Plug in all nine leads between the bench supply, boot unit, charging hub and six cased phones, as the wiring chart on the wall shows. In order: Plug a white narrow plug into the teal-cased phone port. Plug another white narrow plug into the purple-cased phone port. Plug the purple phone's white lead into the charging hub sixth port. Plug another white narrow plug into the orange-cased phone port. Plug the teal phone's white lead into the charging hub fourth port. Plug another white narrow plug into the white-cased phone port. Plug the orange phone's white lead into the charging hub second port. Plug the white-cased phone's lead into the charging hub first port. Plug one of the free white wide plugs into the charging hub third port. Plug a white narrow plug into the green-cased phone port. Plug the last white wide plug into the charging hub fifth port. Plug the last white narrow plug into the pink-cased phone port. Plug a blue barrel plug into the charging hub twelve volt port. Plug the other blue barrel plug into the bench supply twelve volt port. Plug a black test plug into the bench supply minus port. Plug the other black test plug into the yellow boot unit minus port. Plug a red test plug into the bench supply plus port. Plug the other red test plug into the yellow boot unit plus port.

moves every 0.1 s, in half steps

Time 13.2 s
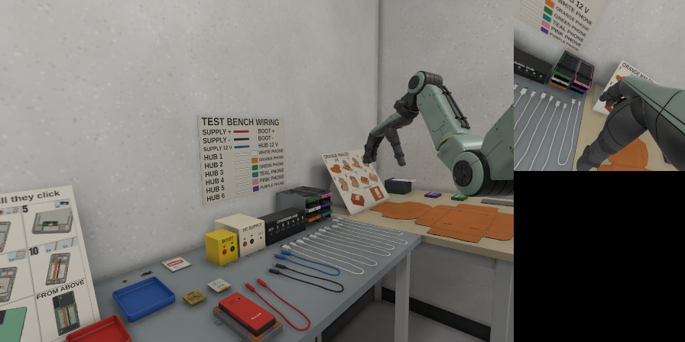C507 R608522478500600500457500590115t519487648i527625649m505626650r484626645e621522389

hold
Rm500498500
Ri497500500m500477498r500488501
Ri495500500m501448482r500451492
Ri493500499m502437455r502431465
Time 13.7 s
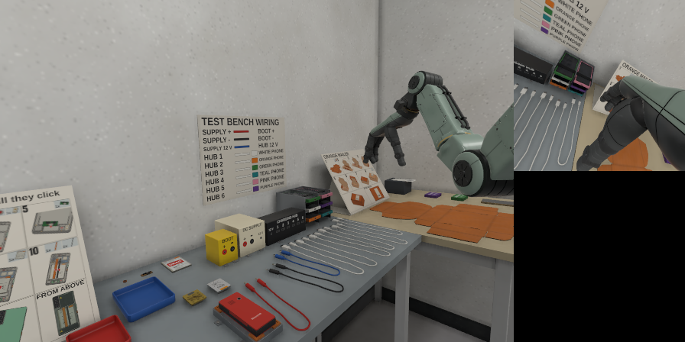C507 R608522478500600500457500590105t519487648i524625649m505597645r484605646e621522389

Rm502456451r503443438
Rm502482466r504475446
Rr501495472
Rm500498492
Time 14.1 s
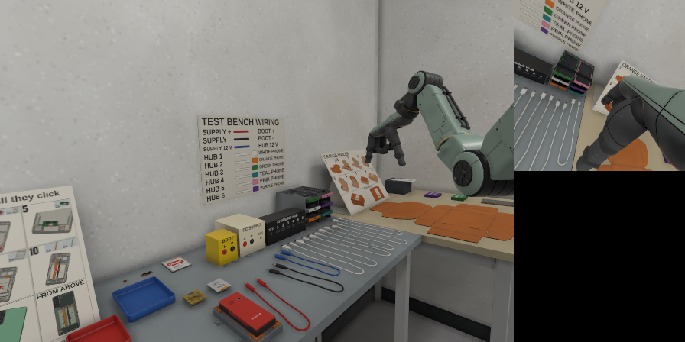C507 R608522478500600500457500590081t520487647i520621650m508553595r487549582e621522389

Rm500500495
R500494500m500500496
R500482500e500482500
R500466500e500466500
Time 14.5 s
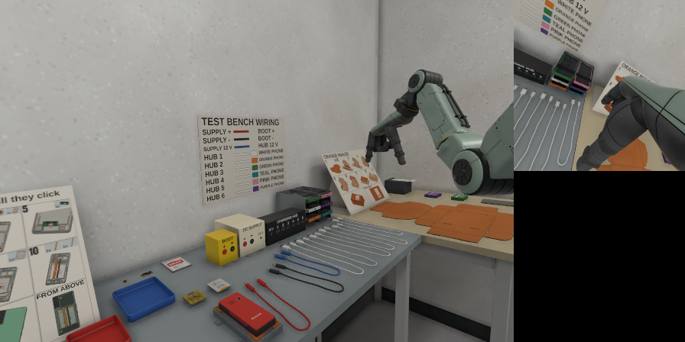C507 R608520478500600500457500590081t520487647i520621650m508553590r487548580e621520389

R500454500e500458503
R499452499e500458503
R500458500e500458500
R500458500e500458500
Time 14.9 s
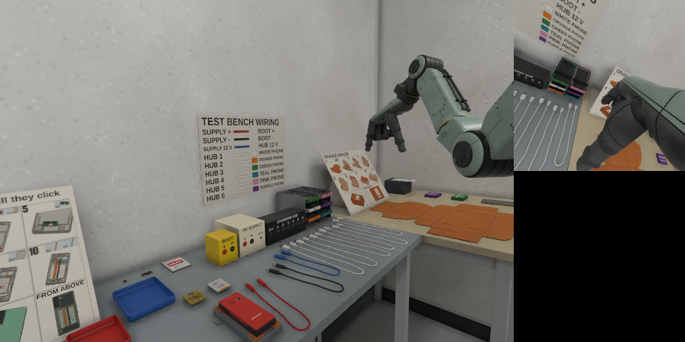C507 R608510478500600500457500590081t520487647i520621650m508552589r487548580e621511390

R501460499e500460500
R500464500e500464497
R500476500e499468493
hold
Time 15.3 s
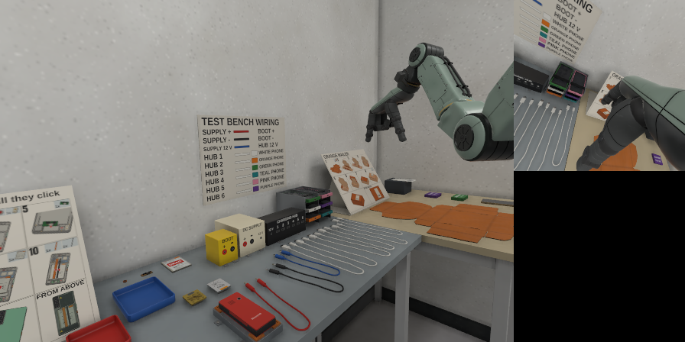C507 R608502478500600500457500590081t520487647i520621650m508552589r487548580e621502389

hold
hold
R500496500
hold
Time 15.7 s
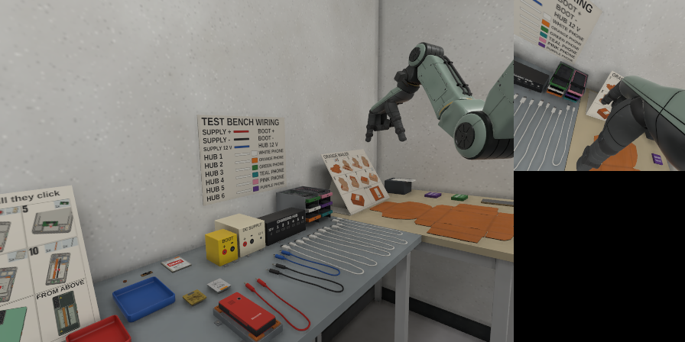C507 R608502478500600500457500590081t520487647i520621650m508552589r487548580e621502389

hold
R500498497 B501500500
R503500494 B503500500
R506502491 B505500501
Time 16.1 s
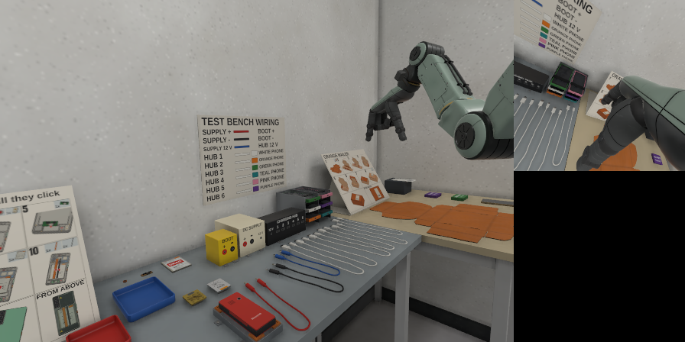C507 R608502478500600500457500590081t520487647i520621650m508552589r487548580e621502389

R506500489 B507500501
R507500484 B509500502
R510500482 B511500502
R513502479 B512500502
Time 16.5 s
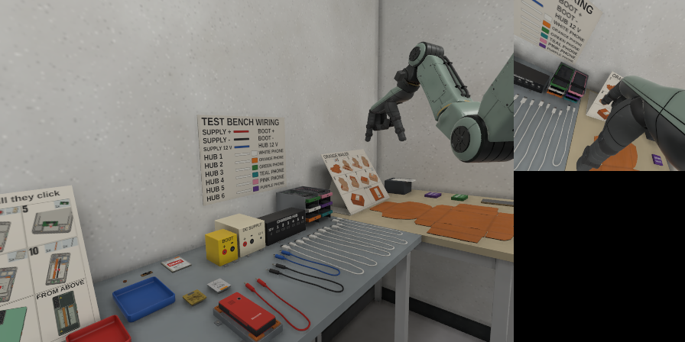C507 R608502478500600500456500590081t520487647i520621650m508552589r487548580e620504391

R515500479 B513500502
R517500477 B514500502
R517500474500502500500 B515500502
R517500472 B515500502
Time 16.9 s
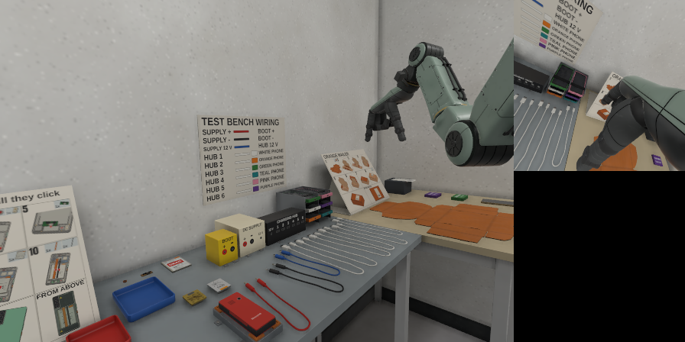C507 R608502478500600501457499590081t520487647i520621650m508552589r487548580e618507393

R515500473 B515500503
R518500473 B515500503
R518500473 B515500502
R518500476497502500500 B515500502
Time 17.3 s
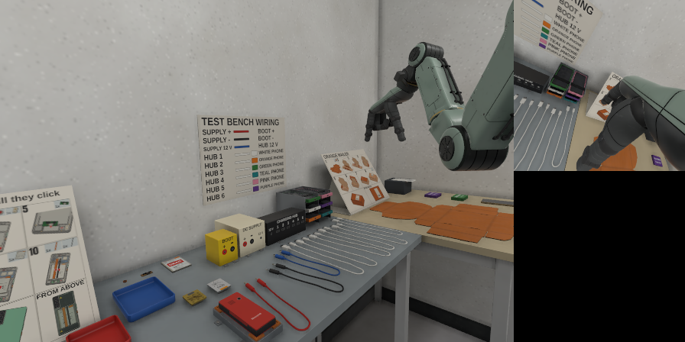C507 R607502478500600501456499590081t520487647i520621650m508552589r487548580e617509396

R517500477 B514500502
R515500479 B512500502
R514500480500500500500 B511500502
R513498482 B510500502
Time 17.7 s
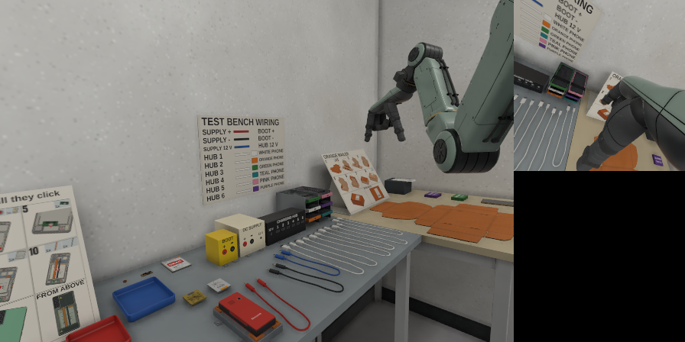C507 R607502478500600500457500590081t520487647i520621650m508552589r487548580e615511399

R511498486 B508500501
R507500490 B506500501
R506500491 B505500500
R506500494500502500500
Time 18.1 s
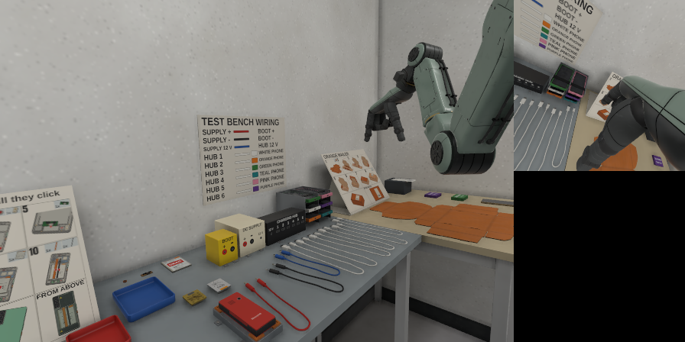C507 R607502478500600500456500590081t520487647i520621650m508552589r487548580e615511400

hold
hold
hold
hold
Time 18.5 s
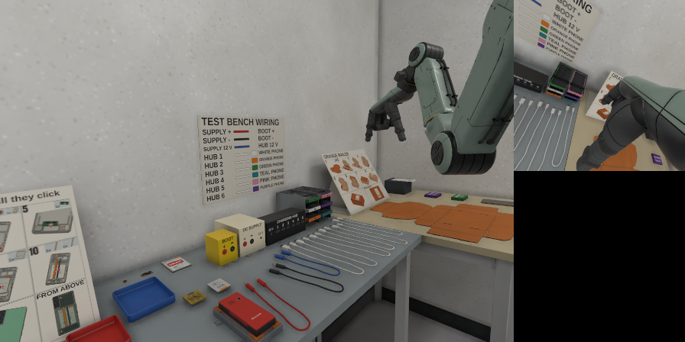C507 R608502478500600500457500590081t520487647i520621650m508552589r487548580e615511400

hold
R487504476501496510500t500503501i500498500
R476508451503492523500t500506501i500494500
R473510442504490527500t500509501i500492500
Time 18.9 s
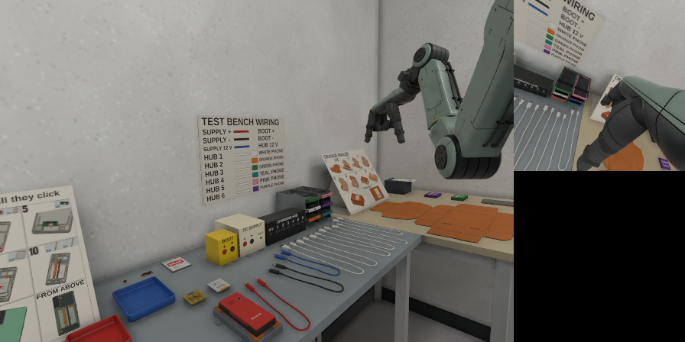C507 R605503473492600501455495589075t520490648i520616651m508552589r487548580e616515395

R472510444504488527500t500510500i500493499
R470512445501488527500t500510500i500493499
R470514445501490527500t500510500i500492500
R470512445503490528500t500510500i500490495
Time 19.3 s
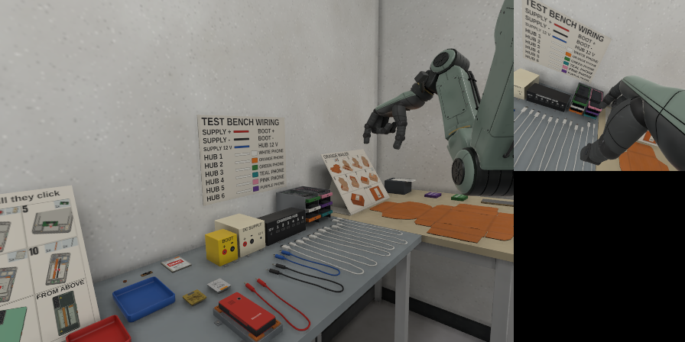C507 R598506461472596503450483585057t520503649i520606650m508552589r487548580e616521382

R473510448503490525500t500510497i500489490
R484506468501494516500t500510490i501490485
Rt501511484i502492486
Rt502509483i502492491
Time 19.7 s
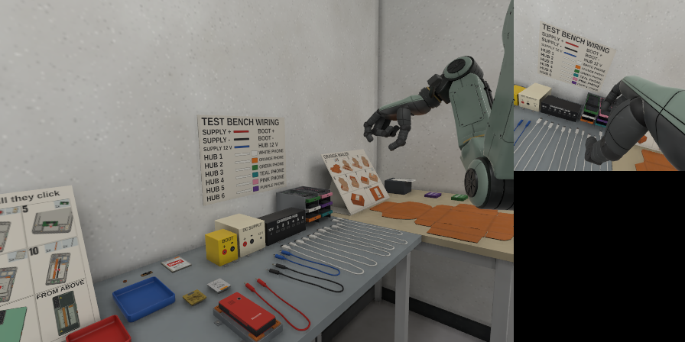C507 R594507453461592503448475582035t520518639i521591634m508552589r487548580e615525374

R500502503t502508490i502491497
Rt501508496i501490499
Rt500510499i501490500
Ri501495500
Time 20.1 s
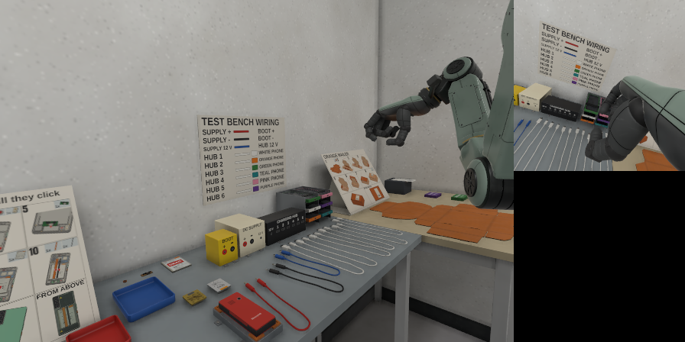C507 R594507453460592502448476582018t522529629i523579631m508552589r487548580e615525374

R500500500i501496500
Rt500505500
Rt500498499i500497499r500500499
Rt501505497i501491496m500500498r500500497
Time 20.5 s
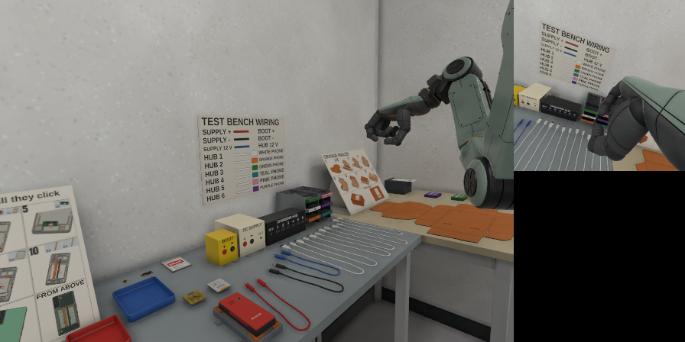C507 R594507453461592502448476582010t522535629i524575630m508552589r487548580e615525374

R499500499t500501500i500499500m500500501r500500499
Rt500503501m500500501r500500501
R504518510497502497500t500499501i500502501m500500501
R511548531491506492500t501506497i501494497m500500497r500501498
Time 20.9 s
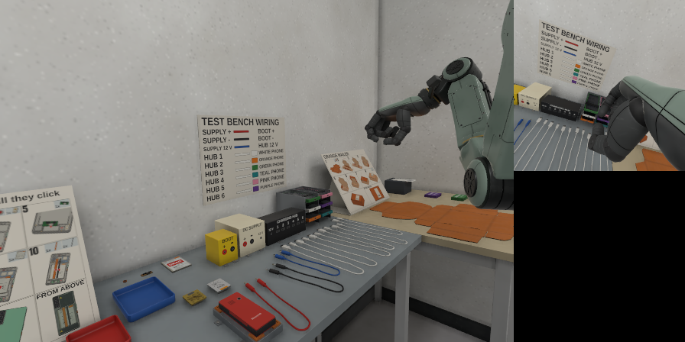C507 R594508454461592502449477583007t522537628i524573630m508552590r487548580e615525374

R517570545487508487500t500502500i500501500m500501500r499500500
R519576549487510487500m500500501r500500501
R521576549489510486500
R520574548490510484500i499502501
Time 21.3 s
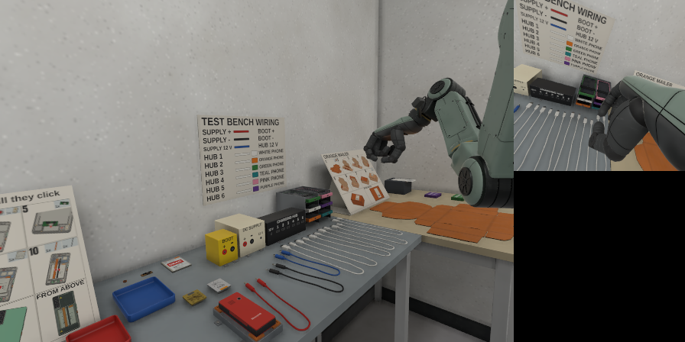C507 R598525464470595494453490587005t523539628i524573630m508552590r487548580e614524376

R520574548490512484500
R520576548489512486500
R519576549489510486500
R519576549491510486500
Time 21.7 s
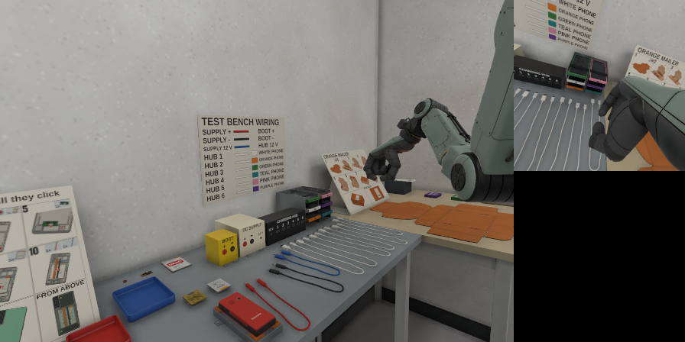C507 R603542475479597486459504591005t523539628i524574631m508552590r487548580e613522381

R520576548491510486500
R520574548490510484500
R519574549490510484500
R520576551490512484500
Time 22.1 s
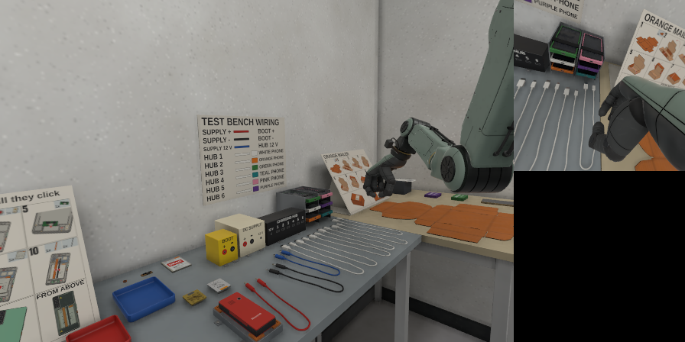C507 R607559485488597478467517593005t523539628i524574631m508552590r487548580e613519389

R516558538493510487500
R506526517
hold
hold
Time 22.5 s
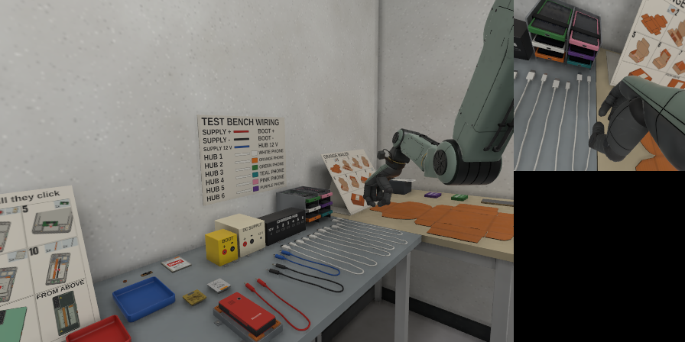C507 R610567490492597475471522593005t523539628i524574631m508552590r487548580e612516393

hold
hold
R501502504
hold
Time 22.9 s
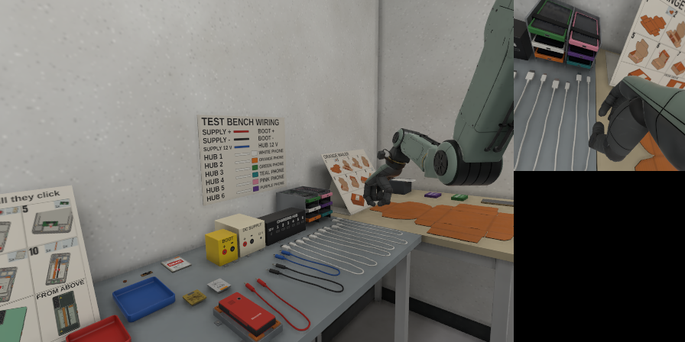C507 R610567490492597476472521594005t523539628i524574631m508552590r487548580e612516393

hold
hold
R472506469499508501500
R442514437497516503500
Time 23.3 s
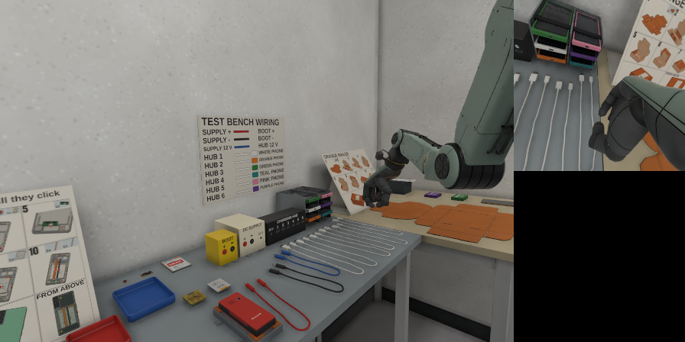C507 R606568486491596475476522594005t523539628i524574631m508552590r487549580e611518390

R432518421496518504500
R433516422496520504500
R433518425493520504500
R435518427493518504500
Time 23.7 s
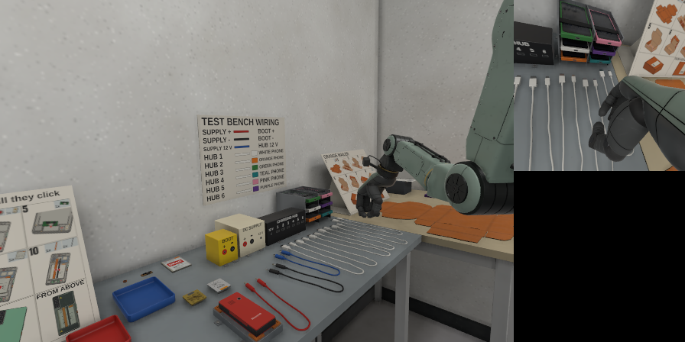C507 R590572468484595474490524596005t523539628i524574631m508552590r487548580e605526372

R435518427494518506500
R435518424494518506500
R435516424494518506500
R435516427494518506500
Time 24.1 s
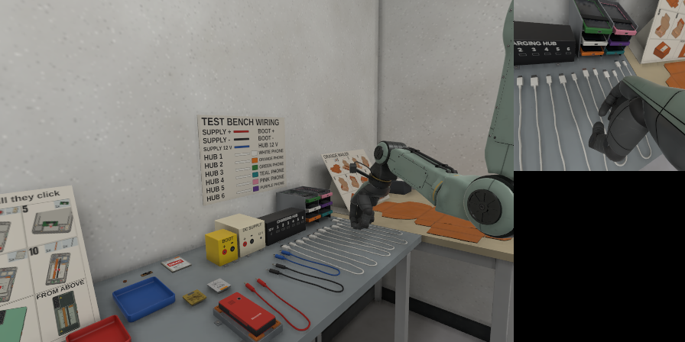C507 R576575451477594474503527596005t523539628i524574631m508552590r487549580e602530355

R435518427493518504500
R439516431494518503500
R463510458497510503500
hold
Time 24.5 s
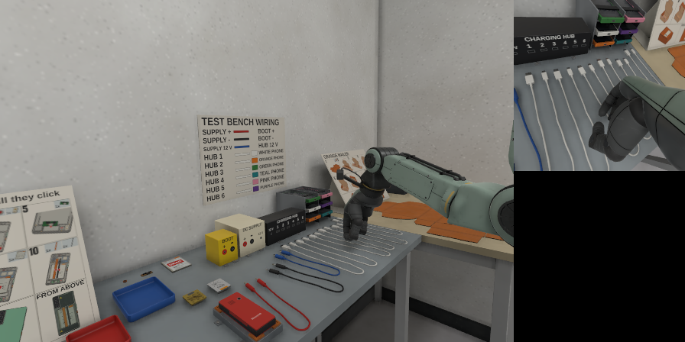C507 R565578439473593474512530595005t523539628i524574631m508552590r487548580e603531343

hold
R501500501499500501500
R500500500
R497498494
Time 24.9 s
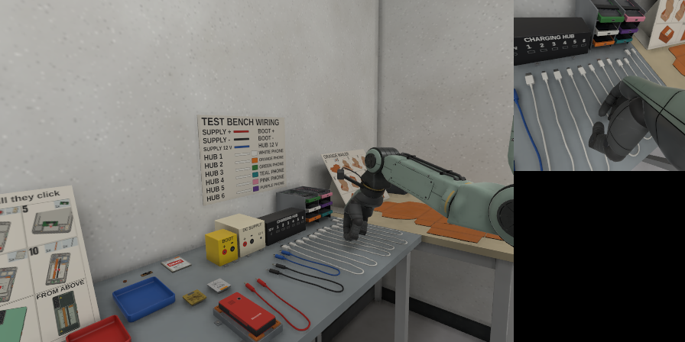C507 R565578439472592474512531594005t522539628i524574631m508552590r487548580e603531343

R479488468499494499500
R462476439499488499500
R456472425497486500500
R455472424496484499500
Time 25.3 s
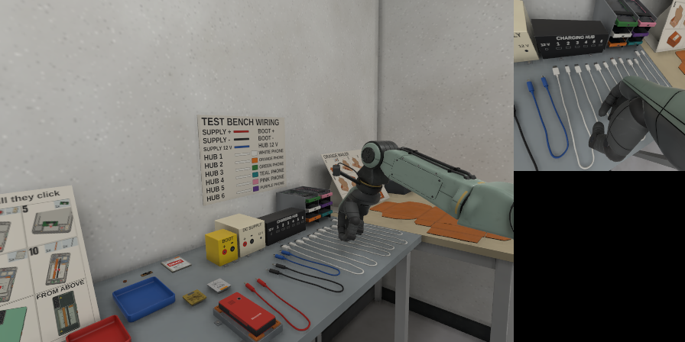C507 R557573426476592470504531595005t522539628i524574631m508552590r487549580e605531337

R455472424496484499500
R455472424496486499500
R453472425496486499500
R457476429494486500500
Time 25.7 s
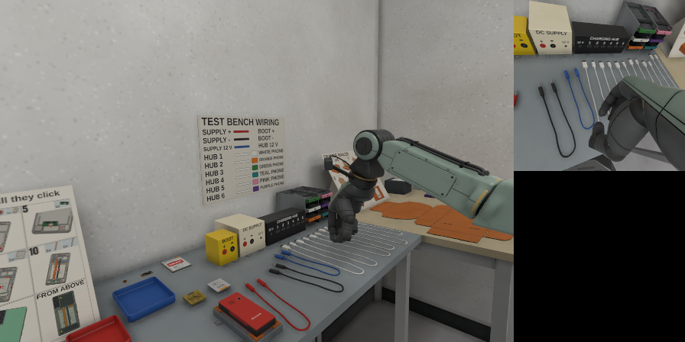C507 R547567409481592467495533594005t523539628i524574631m508552590r487548580e609530331

R474484458496490501500
R491494486
hold
hold
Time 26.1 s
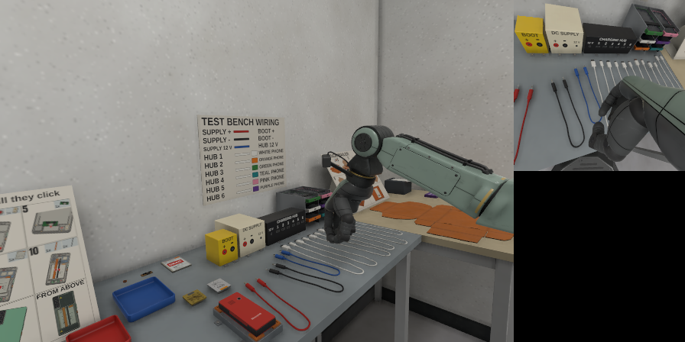C507 R545565405482592465492534594005t522539628i524574631m508552590r487549580e611530331

R499508516504514499500
R497516531510526499500
R496518535511530500500
R496518535513532499500
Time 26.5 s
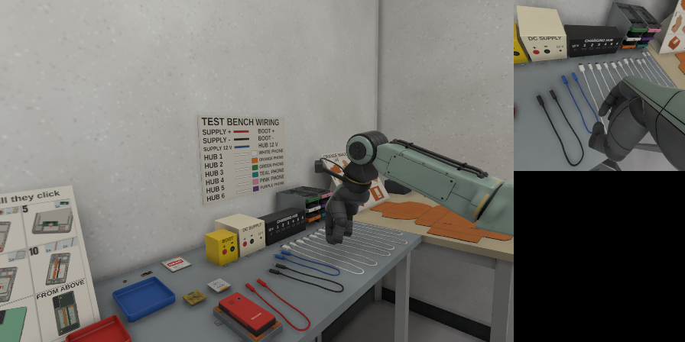C507 R545569412477594475510528595005t522539628i524574631m508552590r487549580e611530331

R496518535513530499500
R494518537513530499500
R493516535513530499500
R494518534513530499500
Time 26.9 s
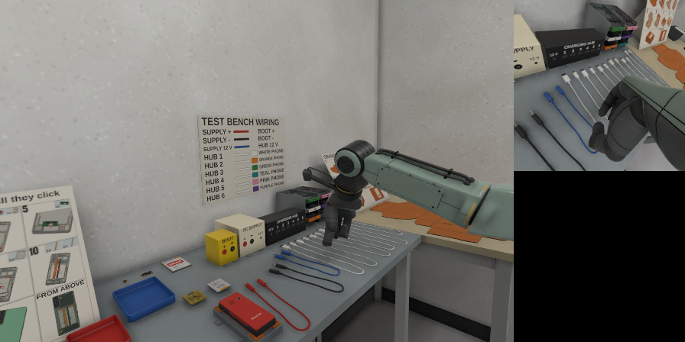C507 R543573421474596490533519593005t522539628i524574631m508552590r487548580e609530334

R494518534513530499500
R496518535514532497500
R494518537513532499500
R493518535513530499500
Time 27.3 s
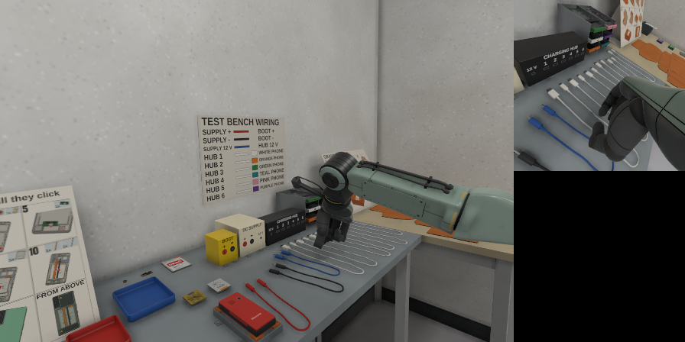C507 R542577430474596506555510583005t522539628i524574631m508552590r487549580e606531339

R493518535511530497500
R494518534511530497500
R494518534513530499500
R494518531513528499500
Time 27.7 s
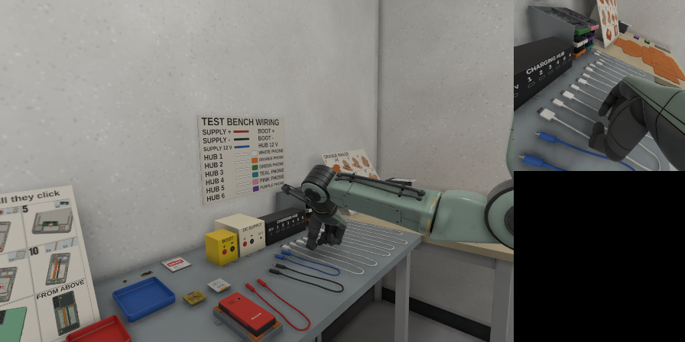C507 R541581438478596520573502569005t522539628i524574631m508552590r487549580e599531345

R496510518507516499500
R499502507
hold
R501500499500500500500
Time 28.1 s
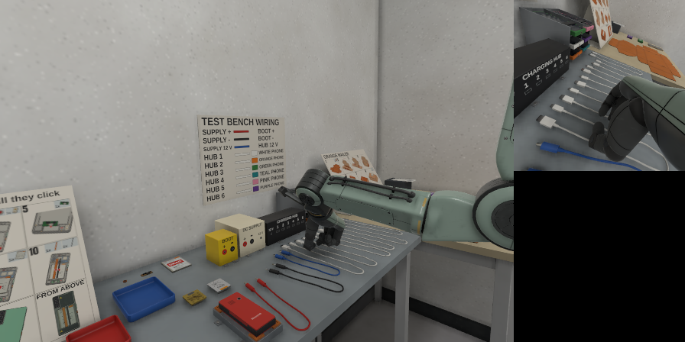C507 R541582440480595523576500565005t522539628i524574631m508552590r487549580e596530347

hold
R497496503
R485470521499498499500
R472442543499496499500
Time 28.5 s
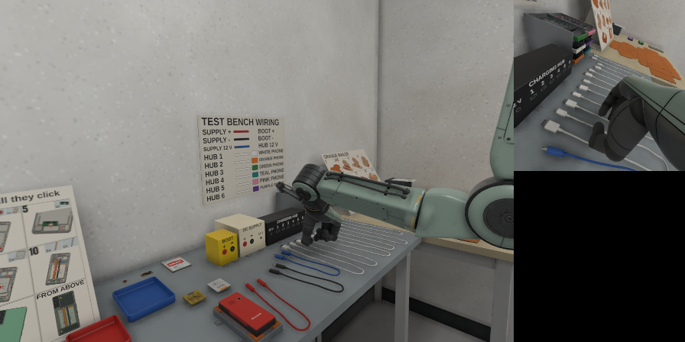C507 R538577443480595522575500566005t522539628i524574631m508552590r487549580e595530349

R466430551499496499500
R466430551499496499500
R463434554499494499500
R461446560497494497500
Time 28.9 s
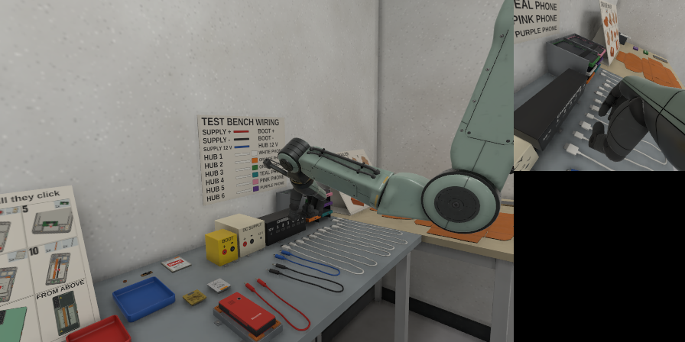C507 R530563455480596520572500569005t522539628i524574631m508552590r487549580e584527359

R455470568497494497500
R449494574499494499500
R449506577499494499500
R452512571499494499500
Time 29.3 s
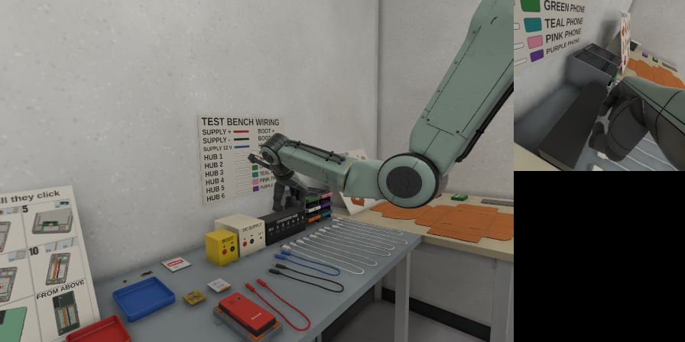C507 R519561471481597517569501572005t522539628i524574631m508552590r487549580e572520373

R466524548
R485532524503498500500
R496522507
hold
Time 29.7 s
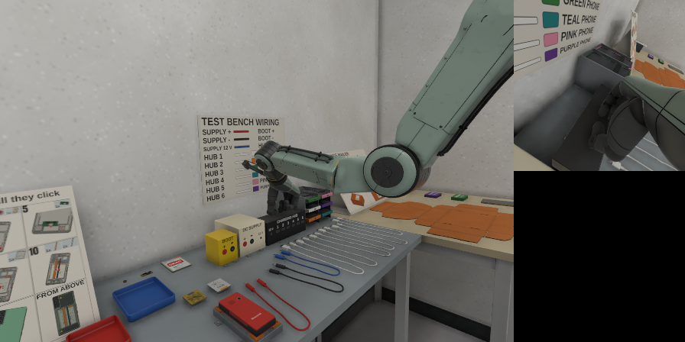C507 R516566476482597517568500573005t522539628i524574631m508552590r487549580e567517379

hold
hold
hold
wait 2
R499500499
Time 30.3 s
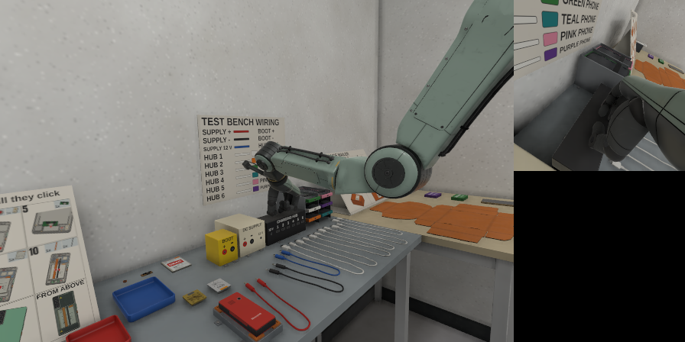C507 R516566476481597518568500573005t522539628i524574631m508552590r487549580e568517379

hold
hold
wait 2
R500504500499500501500
R500508500
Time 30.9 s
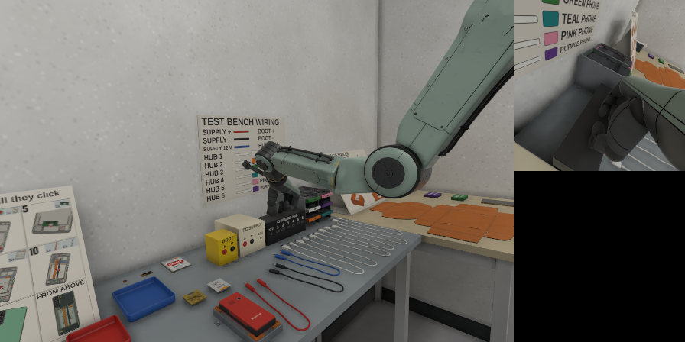C507 R515567476481597517568500573005t522539628i524574631m508552590r487548580e568517379

R501510501
R500510500
R500508500
R501510499
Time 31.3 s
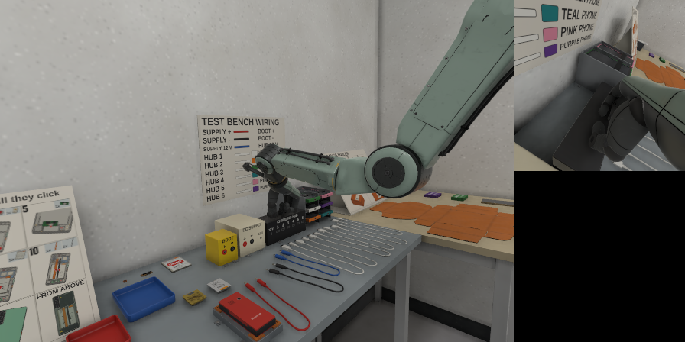C507 R515568476481597517568500573005t523539628i524574630m508552590r487549580e568517379

R500500500t500499501
hold
Rt499499501
hold
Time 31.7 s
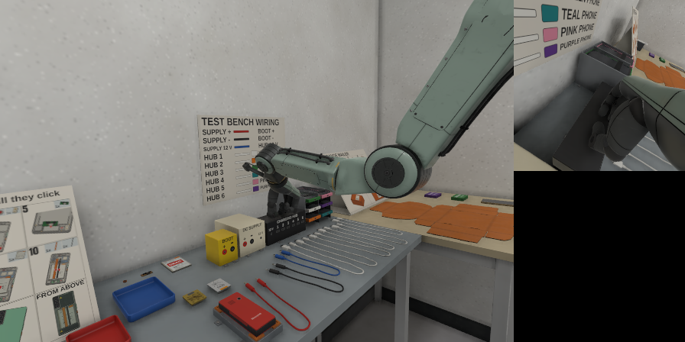C507 R515568476481597517568501573006t522539628i524574631m508552590r487549580e568517379

hold
hold
R515488482
R534476463t500502499i500497499m500500499r500500499
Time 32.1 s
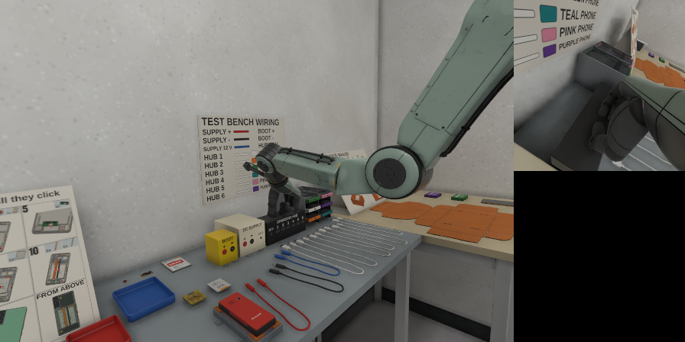C507 R517567475481597517568501573006t522539629i524574631m508552590r487549580e569518377

R558484453t501506497i501494497m500500496r500500496
R578500456500502500500t500501500i500499500m500500501r499500500
R588512488500504500500t500501500i500499500m500500501r500500501
R592518527500506500500t500503499i500497499m500500498r500500499
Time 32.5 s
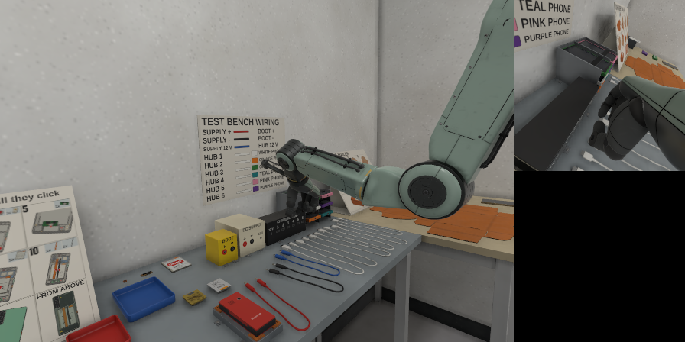C507 R533566467481597518569501572002t522541628i524571630m508552589r486548579e580525368

R593520545500506500500t500499501i500500501m500500501r500500501
R593520545500506497500i500502501r500500501
R592518544501506499500
R592520544501506499500
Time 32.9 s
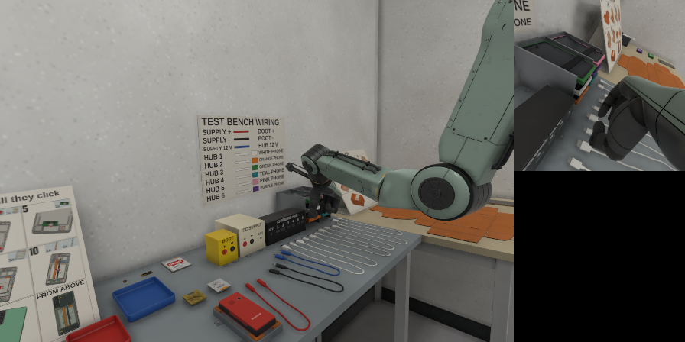C507 R553571478481597518572501569002t522541629i524572630m508552590r486548579e587526369

R591520545501506499500
R592520546501506499500
R592520546501508499500
R591518545501508499500
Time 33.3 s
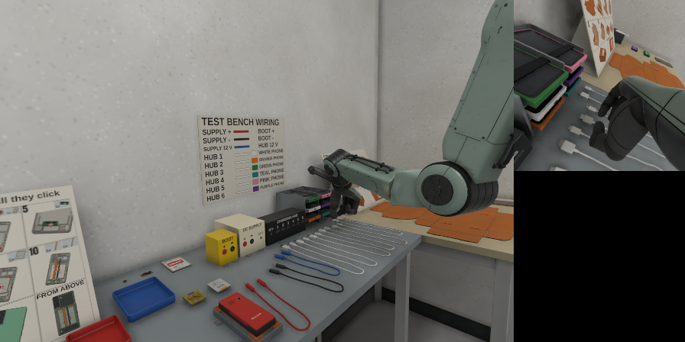C507 R574575488483597519575501566003t522541629i524572630m508552590r486549580e592525373

R591516545501506499500
R586518541501506499500
R552510527
R517502508
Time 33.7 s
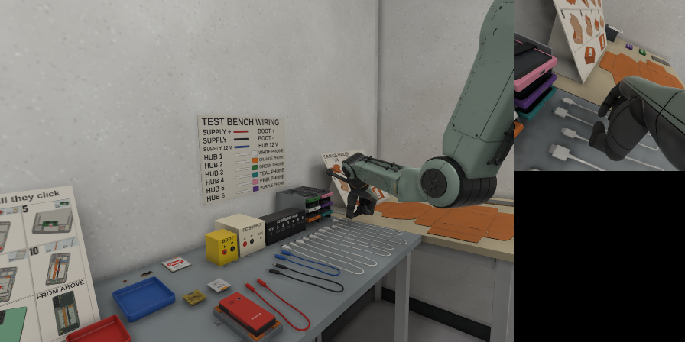C507 R591579496483597520578501563003t522541629i524572630m508552590r486549580e596524378

R500500500
hold
R497502503
R492514514500496500500
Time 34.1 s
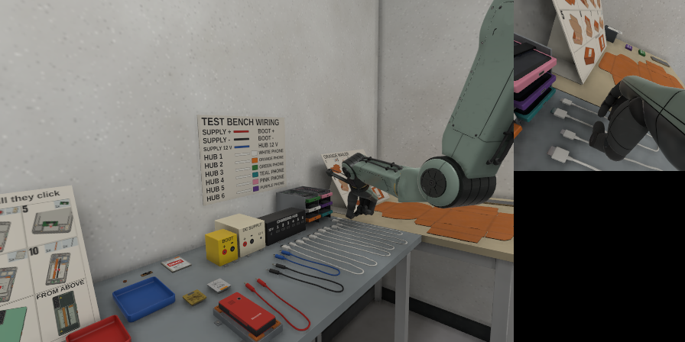C507 R590579497484597520578500563003t522541629i524572630m508552590r486549580e596523378

R485526524500494500500
R487528518501496499500
R493526510503498500500
R497522503501498501500
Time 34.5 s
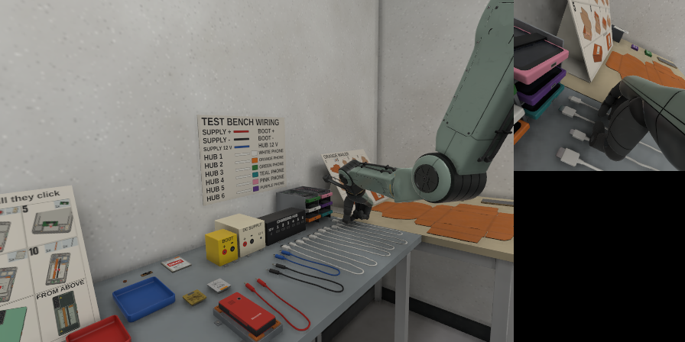C507 R588585501483597520576499565003t522541629i524572630m508552590r486549580e594522382

R500516500
R500510500
hold
hold
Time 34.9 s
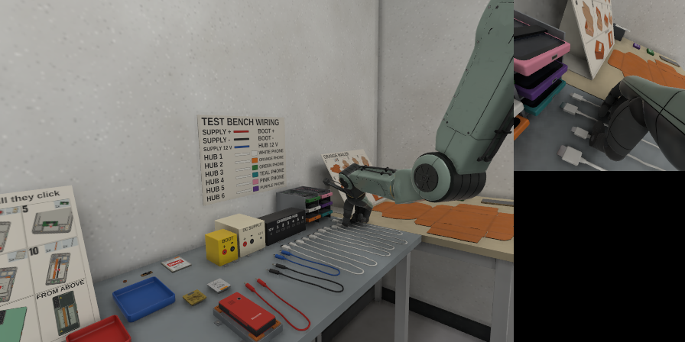C507 R588587501483596520575500566003t522541629i524572630m508552590r486549580e594522383

hold
Rt500504500i500497500
Rt500506500i500496500
Ri500496500
Rt500503500i500495500
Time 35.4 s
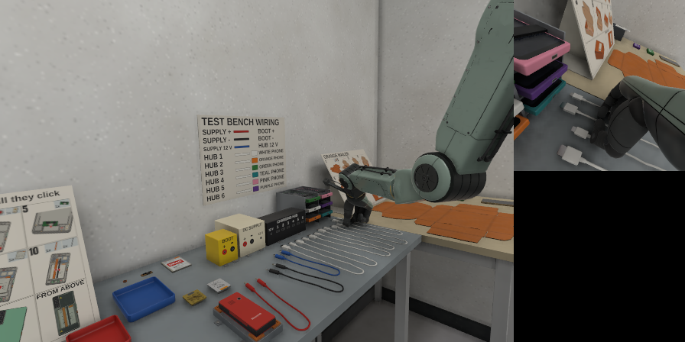C507 R588588501483596520575500566000t522546629i524569630m508552590r486549580e594522382

Rt500503500i501495500
Rt500503500i501495500
Rt500504500i501495500
Rt500504500i500495499
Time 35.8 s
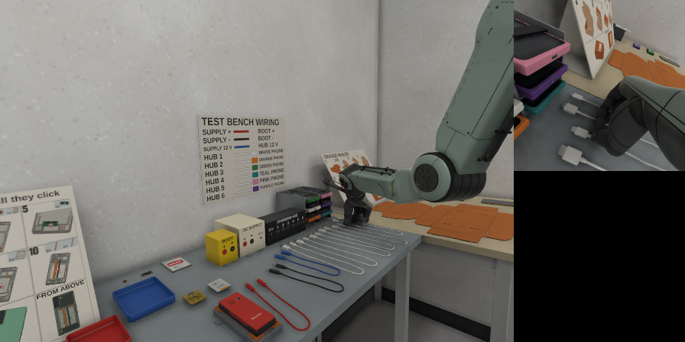C507 R588587501483596520575500566000t522548629i525564631m508552590r486549580e594522382

Rt500505500
Rt501505497i501495497m500500499
Rt502513492i503487491m500500497r500500497
R506498494t504520486i505480485m500499496r500500496
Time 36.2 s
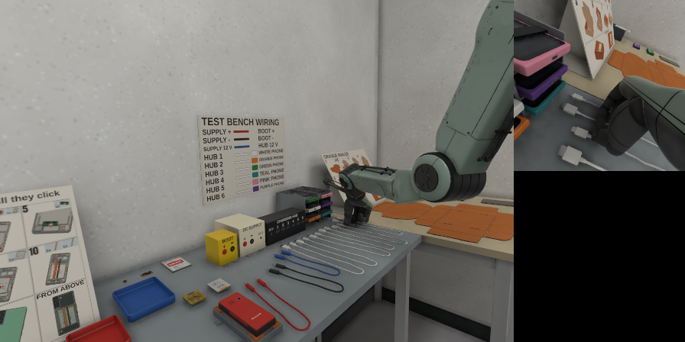C507 R588587500483596520575500566000t522549630i525563631m508552588r486549578e594522382

R514490486t504522485i505479484m500500496
R524488476t504520487i505480486m500500496r500500497
R534494463497502500500t503516489i504484489m500500496r500500497
R539498457t502512492i503488492m500500496r500500497
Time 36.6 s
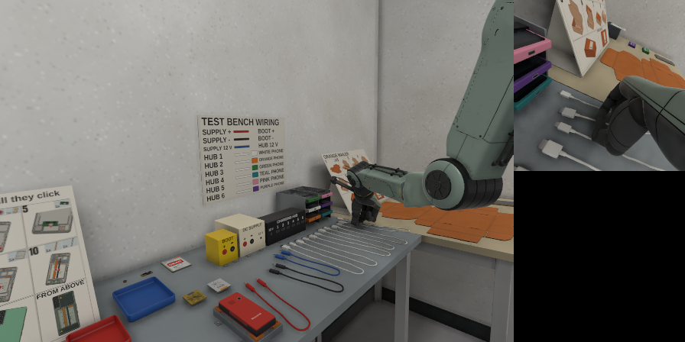C507 R594585494483597519576500565000t522549630i525563631m508552583r487549574e597524377

R541500456t502512493m500500496r500501497
R542502455t502514491i503486491m500500496r500501497
R542500455500502500500t503516490i504484489m500500496r500501497
R535504459i503485490r500501497
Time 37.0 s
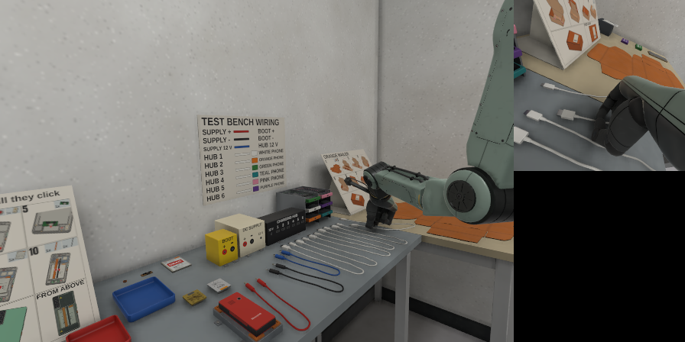C507 R603585484483597519576500565000t522549630i525563631m508552577r486550570e600528366

R530510467t502514492i503487492m500501498r500501497
R521510479t502511493i503489493r500501498
Ri502489493m500502499r500501499
hold
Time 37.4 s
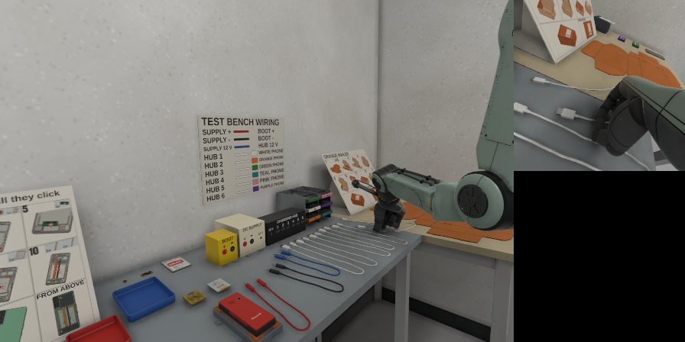C507 R607587480483597519576500564000t523548630i527563632m508554576r486551567e602529360

hold
hold
Rt498507495i497494495m500499503r500499503
Rt497498498i496503498m500498509r500499506
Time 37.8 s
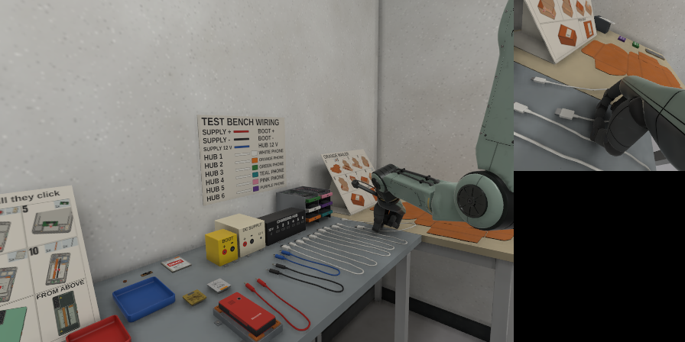C507 R607587480483597519576500564000t523548629i526563631m508554578r486551569e602529361

Rt498492499i497510499m500500509r500497511
Rt500491500i498511500m500499509
Rm500500506r500499506
Ri499503500
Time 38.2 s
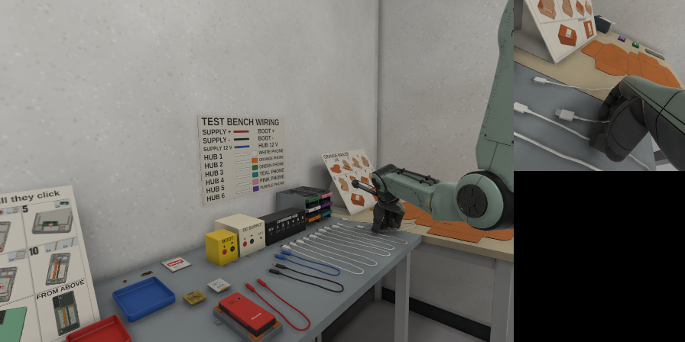C507 R607587480483597519576500564005t522539629i524574631m508552589r487548579e602529361

hold
hold
hold
R500498500
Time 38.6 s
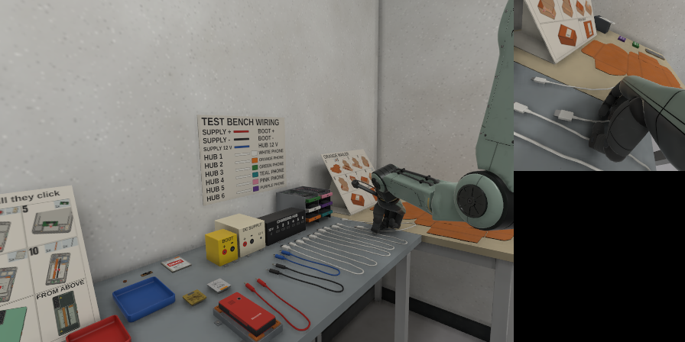C507 R607587480483597519576500564006t522539629i524574630m508553589r487548580e602529361

R501488499
R500476497
R499466499
R499462501
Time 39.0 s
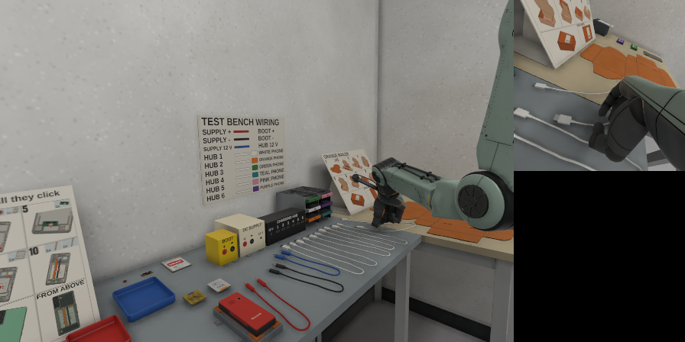C507 R607581480483597519576500564006t522539629i524574630m508553589r487548580e602529360

R499476501
R500494500500500500500
hold
hold
R463498514500502500500t500502500i500498500
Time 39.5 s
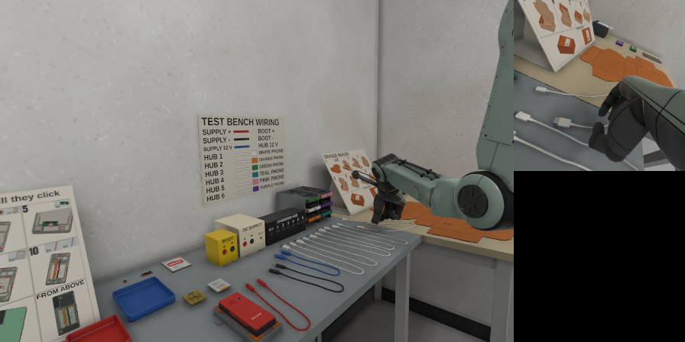C507 R606579480483597519577500564006t522539629i524574630m508553589r487548580e602529360

R427498531t500504499i500498499r500500499
R412498537500504500500t500501500i500499500r501500500
R418498534r500500501
R451498519500502500500r500500501
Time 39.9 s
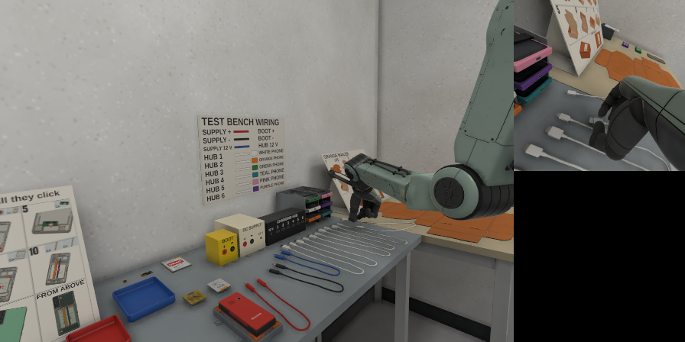C507 R588579488484597520578500562003t522540629i524573630m508553589r487548580e597527369

R484498504
hold
hold
R501500501
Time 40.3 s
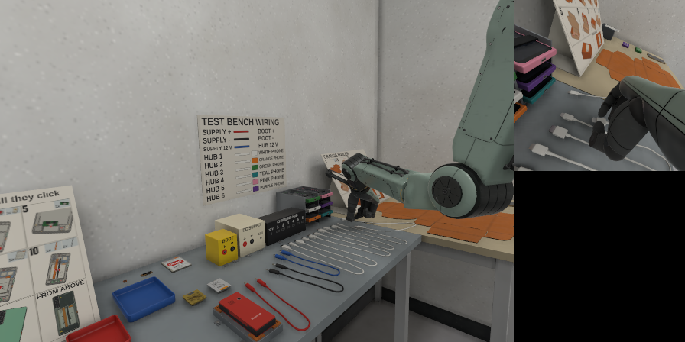C507 R588579488484597520578500562004t522540629i524573630m508553589r487548580e596526370

hold
hold
R501498501
hold
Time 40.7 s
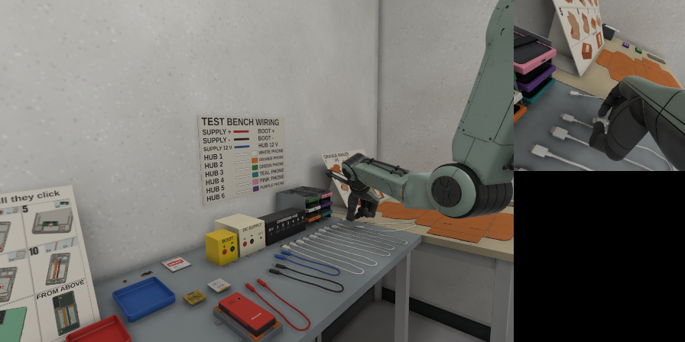C507 R588578488484597520578500562004t522540629i524573630m508553589r487548580e596526371

hold
hold
R486514517500498500500
R475528531500496500500
R477532528
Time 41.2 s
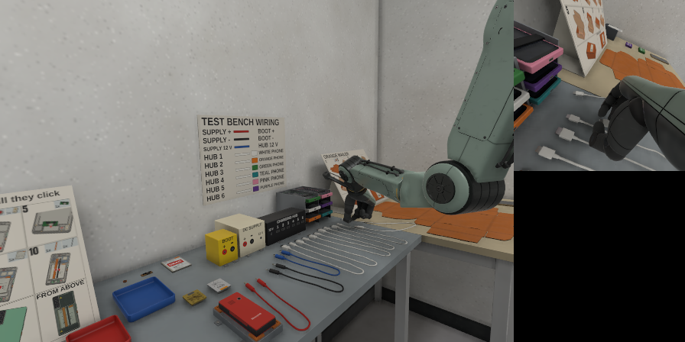C507 R585582491484597520578500563004t522540629i524573630m508553589r487548580e595525374

R485530518501498501500
R493524507
R500518500
R501512499
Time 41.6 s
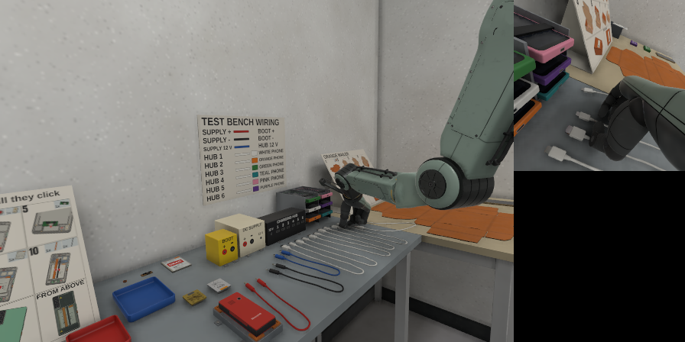C507 R583587494483596520577500564004t522540629i524573630m508553589r487548580e594524377

hold
hold
Rt500503500i501497500
Rt500504500i501495500
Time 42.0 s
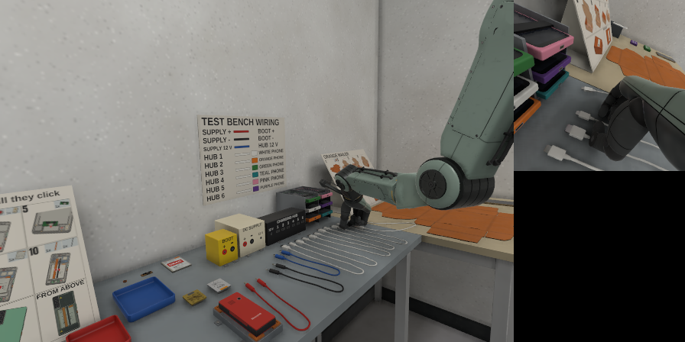C507 R583588494483596520577500564002t522541628i524572631m508553589r487548580e594524377

hold
Rt500503500i500495500
Ri500495500
Rt499502500i500495500
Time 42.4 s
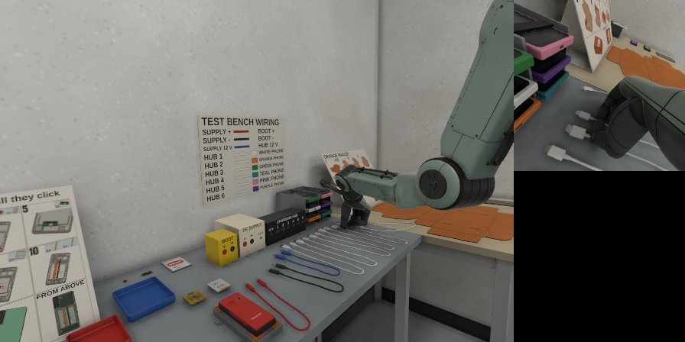C507 R583588494483596520577500564000t523545628i525565631m508553589r487548580e594524377

Rt500503501i501496500
Rt500503501i501496500
Rt500504501i501496499
Rt500504500
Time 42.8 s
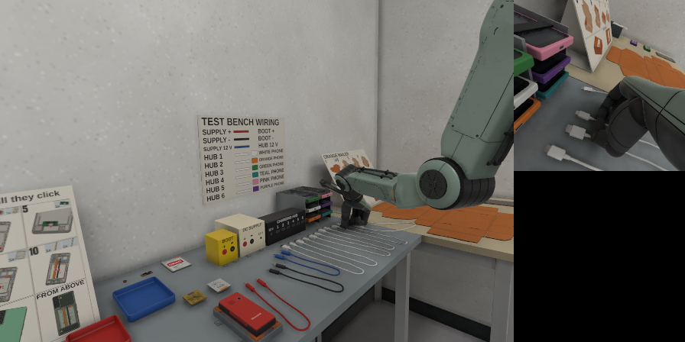C507 R583587494483596520577500564000t523547629i526563632m508553589r487548580e594524377

Rt501507496i501492495m500500499r500500498
Rt502515491i503484489m500499496r500500496
Rt503521486i504479484
Rm500500496r500500496
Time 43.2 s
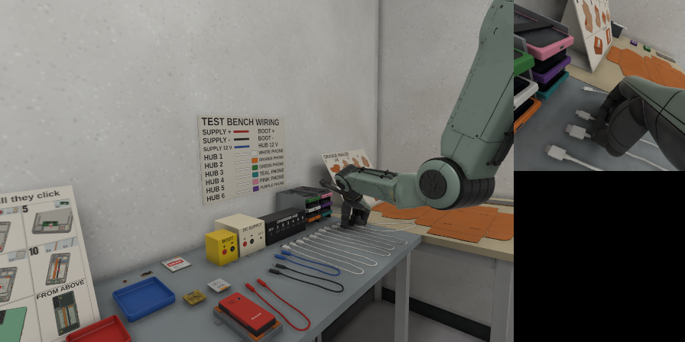C507 R583588494483596520577500564000t522548629i525562631m508552586r487548577e594524377

Rm500500496r500500497
Rm500500496r500500497
Rm500500496r500500497
Rm500500496r500501497
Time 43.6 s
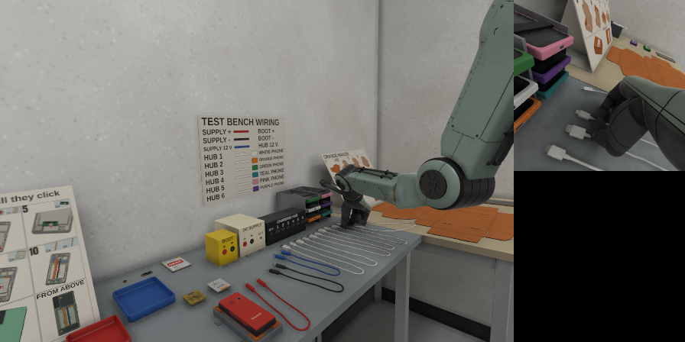C507 R583588494483596520577500564000t523548629i526562631m508552581r487548573e594524377

Rm500500496r500501497
R500498500r500501497
R501488501499500499500m500501498r500501497
R506478503t503520488i504481486m500501498
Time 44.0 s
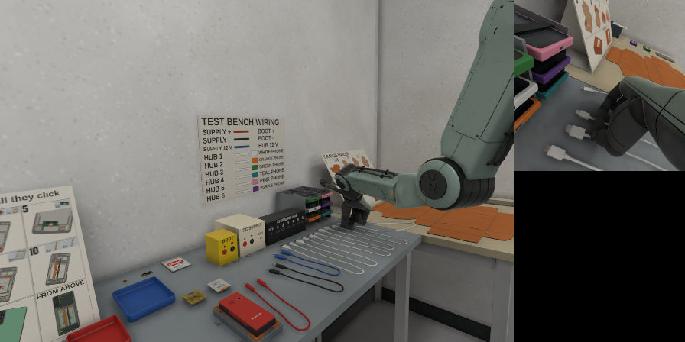C507 R583587494483597520577500564000t523548629i526562631m508553577r487550569e594524377

R514476503500502500500t502516491i503484489m500501498r500501498
R530482501500504500500t501512493i502488492m500501498
R545492500499506499500t501510494i502489493r499502499
R551500503500506500500
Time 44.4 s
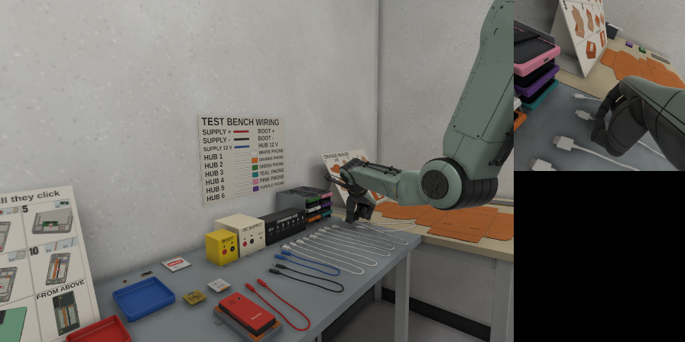C507 R590583494484597520579500562000t523548629i526562632m508554575r486551567e595524377

R548508503501506499500m500500501
R535514501
R514520500500502500500
R503518500
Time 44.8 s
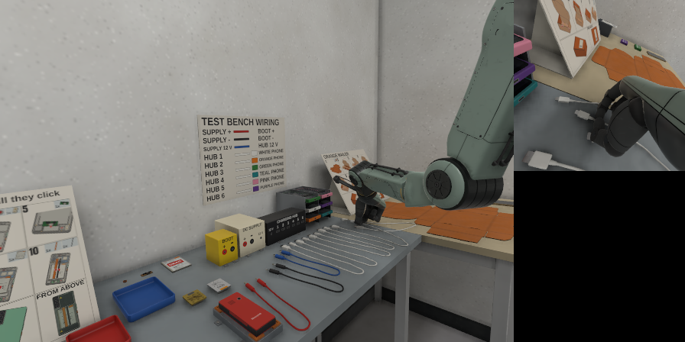C507 R597586495485597521580500559000t524547629i527562632m508554575r486552567e597524377

Rr500499501
Rt500512494i500488492
Rt501514492i501486490
Rt501516491i501484489
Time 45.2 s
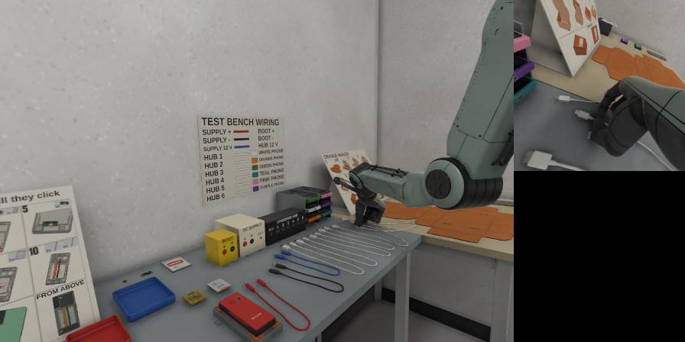C507 R597586495485597521581500559000t523548629i527562632m508554576r486551567e597524377

R500500500t501517490i502483488
hold
hold
hold
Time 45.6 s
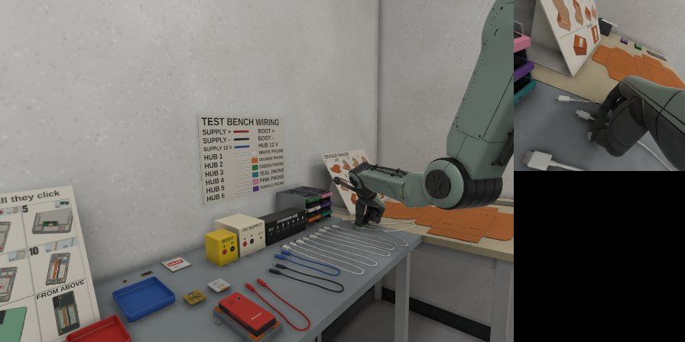C507 R597586495485597521581500559000t522548629i525562631m508554576r486551568e597524377

hold
Rt502512492i503489491m500499503r501499502
Rt500501497i500501496m500499507r501498507
Rt500492500i499510499m499499511r500499508
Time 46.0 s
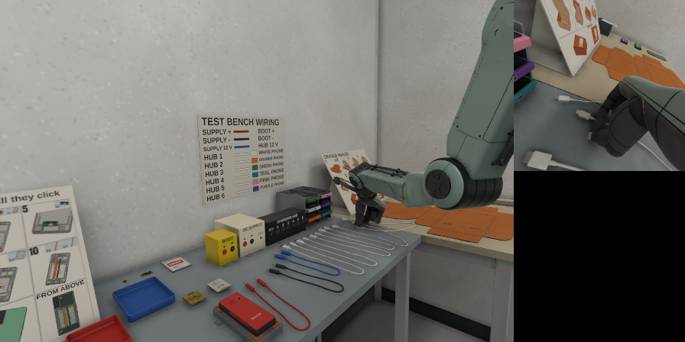C507 R597586495485597521581500559000t522548628i525563631m508553579r487550570e597524377

Rt500491501i499511500m500500506r500500508
Rt500491501m500500503r500499506
Rt500494501m500500503
Rm500500504
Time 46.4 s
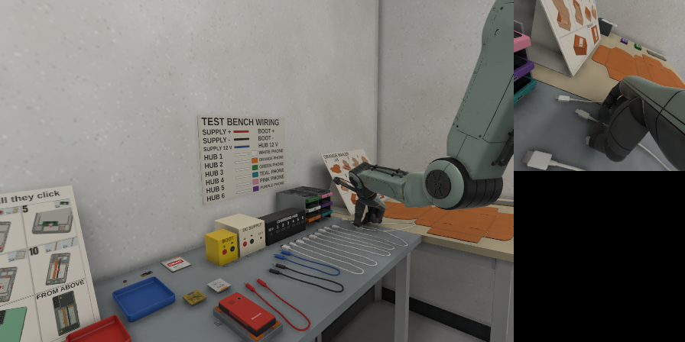C507 R597586495485597521581500559006t522539628i524574631m508552586r487549579e597524377

hold
Ri500499500
hold
R500492500
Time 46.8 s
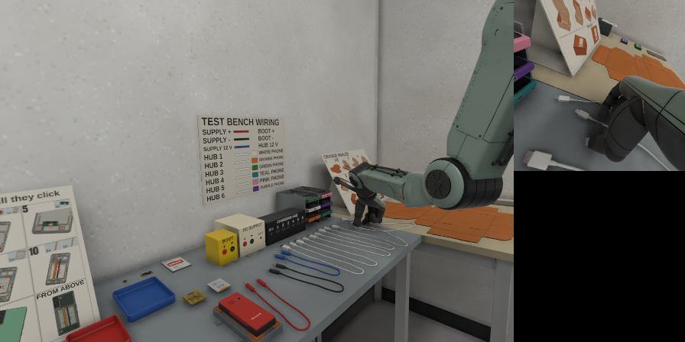C507 R597586495485597521581500559007t522537629i524574631m508553589r487549580e597524377

R499482499t499500500
R499470499t500502500
R500462500
R500474500
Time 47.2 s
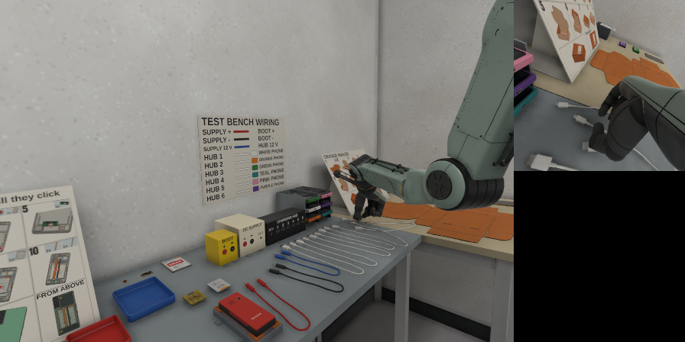C507 R597579495485597521581500559006t522539629i524573631m508553589r487549580e597524376

hold
R499500501
hold
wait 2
R501498499
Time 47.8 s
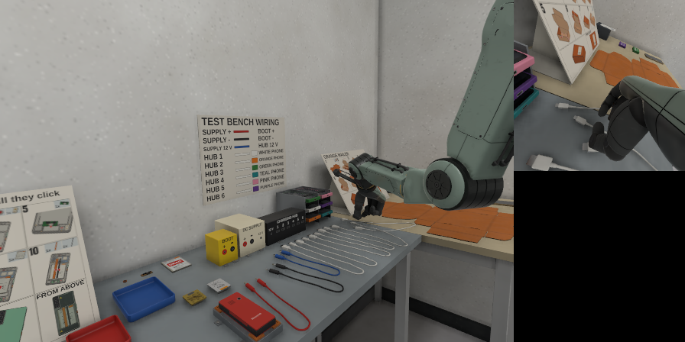C507 R597579495485597521581500559005t522539629i524573631m508553589r487549580e597524377

hold
R499500499
hold
R500500500
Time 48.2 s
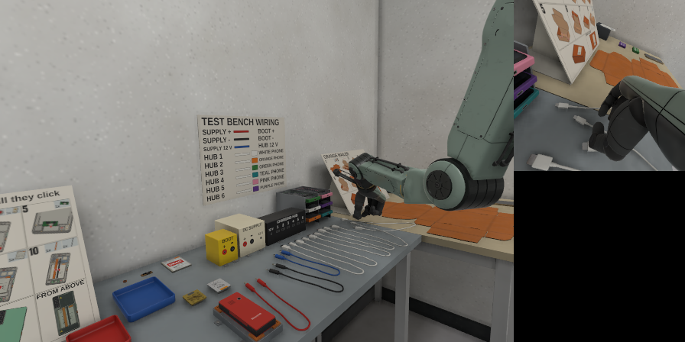C507 R597579494485597521581500559005t522539629i524573631m508553589r487549580e597524376

hold
R483500489
R449498466503498503500
R423498449506496503500
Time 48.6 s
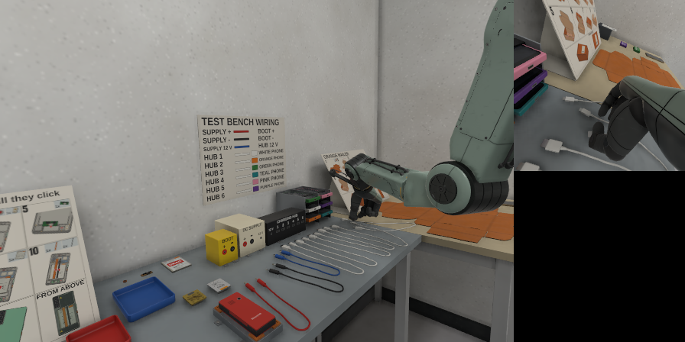C507 R590579490484596522580500560005t522539629i524573631m508553589r487549580e596525373

R412498444507496504500
R414498445506496506500
R415500447503494506500
R415500447504494504500
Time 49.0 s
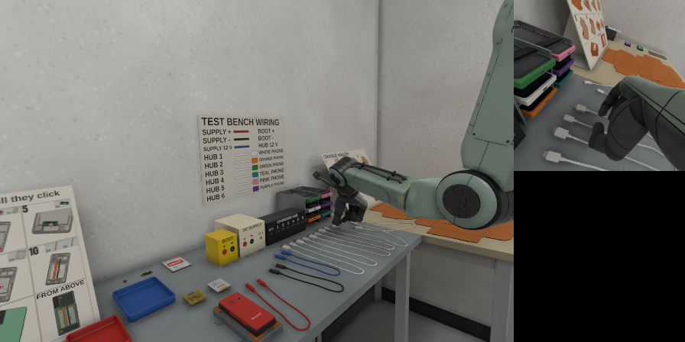C507 R570578477480595526578499563005t522539629i524573631m508553589r487549580e595528362

R414498445506496506500
R432500455503496506500
R466500477
hold
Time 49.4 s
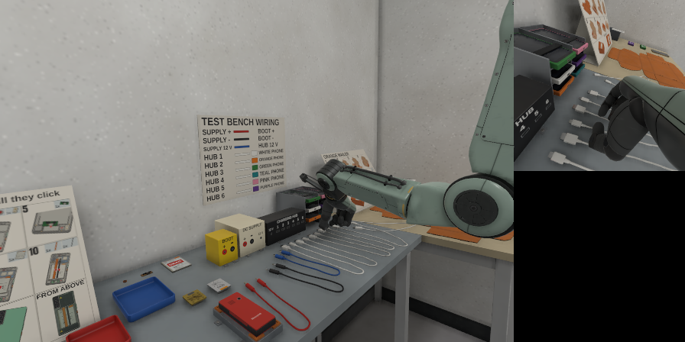C507 R558578469477593528577499564005t522539629i524573631m508553589r487549580e594529357

hold
hold
hold
R482510518
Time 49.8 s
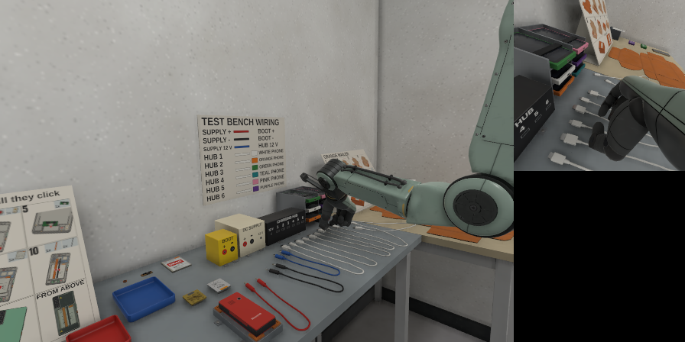C507 R558578470477593527577500564005t522539629i524573631m508553589r487549580e594529357

R466522534
R466528534
R477530523
R489526511
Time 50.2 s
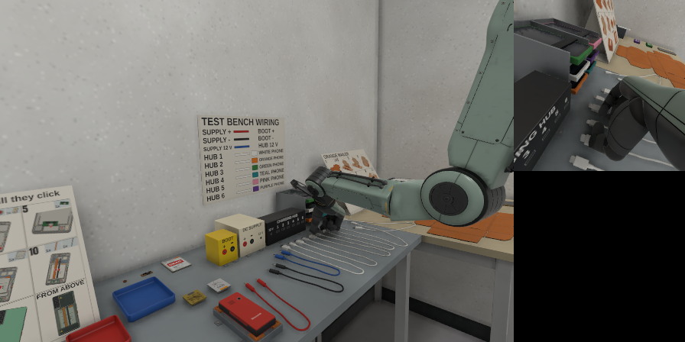C507 R552585477477594527577500564005t522539629i524573631m508553589r487549580e589527365

R499520501
R501512499
hold
hold
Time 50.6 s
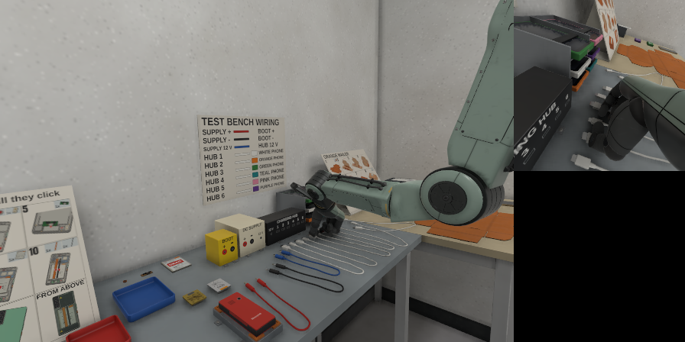C507 R552586477477593527576500564005t523539629i524573631m508553589r487549580e588527365

hold
hold
Rt499499500
R500506500
hold
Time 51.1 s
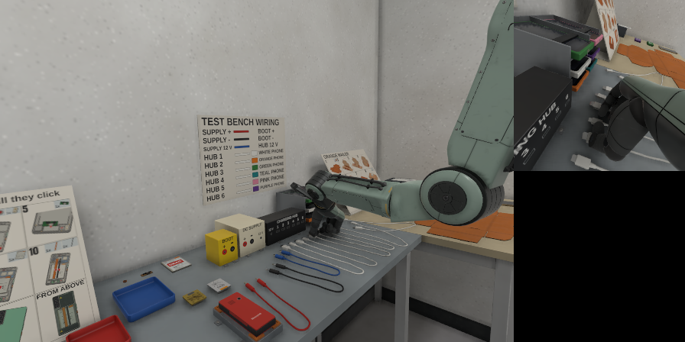C507 R552586477477593527576500564005t523539628i524573630m508553589r487549580e588527365

hold
Rt499499501
Rt499502501i500497500
Rt500504501i501495500
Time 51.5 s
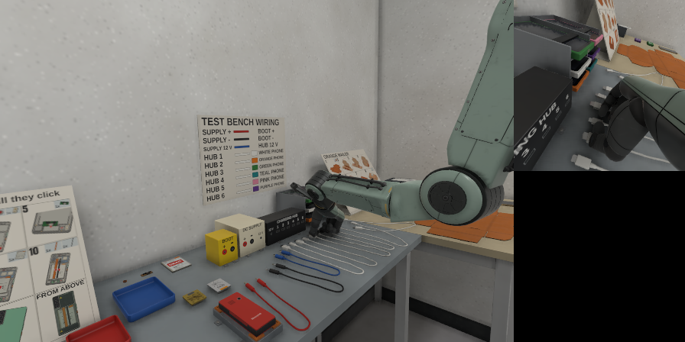C507 R552586477477593527576500564004t522540628i524573630m508553589r487549580e588527365

hold
Rt500504500i501495500
Rt500499500i500498500
Rt500500499i500498499r500500499
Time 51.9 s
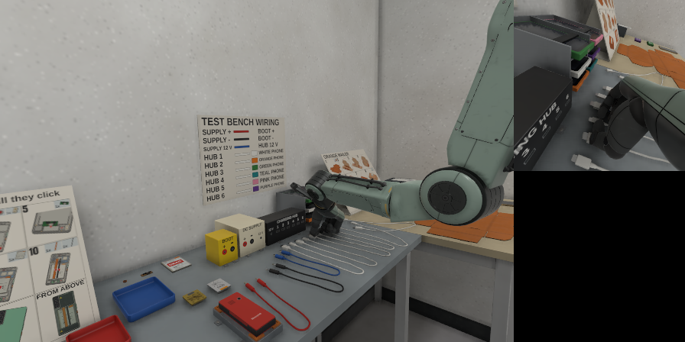C507 R552586477477593527576500564000t523543629i525568631m508553589r487549580e588527365

Rt500503498i500497497m500500497r500500497
Rt500505498i501496497m500500496r500500496
hold
Rt500506498i501495498m500500496r500500497
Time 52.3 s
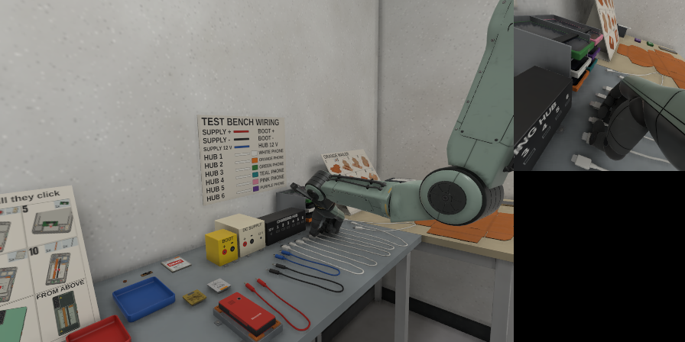C507 R552586477477593527576500564000t523542628i525568630m508553586r487549576e588527365

Rm500500496r500500497
Rm500500496r500500497
Rm500500496r500501497
Rt501511495i502489495m500500496r500501497
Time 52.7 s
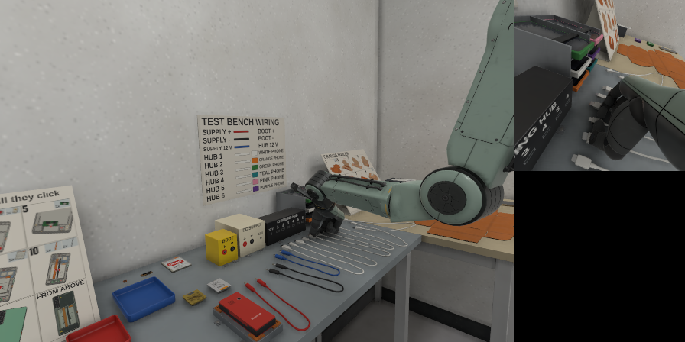C507 R552586477477593527576500564000t523543628i525568631m508553581r487549572e588527365

Rt502517491i503483490m500501497
Rt502521488i503480487m500501498r500501498
Rt502522488i503479486m500501498r500501498
R501504499500500500500i504479486r500501498
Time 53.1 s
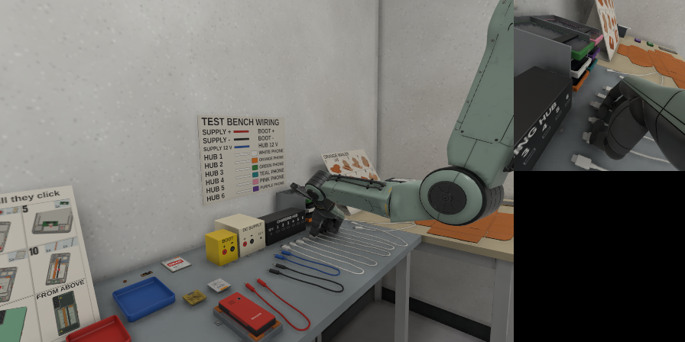C507 R552586477477593527576500564000t523543629i525568631m508554577r487550569e588527365

Rr500501498
hold
hold
R501506499
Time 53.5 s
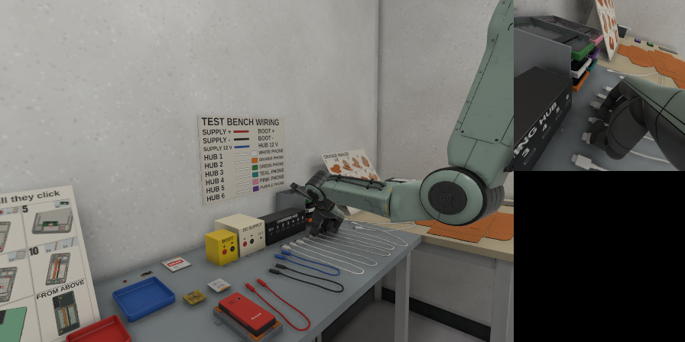C507 R552586477477593528576500565000t522543629i525568631m508554576r487551567e588527365

hold
R508498497
R520488497
R537482500
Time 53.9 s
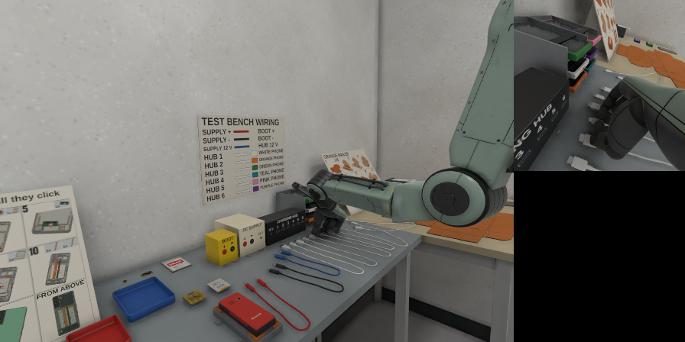C507 R554585477477593527576500564000t522543629i525568631m508554576r487551567e590527364

R555480498499502501500t503518490i504483490m500500499r500501499
R569484507499504501500t502514492i503487493m500501498
R575490524t502512493i502490494
R571494545500504500500
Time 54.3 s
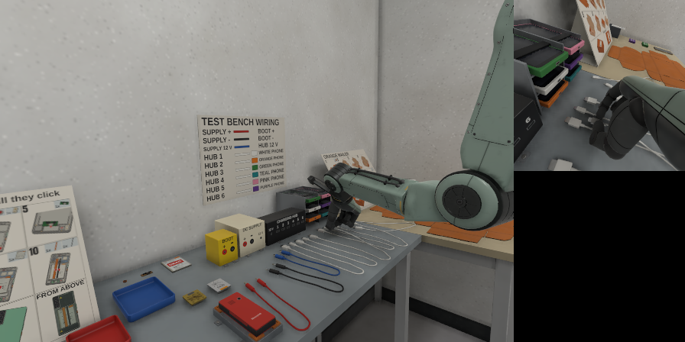C507 R568582479476593527577501563000t523542630i527567631m508555574r487552566e594528362

R565496565499504501500t501513492i500489493m500499501
R548494579499504501500i502489494r500500501
R524490589500504500500t502516491i503487492
R505488592t502518489i503485491
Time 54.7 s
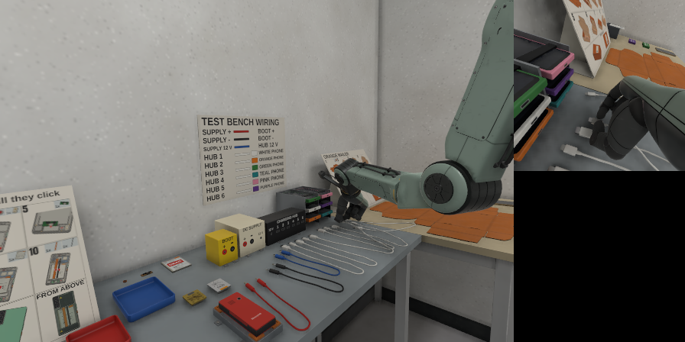C507 R578581496476593527579503561000t522542630i526567631m508554575r487552567e593524376

R493488586500502500500t503520488i502483489
R487494564t503521487i501481487
R483498537501502499500t505522486i503480486
R486500514
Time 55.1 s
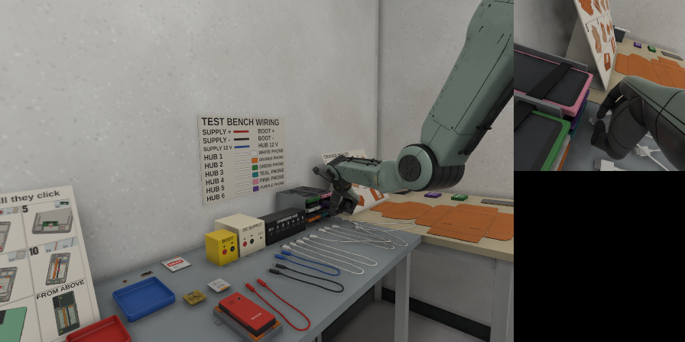C507 R576580510476593526580503560000t521543629i525568631m508554575r487552567e590517391

hold
R497500500t505518489i504484490r500500499
Rt505514492i503488493m500501498
Rt504512493i502490494m500501499
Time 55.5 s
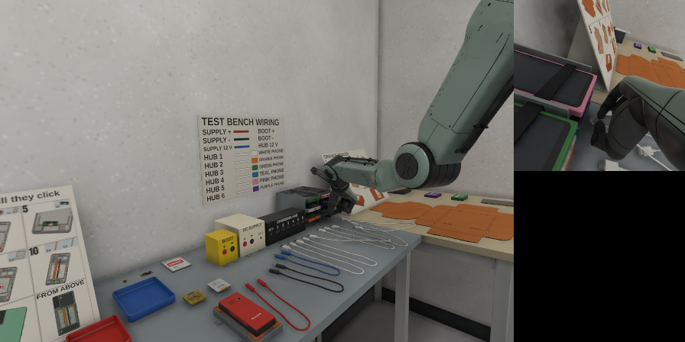C507 R575579511476593527580503560000t521542630i525567631m508554575r487552567e589516391

hold
Rt503511494m500499501
hold
hold
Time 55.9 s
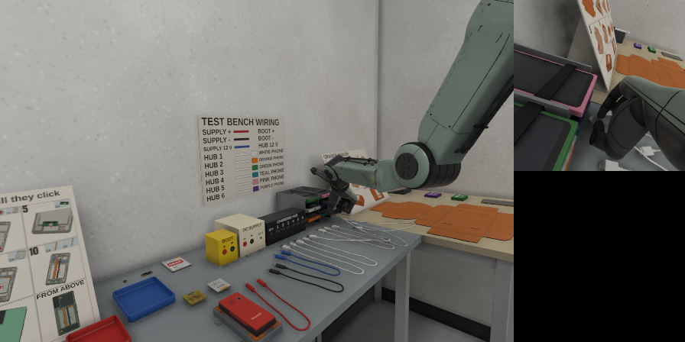C507 R575580511476593527580503560000t523542629i524568631m508554575r487552566e589517391

hold
R496500504499494501500
R493500507499490501500
R494500506
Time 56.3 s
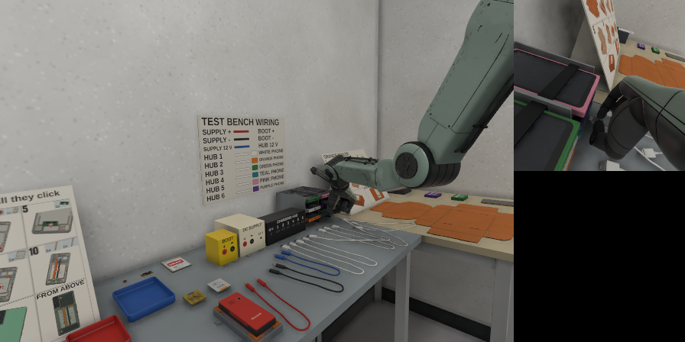C507 R574580512475593526578504563000t523542629i524568631m508554575r487552566e589516392

R496500504500498500500
R496498504
hold
R500500503
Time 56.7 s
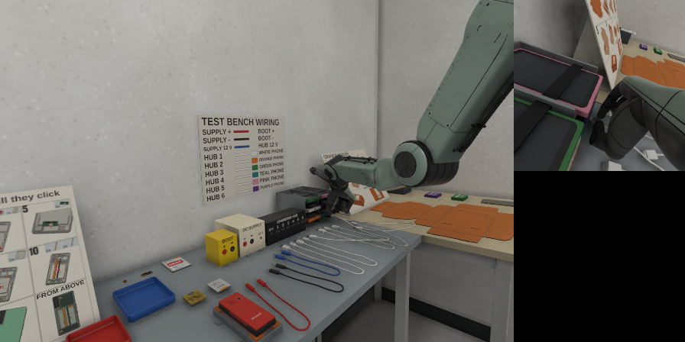C507 R574580512475593525577504564000t523542629i524568631m508554575r487552566e589516393

R501502504
Rt502513493m500500501r500499501
Rt502512494
R496500501t502514493i503488493
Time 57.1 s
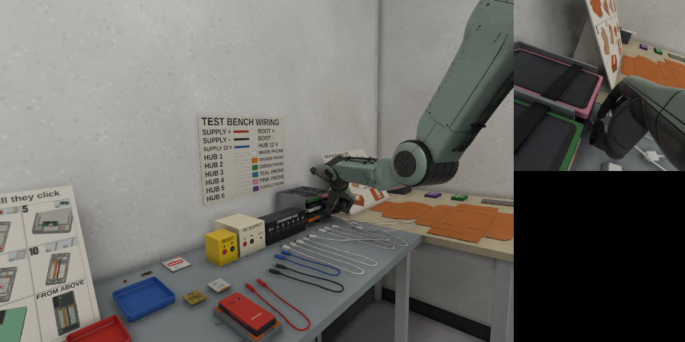C507 R574580513475593525577504564000t523542629i524568631m508554576r487552567e589515393

R496498501t502516491i503486491
R494498503t502517490i503484490
R493498504500498500500t503519489i502482488
R494500506500486500500t504521487i503480486
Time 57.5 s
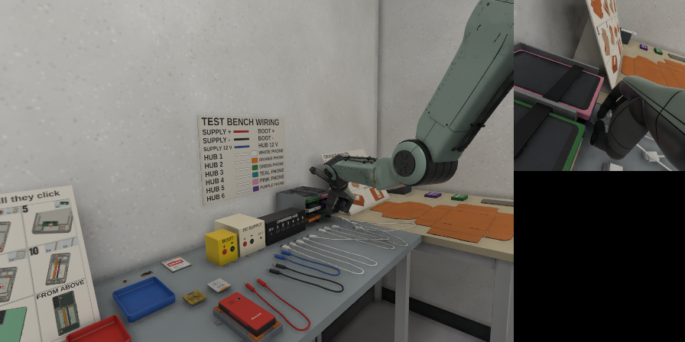C507 R574579513475593525577504564000t521543629i524568632m508554576r487551567e589515394

R497500506499480501500t505522486i505479486
R496500504493496507500
R494500503489516511500
R492500500497526503500
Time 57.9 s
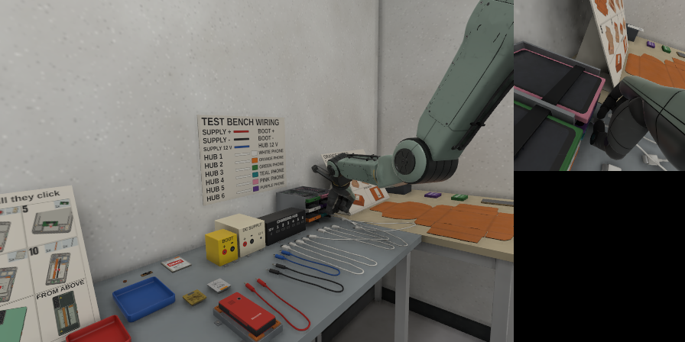C507 R573580513470593520575510565000t522543629i524568631m508554576r487551567e590514396

R489500497508524489500
R490500499515504482500
R492500503514482483500
R496500507503474497500
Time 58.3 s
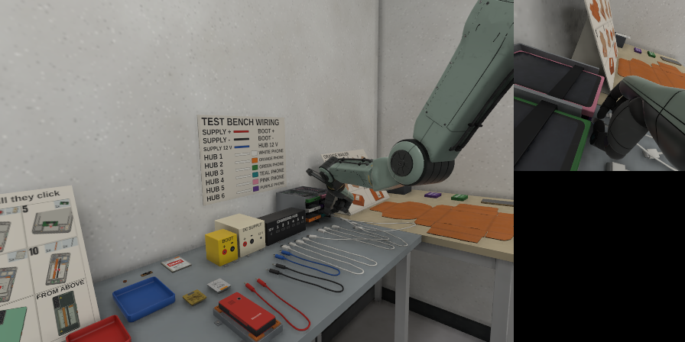C507 R573579513480594529578497562000t522543629i524568632m508554576r487551567e588515393

R499500510490476510500
R497500508486494517500
R494500506486516517500
R489500500496526504500
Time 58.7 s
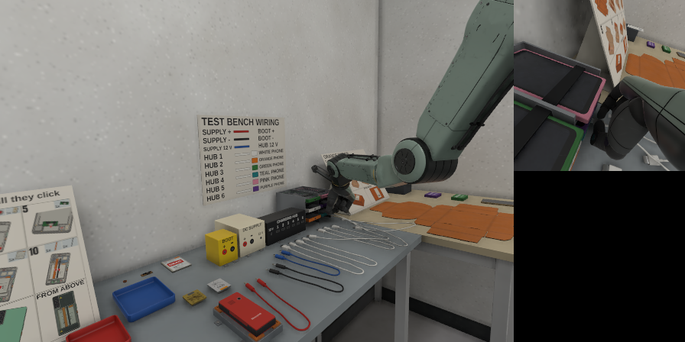C507 R573580514470593521575510565000t521543629i524568632m508554576r487551567e590514396

R487498499508524489500
R490500501508504489500
R494500506504484496500
hold
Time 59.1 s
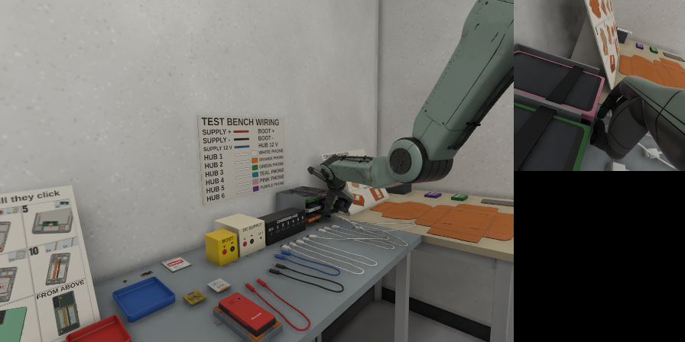C507 R573579513476594526579503562000t522543629i524568632m508554576r487551567e588514395

R494500506500494500500
hold
hold
R496500501t504517490i503484490
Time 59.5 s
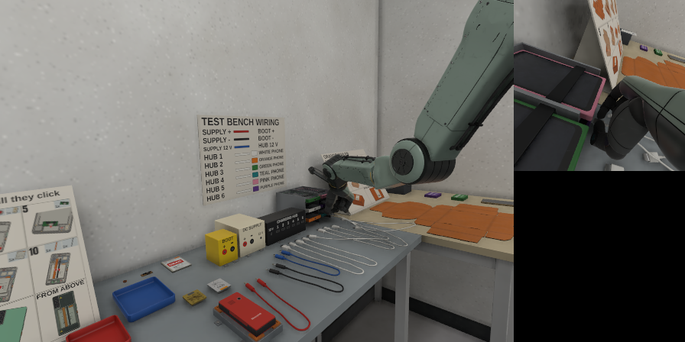C507 R573579514475594525577503564000t522543629i524568632m508554576r487551567e588515395

R499500501t501506497i501494497
Rt499500500i499500500
R500502500499502499500t500499500i498501500
R513502484499502496500t500498500i499501500
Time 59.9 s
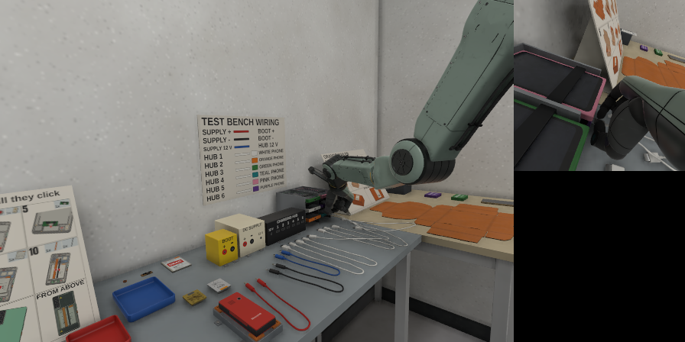C507 R573579514476594525577503563000t521543629i524568632m508554576r487551567e588514395

R524502470499500493500i500502500
R518510476500500494500t500496500i499505499m500499504r500498504
R506514491t501498500i500504499m500498508r500499506
R500512500m500498509r500499506
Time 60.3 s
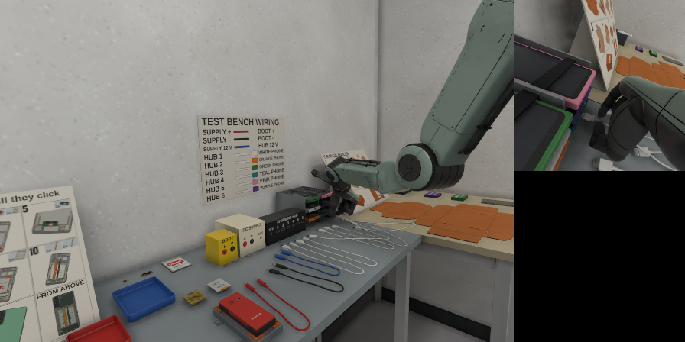C507 R577581509479594525578500563004t521539629i524573631m508552580r487550571e590517390

Rt501501500m500500507r500499507
Rm500501505r500499506
Rm499501504
Rt500502500i500498500r500500502
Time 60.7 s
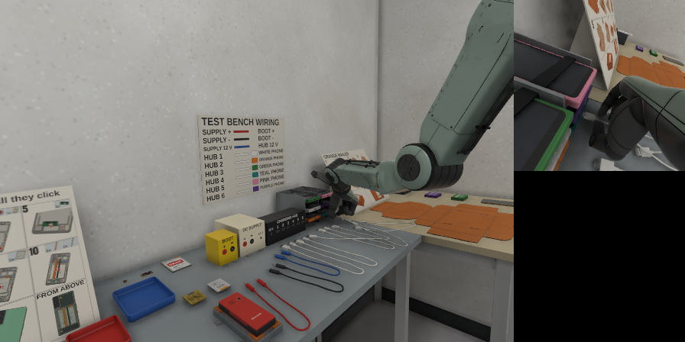C507 R577582510479595525578500563004t522540629i524573631m508552588r487549578e590517390

Rt500505500i500495500m500500501
R501500501i500495500
Rt500504500i501495500
Rt500503500i501495500
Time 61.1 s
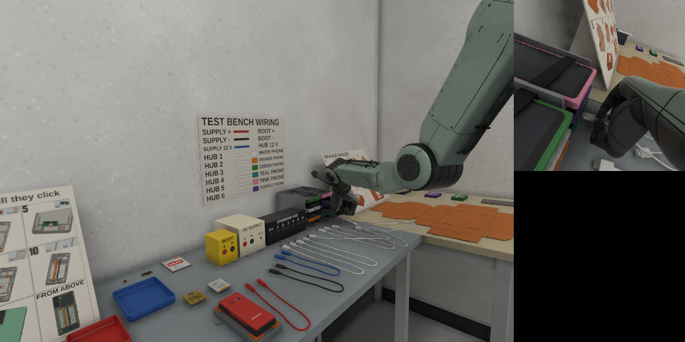C507 R577582510479595525578500563000t522545629i524568631m508552589r487549579e590517391

Rt500504500i501495500
Rt500504499
Rt501504497i501495497
Rt501505497i501495497m500500498r500500499
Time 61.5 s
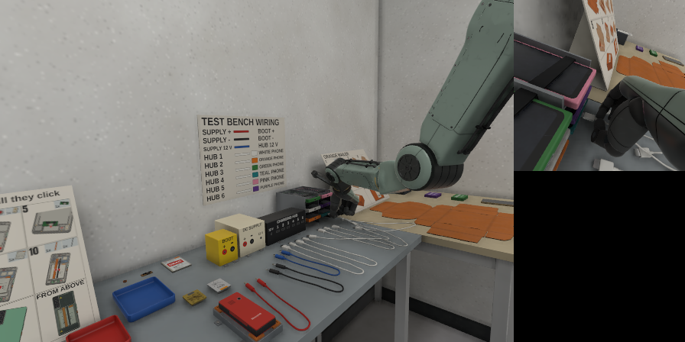C507 R577582510479595525578500563000t522547629i525565632m508552589r487549579e590517391

Rm500500497r500500498
R497496500501498499500t500504498
R494494500r500500498
R492496503m500500499
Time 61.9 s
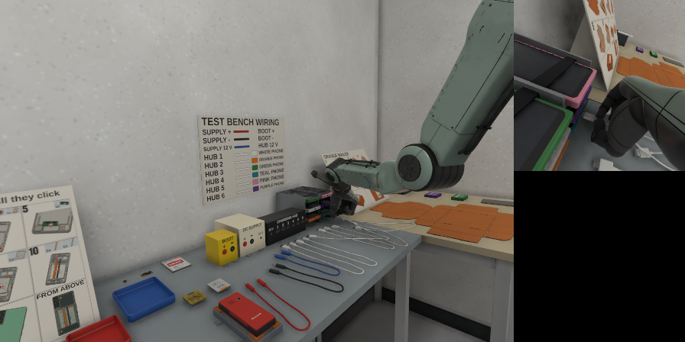C507 R577581509480595525577500564000t522547629i526565631m508553586r487549577e590517390

R492498506
R492496509
R490496510
R489498511
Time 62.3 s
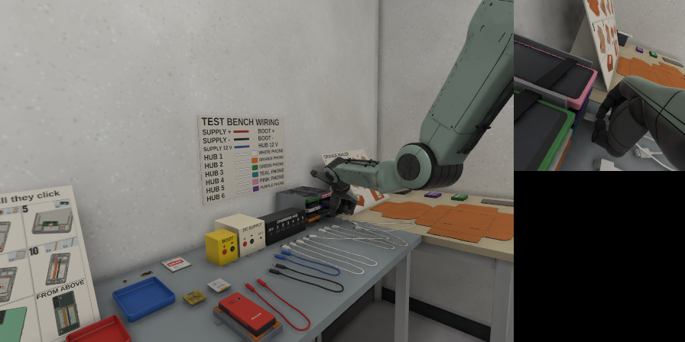C507 R576581510480595525577500563000t521547629i525565631m508553586r487549576e589517391

R487498513
R486498514
R484496513
R486496511
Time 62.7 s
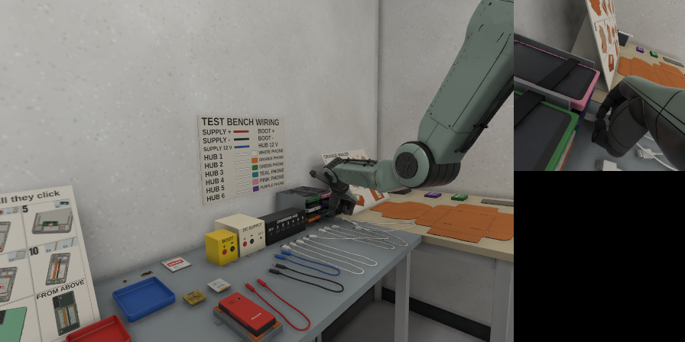C507 R576581511480595525577500563000t521547629i525565631m508553586r487549576e589516392

R484494513
R483494517
R482494518
hold
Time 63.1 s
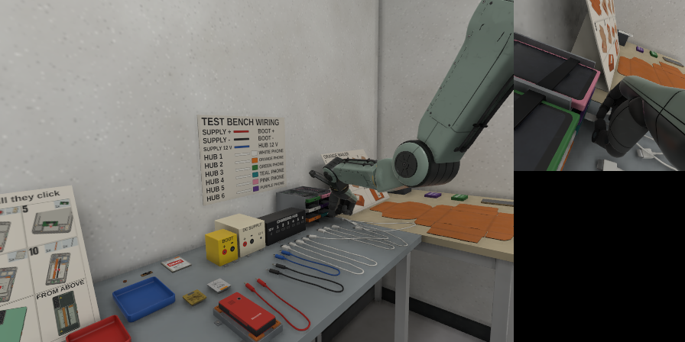C507 R576581511480595525578500563000t521547629i525565631m508553586r487549576e589516393

hold
R492496509500498500500t501503498i500496498
R499498501t501498499i499501499m500500502r500500501
R500502500t501494500i499507500m500500503r500500503
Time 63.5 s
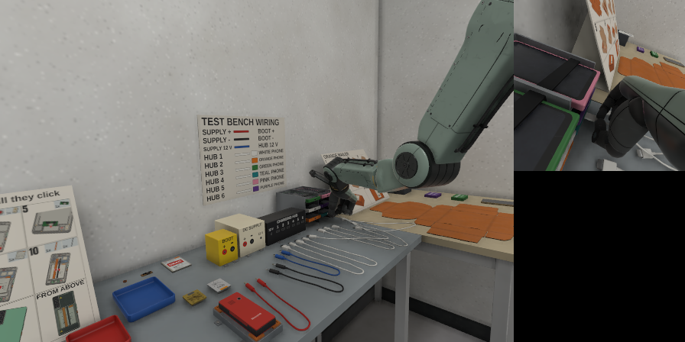C507 R575581510479595525577500564000t521547628i525565631m508552586r487549577e589516392

R500498500t501492501i499509500
R501486499i499509501m500500502
R507474493t500497500i499504500
R517470483497500497500i500501500
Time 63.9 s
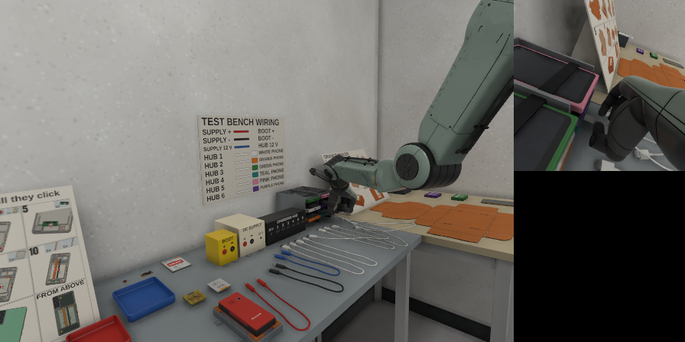C507 R576578510480595525577500564005t522539629i524575631m508552589r487549579e589517390

R523472477496500496500i500499500
R516482484
R503496494499500499500
R497500500
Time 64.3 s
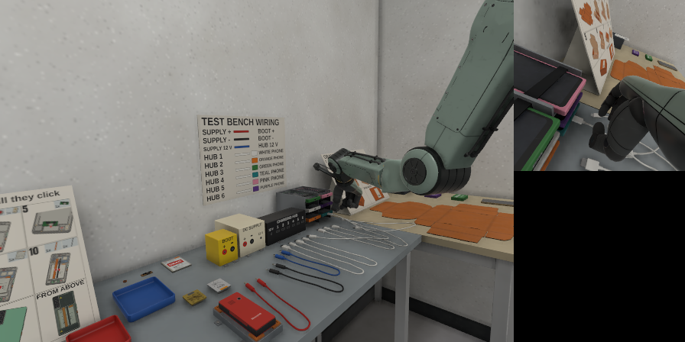C507 R579574506481596523577499564005t522539629i524574631m508552589r487549579e591519387

hold
R499500496
R489504469501502501500
R476508442503506503500
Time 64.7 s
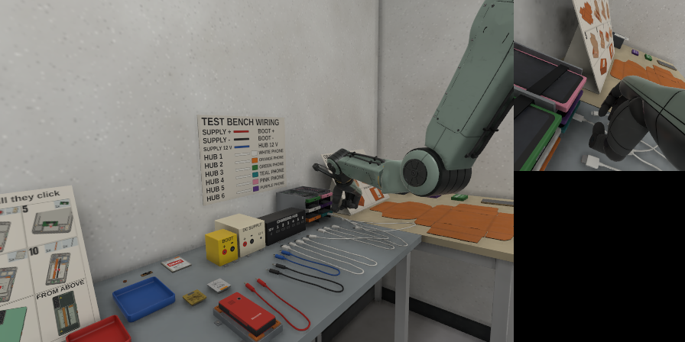C507 R578575504481595523577500563005t522539629i524574631m508552589r487549579e591520385

R470512428504506504500
R470512428504506504500
R470512428504506504500
R473512434504504504500
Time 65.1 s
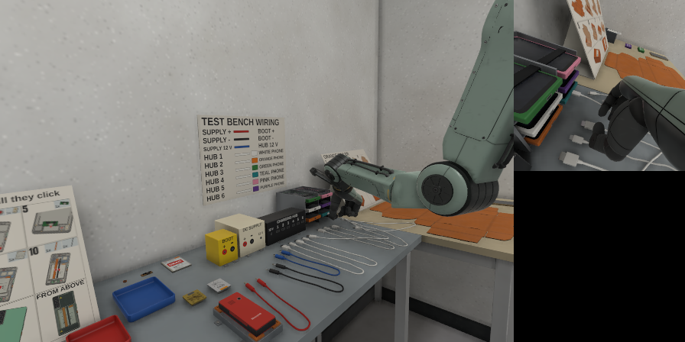C507 R572577488480594528580499559005t522539629i524574631m508552589r487549579e592526370

R484508459
hold
hold
hold
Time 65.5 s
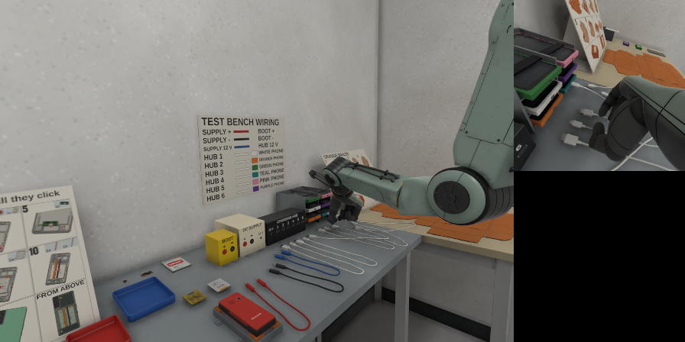C507 R570578483479593529581500559005t522539629i524574631m508552589r487549579e593527366

hold
R499500499500502500500
R492506509500506500500
R475516528500514500500
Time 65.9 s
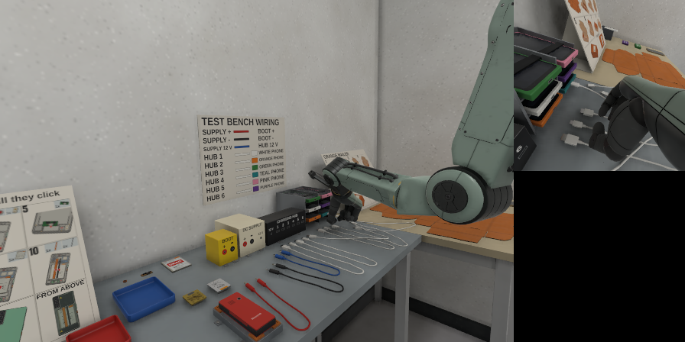C507 R569578484480593529582500557005t522539629i524574631m508552589r487549579e592527367

R468524535500518500500
R473528527500514500500
R486528514500508500500
R496524504
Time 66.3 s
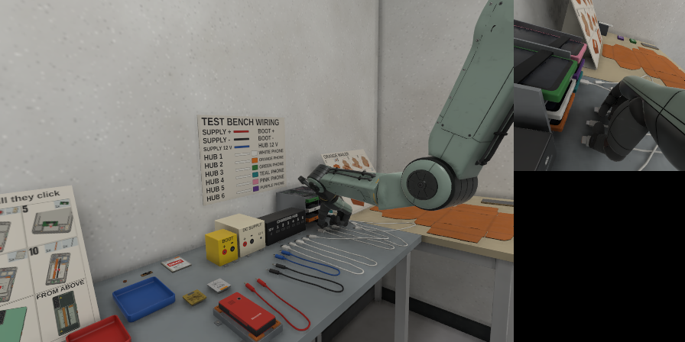C507 R563585490483594531588500548005t522539629i524574631m508552589r487549579e586523377

R500516500
hold
hold
hold
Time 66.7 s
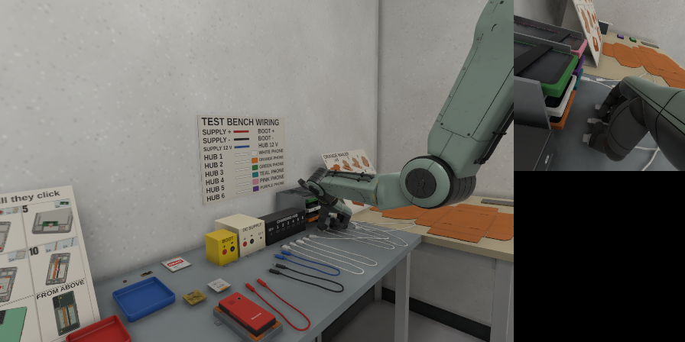C507 R563586490483593531588500548005t522539628i524574631m508552589r487549579e586523377

Rt500501501i500498500
R500504500t500504500i501495500
Ri501495500
Rt500503500i501495500
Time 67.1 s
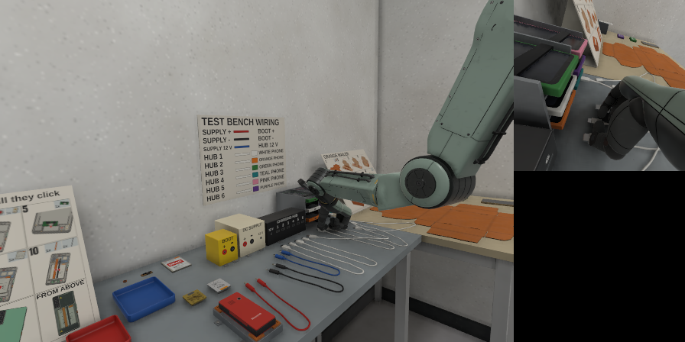C507 R563586490483593531588500548000t523542628i525570631m508552589r487549579e585523377

Rt500503500i501495500
Rt500500499i500498499
Rt500502498i500497497m500500497r500500498
Rt500504497i500495496m500499496r500500496
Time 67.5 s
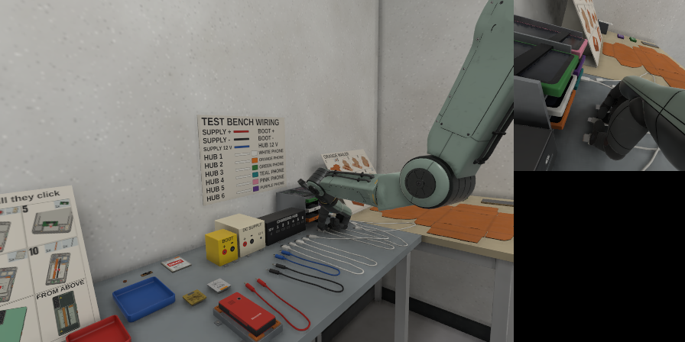C507 R563586490483593531588500548000t523542628i525568631m508552589r487549579e585523377

hold
Rt500506498i501494498m500500496r500500497
Rm500500496r500500497
Rm500500496r500500497
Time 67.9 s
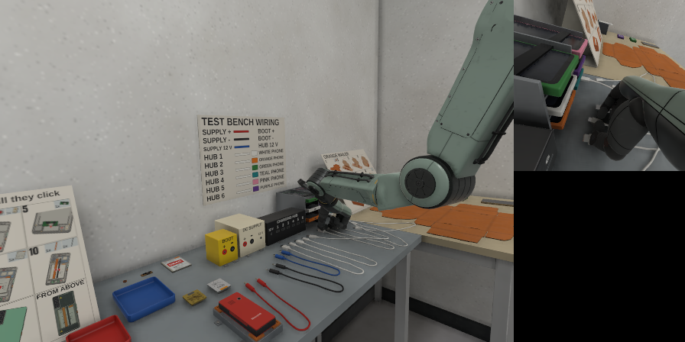C507 R563586490483593531588500548000t522542628i524568631m508552583r487549574e585523377

Rm500500496r500501497
Rt501508496i502492495m500500496r500501497
Rt502515492i503486491m500501498
Rt503521488i504481487m500501498r500501498
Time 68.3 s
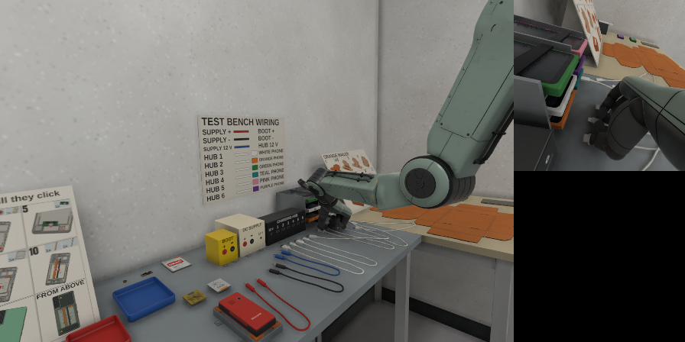C507 R563586490483593531588500548000t523542628i525568631m508552579r487550570e585523377

Ri504480487r500501498
Rt503522488m500501498
Rr500501498
Rt503522487
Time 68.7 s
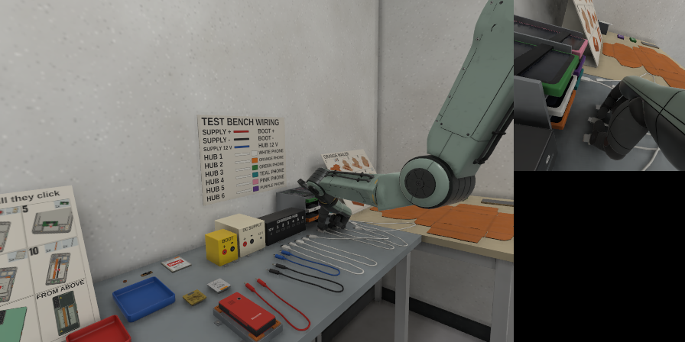C507 R563586490483593532588500548000t522543629i524568631m508554576r487551568e585523377

R504500499
R510490499
R518476499499498501500t503520489i504481488m500500499
R535466498499494501500t502516492i503484491m500501498r500501499
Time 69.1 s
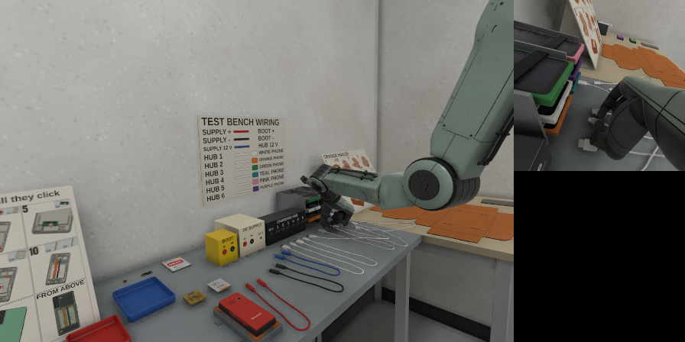C507 R566583490482593531587501549000t522543629i525568631m508554576r487552567e587523376

R551464497499492501500t501512494i502488493m500501498
R557464497500492503500t501510495i501489494
R551464508500492503500t501511494i501488493
R531468545499492501500t501511494i502490493m500500501r500499501
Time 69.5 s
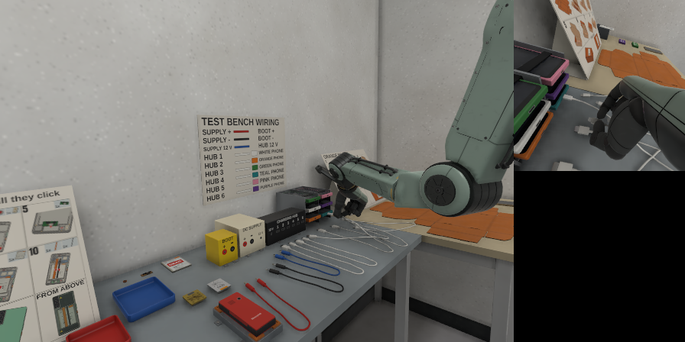C507 R578575491478593529584503555000t522543629i524568632m508555574r487553566e593525372

R510472578500492500500t502513493i503488492
R499476586500492500500t502515492i503486491
R496480578499494501500t502517490i503484490
R490488550t502519489i503482489
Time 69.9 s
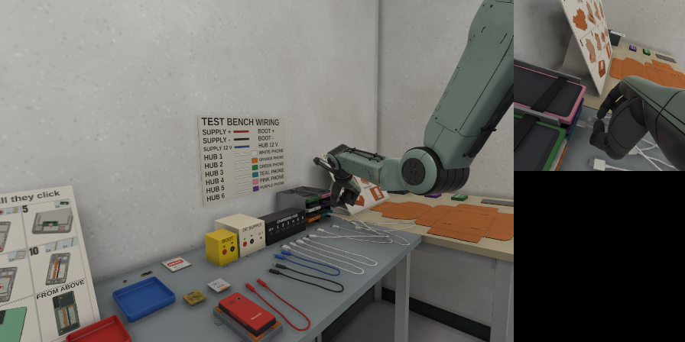C507 R577570509476593527581504559000t522543629i525568631m508555575r487552567e591519387

R487496524t503521487i504480487
R489502509501500499500t504522486i505479486
Rt503518489i504483489r500500499
Rt502514492i503487492m500500499r500501498
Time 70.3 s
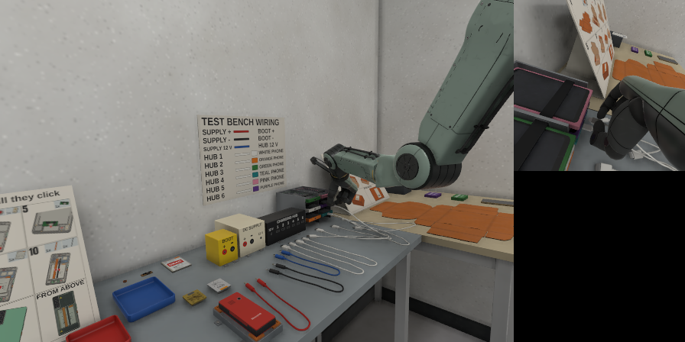C507 R575570511477593527581503559000t522543629i524568632m508555575r487552567e589517391

Rt502511494i502490494r500501499
R500500500500498500500
R496500501500494500500m500500501r500500501
R493498504500494500500
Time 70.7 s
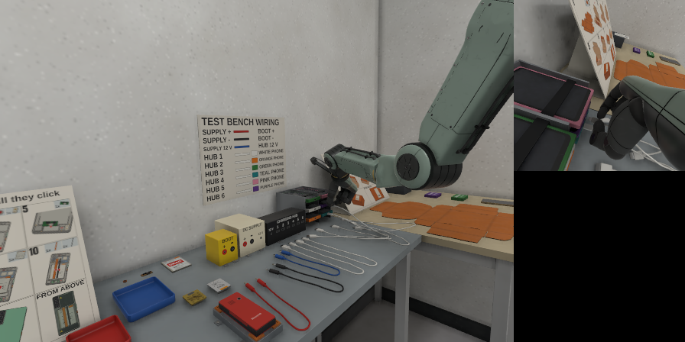C507 R575570511476593526579503561000t522543629i524568632m508555575r487553566e590517391

R494498506500496500500
R494500506
hold
R499500501
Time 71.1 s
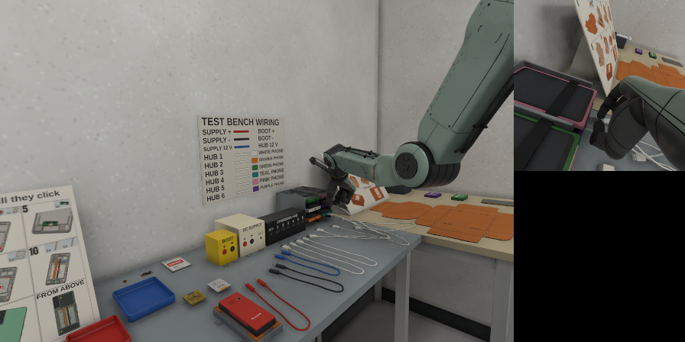C507 R574570512476593526578503562000t522543629i524568632m508555575r487553567e589516392

R500500503
R501502504
hold
R497500503
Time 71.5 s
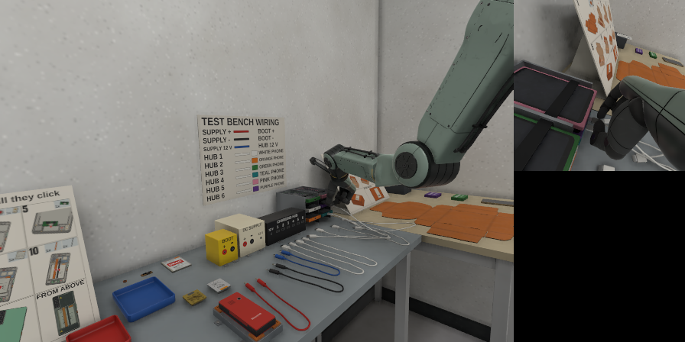C507 R574570512475593526578503562000t522543629i524568632m508555575r487553567e589516392

hold
R496498501t502513493i502488493m500499500r500499501
R494498503t503515491i503486491
R494498506500496500500t503517490i504484490
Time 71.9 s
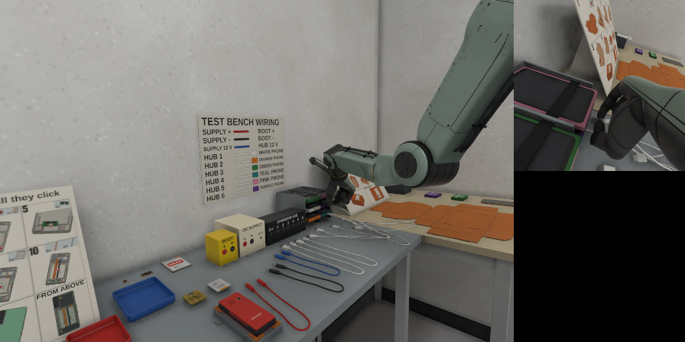C507 R574570512476593526578503562000t522543629i524568632m508554575r487552568e589516392

R496498507500486500500t503519489i504482488
R496498507499482501500t504521488i505480487
R494498506492498509500t504522487i505479486
R492498503490518513500
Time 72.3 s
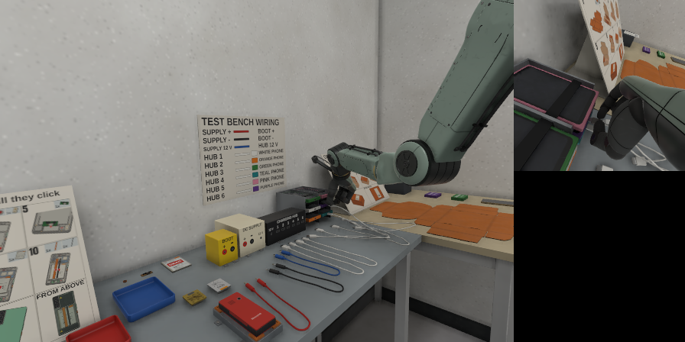C507 R574570513471593521576509565000t521543629i524568632m508554575r487552568e590515394

R487498501500526500500
R487500499511522486500
R490500501515502482500
R493500504513482484500
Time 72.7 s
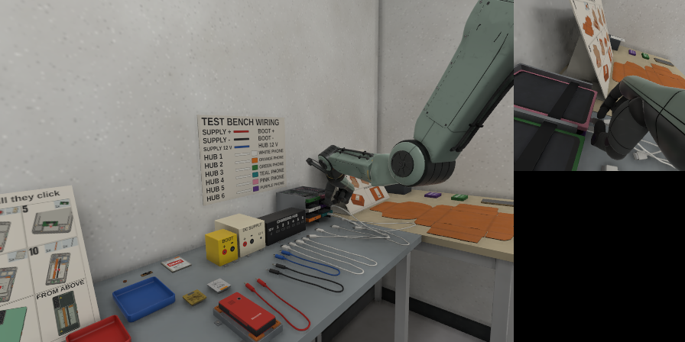C507 R574570513481593530581498559000t521543629i524568632m508554575r487552568e587515393

R497500508501472499500
R499500510490476513500
R496500507485498518500
R490500504486518514500
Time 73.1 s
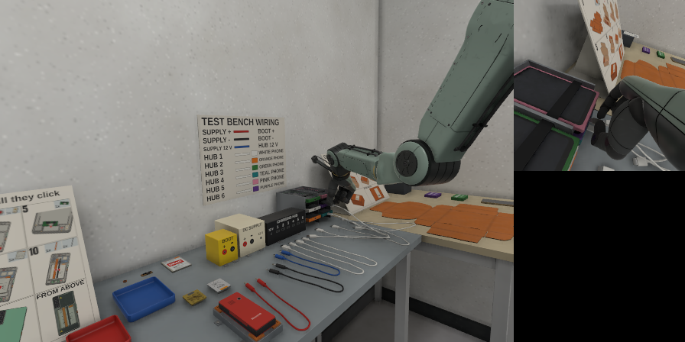C507 R574570513471593522576509564000t520543629i524568632m508554575r487552568e590515394

R487498501499526501500
R486498500508522489500
R489500503507500490500
R493500507504482496500
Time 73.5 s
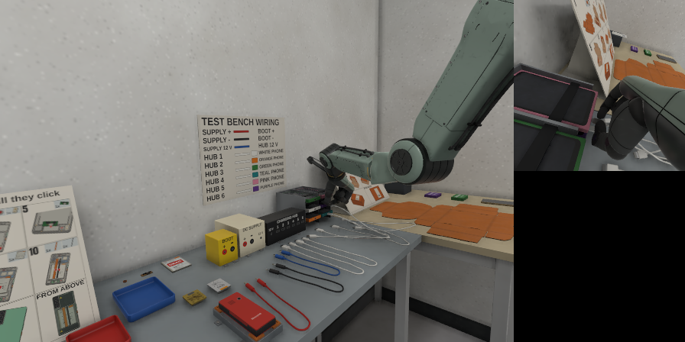C507 R573570513477594527581503559000t520543629i524568632m508554575r487552568e588515394

hold
hold
R494500503500498500500
Rt507522486
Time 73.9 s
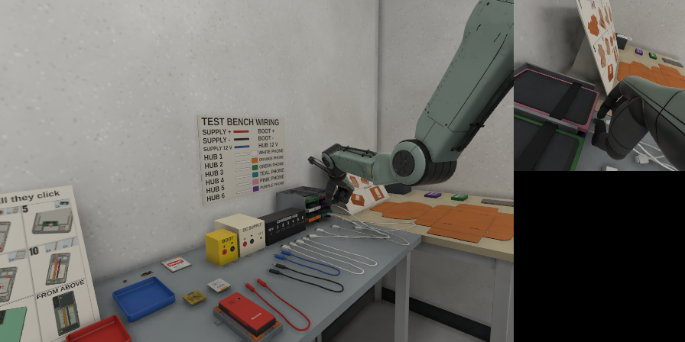C507 R573570513476593526578503562000t520543629i524568632m508554575r487552568e588515393

hold
hold
hold
hold
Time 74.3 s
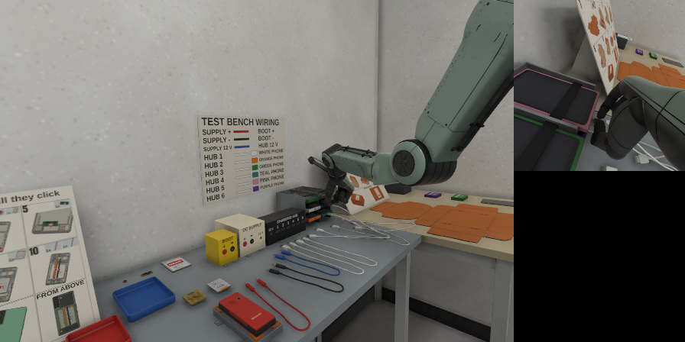C507 R573570513476593526578503562000t521543629i524568632m508554575r487552568e588515394

hold
hold
R496500504500488500500
R497500506499480501500
R496500504492494509500
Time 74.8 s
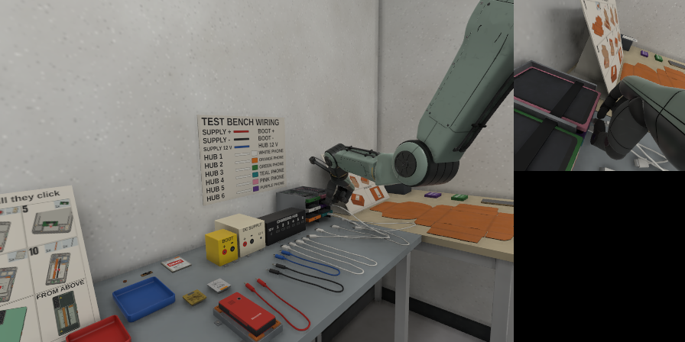C507 R573570514473593524574504568000t521543629i524568632m508554575r487552568e590516393

R494500503487516513500
R490500501499526501500
R487498499510524487500
R489500500515504482500
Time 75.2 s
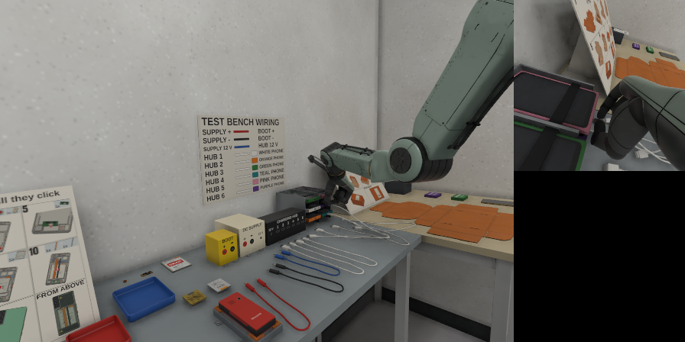C507 R573570513477594527583505556000t521543629i524568632m508554575r487552568e587514395

R493500504514482483500
R496500507503472497500
R499502507490476513500
R497500508485496518500
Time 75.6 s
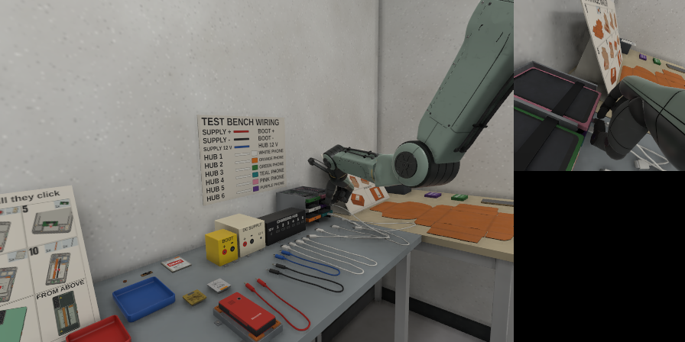C507 R573570514475593525574502568000t521543629i524568632m508554575r487552568e590516393

R494500506486516514500
R489500500497524503500
R486498500508524489500
R489500503508504489500
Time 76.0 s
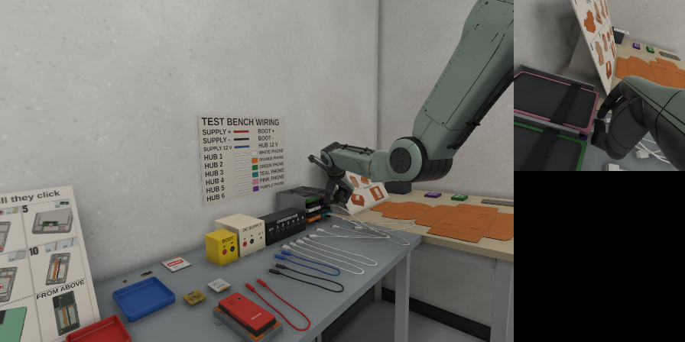C507 R573570513476593526583505556000t521543629i524568632m508554575r487552568e587514396

R493500507504484496500
R494500506500486500500
R494500503500494500500
hold
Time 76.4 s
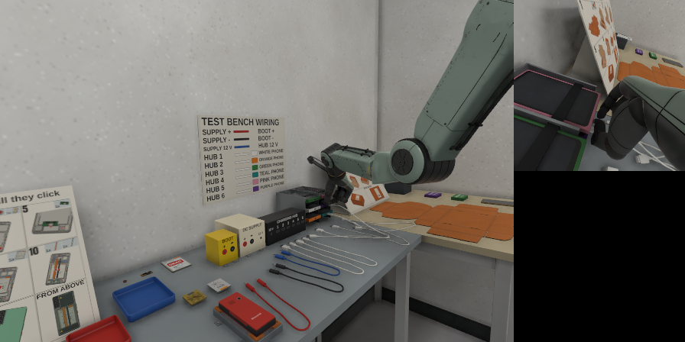C507 R573569514476594526579503562000t521543629i524568632m508554575r487552568e588515394

hold
R496500501t505516492i503485491
R499500501t501505498i501495498
Rt500499500i500501500
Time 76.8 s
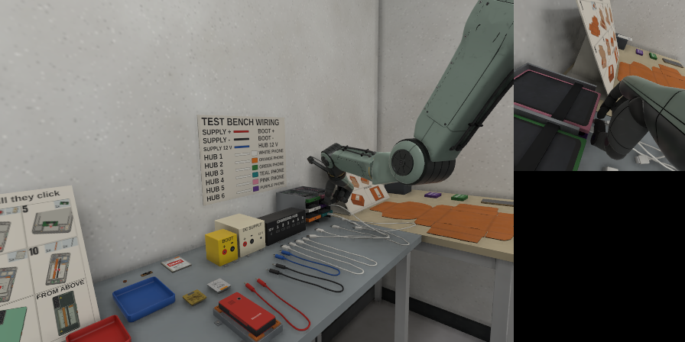C507 R573569514476593526578503562000t521543629i524568632m508554575r487552568e588515394

R501502499
R514502483499498496500t500498500
R528504469499496493500t500498500i499503500m500499502r500499502
R521510476500498494500t501497500i500504499m500499507r500498506
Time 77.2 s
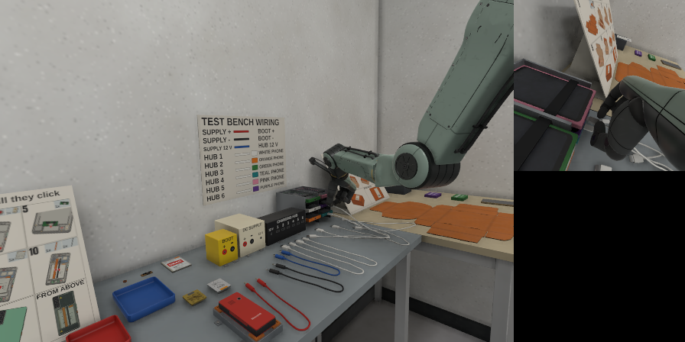C507 R576570511478594525577501563001t521542629i524570632m508553576r487551568e590517390

R507516490t501498500i500503499m500499510r500499506
R500512500t501499500m500499509r500499507
R499506501m500500506r500499506
Rm500500504
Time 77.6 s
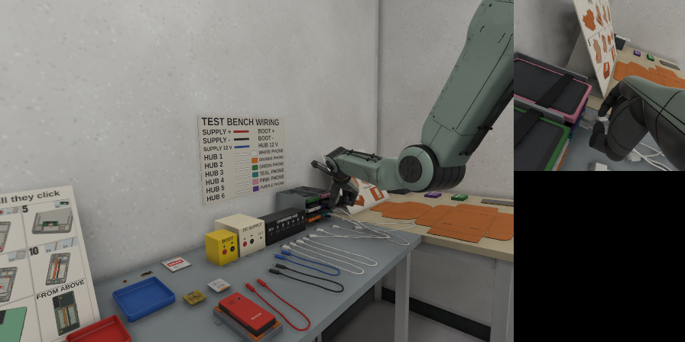C507 R577572509479594525577500563004t522540629i524573631m508552587r487549577e590518389

Rr500499502
Rt500502500i500498500r500500501
Rt500505500i500494500r500500501
R497502500
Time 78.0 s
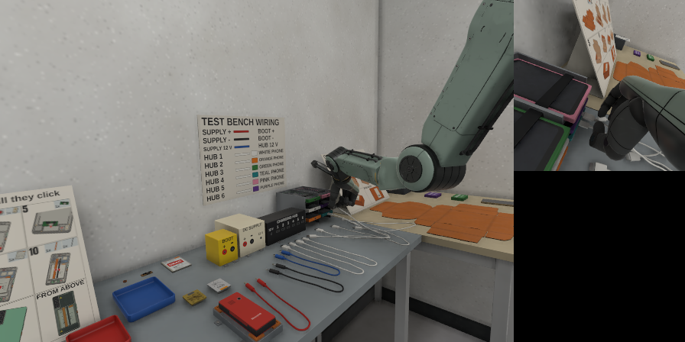C507 R577572509479594525577500563000t522542629i524571631m508552589r487549579e590518389

Rt500504500i501494500
Rt500503500i501494500
Rt500503500
Rt500504500
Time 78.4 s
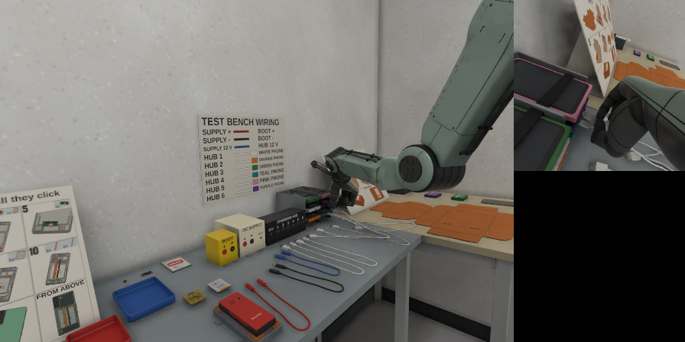C507 R577572509479594525577500563000t522546629i525563632m508552589r487549580e590518389

Rt500504500i500499499
Rt501507496i501492495m500500499r500500499
Rt502514490i503484489m500500496r500500496
R500496500t504520485i505479484
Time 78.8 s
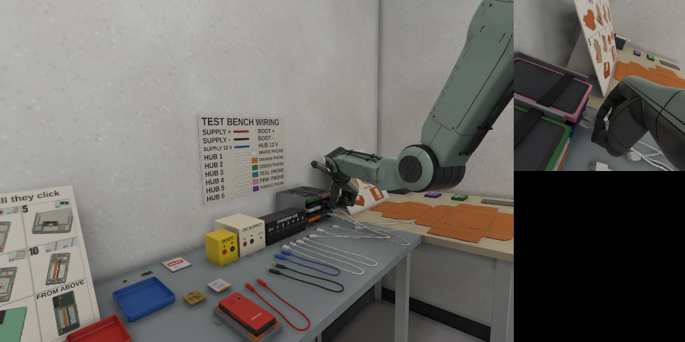C507 R577572509479594525577500563000t522547629i525563632m508552588r487549578e590518389

R500494503499498499500t504521486i505479485m500500496r500500496
R497494506i505479484m500500496r500500497
R496496507m500500496r500500497
R492496509m500500496r500501497
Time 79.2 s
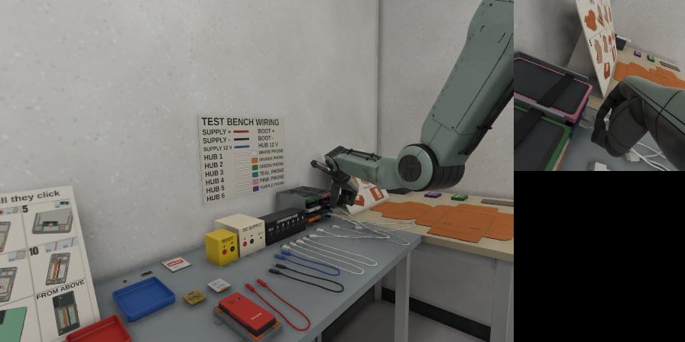C507 R577572509480595524577500564000t522547629i525563632m509552582r487549573e590517390

R490494510
R490494513m500500496r500501497
R489496514
R487494516m500501497r500501497
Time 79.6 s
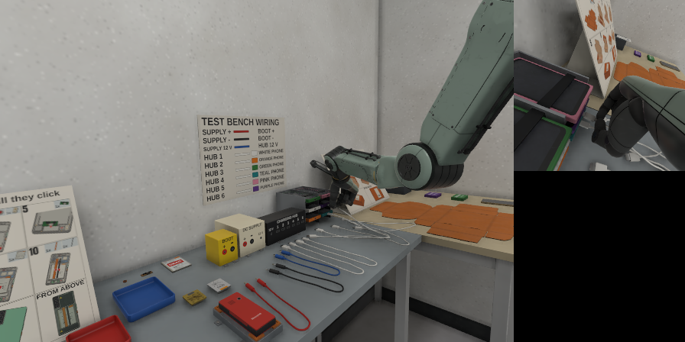C507 R576572510480595524577500564000t521547629i525563632m509552578r487550570e590517391

R484494516
R483494517
R484494516
R483494517
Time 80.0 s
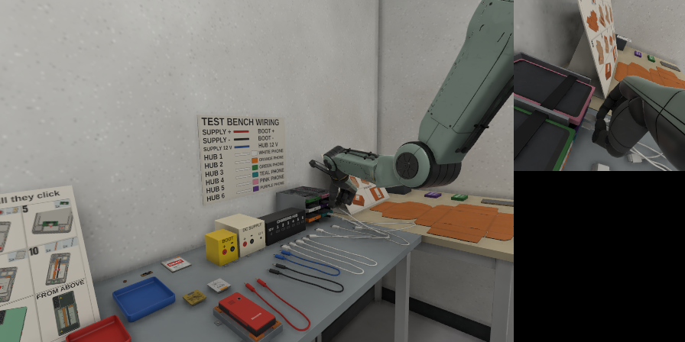C507 R576572511480595524577500564000t520547629i525564632m509553576r487551568e589516392

R483494517
R483494517i505478484m500501499r500501499
hold
hold
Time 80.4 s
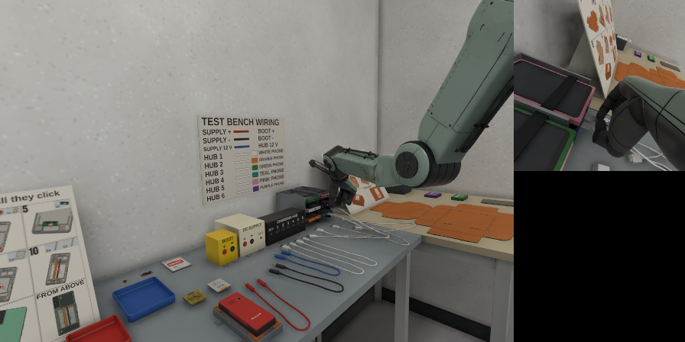C507 R576572511480595524577500564000t520547629i525564632m509554575r487552567e589516392

R492498509t505519488i504481486m500500501r500500501
R500500500500500500500t504509493i502492492m500499506r500498505
R501502499499500499500t503496499i500505498m500497510r500497508
R500498500t502492500i499510499m499499508r500499506
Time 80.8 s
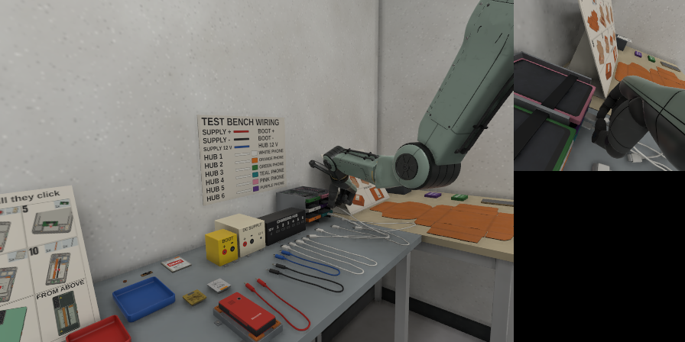C507 R576572511480595524577500564000t522546627i525566629m509552583r487549574e589517391

R501484499t502491501i499511501r500499507
R507472493i499508501m500500503r500499505
R517470483499500499500t500498500i500502500m500500503r500499504
R523474477497500497500i500499500m500500504
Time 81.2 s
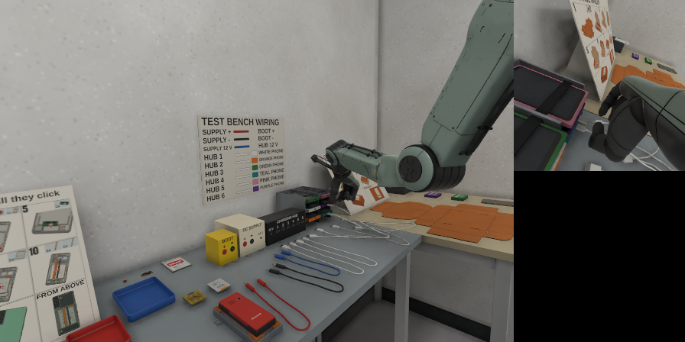C507 R578566508481595523577500564006t523538628i524575631m508552588r487548579e590518389

R516484484497500497500
R503496494
R497500500
hold
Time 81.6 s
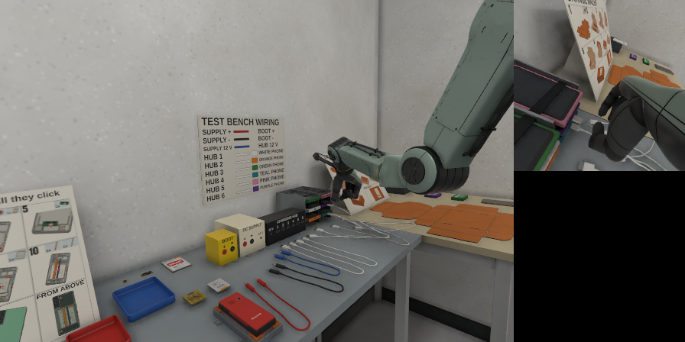C507 R579565507482596523577500564006t522539628i524574631m508552590r487548580e591519388

R496500496t500499500i500501500
R482502468499500499500
R466506435
R459508422499502499500t500499500
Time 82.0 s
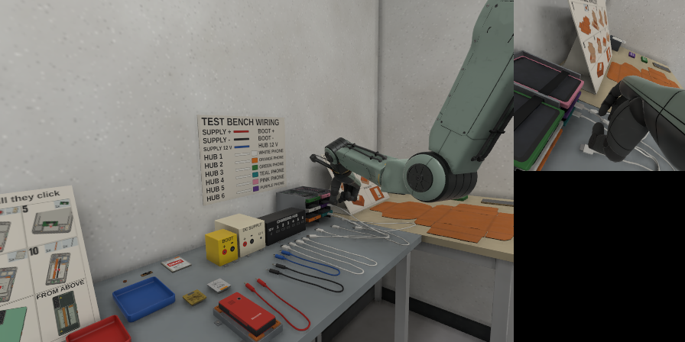C507 R574566497482596522577500564007t522538628i524575631m508552590r487548580e590521382

R457510421
R457514424496500499500
R460524429
R470546448497500500500
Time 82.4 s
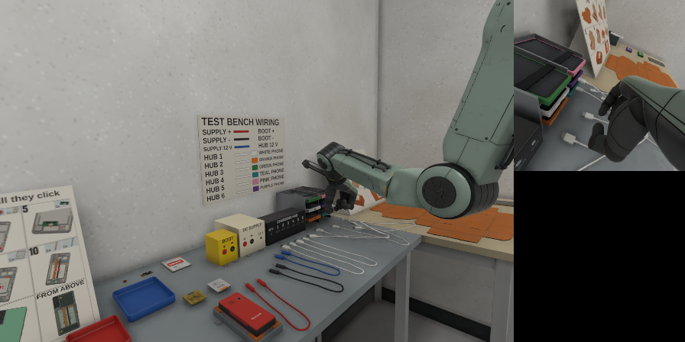C507 R566570481484596521577500563008t522537628i524575631m508552590r487548580e590526370

R482566465
R491546483
R499514496
R500500500
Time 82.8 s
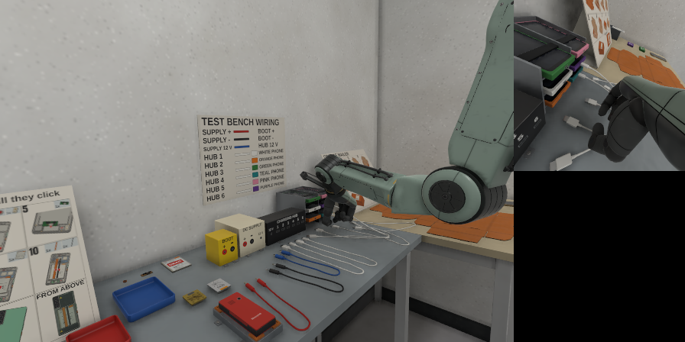C507 R564578478484597520578500563008t522537628i524575631m508552590r487548580e590527366

hold
R496502501
R480510517499504499500
R465518533499508499500
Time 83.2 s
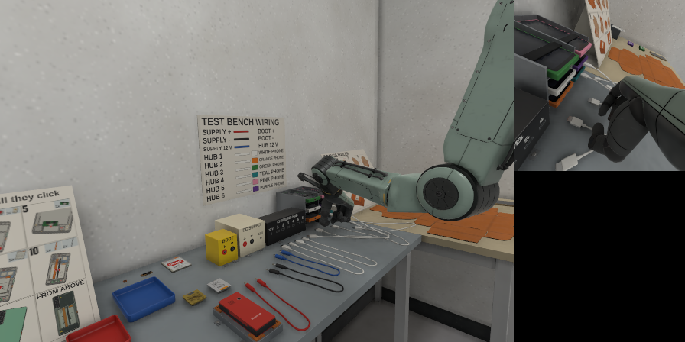C507 R561579480484597520579500561008t522537628i524575631m508552590r487548580e589526369

R463524534500508500500
R473528524500506500500
R486526511
R496520501
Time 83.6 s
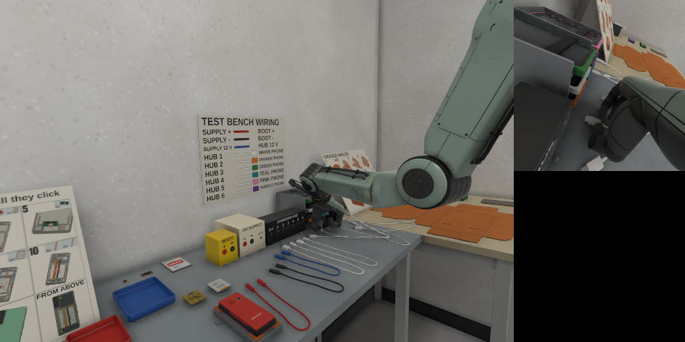C507 R556585485485597520581500559008t522537628i524575631m508552590r487548580e584522377

R501512499
hold
hold
hold
Rt500503500i500496500
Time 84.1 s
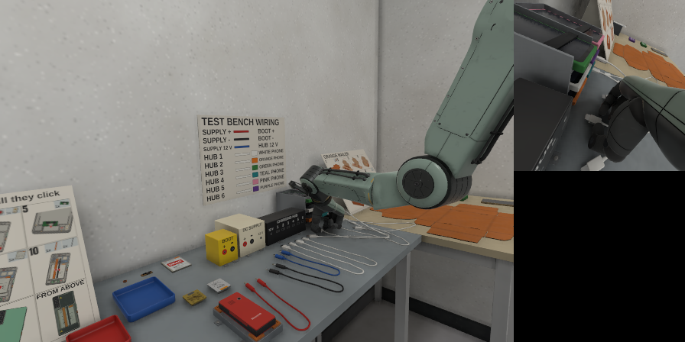C507 R556586484485597520581500559008t522537628i524575631m508552590r487548580e584523376

Rt500505500i500495500
Ri500495500
Rt500503500i501495500
Rt500498500i500499499
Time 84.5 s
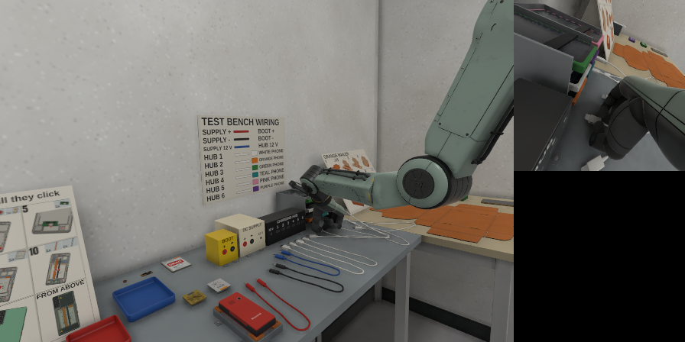C507 R556586484485597520581500559002t522541629i524571631m508552590r487548580e584523376

Rt500501499i500497498m500500498r500500499
Rt501504497i501496497m500499496r500500496
Rt501505497
Rt501506497i501494497m500500496r500500496
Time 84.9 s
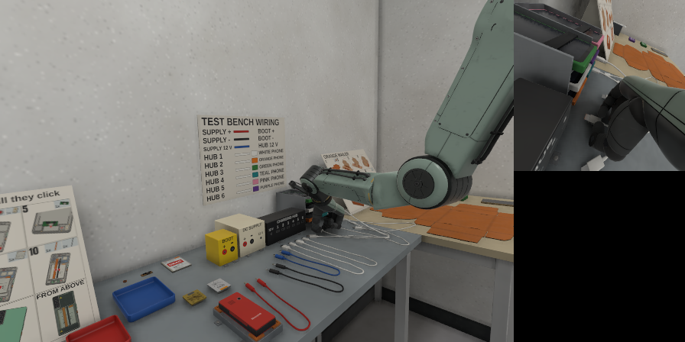C507 R556586484485597520581500559002t523540628i525570630m508552586r487548576e584523376

Ri501494498m500500496r500500497
Rt500506498m500500496r500500497
Rm500500496r500501497
Rm500500496r500501497
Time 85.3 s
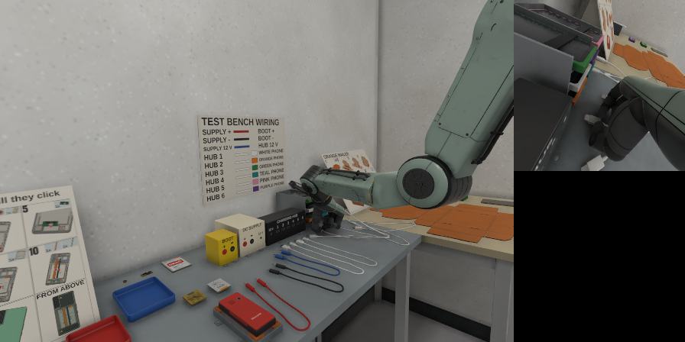C507 R556586484485597520581500559002t523540629i525570631m508552581r487549573e584523376

Rt501511495i502489494m500501497r500501497
Rt502518490i503483489r500501498
Rt503522488i504480487m500501498r500501498
Ri503479487m500501498r500501498
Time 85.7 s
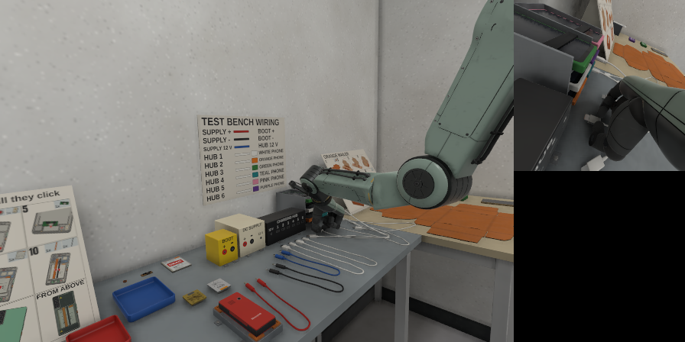C507 R556586484485597520581500559002t523540629i525570631m508553578r487550569e584523376

Rt503523488r500501498
Rt503523487m500501499
Ri504479486r500501499
R499494501
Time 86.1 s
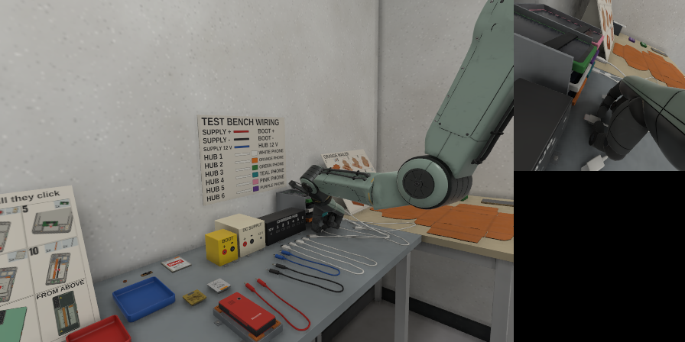C507 R556586484485597520581500559002t523541629i525570632m508554576r487551567e584523376

R497486500
R490474493
R476464482499496501500
R463464480497492503500
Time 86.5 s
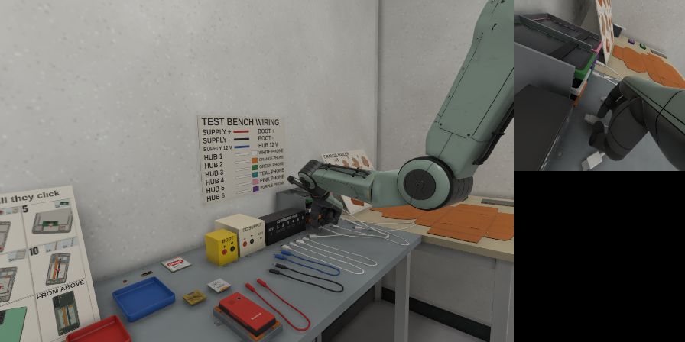C507 R554581483484597520580501560002t523541629i524570632m508554576r487552567e583523375

R460476483497494503500
R465488493497496503500
R476496507
R487502510
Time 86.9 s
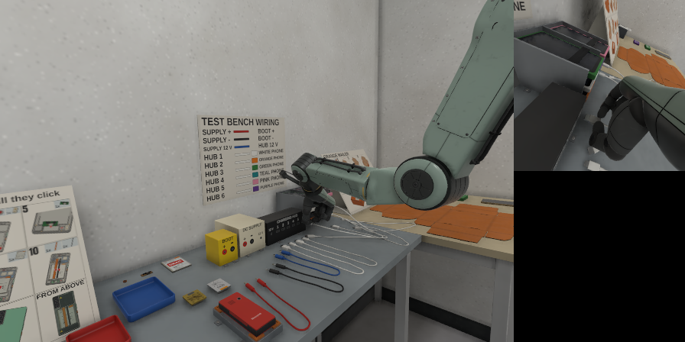C507 R546577481482597518578503562002t523541629i524570632m508554576r487552567e581522376

hold
hold
R500498500
hold
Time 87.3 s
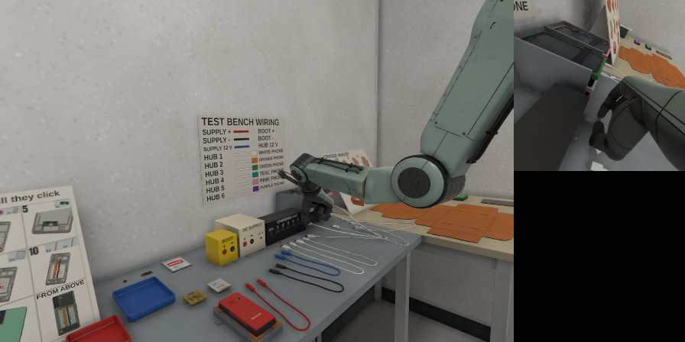C507 R546578481482597518578503562002t523541629i524570632m508554576r487552567e581522376

R499500501
R497498503501500501500
R496498504
R496498504
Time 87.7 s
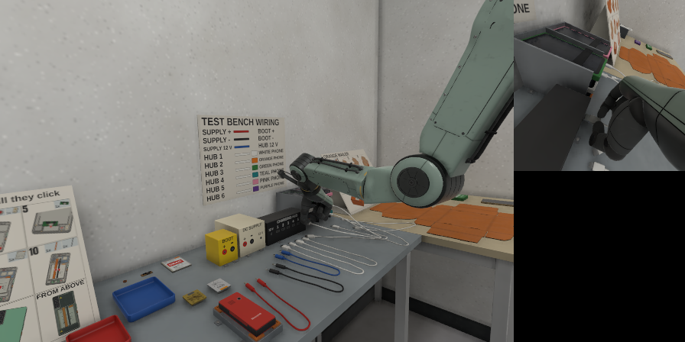C507 R545577482481597518578503562002t523541629i524570632m508554576r487552567e580522377

R496500504
R497500503
R499500501
R500502503
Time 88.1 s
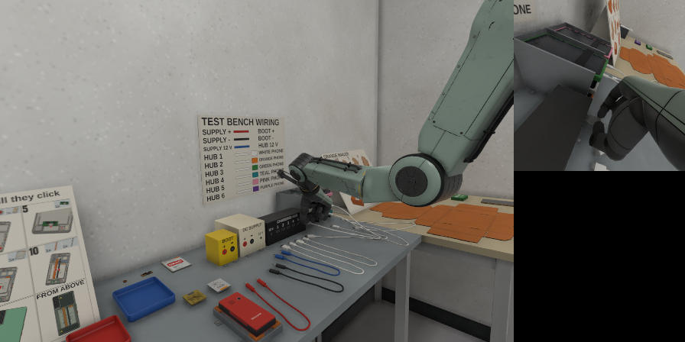C507 R545577483481597518578503562002t522541629i524570632m508554576r487552567e580521377

hold
R500502503
R497500503
hold
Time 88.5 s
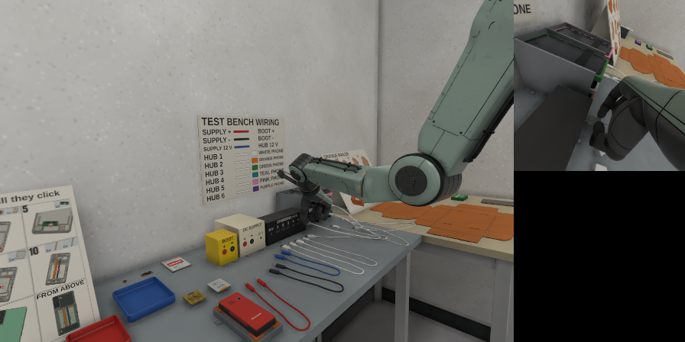C507 R545578483481596518578503562002t522541629i524570632m508554576r487552567e580521378

R496498501
R494498503
R494498506500494500500
R494498509500482500500
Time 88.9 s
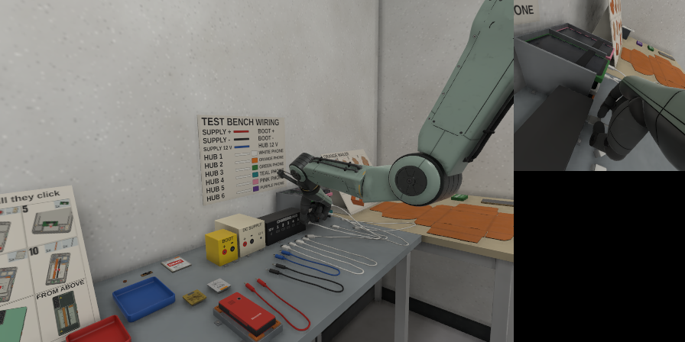C507 R544577483481597517576503565002t522541629i524570632m508554576r487552567e580521378

R494500509496488504500
R494500506490508513500
R490498501493522510500
R484500499503526494500
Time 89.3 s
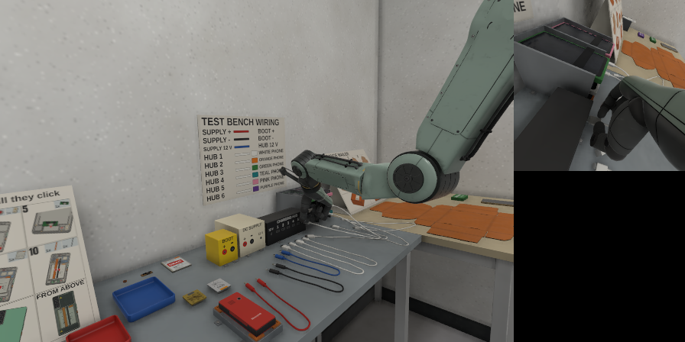C507 R544577483478596515580509559002t521541629i524570632m508554576r487552567e580520380

R486500500513516484500
R490500504517492480500
R496500507508476489500
R499498510494472506500
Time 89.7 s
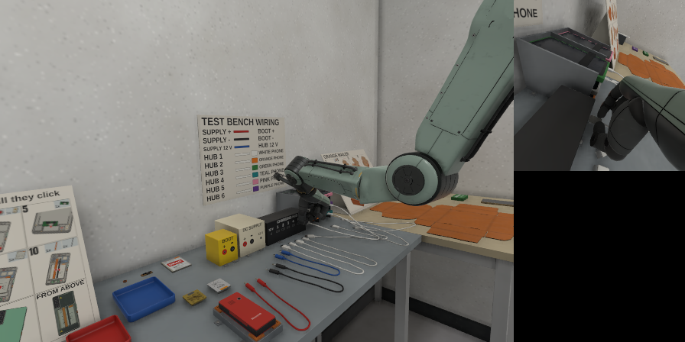C507 R544577484485597521576498565002t521541629i524570632m508554576r487552567e578521378

R499498510487484516500
R496500507485506518500
R490500501490522510500
R487498499504528496500
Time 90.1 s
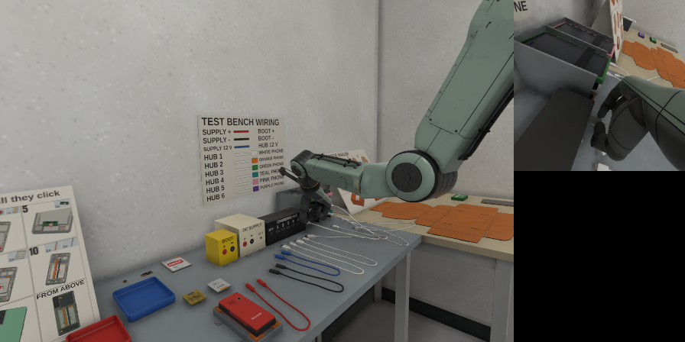C507 R544577484478596515580509559002t520541629i524570632m508554576r487552567e579520380

R486498500511516489500
R490500504507492493500
R496500507501482499500
hold
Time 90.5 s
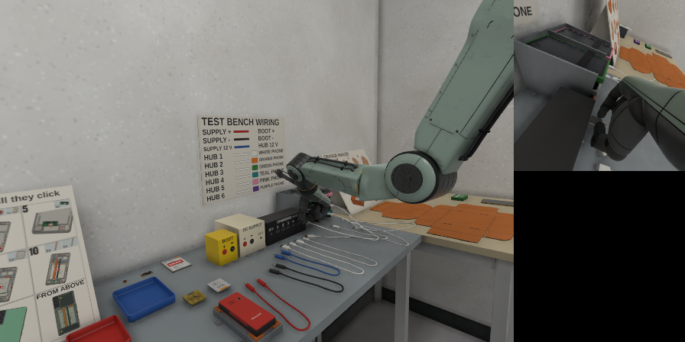C507 R543577484481596519579504561002t520541629i524570632m508554576r487552567e579520379

R496500504500496500500
hold
hold
R497500503t503512494i502488494
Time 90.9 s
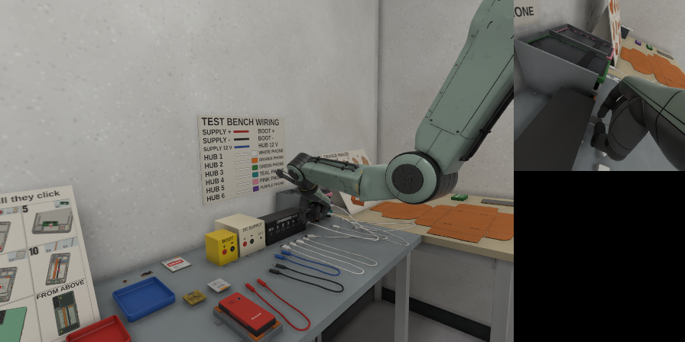C507 R543577484481596518578503562002t520541629i524570632m508554576r487552567e579520379

Rt499500500i500499500
Rt500499500i500501500
R500500500
R513500487501498496500t501498500i500502500
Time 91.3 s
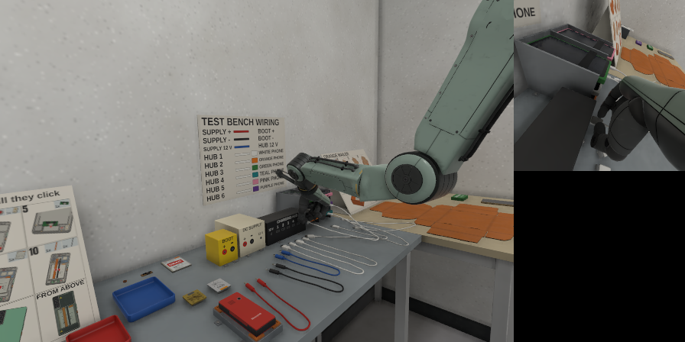C507 R544577484481597519578503562003t520540629i524571632m508554576r487552567e579521379

R523502474503496494500t501498500i500503500m500499503r500499503
R517510480503498497500t501500499i500502499m500498508r500497507
R506516494t501501499m500498509r500497508
R500514500m500500507r500498507
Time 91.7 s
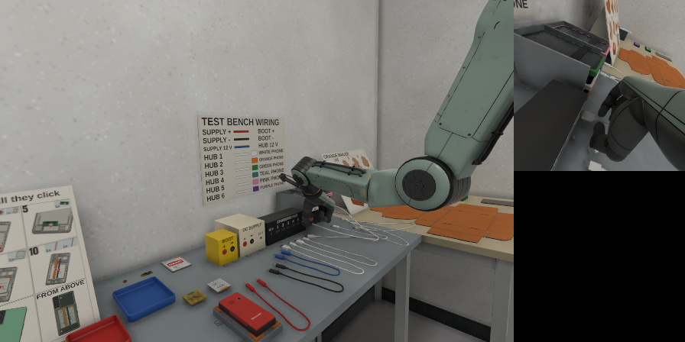C507 R547580481483597520577501563004t521540629i524573631m508552585r487548575e582523375

Rt501501500m500501505r500500505
Rm500500503r500500504
Rm500500502
Rt501501500i500498500m500500502
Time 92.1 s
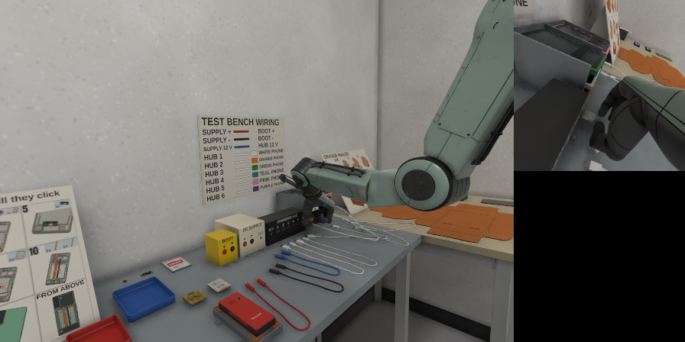C507 R547580481483597520577500563003t522540629i524573631m508552588r487548579e582523375

R499498501501500499500t500504500i500495500
Rt500504500i500495500
Rt500504500i501494500
Rt500503500i501494500
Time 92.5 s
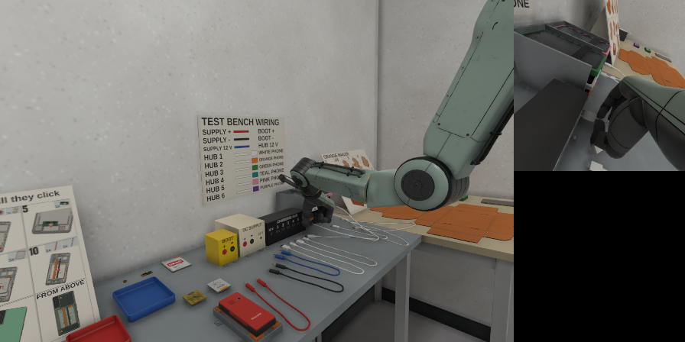C507 R546580481484597520577500563000t522545629i525567631m508552590r487548580e581523375

Rt500503500i501495500
R501500501t500504500i500499499
Rt501508496i501492495m500500498r500500499
Rt502515491i503484490m500499496r500500496
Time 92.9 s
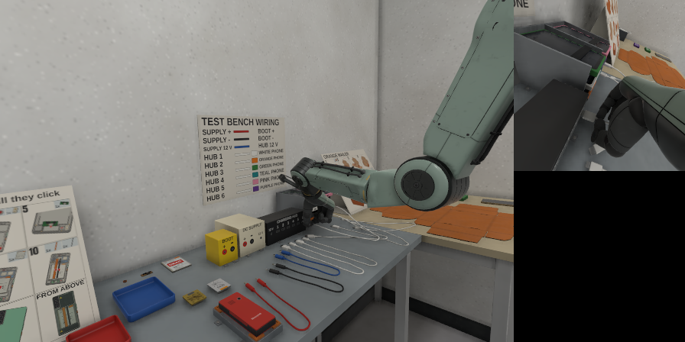C507 R547580481484597520577500563000t522547629i525564631m508552589r487548579e581523375

Rt504520486i505478485
R497498500m500500496r500500496
R494498500t503518489i504482488m500500496r500500497
R494496503t503515491i503484490m500500496r500500497
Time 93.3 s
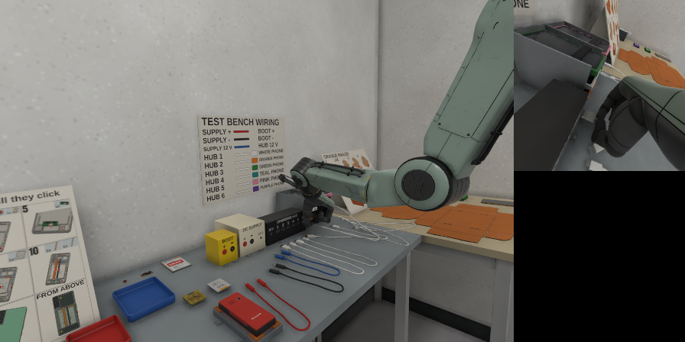C507 R546579481484597520577500563000t522547628i525563630m508552583r487548574e581523375

R493496507t503513493i503487492m500500496r500501497
R492498509t502510495i502489494
R490498510t502507496i502492495m500501499r500502499
R489498511t501504498i501494497m500501501r500501501
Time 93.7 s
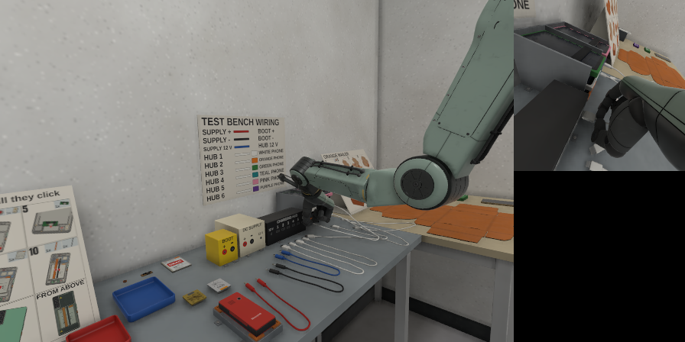C507 R546579481484597520578500563000t522547628i526563631m508552580r487550571e581522375

R487498513t501503499i500495498m500500503r500500502
R486500514m500500503r500499503
R486500514m500500503r500499503
R486498511
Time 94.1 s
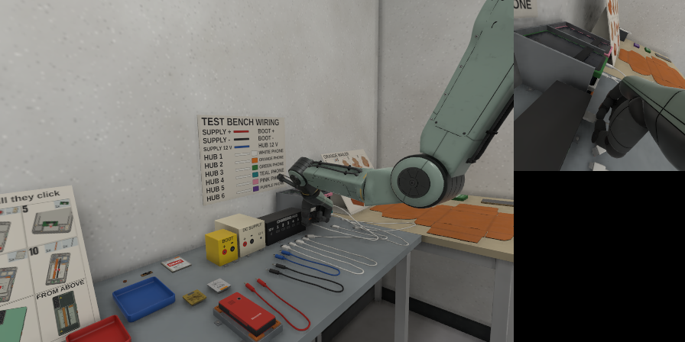C507 R545579482484597520578500563000t521546629i526563631m508553584r487549575e580522376

R484494513t502504498m500500502
R482494516
R482494518
R482494518
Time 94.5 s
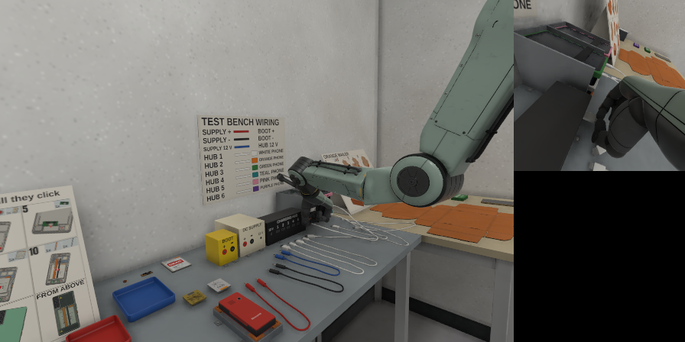C507 R545579482484597520578500563000t521546629i525564632m508553585r487549575e580521377

hold
hold
R492498509r500500501
R499500501500500500500t502501499i500499498m500500501r500500502
R500500500t501496500i499506499m500500503r500499503
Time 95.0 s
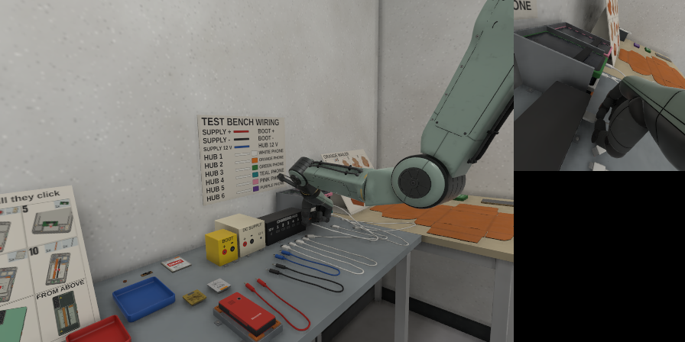C507 R545579482484597520578500563000t521546629i525564631m508552586r487549576e580522376

R500498500t501493500i498510499m500500504r500499503
R501486499t500493500i498509500
R506474494t500496500
R514470483503498503500i500501500
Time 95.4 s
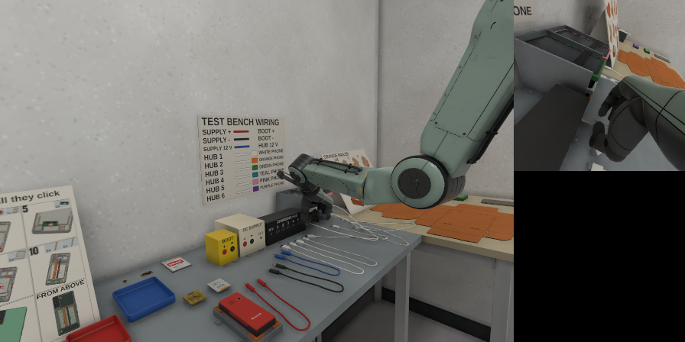C507 R546576482484597520578500563005t522539629i524574631m508552589r487548579e581522376

R520474477506498506500
R514484483
hold
hold
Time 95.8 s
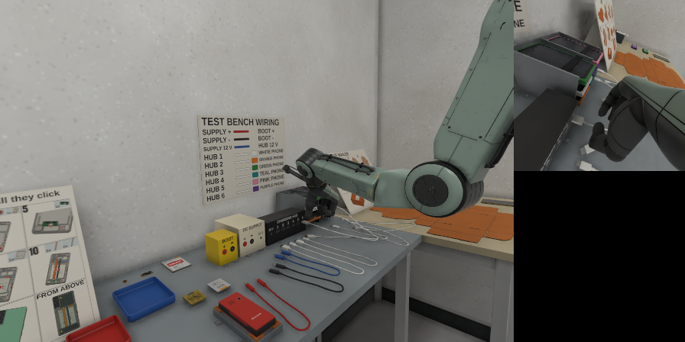C507 R549572478481596522577500563005t522539629i524574631m508552589r487548579e584525371

hold
hold
hold
R496508462504502501500
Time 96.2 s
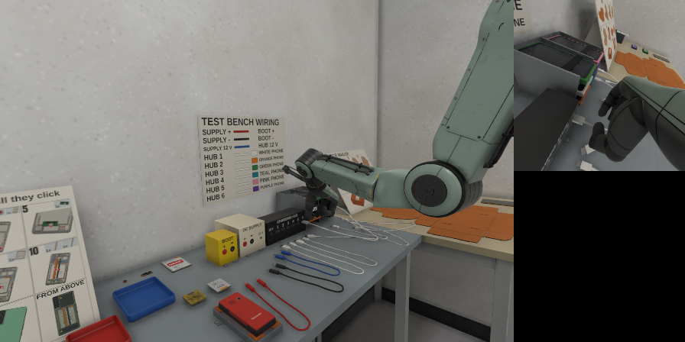C507 R548572478481596522577500563005t522539629i524574631m508552589r487548579e584525371

R490516425507504504500
R487518408509506506500
R488516415509506506500
R494512449
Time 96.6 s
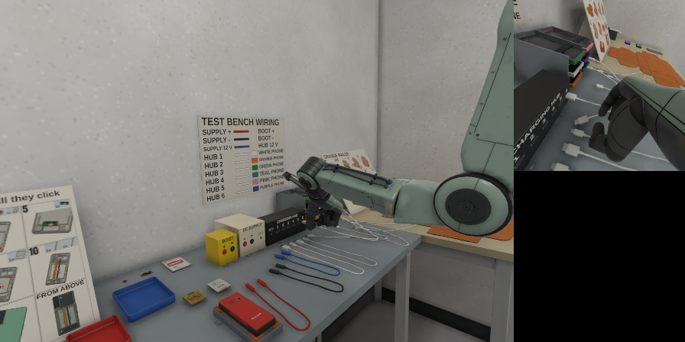C507 R546576461479593529580499560005t522539629i524574631m508552589r487548579e590529356

R499504484
R500502500499500501500
hold
R497500503
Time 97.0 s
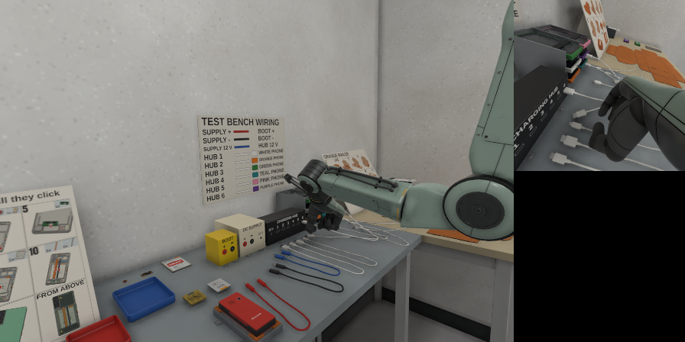C507 R546576459479593529580500560005t522539629i524574631m508552589r487548579e591529355

R482506518499502501500
R466518537497504500500
R469532534
R479540521500502500500
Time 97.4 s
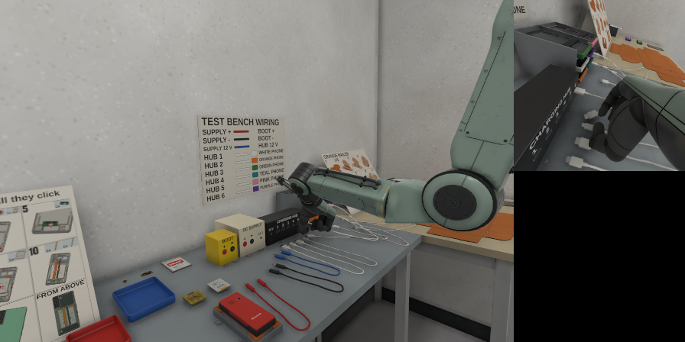C507 R540580465479594528581500559005t522539629i524574631m508552589r487548579e586527362

R490536507
R499526499
R503514497
hold
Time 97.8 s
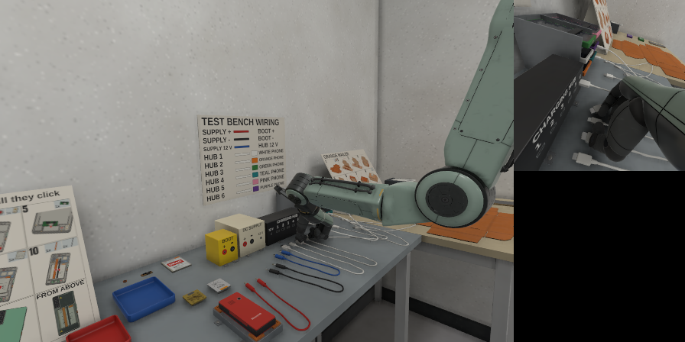C507 R539586466479593529581500558005t522539628i524574631m508552589r487548579e584527363

R500504500
hold
hold
hold
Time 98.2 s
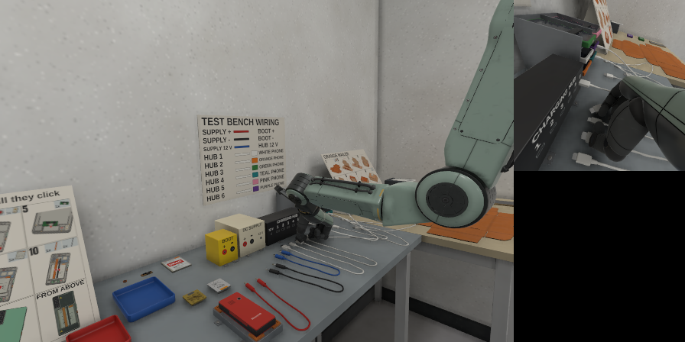C507 R539586466479593529581501558005t522539628i524574631m508552589r487548579e584527363

hold
R500504500
Rt500499501
hold
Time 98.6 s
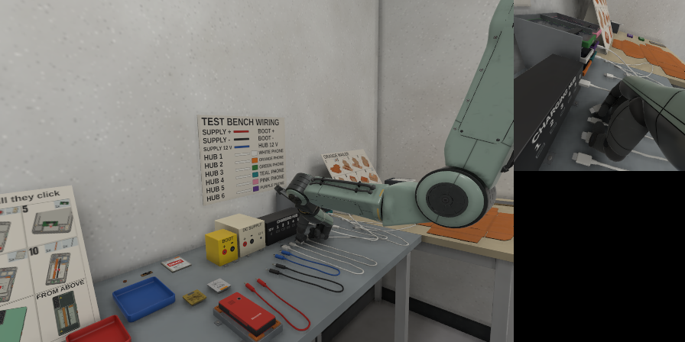C507 R539586466479593529581501558005t522540628i524574630m508552589r487548579e584527363

hold
Rt499501501i500498500
Rt500504501i501495500
hold
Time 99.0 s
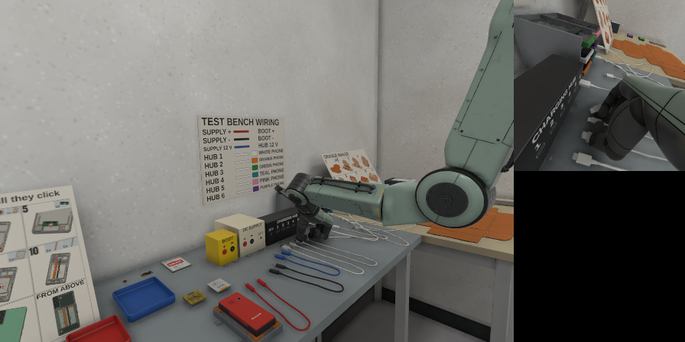C507 R539586466479593529581501558002t523541629i524571631m508552589r487548579e584527363

Rt500504500i501495500
Rt499503500i500495500
Rt500500499i500499499
Rt500502498i500497497m500500498r500501498
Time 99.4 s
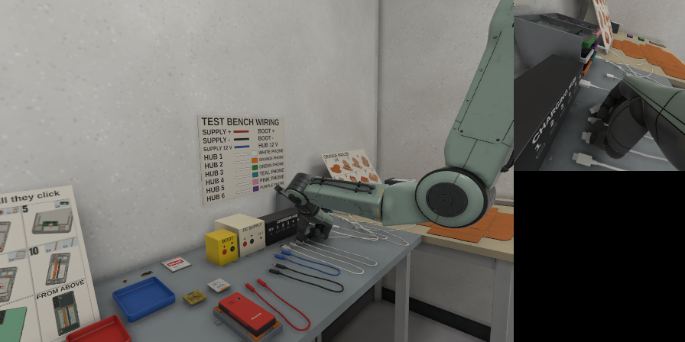C507 R539586466479593529581500558000t523543629i524568632m508552589r487548579e584527363

Rt501505496i501495496m500499496r500500496
R500504500
Rt500506497i501495498m500500496r500500497
Rm500500496r500500497
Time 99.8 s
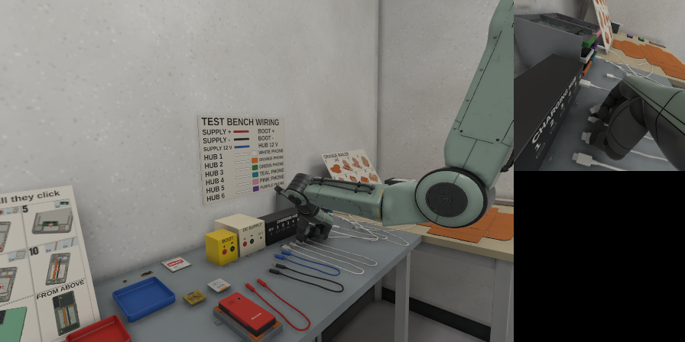C507 R539586466479593529581500558000t523542628i525568630m508552585r487548575e584527363

Rm500500496r500500497
Rm500500496r500501497
Rm500500496r500501497
Rt501511495i502490495m500501497
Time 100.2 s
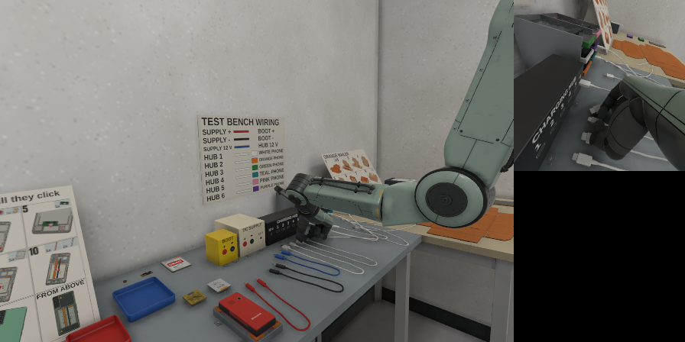C507 R539586466479593529581500558000t523542628i525568630m508552580r487549571e584527363

Rt502518490i503484490r500501498
Rt503521488i504481488m500501498
Rt502522488i503480487m500501498r500501498
Rr500501498
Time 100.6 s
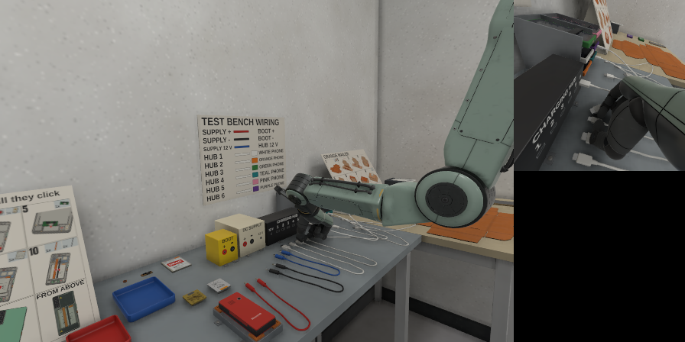C507 R539586466479593529581500558000t523543629i525568631m508553577r487550569e584527363

Rt503522487
Rr500501499
R503498500
R508486500
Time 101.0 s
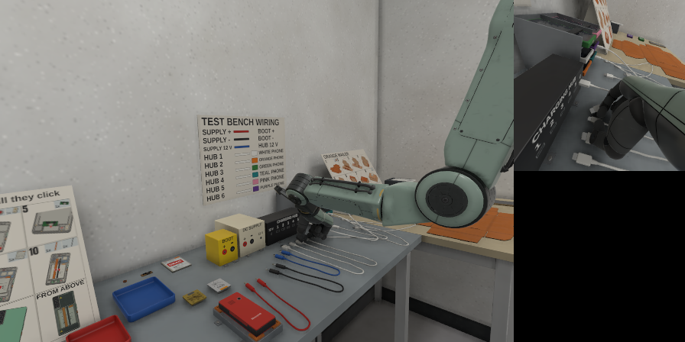C507 R539586466479593529581500558000t523543629i525569631m508554576r487552567e584527363

R521472499t502520488i503481488m500500499
R537462497499500501500t501516491i502484491m500501498r499501499
R547460498t501511494i501488494
R552462501i501489494
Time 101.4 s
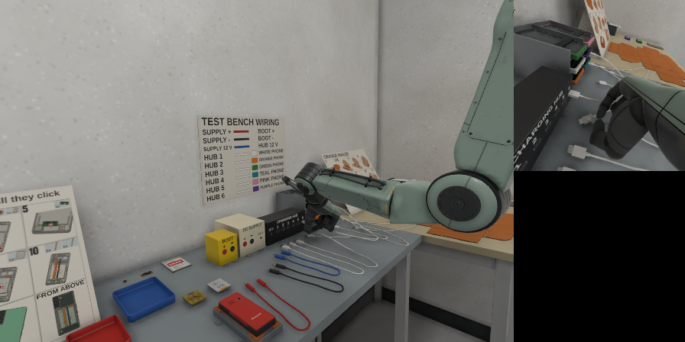C507 R547579465478593528581501558000t523543629i525568631m508555575r486552566e589528360

R555470513500498500500t502513493i502487492m500500501
R562478531499498501500t502516491i503485490r500499501
R558488552t502513493i502487492
R541496572
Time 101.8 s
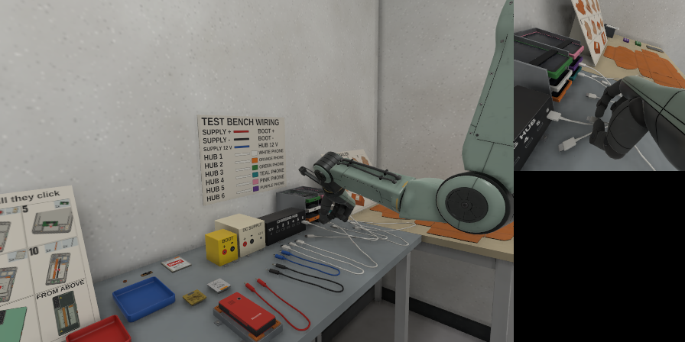C507 R560574472477593527581503559000t523544629i528568631m508555575r486552567e592528361

R521500583500500500500
R506500590500498500500t504516491i502486492
R497510576t504519489i503484491
R495528551500500500500t505521487i504483489
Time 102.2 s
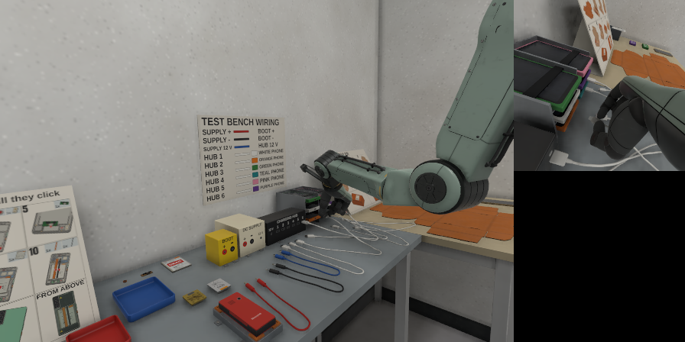C507 R562575490476594526580504560000t521542630i525568631m508555575r486552567e588524375

R489532531t505523486i504481488
R483522520
R484510513t505523485
Rt504522486i503483489
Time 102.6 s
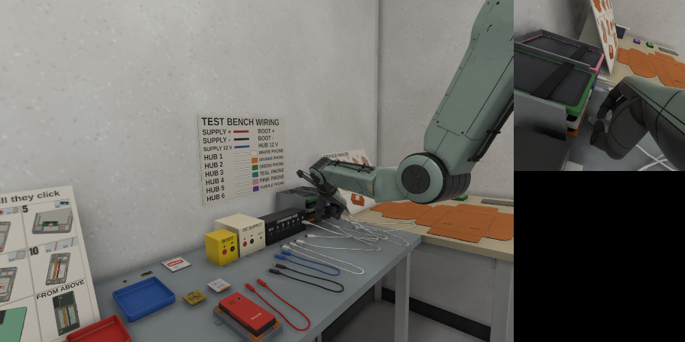C507 R559580496476594526580504560000t522542630i525567630m508555575r486552567e586521381

Rt504518489i503487492m500500499r500501499
Rt503513492i501491495m500500498
Rt501511493i497492495m500500499
Rt500507497i497494498
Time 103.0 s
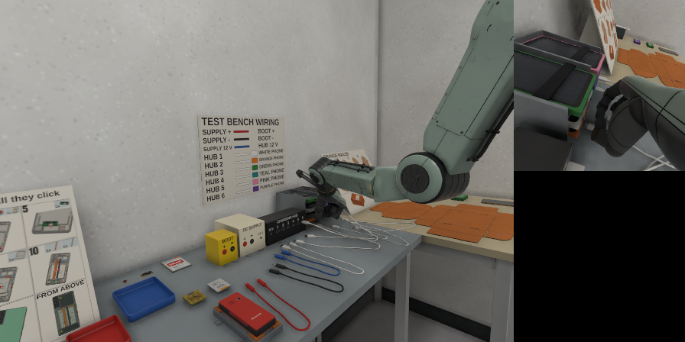C507 R559580496476593526580504560000t523549626i527562627m508555574r486553566e586521381

Rt501510495i500491496m500500501r500499501
Rt502512494i502489495
Rt503516491i503486492
R499500501500494500500t504518489i504484490
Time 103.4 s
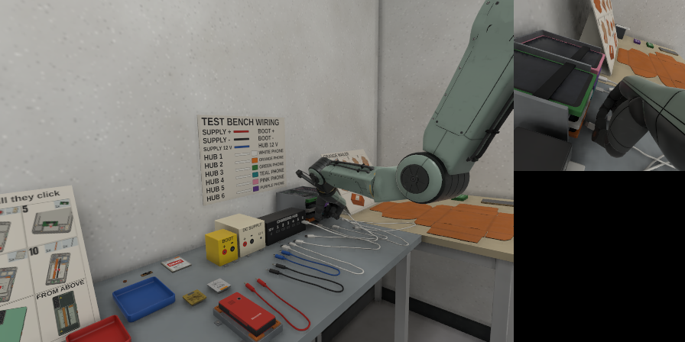C507 R559580496476593526580504560000t522549627i526562628m508555575r486552567e585521381

R499498501501490499500t504519489i504483490
Rt503515491i503487492m500500498r500501498
R501498501500498500500t502511494i502491495m500501497r500501497
Rt501507496i501495497m500501497
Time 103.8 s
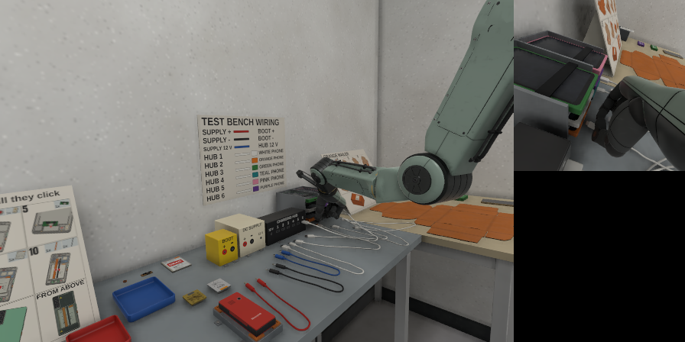C507 R559580496475594525577503564000t522549628i525561629m508555573r486552565e586522380

Rt501502498i501499499m500501497r500501497
Rt500499500i500502501m500500501r500501500
Rt500498500i500502501m500498505r500499504
Rm500498507r501498506
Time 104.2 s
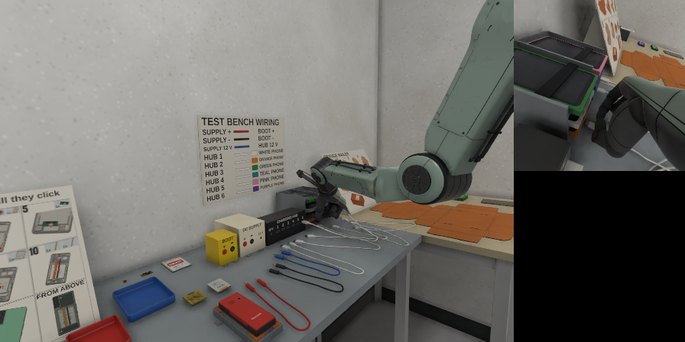C507 R559580496475594525577503564000t521547628i526564630m508555573r486552565e586522380

Rt501503498i501497498m500498507r501498506
Rt502511494i502491494m500499505r500499504
Rt502508496i501494496m500500504r500499503
Rt501499500i499503500m500500506r500499505
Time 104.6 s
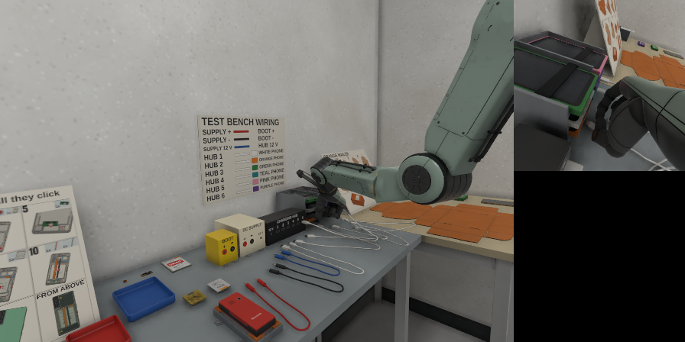C507 R559580496475594525577503564000t522549627i528562629m508553581r486550572e586522380

R499500501t500491502i497511502m500500507r500499507
Rt500489502i498512502m500500507r500499506
hold
Rt500497500i499502500
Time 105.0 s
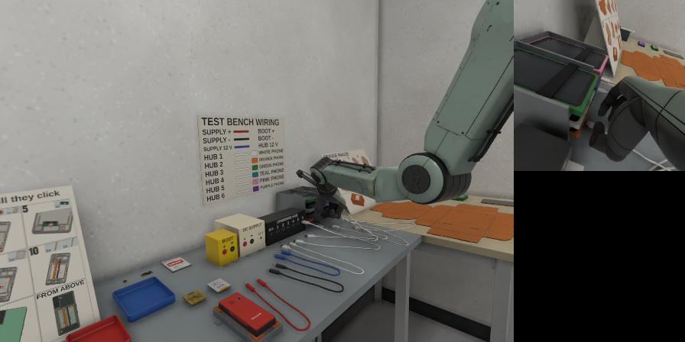C507 R559580496475594525577503564006t522539628i525574631m508553589r487548579e586521380

hold
Rt500501500
R504500496500500497500i500499500
R507502490500500492500
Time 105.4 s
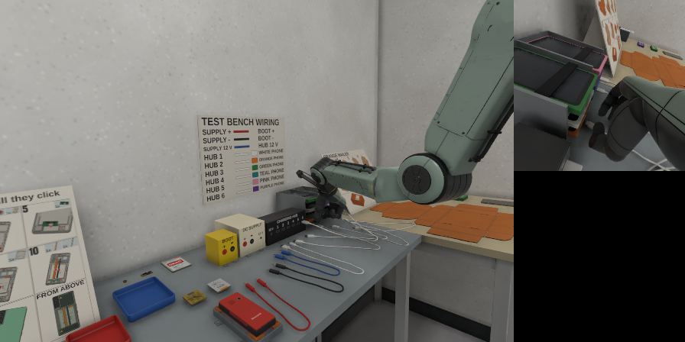C507 R560580496477594525577502564005t522539628i524574631m508553590r487548579e586522380

R507506490
R504512496500502497500t500501500i500499500
R503510500
R499504501
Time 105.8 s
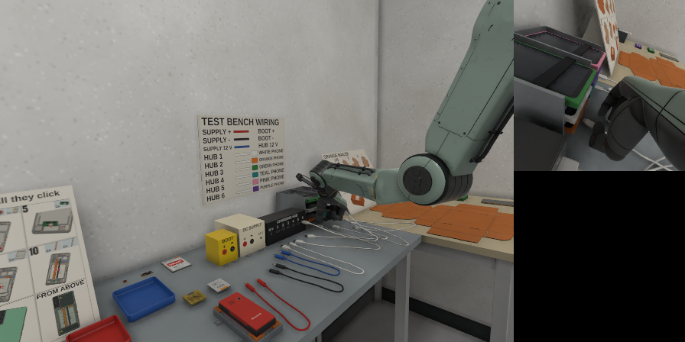C507 R561582495480595526578500563004t522540628i524573631m508553590r487548579e586522379

hold
hold
R510484490
R521468479501502501500
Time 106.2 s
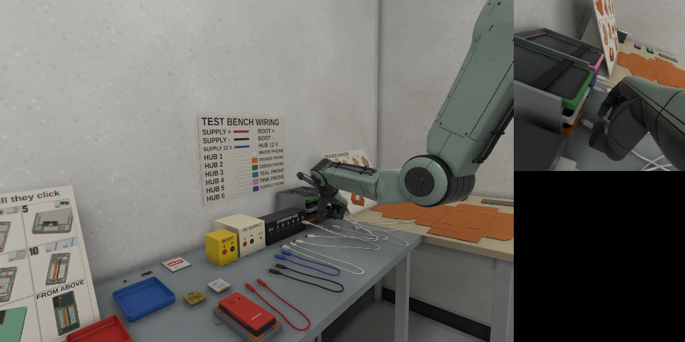C507 R562579494479594526578500563004t522540628i524573631m508553590r487548579e586522379

R539472457503506503500
R551484443503508503500
R537494460503506503500
hold
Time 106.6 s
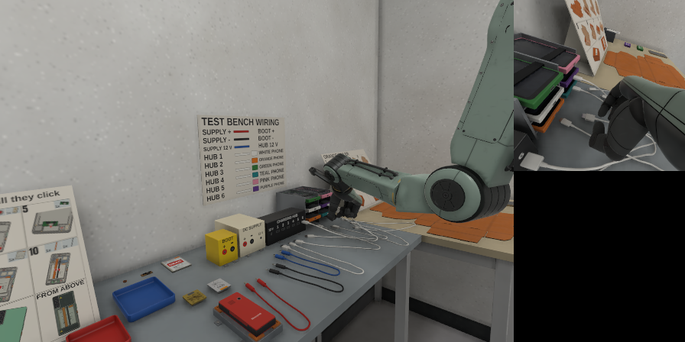C507 R570575485478593529580500559004t522540628i524573631m508553590r487548579e592527368

hold
hold
hold
hold
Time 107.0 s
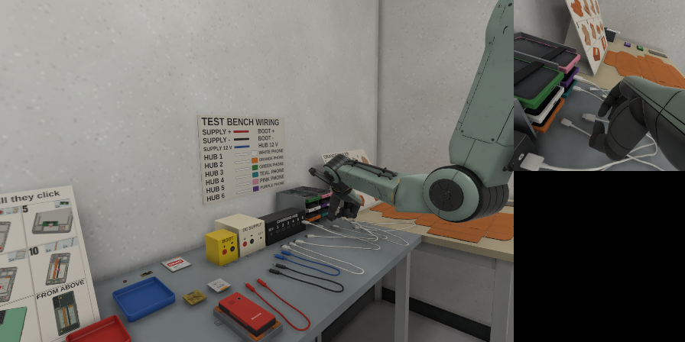C507 R570576485479593529580500559004t522540628i524573631m508553590r487548579e592527368

R500500497
R500500497
hold
hold
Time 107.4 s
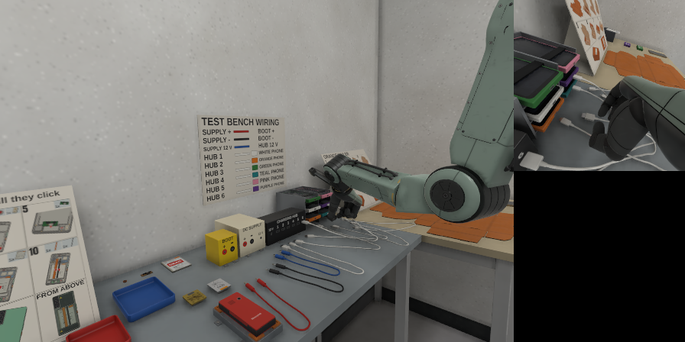C507 R570576485479593529581500559004t522540628i524573631m508553590r487548579e592527367

R483508517501506501500t500499500i500501500
R466514531503510503500
R473510524
R492504509500502500500
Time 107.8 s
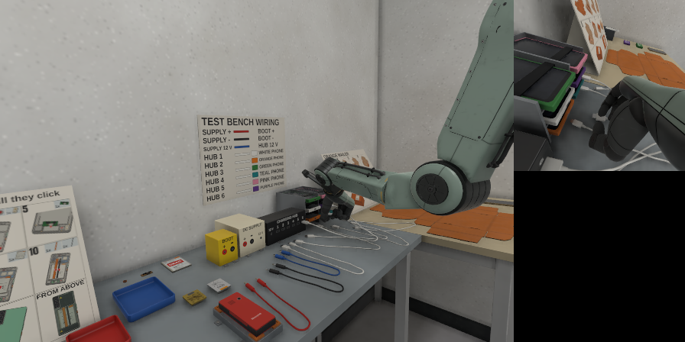C507 R565578490479593531583500556005t522539628i524574631m508553590r487548579e589525373

hold
hold
R486510517
R469522537
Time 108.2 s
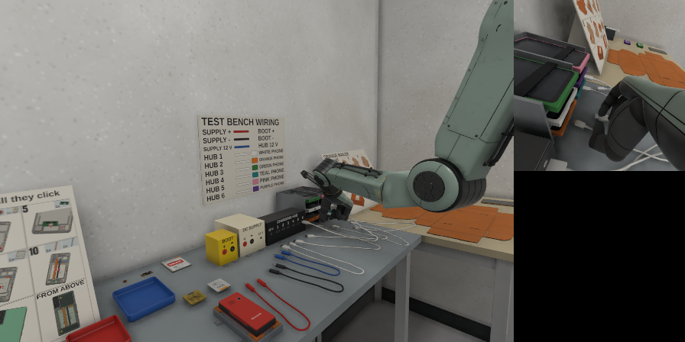C507 R563580492479593531583500555005t522539628i524574631m508553590r487548579e588524375

R472526537
R482528524
R490524510
R497518500
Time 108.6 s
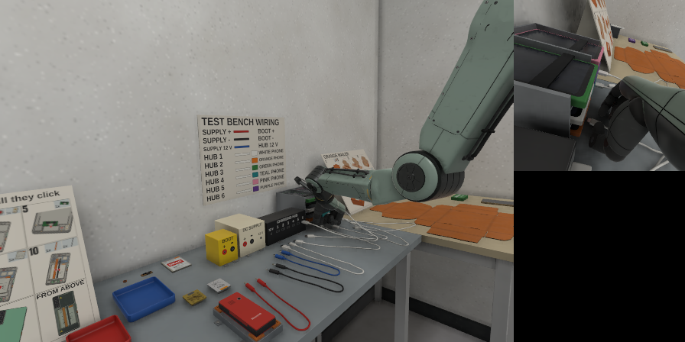C507 R559585497479593531583500555005t522539628i524574631m508553590r487548579e584520382

R501512499
R500504500
hold
hold
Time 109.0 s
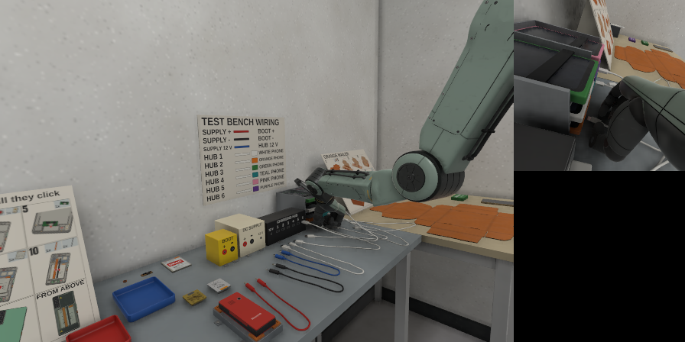C507 R559587496479593531583500555005t522539628i524574631m508553590r487548579e584520382

hold
hold
R499500501
hold
R500500503
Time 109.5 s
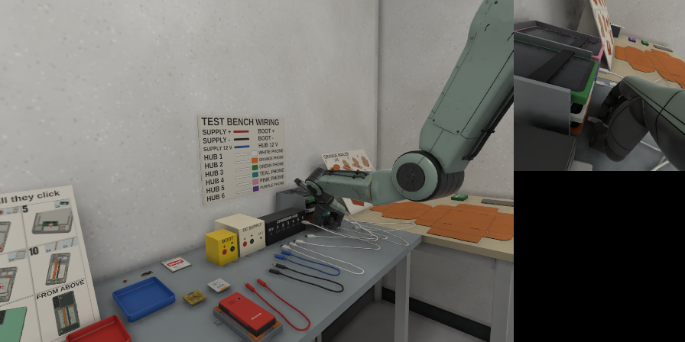C507 R559586497479593531583500555005t522539628i524574631m508553590r487548579e584520382

hold
hold
hold
Rt500503500i500497500
Rt500505500i500495500
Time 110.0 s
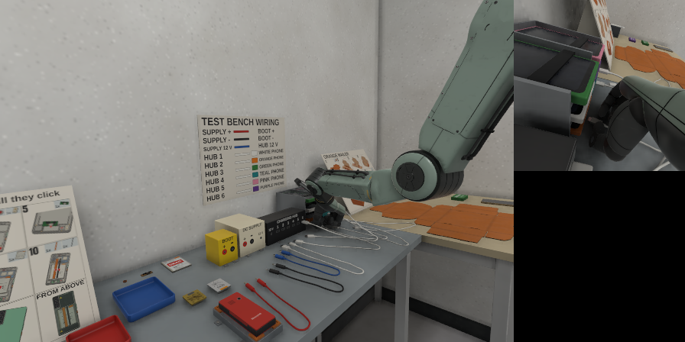C507 R559586497479593531583500555003t522540628i524572631m508553590r487548579e584520382

Ri500495500
Rt500503500i500495500
Rt500499500i500498500
Rt500500499i500498498m500500499
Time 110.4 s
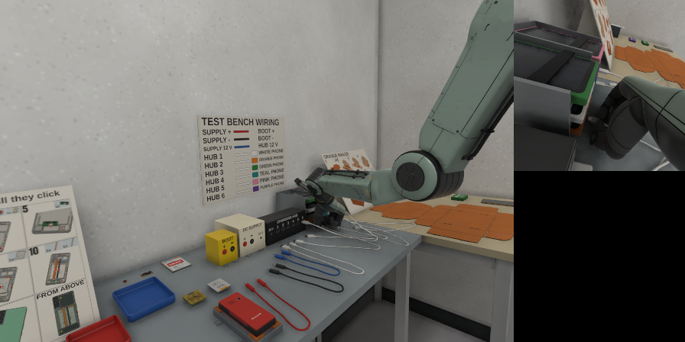C507 R559586497479593531583500555000t522542629i524568631m508553590r487548579e584520382

Rt501503498i501497497m500500496r500501497
Rt501506497i501495497r500500496
Ri501496498m500500496
Ri501495498m500500496r500500497
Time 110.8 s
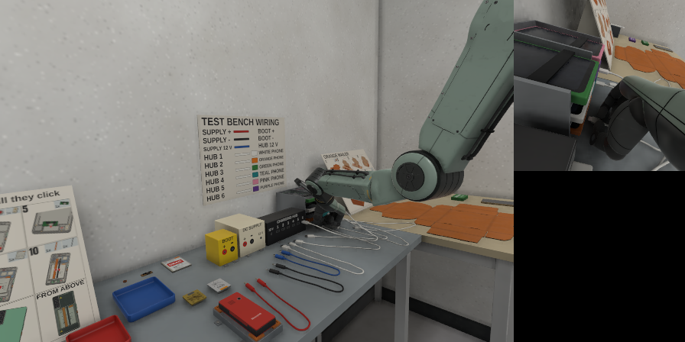C507 R559587497479593531583500555000t522542628i525568630m508553585r487548576e584520382

Rm500500496r500500497
Rm500500496r500500497
Rm500500496r500501497
Rt502512495i502490495m500500496r500501497
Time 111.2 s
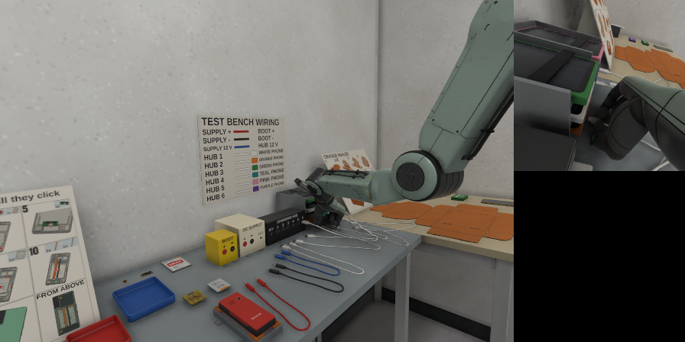C507 R559587497479593531583500555000t522542628i525568630m508553580r487549571e584520382

Rt503518490i503484490r500501498
Rt503522488i503481488m500501498r500501498
Rt503522487i503480487r500501498
Rm500501499r500501498
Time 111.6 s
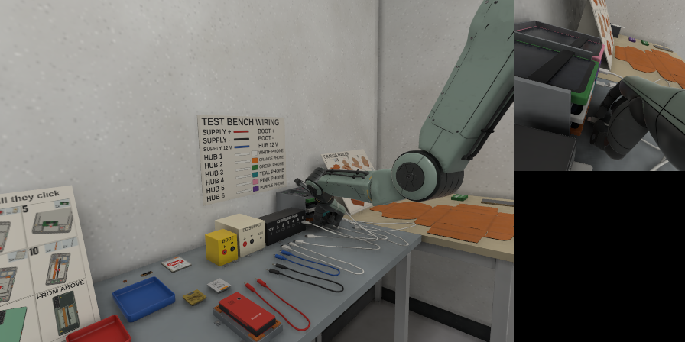C507 R559586497479593531583500555000t522543629i526568631m508554577r487550569e584520382

Ri503479487m500500499r500501498
hold
R501494499500498500500
R503482494
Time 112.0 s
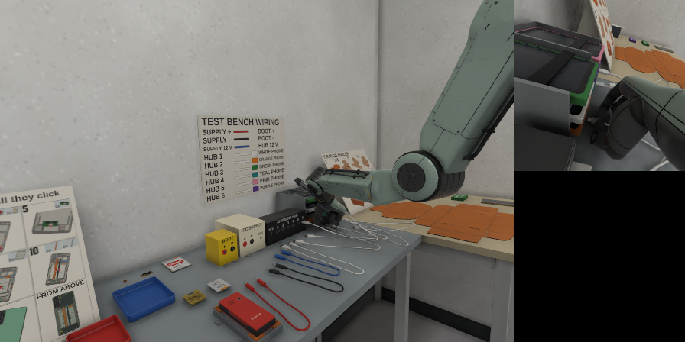C507 R560585497479593531583500556000t522543629i525568632m508554576r487551567e584520382

R507470490499496501500
R510464487497492503500
R504472493499492504500
R494490506
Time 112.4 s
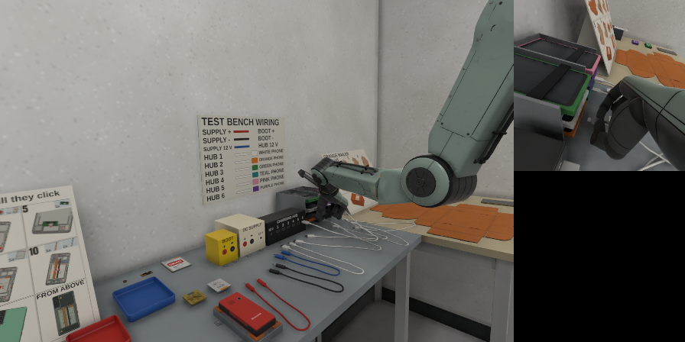C507 R560579495475593529580503560000t522543629i525568632m508554576r487551567e587522378

R492502511
R493502507
hold
hold
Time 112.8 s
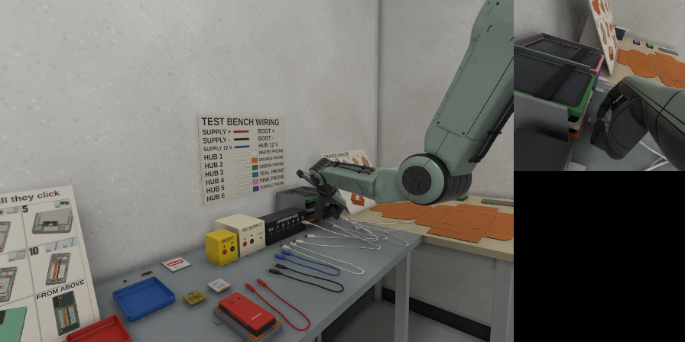C507 R559579496475593529580503560000t522543629i525568632m508554576r487551567e586522380

hold
R497500503499502501500
R494500506
R494500506
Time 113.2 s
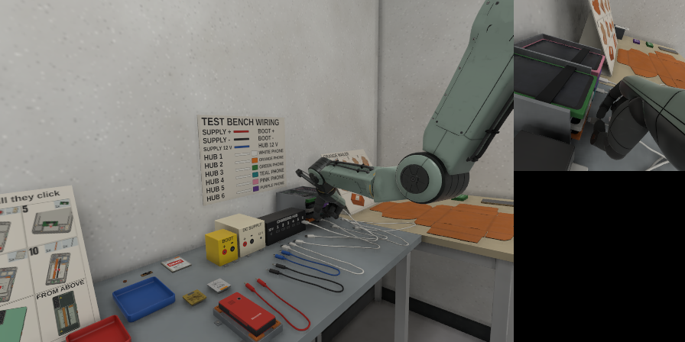C507 R558579497475593528581504559000t522543629i525568632m508554576r487551567e585521381

R497500503
R499500501
R499500501t505521487i504479485
R500502503
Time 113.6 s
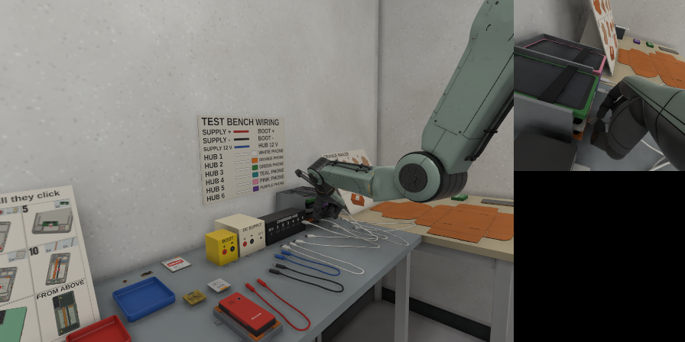C507 R558579497475593528581504559000t521543629i525568632m508554576r487551567e585521381

hold
R500502503
hold
R497498503
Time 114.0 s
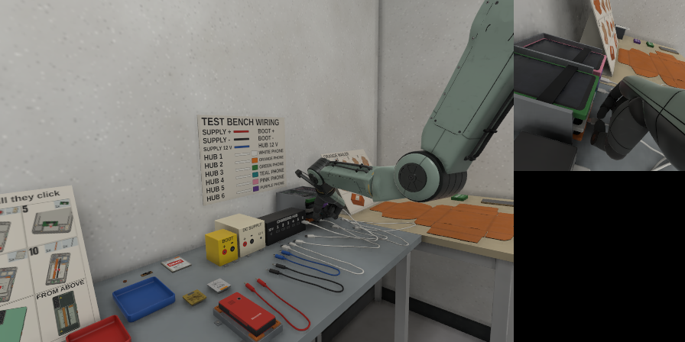C507 R558580498475593528581504559000t521543629i524568632m508554576r487551567e585521382

R496498501
R494498503
R494498506500498500500
R496498507500488500500
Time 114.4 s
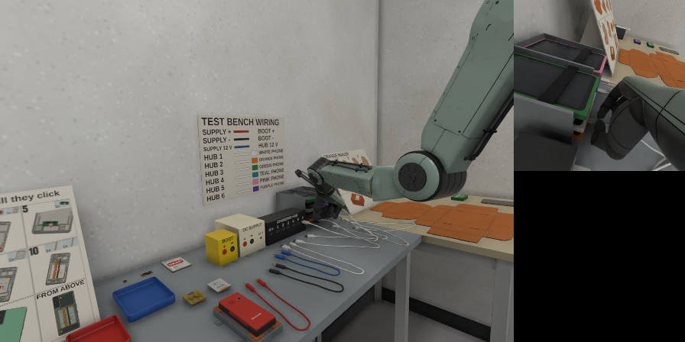C507 R558579498475593528580504560000t521543629i524568632m508554576r487551567e585520382

R496498510499480501500
R494498509493496507500
R490500504490518513500
R489502500497526503500
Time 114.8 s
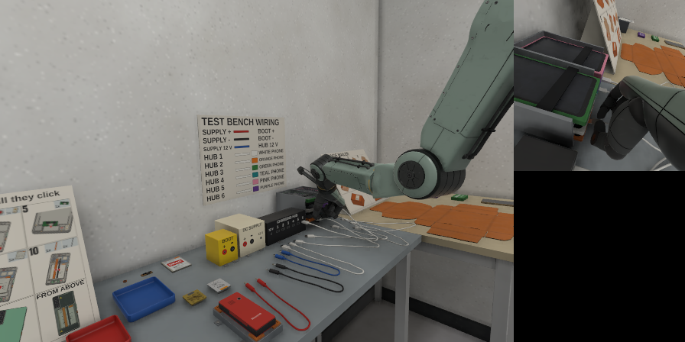C507 R558579498471592524581511557000t521543629i524568632m508554576r487551567e585520384

R489500500508524489500
R492500500515504482500
R499500501514482483500
R504500501501474496500
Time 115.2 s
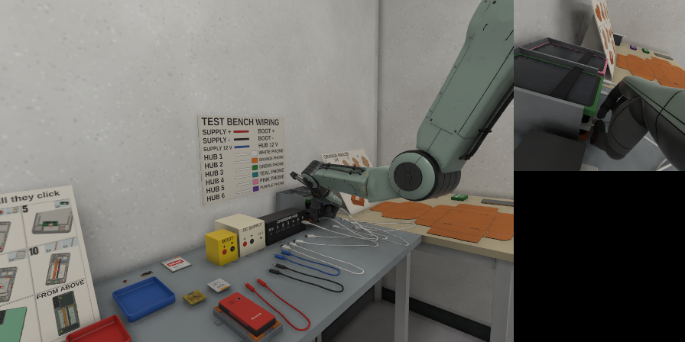C507 R557580498480593532580497560000t522543629i524568632m508554576r487551567e583520382

R507500504489476511500
R503498506485496518500
R499500501486518517500
R494500497497526503500
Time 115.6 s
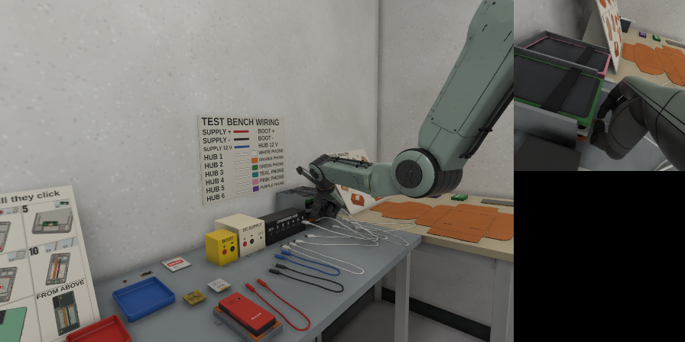C507 R557579499470592524581511558000t522543629i524568632m508554576r487551567e585519385

R493498496508524489500
R496496499508504489500
R500498503504484496500
R503500503501486499500
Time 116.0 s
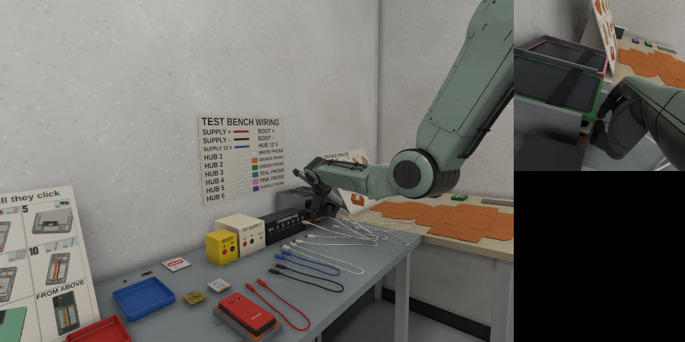C507 R557579499476593528581504558000t522543629i524568632m508554576r487551567e583519384

hold
hold
hold
hold
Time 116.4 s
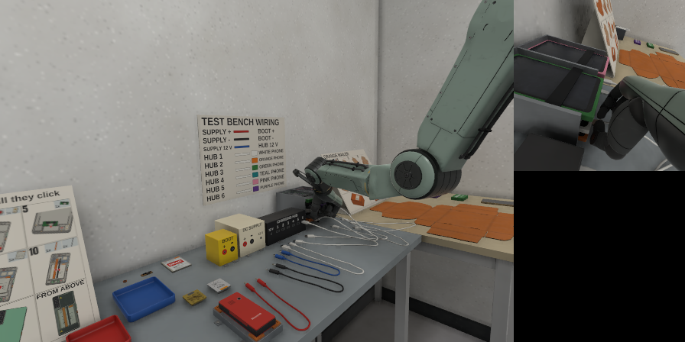C507 R557579499476593528581503559000t522543629i524568632m508554576r487551567e584520383

Rt504517491i504483489
R500500503t501506498i501494497
Rt500499500i500501500
R501498499499498499500
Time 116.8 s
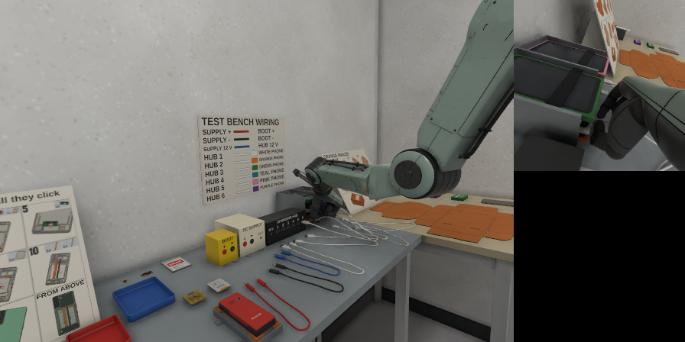C507 R557579499476593528581503559000t522543629i524568632m508554576r487551567e584519384

R513500484497494494500i500502500
R525504472496490490500t500497500i499504500m500499503r500499502
R521510479497492492500t500497500i499504499m500499507r500499506
R507514493t500498500i500503499m500498509r500498509
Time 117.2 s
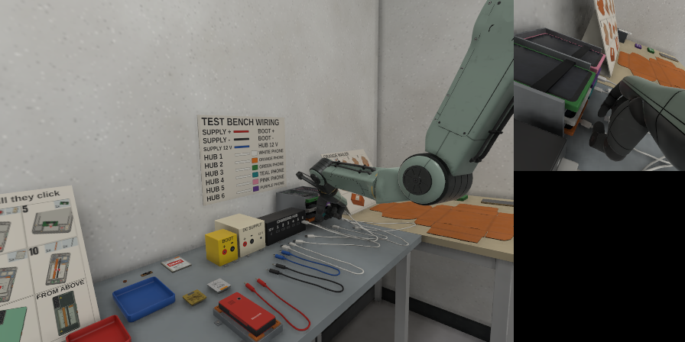C507 R561580495479595525577500563004t522540629i524573631m508553581r487550571e586522380

R500512500i500501499m499500507r500498508
Rm499500506r500499506
Rm500500503
Rt500501500m500500503r500500502
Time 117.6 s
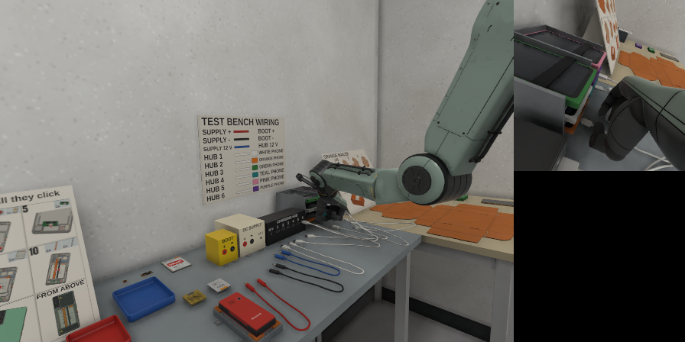C507 R561582495480595525577500563004t522539629i524573631m508552588r487549579e586522380

R501496499t500500499
R506484494
R514472486501502501500
R531474466503506503500t500500501
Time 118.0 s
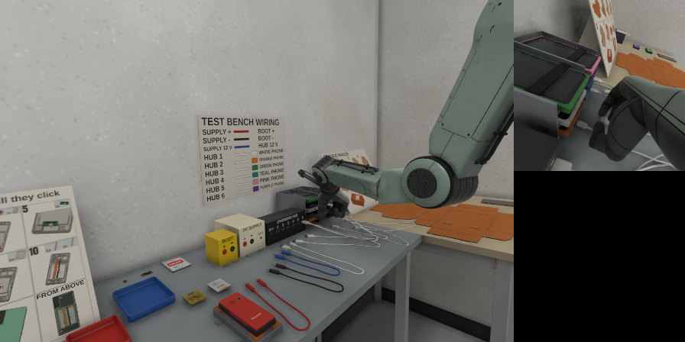C507 R563577493479594526578500562004t522540628i524573631m508552590r487548580e587523377

R545484449504508504500t500500501
R532492465504506504500
R511498489
hold
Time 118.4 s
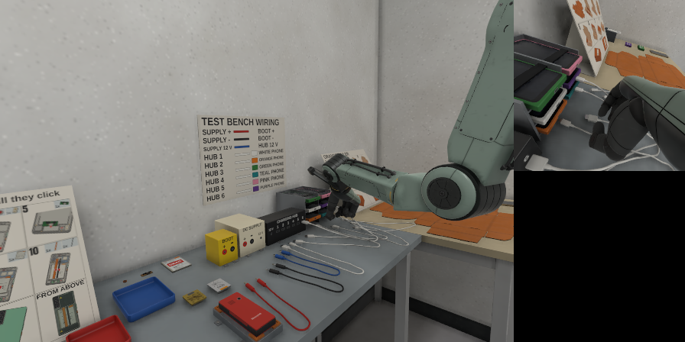C507 R569576486478593529580501559004t522539629i524573631m508552590r487548580e592526369

R499502501
R497502503499498499500
R485508518494494494500
R475514534491490492500
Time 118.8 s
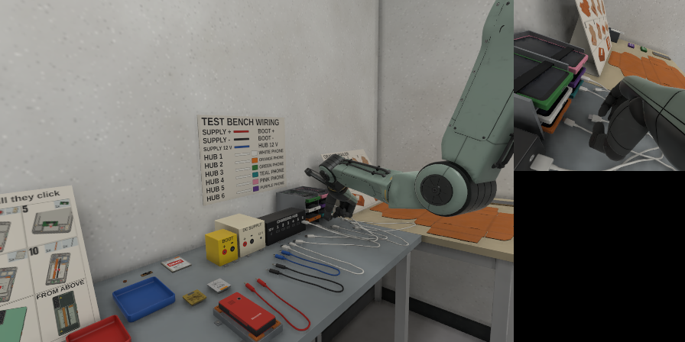C507 R566577489480595526579500562004t522539629i524573631m508552590r487548580e590525372

R482510527494492494500
R493504510
hold
hold
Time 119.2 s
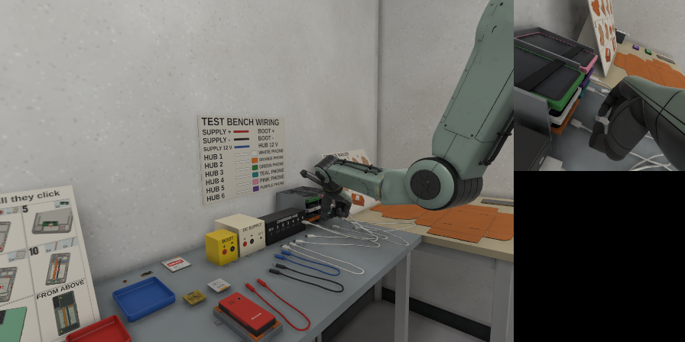C507 R565578492481595523577500564004t522539629i524573631m508552590r487548580e588523376

hold
hold
R499502501
R499502501
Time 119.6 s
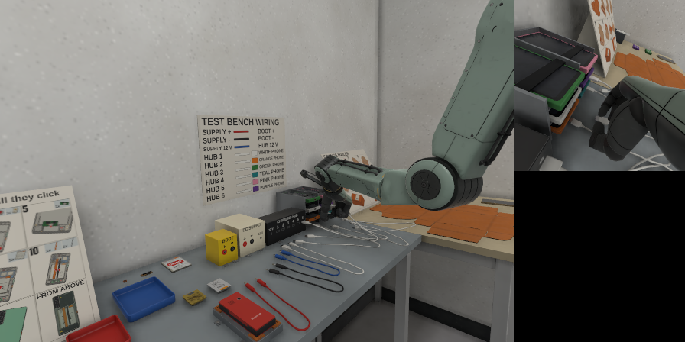C507 R565578492481595523577500564004t522539629i524573631m508552590r487548580e588523376

hold
hold
R482510516
R466520531500502500500
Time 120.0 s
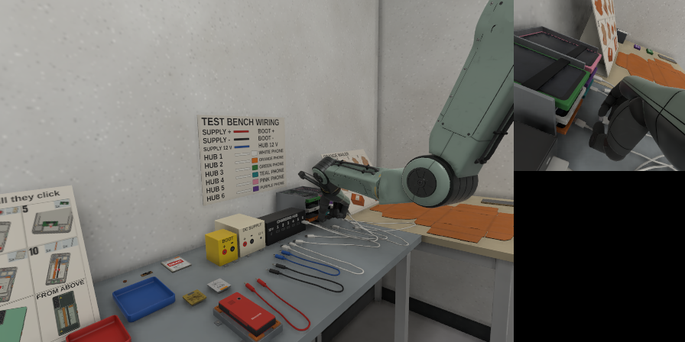C507 R562580494481595524577500564004t522539629i524573631m508552590r487548580e587523378

R468524530500504500500
R477526520
R490524510
R499520501
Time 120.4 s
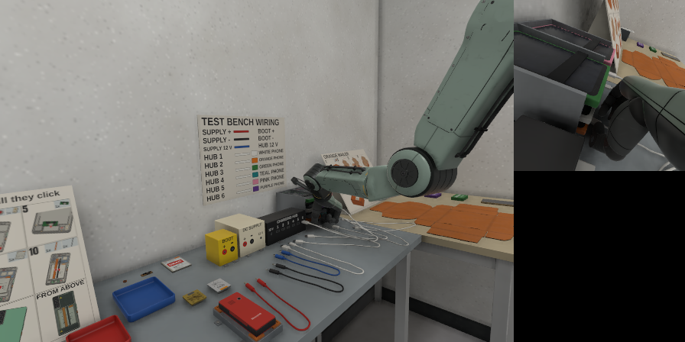C507 R558586498481595524578500562004t522539629i524573631m508552590r487548580e583519385

R501510499
hold
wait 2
R500500500
hold
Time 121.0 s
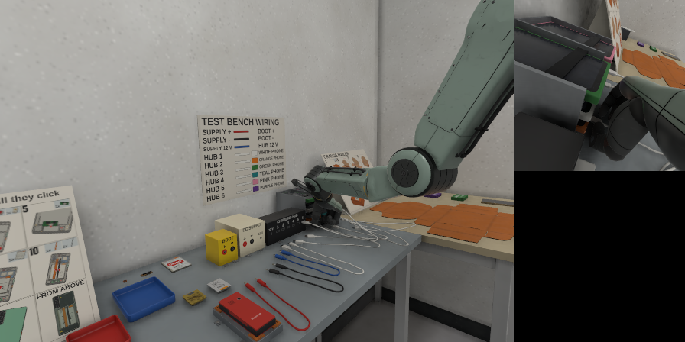C507 R558587498481595524578500563004t522539629i524573631m508552590r487548580e583519385

R500498500
hold
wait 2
Rt500503500i500496500
Rt500505500i500495500
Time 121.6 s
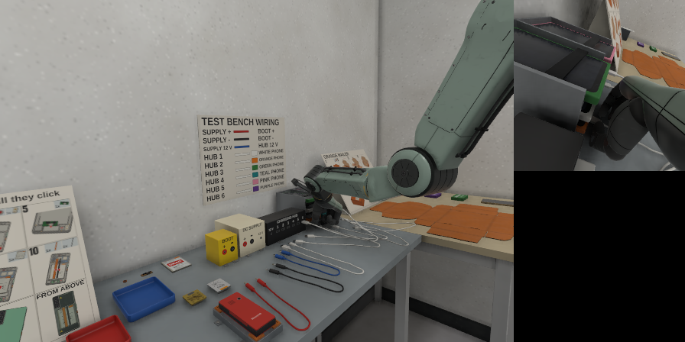C507 R558586498481595524578500563002t522541629i524571631m508552590r487548580e583519385

Ri501495500
Rt500504500i501495500
Rt500499499i500499499
Rt500502498i500497498m500500499r500500499
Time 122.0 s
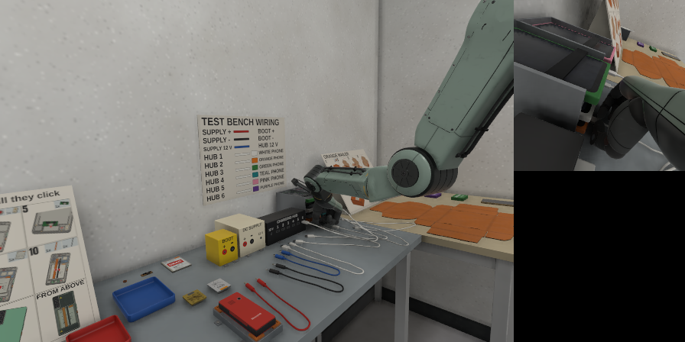C507 R558586498481595524578500563000t522543629i524569631m508552590r487548579e583519385

Rt501504497i501495497m500500496r500500496
Rt501506497i501495497
Rt501507497i501494497m500500496r500500496
Rm500500496r500500497
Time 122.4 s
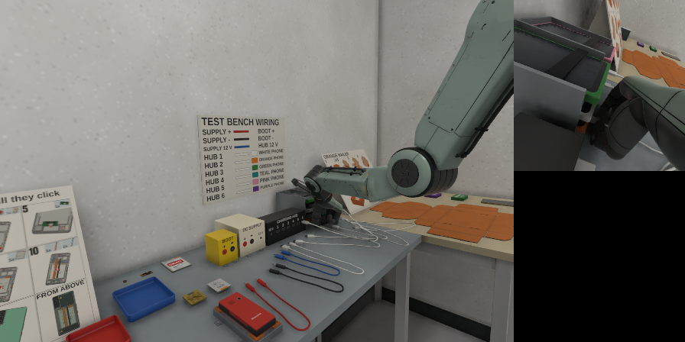C507 R558586498481595524578500563000t522543629i524568631m508552585r487548575e583519385

Rm500500496r500500497
Rm500500496r500501497
hold
Rt502512494i502490495m500500497r500501497
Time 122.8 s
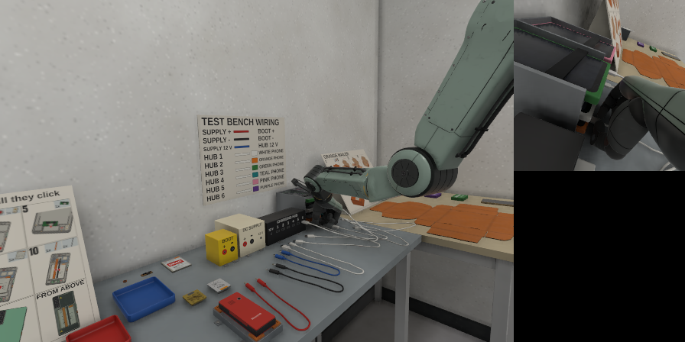C507 R558586498481595524578500563000t522543629i524568631m508552580r487549571e583519385

Rt503519489i503483490m500501498r500501498
Rt504522487i504480488m500501498r500501498
Rt504523487i503480487m500501498r500501498
Ri502479486m500501498r500501498
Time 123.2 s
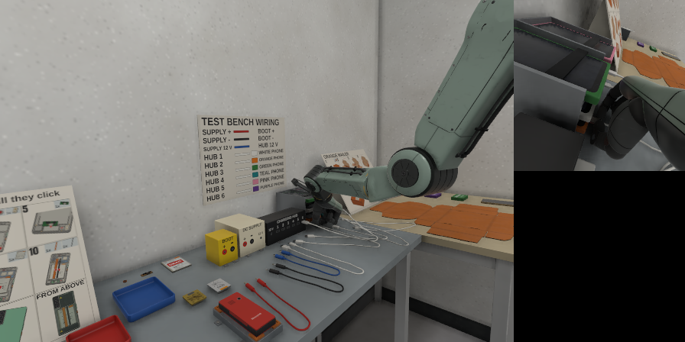C507 R558586498481595524578500563000t522543629i525568631m508554577r487551568e583519385

Rt504523486
hold
R503494497500502500500
R506480491499502501500
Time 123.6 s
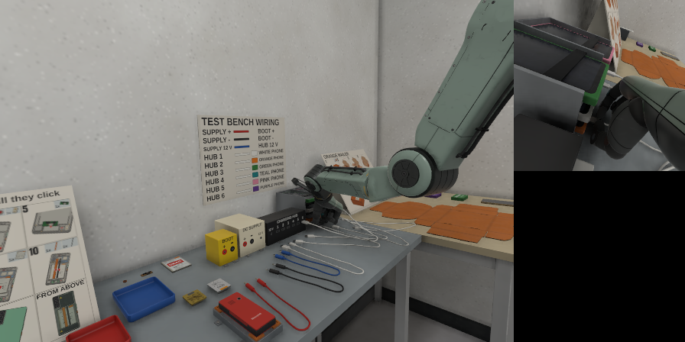C507 R558585497481595524579500562000t522543629i526568632m508554576r487551567e583519385

R511470486499502504500
R518466479497504503500
R513474484497504503500
R497490503
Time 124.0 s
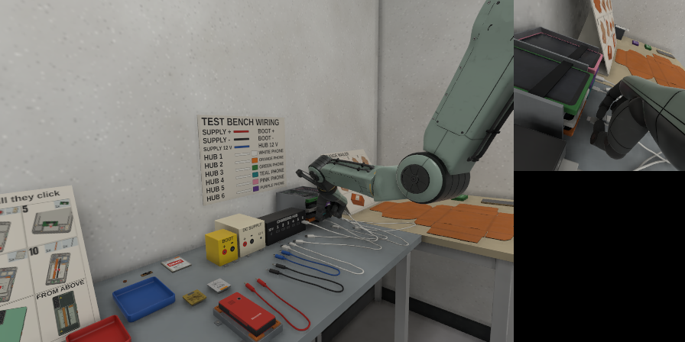C507 R561579494479595523580503560000t522543629i526568632m508554576r487551567e585521381

R490502513
hold
hold
hold
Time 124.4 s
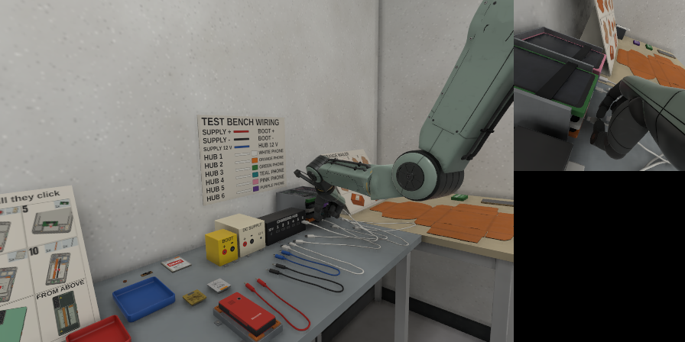C507 R559579496479595523580503560000t522543629i526568632m508554576r487551567e584520383

hold
hold
R496502504
R493502504499502501500
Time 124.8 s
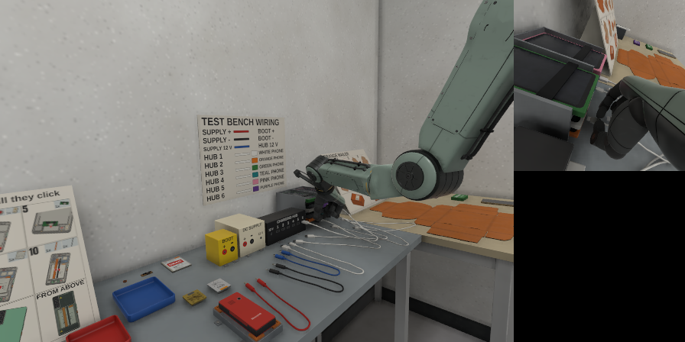C507 R559579496479595523580503560000t522543629i526568632m508554576r487551567e584520383

R493500504
R496500504
hold
R497498503
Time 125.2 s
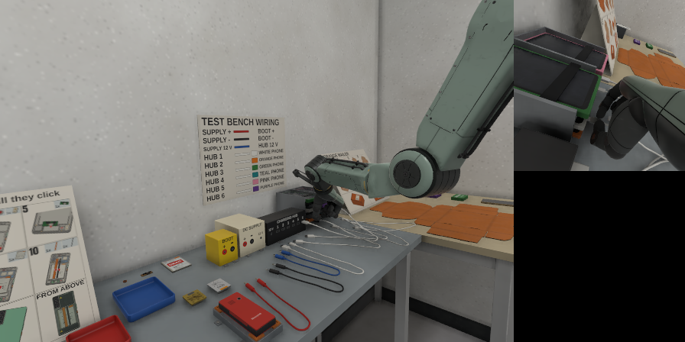C507 R558580497479595522580504559000t522543629i526568632m508554576r487551567e584519384

R499500504
R500502506
hold
hold
R497500503
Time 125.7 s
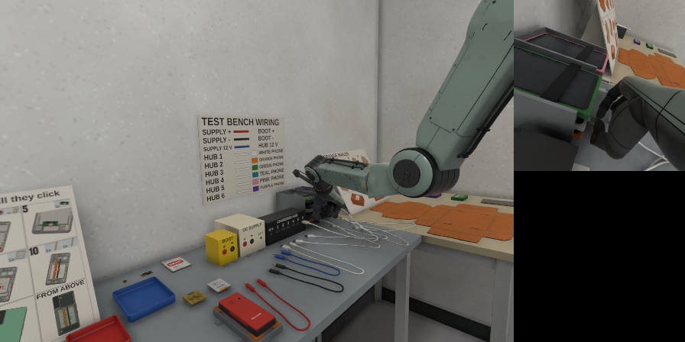C507 R558580497479595522580504559000t522543629i526568632m508554576r487551567e583519385

R496498504
R494498506t505523486i503479486m500500499
R493498507500498500500
R494498509501488499500
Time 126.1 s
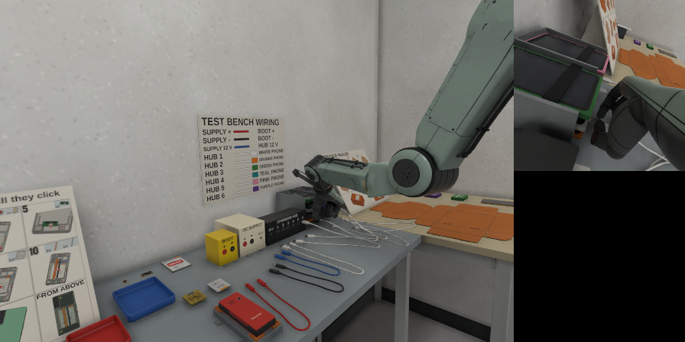C507 R558579497479595522579504561000t521543629i525568632m508554576r487551567e583519385

R496500510500480500500
R496500507493496510500
R493500504489516514500
R489500503499526501500
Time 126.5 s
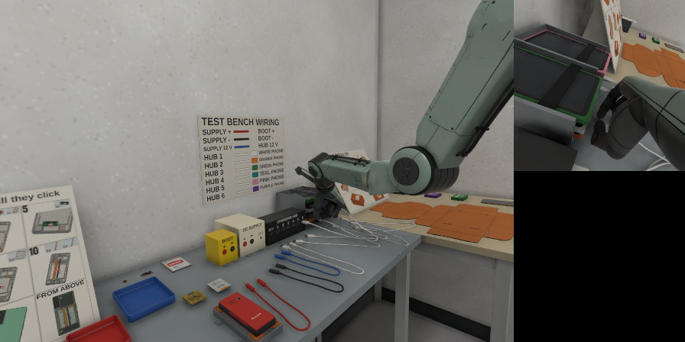C507 R558579497474595518580511558000t521543629i525568632m508554575r487551567e584518386

R487498501510524487500
R489498503515504482500
R492500506514482483500
R496500510503474497500
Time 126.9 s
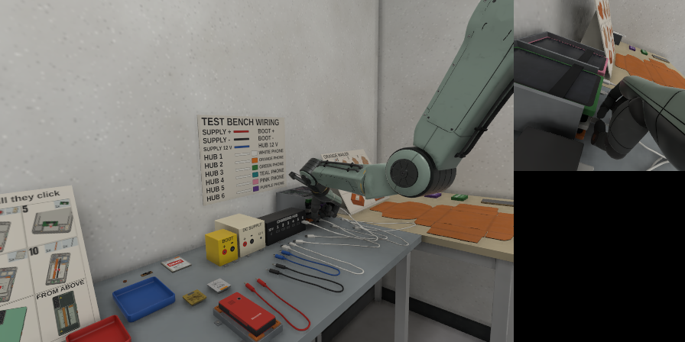C507 R557580497484595527580497560000t521544629i525569632m508554575r487551567e582519384

R500500511489476511500
R497498508485494518500
R494498506487516516500
R490498501499526501500
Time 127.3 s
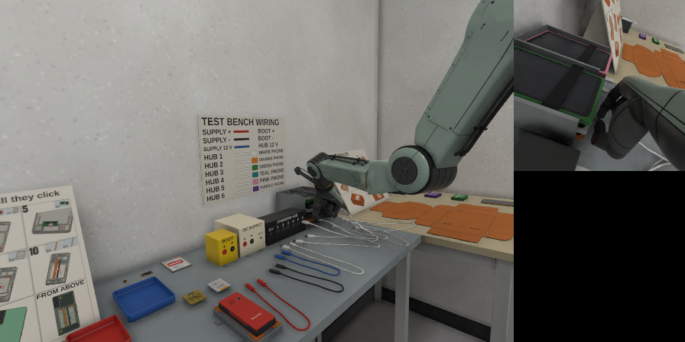C507 R557579498474595519581510558000t520544629i525568632m508554575r487551567e584518387

R489498500508524489500t507522486
R492498503508504491500
R494498506503484497500
R497500506501486499500
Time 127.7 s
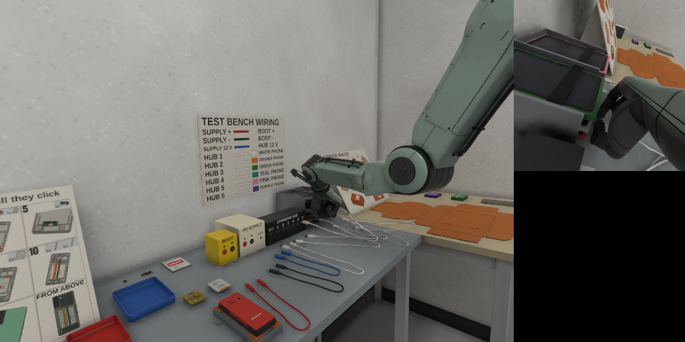C507 R557579498479595523581504558000t522544629i525568632m508554575r487551567e582518386

R497500506500494500500
R496500504500498500500
hold
R496500504500498500500
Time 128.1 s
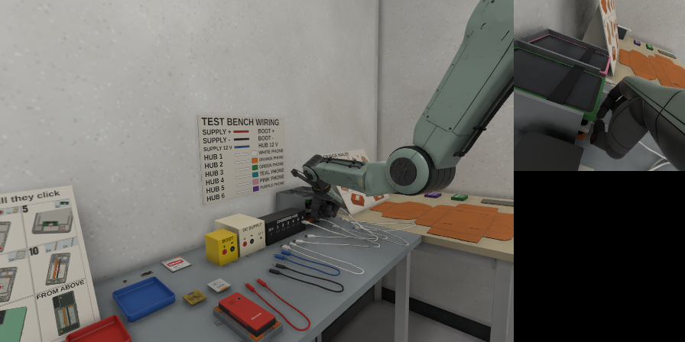C507 R557579498479595522580503559000t522544629i525568632m508554575r487551567e582518386

R497500506500488500500
R497500508500480503500
R496500507494496509500
R493498504489516511500
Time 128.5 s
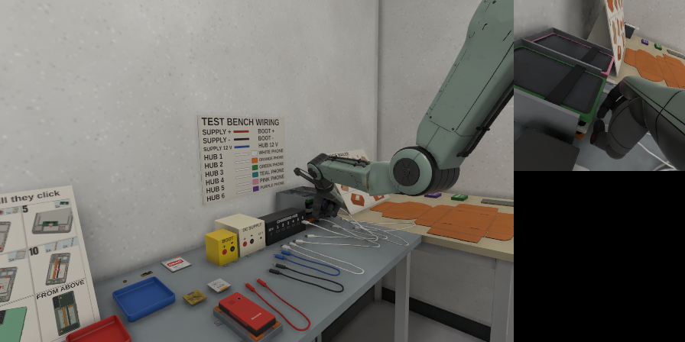C507 R557579498475595518578509563000t522544629i525568632m508554575r487551567e584519386

R490498501497526503500
R487500501510524487500
R489498503515504482500
R492500506514482483500
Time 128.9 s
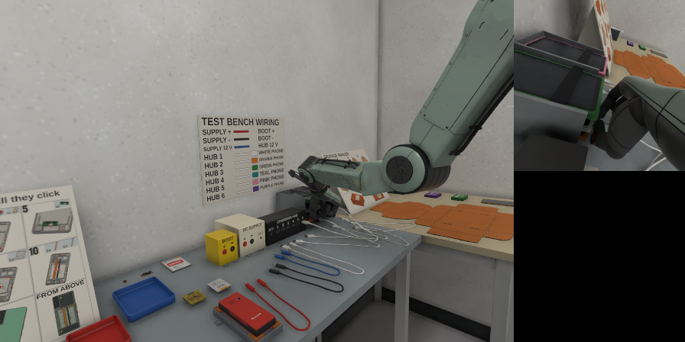C507 R557579498484595526583498556000t522544629i525569632m508554575r487551567e581517387

R497502508503474497500
R500500511490476513500
R499500510485494518500
R494498506486516517500
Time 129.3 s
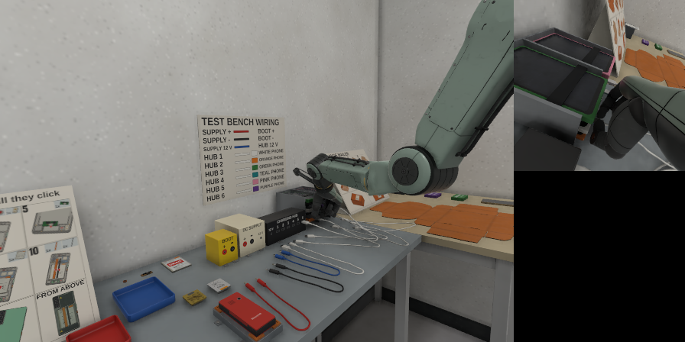C507 R557579499474595518577509563000t522544629i525568632m508554575r487551567e584518386

R490498501497526503500
R489498500508524489500
R492498503510504490500
R494498506504484496500
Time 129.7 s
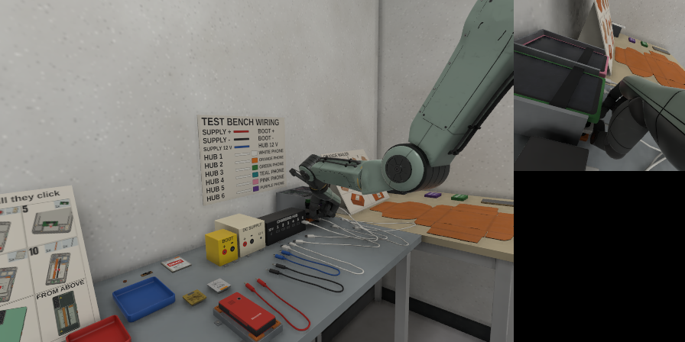C507 R556579498480595524583503556000t522544629i525568632m508554575r487551567e581517388

R497500506500486500500
R497500506500494500500
hold
hold
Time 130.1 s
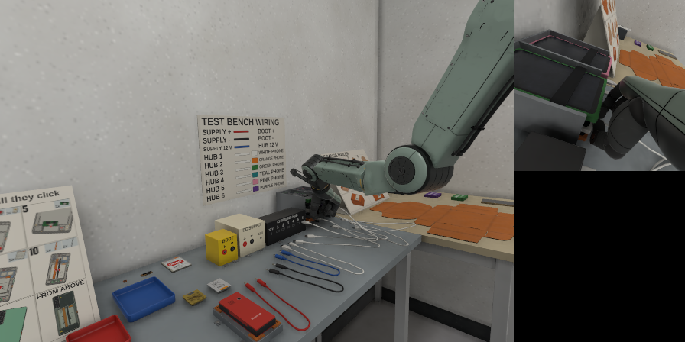C507 R557579499479595522580503559000t523544629i525568632m508554575r487551567e582518387

Rt504517491i503484490
R497500503t502506497i501494497
Rt500499500i500501500
R500502500
R514502486504494499500t500499500i500501500
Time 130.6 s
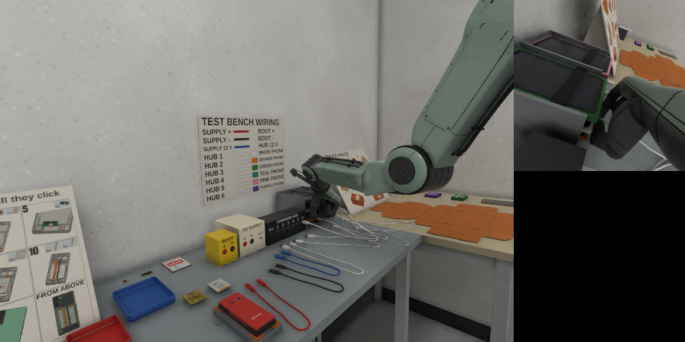C507 R556579499479595523580503560000t523543629i525569632m508554575r487551567e582518387

R530504470507490496500t500498500i500502500m500500501r500499501
R523510474t500496500i499505500m500499503r500499502
R508516491503498500500i499504499m500499506r500498505
R500514500t500499499m500500507r500499506
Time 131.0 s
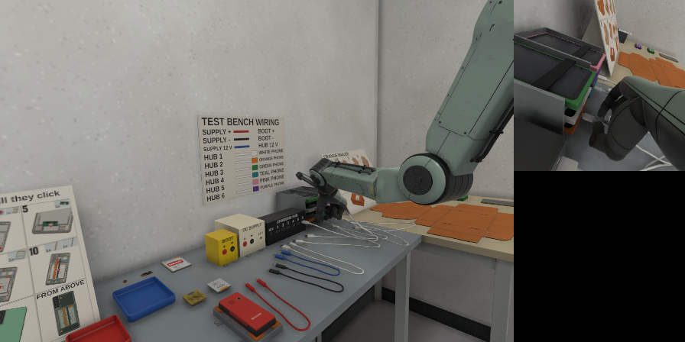C507 R561581495479595525577500564005t522540629i524573632m508553579r487550570e586522380

Ri500500499m500500507r500499507
R500500500m500500507r500499506
Rm500499505r500499505
Rm500500503
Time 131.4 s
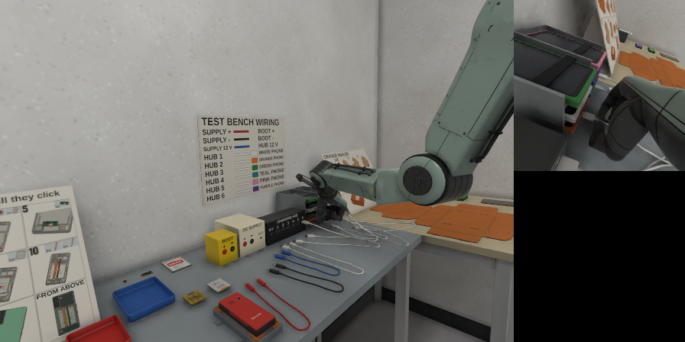C507 R561582495480595525577500564004t522540628i524573631m508553588r487548578e586522379

Rm500500502
R500502503t500503500i500496500
R499502504t500504500i501495500
R500502503t500504500i501495500
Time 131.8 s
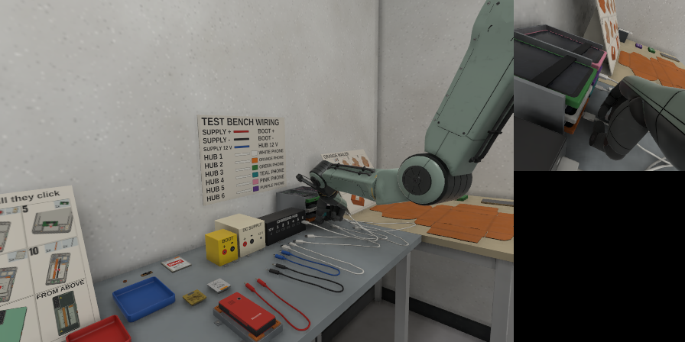C507 R561582495480595525577500563000t522542628i524570631m508553589r487548579e586522380

Rt500503500i501495500
R501500501t500503500i500495500
Rt500503500i500495500
Rt500499500i500499500
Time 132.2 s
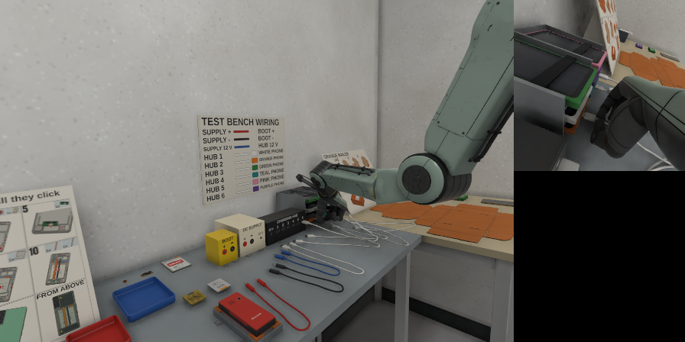C507 R561582495480595525577500563000t522545629i525565631m508553590r487548579e586522380

Rt501508496i502492495m500500498r500501499
Rt502516491i503484490m500499496r500500497
R497498500t503522487i504480486r500500496
R496492499t503520488m500500496
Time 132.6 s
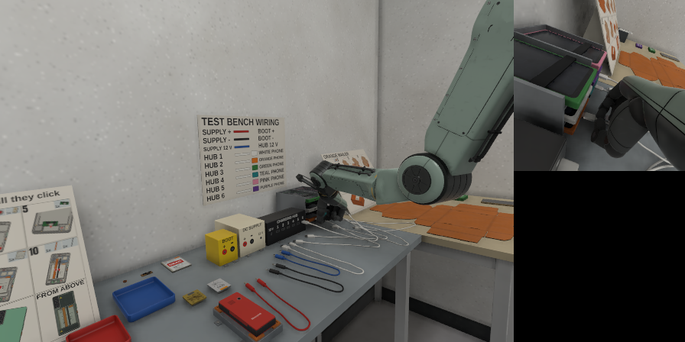C507 R561582495480595525577500563000t522547628i526563630m508552586r487548577e586522380

R492490500m500500496r500500497
R492494503t504517490i503483489m500500496r500500497
R493496507t504515492i503485491m500500496r500500497
R490496510t504516491i503485490m500500496r500501497
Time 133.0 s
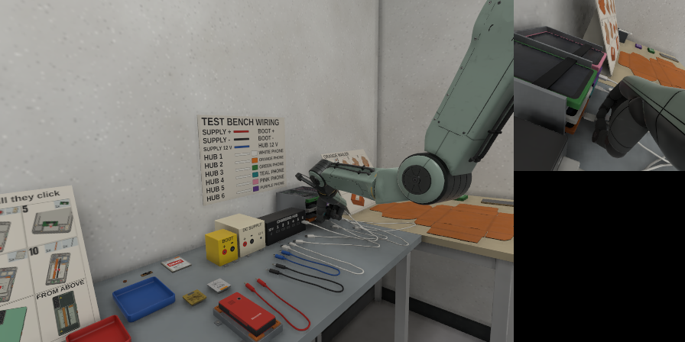C507 R560581495480595525577500563000t520548628i525563630m508552581r487548573e586521380

R489496511
R489498511i504484490m500501498r500501498
R487498513501500501500
R486498514t505517490i504483489m500501499r500501498
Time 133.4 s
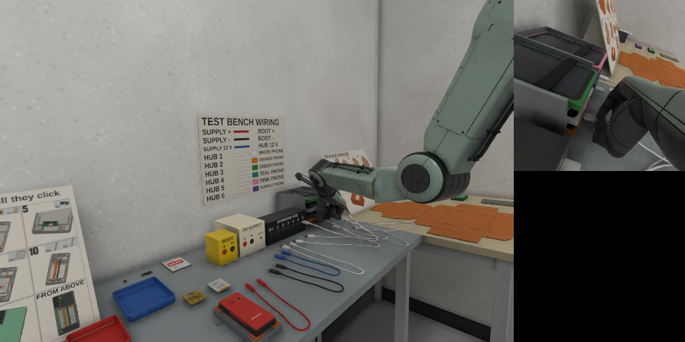C507 R560581496479595525578500563000t520548628i525563630m508553578r487550570e585521381

R486498514
R484494513t505519489i504482488r500501499
R483492514t505518490i504483489
R482494518
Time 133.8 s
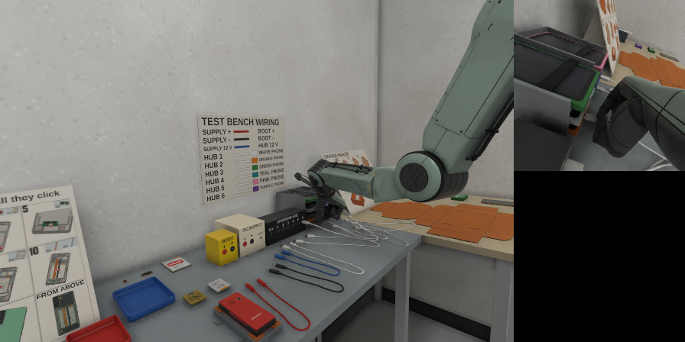C507 R559581496480595525578500563000t520548628i525563630m508553577r487551569e585521382

Rt505519489i504482488
R482492518t505517490i504483489
Rt505514492i503485491
Rt505512494i503488493m500500501r500500501
Rt504509495i502490495m500500502r500500502
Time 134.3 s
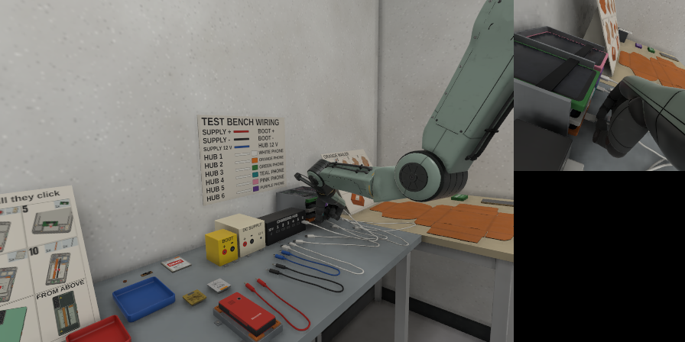C507 R559581496480595525578500563000t519548628i525563631m508553578r487551569e585521382

R486494514t504507496i502492496m500500502r500499502
R496498504500500500500t503501498i500499498m500498504r500498505
R499500501t503494500i499508499m500499509r500498508
R499500501t502492501i498511500m500499509r500499508
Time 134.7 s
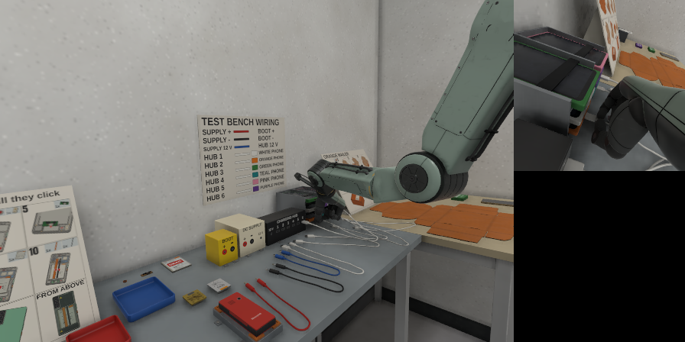C507 R559581496479595525578500563000t522544628i525567629m508552585r487548576e585521381

R500492500t502492501i499510501m500500503
R504480496t500496500m500501502
R513472487499500499500i500501500m500501502
R521470479494500497500
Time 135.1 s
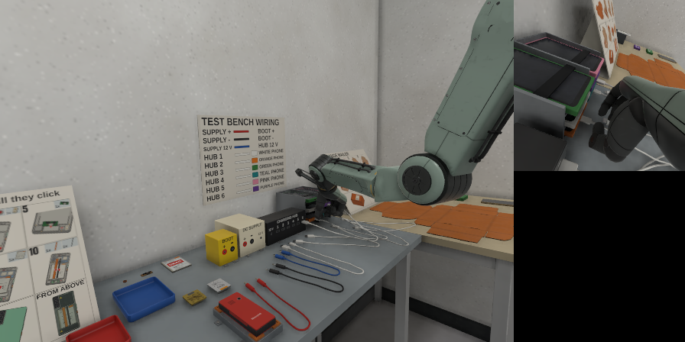C507 R561577494480595524578500563006t522539628i524575631m508552589r487549580e586522380

R518476479i500499500
R507488490497498497500
R500500497
R499500501500500500500
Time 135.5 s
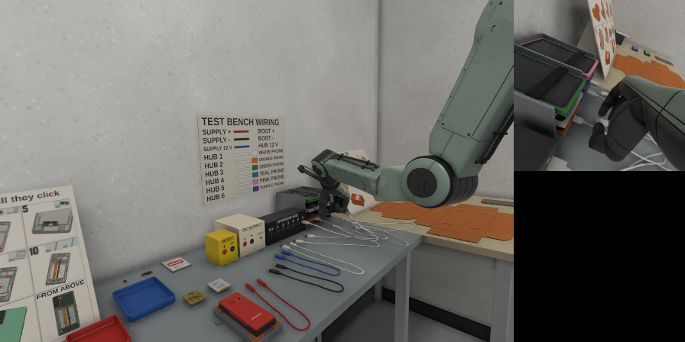C507 R563574492481596522577500563006t522538628i524574631m508553590r487549580e587523378

hold
R496502482500494500500t500499500i499502500
R489504452499484499500
R483506432499478499500i500501500
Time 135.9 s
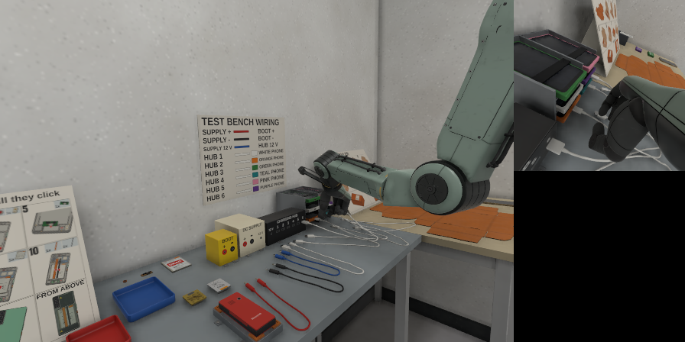C507 R561575485480596520572500569008t522538628i524576631m508553590r487549580e589525373

R481508428500476497500
R481508428499476499500
R483508427497476497500
R486506443499480499500
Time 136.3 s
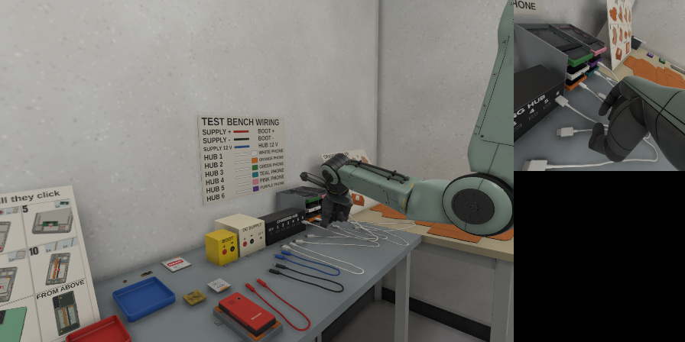C507 R557576468479597516558499581008t522538628i524575631m508553590r487549580e594529358

hold
R499500496
hold
hold
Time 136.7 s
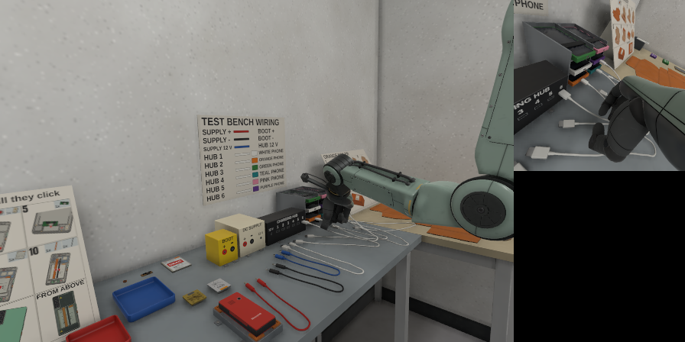C507 R557577467478596515557500582008t522538628i524575631m508553590r487549580e596530355

R501500501
R501500501500498500500t500502500i500498500
R507502504499486499500
R513502507499472499500t501506498i501494498m500500497r500500498
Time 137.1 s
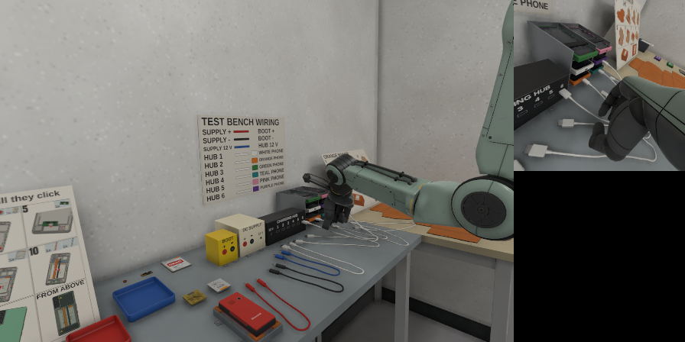C507 R558577467478597513550500587005t522539628i524574631m508553590r487549580e596530355

R516500510500466500500t500502500i500498500m499500500r500499500
R517500508499466501500t500502499i500497499m500500499r500500499
R517500508500466500500t500498501i500501501m500500501r500500501
R514500508500468500500t500499501m500500501
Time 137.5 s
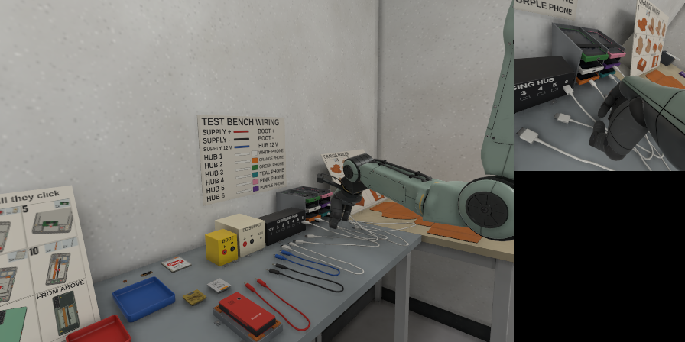C507 R561577469475597506525500597002t522541628i524571630m508553589r487548579e599530354

R507500504500482500500
hold
R500498500
hold
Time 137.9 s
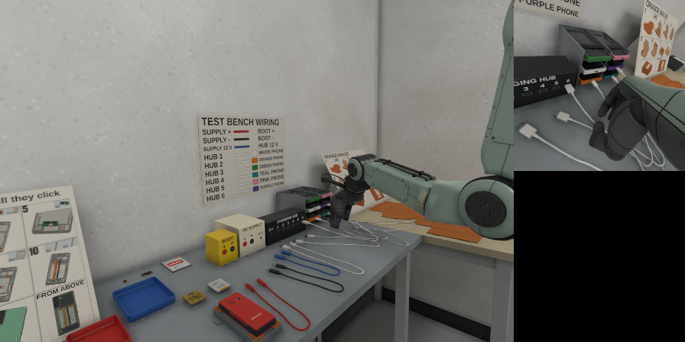C507 R562577469475597505521500598003t522541629i524572631m508552590r487548579e599530354

R496502501
R473510507501498501500
R452520511
R456532510500498500500
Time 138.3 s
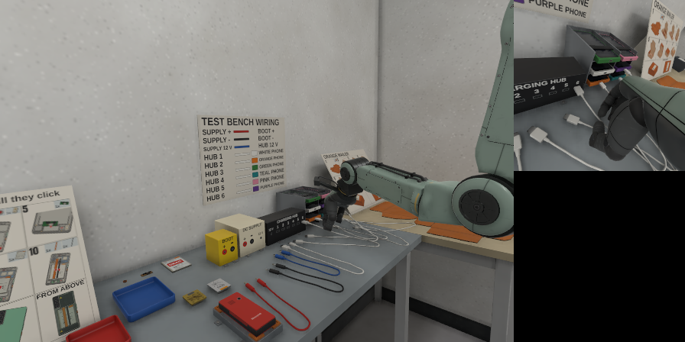C507 R555580471475597505520500598003t522541629i524572631m508552590r487548579e598529357

R472542506
R487538501
R497528500501500501500
R501516499
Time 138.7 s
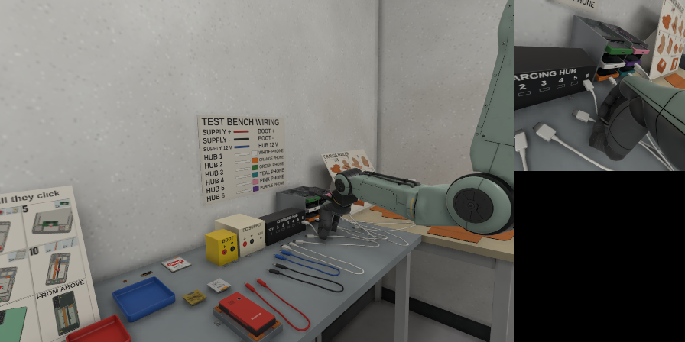C507 R552587472474596505519500598002t522541629i525572630m508552590r487548580e596529358

hold
Ri499501500
hold
Rt500502500i500499501
Rt500505500i500496501
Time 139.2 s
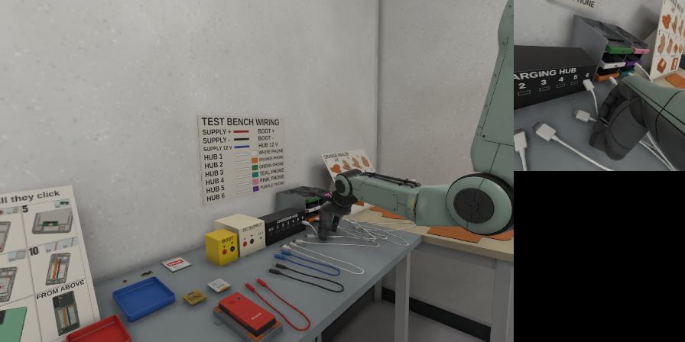C507 R552587472474596506519499598001t522542629i524571630m508552590r487548580e597529358

hold
Rt500504500i500496501
Rt500503500i501496501
Rt500503500i501495500
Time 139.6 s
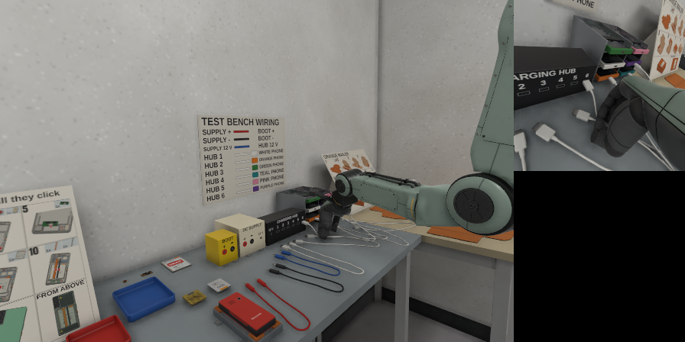C507 R552587472474596506519499598000t522547629i525567631m508552590r487548580e597529358

Rt500504500i500501500
Rt500504500
Rt500504500
Rt500504500
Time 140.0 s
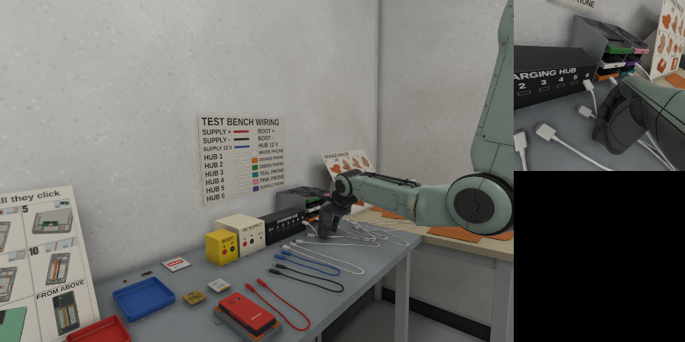C507 R552587472474596506519500598000t522551629i525568630m508553590r487548580e597529358

Rt500501499i500499500
Rt501508495i501492497m500500497r500500498
R501498499t503515490i503485492m500499496r500500496
R503488497499500499500t504520486i504480488m500500496
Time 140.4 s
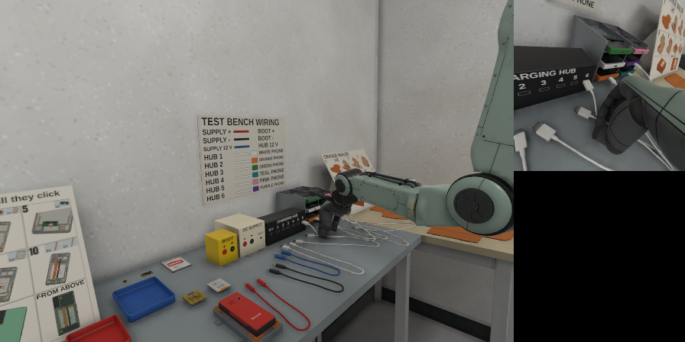C507 R552587472474597505519500598000t522552629i525565629m508552586r487548577e597529358

R507480490m500500496r500500496
R517476480t504520486i504482489m500500496r500500497
R527486470499502499500m500500496r500500497
R534500463m500500496r500501497
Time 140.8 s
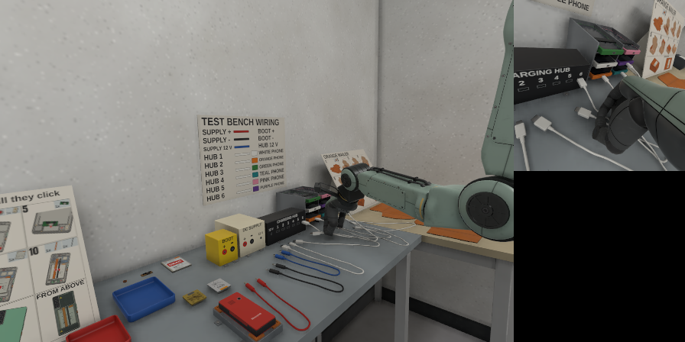C507 R557583467475597505520500598000t522552629i525565630m508552581r487548573e598530354

R527512470t504521486m500500496r500501497
R513524487m500500496r500501497
R503522497m500501497r500501497
Rr500501498
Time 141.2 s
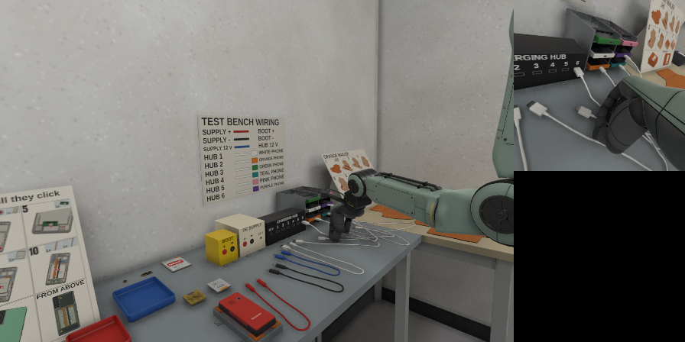C507 R560587464475597505520500598000t522552629i525565630m508553577r487550569e600530349

R500502500m500501499r500502498
hold
hold
hold
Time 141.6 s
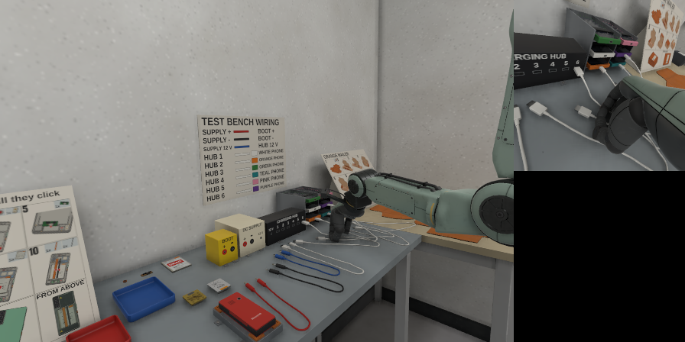C507 R560587464475597505520500598000t522552629i525565630m508554576r487552567e600530349

Rt503513490i503488492m500500502r500499503
Rt501499497i500499498m500500505r500497507
Rt500488501i499508501m500497510r500499509
Rt500487501i499510502m500499510r500499507
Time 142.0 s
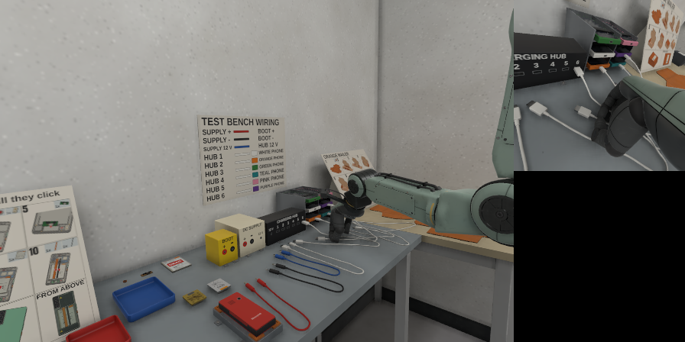C507 R560587464475597505520500598000t522545629i525569630m508552584r487550575e600530349

Rt500490501r500499506
Rt500496500m500500503
Ri499502500m500500502
hold
hold
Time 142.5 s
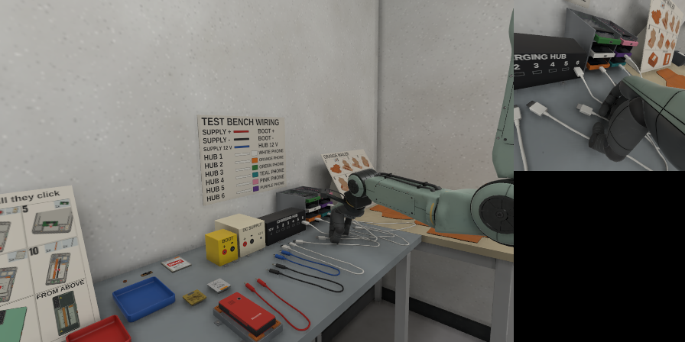C507 R560587464475597505520500598006t522539629i524574630m508552589r487548580e600530349

R500498500
R500490500
R500478500i500500501
R500466500i500499500
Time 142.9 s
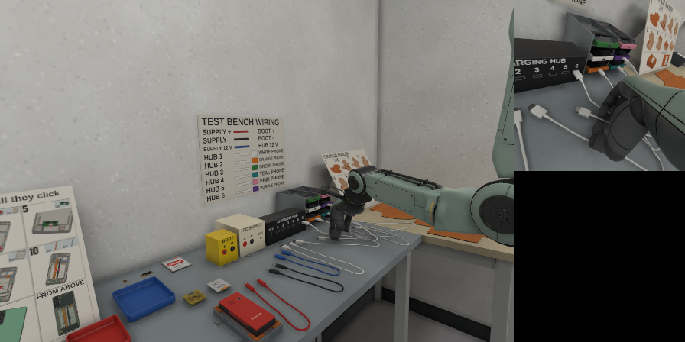C507 R560584464475597505520500598006t522539629i524575631m508552589r487548580e600530349

R500460500
R500474500
hold
R499500501
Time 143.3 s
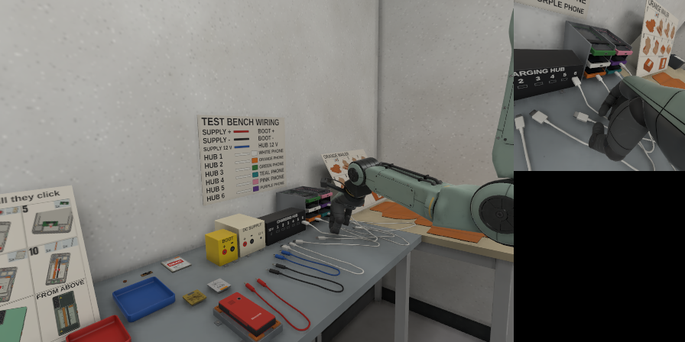C507 R560579464475597505520500598006t522539629i524574631m508552589r487548580e600530349

hold
R497502503t500498500i500501500
R482506513501502501500
R465512521i500501500
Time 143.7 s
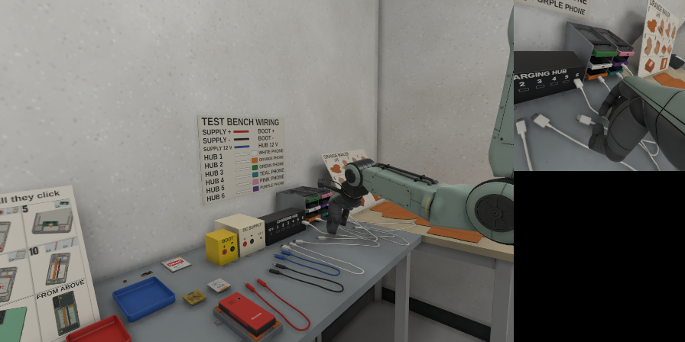C507 R557580466475597505521500598008t522537629i524575631m508552589r487548580e600530351

R470520518
R486524511
R496524501
R499520499
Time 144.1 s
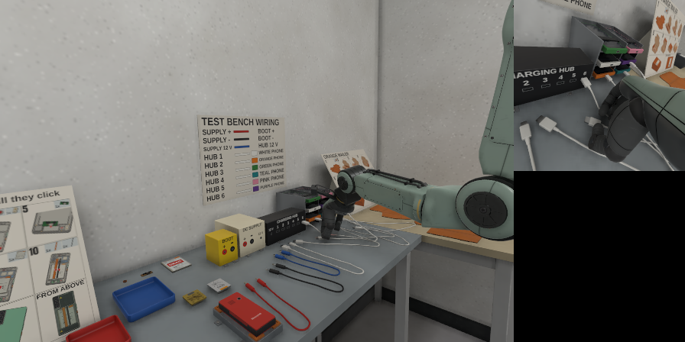C507 R554585468475597505521500598008t522537629i524575631m508552589r487548580e598530354

R501512499
R500504500
hold
hold
Rt500502500i500498500
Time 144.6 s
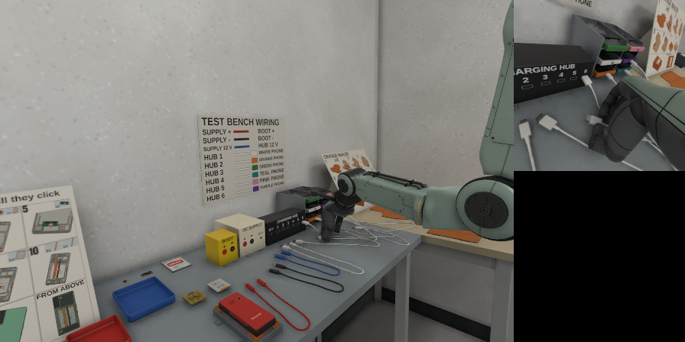C507 R554586468475597505521500598008t522537629i524575631m508552589r487548580e598530354

Rt500506500i500495500
hold
Ri501495500
Rt500498500i500499500
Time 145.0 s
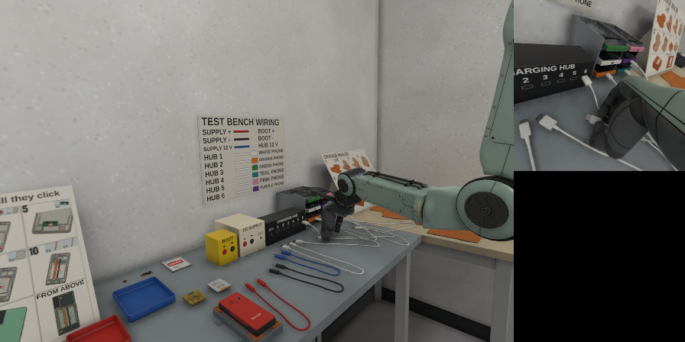C507 R554586468475597506521500598001t522541630i524571631m508552589r487548580e598530354

Rt500501498i500497498m500500499r500500499
Rt501504497i501495497m500500497r500500497
Rt501506497i501494497m500500496r500500496
Rm500500496r500500496
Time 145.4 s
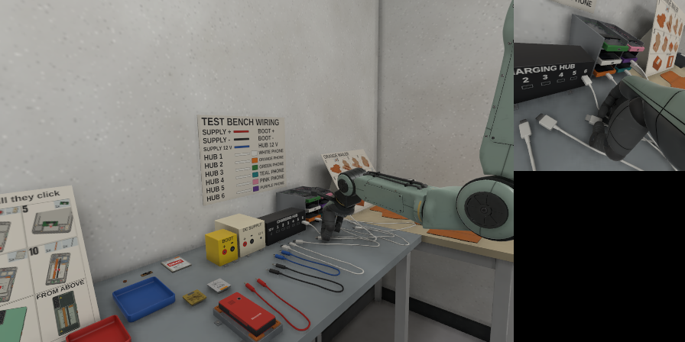C507 R554586467475597505521500598002t522540629i524570630m508552586r487548576e598530354

Rm500500496r500500497
Rm500500496r500500497
Rm500500496r500500497
Rm500500496r500501497
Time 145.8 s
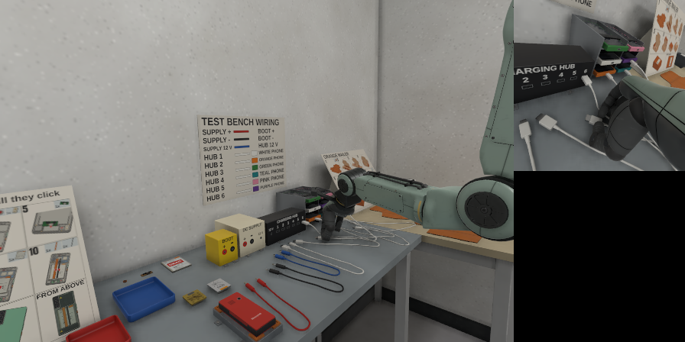C507 R554586467475597505521500598002t522540629i524570630m508552581r487549572e598530354

Rt501508496i502492496m500500496r500501497
Rt502515493i503486493m500501498r500501498
Rt503522488i504480488m500501499r500501498
Rm500501499r500501498
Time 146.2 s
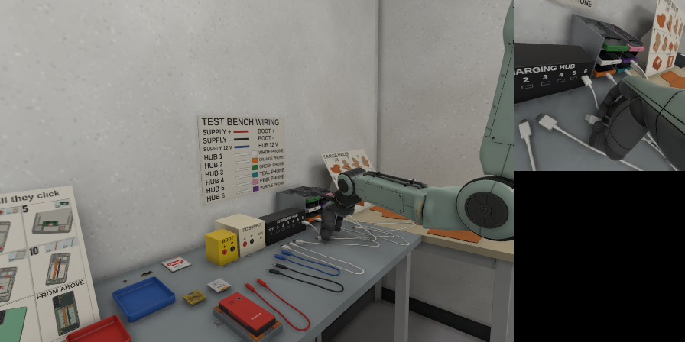C507 R554586467475597505521500598002t523541629i525570631m508553578r487550569e598530354

Rt502523487i503479487m500501498r500501498
Rr500501499
hold
R500498500
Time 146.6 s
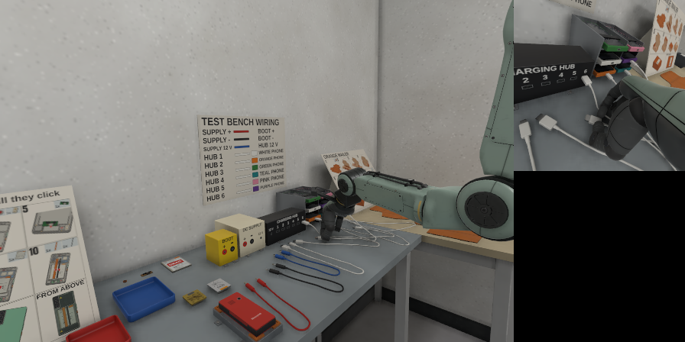C507 R554586467475597505521500598002t523541629i525570631m508554576r487551568e598530354

R500488500500502500500
R497472500500504500500
R493454501500510500500
R487446504499518501500
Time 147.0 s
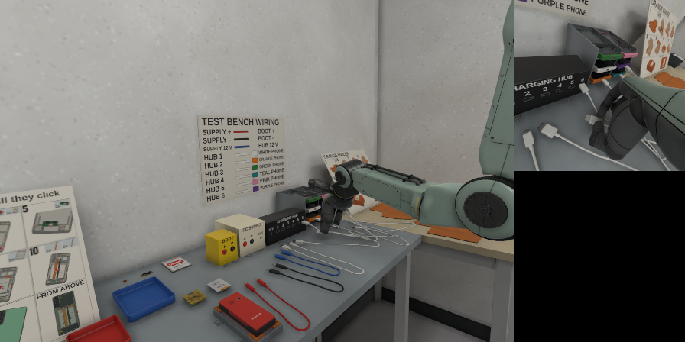C507 R553579468475597507527500596002t523541629i525570631m508554576r487551568e598530354

R479458504499526501500
R475474503497530500500
R472488503497532500500
R472494506499534501500
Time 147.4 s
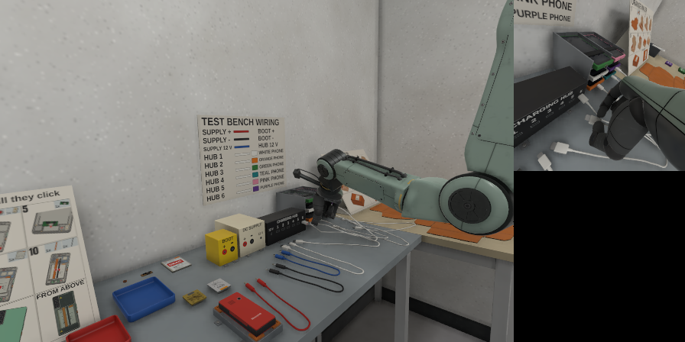C507 R547574469476596512549502587002t523541629i525570631m508554576r487551568e593529359

R472498503499534501500
R472500503497532500500
R472500503497532500500
R473502504497532500500
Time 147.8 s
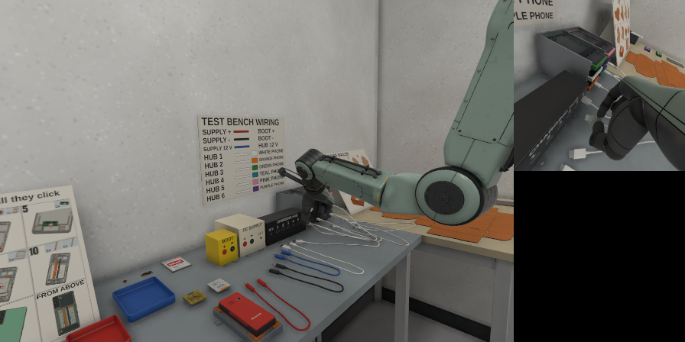C507 R541574470479596516570503572002t523541629i525570631m508554576r487551568e586526365

R475512506499526499500
R476520510500520500500
R479518513
R484510516
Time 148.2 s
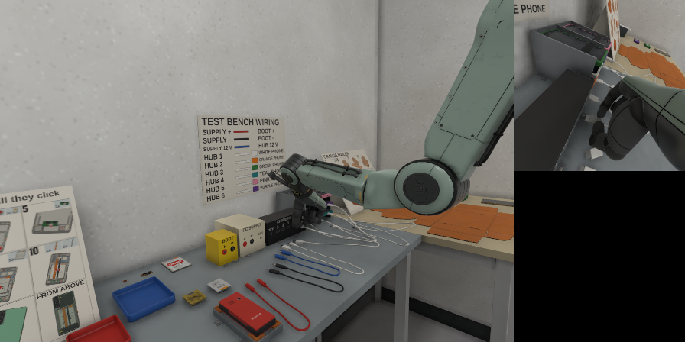C507 R536577472481596519578503563002t523541629i525570631m508554576r487551568e579523371

R493504510497500500500
hold
R500500500500500500500
hold
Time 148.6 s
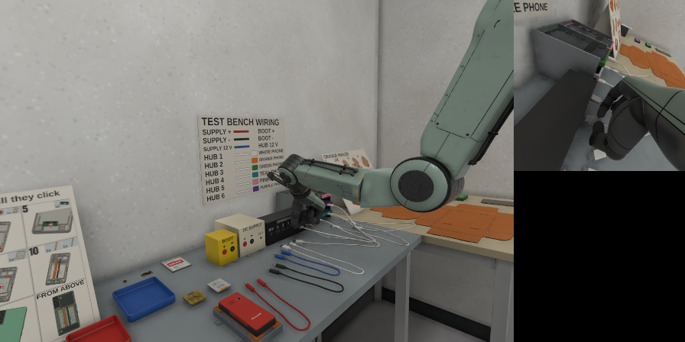C507 R536578473481597518578504562002t523541629i525570631m508554576r487551568e578523373

hold
R497500500501504501500
R496500501501506501500
R494500503
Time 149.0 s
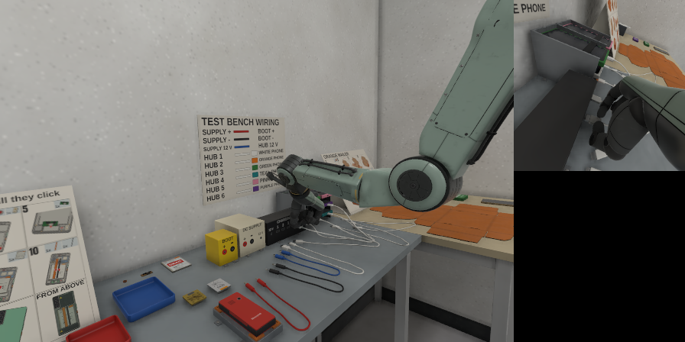C507 R535578473481596519580504560002t523541629i525570631m508554576r487551568e578522373

R494500503
hold
R499498501
R500500503
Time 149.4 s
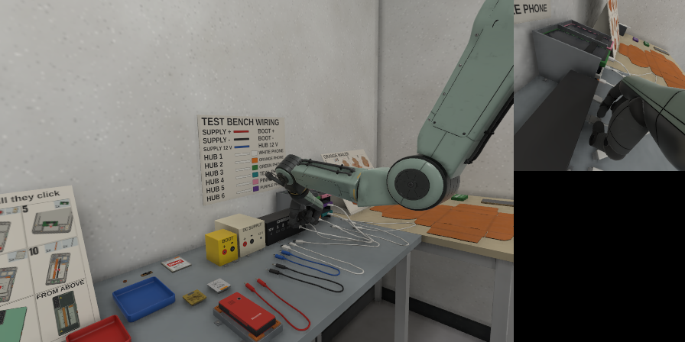C507 R534578474481596519580504560002t523541629i525570631m508554576r487551568e577522374

R501502504
hold
R500500503
R497500503
R496498501
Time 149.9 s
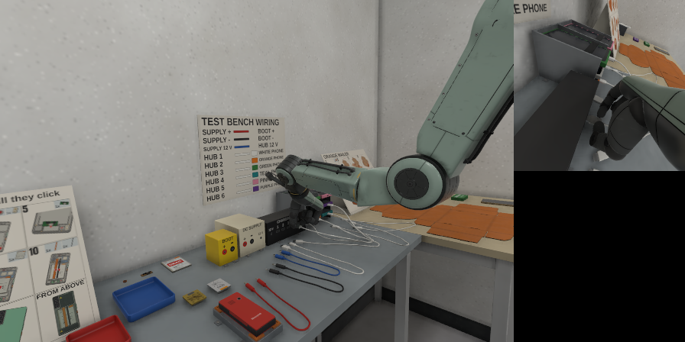C507 R534578474481596519580504560002t522541629i525570632m508554576r487551568e577522374

R494498503
R493498504500498500500i504478486r500501499
R496498507500488500500
R497498508501480501500
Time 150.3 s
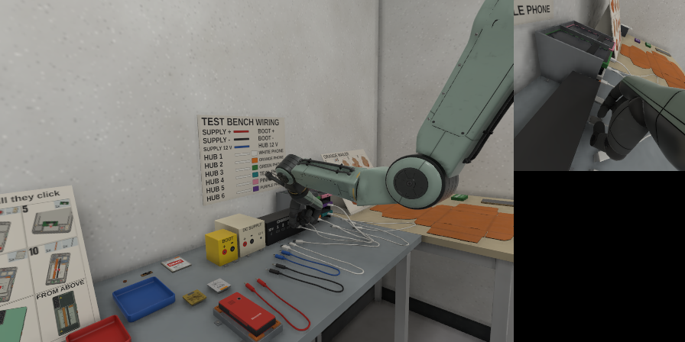C507 R534577475481597518577504563002t521541629i524570632m508554576r487552567e577522374

R494500506494496509500
R492500503487518513500
R489500500497526503500
R487500499511524489500
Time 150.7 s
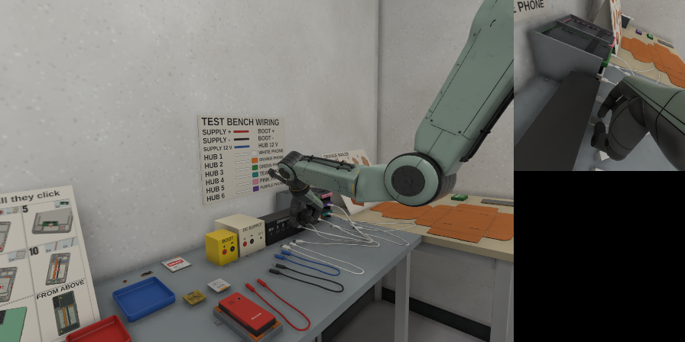C507 R534577475478596516582509557002t520541629i524570632m508554576r487552567e576521376

R490500499515504482500
R493500504514482483500
R497500508503472497500
R500498508489474511500
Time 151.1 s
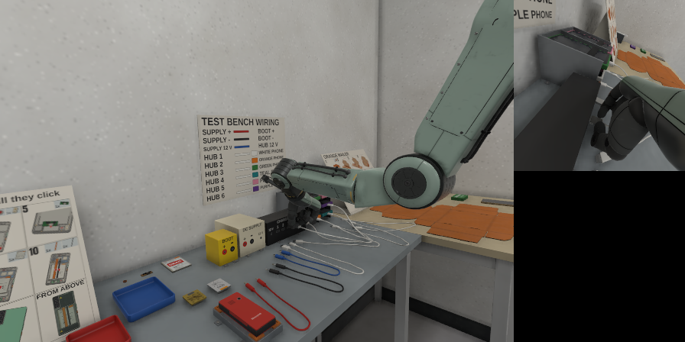C507 R534577475485596523578497563002t520541629i524570632m508554576r487552567e576522374

R499500507483494517500
R494500503486516517500
R490498499497526503500
R487498499508524489500t507523486
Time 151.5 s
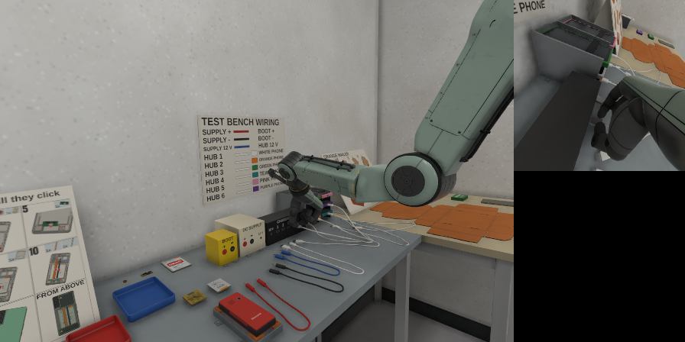C507 R533577475478596516581509557002t519541630i524570632m508554576r487552567e576520377

R490500501510504490500
R494498506504484496500
R497498506500486500500
hold
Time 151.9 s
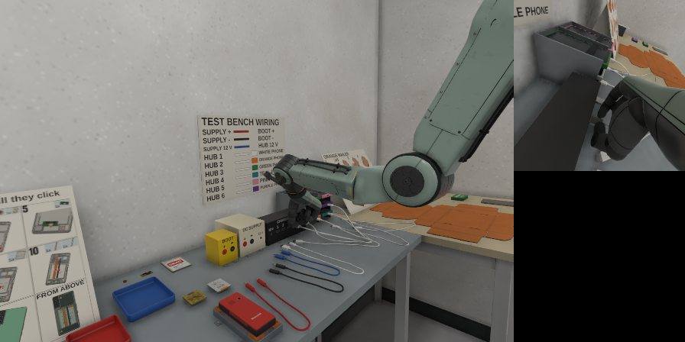C507 R533577475482596519580503560002t520541630i524570632m508554576r487552567e575521375

R494500503500498500500
hold
Rt505518490i504483490
R497500503t501506497i501494497
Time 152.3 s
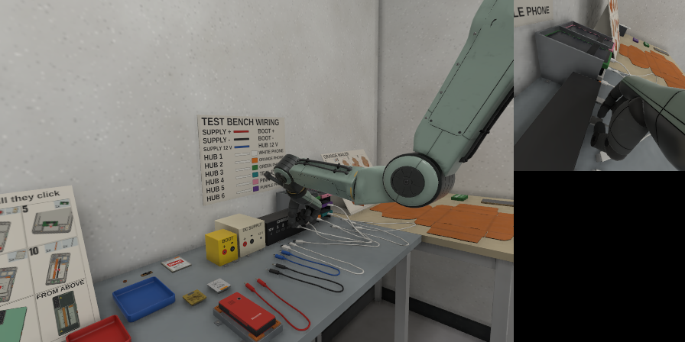C507 R533577475482596519580503560002t520541630i524570632m508554576r487552567e576521375

R499500501t500499500i500501500
hold
R500502497501500499500t500498500
R513502484503496497500i500502500
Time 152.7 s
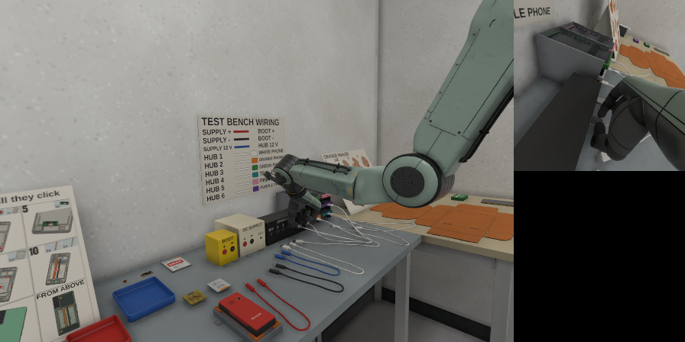C507 R533577475482596520580503560003t520540630i524571632m508554576r487552567e576521375

R523504474503492494500t500497500i500503500
R518510482t501499500m500499503r500499503
R506516494i500501499m500499507r500498506
R500512500t502501499m500500507r500499506
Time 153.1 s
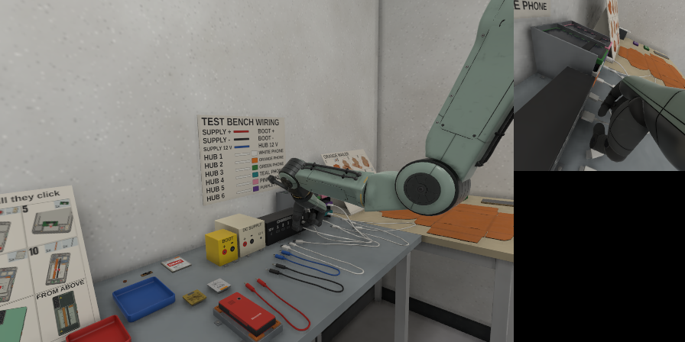C507 R537579471483596520578500563006t521538630i524574632m508553579r487551570e579523371

Ri500499499m500500507r500499507
Rm500500506r500499506
Rm500499505r500498505
Rt500501500i500498500m500500503r500499503
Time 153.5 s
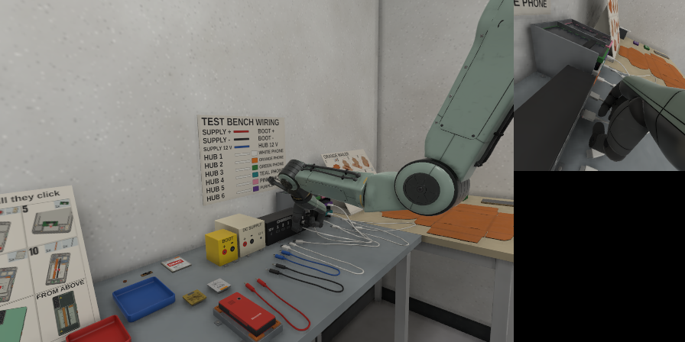C507 R537580471483596520578500563005t522539629i524573631m508553588r487549578e579523371

R499498501t500504500i500495500
R499496501t500504500
Rt500504500i500495500
Rt500503500i500495500
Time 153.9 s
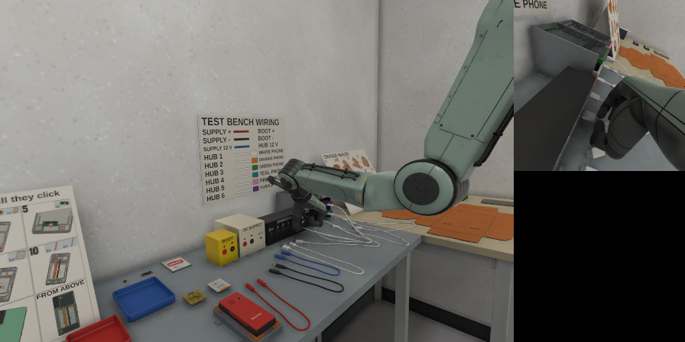C507 R536579472484597520578500563000t522543629i524568631m508553589r487549580e579523371

Rt500503500i501495500
Rt500504500
Rt500504500i500497500
Rt501503498i501495498
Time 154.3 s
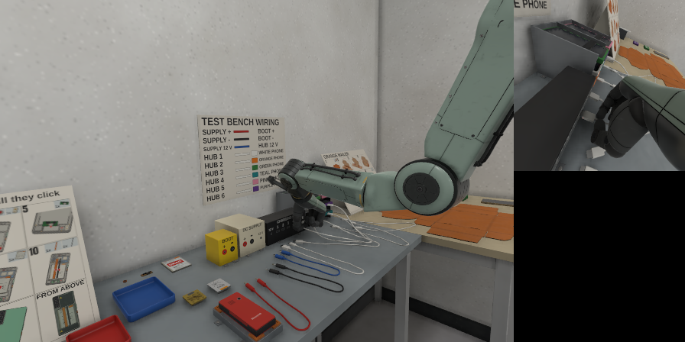C507 R537579472484597520578500563000t522546629i525565632m508553589r487549580e579523371

Rt501504498i501494497m500500499r500500498
R499500501500498500500m500500498
R497498503499498499500m500500497r500500498
R496498504r500500498
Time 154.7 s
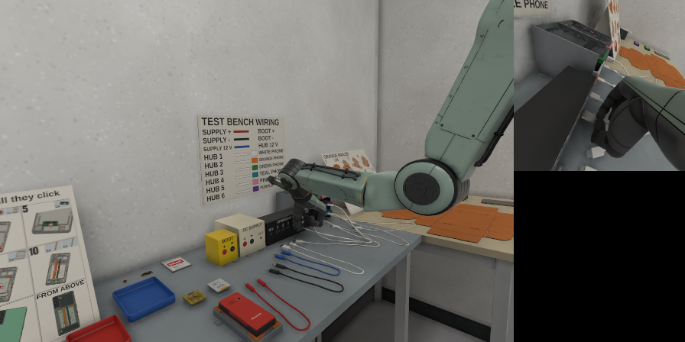C507 R537579472484597520577500564000t522546629i525563631m508553587r487549578e579523371

R494498506
R492498509
R490496510
R490496510
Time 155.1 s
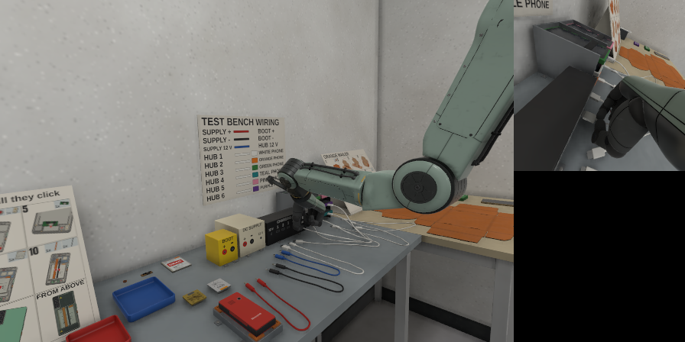C507 R536579472484597519577500564000t521546629i525563631m508553586r487549576e578523372

R489498511
R486498514
R484496516
R483496514
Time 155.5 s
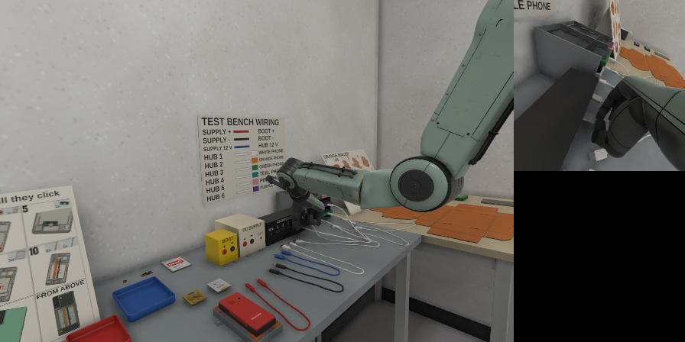C507 R536579473484597519577500563000t521547629i525564632m508553586r487549576e577522373

R484496513
R483494514
R483494517
R482496518
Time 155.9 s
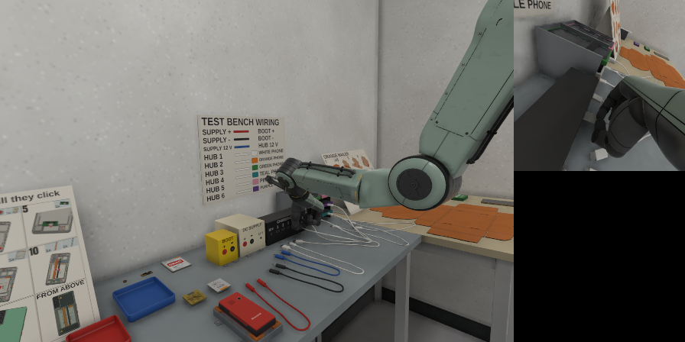C507 R535579473485597519577500563000t521547629i525564632m508553586r487549576e577522374

hold
hold
R490496510t501504498i501494497m500500499r500500499
R499500501500498500500t502502498i501498497m500499500r500500501
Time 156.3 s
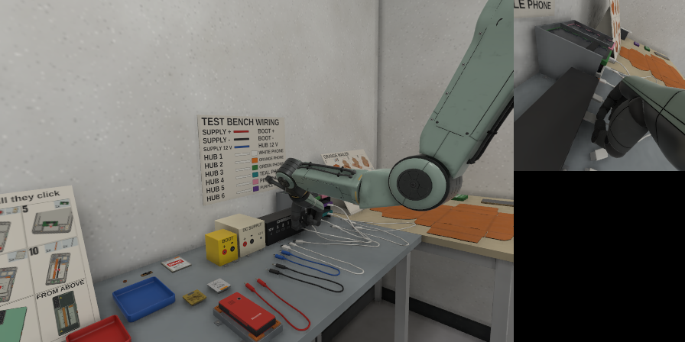C507 R535579473484597519577500563000t521547629i525564632m508553586r487549576e577522373

R500502500t501496499i500505498m499500502r500500502
R500498500499500499500t501493500i499509499r500500504
R501486499t500492501i498510501m500500503
R504474496
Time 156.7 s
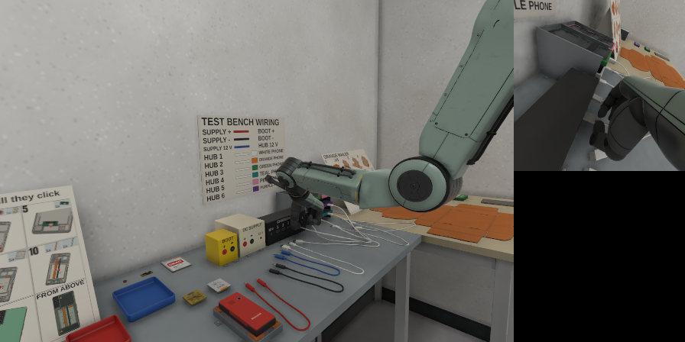C507 R535578473485597519577500564003t522541628i524572630m508553588r487549579e577522373

R514470486504500501500t500498500i500502500
R521472479509500506500
R514482483
hold
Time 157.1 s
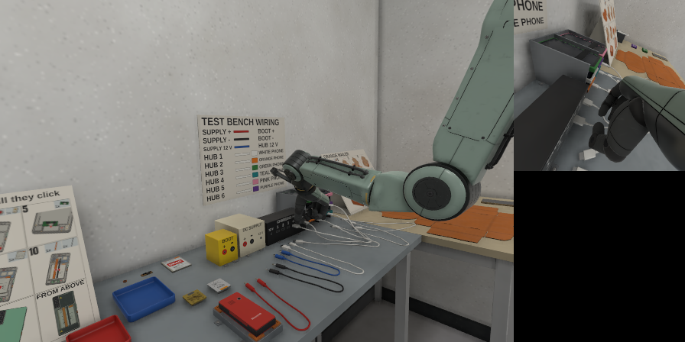C507 R539572470482596523577499564006t522538628i524574630m508552589r487549580e582525367

hold
hold
hold
hold
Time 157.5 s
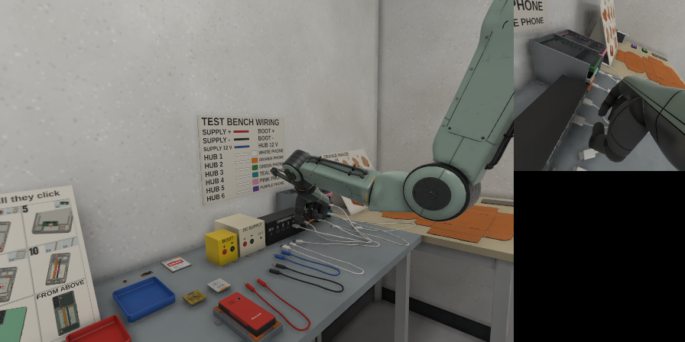C507 R538572470482596522577499564006t522538628i524574630m508552589r487549580e582525367

R497508455503500503500
R491518410506500506500
R488522393507500507500
R490518402507502507500
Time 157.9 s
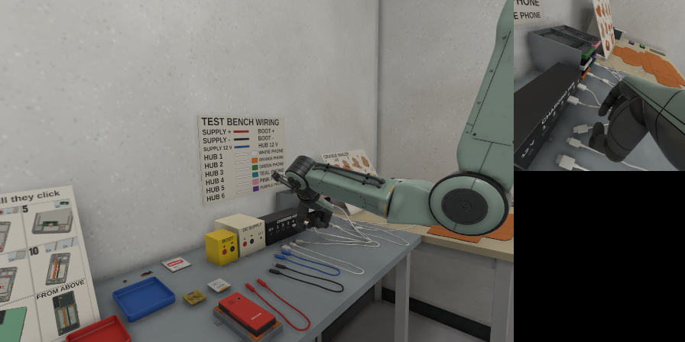C507 R537575454479594526577500564006t522539628i524574630m508552589r487549580e588529356

R496512439
hold
R500504500
hold
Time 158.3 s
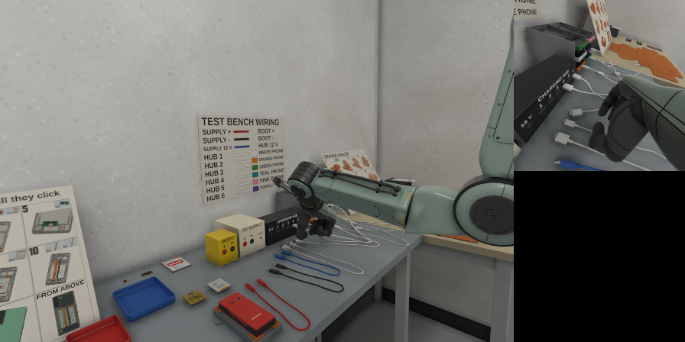C507 R536577447478593528578500563006t522539628i524574630m508552589r487549580e592530351

hold
hold
R499500499
R499500499
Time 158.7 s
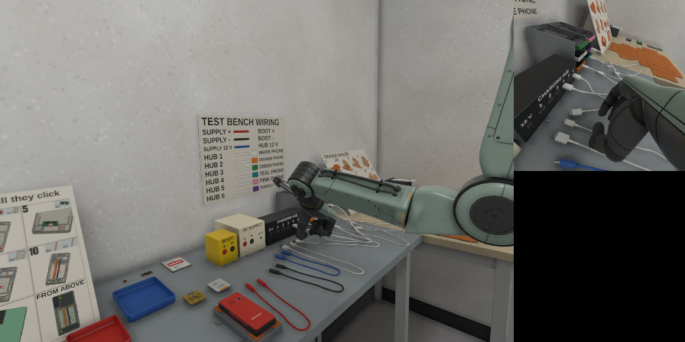C507 R536577447477593528578500563006t522539628i524574630m508552589r487549580e592530351

hold
hold
R483512517494494494500t500502500
R469526531486490489500t500504499i500498499m500500499r500500499
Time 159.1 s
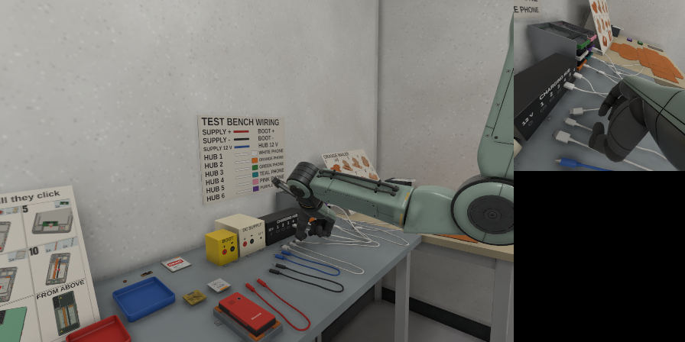C507 R535578448479594526576500564005t522539628i524574630m508552589r487549580e590529353

R476538527487494490500t500502500i500499500m500500501r500499500
R489542514494498494500t500501500i500499500m499500500
R497534503t500503499i500496499m500500498r500500498
R501522499t501507497i501493497m500500496r500500496
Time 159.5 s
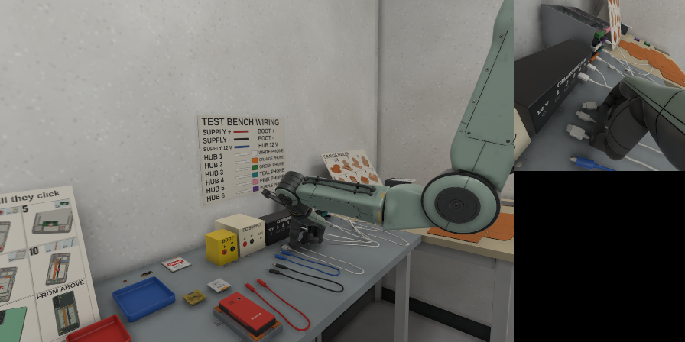C507 R531586451483597519575500567001t522542628i524572630m508552589r487548579e584527359

R501512499t500499501i500500501m500500501r500500501
hold
hold
Rt500497501
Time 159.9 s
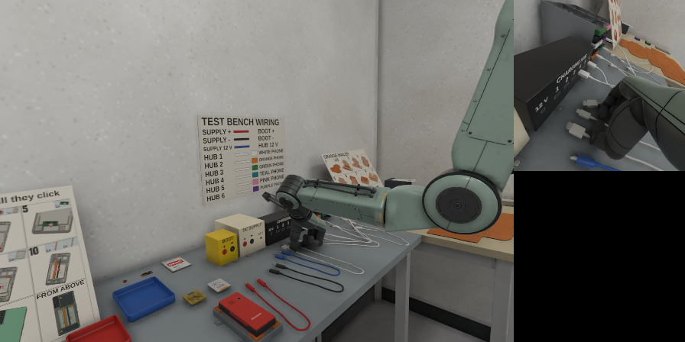C507 R531588451483597520575500567000t523543628i524571630m508552589r487548580e584527359

Rt500500501i500499500
Rt499504501i500495500
hold
Rt500504500i501495500
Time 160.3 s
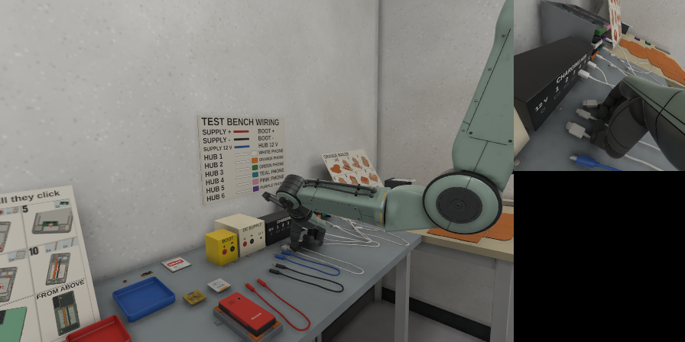C507 R531588451483597520575500567000t522545628i524568631m508552589r487548580e584527359

Rt500503500i501495500
Ri501495500
Rt500503500i501495499
Rt500503500i501495498
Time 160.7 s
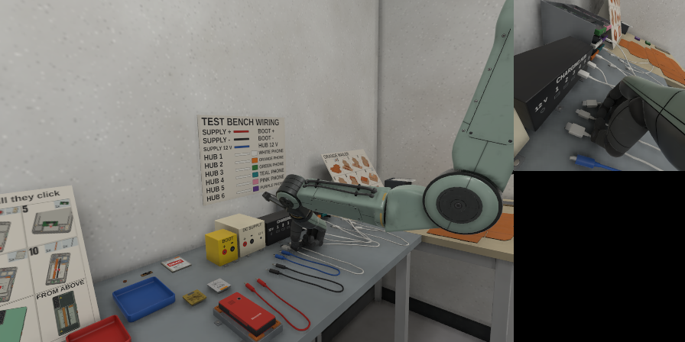C507 R531588451483597520575500567000t523547629i525564631m508552589r487548580e584527359

Rt500501500i500498499
Rt501507496i501492495m500500498r500500498
Rt502515491i503485490m500500496r500500496
Rt503521487i504479485
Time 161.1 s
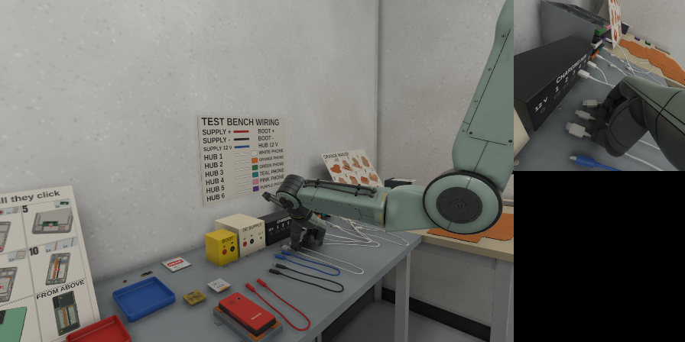C507 R531588451483597520575500567000t523548628i525563631m508552587r487548578e584528359

Rm500500496r500500496
Rm500500496r500500497
Rm500500496r500500497
Rm500500496r500501497
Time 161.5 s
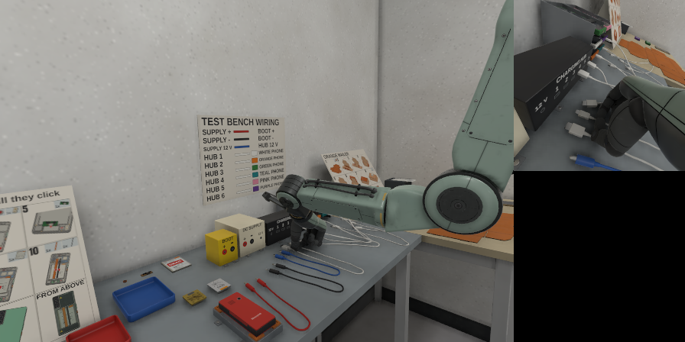C507 R531588451483597520575500567000t523548628i525562631m508552582r487548574e584528358

Rm500500496r500501497
R500500500m500500496r500501497
R501494490r500501497
R503488480m500501498
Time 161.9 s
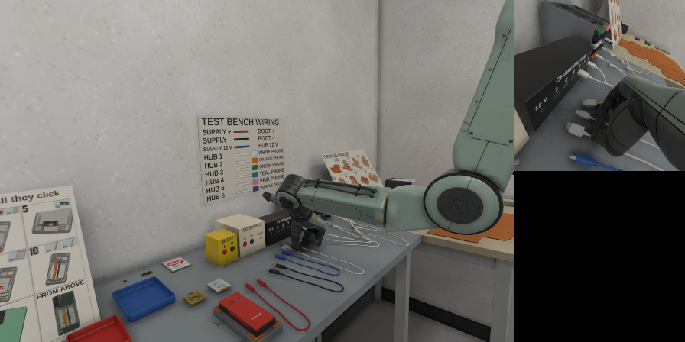C507 R531587450483597519575500567000t523548629i525563631m508553577r487550570e585528358

R504494470t502517490i503483488m500501498r500501498
R503504466t502513492i503486491m500501497r500501498
R501506476t501510495i502489494m500501498r500501498
Rr500502499
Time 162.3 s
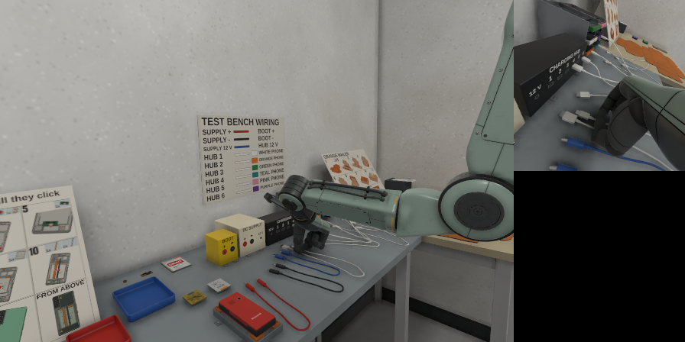C507 R532587444483596520575500567000t522548629i525563632m508554574r487551567e588529354

Ri502489493m500500501
hold
Rr500500501
hold
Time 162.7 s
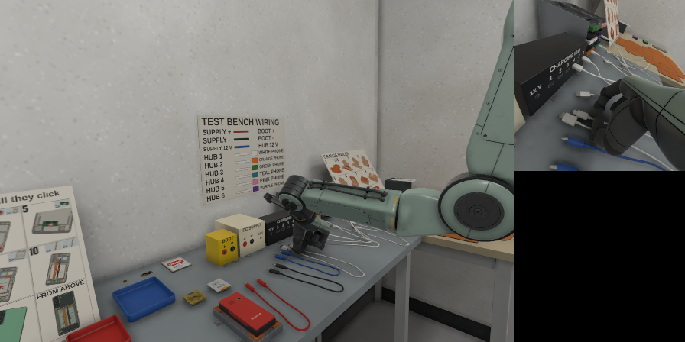C507 R532587444483597519575500567000t526548629i531562632m508554575r487553567e588529354

hold
Rt498506496i496494495m500499503r500498503
Rt497498498i495504498m500498508r500498506
Rt497492499i495511499m500500510r500497510
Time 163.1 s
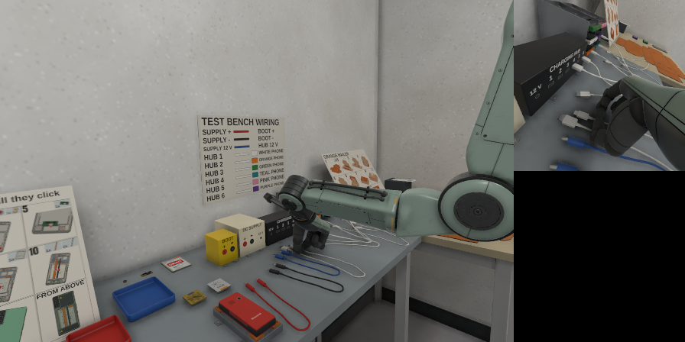C507 R532587444483597519575500567000t524547628i527563631m508553579r487551570e588529354

Rt499491500i497512499m500501509r500499507
Rt499493501i497508501m500500507r500499506
Rt500498500
hold
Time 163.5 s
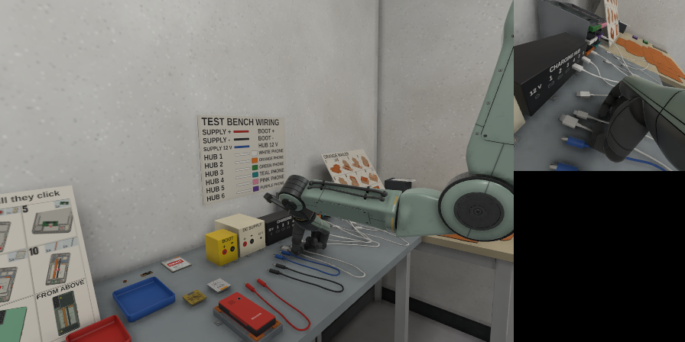C507 R532587444483597519575500567005t522539628i524574631m508552590r487549580e588529354

Ri500499500
hold
R500498500
R500488500
R500478500
R500466500
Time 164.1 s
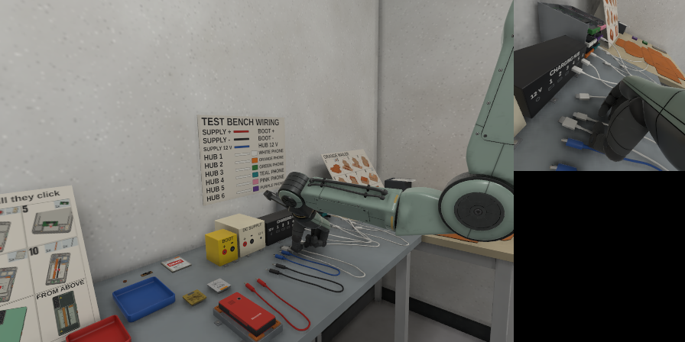C507 R532584444483597520575500567005t523539628i524574631m508552590r487549580e588529354

R501462499
R500476500
R500494500
hold
hold
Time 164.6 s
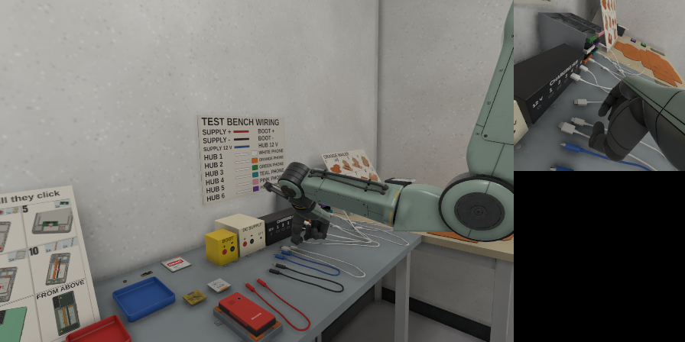C507 R532579444483597519575500567005t523539628i524574631m508552590r487549580e588529354

hold
hold
R500500503
hold
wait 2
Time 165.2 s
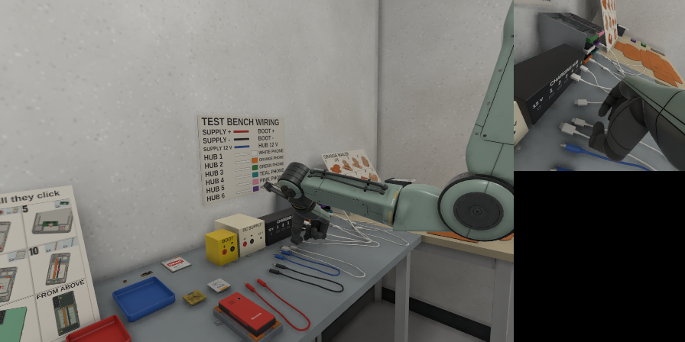C507 R532579444483597519575500567005t523539628i524574631m508552590r487549580e588529354

R486508514506496506500
R472516528511492511500
R475522526510494510500
R484524516507496507500
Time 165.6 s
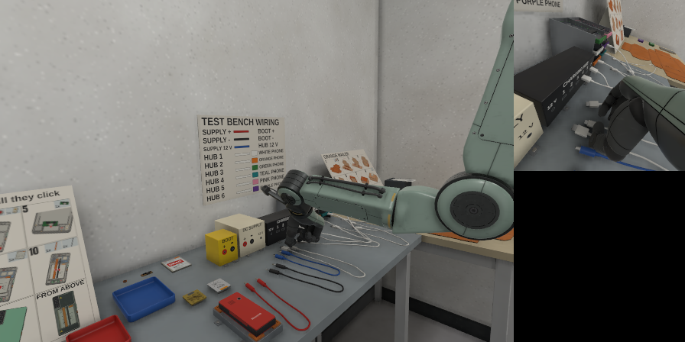C507 R527583449476594524572500570005t523539628i524574631m508552590r487549580e587529355

R494522506
R500520500
R500512500
hold
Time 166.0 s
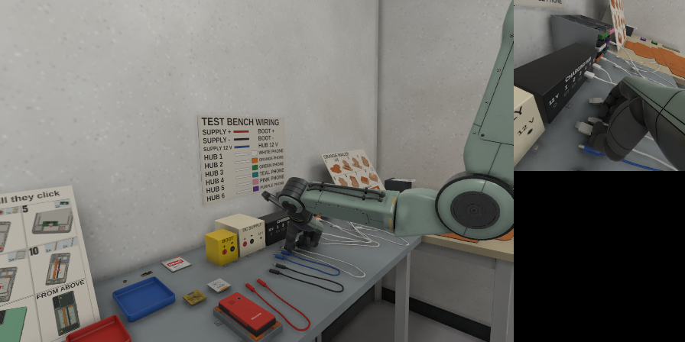C507 R527586450475593525571500570005t523539628i524574631m508552590r487549580e587529355

hold
Rt500500501
hold
Rt500502501i501496500
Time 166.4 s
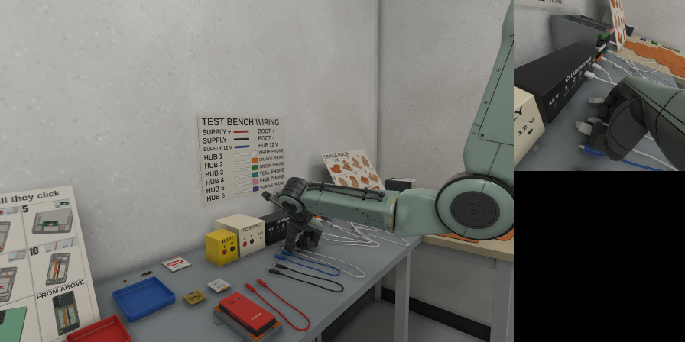C507 R527586450475593525571500570005t523539629i524573631m508552590r487549580e587529355

Rt500505500i501495500
Ri501494500
Rt499504500i500494500
Rt500499499i500499499
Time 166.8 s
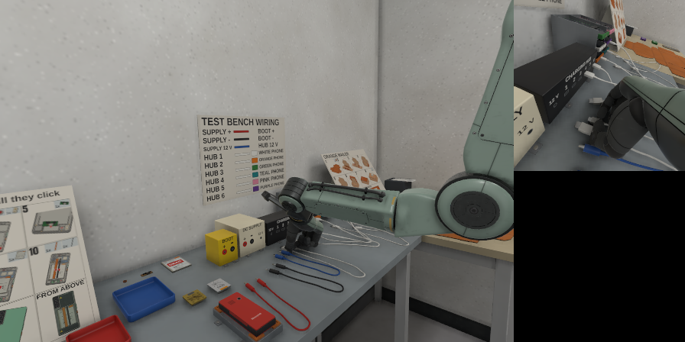C507 R527586450475593525571500570000t522543630i524568632m508552590r487549580e587529355

Rt500501498i500497497m500500499r500500499
Rt501504497i501496496m500500496r500500496
Rt501506497i501495497
Rm500500496r500500496
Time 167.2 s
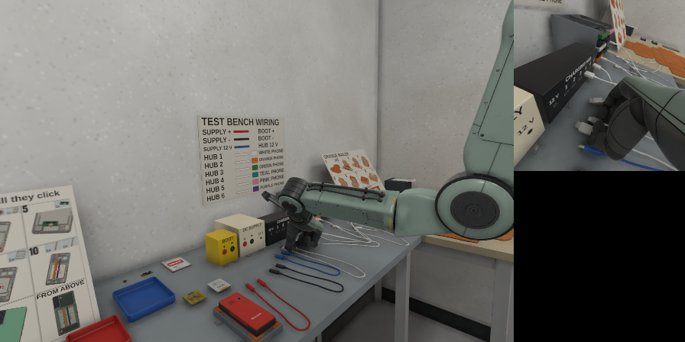C507 R527587450475593525571500570000t522542629i525568630m508552586r487549576e587529355

Rm500500496r500500497
Rm500500496r500500497
Rm500500496r500500497
Rm500500496r500501497
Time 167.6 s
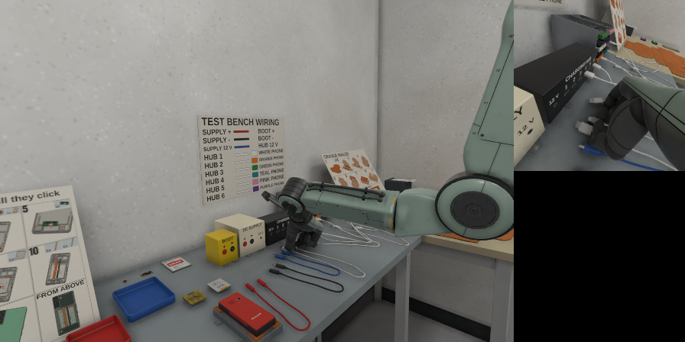C507 R527586450475593525571500570000t522542629i525568630m508552581r487549572e587529355

Rt501512494i502490495r500501497
Rt502519490i503484491m500501498r500501498
Rt503522488i504481488m500501498r500501498
Ri504479487m500501498
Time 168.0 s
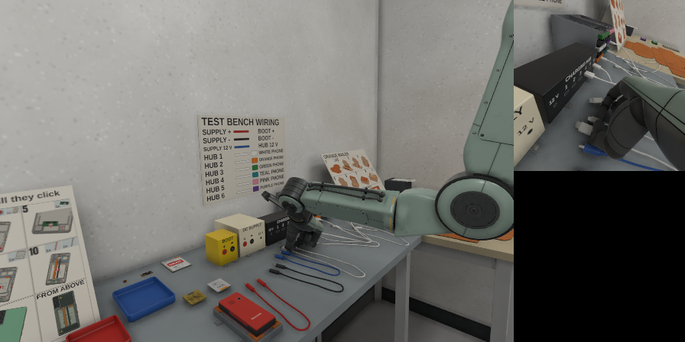C507 R527586450475593525571500570000t523543629i525568631m508553578r487550569e587529355

Rt502522487i503478486m500501498r500501498
hold
hold
R508486500
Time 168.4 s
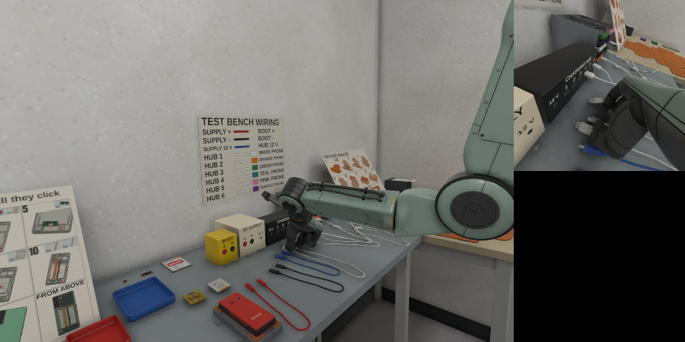C507 R527586450475593525571500570000t522543629i525568632m508554576r487551567e587529355

R517472500
R533464498500502500500
R547462498500504500500
R555462504500504500500
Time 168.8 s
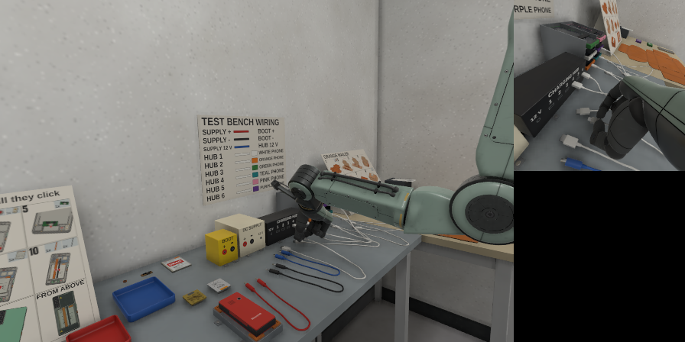C507 R535578450475593526572501569000t522543629i525568632m508554576r487551567e591529352

R561466513500504500500
R564478532499506501500
R567488552499506501500
R567494563500506500500
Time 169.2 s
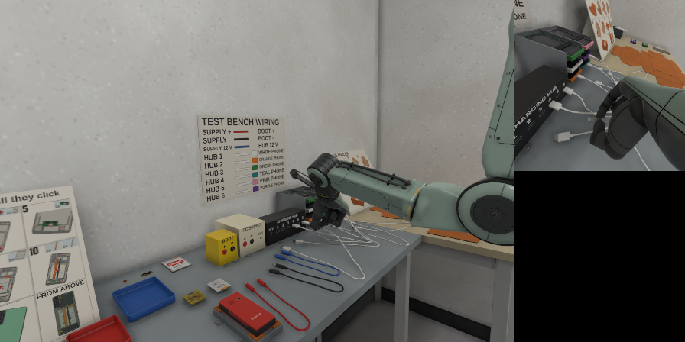C507 R550573458475593525575502566000t522543629i525568632m508554576r487551567e595530352

R565498571500508500500
R560498573500508500500
R553494578500506500500
R531490585500506500500
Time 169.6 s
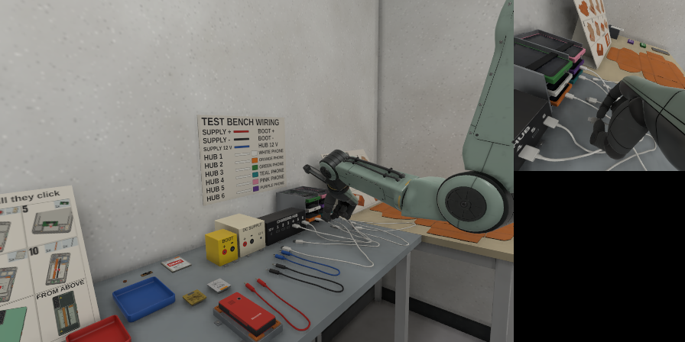C507 R562573475475593525578504562000t522543629i525568632m508554576r487551567e593529360

R509486590
R495484591501504499500
R489486579
R483492554
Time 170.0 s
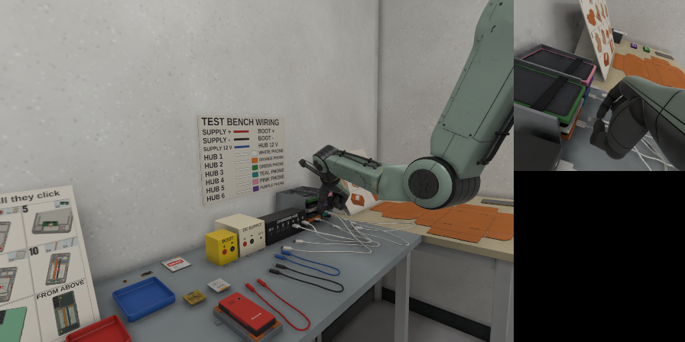C507 R561570494476594526579503561000t522543629i525568632m508554576r487551567e588523377

R482500527
R487500510
R494498503
hold
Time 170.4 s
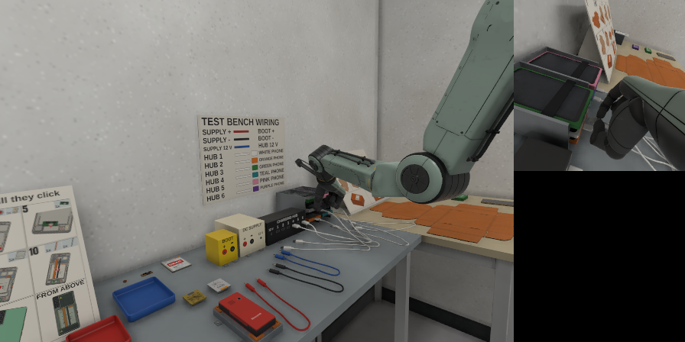C507 R559570496476593527579503561000t522543629i525568632m508554576r487551567e586521381

hold
hold
R497500503500504500500
R494500506499506501500
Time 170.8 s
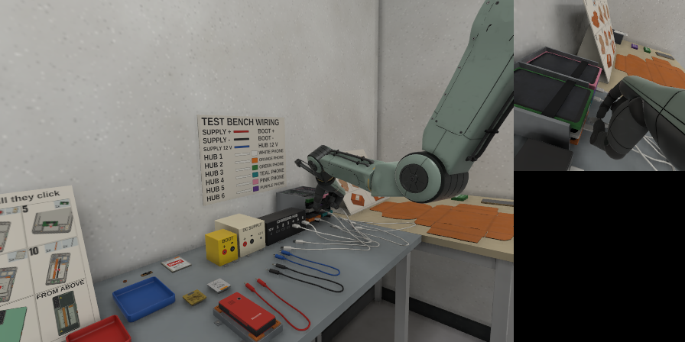C507 R559570496476593527581503559000t522543629i525568632m508554576r487551567e585521381

R494500506t504521487i504478484
R496500504500502500500
hold
R497498503
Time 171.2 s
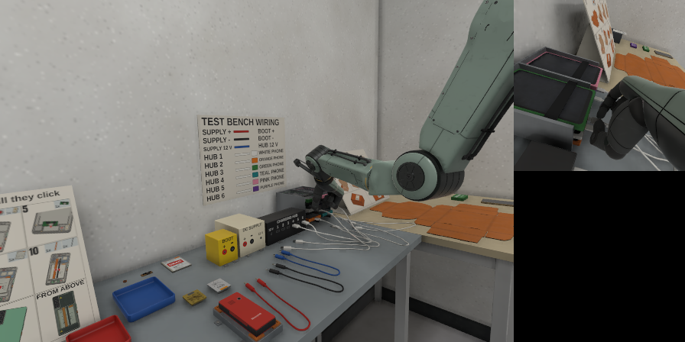C507 R558570497477593527581504558000t522543629i525568632m508554576r487551567e584520382

R499500504
R499502504
R499502504
hold
R497500503
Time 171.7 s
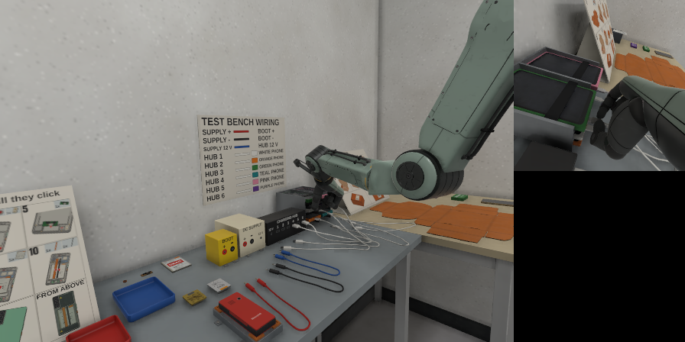C507 R558570497477593527581504558000t522543629i525568632m508554576r487551567e584520383

R496498504
R494498506
R493498507500498500500
R494498509500486500500
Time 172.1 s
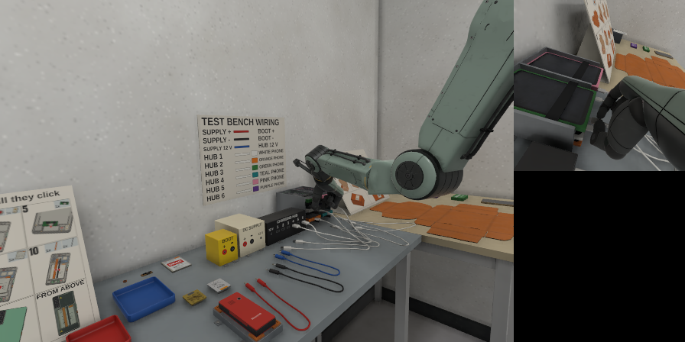C507 R558570498477594527581504558000t522543629i525568632m508554576r487551567e584520383

R496498510500480503500
R496500507494496509500
R493500504489516511500
R490500501497526503500
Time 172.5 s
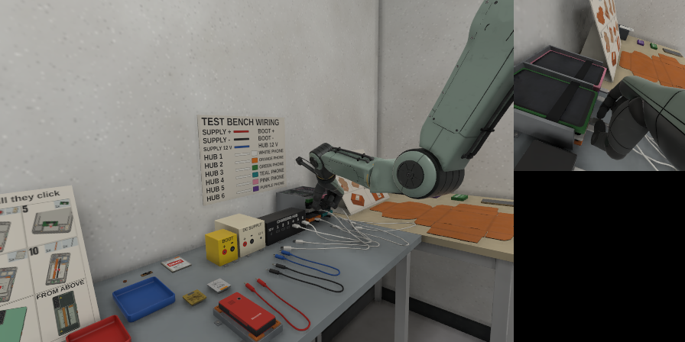C507 R558570498471593522580510560000t521543629i525568632m508554576r487551567e585519385

R489500500508526489500
R490500501515504482500
R493500504514482483500
R497500508503474497500
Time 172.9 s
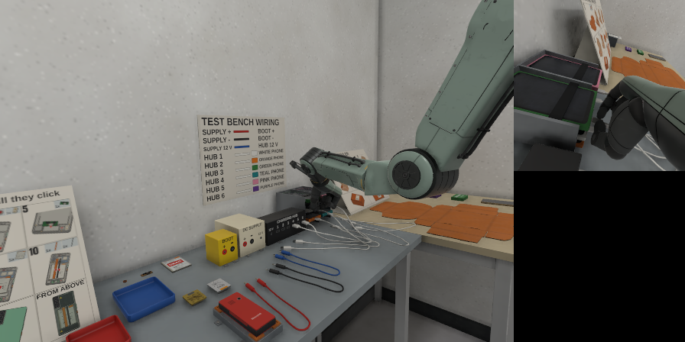C507 R557570498482593531582497557000t521543629i525568632m508554576r487551567e583520383

R499500510490476510500
R497500508485494518500
R493498504486516517500
R489498503497526503500
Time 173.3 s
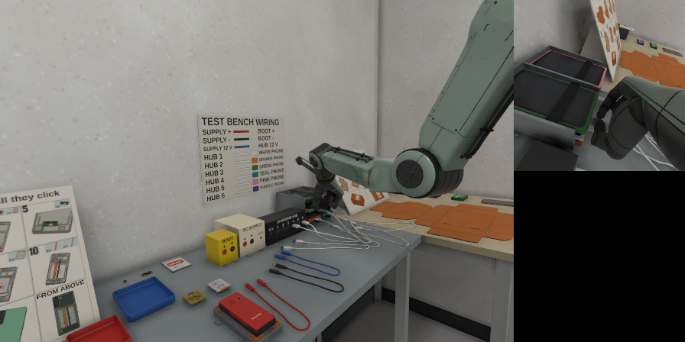C507 R557570498471593522580510559000t521543629i525568632m508554576r487551567e585519385

R487498501508524489500
R490498504510504490500
R493500507503484497500t507521488
R496500507500484500500
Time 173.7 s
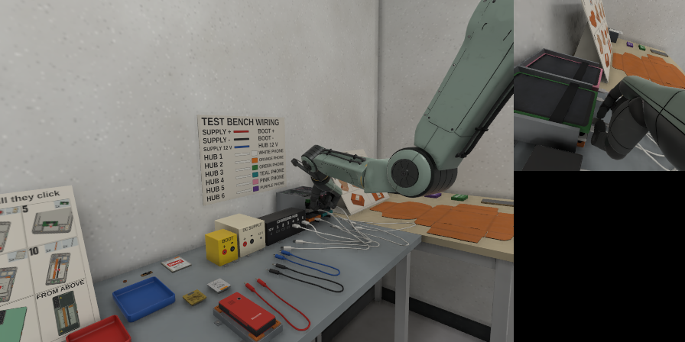C507 R557570498478594527583504556000t521543629i525568632m508554576r487551567e583519384

hold
hold
R496500504t505517491i503483489
R500502503500502500500t502506498i501494497
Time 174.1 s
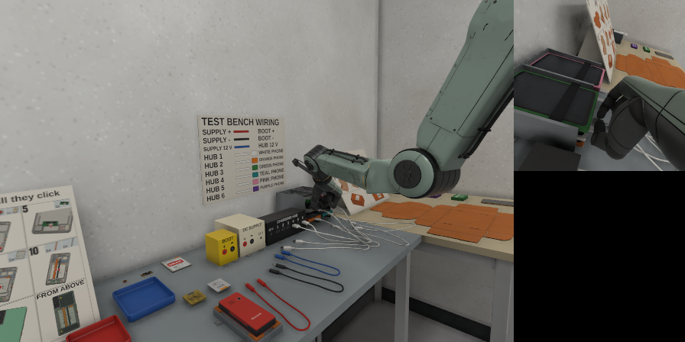C507 R557570498477593527581503558000t521543629i525568632m508554576r487551567e583519384

Rt500499500i499500500
R500500500i500501500
R511500486499492496500t500499500i500502500
R523504474500486492500t500498500i500502500
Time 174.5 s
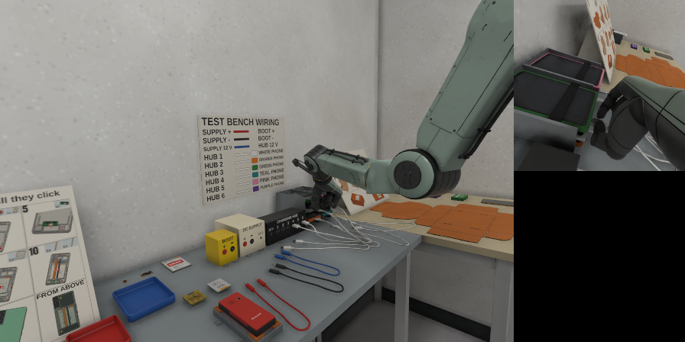C507 R558570497478594526580502560000t521542629i525569632m508554576r487551567e584520383

R518510479500490494500t500496499i499505499m500499506r500498505
R507512493t501498499i499504499m500500507r500499506
R501510501m500500507r500499506
Ri500500499m500500506r500499507
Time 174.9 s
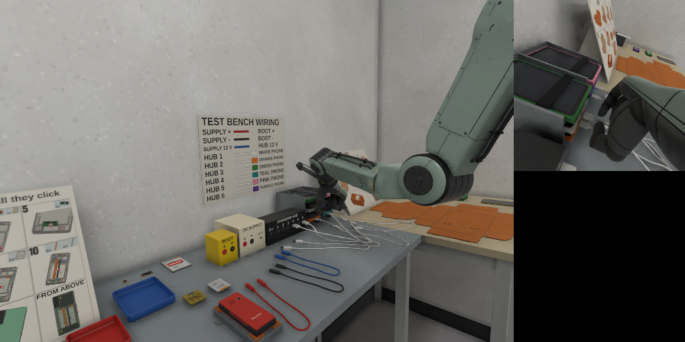C507 R561572495479594525578501563005t522539629i524573631m508554583r487550573e586522379

Ri500499500m500498505r500499506
Rm500499504
hold
Rm500500502r500500501
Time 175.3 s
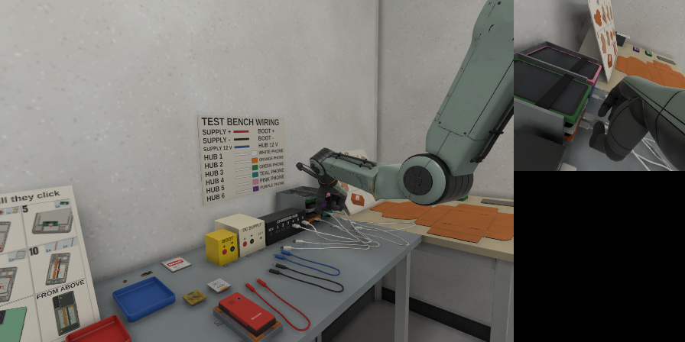C507 R561572495479594525578501563004t522540628i524573631m508552588r487549579e586522379

Rt500503500i500496499
R499502501t501505500i501495499
R499500501500500497500i501495500
Rt500503500i500496500
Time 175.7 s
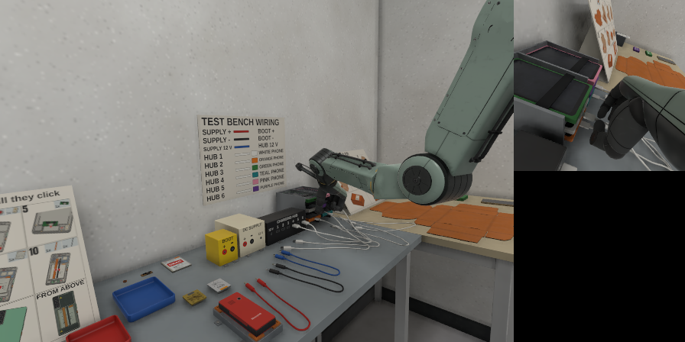C507 R560572495480595525578500563000t522544628i525568630m508552590r487549580e586522380

Rt500503500i500496500
Rt500503500i501495500
Rt500504500
Rt501503498i501496498m500500499
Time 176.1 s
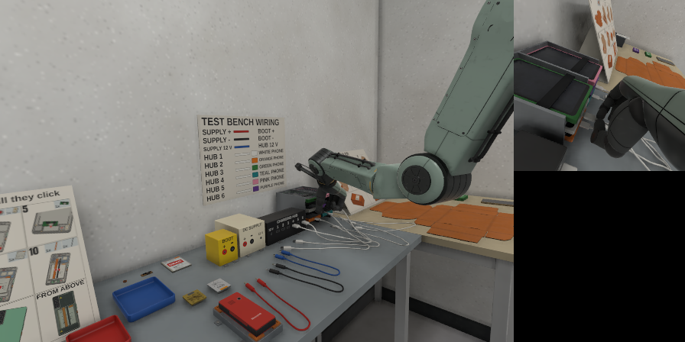C507 R560572495480595525578500563000t522546629i525564631m508552590r487549580e586522380

Rt500504498i500496498m500500498r500500498
Rt500504498m500500497r500500497
R499498499501498501500
R496494499500498503500i501496498m500500498
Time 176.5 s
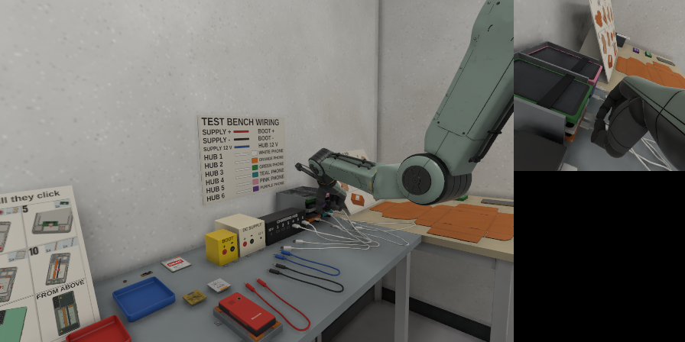C507 R560572495480595525577500563000t522546629i525564631m508552587r487549577e586522379

R496494501r500500499
R494496506
R493498507
R492498509
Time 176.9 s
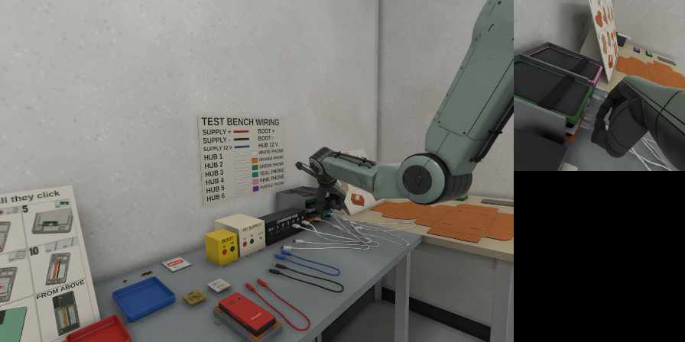C507 R560572495479595525577501563000t522547629i525564631m508552586r487549576e586522380

R489498511
R487498513
R487498513
R484496513t501504498
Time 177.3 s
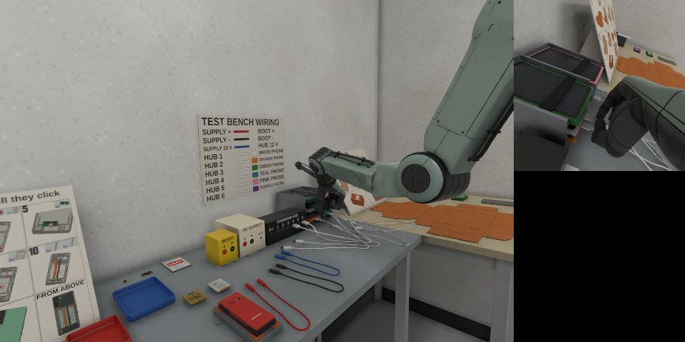C507 R560572496479595525577501563000t522547629i525564631m508552586r487549576e585521381

R484496510t501505498i501495497m500500499r500500499
R484494513t501505497i501494497
R484494516t501506497m500500499
R483496517i501493496m500500499r500501499
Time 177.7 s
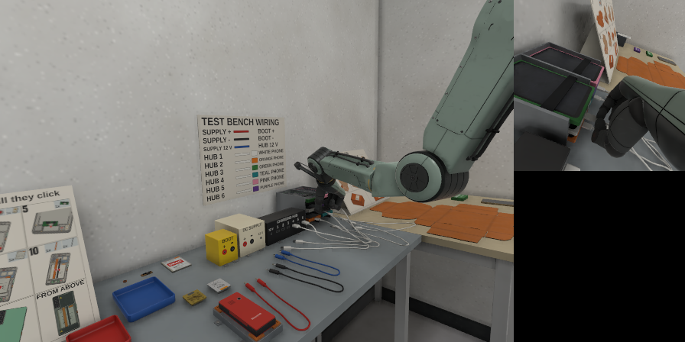C507 R559572496479595524578501563000t521547629i525564631m508552585r487549575e585521381

Rt502507497i502492496
R483494517t502507496m500500499
Rt502508496i502491495m500500498r500500499
hold
R484494516t502508495
R492498509t502504497i501495497m500500502r500500501
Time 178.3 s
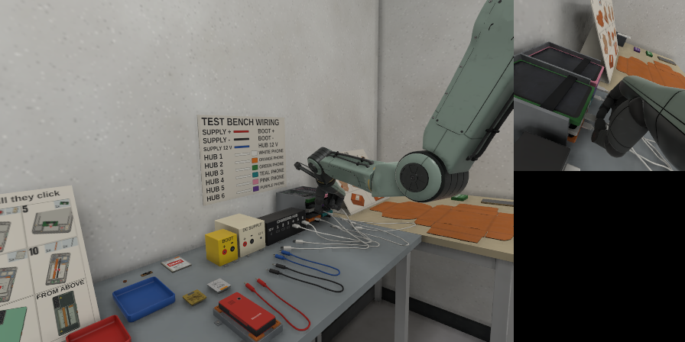C507 R559572496479595525578501563000t522547629i525564631m508552583r487549574e585521381

R500500500t501497499i500504499r500499504
R500500500500500500500t501492500i499509499m500500503r500499506
R500498500t500492501i498510500m499500505
R503486497t500494501i498508501
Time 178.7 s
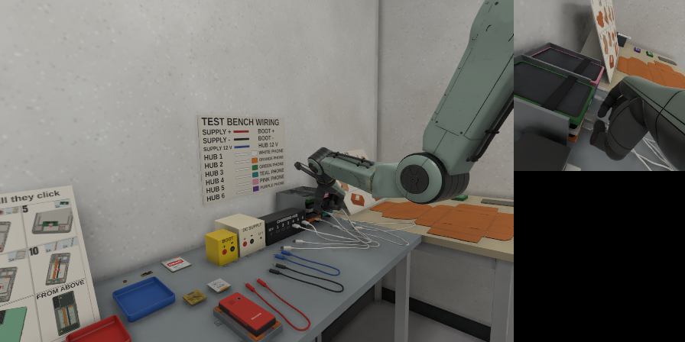C507 R559572496479594525577501563002t522541628i524572630m508552587r487548579e585521381

R508474491i500502500
R517468483497500497500
R521470479494500494500i500499500
R513484484t500501500
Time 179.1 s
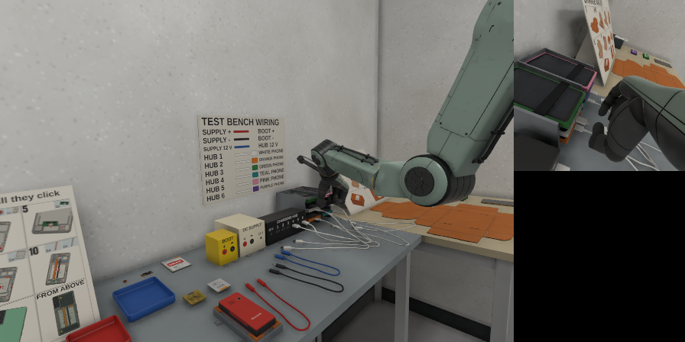C507 R563565493481595523578500563006t522538629i524574630m507552589r487548580e587522379

R503498494499498499500
Ri500499500
hold
R494500492t500498500i500501500
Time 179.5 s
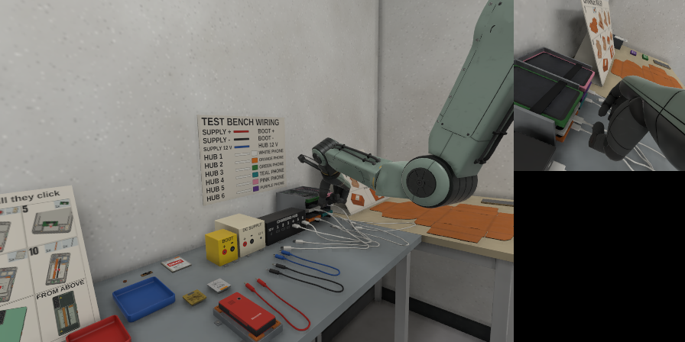C507 R563565492481596523577500564005t522539629i524574631m507552589r487548580e587523378

R476502456500498500500
R457506421499494499500
R450506405497494497500
R449508404497494497500
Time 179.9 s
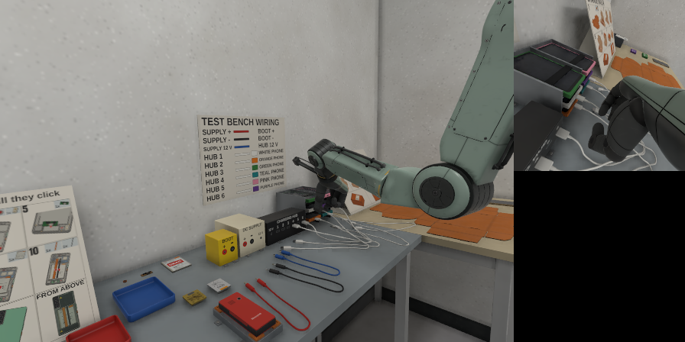C507 R555566477481596521575500566007t522537629i524575631m507552589r487548580e588526368

R450510405499492499500
R453518411497492500500
R462544425496494499500
R470562445
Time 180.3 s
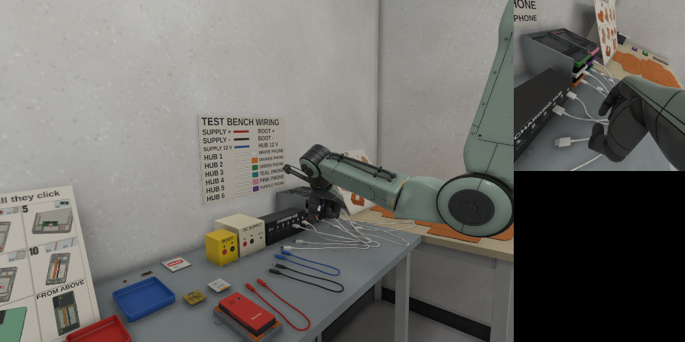C507 R546571458482596520572499570008t522537629i524575631m507552589r487548580e591529356

R483542472
R496514493499498501500
hold
hold
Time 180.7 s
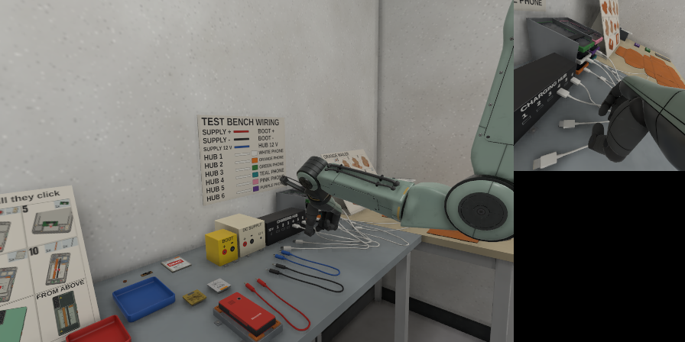C507 R544577454482597519571500570008t522537629i524575631m507552589r487548580e592529354

R493504510500488500500t500503500i500498500
R485512521500476500500t500503499i500498499
R483518526499472501500t501506498i501494498m500500498r500500497
R485520524499472501500t500501500i500498500m500500501r499500500
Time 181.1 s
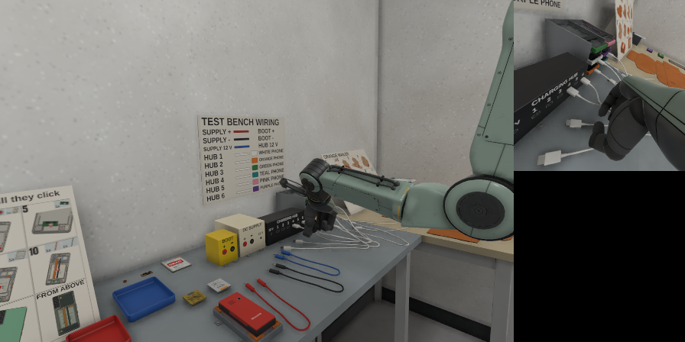C507 R541579458479597515560501580003t523541628i524573630m508552589r487549579e592529355

R490528516500480500500t500502499i500497499m501500500r500500499
R497536506t499498501i499501501m500500501r500500501
R499534501t500499501i500501501
R500524500t500499501r500500501
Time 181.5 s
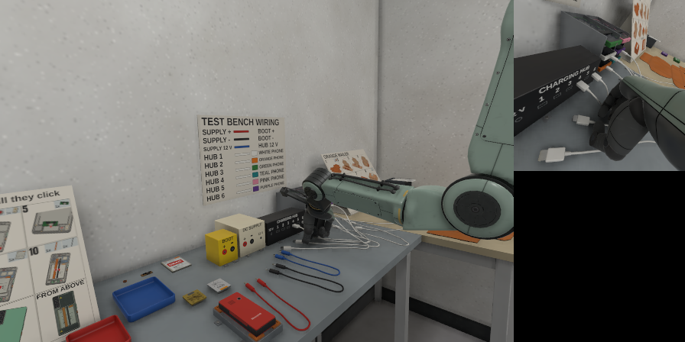C507 R539586460478597513553501585002t522541628i524571630m508552589r487548579e592529356

R500512500
hold
hold
R500502500500498500500t500502500i500499500
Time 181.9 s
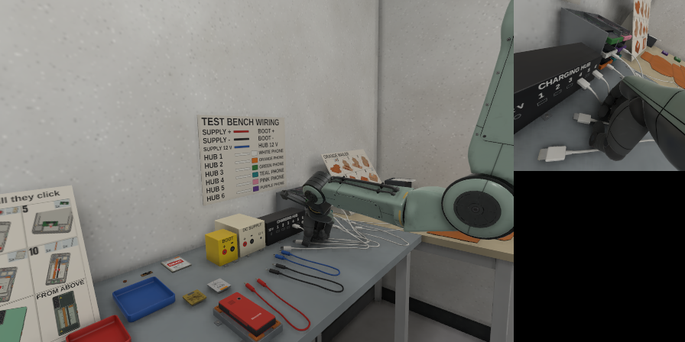C507 R539588460478597513553501585002t523541629i524572631m508552589r487548580e592529356

Rt500505500i500495500
hold
Rt500504500i501495500
Rt500503500i501495500
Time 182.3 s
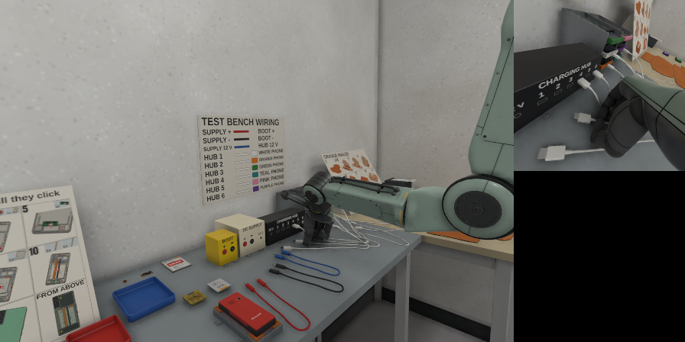C507 R539588460478597513552500585000t523546628i525566631m508552589r487548580e592529356

Rt500503500i501495500
Rt499503500i500495499
Rt499503500i500495499
Rt499504500i500498499
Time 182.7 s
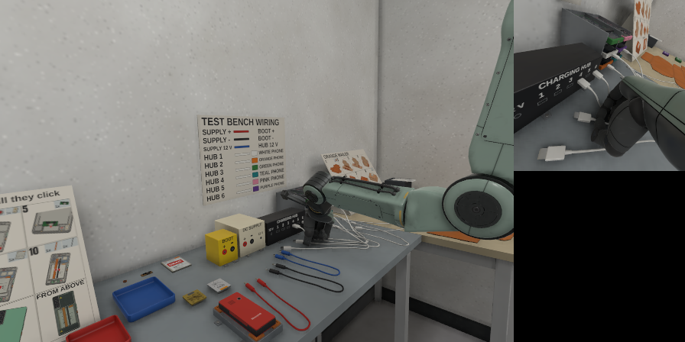C507 R539587460478597513552500585000t522548629i525564632m508552589r487548580e592529356

Rt501507496i502492495m500500499r500500499
Rt502515491i503484490m500500496r500500496
Rt503521486i505478484
R500502500m500500496r500500496
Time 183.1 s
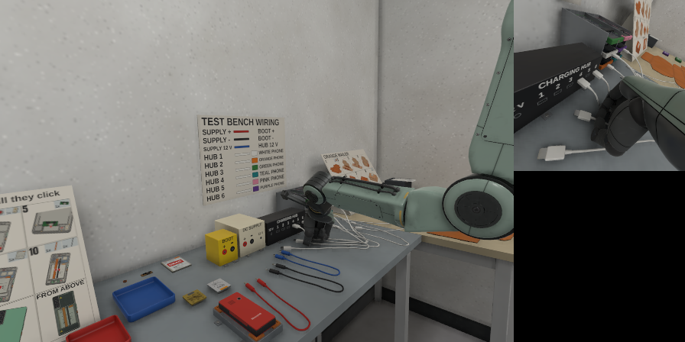C507 R539588460478597513552501585000t523548629i525563631m508552585r487549576e592529356

Rm500500496r500500497
Rr500500497
Ri505480485m500500496r500501497
Rm500500496r500501497
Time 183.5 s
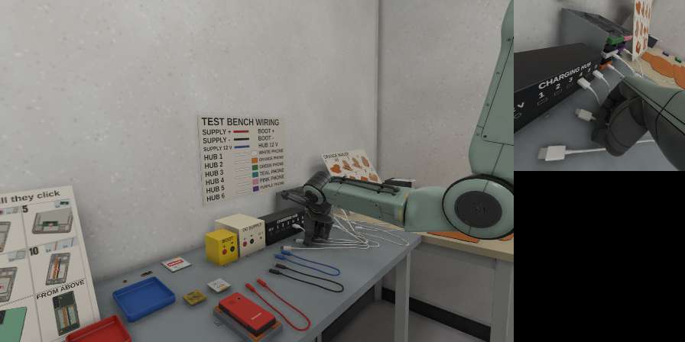C507 R539588460478597513552500585000t523549629i525563631m508552580r487549572e592529356

R500500500r500501497
R500490500m500501497r500501497
R501480499
R510478490501492499500t503517489i504483488m500501498r500501498
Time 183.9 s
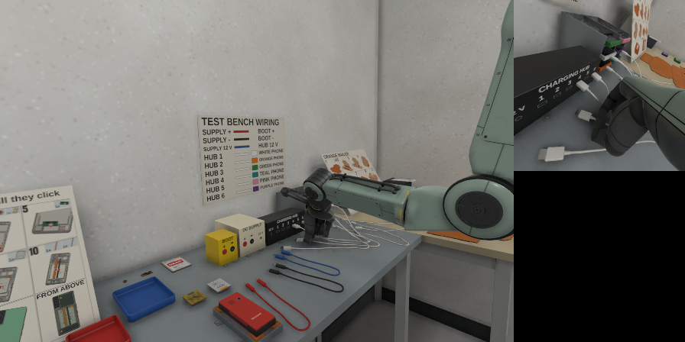C507 R540585459478597513551500586000t523548629i525563631m508553577r487550569e592529355

R518482482501482499500t502513492i503486491m500501497r500501498
R525492474500474500500t501511494i502489493r500501498
R530504473499472501500t501510494i502490493m500501499r500501499
R518516482501482501500t500511494i501488493
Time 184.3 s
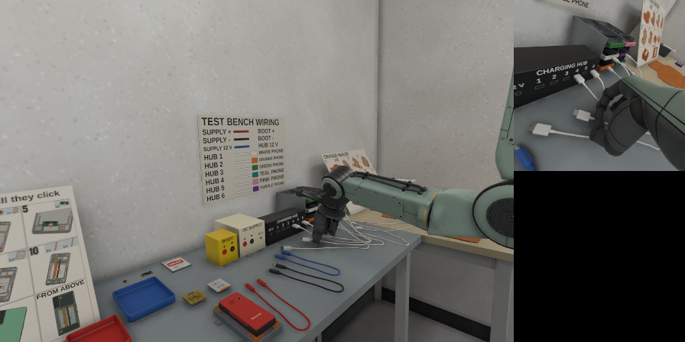C507 R545584454476597509535500594000t525548629i529563631m508554574r486552566e599530348

R506524494501492501500t499513492i499487491m500500501
R501518499
R500506500t501510494i502489493
hold
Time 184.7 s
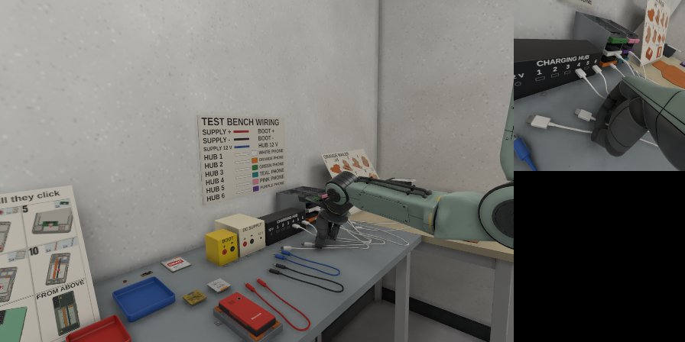C507 R545587453475597508533500595000t523548629i525563631m508554575r486552566e600531346

Rr500500501
hold
Rt501508495i502492494m500499502r500499502
Rt500501497i500500497m500500502r500498505
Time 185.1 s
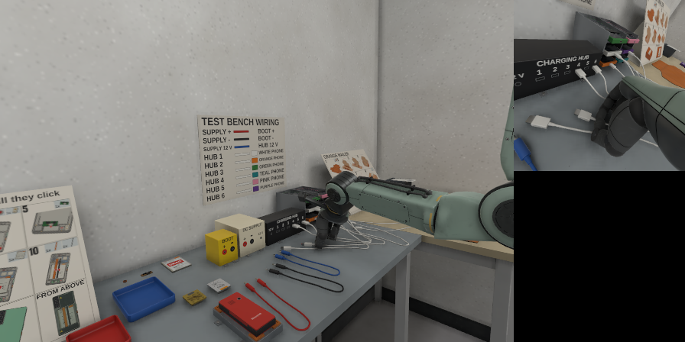C507 R545587453475597509533500594000t523548629i525563631m508554576r487551568e600531346

Rt500494499i499508499m500497509r500497508
Rt500491500i499510499m500500509r500499506
Ri499509501m500500507r500499507
Rm500500503r500499505
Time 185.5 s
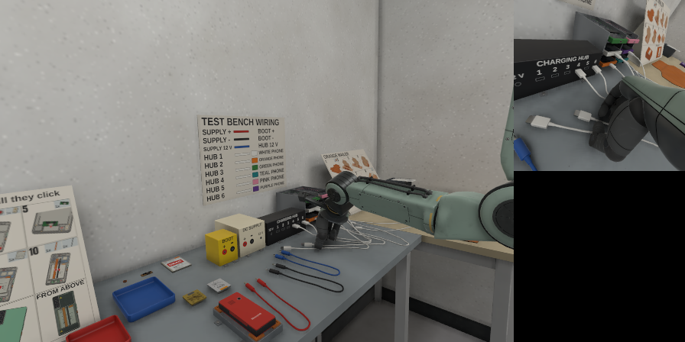C507 R545587453475597509533500594005t523540628i524573630m508553585r487549578e600531346

Rm500500503
hold
Rm500500503
Ri500499500
R500492500
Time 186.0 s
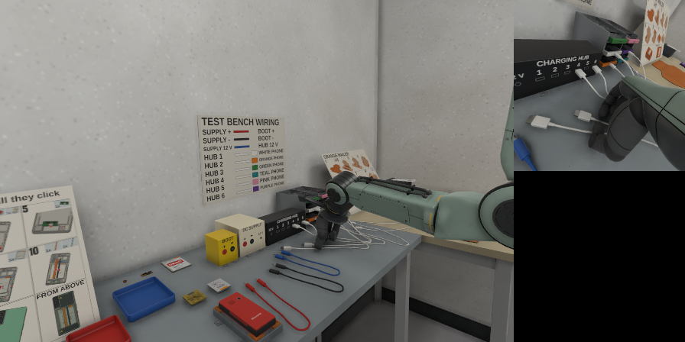C507 R545587453475597509533500594006t523539628i524574631m508552589r487548580e600531346

R500482500
R500470500
R500462500
R500468500
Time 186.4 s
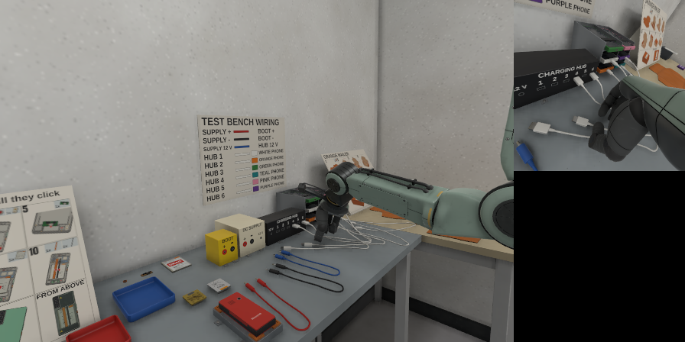C507 R545580453475596509533500594005t523539628i524574631m508552589r487548580e600531346

hold
hold
R496502501i500501500
R480508506500496500500t500498500i500502500
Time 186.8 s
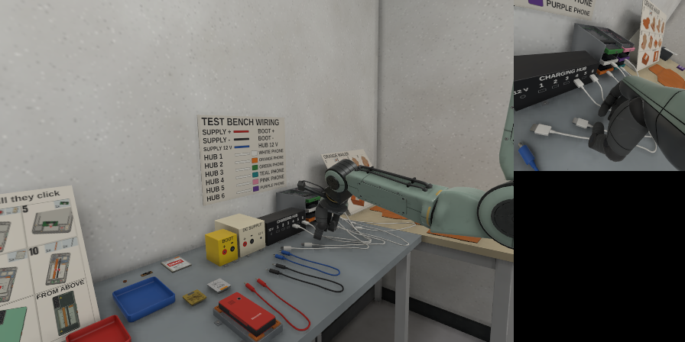C507 R544579454475596509532500595006t523539628i524574631m508552589r487548580e600531346

R465516510499494499500
R473522507499496499500
R487522504
R497522500500498500500
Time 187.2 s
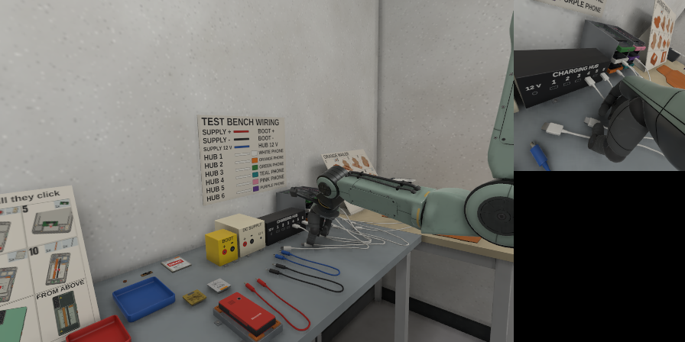C507 R540584455476597507530500596008t523537628i524575631m508552590r487548580e597530350

R501520499
R501514499
hold
hold
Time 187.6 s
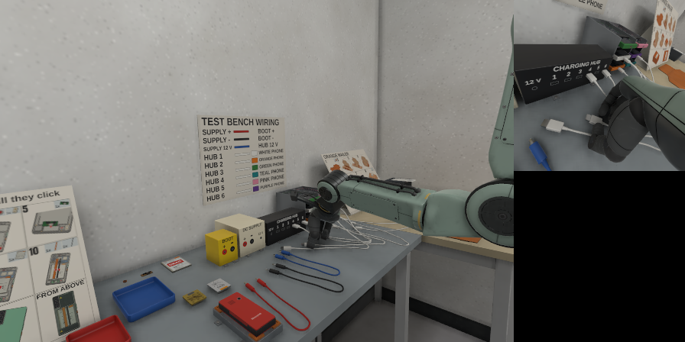C507 R540587455476597507529500596008t523537628i524575631m508552590r487548580e597530350

hold
Rt500502500i500498500
Rt500505500i500495500
Ri500495500
Ri501495500
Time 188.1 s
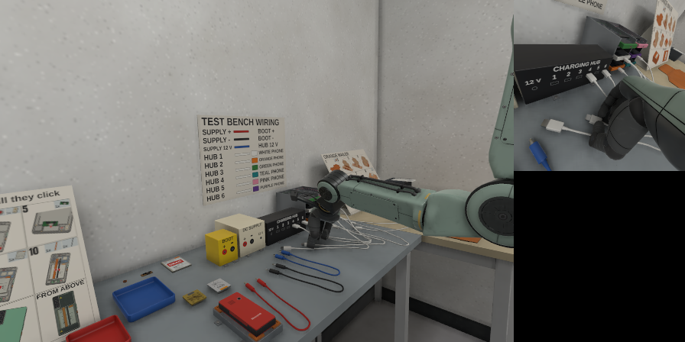C507 R540586455476597507529500596002t523541628i524571631m508552589r487548580e597530350

Rt500502501i501495500
Rt500499499i500498498
Rt500502498i500496497m500500497r500501497
Rt501504497i501495497m500500496r500500496
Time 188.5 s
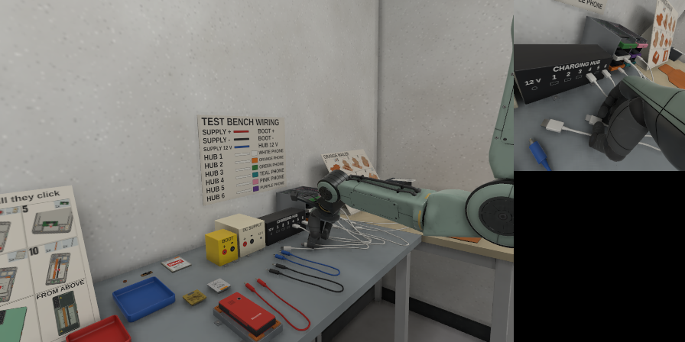C507 R540586455476597507529500596002t522540629i524570630m508552588r487549578e597530350

Ri501496498m500500496
Rt501507497i501494498m500500496r500500497
Rm500500496r500500497
Rm500500496r500500497
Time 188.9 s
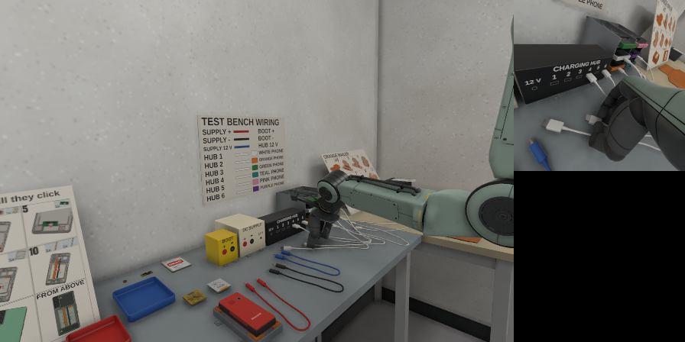C507 R540586455476597507529500596002t523540629i524569631m508552582r487548574e597530350

Rm500500496r500501497
Rt500509496i501492496m500500496r500501497
Rt502515493i503486492m500501497
Rt502522488i504480487r500501498
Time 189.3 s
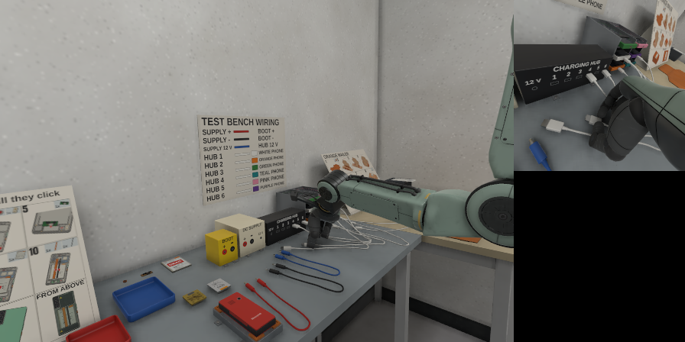C507 R540586455476597507529500596002t523540629i525570631m508553578r487549570e597530350

Rt503522488i504480487m500501499r500501498
Rt502523487i503479486m500501499r500501498
Rr500501498
Rm500500499r500501499
R500498500
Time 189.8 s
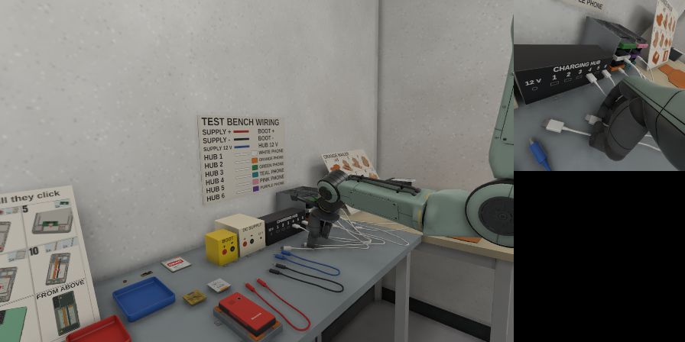C507 R540586455476597507529500596003t523540629i525570631m508554577r486551568e597530350

R500486500500502500500
R499468501500506500500
R493452504500512500500
R487446507500518500500
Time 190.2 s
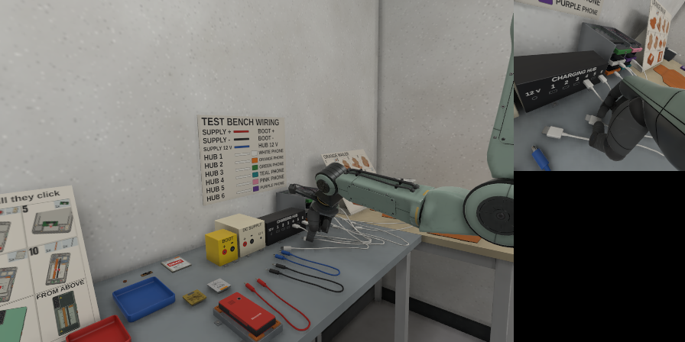C507 R539580455476597508534500594002t523540629i525570631m508554576r487551568e596530350

R480460509499526501500
R476478510499532501500
R475490511497534500500
R475494511497536500500
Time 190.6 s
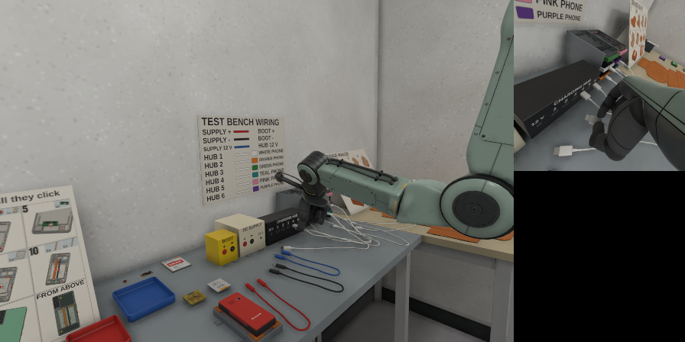C507 R534574458477597513555501584002t523540629i525570631m508554576r487551568e590529357

R475498511497536500500
R475502511497534500500
R476512513499528501500
R477520514500522500500
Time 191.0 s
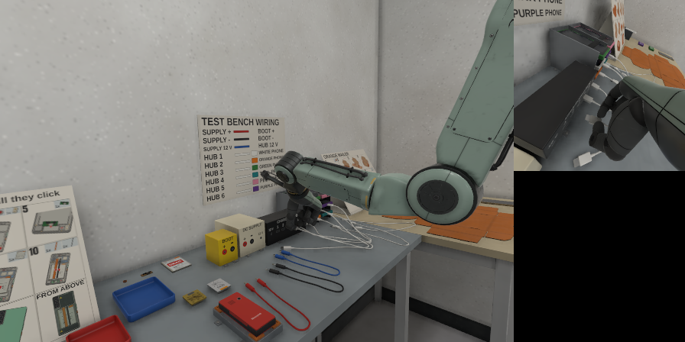C507 R529575460481597518574503567002t523540629i525570631m508554576r487551568e580525365

R480518517499512499500
R483512517
R492506511
hold
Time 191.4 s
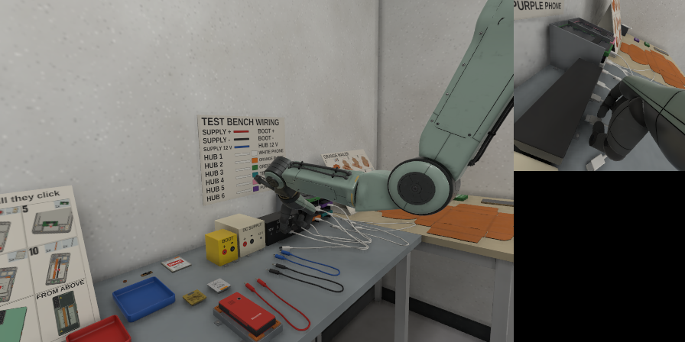C507 R526578464482597518578503563002t523540629i525570631m508554576r487551568e575523370

hold
hold
hold
R496500501501504501500
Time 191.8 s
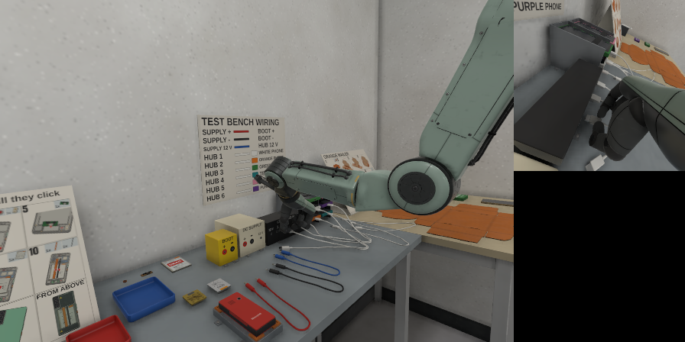C507 R526578464482597518578503563002t523540629i525570631m508554576r487551568e575523370

R493498501503506503500
R494498503
R496500504
hold
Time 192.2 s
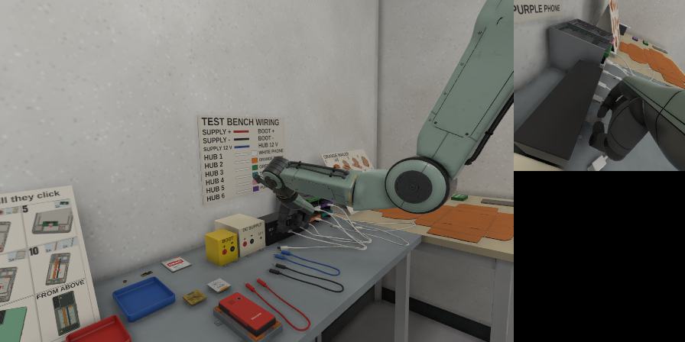C507 R524578464482596520579503561002t523540629i525570631m508554576r487551568e574522370

R499498501
R500500503
R500502506
hold
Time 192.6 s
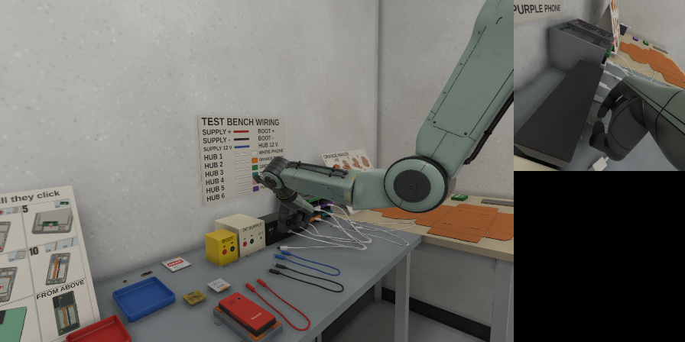C507 R524578465481596520579503561002t522540629i525570631m508554576r487551568e574522371

hold
R497498503
R496498501
R494498503
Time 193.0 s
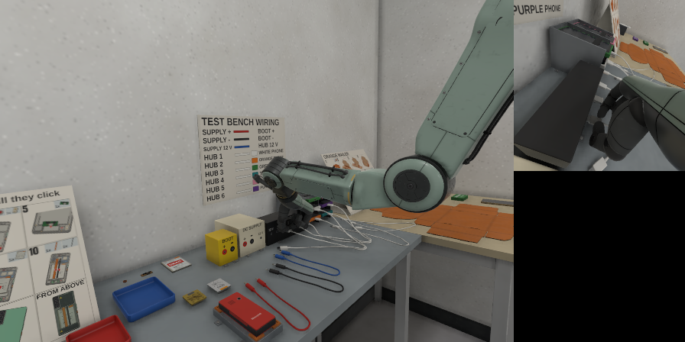C507 R524578465482596519579503561002t522541629i524570631m508554576r487551568e573522371

R493498504499498501500
R494498509500488500500
R496498510499480501500
R494498506492496509500
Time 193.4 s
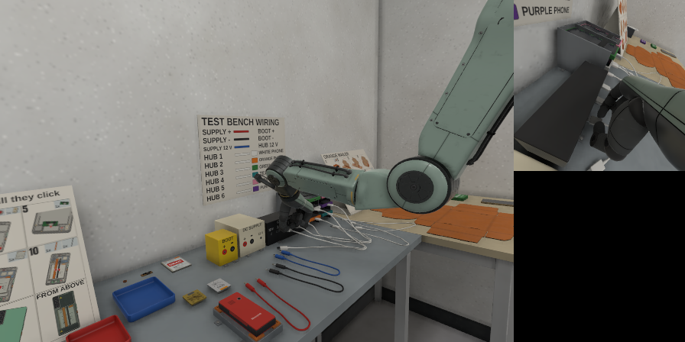C507 R524578466479596516574505567002t521541629i524570631m508554576r487551568e575522371

R492500503489516514500
R489500500500526503500
R486500497510524487500
R489500500515504482500
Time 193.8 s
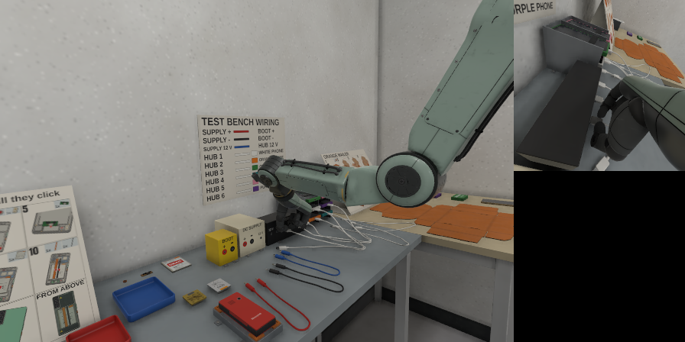C507 R523577466484596521584502554002t520541629i524570631m508554576r487551568e571520373

R493500504514482483500
R499500507503472497500
R500498508489474511500
R497500508483496517500
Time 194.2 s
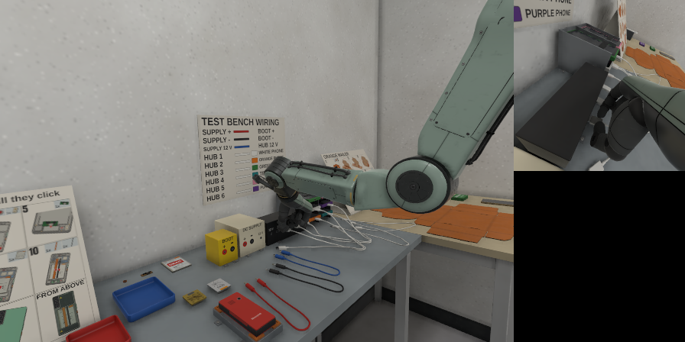C507 R524577466480596517574504567002t521541629i524570632m508554576r487551568e574522371

R493500504486516517500t506523487i504478487
R489500500497526503500
R486498497507524490500
R489498503508504491500
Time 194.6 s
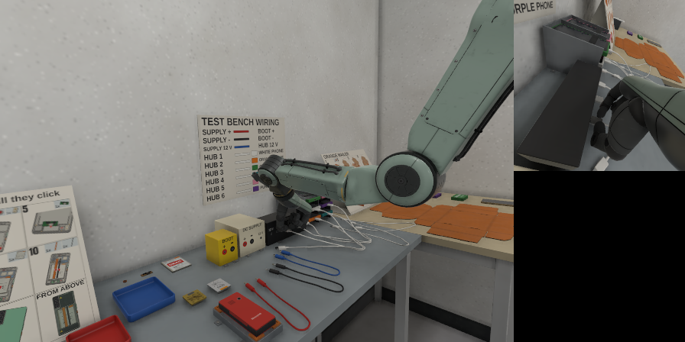C507 R523577466482596520584504554002t521542629i525570632m508554576r487551568e571520374

R493500507504484496500
R496498507501484499500
hold
Ri504478484
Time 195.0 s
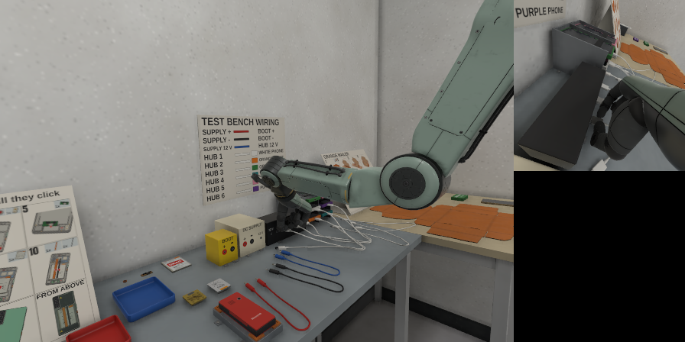C507 R523577466482596519579503561001t521542629i525570633m508554576r487551568e572521372

R494500503
Rt505517490i503482489
R497500503t502506497i501493497
R499500501t501500500i501500500
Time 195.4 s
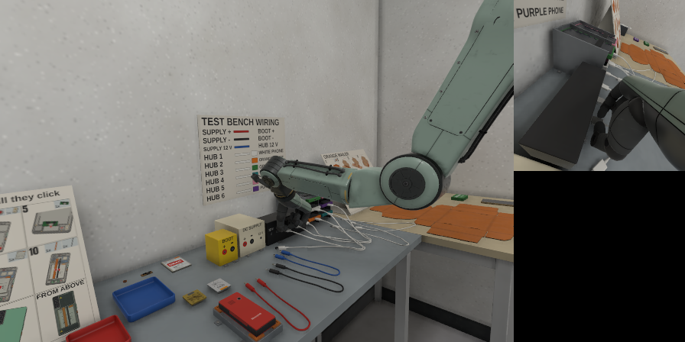C507 R523577466482596519579503561002t521541629i524570633m508554576r487551568e572521372

R500500500t501499500i501501500
R500500497t500499500i500502500
R513502484500498497500t500498500i500502500
R524504473503496494500t500497500i499503499m500499506r500498505
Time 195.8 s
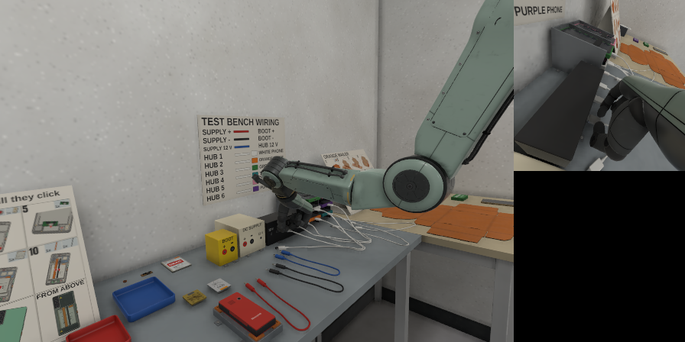C507 R525578464483597520579501562004t521540629i525572633m508554576r487551568e573522371

R520510480503496497500t501499500m500498509r500497508
R507516493i500500499m500498509r500497508
R500512500i500499499m500500507r500499506
Rr500500504
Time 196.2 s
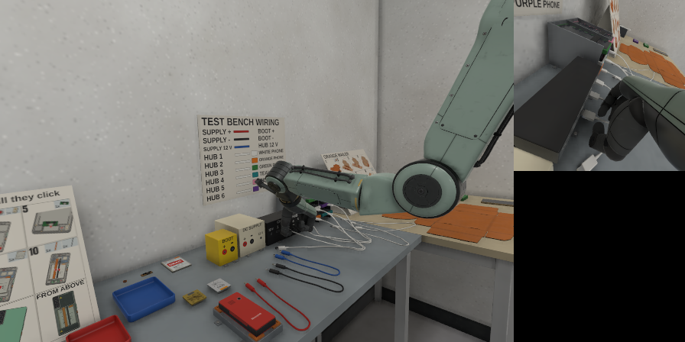C507 R526580462483596520578500563004t522539629i524573631m508552588r487548577e576523368

hold
Rm500500501
Rm500500501r500500501
hold
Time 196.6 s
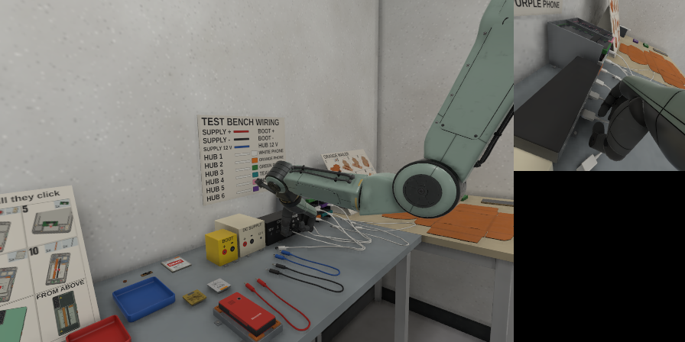C507 R527580462483596520578500563004t522539629i524573631m508552589r487548579e576523368

R500500503t500503500i500496500
R499498504500498497500t500505500i500494500
Ri501494500
Rt500504499i501494499
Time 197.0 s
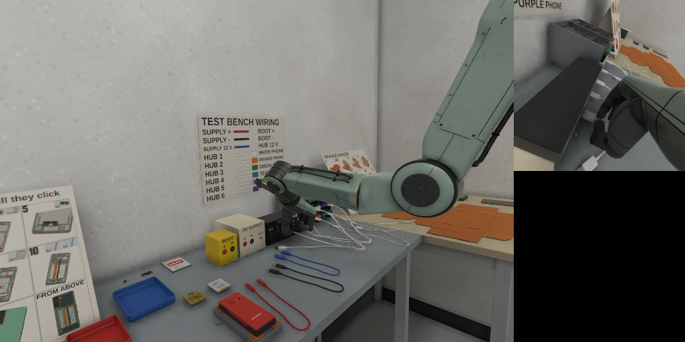C507 R526580463484597520577499564000t522544629i525567631m508552589r487548580e576523368

Rt500503499i501495499
Rt500504500
Rt501503498i501496498
Rt502512493i502488493m500500497r500501497
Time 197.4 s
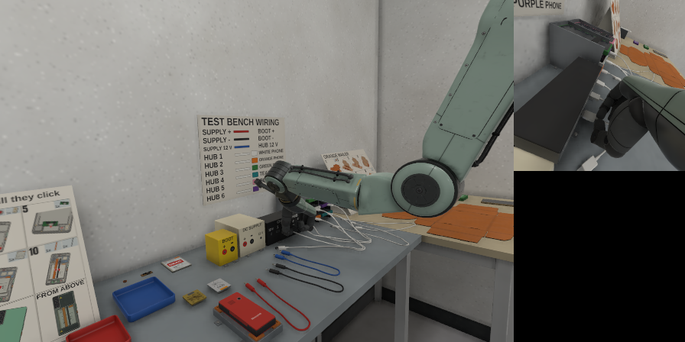C507 R526580463484597520577499564000t522546629i525564631m508552589r487548580e576523368

Rt503519488i504481487m500500496r500500496
Rt503521487i504480486m500500496
R499498501t503520488i504481487m500500496r500500497
R497498503499502501500t504518490i504483489m500500496r500500497
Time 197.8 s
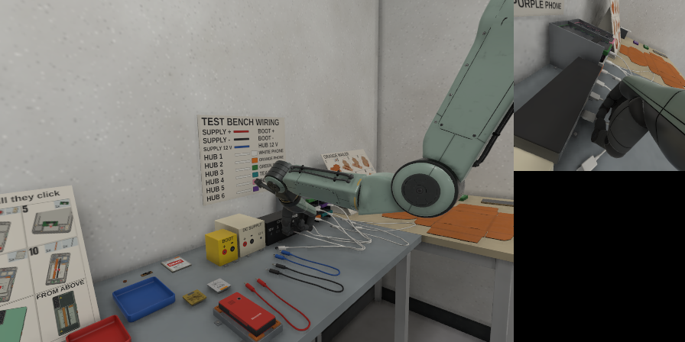C507 R526579463484597520577500563000t522547628i525563630m508552584r487548575e576523368

R496498504t503515492i503485491m500500496r500500497
R493498507t502513493i502487492m500500496r500501497
R492496509t502510495i502490494m500501497
R489496511t502507497i501492496m500501500r500502499
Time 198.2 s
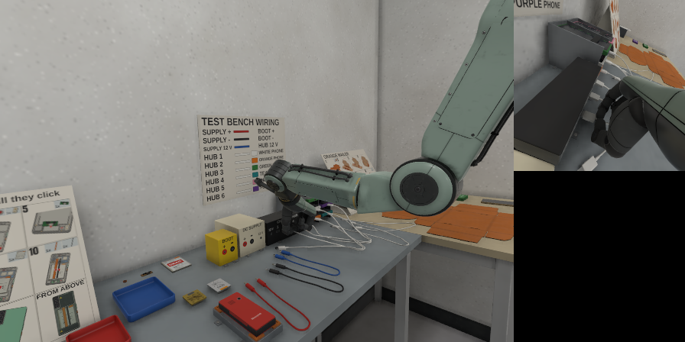C507 R526579463484597520578500563000t522547628i527563631m508553579r487549571e575523369

R487498513t501505498i500495497m500500502r500501501
R486498514
R486498514t501503499i500496498m500499503r500499503
R486500511i500495498m500500503
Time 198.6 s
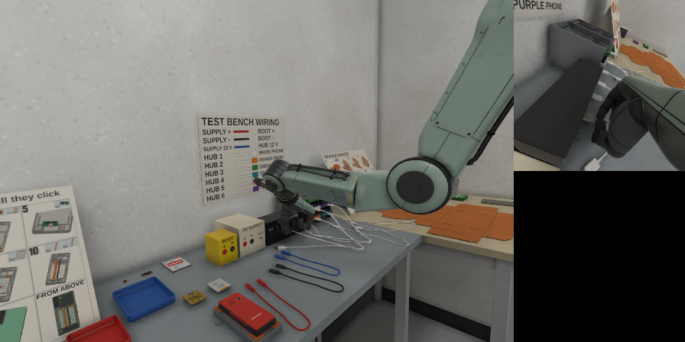C507 R525579464484597520578500563000t521547628i525564631m508552582r487550574e574522370

R486498511m500500503r500499502
R484494513
R483494517r500500501
R482496518501498501500m500500501
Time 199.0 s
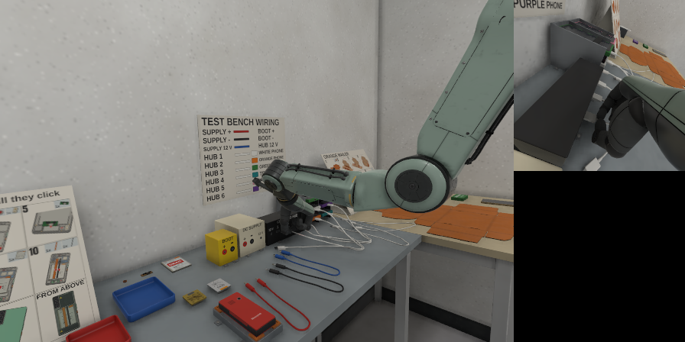C507 R525579464484597519578500562000t521547629i525564631m508552584r487549575e573522371

Rr500500501
R482494518
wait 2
R490496510t502502499i501496498m500500501
R499500501500500500500t502498499i500502498m500500502r500500502
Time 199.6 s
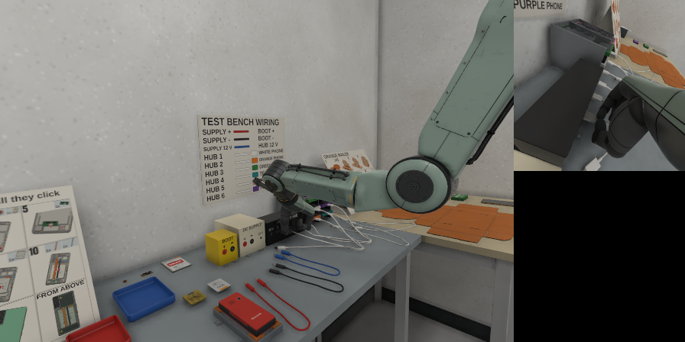C507 R525579464484597520578500563000t521546629i525564631m508552585r487549576e574522370

R500502500t501494500i499507499m500500503r500499503
R500498500t501493501i499509500r500499503
R501486499t501494501i499509501m499500503r500500502
R506474494t501495500i500504500
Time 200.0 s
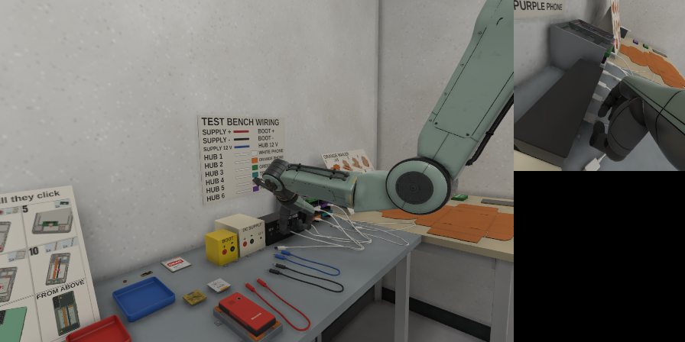C507 R525578464484597520578500563004t522540629i524573631m508552589r487548579e574522370

R514470486503500503500t500498500i500501500
R520472477506498506500t499500500
R514482483t500501500
R506496494503500500500
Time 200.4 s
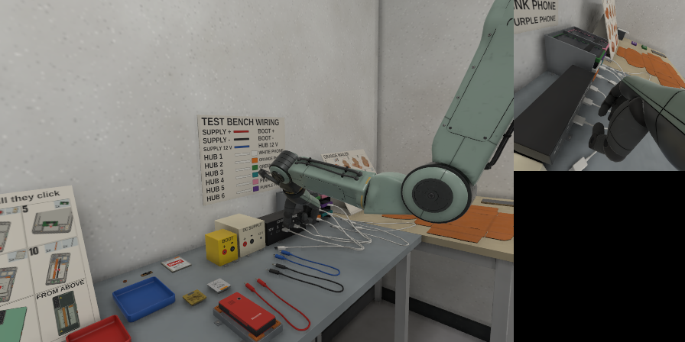C507 R529572460481596522577501563006t522538629i524574631m507552590r487549580e579525365

Rt500501500
R499502501
hold
hold
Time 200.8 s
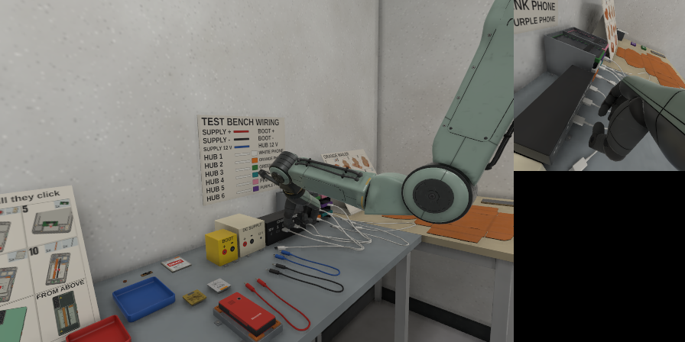C507 R529573461482596523578500563005t522539629i524574631m507552590r487549580e579525365

R507504479497490503500t500498500i499501500
R514510460494478503500
R517512452493474501500
R517512452493474501500i500501500
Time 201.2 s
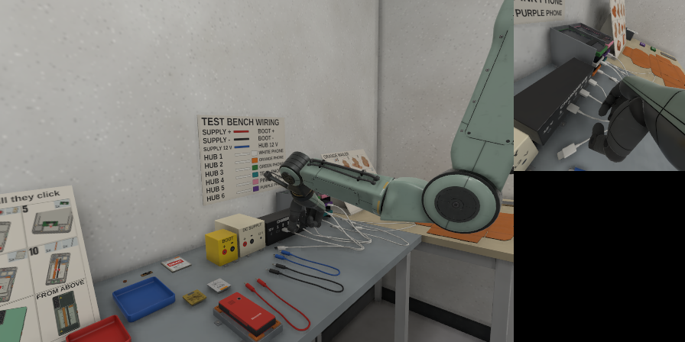C507 R531574453478596517569503573007t522537629i524575631m507552590r487549580e586528358

R515514453494474503500
R514512458494478503500
R508506475496486501500
R503502492
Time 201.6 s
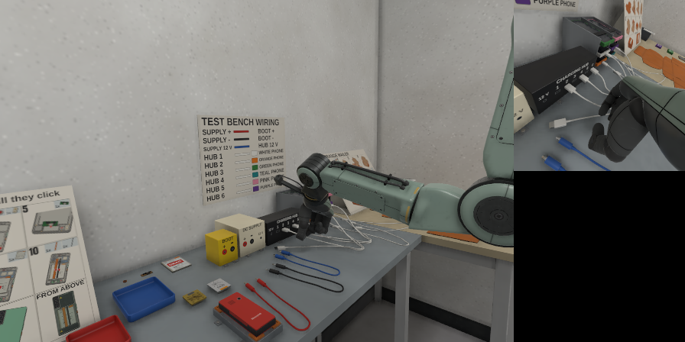C507 R534576444475596509556507583008t522537629i524576631m507552590r487549580e594530350

hold
hold
hold
R496500507503488500500
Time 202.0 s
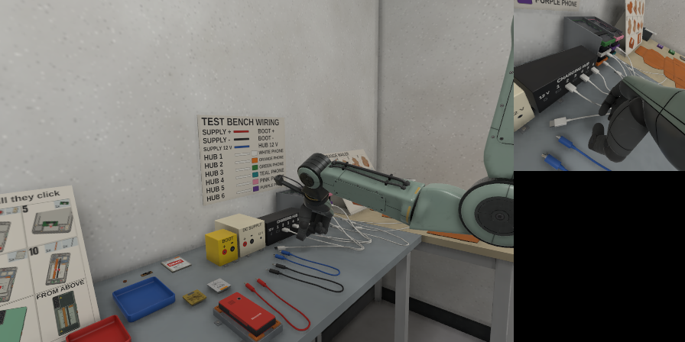C507 R534576444475596509556507583008t522537629i524576631m507552590r487549580e594530350

R490500513503474500500
R489500514503470500500
R486498514504470499500
R487498513504470499500
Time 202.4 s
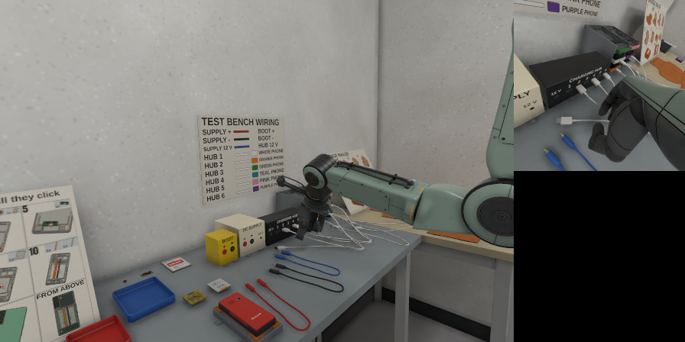C507 R531576447474596505537505593008t522537629i524576631m507552590r487549580e595530350

R489498514504470499500
R489498514504470499500
R487498516504470501500
R487498516504470501500
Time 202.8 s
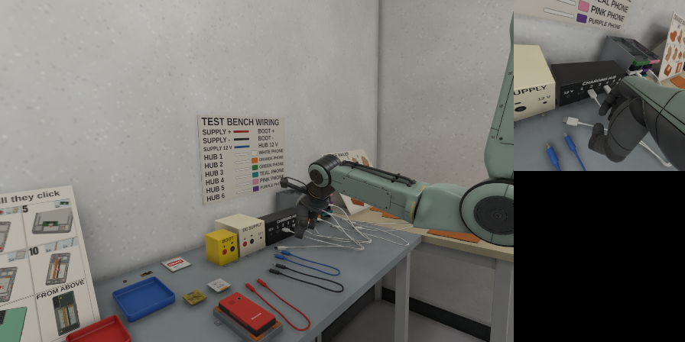C507 R528576450474596502514502599008t522537629i524576631m507552590r487549580e596530351

R487498513503474500500
R493500507503484500500
hold
hold
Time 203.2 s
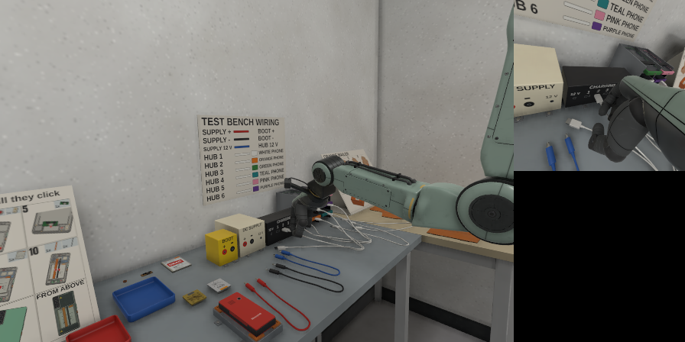C507 R526576452474597500500500600008t522537629i524576631m507552590r487549580e595530352

hold
hold
R534498500t500502500i500498500
R565498500499500499500i500498499
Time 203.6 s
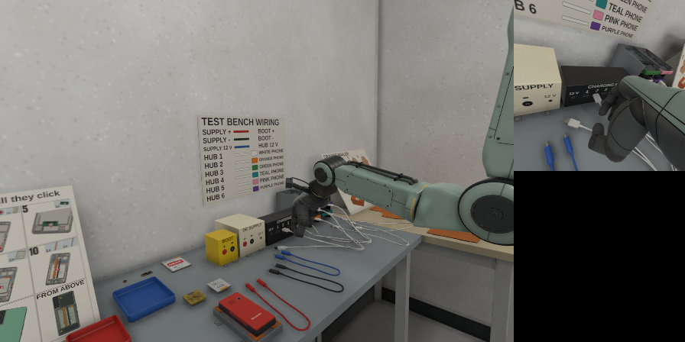C507 R529576452474597500500500600007t522537629i524575631m507552590r487549580e597530351

R576502500t501506497i501494497m500500497r500500498
R569508501t500502500i500498500m501500500r500499500
R540508500t500502499i500497499m501500500r500500499
Rt501506498i501493498m500500497r500501497
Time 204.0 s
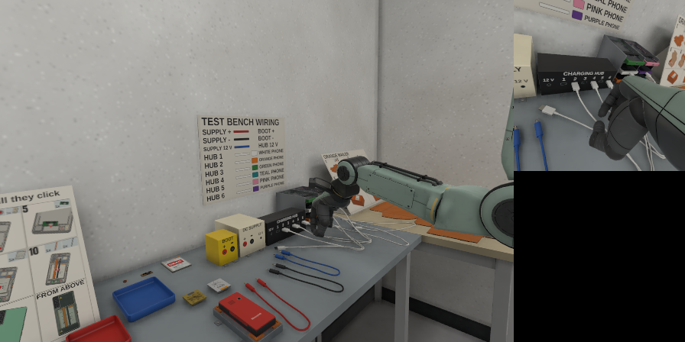C507 R543577452474597499500501600002t522541628i524572630m508552589r487548579e601531346

R499500501t500499501i500500501m500500501r500500501
R499498501
hold
hold
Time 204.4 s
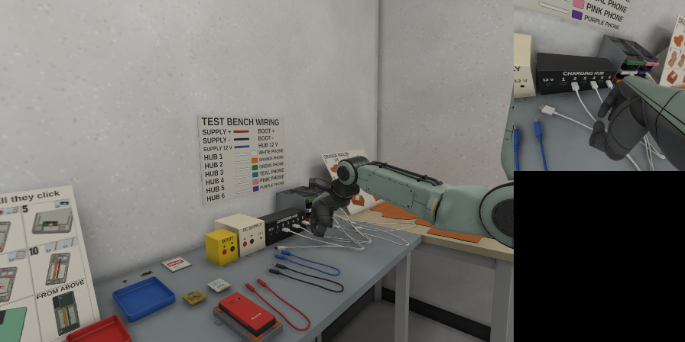C507 R543577452474597500500501600002t522541629i524571631m508552590r487548580e601531346

R472510500500502500500i500501500
R448522502500506500500
R455534500
R473542499501502501500
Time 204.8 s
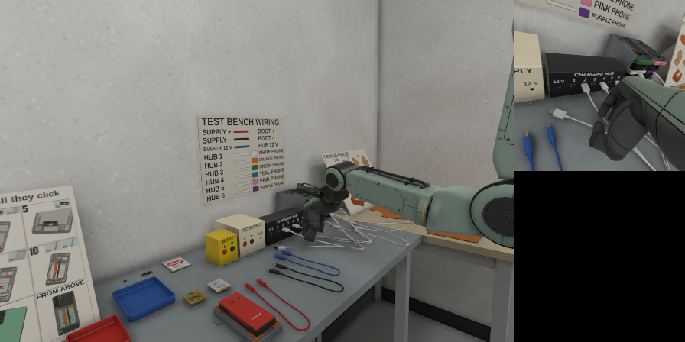C507 R535581452475597500503501600003t522540629i524572631m508552590r487548580e598530349

R489538500501502501500
R497528500
R500516500
R501506499
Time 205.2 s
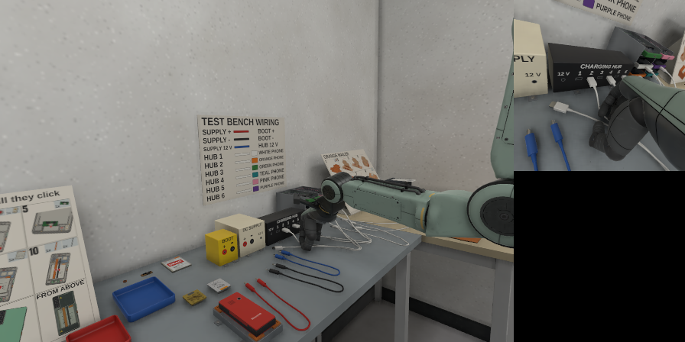C507 R533587452474597501504500600003t522540629i524572630m508552590r487548580e598530349

hold
hold
Rt500502500i500499501
Rt500505500i500496501
hold
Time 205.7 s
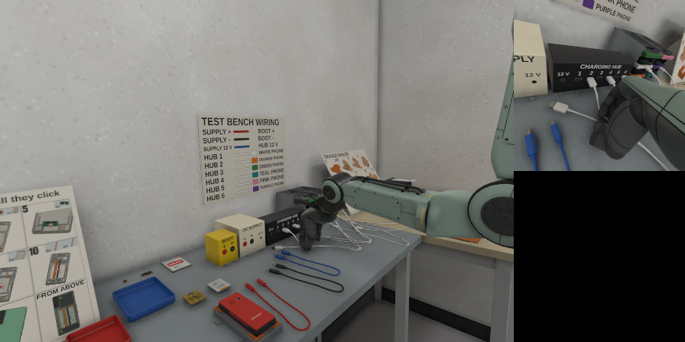C507 R533587453474596502504499600000t522544629i524570631m508552590r487548580e598530349

Rt500504500i500495500
Rt500503500i501495500
Rt500503500i501495500
Rt500504500i501495500
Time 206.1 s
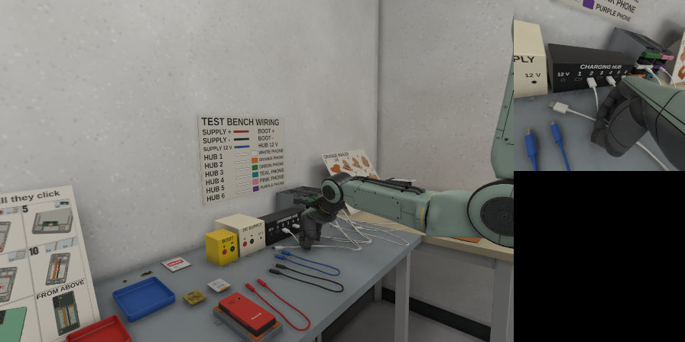C507 R533587453474596502504499600000t522547629i525565631m508552590r487548580e598530349

Rt500504500i499500500
Rt500504500
Rt500504500
Rt500502499
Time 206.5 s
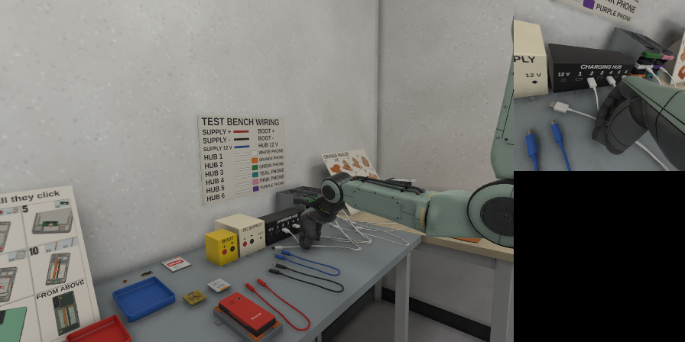C507 R533587452474596501504500600000t522551629i525566630m508552590r487548580e598530349

R503504497t501505497i501494498m500500498r500500499
R503496497t502512492i503487493m500500496r500500497
R503486497t503519487i504481488r500500496
R501476499t504520486i504481487m500500496r500500496
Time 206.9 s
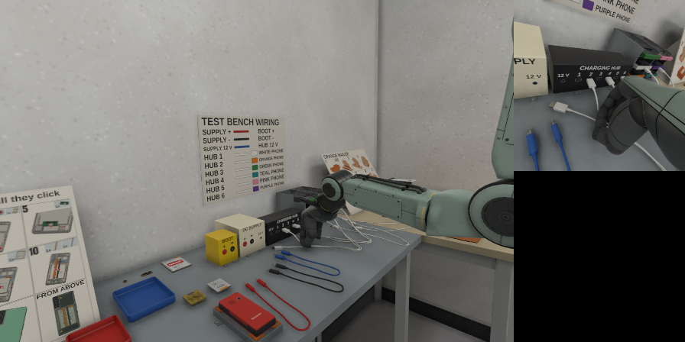C507 R534585452474597501504500600000t522552629i525564630m508552586r487548576e598530349

R503474497m500500496r500500496
R511478486499500499500m500500496r500500497
R521482476499502499500m500500496r500501497
R528490469m500500496r500501497
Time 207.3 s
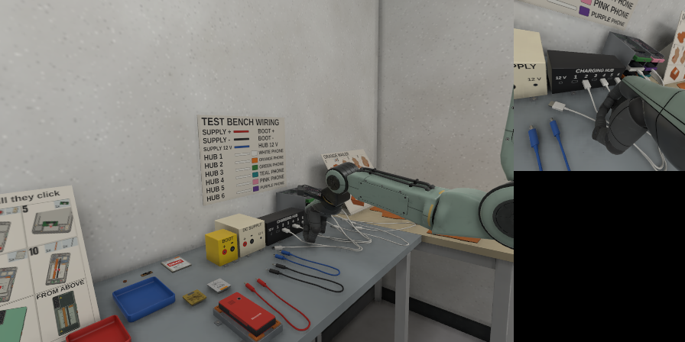C507 R537581448475597501505500600000t522552628i525564630m508552581r487549572e600531346

R531504466t503518488i503483489m500500496r500501497
R521516476t503513491i503487492m500500496r500501497
R507526490t502509494i502492495m500500497r500501497
R501530499t501504496i502497497m500501497r500501497
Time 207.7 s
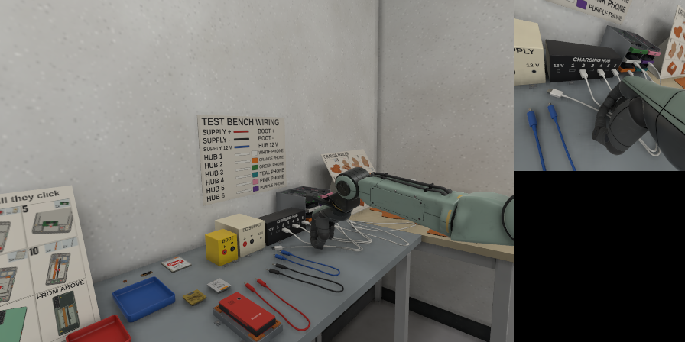C507 R541585444475597501505501600000t522551628i526564630m509552576r487550568e604531340

R500526500t500499499i500501500m500501497r500501497
R500514500t500498499i499502500m500502499r500502499
Rm500500503r500500502
Rm500500506r500499505
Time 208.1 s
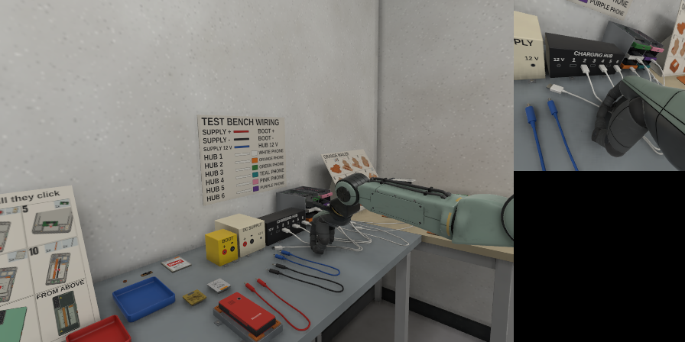C507 R541587444475597501505501600000t522549627i526566630m509553576r487551568e604531340

Rt501508496i501493497m500499506r500498505
R500500500t502511493i502489494
Rt501505497i501495497m500499503r500499503
Rt500493500i499505500m499500506r500499506
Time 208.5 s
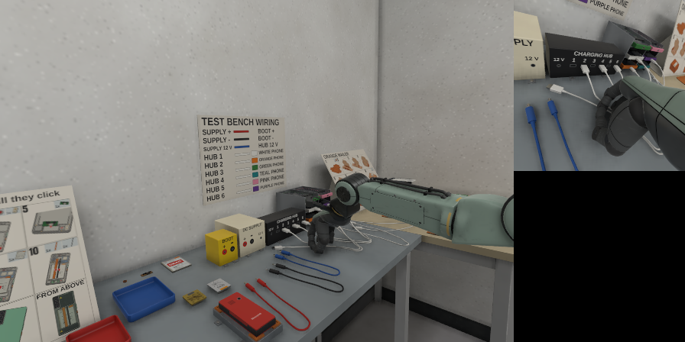C507 R541587444475597501505501600000t522551626i528564629m508552582r487549573e604531340

Rt499485502i497513502m499500507r500499507
Rt499485502i498513502m500500506
Rt500491502i498507502r500500503
Rt500498501r500500501
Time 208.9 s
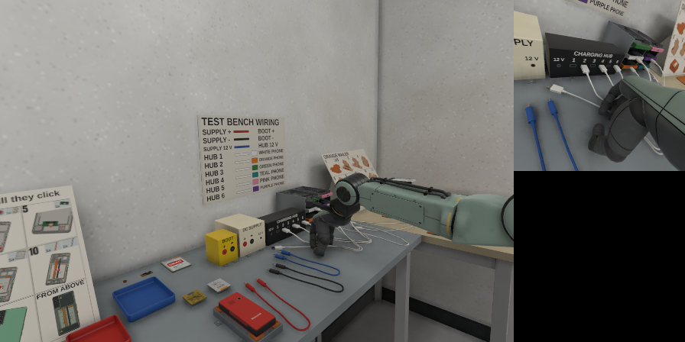C507 R541587444475597501505501600010t522536628i524577631m508552589r487548580e604531340

Ri499499500m500500501
R500498500t500501500
R500488500t501501500i500498500
R500476500t501501500
R500466500t500501500
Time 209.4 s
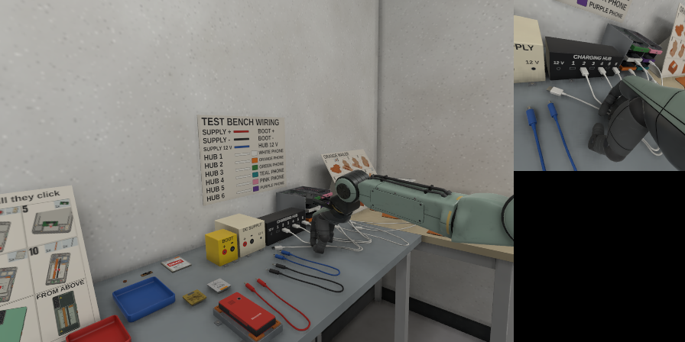C507 R541585444474597501505500600008t522537629i524575631m508552590r487548580e604531340

R500462500t500501500
R500476500t500501500
Rt500501500i500499499
Rt500501500
Ri500499500
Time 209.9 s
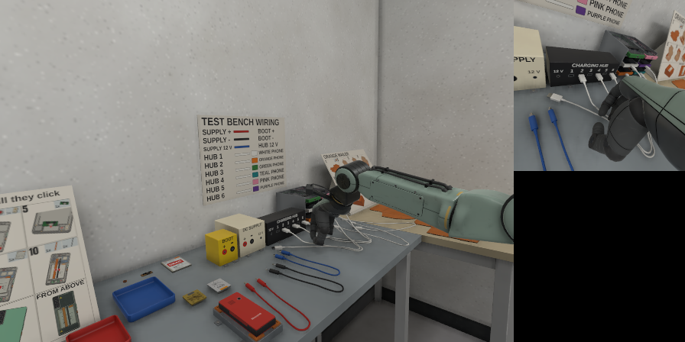C507 R541579444475597501505501600006t522538629i524574630m508552590r487548580e604531340

R494496503t500499500i499502500
R472484514500498500500
R446474528501496501500
R428482538501494501500
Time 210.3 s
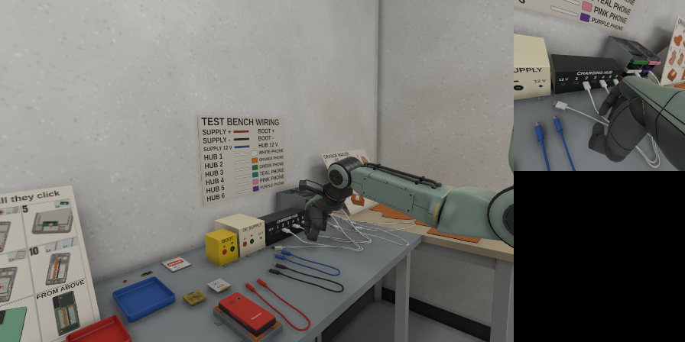C507 R535576447474597501503500600008t522537629i524576630m508552590r487548580e600531345

R425496541500492500500
R452500526
hold
hold
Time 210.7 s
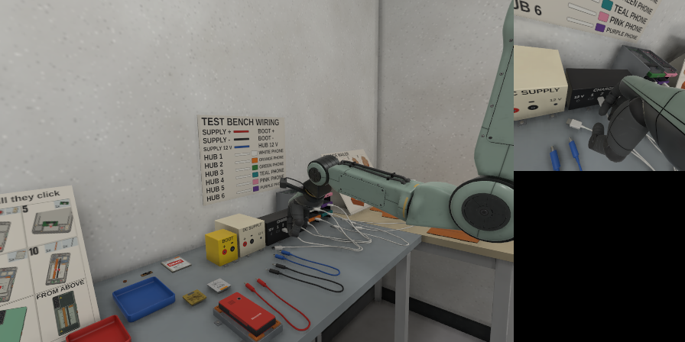C507 R524576453474597500500500600008t522537629i523576630m508552590r487548580e594530354

hold
hold
hold
R499502501
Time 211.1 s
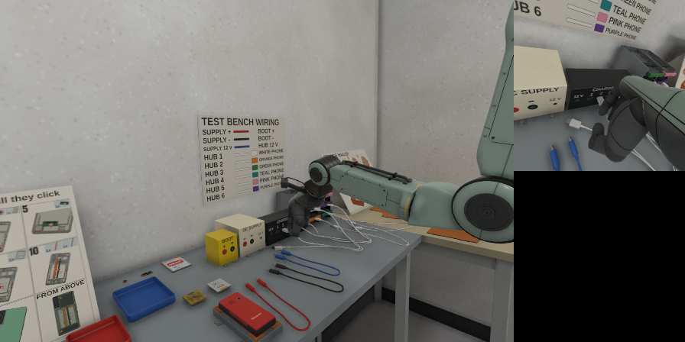C507 R524576452474597500500500600008t522537629i523576630m508552590r487548580e594530353

hold
R501500501
hold
hold
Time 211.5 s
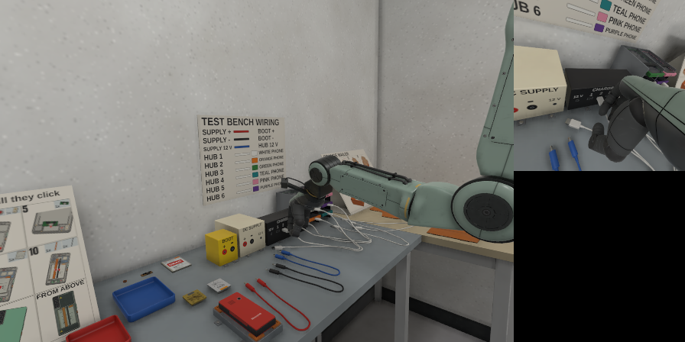C507 R524576453474597500500500600008t522537629i523576630m508552590r487548580e594530353

hold
R538502501500498500500t500503500i500497500
R575504504t500502499i500498499m500500499
R589502504500496500500t501507497i501494497m500500497r500500497
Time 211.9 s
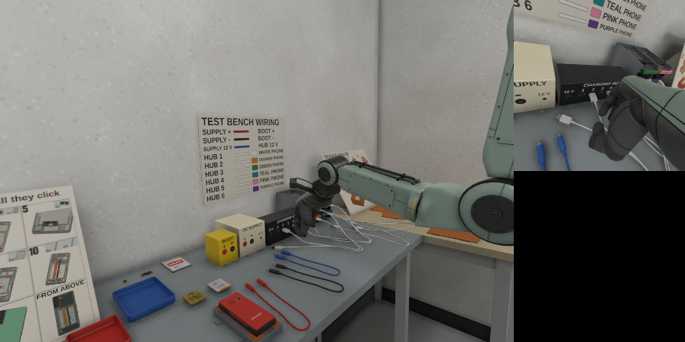C507 R532576453474597500499500600005t522539628i524574630m508552590r487548580e597530351

R581502504t500501500i500498500m499500500r500500501
R548504503t500502499i500497499m499500500r500500499
R514502500t500497502i500501502m500500502r500500501
Rt500499500i500499500m500500501
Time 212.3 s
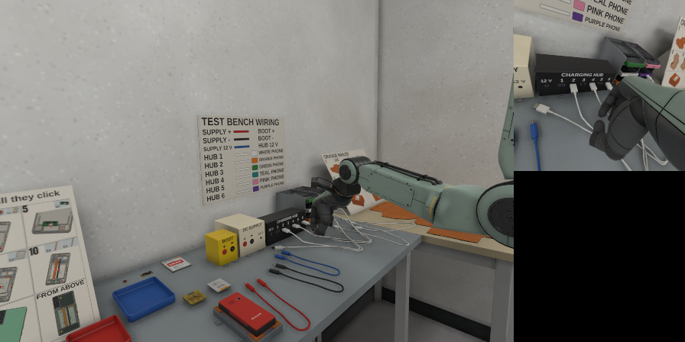C507 R544577454474597499497500600001t523542627i524571629m508552589r487548579e600531347

Rt501505498i501495498m500500498r500500498
Rt500500501i500500501m500501500r500500501
hold
Rm500500502
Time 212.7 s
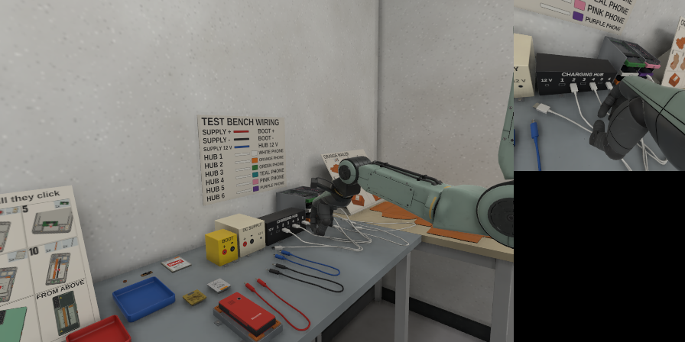C507 R544577454474597499497500600001t523542628i524571631m508553589r487548579e600531347

R500498500
hold
hold
hold
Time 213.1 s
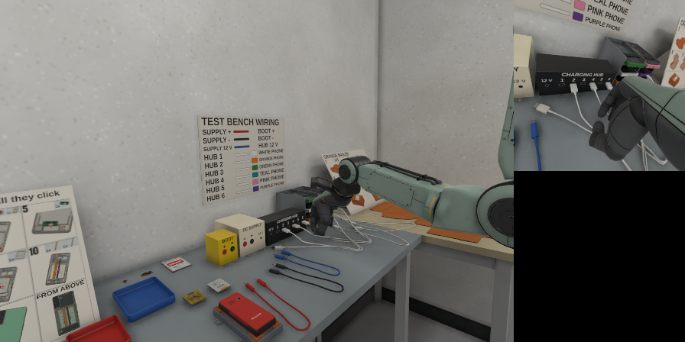C507 R544577454474597499497500600002t523541629i524572631m508552590r487548580e600531347

R472510497500510500500
R445522493500518500500
R448536493500516500500
R467542496500512500500
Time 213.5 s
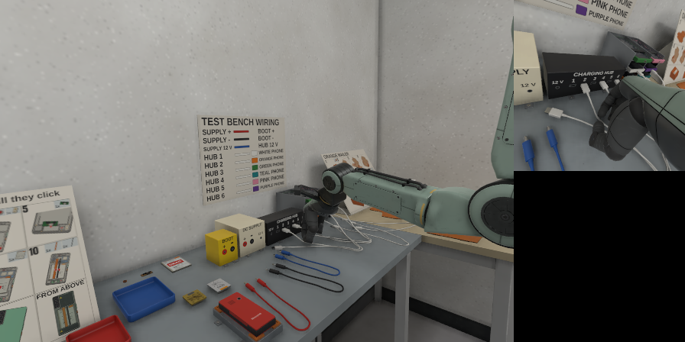C507 R534583453475597502508500600002t523541629i524572631m508552590r487548580e598530349

R484538499
R496530499
R501516499
hold
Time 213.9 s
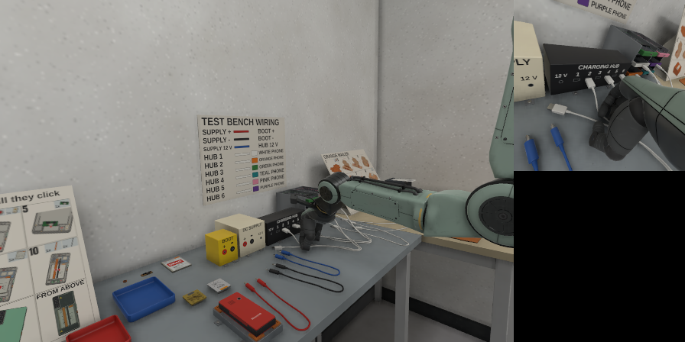C507 R533587453474597503510500600002t523541629i524572630m508552590r487548580e597530350

Ri499501500
R501506499
Rt500503500i500499501
Rt499506500i500496501
hold
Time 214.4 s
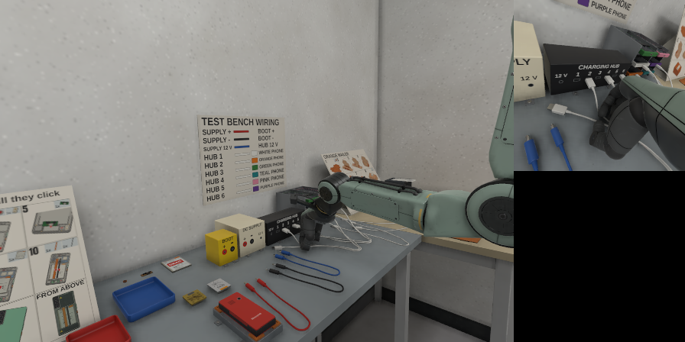C507 R533587453474597503510500600000t522543629i524571630m508552590r487548580e597530350

Rt500504499i500501500
Rt501504500i500502500
hold
Rt500503500
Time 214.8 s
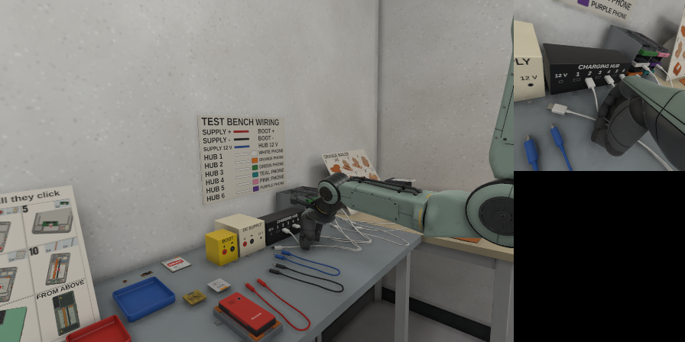C507 R533587453474597503510500600000t522549629i525570630m508552590r487548580e597530350

Rt500504500
Rt500504500
Rt500504500
Rt500503497i500496499m500500499r500500499
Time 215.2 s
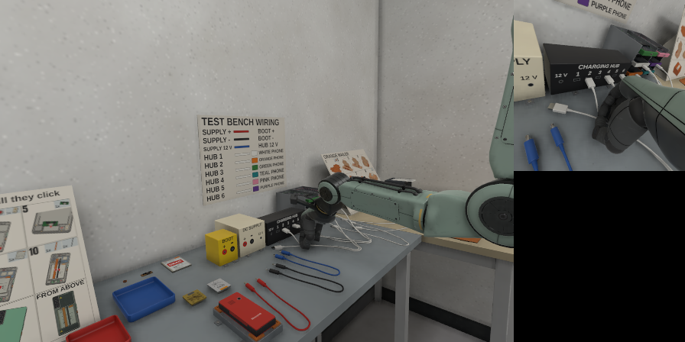C507 R533587453474597503510500600000t522553629i525571630m508552590r487548580e597530349

Rt502510493i502489495m500500496r500500497
Rt503516489i503482491r500500496
Rt504519487i504481489m500500496r500500496
Rm500500496r500500497
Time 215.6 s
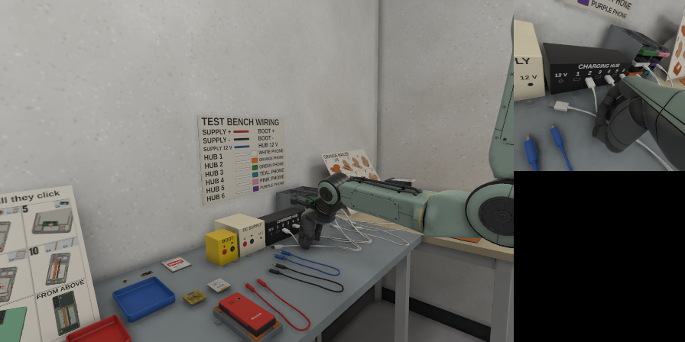C507 R533588453474597503510500600000t523555628i526567629m508552585r487548576e597530350

Rt503518487i502483490m500500496r500500497
R503496497m500500496r500500497
R503488497m500500496r500501497
R500480497m500500496r500501497
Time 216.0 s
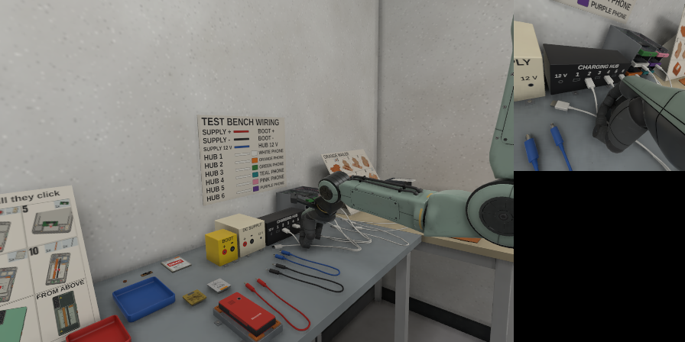C507 R533586452474597502510500600000t522555627i526567629m508552580r487549572e598530349

R499476499m500500497r500501497
R503474497m500501497r500501497
R507472493r500501498
R518480482m500501499r500502498
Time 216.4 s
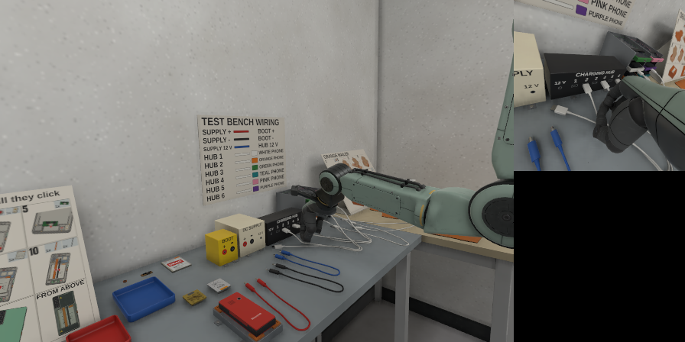C507 R534581451474597503510500600000t522555627i526567629m508553576r487550568e598530348

R530490467t504517488
R534500463500498500500
R531508466t503514489i502485491m500501498r500501499
R523518477t502509492i501489494m500501497r499501497
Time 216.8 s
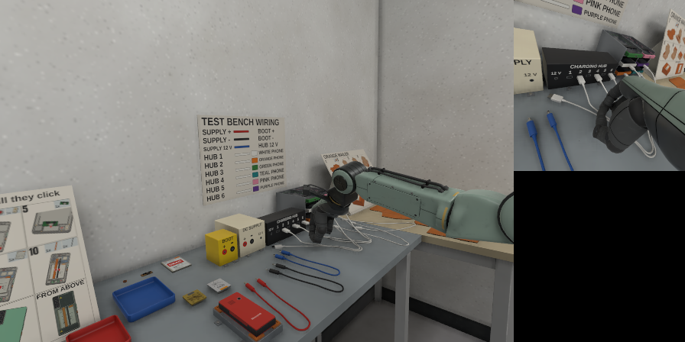C507 R541580444474597503509500600000t522555627i526567629m508554575r487552567e604531340

R511526489t501505495i501494497
R503528497t501501498i501499500m500501497r500501497
R500528500t500497500i500504502r500501499
R500520500t500497500m500499503r500500502
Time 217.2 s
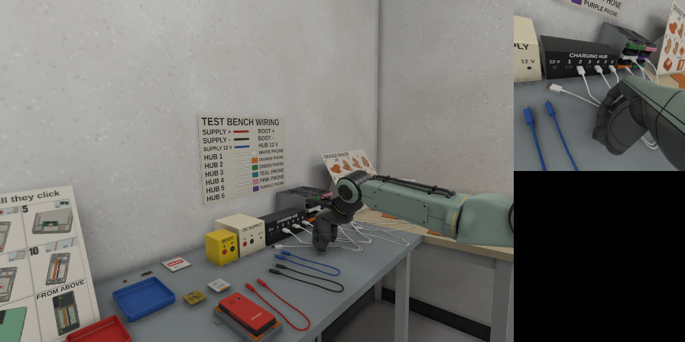C507 R542586443474597502509500600000t522552627i526568629m508555571r486552564e605531338

Rm500498506r500499505
Rt501507496i501493496m500498508r500498506
Rt503516491i502485491m500499504
Rt500494502i500502501m500500508r500498508
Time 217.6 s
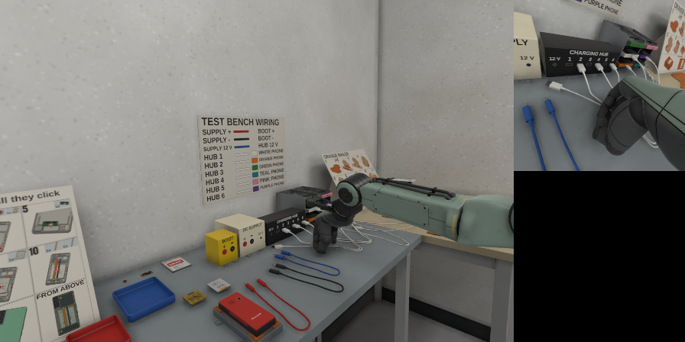C507 R542587443474597502509500600000t522553625i525567628m508553579r486550570e605531338

Rt500486503i500507503m500500505r500499507
Rt500484503i499510502r500499507
Ri499506501m500500506
Rt500496500
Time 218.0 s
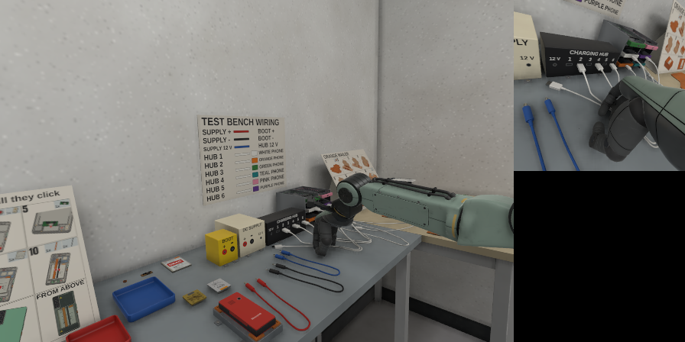C507 R542587443474597502509500600007t522538628i524575631m508553586r486549579e605531338

hold
Rt500501500i500499500
R500492500
R500482500
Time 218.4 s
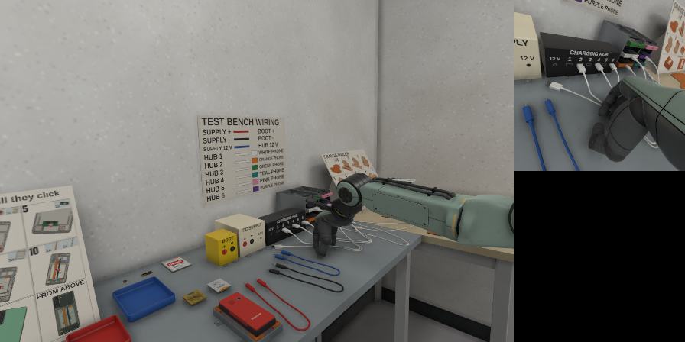C507 R542586443474597502509500600007t522538628i524575631m508553590r486549579e605531338

R500470500
R500462500
R500468500
R500486500
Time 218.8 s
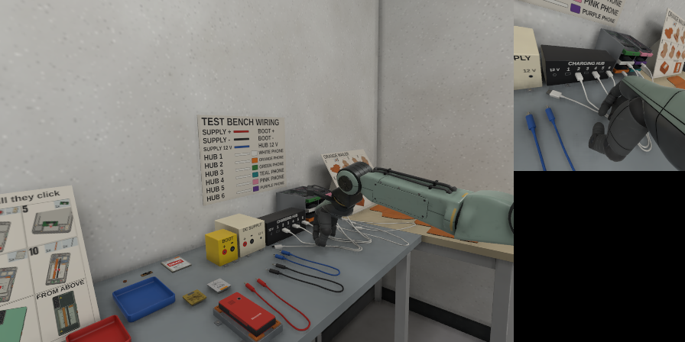C507 R542579443474597502509500600007t522538628i524575631m508553590r486549579e605531338

hold
Rt500501500
Rt500499500i499502500
R479492513500496500500
R449478531500494500500
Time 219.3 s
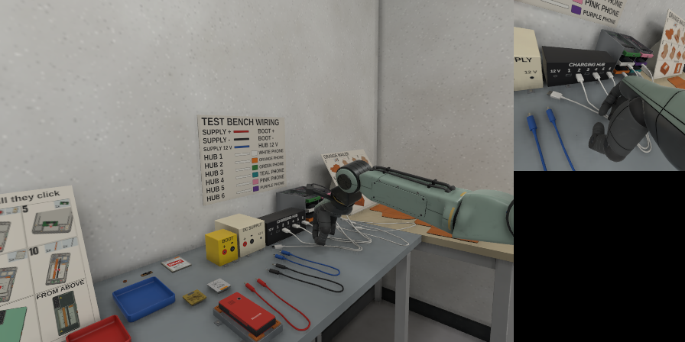C507 R541578444474597502508500600008t522538628i523576631m508553590r486549579e604531340

R427478548500492500500
R417492555500490500500
R436500541
R473498516500498503500
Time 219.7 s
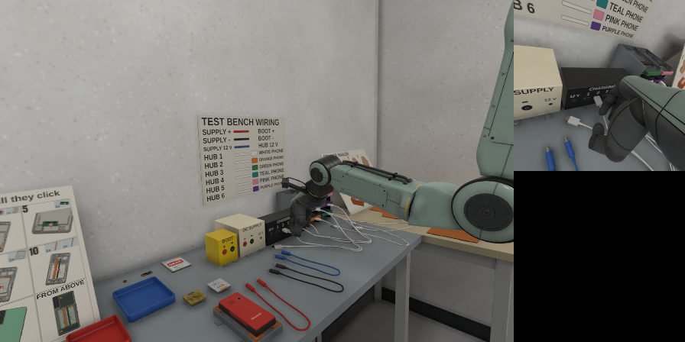C507 R525576454475597500502500600008t522537628i523577631m508553590r486549579e594530354

R497498500500498503500
hold
hold
R494500500499508499500t500504500i500497500
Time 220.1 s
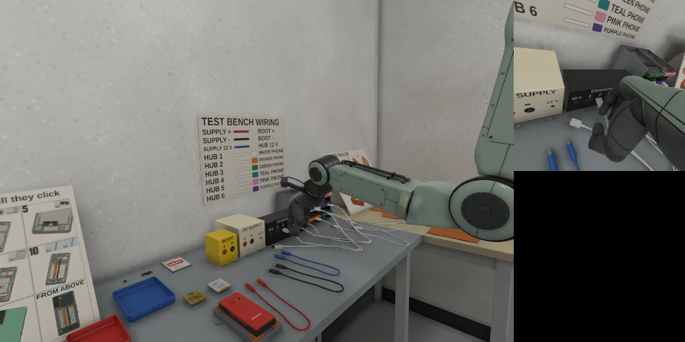C507 R524576454474596500501500600008t522537628i523577631m508553590r486549579e594529354

R487498499494520500500t500505500i500495500
R482498496492526500500
R480498494492528500500i500495500
R483498494490528499500t500501500i500495500
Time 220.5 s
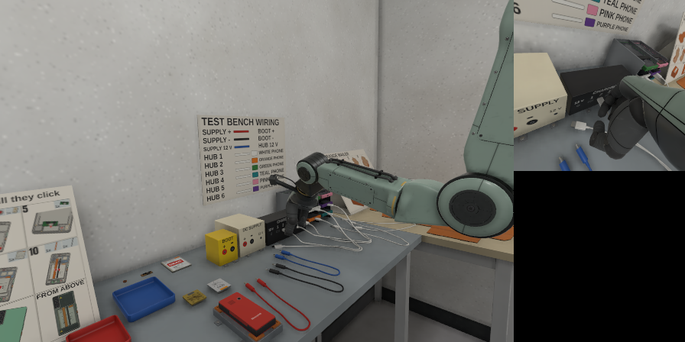C507 R521576453473596500519506598001t522542629i524572631m508553590r486549579e589529357

R482496496490528499500t500502500i501495500
R480496494490528499500t500503500i501495500
R480498494489528500500t500504500i501495500
R482498496490528501500t500504500
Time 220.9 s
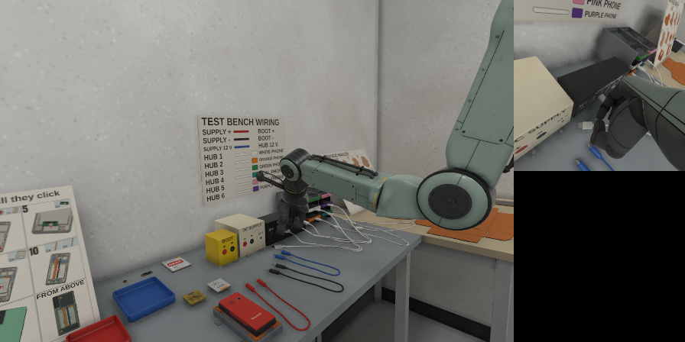C507 R517575452473596498541513590000t522545629i525565631m508553590r486549579e583527362

R483498494492528500500t500504500
R487498496493520499500t500504500
Rt500502499i500496498m500500499
Rt501503498i501495497m500499496r500500496
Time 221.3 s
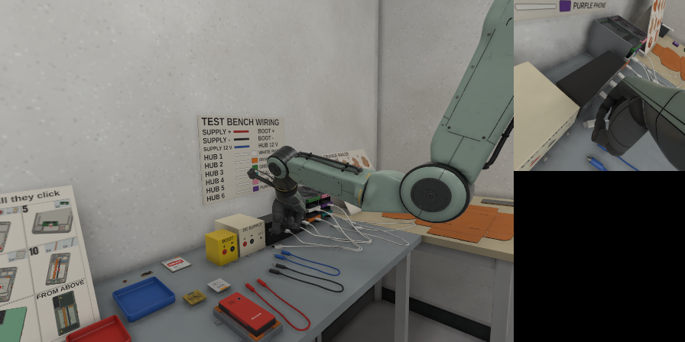C507 R514575451473596498554517583000t522548629i525564631m508553589r486549579e578525365

R500500500t501501499i501496498
Ri500498499m500500496
R500512500t500501499i500498499m500500497r500501497
R500528500m500500497
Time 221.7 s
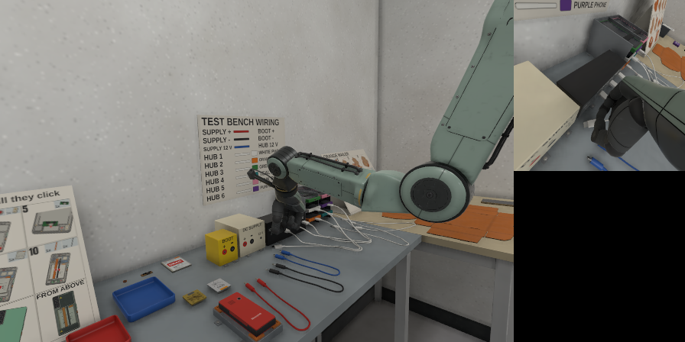C507 R514576451473596497553517583000t522547629i525563631m508552584r486549575e578525365

R500538500m500500498
R500542500
R500530500
R500512500
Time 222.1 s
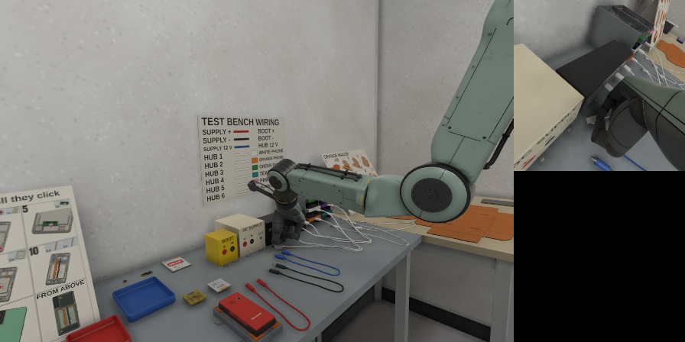C507 R514584451473596497553517583000t522547628i525563631m508552583r486550573e578525365

Ri500499499
hold
hold
R500502500
R500504500
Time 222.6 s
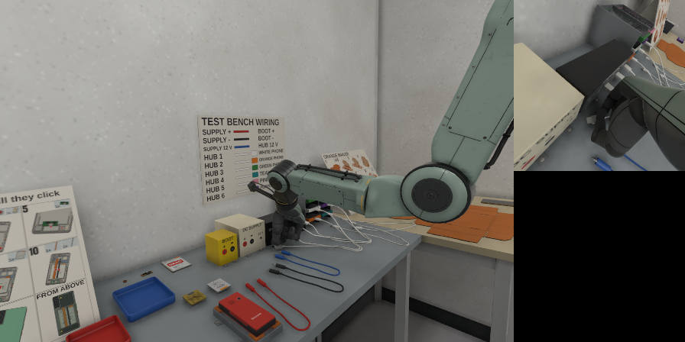C507 R514584451473596497553517583000t522547628i525563631m508552582r486550573e578525365

R500506500
R500506500
R500506500
R500506500
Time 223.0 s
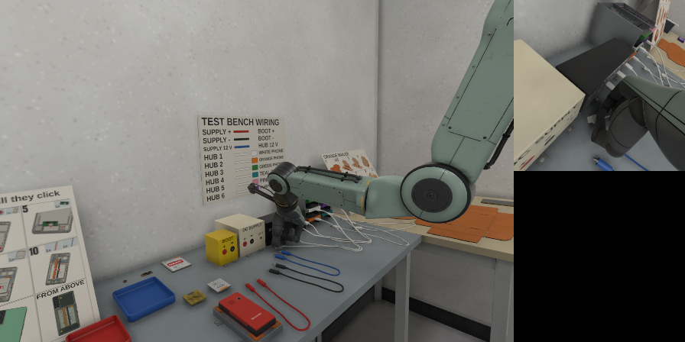C507 R514585451473596497553517583000t522547628i525563630m508552582r486550573e578525365

R501508499
R501510499
R501510499497500500500t500501499
R500500500500500500500
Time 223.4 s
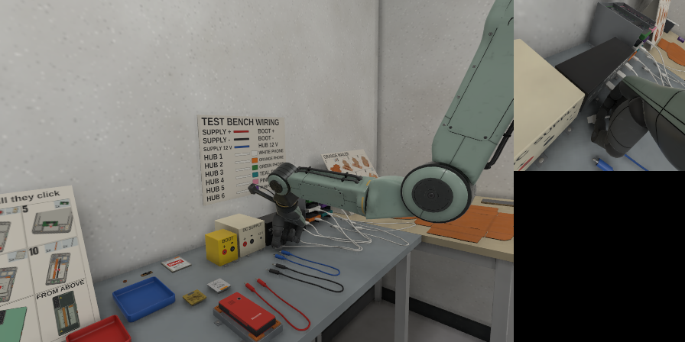C507 R514586451473596497553517583000t522547628i525562629m508552582r486550573e578525365

R500500500500500500500
hold
hold
hold
hold
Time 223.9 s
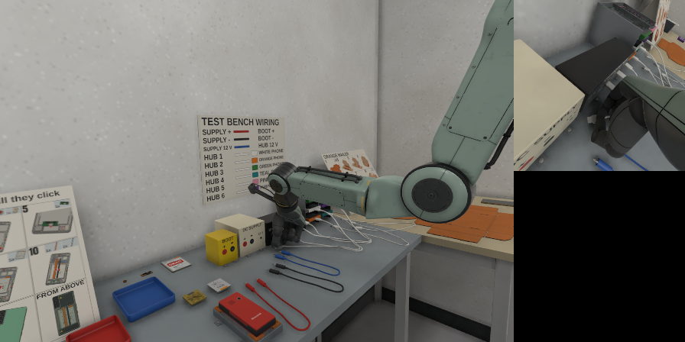C507 R514586451473596498553517583000t522547628i525562630m508552582r486550573e578525365

R507502493499500499500
R516502487
R520502486
R520500486499500501500
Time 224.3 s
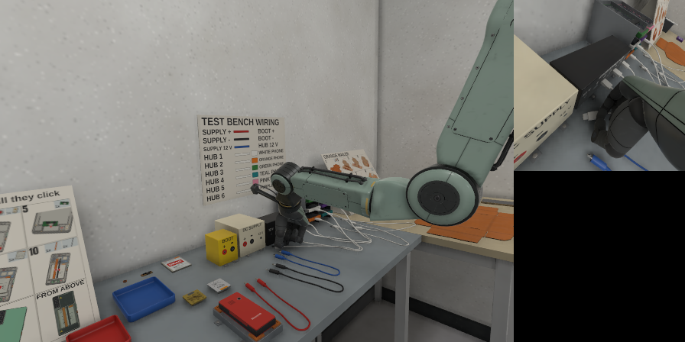C507 R517586449474596497553517583000t522547628i525562630m508552582r486550573e581526363

R518502487t500501500
R517500489
R518500487
R518500487
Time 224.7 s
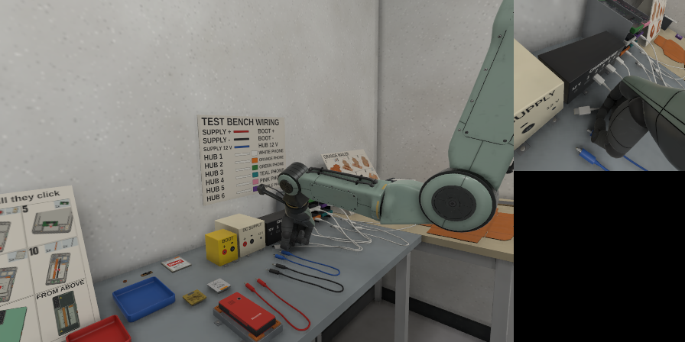C507 R521586446473596497553518583000t522547628i525563630m508552582r486550573e584527360

R518500487
R518500487
R517500489
R517500489
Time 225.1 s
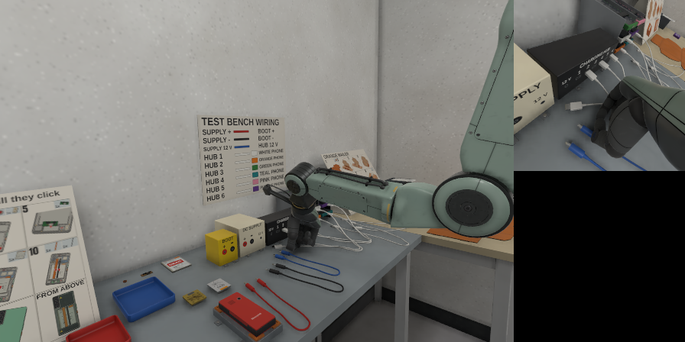C507 R525586443473596497553518583000t522547628i525563630m508552582r486550573e588528356

R518500487499500499500
R517500489
R511500491t501502499
R503500497
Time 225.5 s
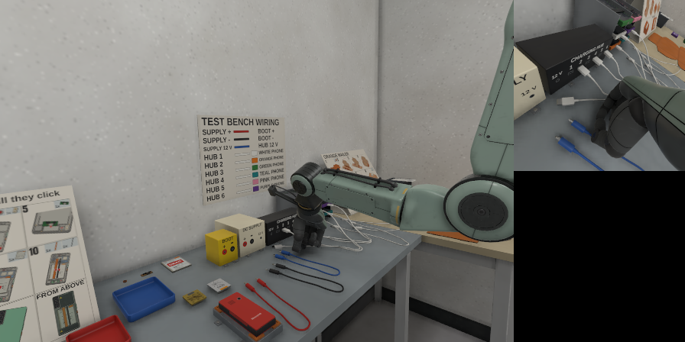C507 R528586441474596496553518583000t522547628i525563630m508552582r486550573e591529354

hold
hold
R500490500
R504480499
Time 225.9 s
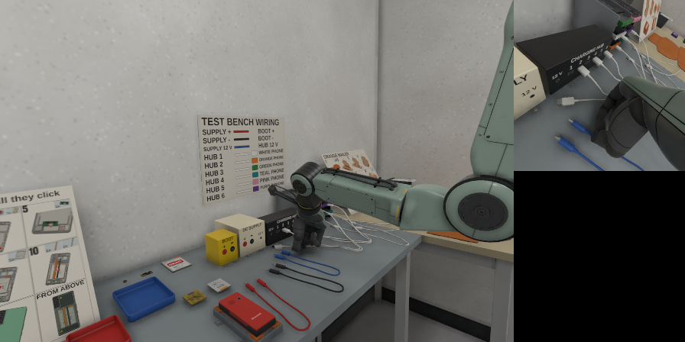C507 R528585441474596496553518583000t522547628i525563630m508552582r486550573e591529354

R514472491
R525468483
R532466479
R531470480
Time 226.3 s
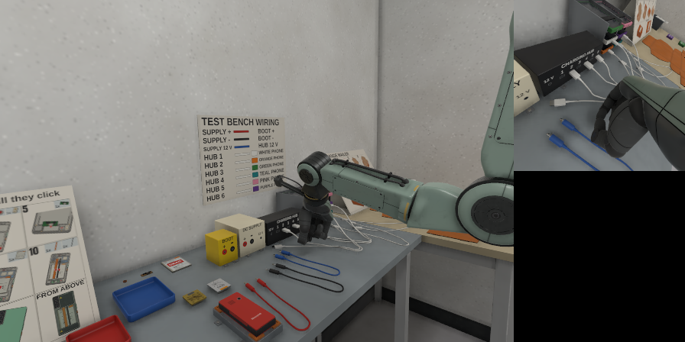C507 R533578438473596496553518583000t522547628i525563630m508552582r486550573e594530350

R518484487
hold
R500500500
hold
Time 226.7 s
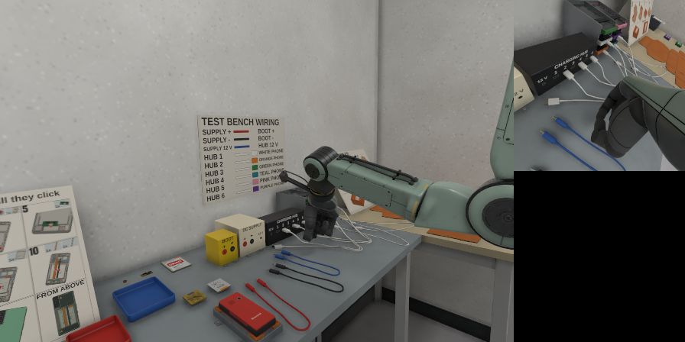C507 R536576436474596496553518583000t522547628i525563630m508552582r486550573e596530349

R494498500
R463494500504506499500
R431490502506514497500
R415488503507516496500
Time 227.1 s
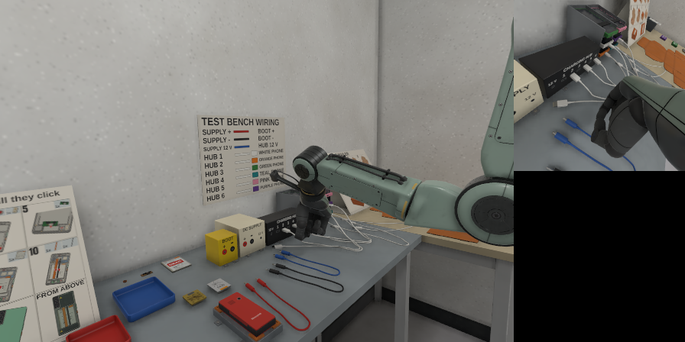C507 R528574437474597500558515580000t522547628i525563630m508552582r486550573e591529352

R414486502507514496500
R415486500506514497500
R424486500507514499500
R455490500504508499500
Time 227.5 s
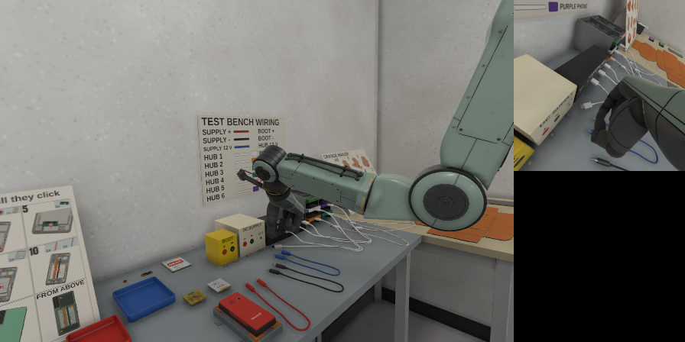C507 R509572437478597508567509574000t522547628i525563630m508552582r486550573e576525359

R486496500
hold
R503500500
hold
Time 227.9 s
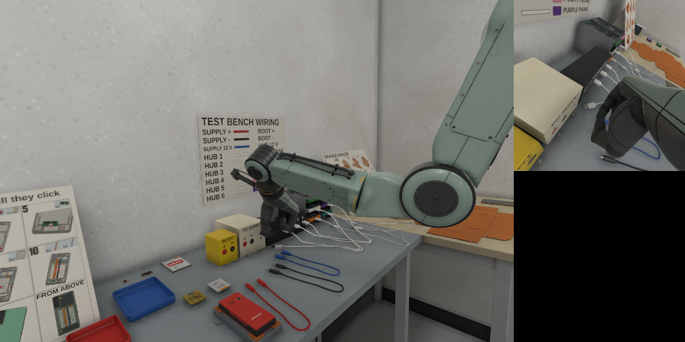C507 R508571437478597509568509573000t522547628i525563630m508552582r486550573e574525360

Rt512507501i499507504m500501504r500499501
Rt537522499i496548515m498507538r500495518
Rt550539487i500586502m496554567r497521558
Rt541551472i508589482m491619539r493582565
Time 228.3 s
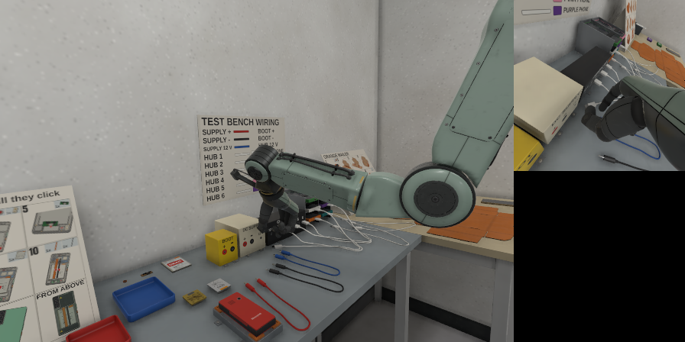C507 R508571437478597509567509573002t559567628i521613646m505563627r486546600e574525360

Rt514553462m496615500r492620524
Rt496539471i509523482m505565477r495593487
Rt489520486i505504495m506517488
Rt491505500i503496504m504497503r499511490
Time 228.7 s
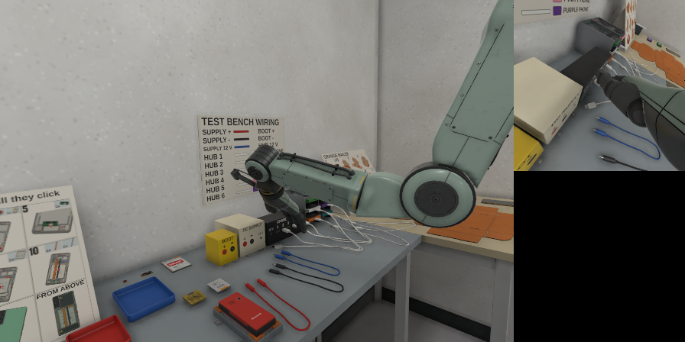C507 R508571437478597509567509573032t573622589i533669620m505676629r478665625e574525360

Rt493492511i503488511m501447523r501474516
Rt488482518i503475519m501389501r506409514
Rt479476518i503473518m501387445r509382468
Rt476481512i501479512m501435427r506419433
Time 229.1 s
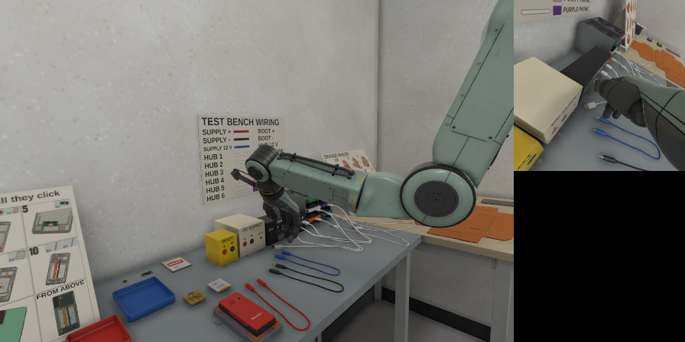C507 R508571437478597509567509573000t557605608i537644639m506562626r484572633e574525360

Rt484490505i500488506r503474438
Rt494495501
Rt500497502m500501496
R499502501t501498501
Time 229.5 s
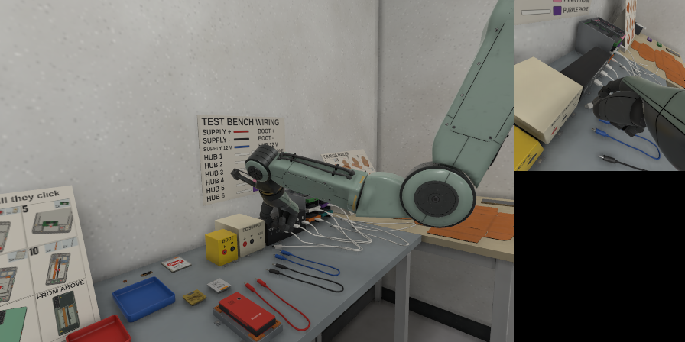C507 R508571437478597509567509573000t541595613i537632645m507548578r487546571e574525360

R492516509t500498500m500500499
R484532516t500499499
R482536518
R484532516
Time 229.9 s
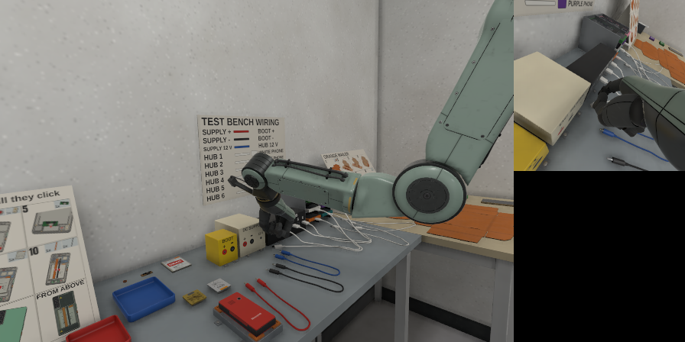C507 R505577440478597508567509573000t542593613i537632645m507548577r487546571e571523362

R490526510
R494522506501500501500
R499520504
R500518503
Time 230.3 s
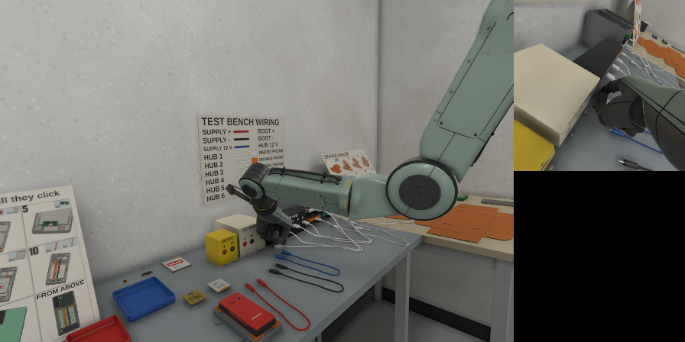C507 R503583442478597509568509573000t542593613i537632645m507548577r487546571e570523363

hold
hold
hold
R506502491
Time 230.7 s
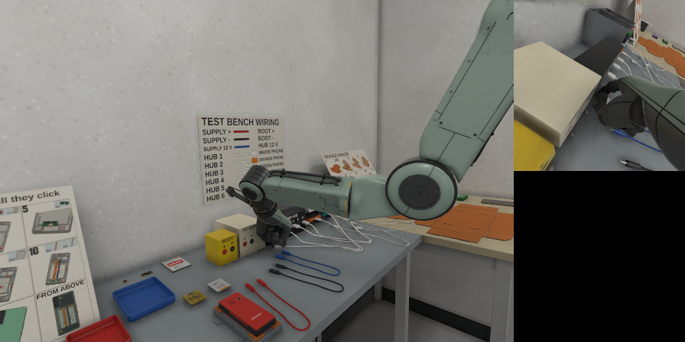C507 R503583442478597509567509573000t542593613i537632645m507548577r487546571e570523363

R513502484
R514502483i499499500
R514502483
R518502482
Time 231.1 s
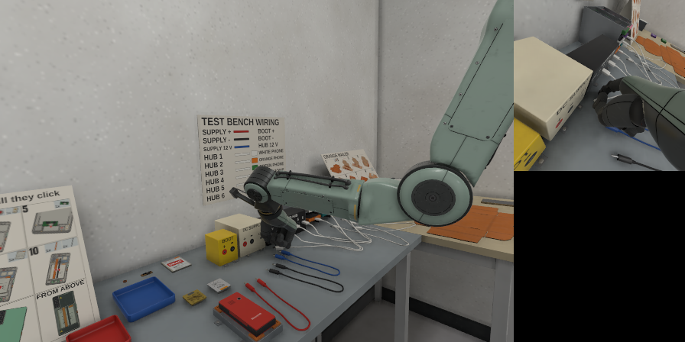C507 R506584438478597510567508573000t542593613i538632645m507548577r487546571e573524361

R521502484
R524502484i498498500
R527502484
R527502484
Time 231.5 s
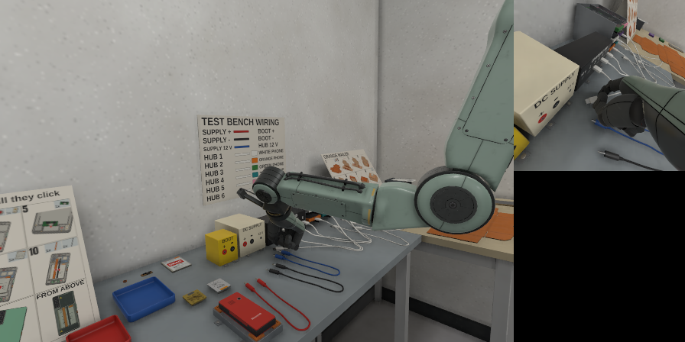C507 R512583434478597510567508573000t542593613i537631645m507548577r487546571e578526357

R525502486
R527502484i499499501
R528502483
R531502480
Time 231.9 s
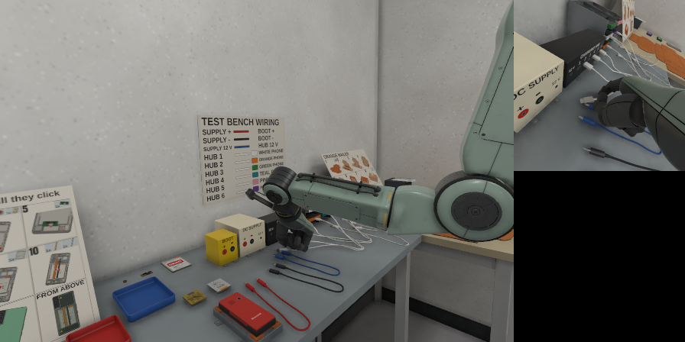C507 R518583431478597510567508574000t542593613i537631645m507548577r487546571e584528354

R531502477
R531502472i499499501
R531504469
R531504469
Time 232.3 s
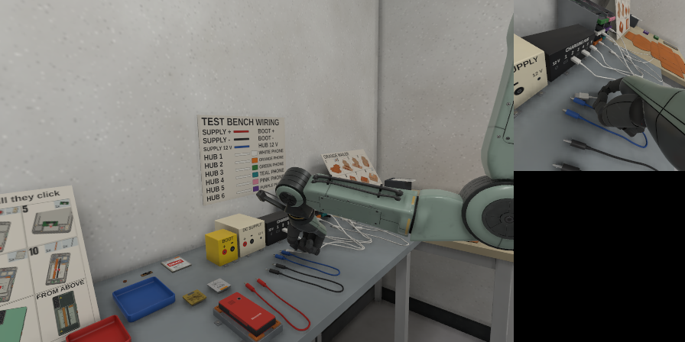C507 R525583425478597510567508574000t542593613i537632645m507548577r487546571e592530349

R531502469
R531502469
R531502469
R531502469
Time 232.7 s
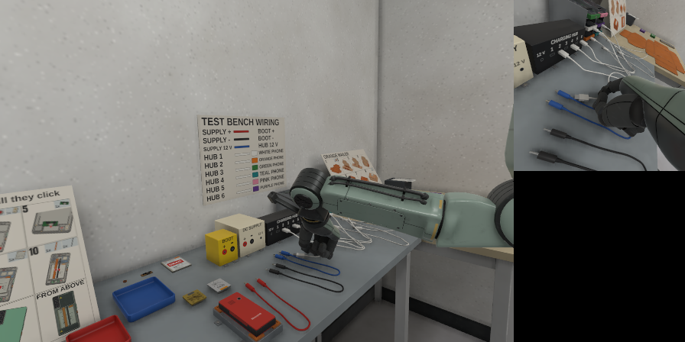C507 R532583418478597510567508574000t542593613i537631646m507548577r487546571e599531343

R528504472
R517504483
R507502493i498499500
hold
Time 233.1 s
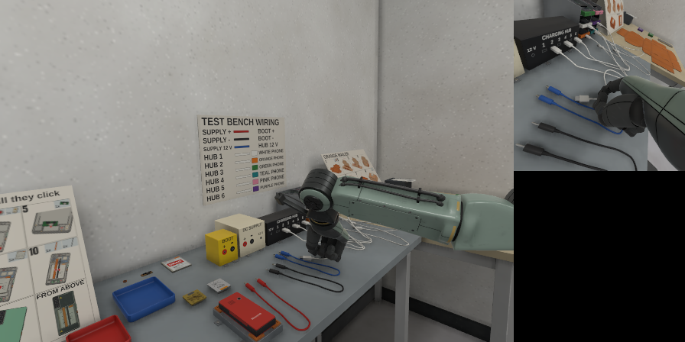C507 R535583415478597510567508574000t542593613i537631645m507548577r487546571e604531341

hold
hold
R499484499
R494470497i499499500
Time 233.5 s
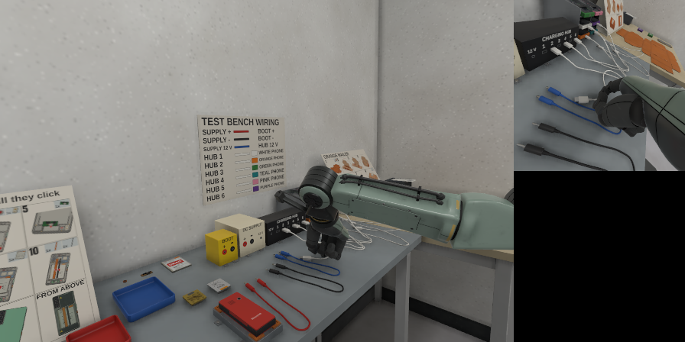C507 R535581415478597509567508573000t542593613i536631645m507548577r487546571e604531341

R467478490500500500500i501501500
R441500480500498500500
R422520473501496499500
R414534471501496499500
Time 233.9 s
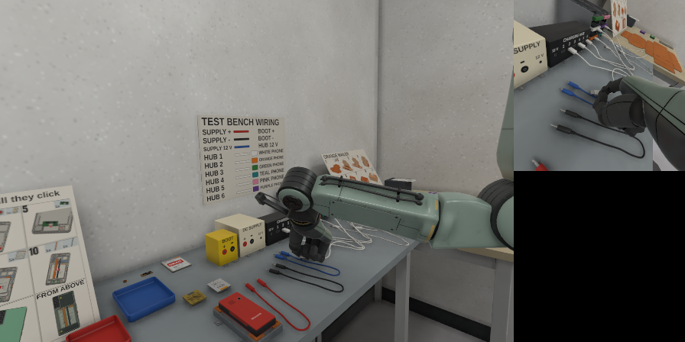C507 R521582410478597511566507575000t542593613i537635644m507548577r487546571e597531344

R409538469501496501500
R411544468499496501500
R408546468499494501500i500494502
R404552466
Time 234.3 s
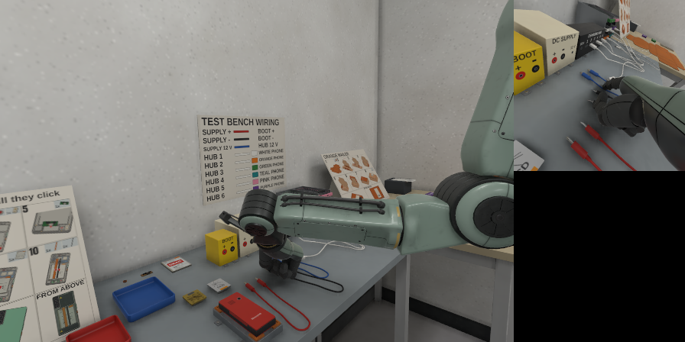C507 R502589404480597516566501575000t542593613i538655632m507548577r487546571e581528347

R401558466492492503500i500475512
R401562466489490506500i499471517
R409564466484488507500t499500500i498460522
R418572469482488507500i497455524m500500502
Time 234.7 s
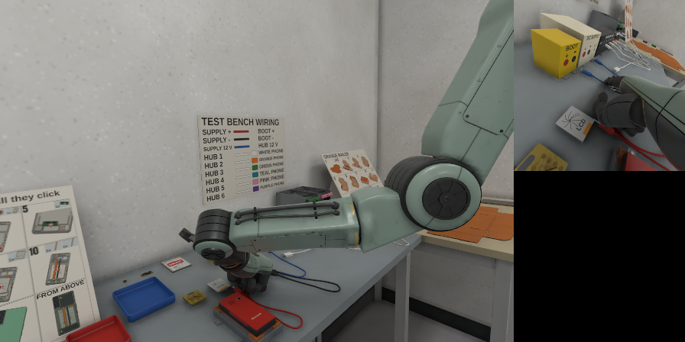C507 R485592398483596520565495576000t541593613i541663626m507548576r487546572e561521348

R422582471i496451524
R492510506499500499500i495448524m500500502 B500500500
R501510510i495444524r500499499
R487522501i492456515
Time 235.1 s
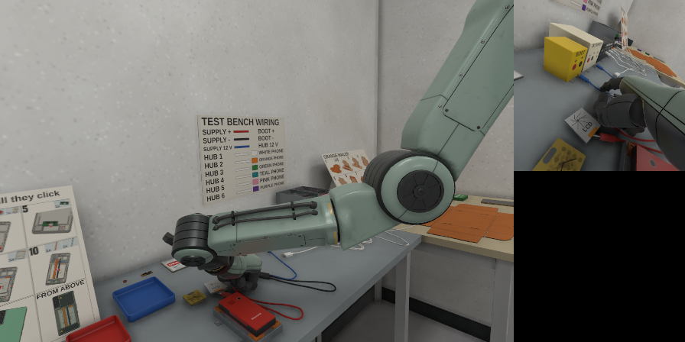C507 R481590398488596526566488574000t541593613i539644639m507549578r487545571e554518347

Ri494456512
R497524497486494509500i494455512
Ri492456511
Ri491456510m500500499
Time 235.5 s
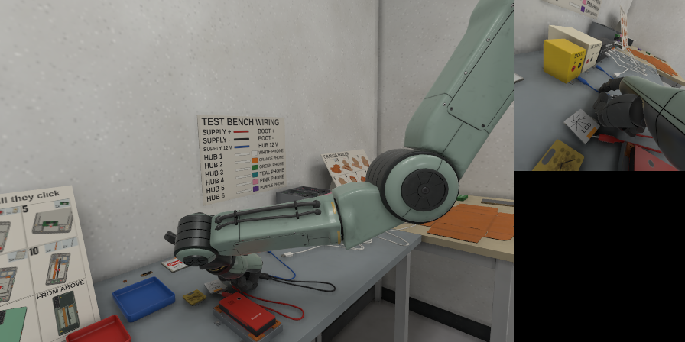C507 R482590398487595527566488574000t541593613i540640641m507549578r487545571e554518347

R493526496
R496524496
R497524497i492460509
R497524497i492460508
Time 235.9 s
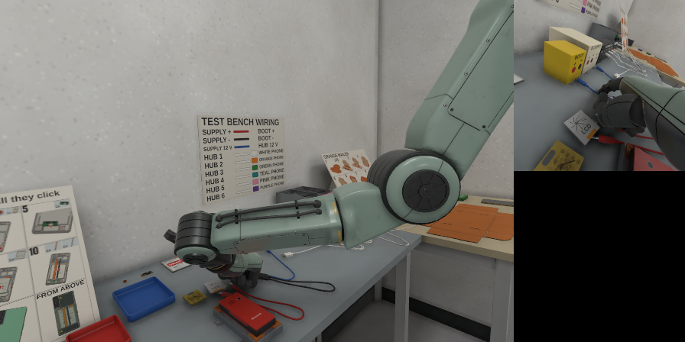C507 R482589399487595527565488575000t541593613i539636643m507549577r487545571e554518347

R496524496i492460508
R496524496
R499522496
R500522497i492462507
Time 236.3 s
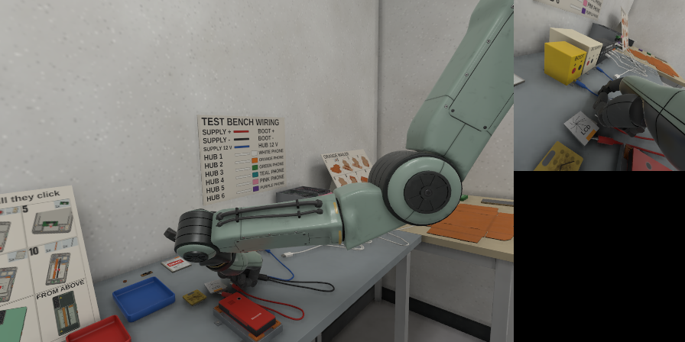C507 R482588399486595526565488575000t541593613i538632645m507549577r487545571e555519347

Ri498499500
Rt500497504i497500500m500500501
Rt499480521i494497502m500500503r500500501
Rt491441537i487491505m500501506r500501503
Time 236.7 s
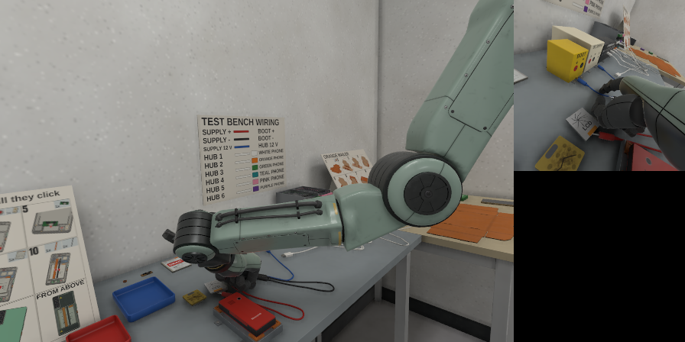C507 R481589397486596525564490576000t541581627i538639642m507548579r487545571e555519347

R506518506t486411530i483487506m501501507r500501505
Rt486421518i485487505m501503509r500501505
Rt485425513i492492503r500502505
Rt484427506i496496501m500503504r500502504
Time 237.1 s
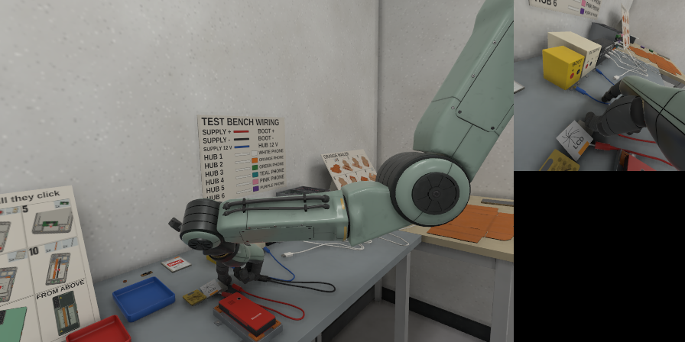C507 R482585399482595525565492575014t540556644i522626648m508551589r487547578e557519348

Rt479418499
R494554492t477408490
Rt478437501i500493501
Rt480461498i500490501
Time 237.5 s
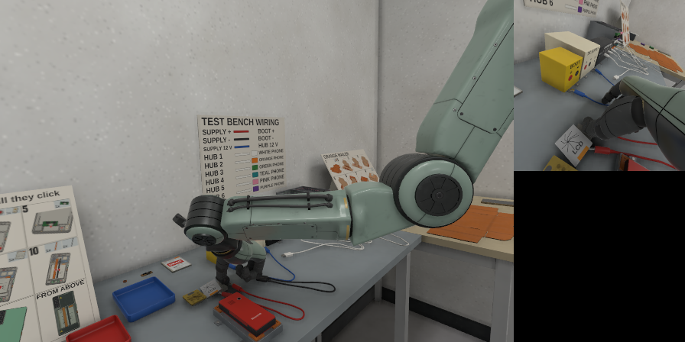C507 R483584401480595524567495575023t539546645i520622649m508553590r487548579e559520348

Rt481472490i500488501
R490554482t483476485i500484502
Rt487480493i500477504
R500546492490494496500t491488499i499475504
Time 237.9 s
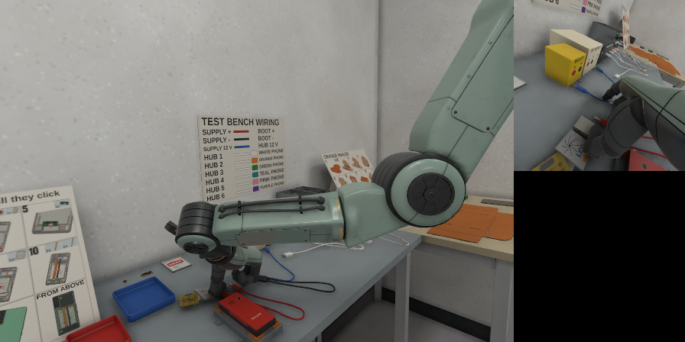C507 R481586398485596525565491576042t525530627i522630645m508553590r487548579e556519347

R501542499t496501501
R503540500t498506502
R503538500489500503500t498502502i498472505
Rt499502502
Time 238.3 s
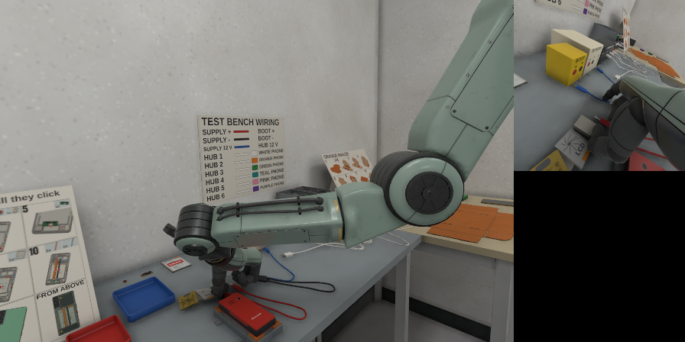C507 R481586398486596525564490576038t522534627i521629645m508553590r487548579e556519347

Rt500503502
Ri498484505
hold
Ri498485504
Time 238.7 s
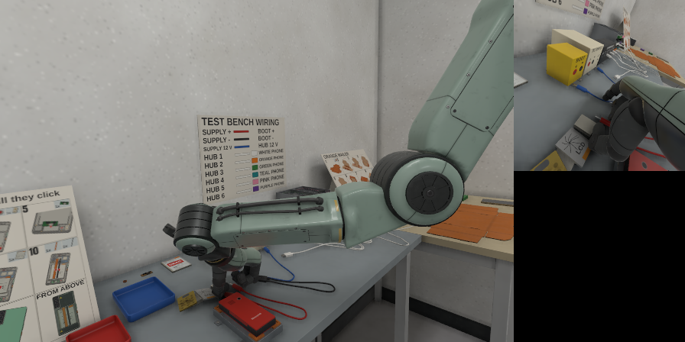C507 R481586398486596525564490576035t522537627i521631646m508553590r487548579e556519347

R504538501t500501501i498486504
Rt501501500i499477506m500500499
Rt501509497i499462507m500500496r500501497
Rt502516493i500447505r500500496
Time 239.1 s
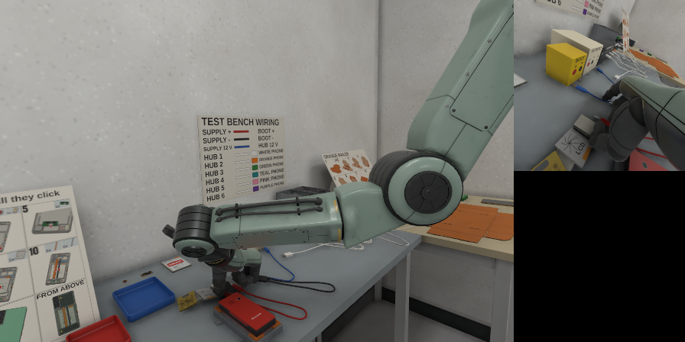C507 R481586398487596526564488576028t523543625i522628647m508553587r486549578e555519347

Rt502516492i500445503m500500496
Rt502511495i501446501m500500496r500500497
Rt501505499i501448499m500500496r500500497
Rt500501502i501449499m500500496r500500497
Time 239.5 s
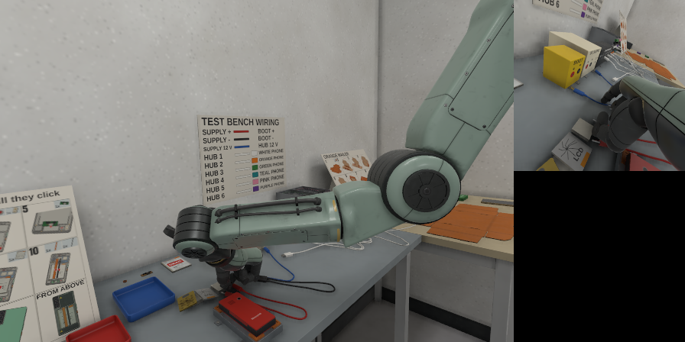C507 R482586399489595528565486575011t525557620i522620649m508553582r487548573e554518347

Rm500500496r500501497
R496542493m500500496r500501497
Rm500500497r500501497
Rm500501497r500501497
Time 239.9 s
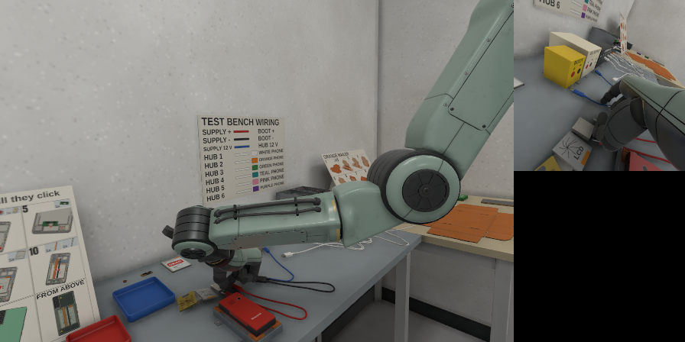C507 R482586399489595528564486575011t524556621i522620649m508553577r486550570e554518347

R496542496t500501500
Rr500502498
hold
Ri501451498
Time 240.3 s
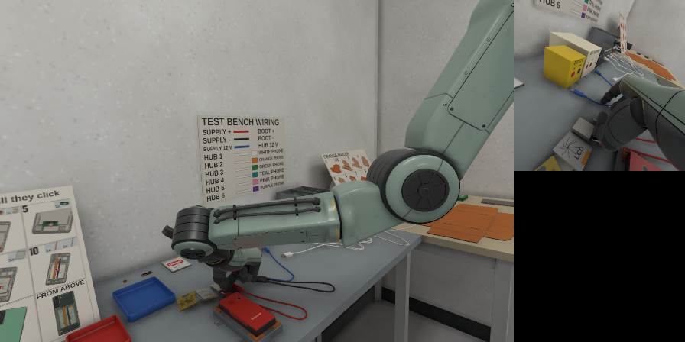C507 R482586399489595528565486575011t524557621i522620649m508554576r486552567e554518347

R497542494
hold
Rt500501499
hold
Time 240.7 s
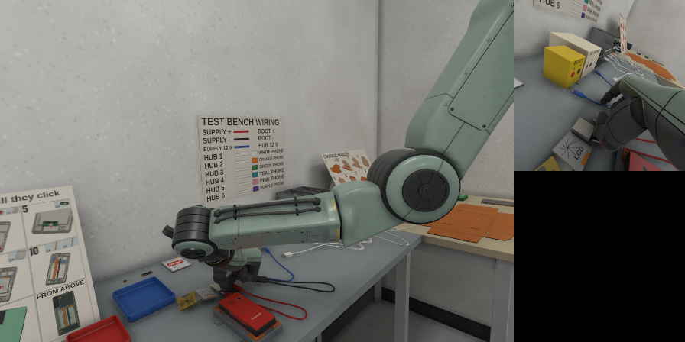C507 R482586399489595528565486575010t524558621i522619649m508554576r486552567e554518347

hold
hold
hold
hold
hold
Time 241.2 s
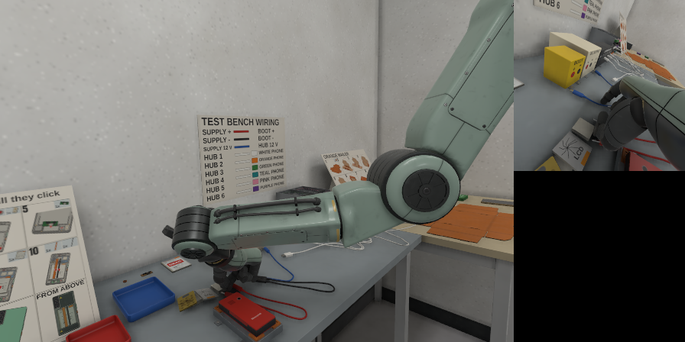C507 R482586399489595528565486575009t524558620i522619649m508554576r486552567e554518347

Rt500500501
hold
hold
hold
Rt500500499
hold
Ri501451498
hold
hold
Rt500500501
hold
hold
hold
hold
Rt500500499
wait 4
Rt500500501
hold
hold
hold
R496530496t499500499i501453498
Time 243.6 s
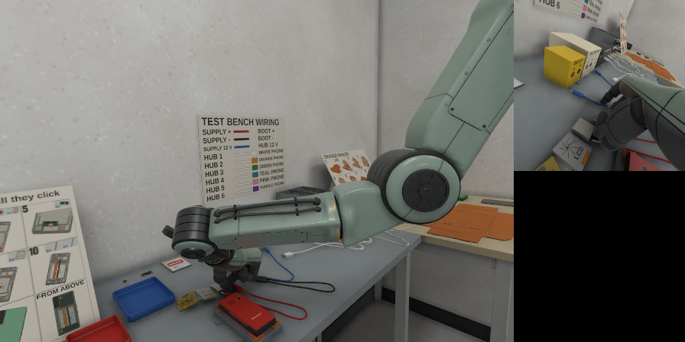C507 R482586399489595528565486575009t524558621i522619649m508554576r486552567e554518347

R496516496t499495503i501459498m500499503r500499502
R497502497t496479510i500475493m500498508r500499506
R497488500t496467513i499491487m500501509r500497511
R497466506t497470509i498508490m500501509
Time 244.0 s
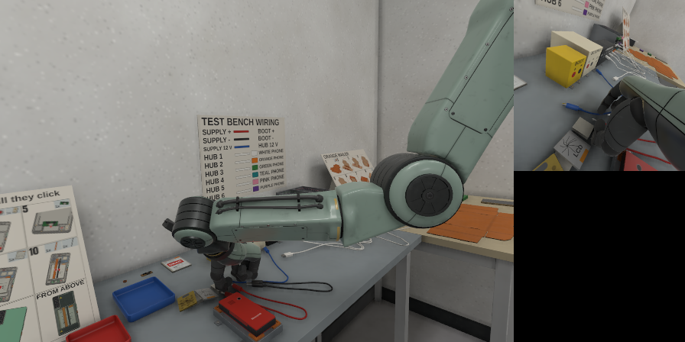C507 R481583398486597522564491576012t521539631i522587642m508553583r487550574e557520347

R500446506t500481504i499506494m500500507r500499506
R503442506t500491501
R501450504r500500501
R500472503t500499500
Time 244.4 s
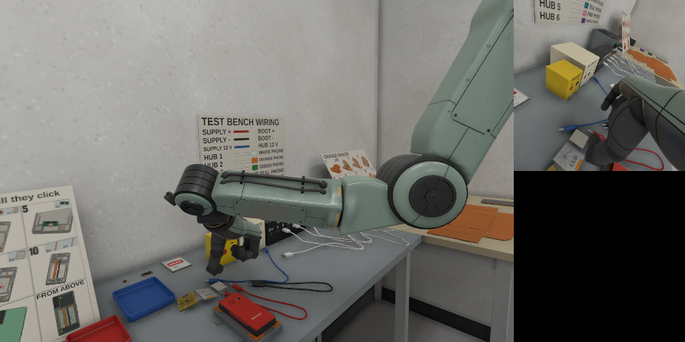C507 R481571399484597520564495576035t520519635i521593636m508553590r487549580e558520348

R497494500
hold
R500500500
R500500500500496500500t499498503i499502503
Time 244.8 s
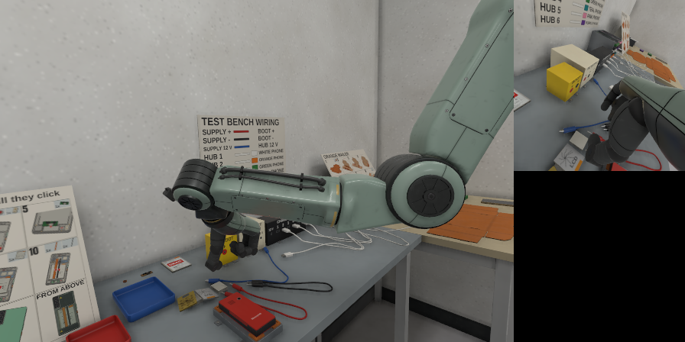C507 R481570399484597520564495576034t520520635i521593636m508553590r487549580e558520348

R496502499500484497500t499497504i499502504
R490504496499472493500
R489504494499466493500
R490504496499464493500
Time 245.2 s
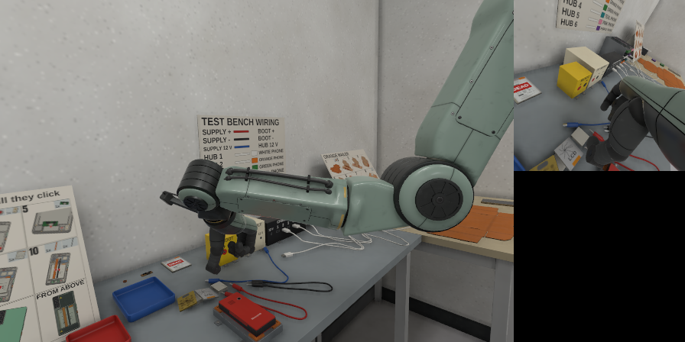C507 R479570398485598516549493587038t520517639i520595640m508553590r487549580e561522347

R490504496499464493500
R489504494499466496500
R489504494499466496500
R487502496500466494500
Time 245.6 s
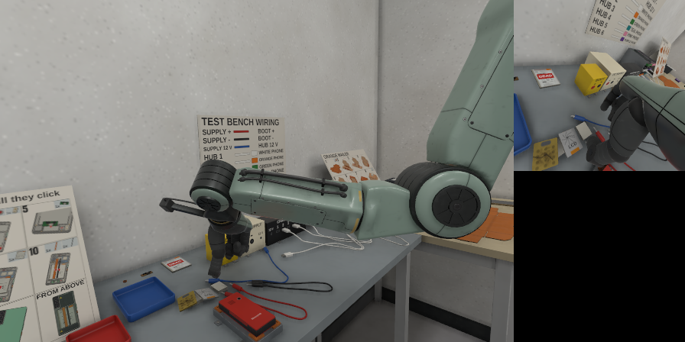C507 R476571397486598511523492597038t519517639i520595640m508553590r487549580e566524347

R490504496499466493500
R489504494497464494500
R487502496497464494500
R487502496500466494500
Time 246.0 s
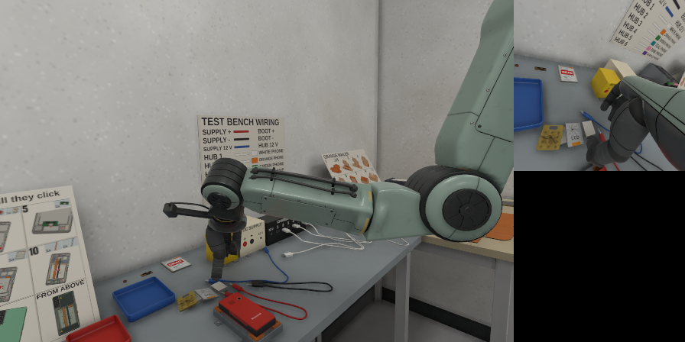C507 R474572395490599506495493600038t519517639i520595640m508553590r487549580e570525347

R489504494500466494500
R489504494497466494500
R487502496497466494500
R487504496499464496500
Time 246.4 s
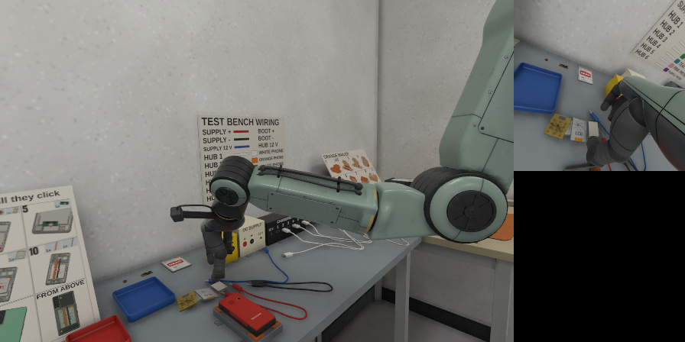C507 R471572394494600503468495595038t519517639i520595640m508553590r487549580e572526348

R489504494499464496500
R489502494499466493500
R489502494499466493500
R487504496497468494500
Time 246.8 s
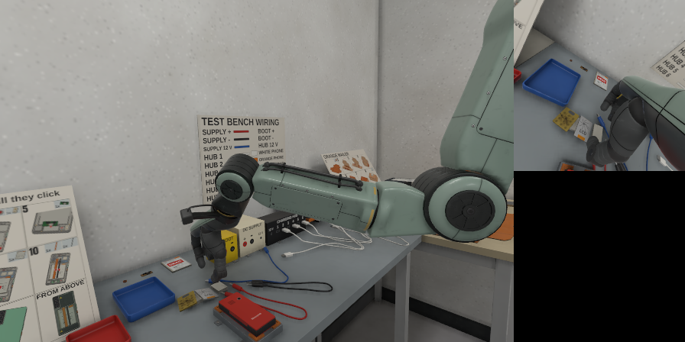C507 R469573393499600501443499582038t519517639i520595640m508553590r487549580e573526349

R493502499499480499500
R499500499500494500500
hold
hold
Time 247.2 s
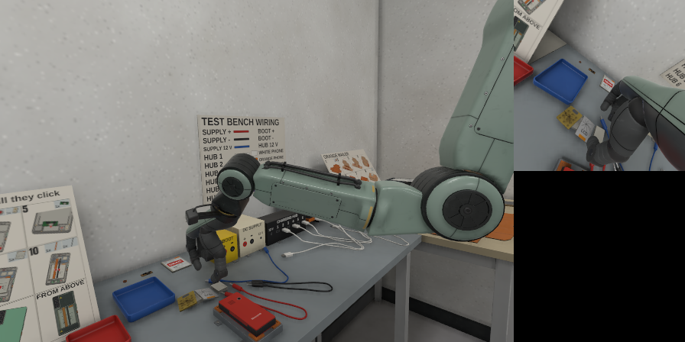C507 R468573392500600500436500577038t519517639i520595640m508553590r487549580e573526349

R544500518493514501500t501502496i501499497
R588500536484526501500t502506491i502495492
R603500541482530504500t502508491i502493491
R603500541483530503500t502509494i502491494
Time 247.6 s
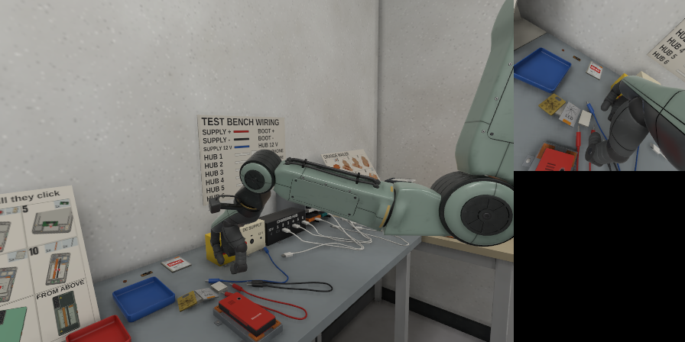C507 R483573398497600491449506586030t521523631i522590633m508553590r487549580e583528349

R601500541483530500500t501510498i501491498
R601500541483530500500i501490500
R602502542482532501500
R603502541482532501500t500504500i501495500
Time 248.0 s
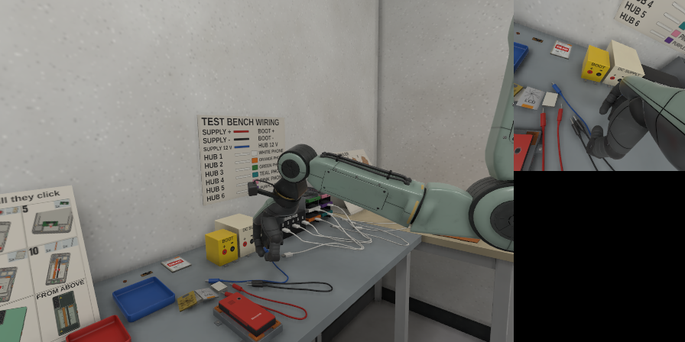C507 R505573407492597479470518594014t522532629i523578631m508553590r487549580e594530347

R603500541484530501500t500506500i501496500
R595500538486528500500t500500499i501494498m500500499r500500499
R557500522490518499500t500497500i500499500m499500500r500499500
R518500507t500499500i499500500m499500500
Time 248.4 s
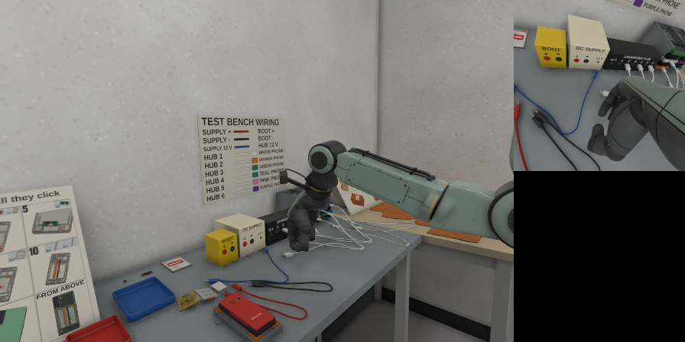C507 R523573414485594470488528595010t522534628i524573630m508553589r487548579e600531344

Rt500503501m500500501r500500501
Rt500505500m501500500
R501500507503498500500t500502500i500501500
R509504537510492504500
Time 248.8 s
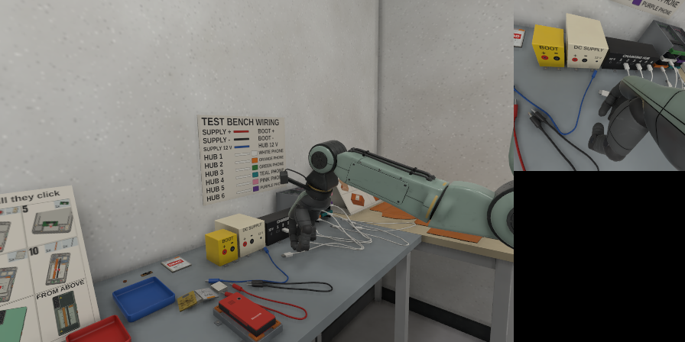C507 R524573414486595471488527595007t522538629i524574631m508553590r487548580e600531344

R516508569518488510500i500501500
R519508583521486513500
R520508585524484513500
R521508586524484513500
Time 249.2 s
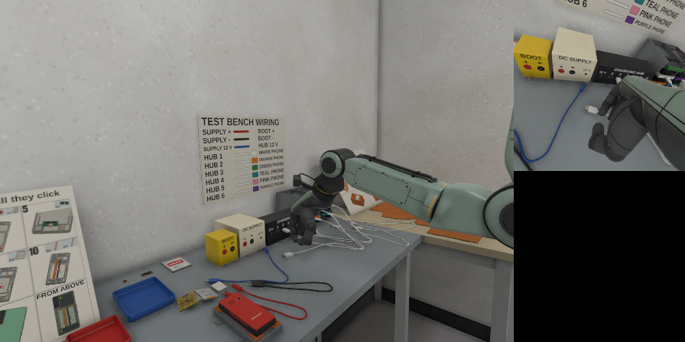C507 R527575432481597483475512596008t522537629i524575631m508553590r487548580e600531345

R520508579523486511500
R513504549516492507500
hold
hold
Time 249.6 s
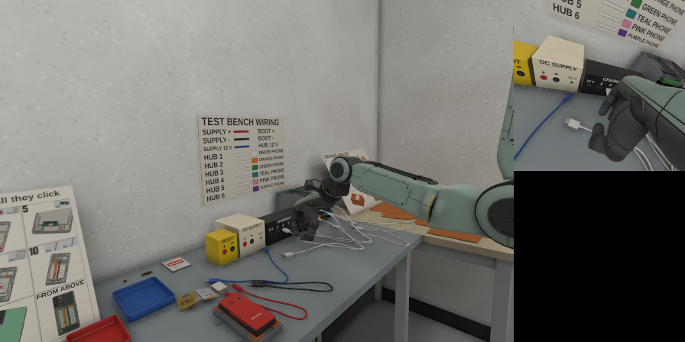C507 R529576443476597491468500595008t522537629i524575631m508553590r487548580e600531347

hold
R476508487501500501500
R455518478
R460532480500498500500
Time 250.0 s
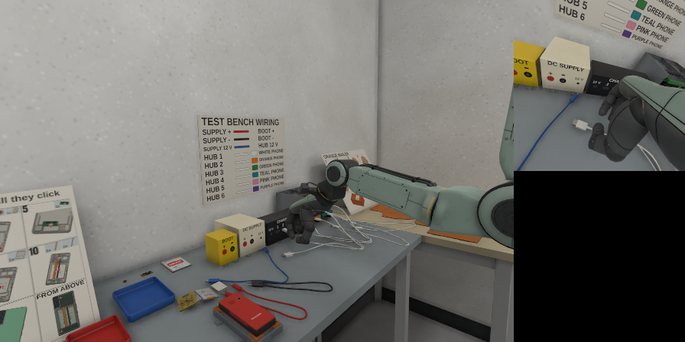C507 R524578440476597492468500595008t522537629i524575631m508553590r487548580e600531346

R476538487
R490536493
R499528499
R501514501
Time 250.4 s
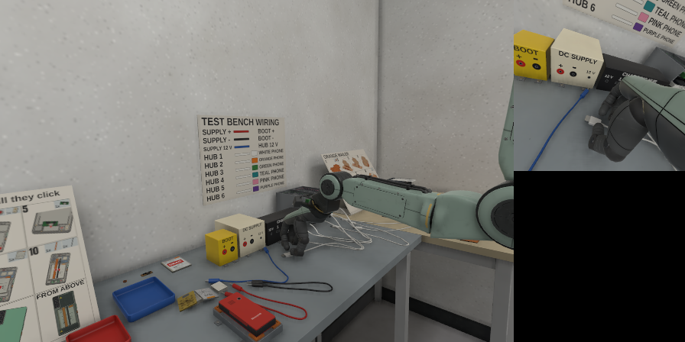C507 R521586439476597492467500594008t522537629i524575631m508553590r487548580e599531347

R500504500
hold
hold
Rt500502500i500498500
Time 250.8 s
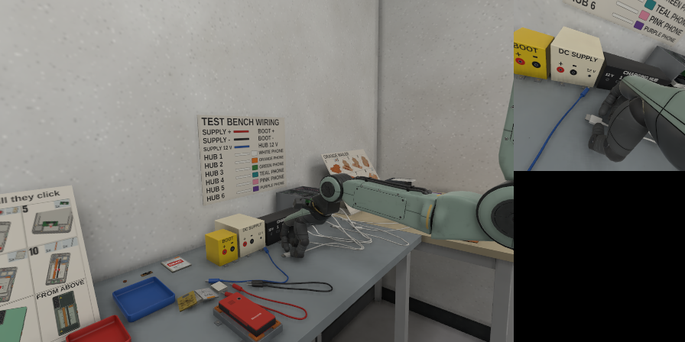C507 R521586439476597492467500594008t522537629i524575631m508553590r487548580e599531347

Rt500505500i500495500
hold
Ri501495500
Rt500499500i500498500
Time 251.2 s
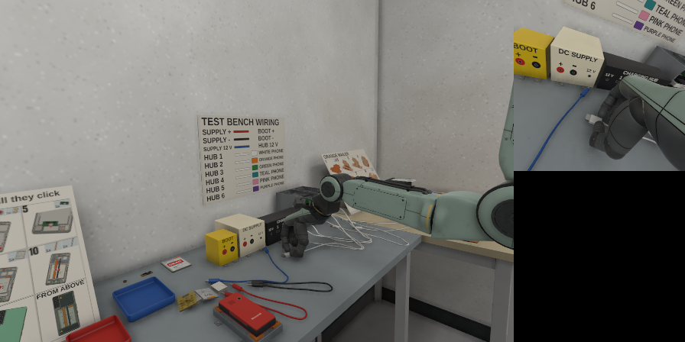C507 R521586439476597492467500594002t522541629i524571631m508553590r487548580e599531346

Rt500500499i500498499r500500499
Rt501503497i501496497m500500497r500500497
Rt501505497i501495497m500499496r500500496
Rm500500496r500500496
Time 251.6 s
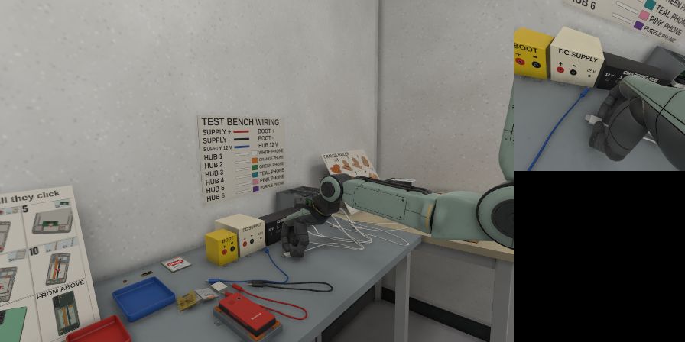C507 R521586439476597492467500594002t522540628i524570630m508552586r487548577e599531346

Rt501507498i501495498m500500496r500500496
Rm500500496r500500497
Rm500500496r500500497
Ri501494497m500500496r500501497
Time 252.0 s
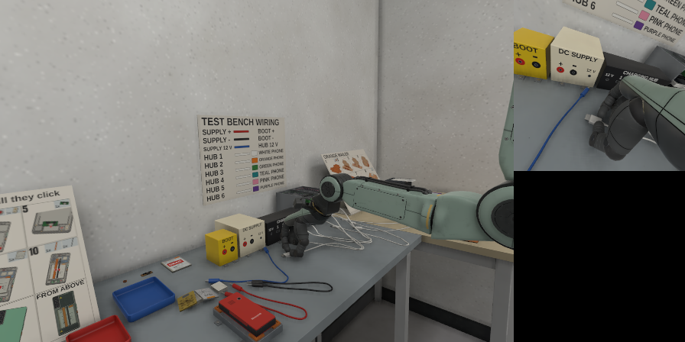C507 R521586439476597492467500594002t523541629i525570631m508552581r487549572e599531346

Rt500508496i501492496m500500496r500501497
Rt501515492i502486492m500501497r500501498
Rt503521488i504480488r500501498
Rm500501499r500501498
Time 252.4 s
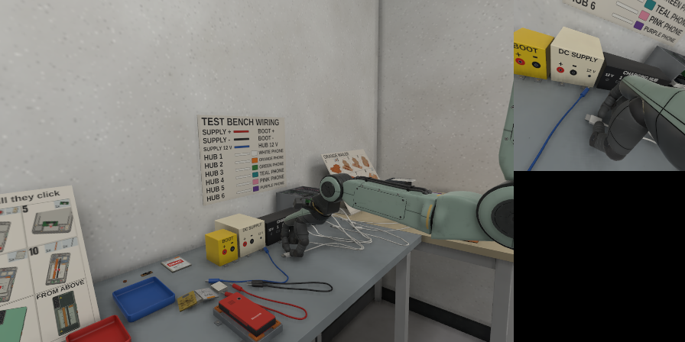C507 R521586439476597492467500594002t522541629i524570631m508553578r487550569e599531347

Rt503522487i504479487m500501499r500501498
Rr500501499
Ri504479487m500500499
R500498500
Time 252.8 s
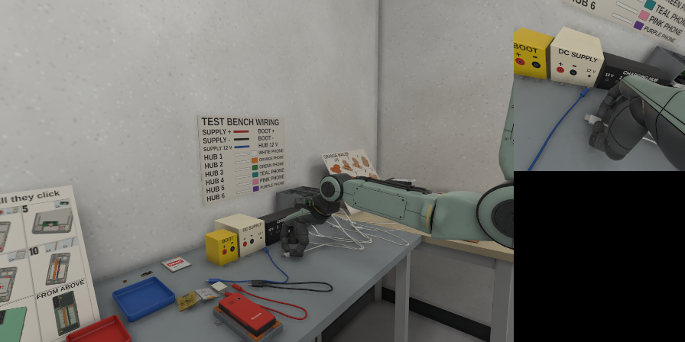C507 R521586439476597492467500594002t523541629i525570631m508554576r486551568e599531347

R501486501501504501500
R500470503501508501500
R500456506500516500500
R501450510500526500500
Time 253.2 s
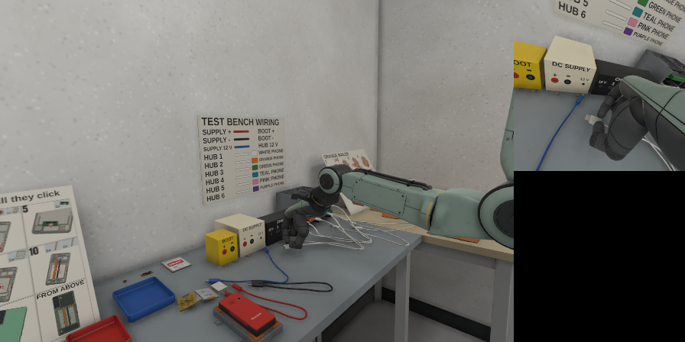C507 R521579440474597495477499597002t522541629i524570631m508554576r486551568e599531346

R501460513500532500500
R500474514500532500500
R500486514500534500500
R501494513500534500500
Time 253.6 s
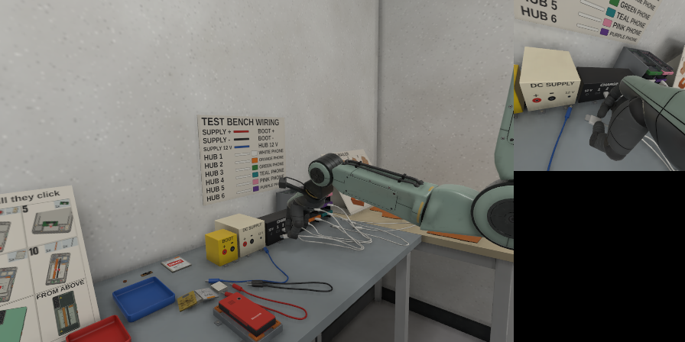C507 R522573443473596502503499600002t522541629i524570631m508554576r486551568e597530348

R501498513501534499500
R501500516500534497500
R500500514500532500500
R500500514500532500500
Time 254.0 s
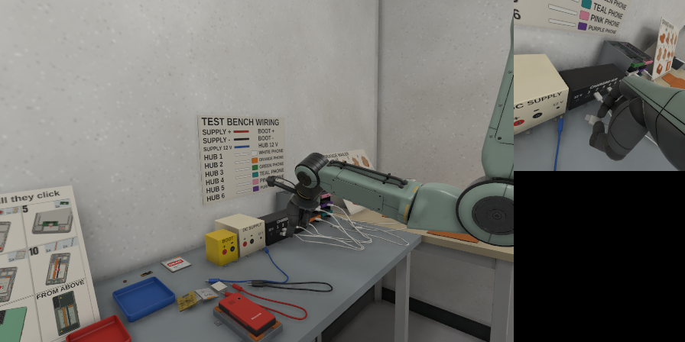C507 R522574447475596509528499596002t522541629i524570631m508554576r486551568e593530351

R503500514501534499500
R503498514501534499500
R500500514500534500500
R500500514499534499500
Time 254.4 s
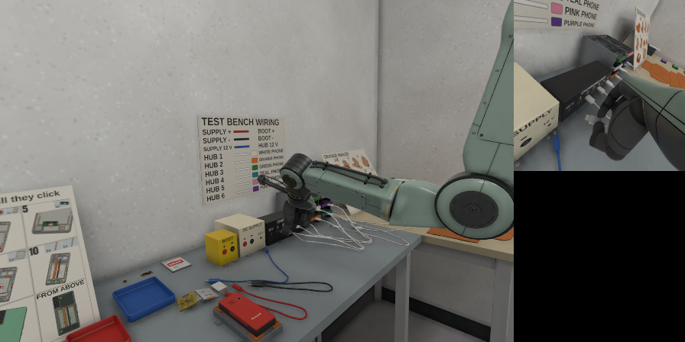C507 R523573450478596516553498585002t522541629i524570631m508554576r486551568e587529355

R500500514499534499500
R500500514500532500500
R501500516501532499500
R500502514501532499500
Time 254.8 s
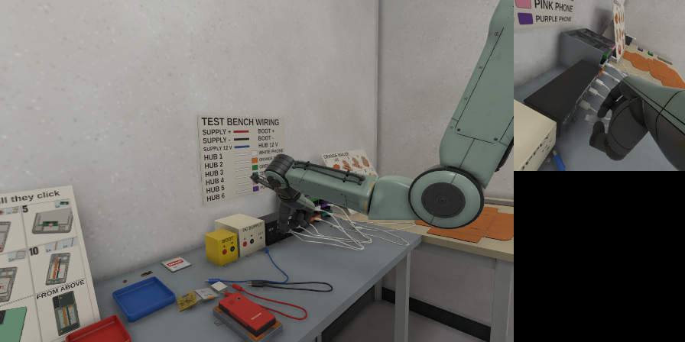C507 R523573454483596522573497568002t522541629i524570631m508554576r486551568e579526361

R497512514500528500500
R494522517499522499500
R490518518499512499500
R486510517
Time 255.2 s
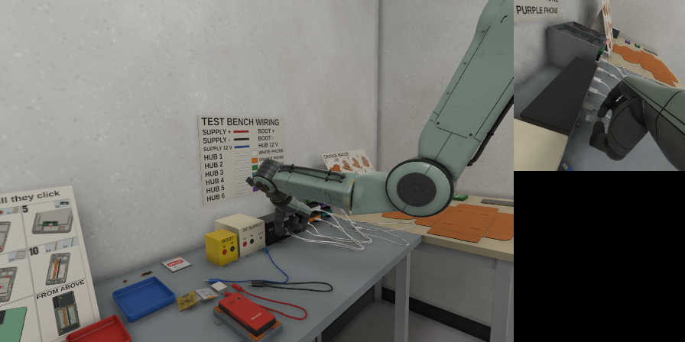C507 R521577458487596523582497558002t522541629i524570631m508554576r486551568e572523367

R490504510
hold
hold
R497500503501504501500
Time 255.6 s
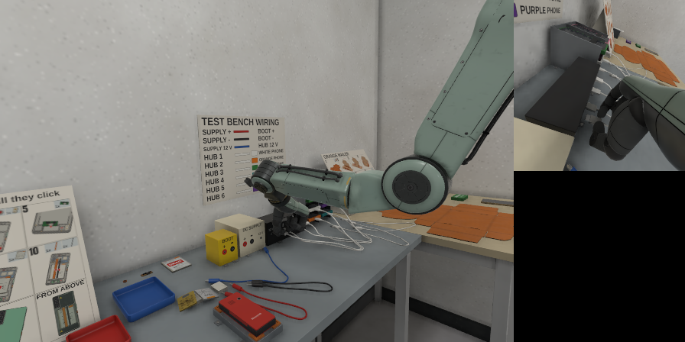C507 R520578459487596523582497558002t522541629i524570631m508554576r486551568e571522368

R493500507501506501500
R492498506
R494500503
hold
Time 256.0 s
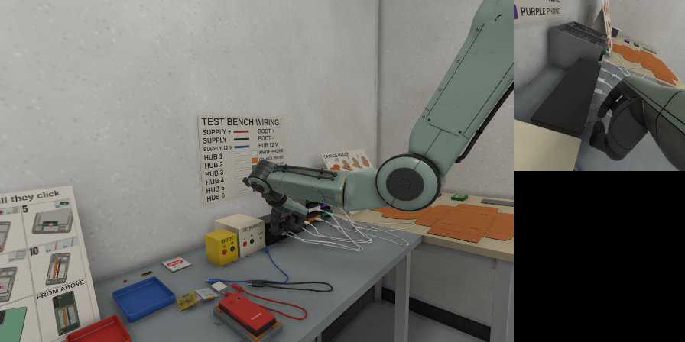C507 R519578460487596524583497556002t522541629i524570631m508554576r486551568e569521370

R499498501
R500500503
R500502506
hold
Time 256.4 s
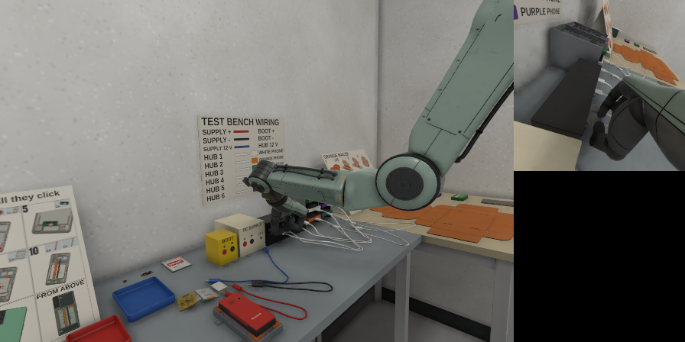C507 R519578460487596524583498556002t522541629i524570631m508554576r486551568e569520370

hold
R499500501
R496500501
R494498503
R494498506
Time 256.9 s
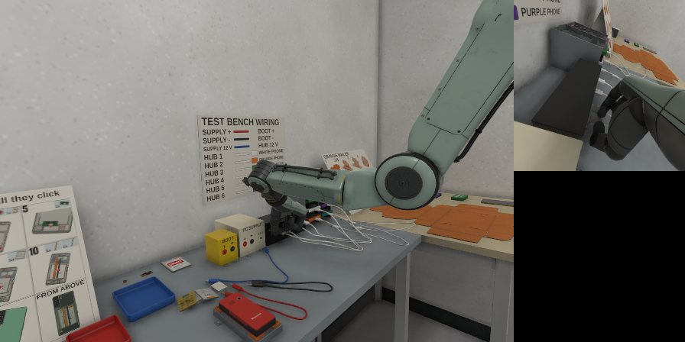C507 R519577460487596524583497556002t522541629i524570631m508554576r486551568e569520370

R496498507500490500500
R494498509500484500500
R494500506494496506500
R493500504490514510500
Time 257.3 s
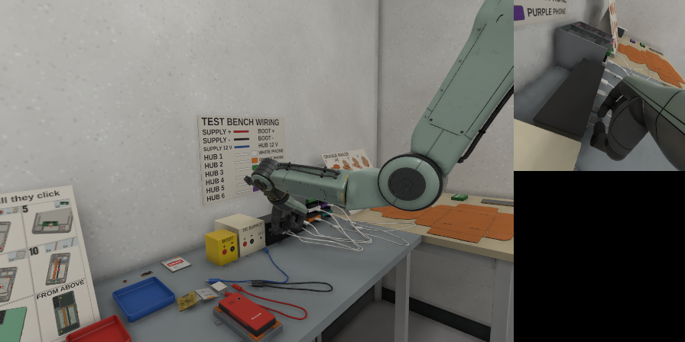C507 R519577461484596521581501558002t521541629i524570632m508554576r486551568e570521370

R490500501497522503500
R487500501508518491500
R490500501514502486500
R493498504511486486500t506522487
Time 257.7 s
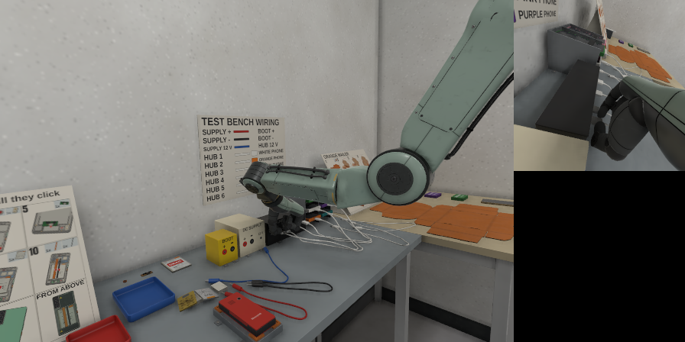C507 R518577461491596527585493552002t520542629i524571632m508554576r486551568e565518372

R499500507500478497500
R501500507492480509500
R499500507489496514500
R496500504489514514500
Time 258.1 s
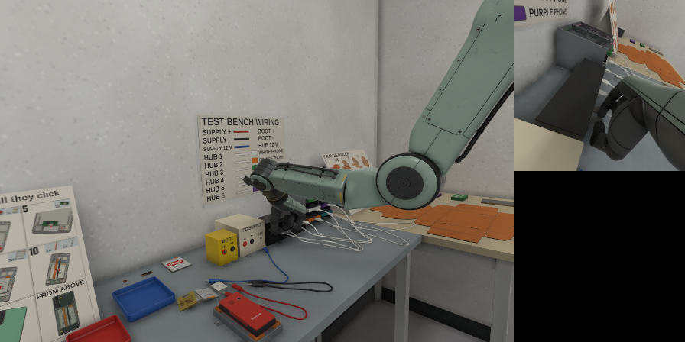C507 R518577461483596521581501558002t521541629i524570632m508554576r486551568e569520371

R492498503497520503500
R489500500506518491500
R492500503506500494500
R499500507501482501500
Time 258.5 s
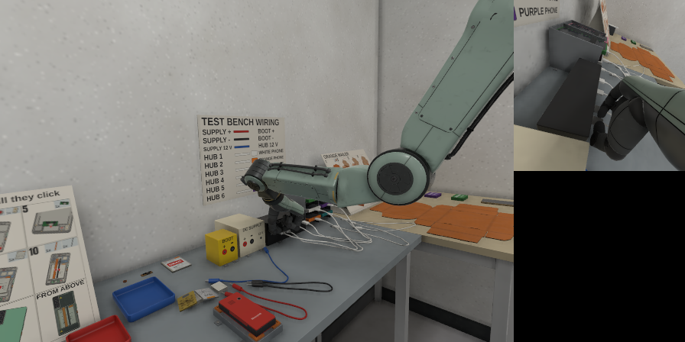C507 R518577461487596523584499554002t522541629i524570632m508554576r486551568e566518373

R500500508499482501500
hold
hold
hold
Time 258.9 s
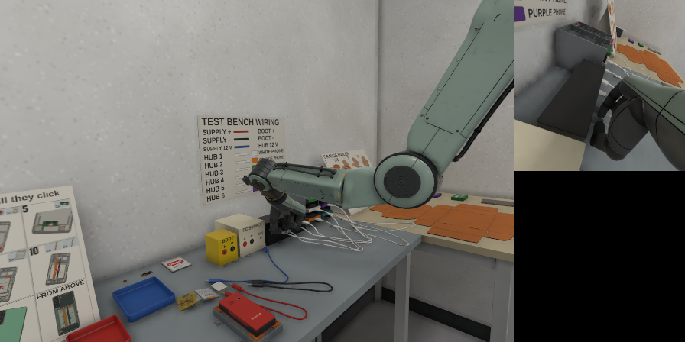C507 R518577462485596522581499558002t521541629i524570632m508554576r486551568e568520371

R497500503t502511495i502488494
R499498501t499500500i500499500
Rt500499500i500501500
R500500500
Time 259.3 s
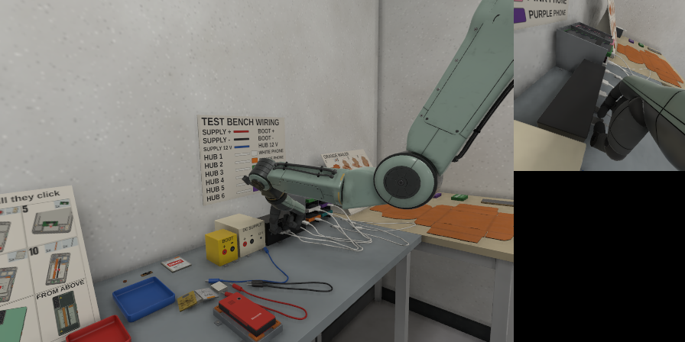C507 R518577462485596522581499559003t521541629i524571632m508554576r486551568e569520371

R507502493506496491500t501498500i500502500
R516502484511494483500i500503500m500499504r500499503
R518502482514492480500t501500500i500502499m500499508r500499506
R516504484514492483500m500498509r500499506
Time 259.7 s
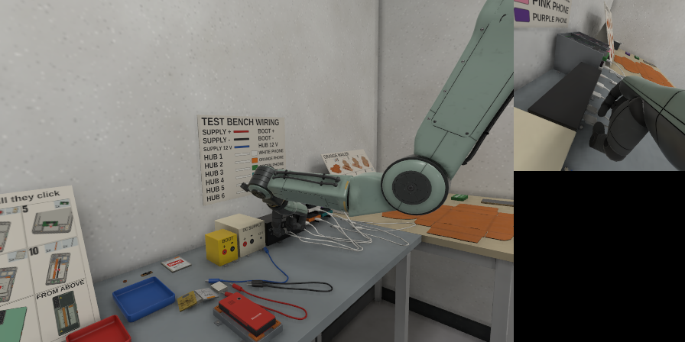C507 R521577459495595529577485562004t522540629i524573631m508553582r487550572e570522368

R510510490508496489500i500499499m500500507r500499506
R501516496m499500505r500498505
R500512500r500499504
Rm500500502
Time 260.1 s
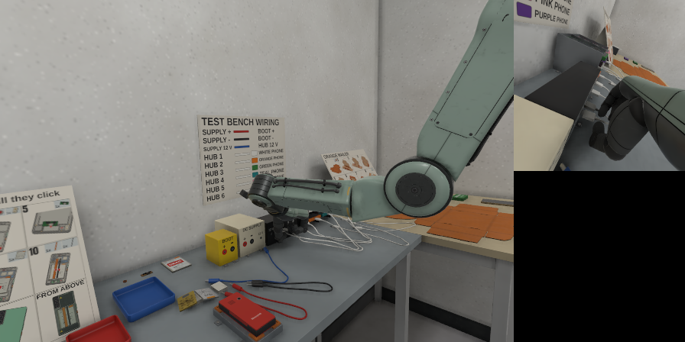C507 R522580458498595532576481562003t522540629i524573631m508552588r487548578e571522366

Rr500500502
Rr500500501
Rt500502500i500498500
R500500503t500505500i501495500
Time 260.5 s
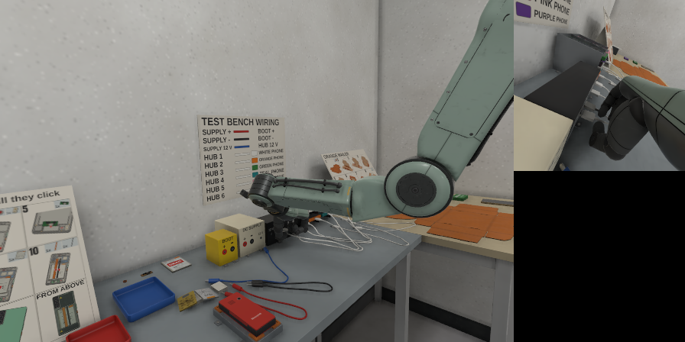C507 R522580458498595532576481562002t522541629i524572631m508552589r487548580e571522366

R500500506i501495500
Rt500504500i501495500
Rt500504500i500495500
Rt500499499i500495499
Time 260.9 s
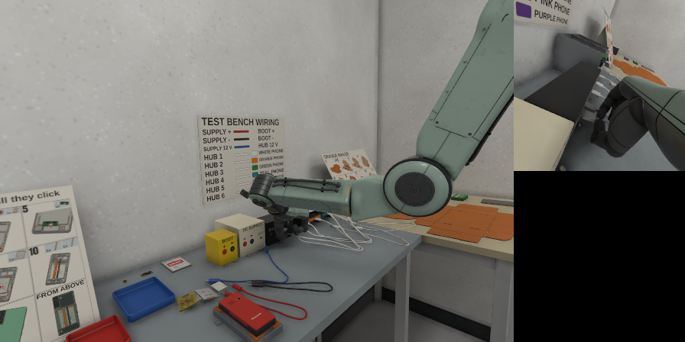C507 R522580459498595532576481562000t522545630i525566632m508552589r487548580e570522366

Rt501503498i501496498
Rt502512493i502489493m500500497r500500497
Rt503520488i504483488m500500496r500500496
Rt503522487i504481487m500500496
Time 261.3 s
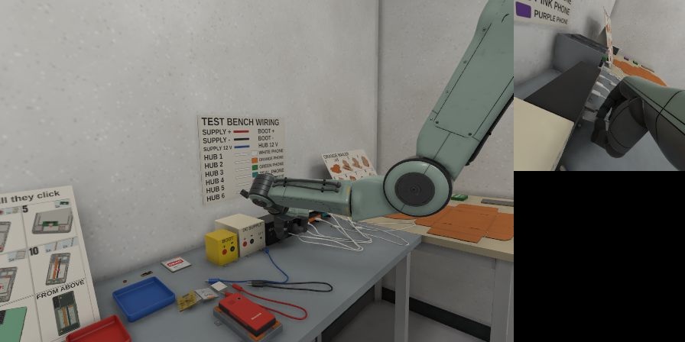C507 R522580459498595532576481562000t522547628i525563630m508552586r487549576e570522366

Rm500500496r500500497
R497496500t504519489i504482488m500500496r500500497
R493496501t504513493i503486491m500500496r500500497
R490498504t504511495i502488493m500500496r500501497
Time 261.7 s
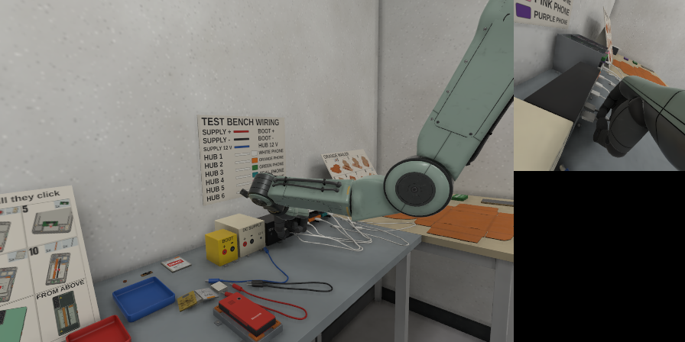C507 R522579459498595532576481562000t519550627i525563630m508552581r487549573e570522366

R489498509t504508496i502491495m500500497r500501497
R489496511t504506498i501493497m500501499r500501498
R489496511t504504499i500495498m500501501r500501500
R487498513t504502499i500496498m500500503r500500502
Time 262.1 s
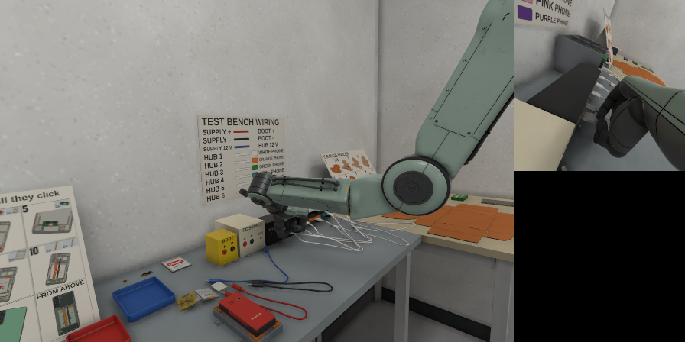C507 R522579459498595532576481562000t518548628i525563631m508553580r487550571e570522367

R487500513i501496499m500499504r500499503
R486498514
R484498513t504504499m500500503r500500503
R486496511
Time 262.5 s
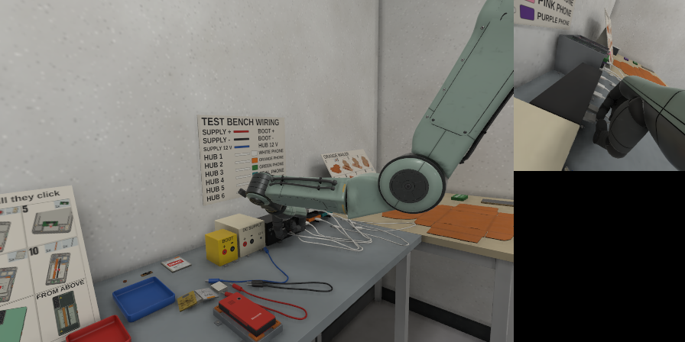C507 R521579460498595532576481562000t519547628i525564631m508552584r487549574e568521368

R483496514r500500502
R483496517
R482496518m500500501
hold
hold
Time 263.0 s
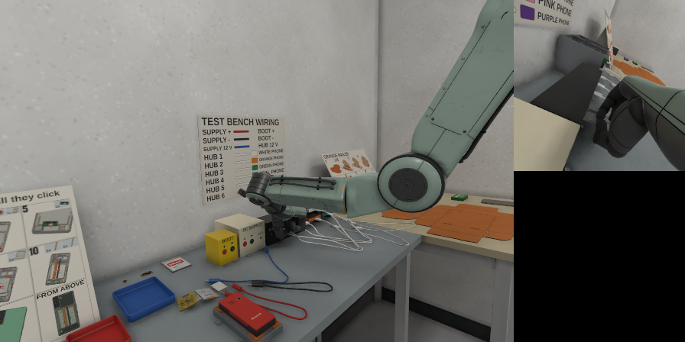C507 R521579460499595531576481562000t519547629i525564631m508552585r487549576e568521368

R492498509
R499500501t504502499i500498498m500500501r500500501
R501502501t503497500i499504499m500500503r500499502
R501498501t503493500i499509499r500499504
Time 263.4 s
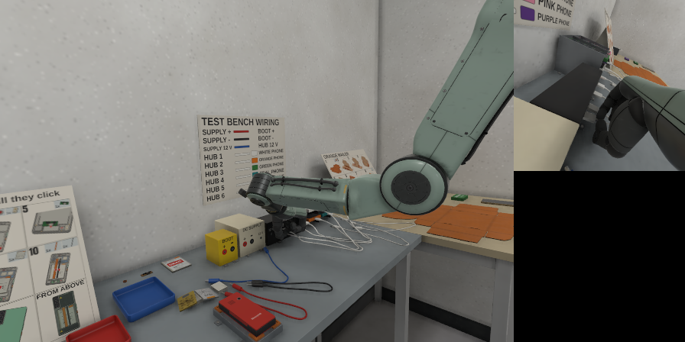C507 R521579460498595532576481562000t520546629i525564630m508552587r487549577e569522367

R501484499t502492500i499510500m499500503
R504474496499502501500
R508478491494500509500t500498500
R513484490489498517500
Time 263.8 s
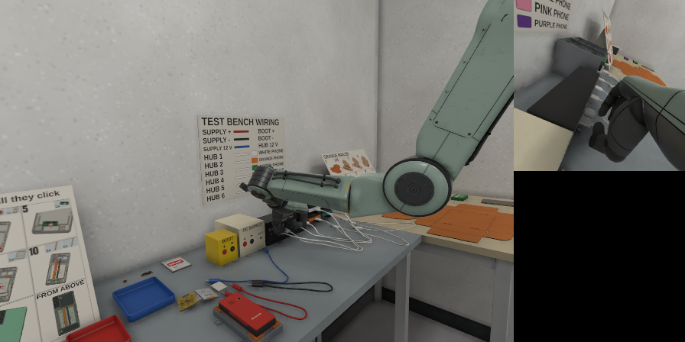C507 R522575459495595530577484562005t522539629i524574630m508552589r487548580e571522366

R516488487489500523500
R514486489490500521500
R508492491493498513500
hold
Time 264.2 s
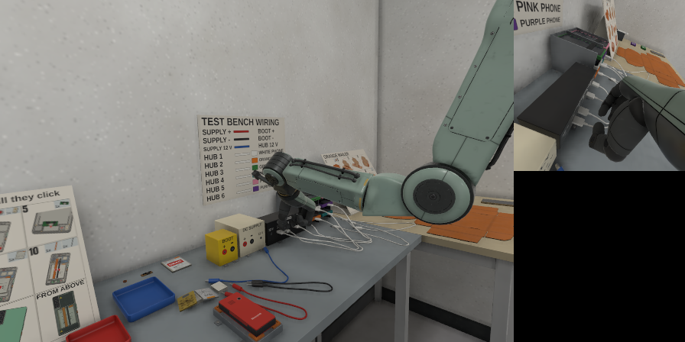C507 R524572456481596523577500564005t522539629i524574630m508552589r487548580e578525364

hold
hold
R533482515t500499500i499501500
R569466532t500498500
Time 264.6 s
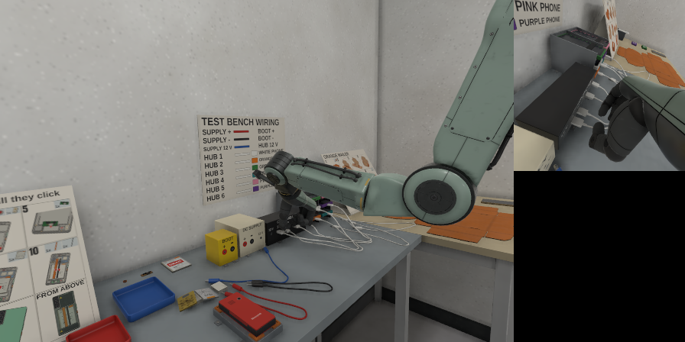C507 R526571457481596523577500564006t522539629i524574630m508552589r487548580e579525363

R588476539499498499500
R592494541i500501500
R591500542499500499500
R589500541499500499500
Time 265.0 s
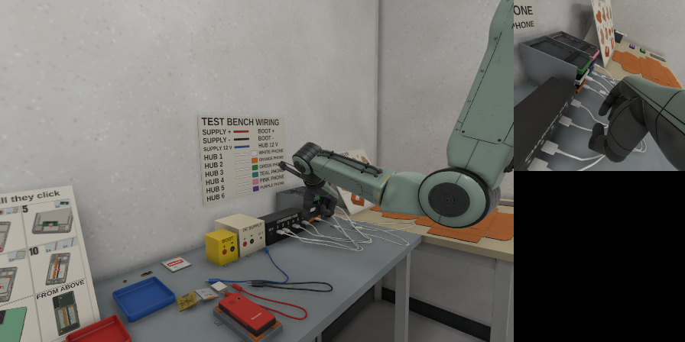C507 R547568467481596521576501565008t522537629i524575631m508552589r487548580e587527363

R589500541500498497500
R591498542
R591500542500500497500
R589502541
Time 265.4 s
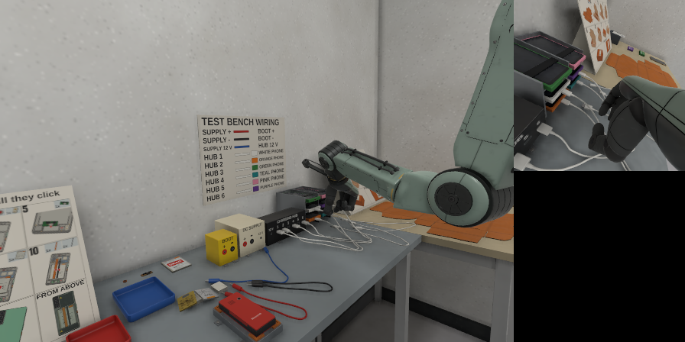C507 R567568476482596520575501566008t522537629i524576631m508552589r487548580e592527365

R588514539500500497500
R578524535
R547516521501500499500
R514504506
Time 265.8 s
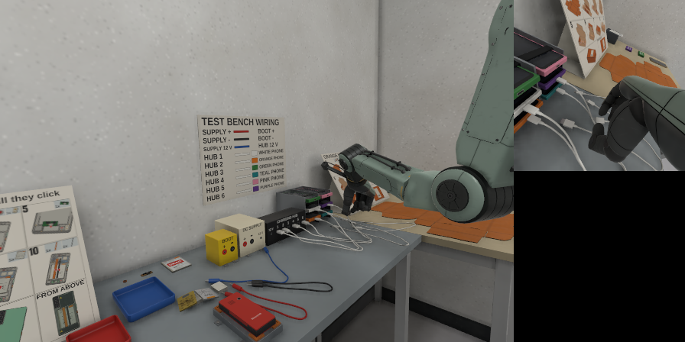C507 R583571484482597519575501566008t522537629i524576631m508552589r487548580e596527367

R500500500501500499500
hold
R494502503500500500500t500502500i500498500
R480510517i500499499
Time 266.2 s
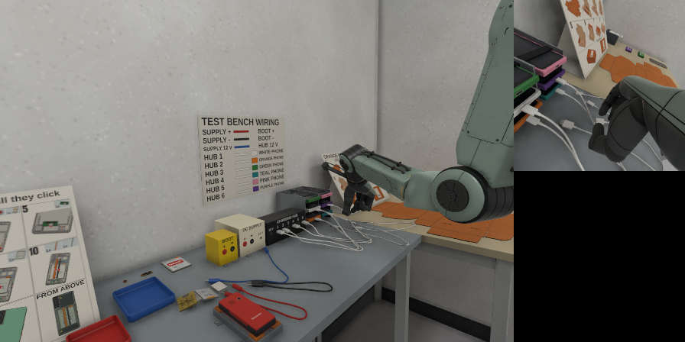C507 R582571484483597519575500566008t522537629i524575631m508552589r487548580e596527367

R470520530500498500500t501506497i501494497m500500498r500501498
R477534523t500502500i500498500m501500500r500501500
R490546510t500502499i500497500m501500500r500500499
R497552500t501507497i501493497m500500497r500500497
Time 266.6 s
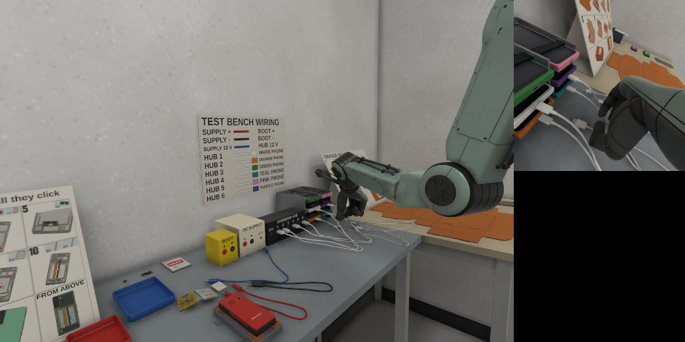C507 R578579488483597519574500567002t522541628i524572630m508552589r487549579e593526372

R500548500t500499501i500500501m499500501r500500501
R500538500r500500502
R500526500
R499514499i500502501
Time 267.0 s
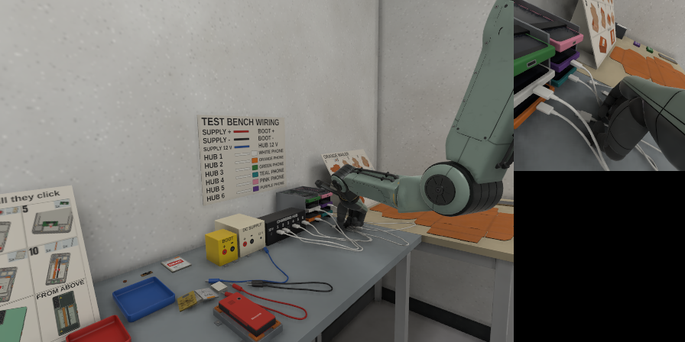C507 R578587488483597519574500567002t522541629i524571630m507552590r487549580e593525372

Ri499502500
hold
hold
hold
Rt500503501i500498501
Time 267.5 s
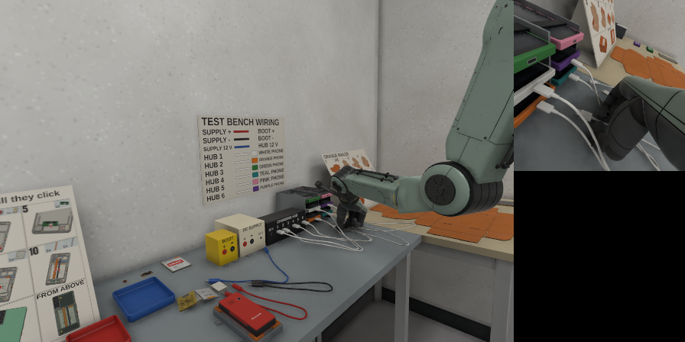C507 R577588488483597519574500567003t522541628i524573630m507552590r487549580e593525372

Rt500505501i501496501
Ri501495500
Rt500503500i501494500
Rt500503500i500495500
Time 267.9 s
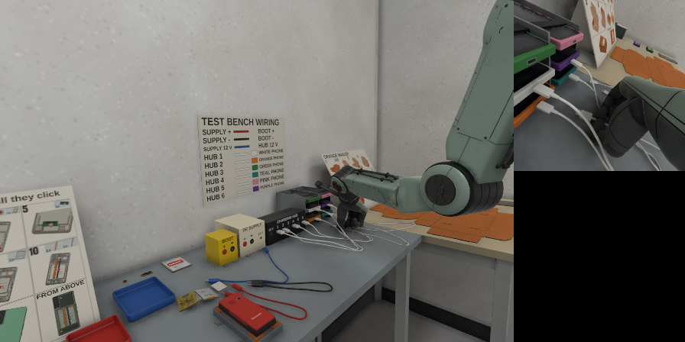C507 R577588488483597519574500567000t523546629i525568631m507552590r487549580e593525372

Rt500503500i500495500
Rt499503500i500495499
Rt500503500i501495499
R501504499t500504500i500499499
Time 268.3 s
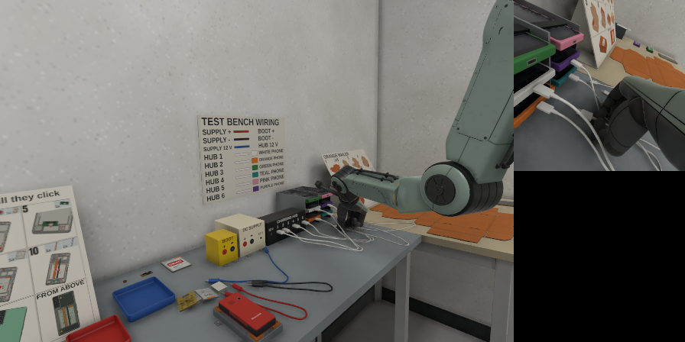C507 R577587488483597520574500567000t523548629i525565632m507552590r487549580e593525372

Rt500500499i500499499
Rt500507496i501491495m500500498r500500498
R501504499t502514491i503484490m501500496r500500496
R508496491t503521487i505479486
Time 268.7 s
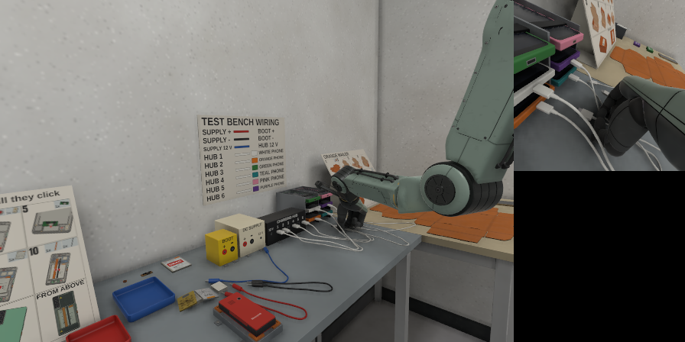C507 R578588489483597519574500567000t523548629i525564631m508552587r487549578e593525372

R517490483m500500496r500500496
R524494476t503520487m500500496r500500497
R527504473t502516490i504484489m500500496r500500497
R520508480t501512493i502487492m500500496r500501497
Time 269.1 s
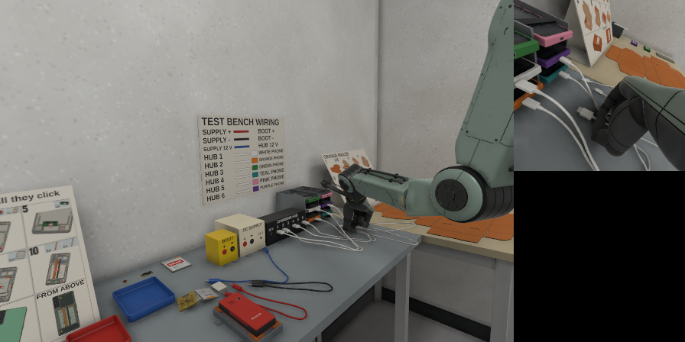C507 R582587484483597519574500567000t523549629i525563631m508552582r487549573e596527367

Rt501511494i502489493m500500496r500501497
Rt501513492i502487491m500500496r500501497
Rt499510494i498490494m500500497r500501497
Rt498507496i496493496m500501498
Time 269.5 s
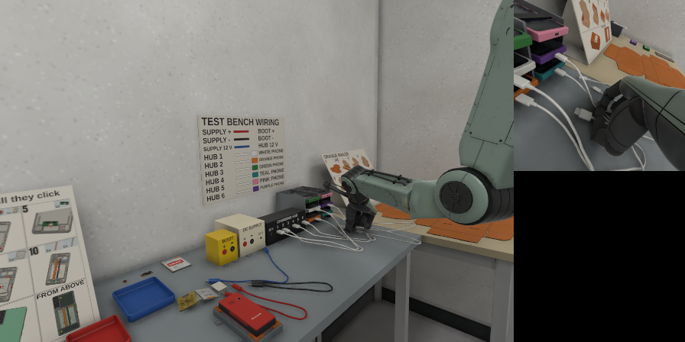C507 R583587483483597519574500567000t524549629i528563631m508552577r487550569e596528366

Rt499506496i498494496
Rt499501498i498498497m500500504r500499503
Rt500494500i499507499m500499510r500499506
Rt500491501i499510500m500499510r500500508
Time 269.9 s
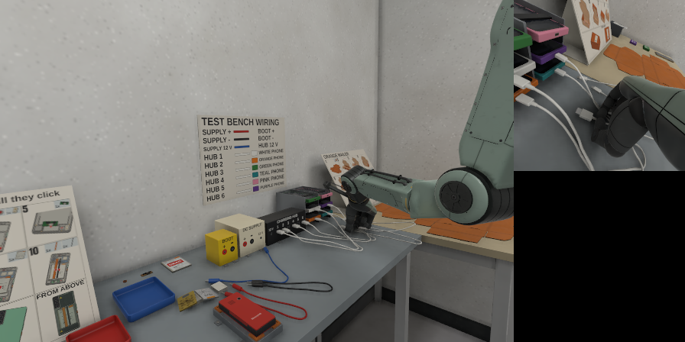C507 R583587483483597519574500567000t522547628i525565630m508552581r487550572e596528366

Rt500491501i498510501r500499507
Rt500496500i499507500m500500503r500499505
Rt500498500m500501502r500499503
Rm500501502
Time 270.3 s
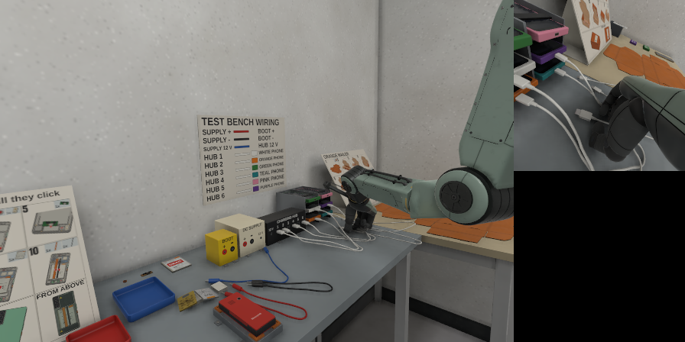C507 R583587483483597519574500567006t522539629i524575630m508552588r487549579e596528366

Ri500499500
Rt500501500i500498500
R500496500
R500484500
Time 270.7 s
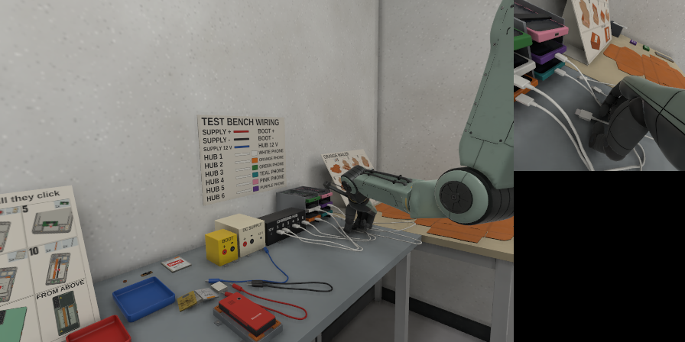C507 R583587483483597519574500567005t522539629i524574630m508553589r487548580e596528366

R500472500
R500464500
R500466500
R500480500
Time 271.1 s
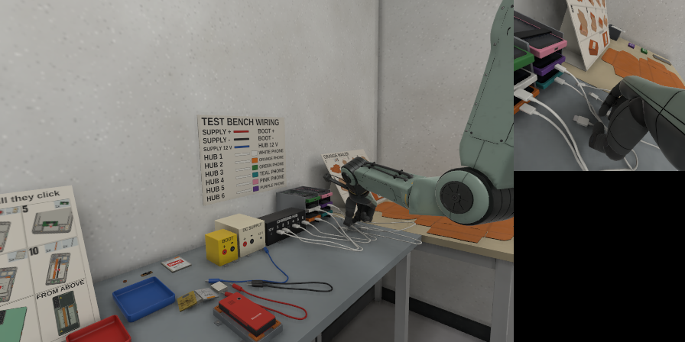C507 R583580483483597519574500567005t522539629i524574630m508553589r487548580e596528365

hold
hold
R487508516500498500500t500498500i500502500
R476516527500496500500
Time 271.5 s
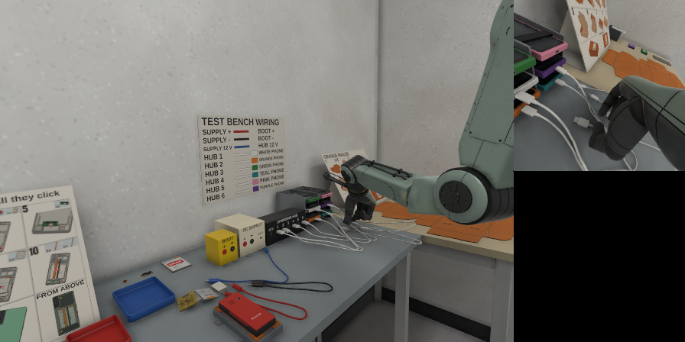C507 R582580484482597519574500567006t522539629i524575630m508553589r487548580e596527367

R482522521500496500500i500501500
R492522509
R499520501
R500516500
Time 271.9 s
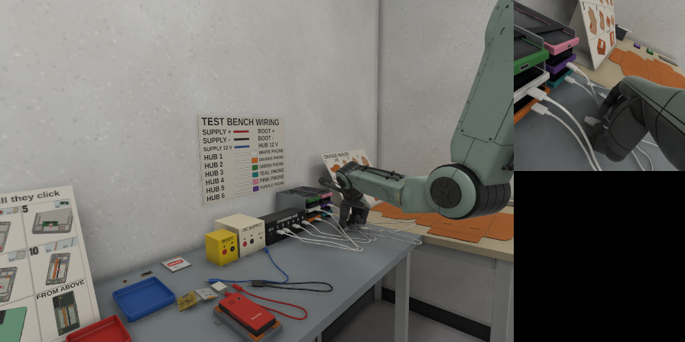C507 R580585487482597519573500569008t522538629i524576630m508553589r487548580e595526370

R501512499
hold
hold
hold
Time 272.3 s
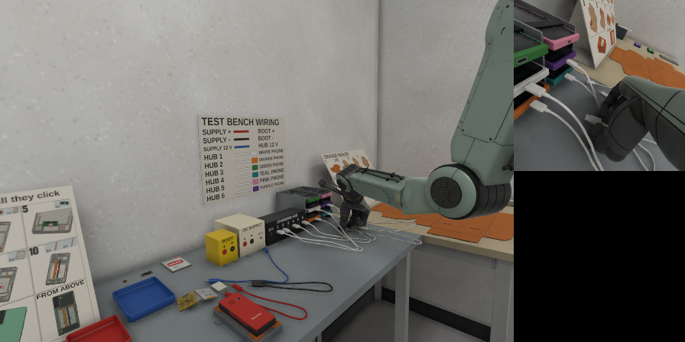C507 R580586487482597519573500569008t522538629i524576630m508553590r487548580e595526370

Rt500502500i500499501
Rt500505500i500495501
Ri500495500
Ri501494500
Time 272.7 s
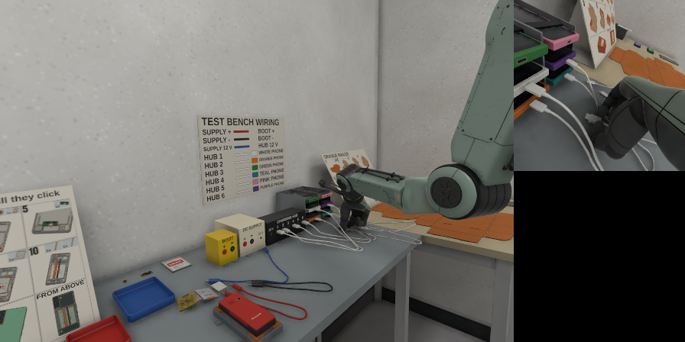C507 R580586487482597519573500569002t522542629i524572631m508553589r487548580e595526370

Rt500502500i501494500
Rt500500499i500497499
Rt501504497i501494496m500500497r500500497
Rt501508496i502492495m500499496r500500496
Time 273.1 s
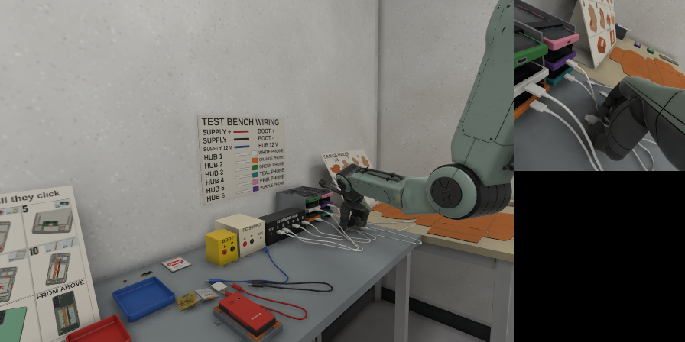C507 R580586487482597519573500569002t522540629i524570631m508553588r487549578e595526370

hold
Ri501493497m500500496r500500497
Rm500500496r500500497
Rm500500496r500500497
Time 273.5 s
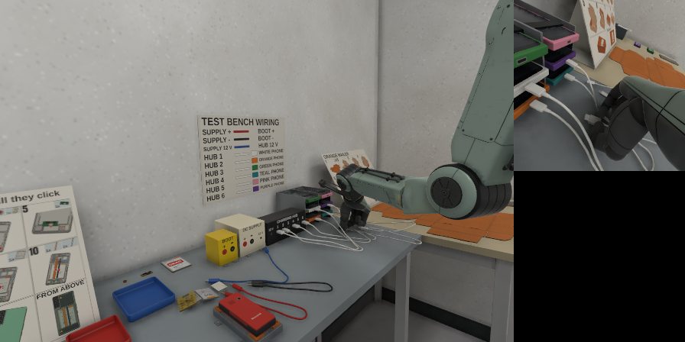C507 R580586487482597519573500569002t522541629i524570632m508552583r487549574e595526370

Rm500500496r500501497
Rt501510496i502490495m500500496r500501497
Rt502516492i503484491m500501497
Rt503523487i504478486r500501498
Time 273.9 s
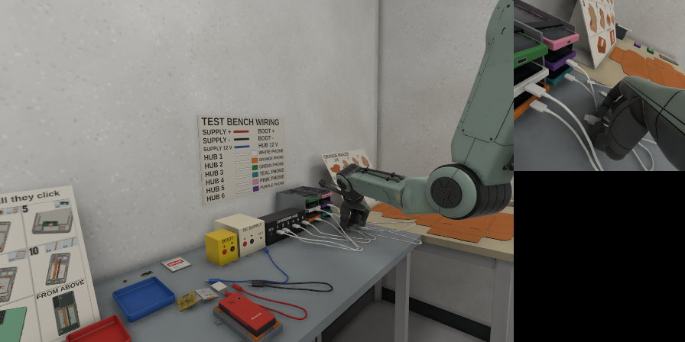C507 R580586487482597519573500569002t522541629i525570632m508553578r487550570e595526370

Rm500501498r500501498
Rr500501498
Rr500501498
Ri504478485
R497498500
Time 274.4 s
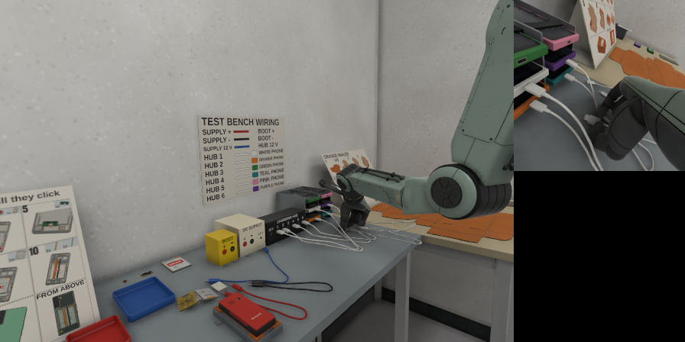C507 R580586487482597519573500569002t522541629i525570632m508554576r487551568e595526370

R497486497
R494470492
R490456482
R486448472500502500500
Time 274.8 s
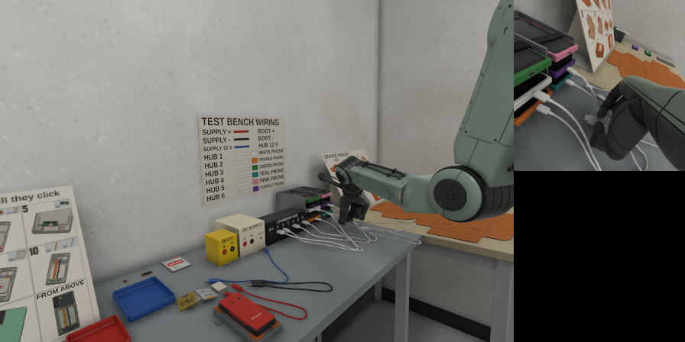C507 R578579484482597519573500568002t522541630i524570632m508554576r487551567e595527368

R482446468499504499500
R474448466
R459460459500504500500
R440474452500506500500
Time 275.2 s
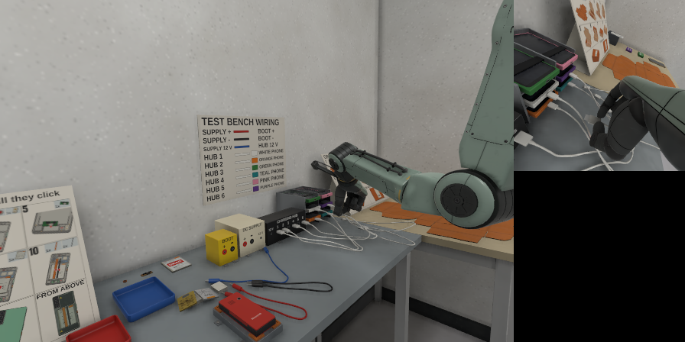C507 R571568475483596520575499566002t522541630i524570632m508554576r487551567e594528363

R428486448497506500500
R422496448497506500500
R416506456500506500500
R411512468499504501500
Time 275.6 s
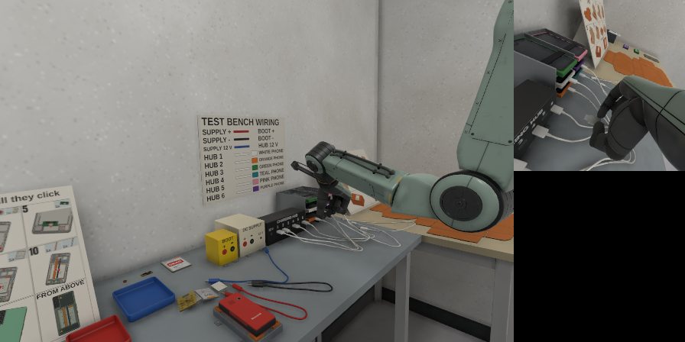C507 R553568465484596521578499562002t522541630i524570632m508554576r487551567e590528361

R409520486497504500500
R409526503499504501500
R424534512499502501500
R442536513
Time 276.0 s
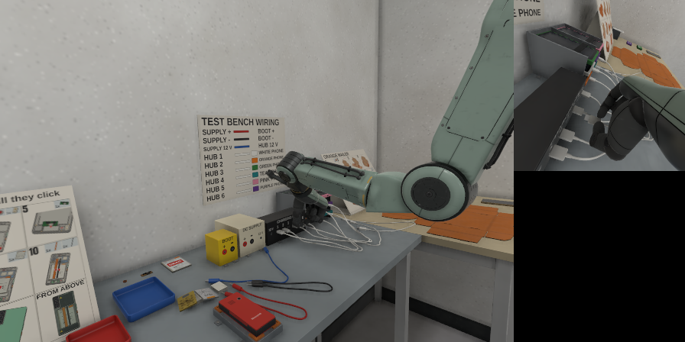C507 R535575465485597521580499560002t522541630i524570632m508554576r487551567e580525367

R462526516
R477514517
R490506510
R497500503500502500500
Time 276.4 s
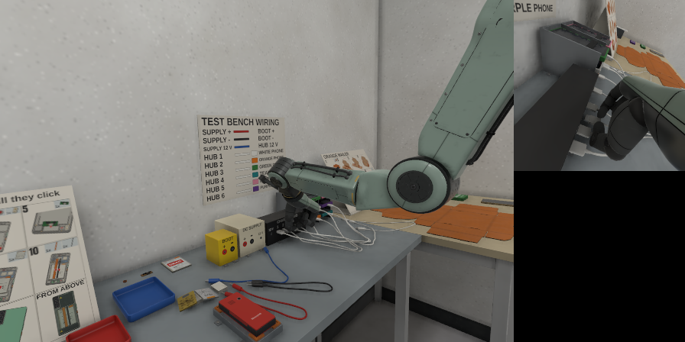C507 R530578468485597520580500560002t522541630i524570632m508554576r487551567e575522371

R500500500
R500500500501500501500
hold
hold
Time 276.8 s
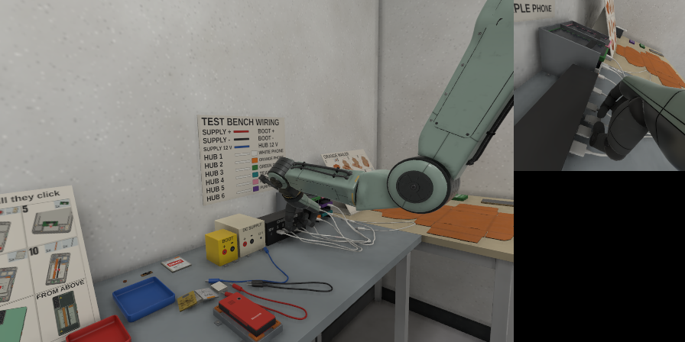C507 R530578468485597521580500560002t522541630i524570632m508554576r487551567e575522371

R497498503500504500500
R494498503500506500500
R493498504500504500500
R496498504
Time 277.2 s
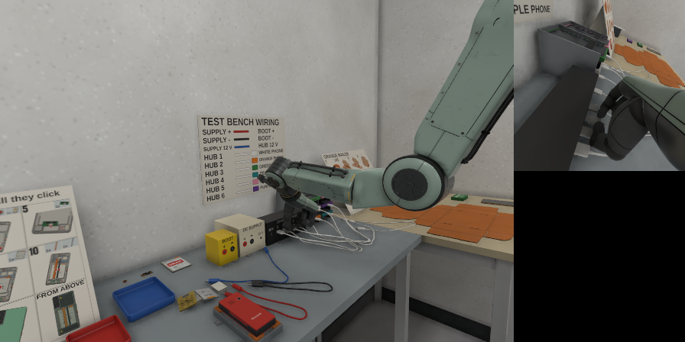C507 R529577469485597522582500557002t522541630i524570632m508554576r487551567e574521372

R497498503
R499500501
R500502503
R500502506
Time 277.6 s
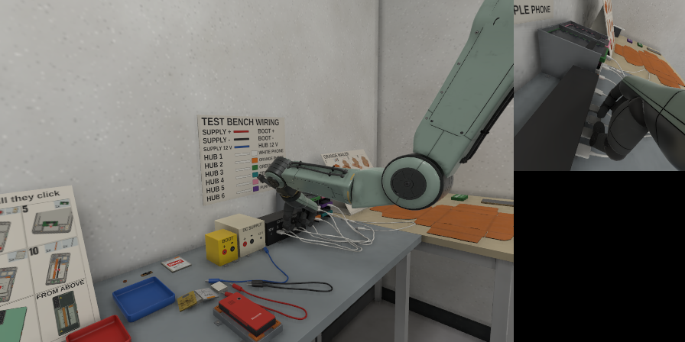C507 R529578469485597522582500557002t522541630i524570632m508554576r487551567e574521373

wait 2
R497500503
R496500501
R494500503
R494500506500498500500
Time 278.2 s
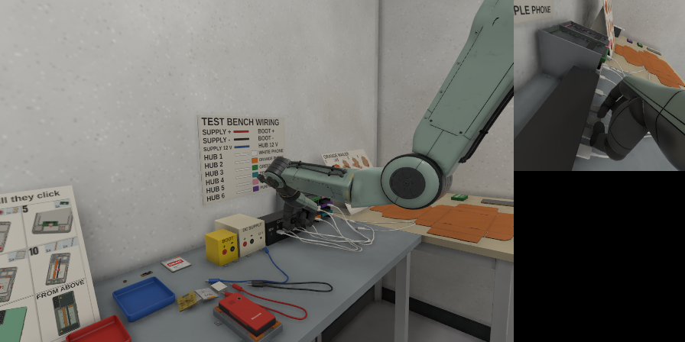C507 R529577469485597522582500557002t521541630i524570632m508554576r487551567e573521373

R496498507500490500500
R494498509499484501500
R493500507494496506500
R492500506492514511500
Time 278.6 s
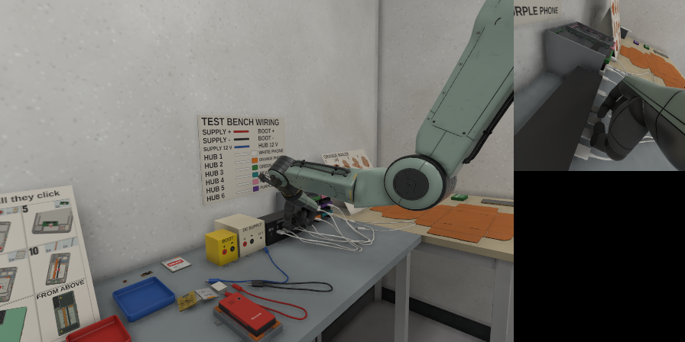C507 R529577470483597519579502561002t521541630i524570632m508554576r487551567e574521373

R490500501497522503500
R489500500507520490500
R490500501513502484500
R493500504513484487500
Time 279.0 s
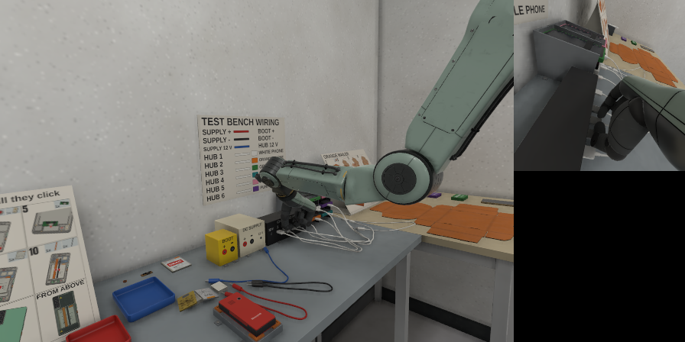C507 R528577470489597524585497553002t520541629i524570632m508554576r487551567e571519375

R497500508501478499500
R499500510492480509500
R497500508489496514500
R493500504489514514500
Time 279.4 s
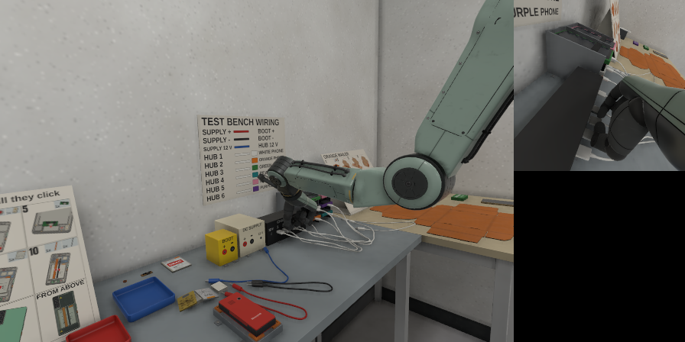C507 R529577470483597519579502561002t520541629i524570632m508554576r487551567e574521373

R489500503497520503500
R487500501506518491500
R490500504507500493500t507523486m500501499
R494500509501484499500
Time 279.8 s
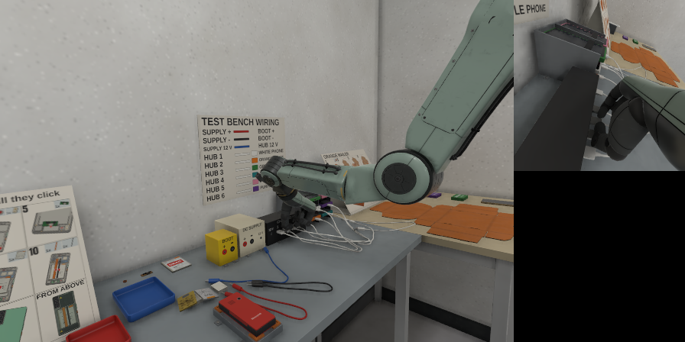C507 R528577470486597522585500553002t519541629i524570632m508554576r487551567e571520375

R496498507499486501500
hold
R496500504501498501500
hold
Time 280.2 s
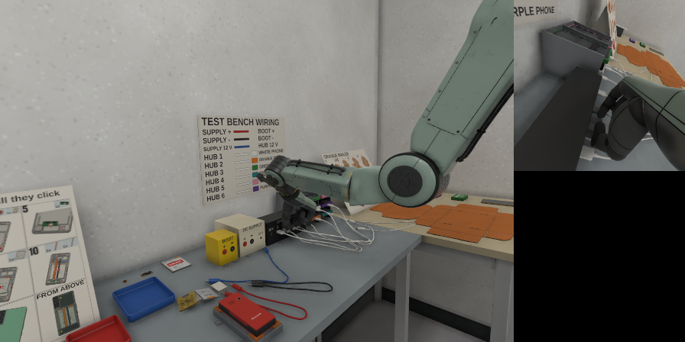C507 R528577470484597520581501558002t520541629i524570632m508555576r487551567e573521374

hold
R497500503t505518490i504482489
R499500501t502506497i501494497
R499500501499500499500t500499500i500501500
R500500500
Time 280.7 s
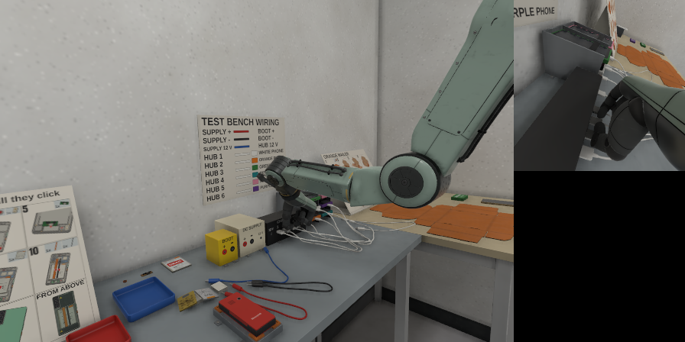C507 R528577470484597520581501559003t520541629i524570632m508555576r487551567e573521374

R511500489500494500500t500499500
R524504476501488499500t500498500i500502500
R520510480501492499500t501497500i500504500m500499502r500499502
R507516493t501499500i500502499m500499506r500498506
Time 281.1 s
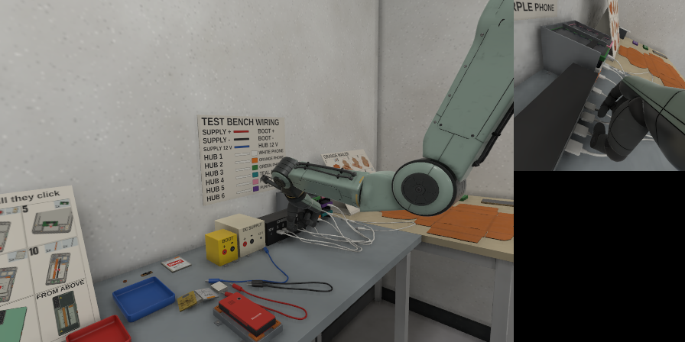C507 R532578467484597520578500563006t520539629i524572632m508554576r487551568e577523370

R499514501t502501500m500500507r500499506
Rm500500507r500499507
Rt501501499m500500507r500499506
Rt501501499i500499499m500499506r500499505
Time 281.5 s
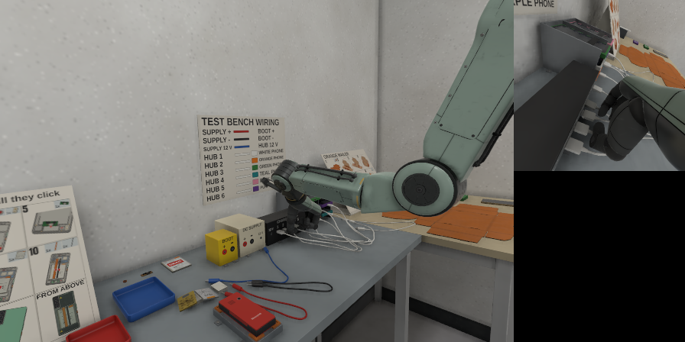C507 R532580467484597520578500563005t521540629i524573631m508553585r487549577e577523370

Rt501502499i500497499m499499504
R500500503500498500500t501504500i501495500
R500498503t500504500m500500501
Rt500503500i501495500
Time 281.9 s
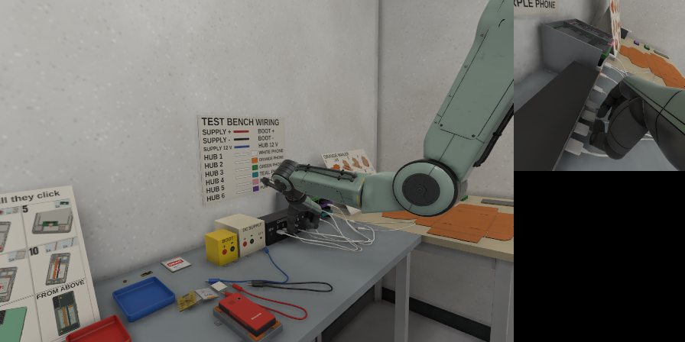C507 R532580468484597520577500564000t522543628i525569631m508552589r487548579e578523370

R500498500t500503500i500495500
Rt500503500i500495500
Rt500503500i500495499
Rt500501500i500500499
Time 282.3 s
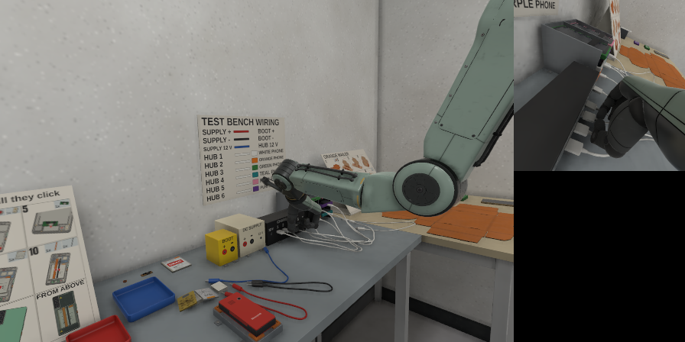C507 R532579468484597520577500564000t522546629i525564631m508553589r487548579e578523370

Rt501503498i501496497m500500499r500500499
Ri501495498m500500498r500500498
R497500500t501503498m500500497
Rt501504498i501495498m500500497r500500498
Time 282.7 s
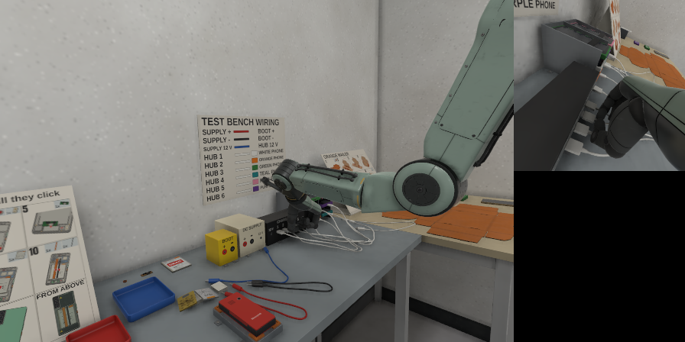C507 R532579467484597520577500564000t522546629i525563631m508553587r487548578e577523370

R494498503t501505497r500501498
R493498507t501506497i501495497m500500498r500501498
R492496509501502501500i501494497m500500498r500500498
R490496510t501507496i501493496
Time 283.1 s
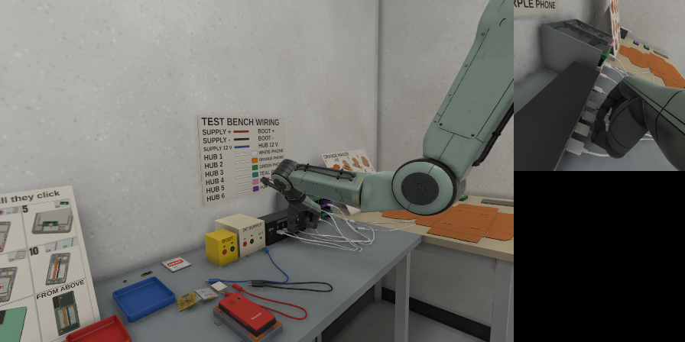C507 R531579468484597520578500563000t522546629i525563631m508553585r487549575e577523370

R489496511
R487498513t502508496i502492495m500500499r500500499
R486498514
R484496516t503509496i502491495m500500498r500501499
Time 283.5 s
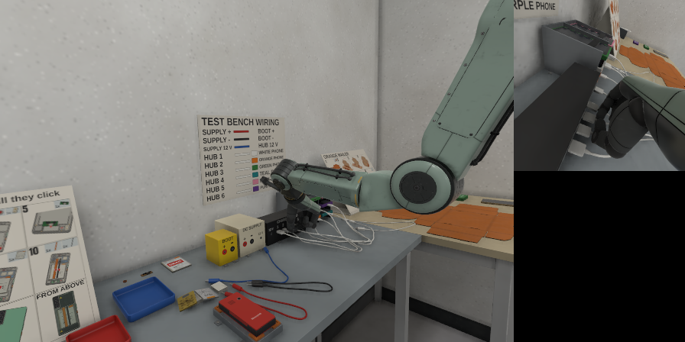C507 R531579469484597520578500563000t521546628i526563631m508553583r487549574e576523371

R486498511
R483496514500498500500t502510495i501490494r500501499
R482496516
R482498518t503512494i502488493m500500499r500500499
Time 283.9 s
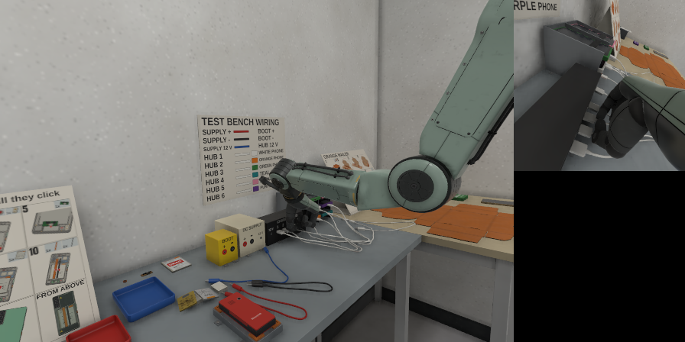C507 R530579469484597520578500563000t521546628i525564631m508553582r487550573e575522372

hold
hold
Rt502514493i499487492m500500499r500500499
hold
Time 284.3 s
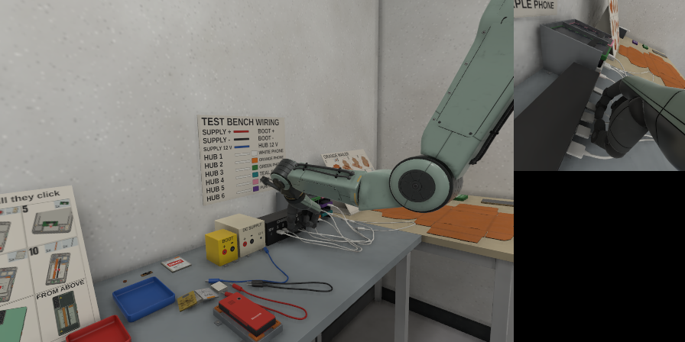C507 R531579469484597520578500562000t521546629i528563631m508553581r487550572e576522372

R477496517t503514492i499487492
R492498509500498500500t503509494i500491494m500500502r500500501
R503502500500500500500t503500498i499502498m500500506r500499505
R506504497t503493500i499510500m499500508r500499507
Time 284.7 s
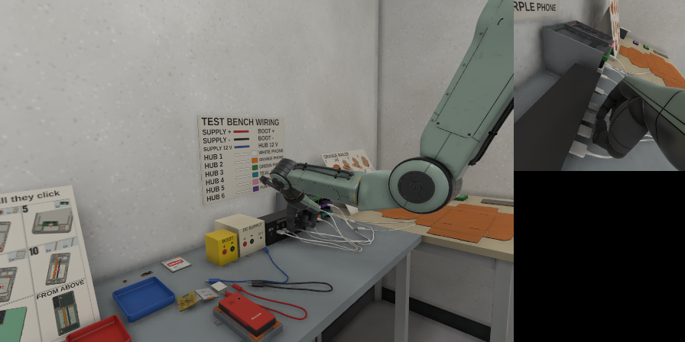C507 R531579469484597520578500562000t520546628i525563630m508552583r487549573e576523371

R506498497t503492501i499511501m500500503r500499506
R506484497t501493501i498509501m500500503
R507474496t500497500m500500502
R511472489503500503500i499500500
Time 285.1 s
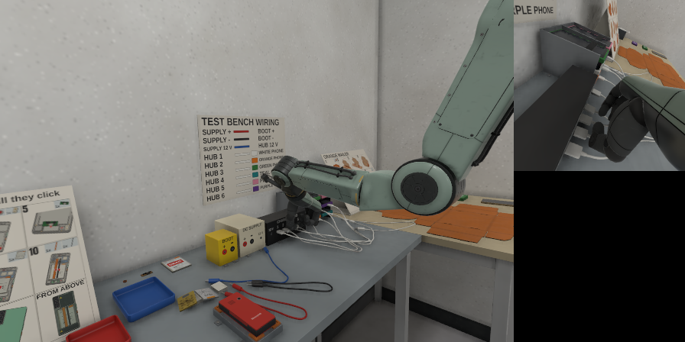C507 R532576468484597520578500562006t523539628i524575630m508552589r487548579e577523370

R515474482506498506500i500499500
R511484486t500501500
hold
hold
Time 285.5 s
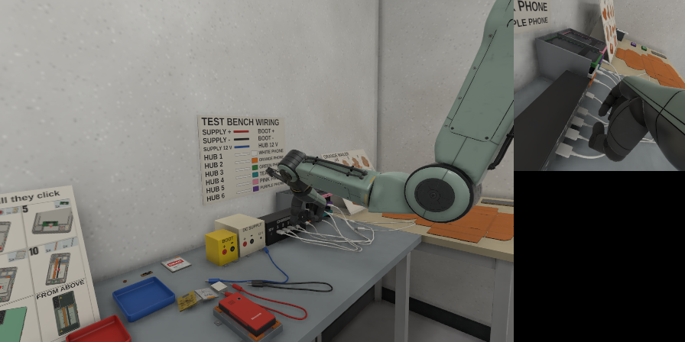C507 R534572465481596523578500563005t522539628i524574630m508552589r487549579e581525366

hold
hold
hold
R534482514501504501500
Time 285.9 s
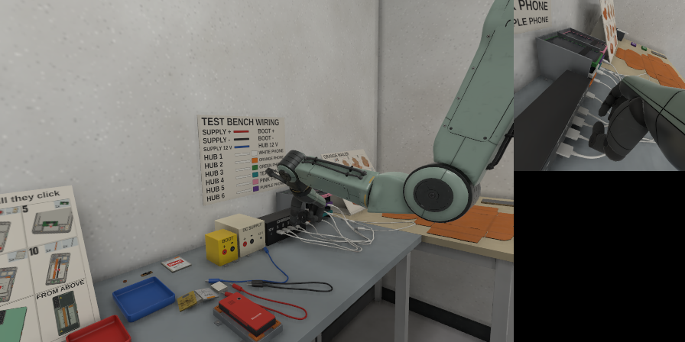C507 R534572465481596522578500563005t523539628i524574630m508552589r487549579e581525366

R567468529501508501500
R582476534500510503500
R588492536501510504500
R588500536501510504500
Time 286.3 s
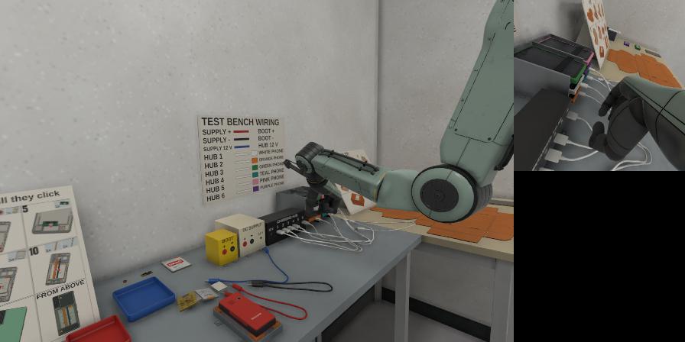C507 R551568473480595524582502558005t523539628i524574630m508552589r487548579e586526367

R585500537503512503500
R588500536501512501500
R589500538501510501500
R586500538503510503500
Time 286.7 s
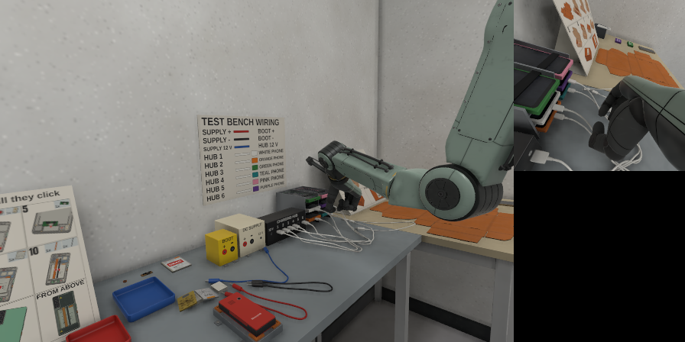C507 R571568482480594526586504551005t523539628i524574630m508552589r487548579e591526369

R586500538503512503500
R588498536501512501500
R585502537501512501500
R579520534503510503500
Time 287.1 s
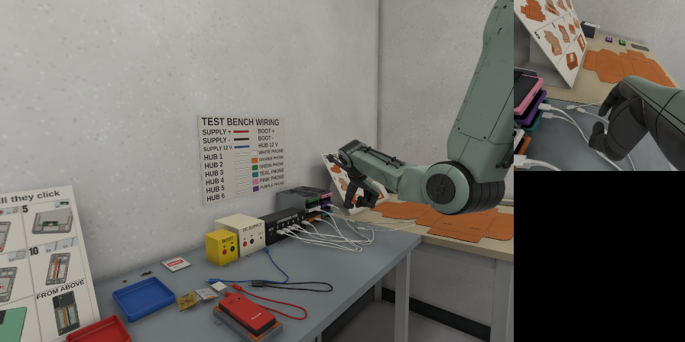C507 R590568490480594529590506543005t523539628i524574630m508552589r487548579e595525374

R571534531503508503500
R542524517501506501500
hold
R499500499
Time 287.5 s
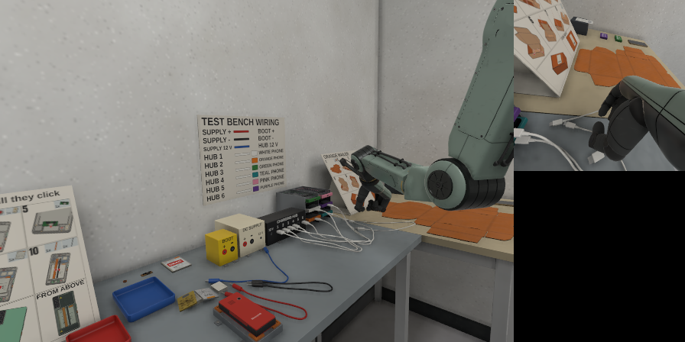C507 R600573495479593530591508540005t523539628i524574630m508552589r487549579e598524376

hold
hold
hold
R489508520493494490500t500499500
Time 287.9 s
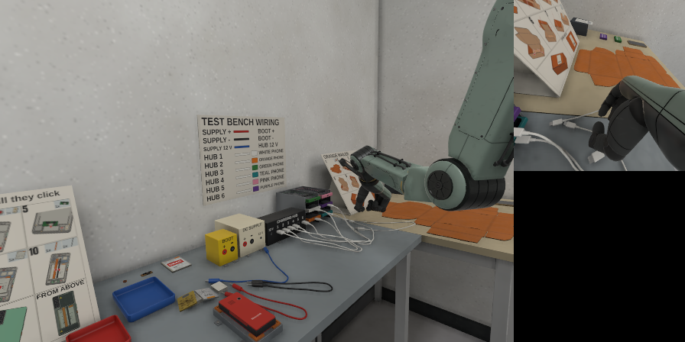C507 R600573495480593531592507540005t523539628i524574630m508552589r487549579e598524376

R479516538487490482500t500502499i501497499m500500499
R480528534490492484500t500500501i500499500m500500501
R490542516494496492500t500501500i500498500m500500501
R497546503499498496500t500505498i500495498m500500498r500500497
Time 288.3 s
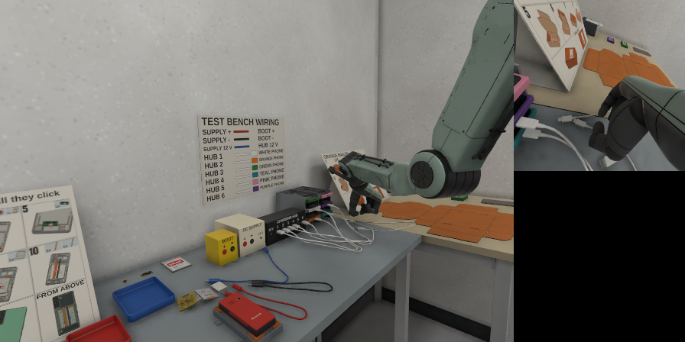C507 R597580500488597523589501545004t523540629i524572630m508552590r487549579e594520386

R500542500t500501500i500499500m500501500r500500501
R501536499i500501501m500500501r500500501
R500526500
R500514500
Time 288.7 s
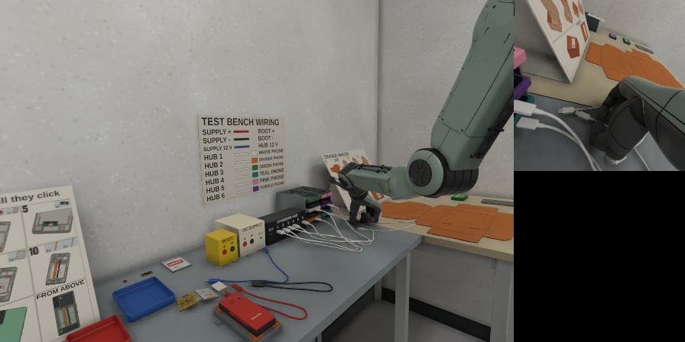C507 R597588501489597523589500545002t522541628i524572631m508552590r487549579e594520387

hold
hold
Rt499503501i500497500
Rt499504501i500495500
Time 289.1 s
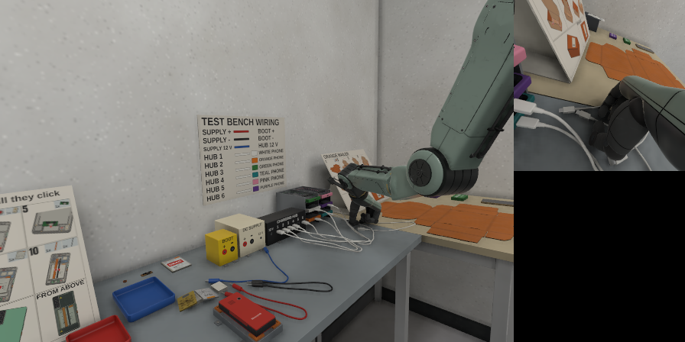C507 R597588501489597523589500545001t523542628i524571631m508552590r487549579e594520387

hold
Rt500503500i501495500
Rt500503500i501495500
Rt500503500
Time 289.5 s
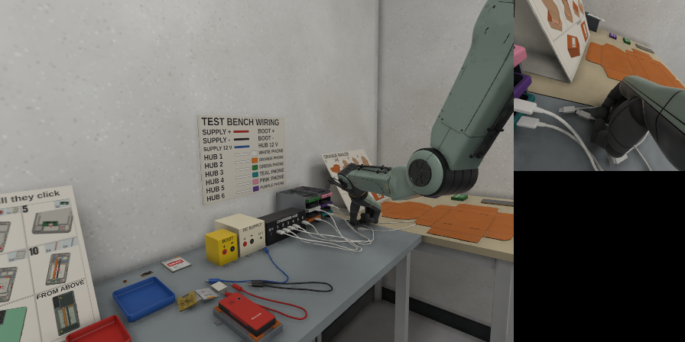C507 R597588501489597523589500545000t522547628i525565631m508552590r487549579e594520387

Rt500503500i501495499
Rt500504500
Rt500501500i500498499
Rt501507496i501492495m500500498r500500499
Rt502515491i503484489m500499496r500500496
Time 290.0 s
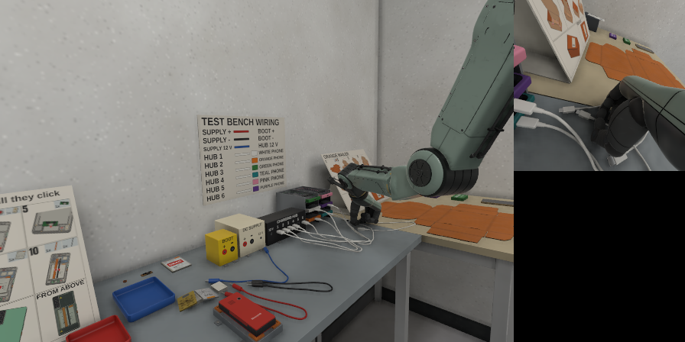C507 R597588501489597523589500545000t523548628i525563631m508552589r487549579e594520387

R503498494t503521487i504479485
R508490486m500500496r500500496
R514490477t503519488i504481487m500500496r500500497
R517500469499498501500t502516491i503485490m500500496r500500497
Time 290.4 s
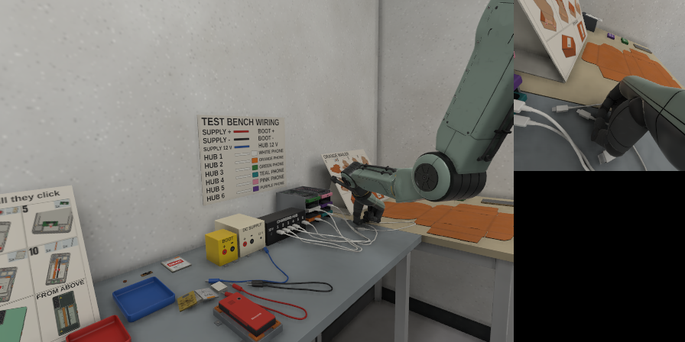C507 R599586497489597523589500545000t523548629i525562631m508552583r487549574e595522383

R514508472t501512494i502488493m500500496r500501497
R507504487t501510494i502490493m500500496r500501497
Ri502489493m500500496r500501497
Rm500500497r500501497
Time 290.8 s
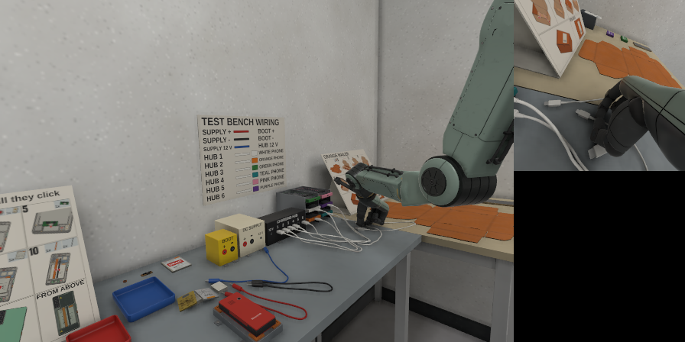C507 R600587494488597522589500546000t524548629i527562632m508552578r487550570e596523379

Rm500501498
hold
Rt500506496i500494495m500500502r500500502
Rt499498498i498503497m500500507r500499506
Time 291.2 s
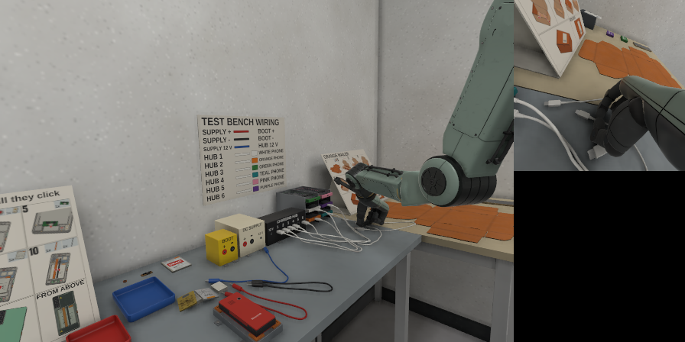C507 R600587494488597522589500546000t524547629i527563631m508552578r487550570e596523379

Rt498492500i497510499m500500511r500498510
Rt499491501i498511500m500499509r500498508
Ri498508501m500500506r500499505
Rr500500502
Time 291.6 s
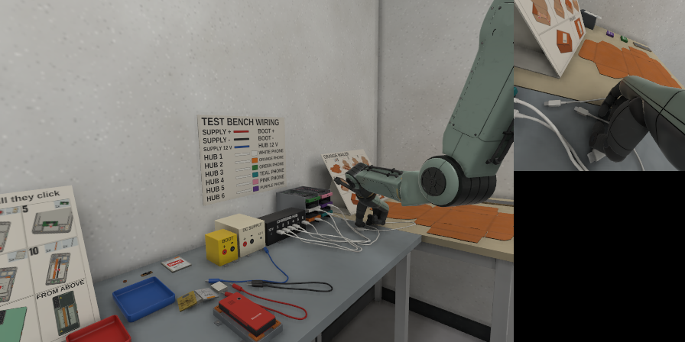C507 R600587494488597522589500546005t522539629i524574631m508552589r487548579e596523379

hold
hold
Rt500501500i500499500
R500498500
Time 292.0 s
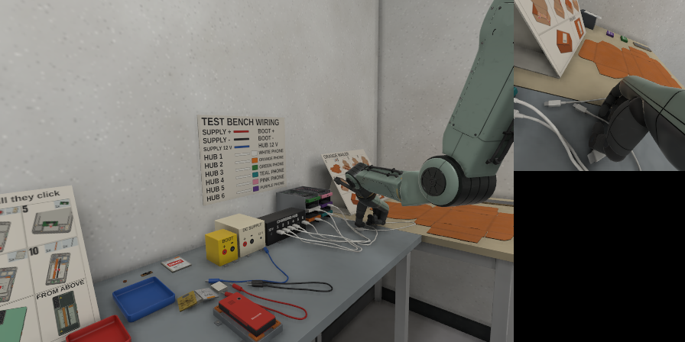C507 R600587494488597522589501546005t522539629i524574631m508552590r487548580e596523379

R500488500
R500478500
R500466500
R500462500
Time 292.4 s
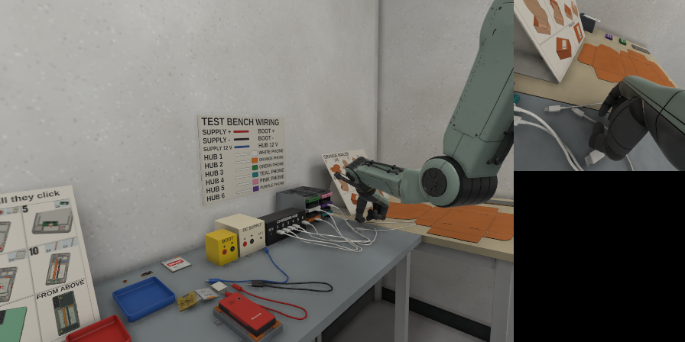C507 R600581494488597523589500546005t522539629i524574631m508552590r487548580e597523379

R500476500
R500494500
R500500500
hold
R499500504503502500500
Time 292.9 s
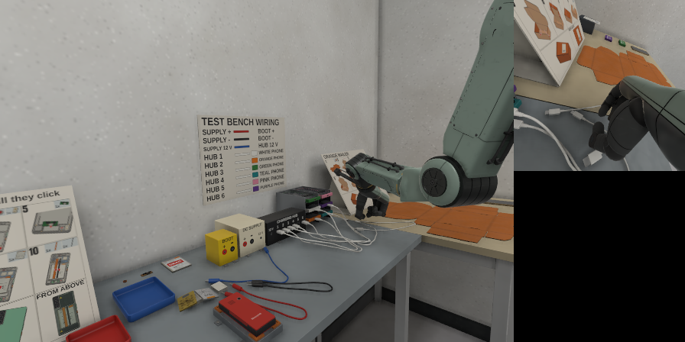C507 R600579494488597523589500545005t522539629i524574631m508552590r487548580e597523379

R493504527510514504500
R486510548516524507500
R487518547513520504500
R490524530508514503500
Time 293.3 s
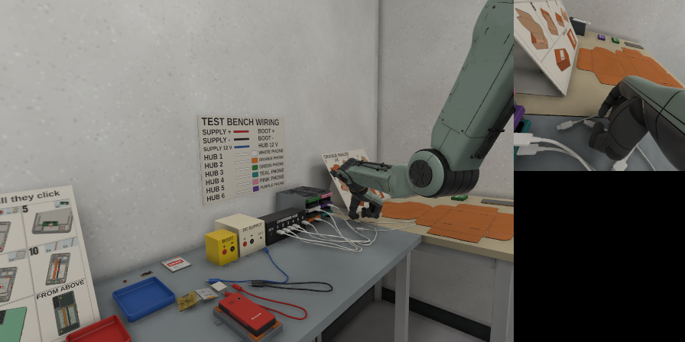C507 R598583503488594533595500533005t522539629i524574631m508552590r487548580e594520386

R496526513
R500524500
R501512499
R500504500
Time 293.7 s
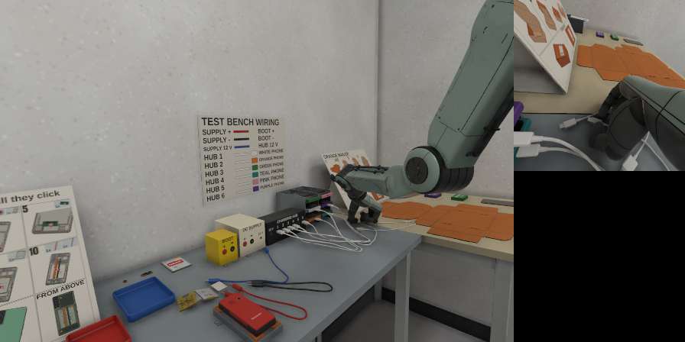C507 R598586504489593534595500531005t522539629i524574631m508552590r487548580e593519388

hold
hold
Rt500501500i500498500
Rt500504500i501495500
hold
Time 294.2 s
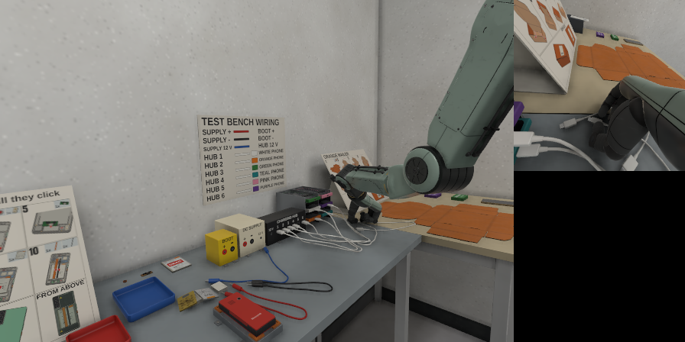C507 R598586504489593534595500531002t522541629i524571631m508552590r487548580e593519388

Rt500504500i501495500
Rt500504500i500495500
Rt500499499i500499499
R500500500t500502497i500497497m500500498r500500499
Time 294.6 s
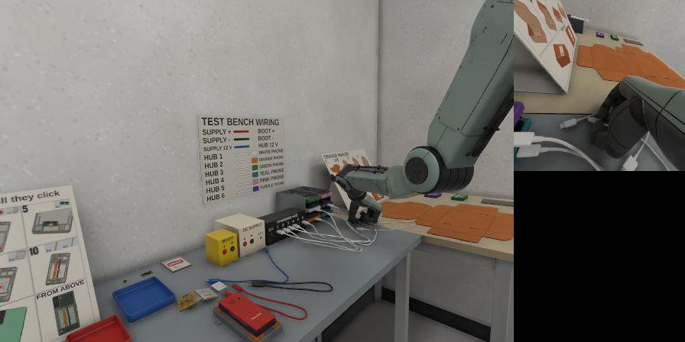C507 R598586504489593534595500531000t522543630i524568632m508552590r487548580e593519388

Rt501504496i501495496m500499496r500500496
Rt501506497
Ri501495498m500500496r500500496
Rm500500496r500500497
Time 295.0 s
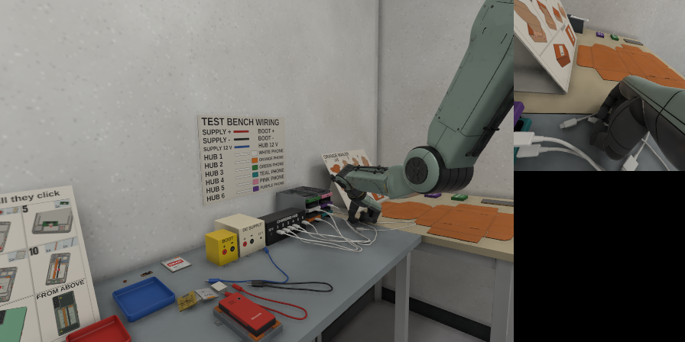C507 R598587504489593534595500531000t522542628i525568630m508552585r487548575e593519388

Rm500500496r500500497
Rm500500496r500500497
Rt501508496i501493496m500500496r500501497
Rt502515493i503487492m500501497
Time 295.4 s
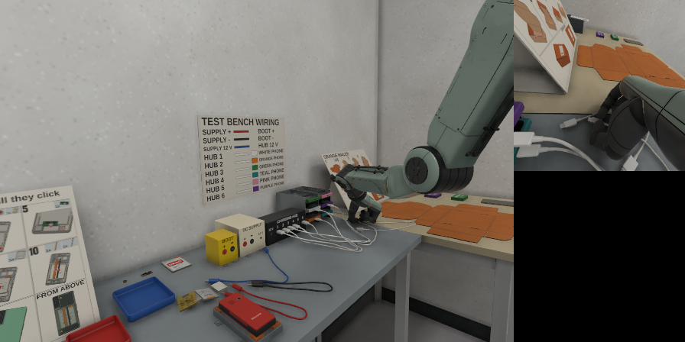C507 R598586504489593534595500531000t522542628i525568631m508552580r487549571e593519388

Rt503521488i504481487m500501498r500501498
Ri503480487m500501498r500501498
Rt503521488i502479487m500501498
Rm500501498r500501498
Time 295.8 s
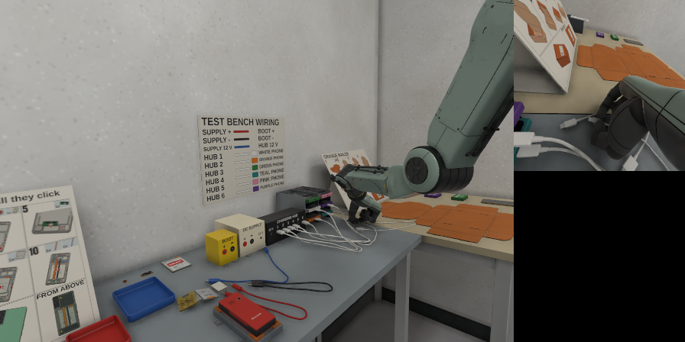C507 R598586504489593534595500531000t521543629i525568631m508553577r487550569e593519388

Ri504479486r499502499
Rt505522487
R500494500
R499480499
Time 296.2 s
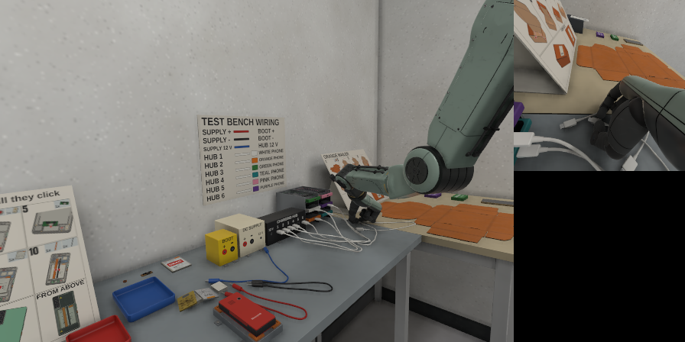C507 R598586504489593534595500531000t521543629i525568632m508554576r486552568e593519388

R496462499
R490450499500498500500
R486442497500496500500
R484440496500494500500
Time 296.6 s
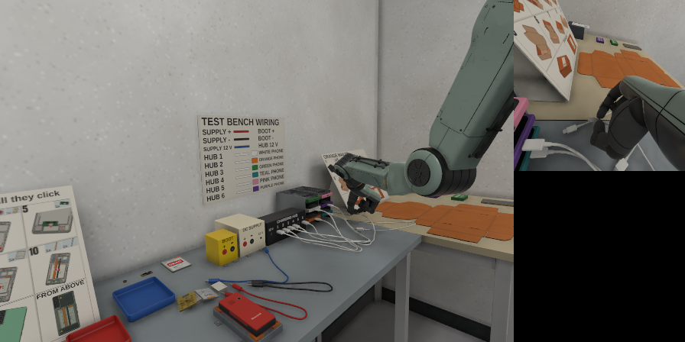C507 R596575504488593534595500532000t521543629i525568632m508554576r486552568e593520386

R473444493500492500500
R456452487499488501500
R439462482499484501500
R425474479499480501500
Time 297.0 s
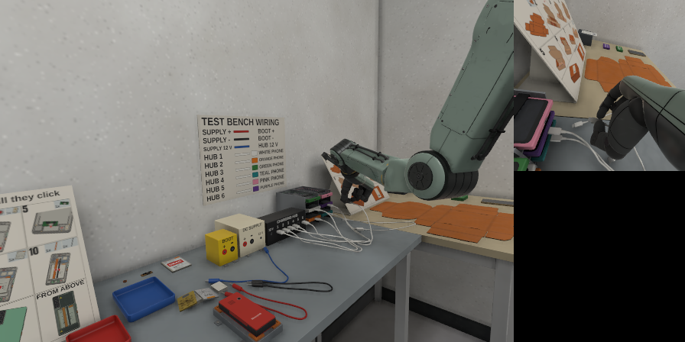C507 R586564501485593533591501541000t521543629i525568632m508554576r486552568e591521383

R419484476499478501500
R419486476499478501500
R421486480499480501500
R426490486497482503500
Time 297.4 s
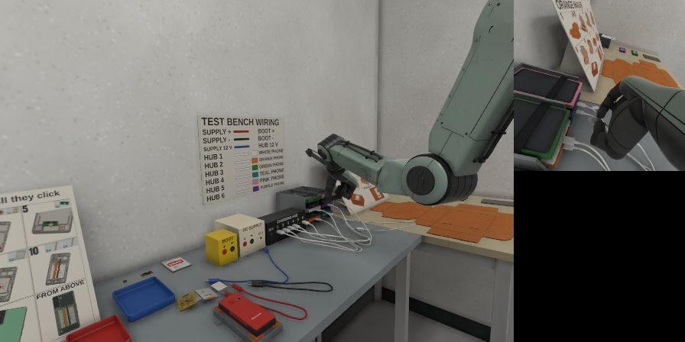C507 R568561495479593529584502555000t521543629i525568632m508554576r486552568e588522380

R445494496499486504500
R466500509
R484502513
R496500507500500500500
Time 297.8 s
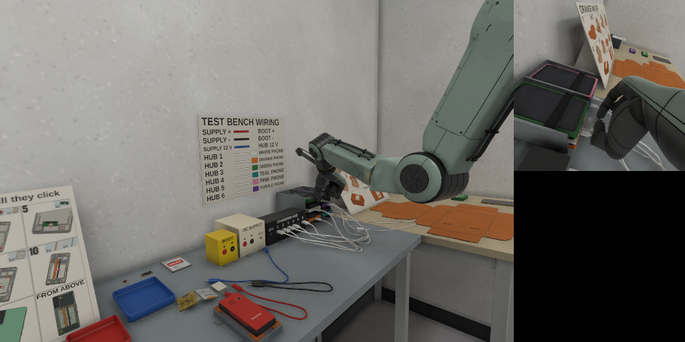C507 R559560496476593527580503560000t521543629i525568632m508554576r486552568e585521381

hold
hold
R497500503
R493500504500502500500
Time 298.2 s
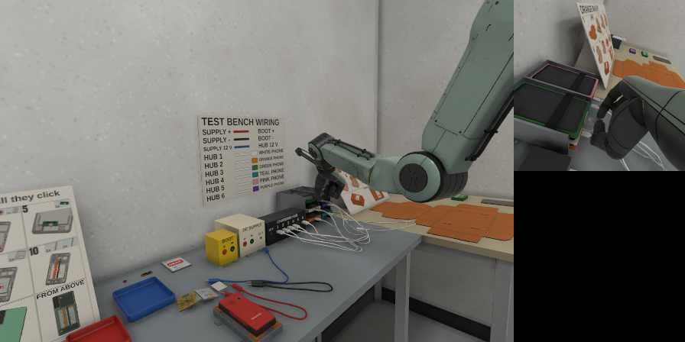C507 R559560496476593527580503560000t521543629i525568632m508554576r486552568e585521382

R493500504
R496500504500502500500
R497498503
R499498501
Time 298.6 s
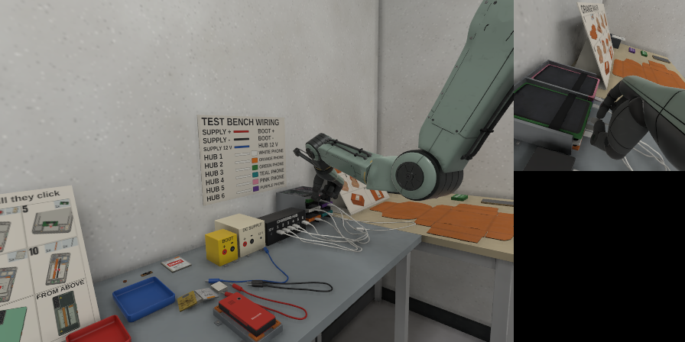C507 R558560497477593527581503559000t521543629i525568632m508554576r486552568e584520383

R500500503
R501502504
hold
R500500503
R497500503
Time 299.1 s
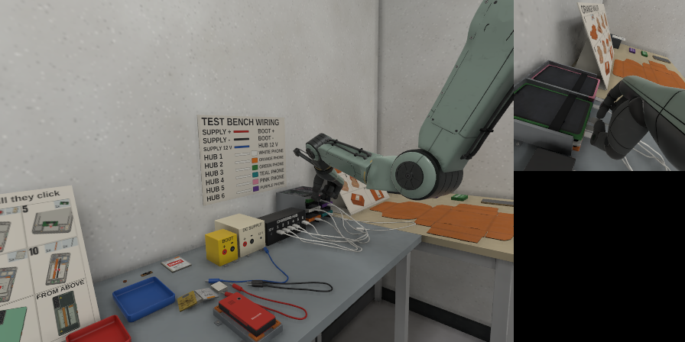C507 R558561497477593527581503559000t521543629i525568632m508554576r486552568e584520383

hold
R494498503
R493498504500498500500
R496498507500488500500
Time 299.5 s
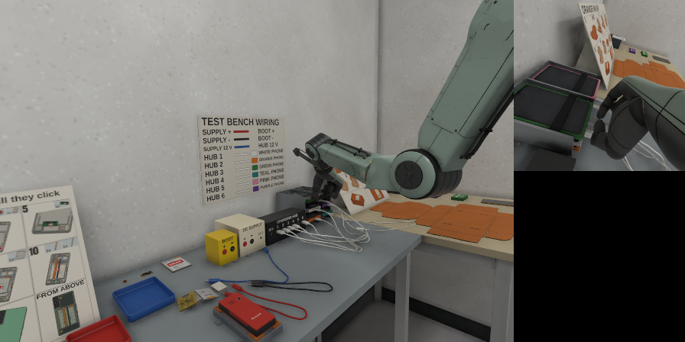C507 R558561498477593527581503559000t521543629i525568632m508554576r486552568e584520383

R497498508499480501500
R496500504493496510500t507522487r500500499
R493502501489516514500
R490500501497526503500
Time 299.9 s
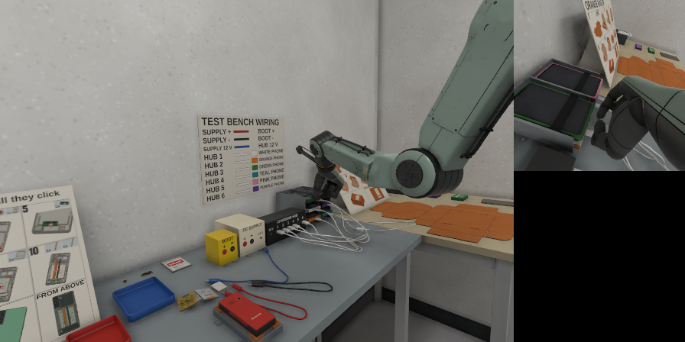C507 R558560498471593522579510560000t521543629i525568632m508554576r486552567e585519385

R489500500510524487500
R490500501515504482500
R493500504514484483500
R497500508503474497500
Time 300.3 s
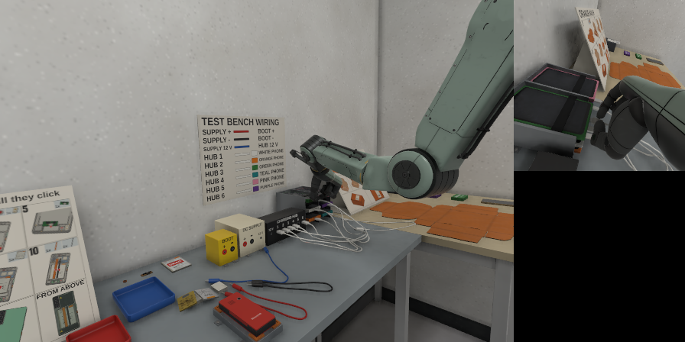C507 R557560498482593532582496557000t521543629i525568632m508554576r486552567e583520383

R500500511489474511500
R497500508485494518500
R493500504486516517500
R489500503497526503500
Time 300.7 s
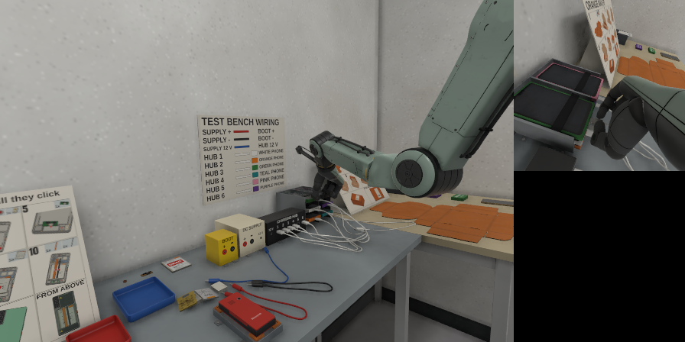C507 R557560498471593522579511560000t521543629i525568631m508554576r486552567e585519385

R487498501508524489500
R490500504508504489500
R494500509504486496500
R496500507501486501500
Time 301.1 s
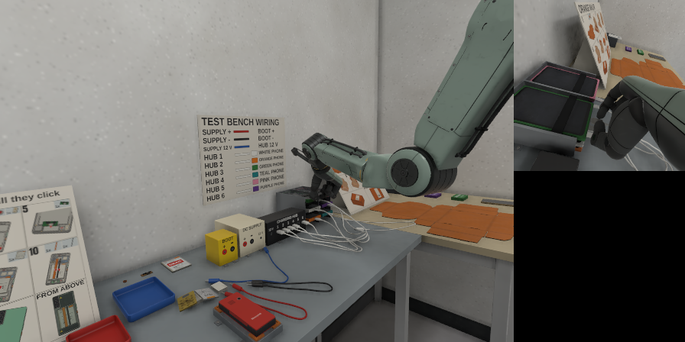C507 R557560498478593528583503556000t521543629i525568631m508554576r486552567e583519385

hold
R493500507500498500500
hold
R493500507500498500500
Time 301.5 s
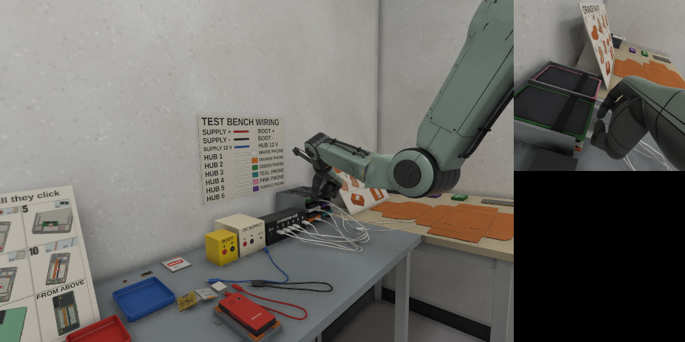C507 R557560498476593527581503559000t521543629i525568631m508554576r486552567e583519384

R494500509500488500500
R494500509499480501500
R494500509494496509500
R492500506490516513500
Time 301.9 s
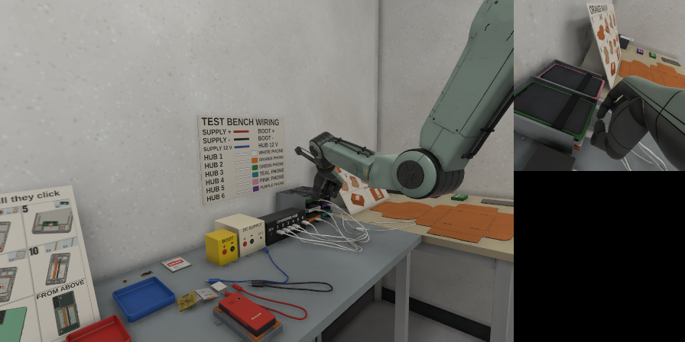C507 R557560498472593523577507563000t521543629i525568631m508554576r486552567e585519385

R487500504497526503500
R486500503508524489500
R489500503515504482500
R493500504514484483500
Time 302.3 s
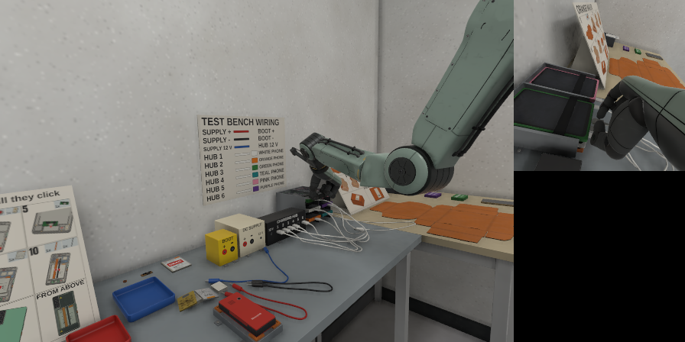C507 R557560498480593530585500553000t521543629i525568631m508554576r486552567e582518385

R497500508503474497500
R499500510492474511500
R497500511486494517500
R493500507484516516500
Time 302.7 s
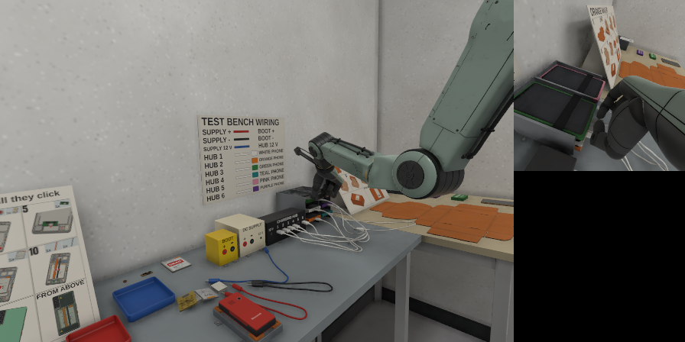C507 R557560499473593524577506564000t521543630i525568631m508554576r486552567e585519385

R489500503497526503500t508523486
R487500501508524489500
R490500504508504489500
R494500509503486497500
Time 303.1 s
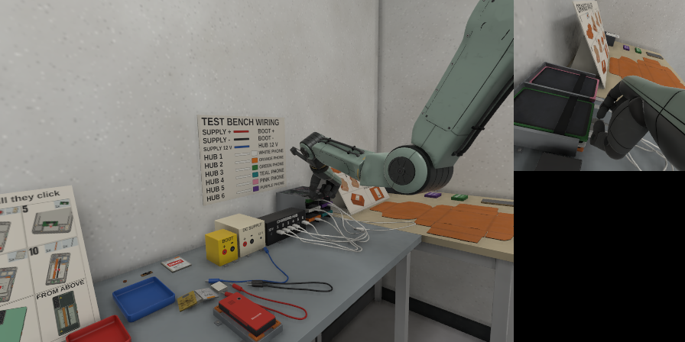C507 R556560498479594528585503553000t522543630i525568631m508554576r486552567e582518386

R496500510501486501500
hold
hold
R496500504t504518490i503485490
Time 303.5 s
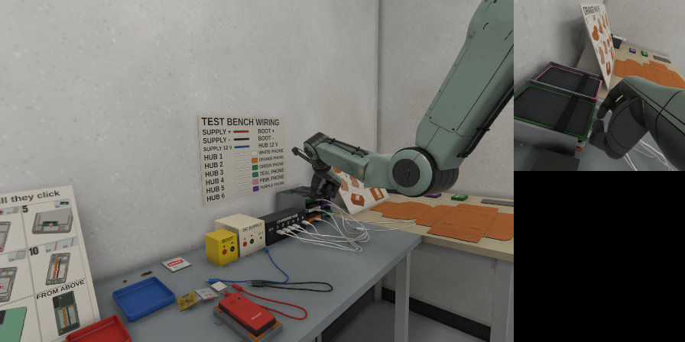C507 R557560499476593527581503558000t524542630i525568631m508554576r486552567e583519385

R499500501t502506497i501494497
Rt500499500i501500500
R501500499i501501500
R514500486499492496500t500499500
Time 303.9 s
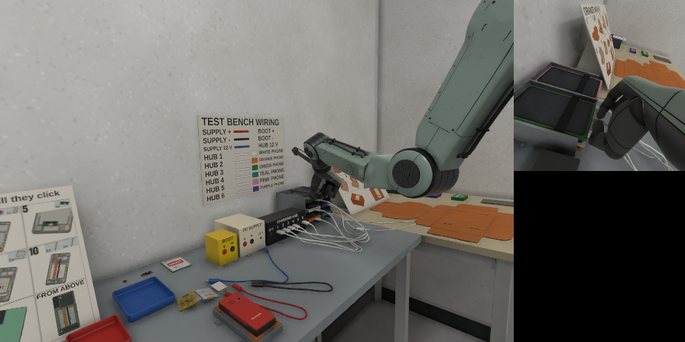C507 R557560499476593528581503559000t524542630i525568631m508554576r486552567e583519384

R527502473499486490500t500498500i500503500m500500501r500499501
R520510480499492493500t499497500i499505500m500499506r500498506
R507518493t499499499m500498509r501497508
R500514500m500498509r501497508
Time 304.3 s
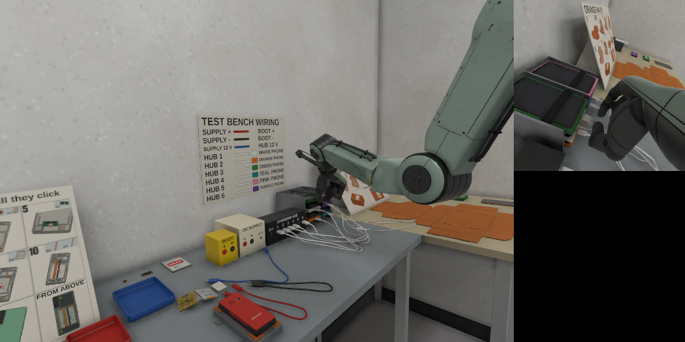C507 R561562495479594525577500563004t523539630i525572631m508552582r486549573e586522380

Rm500500507r500499506
Rr500500504
hold
Rm499500501
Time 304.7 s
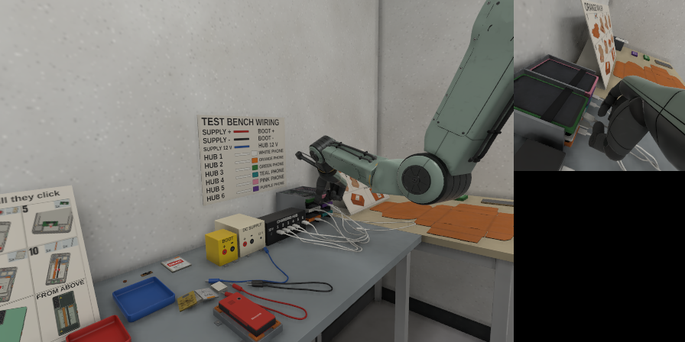C507 R560563495479594525577500563004t523540629i524573631m508552589r487548579e586522380

Rr500500501
R499502501t500503500i500496500m500500501
R497504500t499505500i500494500
R499504499501500499500
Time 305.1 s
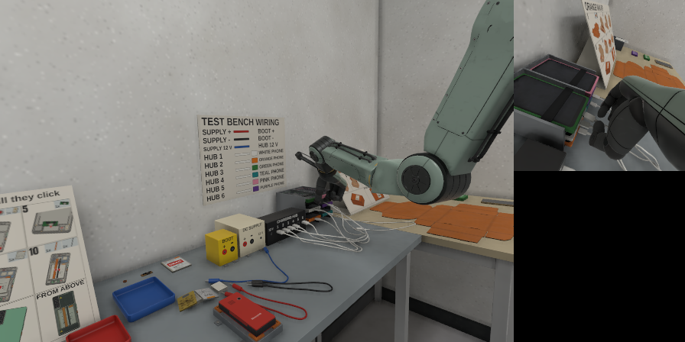C507 R560563495479595525577500563000t522543629i524570631m508552589r487548580e586521380

R499502499t500504500i501494500
Rt500503500i500494500
Rt500503500i500496500
Rt501503498i501496497
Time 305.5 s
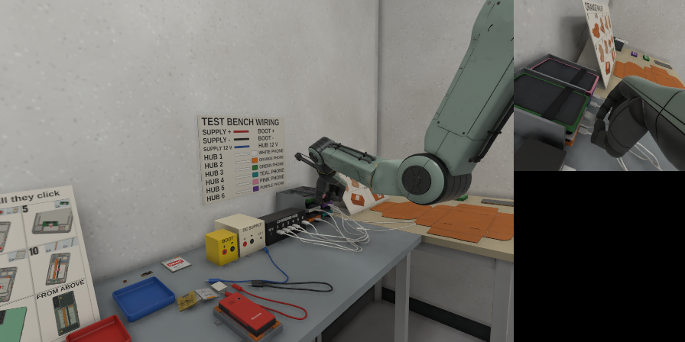C507 R560563495480594526577500563000t522546629i525564632m508552590r487548580e586522380

Rt501504498i501495497m500500498r500500498
Rm500500497
R500498500t501504498r500500497
R500494503m500500498
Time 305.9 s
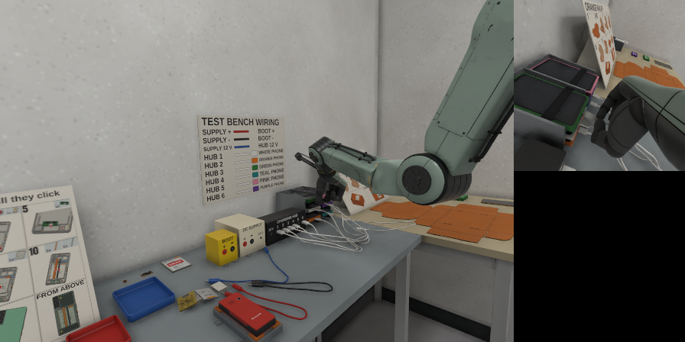C507 R560563495480594526577500563000t522546629i525564631m508552587r487548577e586522380

R501492504499498501500
R499492507
R496496507
R493498507
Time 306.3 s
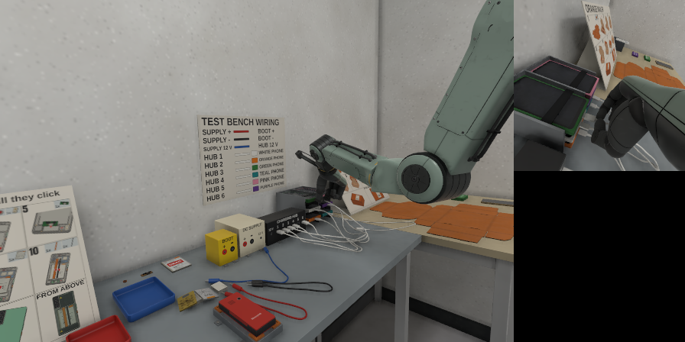C507 R560562495479595525577500564000t522546629i525564631m508552586r487548576e586521381

R492498509
R490500510
R489500511
R486500511
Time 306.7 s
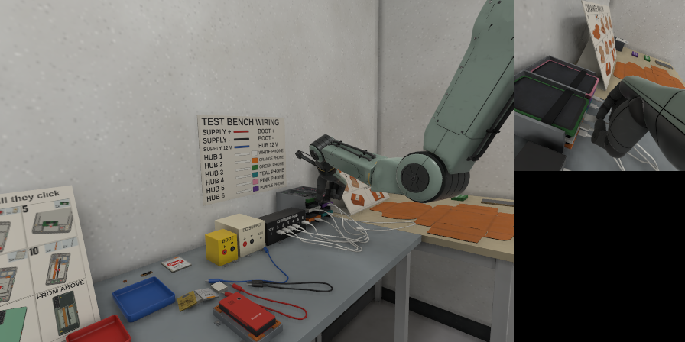C507 R560562496479595525577501564000t521546629i525564631m508552586r487548576e585521381

R484500513t501505498i501494497m500500499r500501499
R486498511
R484494513t502506497i502493496m500500498r500500499
R482494516
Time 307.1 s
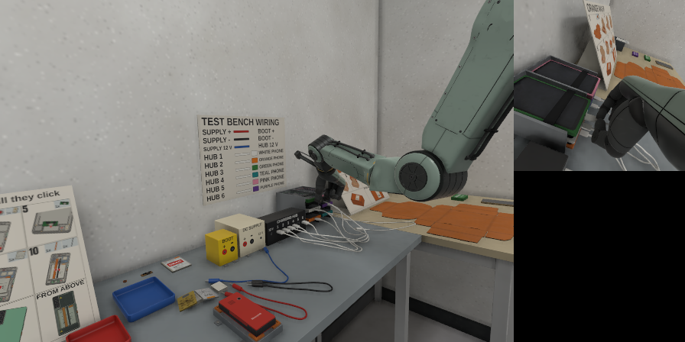C507 R560562496479595524577501563000t521546629i525564631m508552585r487549575e585520382

R482496518t502507496i502492495r500500499
hold
Rt502509496i501490495m500500499r500501499
hold
Rt502510495i502489494m500500499r500500499
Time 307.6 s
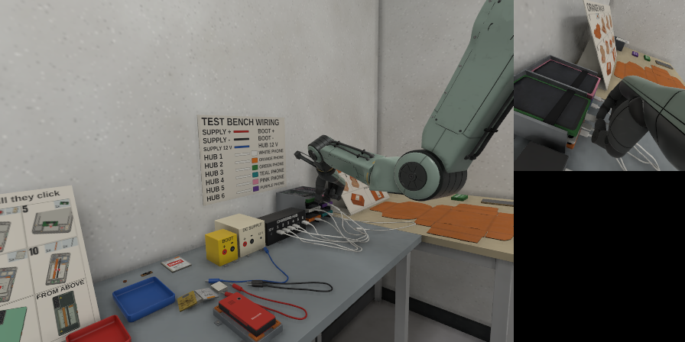C507 R560562496479595524577501563000t521547629i525564631m508552583r487550574e585520382

R484494516r500500499
R492498509500498500500t502505496i501495496m500500501r500499501
R499500501t501497499i500504498m500499504r500499504
R500500500t501493500i499509499m500499505r500499506
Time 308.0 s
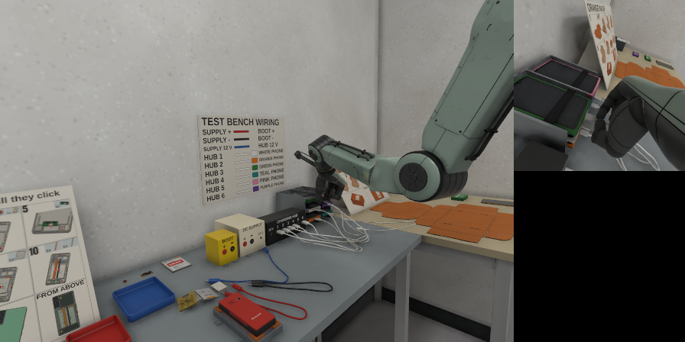C507 R560562496479595524577501564000t522546628i525565630m508552584r487549575e585521382

R501496501t501492501i499510501
R503486500t501493501i499508501m500501503
R507474493499502499500i500502500
R517468483497502497500t500499500
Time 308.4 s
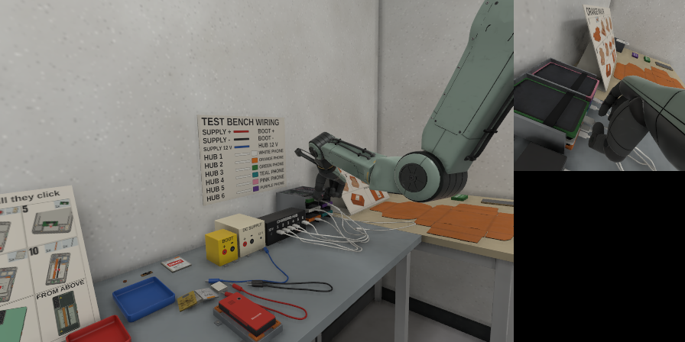C507 R560559496479595524577501564007t523538629i524575630m508552589r487548580e585521382

R521472476496500496500t500501500i500499500
R511486483
R503496494
hold
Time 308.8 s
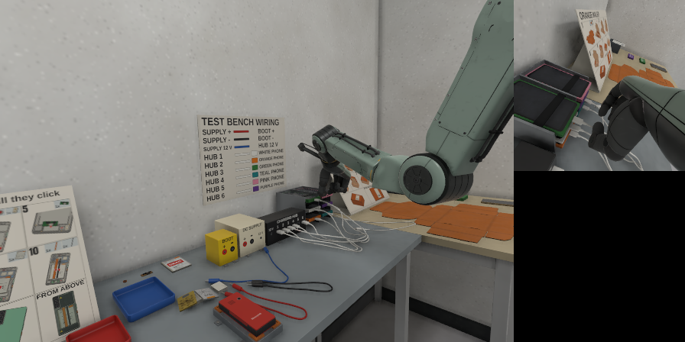C507 R564555492481596523577500564005t523539629i524574630m508552589r487548580e586522380

hold
R537502491499494499500t500498500i500502500
R573506483499490499500
R589508479499488499500
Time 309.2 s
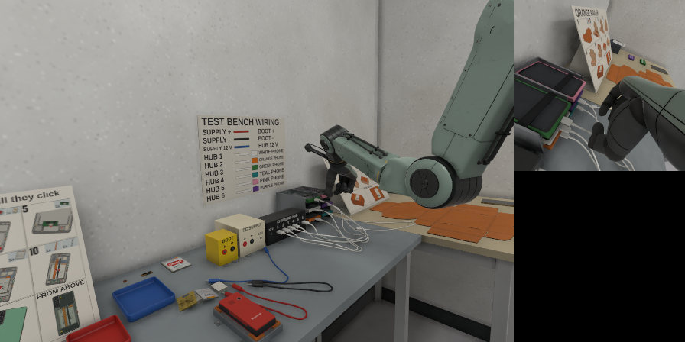C507 R571556490481596521575500567007t523537629i524575630m508552589r487548580e590524377

R589506481499488499500
R586506481499490499500
R582510480499490499500
R576524480499490499500
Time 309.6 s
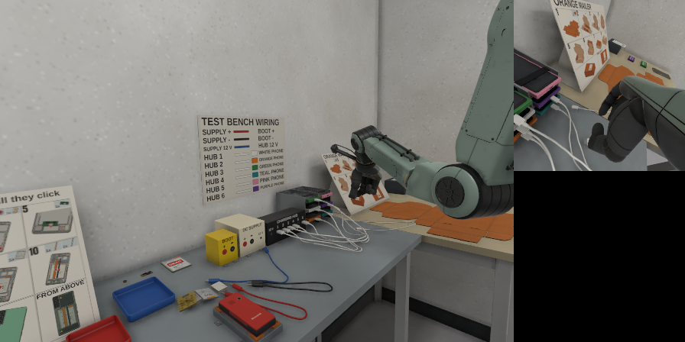C507 R591558486480596518568501573008t523537629i524576630m508552589r487548580e598527369

R568542483500492497500
R549562490500494497500
R527574493
R510548499
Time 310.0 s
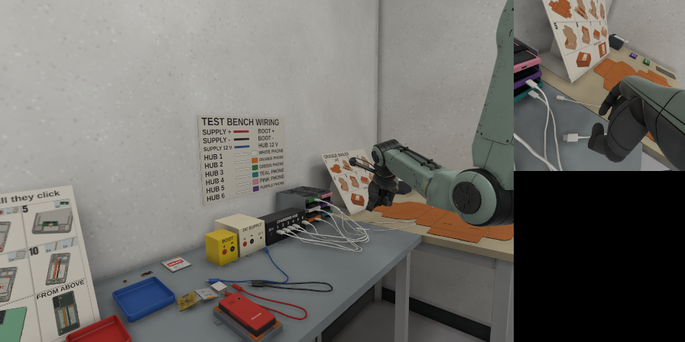C507 R602570483480597516564500576008t523537629i524576630m508552589r487548580e602528363

R501516499
hold
hold
R486502503500486500500
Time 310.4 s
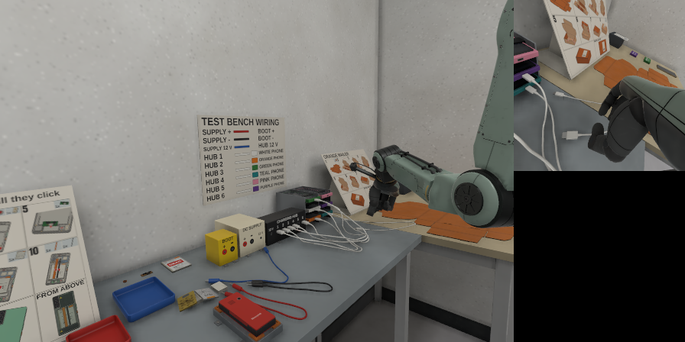C507 R602572483480597517565500576008t523537629i524576630m508552589r487548580e602528363

R473504504500472500500
R472504506500466500500
R473506504500466500500
R476516504501472501500
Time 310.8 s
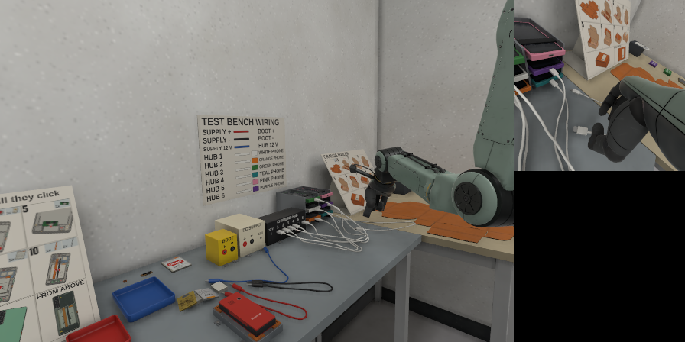C507 R596574484477597511545500590008t523537629i524576630m508552589r487548580e602528363

R479530504501476501500
R487542501500486500500
R496548499
R499542499
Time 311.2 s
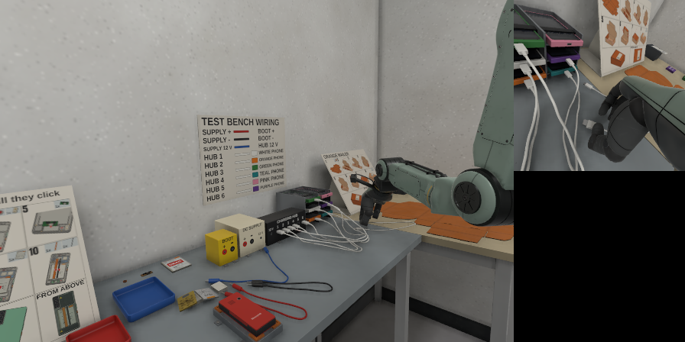C507 R593582484476597508534500594008t523537629i524576630m508552589r487548580e603528364

R500528500
R500514500
hold
hold
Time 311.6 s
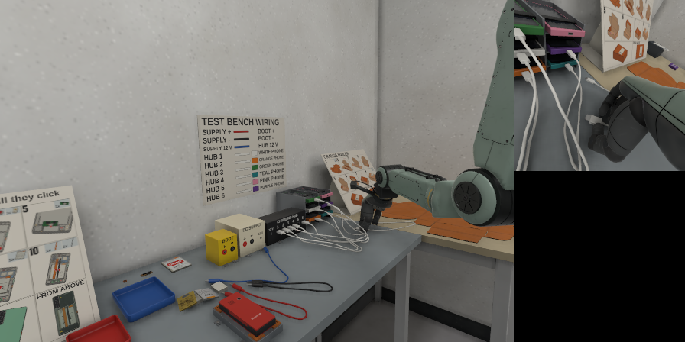C507 R593586484476597509534500594008t523537629i524576630m508552589r487548580e603528364

hold
Rt500504500i500497500
Rt499506500i500495500
hold
Rt500503500i501495500
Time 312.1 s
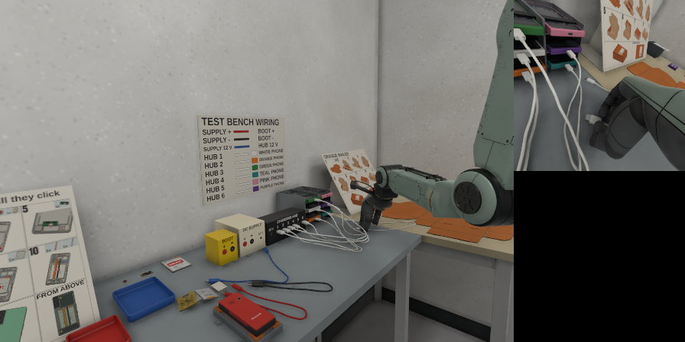C507 R593586484476597509534500594001t522542629i524572631m508552589r487548580e603528364

Rt500497500i500499500
Rt501500498i501498498m499500499r500500499
Rt501503497i501496497m500500496r500500496
Rt501506497i501494497
Ri500494498m500500496r500500496
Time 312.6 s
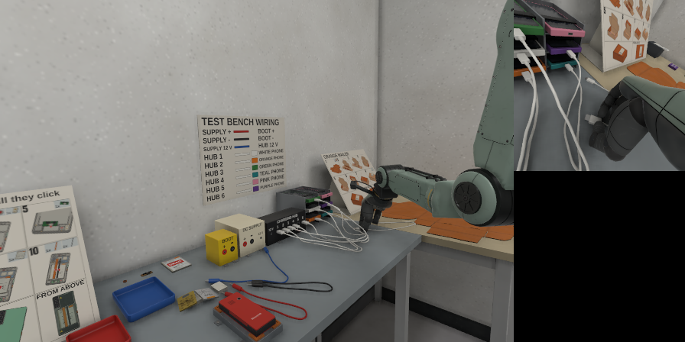C507 R593586484476597509534500594002t523540628i525570630m508552586r487548576e603528363

Rm500500496r500500497
Ri501494498m500500496r500500497
Rm500500496r500501497
hold
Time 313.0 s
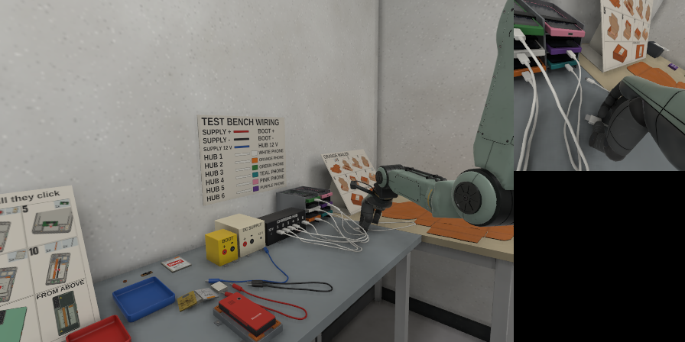C507 R593586484476597509534500594002t523540628i524570631m508553581r487549572e603528363

Rt501512495i502489494m500500497r500501497
Rt502519491i504483490m500501498r500501498
Rt502522488i504480487m500501498r500501498
Rt503523487m500501498r500501498
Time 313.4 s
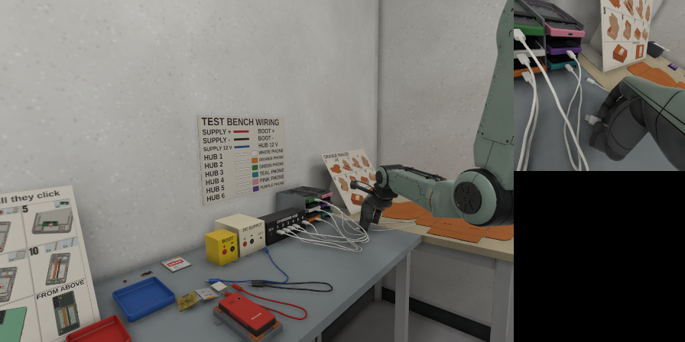C507 R593586484476597509534500594002t522540629i524570631m508553578r487550569e603528364

Ri504479487r500501498
hold
Ri503479487m500500499
R500492500
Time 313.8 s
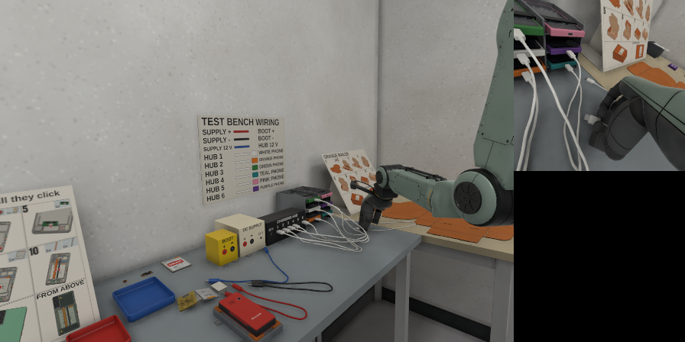C507 R593586484476597509534500594002t523541629i526570631m508554576r487551568e603528363

R497476500
R494458500500502500500
R490444499500504500500
R487438499500504500500
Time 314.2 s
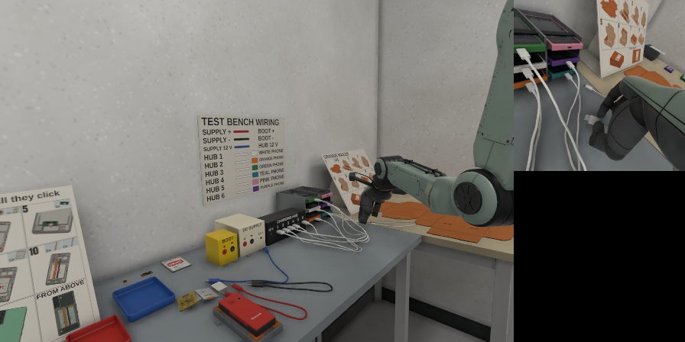C507 R592578484476597509536500593002t523541629i525570631m508554576r487551568e602528363

R487436499500504500500
R487434499500504500500
R484434499499506501500
R469442494499510501500
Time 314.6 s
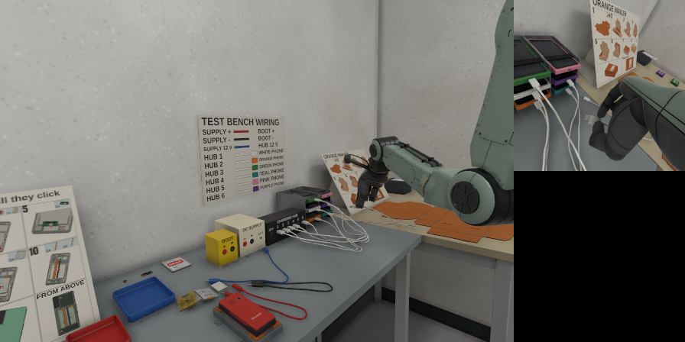C507 R589563484476597511540500592002t523541629i525570631m508554576r487551568e601528365

R445454490499518499500
R422470485500524500500
R408488482500528500500
R404500480499530499500
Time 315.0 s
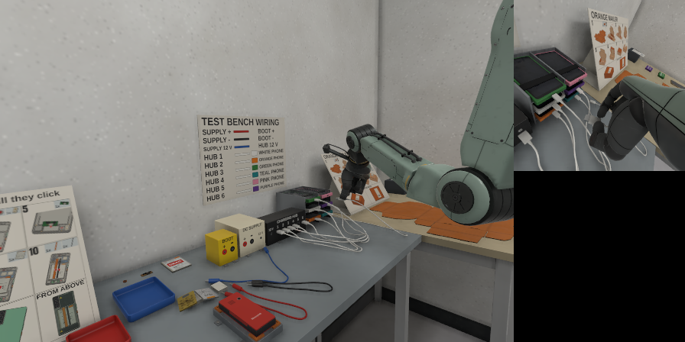C507 R573556480479597515555499583002t523541629i525570631m508554576r487551568e596528366

R404502480500530500500
R404502480499530501500
R404502480499530501500
R415514483500526500500
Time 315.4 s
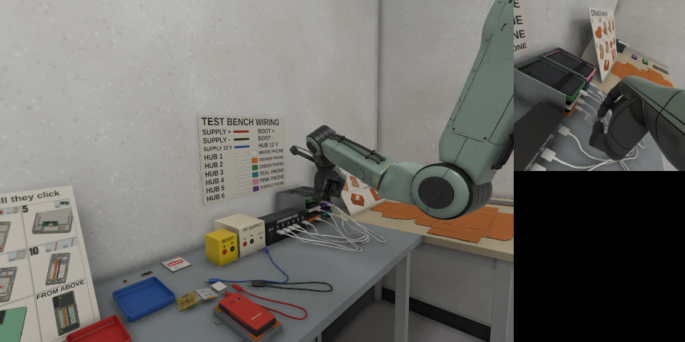C507 R552556476483597520574499567002t523541629i525570631m508554576r487551568e585525370

R438534489499518499500
R463550494499512501500
R484558499
R496560501
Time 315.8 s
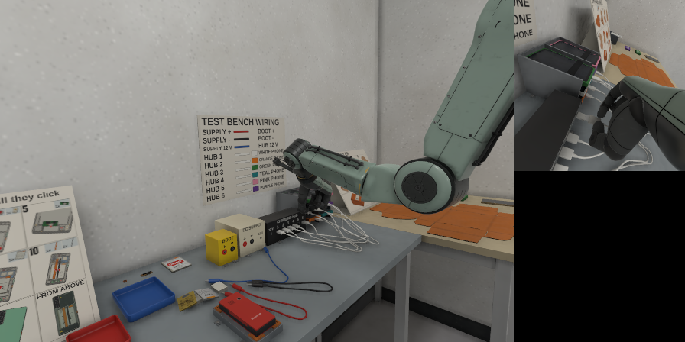C507 R543567474485597521580499559002t523541629i525570631m508554576r487551568e580523372

R500560503
R496548507
R487528513
R487512513
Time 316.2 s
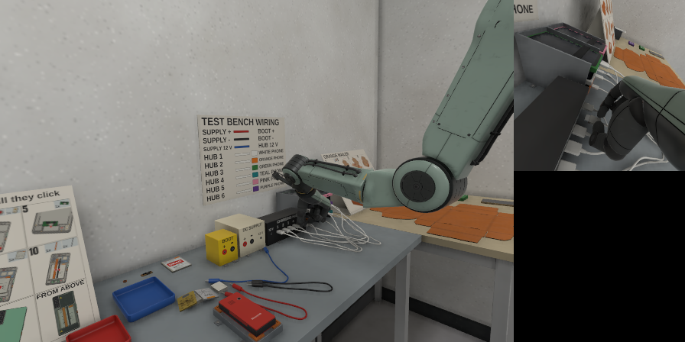C507 R541577476485597521580500560002t523541629i525570631m508554576r487551568e579523373

hold
hold
hold
hold
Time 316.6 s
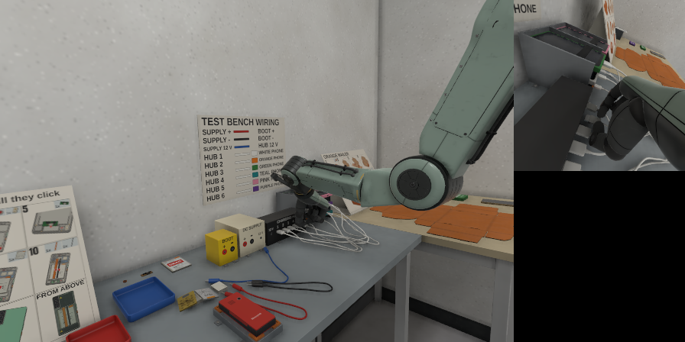C507 R540578477485597521580500560002t523541629i525570631m508554576r487551568e578522374

R497500503500502500500
R494498506500504500500
R494498506
R496498504500502500500
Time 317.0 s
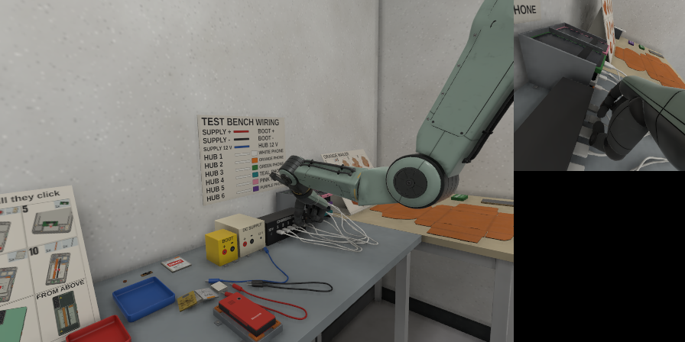C507 R540577478485597521581500558002t523541629i525570631m508554576r487551568e577521375

R497498503
R499500501
R500502503
R500502503
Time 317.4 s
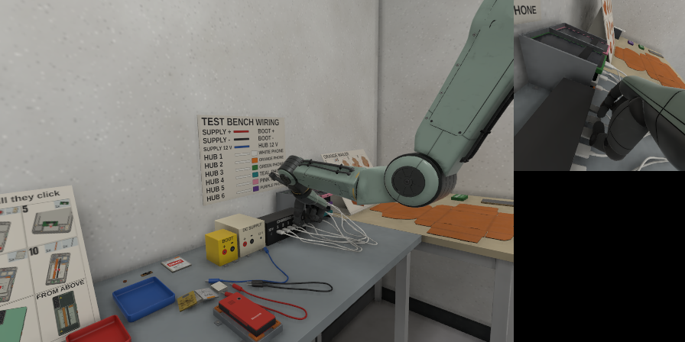C507 R539577478485597521582500558002t522541629i525570631m508554576r487551568e577521376

R500502503
R499502504
R497500503
R496500501
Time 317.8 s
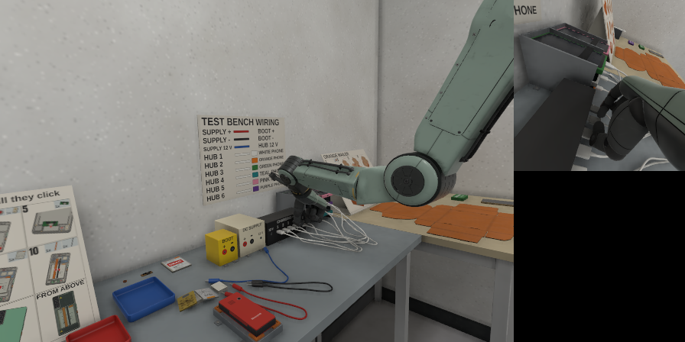C507 R539577478485597522582500558002t522541629i525570631m508554576r487551568e577521376

R494500503
R494498506500498500500
R496498507501490499500
R494498509500484500500
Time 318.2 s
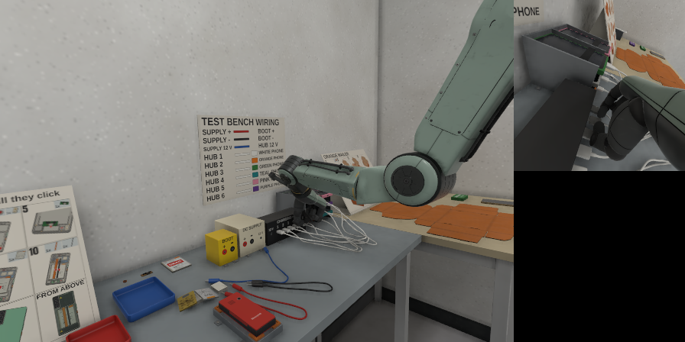C507 R539577479485597521580499560002t521541629i525570631m508554576r487551568e577521376

R494500506493496507500
R493500504490514510500
R490500501499522501500
R489500500508518491500
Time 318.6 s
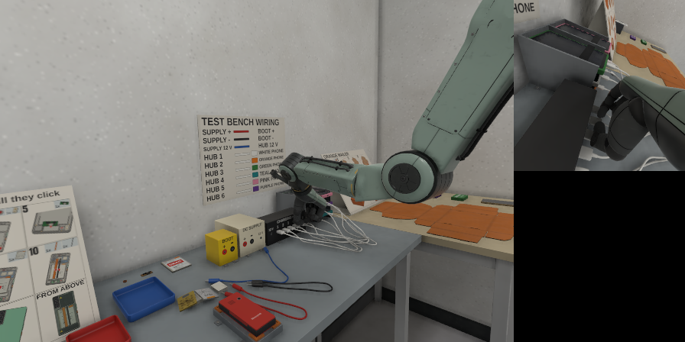C507 R539577479483597519583504555002t521541629i525570631m508554576r487551568e576520378

R490500501514502486500
R493500504511486486500
R497500508501478499500
R499500510492480509500
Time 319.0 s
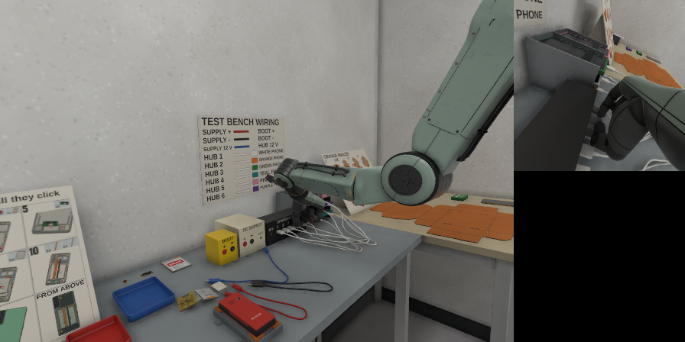C507 R539577479488596524580495560002t521541629i525570632m508554576r487551568e576521376

R497500508487496513500
R494500503489514514500
R490500501497520503500
R489500500506518491500
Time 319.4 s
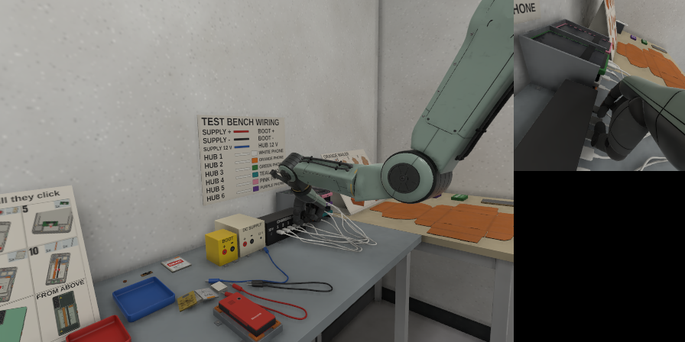C507 R538577479483597519583504555002t520542629i525570632m508554576r487551568e575519379

R492498503507500493500
R496498507503484500500
R496498507500486503500
R494500506500494500500t506522488
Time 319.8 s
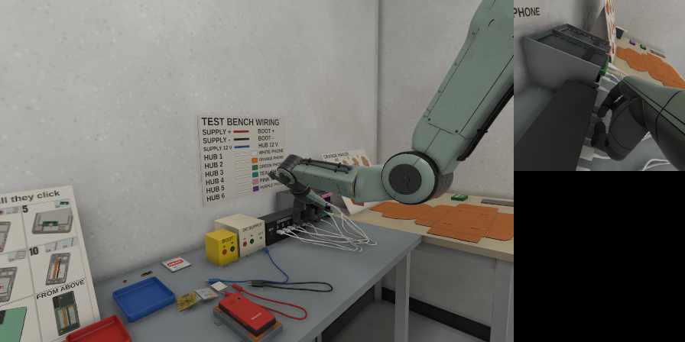C507 R538577479484597520581501559002t520542629i525570632m508554576r487551568e576520377

hold
hold
R497500503t505517491i503483489
R499500501500500500500t502506497i501494497
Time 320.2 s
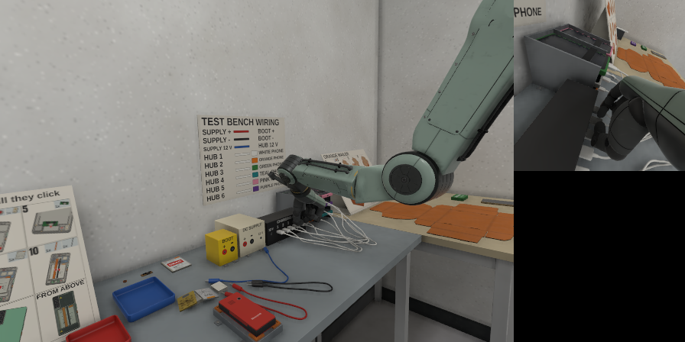C507 R538577479485597521580500559002t520542629i525570632m508554576r487551568e576520377

Rt500499500i499500500
R500500500i499501500
R511500489500494500500t500499500i500502500
R523502477500490500500t500498500
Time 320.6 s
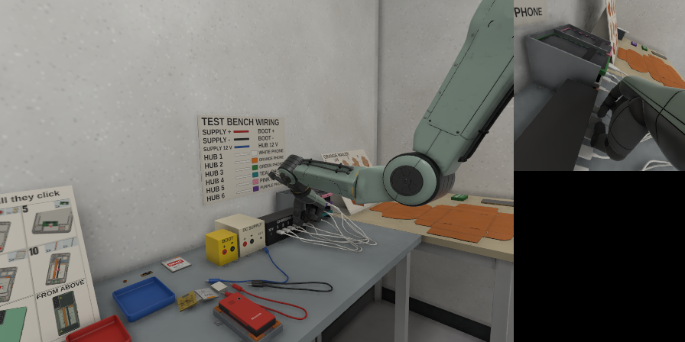C507 R539577479484597520579500561003t520541629i524571632m508554576r487551568e578521376

R518510482t501499500i500502500m500499505r500498505
R507516493500498500500m500498509r500499506
R500512500t501500500i499500499m500498509r500499506
Rt501500500m500500507r500499507
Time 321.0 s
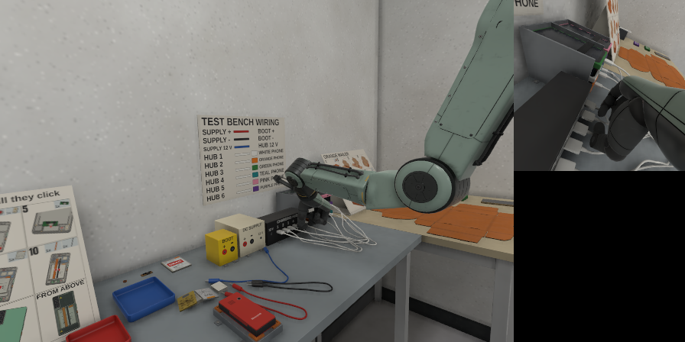C507 R542580476484597520577500563004t521540629i524573631m508552584r487550573e580523373

Rm500501505
Rt502500500m500500503r500499504
Rt501502500i500498500m500500502
R499502501t501505500i501495500r500500501
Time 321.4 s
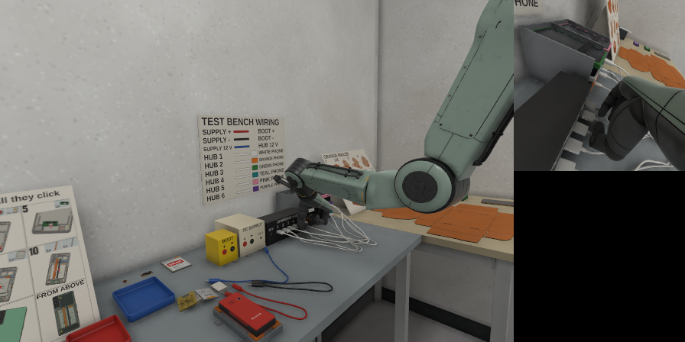C507 R542580476484597520577500563003t522540629i524572631m508552589r487548579e580523373

hold
R499500501503500500500t500504500i501495500
Rt500504500i501495500
R500500500500500500500t500504500i500495500
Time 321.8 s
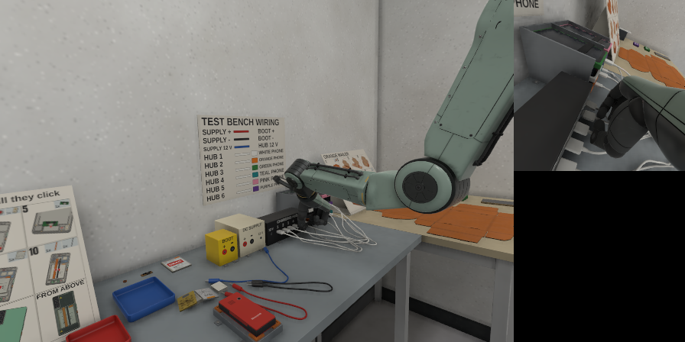C507 R541580476484596521578499563000t522545629i525566631m508552590r487548580e580523372

Rt500504500i500499500
Rt501508495i501492495m500500498r500500499
Rt502516490i503484490m500500496r500500496
Rt504521486i505478486
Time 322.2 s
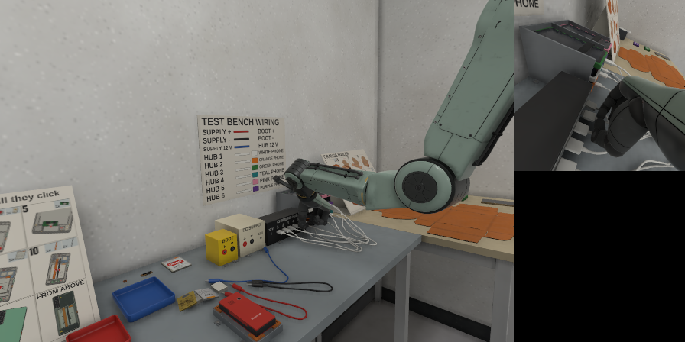C507 R542580476484597520578500563000t522547629i525564630m508552587r487549578e580523373

R499498501m500500496r500500496
R496496501i504481487m500500496r500500497
R493496504t504518490i504483489m500500496r500500497
R493496507t503515491i503486491m500500496r500501497
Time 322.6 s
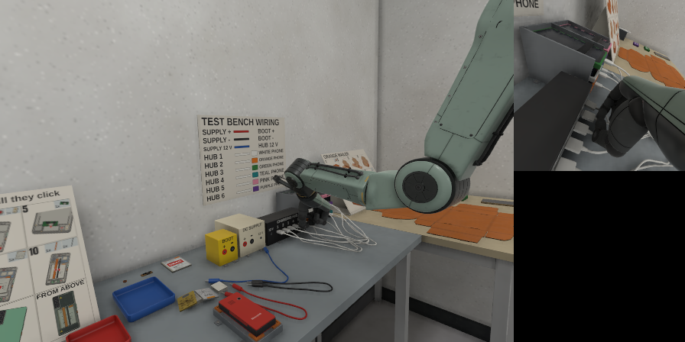C507 R541579476484597520578500563000t521548628i525563630m508552582r487549573e580523373

R490496510t503512493i502488493m500500497r500501497
R489496511t503510495i502490494m500501498r500501498
R487496513t503507497i501493496m500501500r500501500
R486498514t502504498i499496497m500500502r500500502
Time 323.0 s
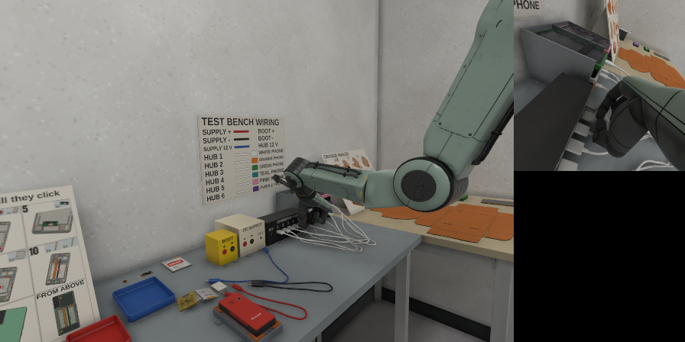C507 R541579477484597520578500563000t520548628i526563631m508553579r487550571e579523373

R486498514i500496498m500500504r500499503
R489500511
R489498511m500500503r500500503
R484496513r500500502
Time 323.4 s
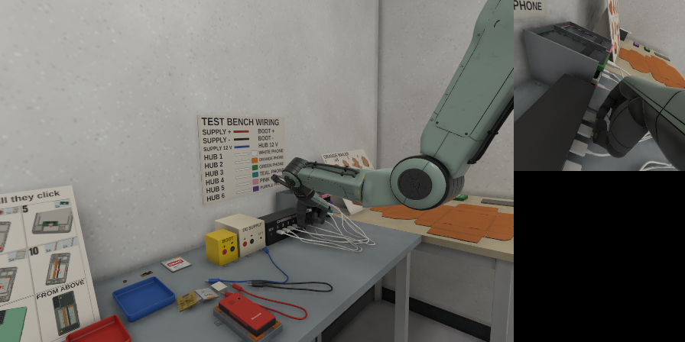C507 R540579478484597520578500563000t519547628i525564631m508553583r487549574e579522375

R483496514
R483496517m500500501
R482496518
hold
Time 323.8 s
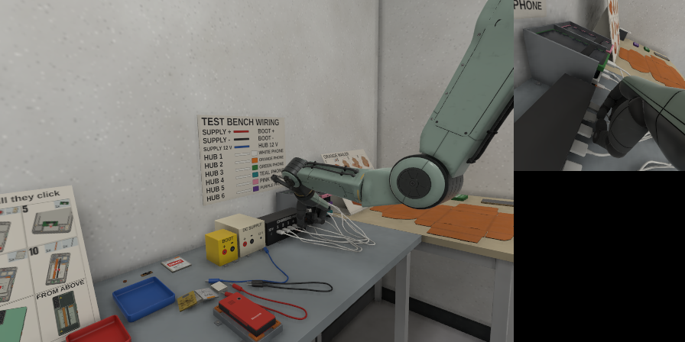C507 R540579478484597520578500563000t519547628i525564631m508553585r487549575e578522375

Rr500500501
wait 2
R492498509t503503499i501496498
R499500501500500500500t503499500i500501499m499500502r500500501
R501500501t503494500i499507499m499500503r500499503
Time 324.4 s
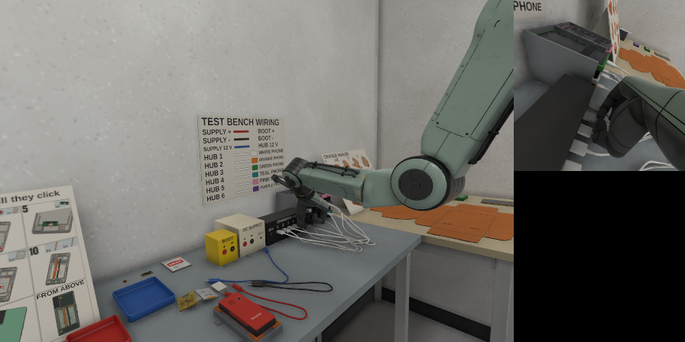C507 R540579477484597521578500563000t520547628i525565631m508552585r487549576e579522374

R500498500t502492501i499509500r500499503
R501488499t501493500i499509500m500500503
R506474494t501495500i500504500r500500501
R514470486503498503500t500498500i500501500
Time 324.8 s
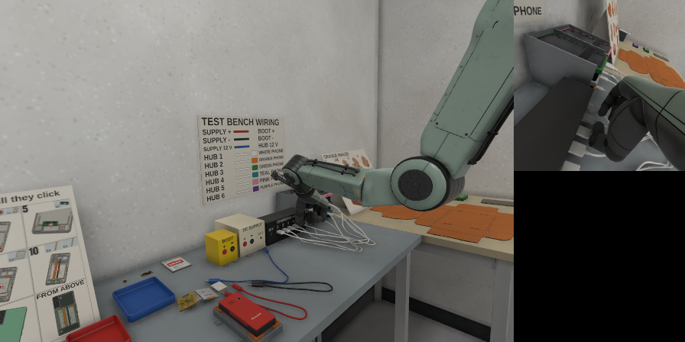C507 R541576477484597520578500563005t523539628i524574630m508552589r487548579e579523374

R520474477506498506500
R514484483t500501500
R506496494t500501500
hold
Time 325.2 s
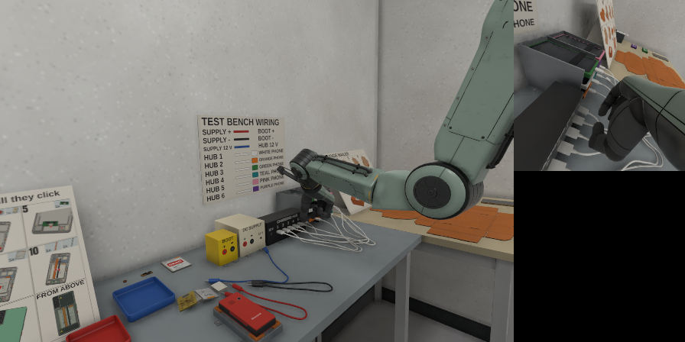C507 R544572474481596523577500563006t522539629i524574631m508552590r487548580e583525369

R499502501
hold
hold
R513456504500504500500
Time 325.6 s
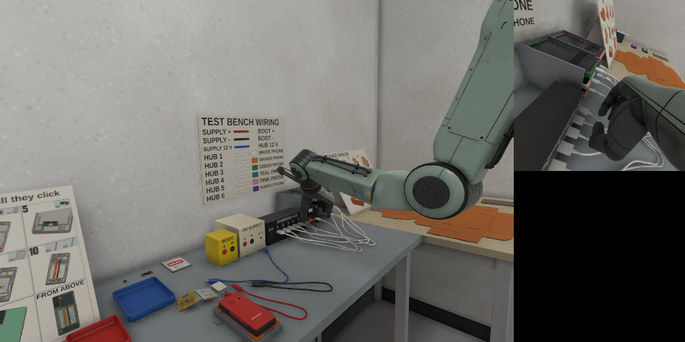C507 R544572474482596523577500563005t522539629i524574631m508552590r487548580e583525369

R530418510500512500500t500502499i500497499m500500499r500500499
R555430518497522500500t500501500i500499500m500501500r500501500
R581462527497530500500t500501499i500498499m500500499
R592482532499534499500t501505498i501495498m500500497r500500498
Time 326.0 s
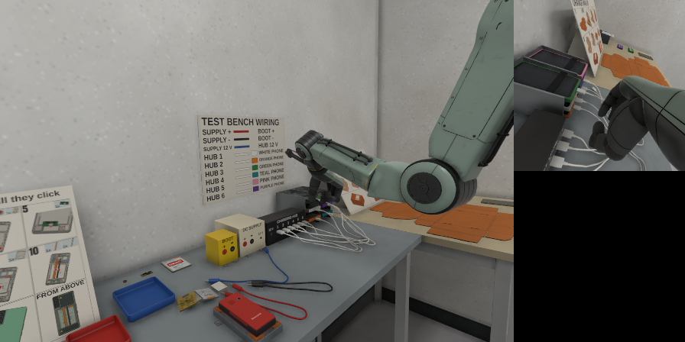C507 R555559478485596524586501551004t522540628i524573630m508553589r487549579e583524373

R596496531497536497500t500499500i500499500m500500501r500499500
R596500531497536497500t500502499i500498499m500500499r500500499
R593502531499536499500t499498501i499502501m500500502r500500502
R589516529499534499500r500500501
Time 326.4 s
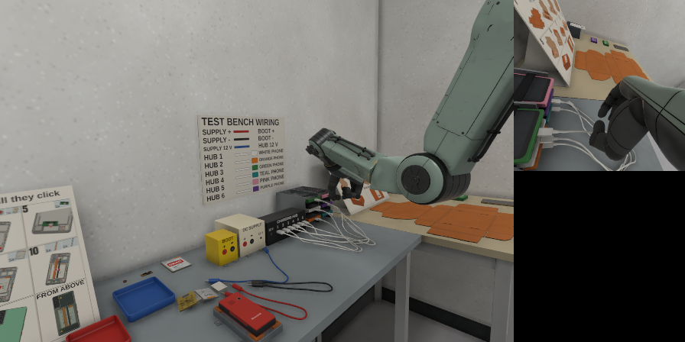C507 R577558485492596526597501526000t523542627i524570629m508552588r487549579e586521381

R581530527497530497500
R548524517500518497500i500501501
R514508506501506499500
hold
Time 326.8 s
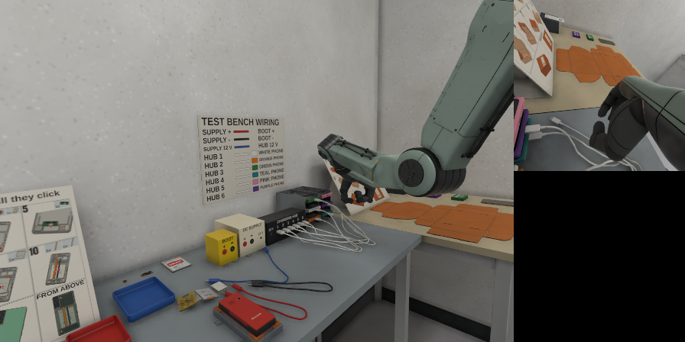C507 R588563489496597526599501511003t522541628i524572631m508552589r487548580e588519386

R497498497
hold
R500500500
R503508511499500501500
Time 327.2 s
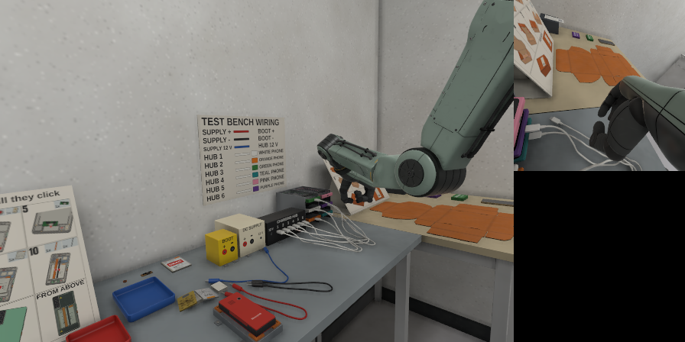C507 R588563489497596526599500511003t522540628i524572631m508552589r487548580e588519386

R507520533497498506500
R509534537
R506548520
R501554504
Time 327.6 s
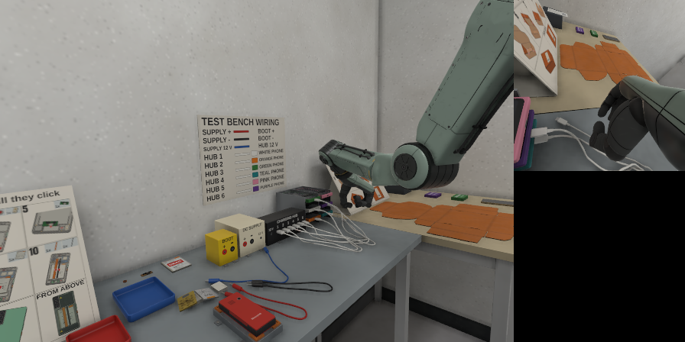C507 R589570495494597524599503512003t522540628i524572631m508552589r487548580e588517391

R501556499501500501500
R500554497
R500552497
R500546500
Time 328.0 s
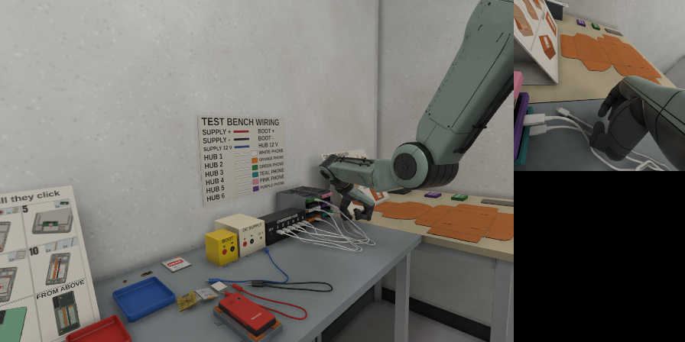C507 R589583495494597525599503512003t522540628i524572631m508552589r487548580e588516391

R500536500
R500520500
hold
hold
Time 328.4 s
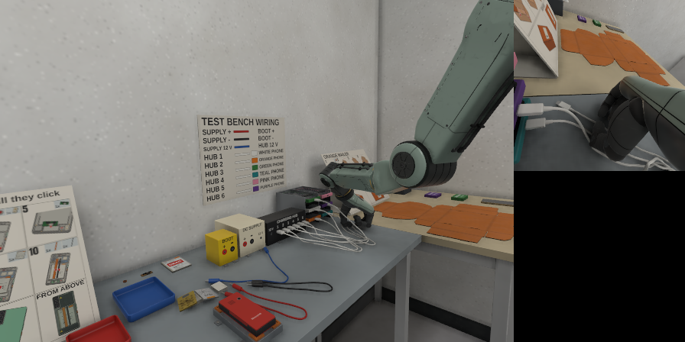C507 R589588495494597525599503512003t522540628i524572630m508552589r487548580e587516392

R500502500t500502500i500498500
Rt500505500i500495500
hold
Rt500504500i500495500
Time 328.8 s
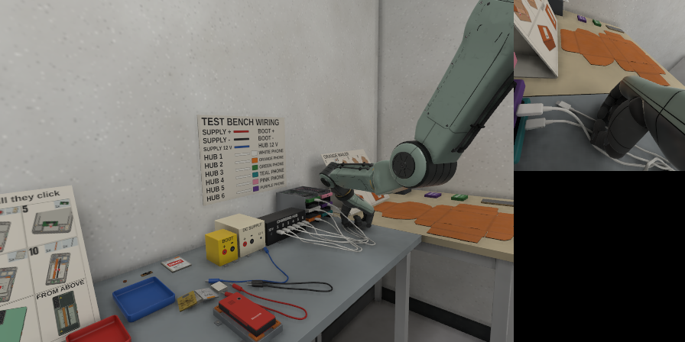C507 R589588495494597525599503512000t522545628i525568630m508552589r487548580e587516392

Rt500503500i500496500
Rt500503500i501496500
R500502500t500503500i501496500
Rt500503501i501496500
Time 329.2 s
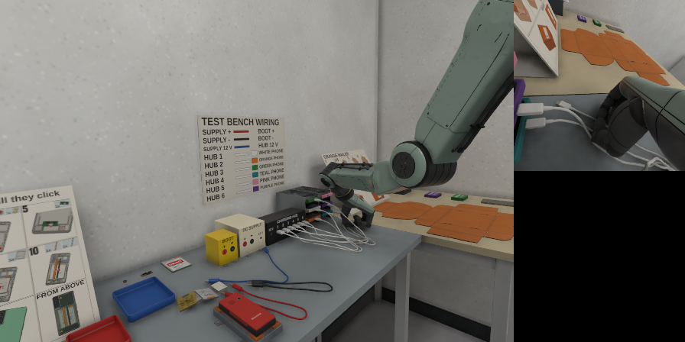C507 R589588495494597525599503512000t522547628i526563631m508552589r487548580e587516392

Rt500503500i500496499
Rt500499500i500499500
Rt501508496i501492495m500500498r500500498
Rt502516491i503485490m500500496r500500496
Rt504521487i505480486
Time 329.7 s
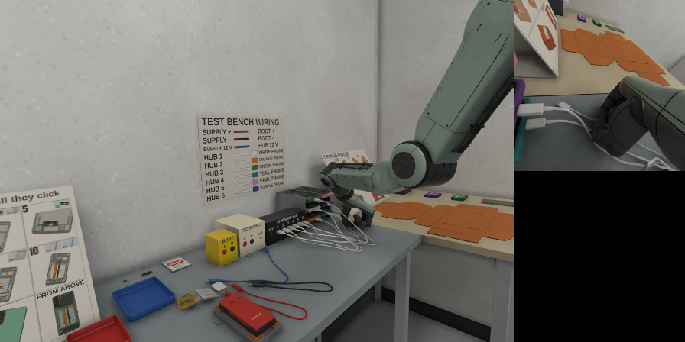C507 R589588495494597525599504512000t522548629i525563631m508553587r487548578e587516392

Rm500500496r500500496
Rm500500496r500500497
Rt504521486i505480485m500500496r500500497
Rm500500496r500501497
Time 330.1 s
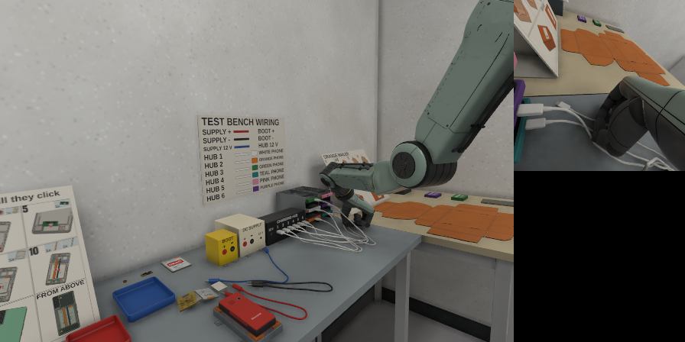C507 R589588495494597525599504512000t522548629i525562631m508553582r487548573e587516392

R500502500m500500496r500501497
R501492499m500500496r500501497
R504482496500498500500r500501497
R520482486501492499500m500501498
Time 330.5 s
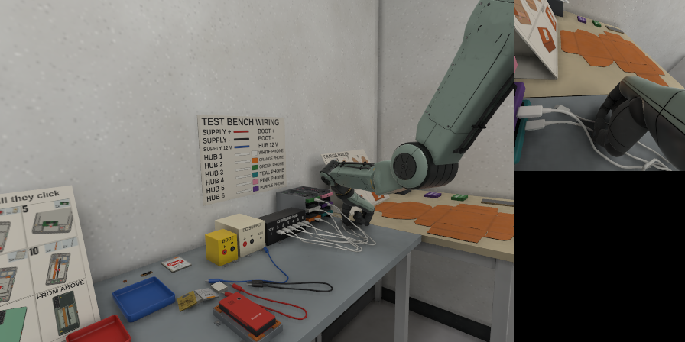C507 R590586494493597525599504513000t522548629i525562631m508553577r487550569e588517391

R538490473500488497500r500501498
R548496466500486497500m500501499r500502499
R549500464501484499500
R549502464501484496500
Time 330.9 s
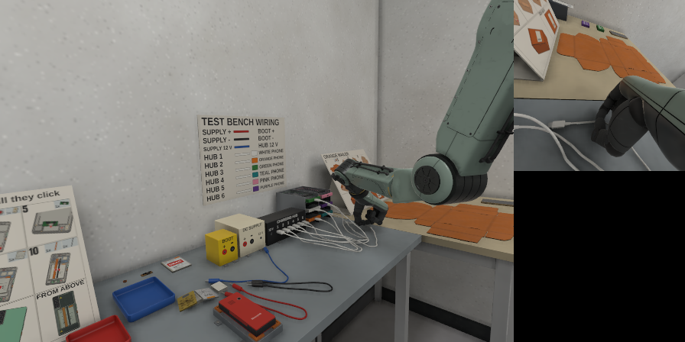C507 R599584488492597524597502524000t522548629i525562631m508554576r487552567e594523379

R548502466501486496500
R534510477501490499500
R518520487
R507516496500498500500
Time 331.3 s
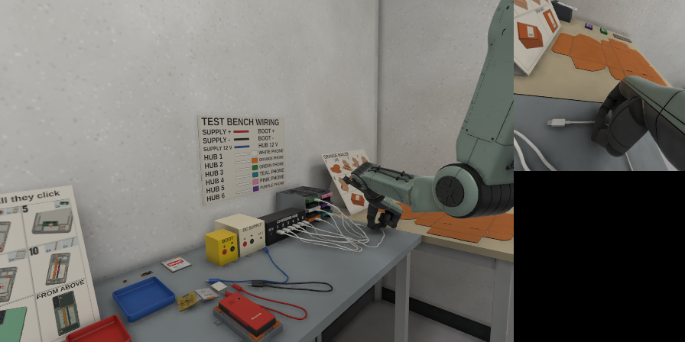C507 R607586482491597524595501531000t522548629i525562631m508554576r487552567e598526370

hold
R500500500500500497500
hold
hold
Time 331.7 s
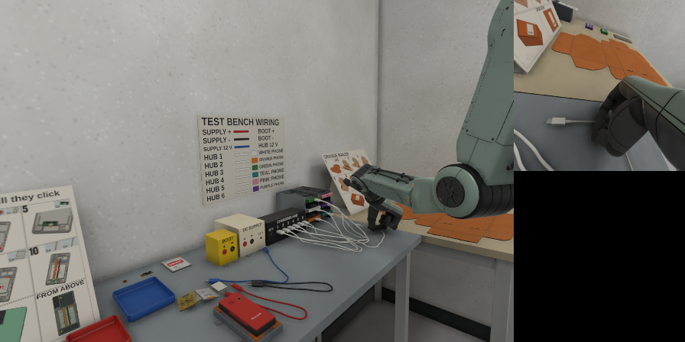C507 R607587482492597524595499532000t522548629i525562631m508554576r487552567e598526370

Rt503521487
Rt502514491i503487490m500500502r500499503
Rt501501497i501501497m500499505r500497508
Rt500492500i499510499m500497510r500499508
Rt500490501i498512500m500499510r500498508
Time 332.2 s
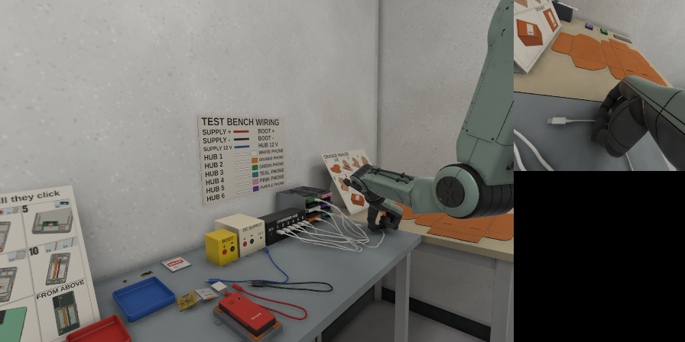C507 R607587482492597524595499532000t523547627i526565629m508552582r487550574e598526370

Rm500501508r500499505
Ri499503501m500500503
Rm500500502
hold
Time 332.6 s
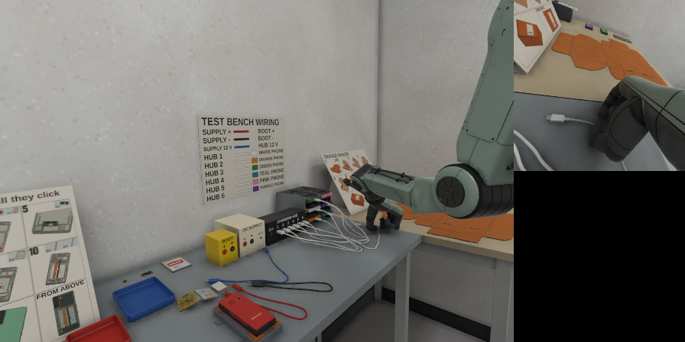C507 R607587482492597524595500532005t523539629i524574631m508552589r487549579e598526370

Rt499499500
R499498499
R499488499
R500476500
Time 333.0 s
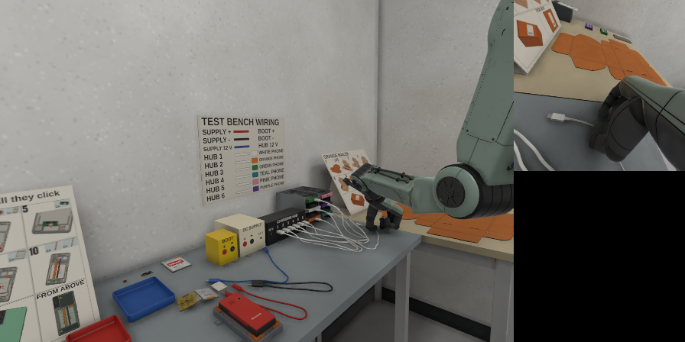C507 R607586482492597524595499532006t522538629i524574631m508552590r487549579e598527370

R500466500t500501500
R500462500
R500476500
hold
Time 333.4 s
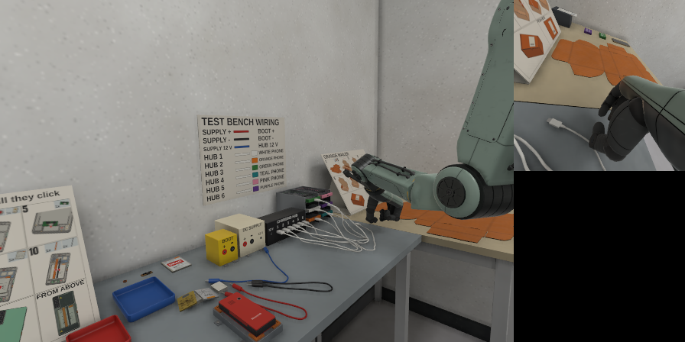C507 R607579482492597524595500532005t522539629i524574631m508552590r487549579e598527370

hold
hold
hold
hold
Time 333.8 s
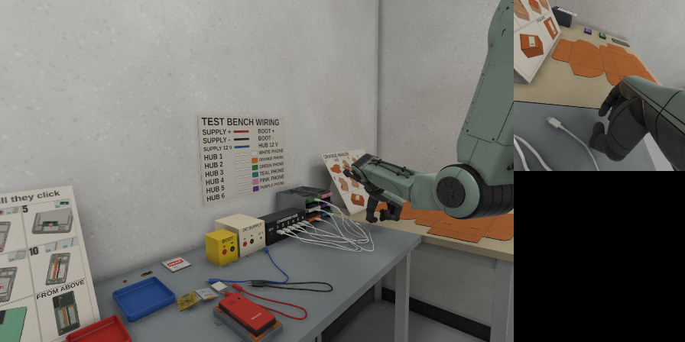C507 R607579482492597524595500532005t522539629i524574631m508552590r487549579e598527370

hold
R500494500
R499468501501502501500
R493442504501504501500
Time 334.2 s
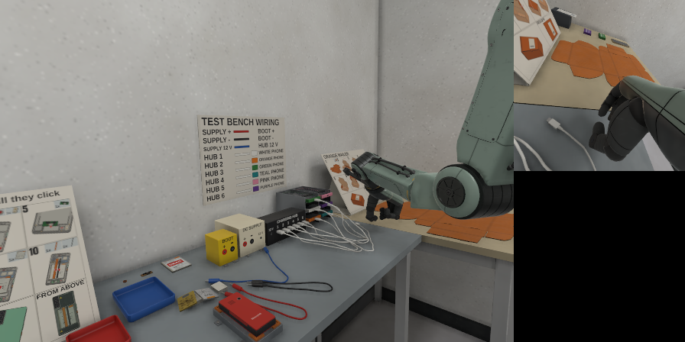C507 R607576482492597525595500531005t522539629i524574631m508552590r487549579e598527370

R480446511506510503500
R469466520510516504500
R460486526511518503500
R460498523511518503500
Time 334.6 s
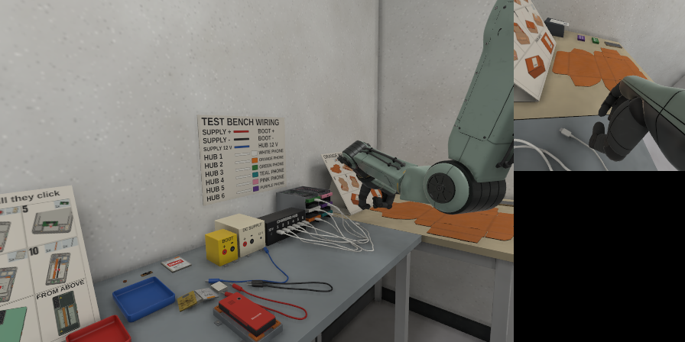C507 R601568486493594532598500521005t522539629i524574631m508552590r487549579e595525375

R475500514507512501500
hold
hold
hold
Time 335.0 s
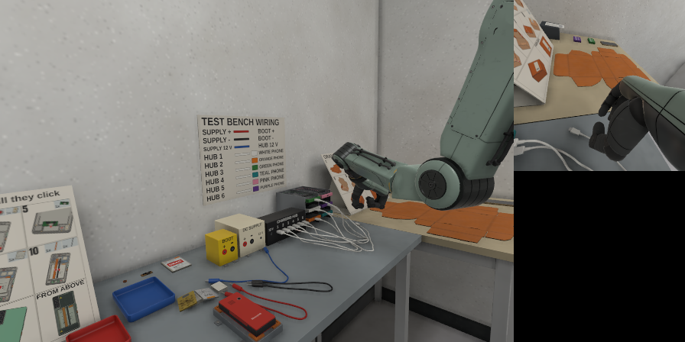C507 R598568488494593535599500515005t522539629i524574631m508552590r487549579e593524377

R493516524500502500500
R486532548500504500500
R486542545
R490546533500502500500
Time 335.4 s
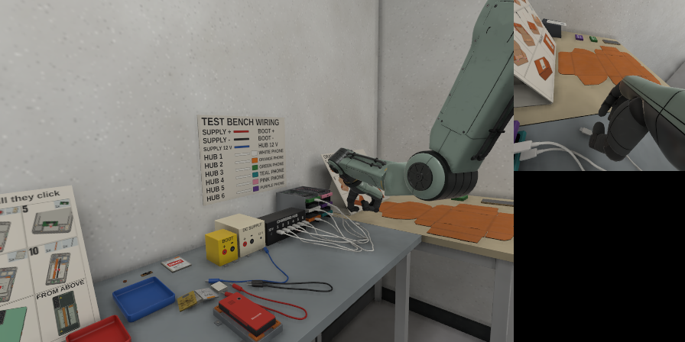C507 R595574496495593535599500514005t522539629i524574631m508552590r487549579e591520384

R494550514
R499550501
R500544497
R500530500
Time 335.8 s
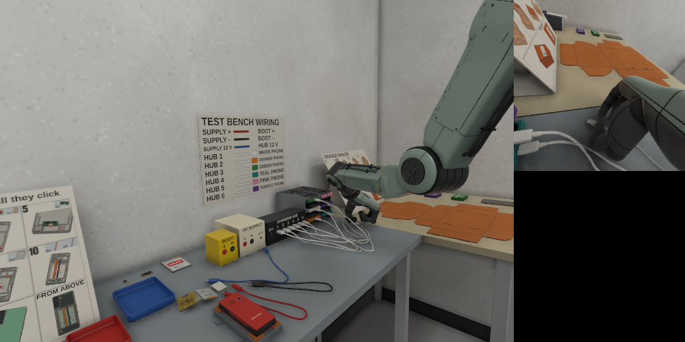C507 R595585498495593535599500513005t522539629i524574631m508552590r487549579e590519388

R500516500
R500504500
hold
hold
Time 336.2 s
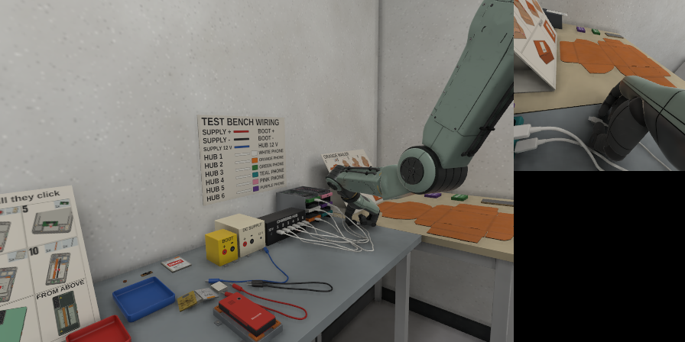C507 R595587498495593536599500513005t522539629i524574631m508552590r487549579e590518388

Rt500503500i500496500
Rt501504500i501495500
Ri501494500
Rt500503500i501494500
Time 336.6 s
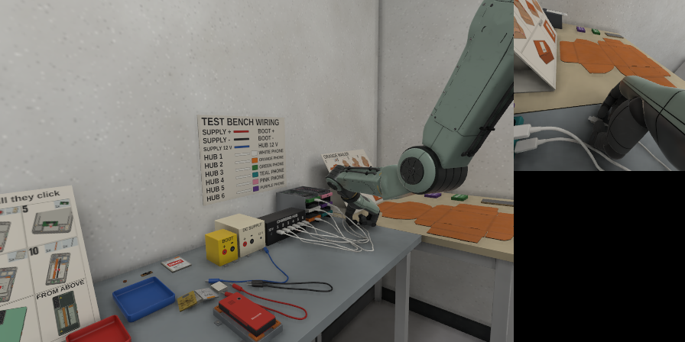C507 R595587498495593536599500513000t523543629i525569631m508552590r487549579e590518388

Rt500503500i501495500
Rt500501499i500497498m500500499
Rt501505497i501494496m500500497r500500498
Rt501507496i501492495m500499496r500500496
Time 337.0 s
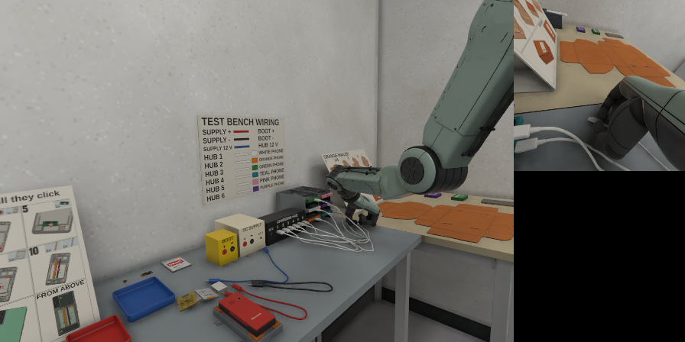C507 R595587498495593536599500513000t522542629i525567631m508552589r487549579e590518388

Rm500500496
Rm500500496r500500497
Rm500500496r500500497
Rm500500496r500500497
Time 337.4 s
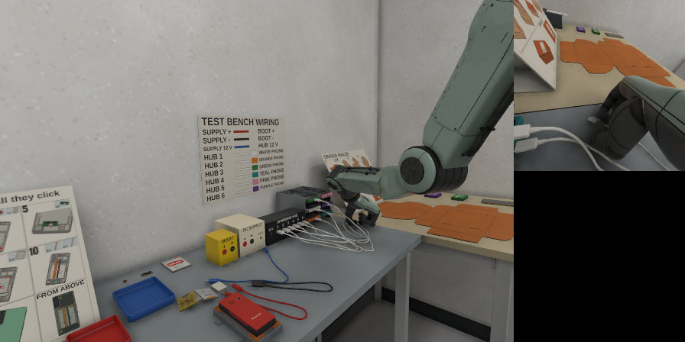C507 R595587498495593536599500513000t522542629i524567631m508552583r487549574e590518388

Rm500500496r500501497
Rt501513494i502488493m500500497r500501497
Rt503520489i504481488m500501498
Rt503523487i505479486m500501498r500501498
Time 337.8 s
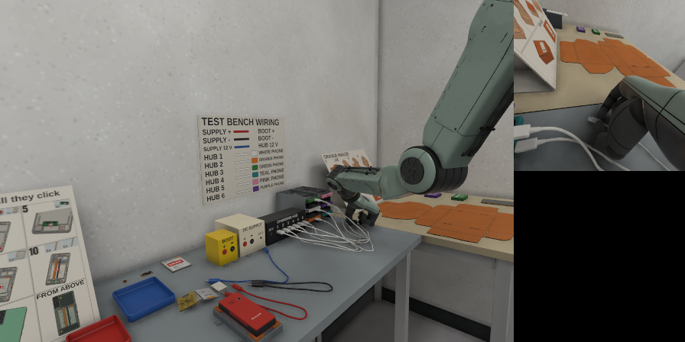C507 R595586498495593536599500513000t522542629i524567631m508552579r487550570e590518388

Rm500501498r500501498
Ri505479486m500501498
Rt504524486r499501498
hold
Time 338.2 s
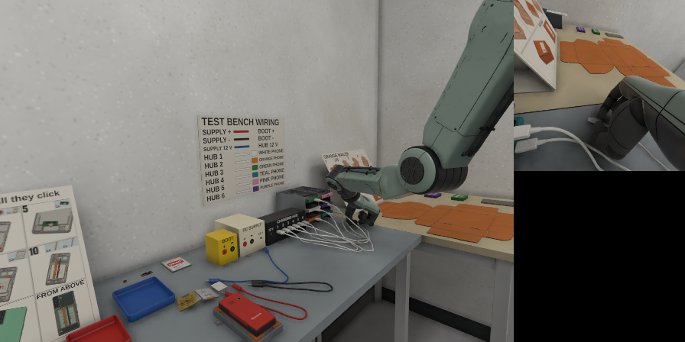C507 R595586498495593536599500513000t522542630i524567631m508554576r486551568e590518388

R500492500
R499476501500498500500
R497458503500496500500
R496444504500494500500
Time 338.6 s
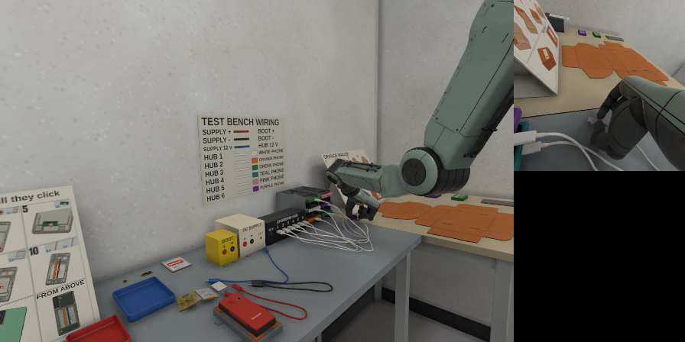C507 R594580498494593535599500515000t522542630i524567632m508554576r486552567e590519387

R492434506500492500500
R487434510499486501500
R479442516499478501500
R469454523500470503500
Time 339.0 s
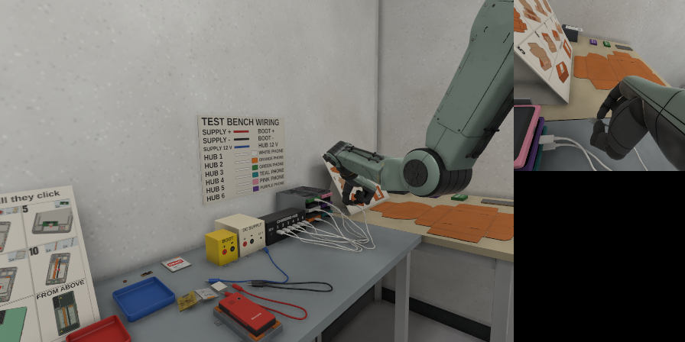C507 R590566501489593534596501528000t522542630i524567632m508554576r486552567e591520386

R463468526500466503500
R460478526500464503500
R459482527500464503500
R460484528500466503500
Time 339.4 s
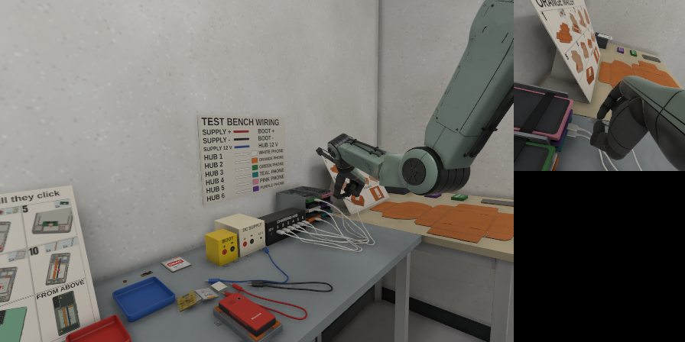C507 R581561506479593528584503553000t522542630i524567632m508554576r486552567e591519387

R466490528501476501500
R475498523500490500500
R483502514
R493500507
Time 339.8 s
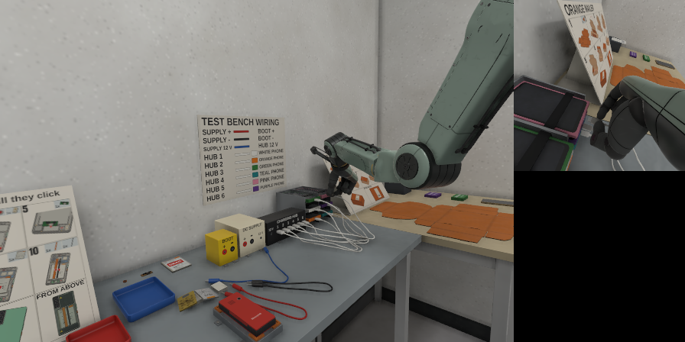C507 R575560511477594526580503560000t522542630i524567632m508554576r486552567e589517391

R499500501501500501500
hold
hold
R499502504500492500500
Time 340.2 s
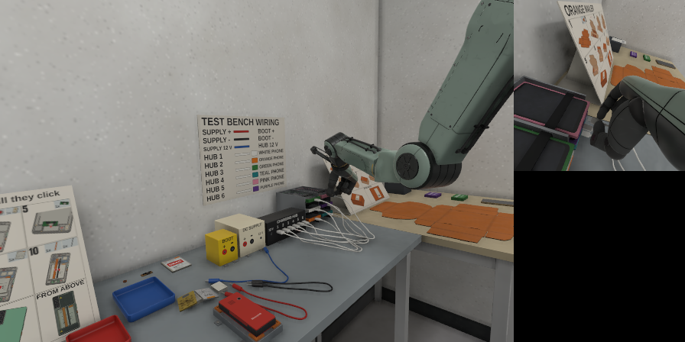C507 R575560511476593527579503561000t522542630i524567632m508554576r486552567e589517391

R496502507499484501500
R497500506
R497498503
R496500501
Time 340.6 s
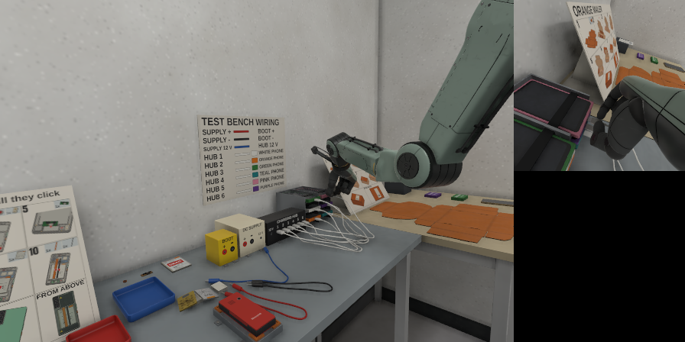C507 R575561512474593524576504565000t522542630i524567632m508554576r486552567e590516392

hold
R500500503
R501502504
hold
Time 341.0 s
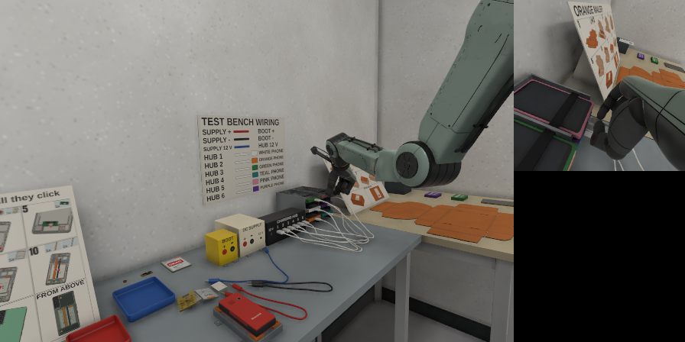C507 R574561512474593525576504565000t521542630i524567632m508554576r486552567e590516392

hold
R497500503
hold
R494498503
R494498506499498499500
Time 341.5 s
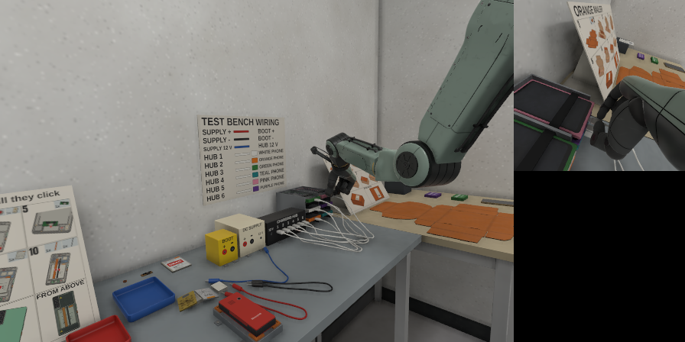C507 R574561512474593524576504565000t521542630i524567632m508554576r486552567e590516393

R496498507501486499500
R497498508500480500500
R496500507492496509500
R493500504489518514500
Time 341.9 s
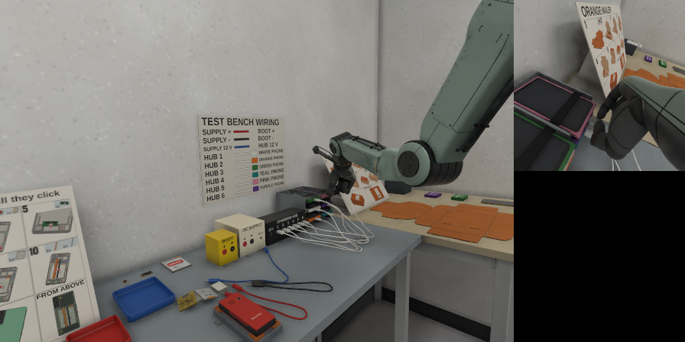C507 R574561513470593520571508570000t521542630i524567632m508554576r486552567e591515394

R489498500499526501500
R487498499510524487500
R490500501515504482500i505478484m500500499
R492500506514484483500
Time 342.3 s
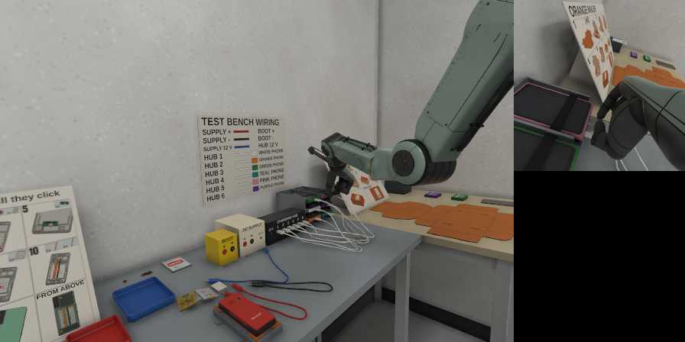C507 R574561513478594528579500561000t520543630i524568632m508554576r486552567e588516393

R494500509503474497500
R497500511490474513500
R497500508485494518500
R493500504484516516500
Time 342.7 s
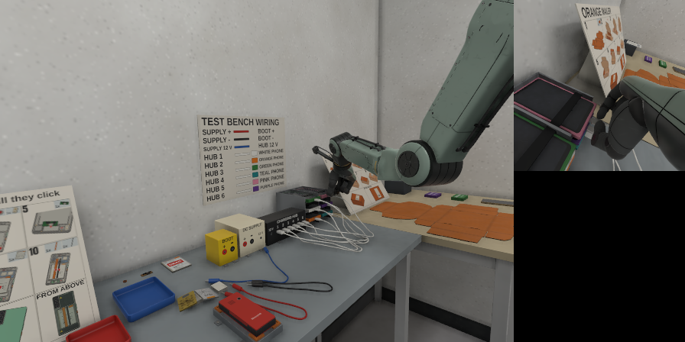C507 R574561513470593520571507570000t520543630i525568632m508554576r486552567e591515394

R487498501497526503500
R486498500510524490500
R489498503510504490500
R493500507504486496500
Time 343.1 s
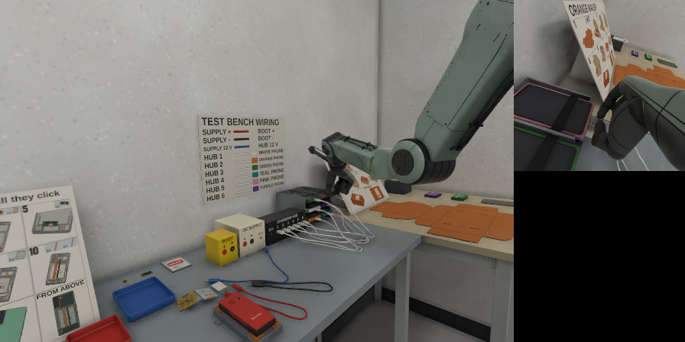C507 R574560513475593526579504561000t520543630i525568632m508554575r486552567e589515394

R494500506500486500500
R494500506
R493500504500498500500
hold
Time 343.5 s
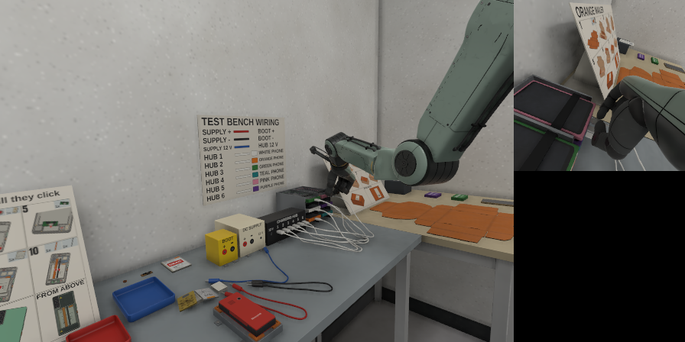C507 R574561513474593524576504565000t520543630i525568632m508554575r486552567e590515394

hold
R493498507500488500500
R494498509499478501500
R493500507494494509500
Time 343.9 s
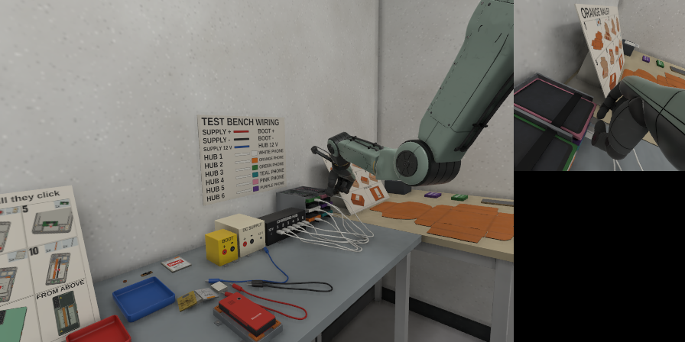C507 R574560514472594521570505571000t520543630i525568632m508554575r486552567e591515394

R490500504490518513500
R487498501497526503500
R484498501510524487500
R486498503515504482500
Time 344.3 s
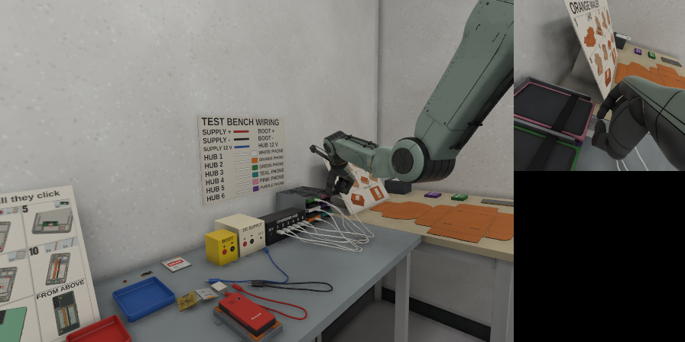C507 R573560513475593525580505559000t519543629i525568632m508554575r486552567e588514395

R492498506514482483500
R494500509503474497500t508522486
R496500510490476513500
R494500509485494518500
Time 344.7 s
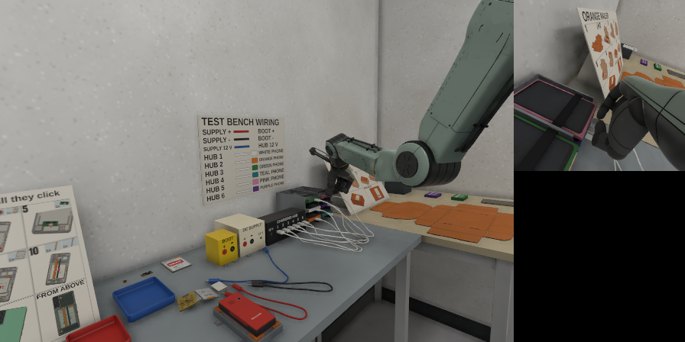C507 R574560514473594523571503571000t519543629i525568632m508554575r486552567e590516393

R492500506484516516500
R487498501497526503500
R486498500510524490500
R487498504510504490500
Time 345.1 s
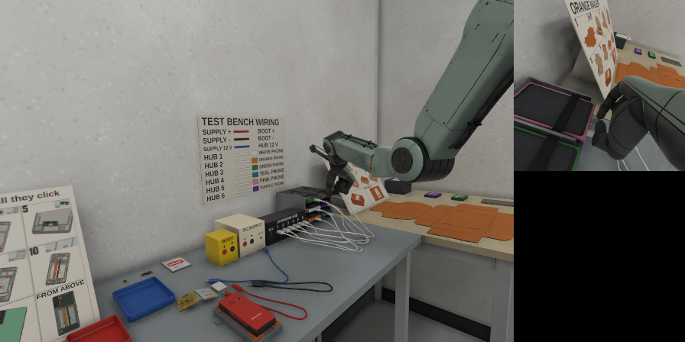C507 R573560513474593525580506559000t519543629i525568632m508554575r486552567e588514395

R492498509504484496500
R492498509501484499500
hold
hold
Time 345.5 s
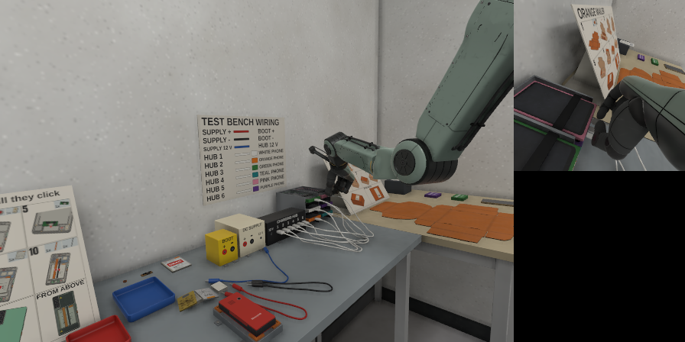C507 R573560514474594524575504566000t520543629i525568632m508554575r486552567e589515394

Rt508523487
hold
hold
hold
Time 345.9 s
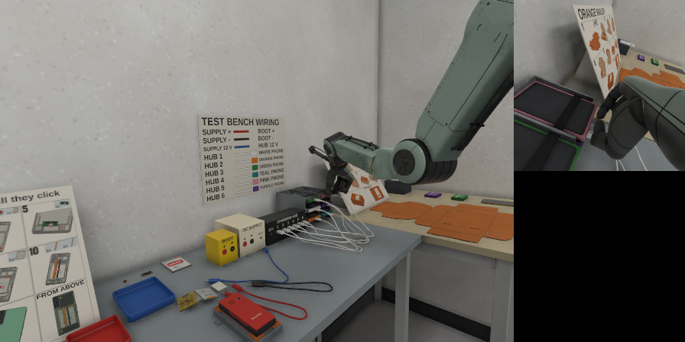C507 R573560514474594524575504566000t521543630i525567632m508554575r486552567e589515394

hold
R497502503t504514493i503486492
R501502501t501503499i501497499
Rt499499500i497501500
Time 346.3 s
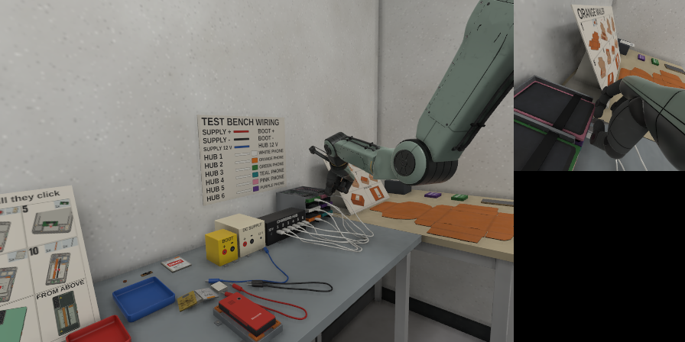C507 R573560514474593525575504566000t522543630i531566632m508554575r486552567e589515394

R501500499i494502500
R514500480500504494500t500498500i498502500
R525502466500506492500t500498500i499502500
R515508476500504494500t500496499i499505499m500499504r500499503
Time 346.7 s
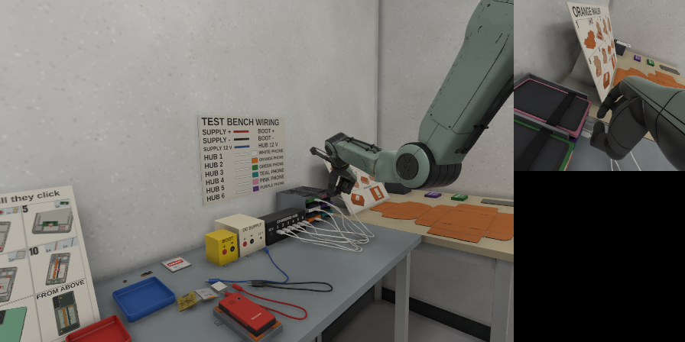C507 R576560510478594525577501564001t521541630i525569632m508554575r486552567e590517391

R506516491t500498499m500498508r501498507
R499514501t501500499m500498509r501497508
Rm499500507r500498508
Rm499501506
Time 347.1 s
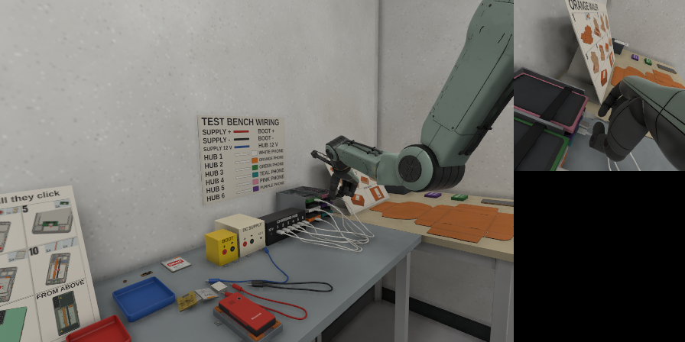C507 R577563509479595525577500564004t522540629i524573631m508552585r487548576e590518390

R501498499m500500503r500500503
Rm500500503
Rr500500501
R500500503t500503500i500496500r500500501
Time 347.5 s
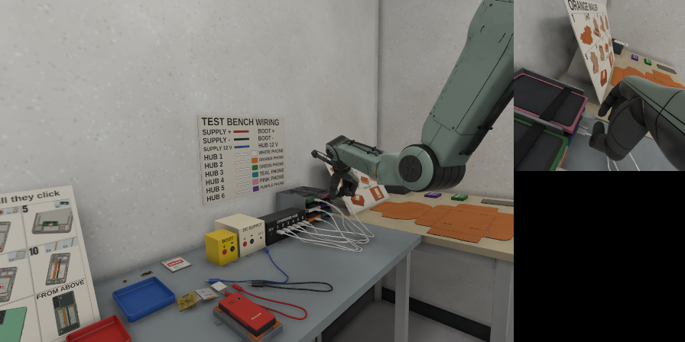C507 R577563509479595525577500564004t522540629i524573631m508552589r486548579e590518390

R500500506t500505500i501494500
R500498506
Rt500503500i501494500
Rt500503500i500494500
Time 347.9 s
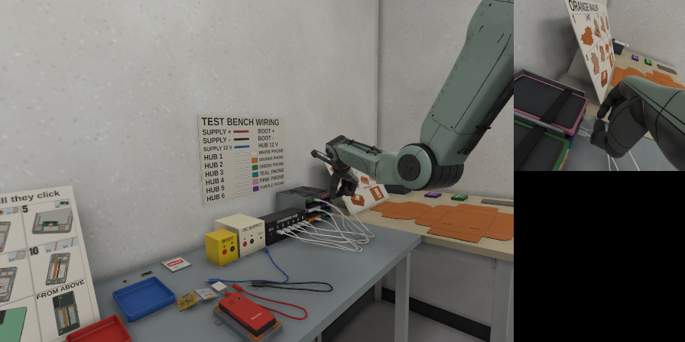C507 R577563510479595525577500564000t522545629i525567631m508552590r486548580e590517391

Rt500503500
Rt500499500i500499499
Rt501504498i501495497m500500499r500500499
Rm500500498r500500498
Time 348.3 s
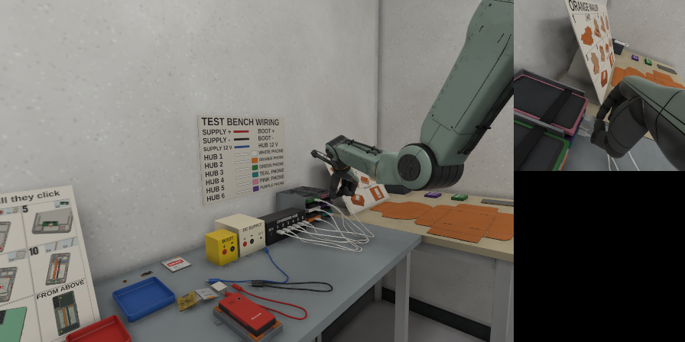C507 R577563510479595525577500564000t522546629i525563631m508552589r486548580e590517391

Ri501495498m500500497r500501497
R496496499t501505498m500500497
R494496500501502499500t501506497i501495497r500500498
R493496504i501494497m500500498r500500498
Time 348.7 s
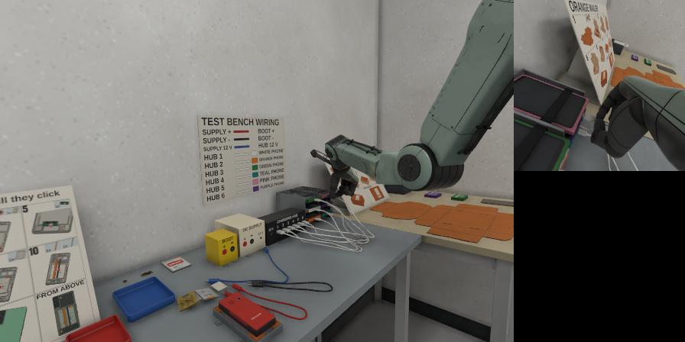C507 R577562510480595526578500563000t522546629i525563631m508552586r486549577e590517390

R492498506500500500500
R492498509t501508496i501493496m500500498
R490498510
R489498511t502509496i502492495r500500499
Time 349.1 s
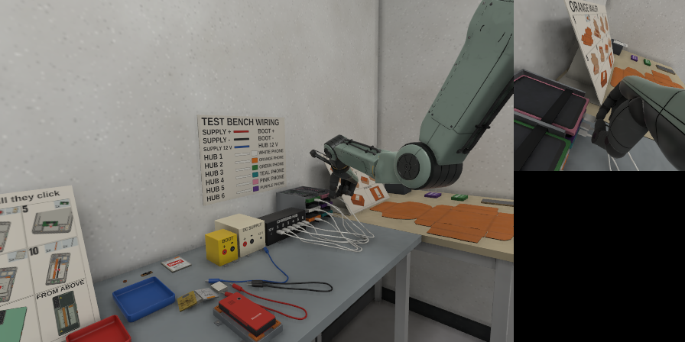C507 R577562510480595525578500563000t521546629i525563631m508552584r486549575e589517391

R487498513
R484498513t503510495i502490494m500500499r500500498
R486498511
R484496513t503511494i502489493m500501498r500501499
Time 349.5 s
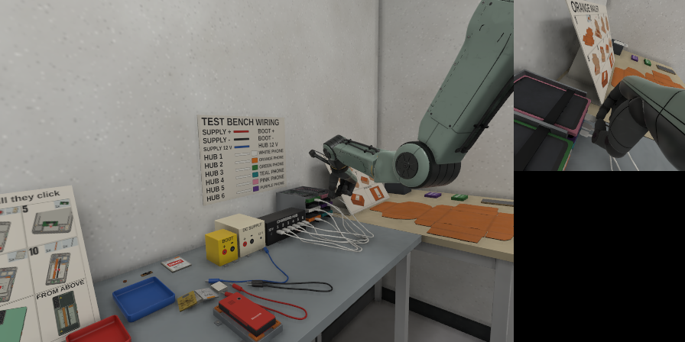C507 R576562511480595525578500563000t521546629i525563631m508552583r486549573e589516392

R483496514
R483496517t503512493i503488492r500501499
R482496518
Rt503513493i503487492m500500499
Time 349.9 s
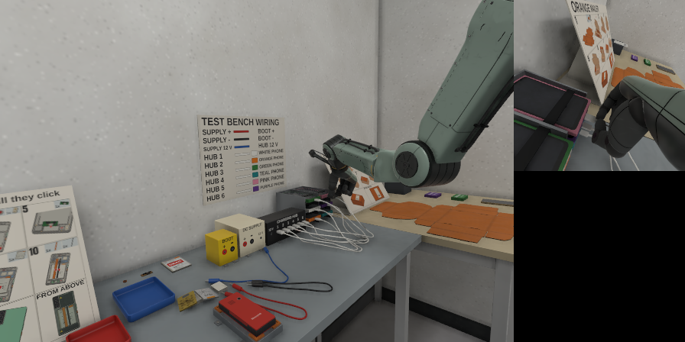C507 R576562511480595525578500563000t521546629i525563631m508553581r486550572e589516392

hold
Rt503514492i503486491m500500499r500500499
hold
R487498513t503513493i503487492
R496500504500500500500t502505496i501496496m500500503r500499503
R500502500t502496499i500506498m500502505r500499506
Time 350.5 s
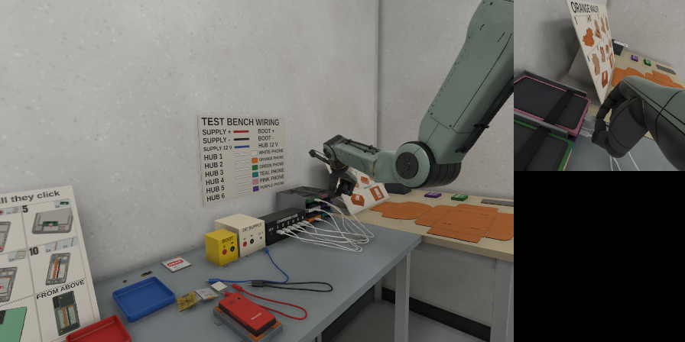C507 R576562511480595525578500563000t521546629i525563631m508553581r486550572e589516392

Rt501493500i499510499m500499508r500499507
R500492500t501492501i499511501m500498505r500499505
R504478499500502500500t501494501m500499504
R511470489499500499500i499502500
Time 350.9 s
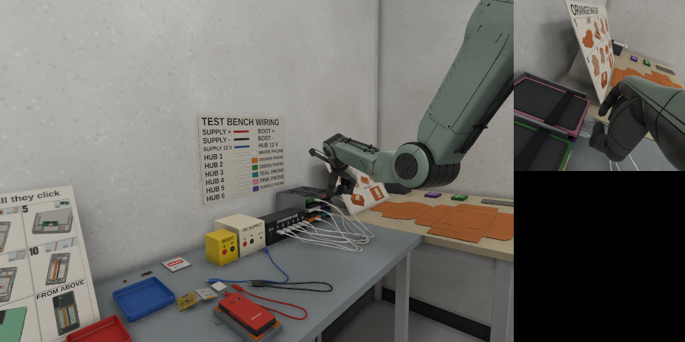C507 R576560511480595525578500562006t522539629i524575630m508552589r486548579e589516392

R520470477496498496500t499500500i500499500
R518478479496498496500t500501500
R507488490t500501500
hold
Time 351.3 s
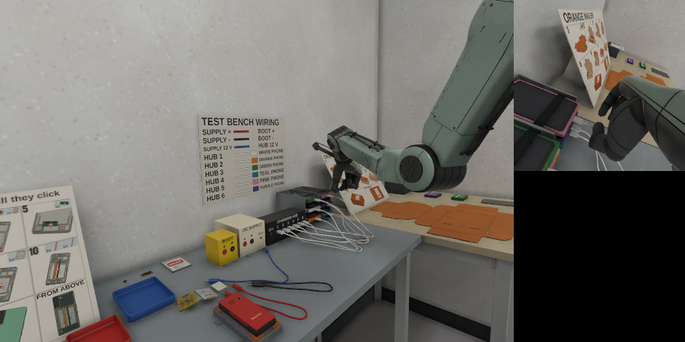C507 R580555507482596523578499563006t522539629i524574630m508553590r486548579e590518389

hold
hold
R470502470499504501500i500499500
R439502439497508500500t500502499i500497499m500500498r500500499
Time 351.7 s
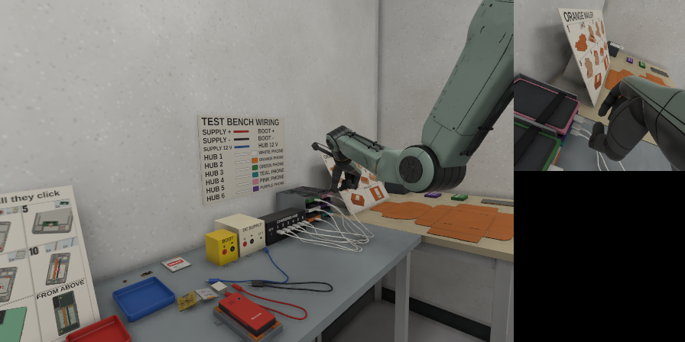C507 R577556504482596523578500562005t522539629i524574630m508553590r486548579e589518388

R426502430497508500500t500500499i500499500m500499500r500500501
R425502431499508501500t500501500r500500501
R428506431497508500500t500500501m500500501
R428506431496508501500
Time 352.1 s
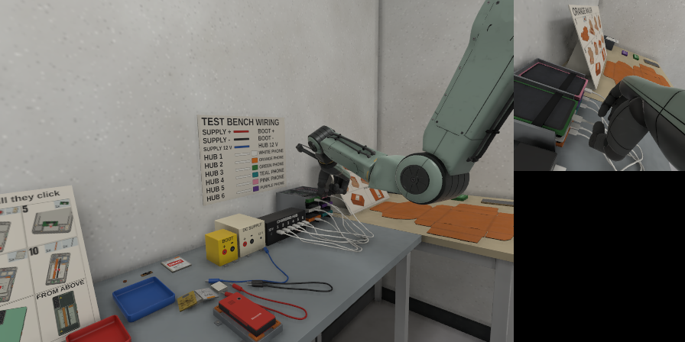C507 R561556489483596523582500557003t522540628i524573630m508552590r486548580e584522379

R428504431497508503500
R428502431496508501500
R426502430496506501500
R425504431496506501500
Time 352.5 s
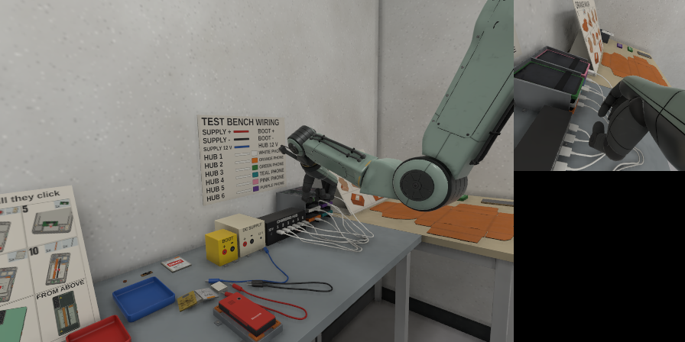C507 R545557473484596523585502552004t523540629i524573630m508552590r486548580e580523373

R428504431497508500500
R428504431497508500500
R428504431496508501500
R428504431496508501500
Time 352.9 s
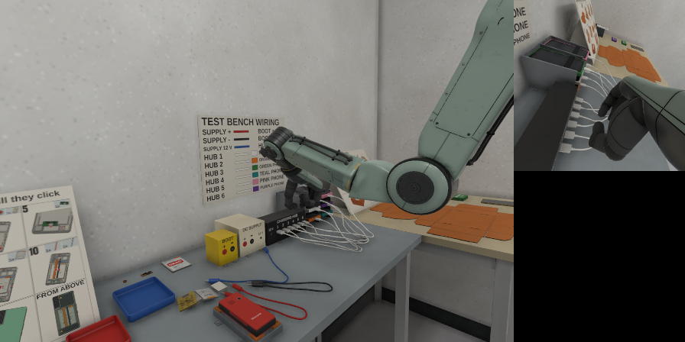C507 R529557458485596523589503546004t523540629i524573630m508552590r486548580e573522369

R428506431497508503500
R429512432497508503500
R440538444496506501500
R453568456496504501500
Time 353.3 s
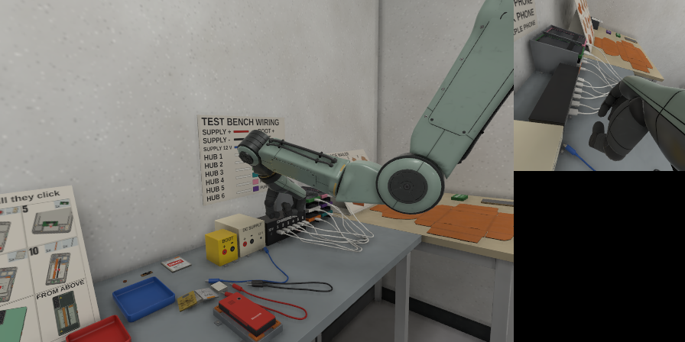C507 R515562443486596522591504541004t523540629i524573630m508552590r486548580e566521366

R465584468
R474580475499502501500
R486550483
hold
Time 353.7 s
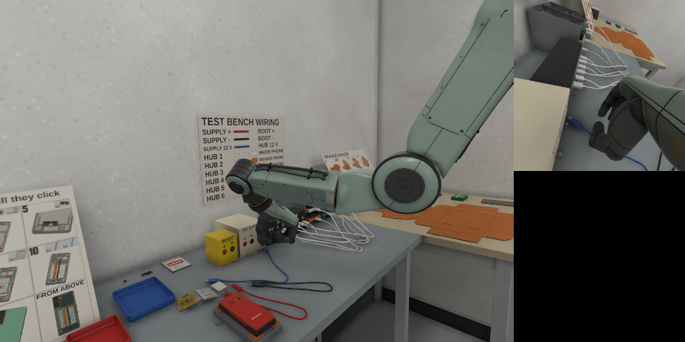C507 R509578438486597522592505539004t523540629i524573630m508552590r486548580e564520365

hold
hold
R487512521
R476526541
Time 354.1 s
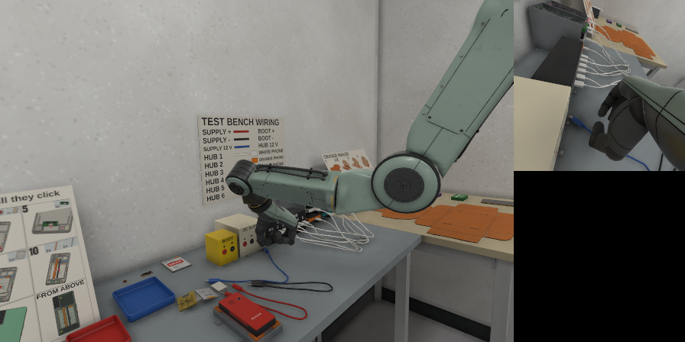C507 R508579439485597522592505539004t523540629i524573630m508552590r486548580e562519366

R477530540
R485530527
R493526513
R499520501
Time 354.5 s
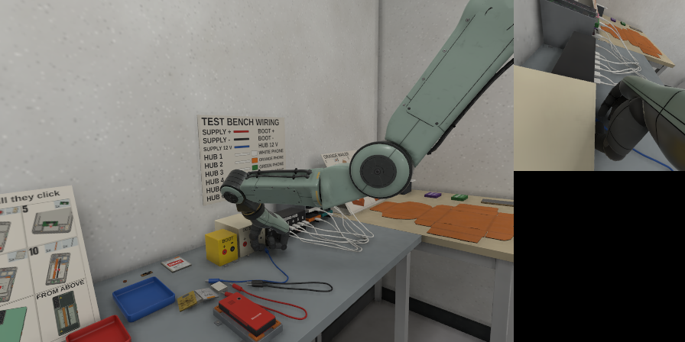C507 R504586446486597521592505539004t523540629i524573630m508552590r486548580e557514371

R501512499
hold
hold
hold
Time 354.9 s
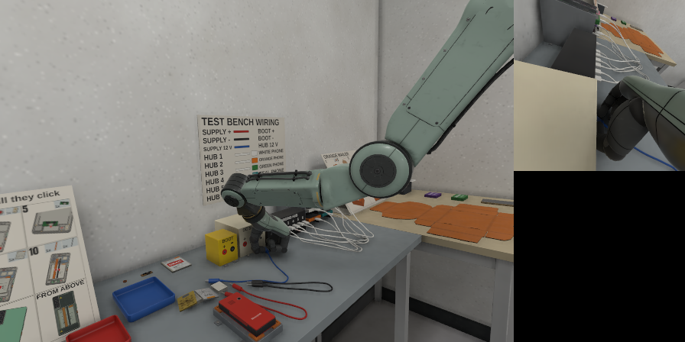C507 R504587446485597521592505539004t523540629i524573630m508552590r486548580e557514371

Rt500502500i500498500
Rt500505500i501495500
hold
R500502500t499504500i500495500
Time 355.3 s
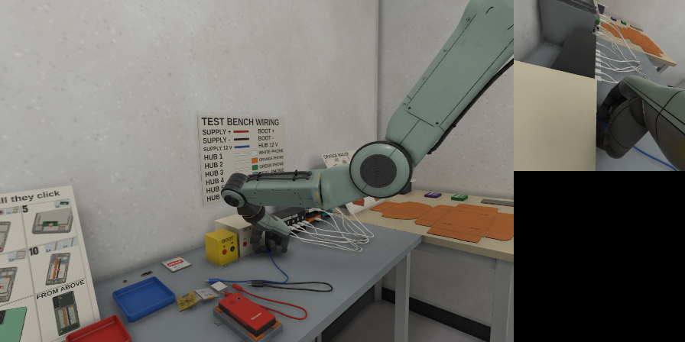C507 R504587446485597521592505539000t522544629i525569631m508552590r486548580e557514371

Rt500500499i500499499
Rt500502498i500498498m500500498r500500498
Rt501504497i501496497m500499496r500500496
hold
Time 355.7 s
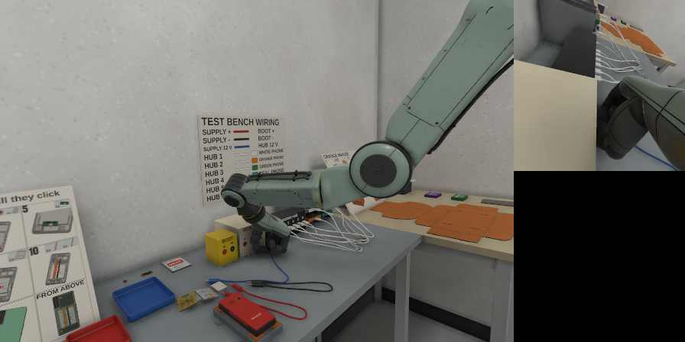C507 R504587446485597521592505539000t522544628i525568630m508552587r486548577e557514371

Rt501505498i501495498m500500496r500500496
Rm500500496r500500497
Rm500500496r500500497
Rm500500496r500501497
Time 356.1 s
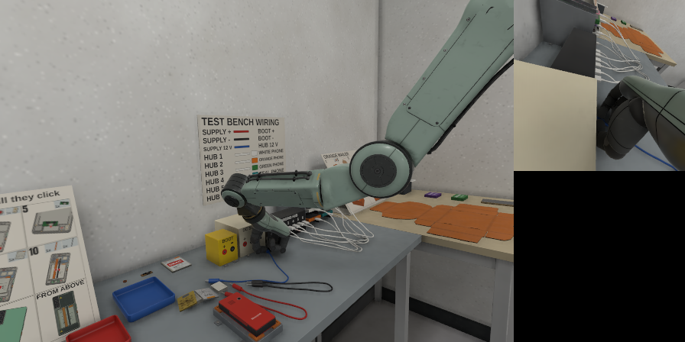C507 R504587446485597521592505539000t522544628i525568630m508552582r487548573e557514371

Ri501495498m500500496r500501497
Rt501507497i501493497r500501497
Rt502514494i502487493m500501498r500501498
Rt503520489i504481488m500502499r500501498
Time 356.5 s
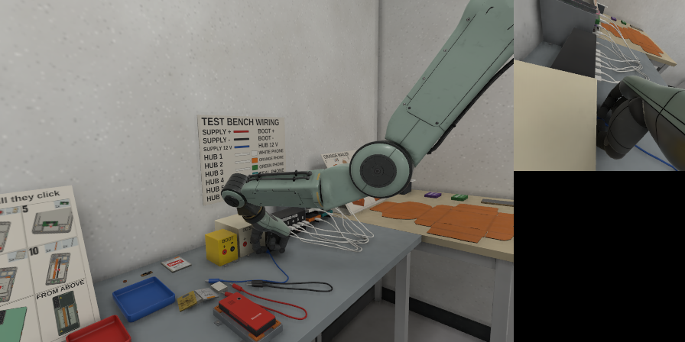C507 R504587446485597521592505539000t522545628i524568631m508553578r486550570e557514371

Rt503520488m500502498r500501498
Rt503517491i504483490m500501498r500501498
Rt502513494i503487493m500501497r500501498
Rt501509496i502490495r500501498
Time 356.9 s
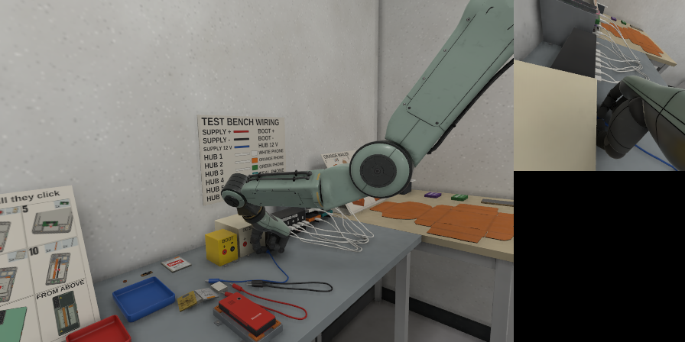C507 R504587446485597521592505539000t523545629i527567631m508554575r486551567e557514371

R500498500t501509495m500500499r500501499
R500486500t501510495i500489494
R504468499501498499500m500500501r500500501
R511452497503492494500
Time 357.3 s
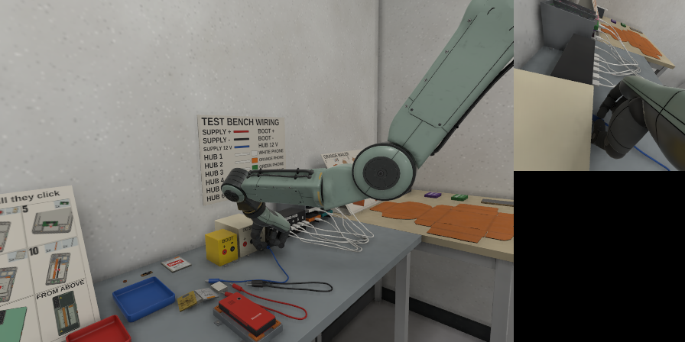C507 R505582445486597522591504541000t522545629i525567631m508554575r486552567e558515371

R517446497506488491500t502512494i502488493m500500501
R525454506508482486500t503514492i503486491
R533472513511476480500t503516491i503484490
R537486520514474480500t503518490i504483489
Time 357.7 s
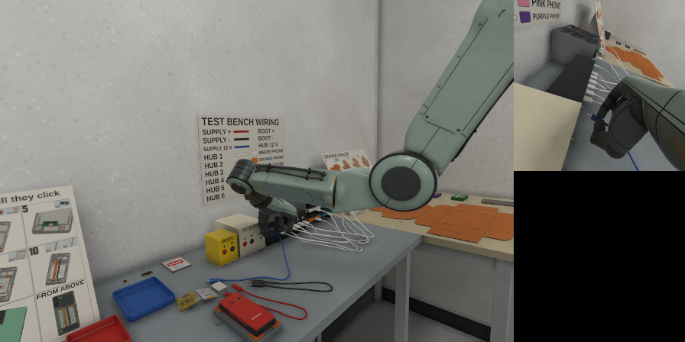C507 R511573447493596527584491554000t522545629i525567631m508554576r486552567e563519366

R535498521514474480500t503520488i504481487
R528518520511480483500t504521487i505480486
R516534518508486489500
R499528518504492496500
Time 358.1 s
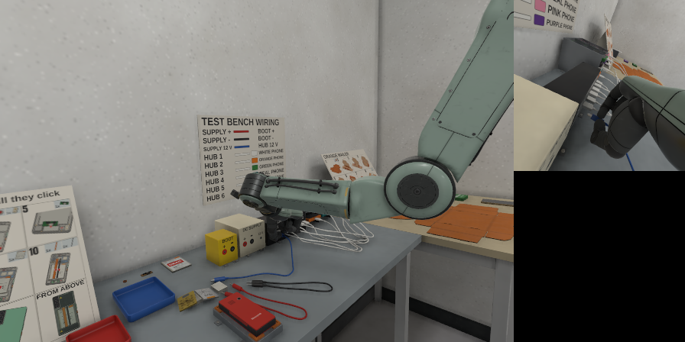C507 R517578452499594533574478564000t522545629i524567631m508554576r486552567e569522364

R489516517
R490506510
R497500503t503517490i504483489m500500499
Rt502513493i503487492m500500498r500501499
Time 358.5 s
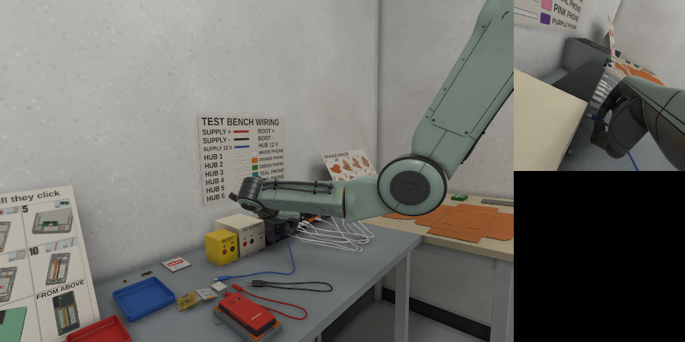C507 R515579454499594533573478564000t522545629i525567631m508554575r486552567e567521365

Rt502509495i502490494
Rm499500500r500500499
Rm500500501r500499500
hold
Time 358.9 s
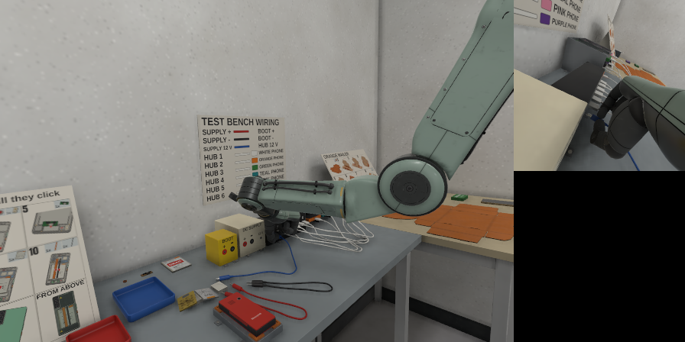C507 R515579454499594533573478564000t522544629i525567631m508554575r486552566e567521365

hold
R500500503500496500500
R499500504500492500500
R497500506500494500500
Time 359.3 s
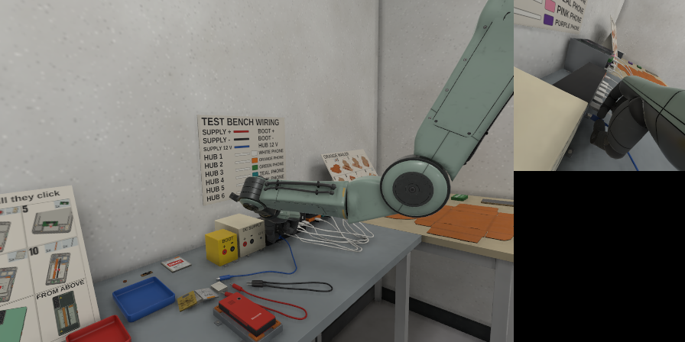C507 R515579455498594533571478567000t522544629i525567631m508554575r486552566e568522365

R496500504
R496498504
R496500504
R496500504
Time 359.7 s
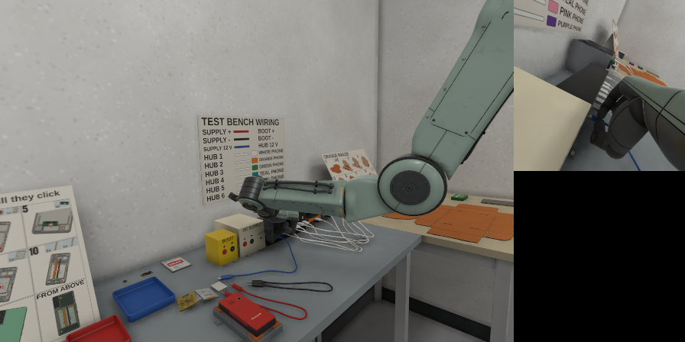C507 R514579455498594533571478567000t522544629i525567631m508554575r486552566e567521365

hold
Rt502512494i502488493m500500501r500500501
Rt503514493i503487492
Rt503516491i504485490
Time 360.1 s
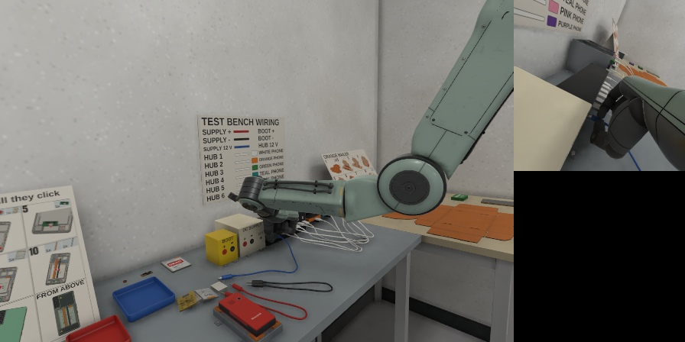C507 R514579456498594533571478567000t523545629i527567631m508554576r486552567e567521366

Rt503518490i503483489
Rt503520489i503481487
Rt504521487i505480486
R499498504
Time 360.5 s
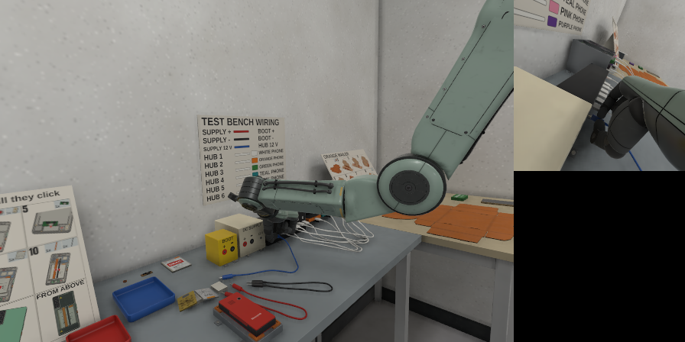C507 R513579455498594533571478567000t522545629i525567631m508554576r486552567e567521366

R497498506
R494498509
R493498510
R490498510
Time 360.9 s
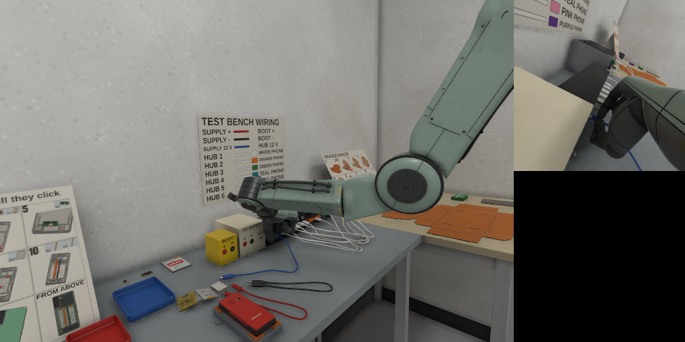C507 R513579456498594533571478567000t522545629i525567631m508554576r486552567e566520366

R489498511
R489496514
R487496513
R486496514
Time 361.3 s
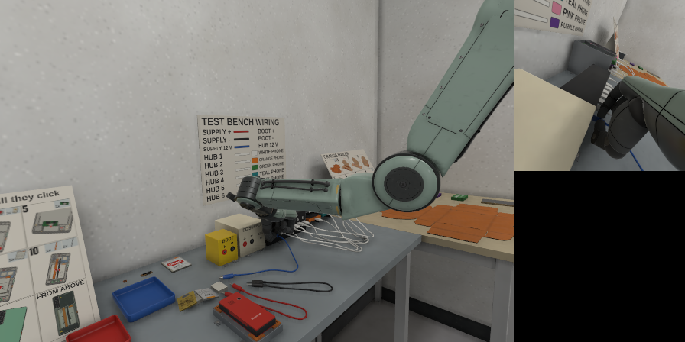C507 R512579457498594533571478567000t521545629i525567631m508554576r486552567e565520367

hold
hold
R496500504t503514492i503487492
R500500500500500500500t501503498i501497498
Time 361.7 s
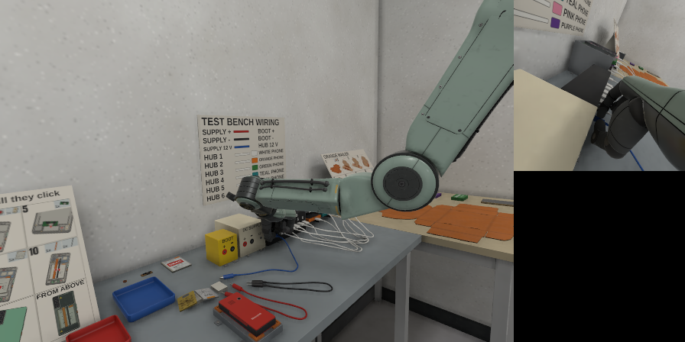C507 R512579457498594533571478567000t522545629i527567631m508554576r486552567e565520367

R500500500t499500500i499500500
R499498501t499499500i498501500
R501488499t500499500i499501500
R506476494499502501500t500498500i499501500
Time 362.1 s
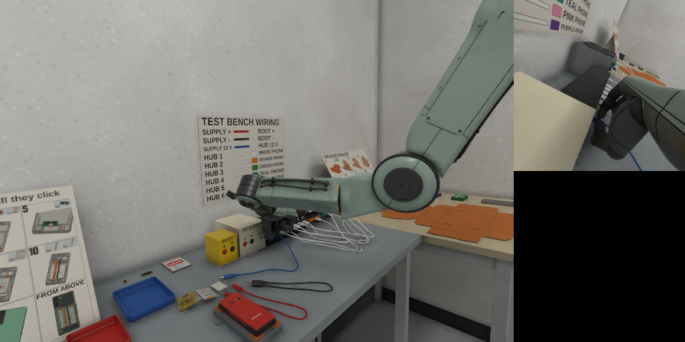C507 R512577457498594533571478567000t521543629i525568631m508554576r486552567e565520367

R514476486493504510500t500496500i499504500
R523482477489506520500t501496500i500505500m500499505r500498504
R527486473487508524500m500498509r500497507
R524486476486508523500i500502500m500498509r500497508
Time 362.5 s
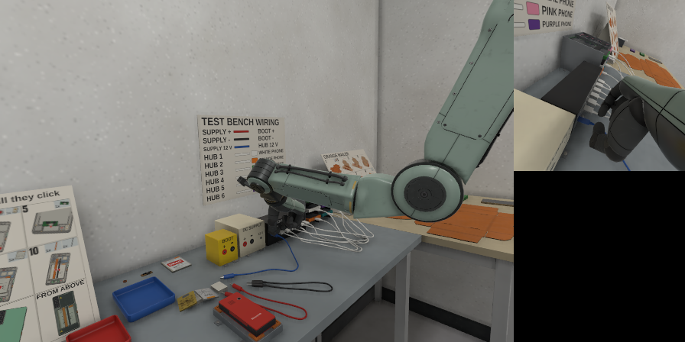C507 R517573452485596525576495564005t522539629i524573631m508553583r486549573e572524363

R514492486492506514500m500500507r500499507
Rm500500505r500500505
hold
hold
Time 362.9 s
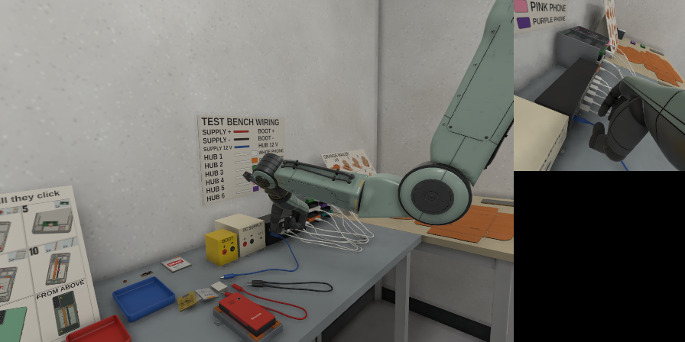C507 R517573450481595523578500563005t522539629i524574631m508552589r486549579e575525362

R486502477499484499500t501502500i500498500r500500501
R470502453499470499500t501503499i500497499
R466504444499466499500t500501500i500499500
R464504445499466499500
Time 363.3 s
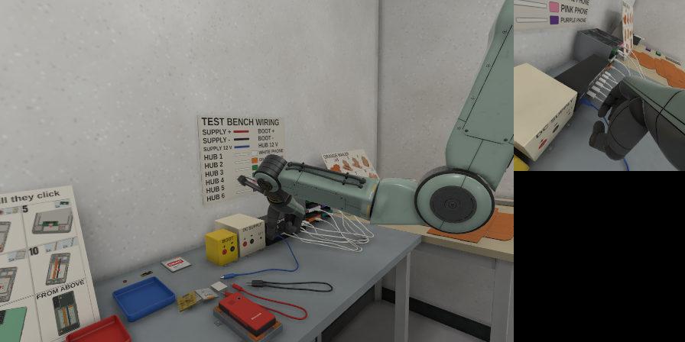C507 R511573440478596518562499578002t522541628i524572631m508552589r486549580e579526358

R464504448500466500500
R466504449500466500500
R466504449499466499500
R464504448497466500500
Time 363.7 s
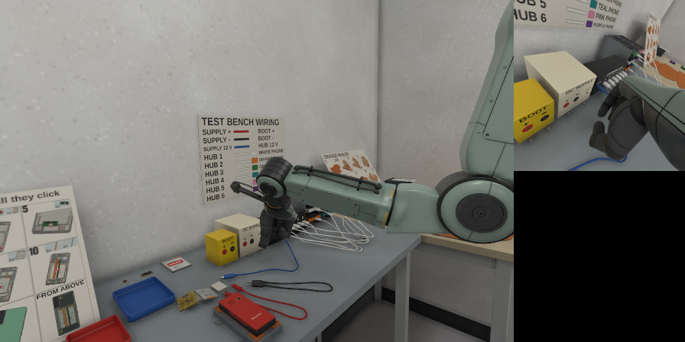C507 R503574428476596512540499592003t522540629i524572631m508552589r486549580e584528352

R463504446497466500500
R464504448499466499500
R464504448500466500500
R464506448499466501500
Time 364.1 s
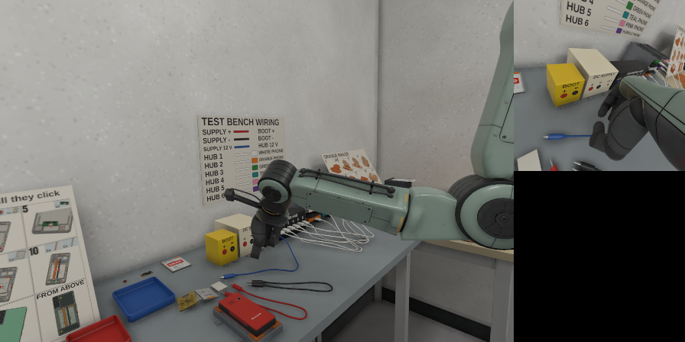C507 R495575416475597504514499599003t522540629i524572631m508552589r486549580e587529348

R466516449497466500500
R467524451497468500500
R482518470500480500500
hold
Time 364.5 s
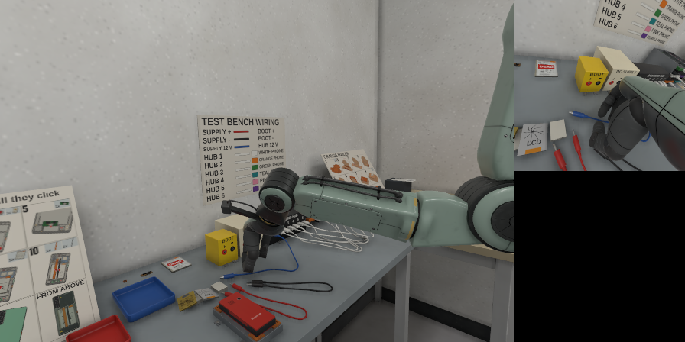C507 R490579407475597499495500600003t522540629i524572631m508552589r486549580e590530347

R500500500499500501500
hold
R497500503497498500500t500499500i500501500
R477508509490488499500
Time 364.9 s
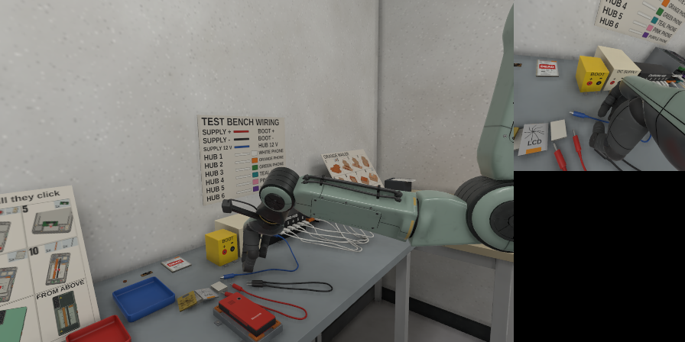C507 R489579408475597496493502600004t522540629i524573631m508552589r486549580e589530347

R456518516482478499500
R453524519482476499500
R463526514486480500500
R480526506492488500500
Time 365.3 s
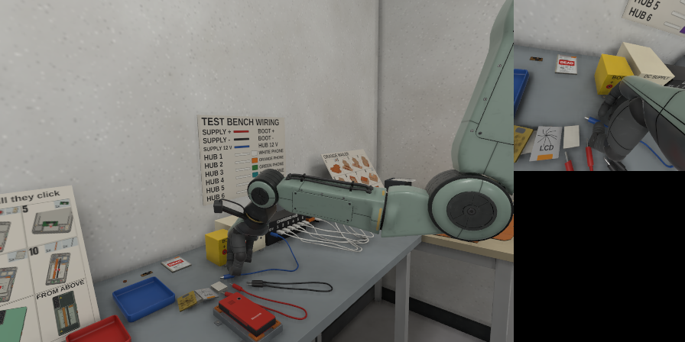C507 R480585410478596481478514596004t522540629i524573631m508552589r486549580e581528353

R496522501
R501514499
hold
hold
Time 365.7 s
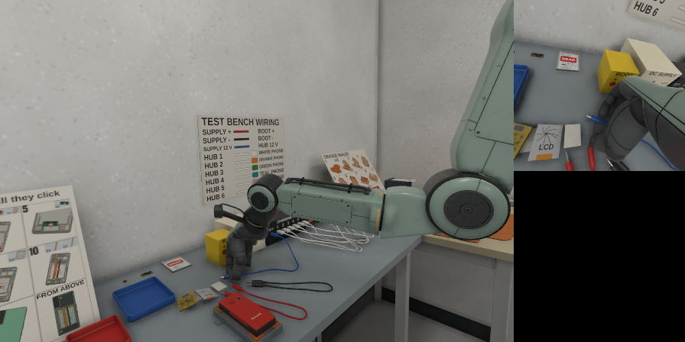C507 R480587410478595480477515596004t522540629i524573631m508552589r486549580e580527353

Rt500502500i500498500
R500500500t500505500i500495500
Ri500495500
Rt500504500i500495500
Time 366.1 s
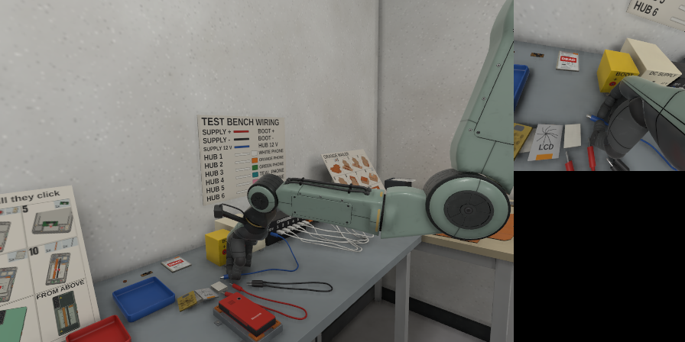C507 R480587410478596480477515596000t522544629i524569631m508552589r486549580e580527353

Rt500503500
Rt500500499i500498499
Rt501502497i501496497m500500497r500500497
Rt501504496i501495496m500500496r500500496
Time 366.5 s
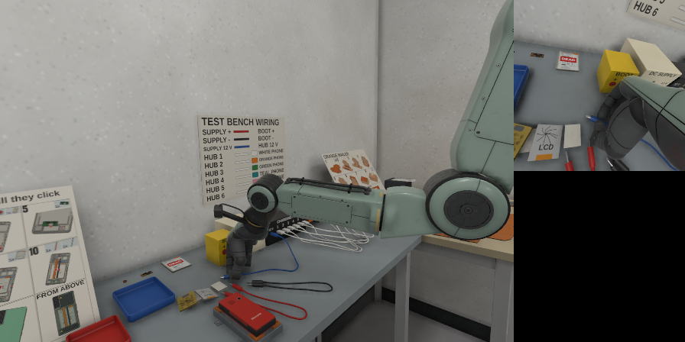C507 R480587410478595480477515596000t522543628i525567631m508552587r486549578e580527353

Rt501505497m500500496
Rt501505498i501496498m500500496r500500497
Rt500503499i500497499m500500496r500500497
Ri500498500m500500496r500500497
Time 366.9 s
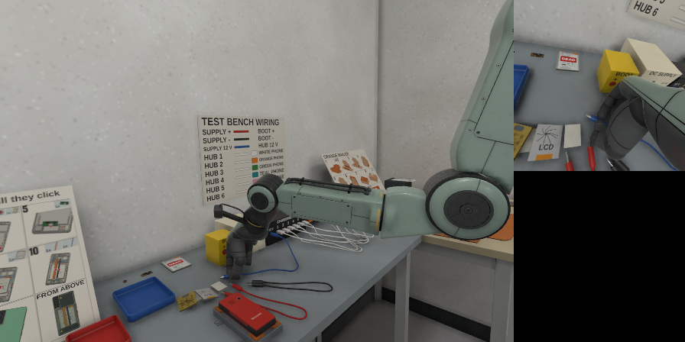C507 R480587410478595480477515596000t522543628i525567630m508552582r486549574e580527353

Rr500501497
Ri500497498
Rt501506498i501494497m500501500r500501499
Rt501510496i502491495m500501498r500501498
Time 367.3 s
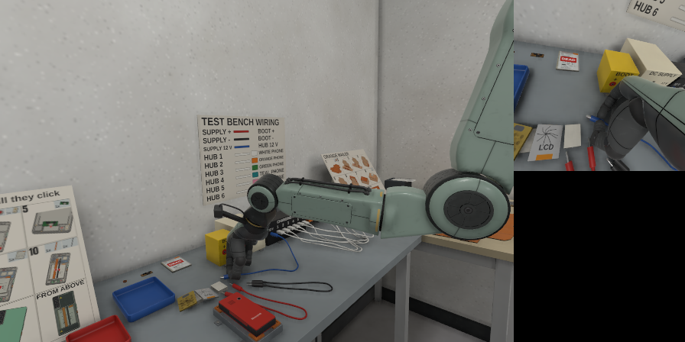C507 R480587410478595480477515596000t522544628i525567631m508553580r486550571e580527353

Rm500501497
Ri502490494r500501497
Rt501510495m500500498r500501498
hold
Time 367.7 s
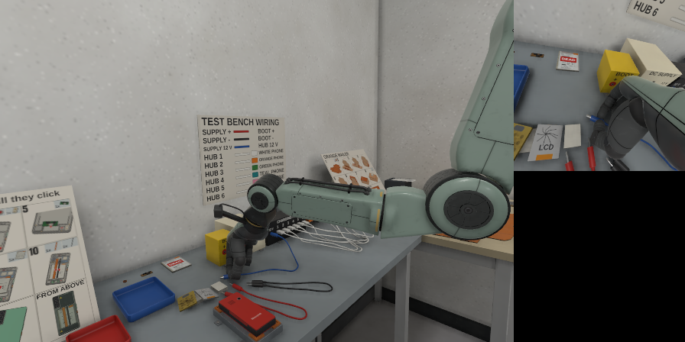C507 R480587410478595480477515596000t522544629i525567631m508554577r486551568e580527353

R500498500i502490495
R501486501500502500500
R503470506500506500500
R509456511503512500500
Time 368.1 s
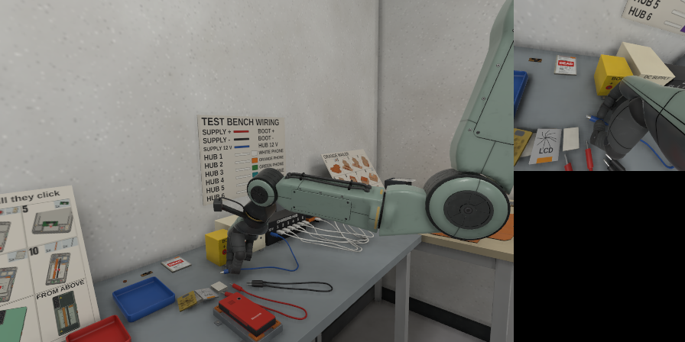C507 R480582411477596481480514597000t522544629i525567631m508553577r486551568e580527353

R516448518504518499500
R523454525504524499500t502511495i502489494m500501499r500500499
R528468531506530497500t502513493i502487492
R533484532506534497500t502516492i502485491
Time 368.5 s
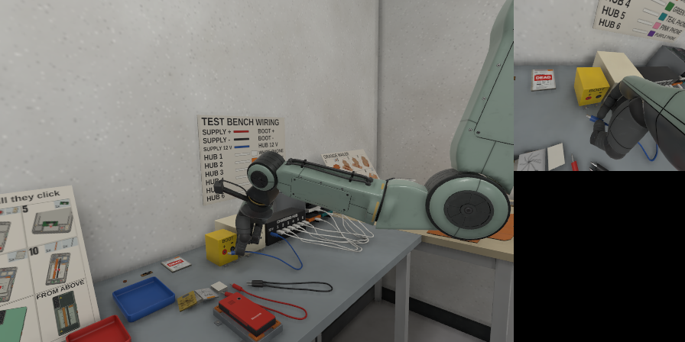C507 R486574417475596490501510599000t522544629i524567631m508554576r486551567e580527353

R531494534506534497500t503518490i504484490
R533500535507534496500t503520488i504482488
R531502534507534496500t503521487i502480486
R531500534506534497500
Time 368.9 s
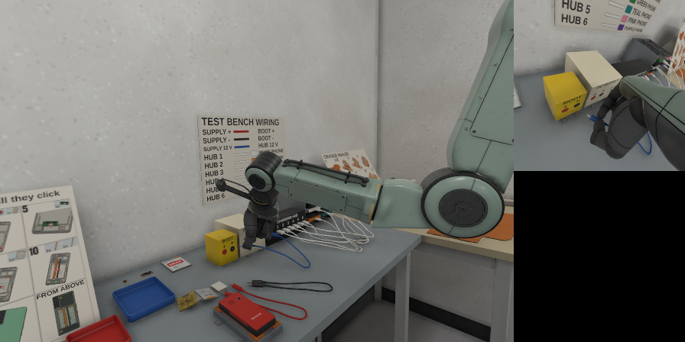C507 R493573425475597501527506596000t522544629i525567631m508554576r486551567e578527354

R534500534506534497500
R533502532506534497500
R531502534506534497500
R531500534507534496500
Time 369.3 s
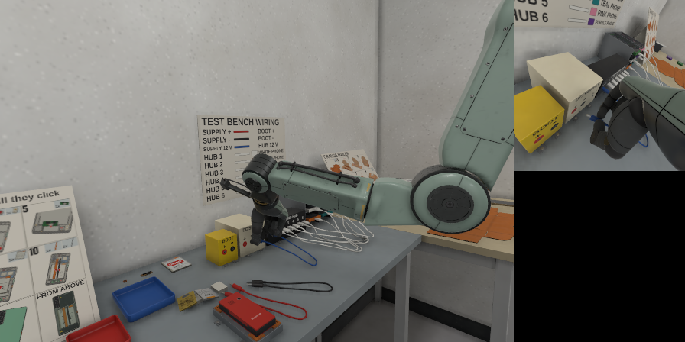C507 R500574434478597511551501586000t522544629i525567631m508554576r486551567e576526356

R531500534507534496500
R531500534506534497500
R530502532506534497500
R520518528506526497500t503520488i504482488
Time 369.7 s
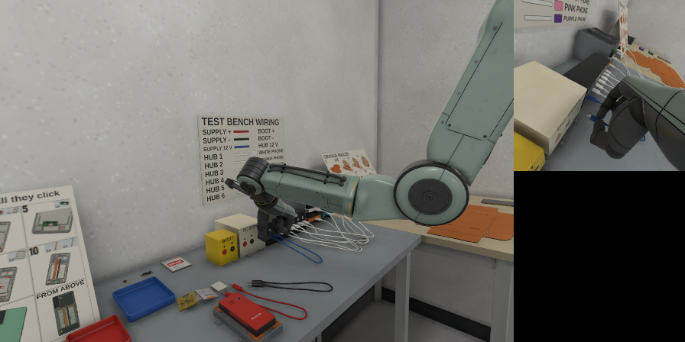C507 R507574442484597521572497570000t522544629i525567631m508554576r486551567e571524360

R507530524503516497500t502518489i503484489
R497526520501508499500t502516491i503486491r500501500
R489514517t502516490i503485491
R492506511
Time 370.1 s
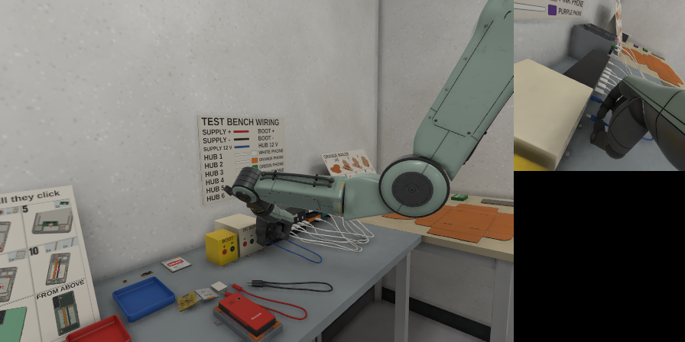C507 R506579446486596523575495566000t522544629i525567631m508554576r486552567e567521364

Rt502512493i502489494m500500499r500500499
Rt501510494i501491495
hold
Ri502491495r500500501
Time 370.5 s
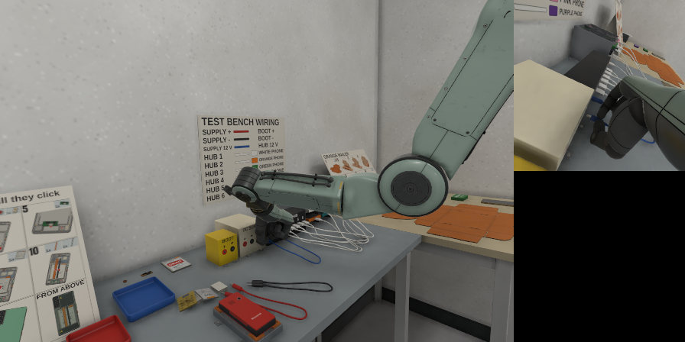C507 R506579446486596523575495566000t522544629i525567631m508554575r486552566e566521364

Rm500500501
R499498501500496500500
R497498503
R497500503500498500500
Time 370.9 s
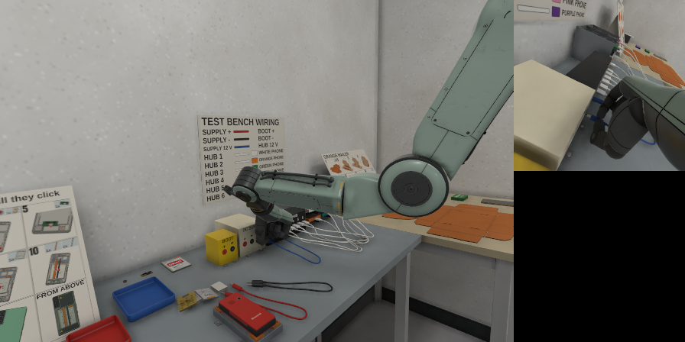C507 R506579446486596522574495567000t522544629i525567631m508554576r486552567e566521364

R496500504
R496500504
R496500504
R496500504
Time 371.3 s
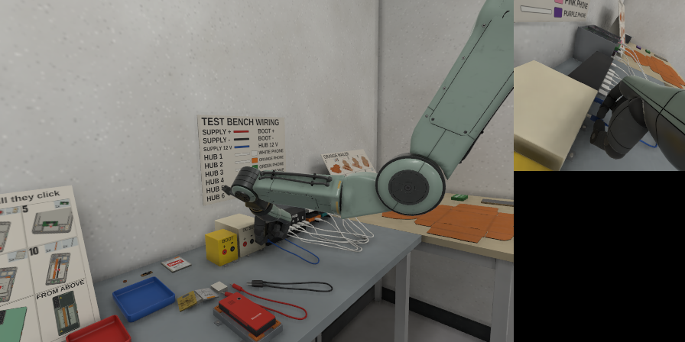C507 R505579447486597522574495568000t522544629i525567631m508554576r486552567e566521365

hold
Rt502512493i502489493
Rt502515492i502487492
Rt502517491i502485491
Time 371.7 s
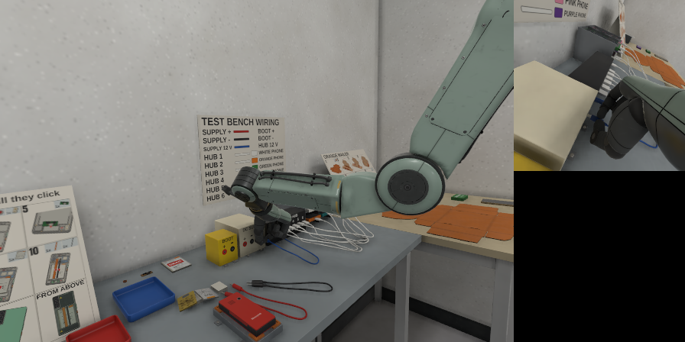C507 R505579447486596522574495568000t522544629i525567631m508554576r486552567e565521365

Rt503519489i503483490
Rt503520488i503482488
Rt503521486i503480486
hold
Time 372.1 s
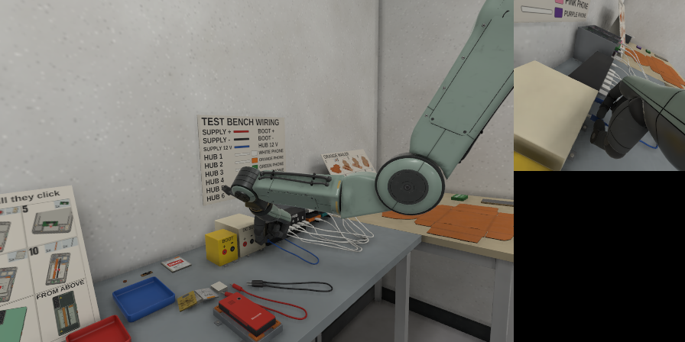C507 R505579447486596522573495568000t522545629i525567631m508554576r486552567e565521365

hold
hold
R499500504
R494500506
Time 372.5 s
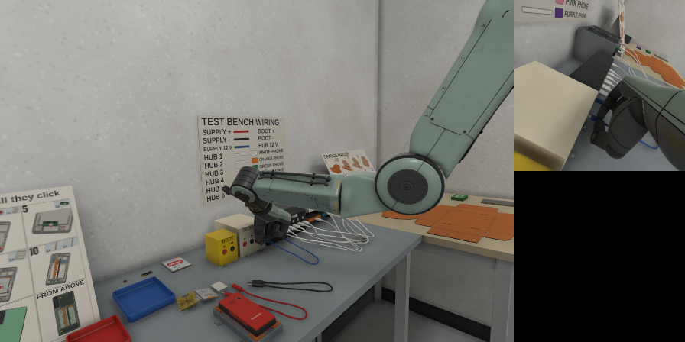C507 R505579447486596522573495568000t522545629i525567631m508554576r486552567e565520365

R492498509
R490498510
R490498510
R489498511
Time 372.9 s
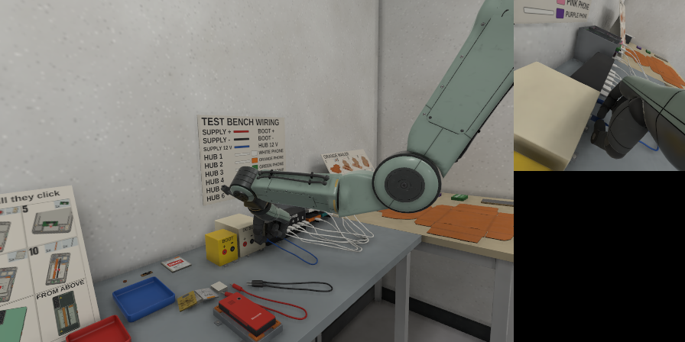C507 R504579448486597522574495568000t521545629i524567631m508554576r486552567e564520366

R487498513
R486498514
hold
hold
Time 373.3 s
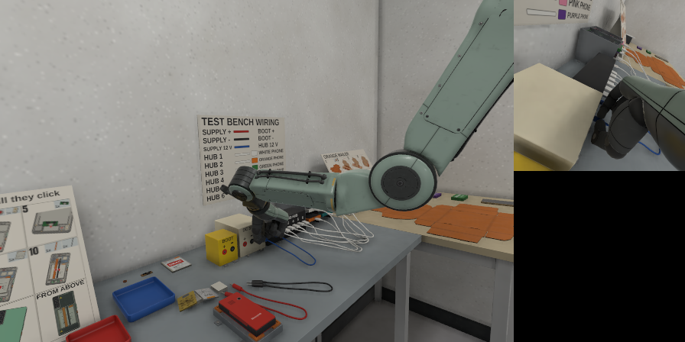C507 R503579449486597522574495568000t521545629i524567631m508554576r486552567e563519367

R497500503t503516491i503484490
R500500500t501506497i501494497
R499500499499500499500t499500500i499500500
R499498499t499499500i499501500
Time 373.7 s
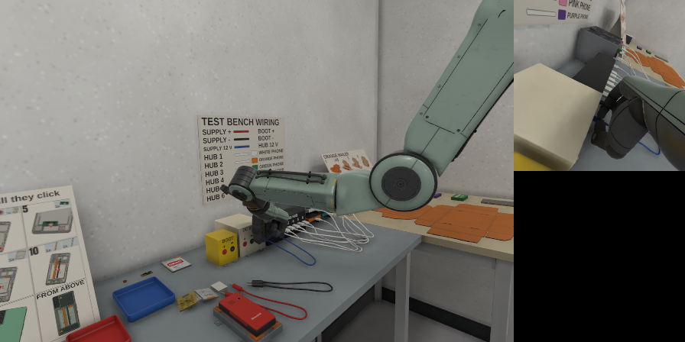C507 R503579449486597522574495568000t521544629i524568632m508554576r486552567e564519366

R503488497t500499500i500501500
R508476491499502501500t500498500i500501500
R524470473499506507500t500496500i499503500
R538474459500510511500t500495500i499506500m500499505r500498504
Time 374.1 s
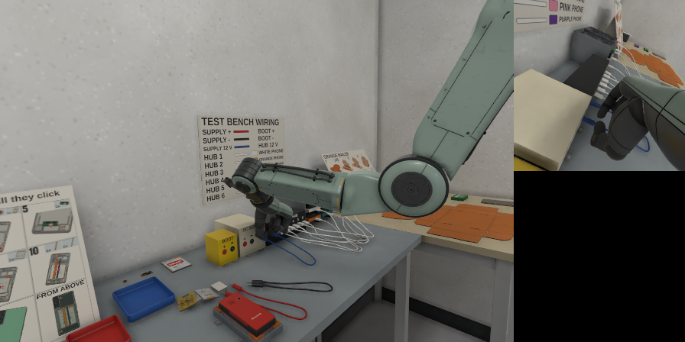C507 R507574445483596522576498565002t521541629i524570632m508554576r486552567e567521364

R527484470500508508500t501497500i499504499m500498509r500497508
R510496490i500502499m500498509r500497508
Rm499500507r500499506
Rt501500500m499500505r500499505
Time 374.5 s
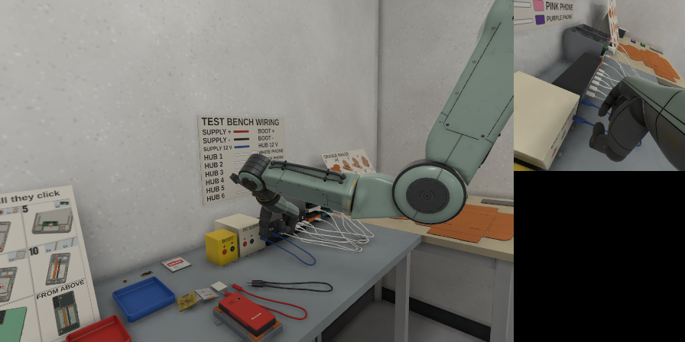C507 R509573442482596522577500563005t522539629i524574631m508552587r486549577e571524361

Rr500500503
R501498499m500500502r500500502
hold
R500498500
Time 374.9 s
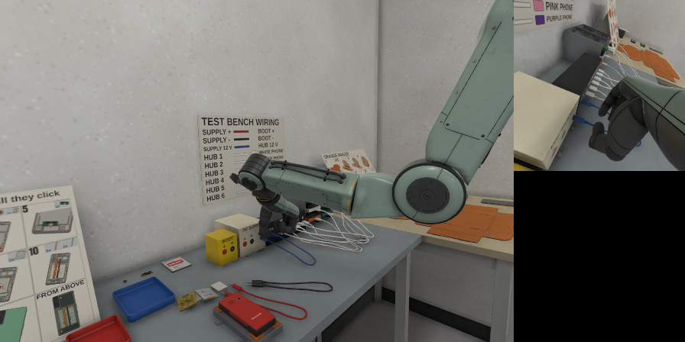C507 R509572442482596522577500563005t522539629i524574631m508552589r486548580e571523361

hold
hold
hold
R503502472500486500500t500501499
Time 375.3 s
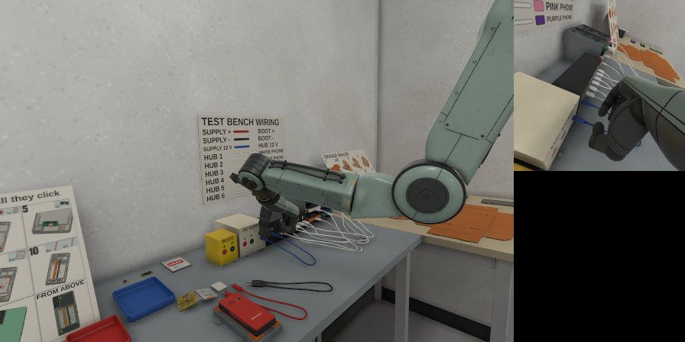C507 R509572442481596522576500565005t522539629i524574631m508552589r486549580e571524361

R503504446500474500500t500503499i500497499m500500499r500500499
R504506436500470500500t500501500i500499500m500500501r501500500
R504506436499468499500t500503499i500497499m500500499r500500499
R503506438499468499500t500500501i500500501m500500501r500500501
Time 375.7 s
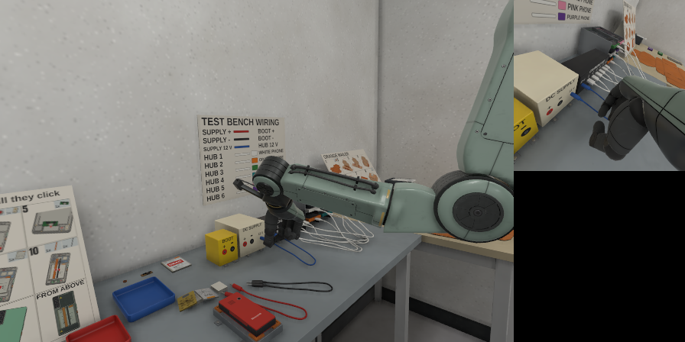C507 R510573427478596517559500581001t522542628i524572630m508552589r487549579e582528352

R501506439500468500500
R503506438500468500500i500501500
R504506439499468499500t500499500
R504506439499468499500
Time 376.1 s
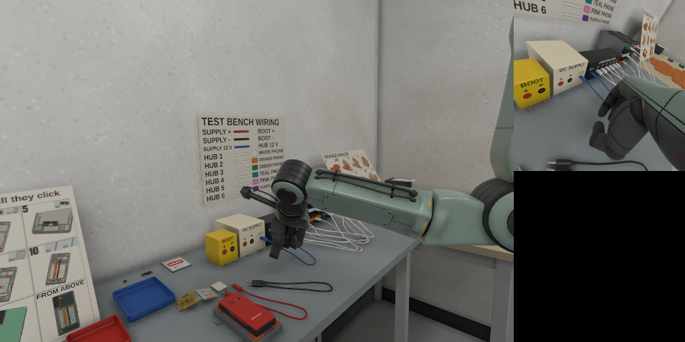C507 R510575413475596511537499593003t522541629i524573630m508552590r487549580e594530345

R501508439499468499500
R501518439499468499500
R503524443497470500500
R503518466499482501500
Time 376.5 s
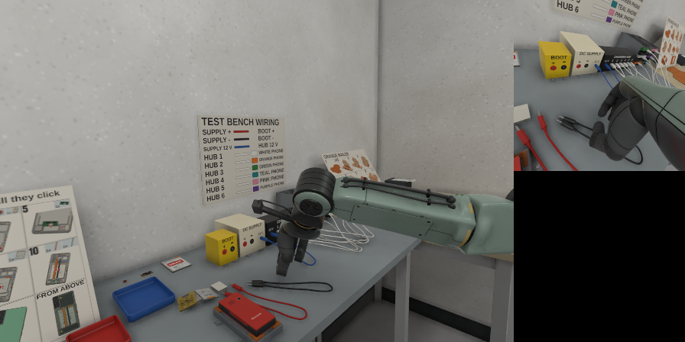C507 R511578400475597504515500599003t522540629i524573630m508552590r487549580e606531340

R501506490
hold
hold
hold
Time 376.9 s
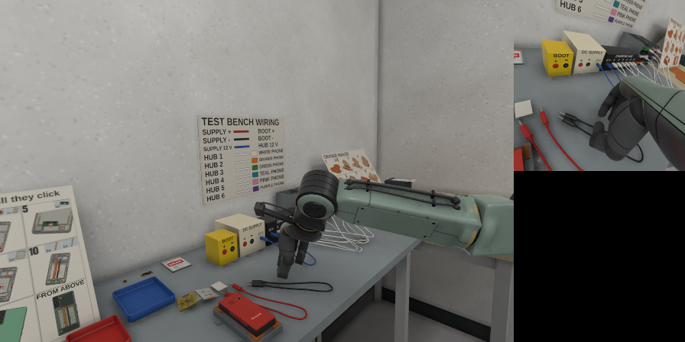C507 R511579400474597504514500599003t522540629i524573630m508552590r487549580e607531340

hold
R500500500
hold
hold
R492518506497502500500
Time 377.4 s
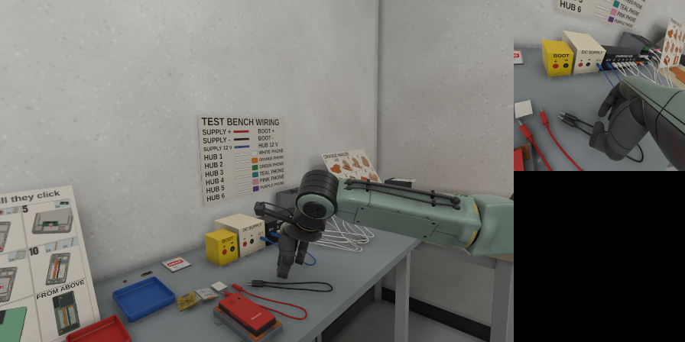C507 R511579400474597504515500599003t522540629i524573630m508552590r487549580e607531340

R486534511494504500500
R490532510494504500500
R496524504
R500520500
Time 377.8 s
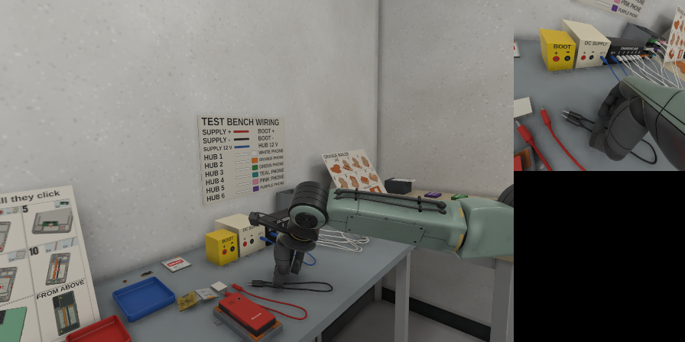C507 R509586401474597501517503599003t522540629i524573630m508552590r487549580e603531341

R501516499
R500510500
hold
hold
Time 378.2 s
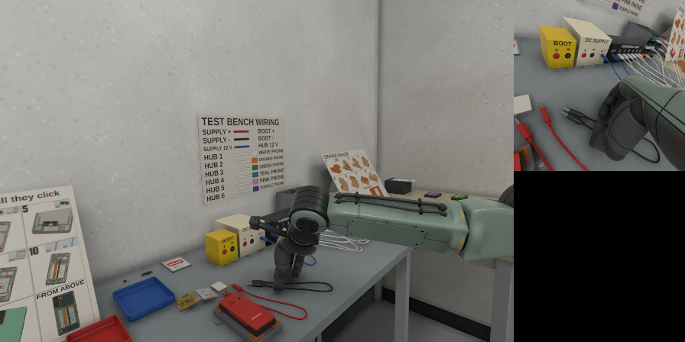C507 R509588401474597501517503599003t522540628i524573630m508552590r487549580e603531341

Rt500503500i500497500
Rt500505500i500496500
Ri500496500
Rt500503500i501496500
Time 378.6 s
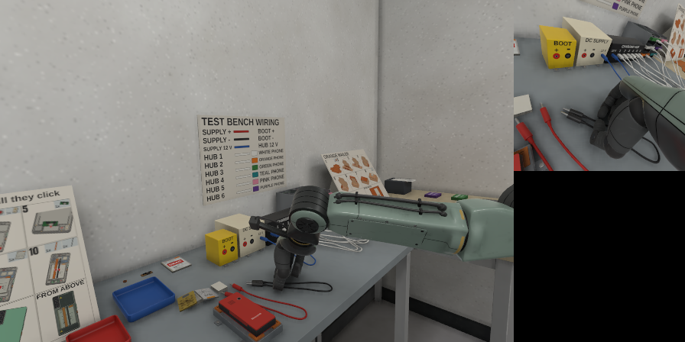C507 R509588401474597501517503599000t522544628i524569630m508552590r487549580e603531341

Rt500503500i501496500
Ri501496500
Rt500503500i500496500
Rt500503500i500496500
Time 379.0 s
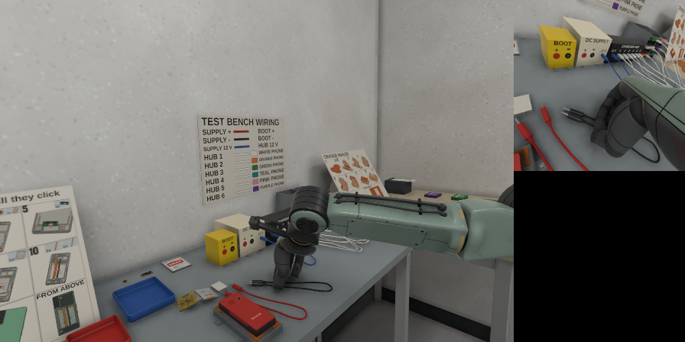C507 R509588401474597501517503599000t523547628i525564630m508552590r487549580e603531341

Rt500503501i500496500
Rt500504500i501496499
R501504501t500503498i501496498m500500499r500500499
Rt501511493i502488492m500500497r500500497
Rt503519488i504482487m500500496r500500496
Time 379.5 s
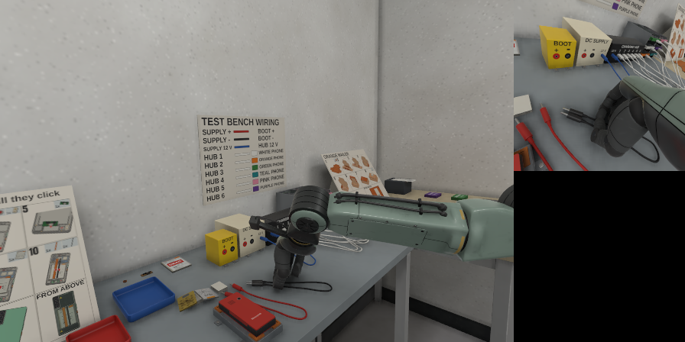C507 R509588401474597501517503599000t523547629i526562631m508552588r487549579e603531341

Rt503521487i504480486m500500496r500500496
Rm500500496r500500497
Rt503521487m500500496r500500497
Rm500500496r500500497
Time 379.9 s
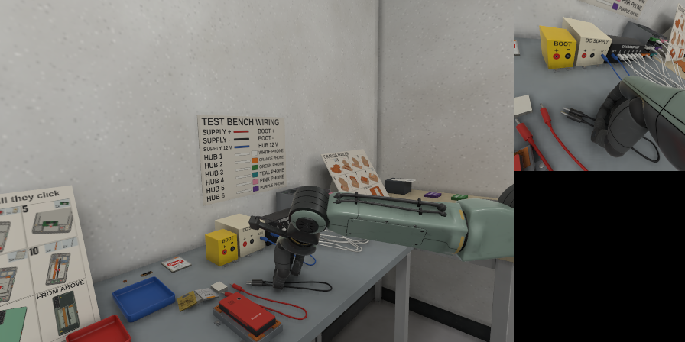C507 R508588401474597501517503599000t523547629i525562631m508552583r487549574e603531341

Rm500500496r500501497
Rm500500496r500501497
R503498500m500500496r500501497
R504486499m500501497r500501497
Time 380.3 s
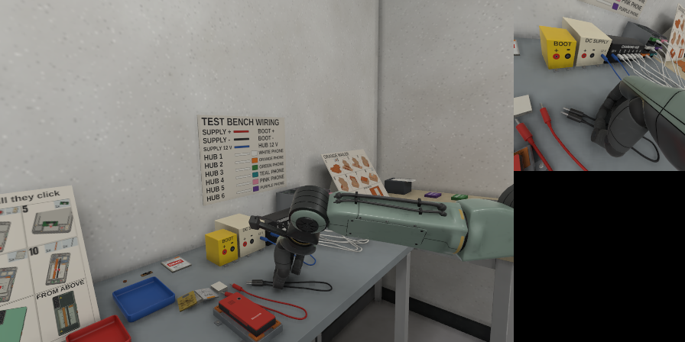C507 R509587401474597501517503599000t522548629i525562631m508552578r487550570e603531341

R504476504501502499500t503520487i504481486
R504472513503506500500t502516490i503485489m500501498r500501498
R509478528503510500500t501512493i502489492m500501498r500501498
R513490547501516499500t501511494i502490493r499501498
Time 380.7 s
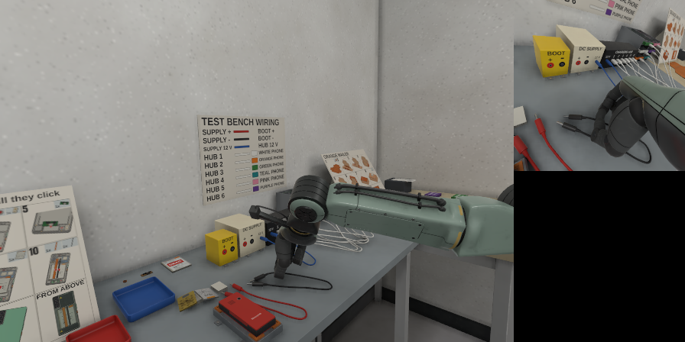C507 R510582405474597504521501598000t523548629i526562631m508554575r487551567e603531341

R513502552501520499500r500501500
R511512548503518500500m500500501
R507518533503512500500
R503524514503506500500t502513493i503488492
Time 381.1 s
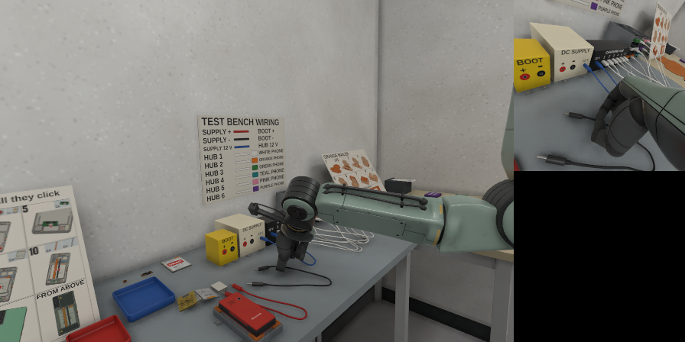C507 R512584415475597508533501594000t522548629i525562631m508554575r487552567e598531344

R500522503t502512493
Rt501511494i502489493
hold
hold
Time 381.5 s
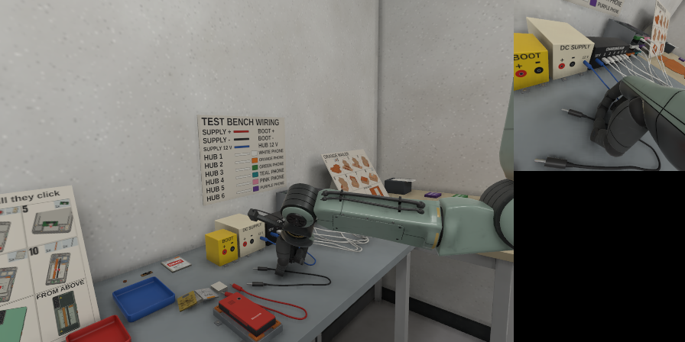C507 R512587415476597509534500594000t524548629i528562631m508554575r487552567e598531344

hold
Ri499490493
Rt498506496i498494495m500499504r500498503
Rt499497498i499504498m500499507r500498506
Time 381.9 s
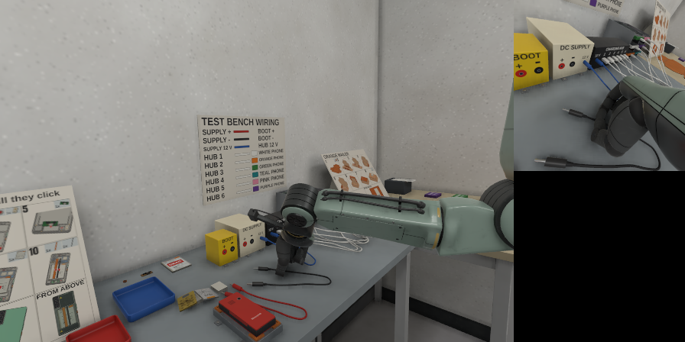C507 R512587415476597509534500594000t522548629i525563631m508554576r487551568e598531344

Rt500492499i499511499m500499512r500497510
Rt499491500i498512500m500499509r500500508
Ri498508501m500500506r500499506
Rt500498501i499502501
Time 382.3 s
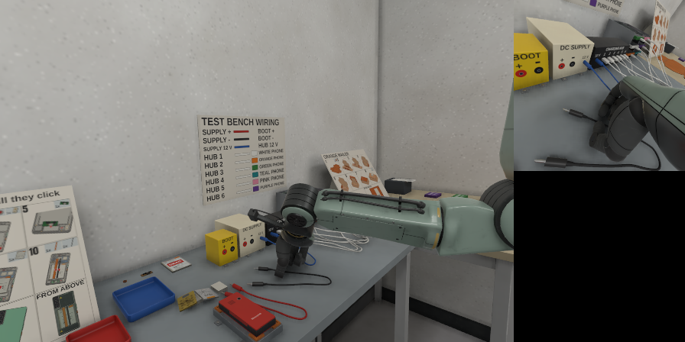C507 R512587415476597509534500594005t522539628i524574630m508552588r487549578e598531344

hold
Ri500499500m500500501
hold
R500498500
R500488500
R500476500
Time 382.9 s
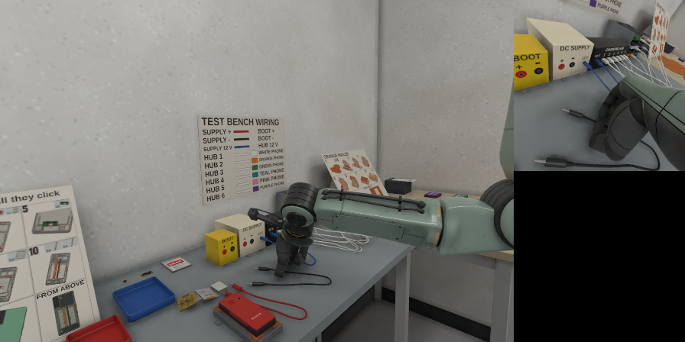C507 R512586415476597509534500594005t522539629i524574631m508552590r487548579e598531344

R500464500
R501462499
R500478500
hold
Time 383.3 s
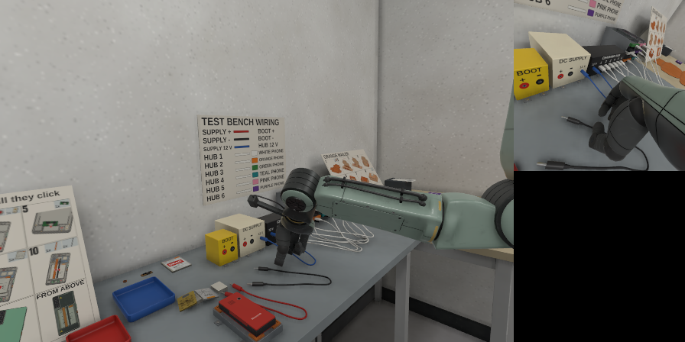C507 R513579415476597509534500594005t522539629i524574631m508552590r487548579e598531344

hold
R500500500
R494500500t500501500i500499500
R472504506496494501500t500502499i500498499m500500499
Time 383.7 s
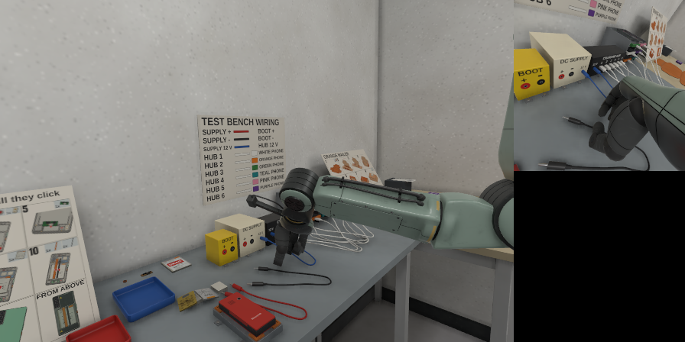C507 R511579415475597508533500594004t522539629i524573631m508552590r487548579e597531344

R453510513493490501500t500501500i500499500m499500500
R456522513493492501500
R470532507494494500500m500500501
R486530503
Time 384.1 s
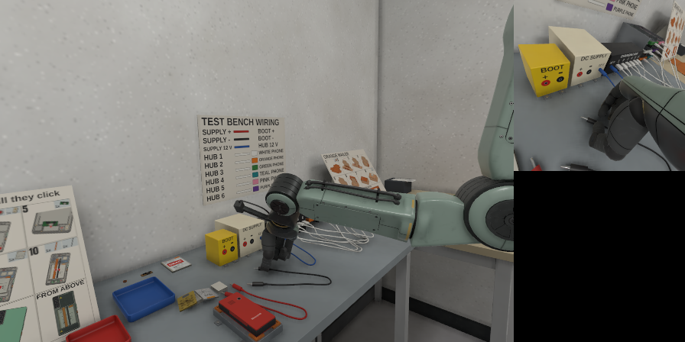C507 R503585417475597502528505596003t522540629i524573631m508552590r487548579e590530347

R497522500
hold
hold
R499500501
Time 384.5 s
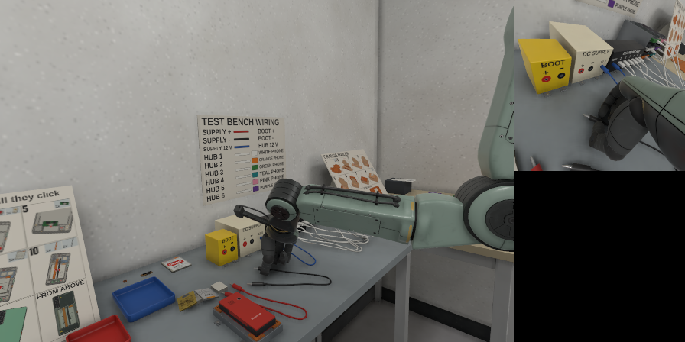C507 R503587417475597502528505596003t522540629i524573631m508552590r487548579e590530348

R496502501
R492500503
hold
hold
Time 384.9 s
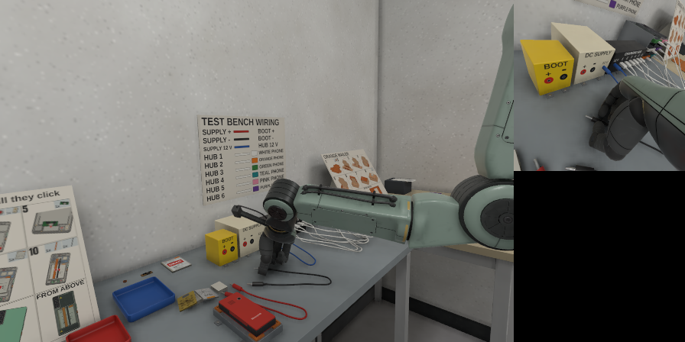C507 R501587418475597502528505596003t522540629i524573631m508552590r487548579e589530348

hold
Rt500503500i501496500
R500502500t500505500i501495500
Ri501495500
Rt500504500i500495500
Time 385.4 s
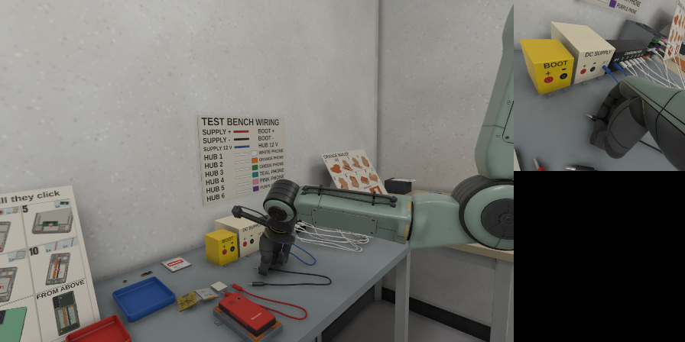C507 R502587418475597502528505596000t522544629i525569631m508552590r487548579e589530348

Rt500499499i500499499
Rt500501498i500498498m500500498r500500499
Rt501504497i501496497m500499496r500500496
Ri501495498
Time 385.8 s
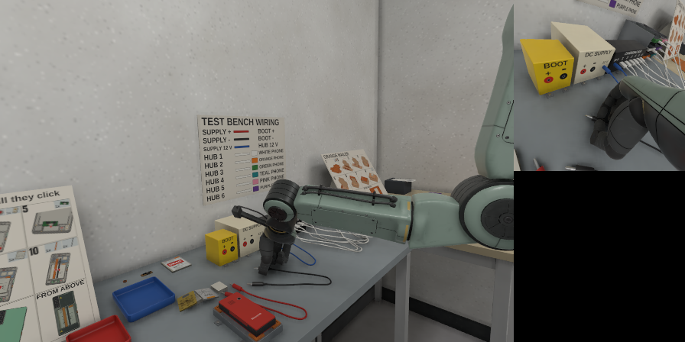C507 R502587418475597502528505596000t522544628i525567630m508552588r487548578e589530348

Rt501505498i501495498m500500496r500500496
Rm500500496r500500497
Rm500500496r500500497
Ri501495497m500500496r500501497
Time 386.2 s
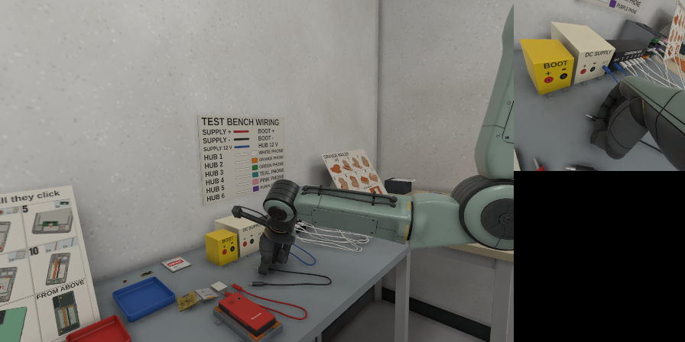C507 R502587418475597502528505596000t523544628i525567631m508552583r487548573e589530348

Rm500500496r500501497
Rt501510495i502490494m500501497
Rt502517491i503484490r500501498
Rt503520489i504481488m500501498
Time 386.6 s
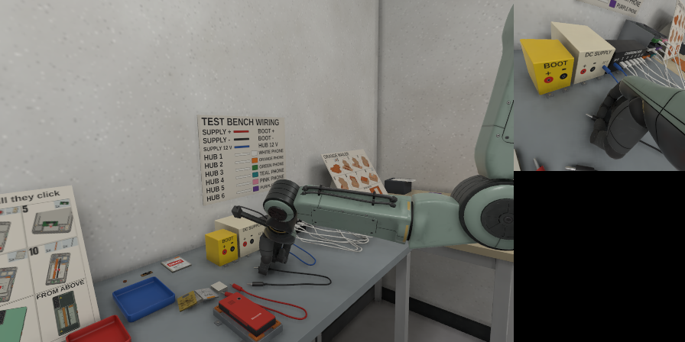C507 R502587418475597502528505596000t523545628i525567631m508553579r487550570e589530348

Ri504480487m500501498r500501498
Rt503520489m500501498r500501498
hold
Rt502518490i504481488m500501499
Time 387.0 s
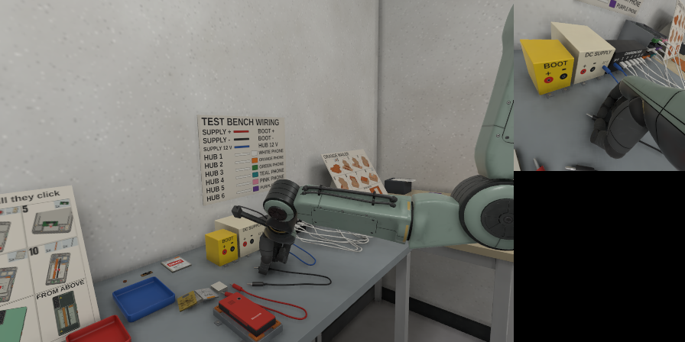C507 R502587418475597502528505596000t523546628i525567631m508554576r487551568e589530348

R503494500t501514492i503485490m500501497r499501498
R506482500500504500500t501510495i502489493
R514468503503510500500t500508496i501490494m500500499
R528460506506516497500t501508496
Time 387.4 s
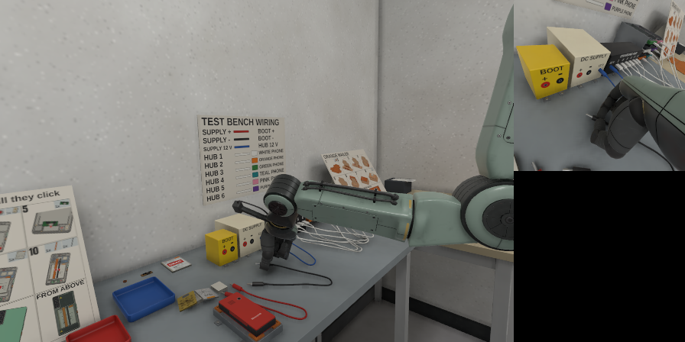C507 R503583418475597504531504595000t522545628i524567631m508555574r486552566e590530348

R538458510507520496500t501509495i502489493m500500501r500500501
R540458514507524496500t502512494i503487492m500500501
R535466524507528493500t502514493i503485491
R527480535507530493500t502516492i503483489
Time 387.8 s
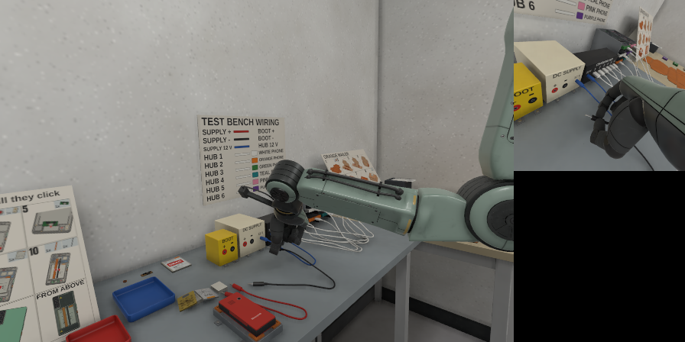C507 R512575422479597514548498588000t523545628i527567631m508555575r486552567e590530348

R507492541508530494500t502518490i501481487
R483498542510532493500t503520488i503480485
R463498540510532493500
R449498537508530494500
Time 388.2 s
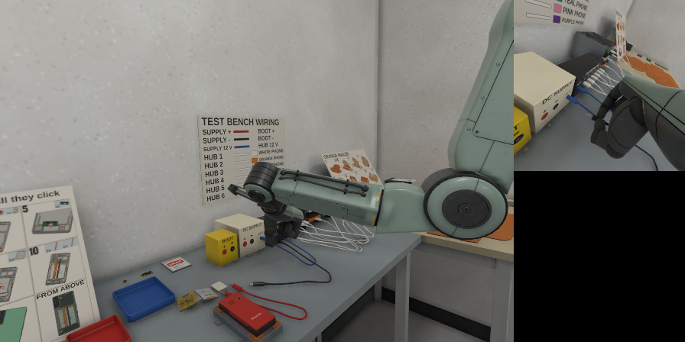C507 R510573431488596524567490573000t522546628i525567631m508555575r486552567e576526354

R449508531507522496500
R462524524503510497500
R476528518
R483518517500500500500
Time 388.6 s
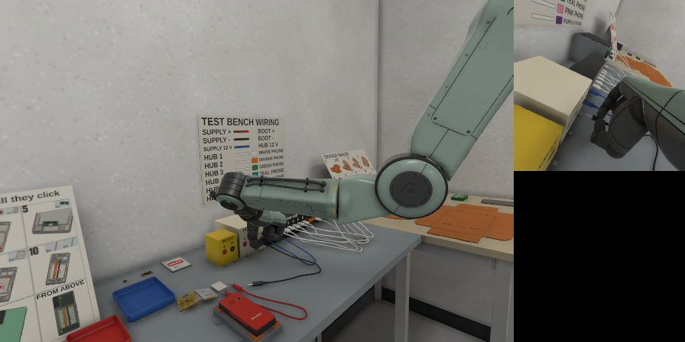C507 R501578437493596528574486565000t522546628i525567631m508555575r486552567e562520361

R487508513
R493504507
Rt503516491i504482488
Rt502512494i503486491m500500499r500501499
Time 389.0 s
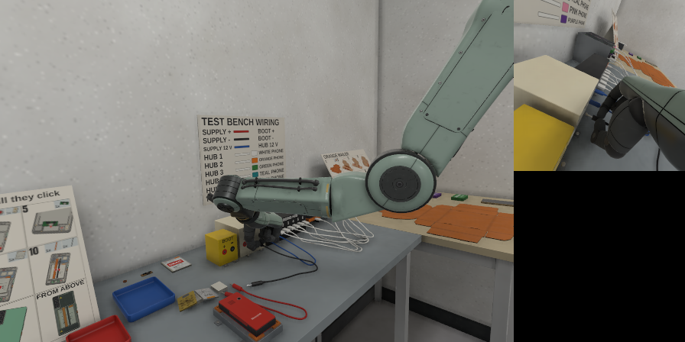C507 R499579439493596528574486565000t522546628i525567631m508555575r486552567e560519362

Rt501508496i502490493
hold
Rm500500501r500499501
hold
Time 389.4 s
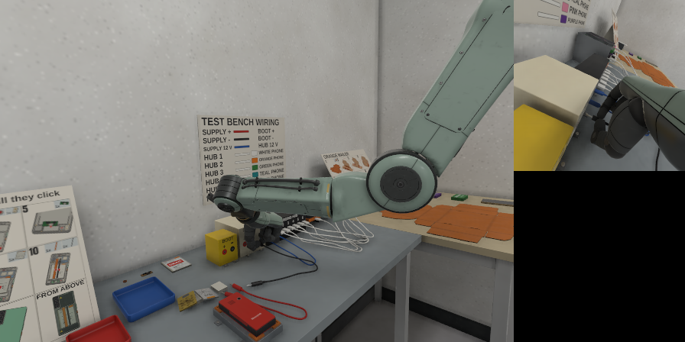C507 R499579439493596528574486565000t522545628i525567631m508555574r486552566e560519362

R499498501501498501500
R496498504
R496500504
R496500504
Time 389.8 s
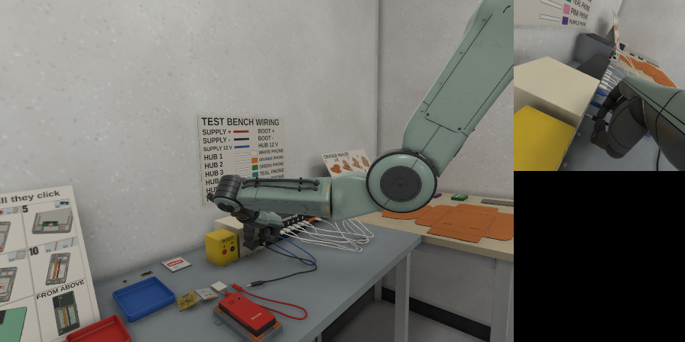C507 R499579440492595529574486566000t522545628i525567631m508555575r486552567e560519363

R496500504
hold
R497500503
hold
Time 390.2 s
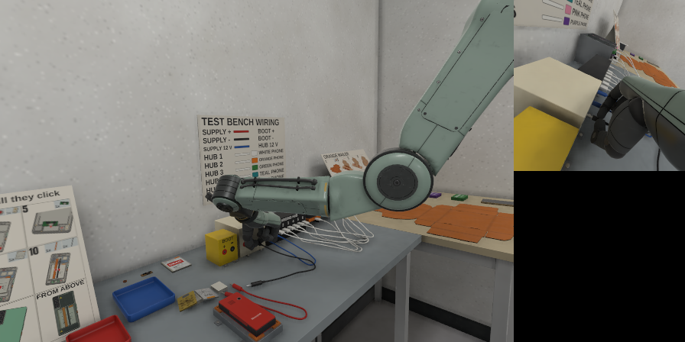C507 R498579441493595529574486566000t522545628i525567631m508555575r486552567e558518363

hold
hold
R497498503
R494498506t502509496i503488493
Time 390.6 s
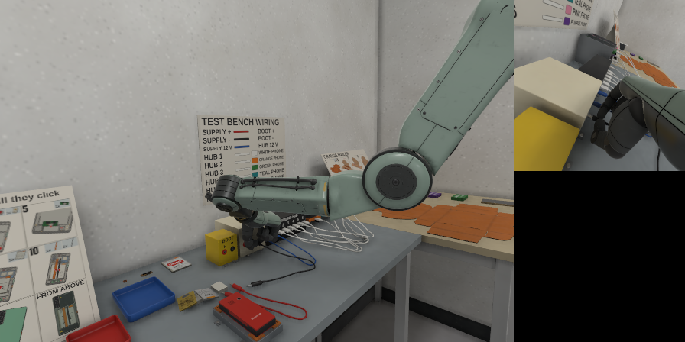C507 R498579441493595529574486566000t522545628i525567631m508555575r486552567e558518363

R493498507t502511495i503486491
R492498509t503513493i503484489
R489498509t503515492i502482488
R490500507t504518490i503481486
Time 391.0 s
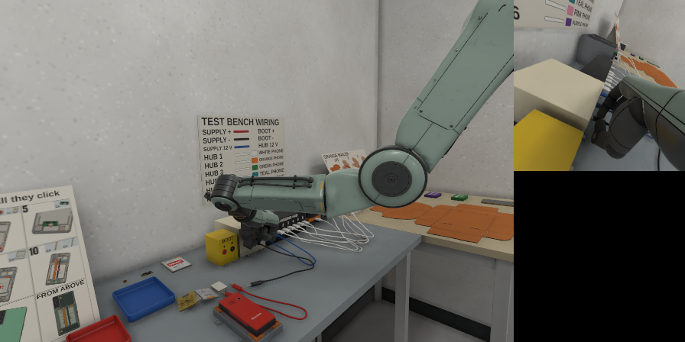C507 R497579442493595529574486566000t521545628i524567631m508555575r486552567e557517364

R492498509t505520489i505479485
R490498510
R489498511
R487498513
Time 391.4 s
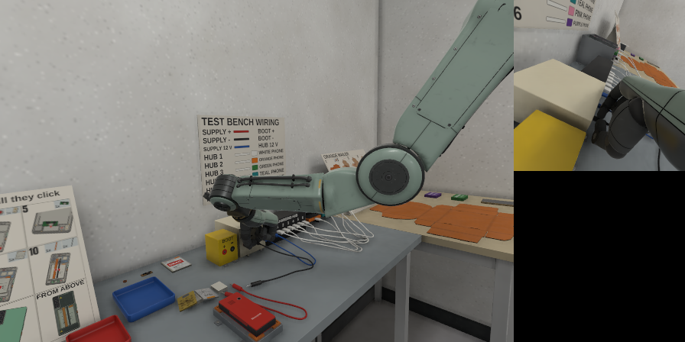C507 R496579442493596529574486566000t521546628i525567631m508555575r486552567e556516365

hold
hold
hold
hold
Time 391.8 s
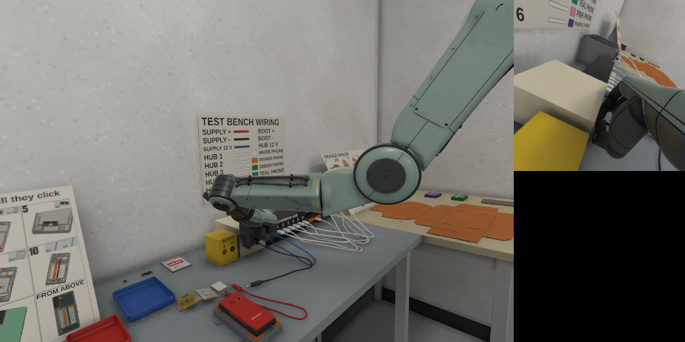C507 R495579443493595529574486566000t520546628i525567631m508555575r486552567e555516365

R497498503t503510495i502489493
R500498500t499500500i500499500
R501498499t500499500i500501500
R501498499t500499500
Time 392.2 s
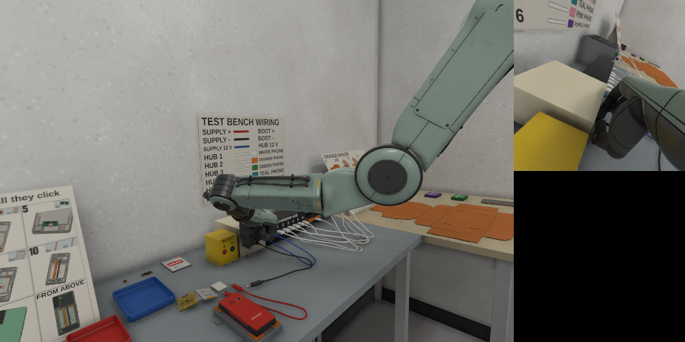C507 R496579443492595529574486566000t520545628i524567632m508555575r486552567e556516365

R503488497t500499500i500501500
R506476494t500498500i500502500
R516476484496502507500t500495500i499505500m500500501r500500501
R525484474492506514500t501495500i499505499m500499506r500498505
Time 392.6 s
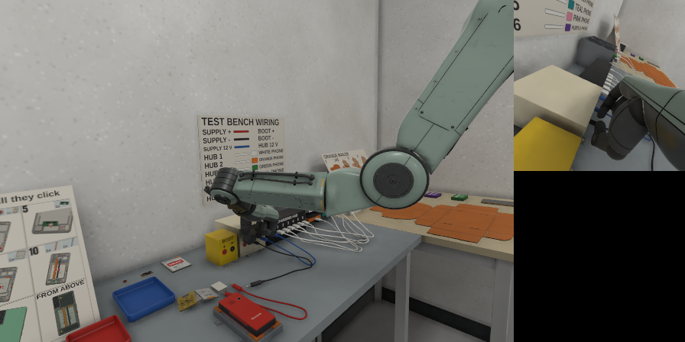C507 R497575441490596528575489566001t520542629i524570631m508555575r486552567e559518363

R528486472492506517500t501497500m500497509r500499506
R524488473493504516500t502499500m500498509r501499506
R514494483494502509500t501500500m500500507r501499506
Rm500501505r500499505
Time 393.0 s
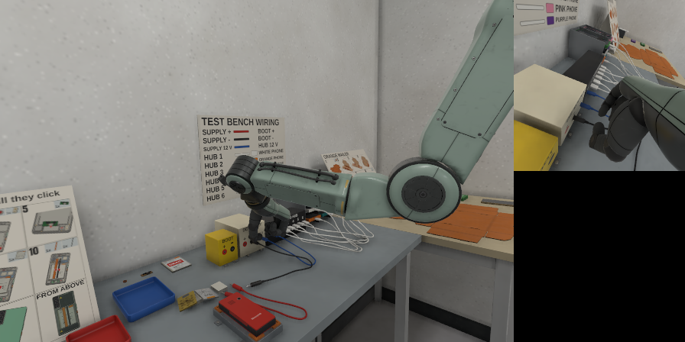C507 R502572436481595523577500564005t522539629i524574631m508552586r487550575e568523360

Rr500499504
Rm500500502
hold
Rr500500501
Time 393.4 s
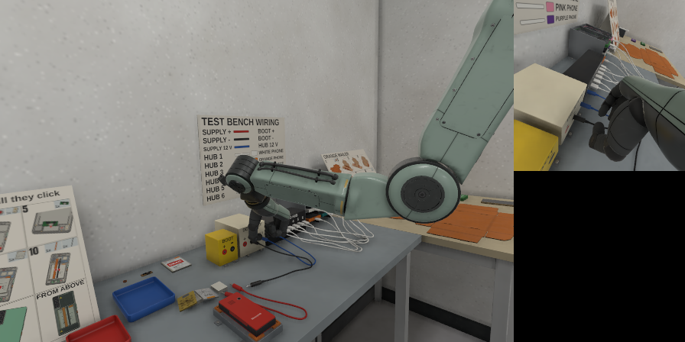C507 R502572436481596523577500564005t522539629i524574631m508552589r487549579e567522360

R503502489500494500500t500501500i500499500
R506504466499480499500t501503499i501497499m500500498r500500499
R507504450497468500500t500501500i500499500m499500500r500499500
R508504446497466500500m500500501
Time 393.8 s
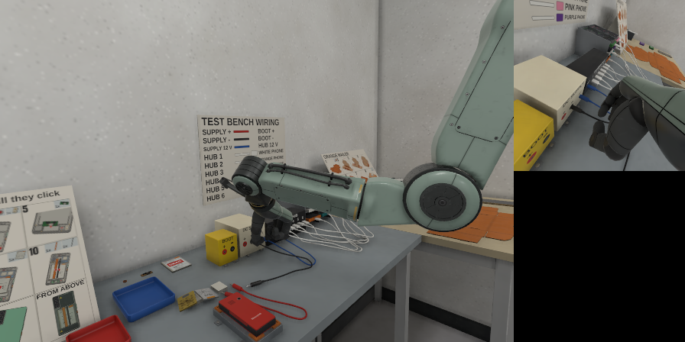C507 R502573429479596519568501574002t522541628i524572630m508552588r487548579e574526355

R510506448497466500500r500500501
R508506449497466500500
R508506449497466500500
R507506448497468500500
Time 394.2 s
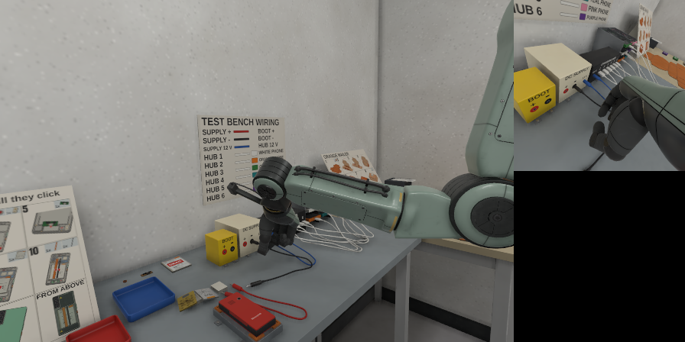C507 R504574417475596511546502589003t522540629i524573631m508552590r487548580e587529348

R507504448497468500500
R508504449497466500500
R508512449497466500500
R507520448496466501500
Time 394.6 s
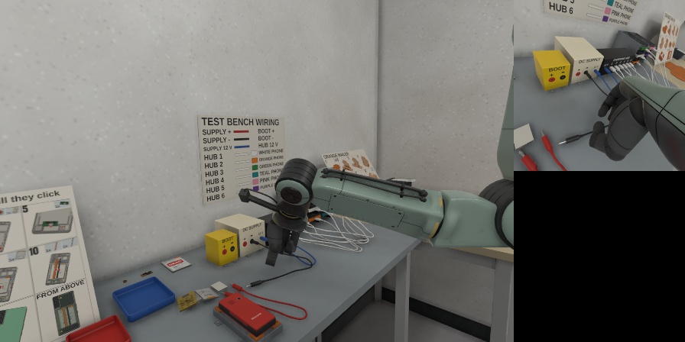C507 R506576405474597502522503598003t522540629i524573631m508552590r487548580e598531343

R506518460497474500500
R503508483
R500502497499498501500
hold
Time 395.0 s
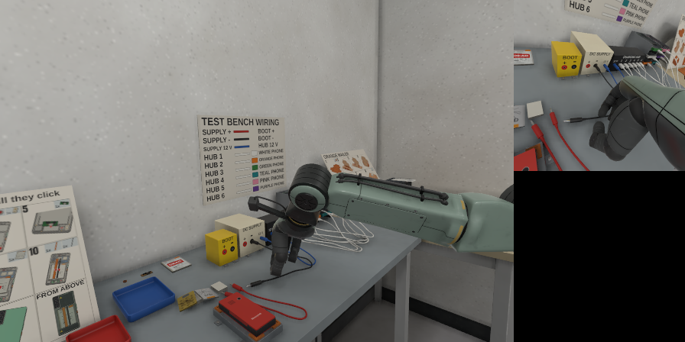C507 R507578399474596498510505599003t522540629i524573631m508552590r487548580e603531341

hold
R499500507500484500500
R494500514500468500500
R493500516500464500500
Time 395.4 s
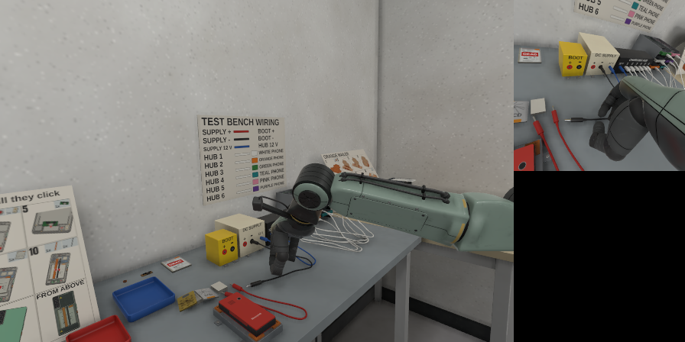C507 R506578401474597495498505600003t522540629i524573631m508552590r487548580e605531341

R493498516500464500500
R493498516500464500500
R494500514499464501500
R494500514499464501500
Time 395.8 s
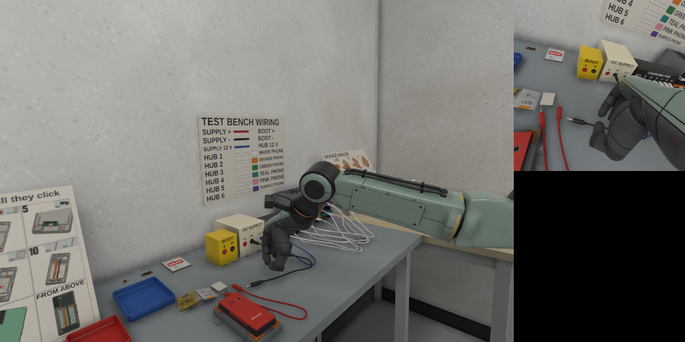C507 R505578404477596487470506595003t522540629i524573631m508552590r487548580e605531340

R494500514501466501500
R496500510501480501500
hold
hold
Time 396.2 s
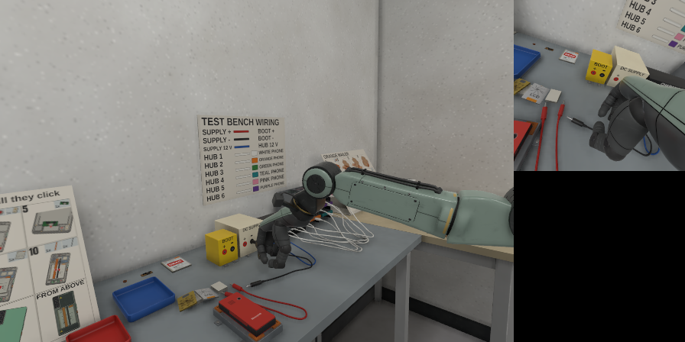C507 R504578406479596483455505589003t522540629i524573631m508552590r487548580e603531341

R501500499500500500500
hold
R501500501
R497502500
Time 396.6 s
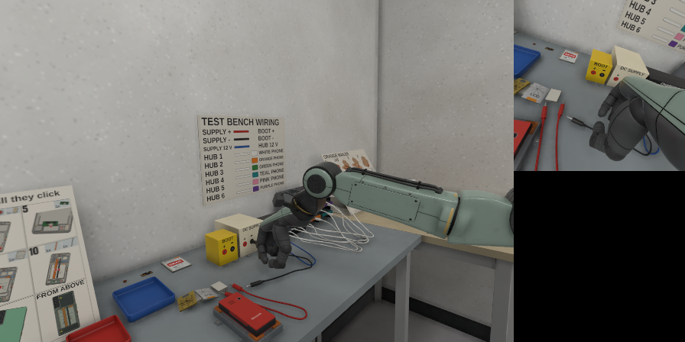C507 R504578406479596483455505589003t522540629i524573631m508552590r487548580e604531341

R480512486500506500500
R463524475500510500500
R465530476501508499500
R476528485501506499500
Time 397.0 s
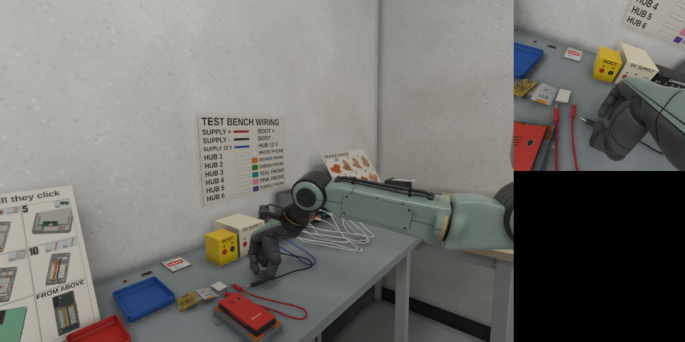C507 R497583401479597485460505591003t522540629i524573631m508552590r487548580e601531342

R489526492
R497522497
R500512500
hold
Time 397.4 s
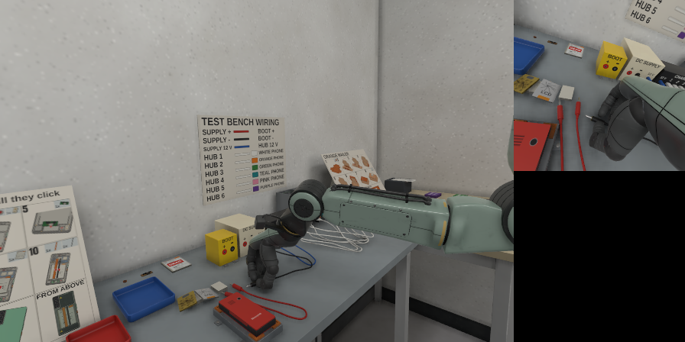C507 R496587401479597485461505592003t522540629i524573631m508552590r487548580e600531343

hold
Rt500502500i500498500
Rt500505500i500495500
R500502500i501495500
Rt500504500i501495500
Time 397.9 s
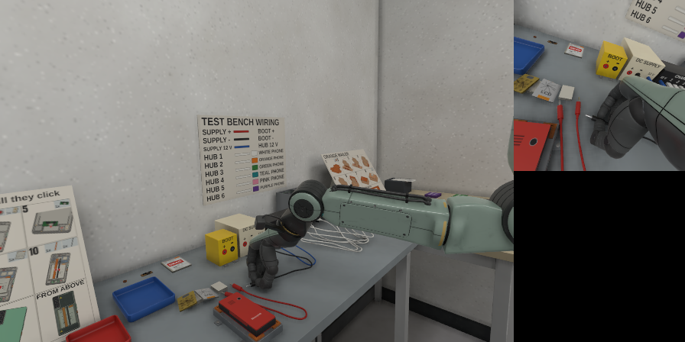C507 R496587401479597485461505592000t522545629i525568631m508552590r487548580e600531343

R500500500t500498500i500499500
Rt500500499i500498498m500500499r500500499
Rt501503498i501496497m500500496r500500496
Rt501505497i501495497
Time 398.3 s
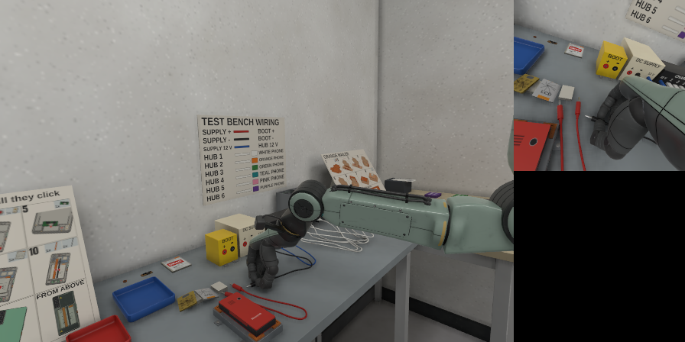C507 R496587401479597485461505592000t522544628i525567630m508552587r487548577e600531343

Rt501505498i501496498m500500496r500500496
Ri501495498m500500496r500500497
Rt500505498m500500496r500500497
Rm500500496r500500497
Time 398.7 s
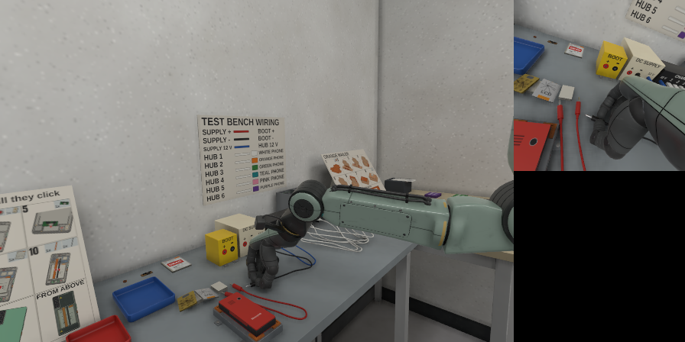C507 R496587401479597485461505592000t523544628i525567630m508553582r487548573e600531343

Rt500506498m500500496r500501497
Rt501508497i501493497m500500496r500501497
Rt501509496i501492496m500501498r500501498
Rt501510495i501491495m500501501r500501500
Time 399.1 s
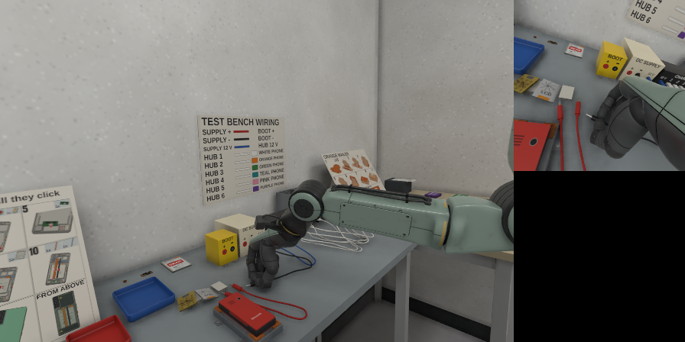C507 R496587401479597485461505592000t523545628i525567631m508553578r487550570e600531343

Rt501510495i502490495m500500502
Rt501511494i502489494m500500501
Rt501510495i502490495m500500498r500501499
Rm500501497r500501498
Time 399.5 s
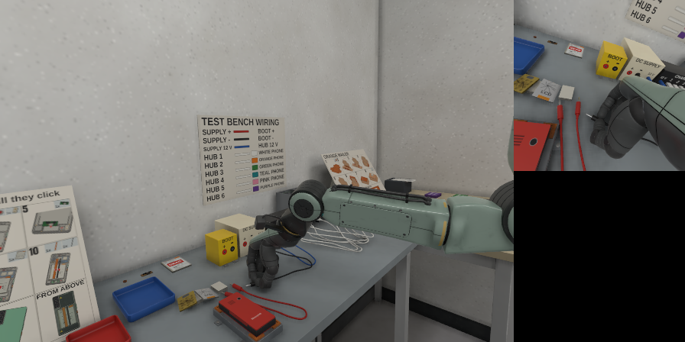C507 R496587401479597485461505592000t523545629i525567631m508553578r487551570e600531343

R500498500500502500500r500501497
R500488503500506500500
R499478507500512500500
R496476513500522500500
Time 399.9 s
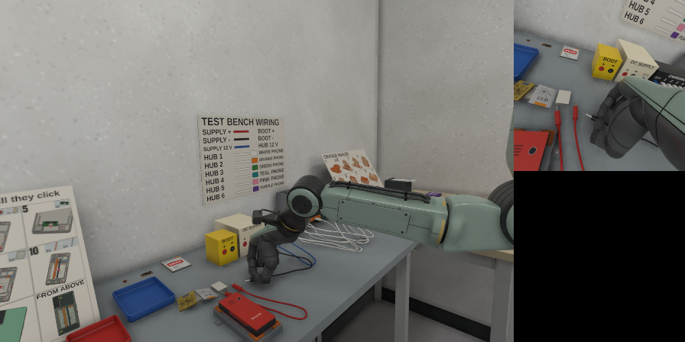C507 R496584402477597487468505594000t523545629i525567631m508554577r487552568e600531343

R493480516501530501500
R490486518503534500500t501511494i502489494m500500499
R490490521501534499500t501513493i502488493
R492494520501534499500t501515491i502486491
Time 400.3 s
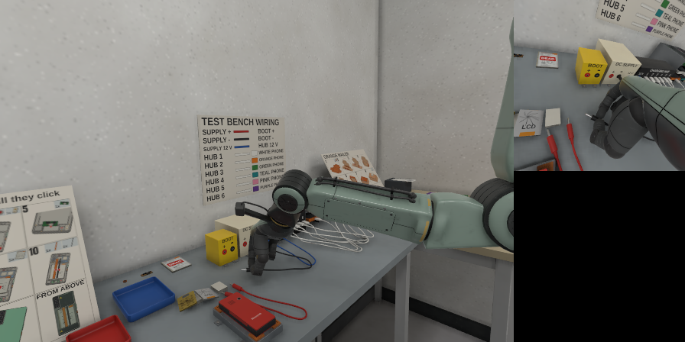C507 R494581407475597494493504600000t523545629i526567631m508554576r487552568e595530345

R493496521501534499500t502517490i502484490
R493496521501534499500
R493496521501534499500t502518489i503483489
R490496521501534499500m500500501r500500501
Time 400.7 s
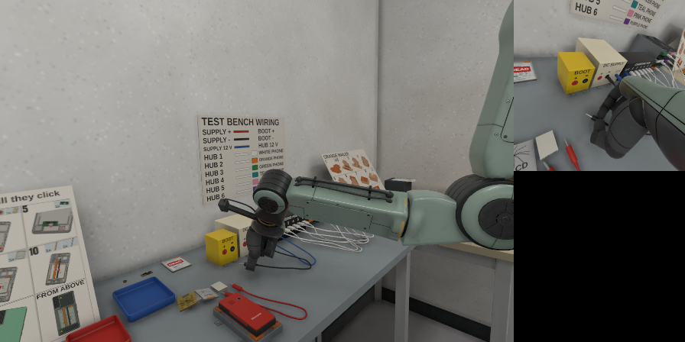C507 R493580412475597502520503598000t523545628i525567631m508554576r487552568e586529348

R490496521501534499500t503519489i504482488
R492496520501536499500
R492496520501534499500t503520488i504481487
R492496520501534499500
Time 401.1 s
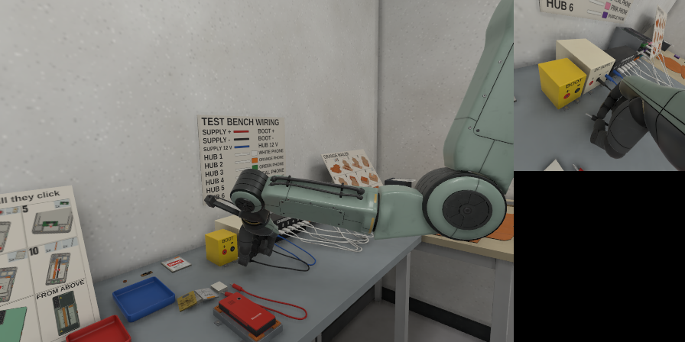C507 R491580417476597510545502589000t522545629i525567631m508554577r487552568e576527351

R493496521501534499500
R490496521501534499500
R489496523501534499500
R487496524501534499500
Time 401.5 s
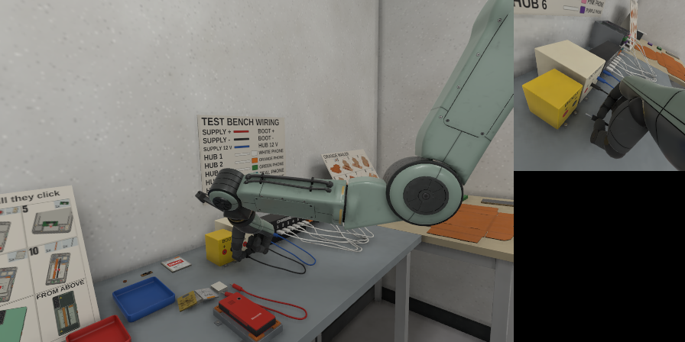C507 R489579422481597517568501574000t523545629i525567631m508554577r487552568e564522356

R486498525501530499500
R485500524501518499500t503521487m500500499r500500499
R486502520
R492500511t503519489i504482488
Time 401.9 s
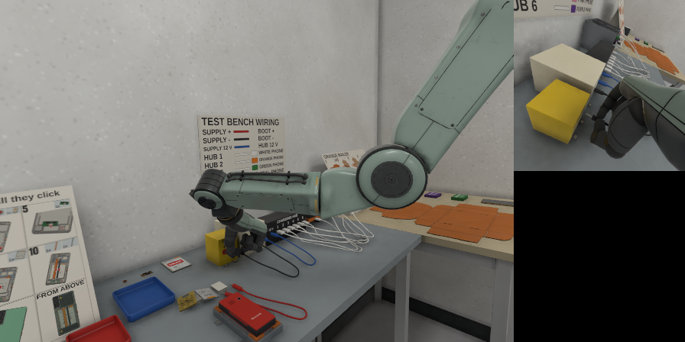C507 R485579427484597520576499565000t522545629i525567631m508554576r487552568e554516360

Rt502515492i503485491m500500498r500501499
Rt501511494i502489494m500501498r500501498
Rt501509495i502490494r500501499
Rm500500501
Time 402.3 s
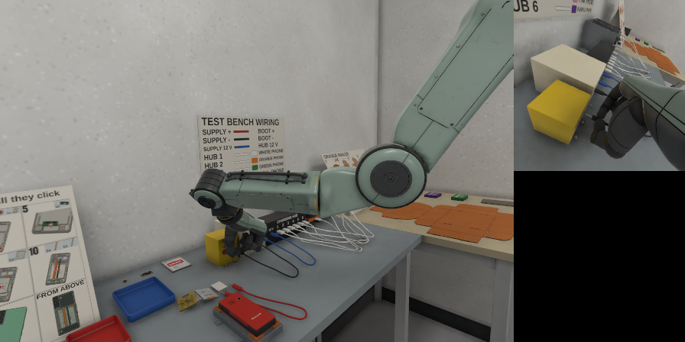C507 R485579427483597520575500566000t523545629i525567631m508555574r486553566e554516361

R497502500500498500500r500499501
R496502499500496500500
R496500501
R496498504
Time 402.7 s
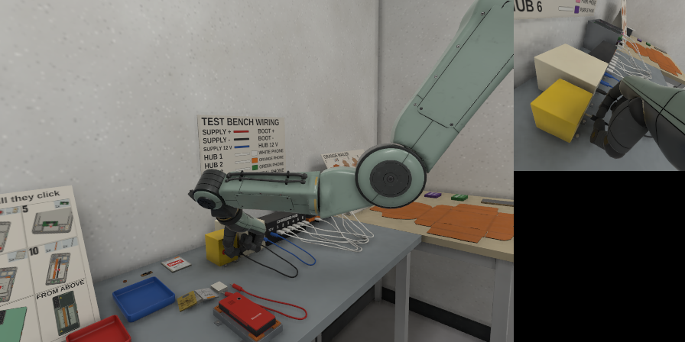C507 R485579427483597519574500567000t523545629i526567631m508554575r487552567e554516361

R496498504
R497500503
R496500504t501512494i501488493
R496500504t502514492i502486491
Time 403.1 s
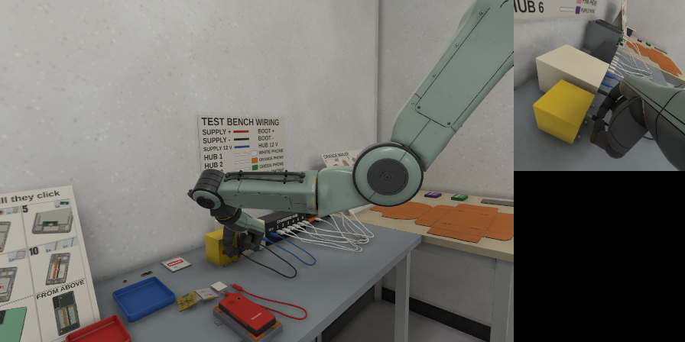C507 R484579428483597519574500567000t522545629i524567631m508554575r487552567e553515361

R497500503t502516491i503484490
R499500501t502515491i503485490
Rt502512494i503488493
Rt502514492i503486491
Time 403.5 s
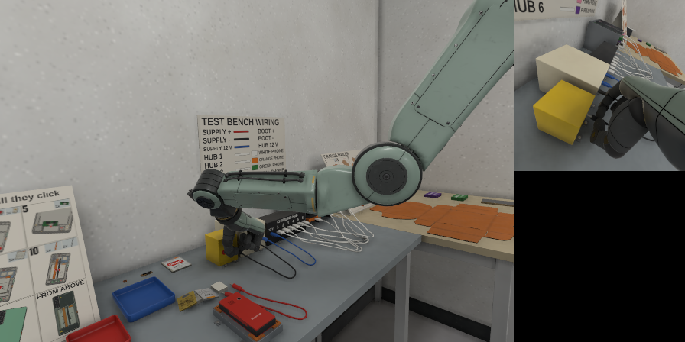C507 R484579428483597519575500567000t523546629i527567632m508554575r487552567e553515361

Rt501515491i501484490
R497498500501498501500t503518489i503482488
R500500500t503516491i504484490
R499500501t503518489i504482488
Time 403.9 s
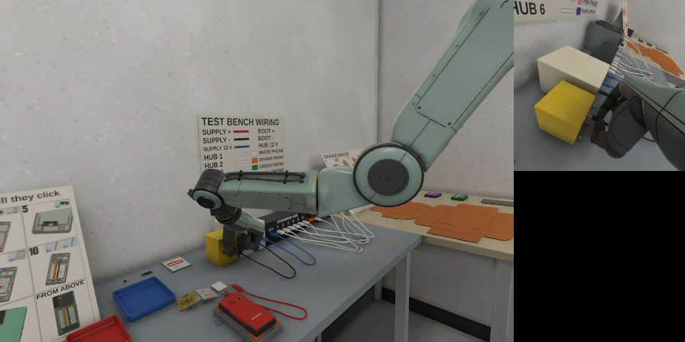C507 R484579428482596520574500567000t522545629i524567631m508554575r487552567e553515361

R496500504t502514492i503486491
R494500506t502510494i503489493m500500499r500501499
R493498507t502512493i503487492
R489498509t502514492i502485491m500500501r499500500
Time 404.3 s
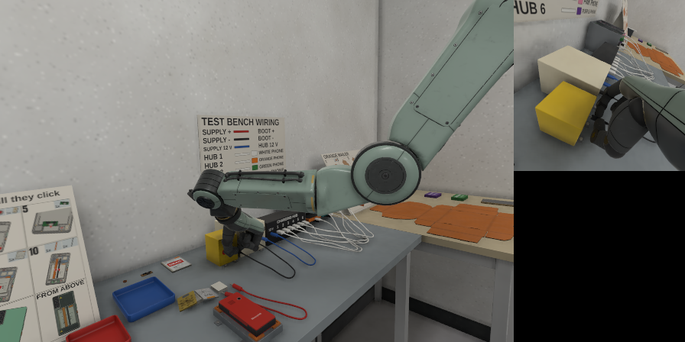C507 R483579429483597520574500567000t522546628i531567632m508554575r486552566e552515362

R487498507t502516491i499482488m500500501r500499501
R489498506t504518490i499480486
R493500507t506518490i504482489
R492498509t506518489i504481488
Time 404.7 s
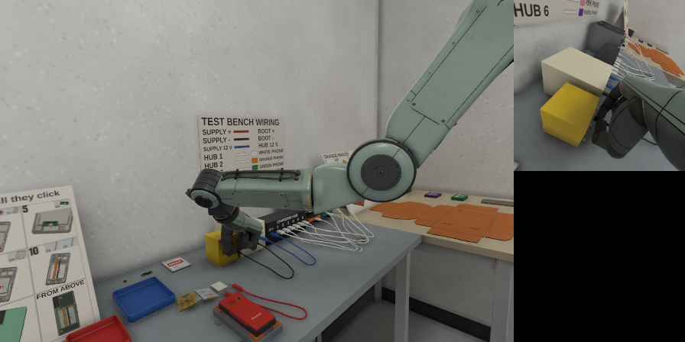C507 R482579430483596520574500567000t520546628i525567631m508554576r486551567e551514362

R489498509t506520487i504480486
R489500509
hold
Rt507520488
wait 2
R489498509
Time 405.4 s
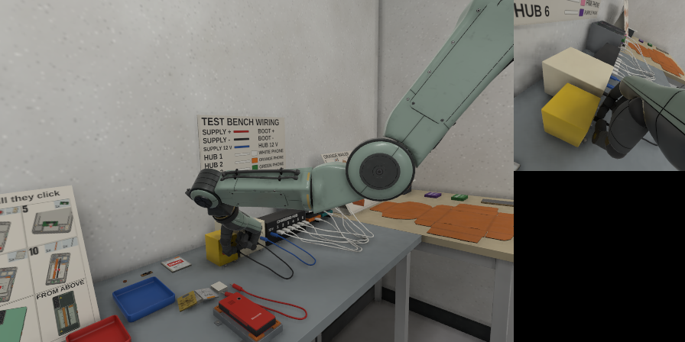C507 R482579430483596520574500567000t520546628i525567631m508554576r486551567e550513363

hold
hold
R492498506
R493500504
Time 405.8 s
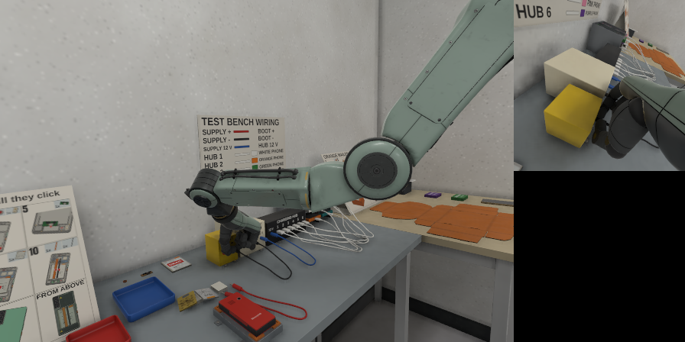C507 R481579431483596520574500567000t520546628i525567631m508554576r486551567e550513363

hold
R493500507
hold
hold
R496500501t505515492i502485491
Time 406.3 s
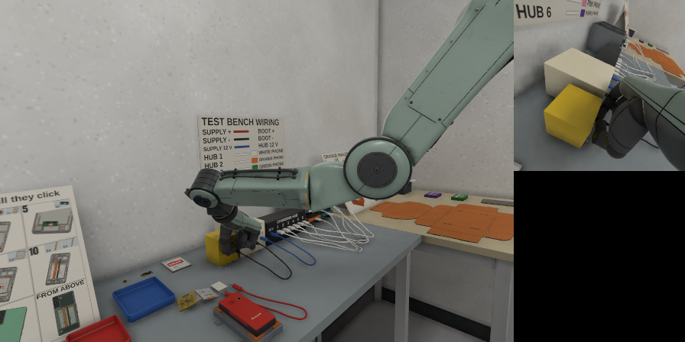C507 R481579431482596520574500567000t520546628i525567631m508554576r486551567e550513363

R499500499t502504498i501495498
R500500500t499500500i499500500
R497498500t498499500
R500490497i499501500
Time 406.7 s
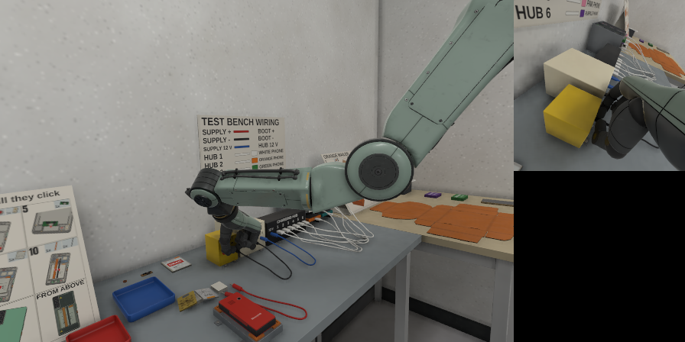C507 R481579431482596520574500567000t520545629i525568632m508554576r486551567e550513363

R508476491t500498500
R527470470501506501500t500496500i499503499
R542474455504510504500t501495500i499506499m500499505r500498504
R531486466503508503500m500499507r500497507
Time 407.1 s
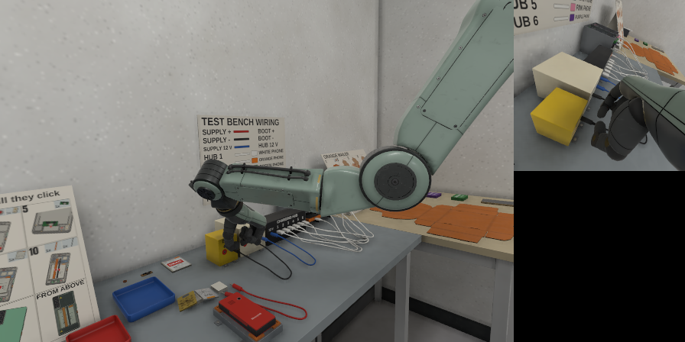C507 R486573425481596522576500565002t520541629i524571631m508554577r486551568e557518359

R511496489t502498500m500500507r500498509
Rm500500507r500499507
Rm500499506r500500505
Rm500499505
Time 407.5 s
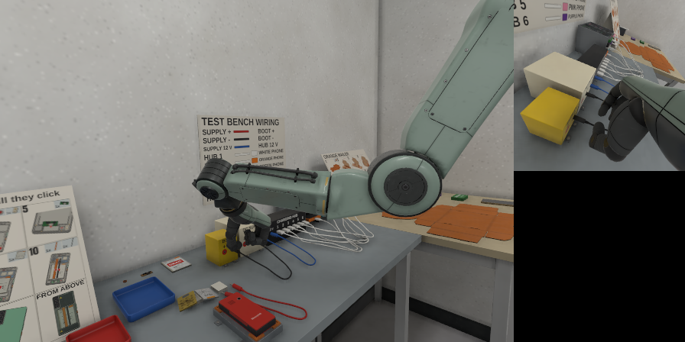C507 R488573423481596522577500563006t522539629i524574631m508553587r487548578e558519358

Ri500499500
R504502476497498503500t500501499i500498499
R510506436493494507500t500504498i500496498m500500498r500500499
R514508407490490507500t500501500i500499500m500500501r500500501
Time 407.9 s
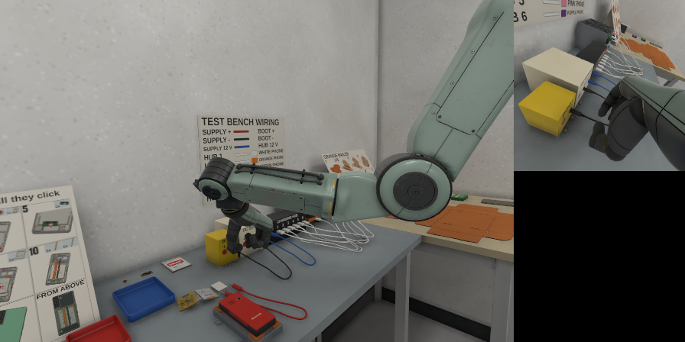C507 R489573417479596519576504565003t522540628i524572630m508552589r487549579e562521355

R517508398490490507500t500502500i500498500m500500499r500500499
R517514401489490509500t500499501i500501501m500500502r500500501
R515524405487490507500t500499501
R510522431490494504500
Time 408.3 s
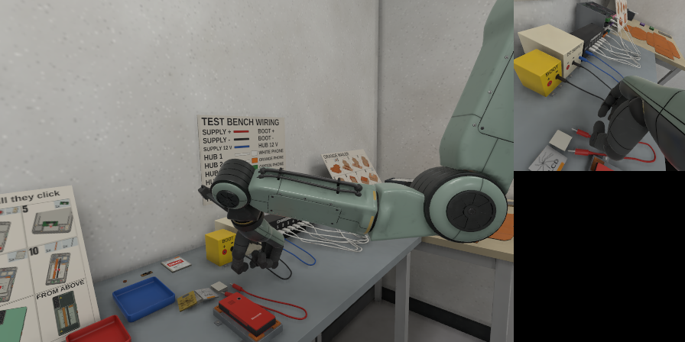C507 R492576394472595510570513570002t522541628i524572631m508552590r487548579e573526347

R506512469494498503500
hold
hold
R500500500
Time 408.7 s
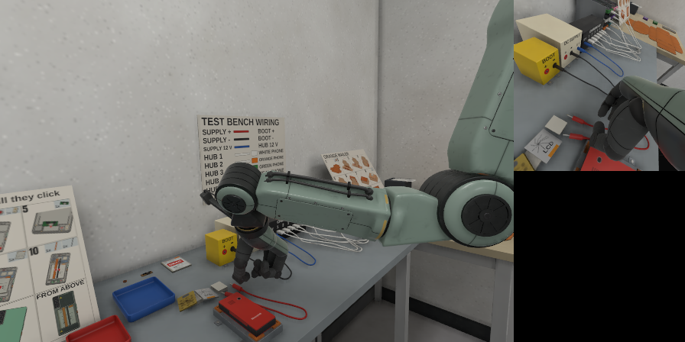C507 R493578390470595508569516570003t522541629i524572631m508552590r486548580e575527346

R490504507
R475512520499500499500
R466518528
R469520526500502500500
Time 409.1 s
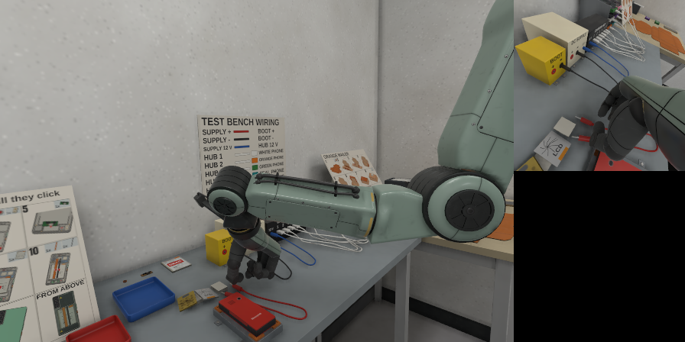C507 R488580394471596507570516570003t522541629i524572631m508552590r486548580e570525348

R479522516
R492520506
R497518503
R501520501500500500500
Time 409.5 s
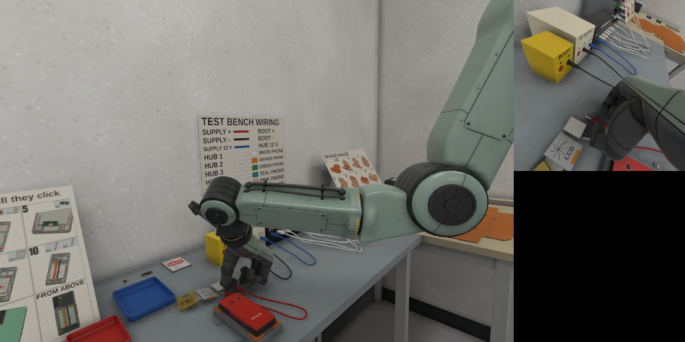C507 R485585396471595507570516570003t522540629i524572631m508552590r486548580e567524349

R500516500
hold
hold
hold
R500502500t500504500i500497500
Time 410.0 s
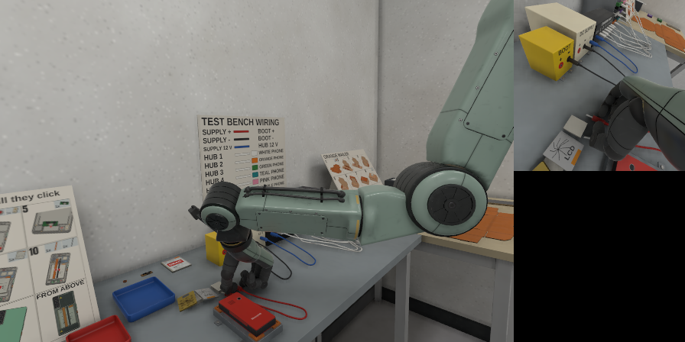C507 R485587396471596507570516570003t522540629i524572630m508552590r486548580e566524349

Rt500505500i500495500
R500502500t500505500
Rt500504500i500495500
Rt500500499i500499499
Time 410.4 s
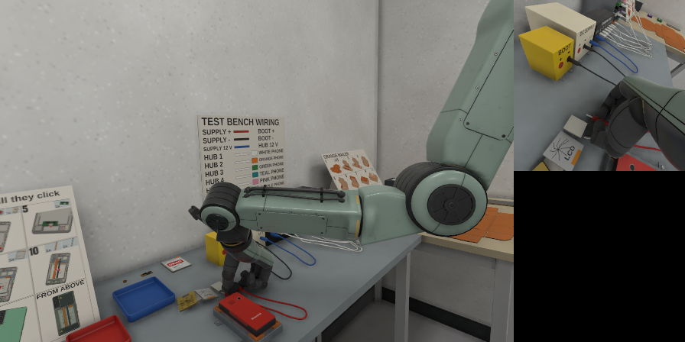C507 R485587396471596507570516570000t522545629i524568631m508552590r486548580e566524349

Rt501501498i501498498m500500498r500500498
Rt501503497i501496497m500499496r500500496
Rt501504498
Rt500505498i500495498m500500496r500500496
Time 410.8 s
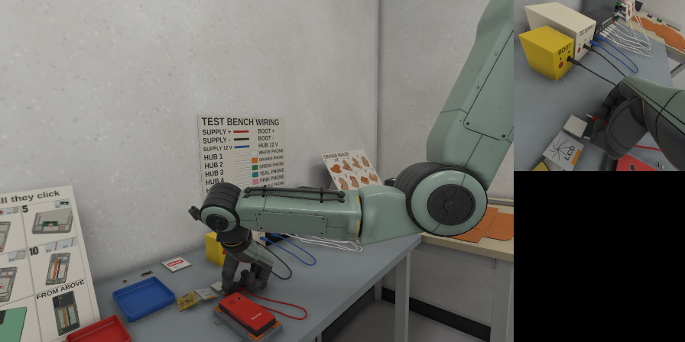C507 R485587396471596507570516570000t523545628i525568630m508552587r487549576e566524349

Rt500504499i500496499m500500496r500500497
Rt500502499i501498499m500500496r500500497
Rm500500496r500501497
Ri500498499
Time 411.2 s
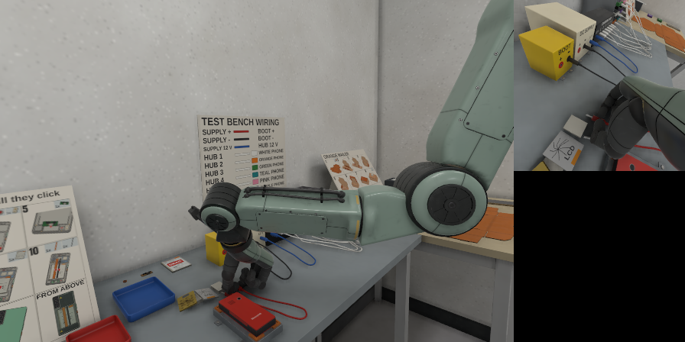C507 R485587396471596507570516570000t522545628i525568630m508552581r487549572e566524349

Rt500501500m500501498r500501499
Rt500502499i500497499m500501500
Rt500506498i501494497
Rt501509496i502491495m500501499r500501499
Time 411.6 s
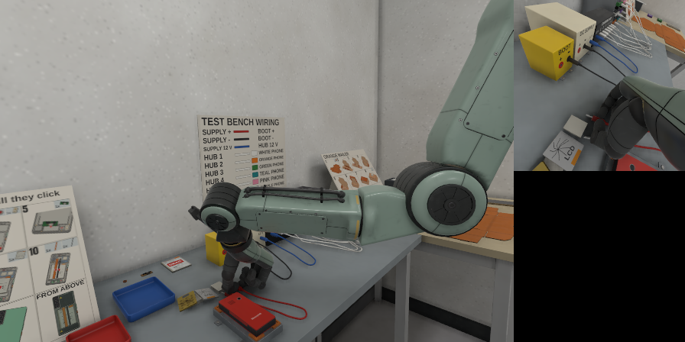C507 R485587396471596507570516570000t522545628i525567630m508553580r486550571e566524349

Rm500501497r500501498
Rt501509496r500501497
Rm500500498
Rm500500498
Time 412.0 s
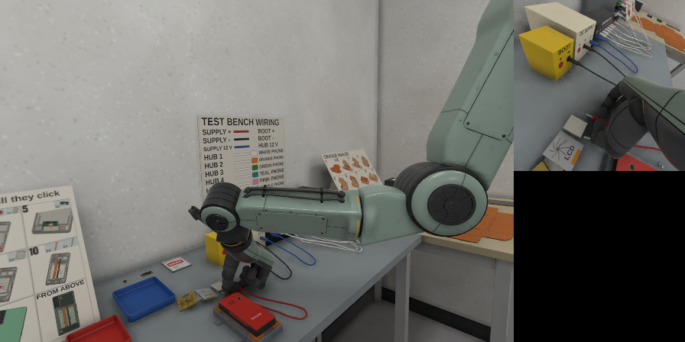C507 R485587396471596507570516570000t523545628i525568630m508554577r486551568e566524349

R501498501
R504486504501500499500
R510472510503500497500
R521462518506502494500
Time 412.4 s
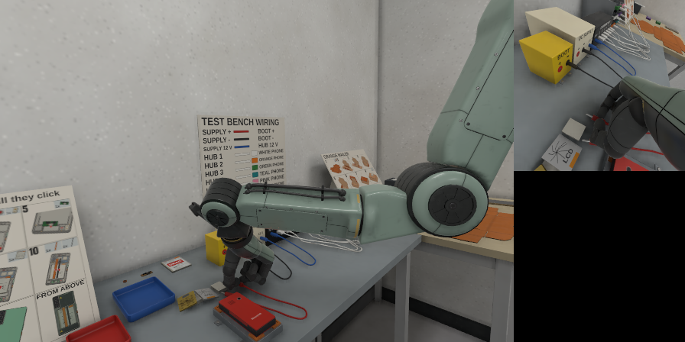C507 R486584397472596508570514570000t523546628i525568631m509554576r486551568e567524349

R530456527508502491500t501510495i502489494r500501499
R534456537511502489500
R537464548514504486500t501512494i502487492
R534478565517504483500t501514493i502485491
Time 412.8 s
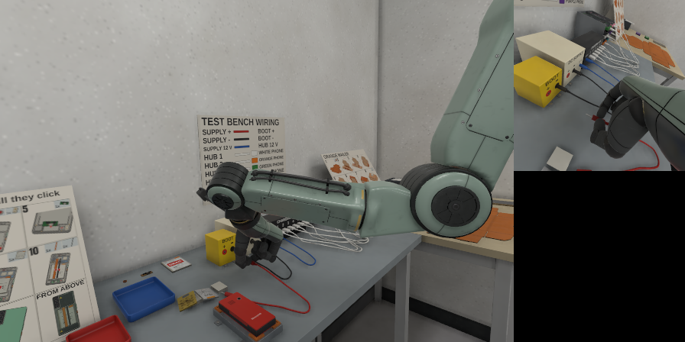C507 R494575406481597517572503569000t523546628i525567631m509554576r486552567e569524350

R523490582518504482500t502516491i503484489
R509496590515504482500i503483489
R495502591516504484500t502517491i503481488r500500501
R489516574514504489500t502518490m500500501
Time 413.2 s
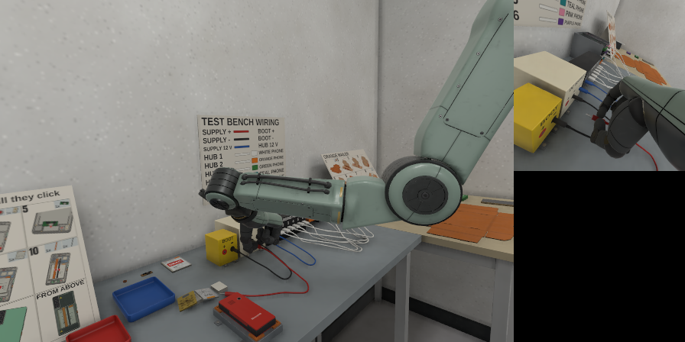C507 R497574425494596529573485566000t523546628i526567631m509554576r486552567e562521356

R489530551508502491500i503480487
R486526534t503519489i504480486
R485516524503500500500
R489506511
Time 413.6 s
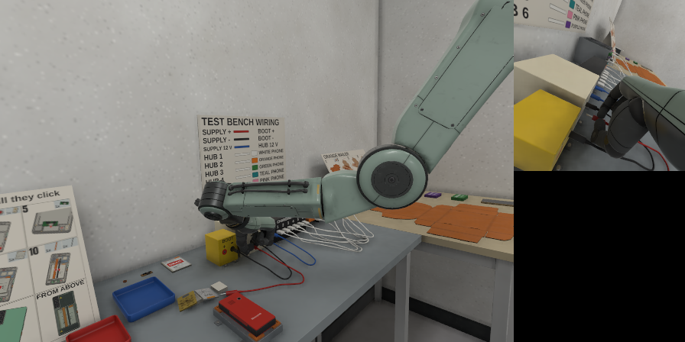C507 R494579434498595532573479565000t522546628i524567631m508554577r486552568e554516361

Rt503520488i504480487m500500499r500500499
Rt503516491i504483490
Rt503518490i504481488
Rt502515492i503485490m500501499r500500499
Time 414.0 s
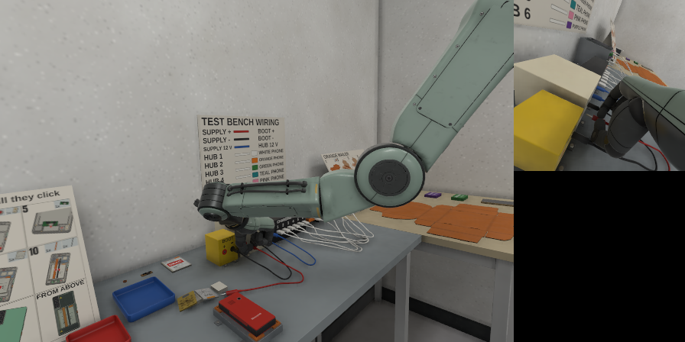C507 R494579435498595533573479565000t522546628i524567632m509554576r486552567e554516361

Rt502511494i503488493
Rt502513493i502486491
Rt502515492i501484490
Rt502517490i500482488r500500501
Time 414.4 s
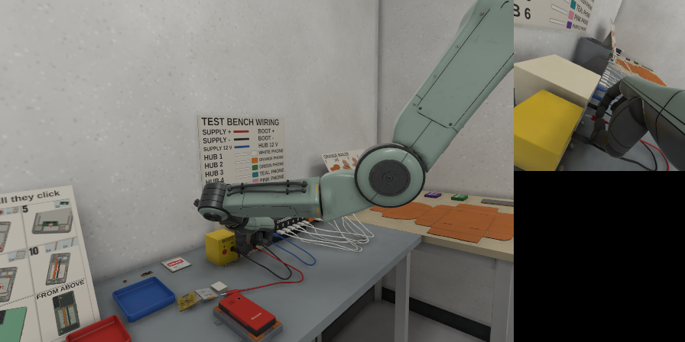C507 R494579435498595533573479565000t522546629i526567632m508555575r486552566e554516361

Rt503518490
R499500501501502501500t502514492i503485491r500500499
R496500501503504503500t502512493i502487492r500500499
R494500503t501510494i500488493
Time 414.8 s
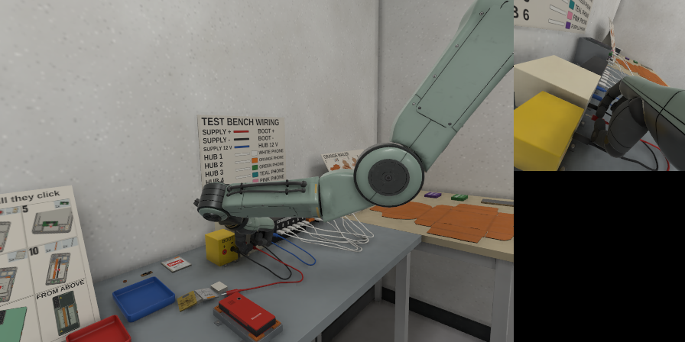C507 R494579435497594534575480563000t522547629i528567632m508555575r486552566e553515361

R494500503t502513493i499486491r500500501
R496502504t503515492i499484490
R496502504t505517490i504481488
R496500504t505519488i504479486m500499501
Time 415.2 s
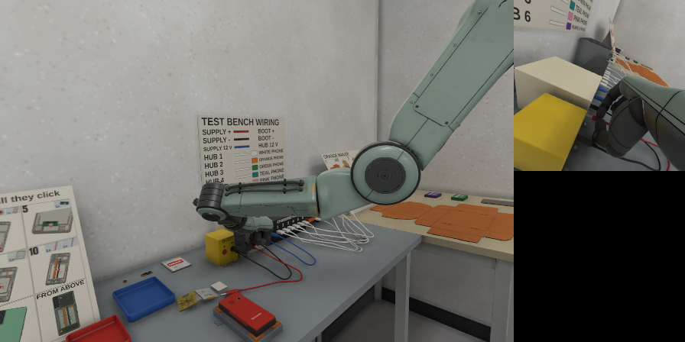C507 R493579436497594534575480563000t521547629i526568632m508555575r486552567e552515362

R496502504t505521487i504478485
R497502503i505477484
Rt506521486
hold
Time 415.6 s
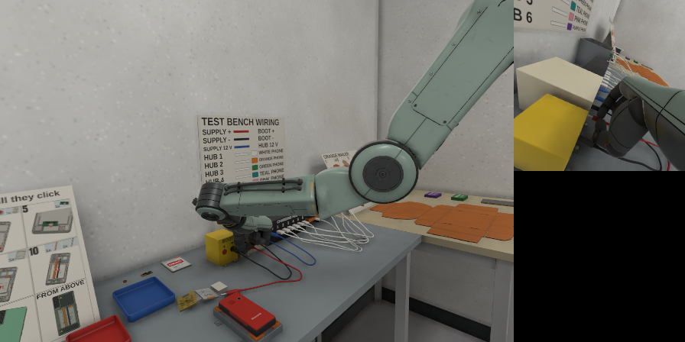C507 R492579436497594534575480563000t520547629i525568632m509554576r486552567e552514362

hold
R496502504
R494502506
R490500507
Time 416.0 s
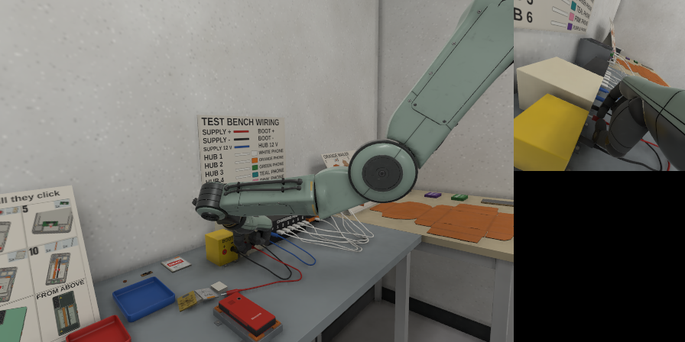C507 R492579436497594534575480564000t520547629i525568632m509554576r486552567e551514362

R489500509
R489500511
R486500511
R486500511
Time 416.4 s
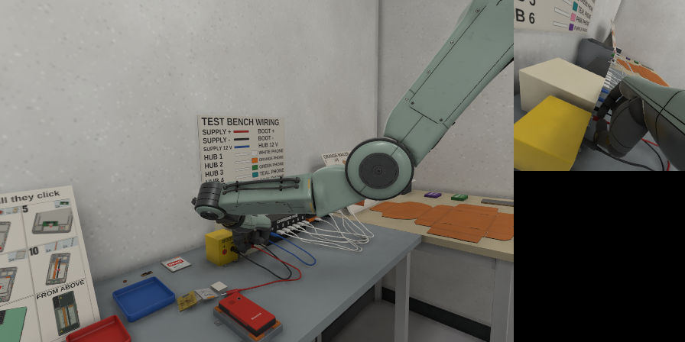C507 R492579437497594533574480564000t519548628i525568632m509554576r486552567e550513363

R486500511
R483500514
R482500516
hold
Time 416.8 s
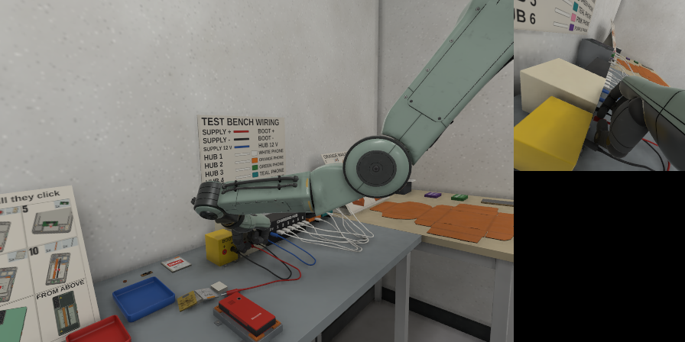C507 R491579438497594533575480563000t517548628i524568632m509554576r486552567e549512364

hold
hold
R490500507t504511494i502487493
R496500501t501500500i500499500
R499502501t500499500i500501500
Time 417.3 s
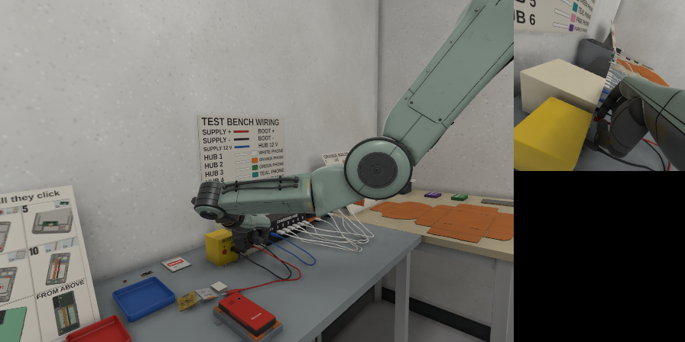C507 R491579438497594534575480563000t517548628i524568633m509554576r486552567e550513363

R501502499
R514504486497502497500t501498500i500501500
R527504473499504496500i500501500
R523504480500504497500t500494500i500505500m500500501r500500501
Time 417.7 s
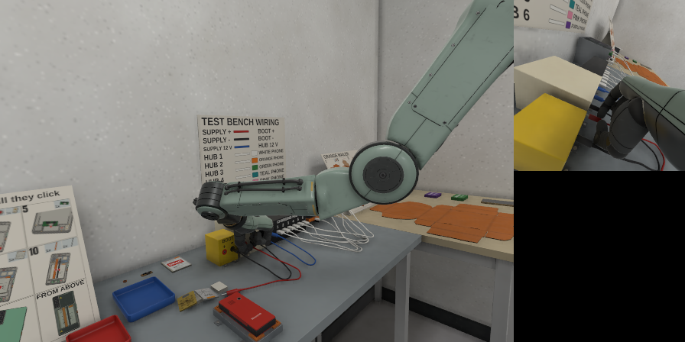C507 R494579435498594533575480563000t517546628i524570633m509554576r486552567e553515362

R510506493t502493500i499505499m500499506r500498505
Rt504495500i500502498m500500507r500499506
Rt504497500m499500507r500499506
Rt504498500m499500507r500499506
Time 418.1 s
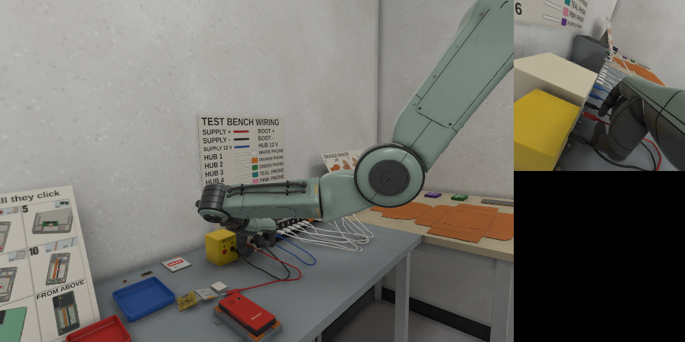C507 R495580434499594533576479562004t520540628i524573631m508553583r486551573e554516361

Rt504498501m500499506r500498505
Rt504498501m500500503r500498504
Rt501503501i500496500m500500502r500499503
R500498500t500505500i500495500
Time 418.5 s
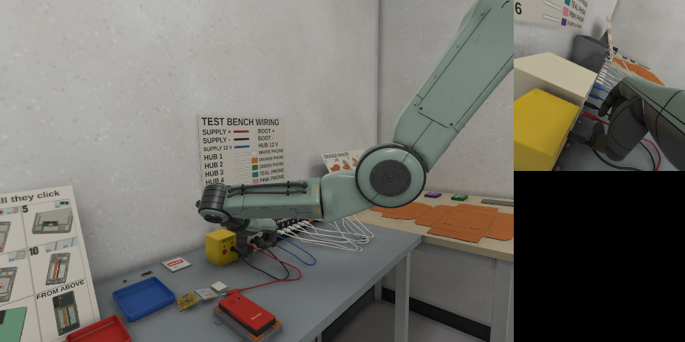C507 R496580434499594533575479562004t522540629i524572631m508553589r487548579e554516361

R503498500499502499500i500495500
Rt501504500i501495500
Ri501495500
Rt500503500i500495500
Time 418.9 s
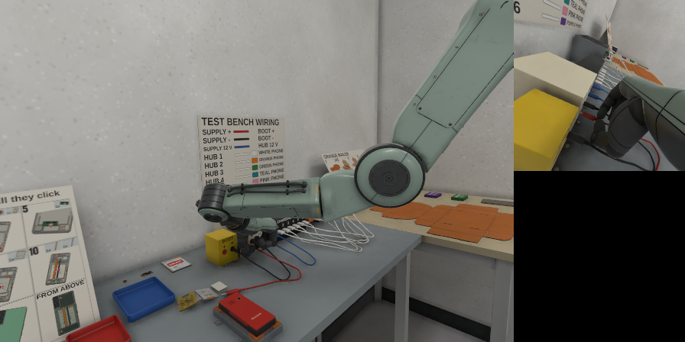C507 R496580434500595532576479562000t522545629i525566631m508552589r487548580e554516361

Rt500504500i500495499
Rt501503498i501496498r500500499
Rt501504497i501495497m500500498r500500498
R497498500r500500497
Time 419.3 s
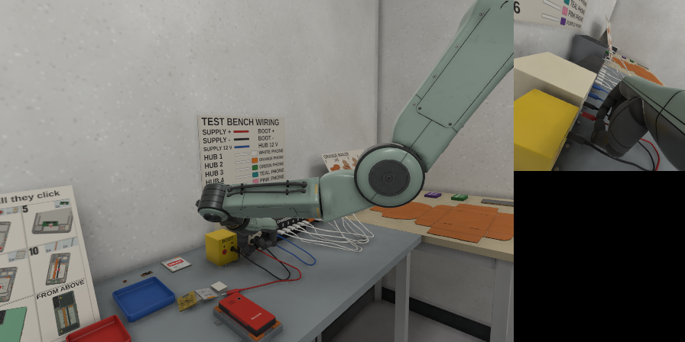C507 R496580434500595532576479562000t522546629i525564631m508552589r487548579e554516361

R497496500501500501500m500500497
R496496501
R493498504
R493498507r500501499
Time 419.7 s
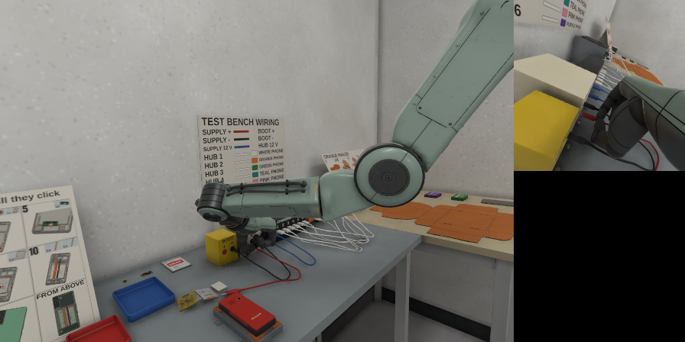C507 R495579434499594533576479562000t522546629i525563631m508553586r487548577e553515361

R492496509
R492498509
R492498511
R490498513
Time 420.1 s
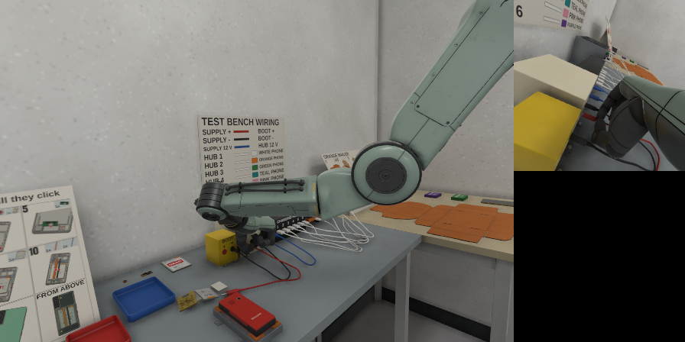C507 R495579434500594533576479561000t521546628i525564631m508553586r487549576e552515362

R486498511
R484498513t501505498i501495497m500500499r500500499
R487498510
R487494513t501506498i501493497m500500498
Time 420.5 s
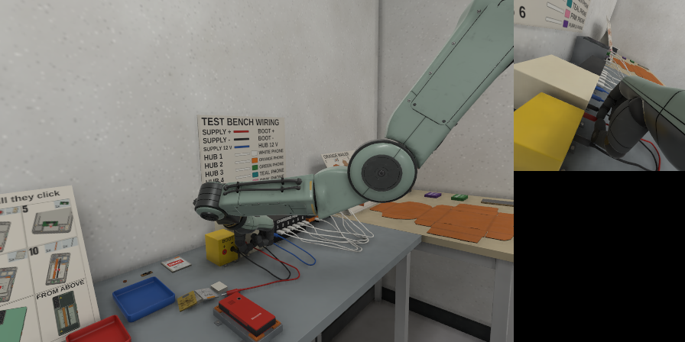C507 R494579435500595533576479561000t522547628i525564631m508553585r487549575e551514363

R484494516
R486496517t502507497i502492496r500500499
R486496517501498501500
Rt502508496i502491495m500500499r500500499
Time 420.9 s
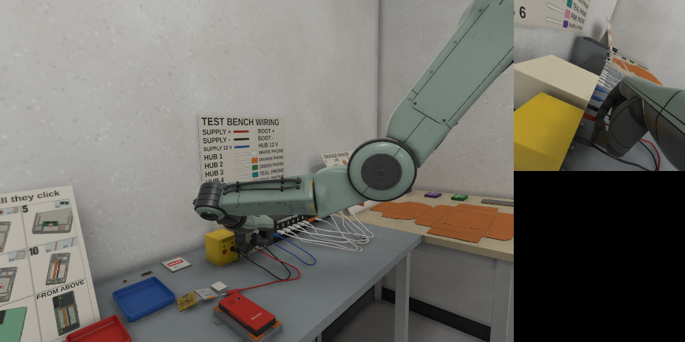C507 R494579435500594533576479562000t522547629i525564631m508553584r487549574e551514363

hold
Rt502510495i502490494m500500498r500500499
R489496511t501508496i501491495m500500499
R496498504t501502498i500498497m500500503r500500502
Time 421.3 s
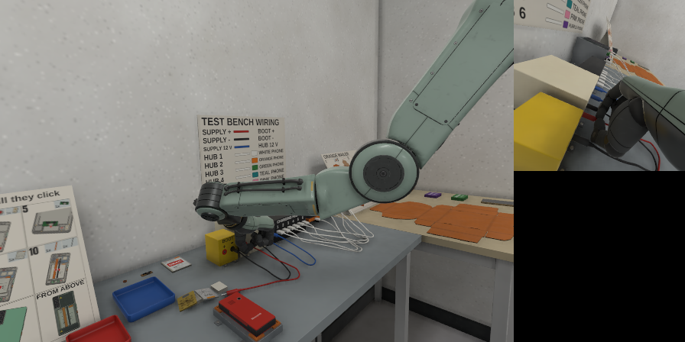C507 R494579435499594533576479562000t522547629i525563631m508553582r487549574e551514362

R499500501500500500500t500495500i498507499m500500506r500499505
R500500500t501492500i499510499m500500503r500499506
R501490499t500492501i498511501m500500503
R504480496t500493501i499505501m500500502
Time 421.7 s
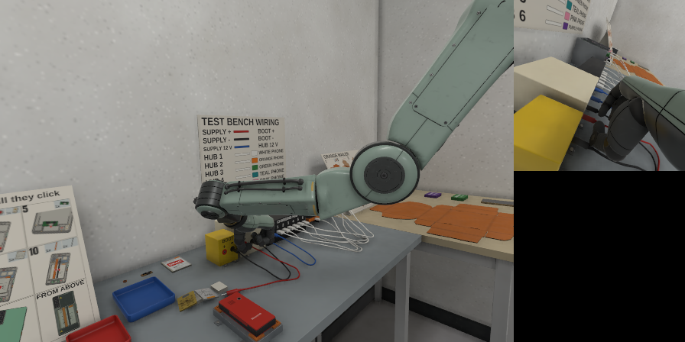C507 R494577435499594533576479562005t522540629i524574631m508552588r487548580e552515362

R507478493496500504500t500495500i500501500
R508482491492500514500t500499500m500500501
R511484491489500523500t500501500
R514488489487500524500t500502500
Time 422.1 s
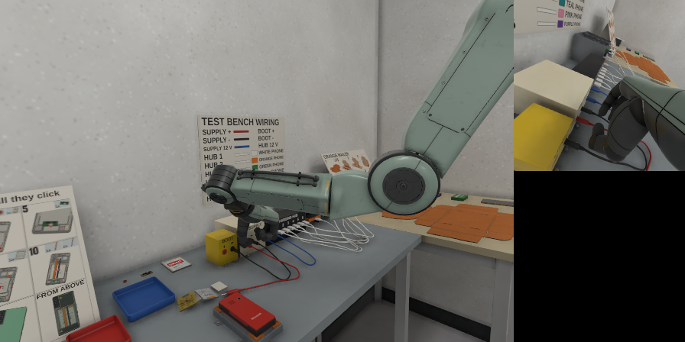C507 R496573432487596527577493563007t522538629i524574630m508552589r487548580e559519360

R511490491490500518500
R504496496494500509500
hold
hold
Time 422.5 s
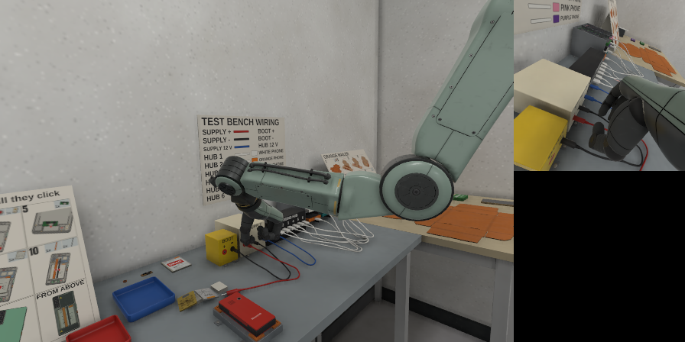C507 R496572431482596523578500563006t522539629i524574630m508552589r487548580e564521359

hold
R501500487500484500500t500499500
R500502475500470500500t500502499i500497499m500500499r500500499
R501502467501466499500t500501500i500499500m500500501r500501500
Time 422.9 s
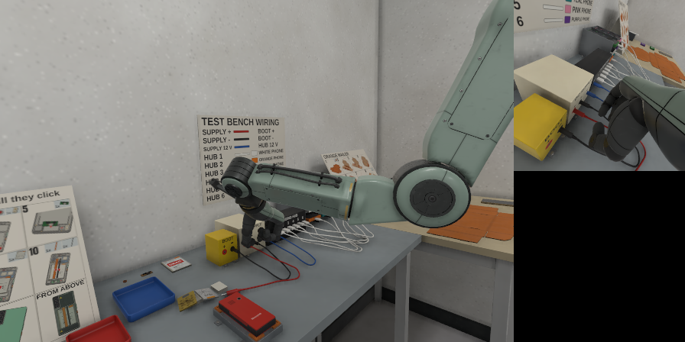C507 R496573428479596520567500574004t522539628i524573630m508552589r487548579e568523357

R498502467501466499500t500501500i500498500m500500501r500500499
R497504469500466500500t501505498i501496498m500500498r500500497
R498504470499466499500t500499500i500499500m500501500r500499500
R501504470499468499500t500499501i500501501m500500501r500500501
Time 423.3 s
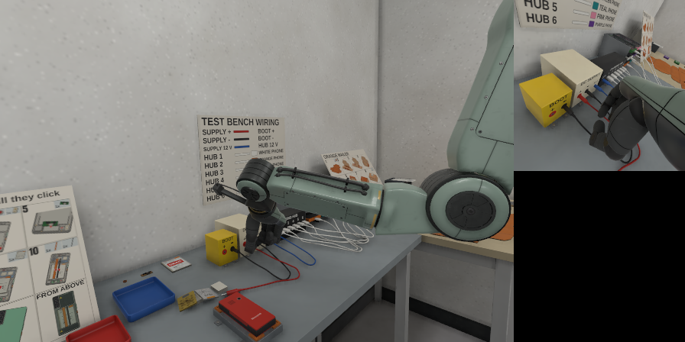C507 R496573420476596513546499589002t523541628i524571630m508553589r487548578e578527352

R500504469500468500500r500500502
R500504469500466500500
R498502470500466500500
R498502470500466500500
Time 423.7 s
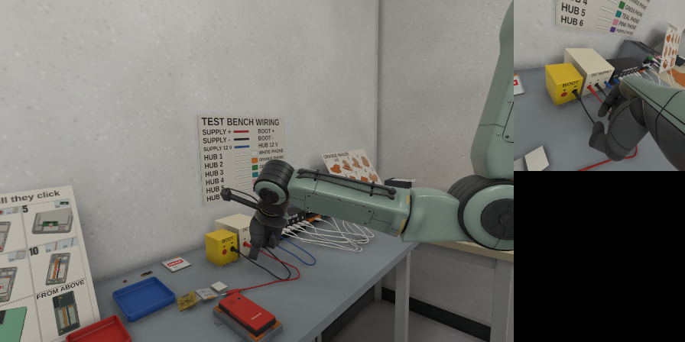C507 R496574413474596507521499598003t522540629i524572631m508552590r487548580e587529348

R497504469497466500500
R498504470497466500500
R498502470500466500500
R498504470500466500500
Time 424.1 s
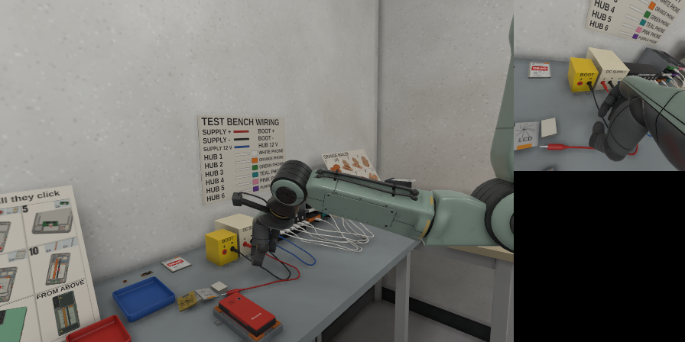C507 R495575406474597499494499600003t522540629i524572631m508552590r487548580e595530345

R498506470500466500500
R498512470500468500500
R498516470500470500500
R500512483499482501500
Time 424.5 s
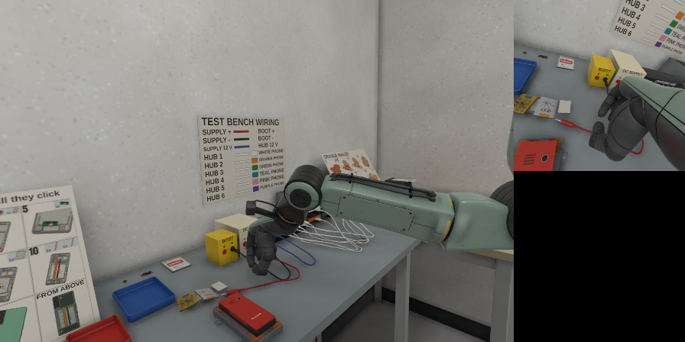C507 R495578399475597493471499596003t522540629i524572631m508552590r487548580e600531342

R501504496499494501500
hold
hold
R479516490499504499500t500501500
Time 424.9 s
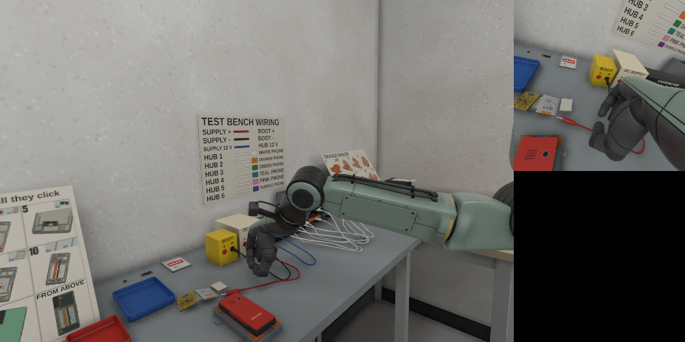C507 R495578399475597493470500596003t522540629i524572631m508552590r487548580e601531342

R460532480499506499500
R465534482500504500500
R480530489
R494528494
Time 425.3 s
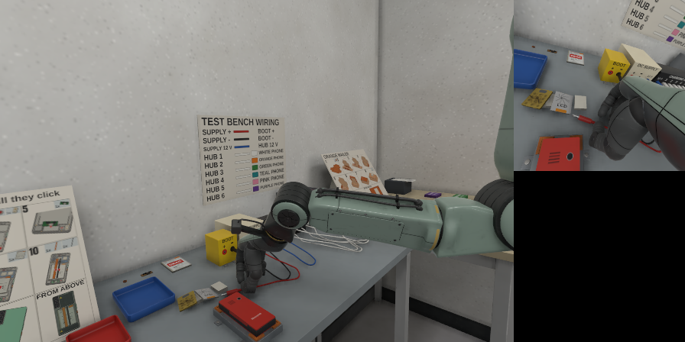C507 R488586395476597493473500596003t523541629i524572631m508552590r487548580e596530344

R500522500
R501512501
hold
hold
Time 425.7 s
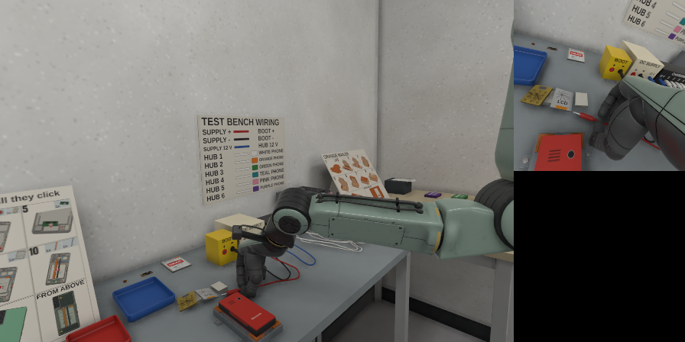C507 R488588395475597493473500596002t523541628i524572631m508552590r487548580e596530344

Rt499502500i500497500
Rt499504500i500495500
hold
Rt500503501i501495500
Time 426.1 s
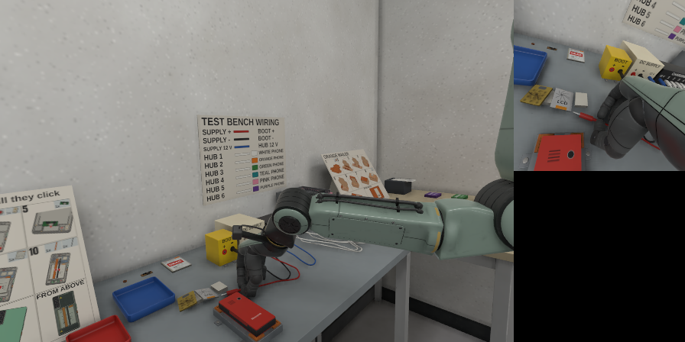C507 R488588395475597493473500596000t522545628i525568631m508552590r487548580e596530344

Rt500503501i500495500
Ri500495500
Rt500503500i501495499
R500504500t500504500i501495499
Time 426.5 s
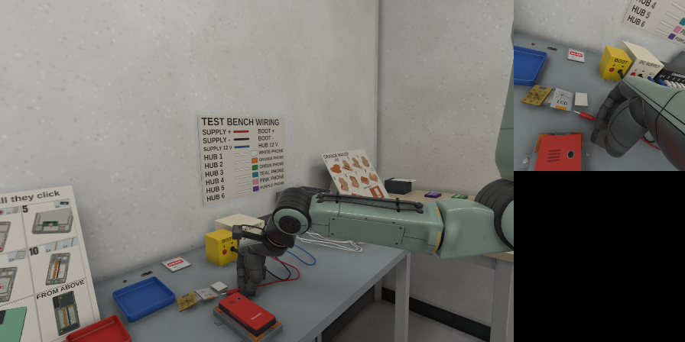C507 R488588395475597493473500596000t522547629i525564631m508552590r487548580e596530344

Ri500498499
Rt501507496i502492495m500500498r500500499
Rt502515491i503484490m500499496r500500496
Rt503521487i504479485
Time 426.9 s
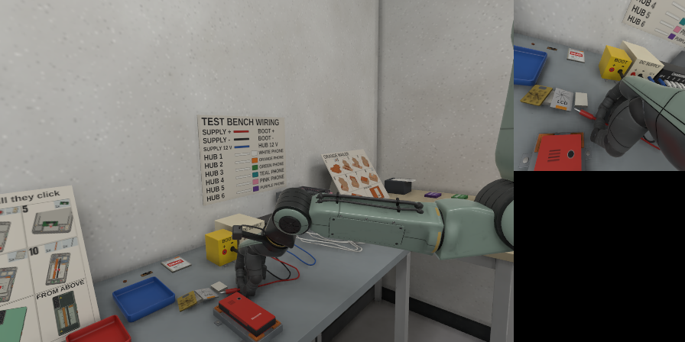C507 R488588395475597493473500596000t523547629i526563631m508552587r487548577e596530344

Rm500500496r500500496
Rm500500496r500500497
Rm500500496r500500497
Rm500500496r500501497
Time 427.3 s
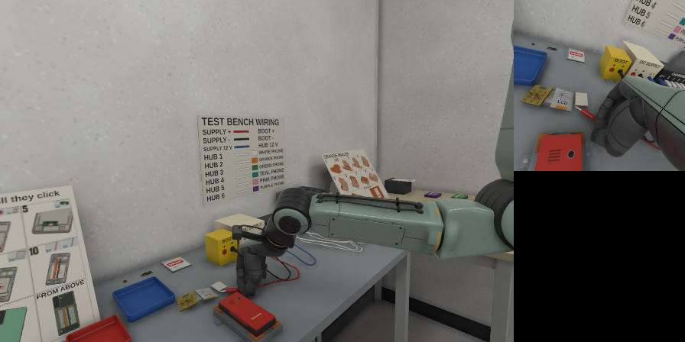C507 R488588395475597493473500596000t523548629i526562631m508552582r487548573e596530344

Rm500500496r500501497
R506498503500502500500m500500496r500501497
R516490507m500501497r500501497
R524490513500504500500t503519488i504481487m500501498
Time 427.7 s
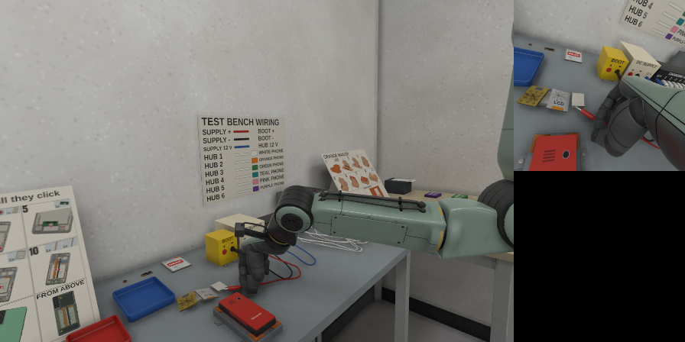C507 R490586396475597493474500597000t523548629i525562631m508552577r487550569e597531343

R534502517t502515491i503485490m500501498r500501498
R530506513500502500500t501511494i502488493m500501497r500501498
R514504506500502500500t501510495i502490494m500501498r500501498
Rr500501499
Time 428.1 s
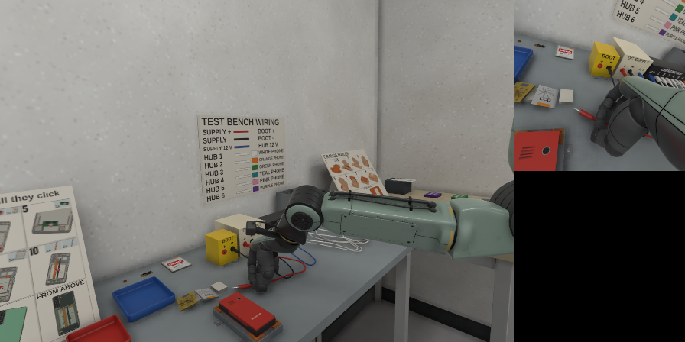C507 R495587399475597494476500597000t523547629i526563632m508554575r487551567e601531342

R497500500m500501501
Ri502489493
Rr500500501
Rt501510494
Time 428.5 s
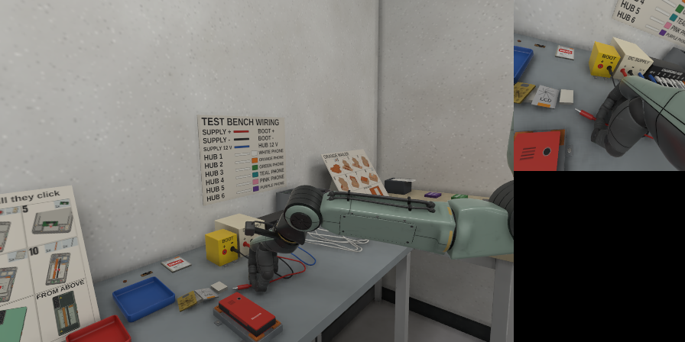C507 R495587399475597494476500597000t522547629i525563632m508554575r486552567e601531342

Rt501506496i502494495m500500502r500499503
Rt500498498i500504498m500498508r500498506
Rt500493500i499510499m500496511r500497511
Rt499491501i498511500m500498510r500498509
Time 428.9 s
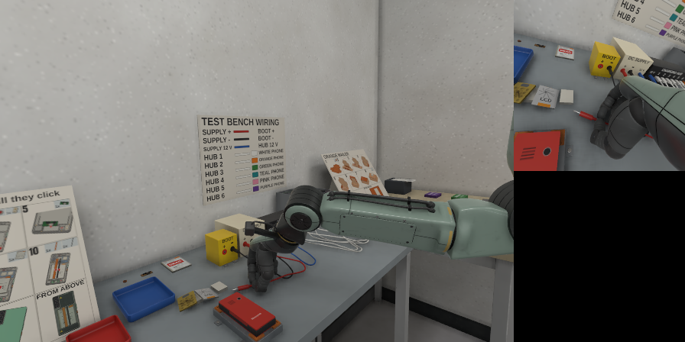C507 R495587399475597494476500597000t522543628i525570630m508551585r487549576e601531342

Rt500494501i499507501m500501506r500499506
hold
hold
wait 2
R500498500
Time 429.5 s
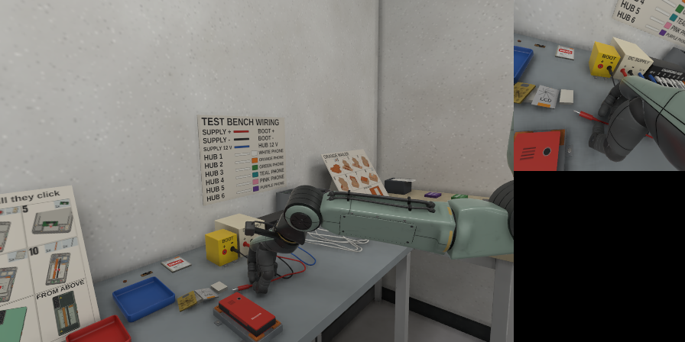C507 R495587399475597494476500597005t522539629i524574631m508553589r487548580e601531342

R500488500
R500476500
R500466500
R500462500
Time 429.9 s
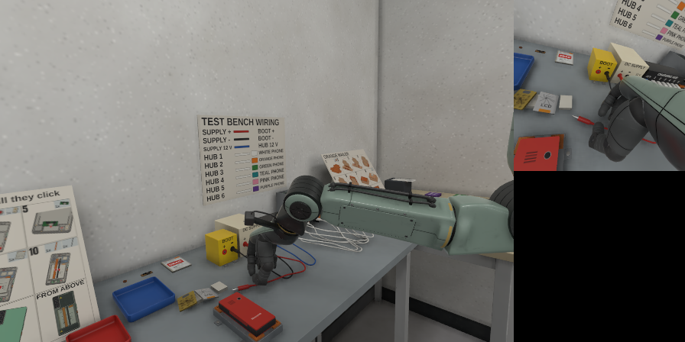C507 R495581399475597494476500597005t522539629i524574631m508553589r487548580e601531342

R500476500
hold
R500500500
hold
R497502500t500501500
R480510494496498499500i500499500
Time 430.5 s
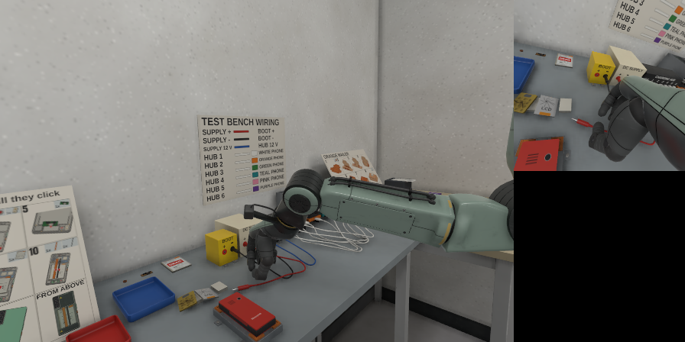C507 R495579399475597494476500597005t522539629i524574631m508553589r487548580e600531342

R463518489490498499500
R469524492492498497500
R486526497
R497522500499500501500
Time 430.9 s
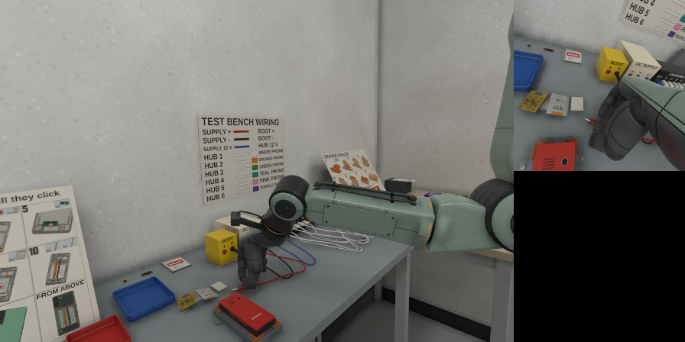C507 R489584397477597488474505597004t523540629i524573631m508553589r487548580e594530345

R501518499
R501512499
hold
hold
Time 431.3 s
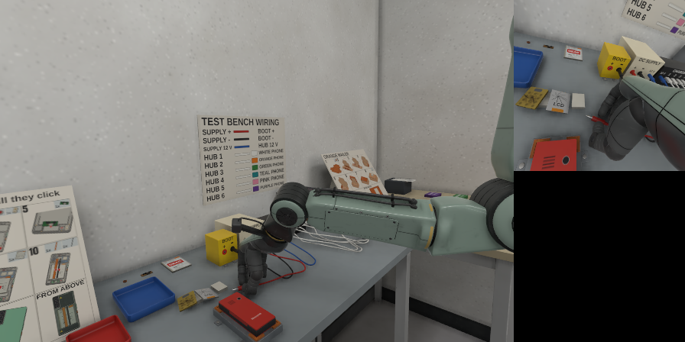C507 R489587397476596488475506597004t523540629i524573631m508553589r487548580e595530344

hold
Rt500501500i500498500
Rt499504500i500495500
Rt500504500
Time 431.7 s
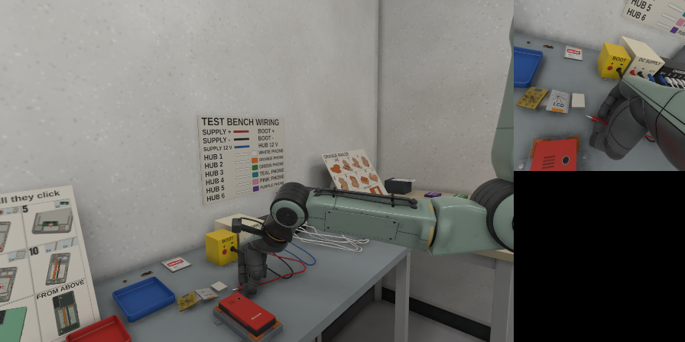C507 R489587397476596488475506597000t522542629i524570631m508553589r487548580e595530344

Rt500504500i501495500
Rt500504500i501495500
Rt500500499i500499500
Rt500500498i500498498r500500499
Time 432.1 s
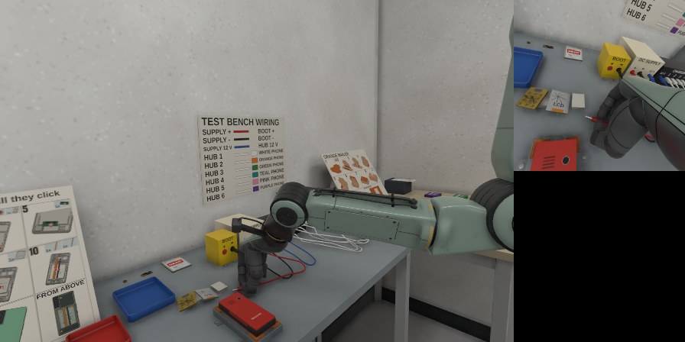C507 R489587397476596488475506597000t522544629i525567631m508553589r487548580e595530344

Rt500502497i500497497m500500497r500501497
Rm500500496r500500496
Rt501505499i501496499m500500496r500500496
Rt501504499m500500496r500500497
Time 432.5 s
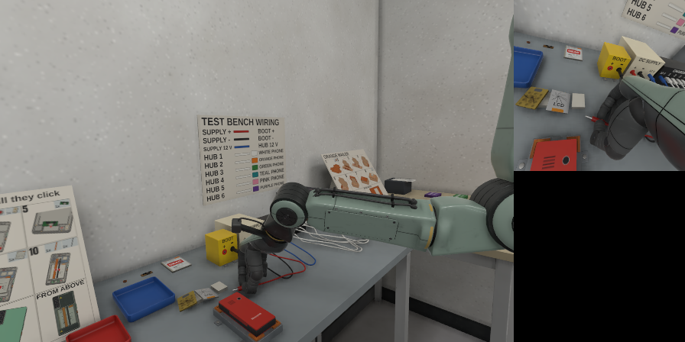C507 R489587397476596488475506597000t522544628i525567631m508553585r487548575e595530344

Rt500502500i500498499m500500496r500500497
Rt500502499m500500496r500501497
Rt500503499i500497498m500500498
Rt501506497i501494497r500501499
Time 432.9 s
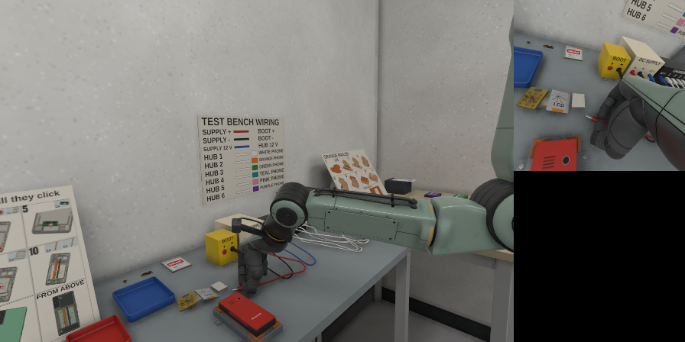C507 R489587397476596488475506597000t522544628i525567631m508553581r487549572e595530344

Rt501508496i501493496m500500498r500501498
Rt501509496i502492496
Ri502491495m500501497r500501498
Rt501510496r500501498
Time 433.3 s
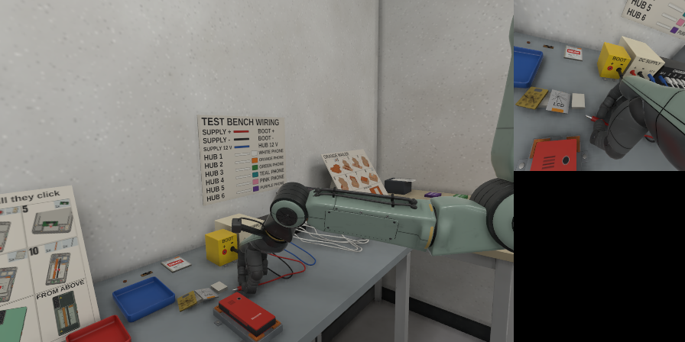C507 R489587397476596488475506597000t523544629i525567631m508554578r487551570e595530344

Rt501510495i501490494m500501498
hold
hold
hold
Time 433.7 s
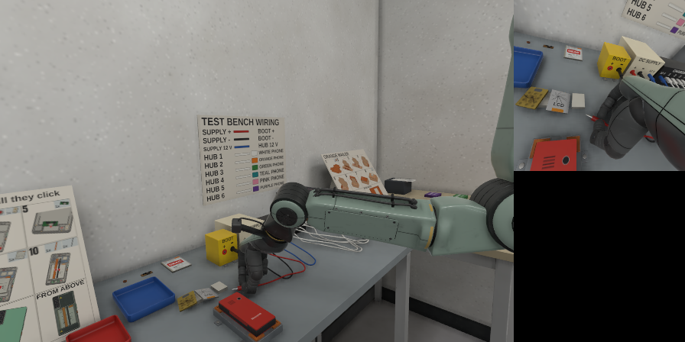C507 R489587397476596488475506597000t523544629i525566631m509554577r487551568e595530344

R500486500
R500470500
R500456500
R500450500
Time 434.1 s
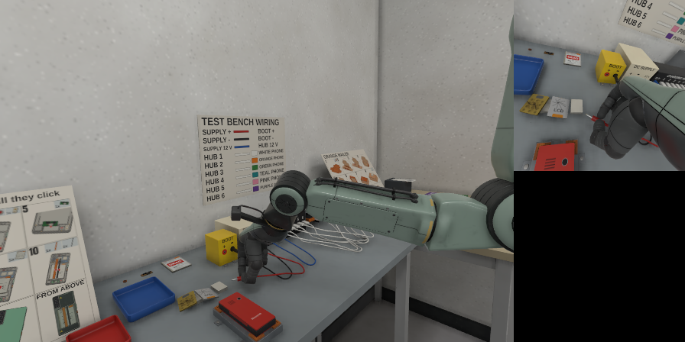C507 R489580397476596488475505597000t523544629i525566631m509554577r487551568e595530344

R500468500t501511494i502489494m500500499r500501499
R500490500t501513493i502487493
Ri502488493
Rt501510495i502491495
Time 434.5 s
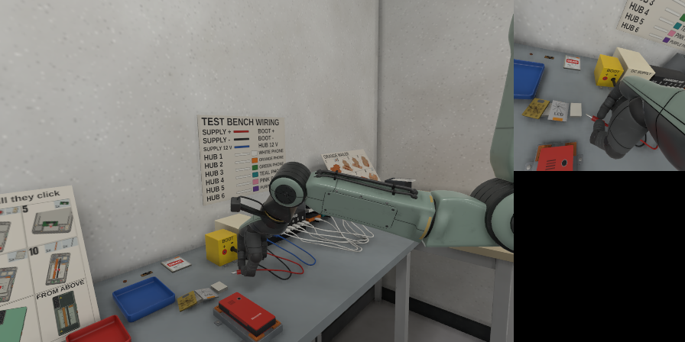C507 R489577397476596488475506597000t523544629i525566631m509554576r486552568e594530345

hold
R500498500
Re497512500
Re496526501
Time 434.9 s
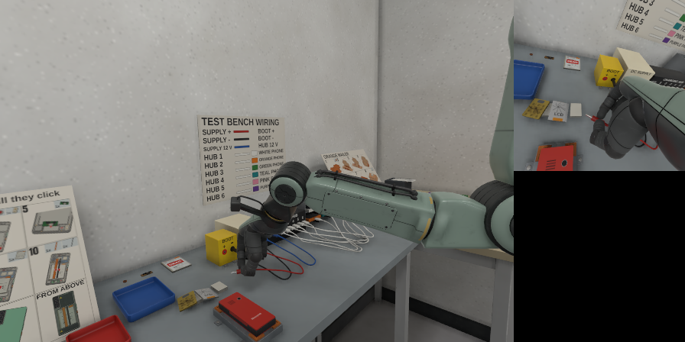C507 R489577397476596488475506597000t523544629i525566631m509554576r487552567e594531345

Re496530501
R500500500e494526503
Re496520501
hold
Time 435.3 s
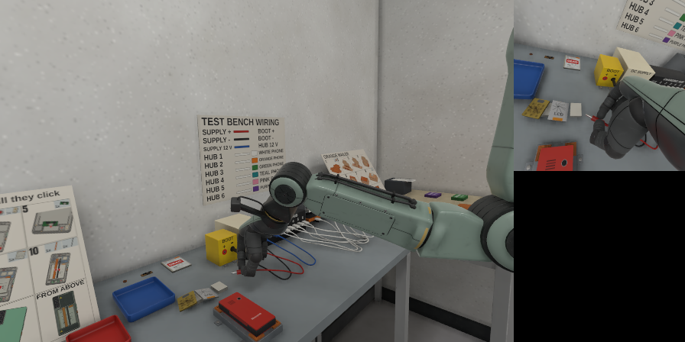C507 R489577397476596488475505597000t523544629i525566631m509554576r487552567e593537345

hold
hold
hold
hold
R497490508504514499500
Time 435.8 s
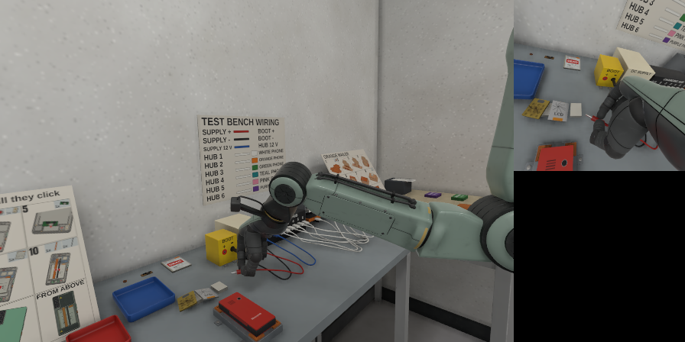C507 R489577397476596489476505597000t523544629i525566631m509554576r487552567e593537345

R494480517508528497500
R492482520510534496500t501511494i502489494
R493490521510534496500t501513493i502488493
R493496521510532496500t502515491i503486491
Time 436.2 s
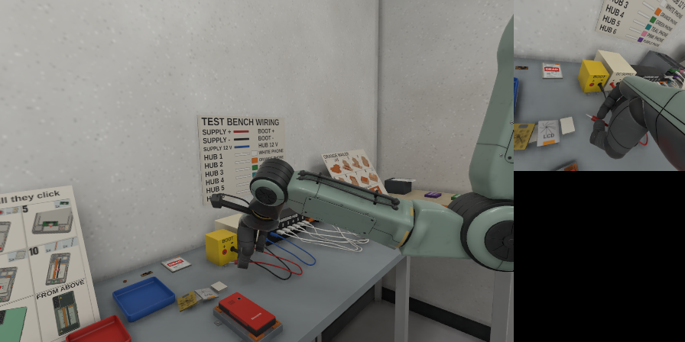C507 R487574402477597502502498600000t523544629i525566631m509554576r486552567e586536346

R493498521510532496500t502518490i504484490
R493500521511534497500t502520488i504482488
R493500521511534497500t502521487i504480487
R492500520510532496500
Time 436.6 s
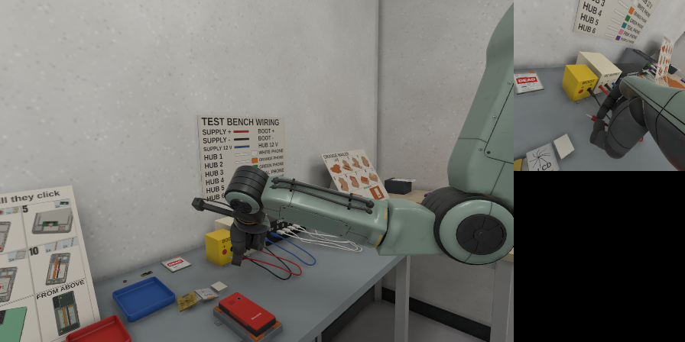C507 R486574407482597515527490596000t523545629i525566631m509554576r487552567e577534348

R493500521508532497500
R493500521508534497500
R492500523510534496500
R492498523510532496500
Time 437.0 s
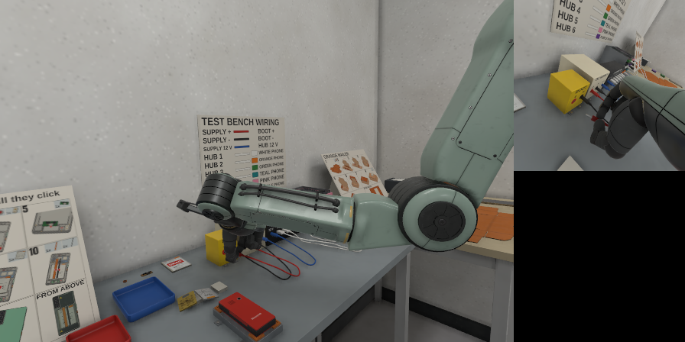C507 R485574413489596526550482585000t523545629i525566631m509554576r487552567e564530350

R492500523510532496500
R492500523508532497500
R492502523508532497500
R490516521508526497500
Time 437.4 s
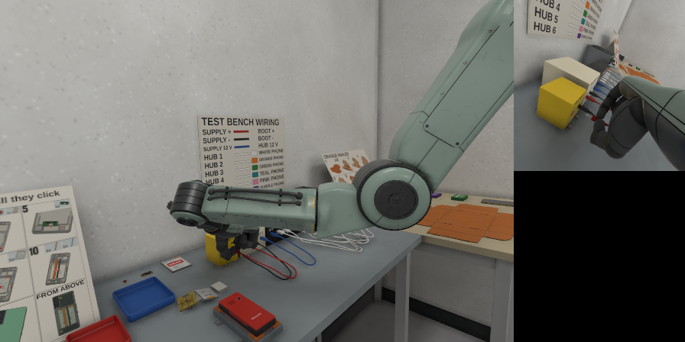C507 R483574418499594535569475568000t523545629i525566631m509554576r486552567e551522354

R490530518506518497500
R487526518
R486512517
R490504510499500501500
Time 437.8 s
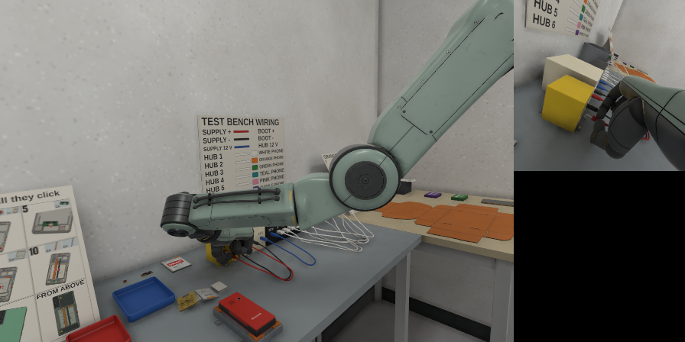C507 R481579422502593537572473564000t523545629i525566631m509554576r487552567e541515357

Rt503520488i504482487
R500500500t502516491i502486490m500500499r500500499
Rt502511494i502490494m500501498r500500498
Rt501510495i501491495m500500499r500500499
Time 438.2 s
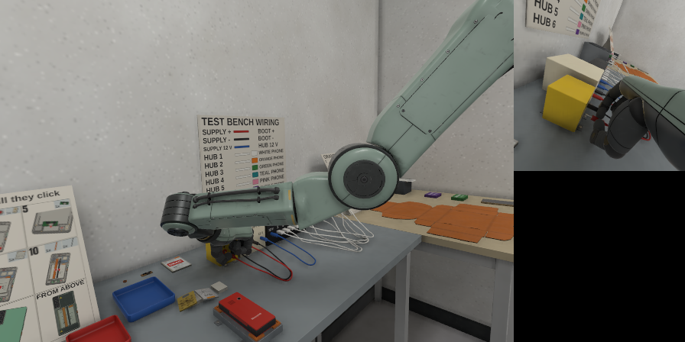C507 R480579422502593536573474564000t523544629i526566631m509555574r487552566e541515358

R499500501499496499500
R499498504499492499500i501491494m500500501r500500501
R497498506499494499500
hold
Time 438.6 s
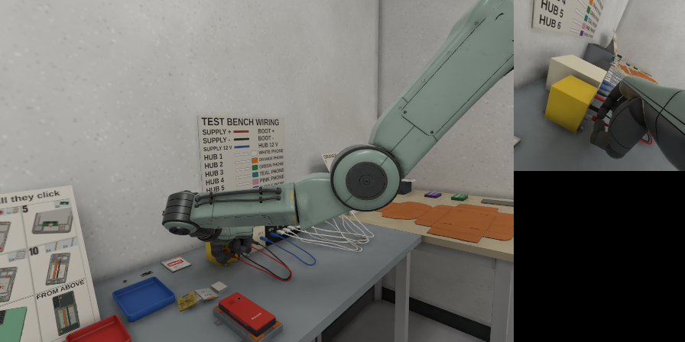C507 R480579423501594535570474567000t522545629i525566631m509555575r487552567e542516358

R497500503
R496500504
R496500504
R497500503
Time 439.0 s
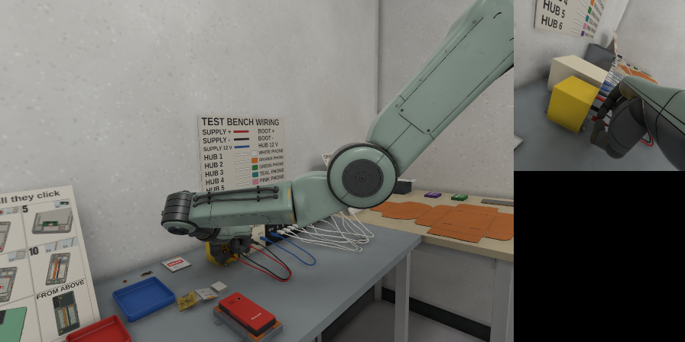C507 R479579424501594535570474567000t522545629i525566631m509555575r487552567e541515358

hold
hold
R496500504t502513493i503487492m500499501
R494500506t502515492i503486491
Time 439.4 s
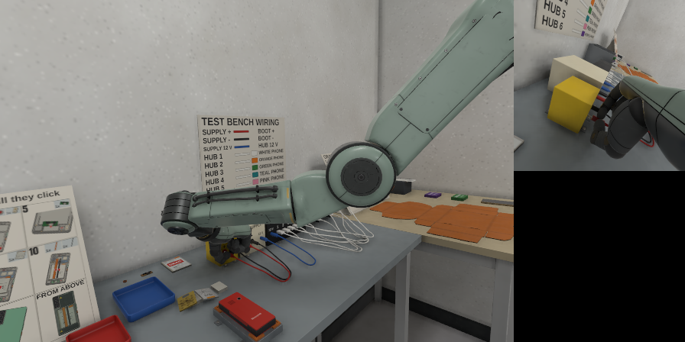C507 R479579424501594535570474567000t522545629i525566631m509554576r487552567e540514358

R493498507t503517490i504484489
R492498509t503519489i504482488
R493500510t504521487i505480486
R492498509
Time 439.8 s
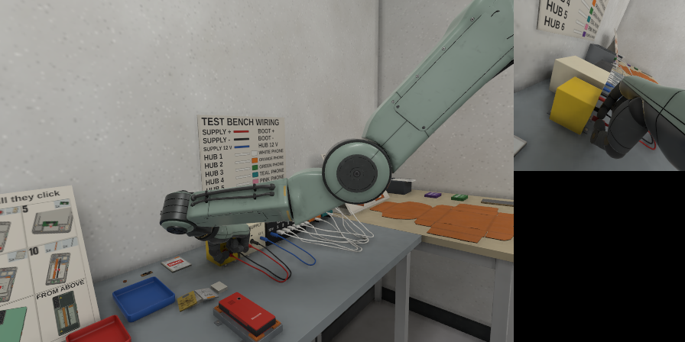C507 R478579425502594535570474567000t522545629i525566631m509554576r487552567e539513359

R490498510
R489498511
R487498513
R487498513
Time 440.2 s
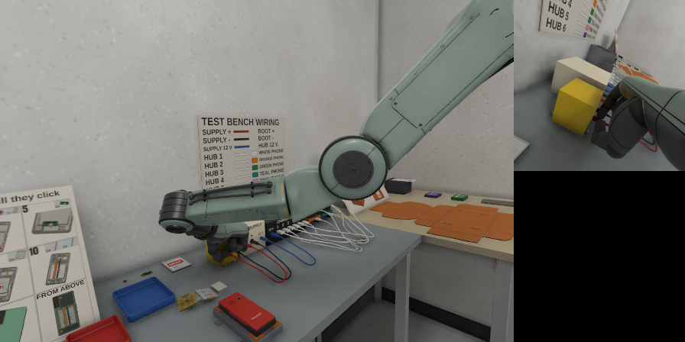C507 R477579426501593535570474567000t521545629i525566631m509554576r487552567e537512360

hold
R493498507
hold
hold
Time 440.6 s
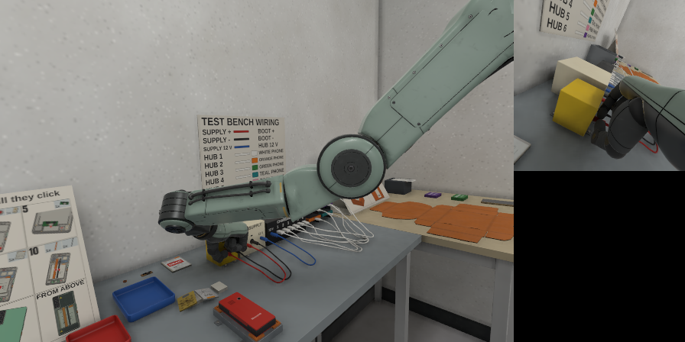C507 R477579426501594535570474567000t521545629i525566631m509554576r487552567e537511360

R497500503t502511495i502489494
R500500500t501500500i500499500
Rt500499500i500501500
R501500499
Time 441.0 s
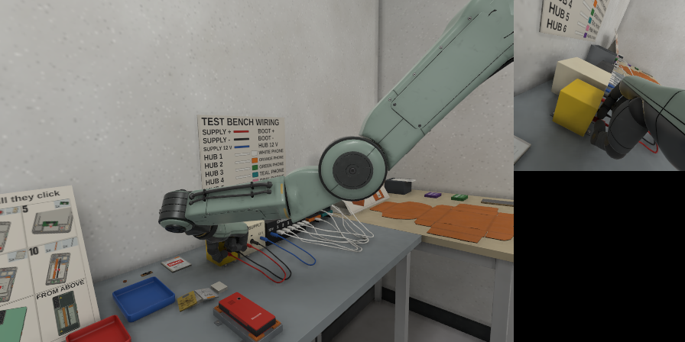C507 R477579426501593536570474567000t521544629i525567631m509554576r487552567e538512360

R503488497t500499500i500501500
R507478496t500498500i500501500
R513478490494504509500t500495500i499505500m500500501r500500501
R518484482489506520500i499506500m500499506r500498505
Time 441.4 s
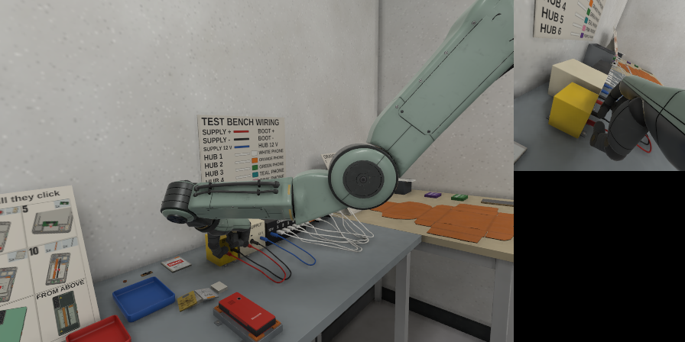C507 R479575424497595532572480566003t521540629i524570631m509554577r487552568e541515359

R523488477486508523500t501498500m500500507r500496508
R525488474483508526500i500502499m499500507r500497508
R518490479486506523500m499500507r500499506
R510496490493504513500m500500503r500500504
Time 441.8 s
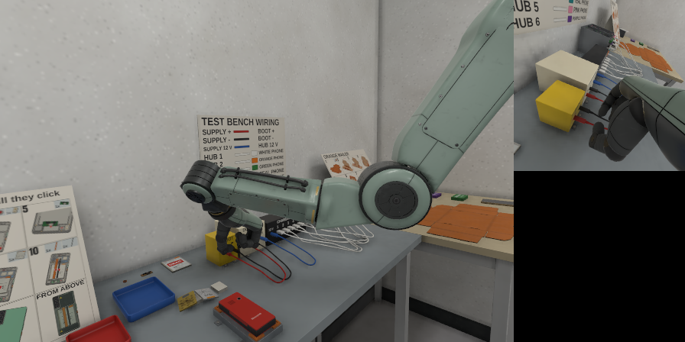C507 R483572419482596523577500564005t522539629i524574630m508553586r487548577e553523357

Rm500500503r500500503
Rm500500502
hold
Rm500500502
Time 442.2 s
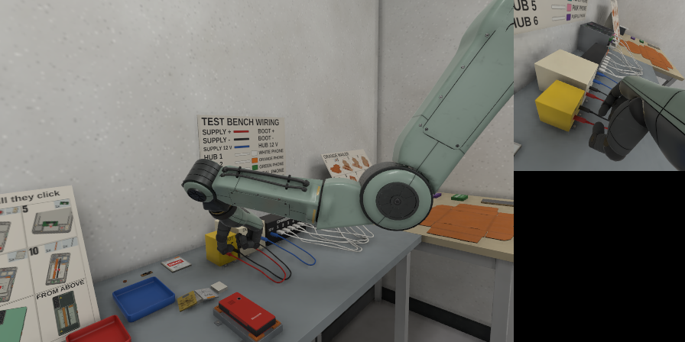C507 R482572419481596523578500563005t522539629i524574630m508553589r487548579e554524357

R501500499501498499500t500498500i500501500
R497500492500486497500t500495500i499505500
R493500484499474496500t500491502i499508500
R490498482499468496500t500490501i499510500
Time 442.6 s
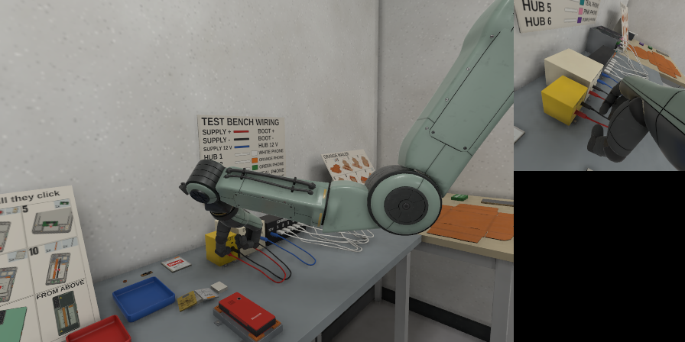C507 R481572416481596520568499573015t522532630i523580630m508553590r487548579e556525355

R489498480499466496500t500489501i499510500
R489498480500466497500t499491501i498509502
R490500482501466496500t499494500
R490500482501468496500
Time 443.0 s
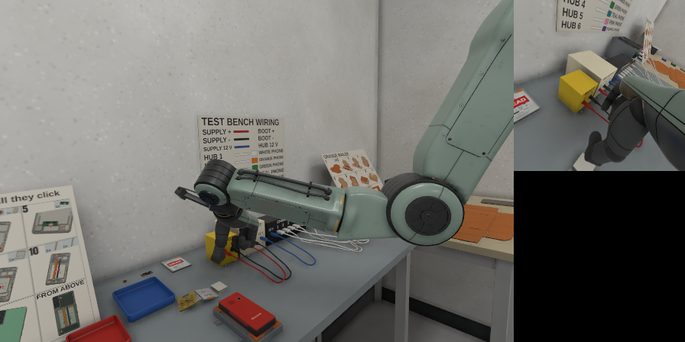C507 R479572412480597515547496588031t521522630i521591632m508553590r487548579e562528352

R489498480499468496500
R489498480499466496500
R490500482499466496500
R489500480500466497500
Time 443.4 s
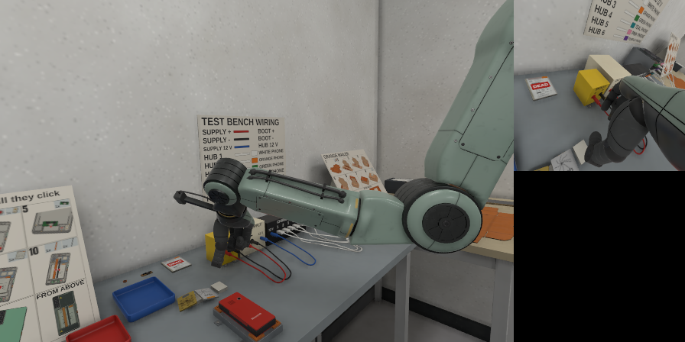C507 R476572407480598508522496597031t521522630i521591632m508553590r487548579e567531351

R489498480500466497500
R489498480499468496500
R489500480499468496500
R490500482500468497500
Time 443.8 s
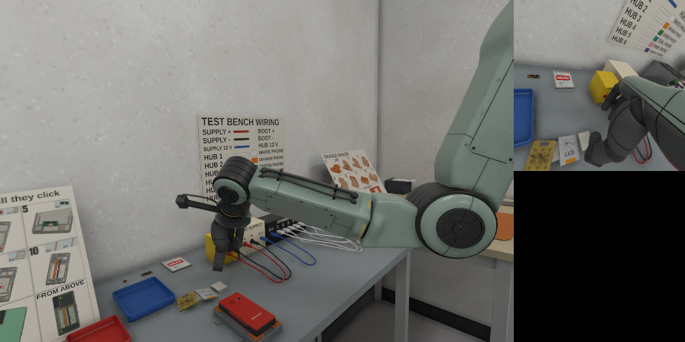C507 R474572402483598503496496600031t521521630i521591632m508553590r487548579e571532349

R490498482500466497500
R487498482499466496500
R489500480499468496500
R489498480499468496500
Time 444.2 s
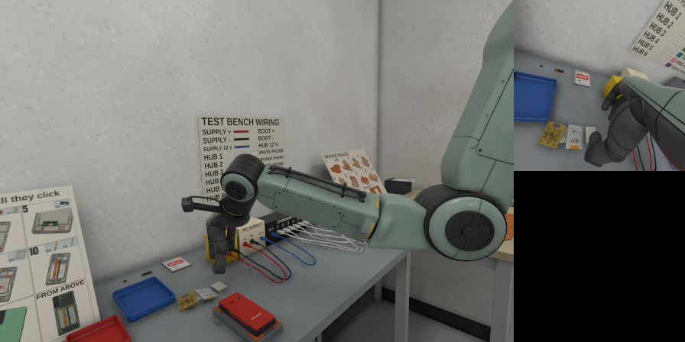C507 R472572398486599499471497596031t521521630i521591632m508553590r487548579e574533349

R487498482499466496500
R489498483499466496500
R490498482500468497500
R489500480500468497500
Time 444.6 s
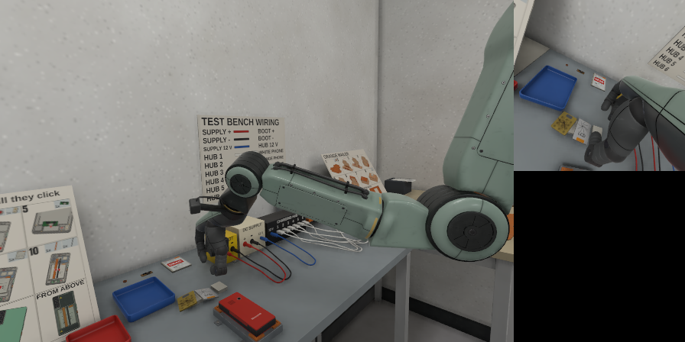C507 R469571393490599496447499585031t521521630i521591632m508553590r487548579e575534349

R489500480497468497500
R493498487499480499500
R497498497500494500500
hold
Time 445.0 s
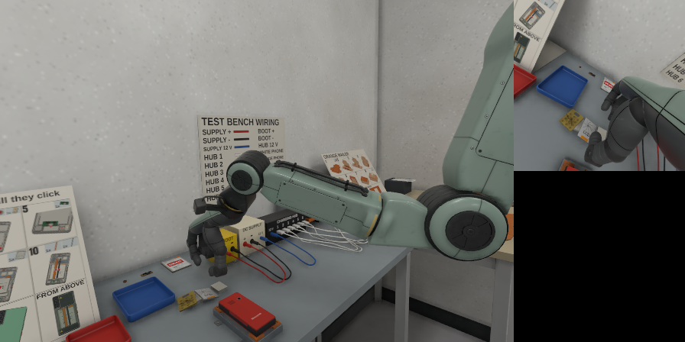C507 R468571391492600494437500577031t521521630i521591632m508553590r487548579e575534350

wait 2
Rt500498504i499503505
Rt501490513i498513514
Rt501478517i498525515
Rt501471512i500527509
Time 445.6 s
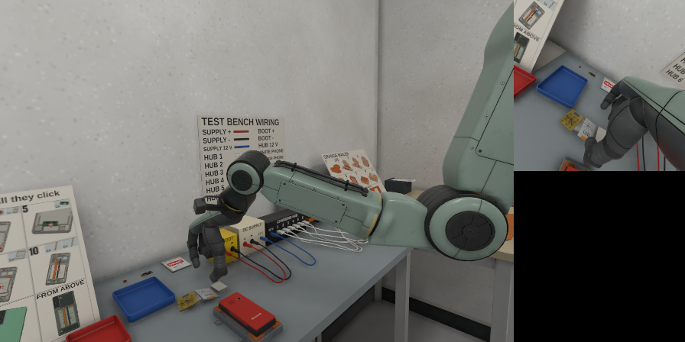C507 R468571391492599494437500578051t522510644i519607647m508553590r487548579e575534350

Rt500477504i501515503
Rt498489499i501507499
Rt497496499
hold
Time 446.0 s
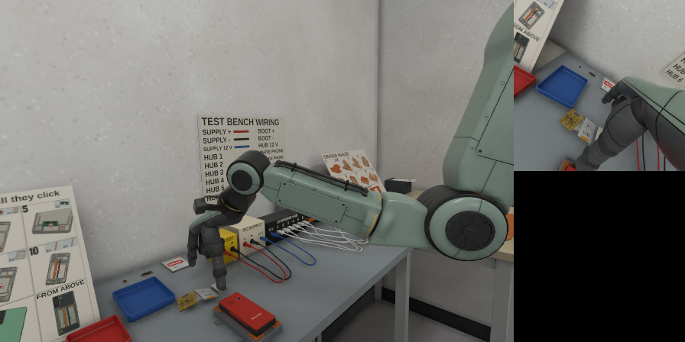C507 R468571391492599494437500578082t521488648i520624648m508553590r487548579e575534350

hold
R500506500t500509502i500491502
R500514500t500512502i500487502
R500516500t500511501i500486501
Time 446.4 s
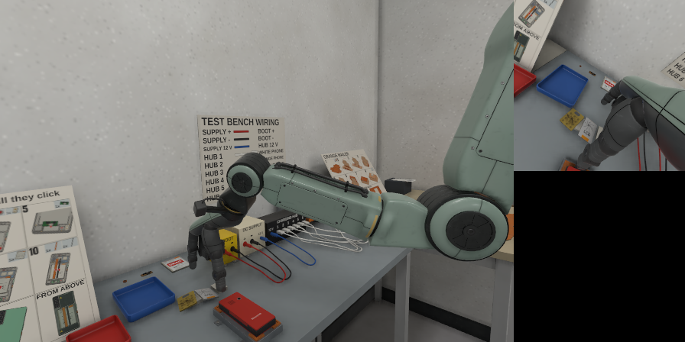C507 R468573391492600494437500578071t520495649i520616650m508553590r487548579e575534350

R500514500t500509500i500489500
R499514499t500509499i500490499
R500514500t500509500i500490500
R500508500t500509500i500490500
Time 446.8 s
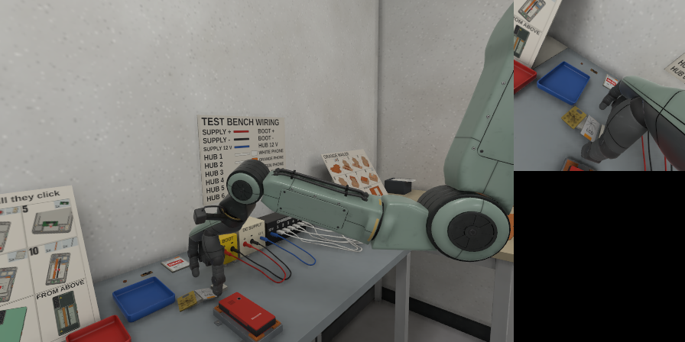C507 R468576391492600494437500578052t520507649i520602650m508553590r487548579e576534350

R500502500t500510500i500494500
Rt500509500i500495500
Rt500501500i500496500
Rt500512499i501483498m500500497r500500498
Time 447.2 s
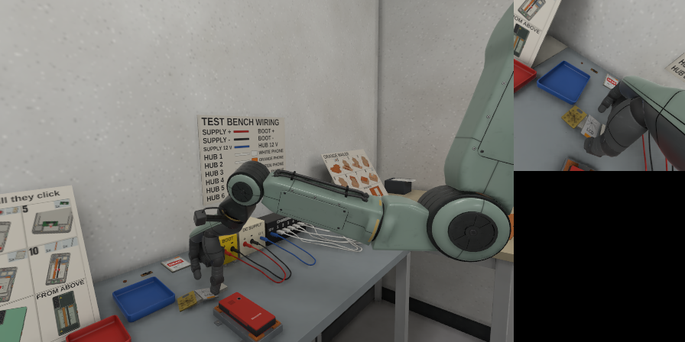C507 R468576391492599494437500578038t520516649i520594650m508553590r487548579e576534350

Rt500501500i500499500m500499500r500500501
Rt500501499i500501500m500500501r500500501
Rt500498500i499507501
hold
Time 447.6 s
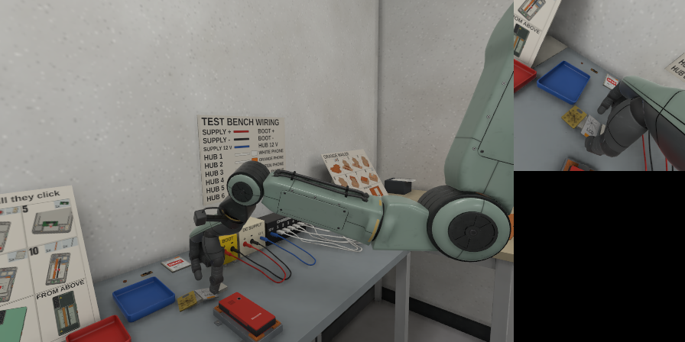C507 R468576391492599494437500578034t520519648i520591650m508553590r487548580e576534350

hold
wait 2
R500506500
R500514500500500503500
R500516500
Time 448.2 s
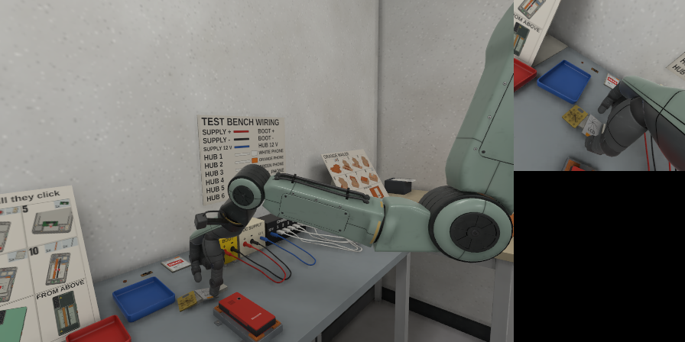C507 R467578391491599494437499578034t520520649i520592650m508553590r487548580e576534349

R500514500501500501500
R500508500
hold
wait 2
R500502500
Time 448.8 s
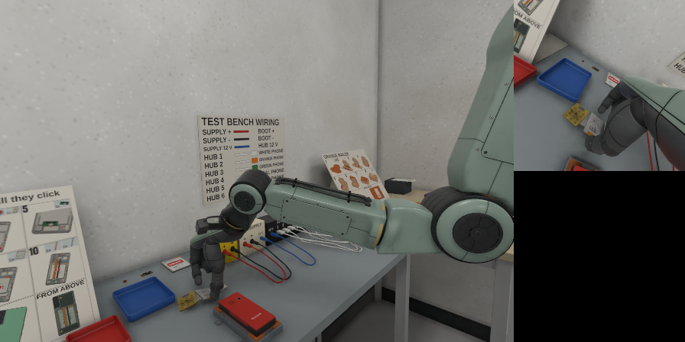C507 R467580391491599494437499578034t520520649i520592650m508553590r487548580e577534349

R500506500
R500508500
R500508500
R500508500
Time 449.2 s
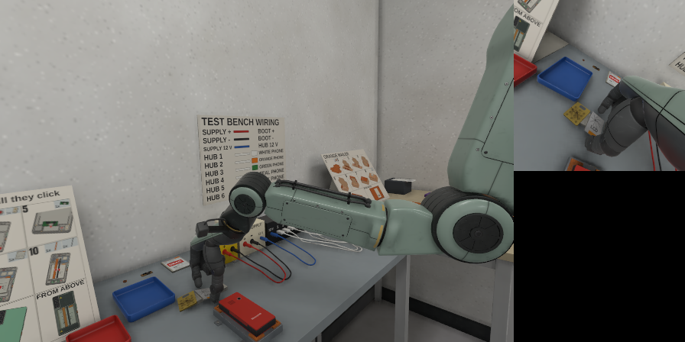C507 R467581391491599494437499578034t520520649i520592650m508553590r487548580e577534349

R500508500
hold
R500504500
hold
R500500500
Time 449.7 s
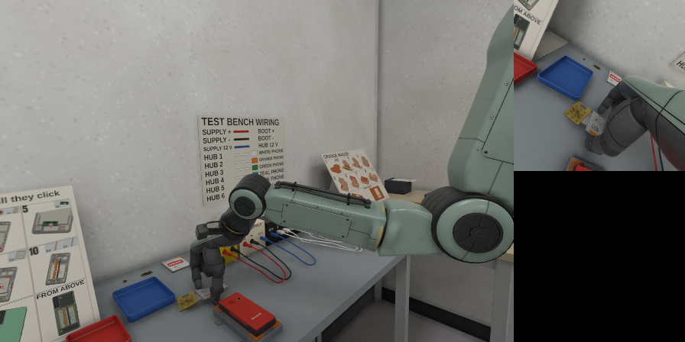C507 R467582391491599494437499578034t520520649i520592650m508553590r487548580e577534349

hold
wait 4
Rt500502500i500499500
Rt500506500i500496500
Ri500495500
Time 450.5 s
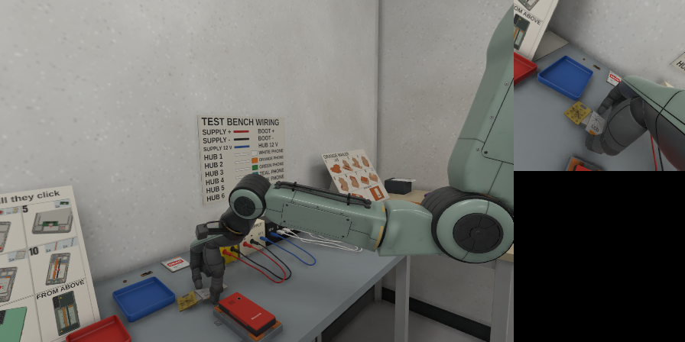C507 R467582391491599494437499578030t520523649i520590650m508553590r487548580e577534349

Rt500505500i500495500
Rt500504500i500495500
Rt500504500i500495500
Rt500501500i500498500
Rt500504499i500495499m500500498r500500498
Rt500506499i500494499m500499496r500500496
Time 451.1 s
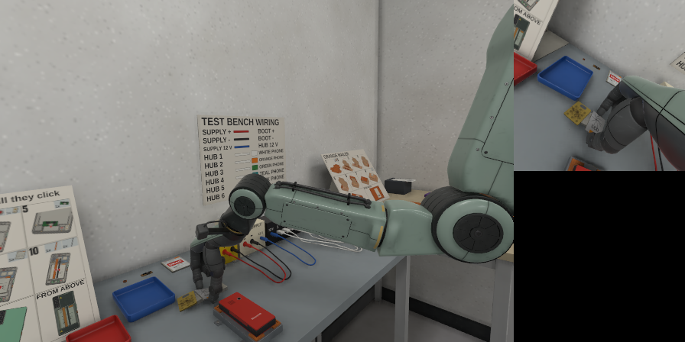C507 R467582391491599494437499578025t520526649i520586650m508553589r487548579e577534349

Rt500508499i501492499
Rm500500496r500500496
Rm500500496r500500497
Rm500500496r500501497
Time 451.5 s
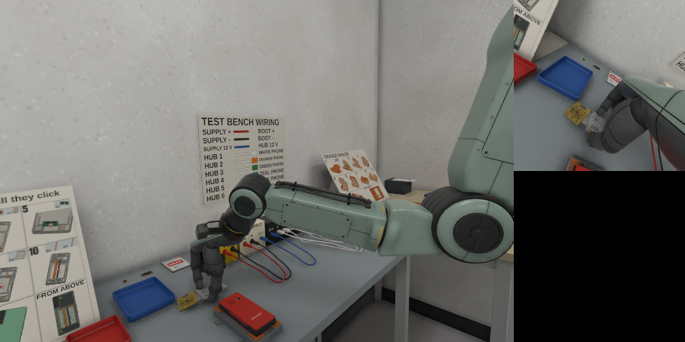C507 R467582391491599494437498578023t519527649i520585650m508552584r487549574e577534349

Rm500500497r500501498
hold
hold
R500498500
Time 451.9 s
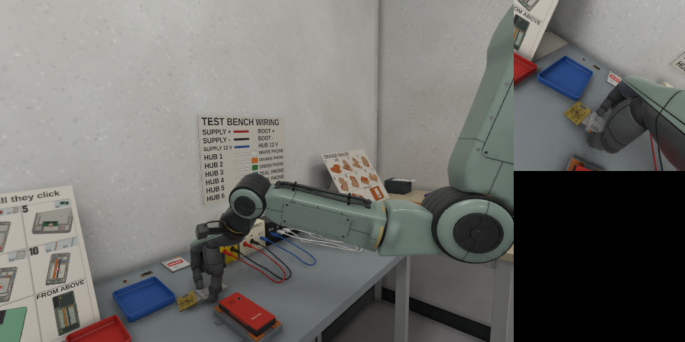C507 R467582391491599494437498578023t519527649i520585650m508552581r487550572e577534349

R500494500501500499500
R499492499506498494500t501508499i501492499m500501499r500501499
R494492497511498489500
R496494499513498484500m500501498r500501498
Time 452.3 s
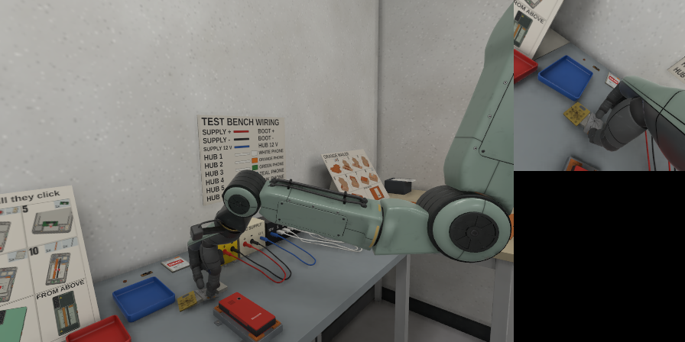C507 R467580391497600500436498577012t520535648i521577649m508553580r487550571e575534349

R500494500513498484500t499495501i499506501m500500505r500499507
R506494506510498490500i499506501r500499507
R509498508506498494500r500499506
Rm500500503r500499503
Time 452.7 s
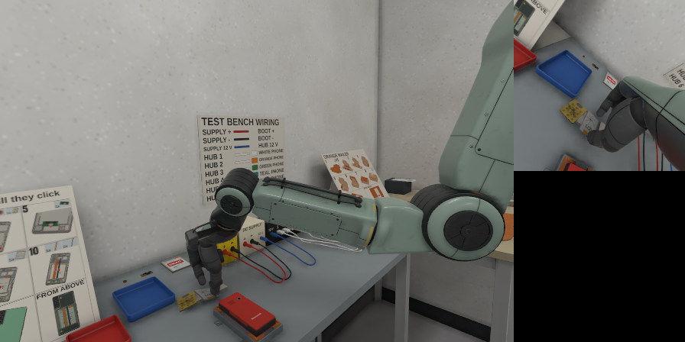C507 R469579392504600506435497576019t519530649i520583650m508553585r487549578e573533349

Rm500500503
hold
R499498499t500498500i499502500m500500503
R497494497499500501500t500495500i499505500
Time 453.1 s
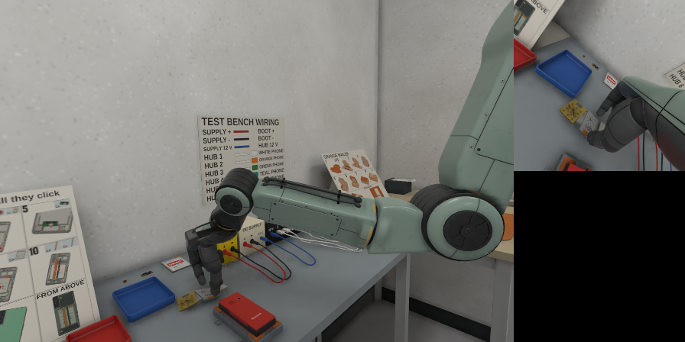C507 R468579392503600506435497576021t519528649i520584650m508553589r487548580e573533349

R494494494496502501500t500492500i499508500
R490498493494504503500
R486500492493504504500i500504500
R487500490493502504500
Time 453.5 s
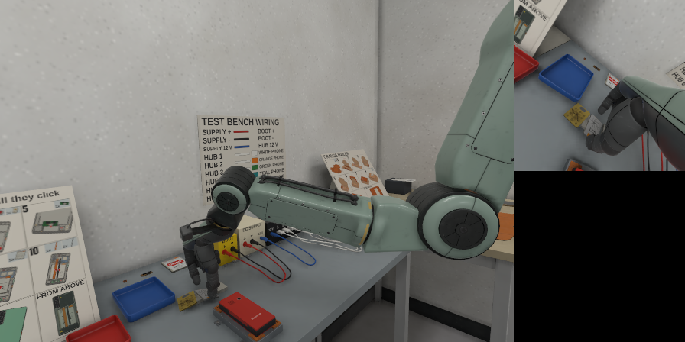C507 R466579390501600502437500577032t519521649i519591650m508553589r487548580e571532349

R490498493494502503500
R496498496
R499500499
hold
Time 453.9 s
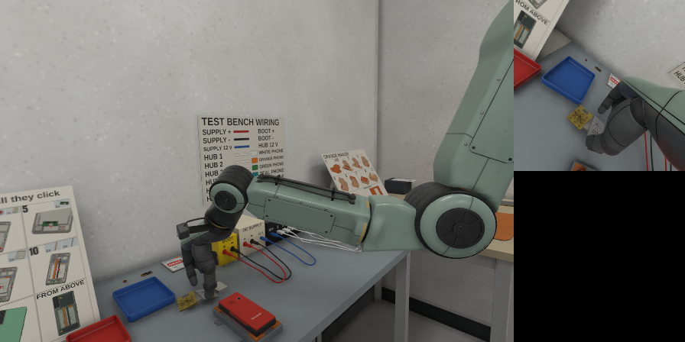C507 R465579389500600500437500578032t519521649i519592650m508553589r487548580e570532349

hold
R500502500
R500506500
R500510500
R500512500
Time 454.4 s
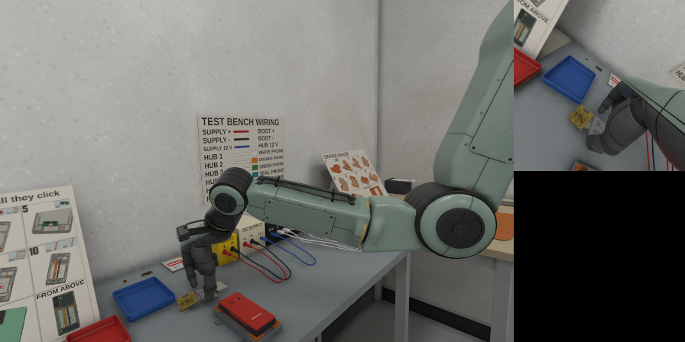C507 R465580389500600500437500578032t519521649i519592650m508553589r487548580e570532349

R501510501
R501508501
R500506500
R500504500
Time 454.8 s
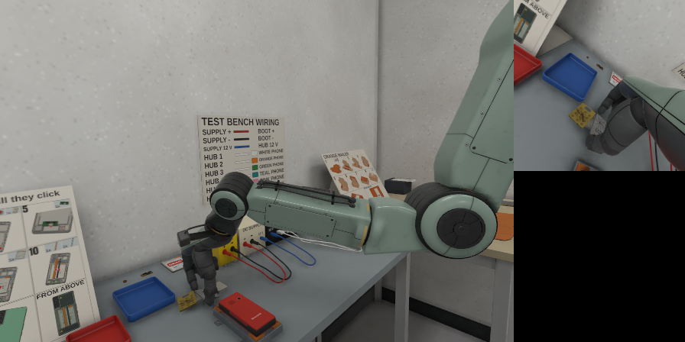C507 R465582389500600500437500578032t519521649i519592650m508553589r487548580e570532349

R500504500
hold
hold
Rt500505500i500496500
Rt500507500i500494500
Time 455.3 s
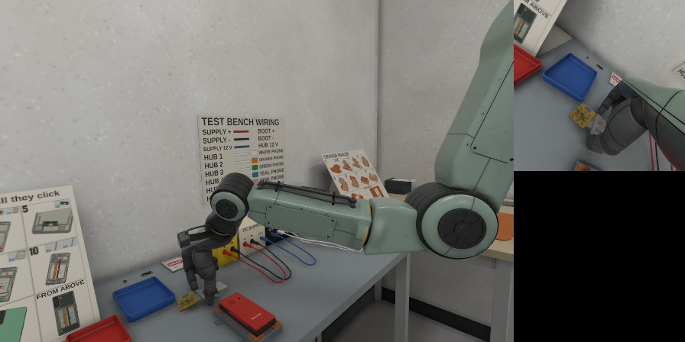C507 R465582390500600500437500578031t519522649i519591650m508553589r487548580e571532349

hold
Rt500505500i501493500
Rt501502499i501495499
Rt501506498i501491498m500500498r500500498
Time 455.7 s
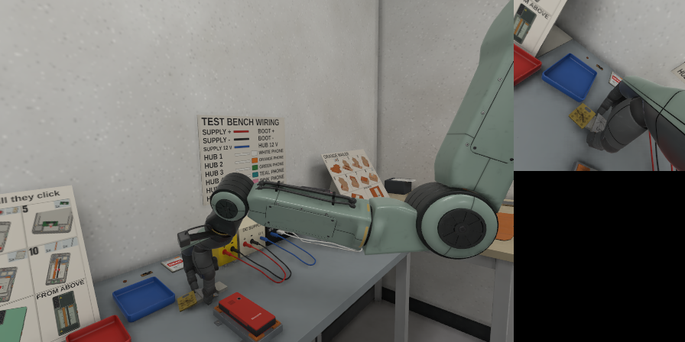C507 R465582390500600500437500578025t519527649i519588651m508553589r487548580e571532349

Rt501510498i502488498m500499496r500500496
hold
R501502499m500500496r500500496
Ri501490498m500500496r500500497
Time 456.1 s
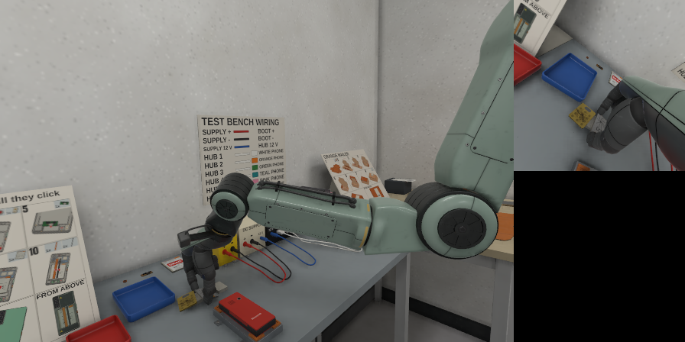C507 R465582390500600500437500578024t520527649i520587650m508552585r487548575e571532349

Rm500500496r500500497
Rm500500496r500501497
hold
Rm500500496r500501497
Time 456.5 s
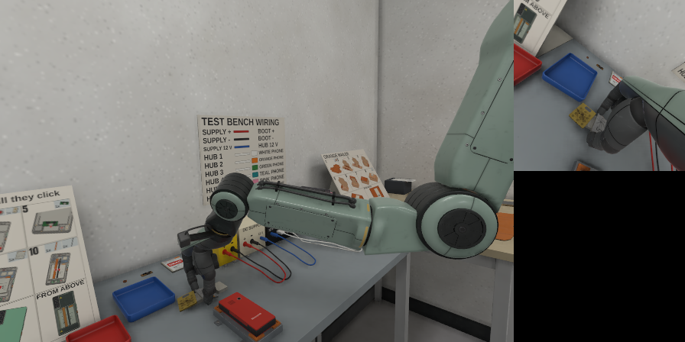C507 R465582389500600500437500578024t519527649i519587650m508552580r487549571e571532349

hold
R500500500m500501497r500501497
R500496500
R499492499501500496500
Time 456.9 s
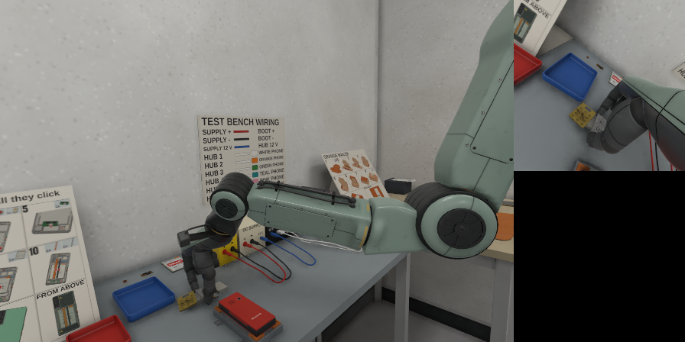C507 R465582389500600500437500578024t519527649i519587650m508553576r487550568e571532349

R499490499507498490500t501510498m500501499r500501499
R499492499510496487500
R500496500511496486500
R504496504510498487500t500507499i501493499
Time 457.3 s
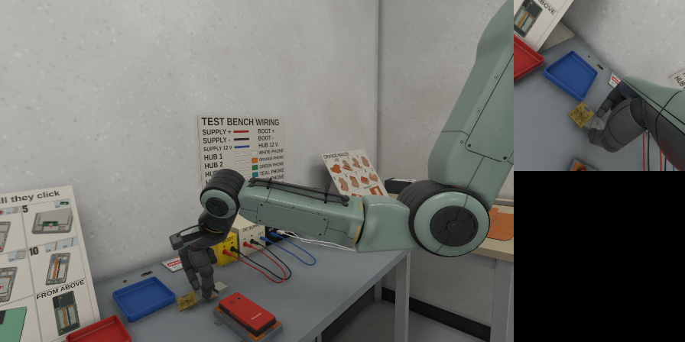C507 R465580390509599507435501576013t520535647i521578648m508554575r487551567e567531349

R511498511506498491500t500501500i500499500
R517502514503496494500t500498501i500502501m500500502r500500501
R518502515504496496500t499494502i499505502m499498513r500497512
R516500516504498496500
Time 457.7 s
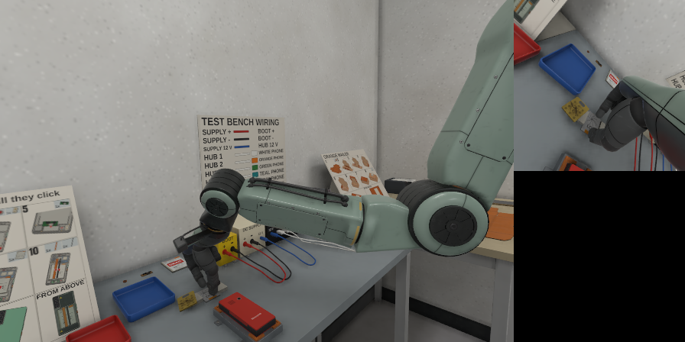C507 R468580393514598511434501575014t520533648i520580650m508553580r487550571e568531349

R510500510m500500509r500498509
R503500503t500499500m500500503r500500503
Rm500501502
R500500500
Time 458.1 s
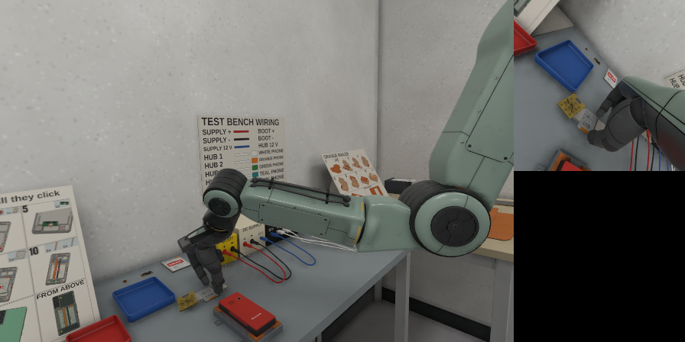C507 R470580394515598512434501575018t519531649i520582650m508552589r487548580e568531349

R500490500497500503500
R499474499494500509500
R499466496489500514500
R497468494482498521500
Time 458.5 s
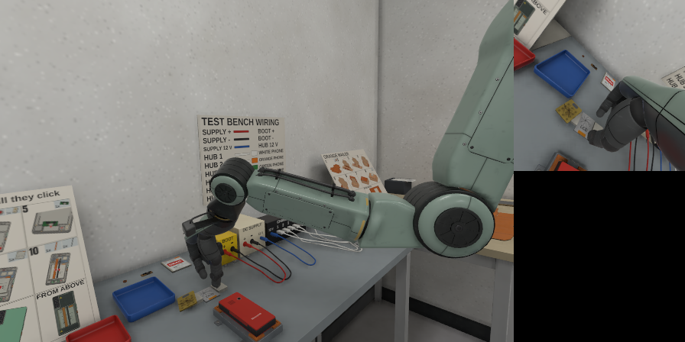C507 R469575393507600505433501574018t519530649i520582650m508553589r487548580e570532349

R497478497486498520500
R499490499
R500500500499500501500
hold
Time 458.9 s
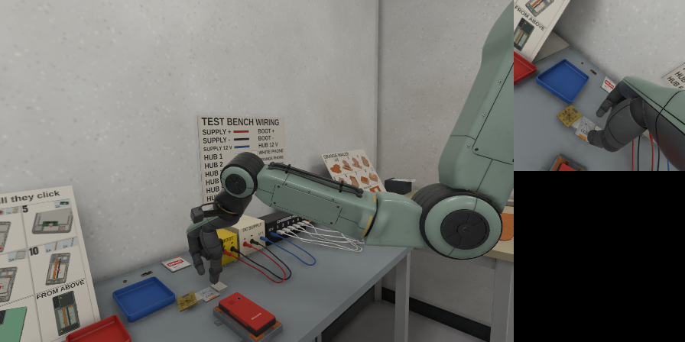C507 R468573392500600500433500574018t519530649i520582650m508553589r487548580e573533350

R500500500
hold
Ri500501500
Rt500495501i499508501
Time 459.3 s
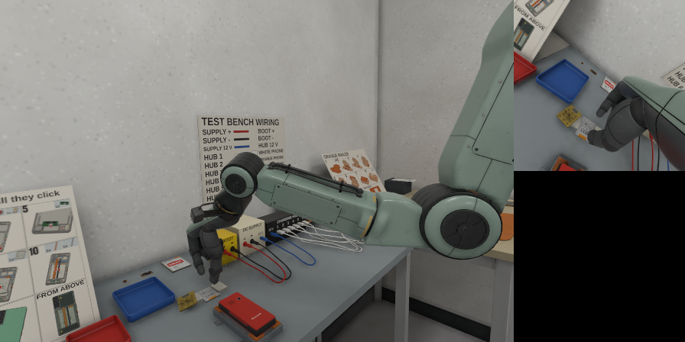C507 R468573392500600500433500574018t519530649i520583650m508553589r487548580e573533350

Rt500481502i499522502
Rt500472502i499527501
Rt500464498i500527498
Ri501518497
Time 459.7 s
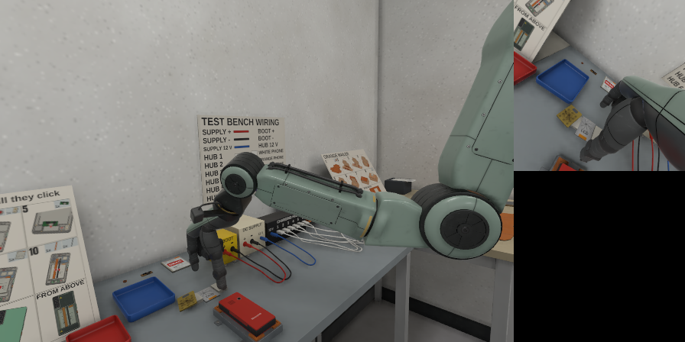C507 R468573392500600500433500574069t519496650i519615651m508553590r487548580e573533350

Rt500486497i500513497
Ri500507498
hold
Ri500498501
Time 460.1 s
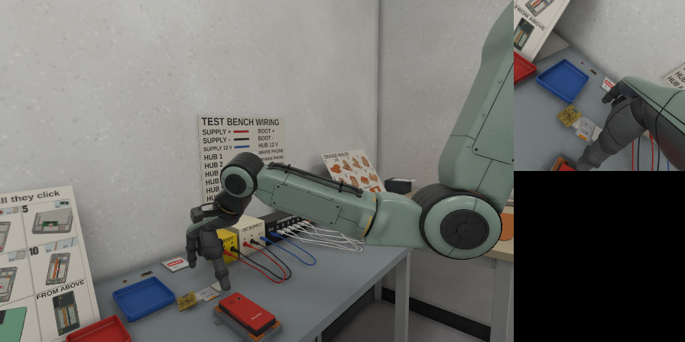C507 R468573392500600500433500574082t519487648i519624648m508553590r487548580e573533350

R500502500t500503501i500492501
R500506500t500507501i500489501
R500506500t500510501i500489500
R500506500t500510500i500490500
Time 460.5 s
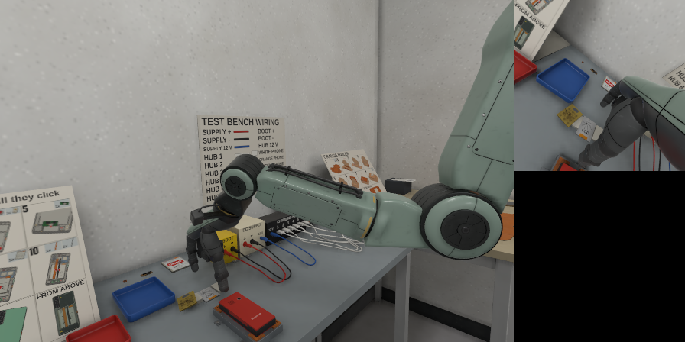C507 R468574392500600500433500574066t519496649i519611650m508553590r487548580e573533350

R500506500t500510500i500490500
R500506500t500510500i500490496
R500506500t500510500i500490490
R501506499t500510495i501491485
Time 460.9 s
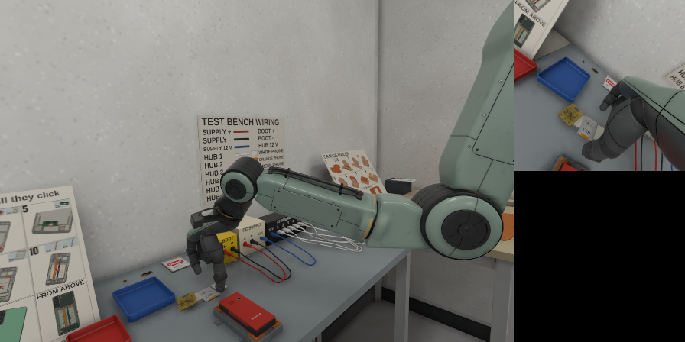C507 R468575392500600500433500574046t519509649i520596642m508553590r487548580e573533350

R501506499t501510488i502493488
R500506500497500500500t502509484i502496492
R500506500t501505489i501497496
R499506501t501505491
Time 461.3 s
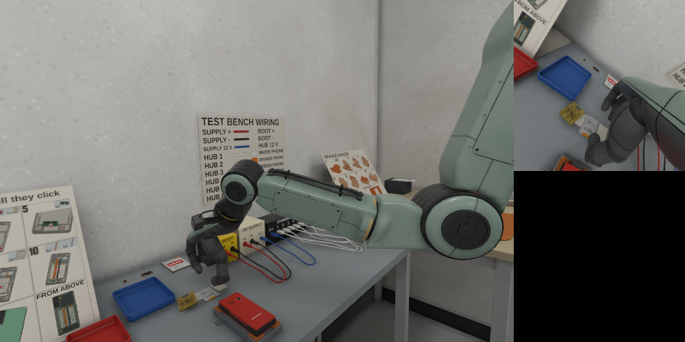C507 R468577392500600499433501574032t521520633i522589631m508553590r487548580e573533350

R500504500t500503500
Rt500507499i501494498m500500497r500500497
Rt500501498i500500499m500499500r500500501
Rt500501498i500498499m500499500r500500499
Rt500498498i499504501m500500502r500500501
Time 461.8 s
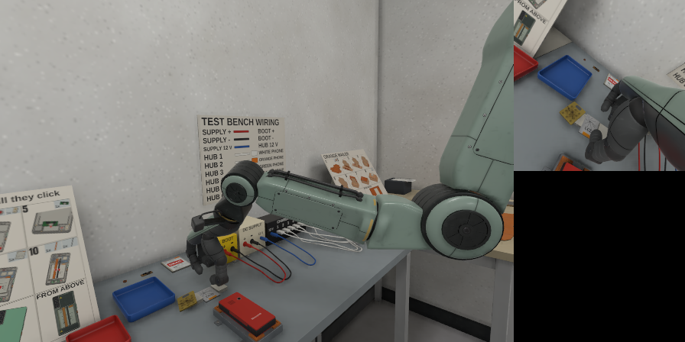C507 R468577392500600499433501574026t522525630i522587630m508552589r487548579e573533350

R500506500t500497500i499504502
R499514501500502500500r500500501
R500518503
R501520501500502500500
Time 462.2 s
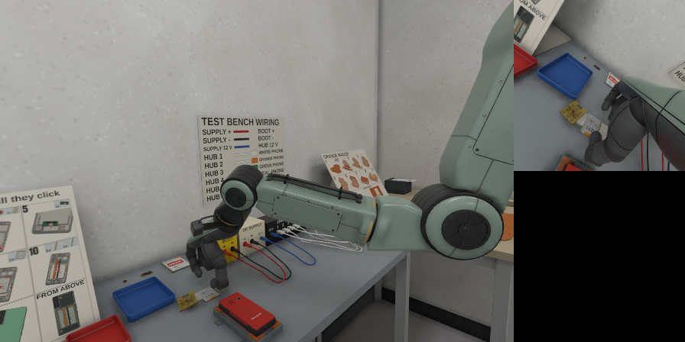C507 R468580392500600499433501575031t521522630i522591631m508553590r487548580e573533350

R501520501
R500520500500502500500
R500514500
R500504500500502500500
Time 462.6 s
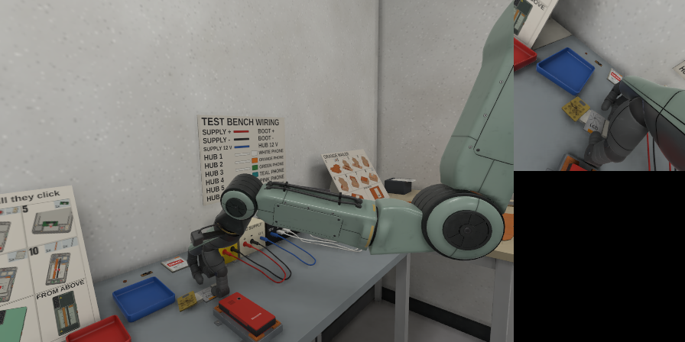C507 R468584393500600499434501576031t522522630i522591631m508553590r487548580e574533350

R500500500
hold
hold
R500502500
R500508500
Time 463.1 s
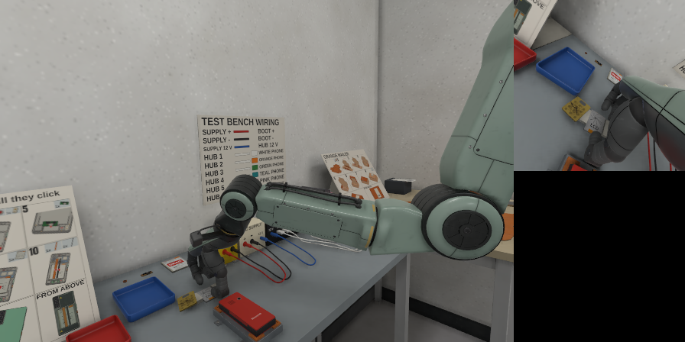C507 R468584393500600499435501576031t522522630i522591631m508553590r487548580e574533350

R500510500
R500510500
R500508500
R500508500
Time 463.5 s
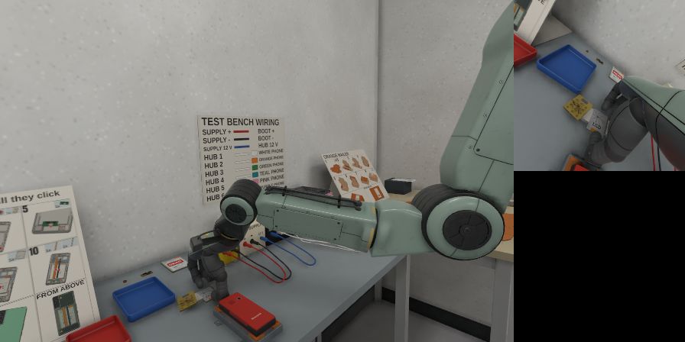C507 R468586393500600499435501576031t522522630i522591631m508553590r487548580e574533350

R500508500
R500506500
R500506500
R501506499
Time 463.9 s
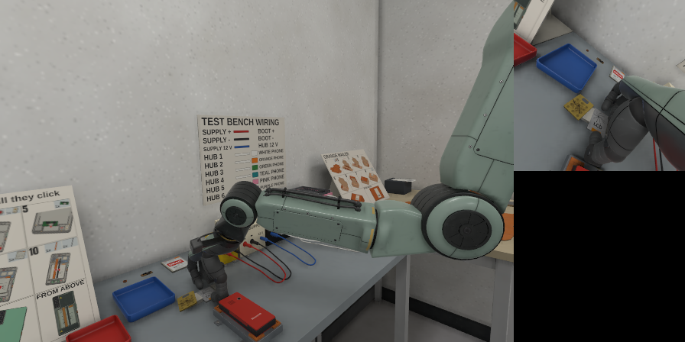C507 R468587393500600499435501576030t522522630i522590631m508553590r487548580e573533350

R501506499
hold
R500500500
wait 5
R501502499500500497500t500501500i500499500
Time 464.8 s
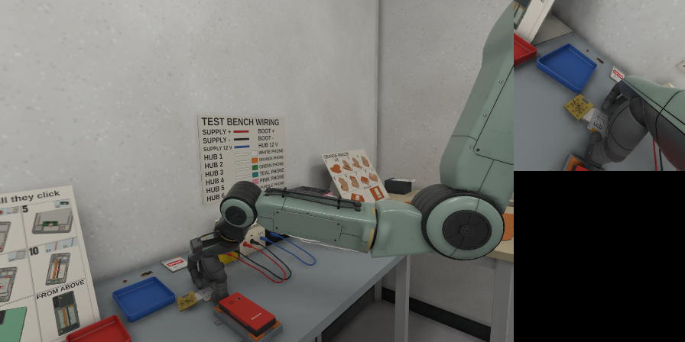C507 R468587393500600499435501576031t522522630i522590631m508553590r487548580e574533350

R503502500499498496500t500503500i500497500m500500499r500500499
R503502500497498497500t501506499i501494499m500499496r500500497
Rt500508498i501492498r500500496
Rt500499499i500501499m500500501r500500501
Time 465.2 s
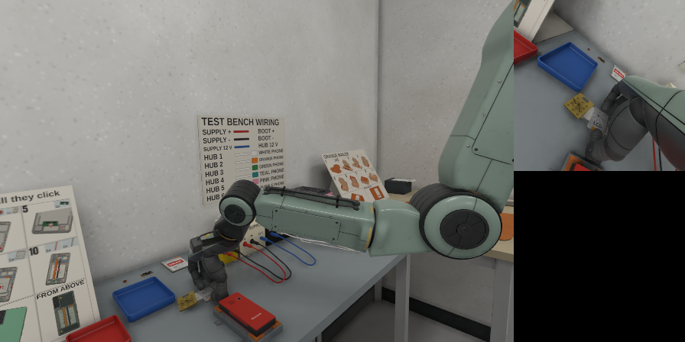C507 R468587393502600498434503575023t522527629i522586630m508552587r487548577e573533350

Rt500497500i500503500r500500503
Rt500496500i499504500
Rt500498500
hold
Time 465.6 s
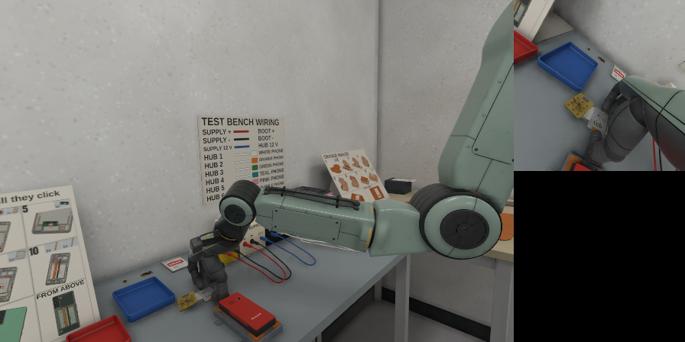C507 R468587393502600498434503575029t522524629i522590630m508552589r487548580e573533350

R500502500i500500501
R500504500
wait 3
Rt500502500i500497500
Rt500504500i500495500
R501502499t500505500
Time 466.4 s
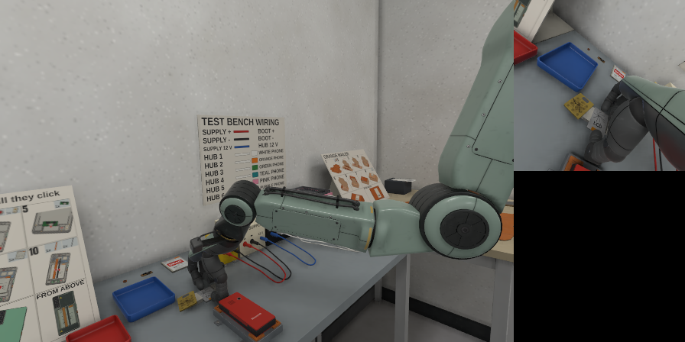C507 R468587393502600498434502575025t522525629i522586630m508552589r487548580e573533350

Rt500505500i500496501
Rt500500499i500499500
Rt500502499i500497499m500500498r500500498
R500504500t501504498i501495498m500500496r500500496
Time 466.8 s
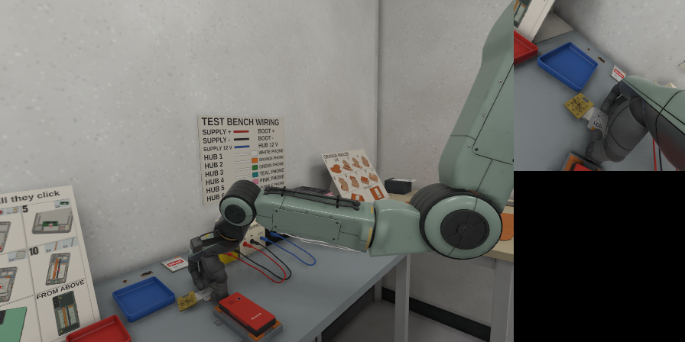C507 R468587393502600498434503575024t522526629i522585630m508552589r487548579e573533350

hold
Rt500506499i501495499m500500496r500500496
Rm500500496r500500497
Rm500500496r500500497
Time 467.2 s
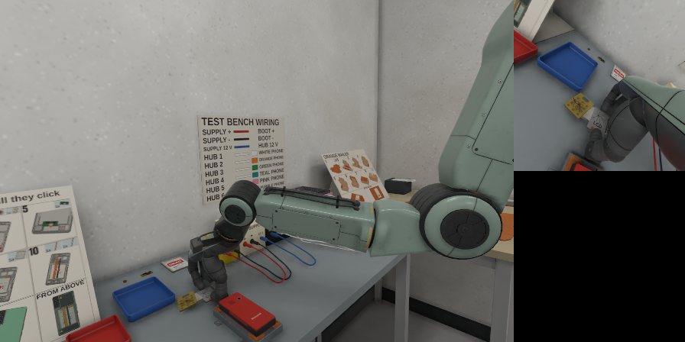C507 R468587393502600498434503575024t523526629i523585630m508553583r487548574e573533350

Rm500500496r500501497
R500502500
Rm500500496r500501497
hold
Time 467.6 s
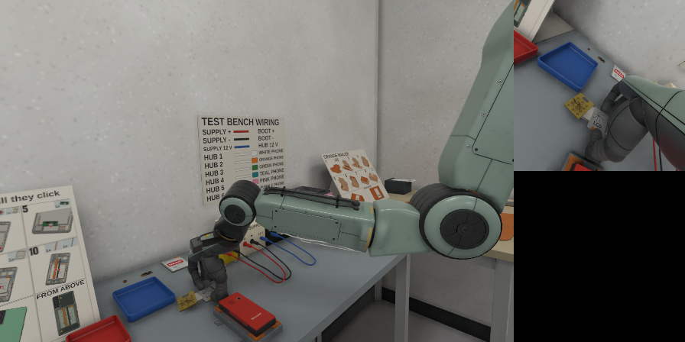C507 R468587393502600498434503575024t522526629i523585630m508553579r487550571e573533350

Rm500501497r500501497
hold
R500500500
R500496500r500501499
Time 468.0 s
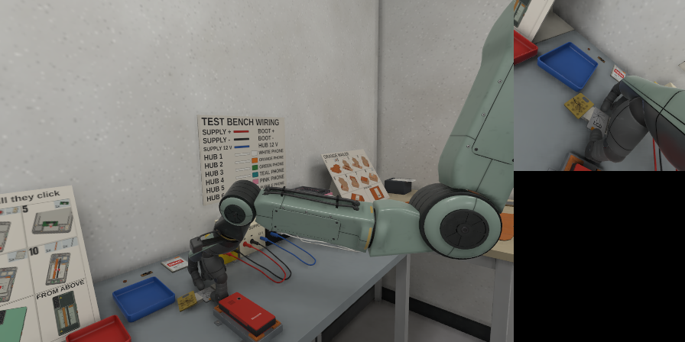C507 R468587393502600498434503575024t522526629i523585630m508554576r487551568e573533350

R500492500
R500488500
R500488500
R500488500
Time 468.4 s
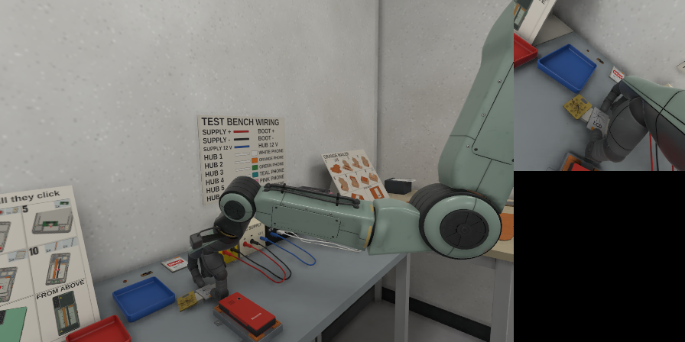C507 R469585392502600498434503575024t522526629i523585630m508554576r487551567e573533350

R499492501
R499496501
hold
hold
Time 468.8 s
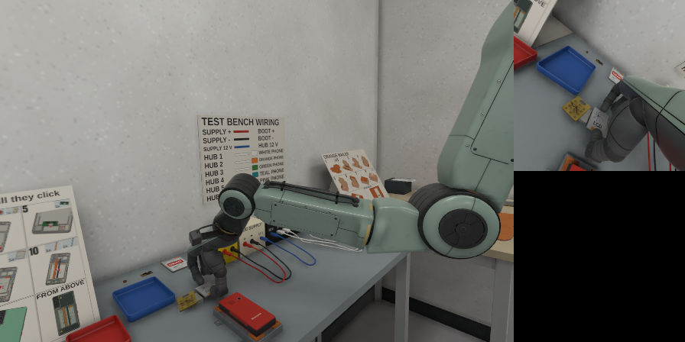C507 R468584393502600498434503575024t522526629i523585630m508554576r487551567e573533350

R509500506
R514500514
R517502517
R517500517
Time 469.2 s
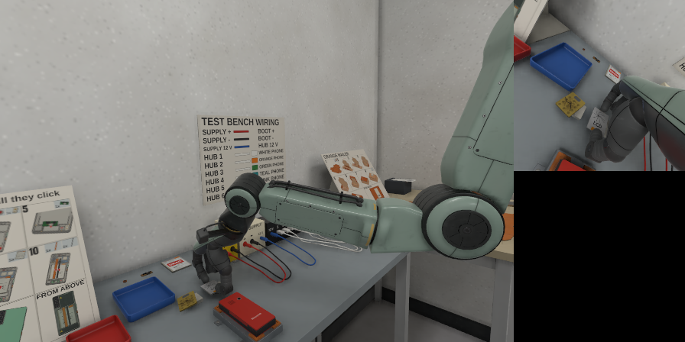C507 R471584395502600498434503575024t522526629i523585630m508554576r487551567e574533350

R516500516
R514500514
R511506511
R506508506
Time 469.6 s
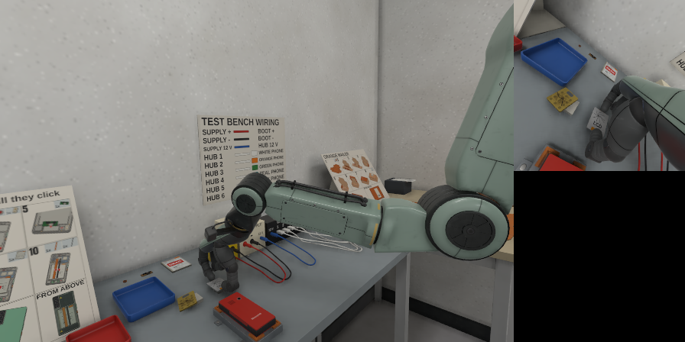C507 R474585398502600498434503575024t522526629i523585630m508554576r487551567e577534351

R501506501
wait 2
R500502500
hold
R500504500
hold
R500506500
hold
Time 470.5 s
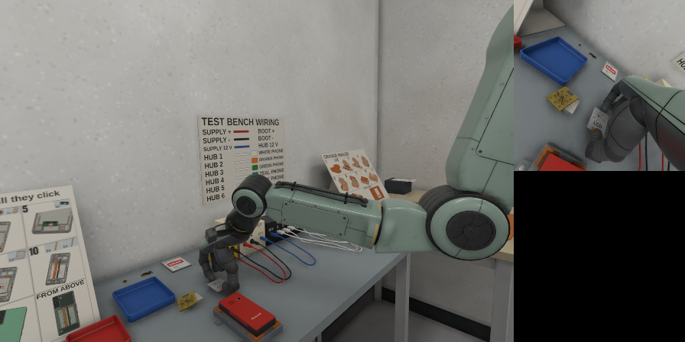C507 R474585398502600498434503575024t522526629i523585630m508554576r487551567e577534351

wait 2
Rt500503499i500497499
R501502501t500500501i500499500
Rt500499500i500501500
hold
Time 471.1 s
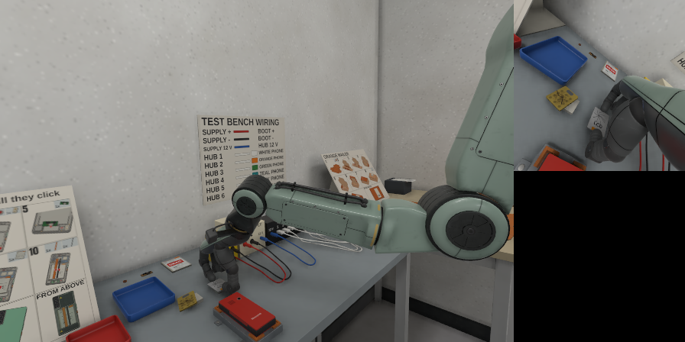C507 R474586399502600498434503575025t522526629i523586630m508554576r487551567e577534351

Rt500498500i500502500
Rt500498500i500502500
Rt499496500i499504500
Rt499498500m500499505r500498505
Rt500499500m500498508r500499506
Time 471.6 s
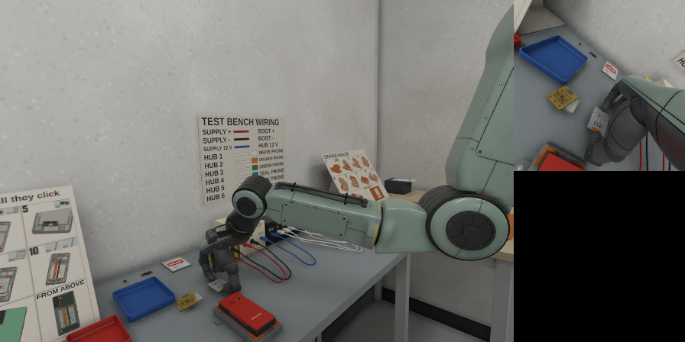C507 R474586399502600498434503575031t521522629i522590630m508553577r487551568e577534351

Rm500498509r500499508
Rm500500507r500499507
Rm500501505r500499506
Rm500501503r500499503
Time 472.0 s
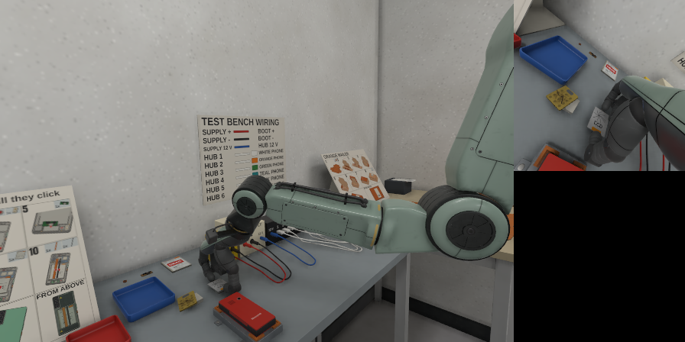C507 R474586399502600498434503575030t522522629i522590630m508552587r487549578e577534351

hold
Rm500500501r500500501
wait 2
R500490500
R499480499500502500500
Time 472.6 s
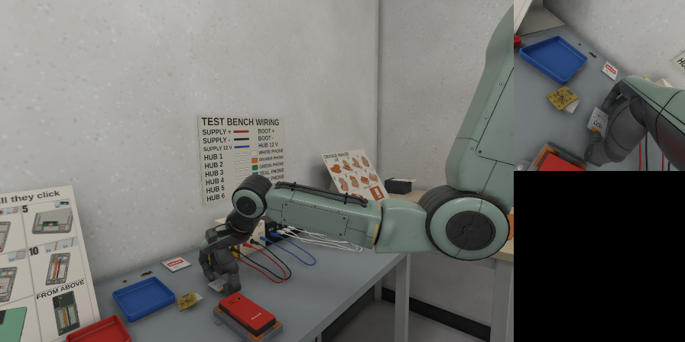C507 R474585399502600498434503575030t522522629i522590630m508552589r487549580e577534351

R490478490503508497500
R480484480507514496500
R467492473510518493500
R462496468511522491500
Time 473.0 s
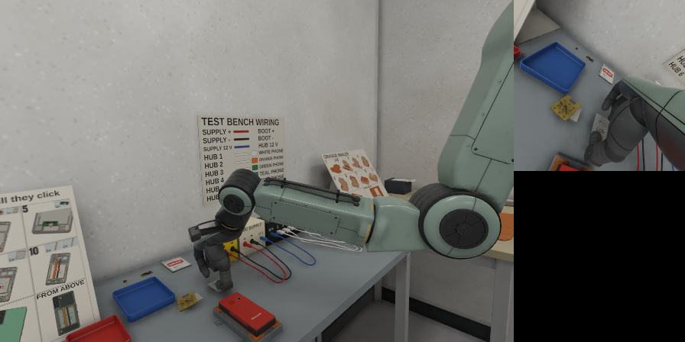C507 R470581395505600502442501582030t522522629i522590630m508552589r487549580e571532350

R462498468514524491500
R463498466514524491500
R463498466511524491500
R463498469511522491500
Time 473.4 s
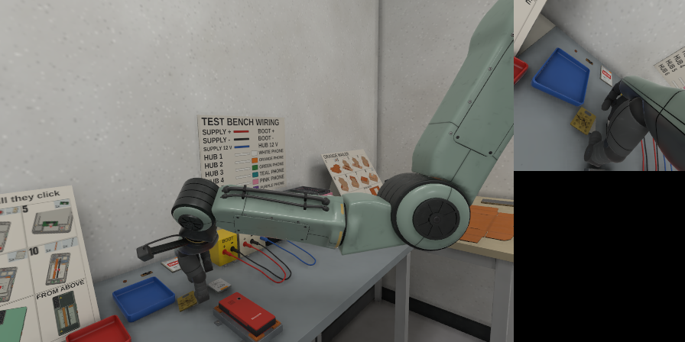C507 R462581388513599511459496591030t522522629i522590630m508552589r487549580e557527346

R477498480507512496500
hold
R503500500500500500500
hold
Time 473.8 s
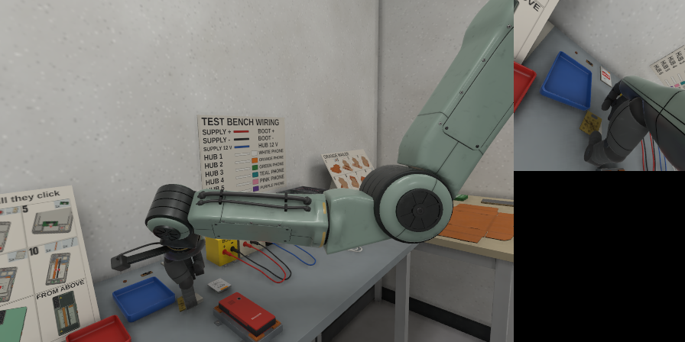C507 R459581385515598513464493593030t522522629i522590630m508552589r487549580e551524345

hold
R499510499
R500520497
R503514497500498500500
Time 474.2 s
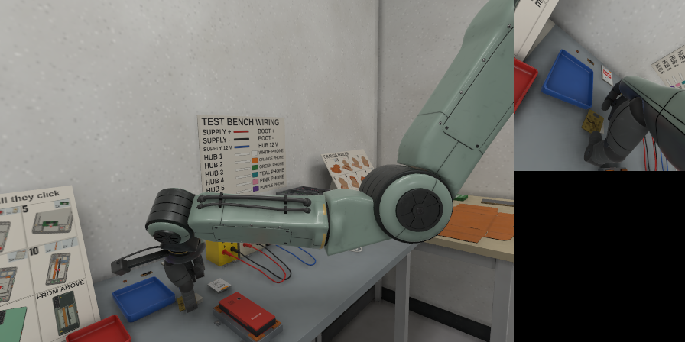C507 R459583385516598513464493593030t522522629i522590630m508552589r487549580e551524345

hold
hold
hold
hold
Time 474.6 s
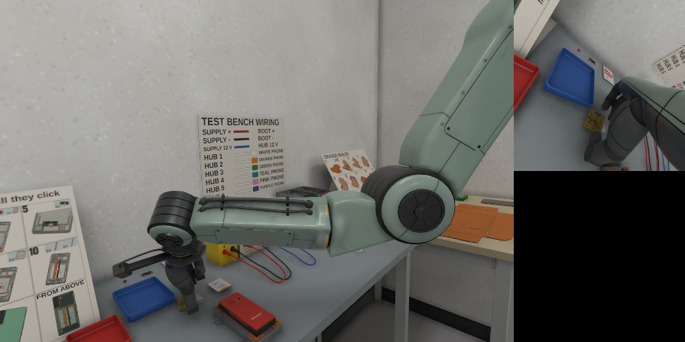C507 R459583385515598513463493593030t522522629i522590630m508552589r487549580e552524345

R500504500
R500508500
R500508500
R500508500
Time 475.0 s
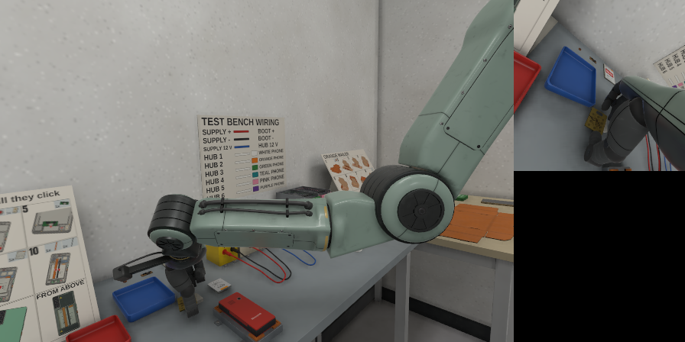C507 R459585385515598513463493593030t522522629i522590630m508552589r487549580e552524345

R500508500
hold
hold
R500500500
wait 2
Rt500502499i500498500
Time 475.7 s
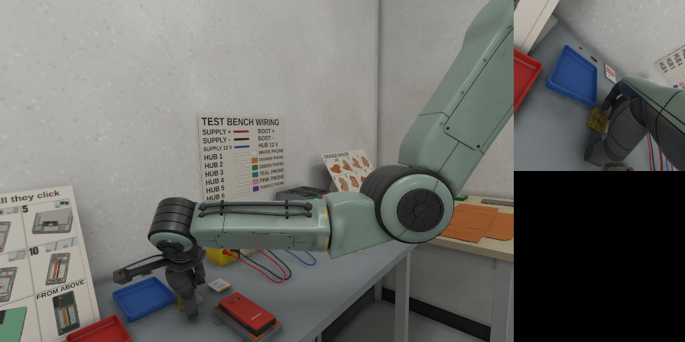C507 R459586385515598513463493593030t522522629i522590630m508552589r487549580e551524345

Rt501505499i501495500
hold
Rt500503500i500495500
Rt500504500i500495500
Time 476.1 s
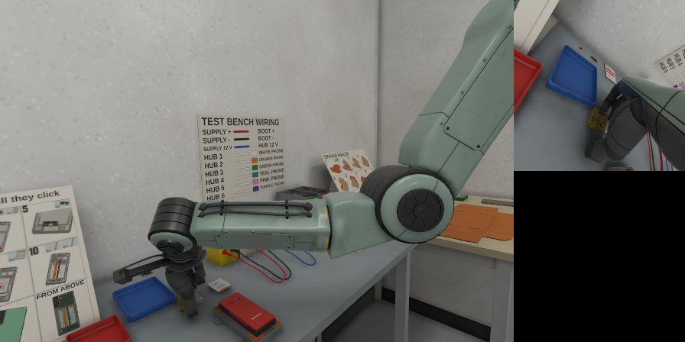C507 R459586385515598513463493593022t522527628i523584630m508552589r487549580e551524345

Ri501495500
Rt500499500i500499500
Rt500501499i500498499m500500499r500500499
Rt500504498i500496498m500500496r500500496
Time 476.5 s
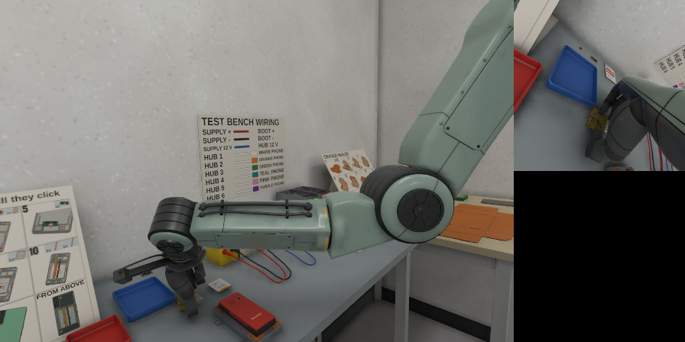C507 R459586385515598513463493593021t522527629i523583630m508552589r487549579e551524345

hold
Rt501505499i501495499m500500496r500500496
Rm500500496r500500497
Rm500500496r500500497
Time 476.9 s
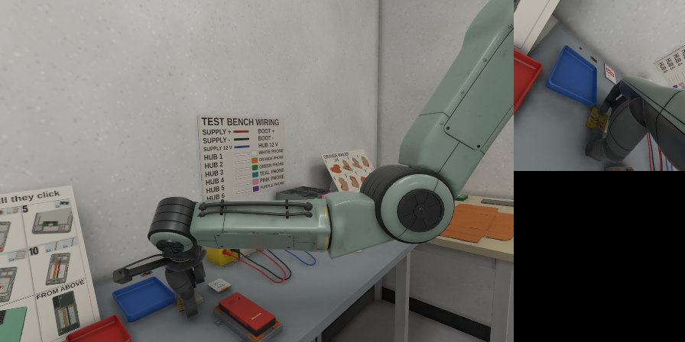C507 R459586385515598514463493593020t523528629i523583630m508552583r487549574e551524345

Rm500500496r500500497
Rt500505498m500500496r500501497
hold
Rm500501497r500501497
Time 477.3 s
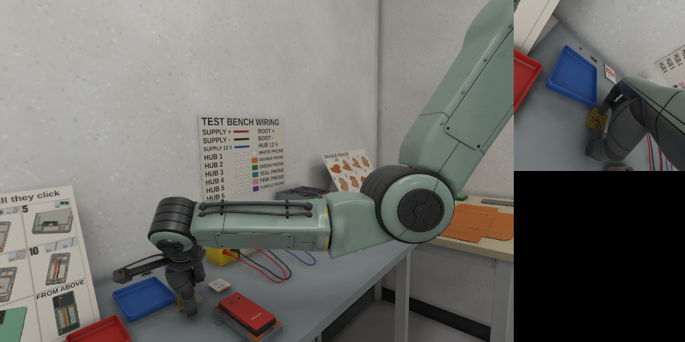C507 R459586385515598513463493593020t523528629i523583630m508552578r487550571e551524345

hold
hold
R500498500m500501499r500501498
R500494500
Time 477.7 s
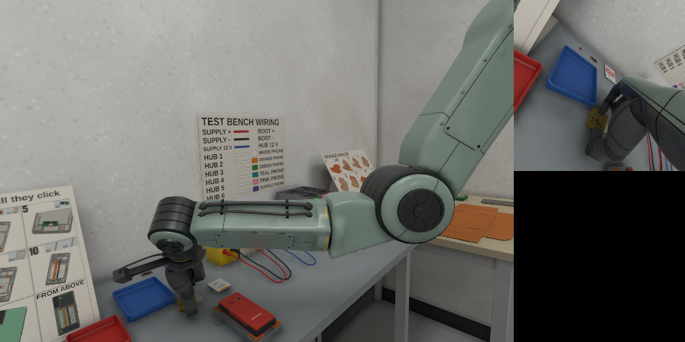C507 R459585385515598513463493593021t523529629i523583631m508554576r487551568e551524345

R500490500
R500490500
R500494500
hold
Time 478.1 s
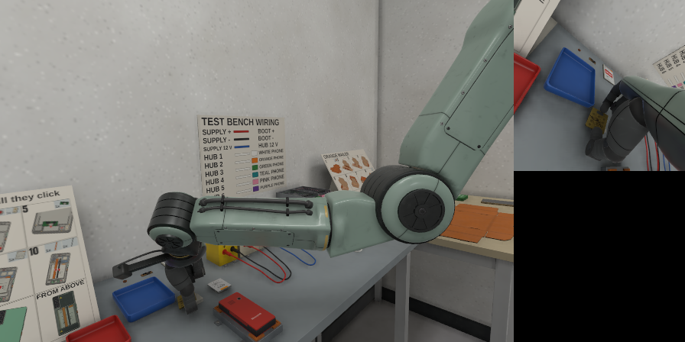C507 R459584385515598513463493593021t523529629i523583631m508554576r487551567e552524345

hold
hold
R504498504496492504500
R507498507492484511500
R509496508489482514500
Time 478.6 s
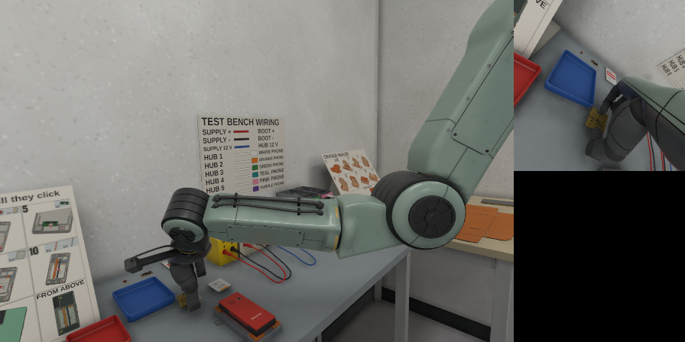C507 R460584385509599510456495590021t523529629i523583631m508554576r487551567e556526346

R509496508490482513500
R509500508490482513500
R510502507490482513500
R509502508490482513500
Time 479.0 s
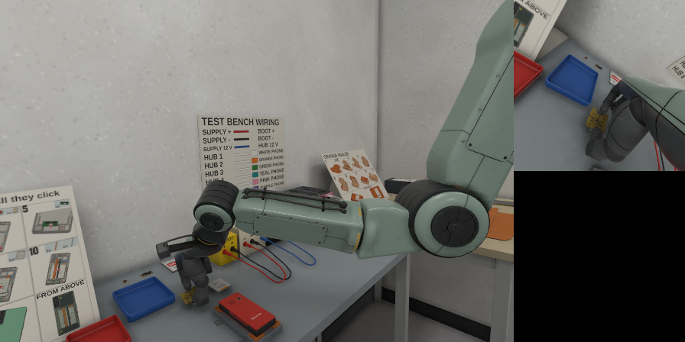C507 R461583387499600503444497583021t523529629i523583631m508554576r487551567e566531347

R509502508489482514500
R509504508489482514500
R509504508490484513500
R506502506494490509500
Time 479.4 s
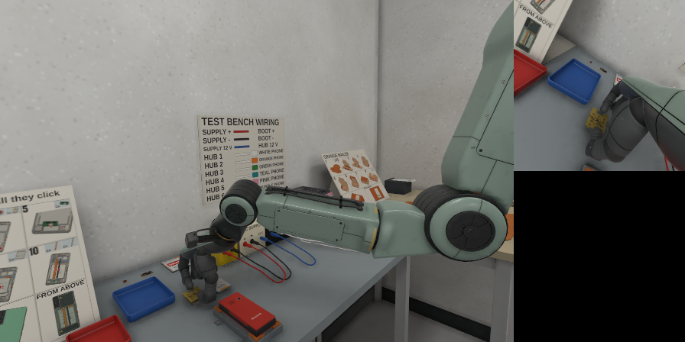C507 R463584388490599494434498575021t523529629i523583631m508554576r487551567e574533349

hold
hold
hold
R500502500
R500504500
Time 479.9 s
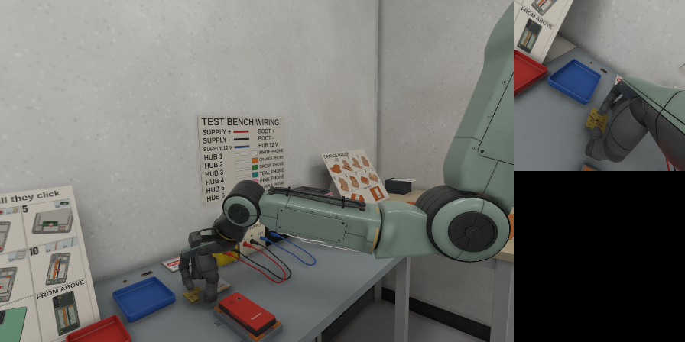C507 R463584388489599494434497575021t523529629i523583631m508554576r487551567e575534349

R500506500
R500506500
R500504500
R500502500
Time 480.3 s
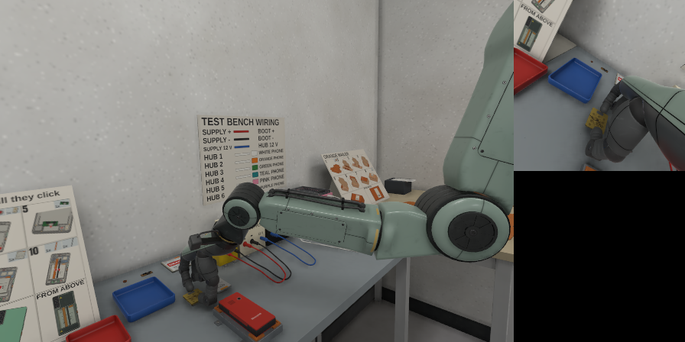C507 R463585388489599494434497575021t523529629i523583631m508554576r487551567e575534349

R500502500
hold
hold
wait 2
R501502501
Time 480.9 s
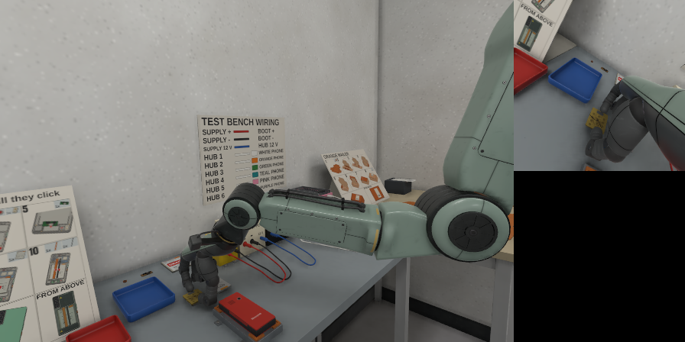C507 R463586388489599494434497575021t523529629i523583631m508554576r487551567e575534349

hold
R500502500
hold
R500502500
Rt500503499i501495498r500501500
Rt500501500i500498500r500501500
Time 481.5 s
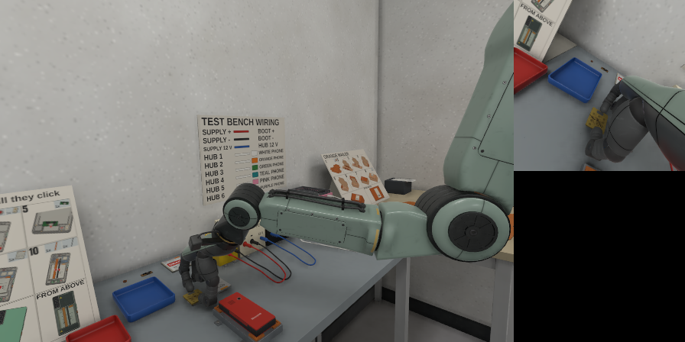C507 R463586388489599494434497575021t523529629i523583631m508554576r487552567e575534349

Rt500499500i500501500r500499500
Rr500499500
Rt500498500i500501500
R500500500i500502500
Rt500496500i500504500
Rt499495500i499506500m500499504r500499504
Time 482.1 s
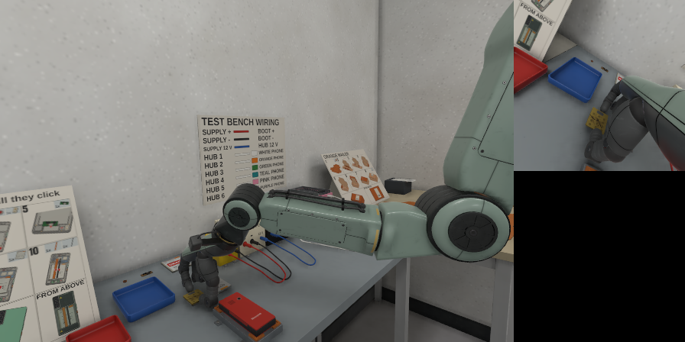C507 R463586388489599494434497575027t523525629i523587631m508554576r487551567e575534349

Rt499497500i499504500m500500507r500499506
Ri499501500m500500507r500497508
Rm500500507r500499507
Rm500499506r500500506
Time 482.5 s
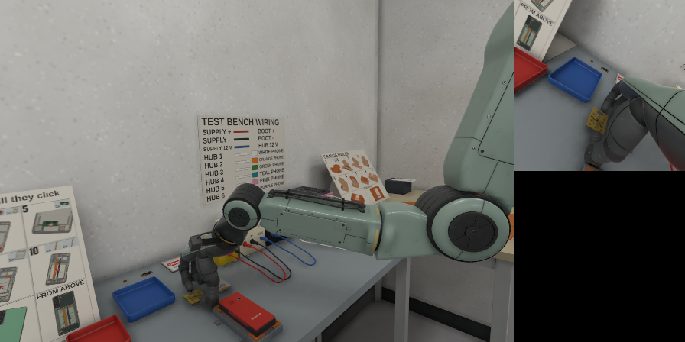C507 R463586388489599494434497575029t522523629i522589631m508553586r487548577e575534349

Rm500499505
Rr500500502
hold
hold
R500486500
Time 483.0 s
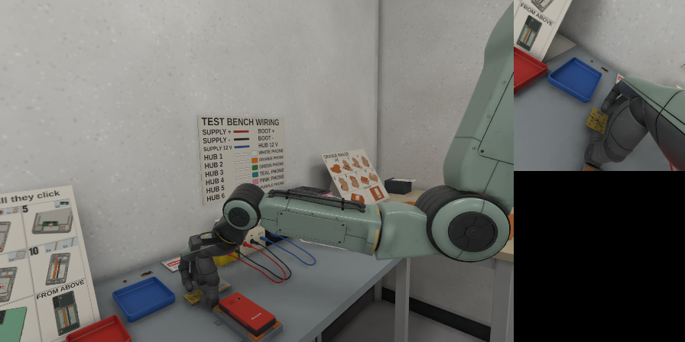C507 R463586388489599494434497575029t522523629i522589631m508553589r487549580e575534349

R503472500
R514464503500506500500
R530464507497512500500
R545466511497518500500
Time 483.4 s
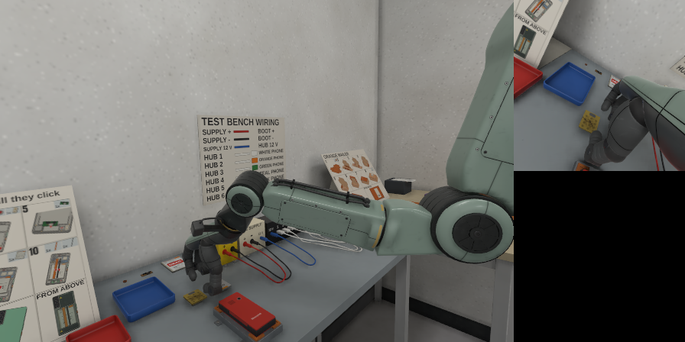C507 R466579389488599494437498578029t522523629i522589631m508553589r487549580e577534349

R558468515496522499500
R564470515496524499500
R559472514496524499500
R537484508499514499500
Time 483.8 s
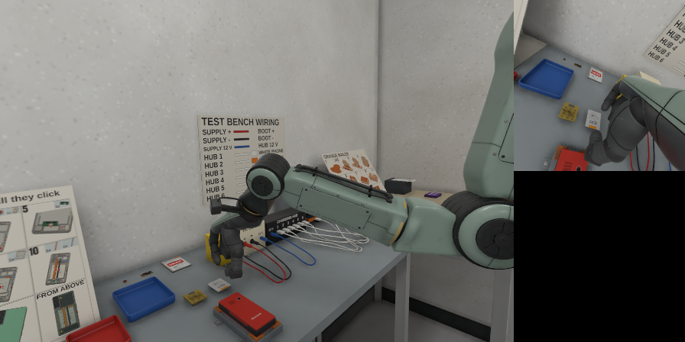C507 R479572392487599493452500588029t522523629i522589631m508553589r487549580e585536347

hold
hold
hold
R507468493t500501500i500498500
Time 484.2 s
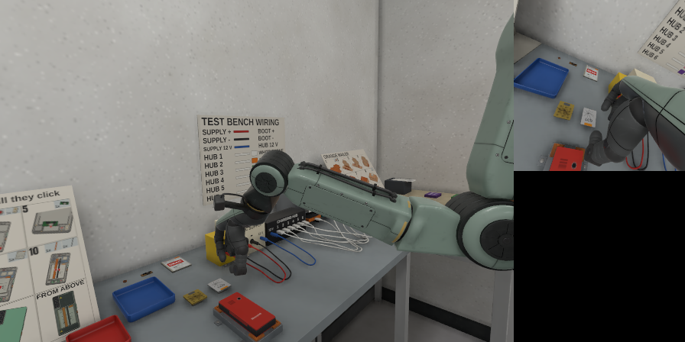C507 R480571393487599494454500589029t522523629i522589631m508553589r487549580e585536347

R518436490t501504500i501495500
R535432504i501495500
R551442525500498497500t501505500i501495500
R565454545501496496500t500504500i500496500
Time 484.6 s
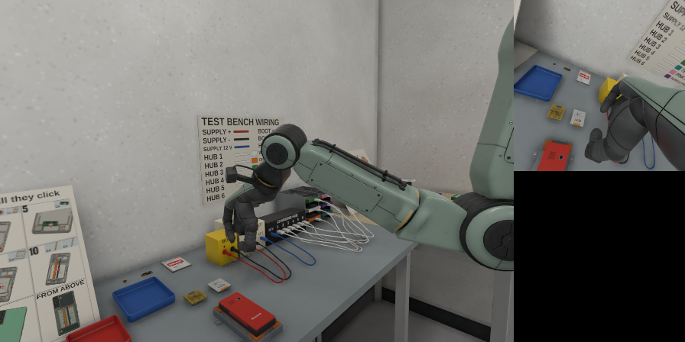C507 R488558394488599494453500588022t523527629i523583631m508553589r487549580e587536347

R575464558501494496500
R581470561501494496500t500503500
R579470559501494496500t500499500i500498499
R577470559501494496500t500502499i501495498m500500498r500500498
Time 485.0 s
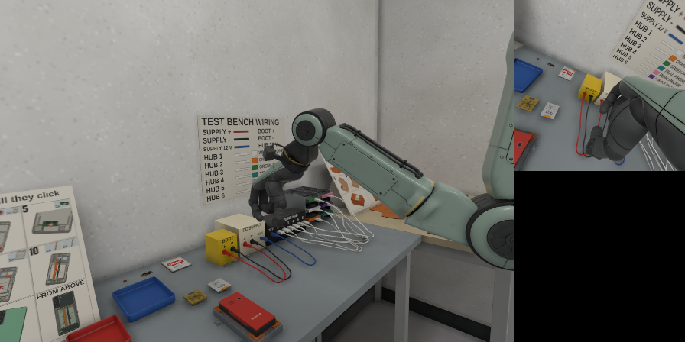C507 R505550407490599494449500586017t523531629i523581631m508553589r487549580e593537348

R577470559501496496500t500501500i500501500m500500501r500500501
R578470561504496496500i500502501m500500501r500500501
R578470561504494496500r500500501
R577468559501494496500
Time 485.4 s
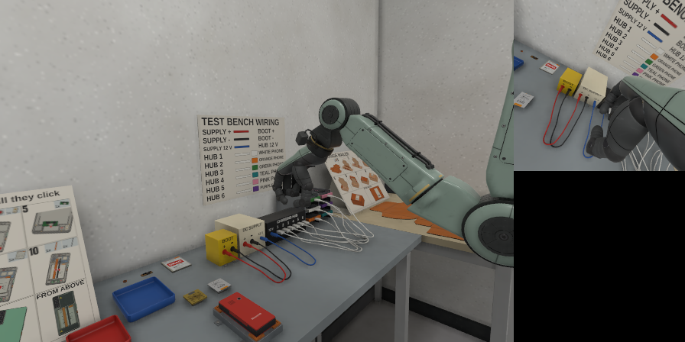C507 R523543421493600496445499584016t523532629i523581631m508553590r487548580e595537350

R578470561501496496500
R578470561503496494500
R577470559503496494500
R578470561501496496500
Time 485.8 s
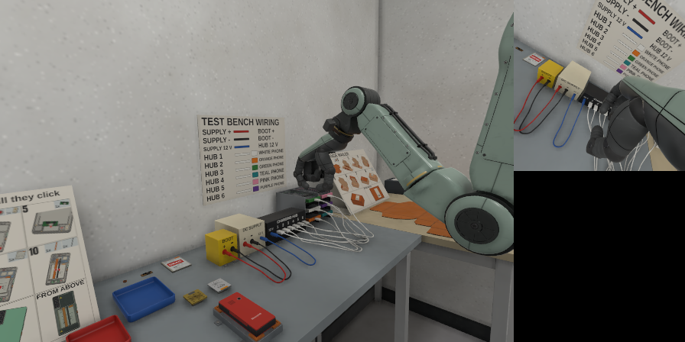C507 R540536435495600497442500582016t523532629i523581631m508553590r487548580e594536357

R578470561501496496500
R578470561501494496500
R577470559503494494500
R577470559503496494500
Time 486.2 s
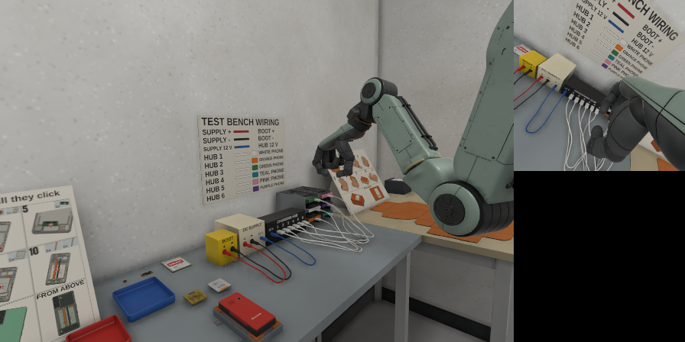C507 R558530448498600498439500579016t523532629i523581631m508553590r487549580e596533370

R577470559501496496500
R578468561501496496500
R572472555501496496500
R544482532
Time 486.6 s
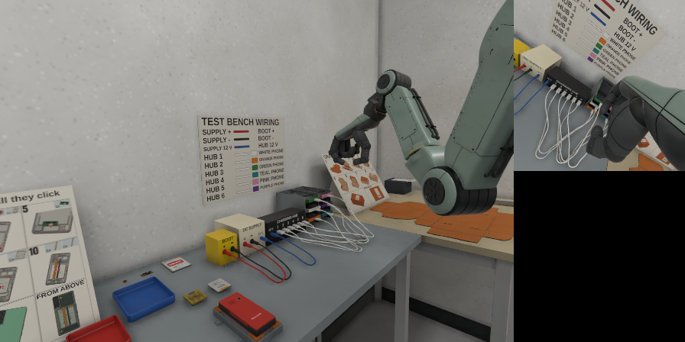C507 R575523462500600499436501577016t523532629i523581631m508553590r487548580e601528384

R513494510
R499500499501500499500
R496500499
hold
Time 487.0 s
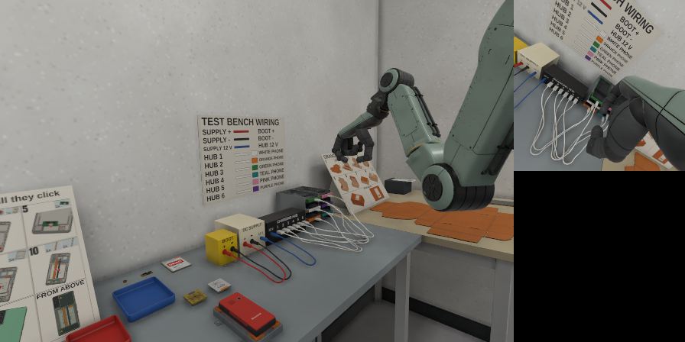C507 R576522463501600500436501577016t523532629i523581631m508553590r487548580e601528385

hold
hold
hold
hold
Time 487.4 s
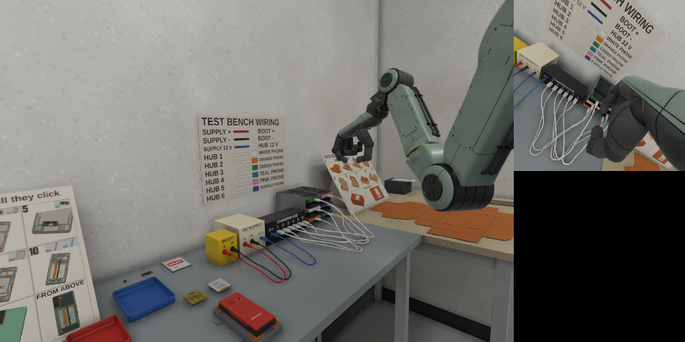C507 R576522463501600500436501577016t523532629i523581631m508553590r487549580e601528385

hold
hold
hold
hold
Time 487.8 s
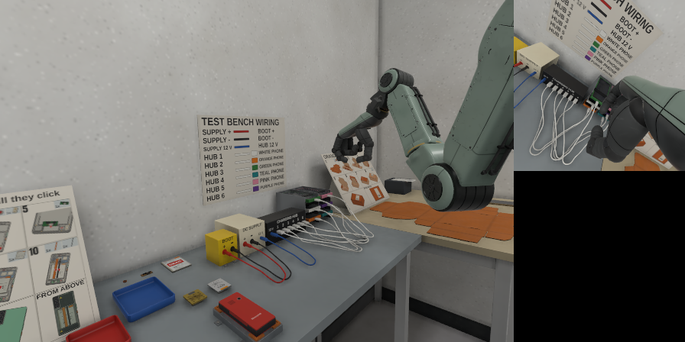C507 R576522463501600500436501577016t523532629i523581631m508553590r487549580e601528385

hold
hold
hold
hold
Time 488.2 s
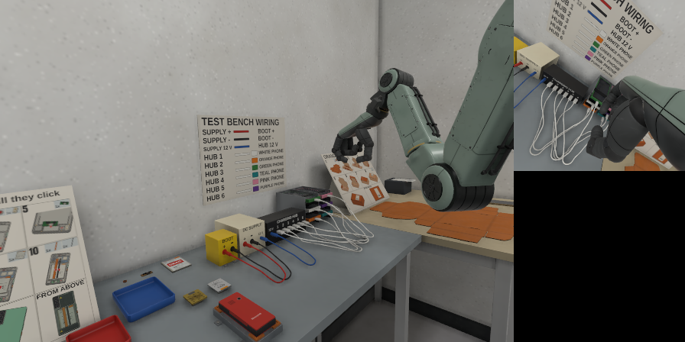C507 R576522463501600500436501577016t523532629i523581631m508553590r487549580e601528385

done
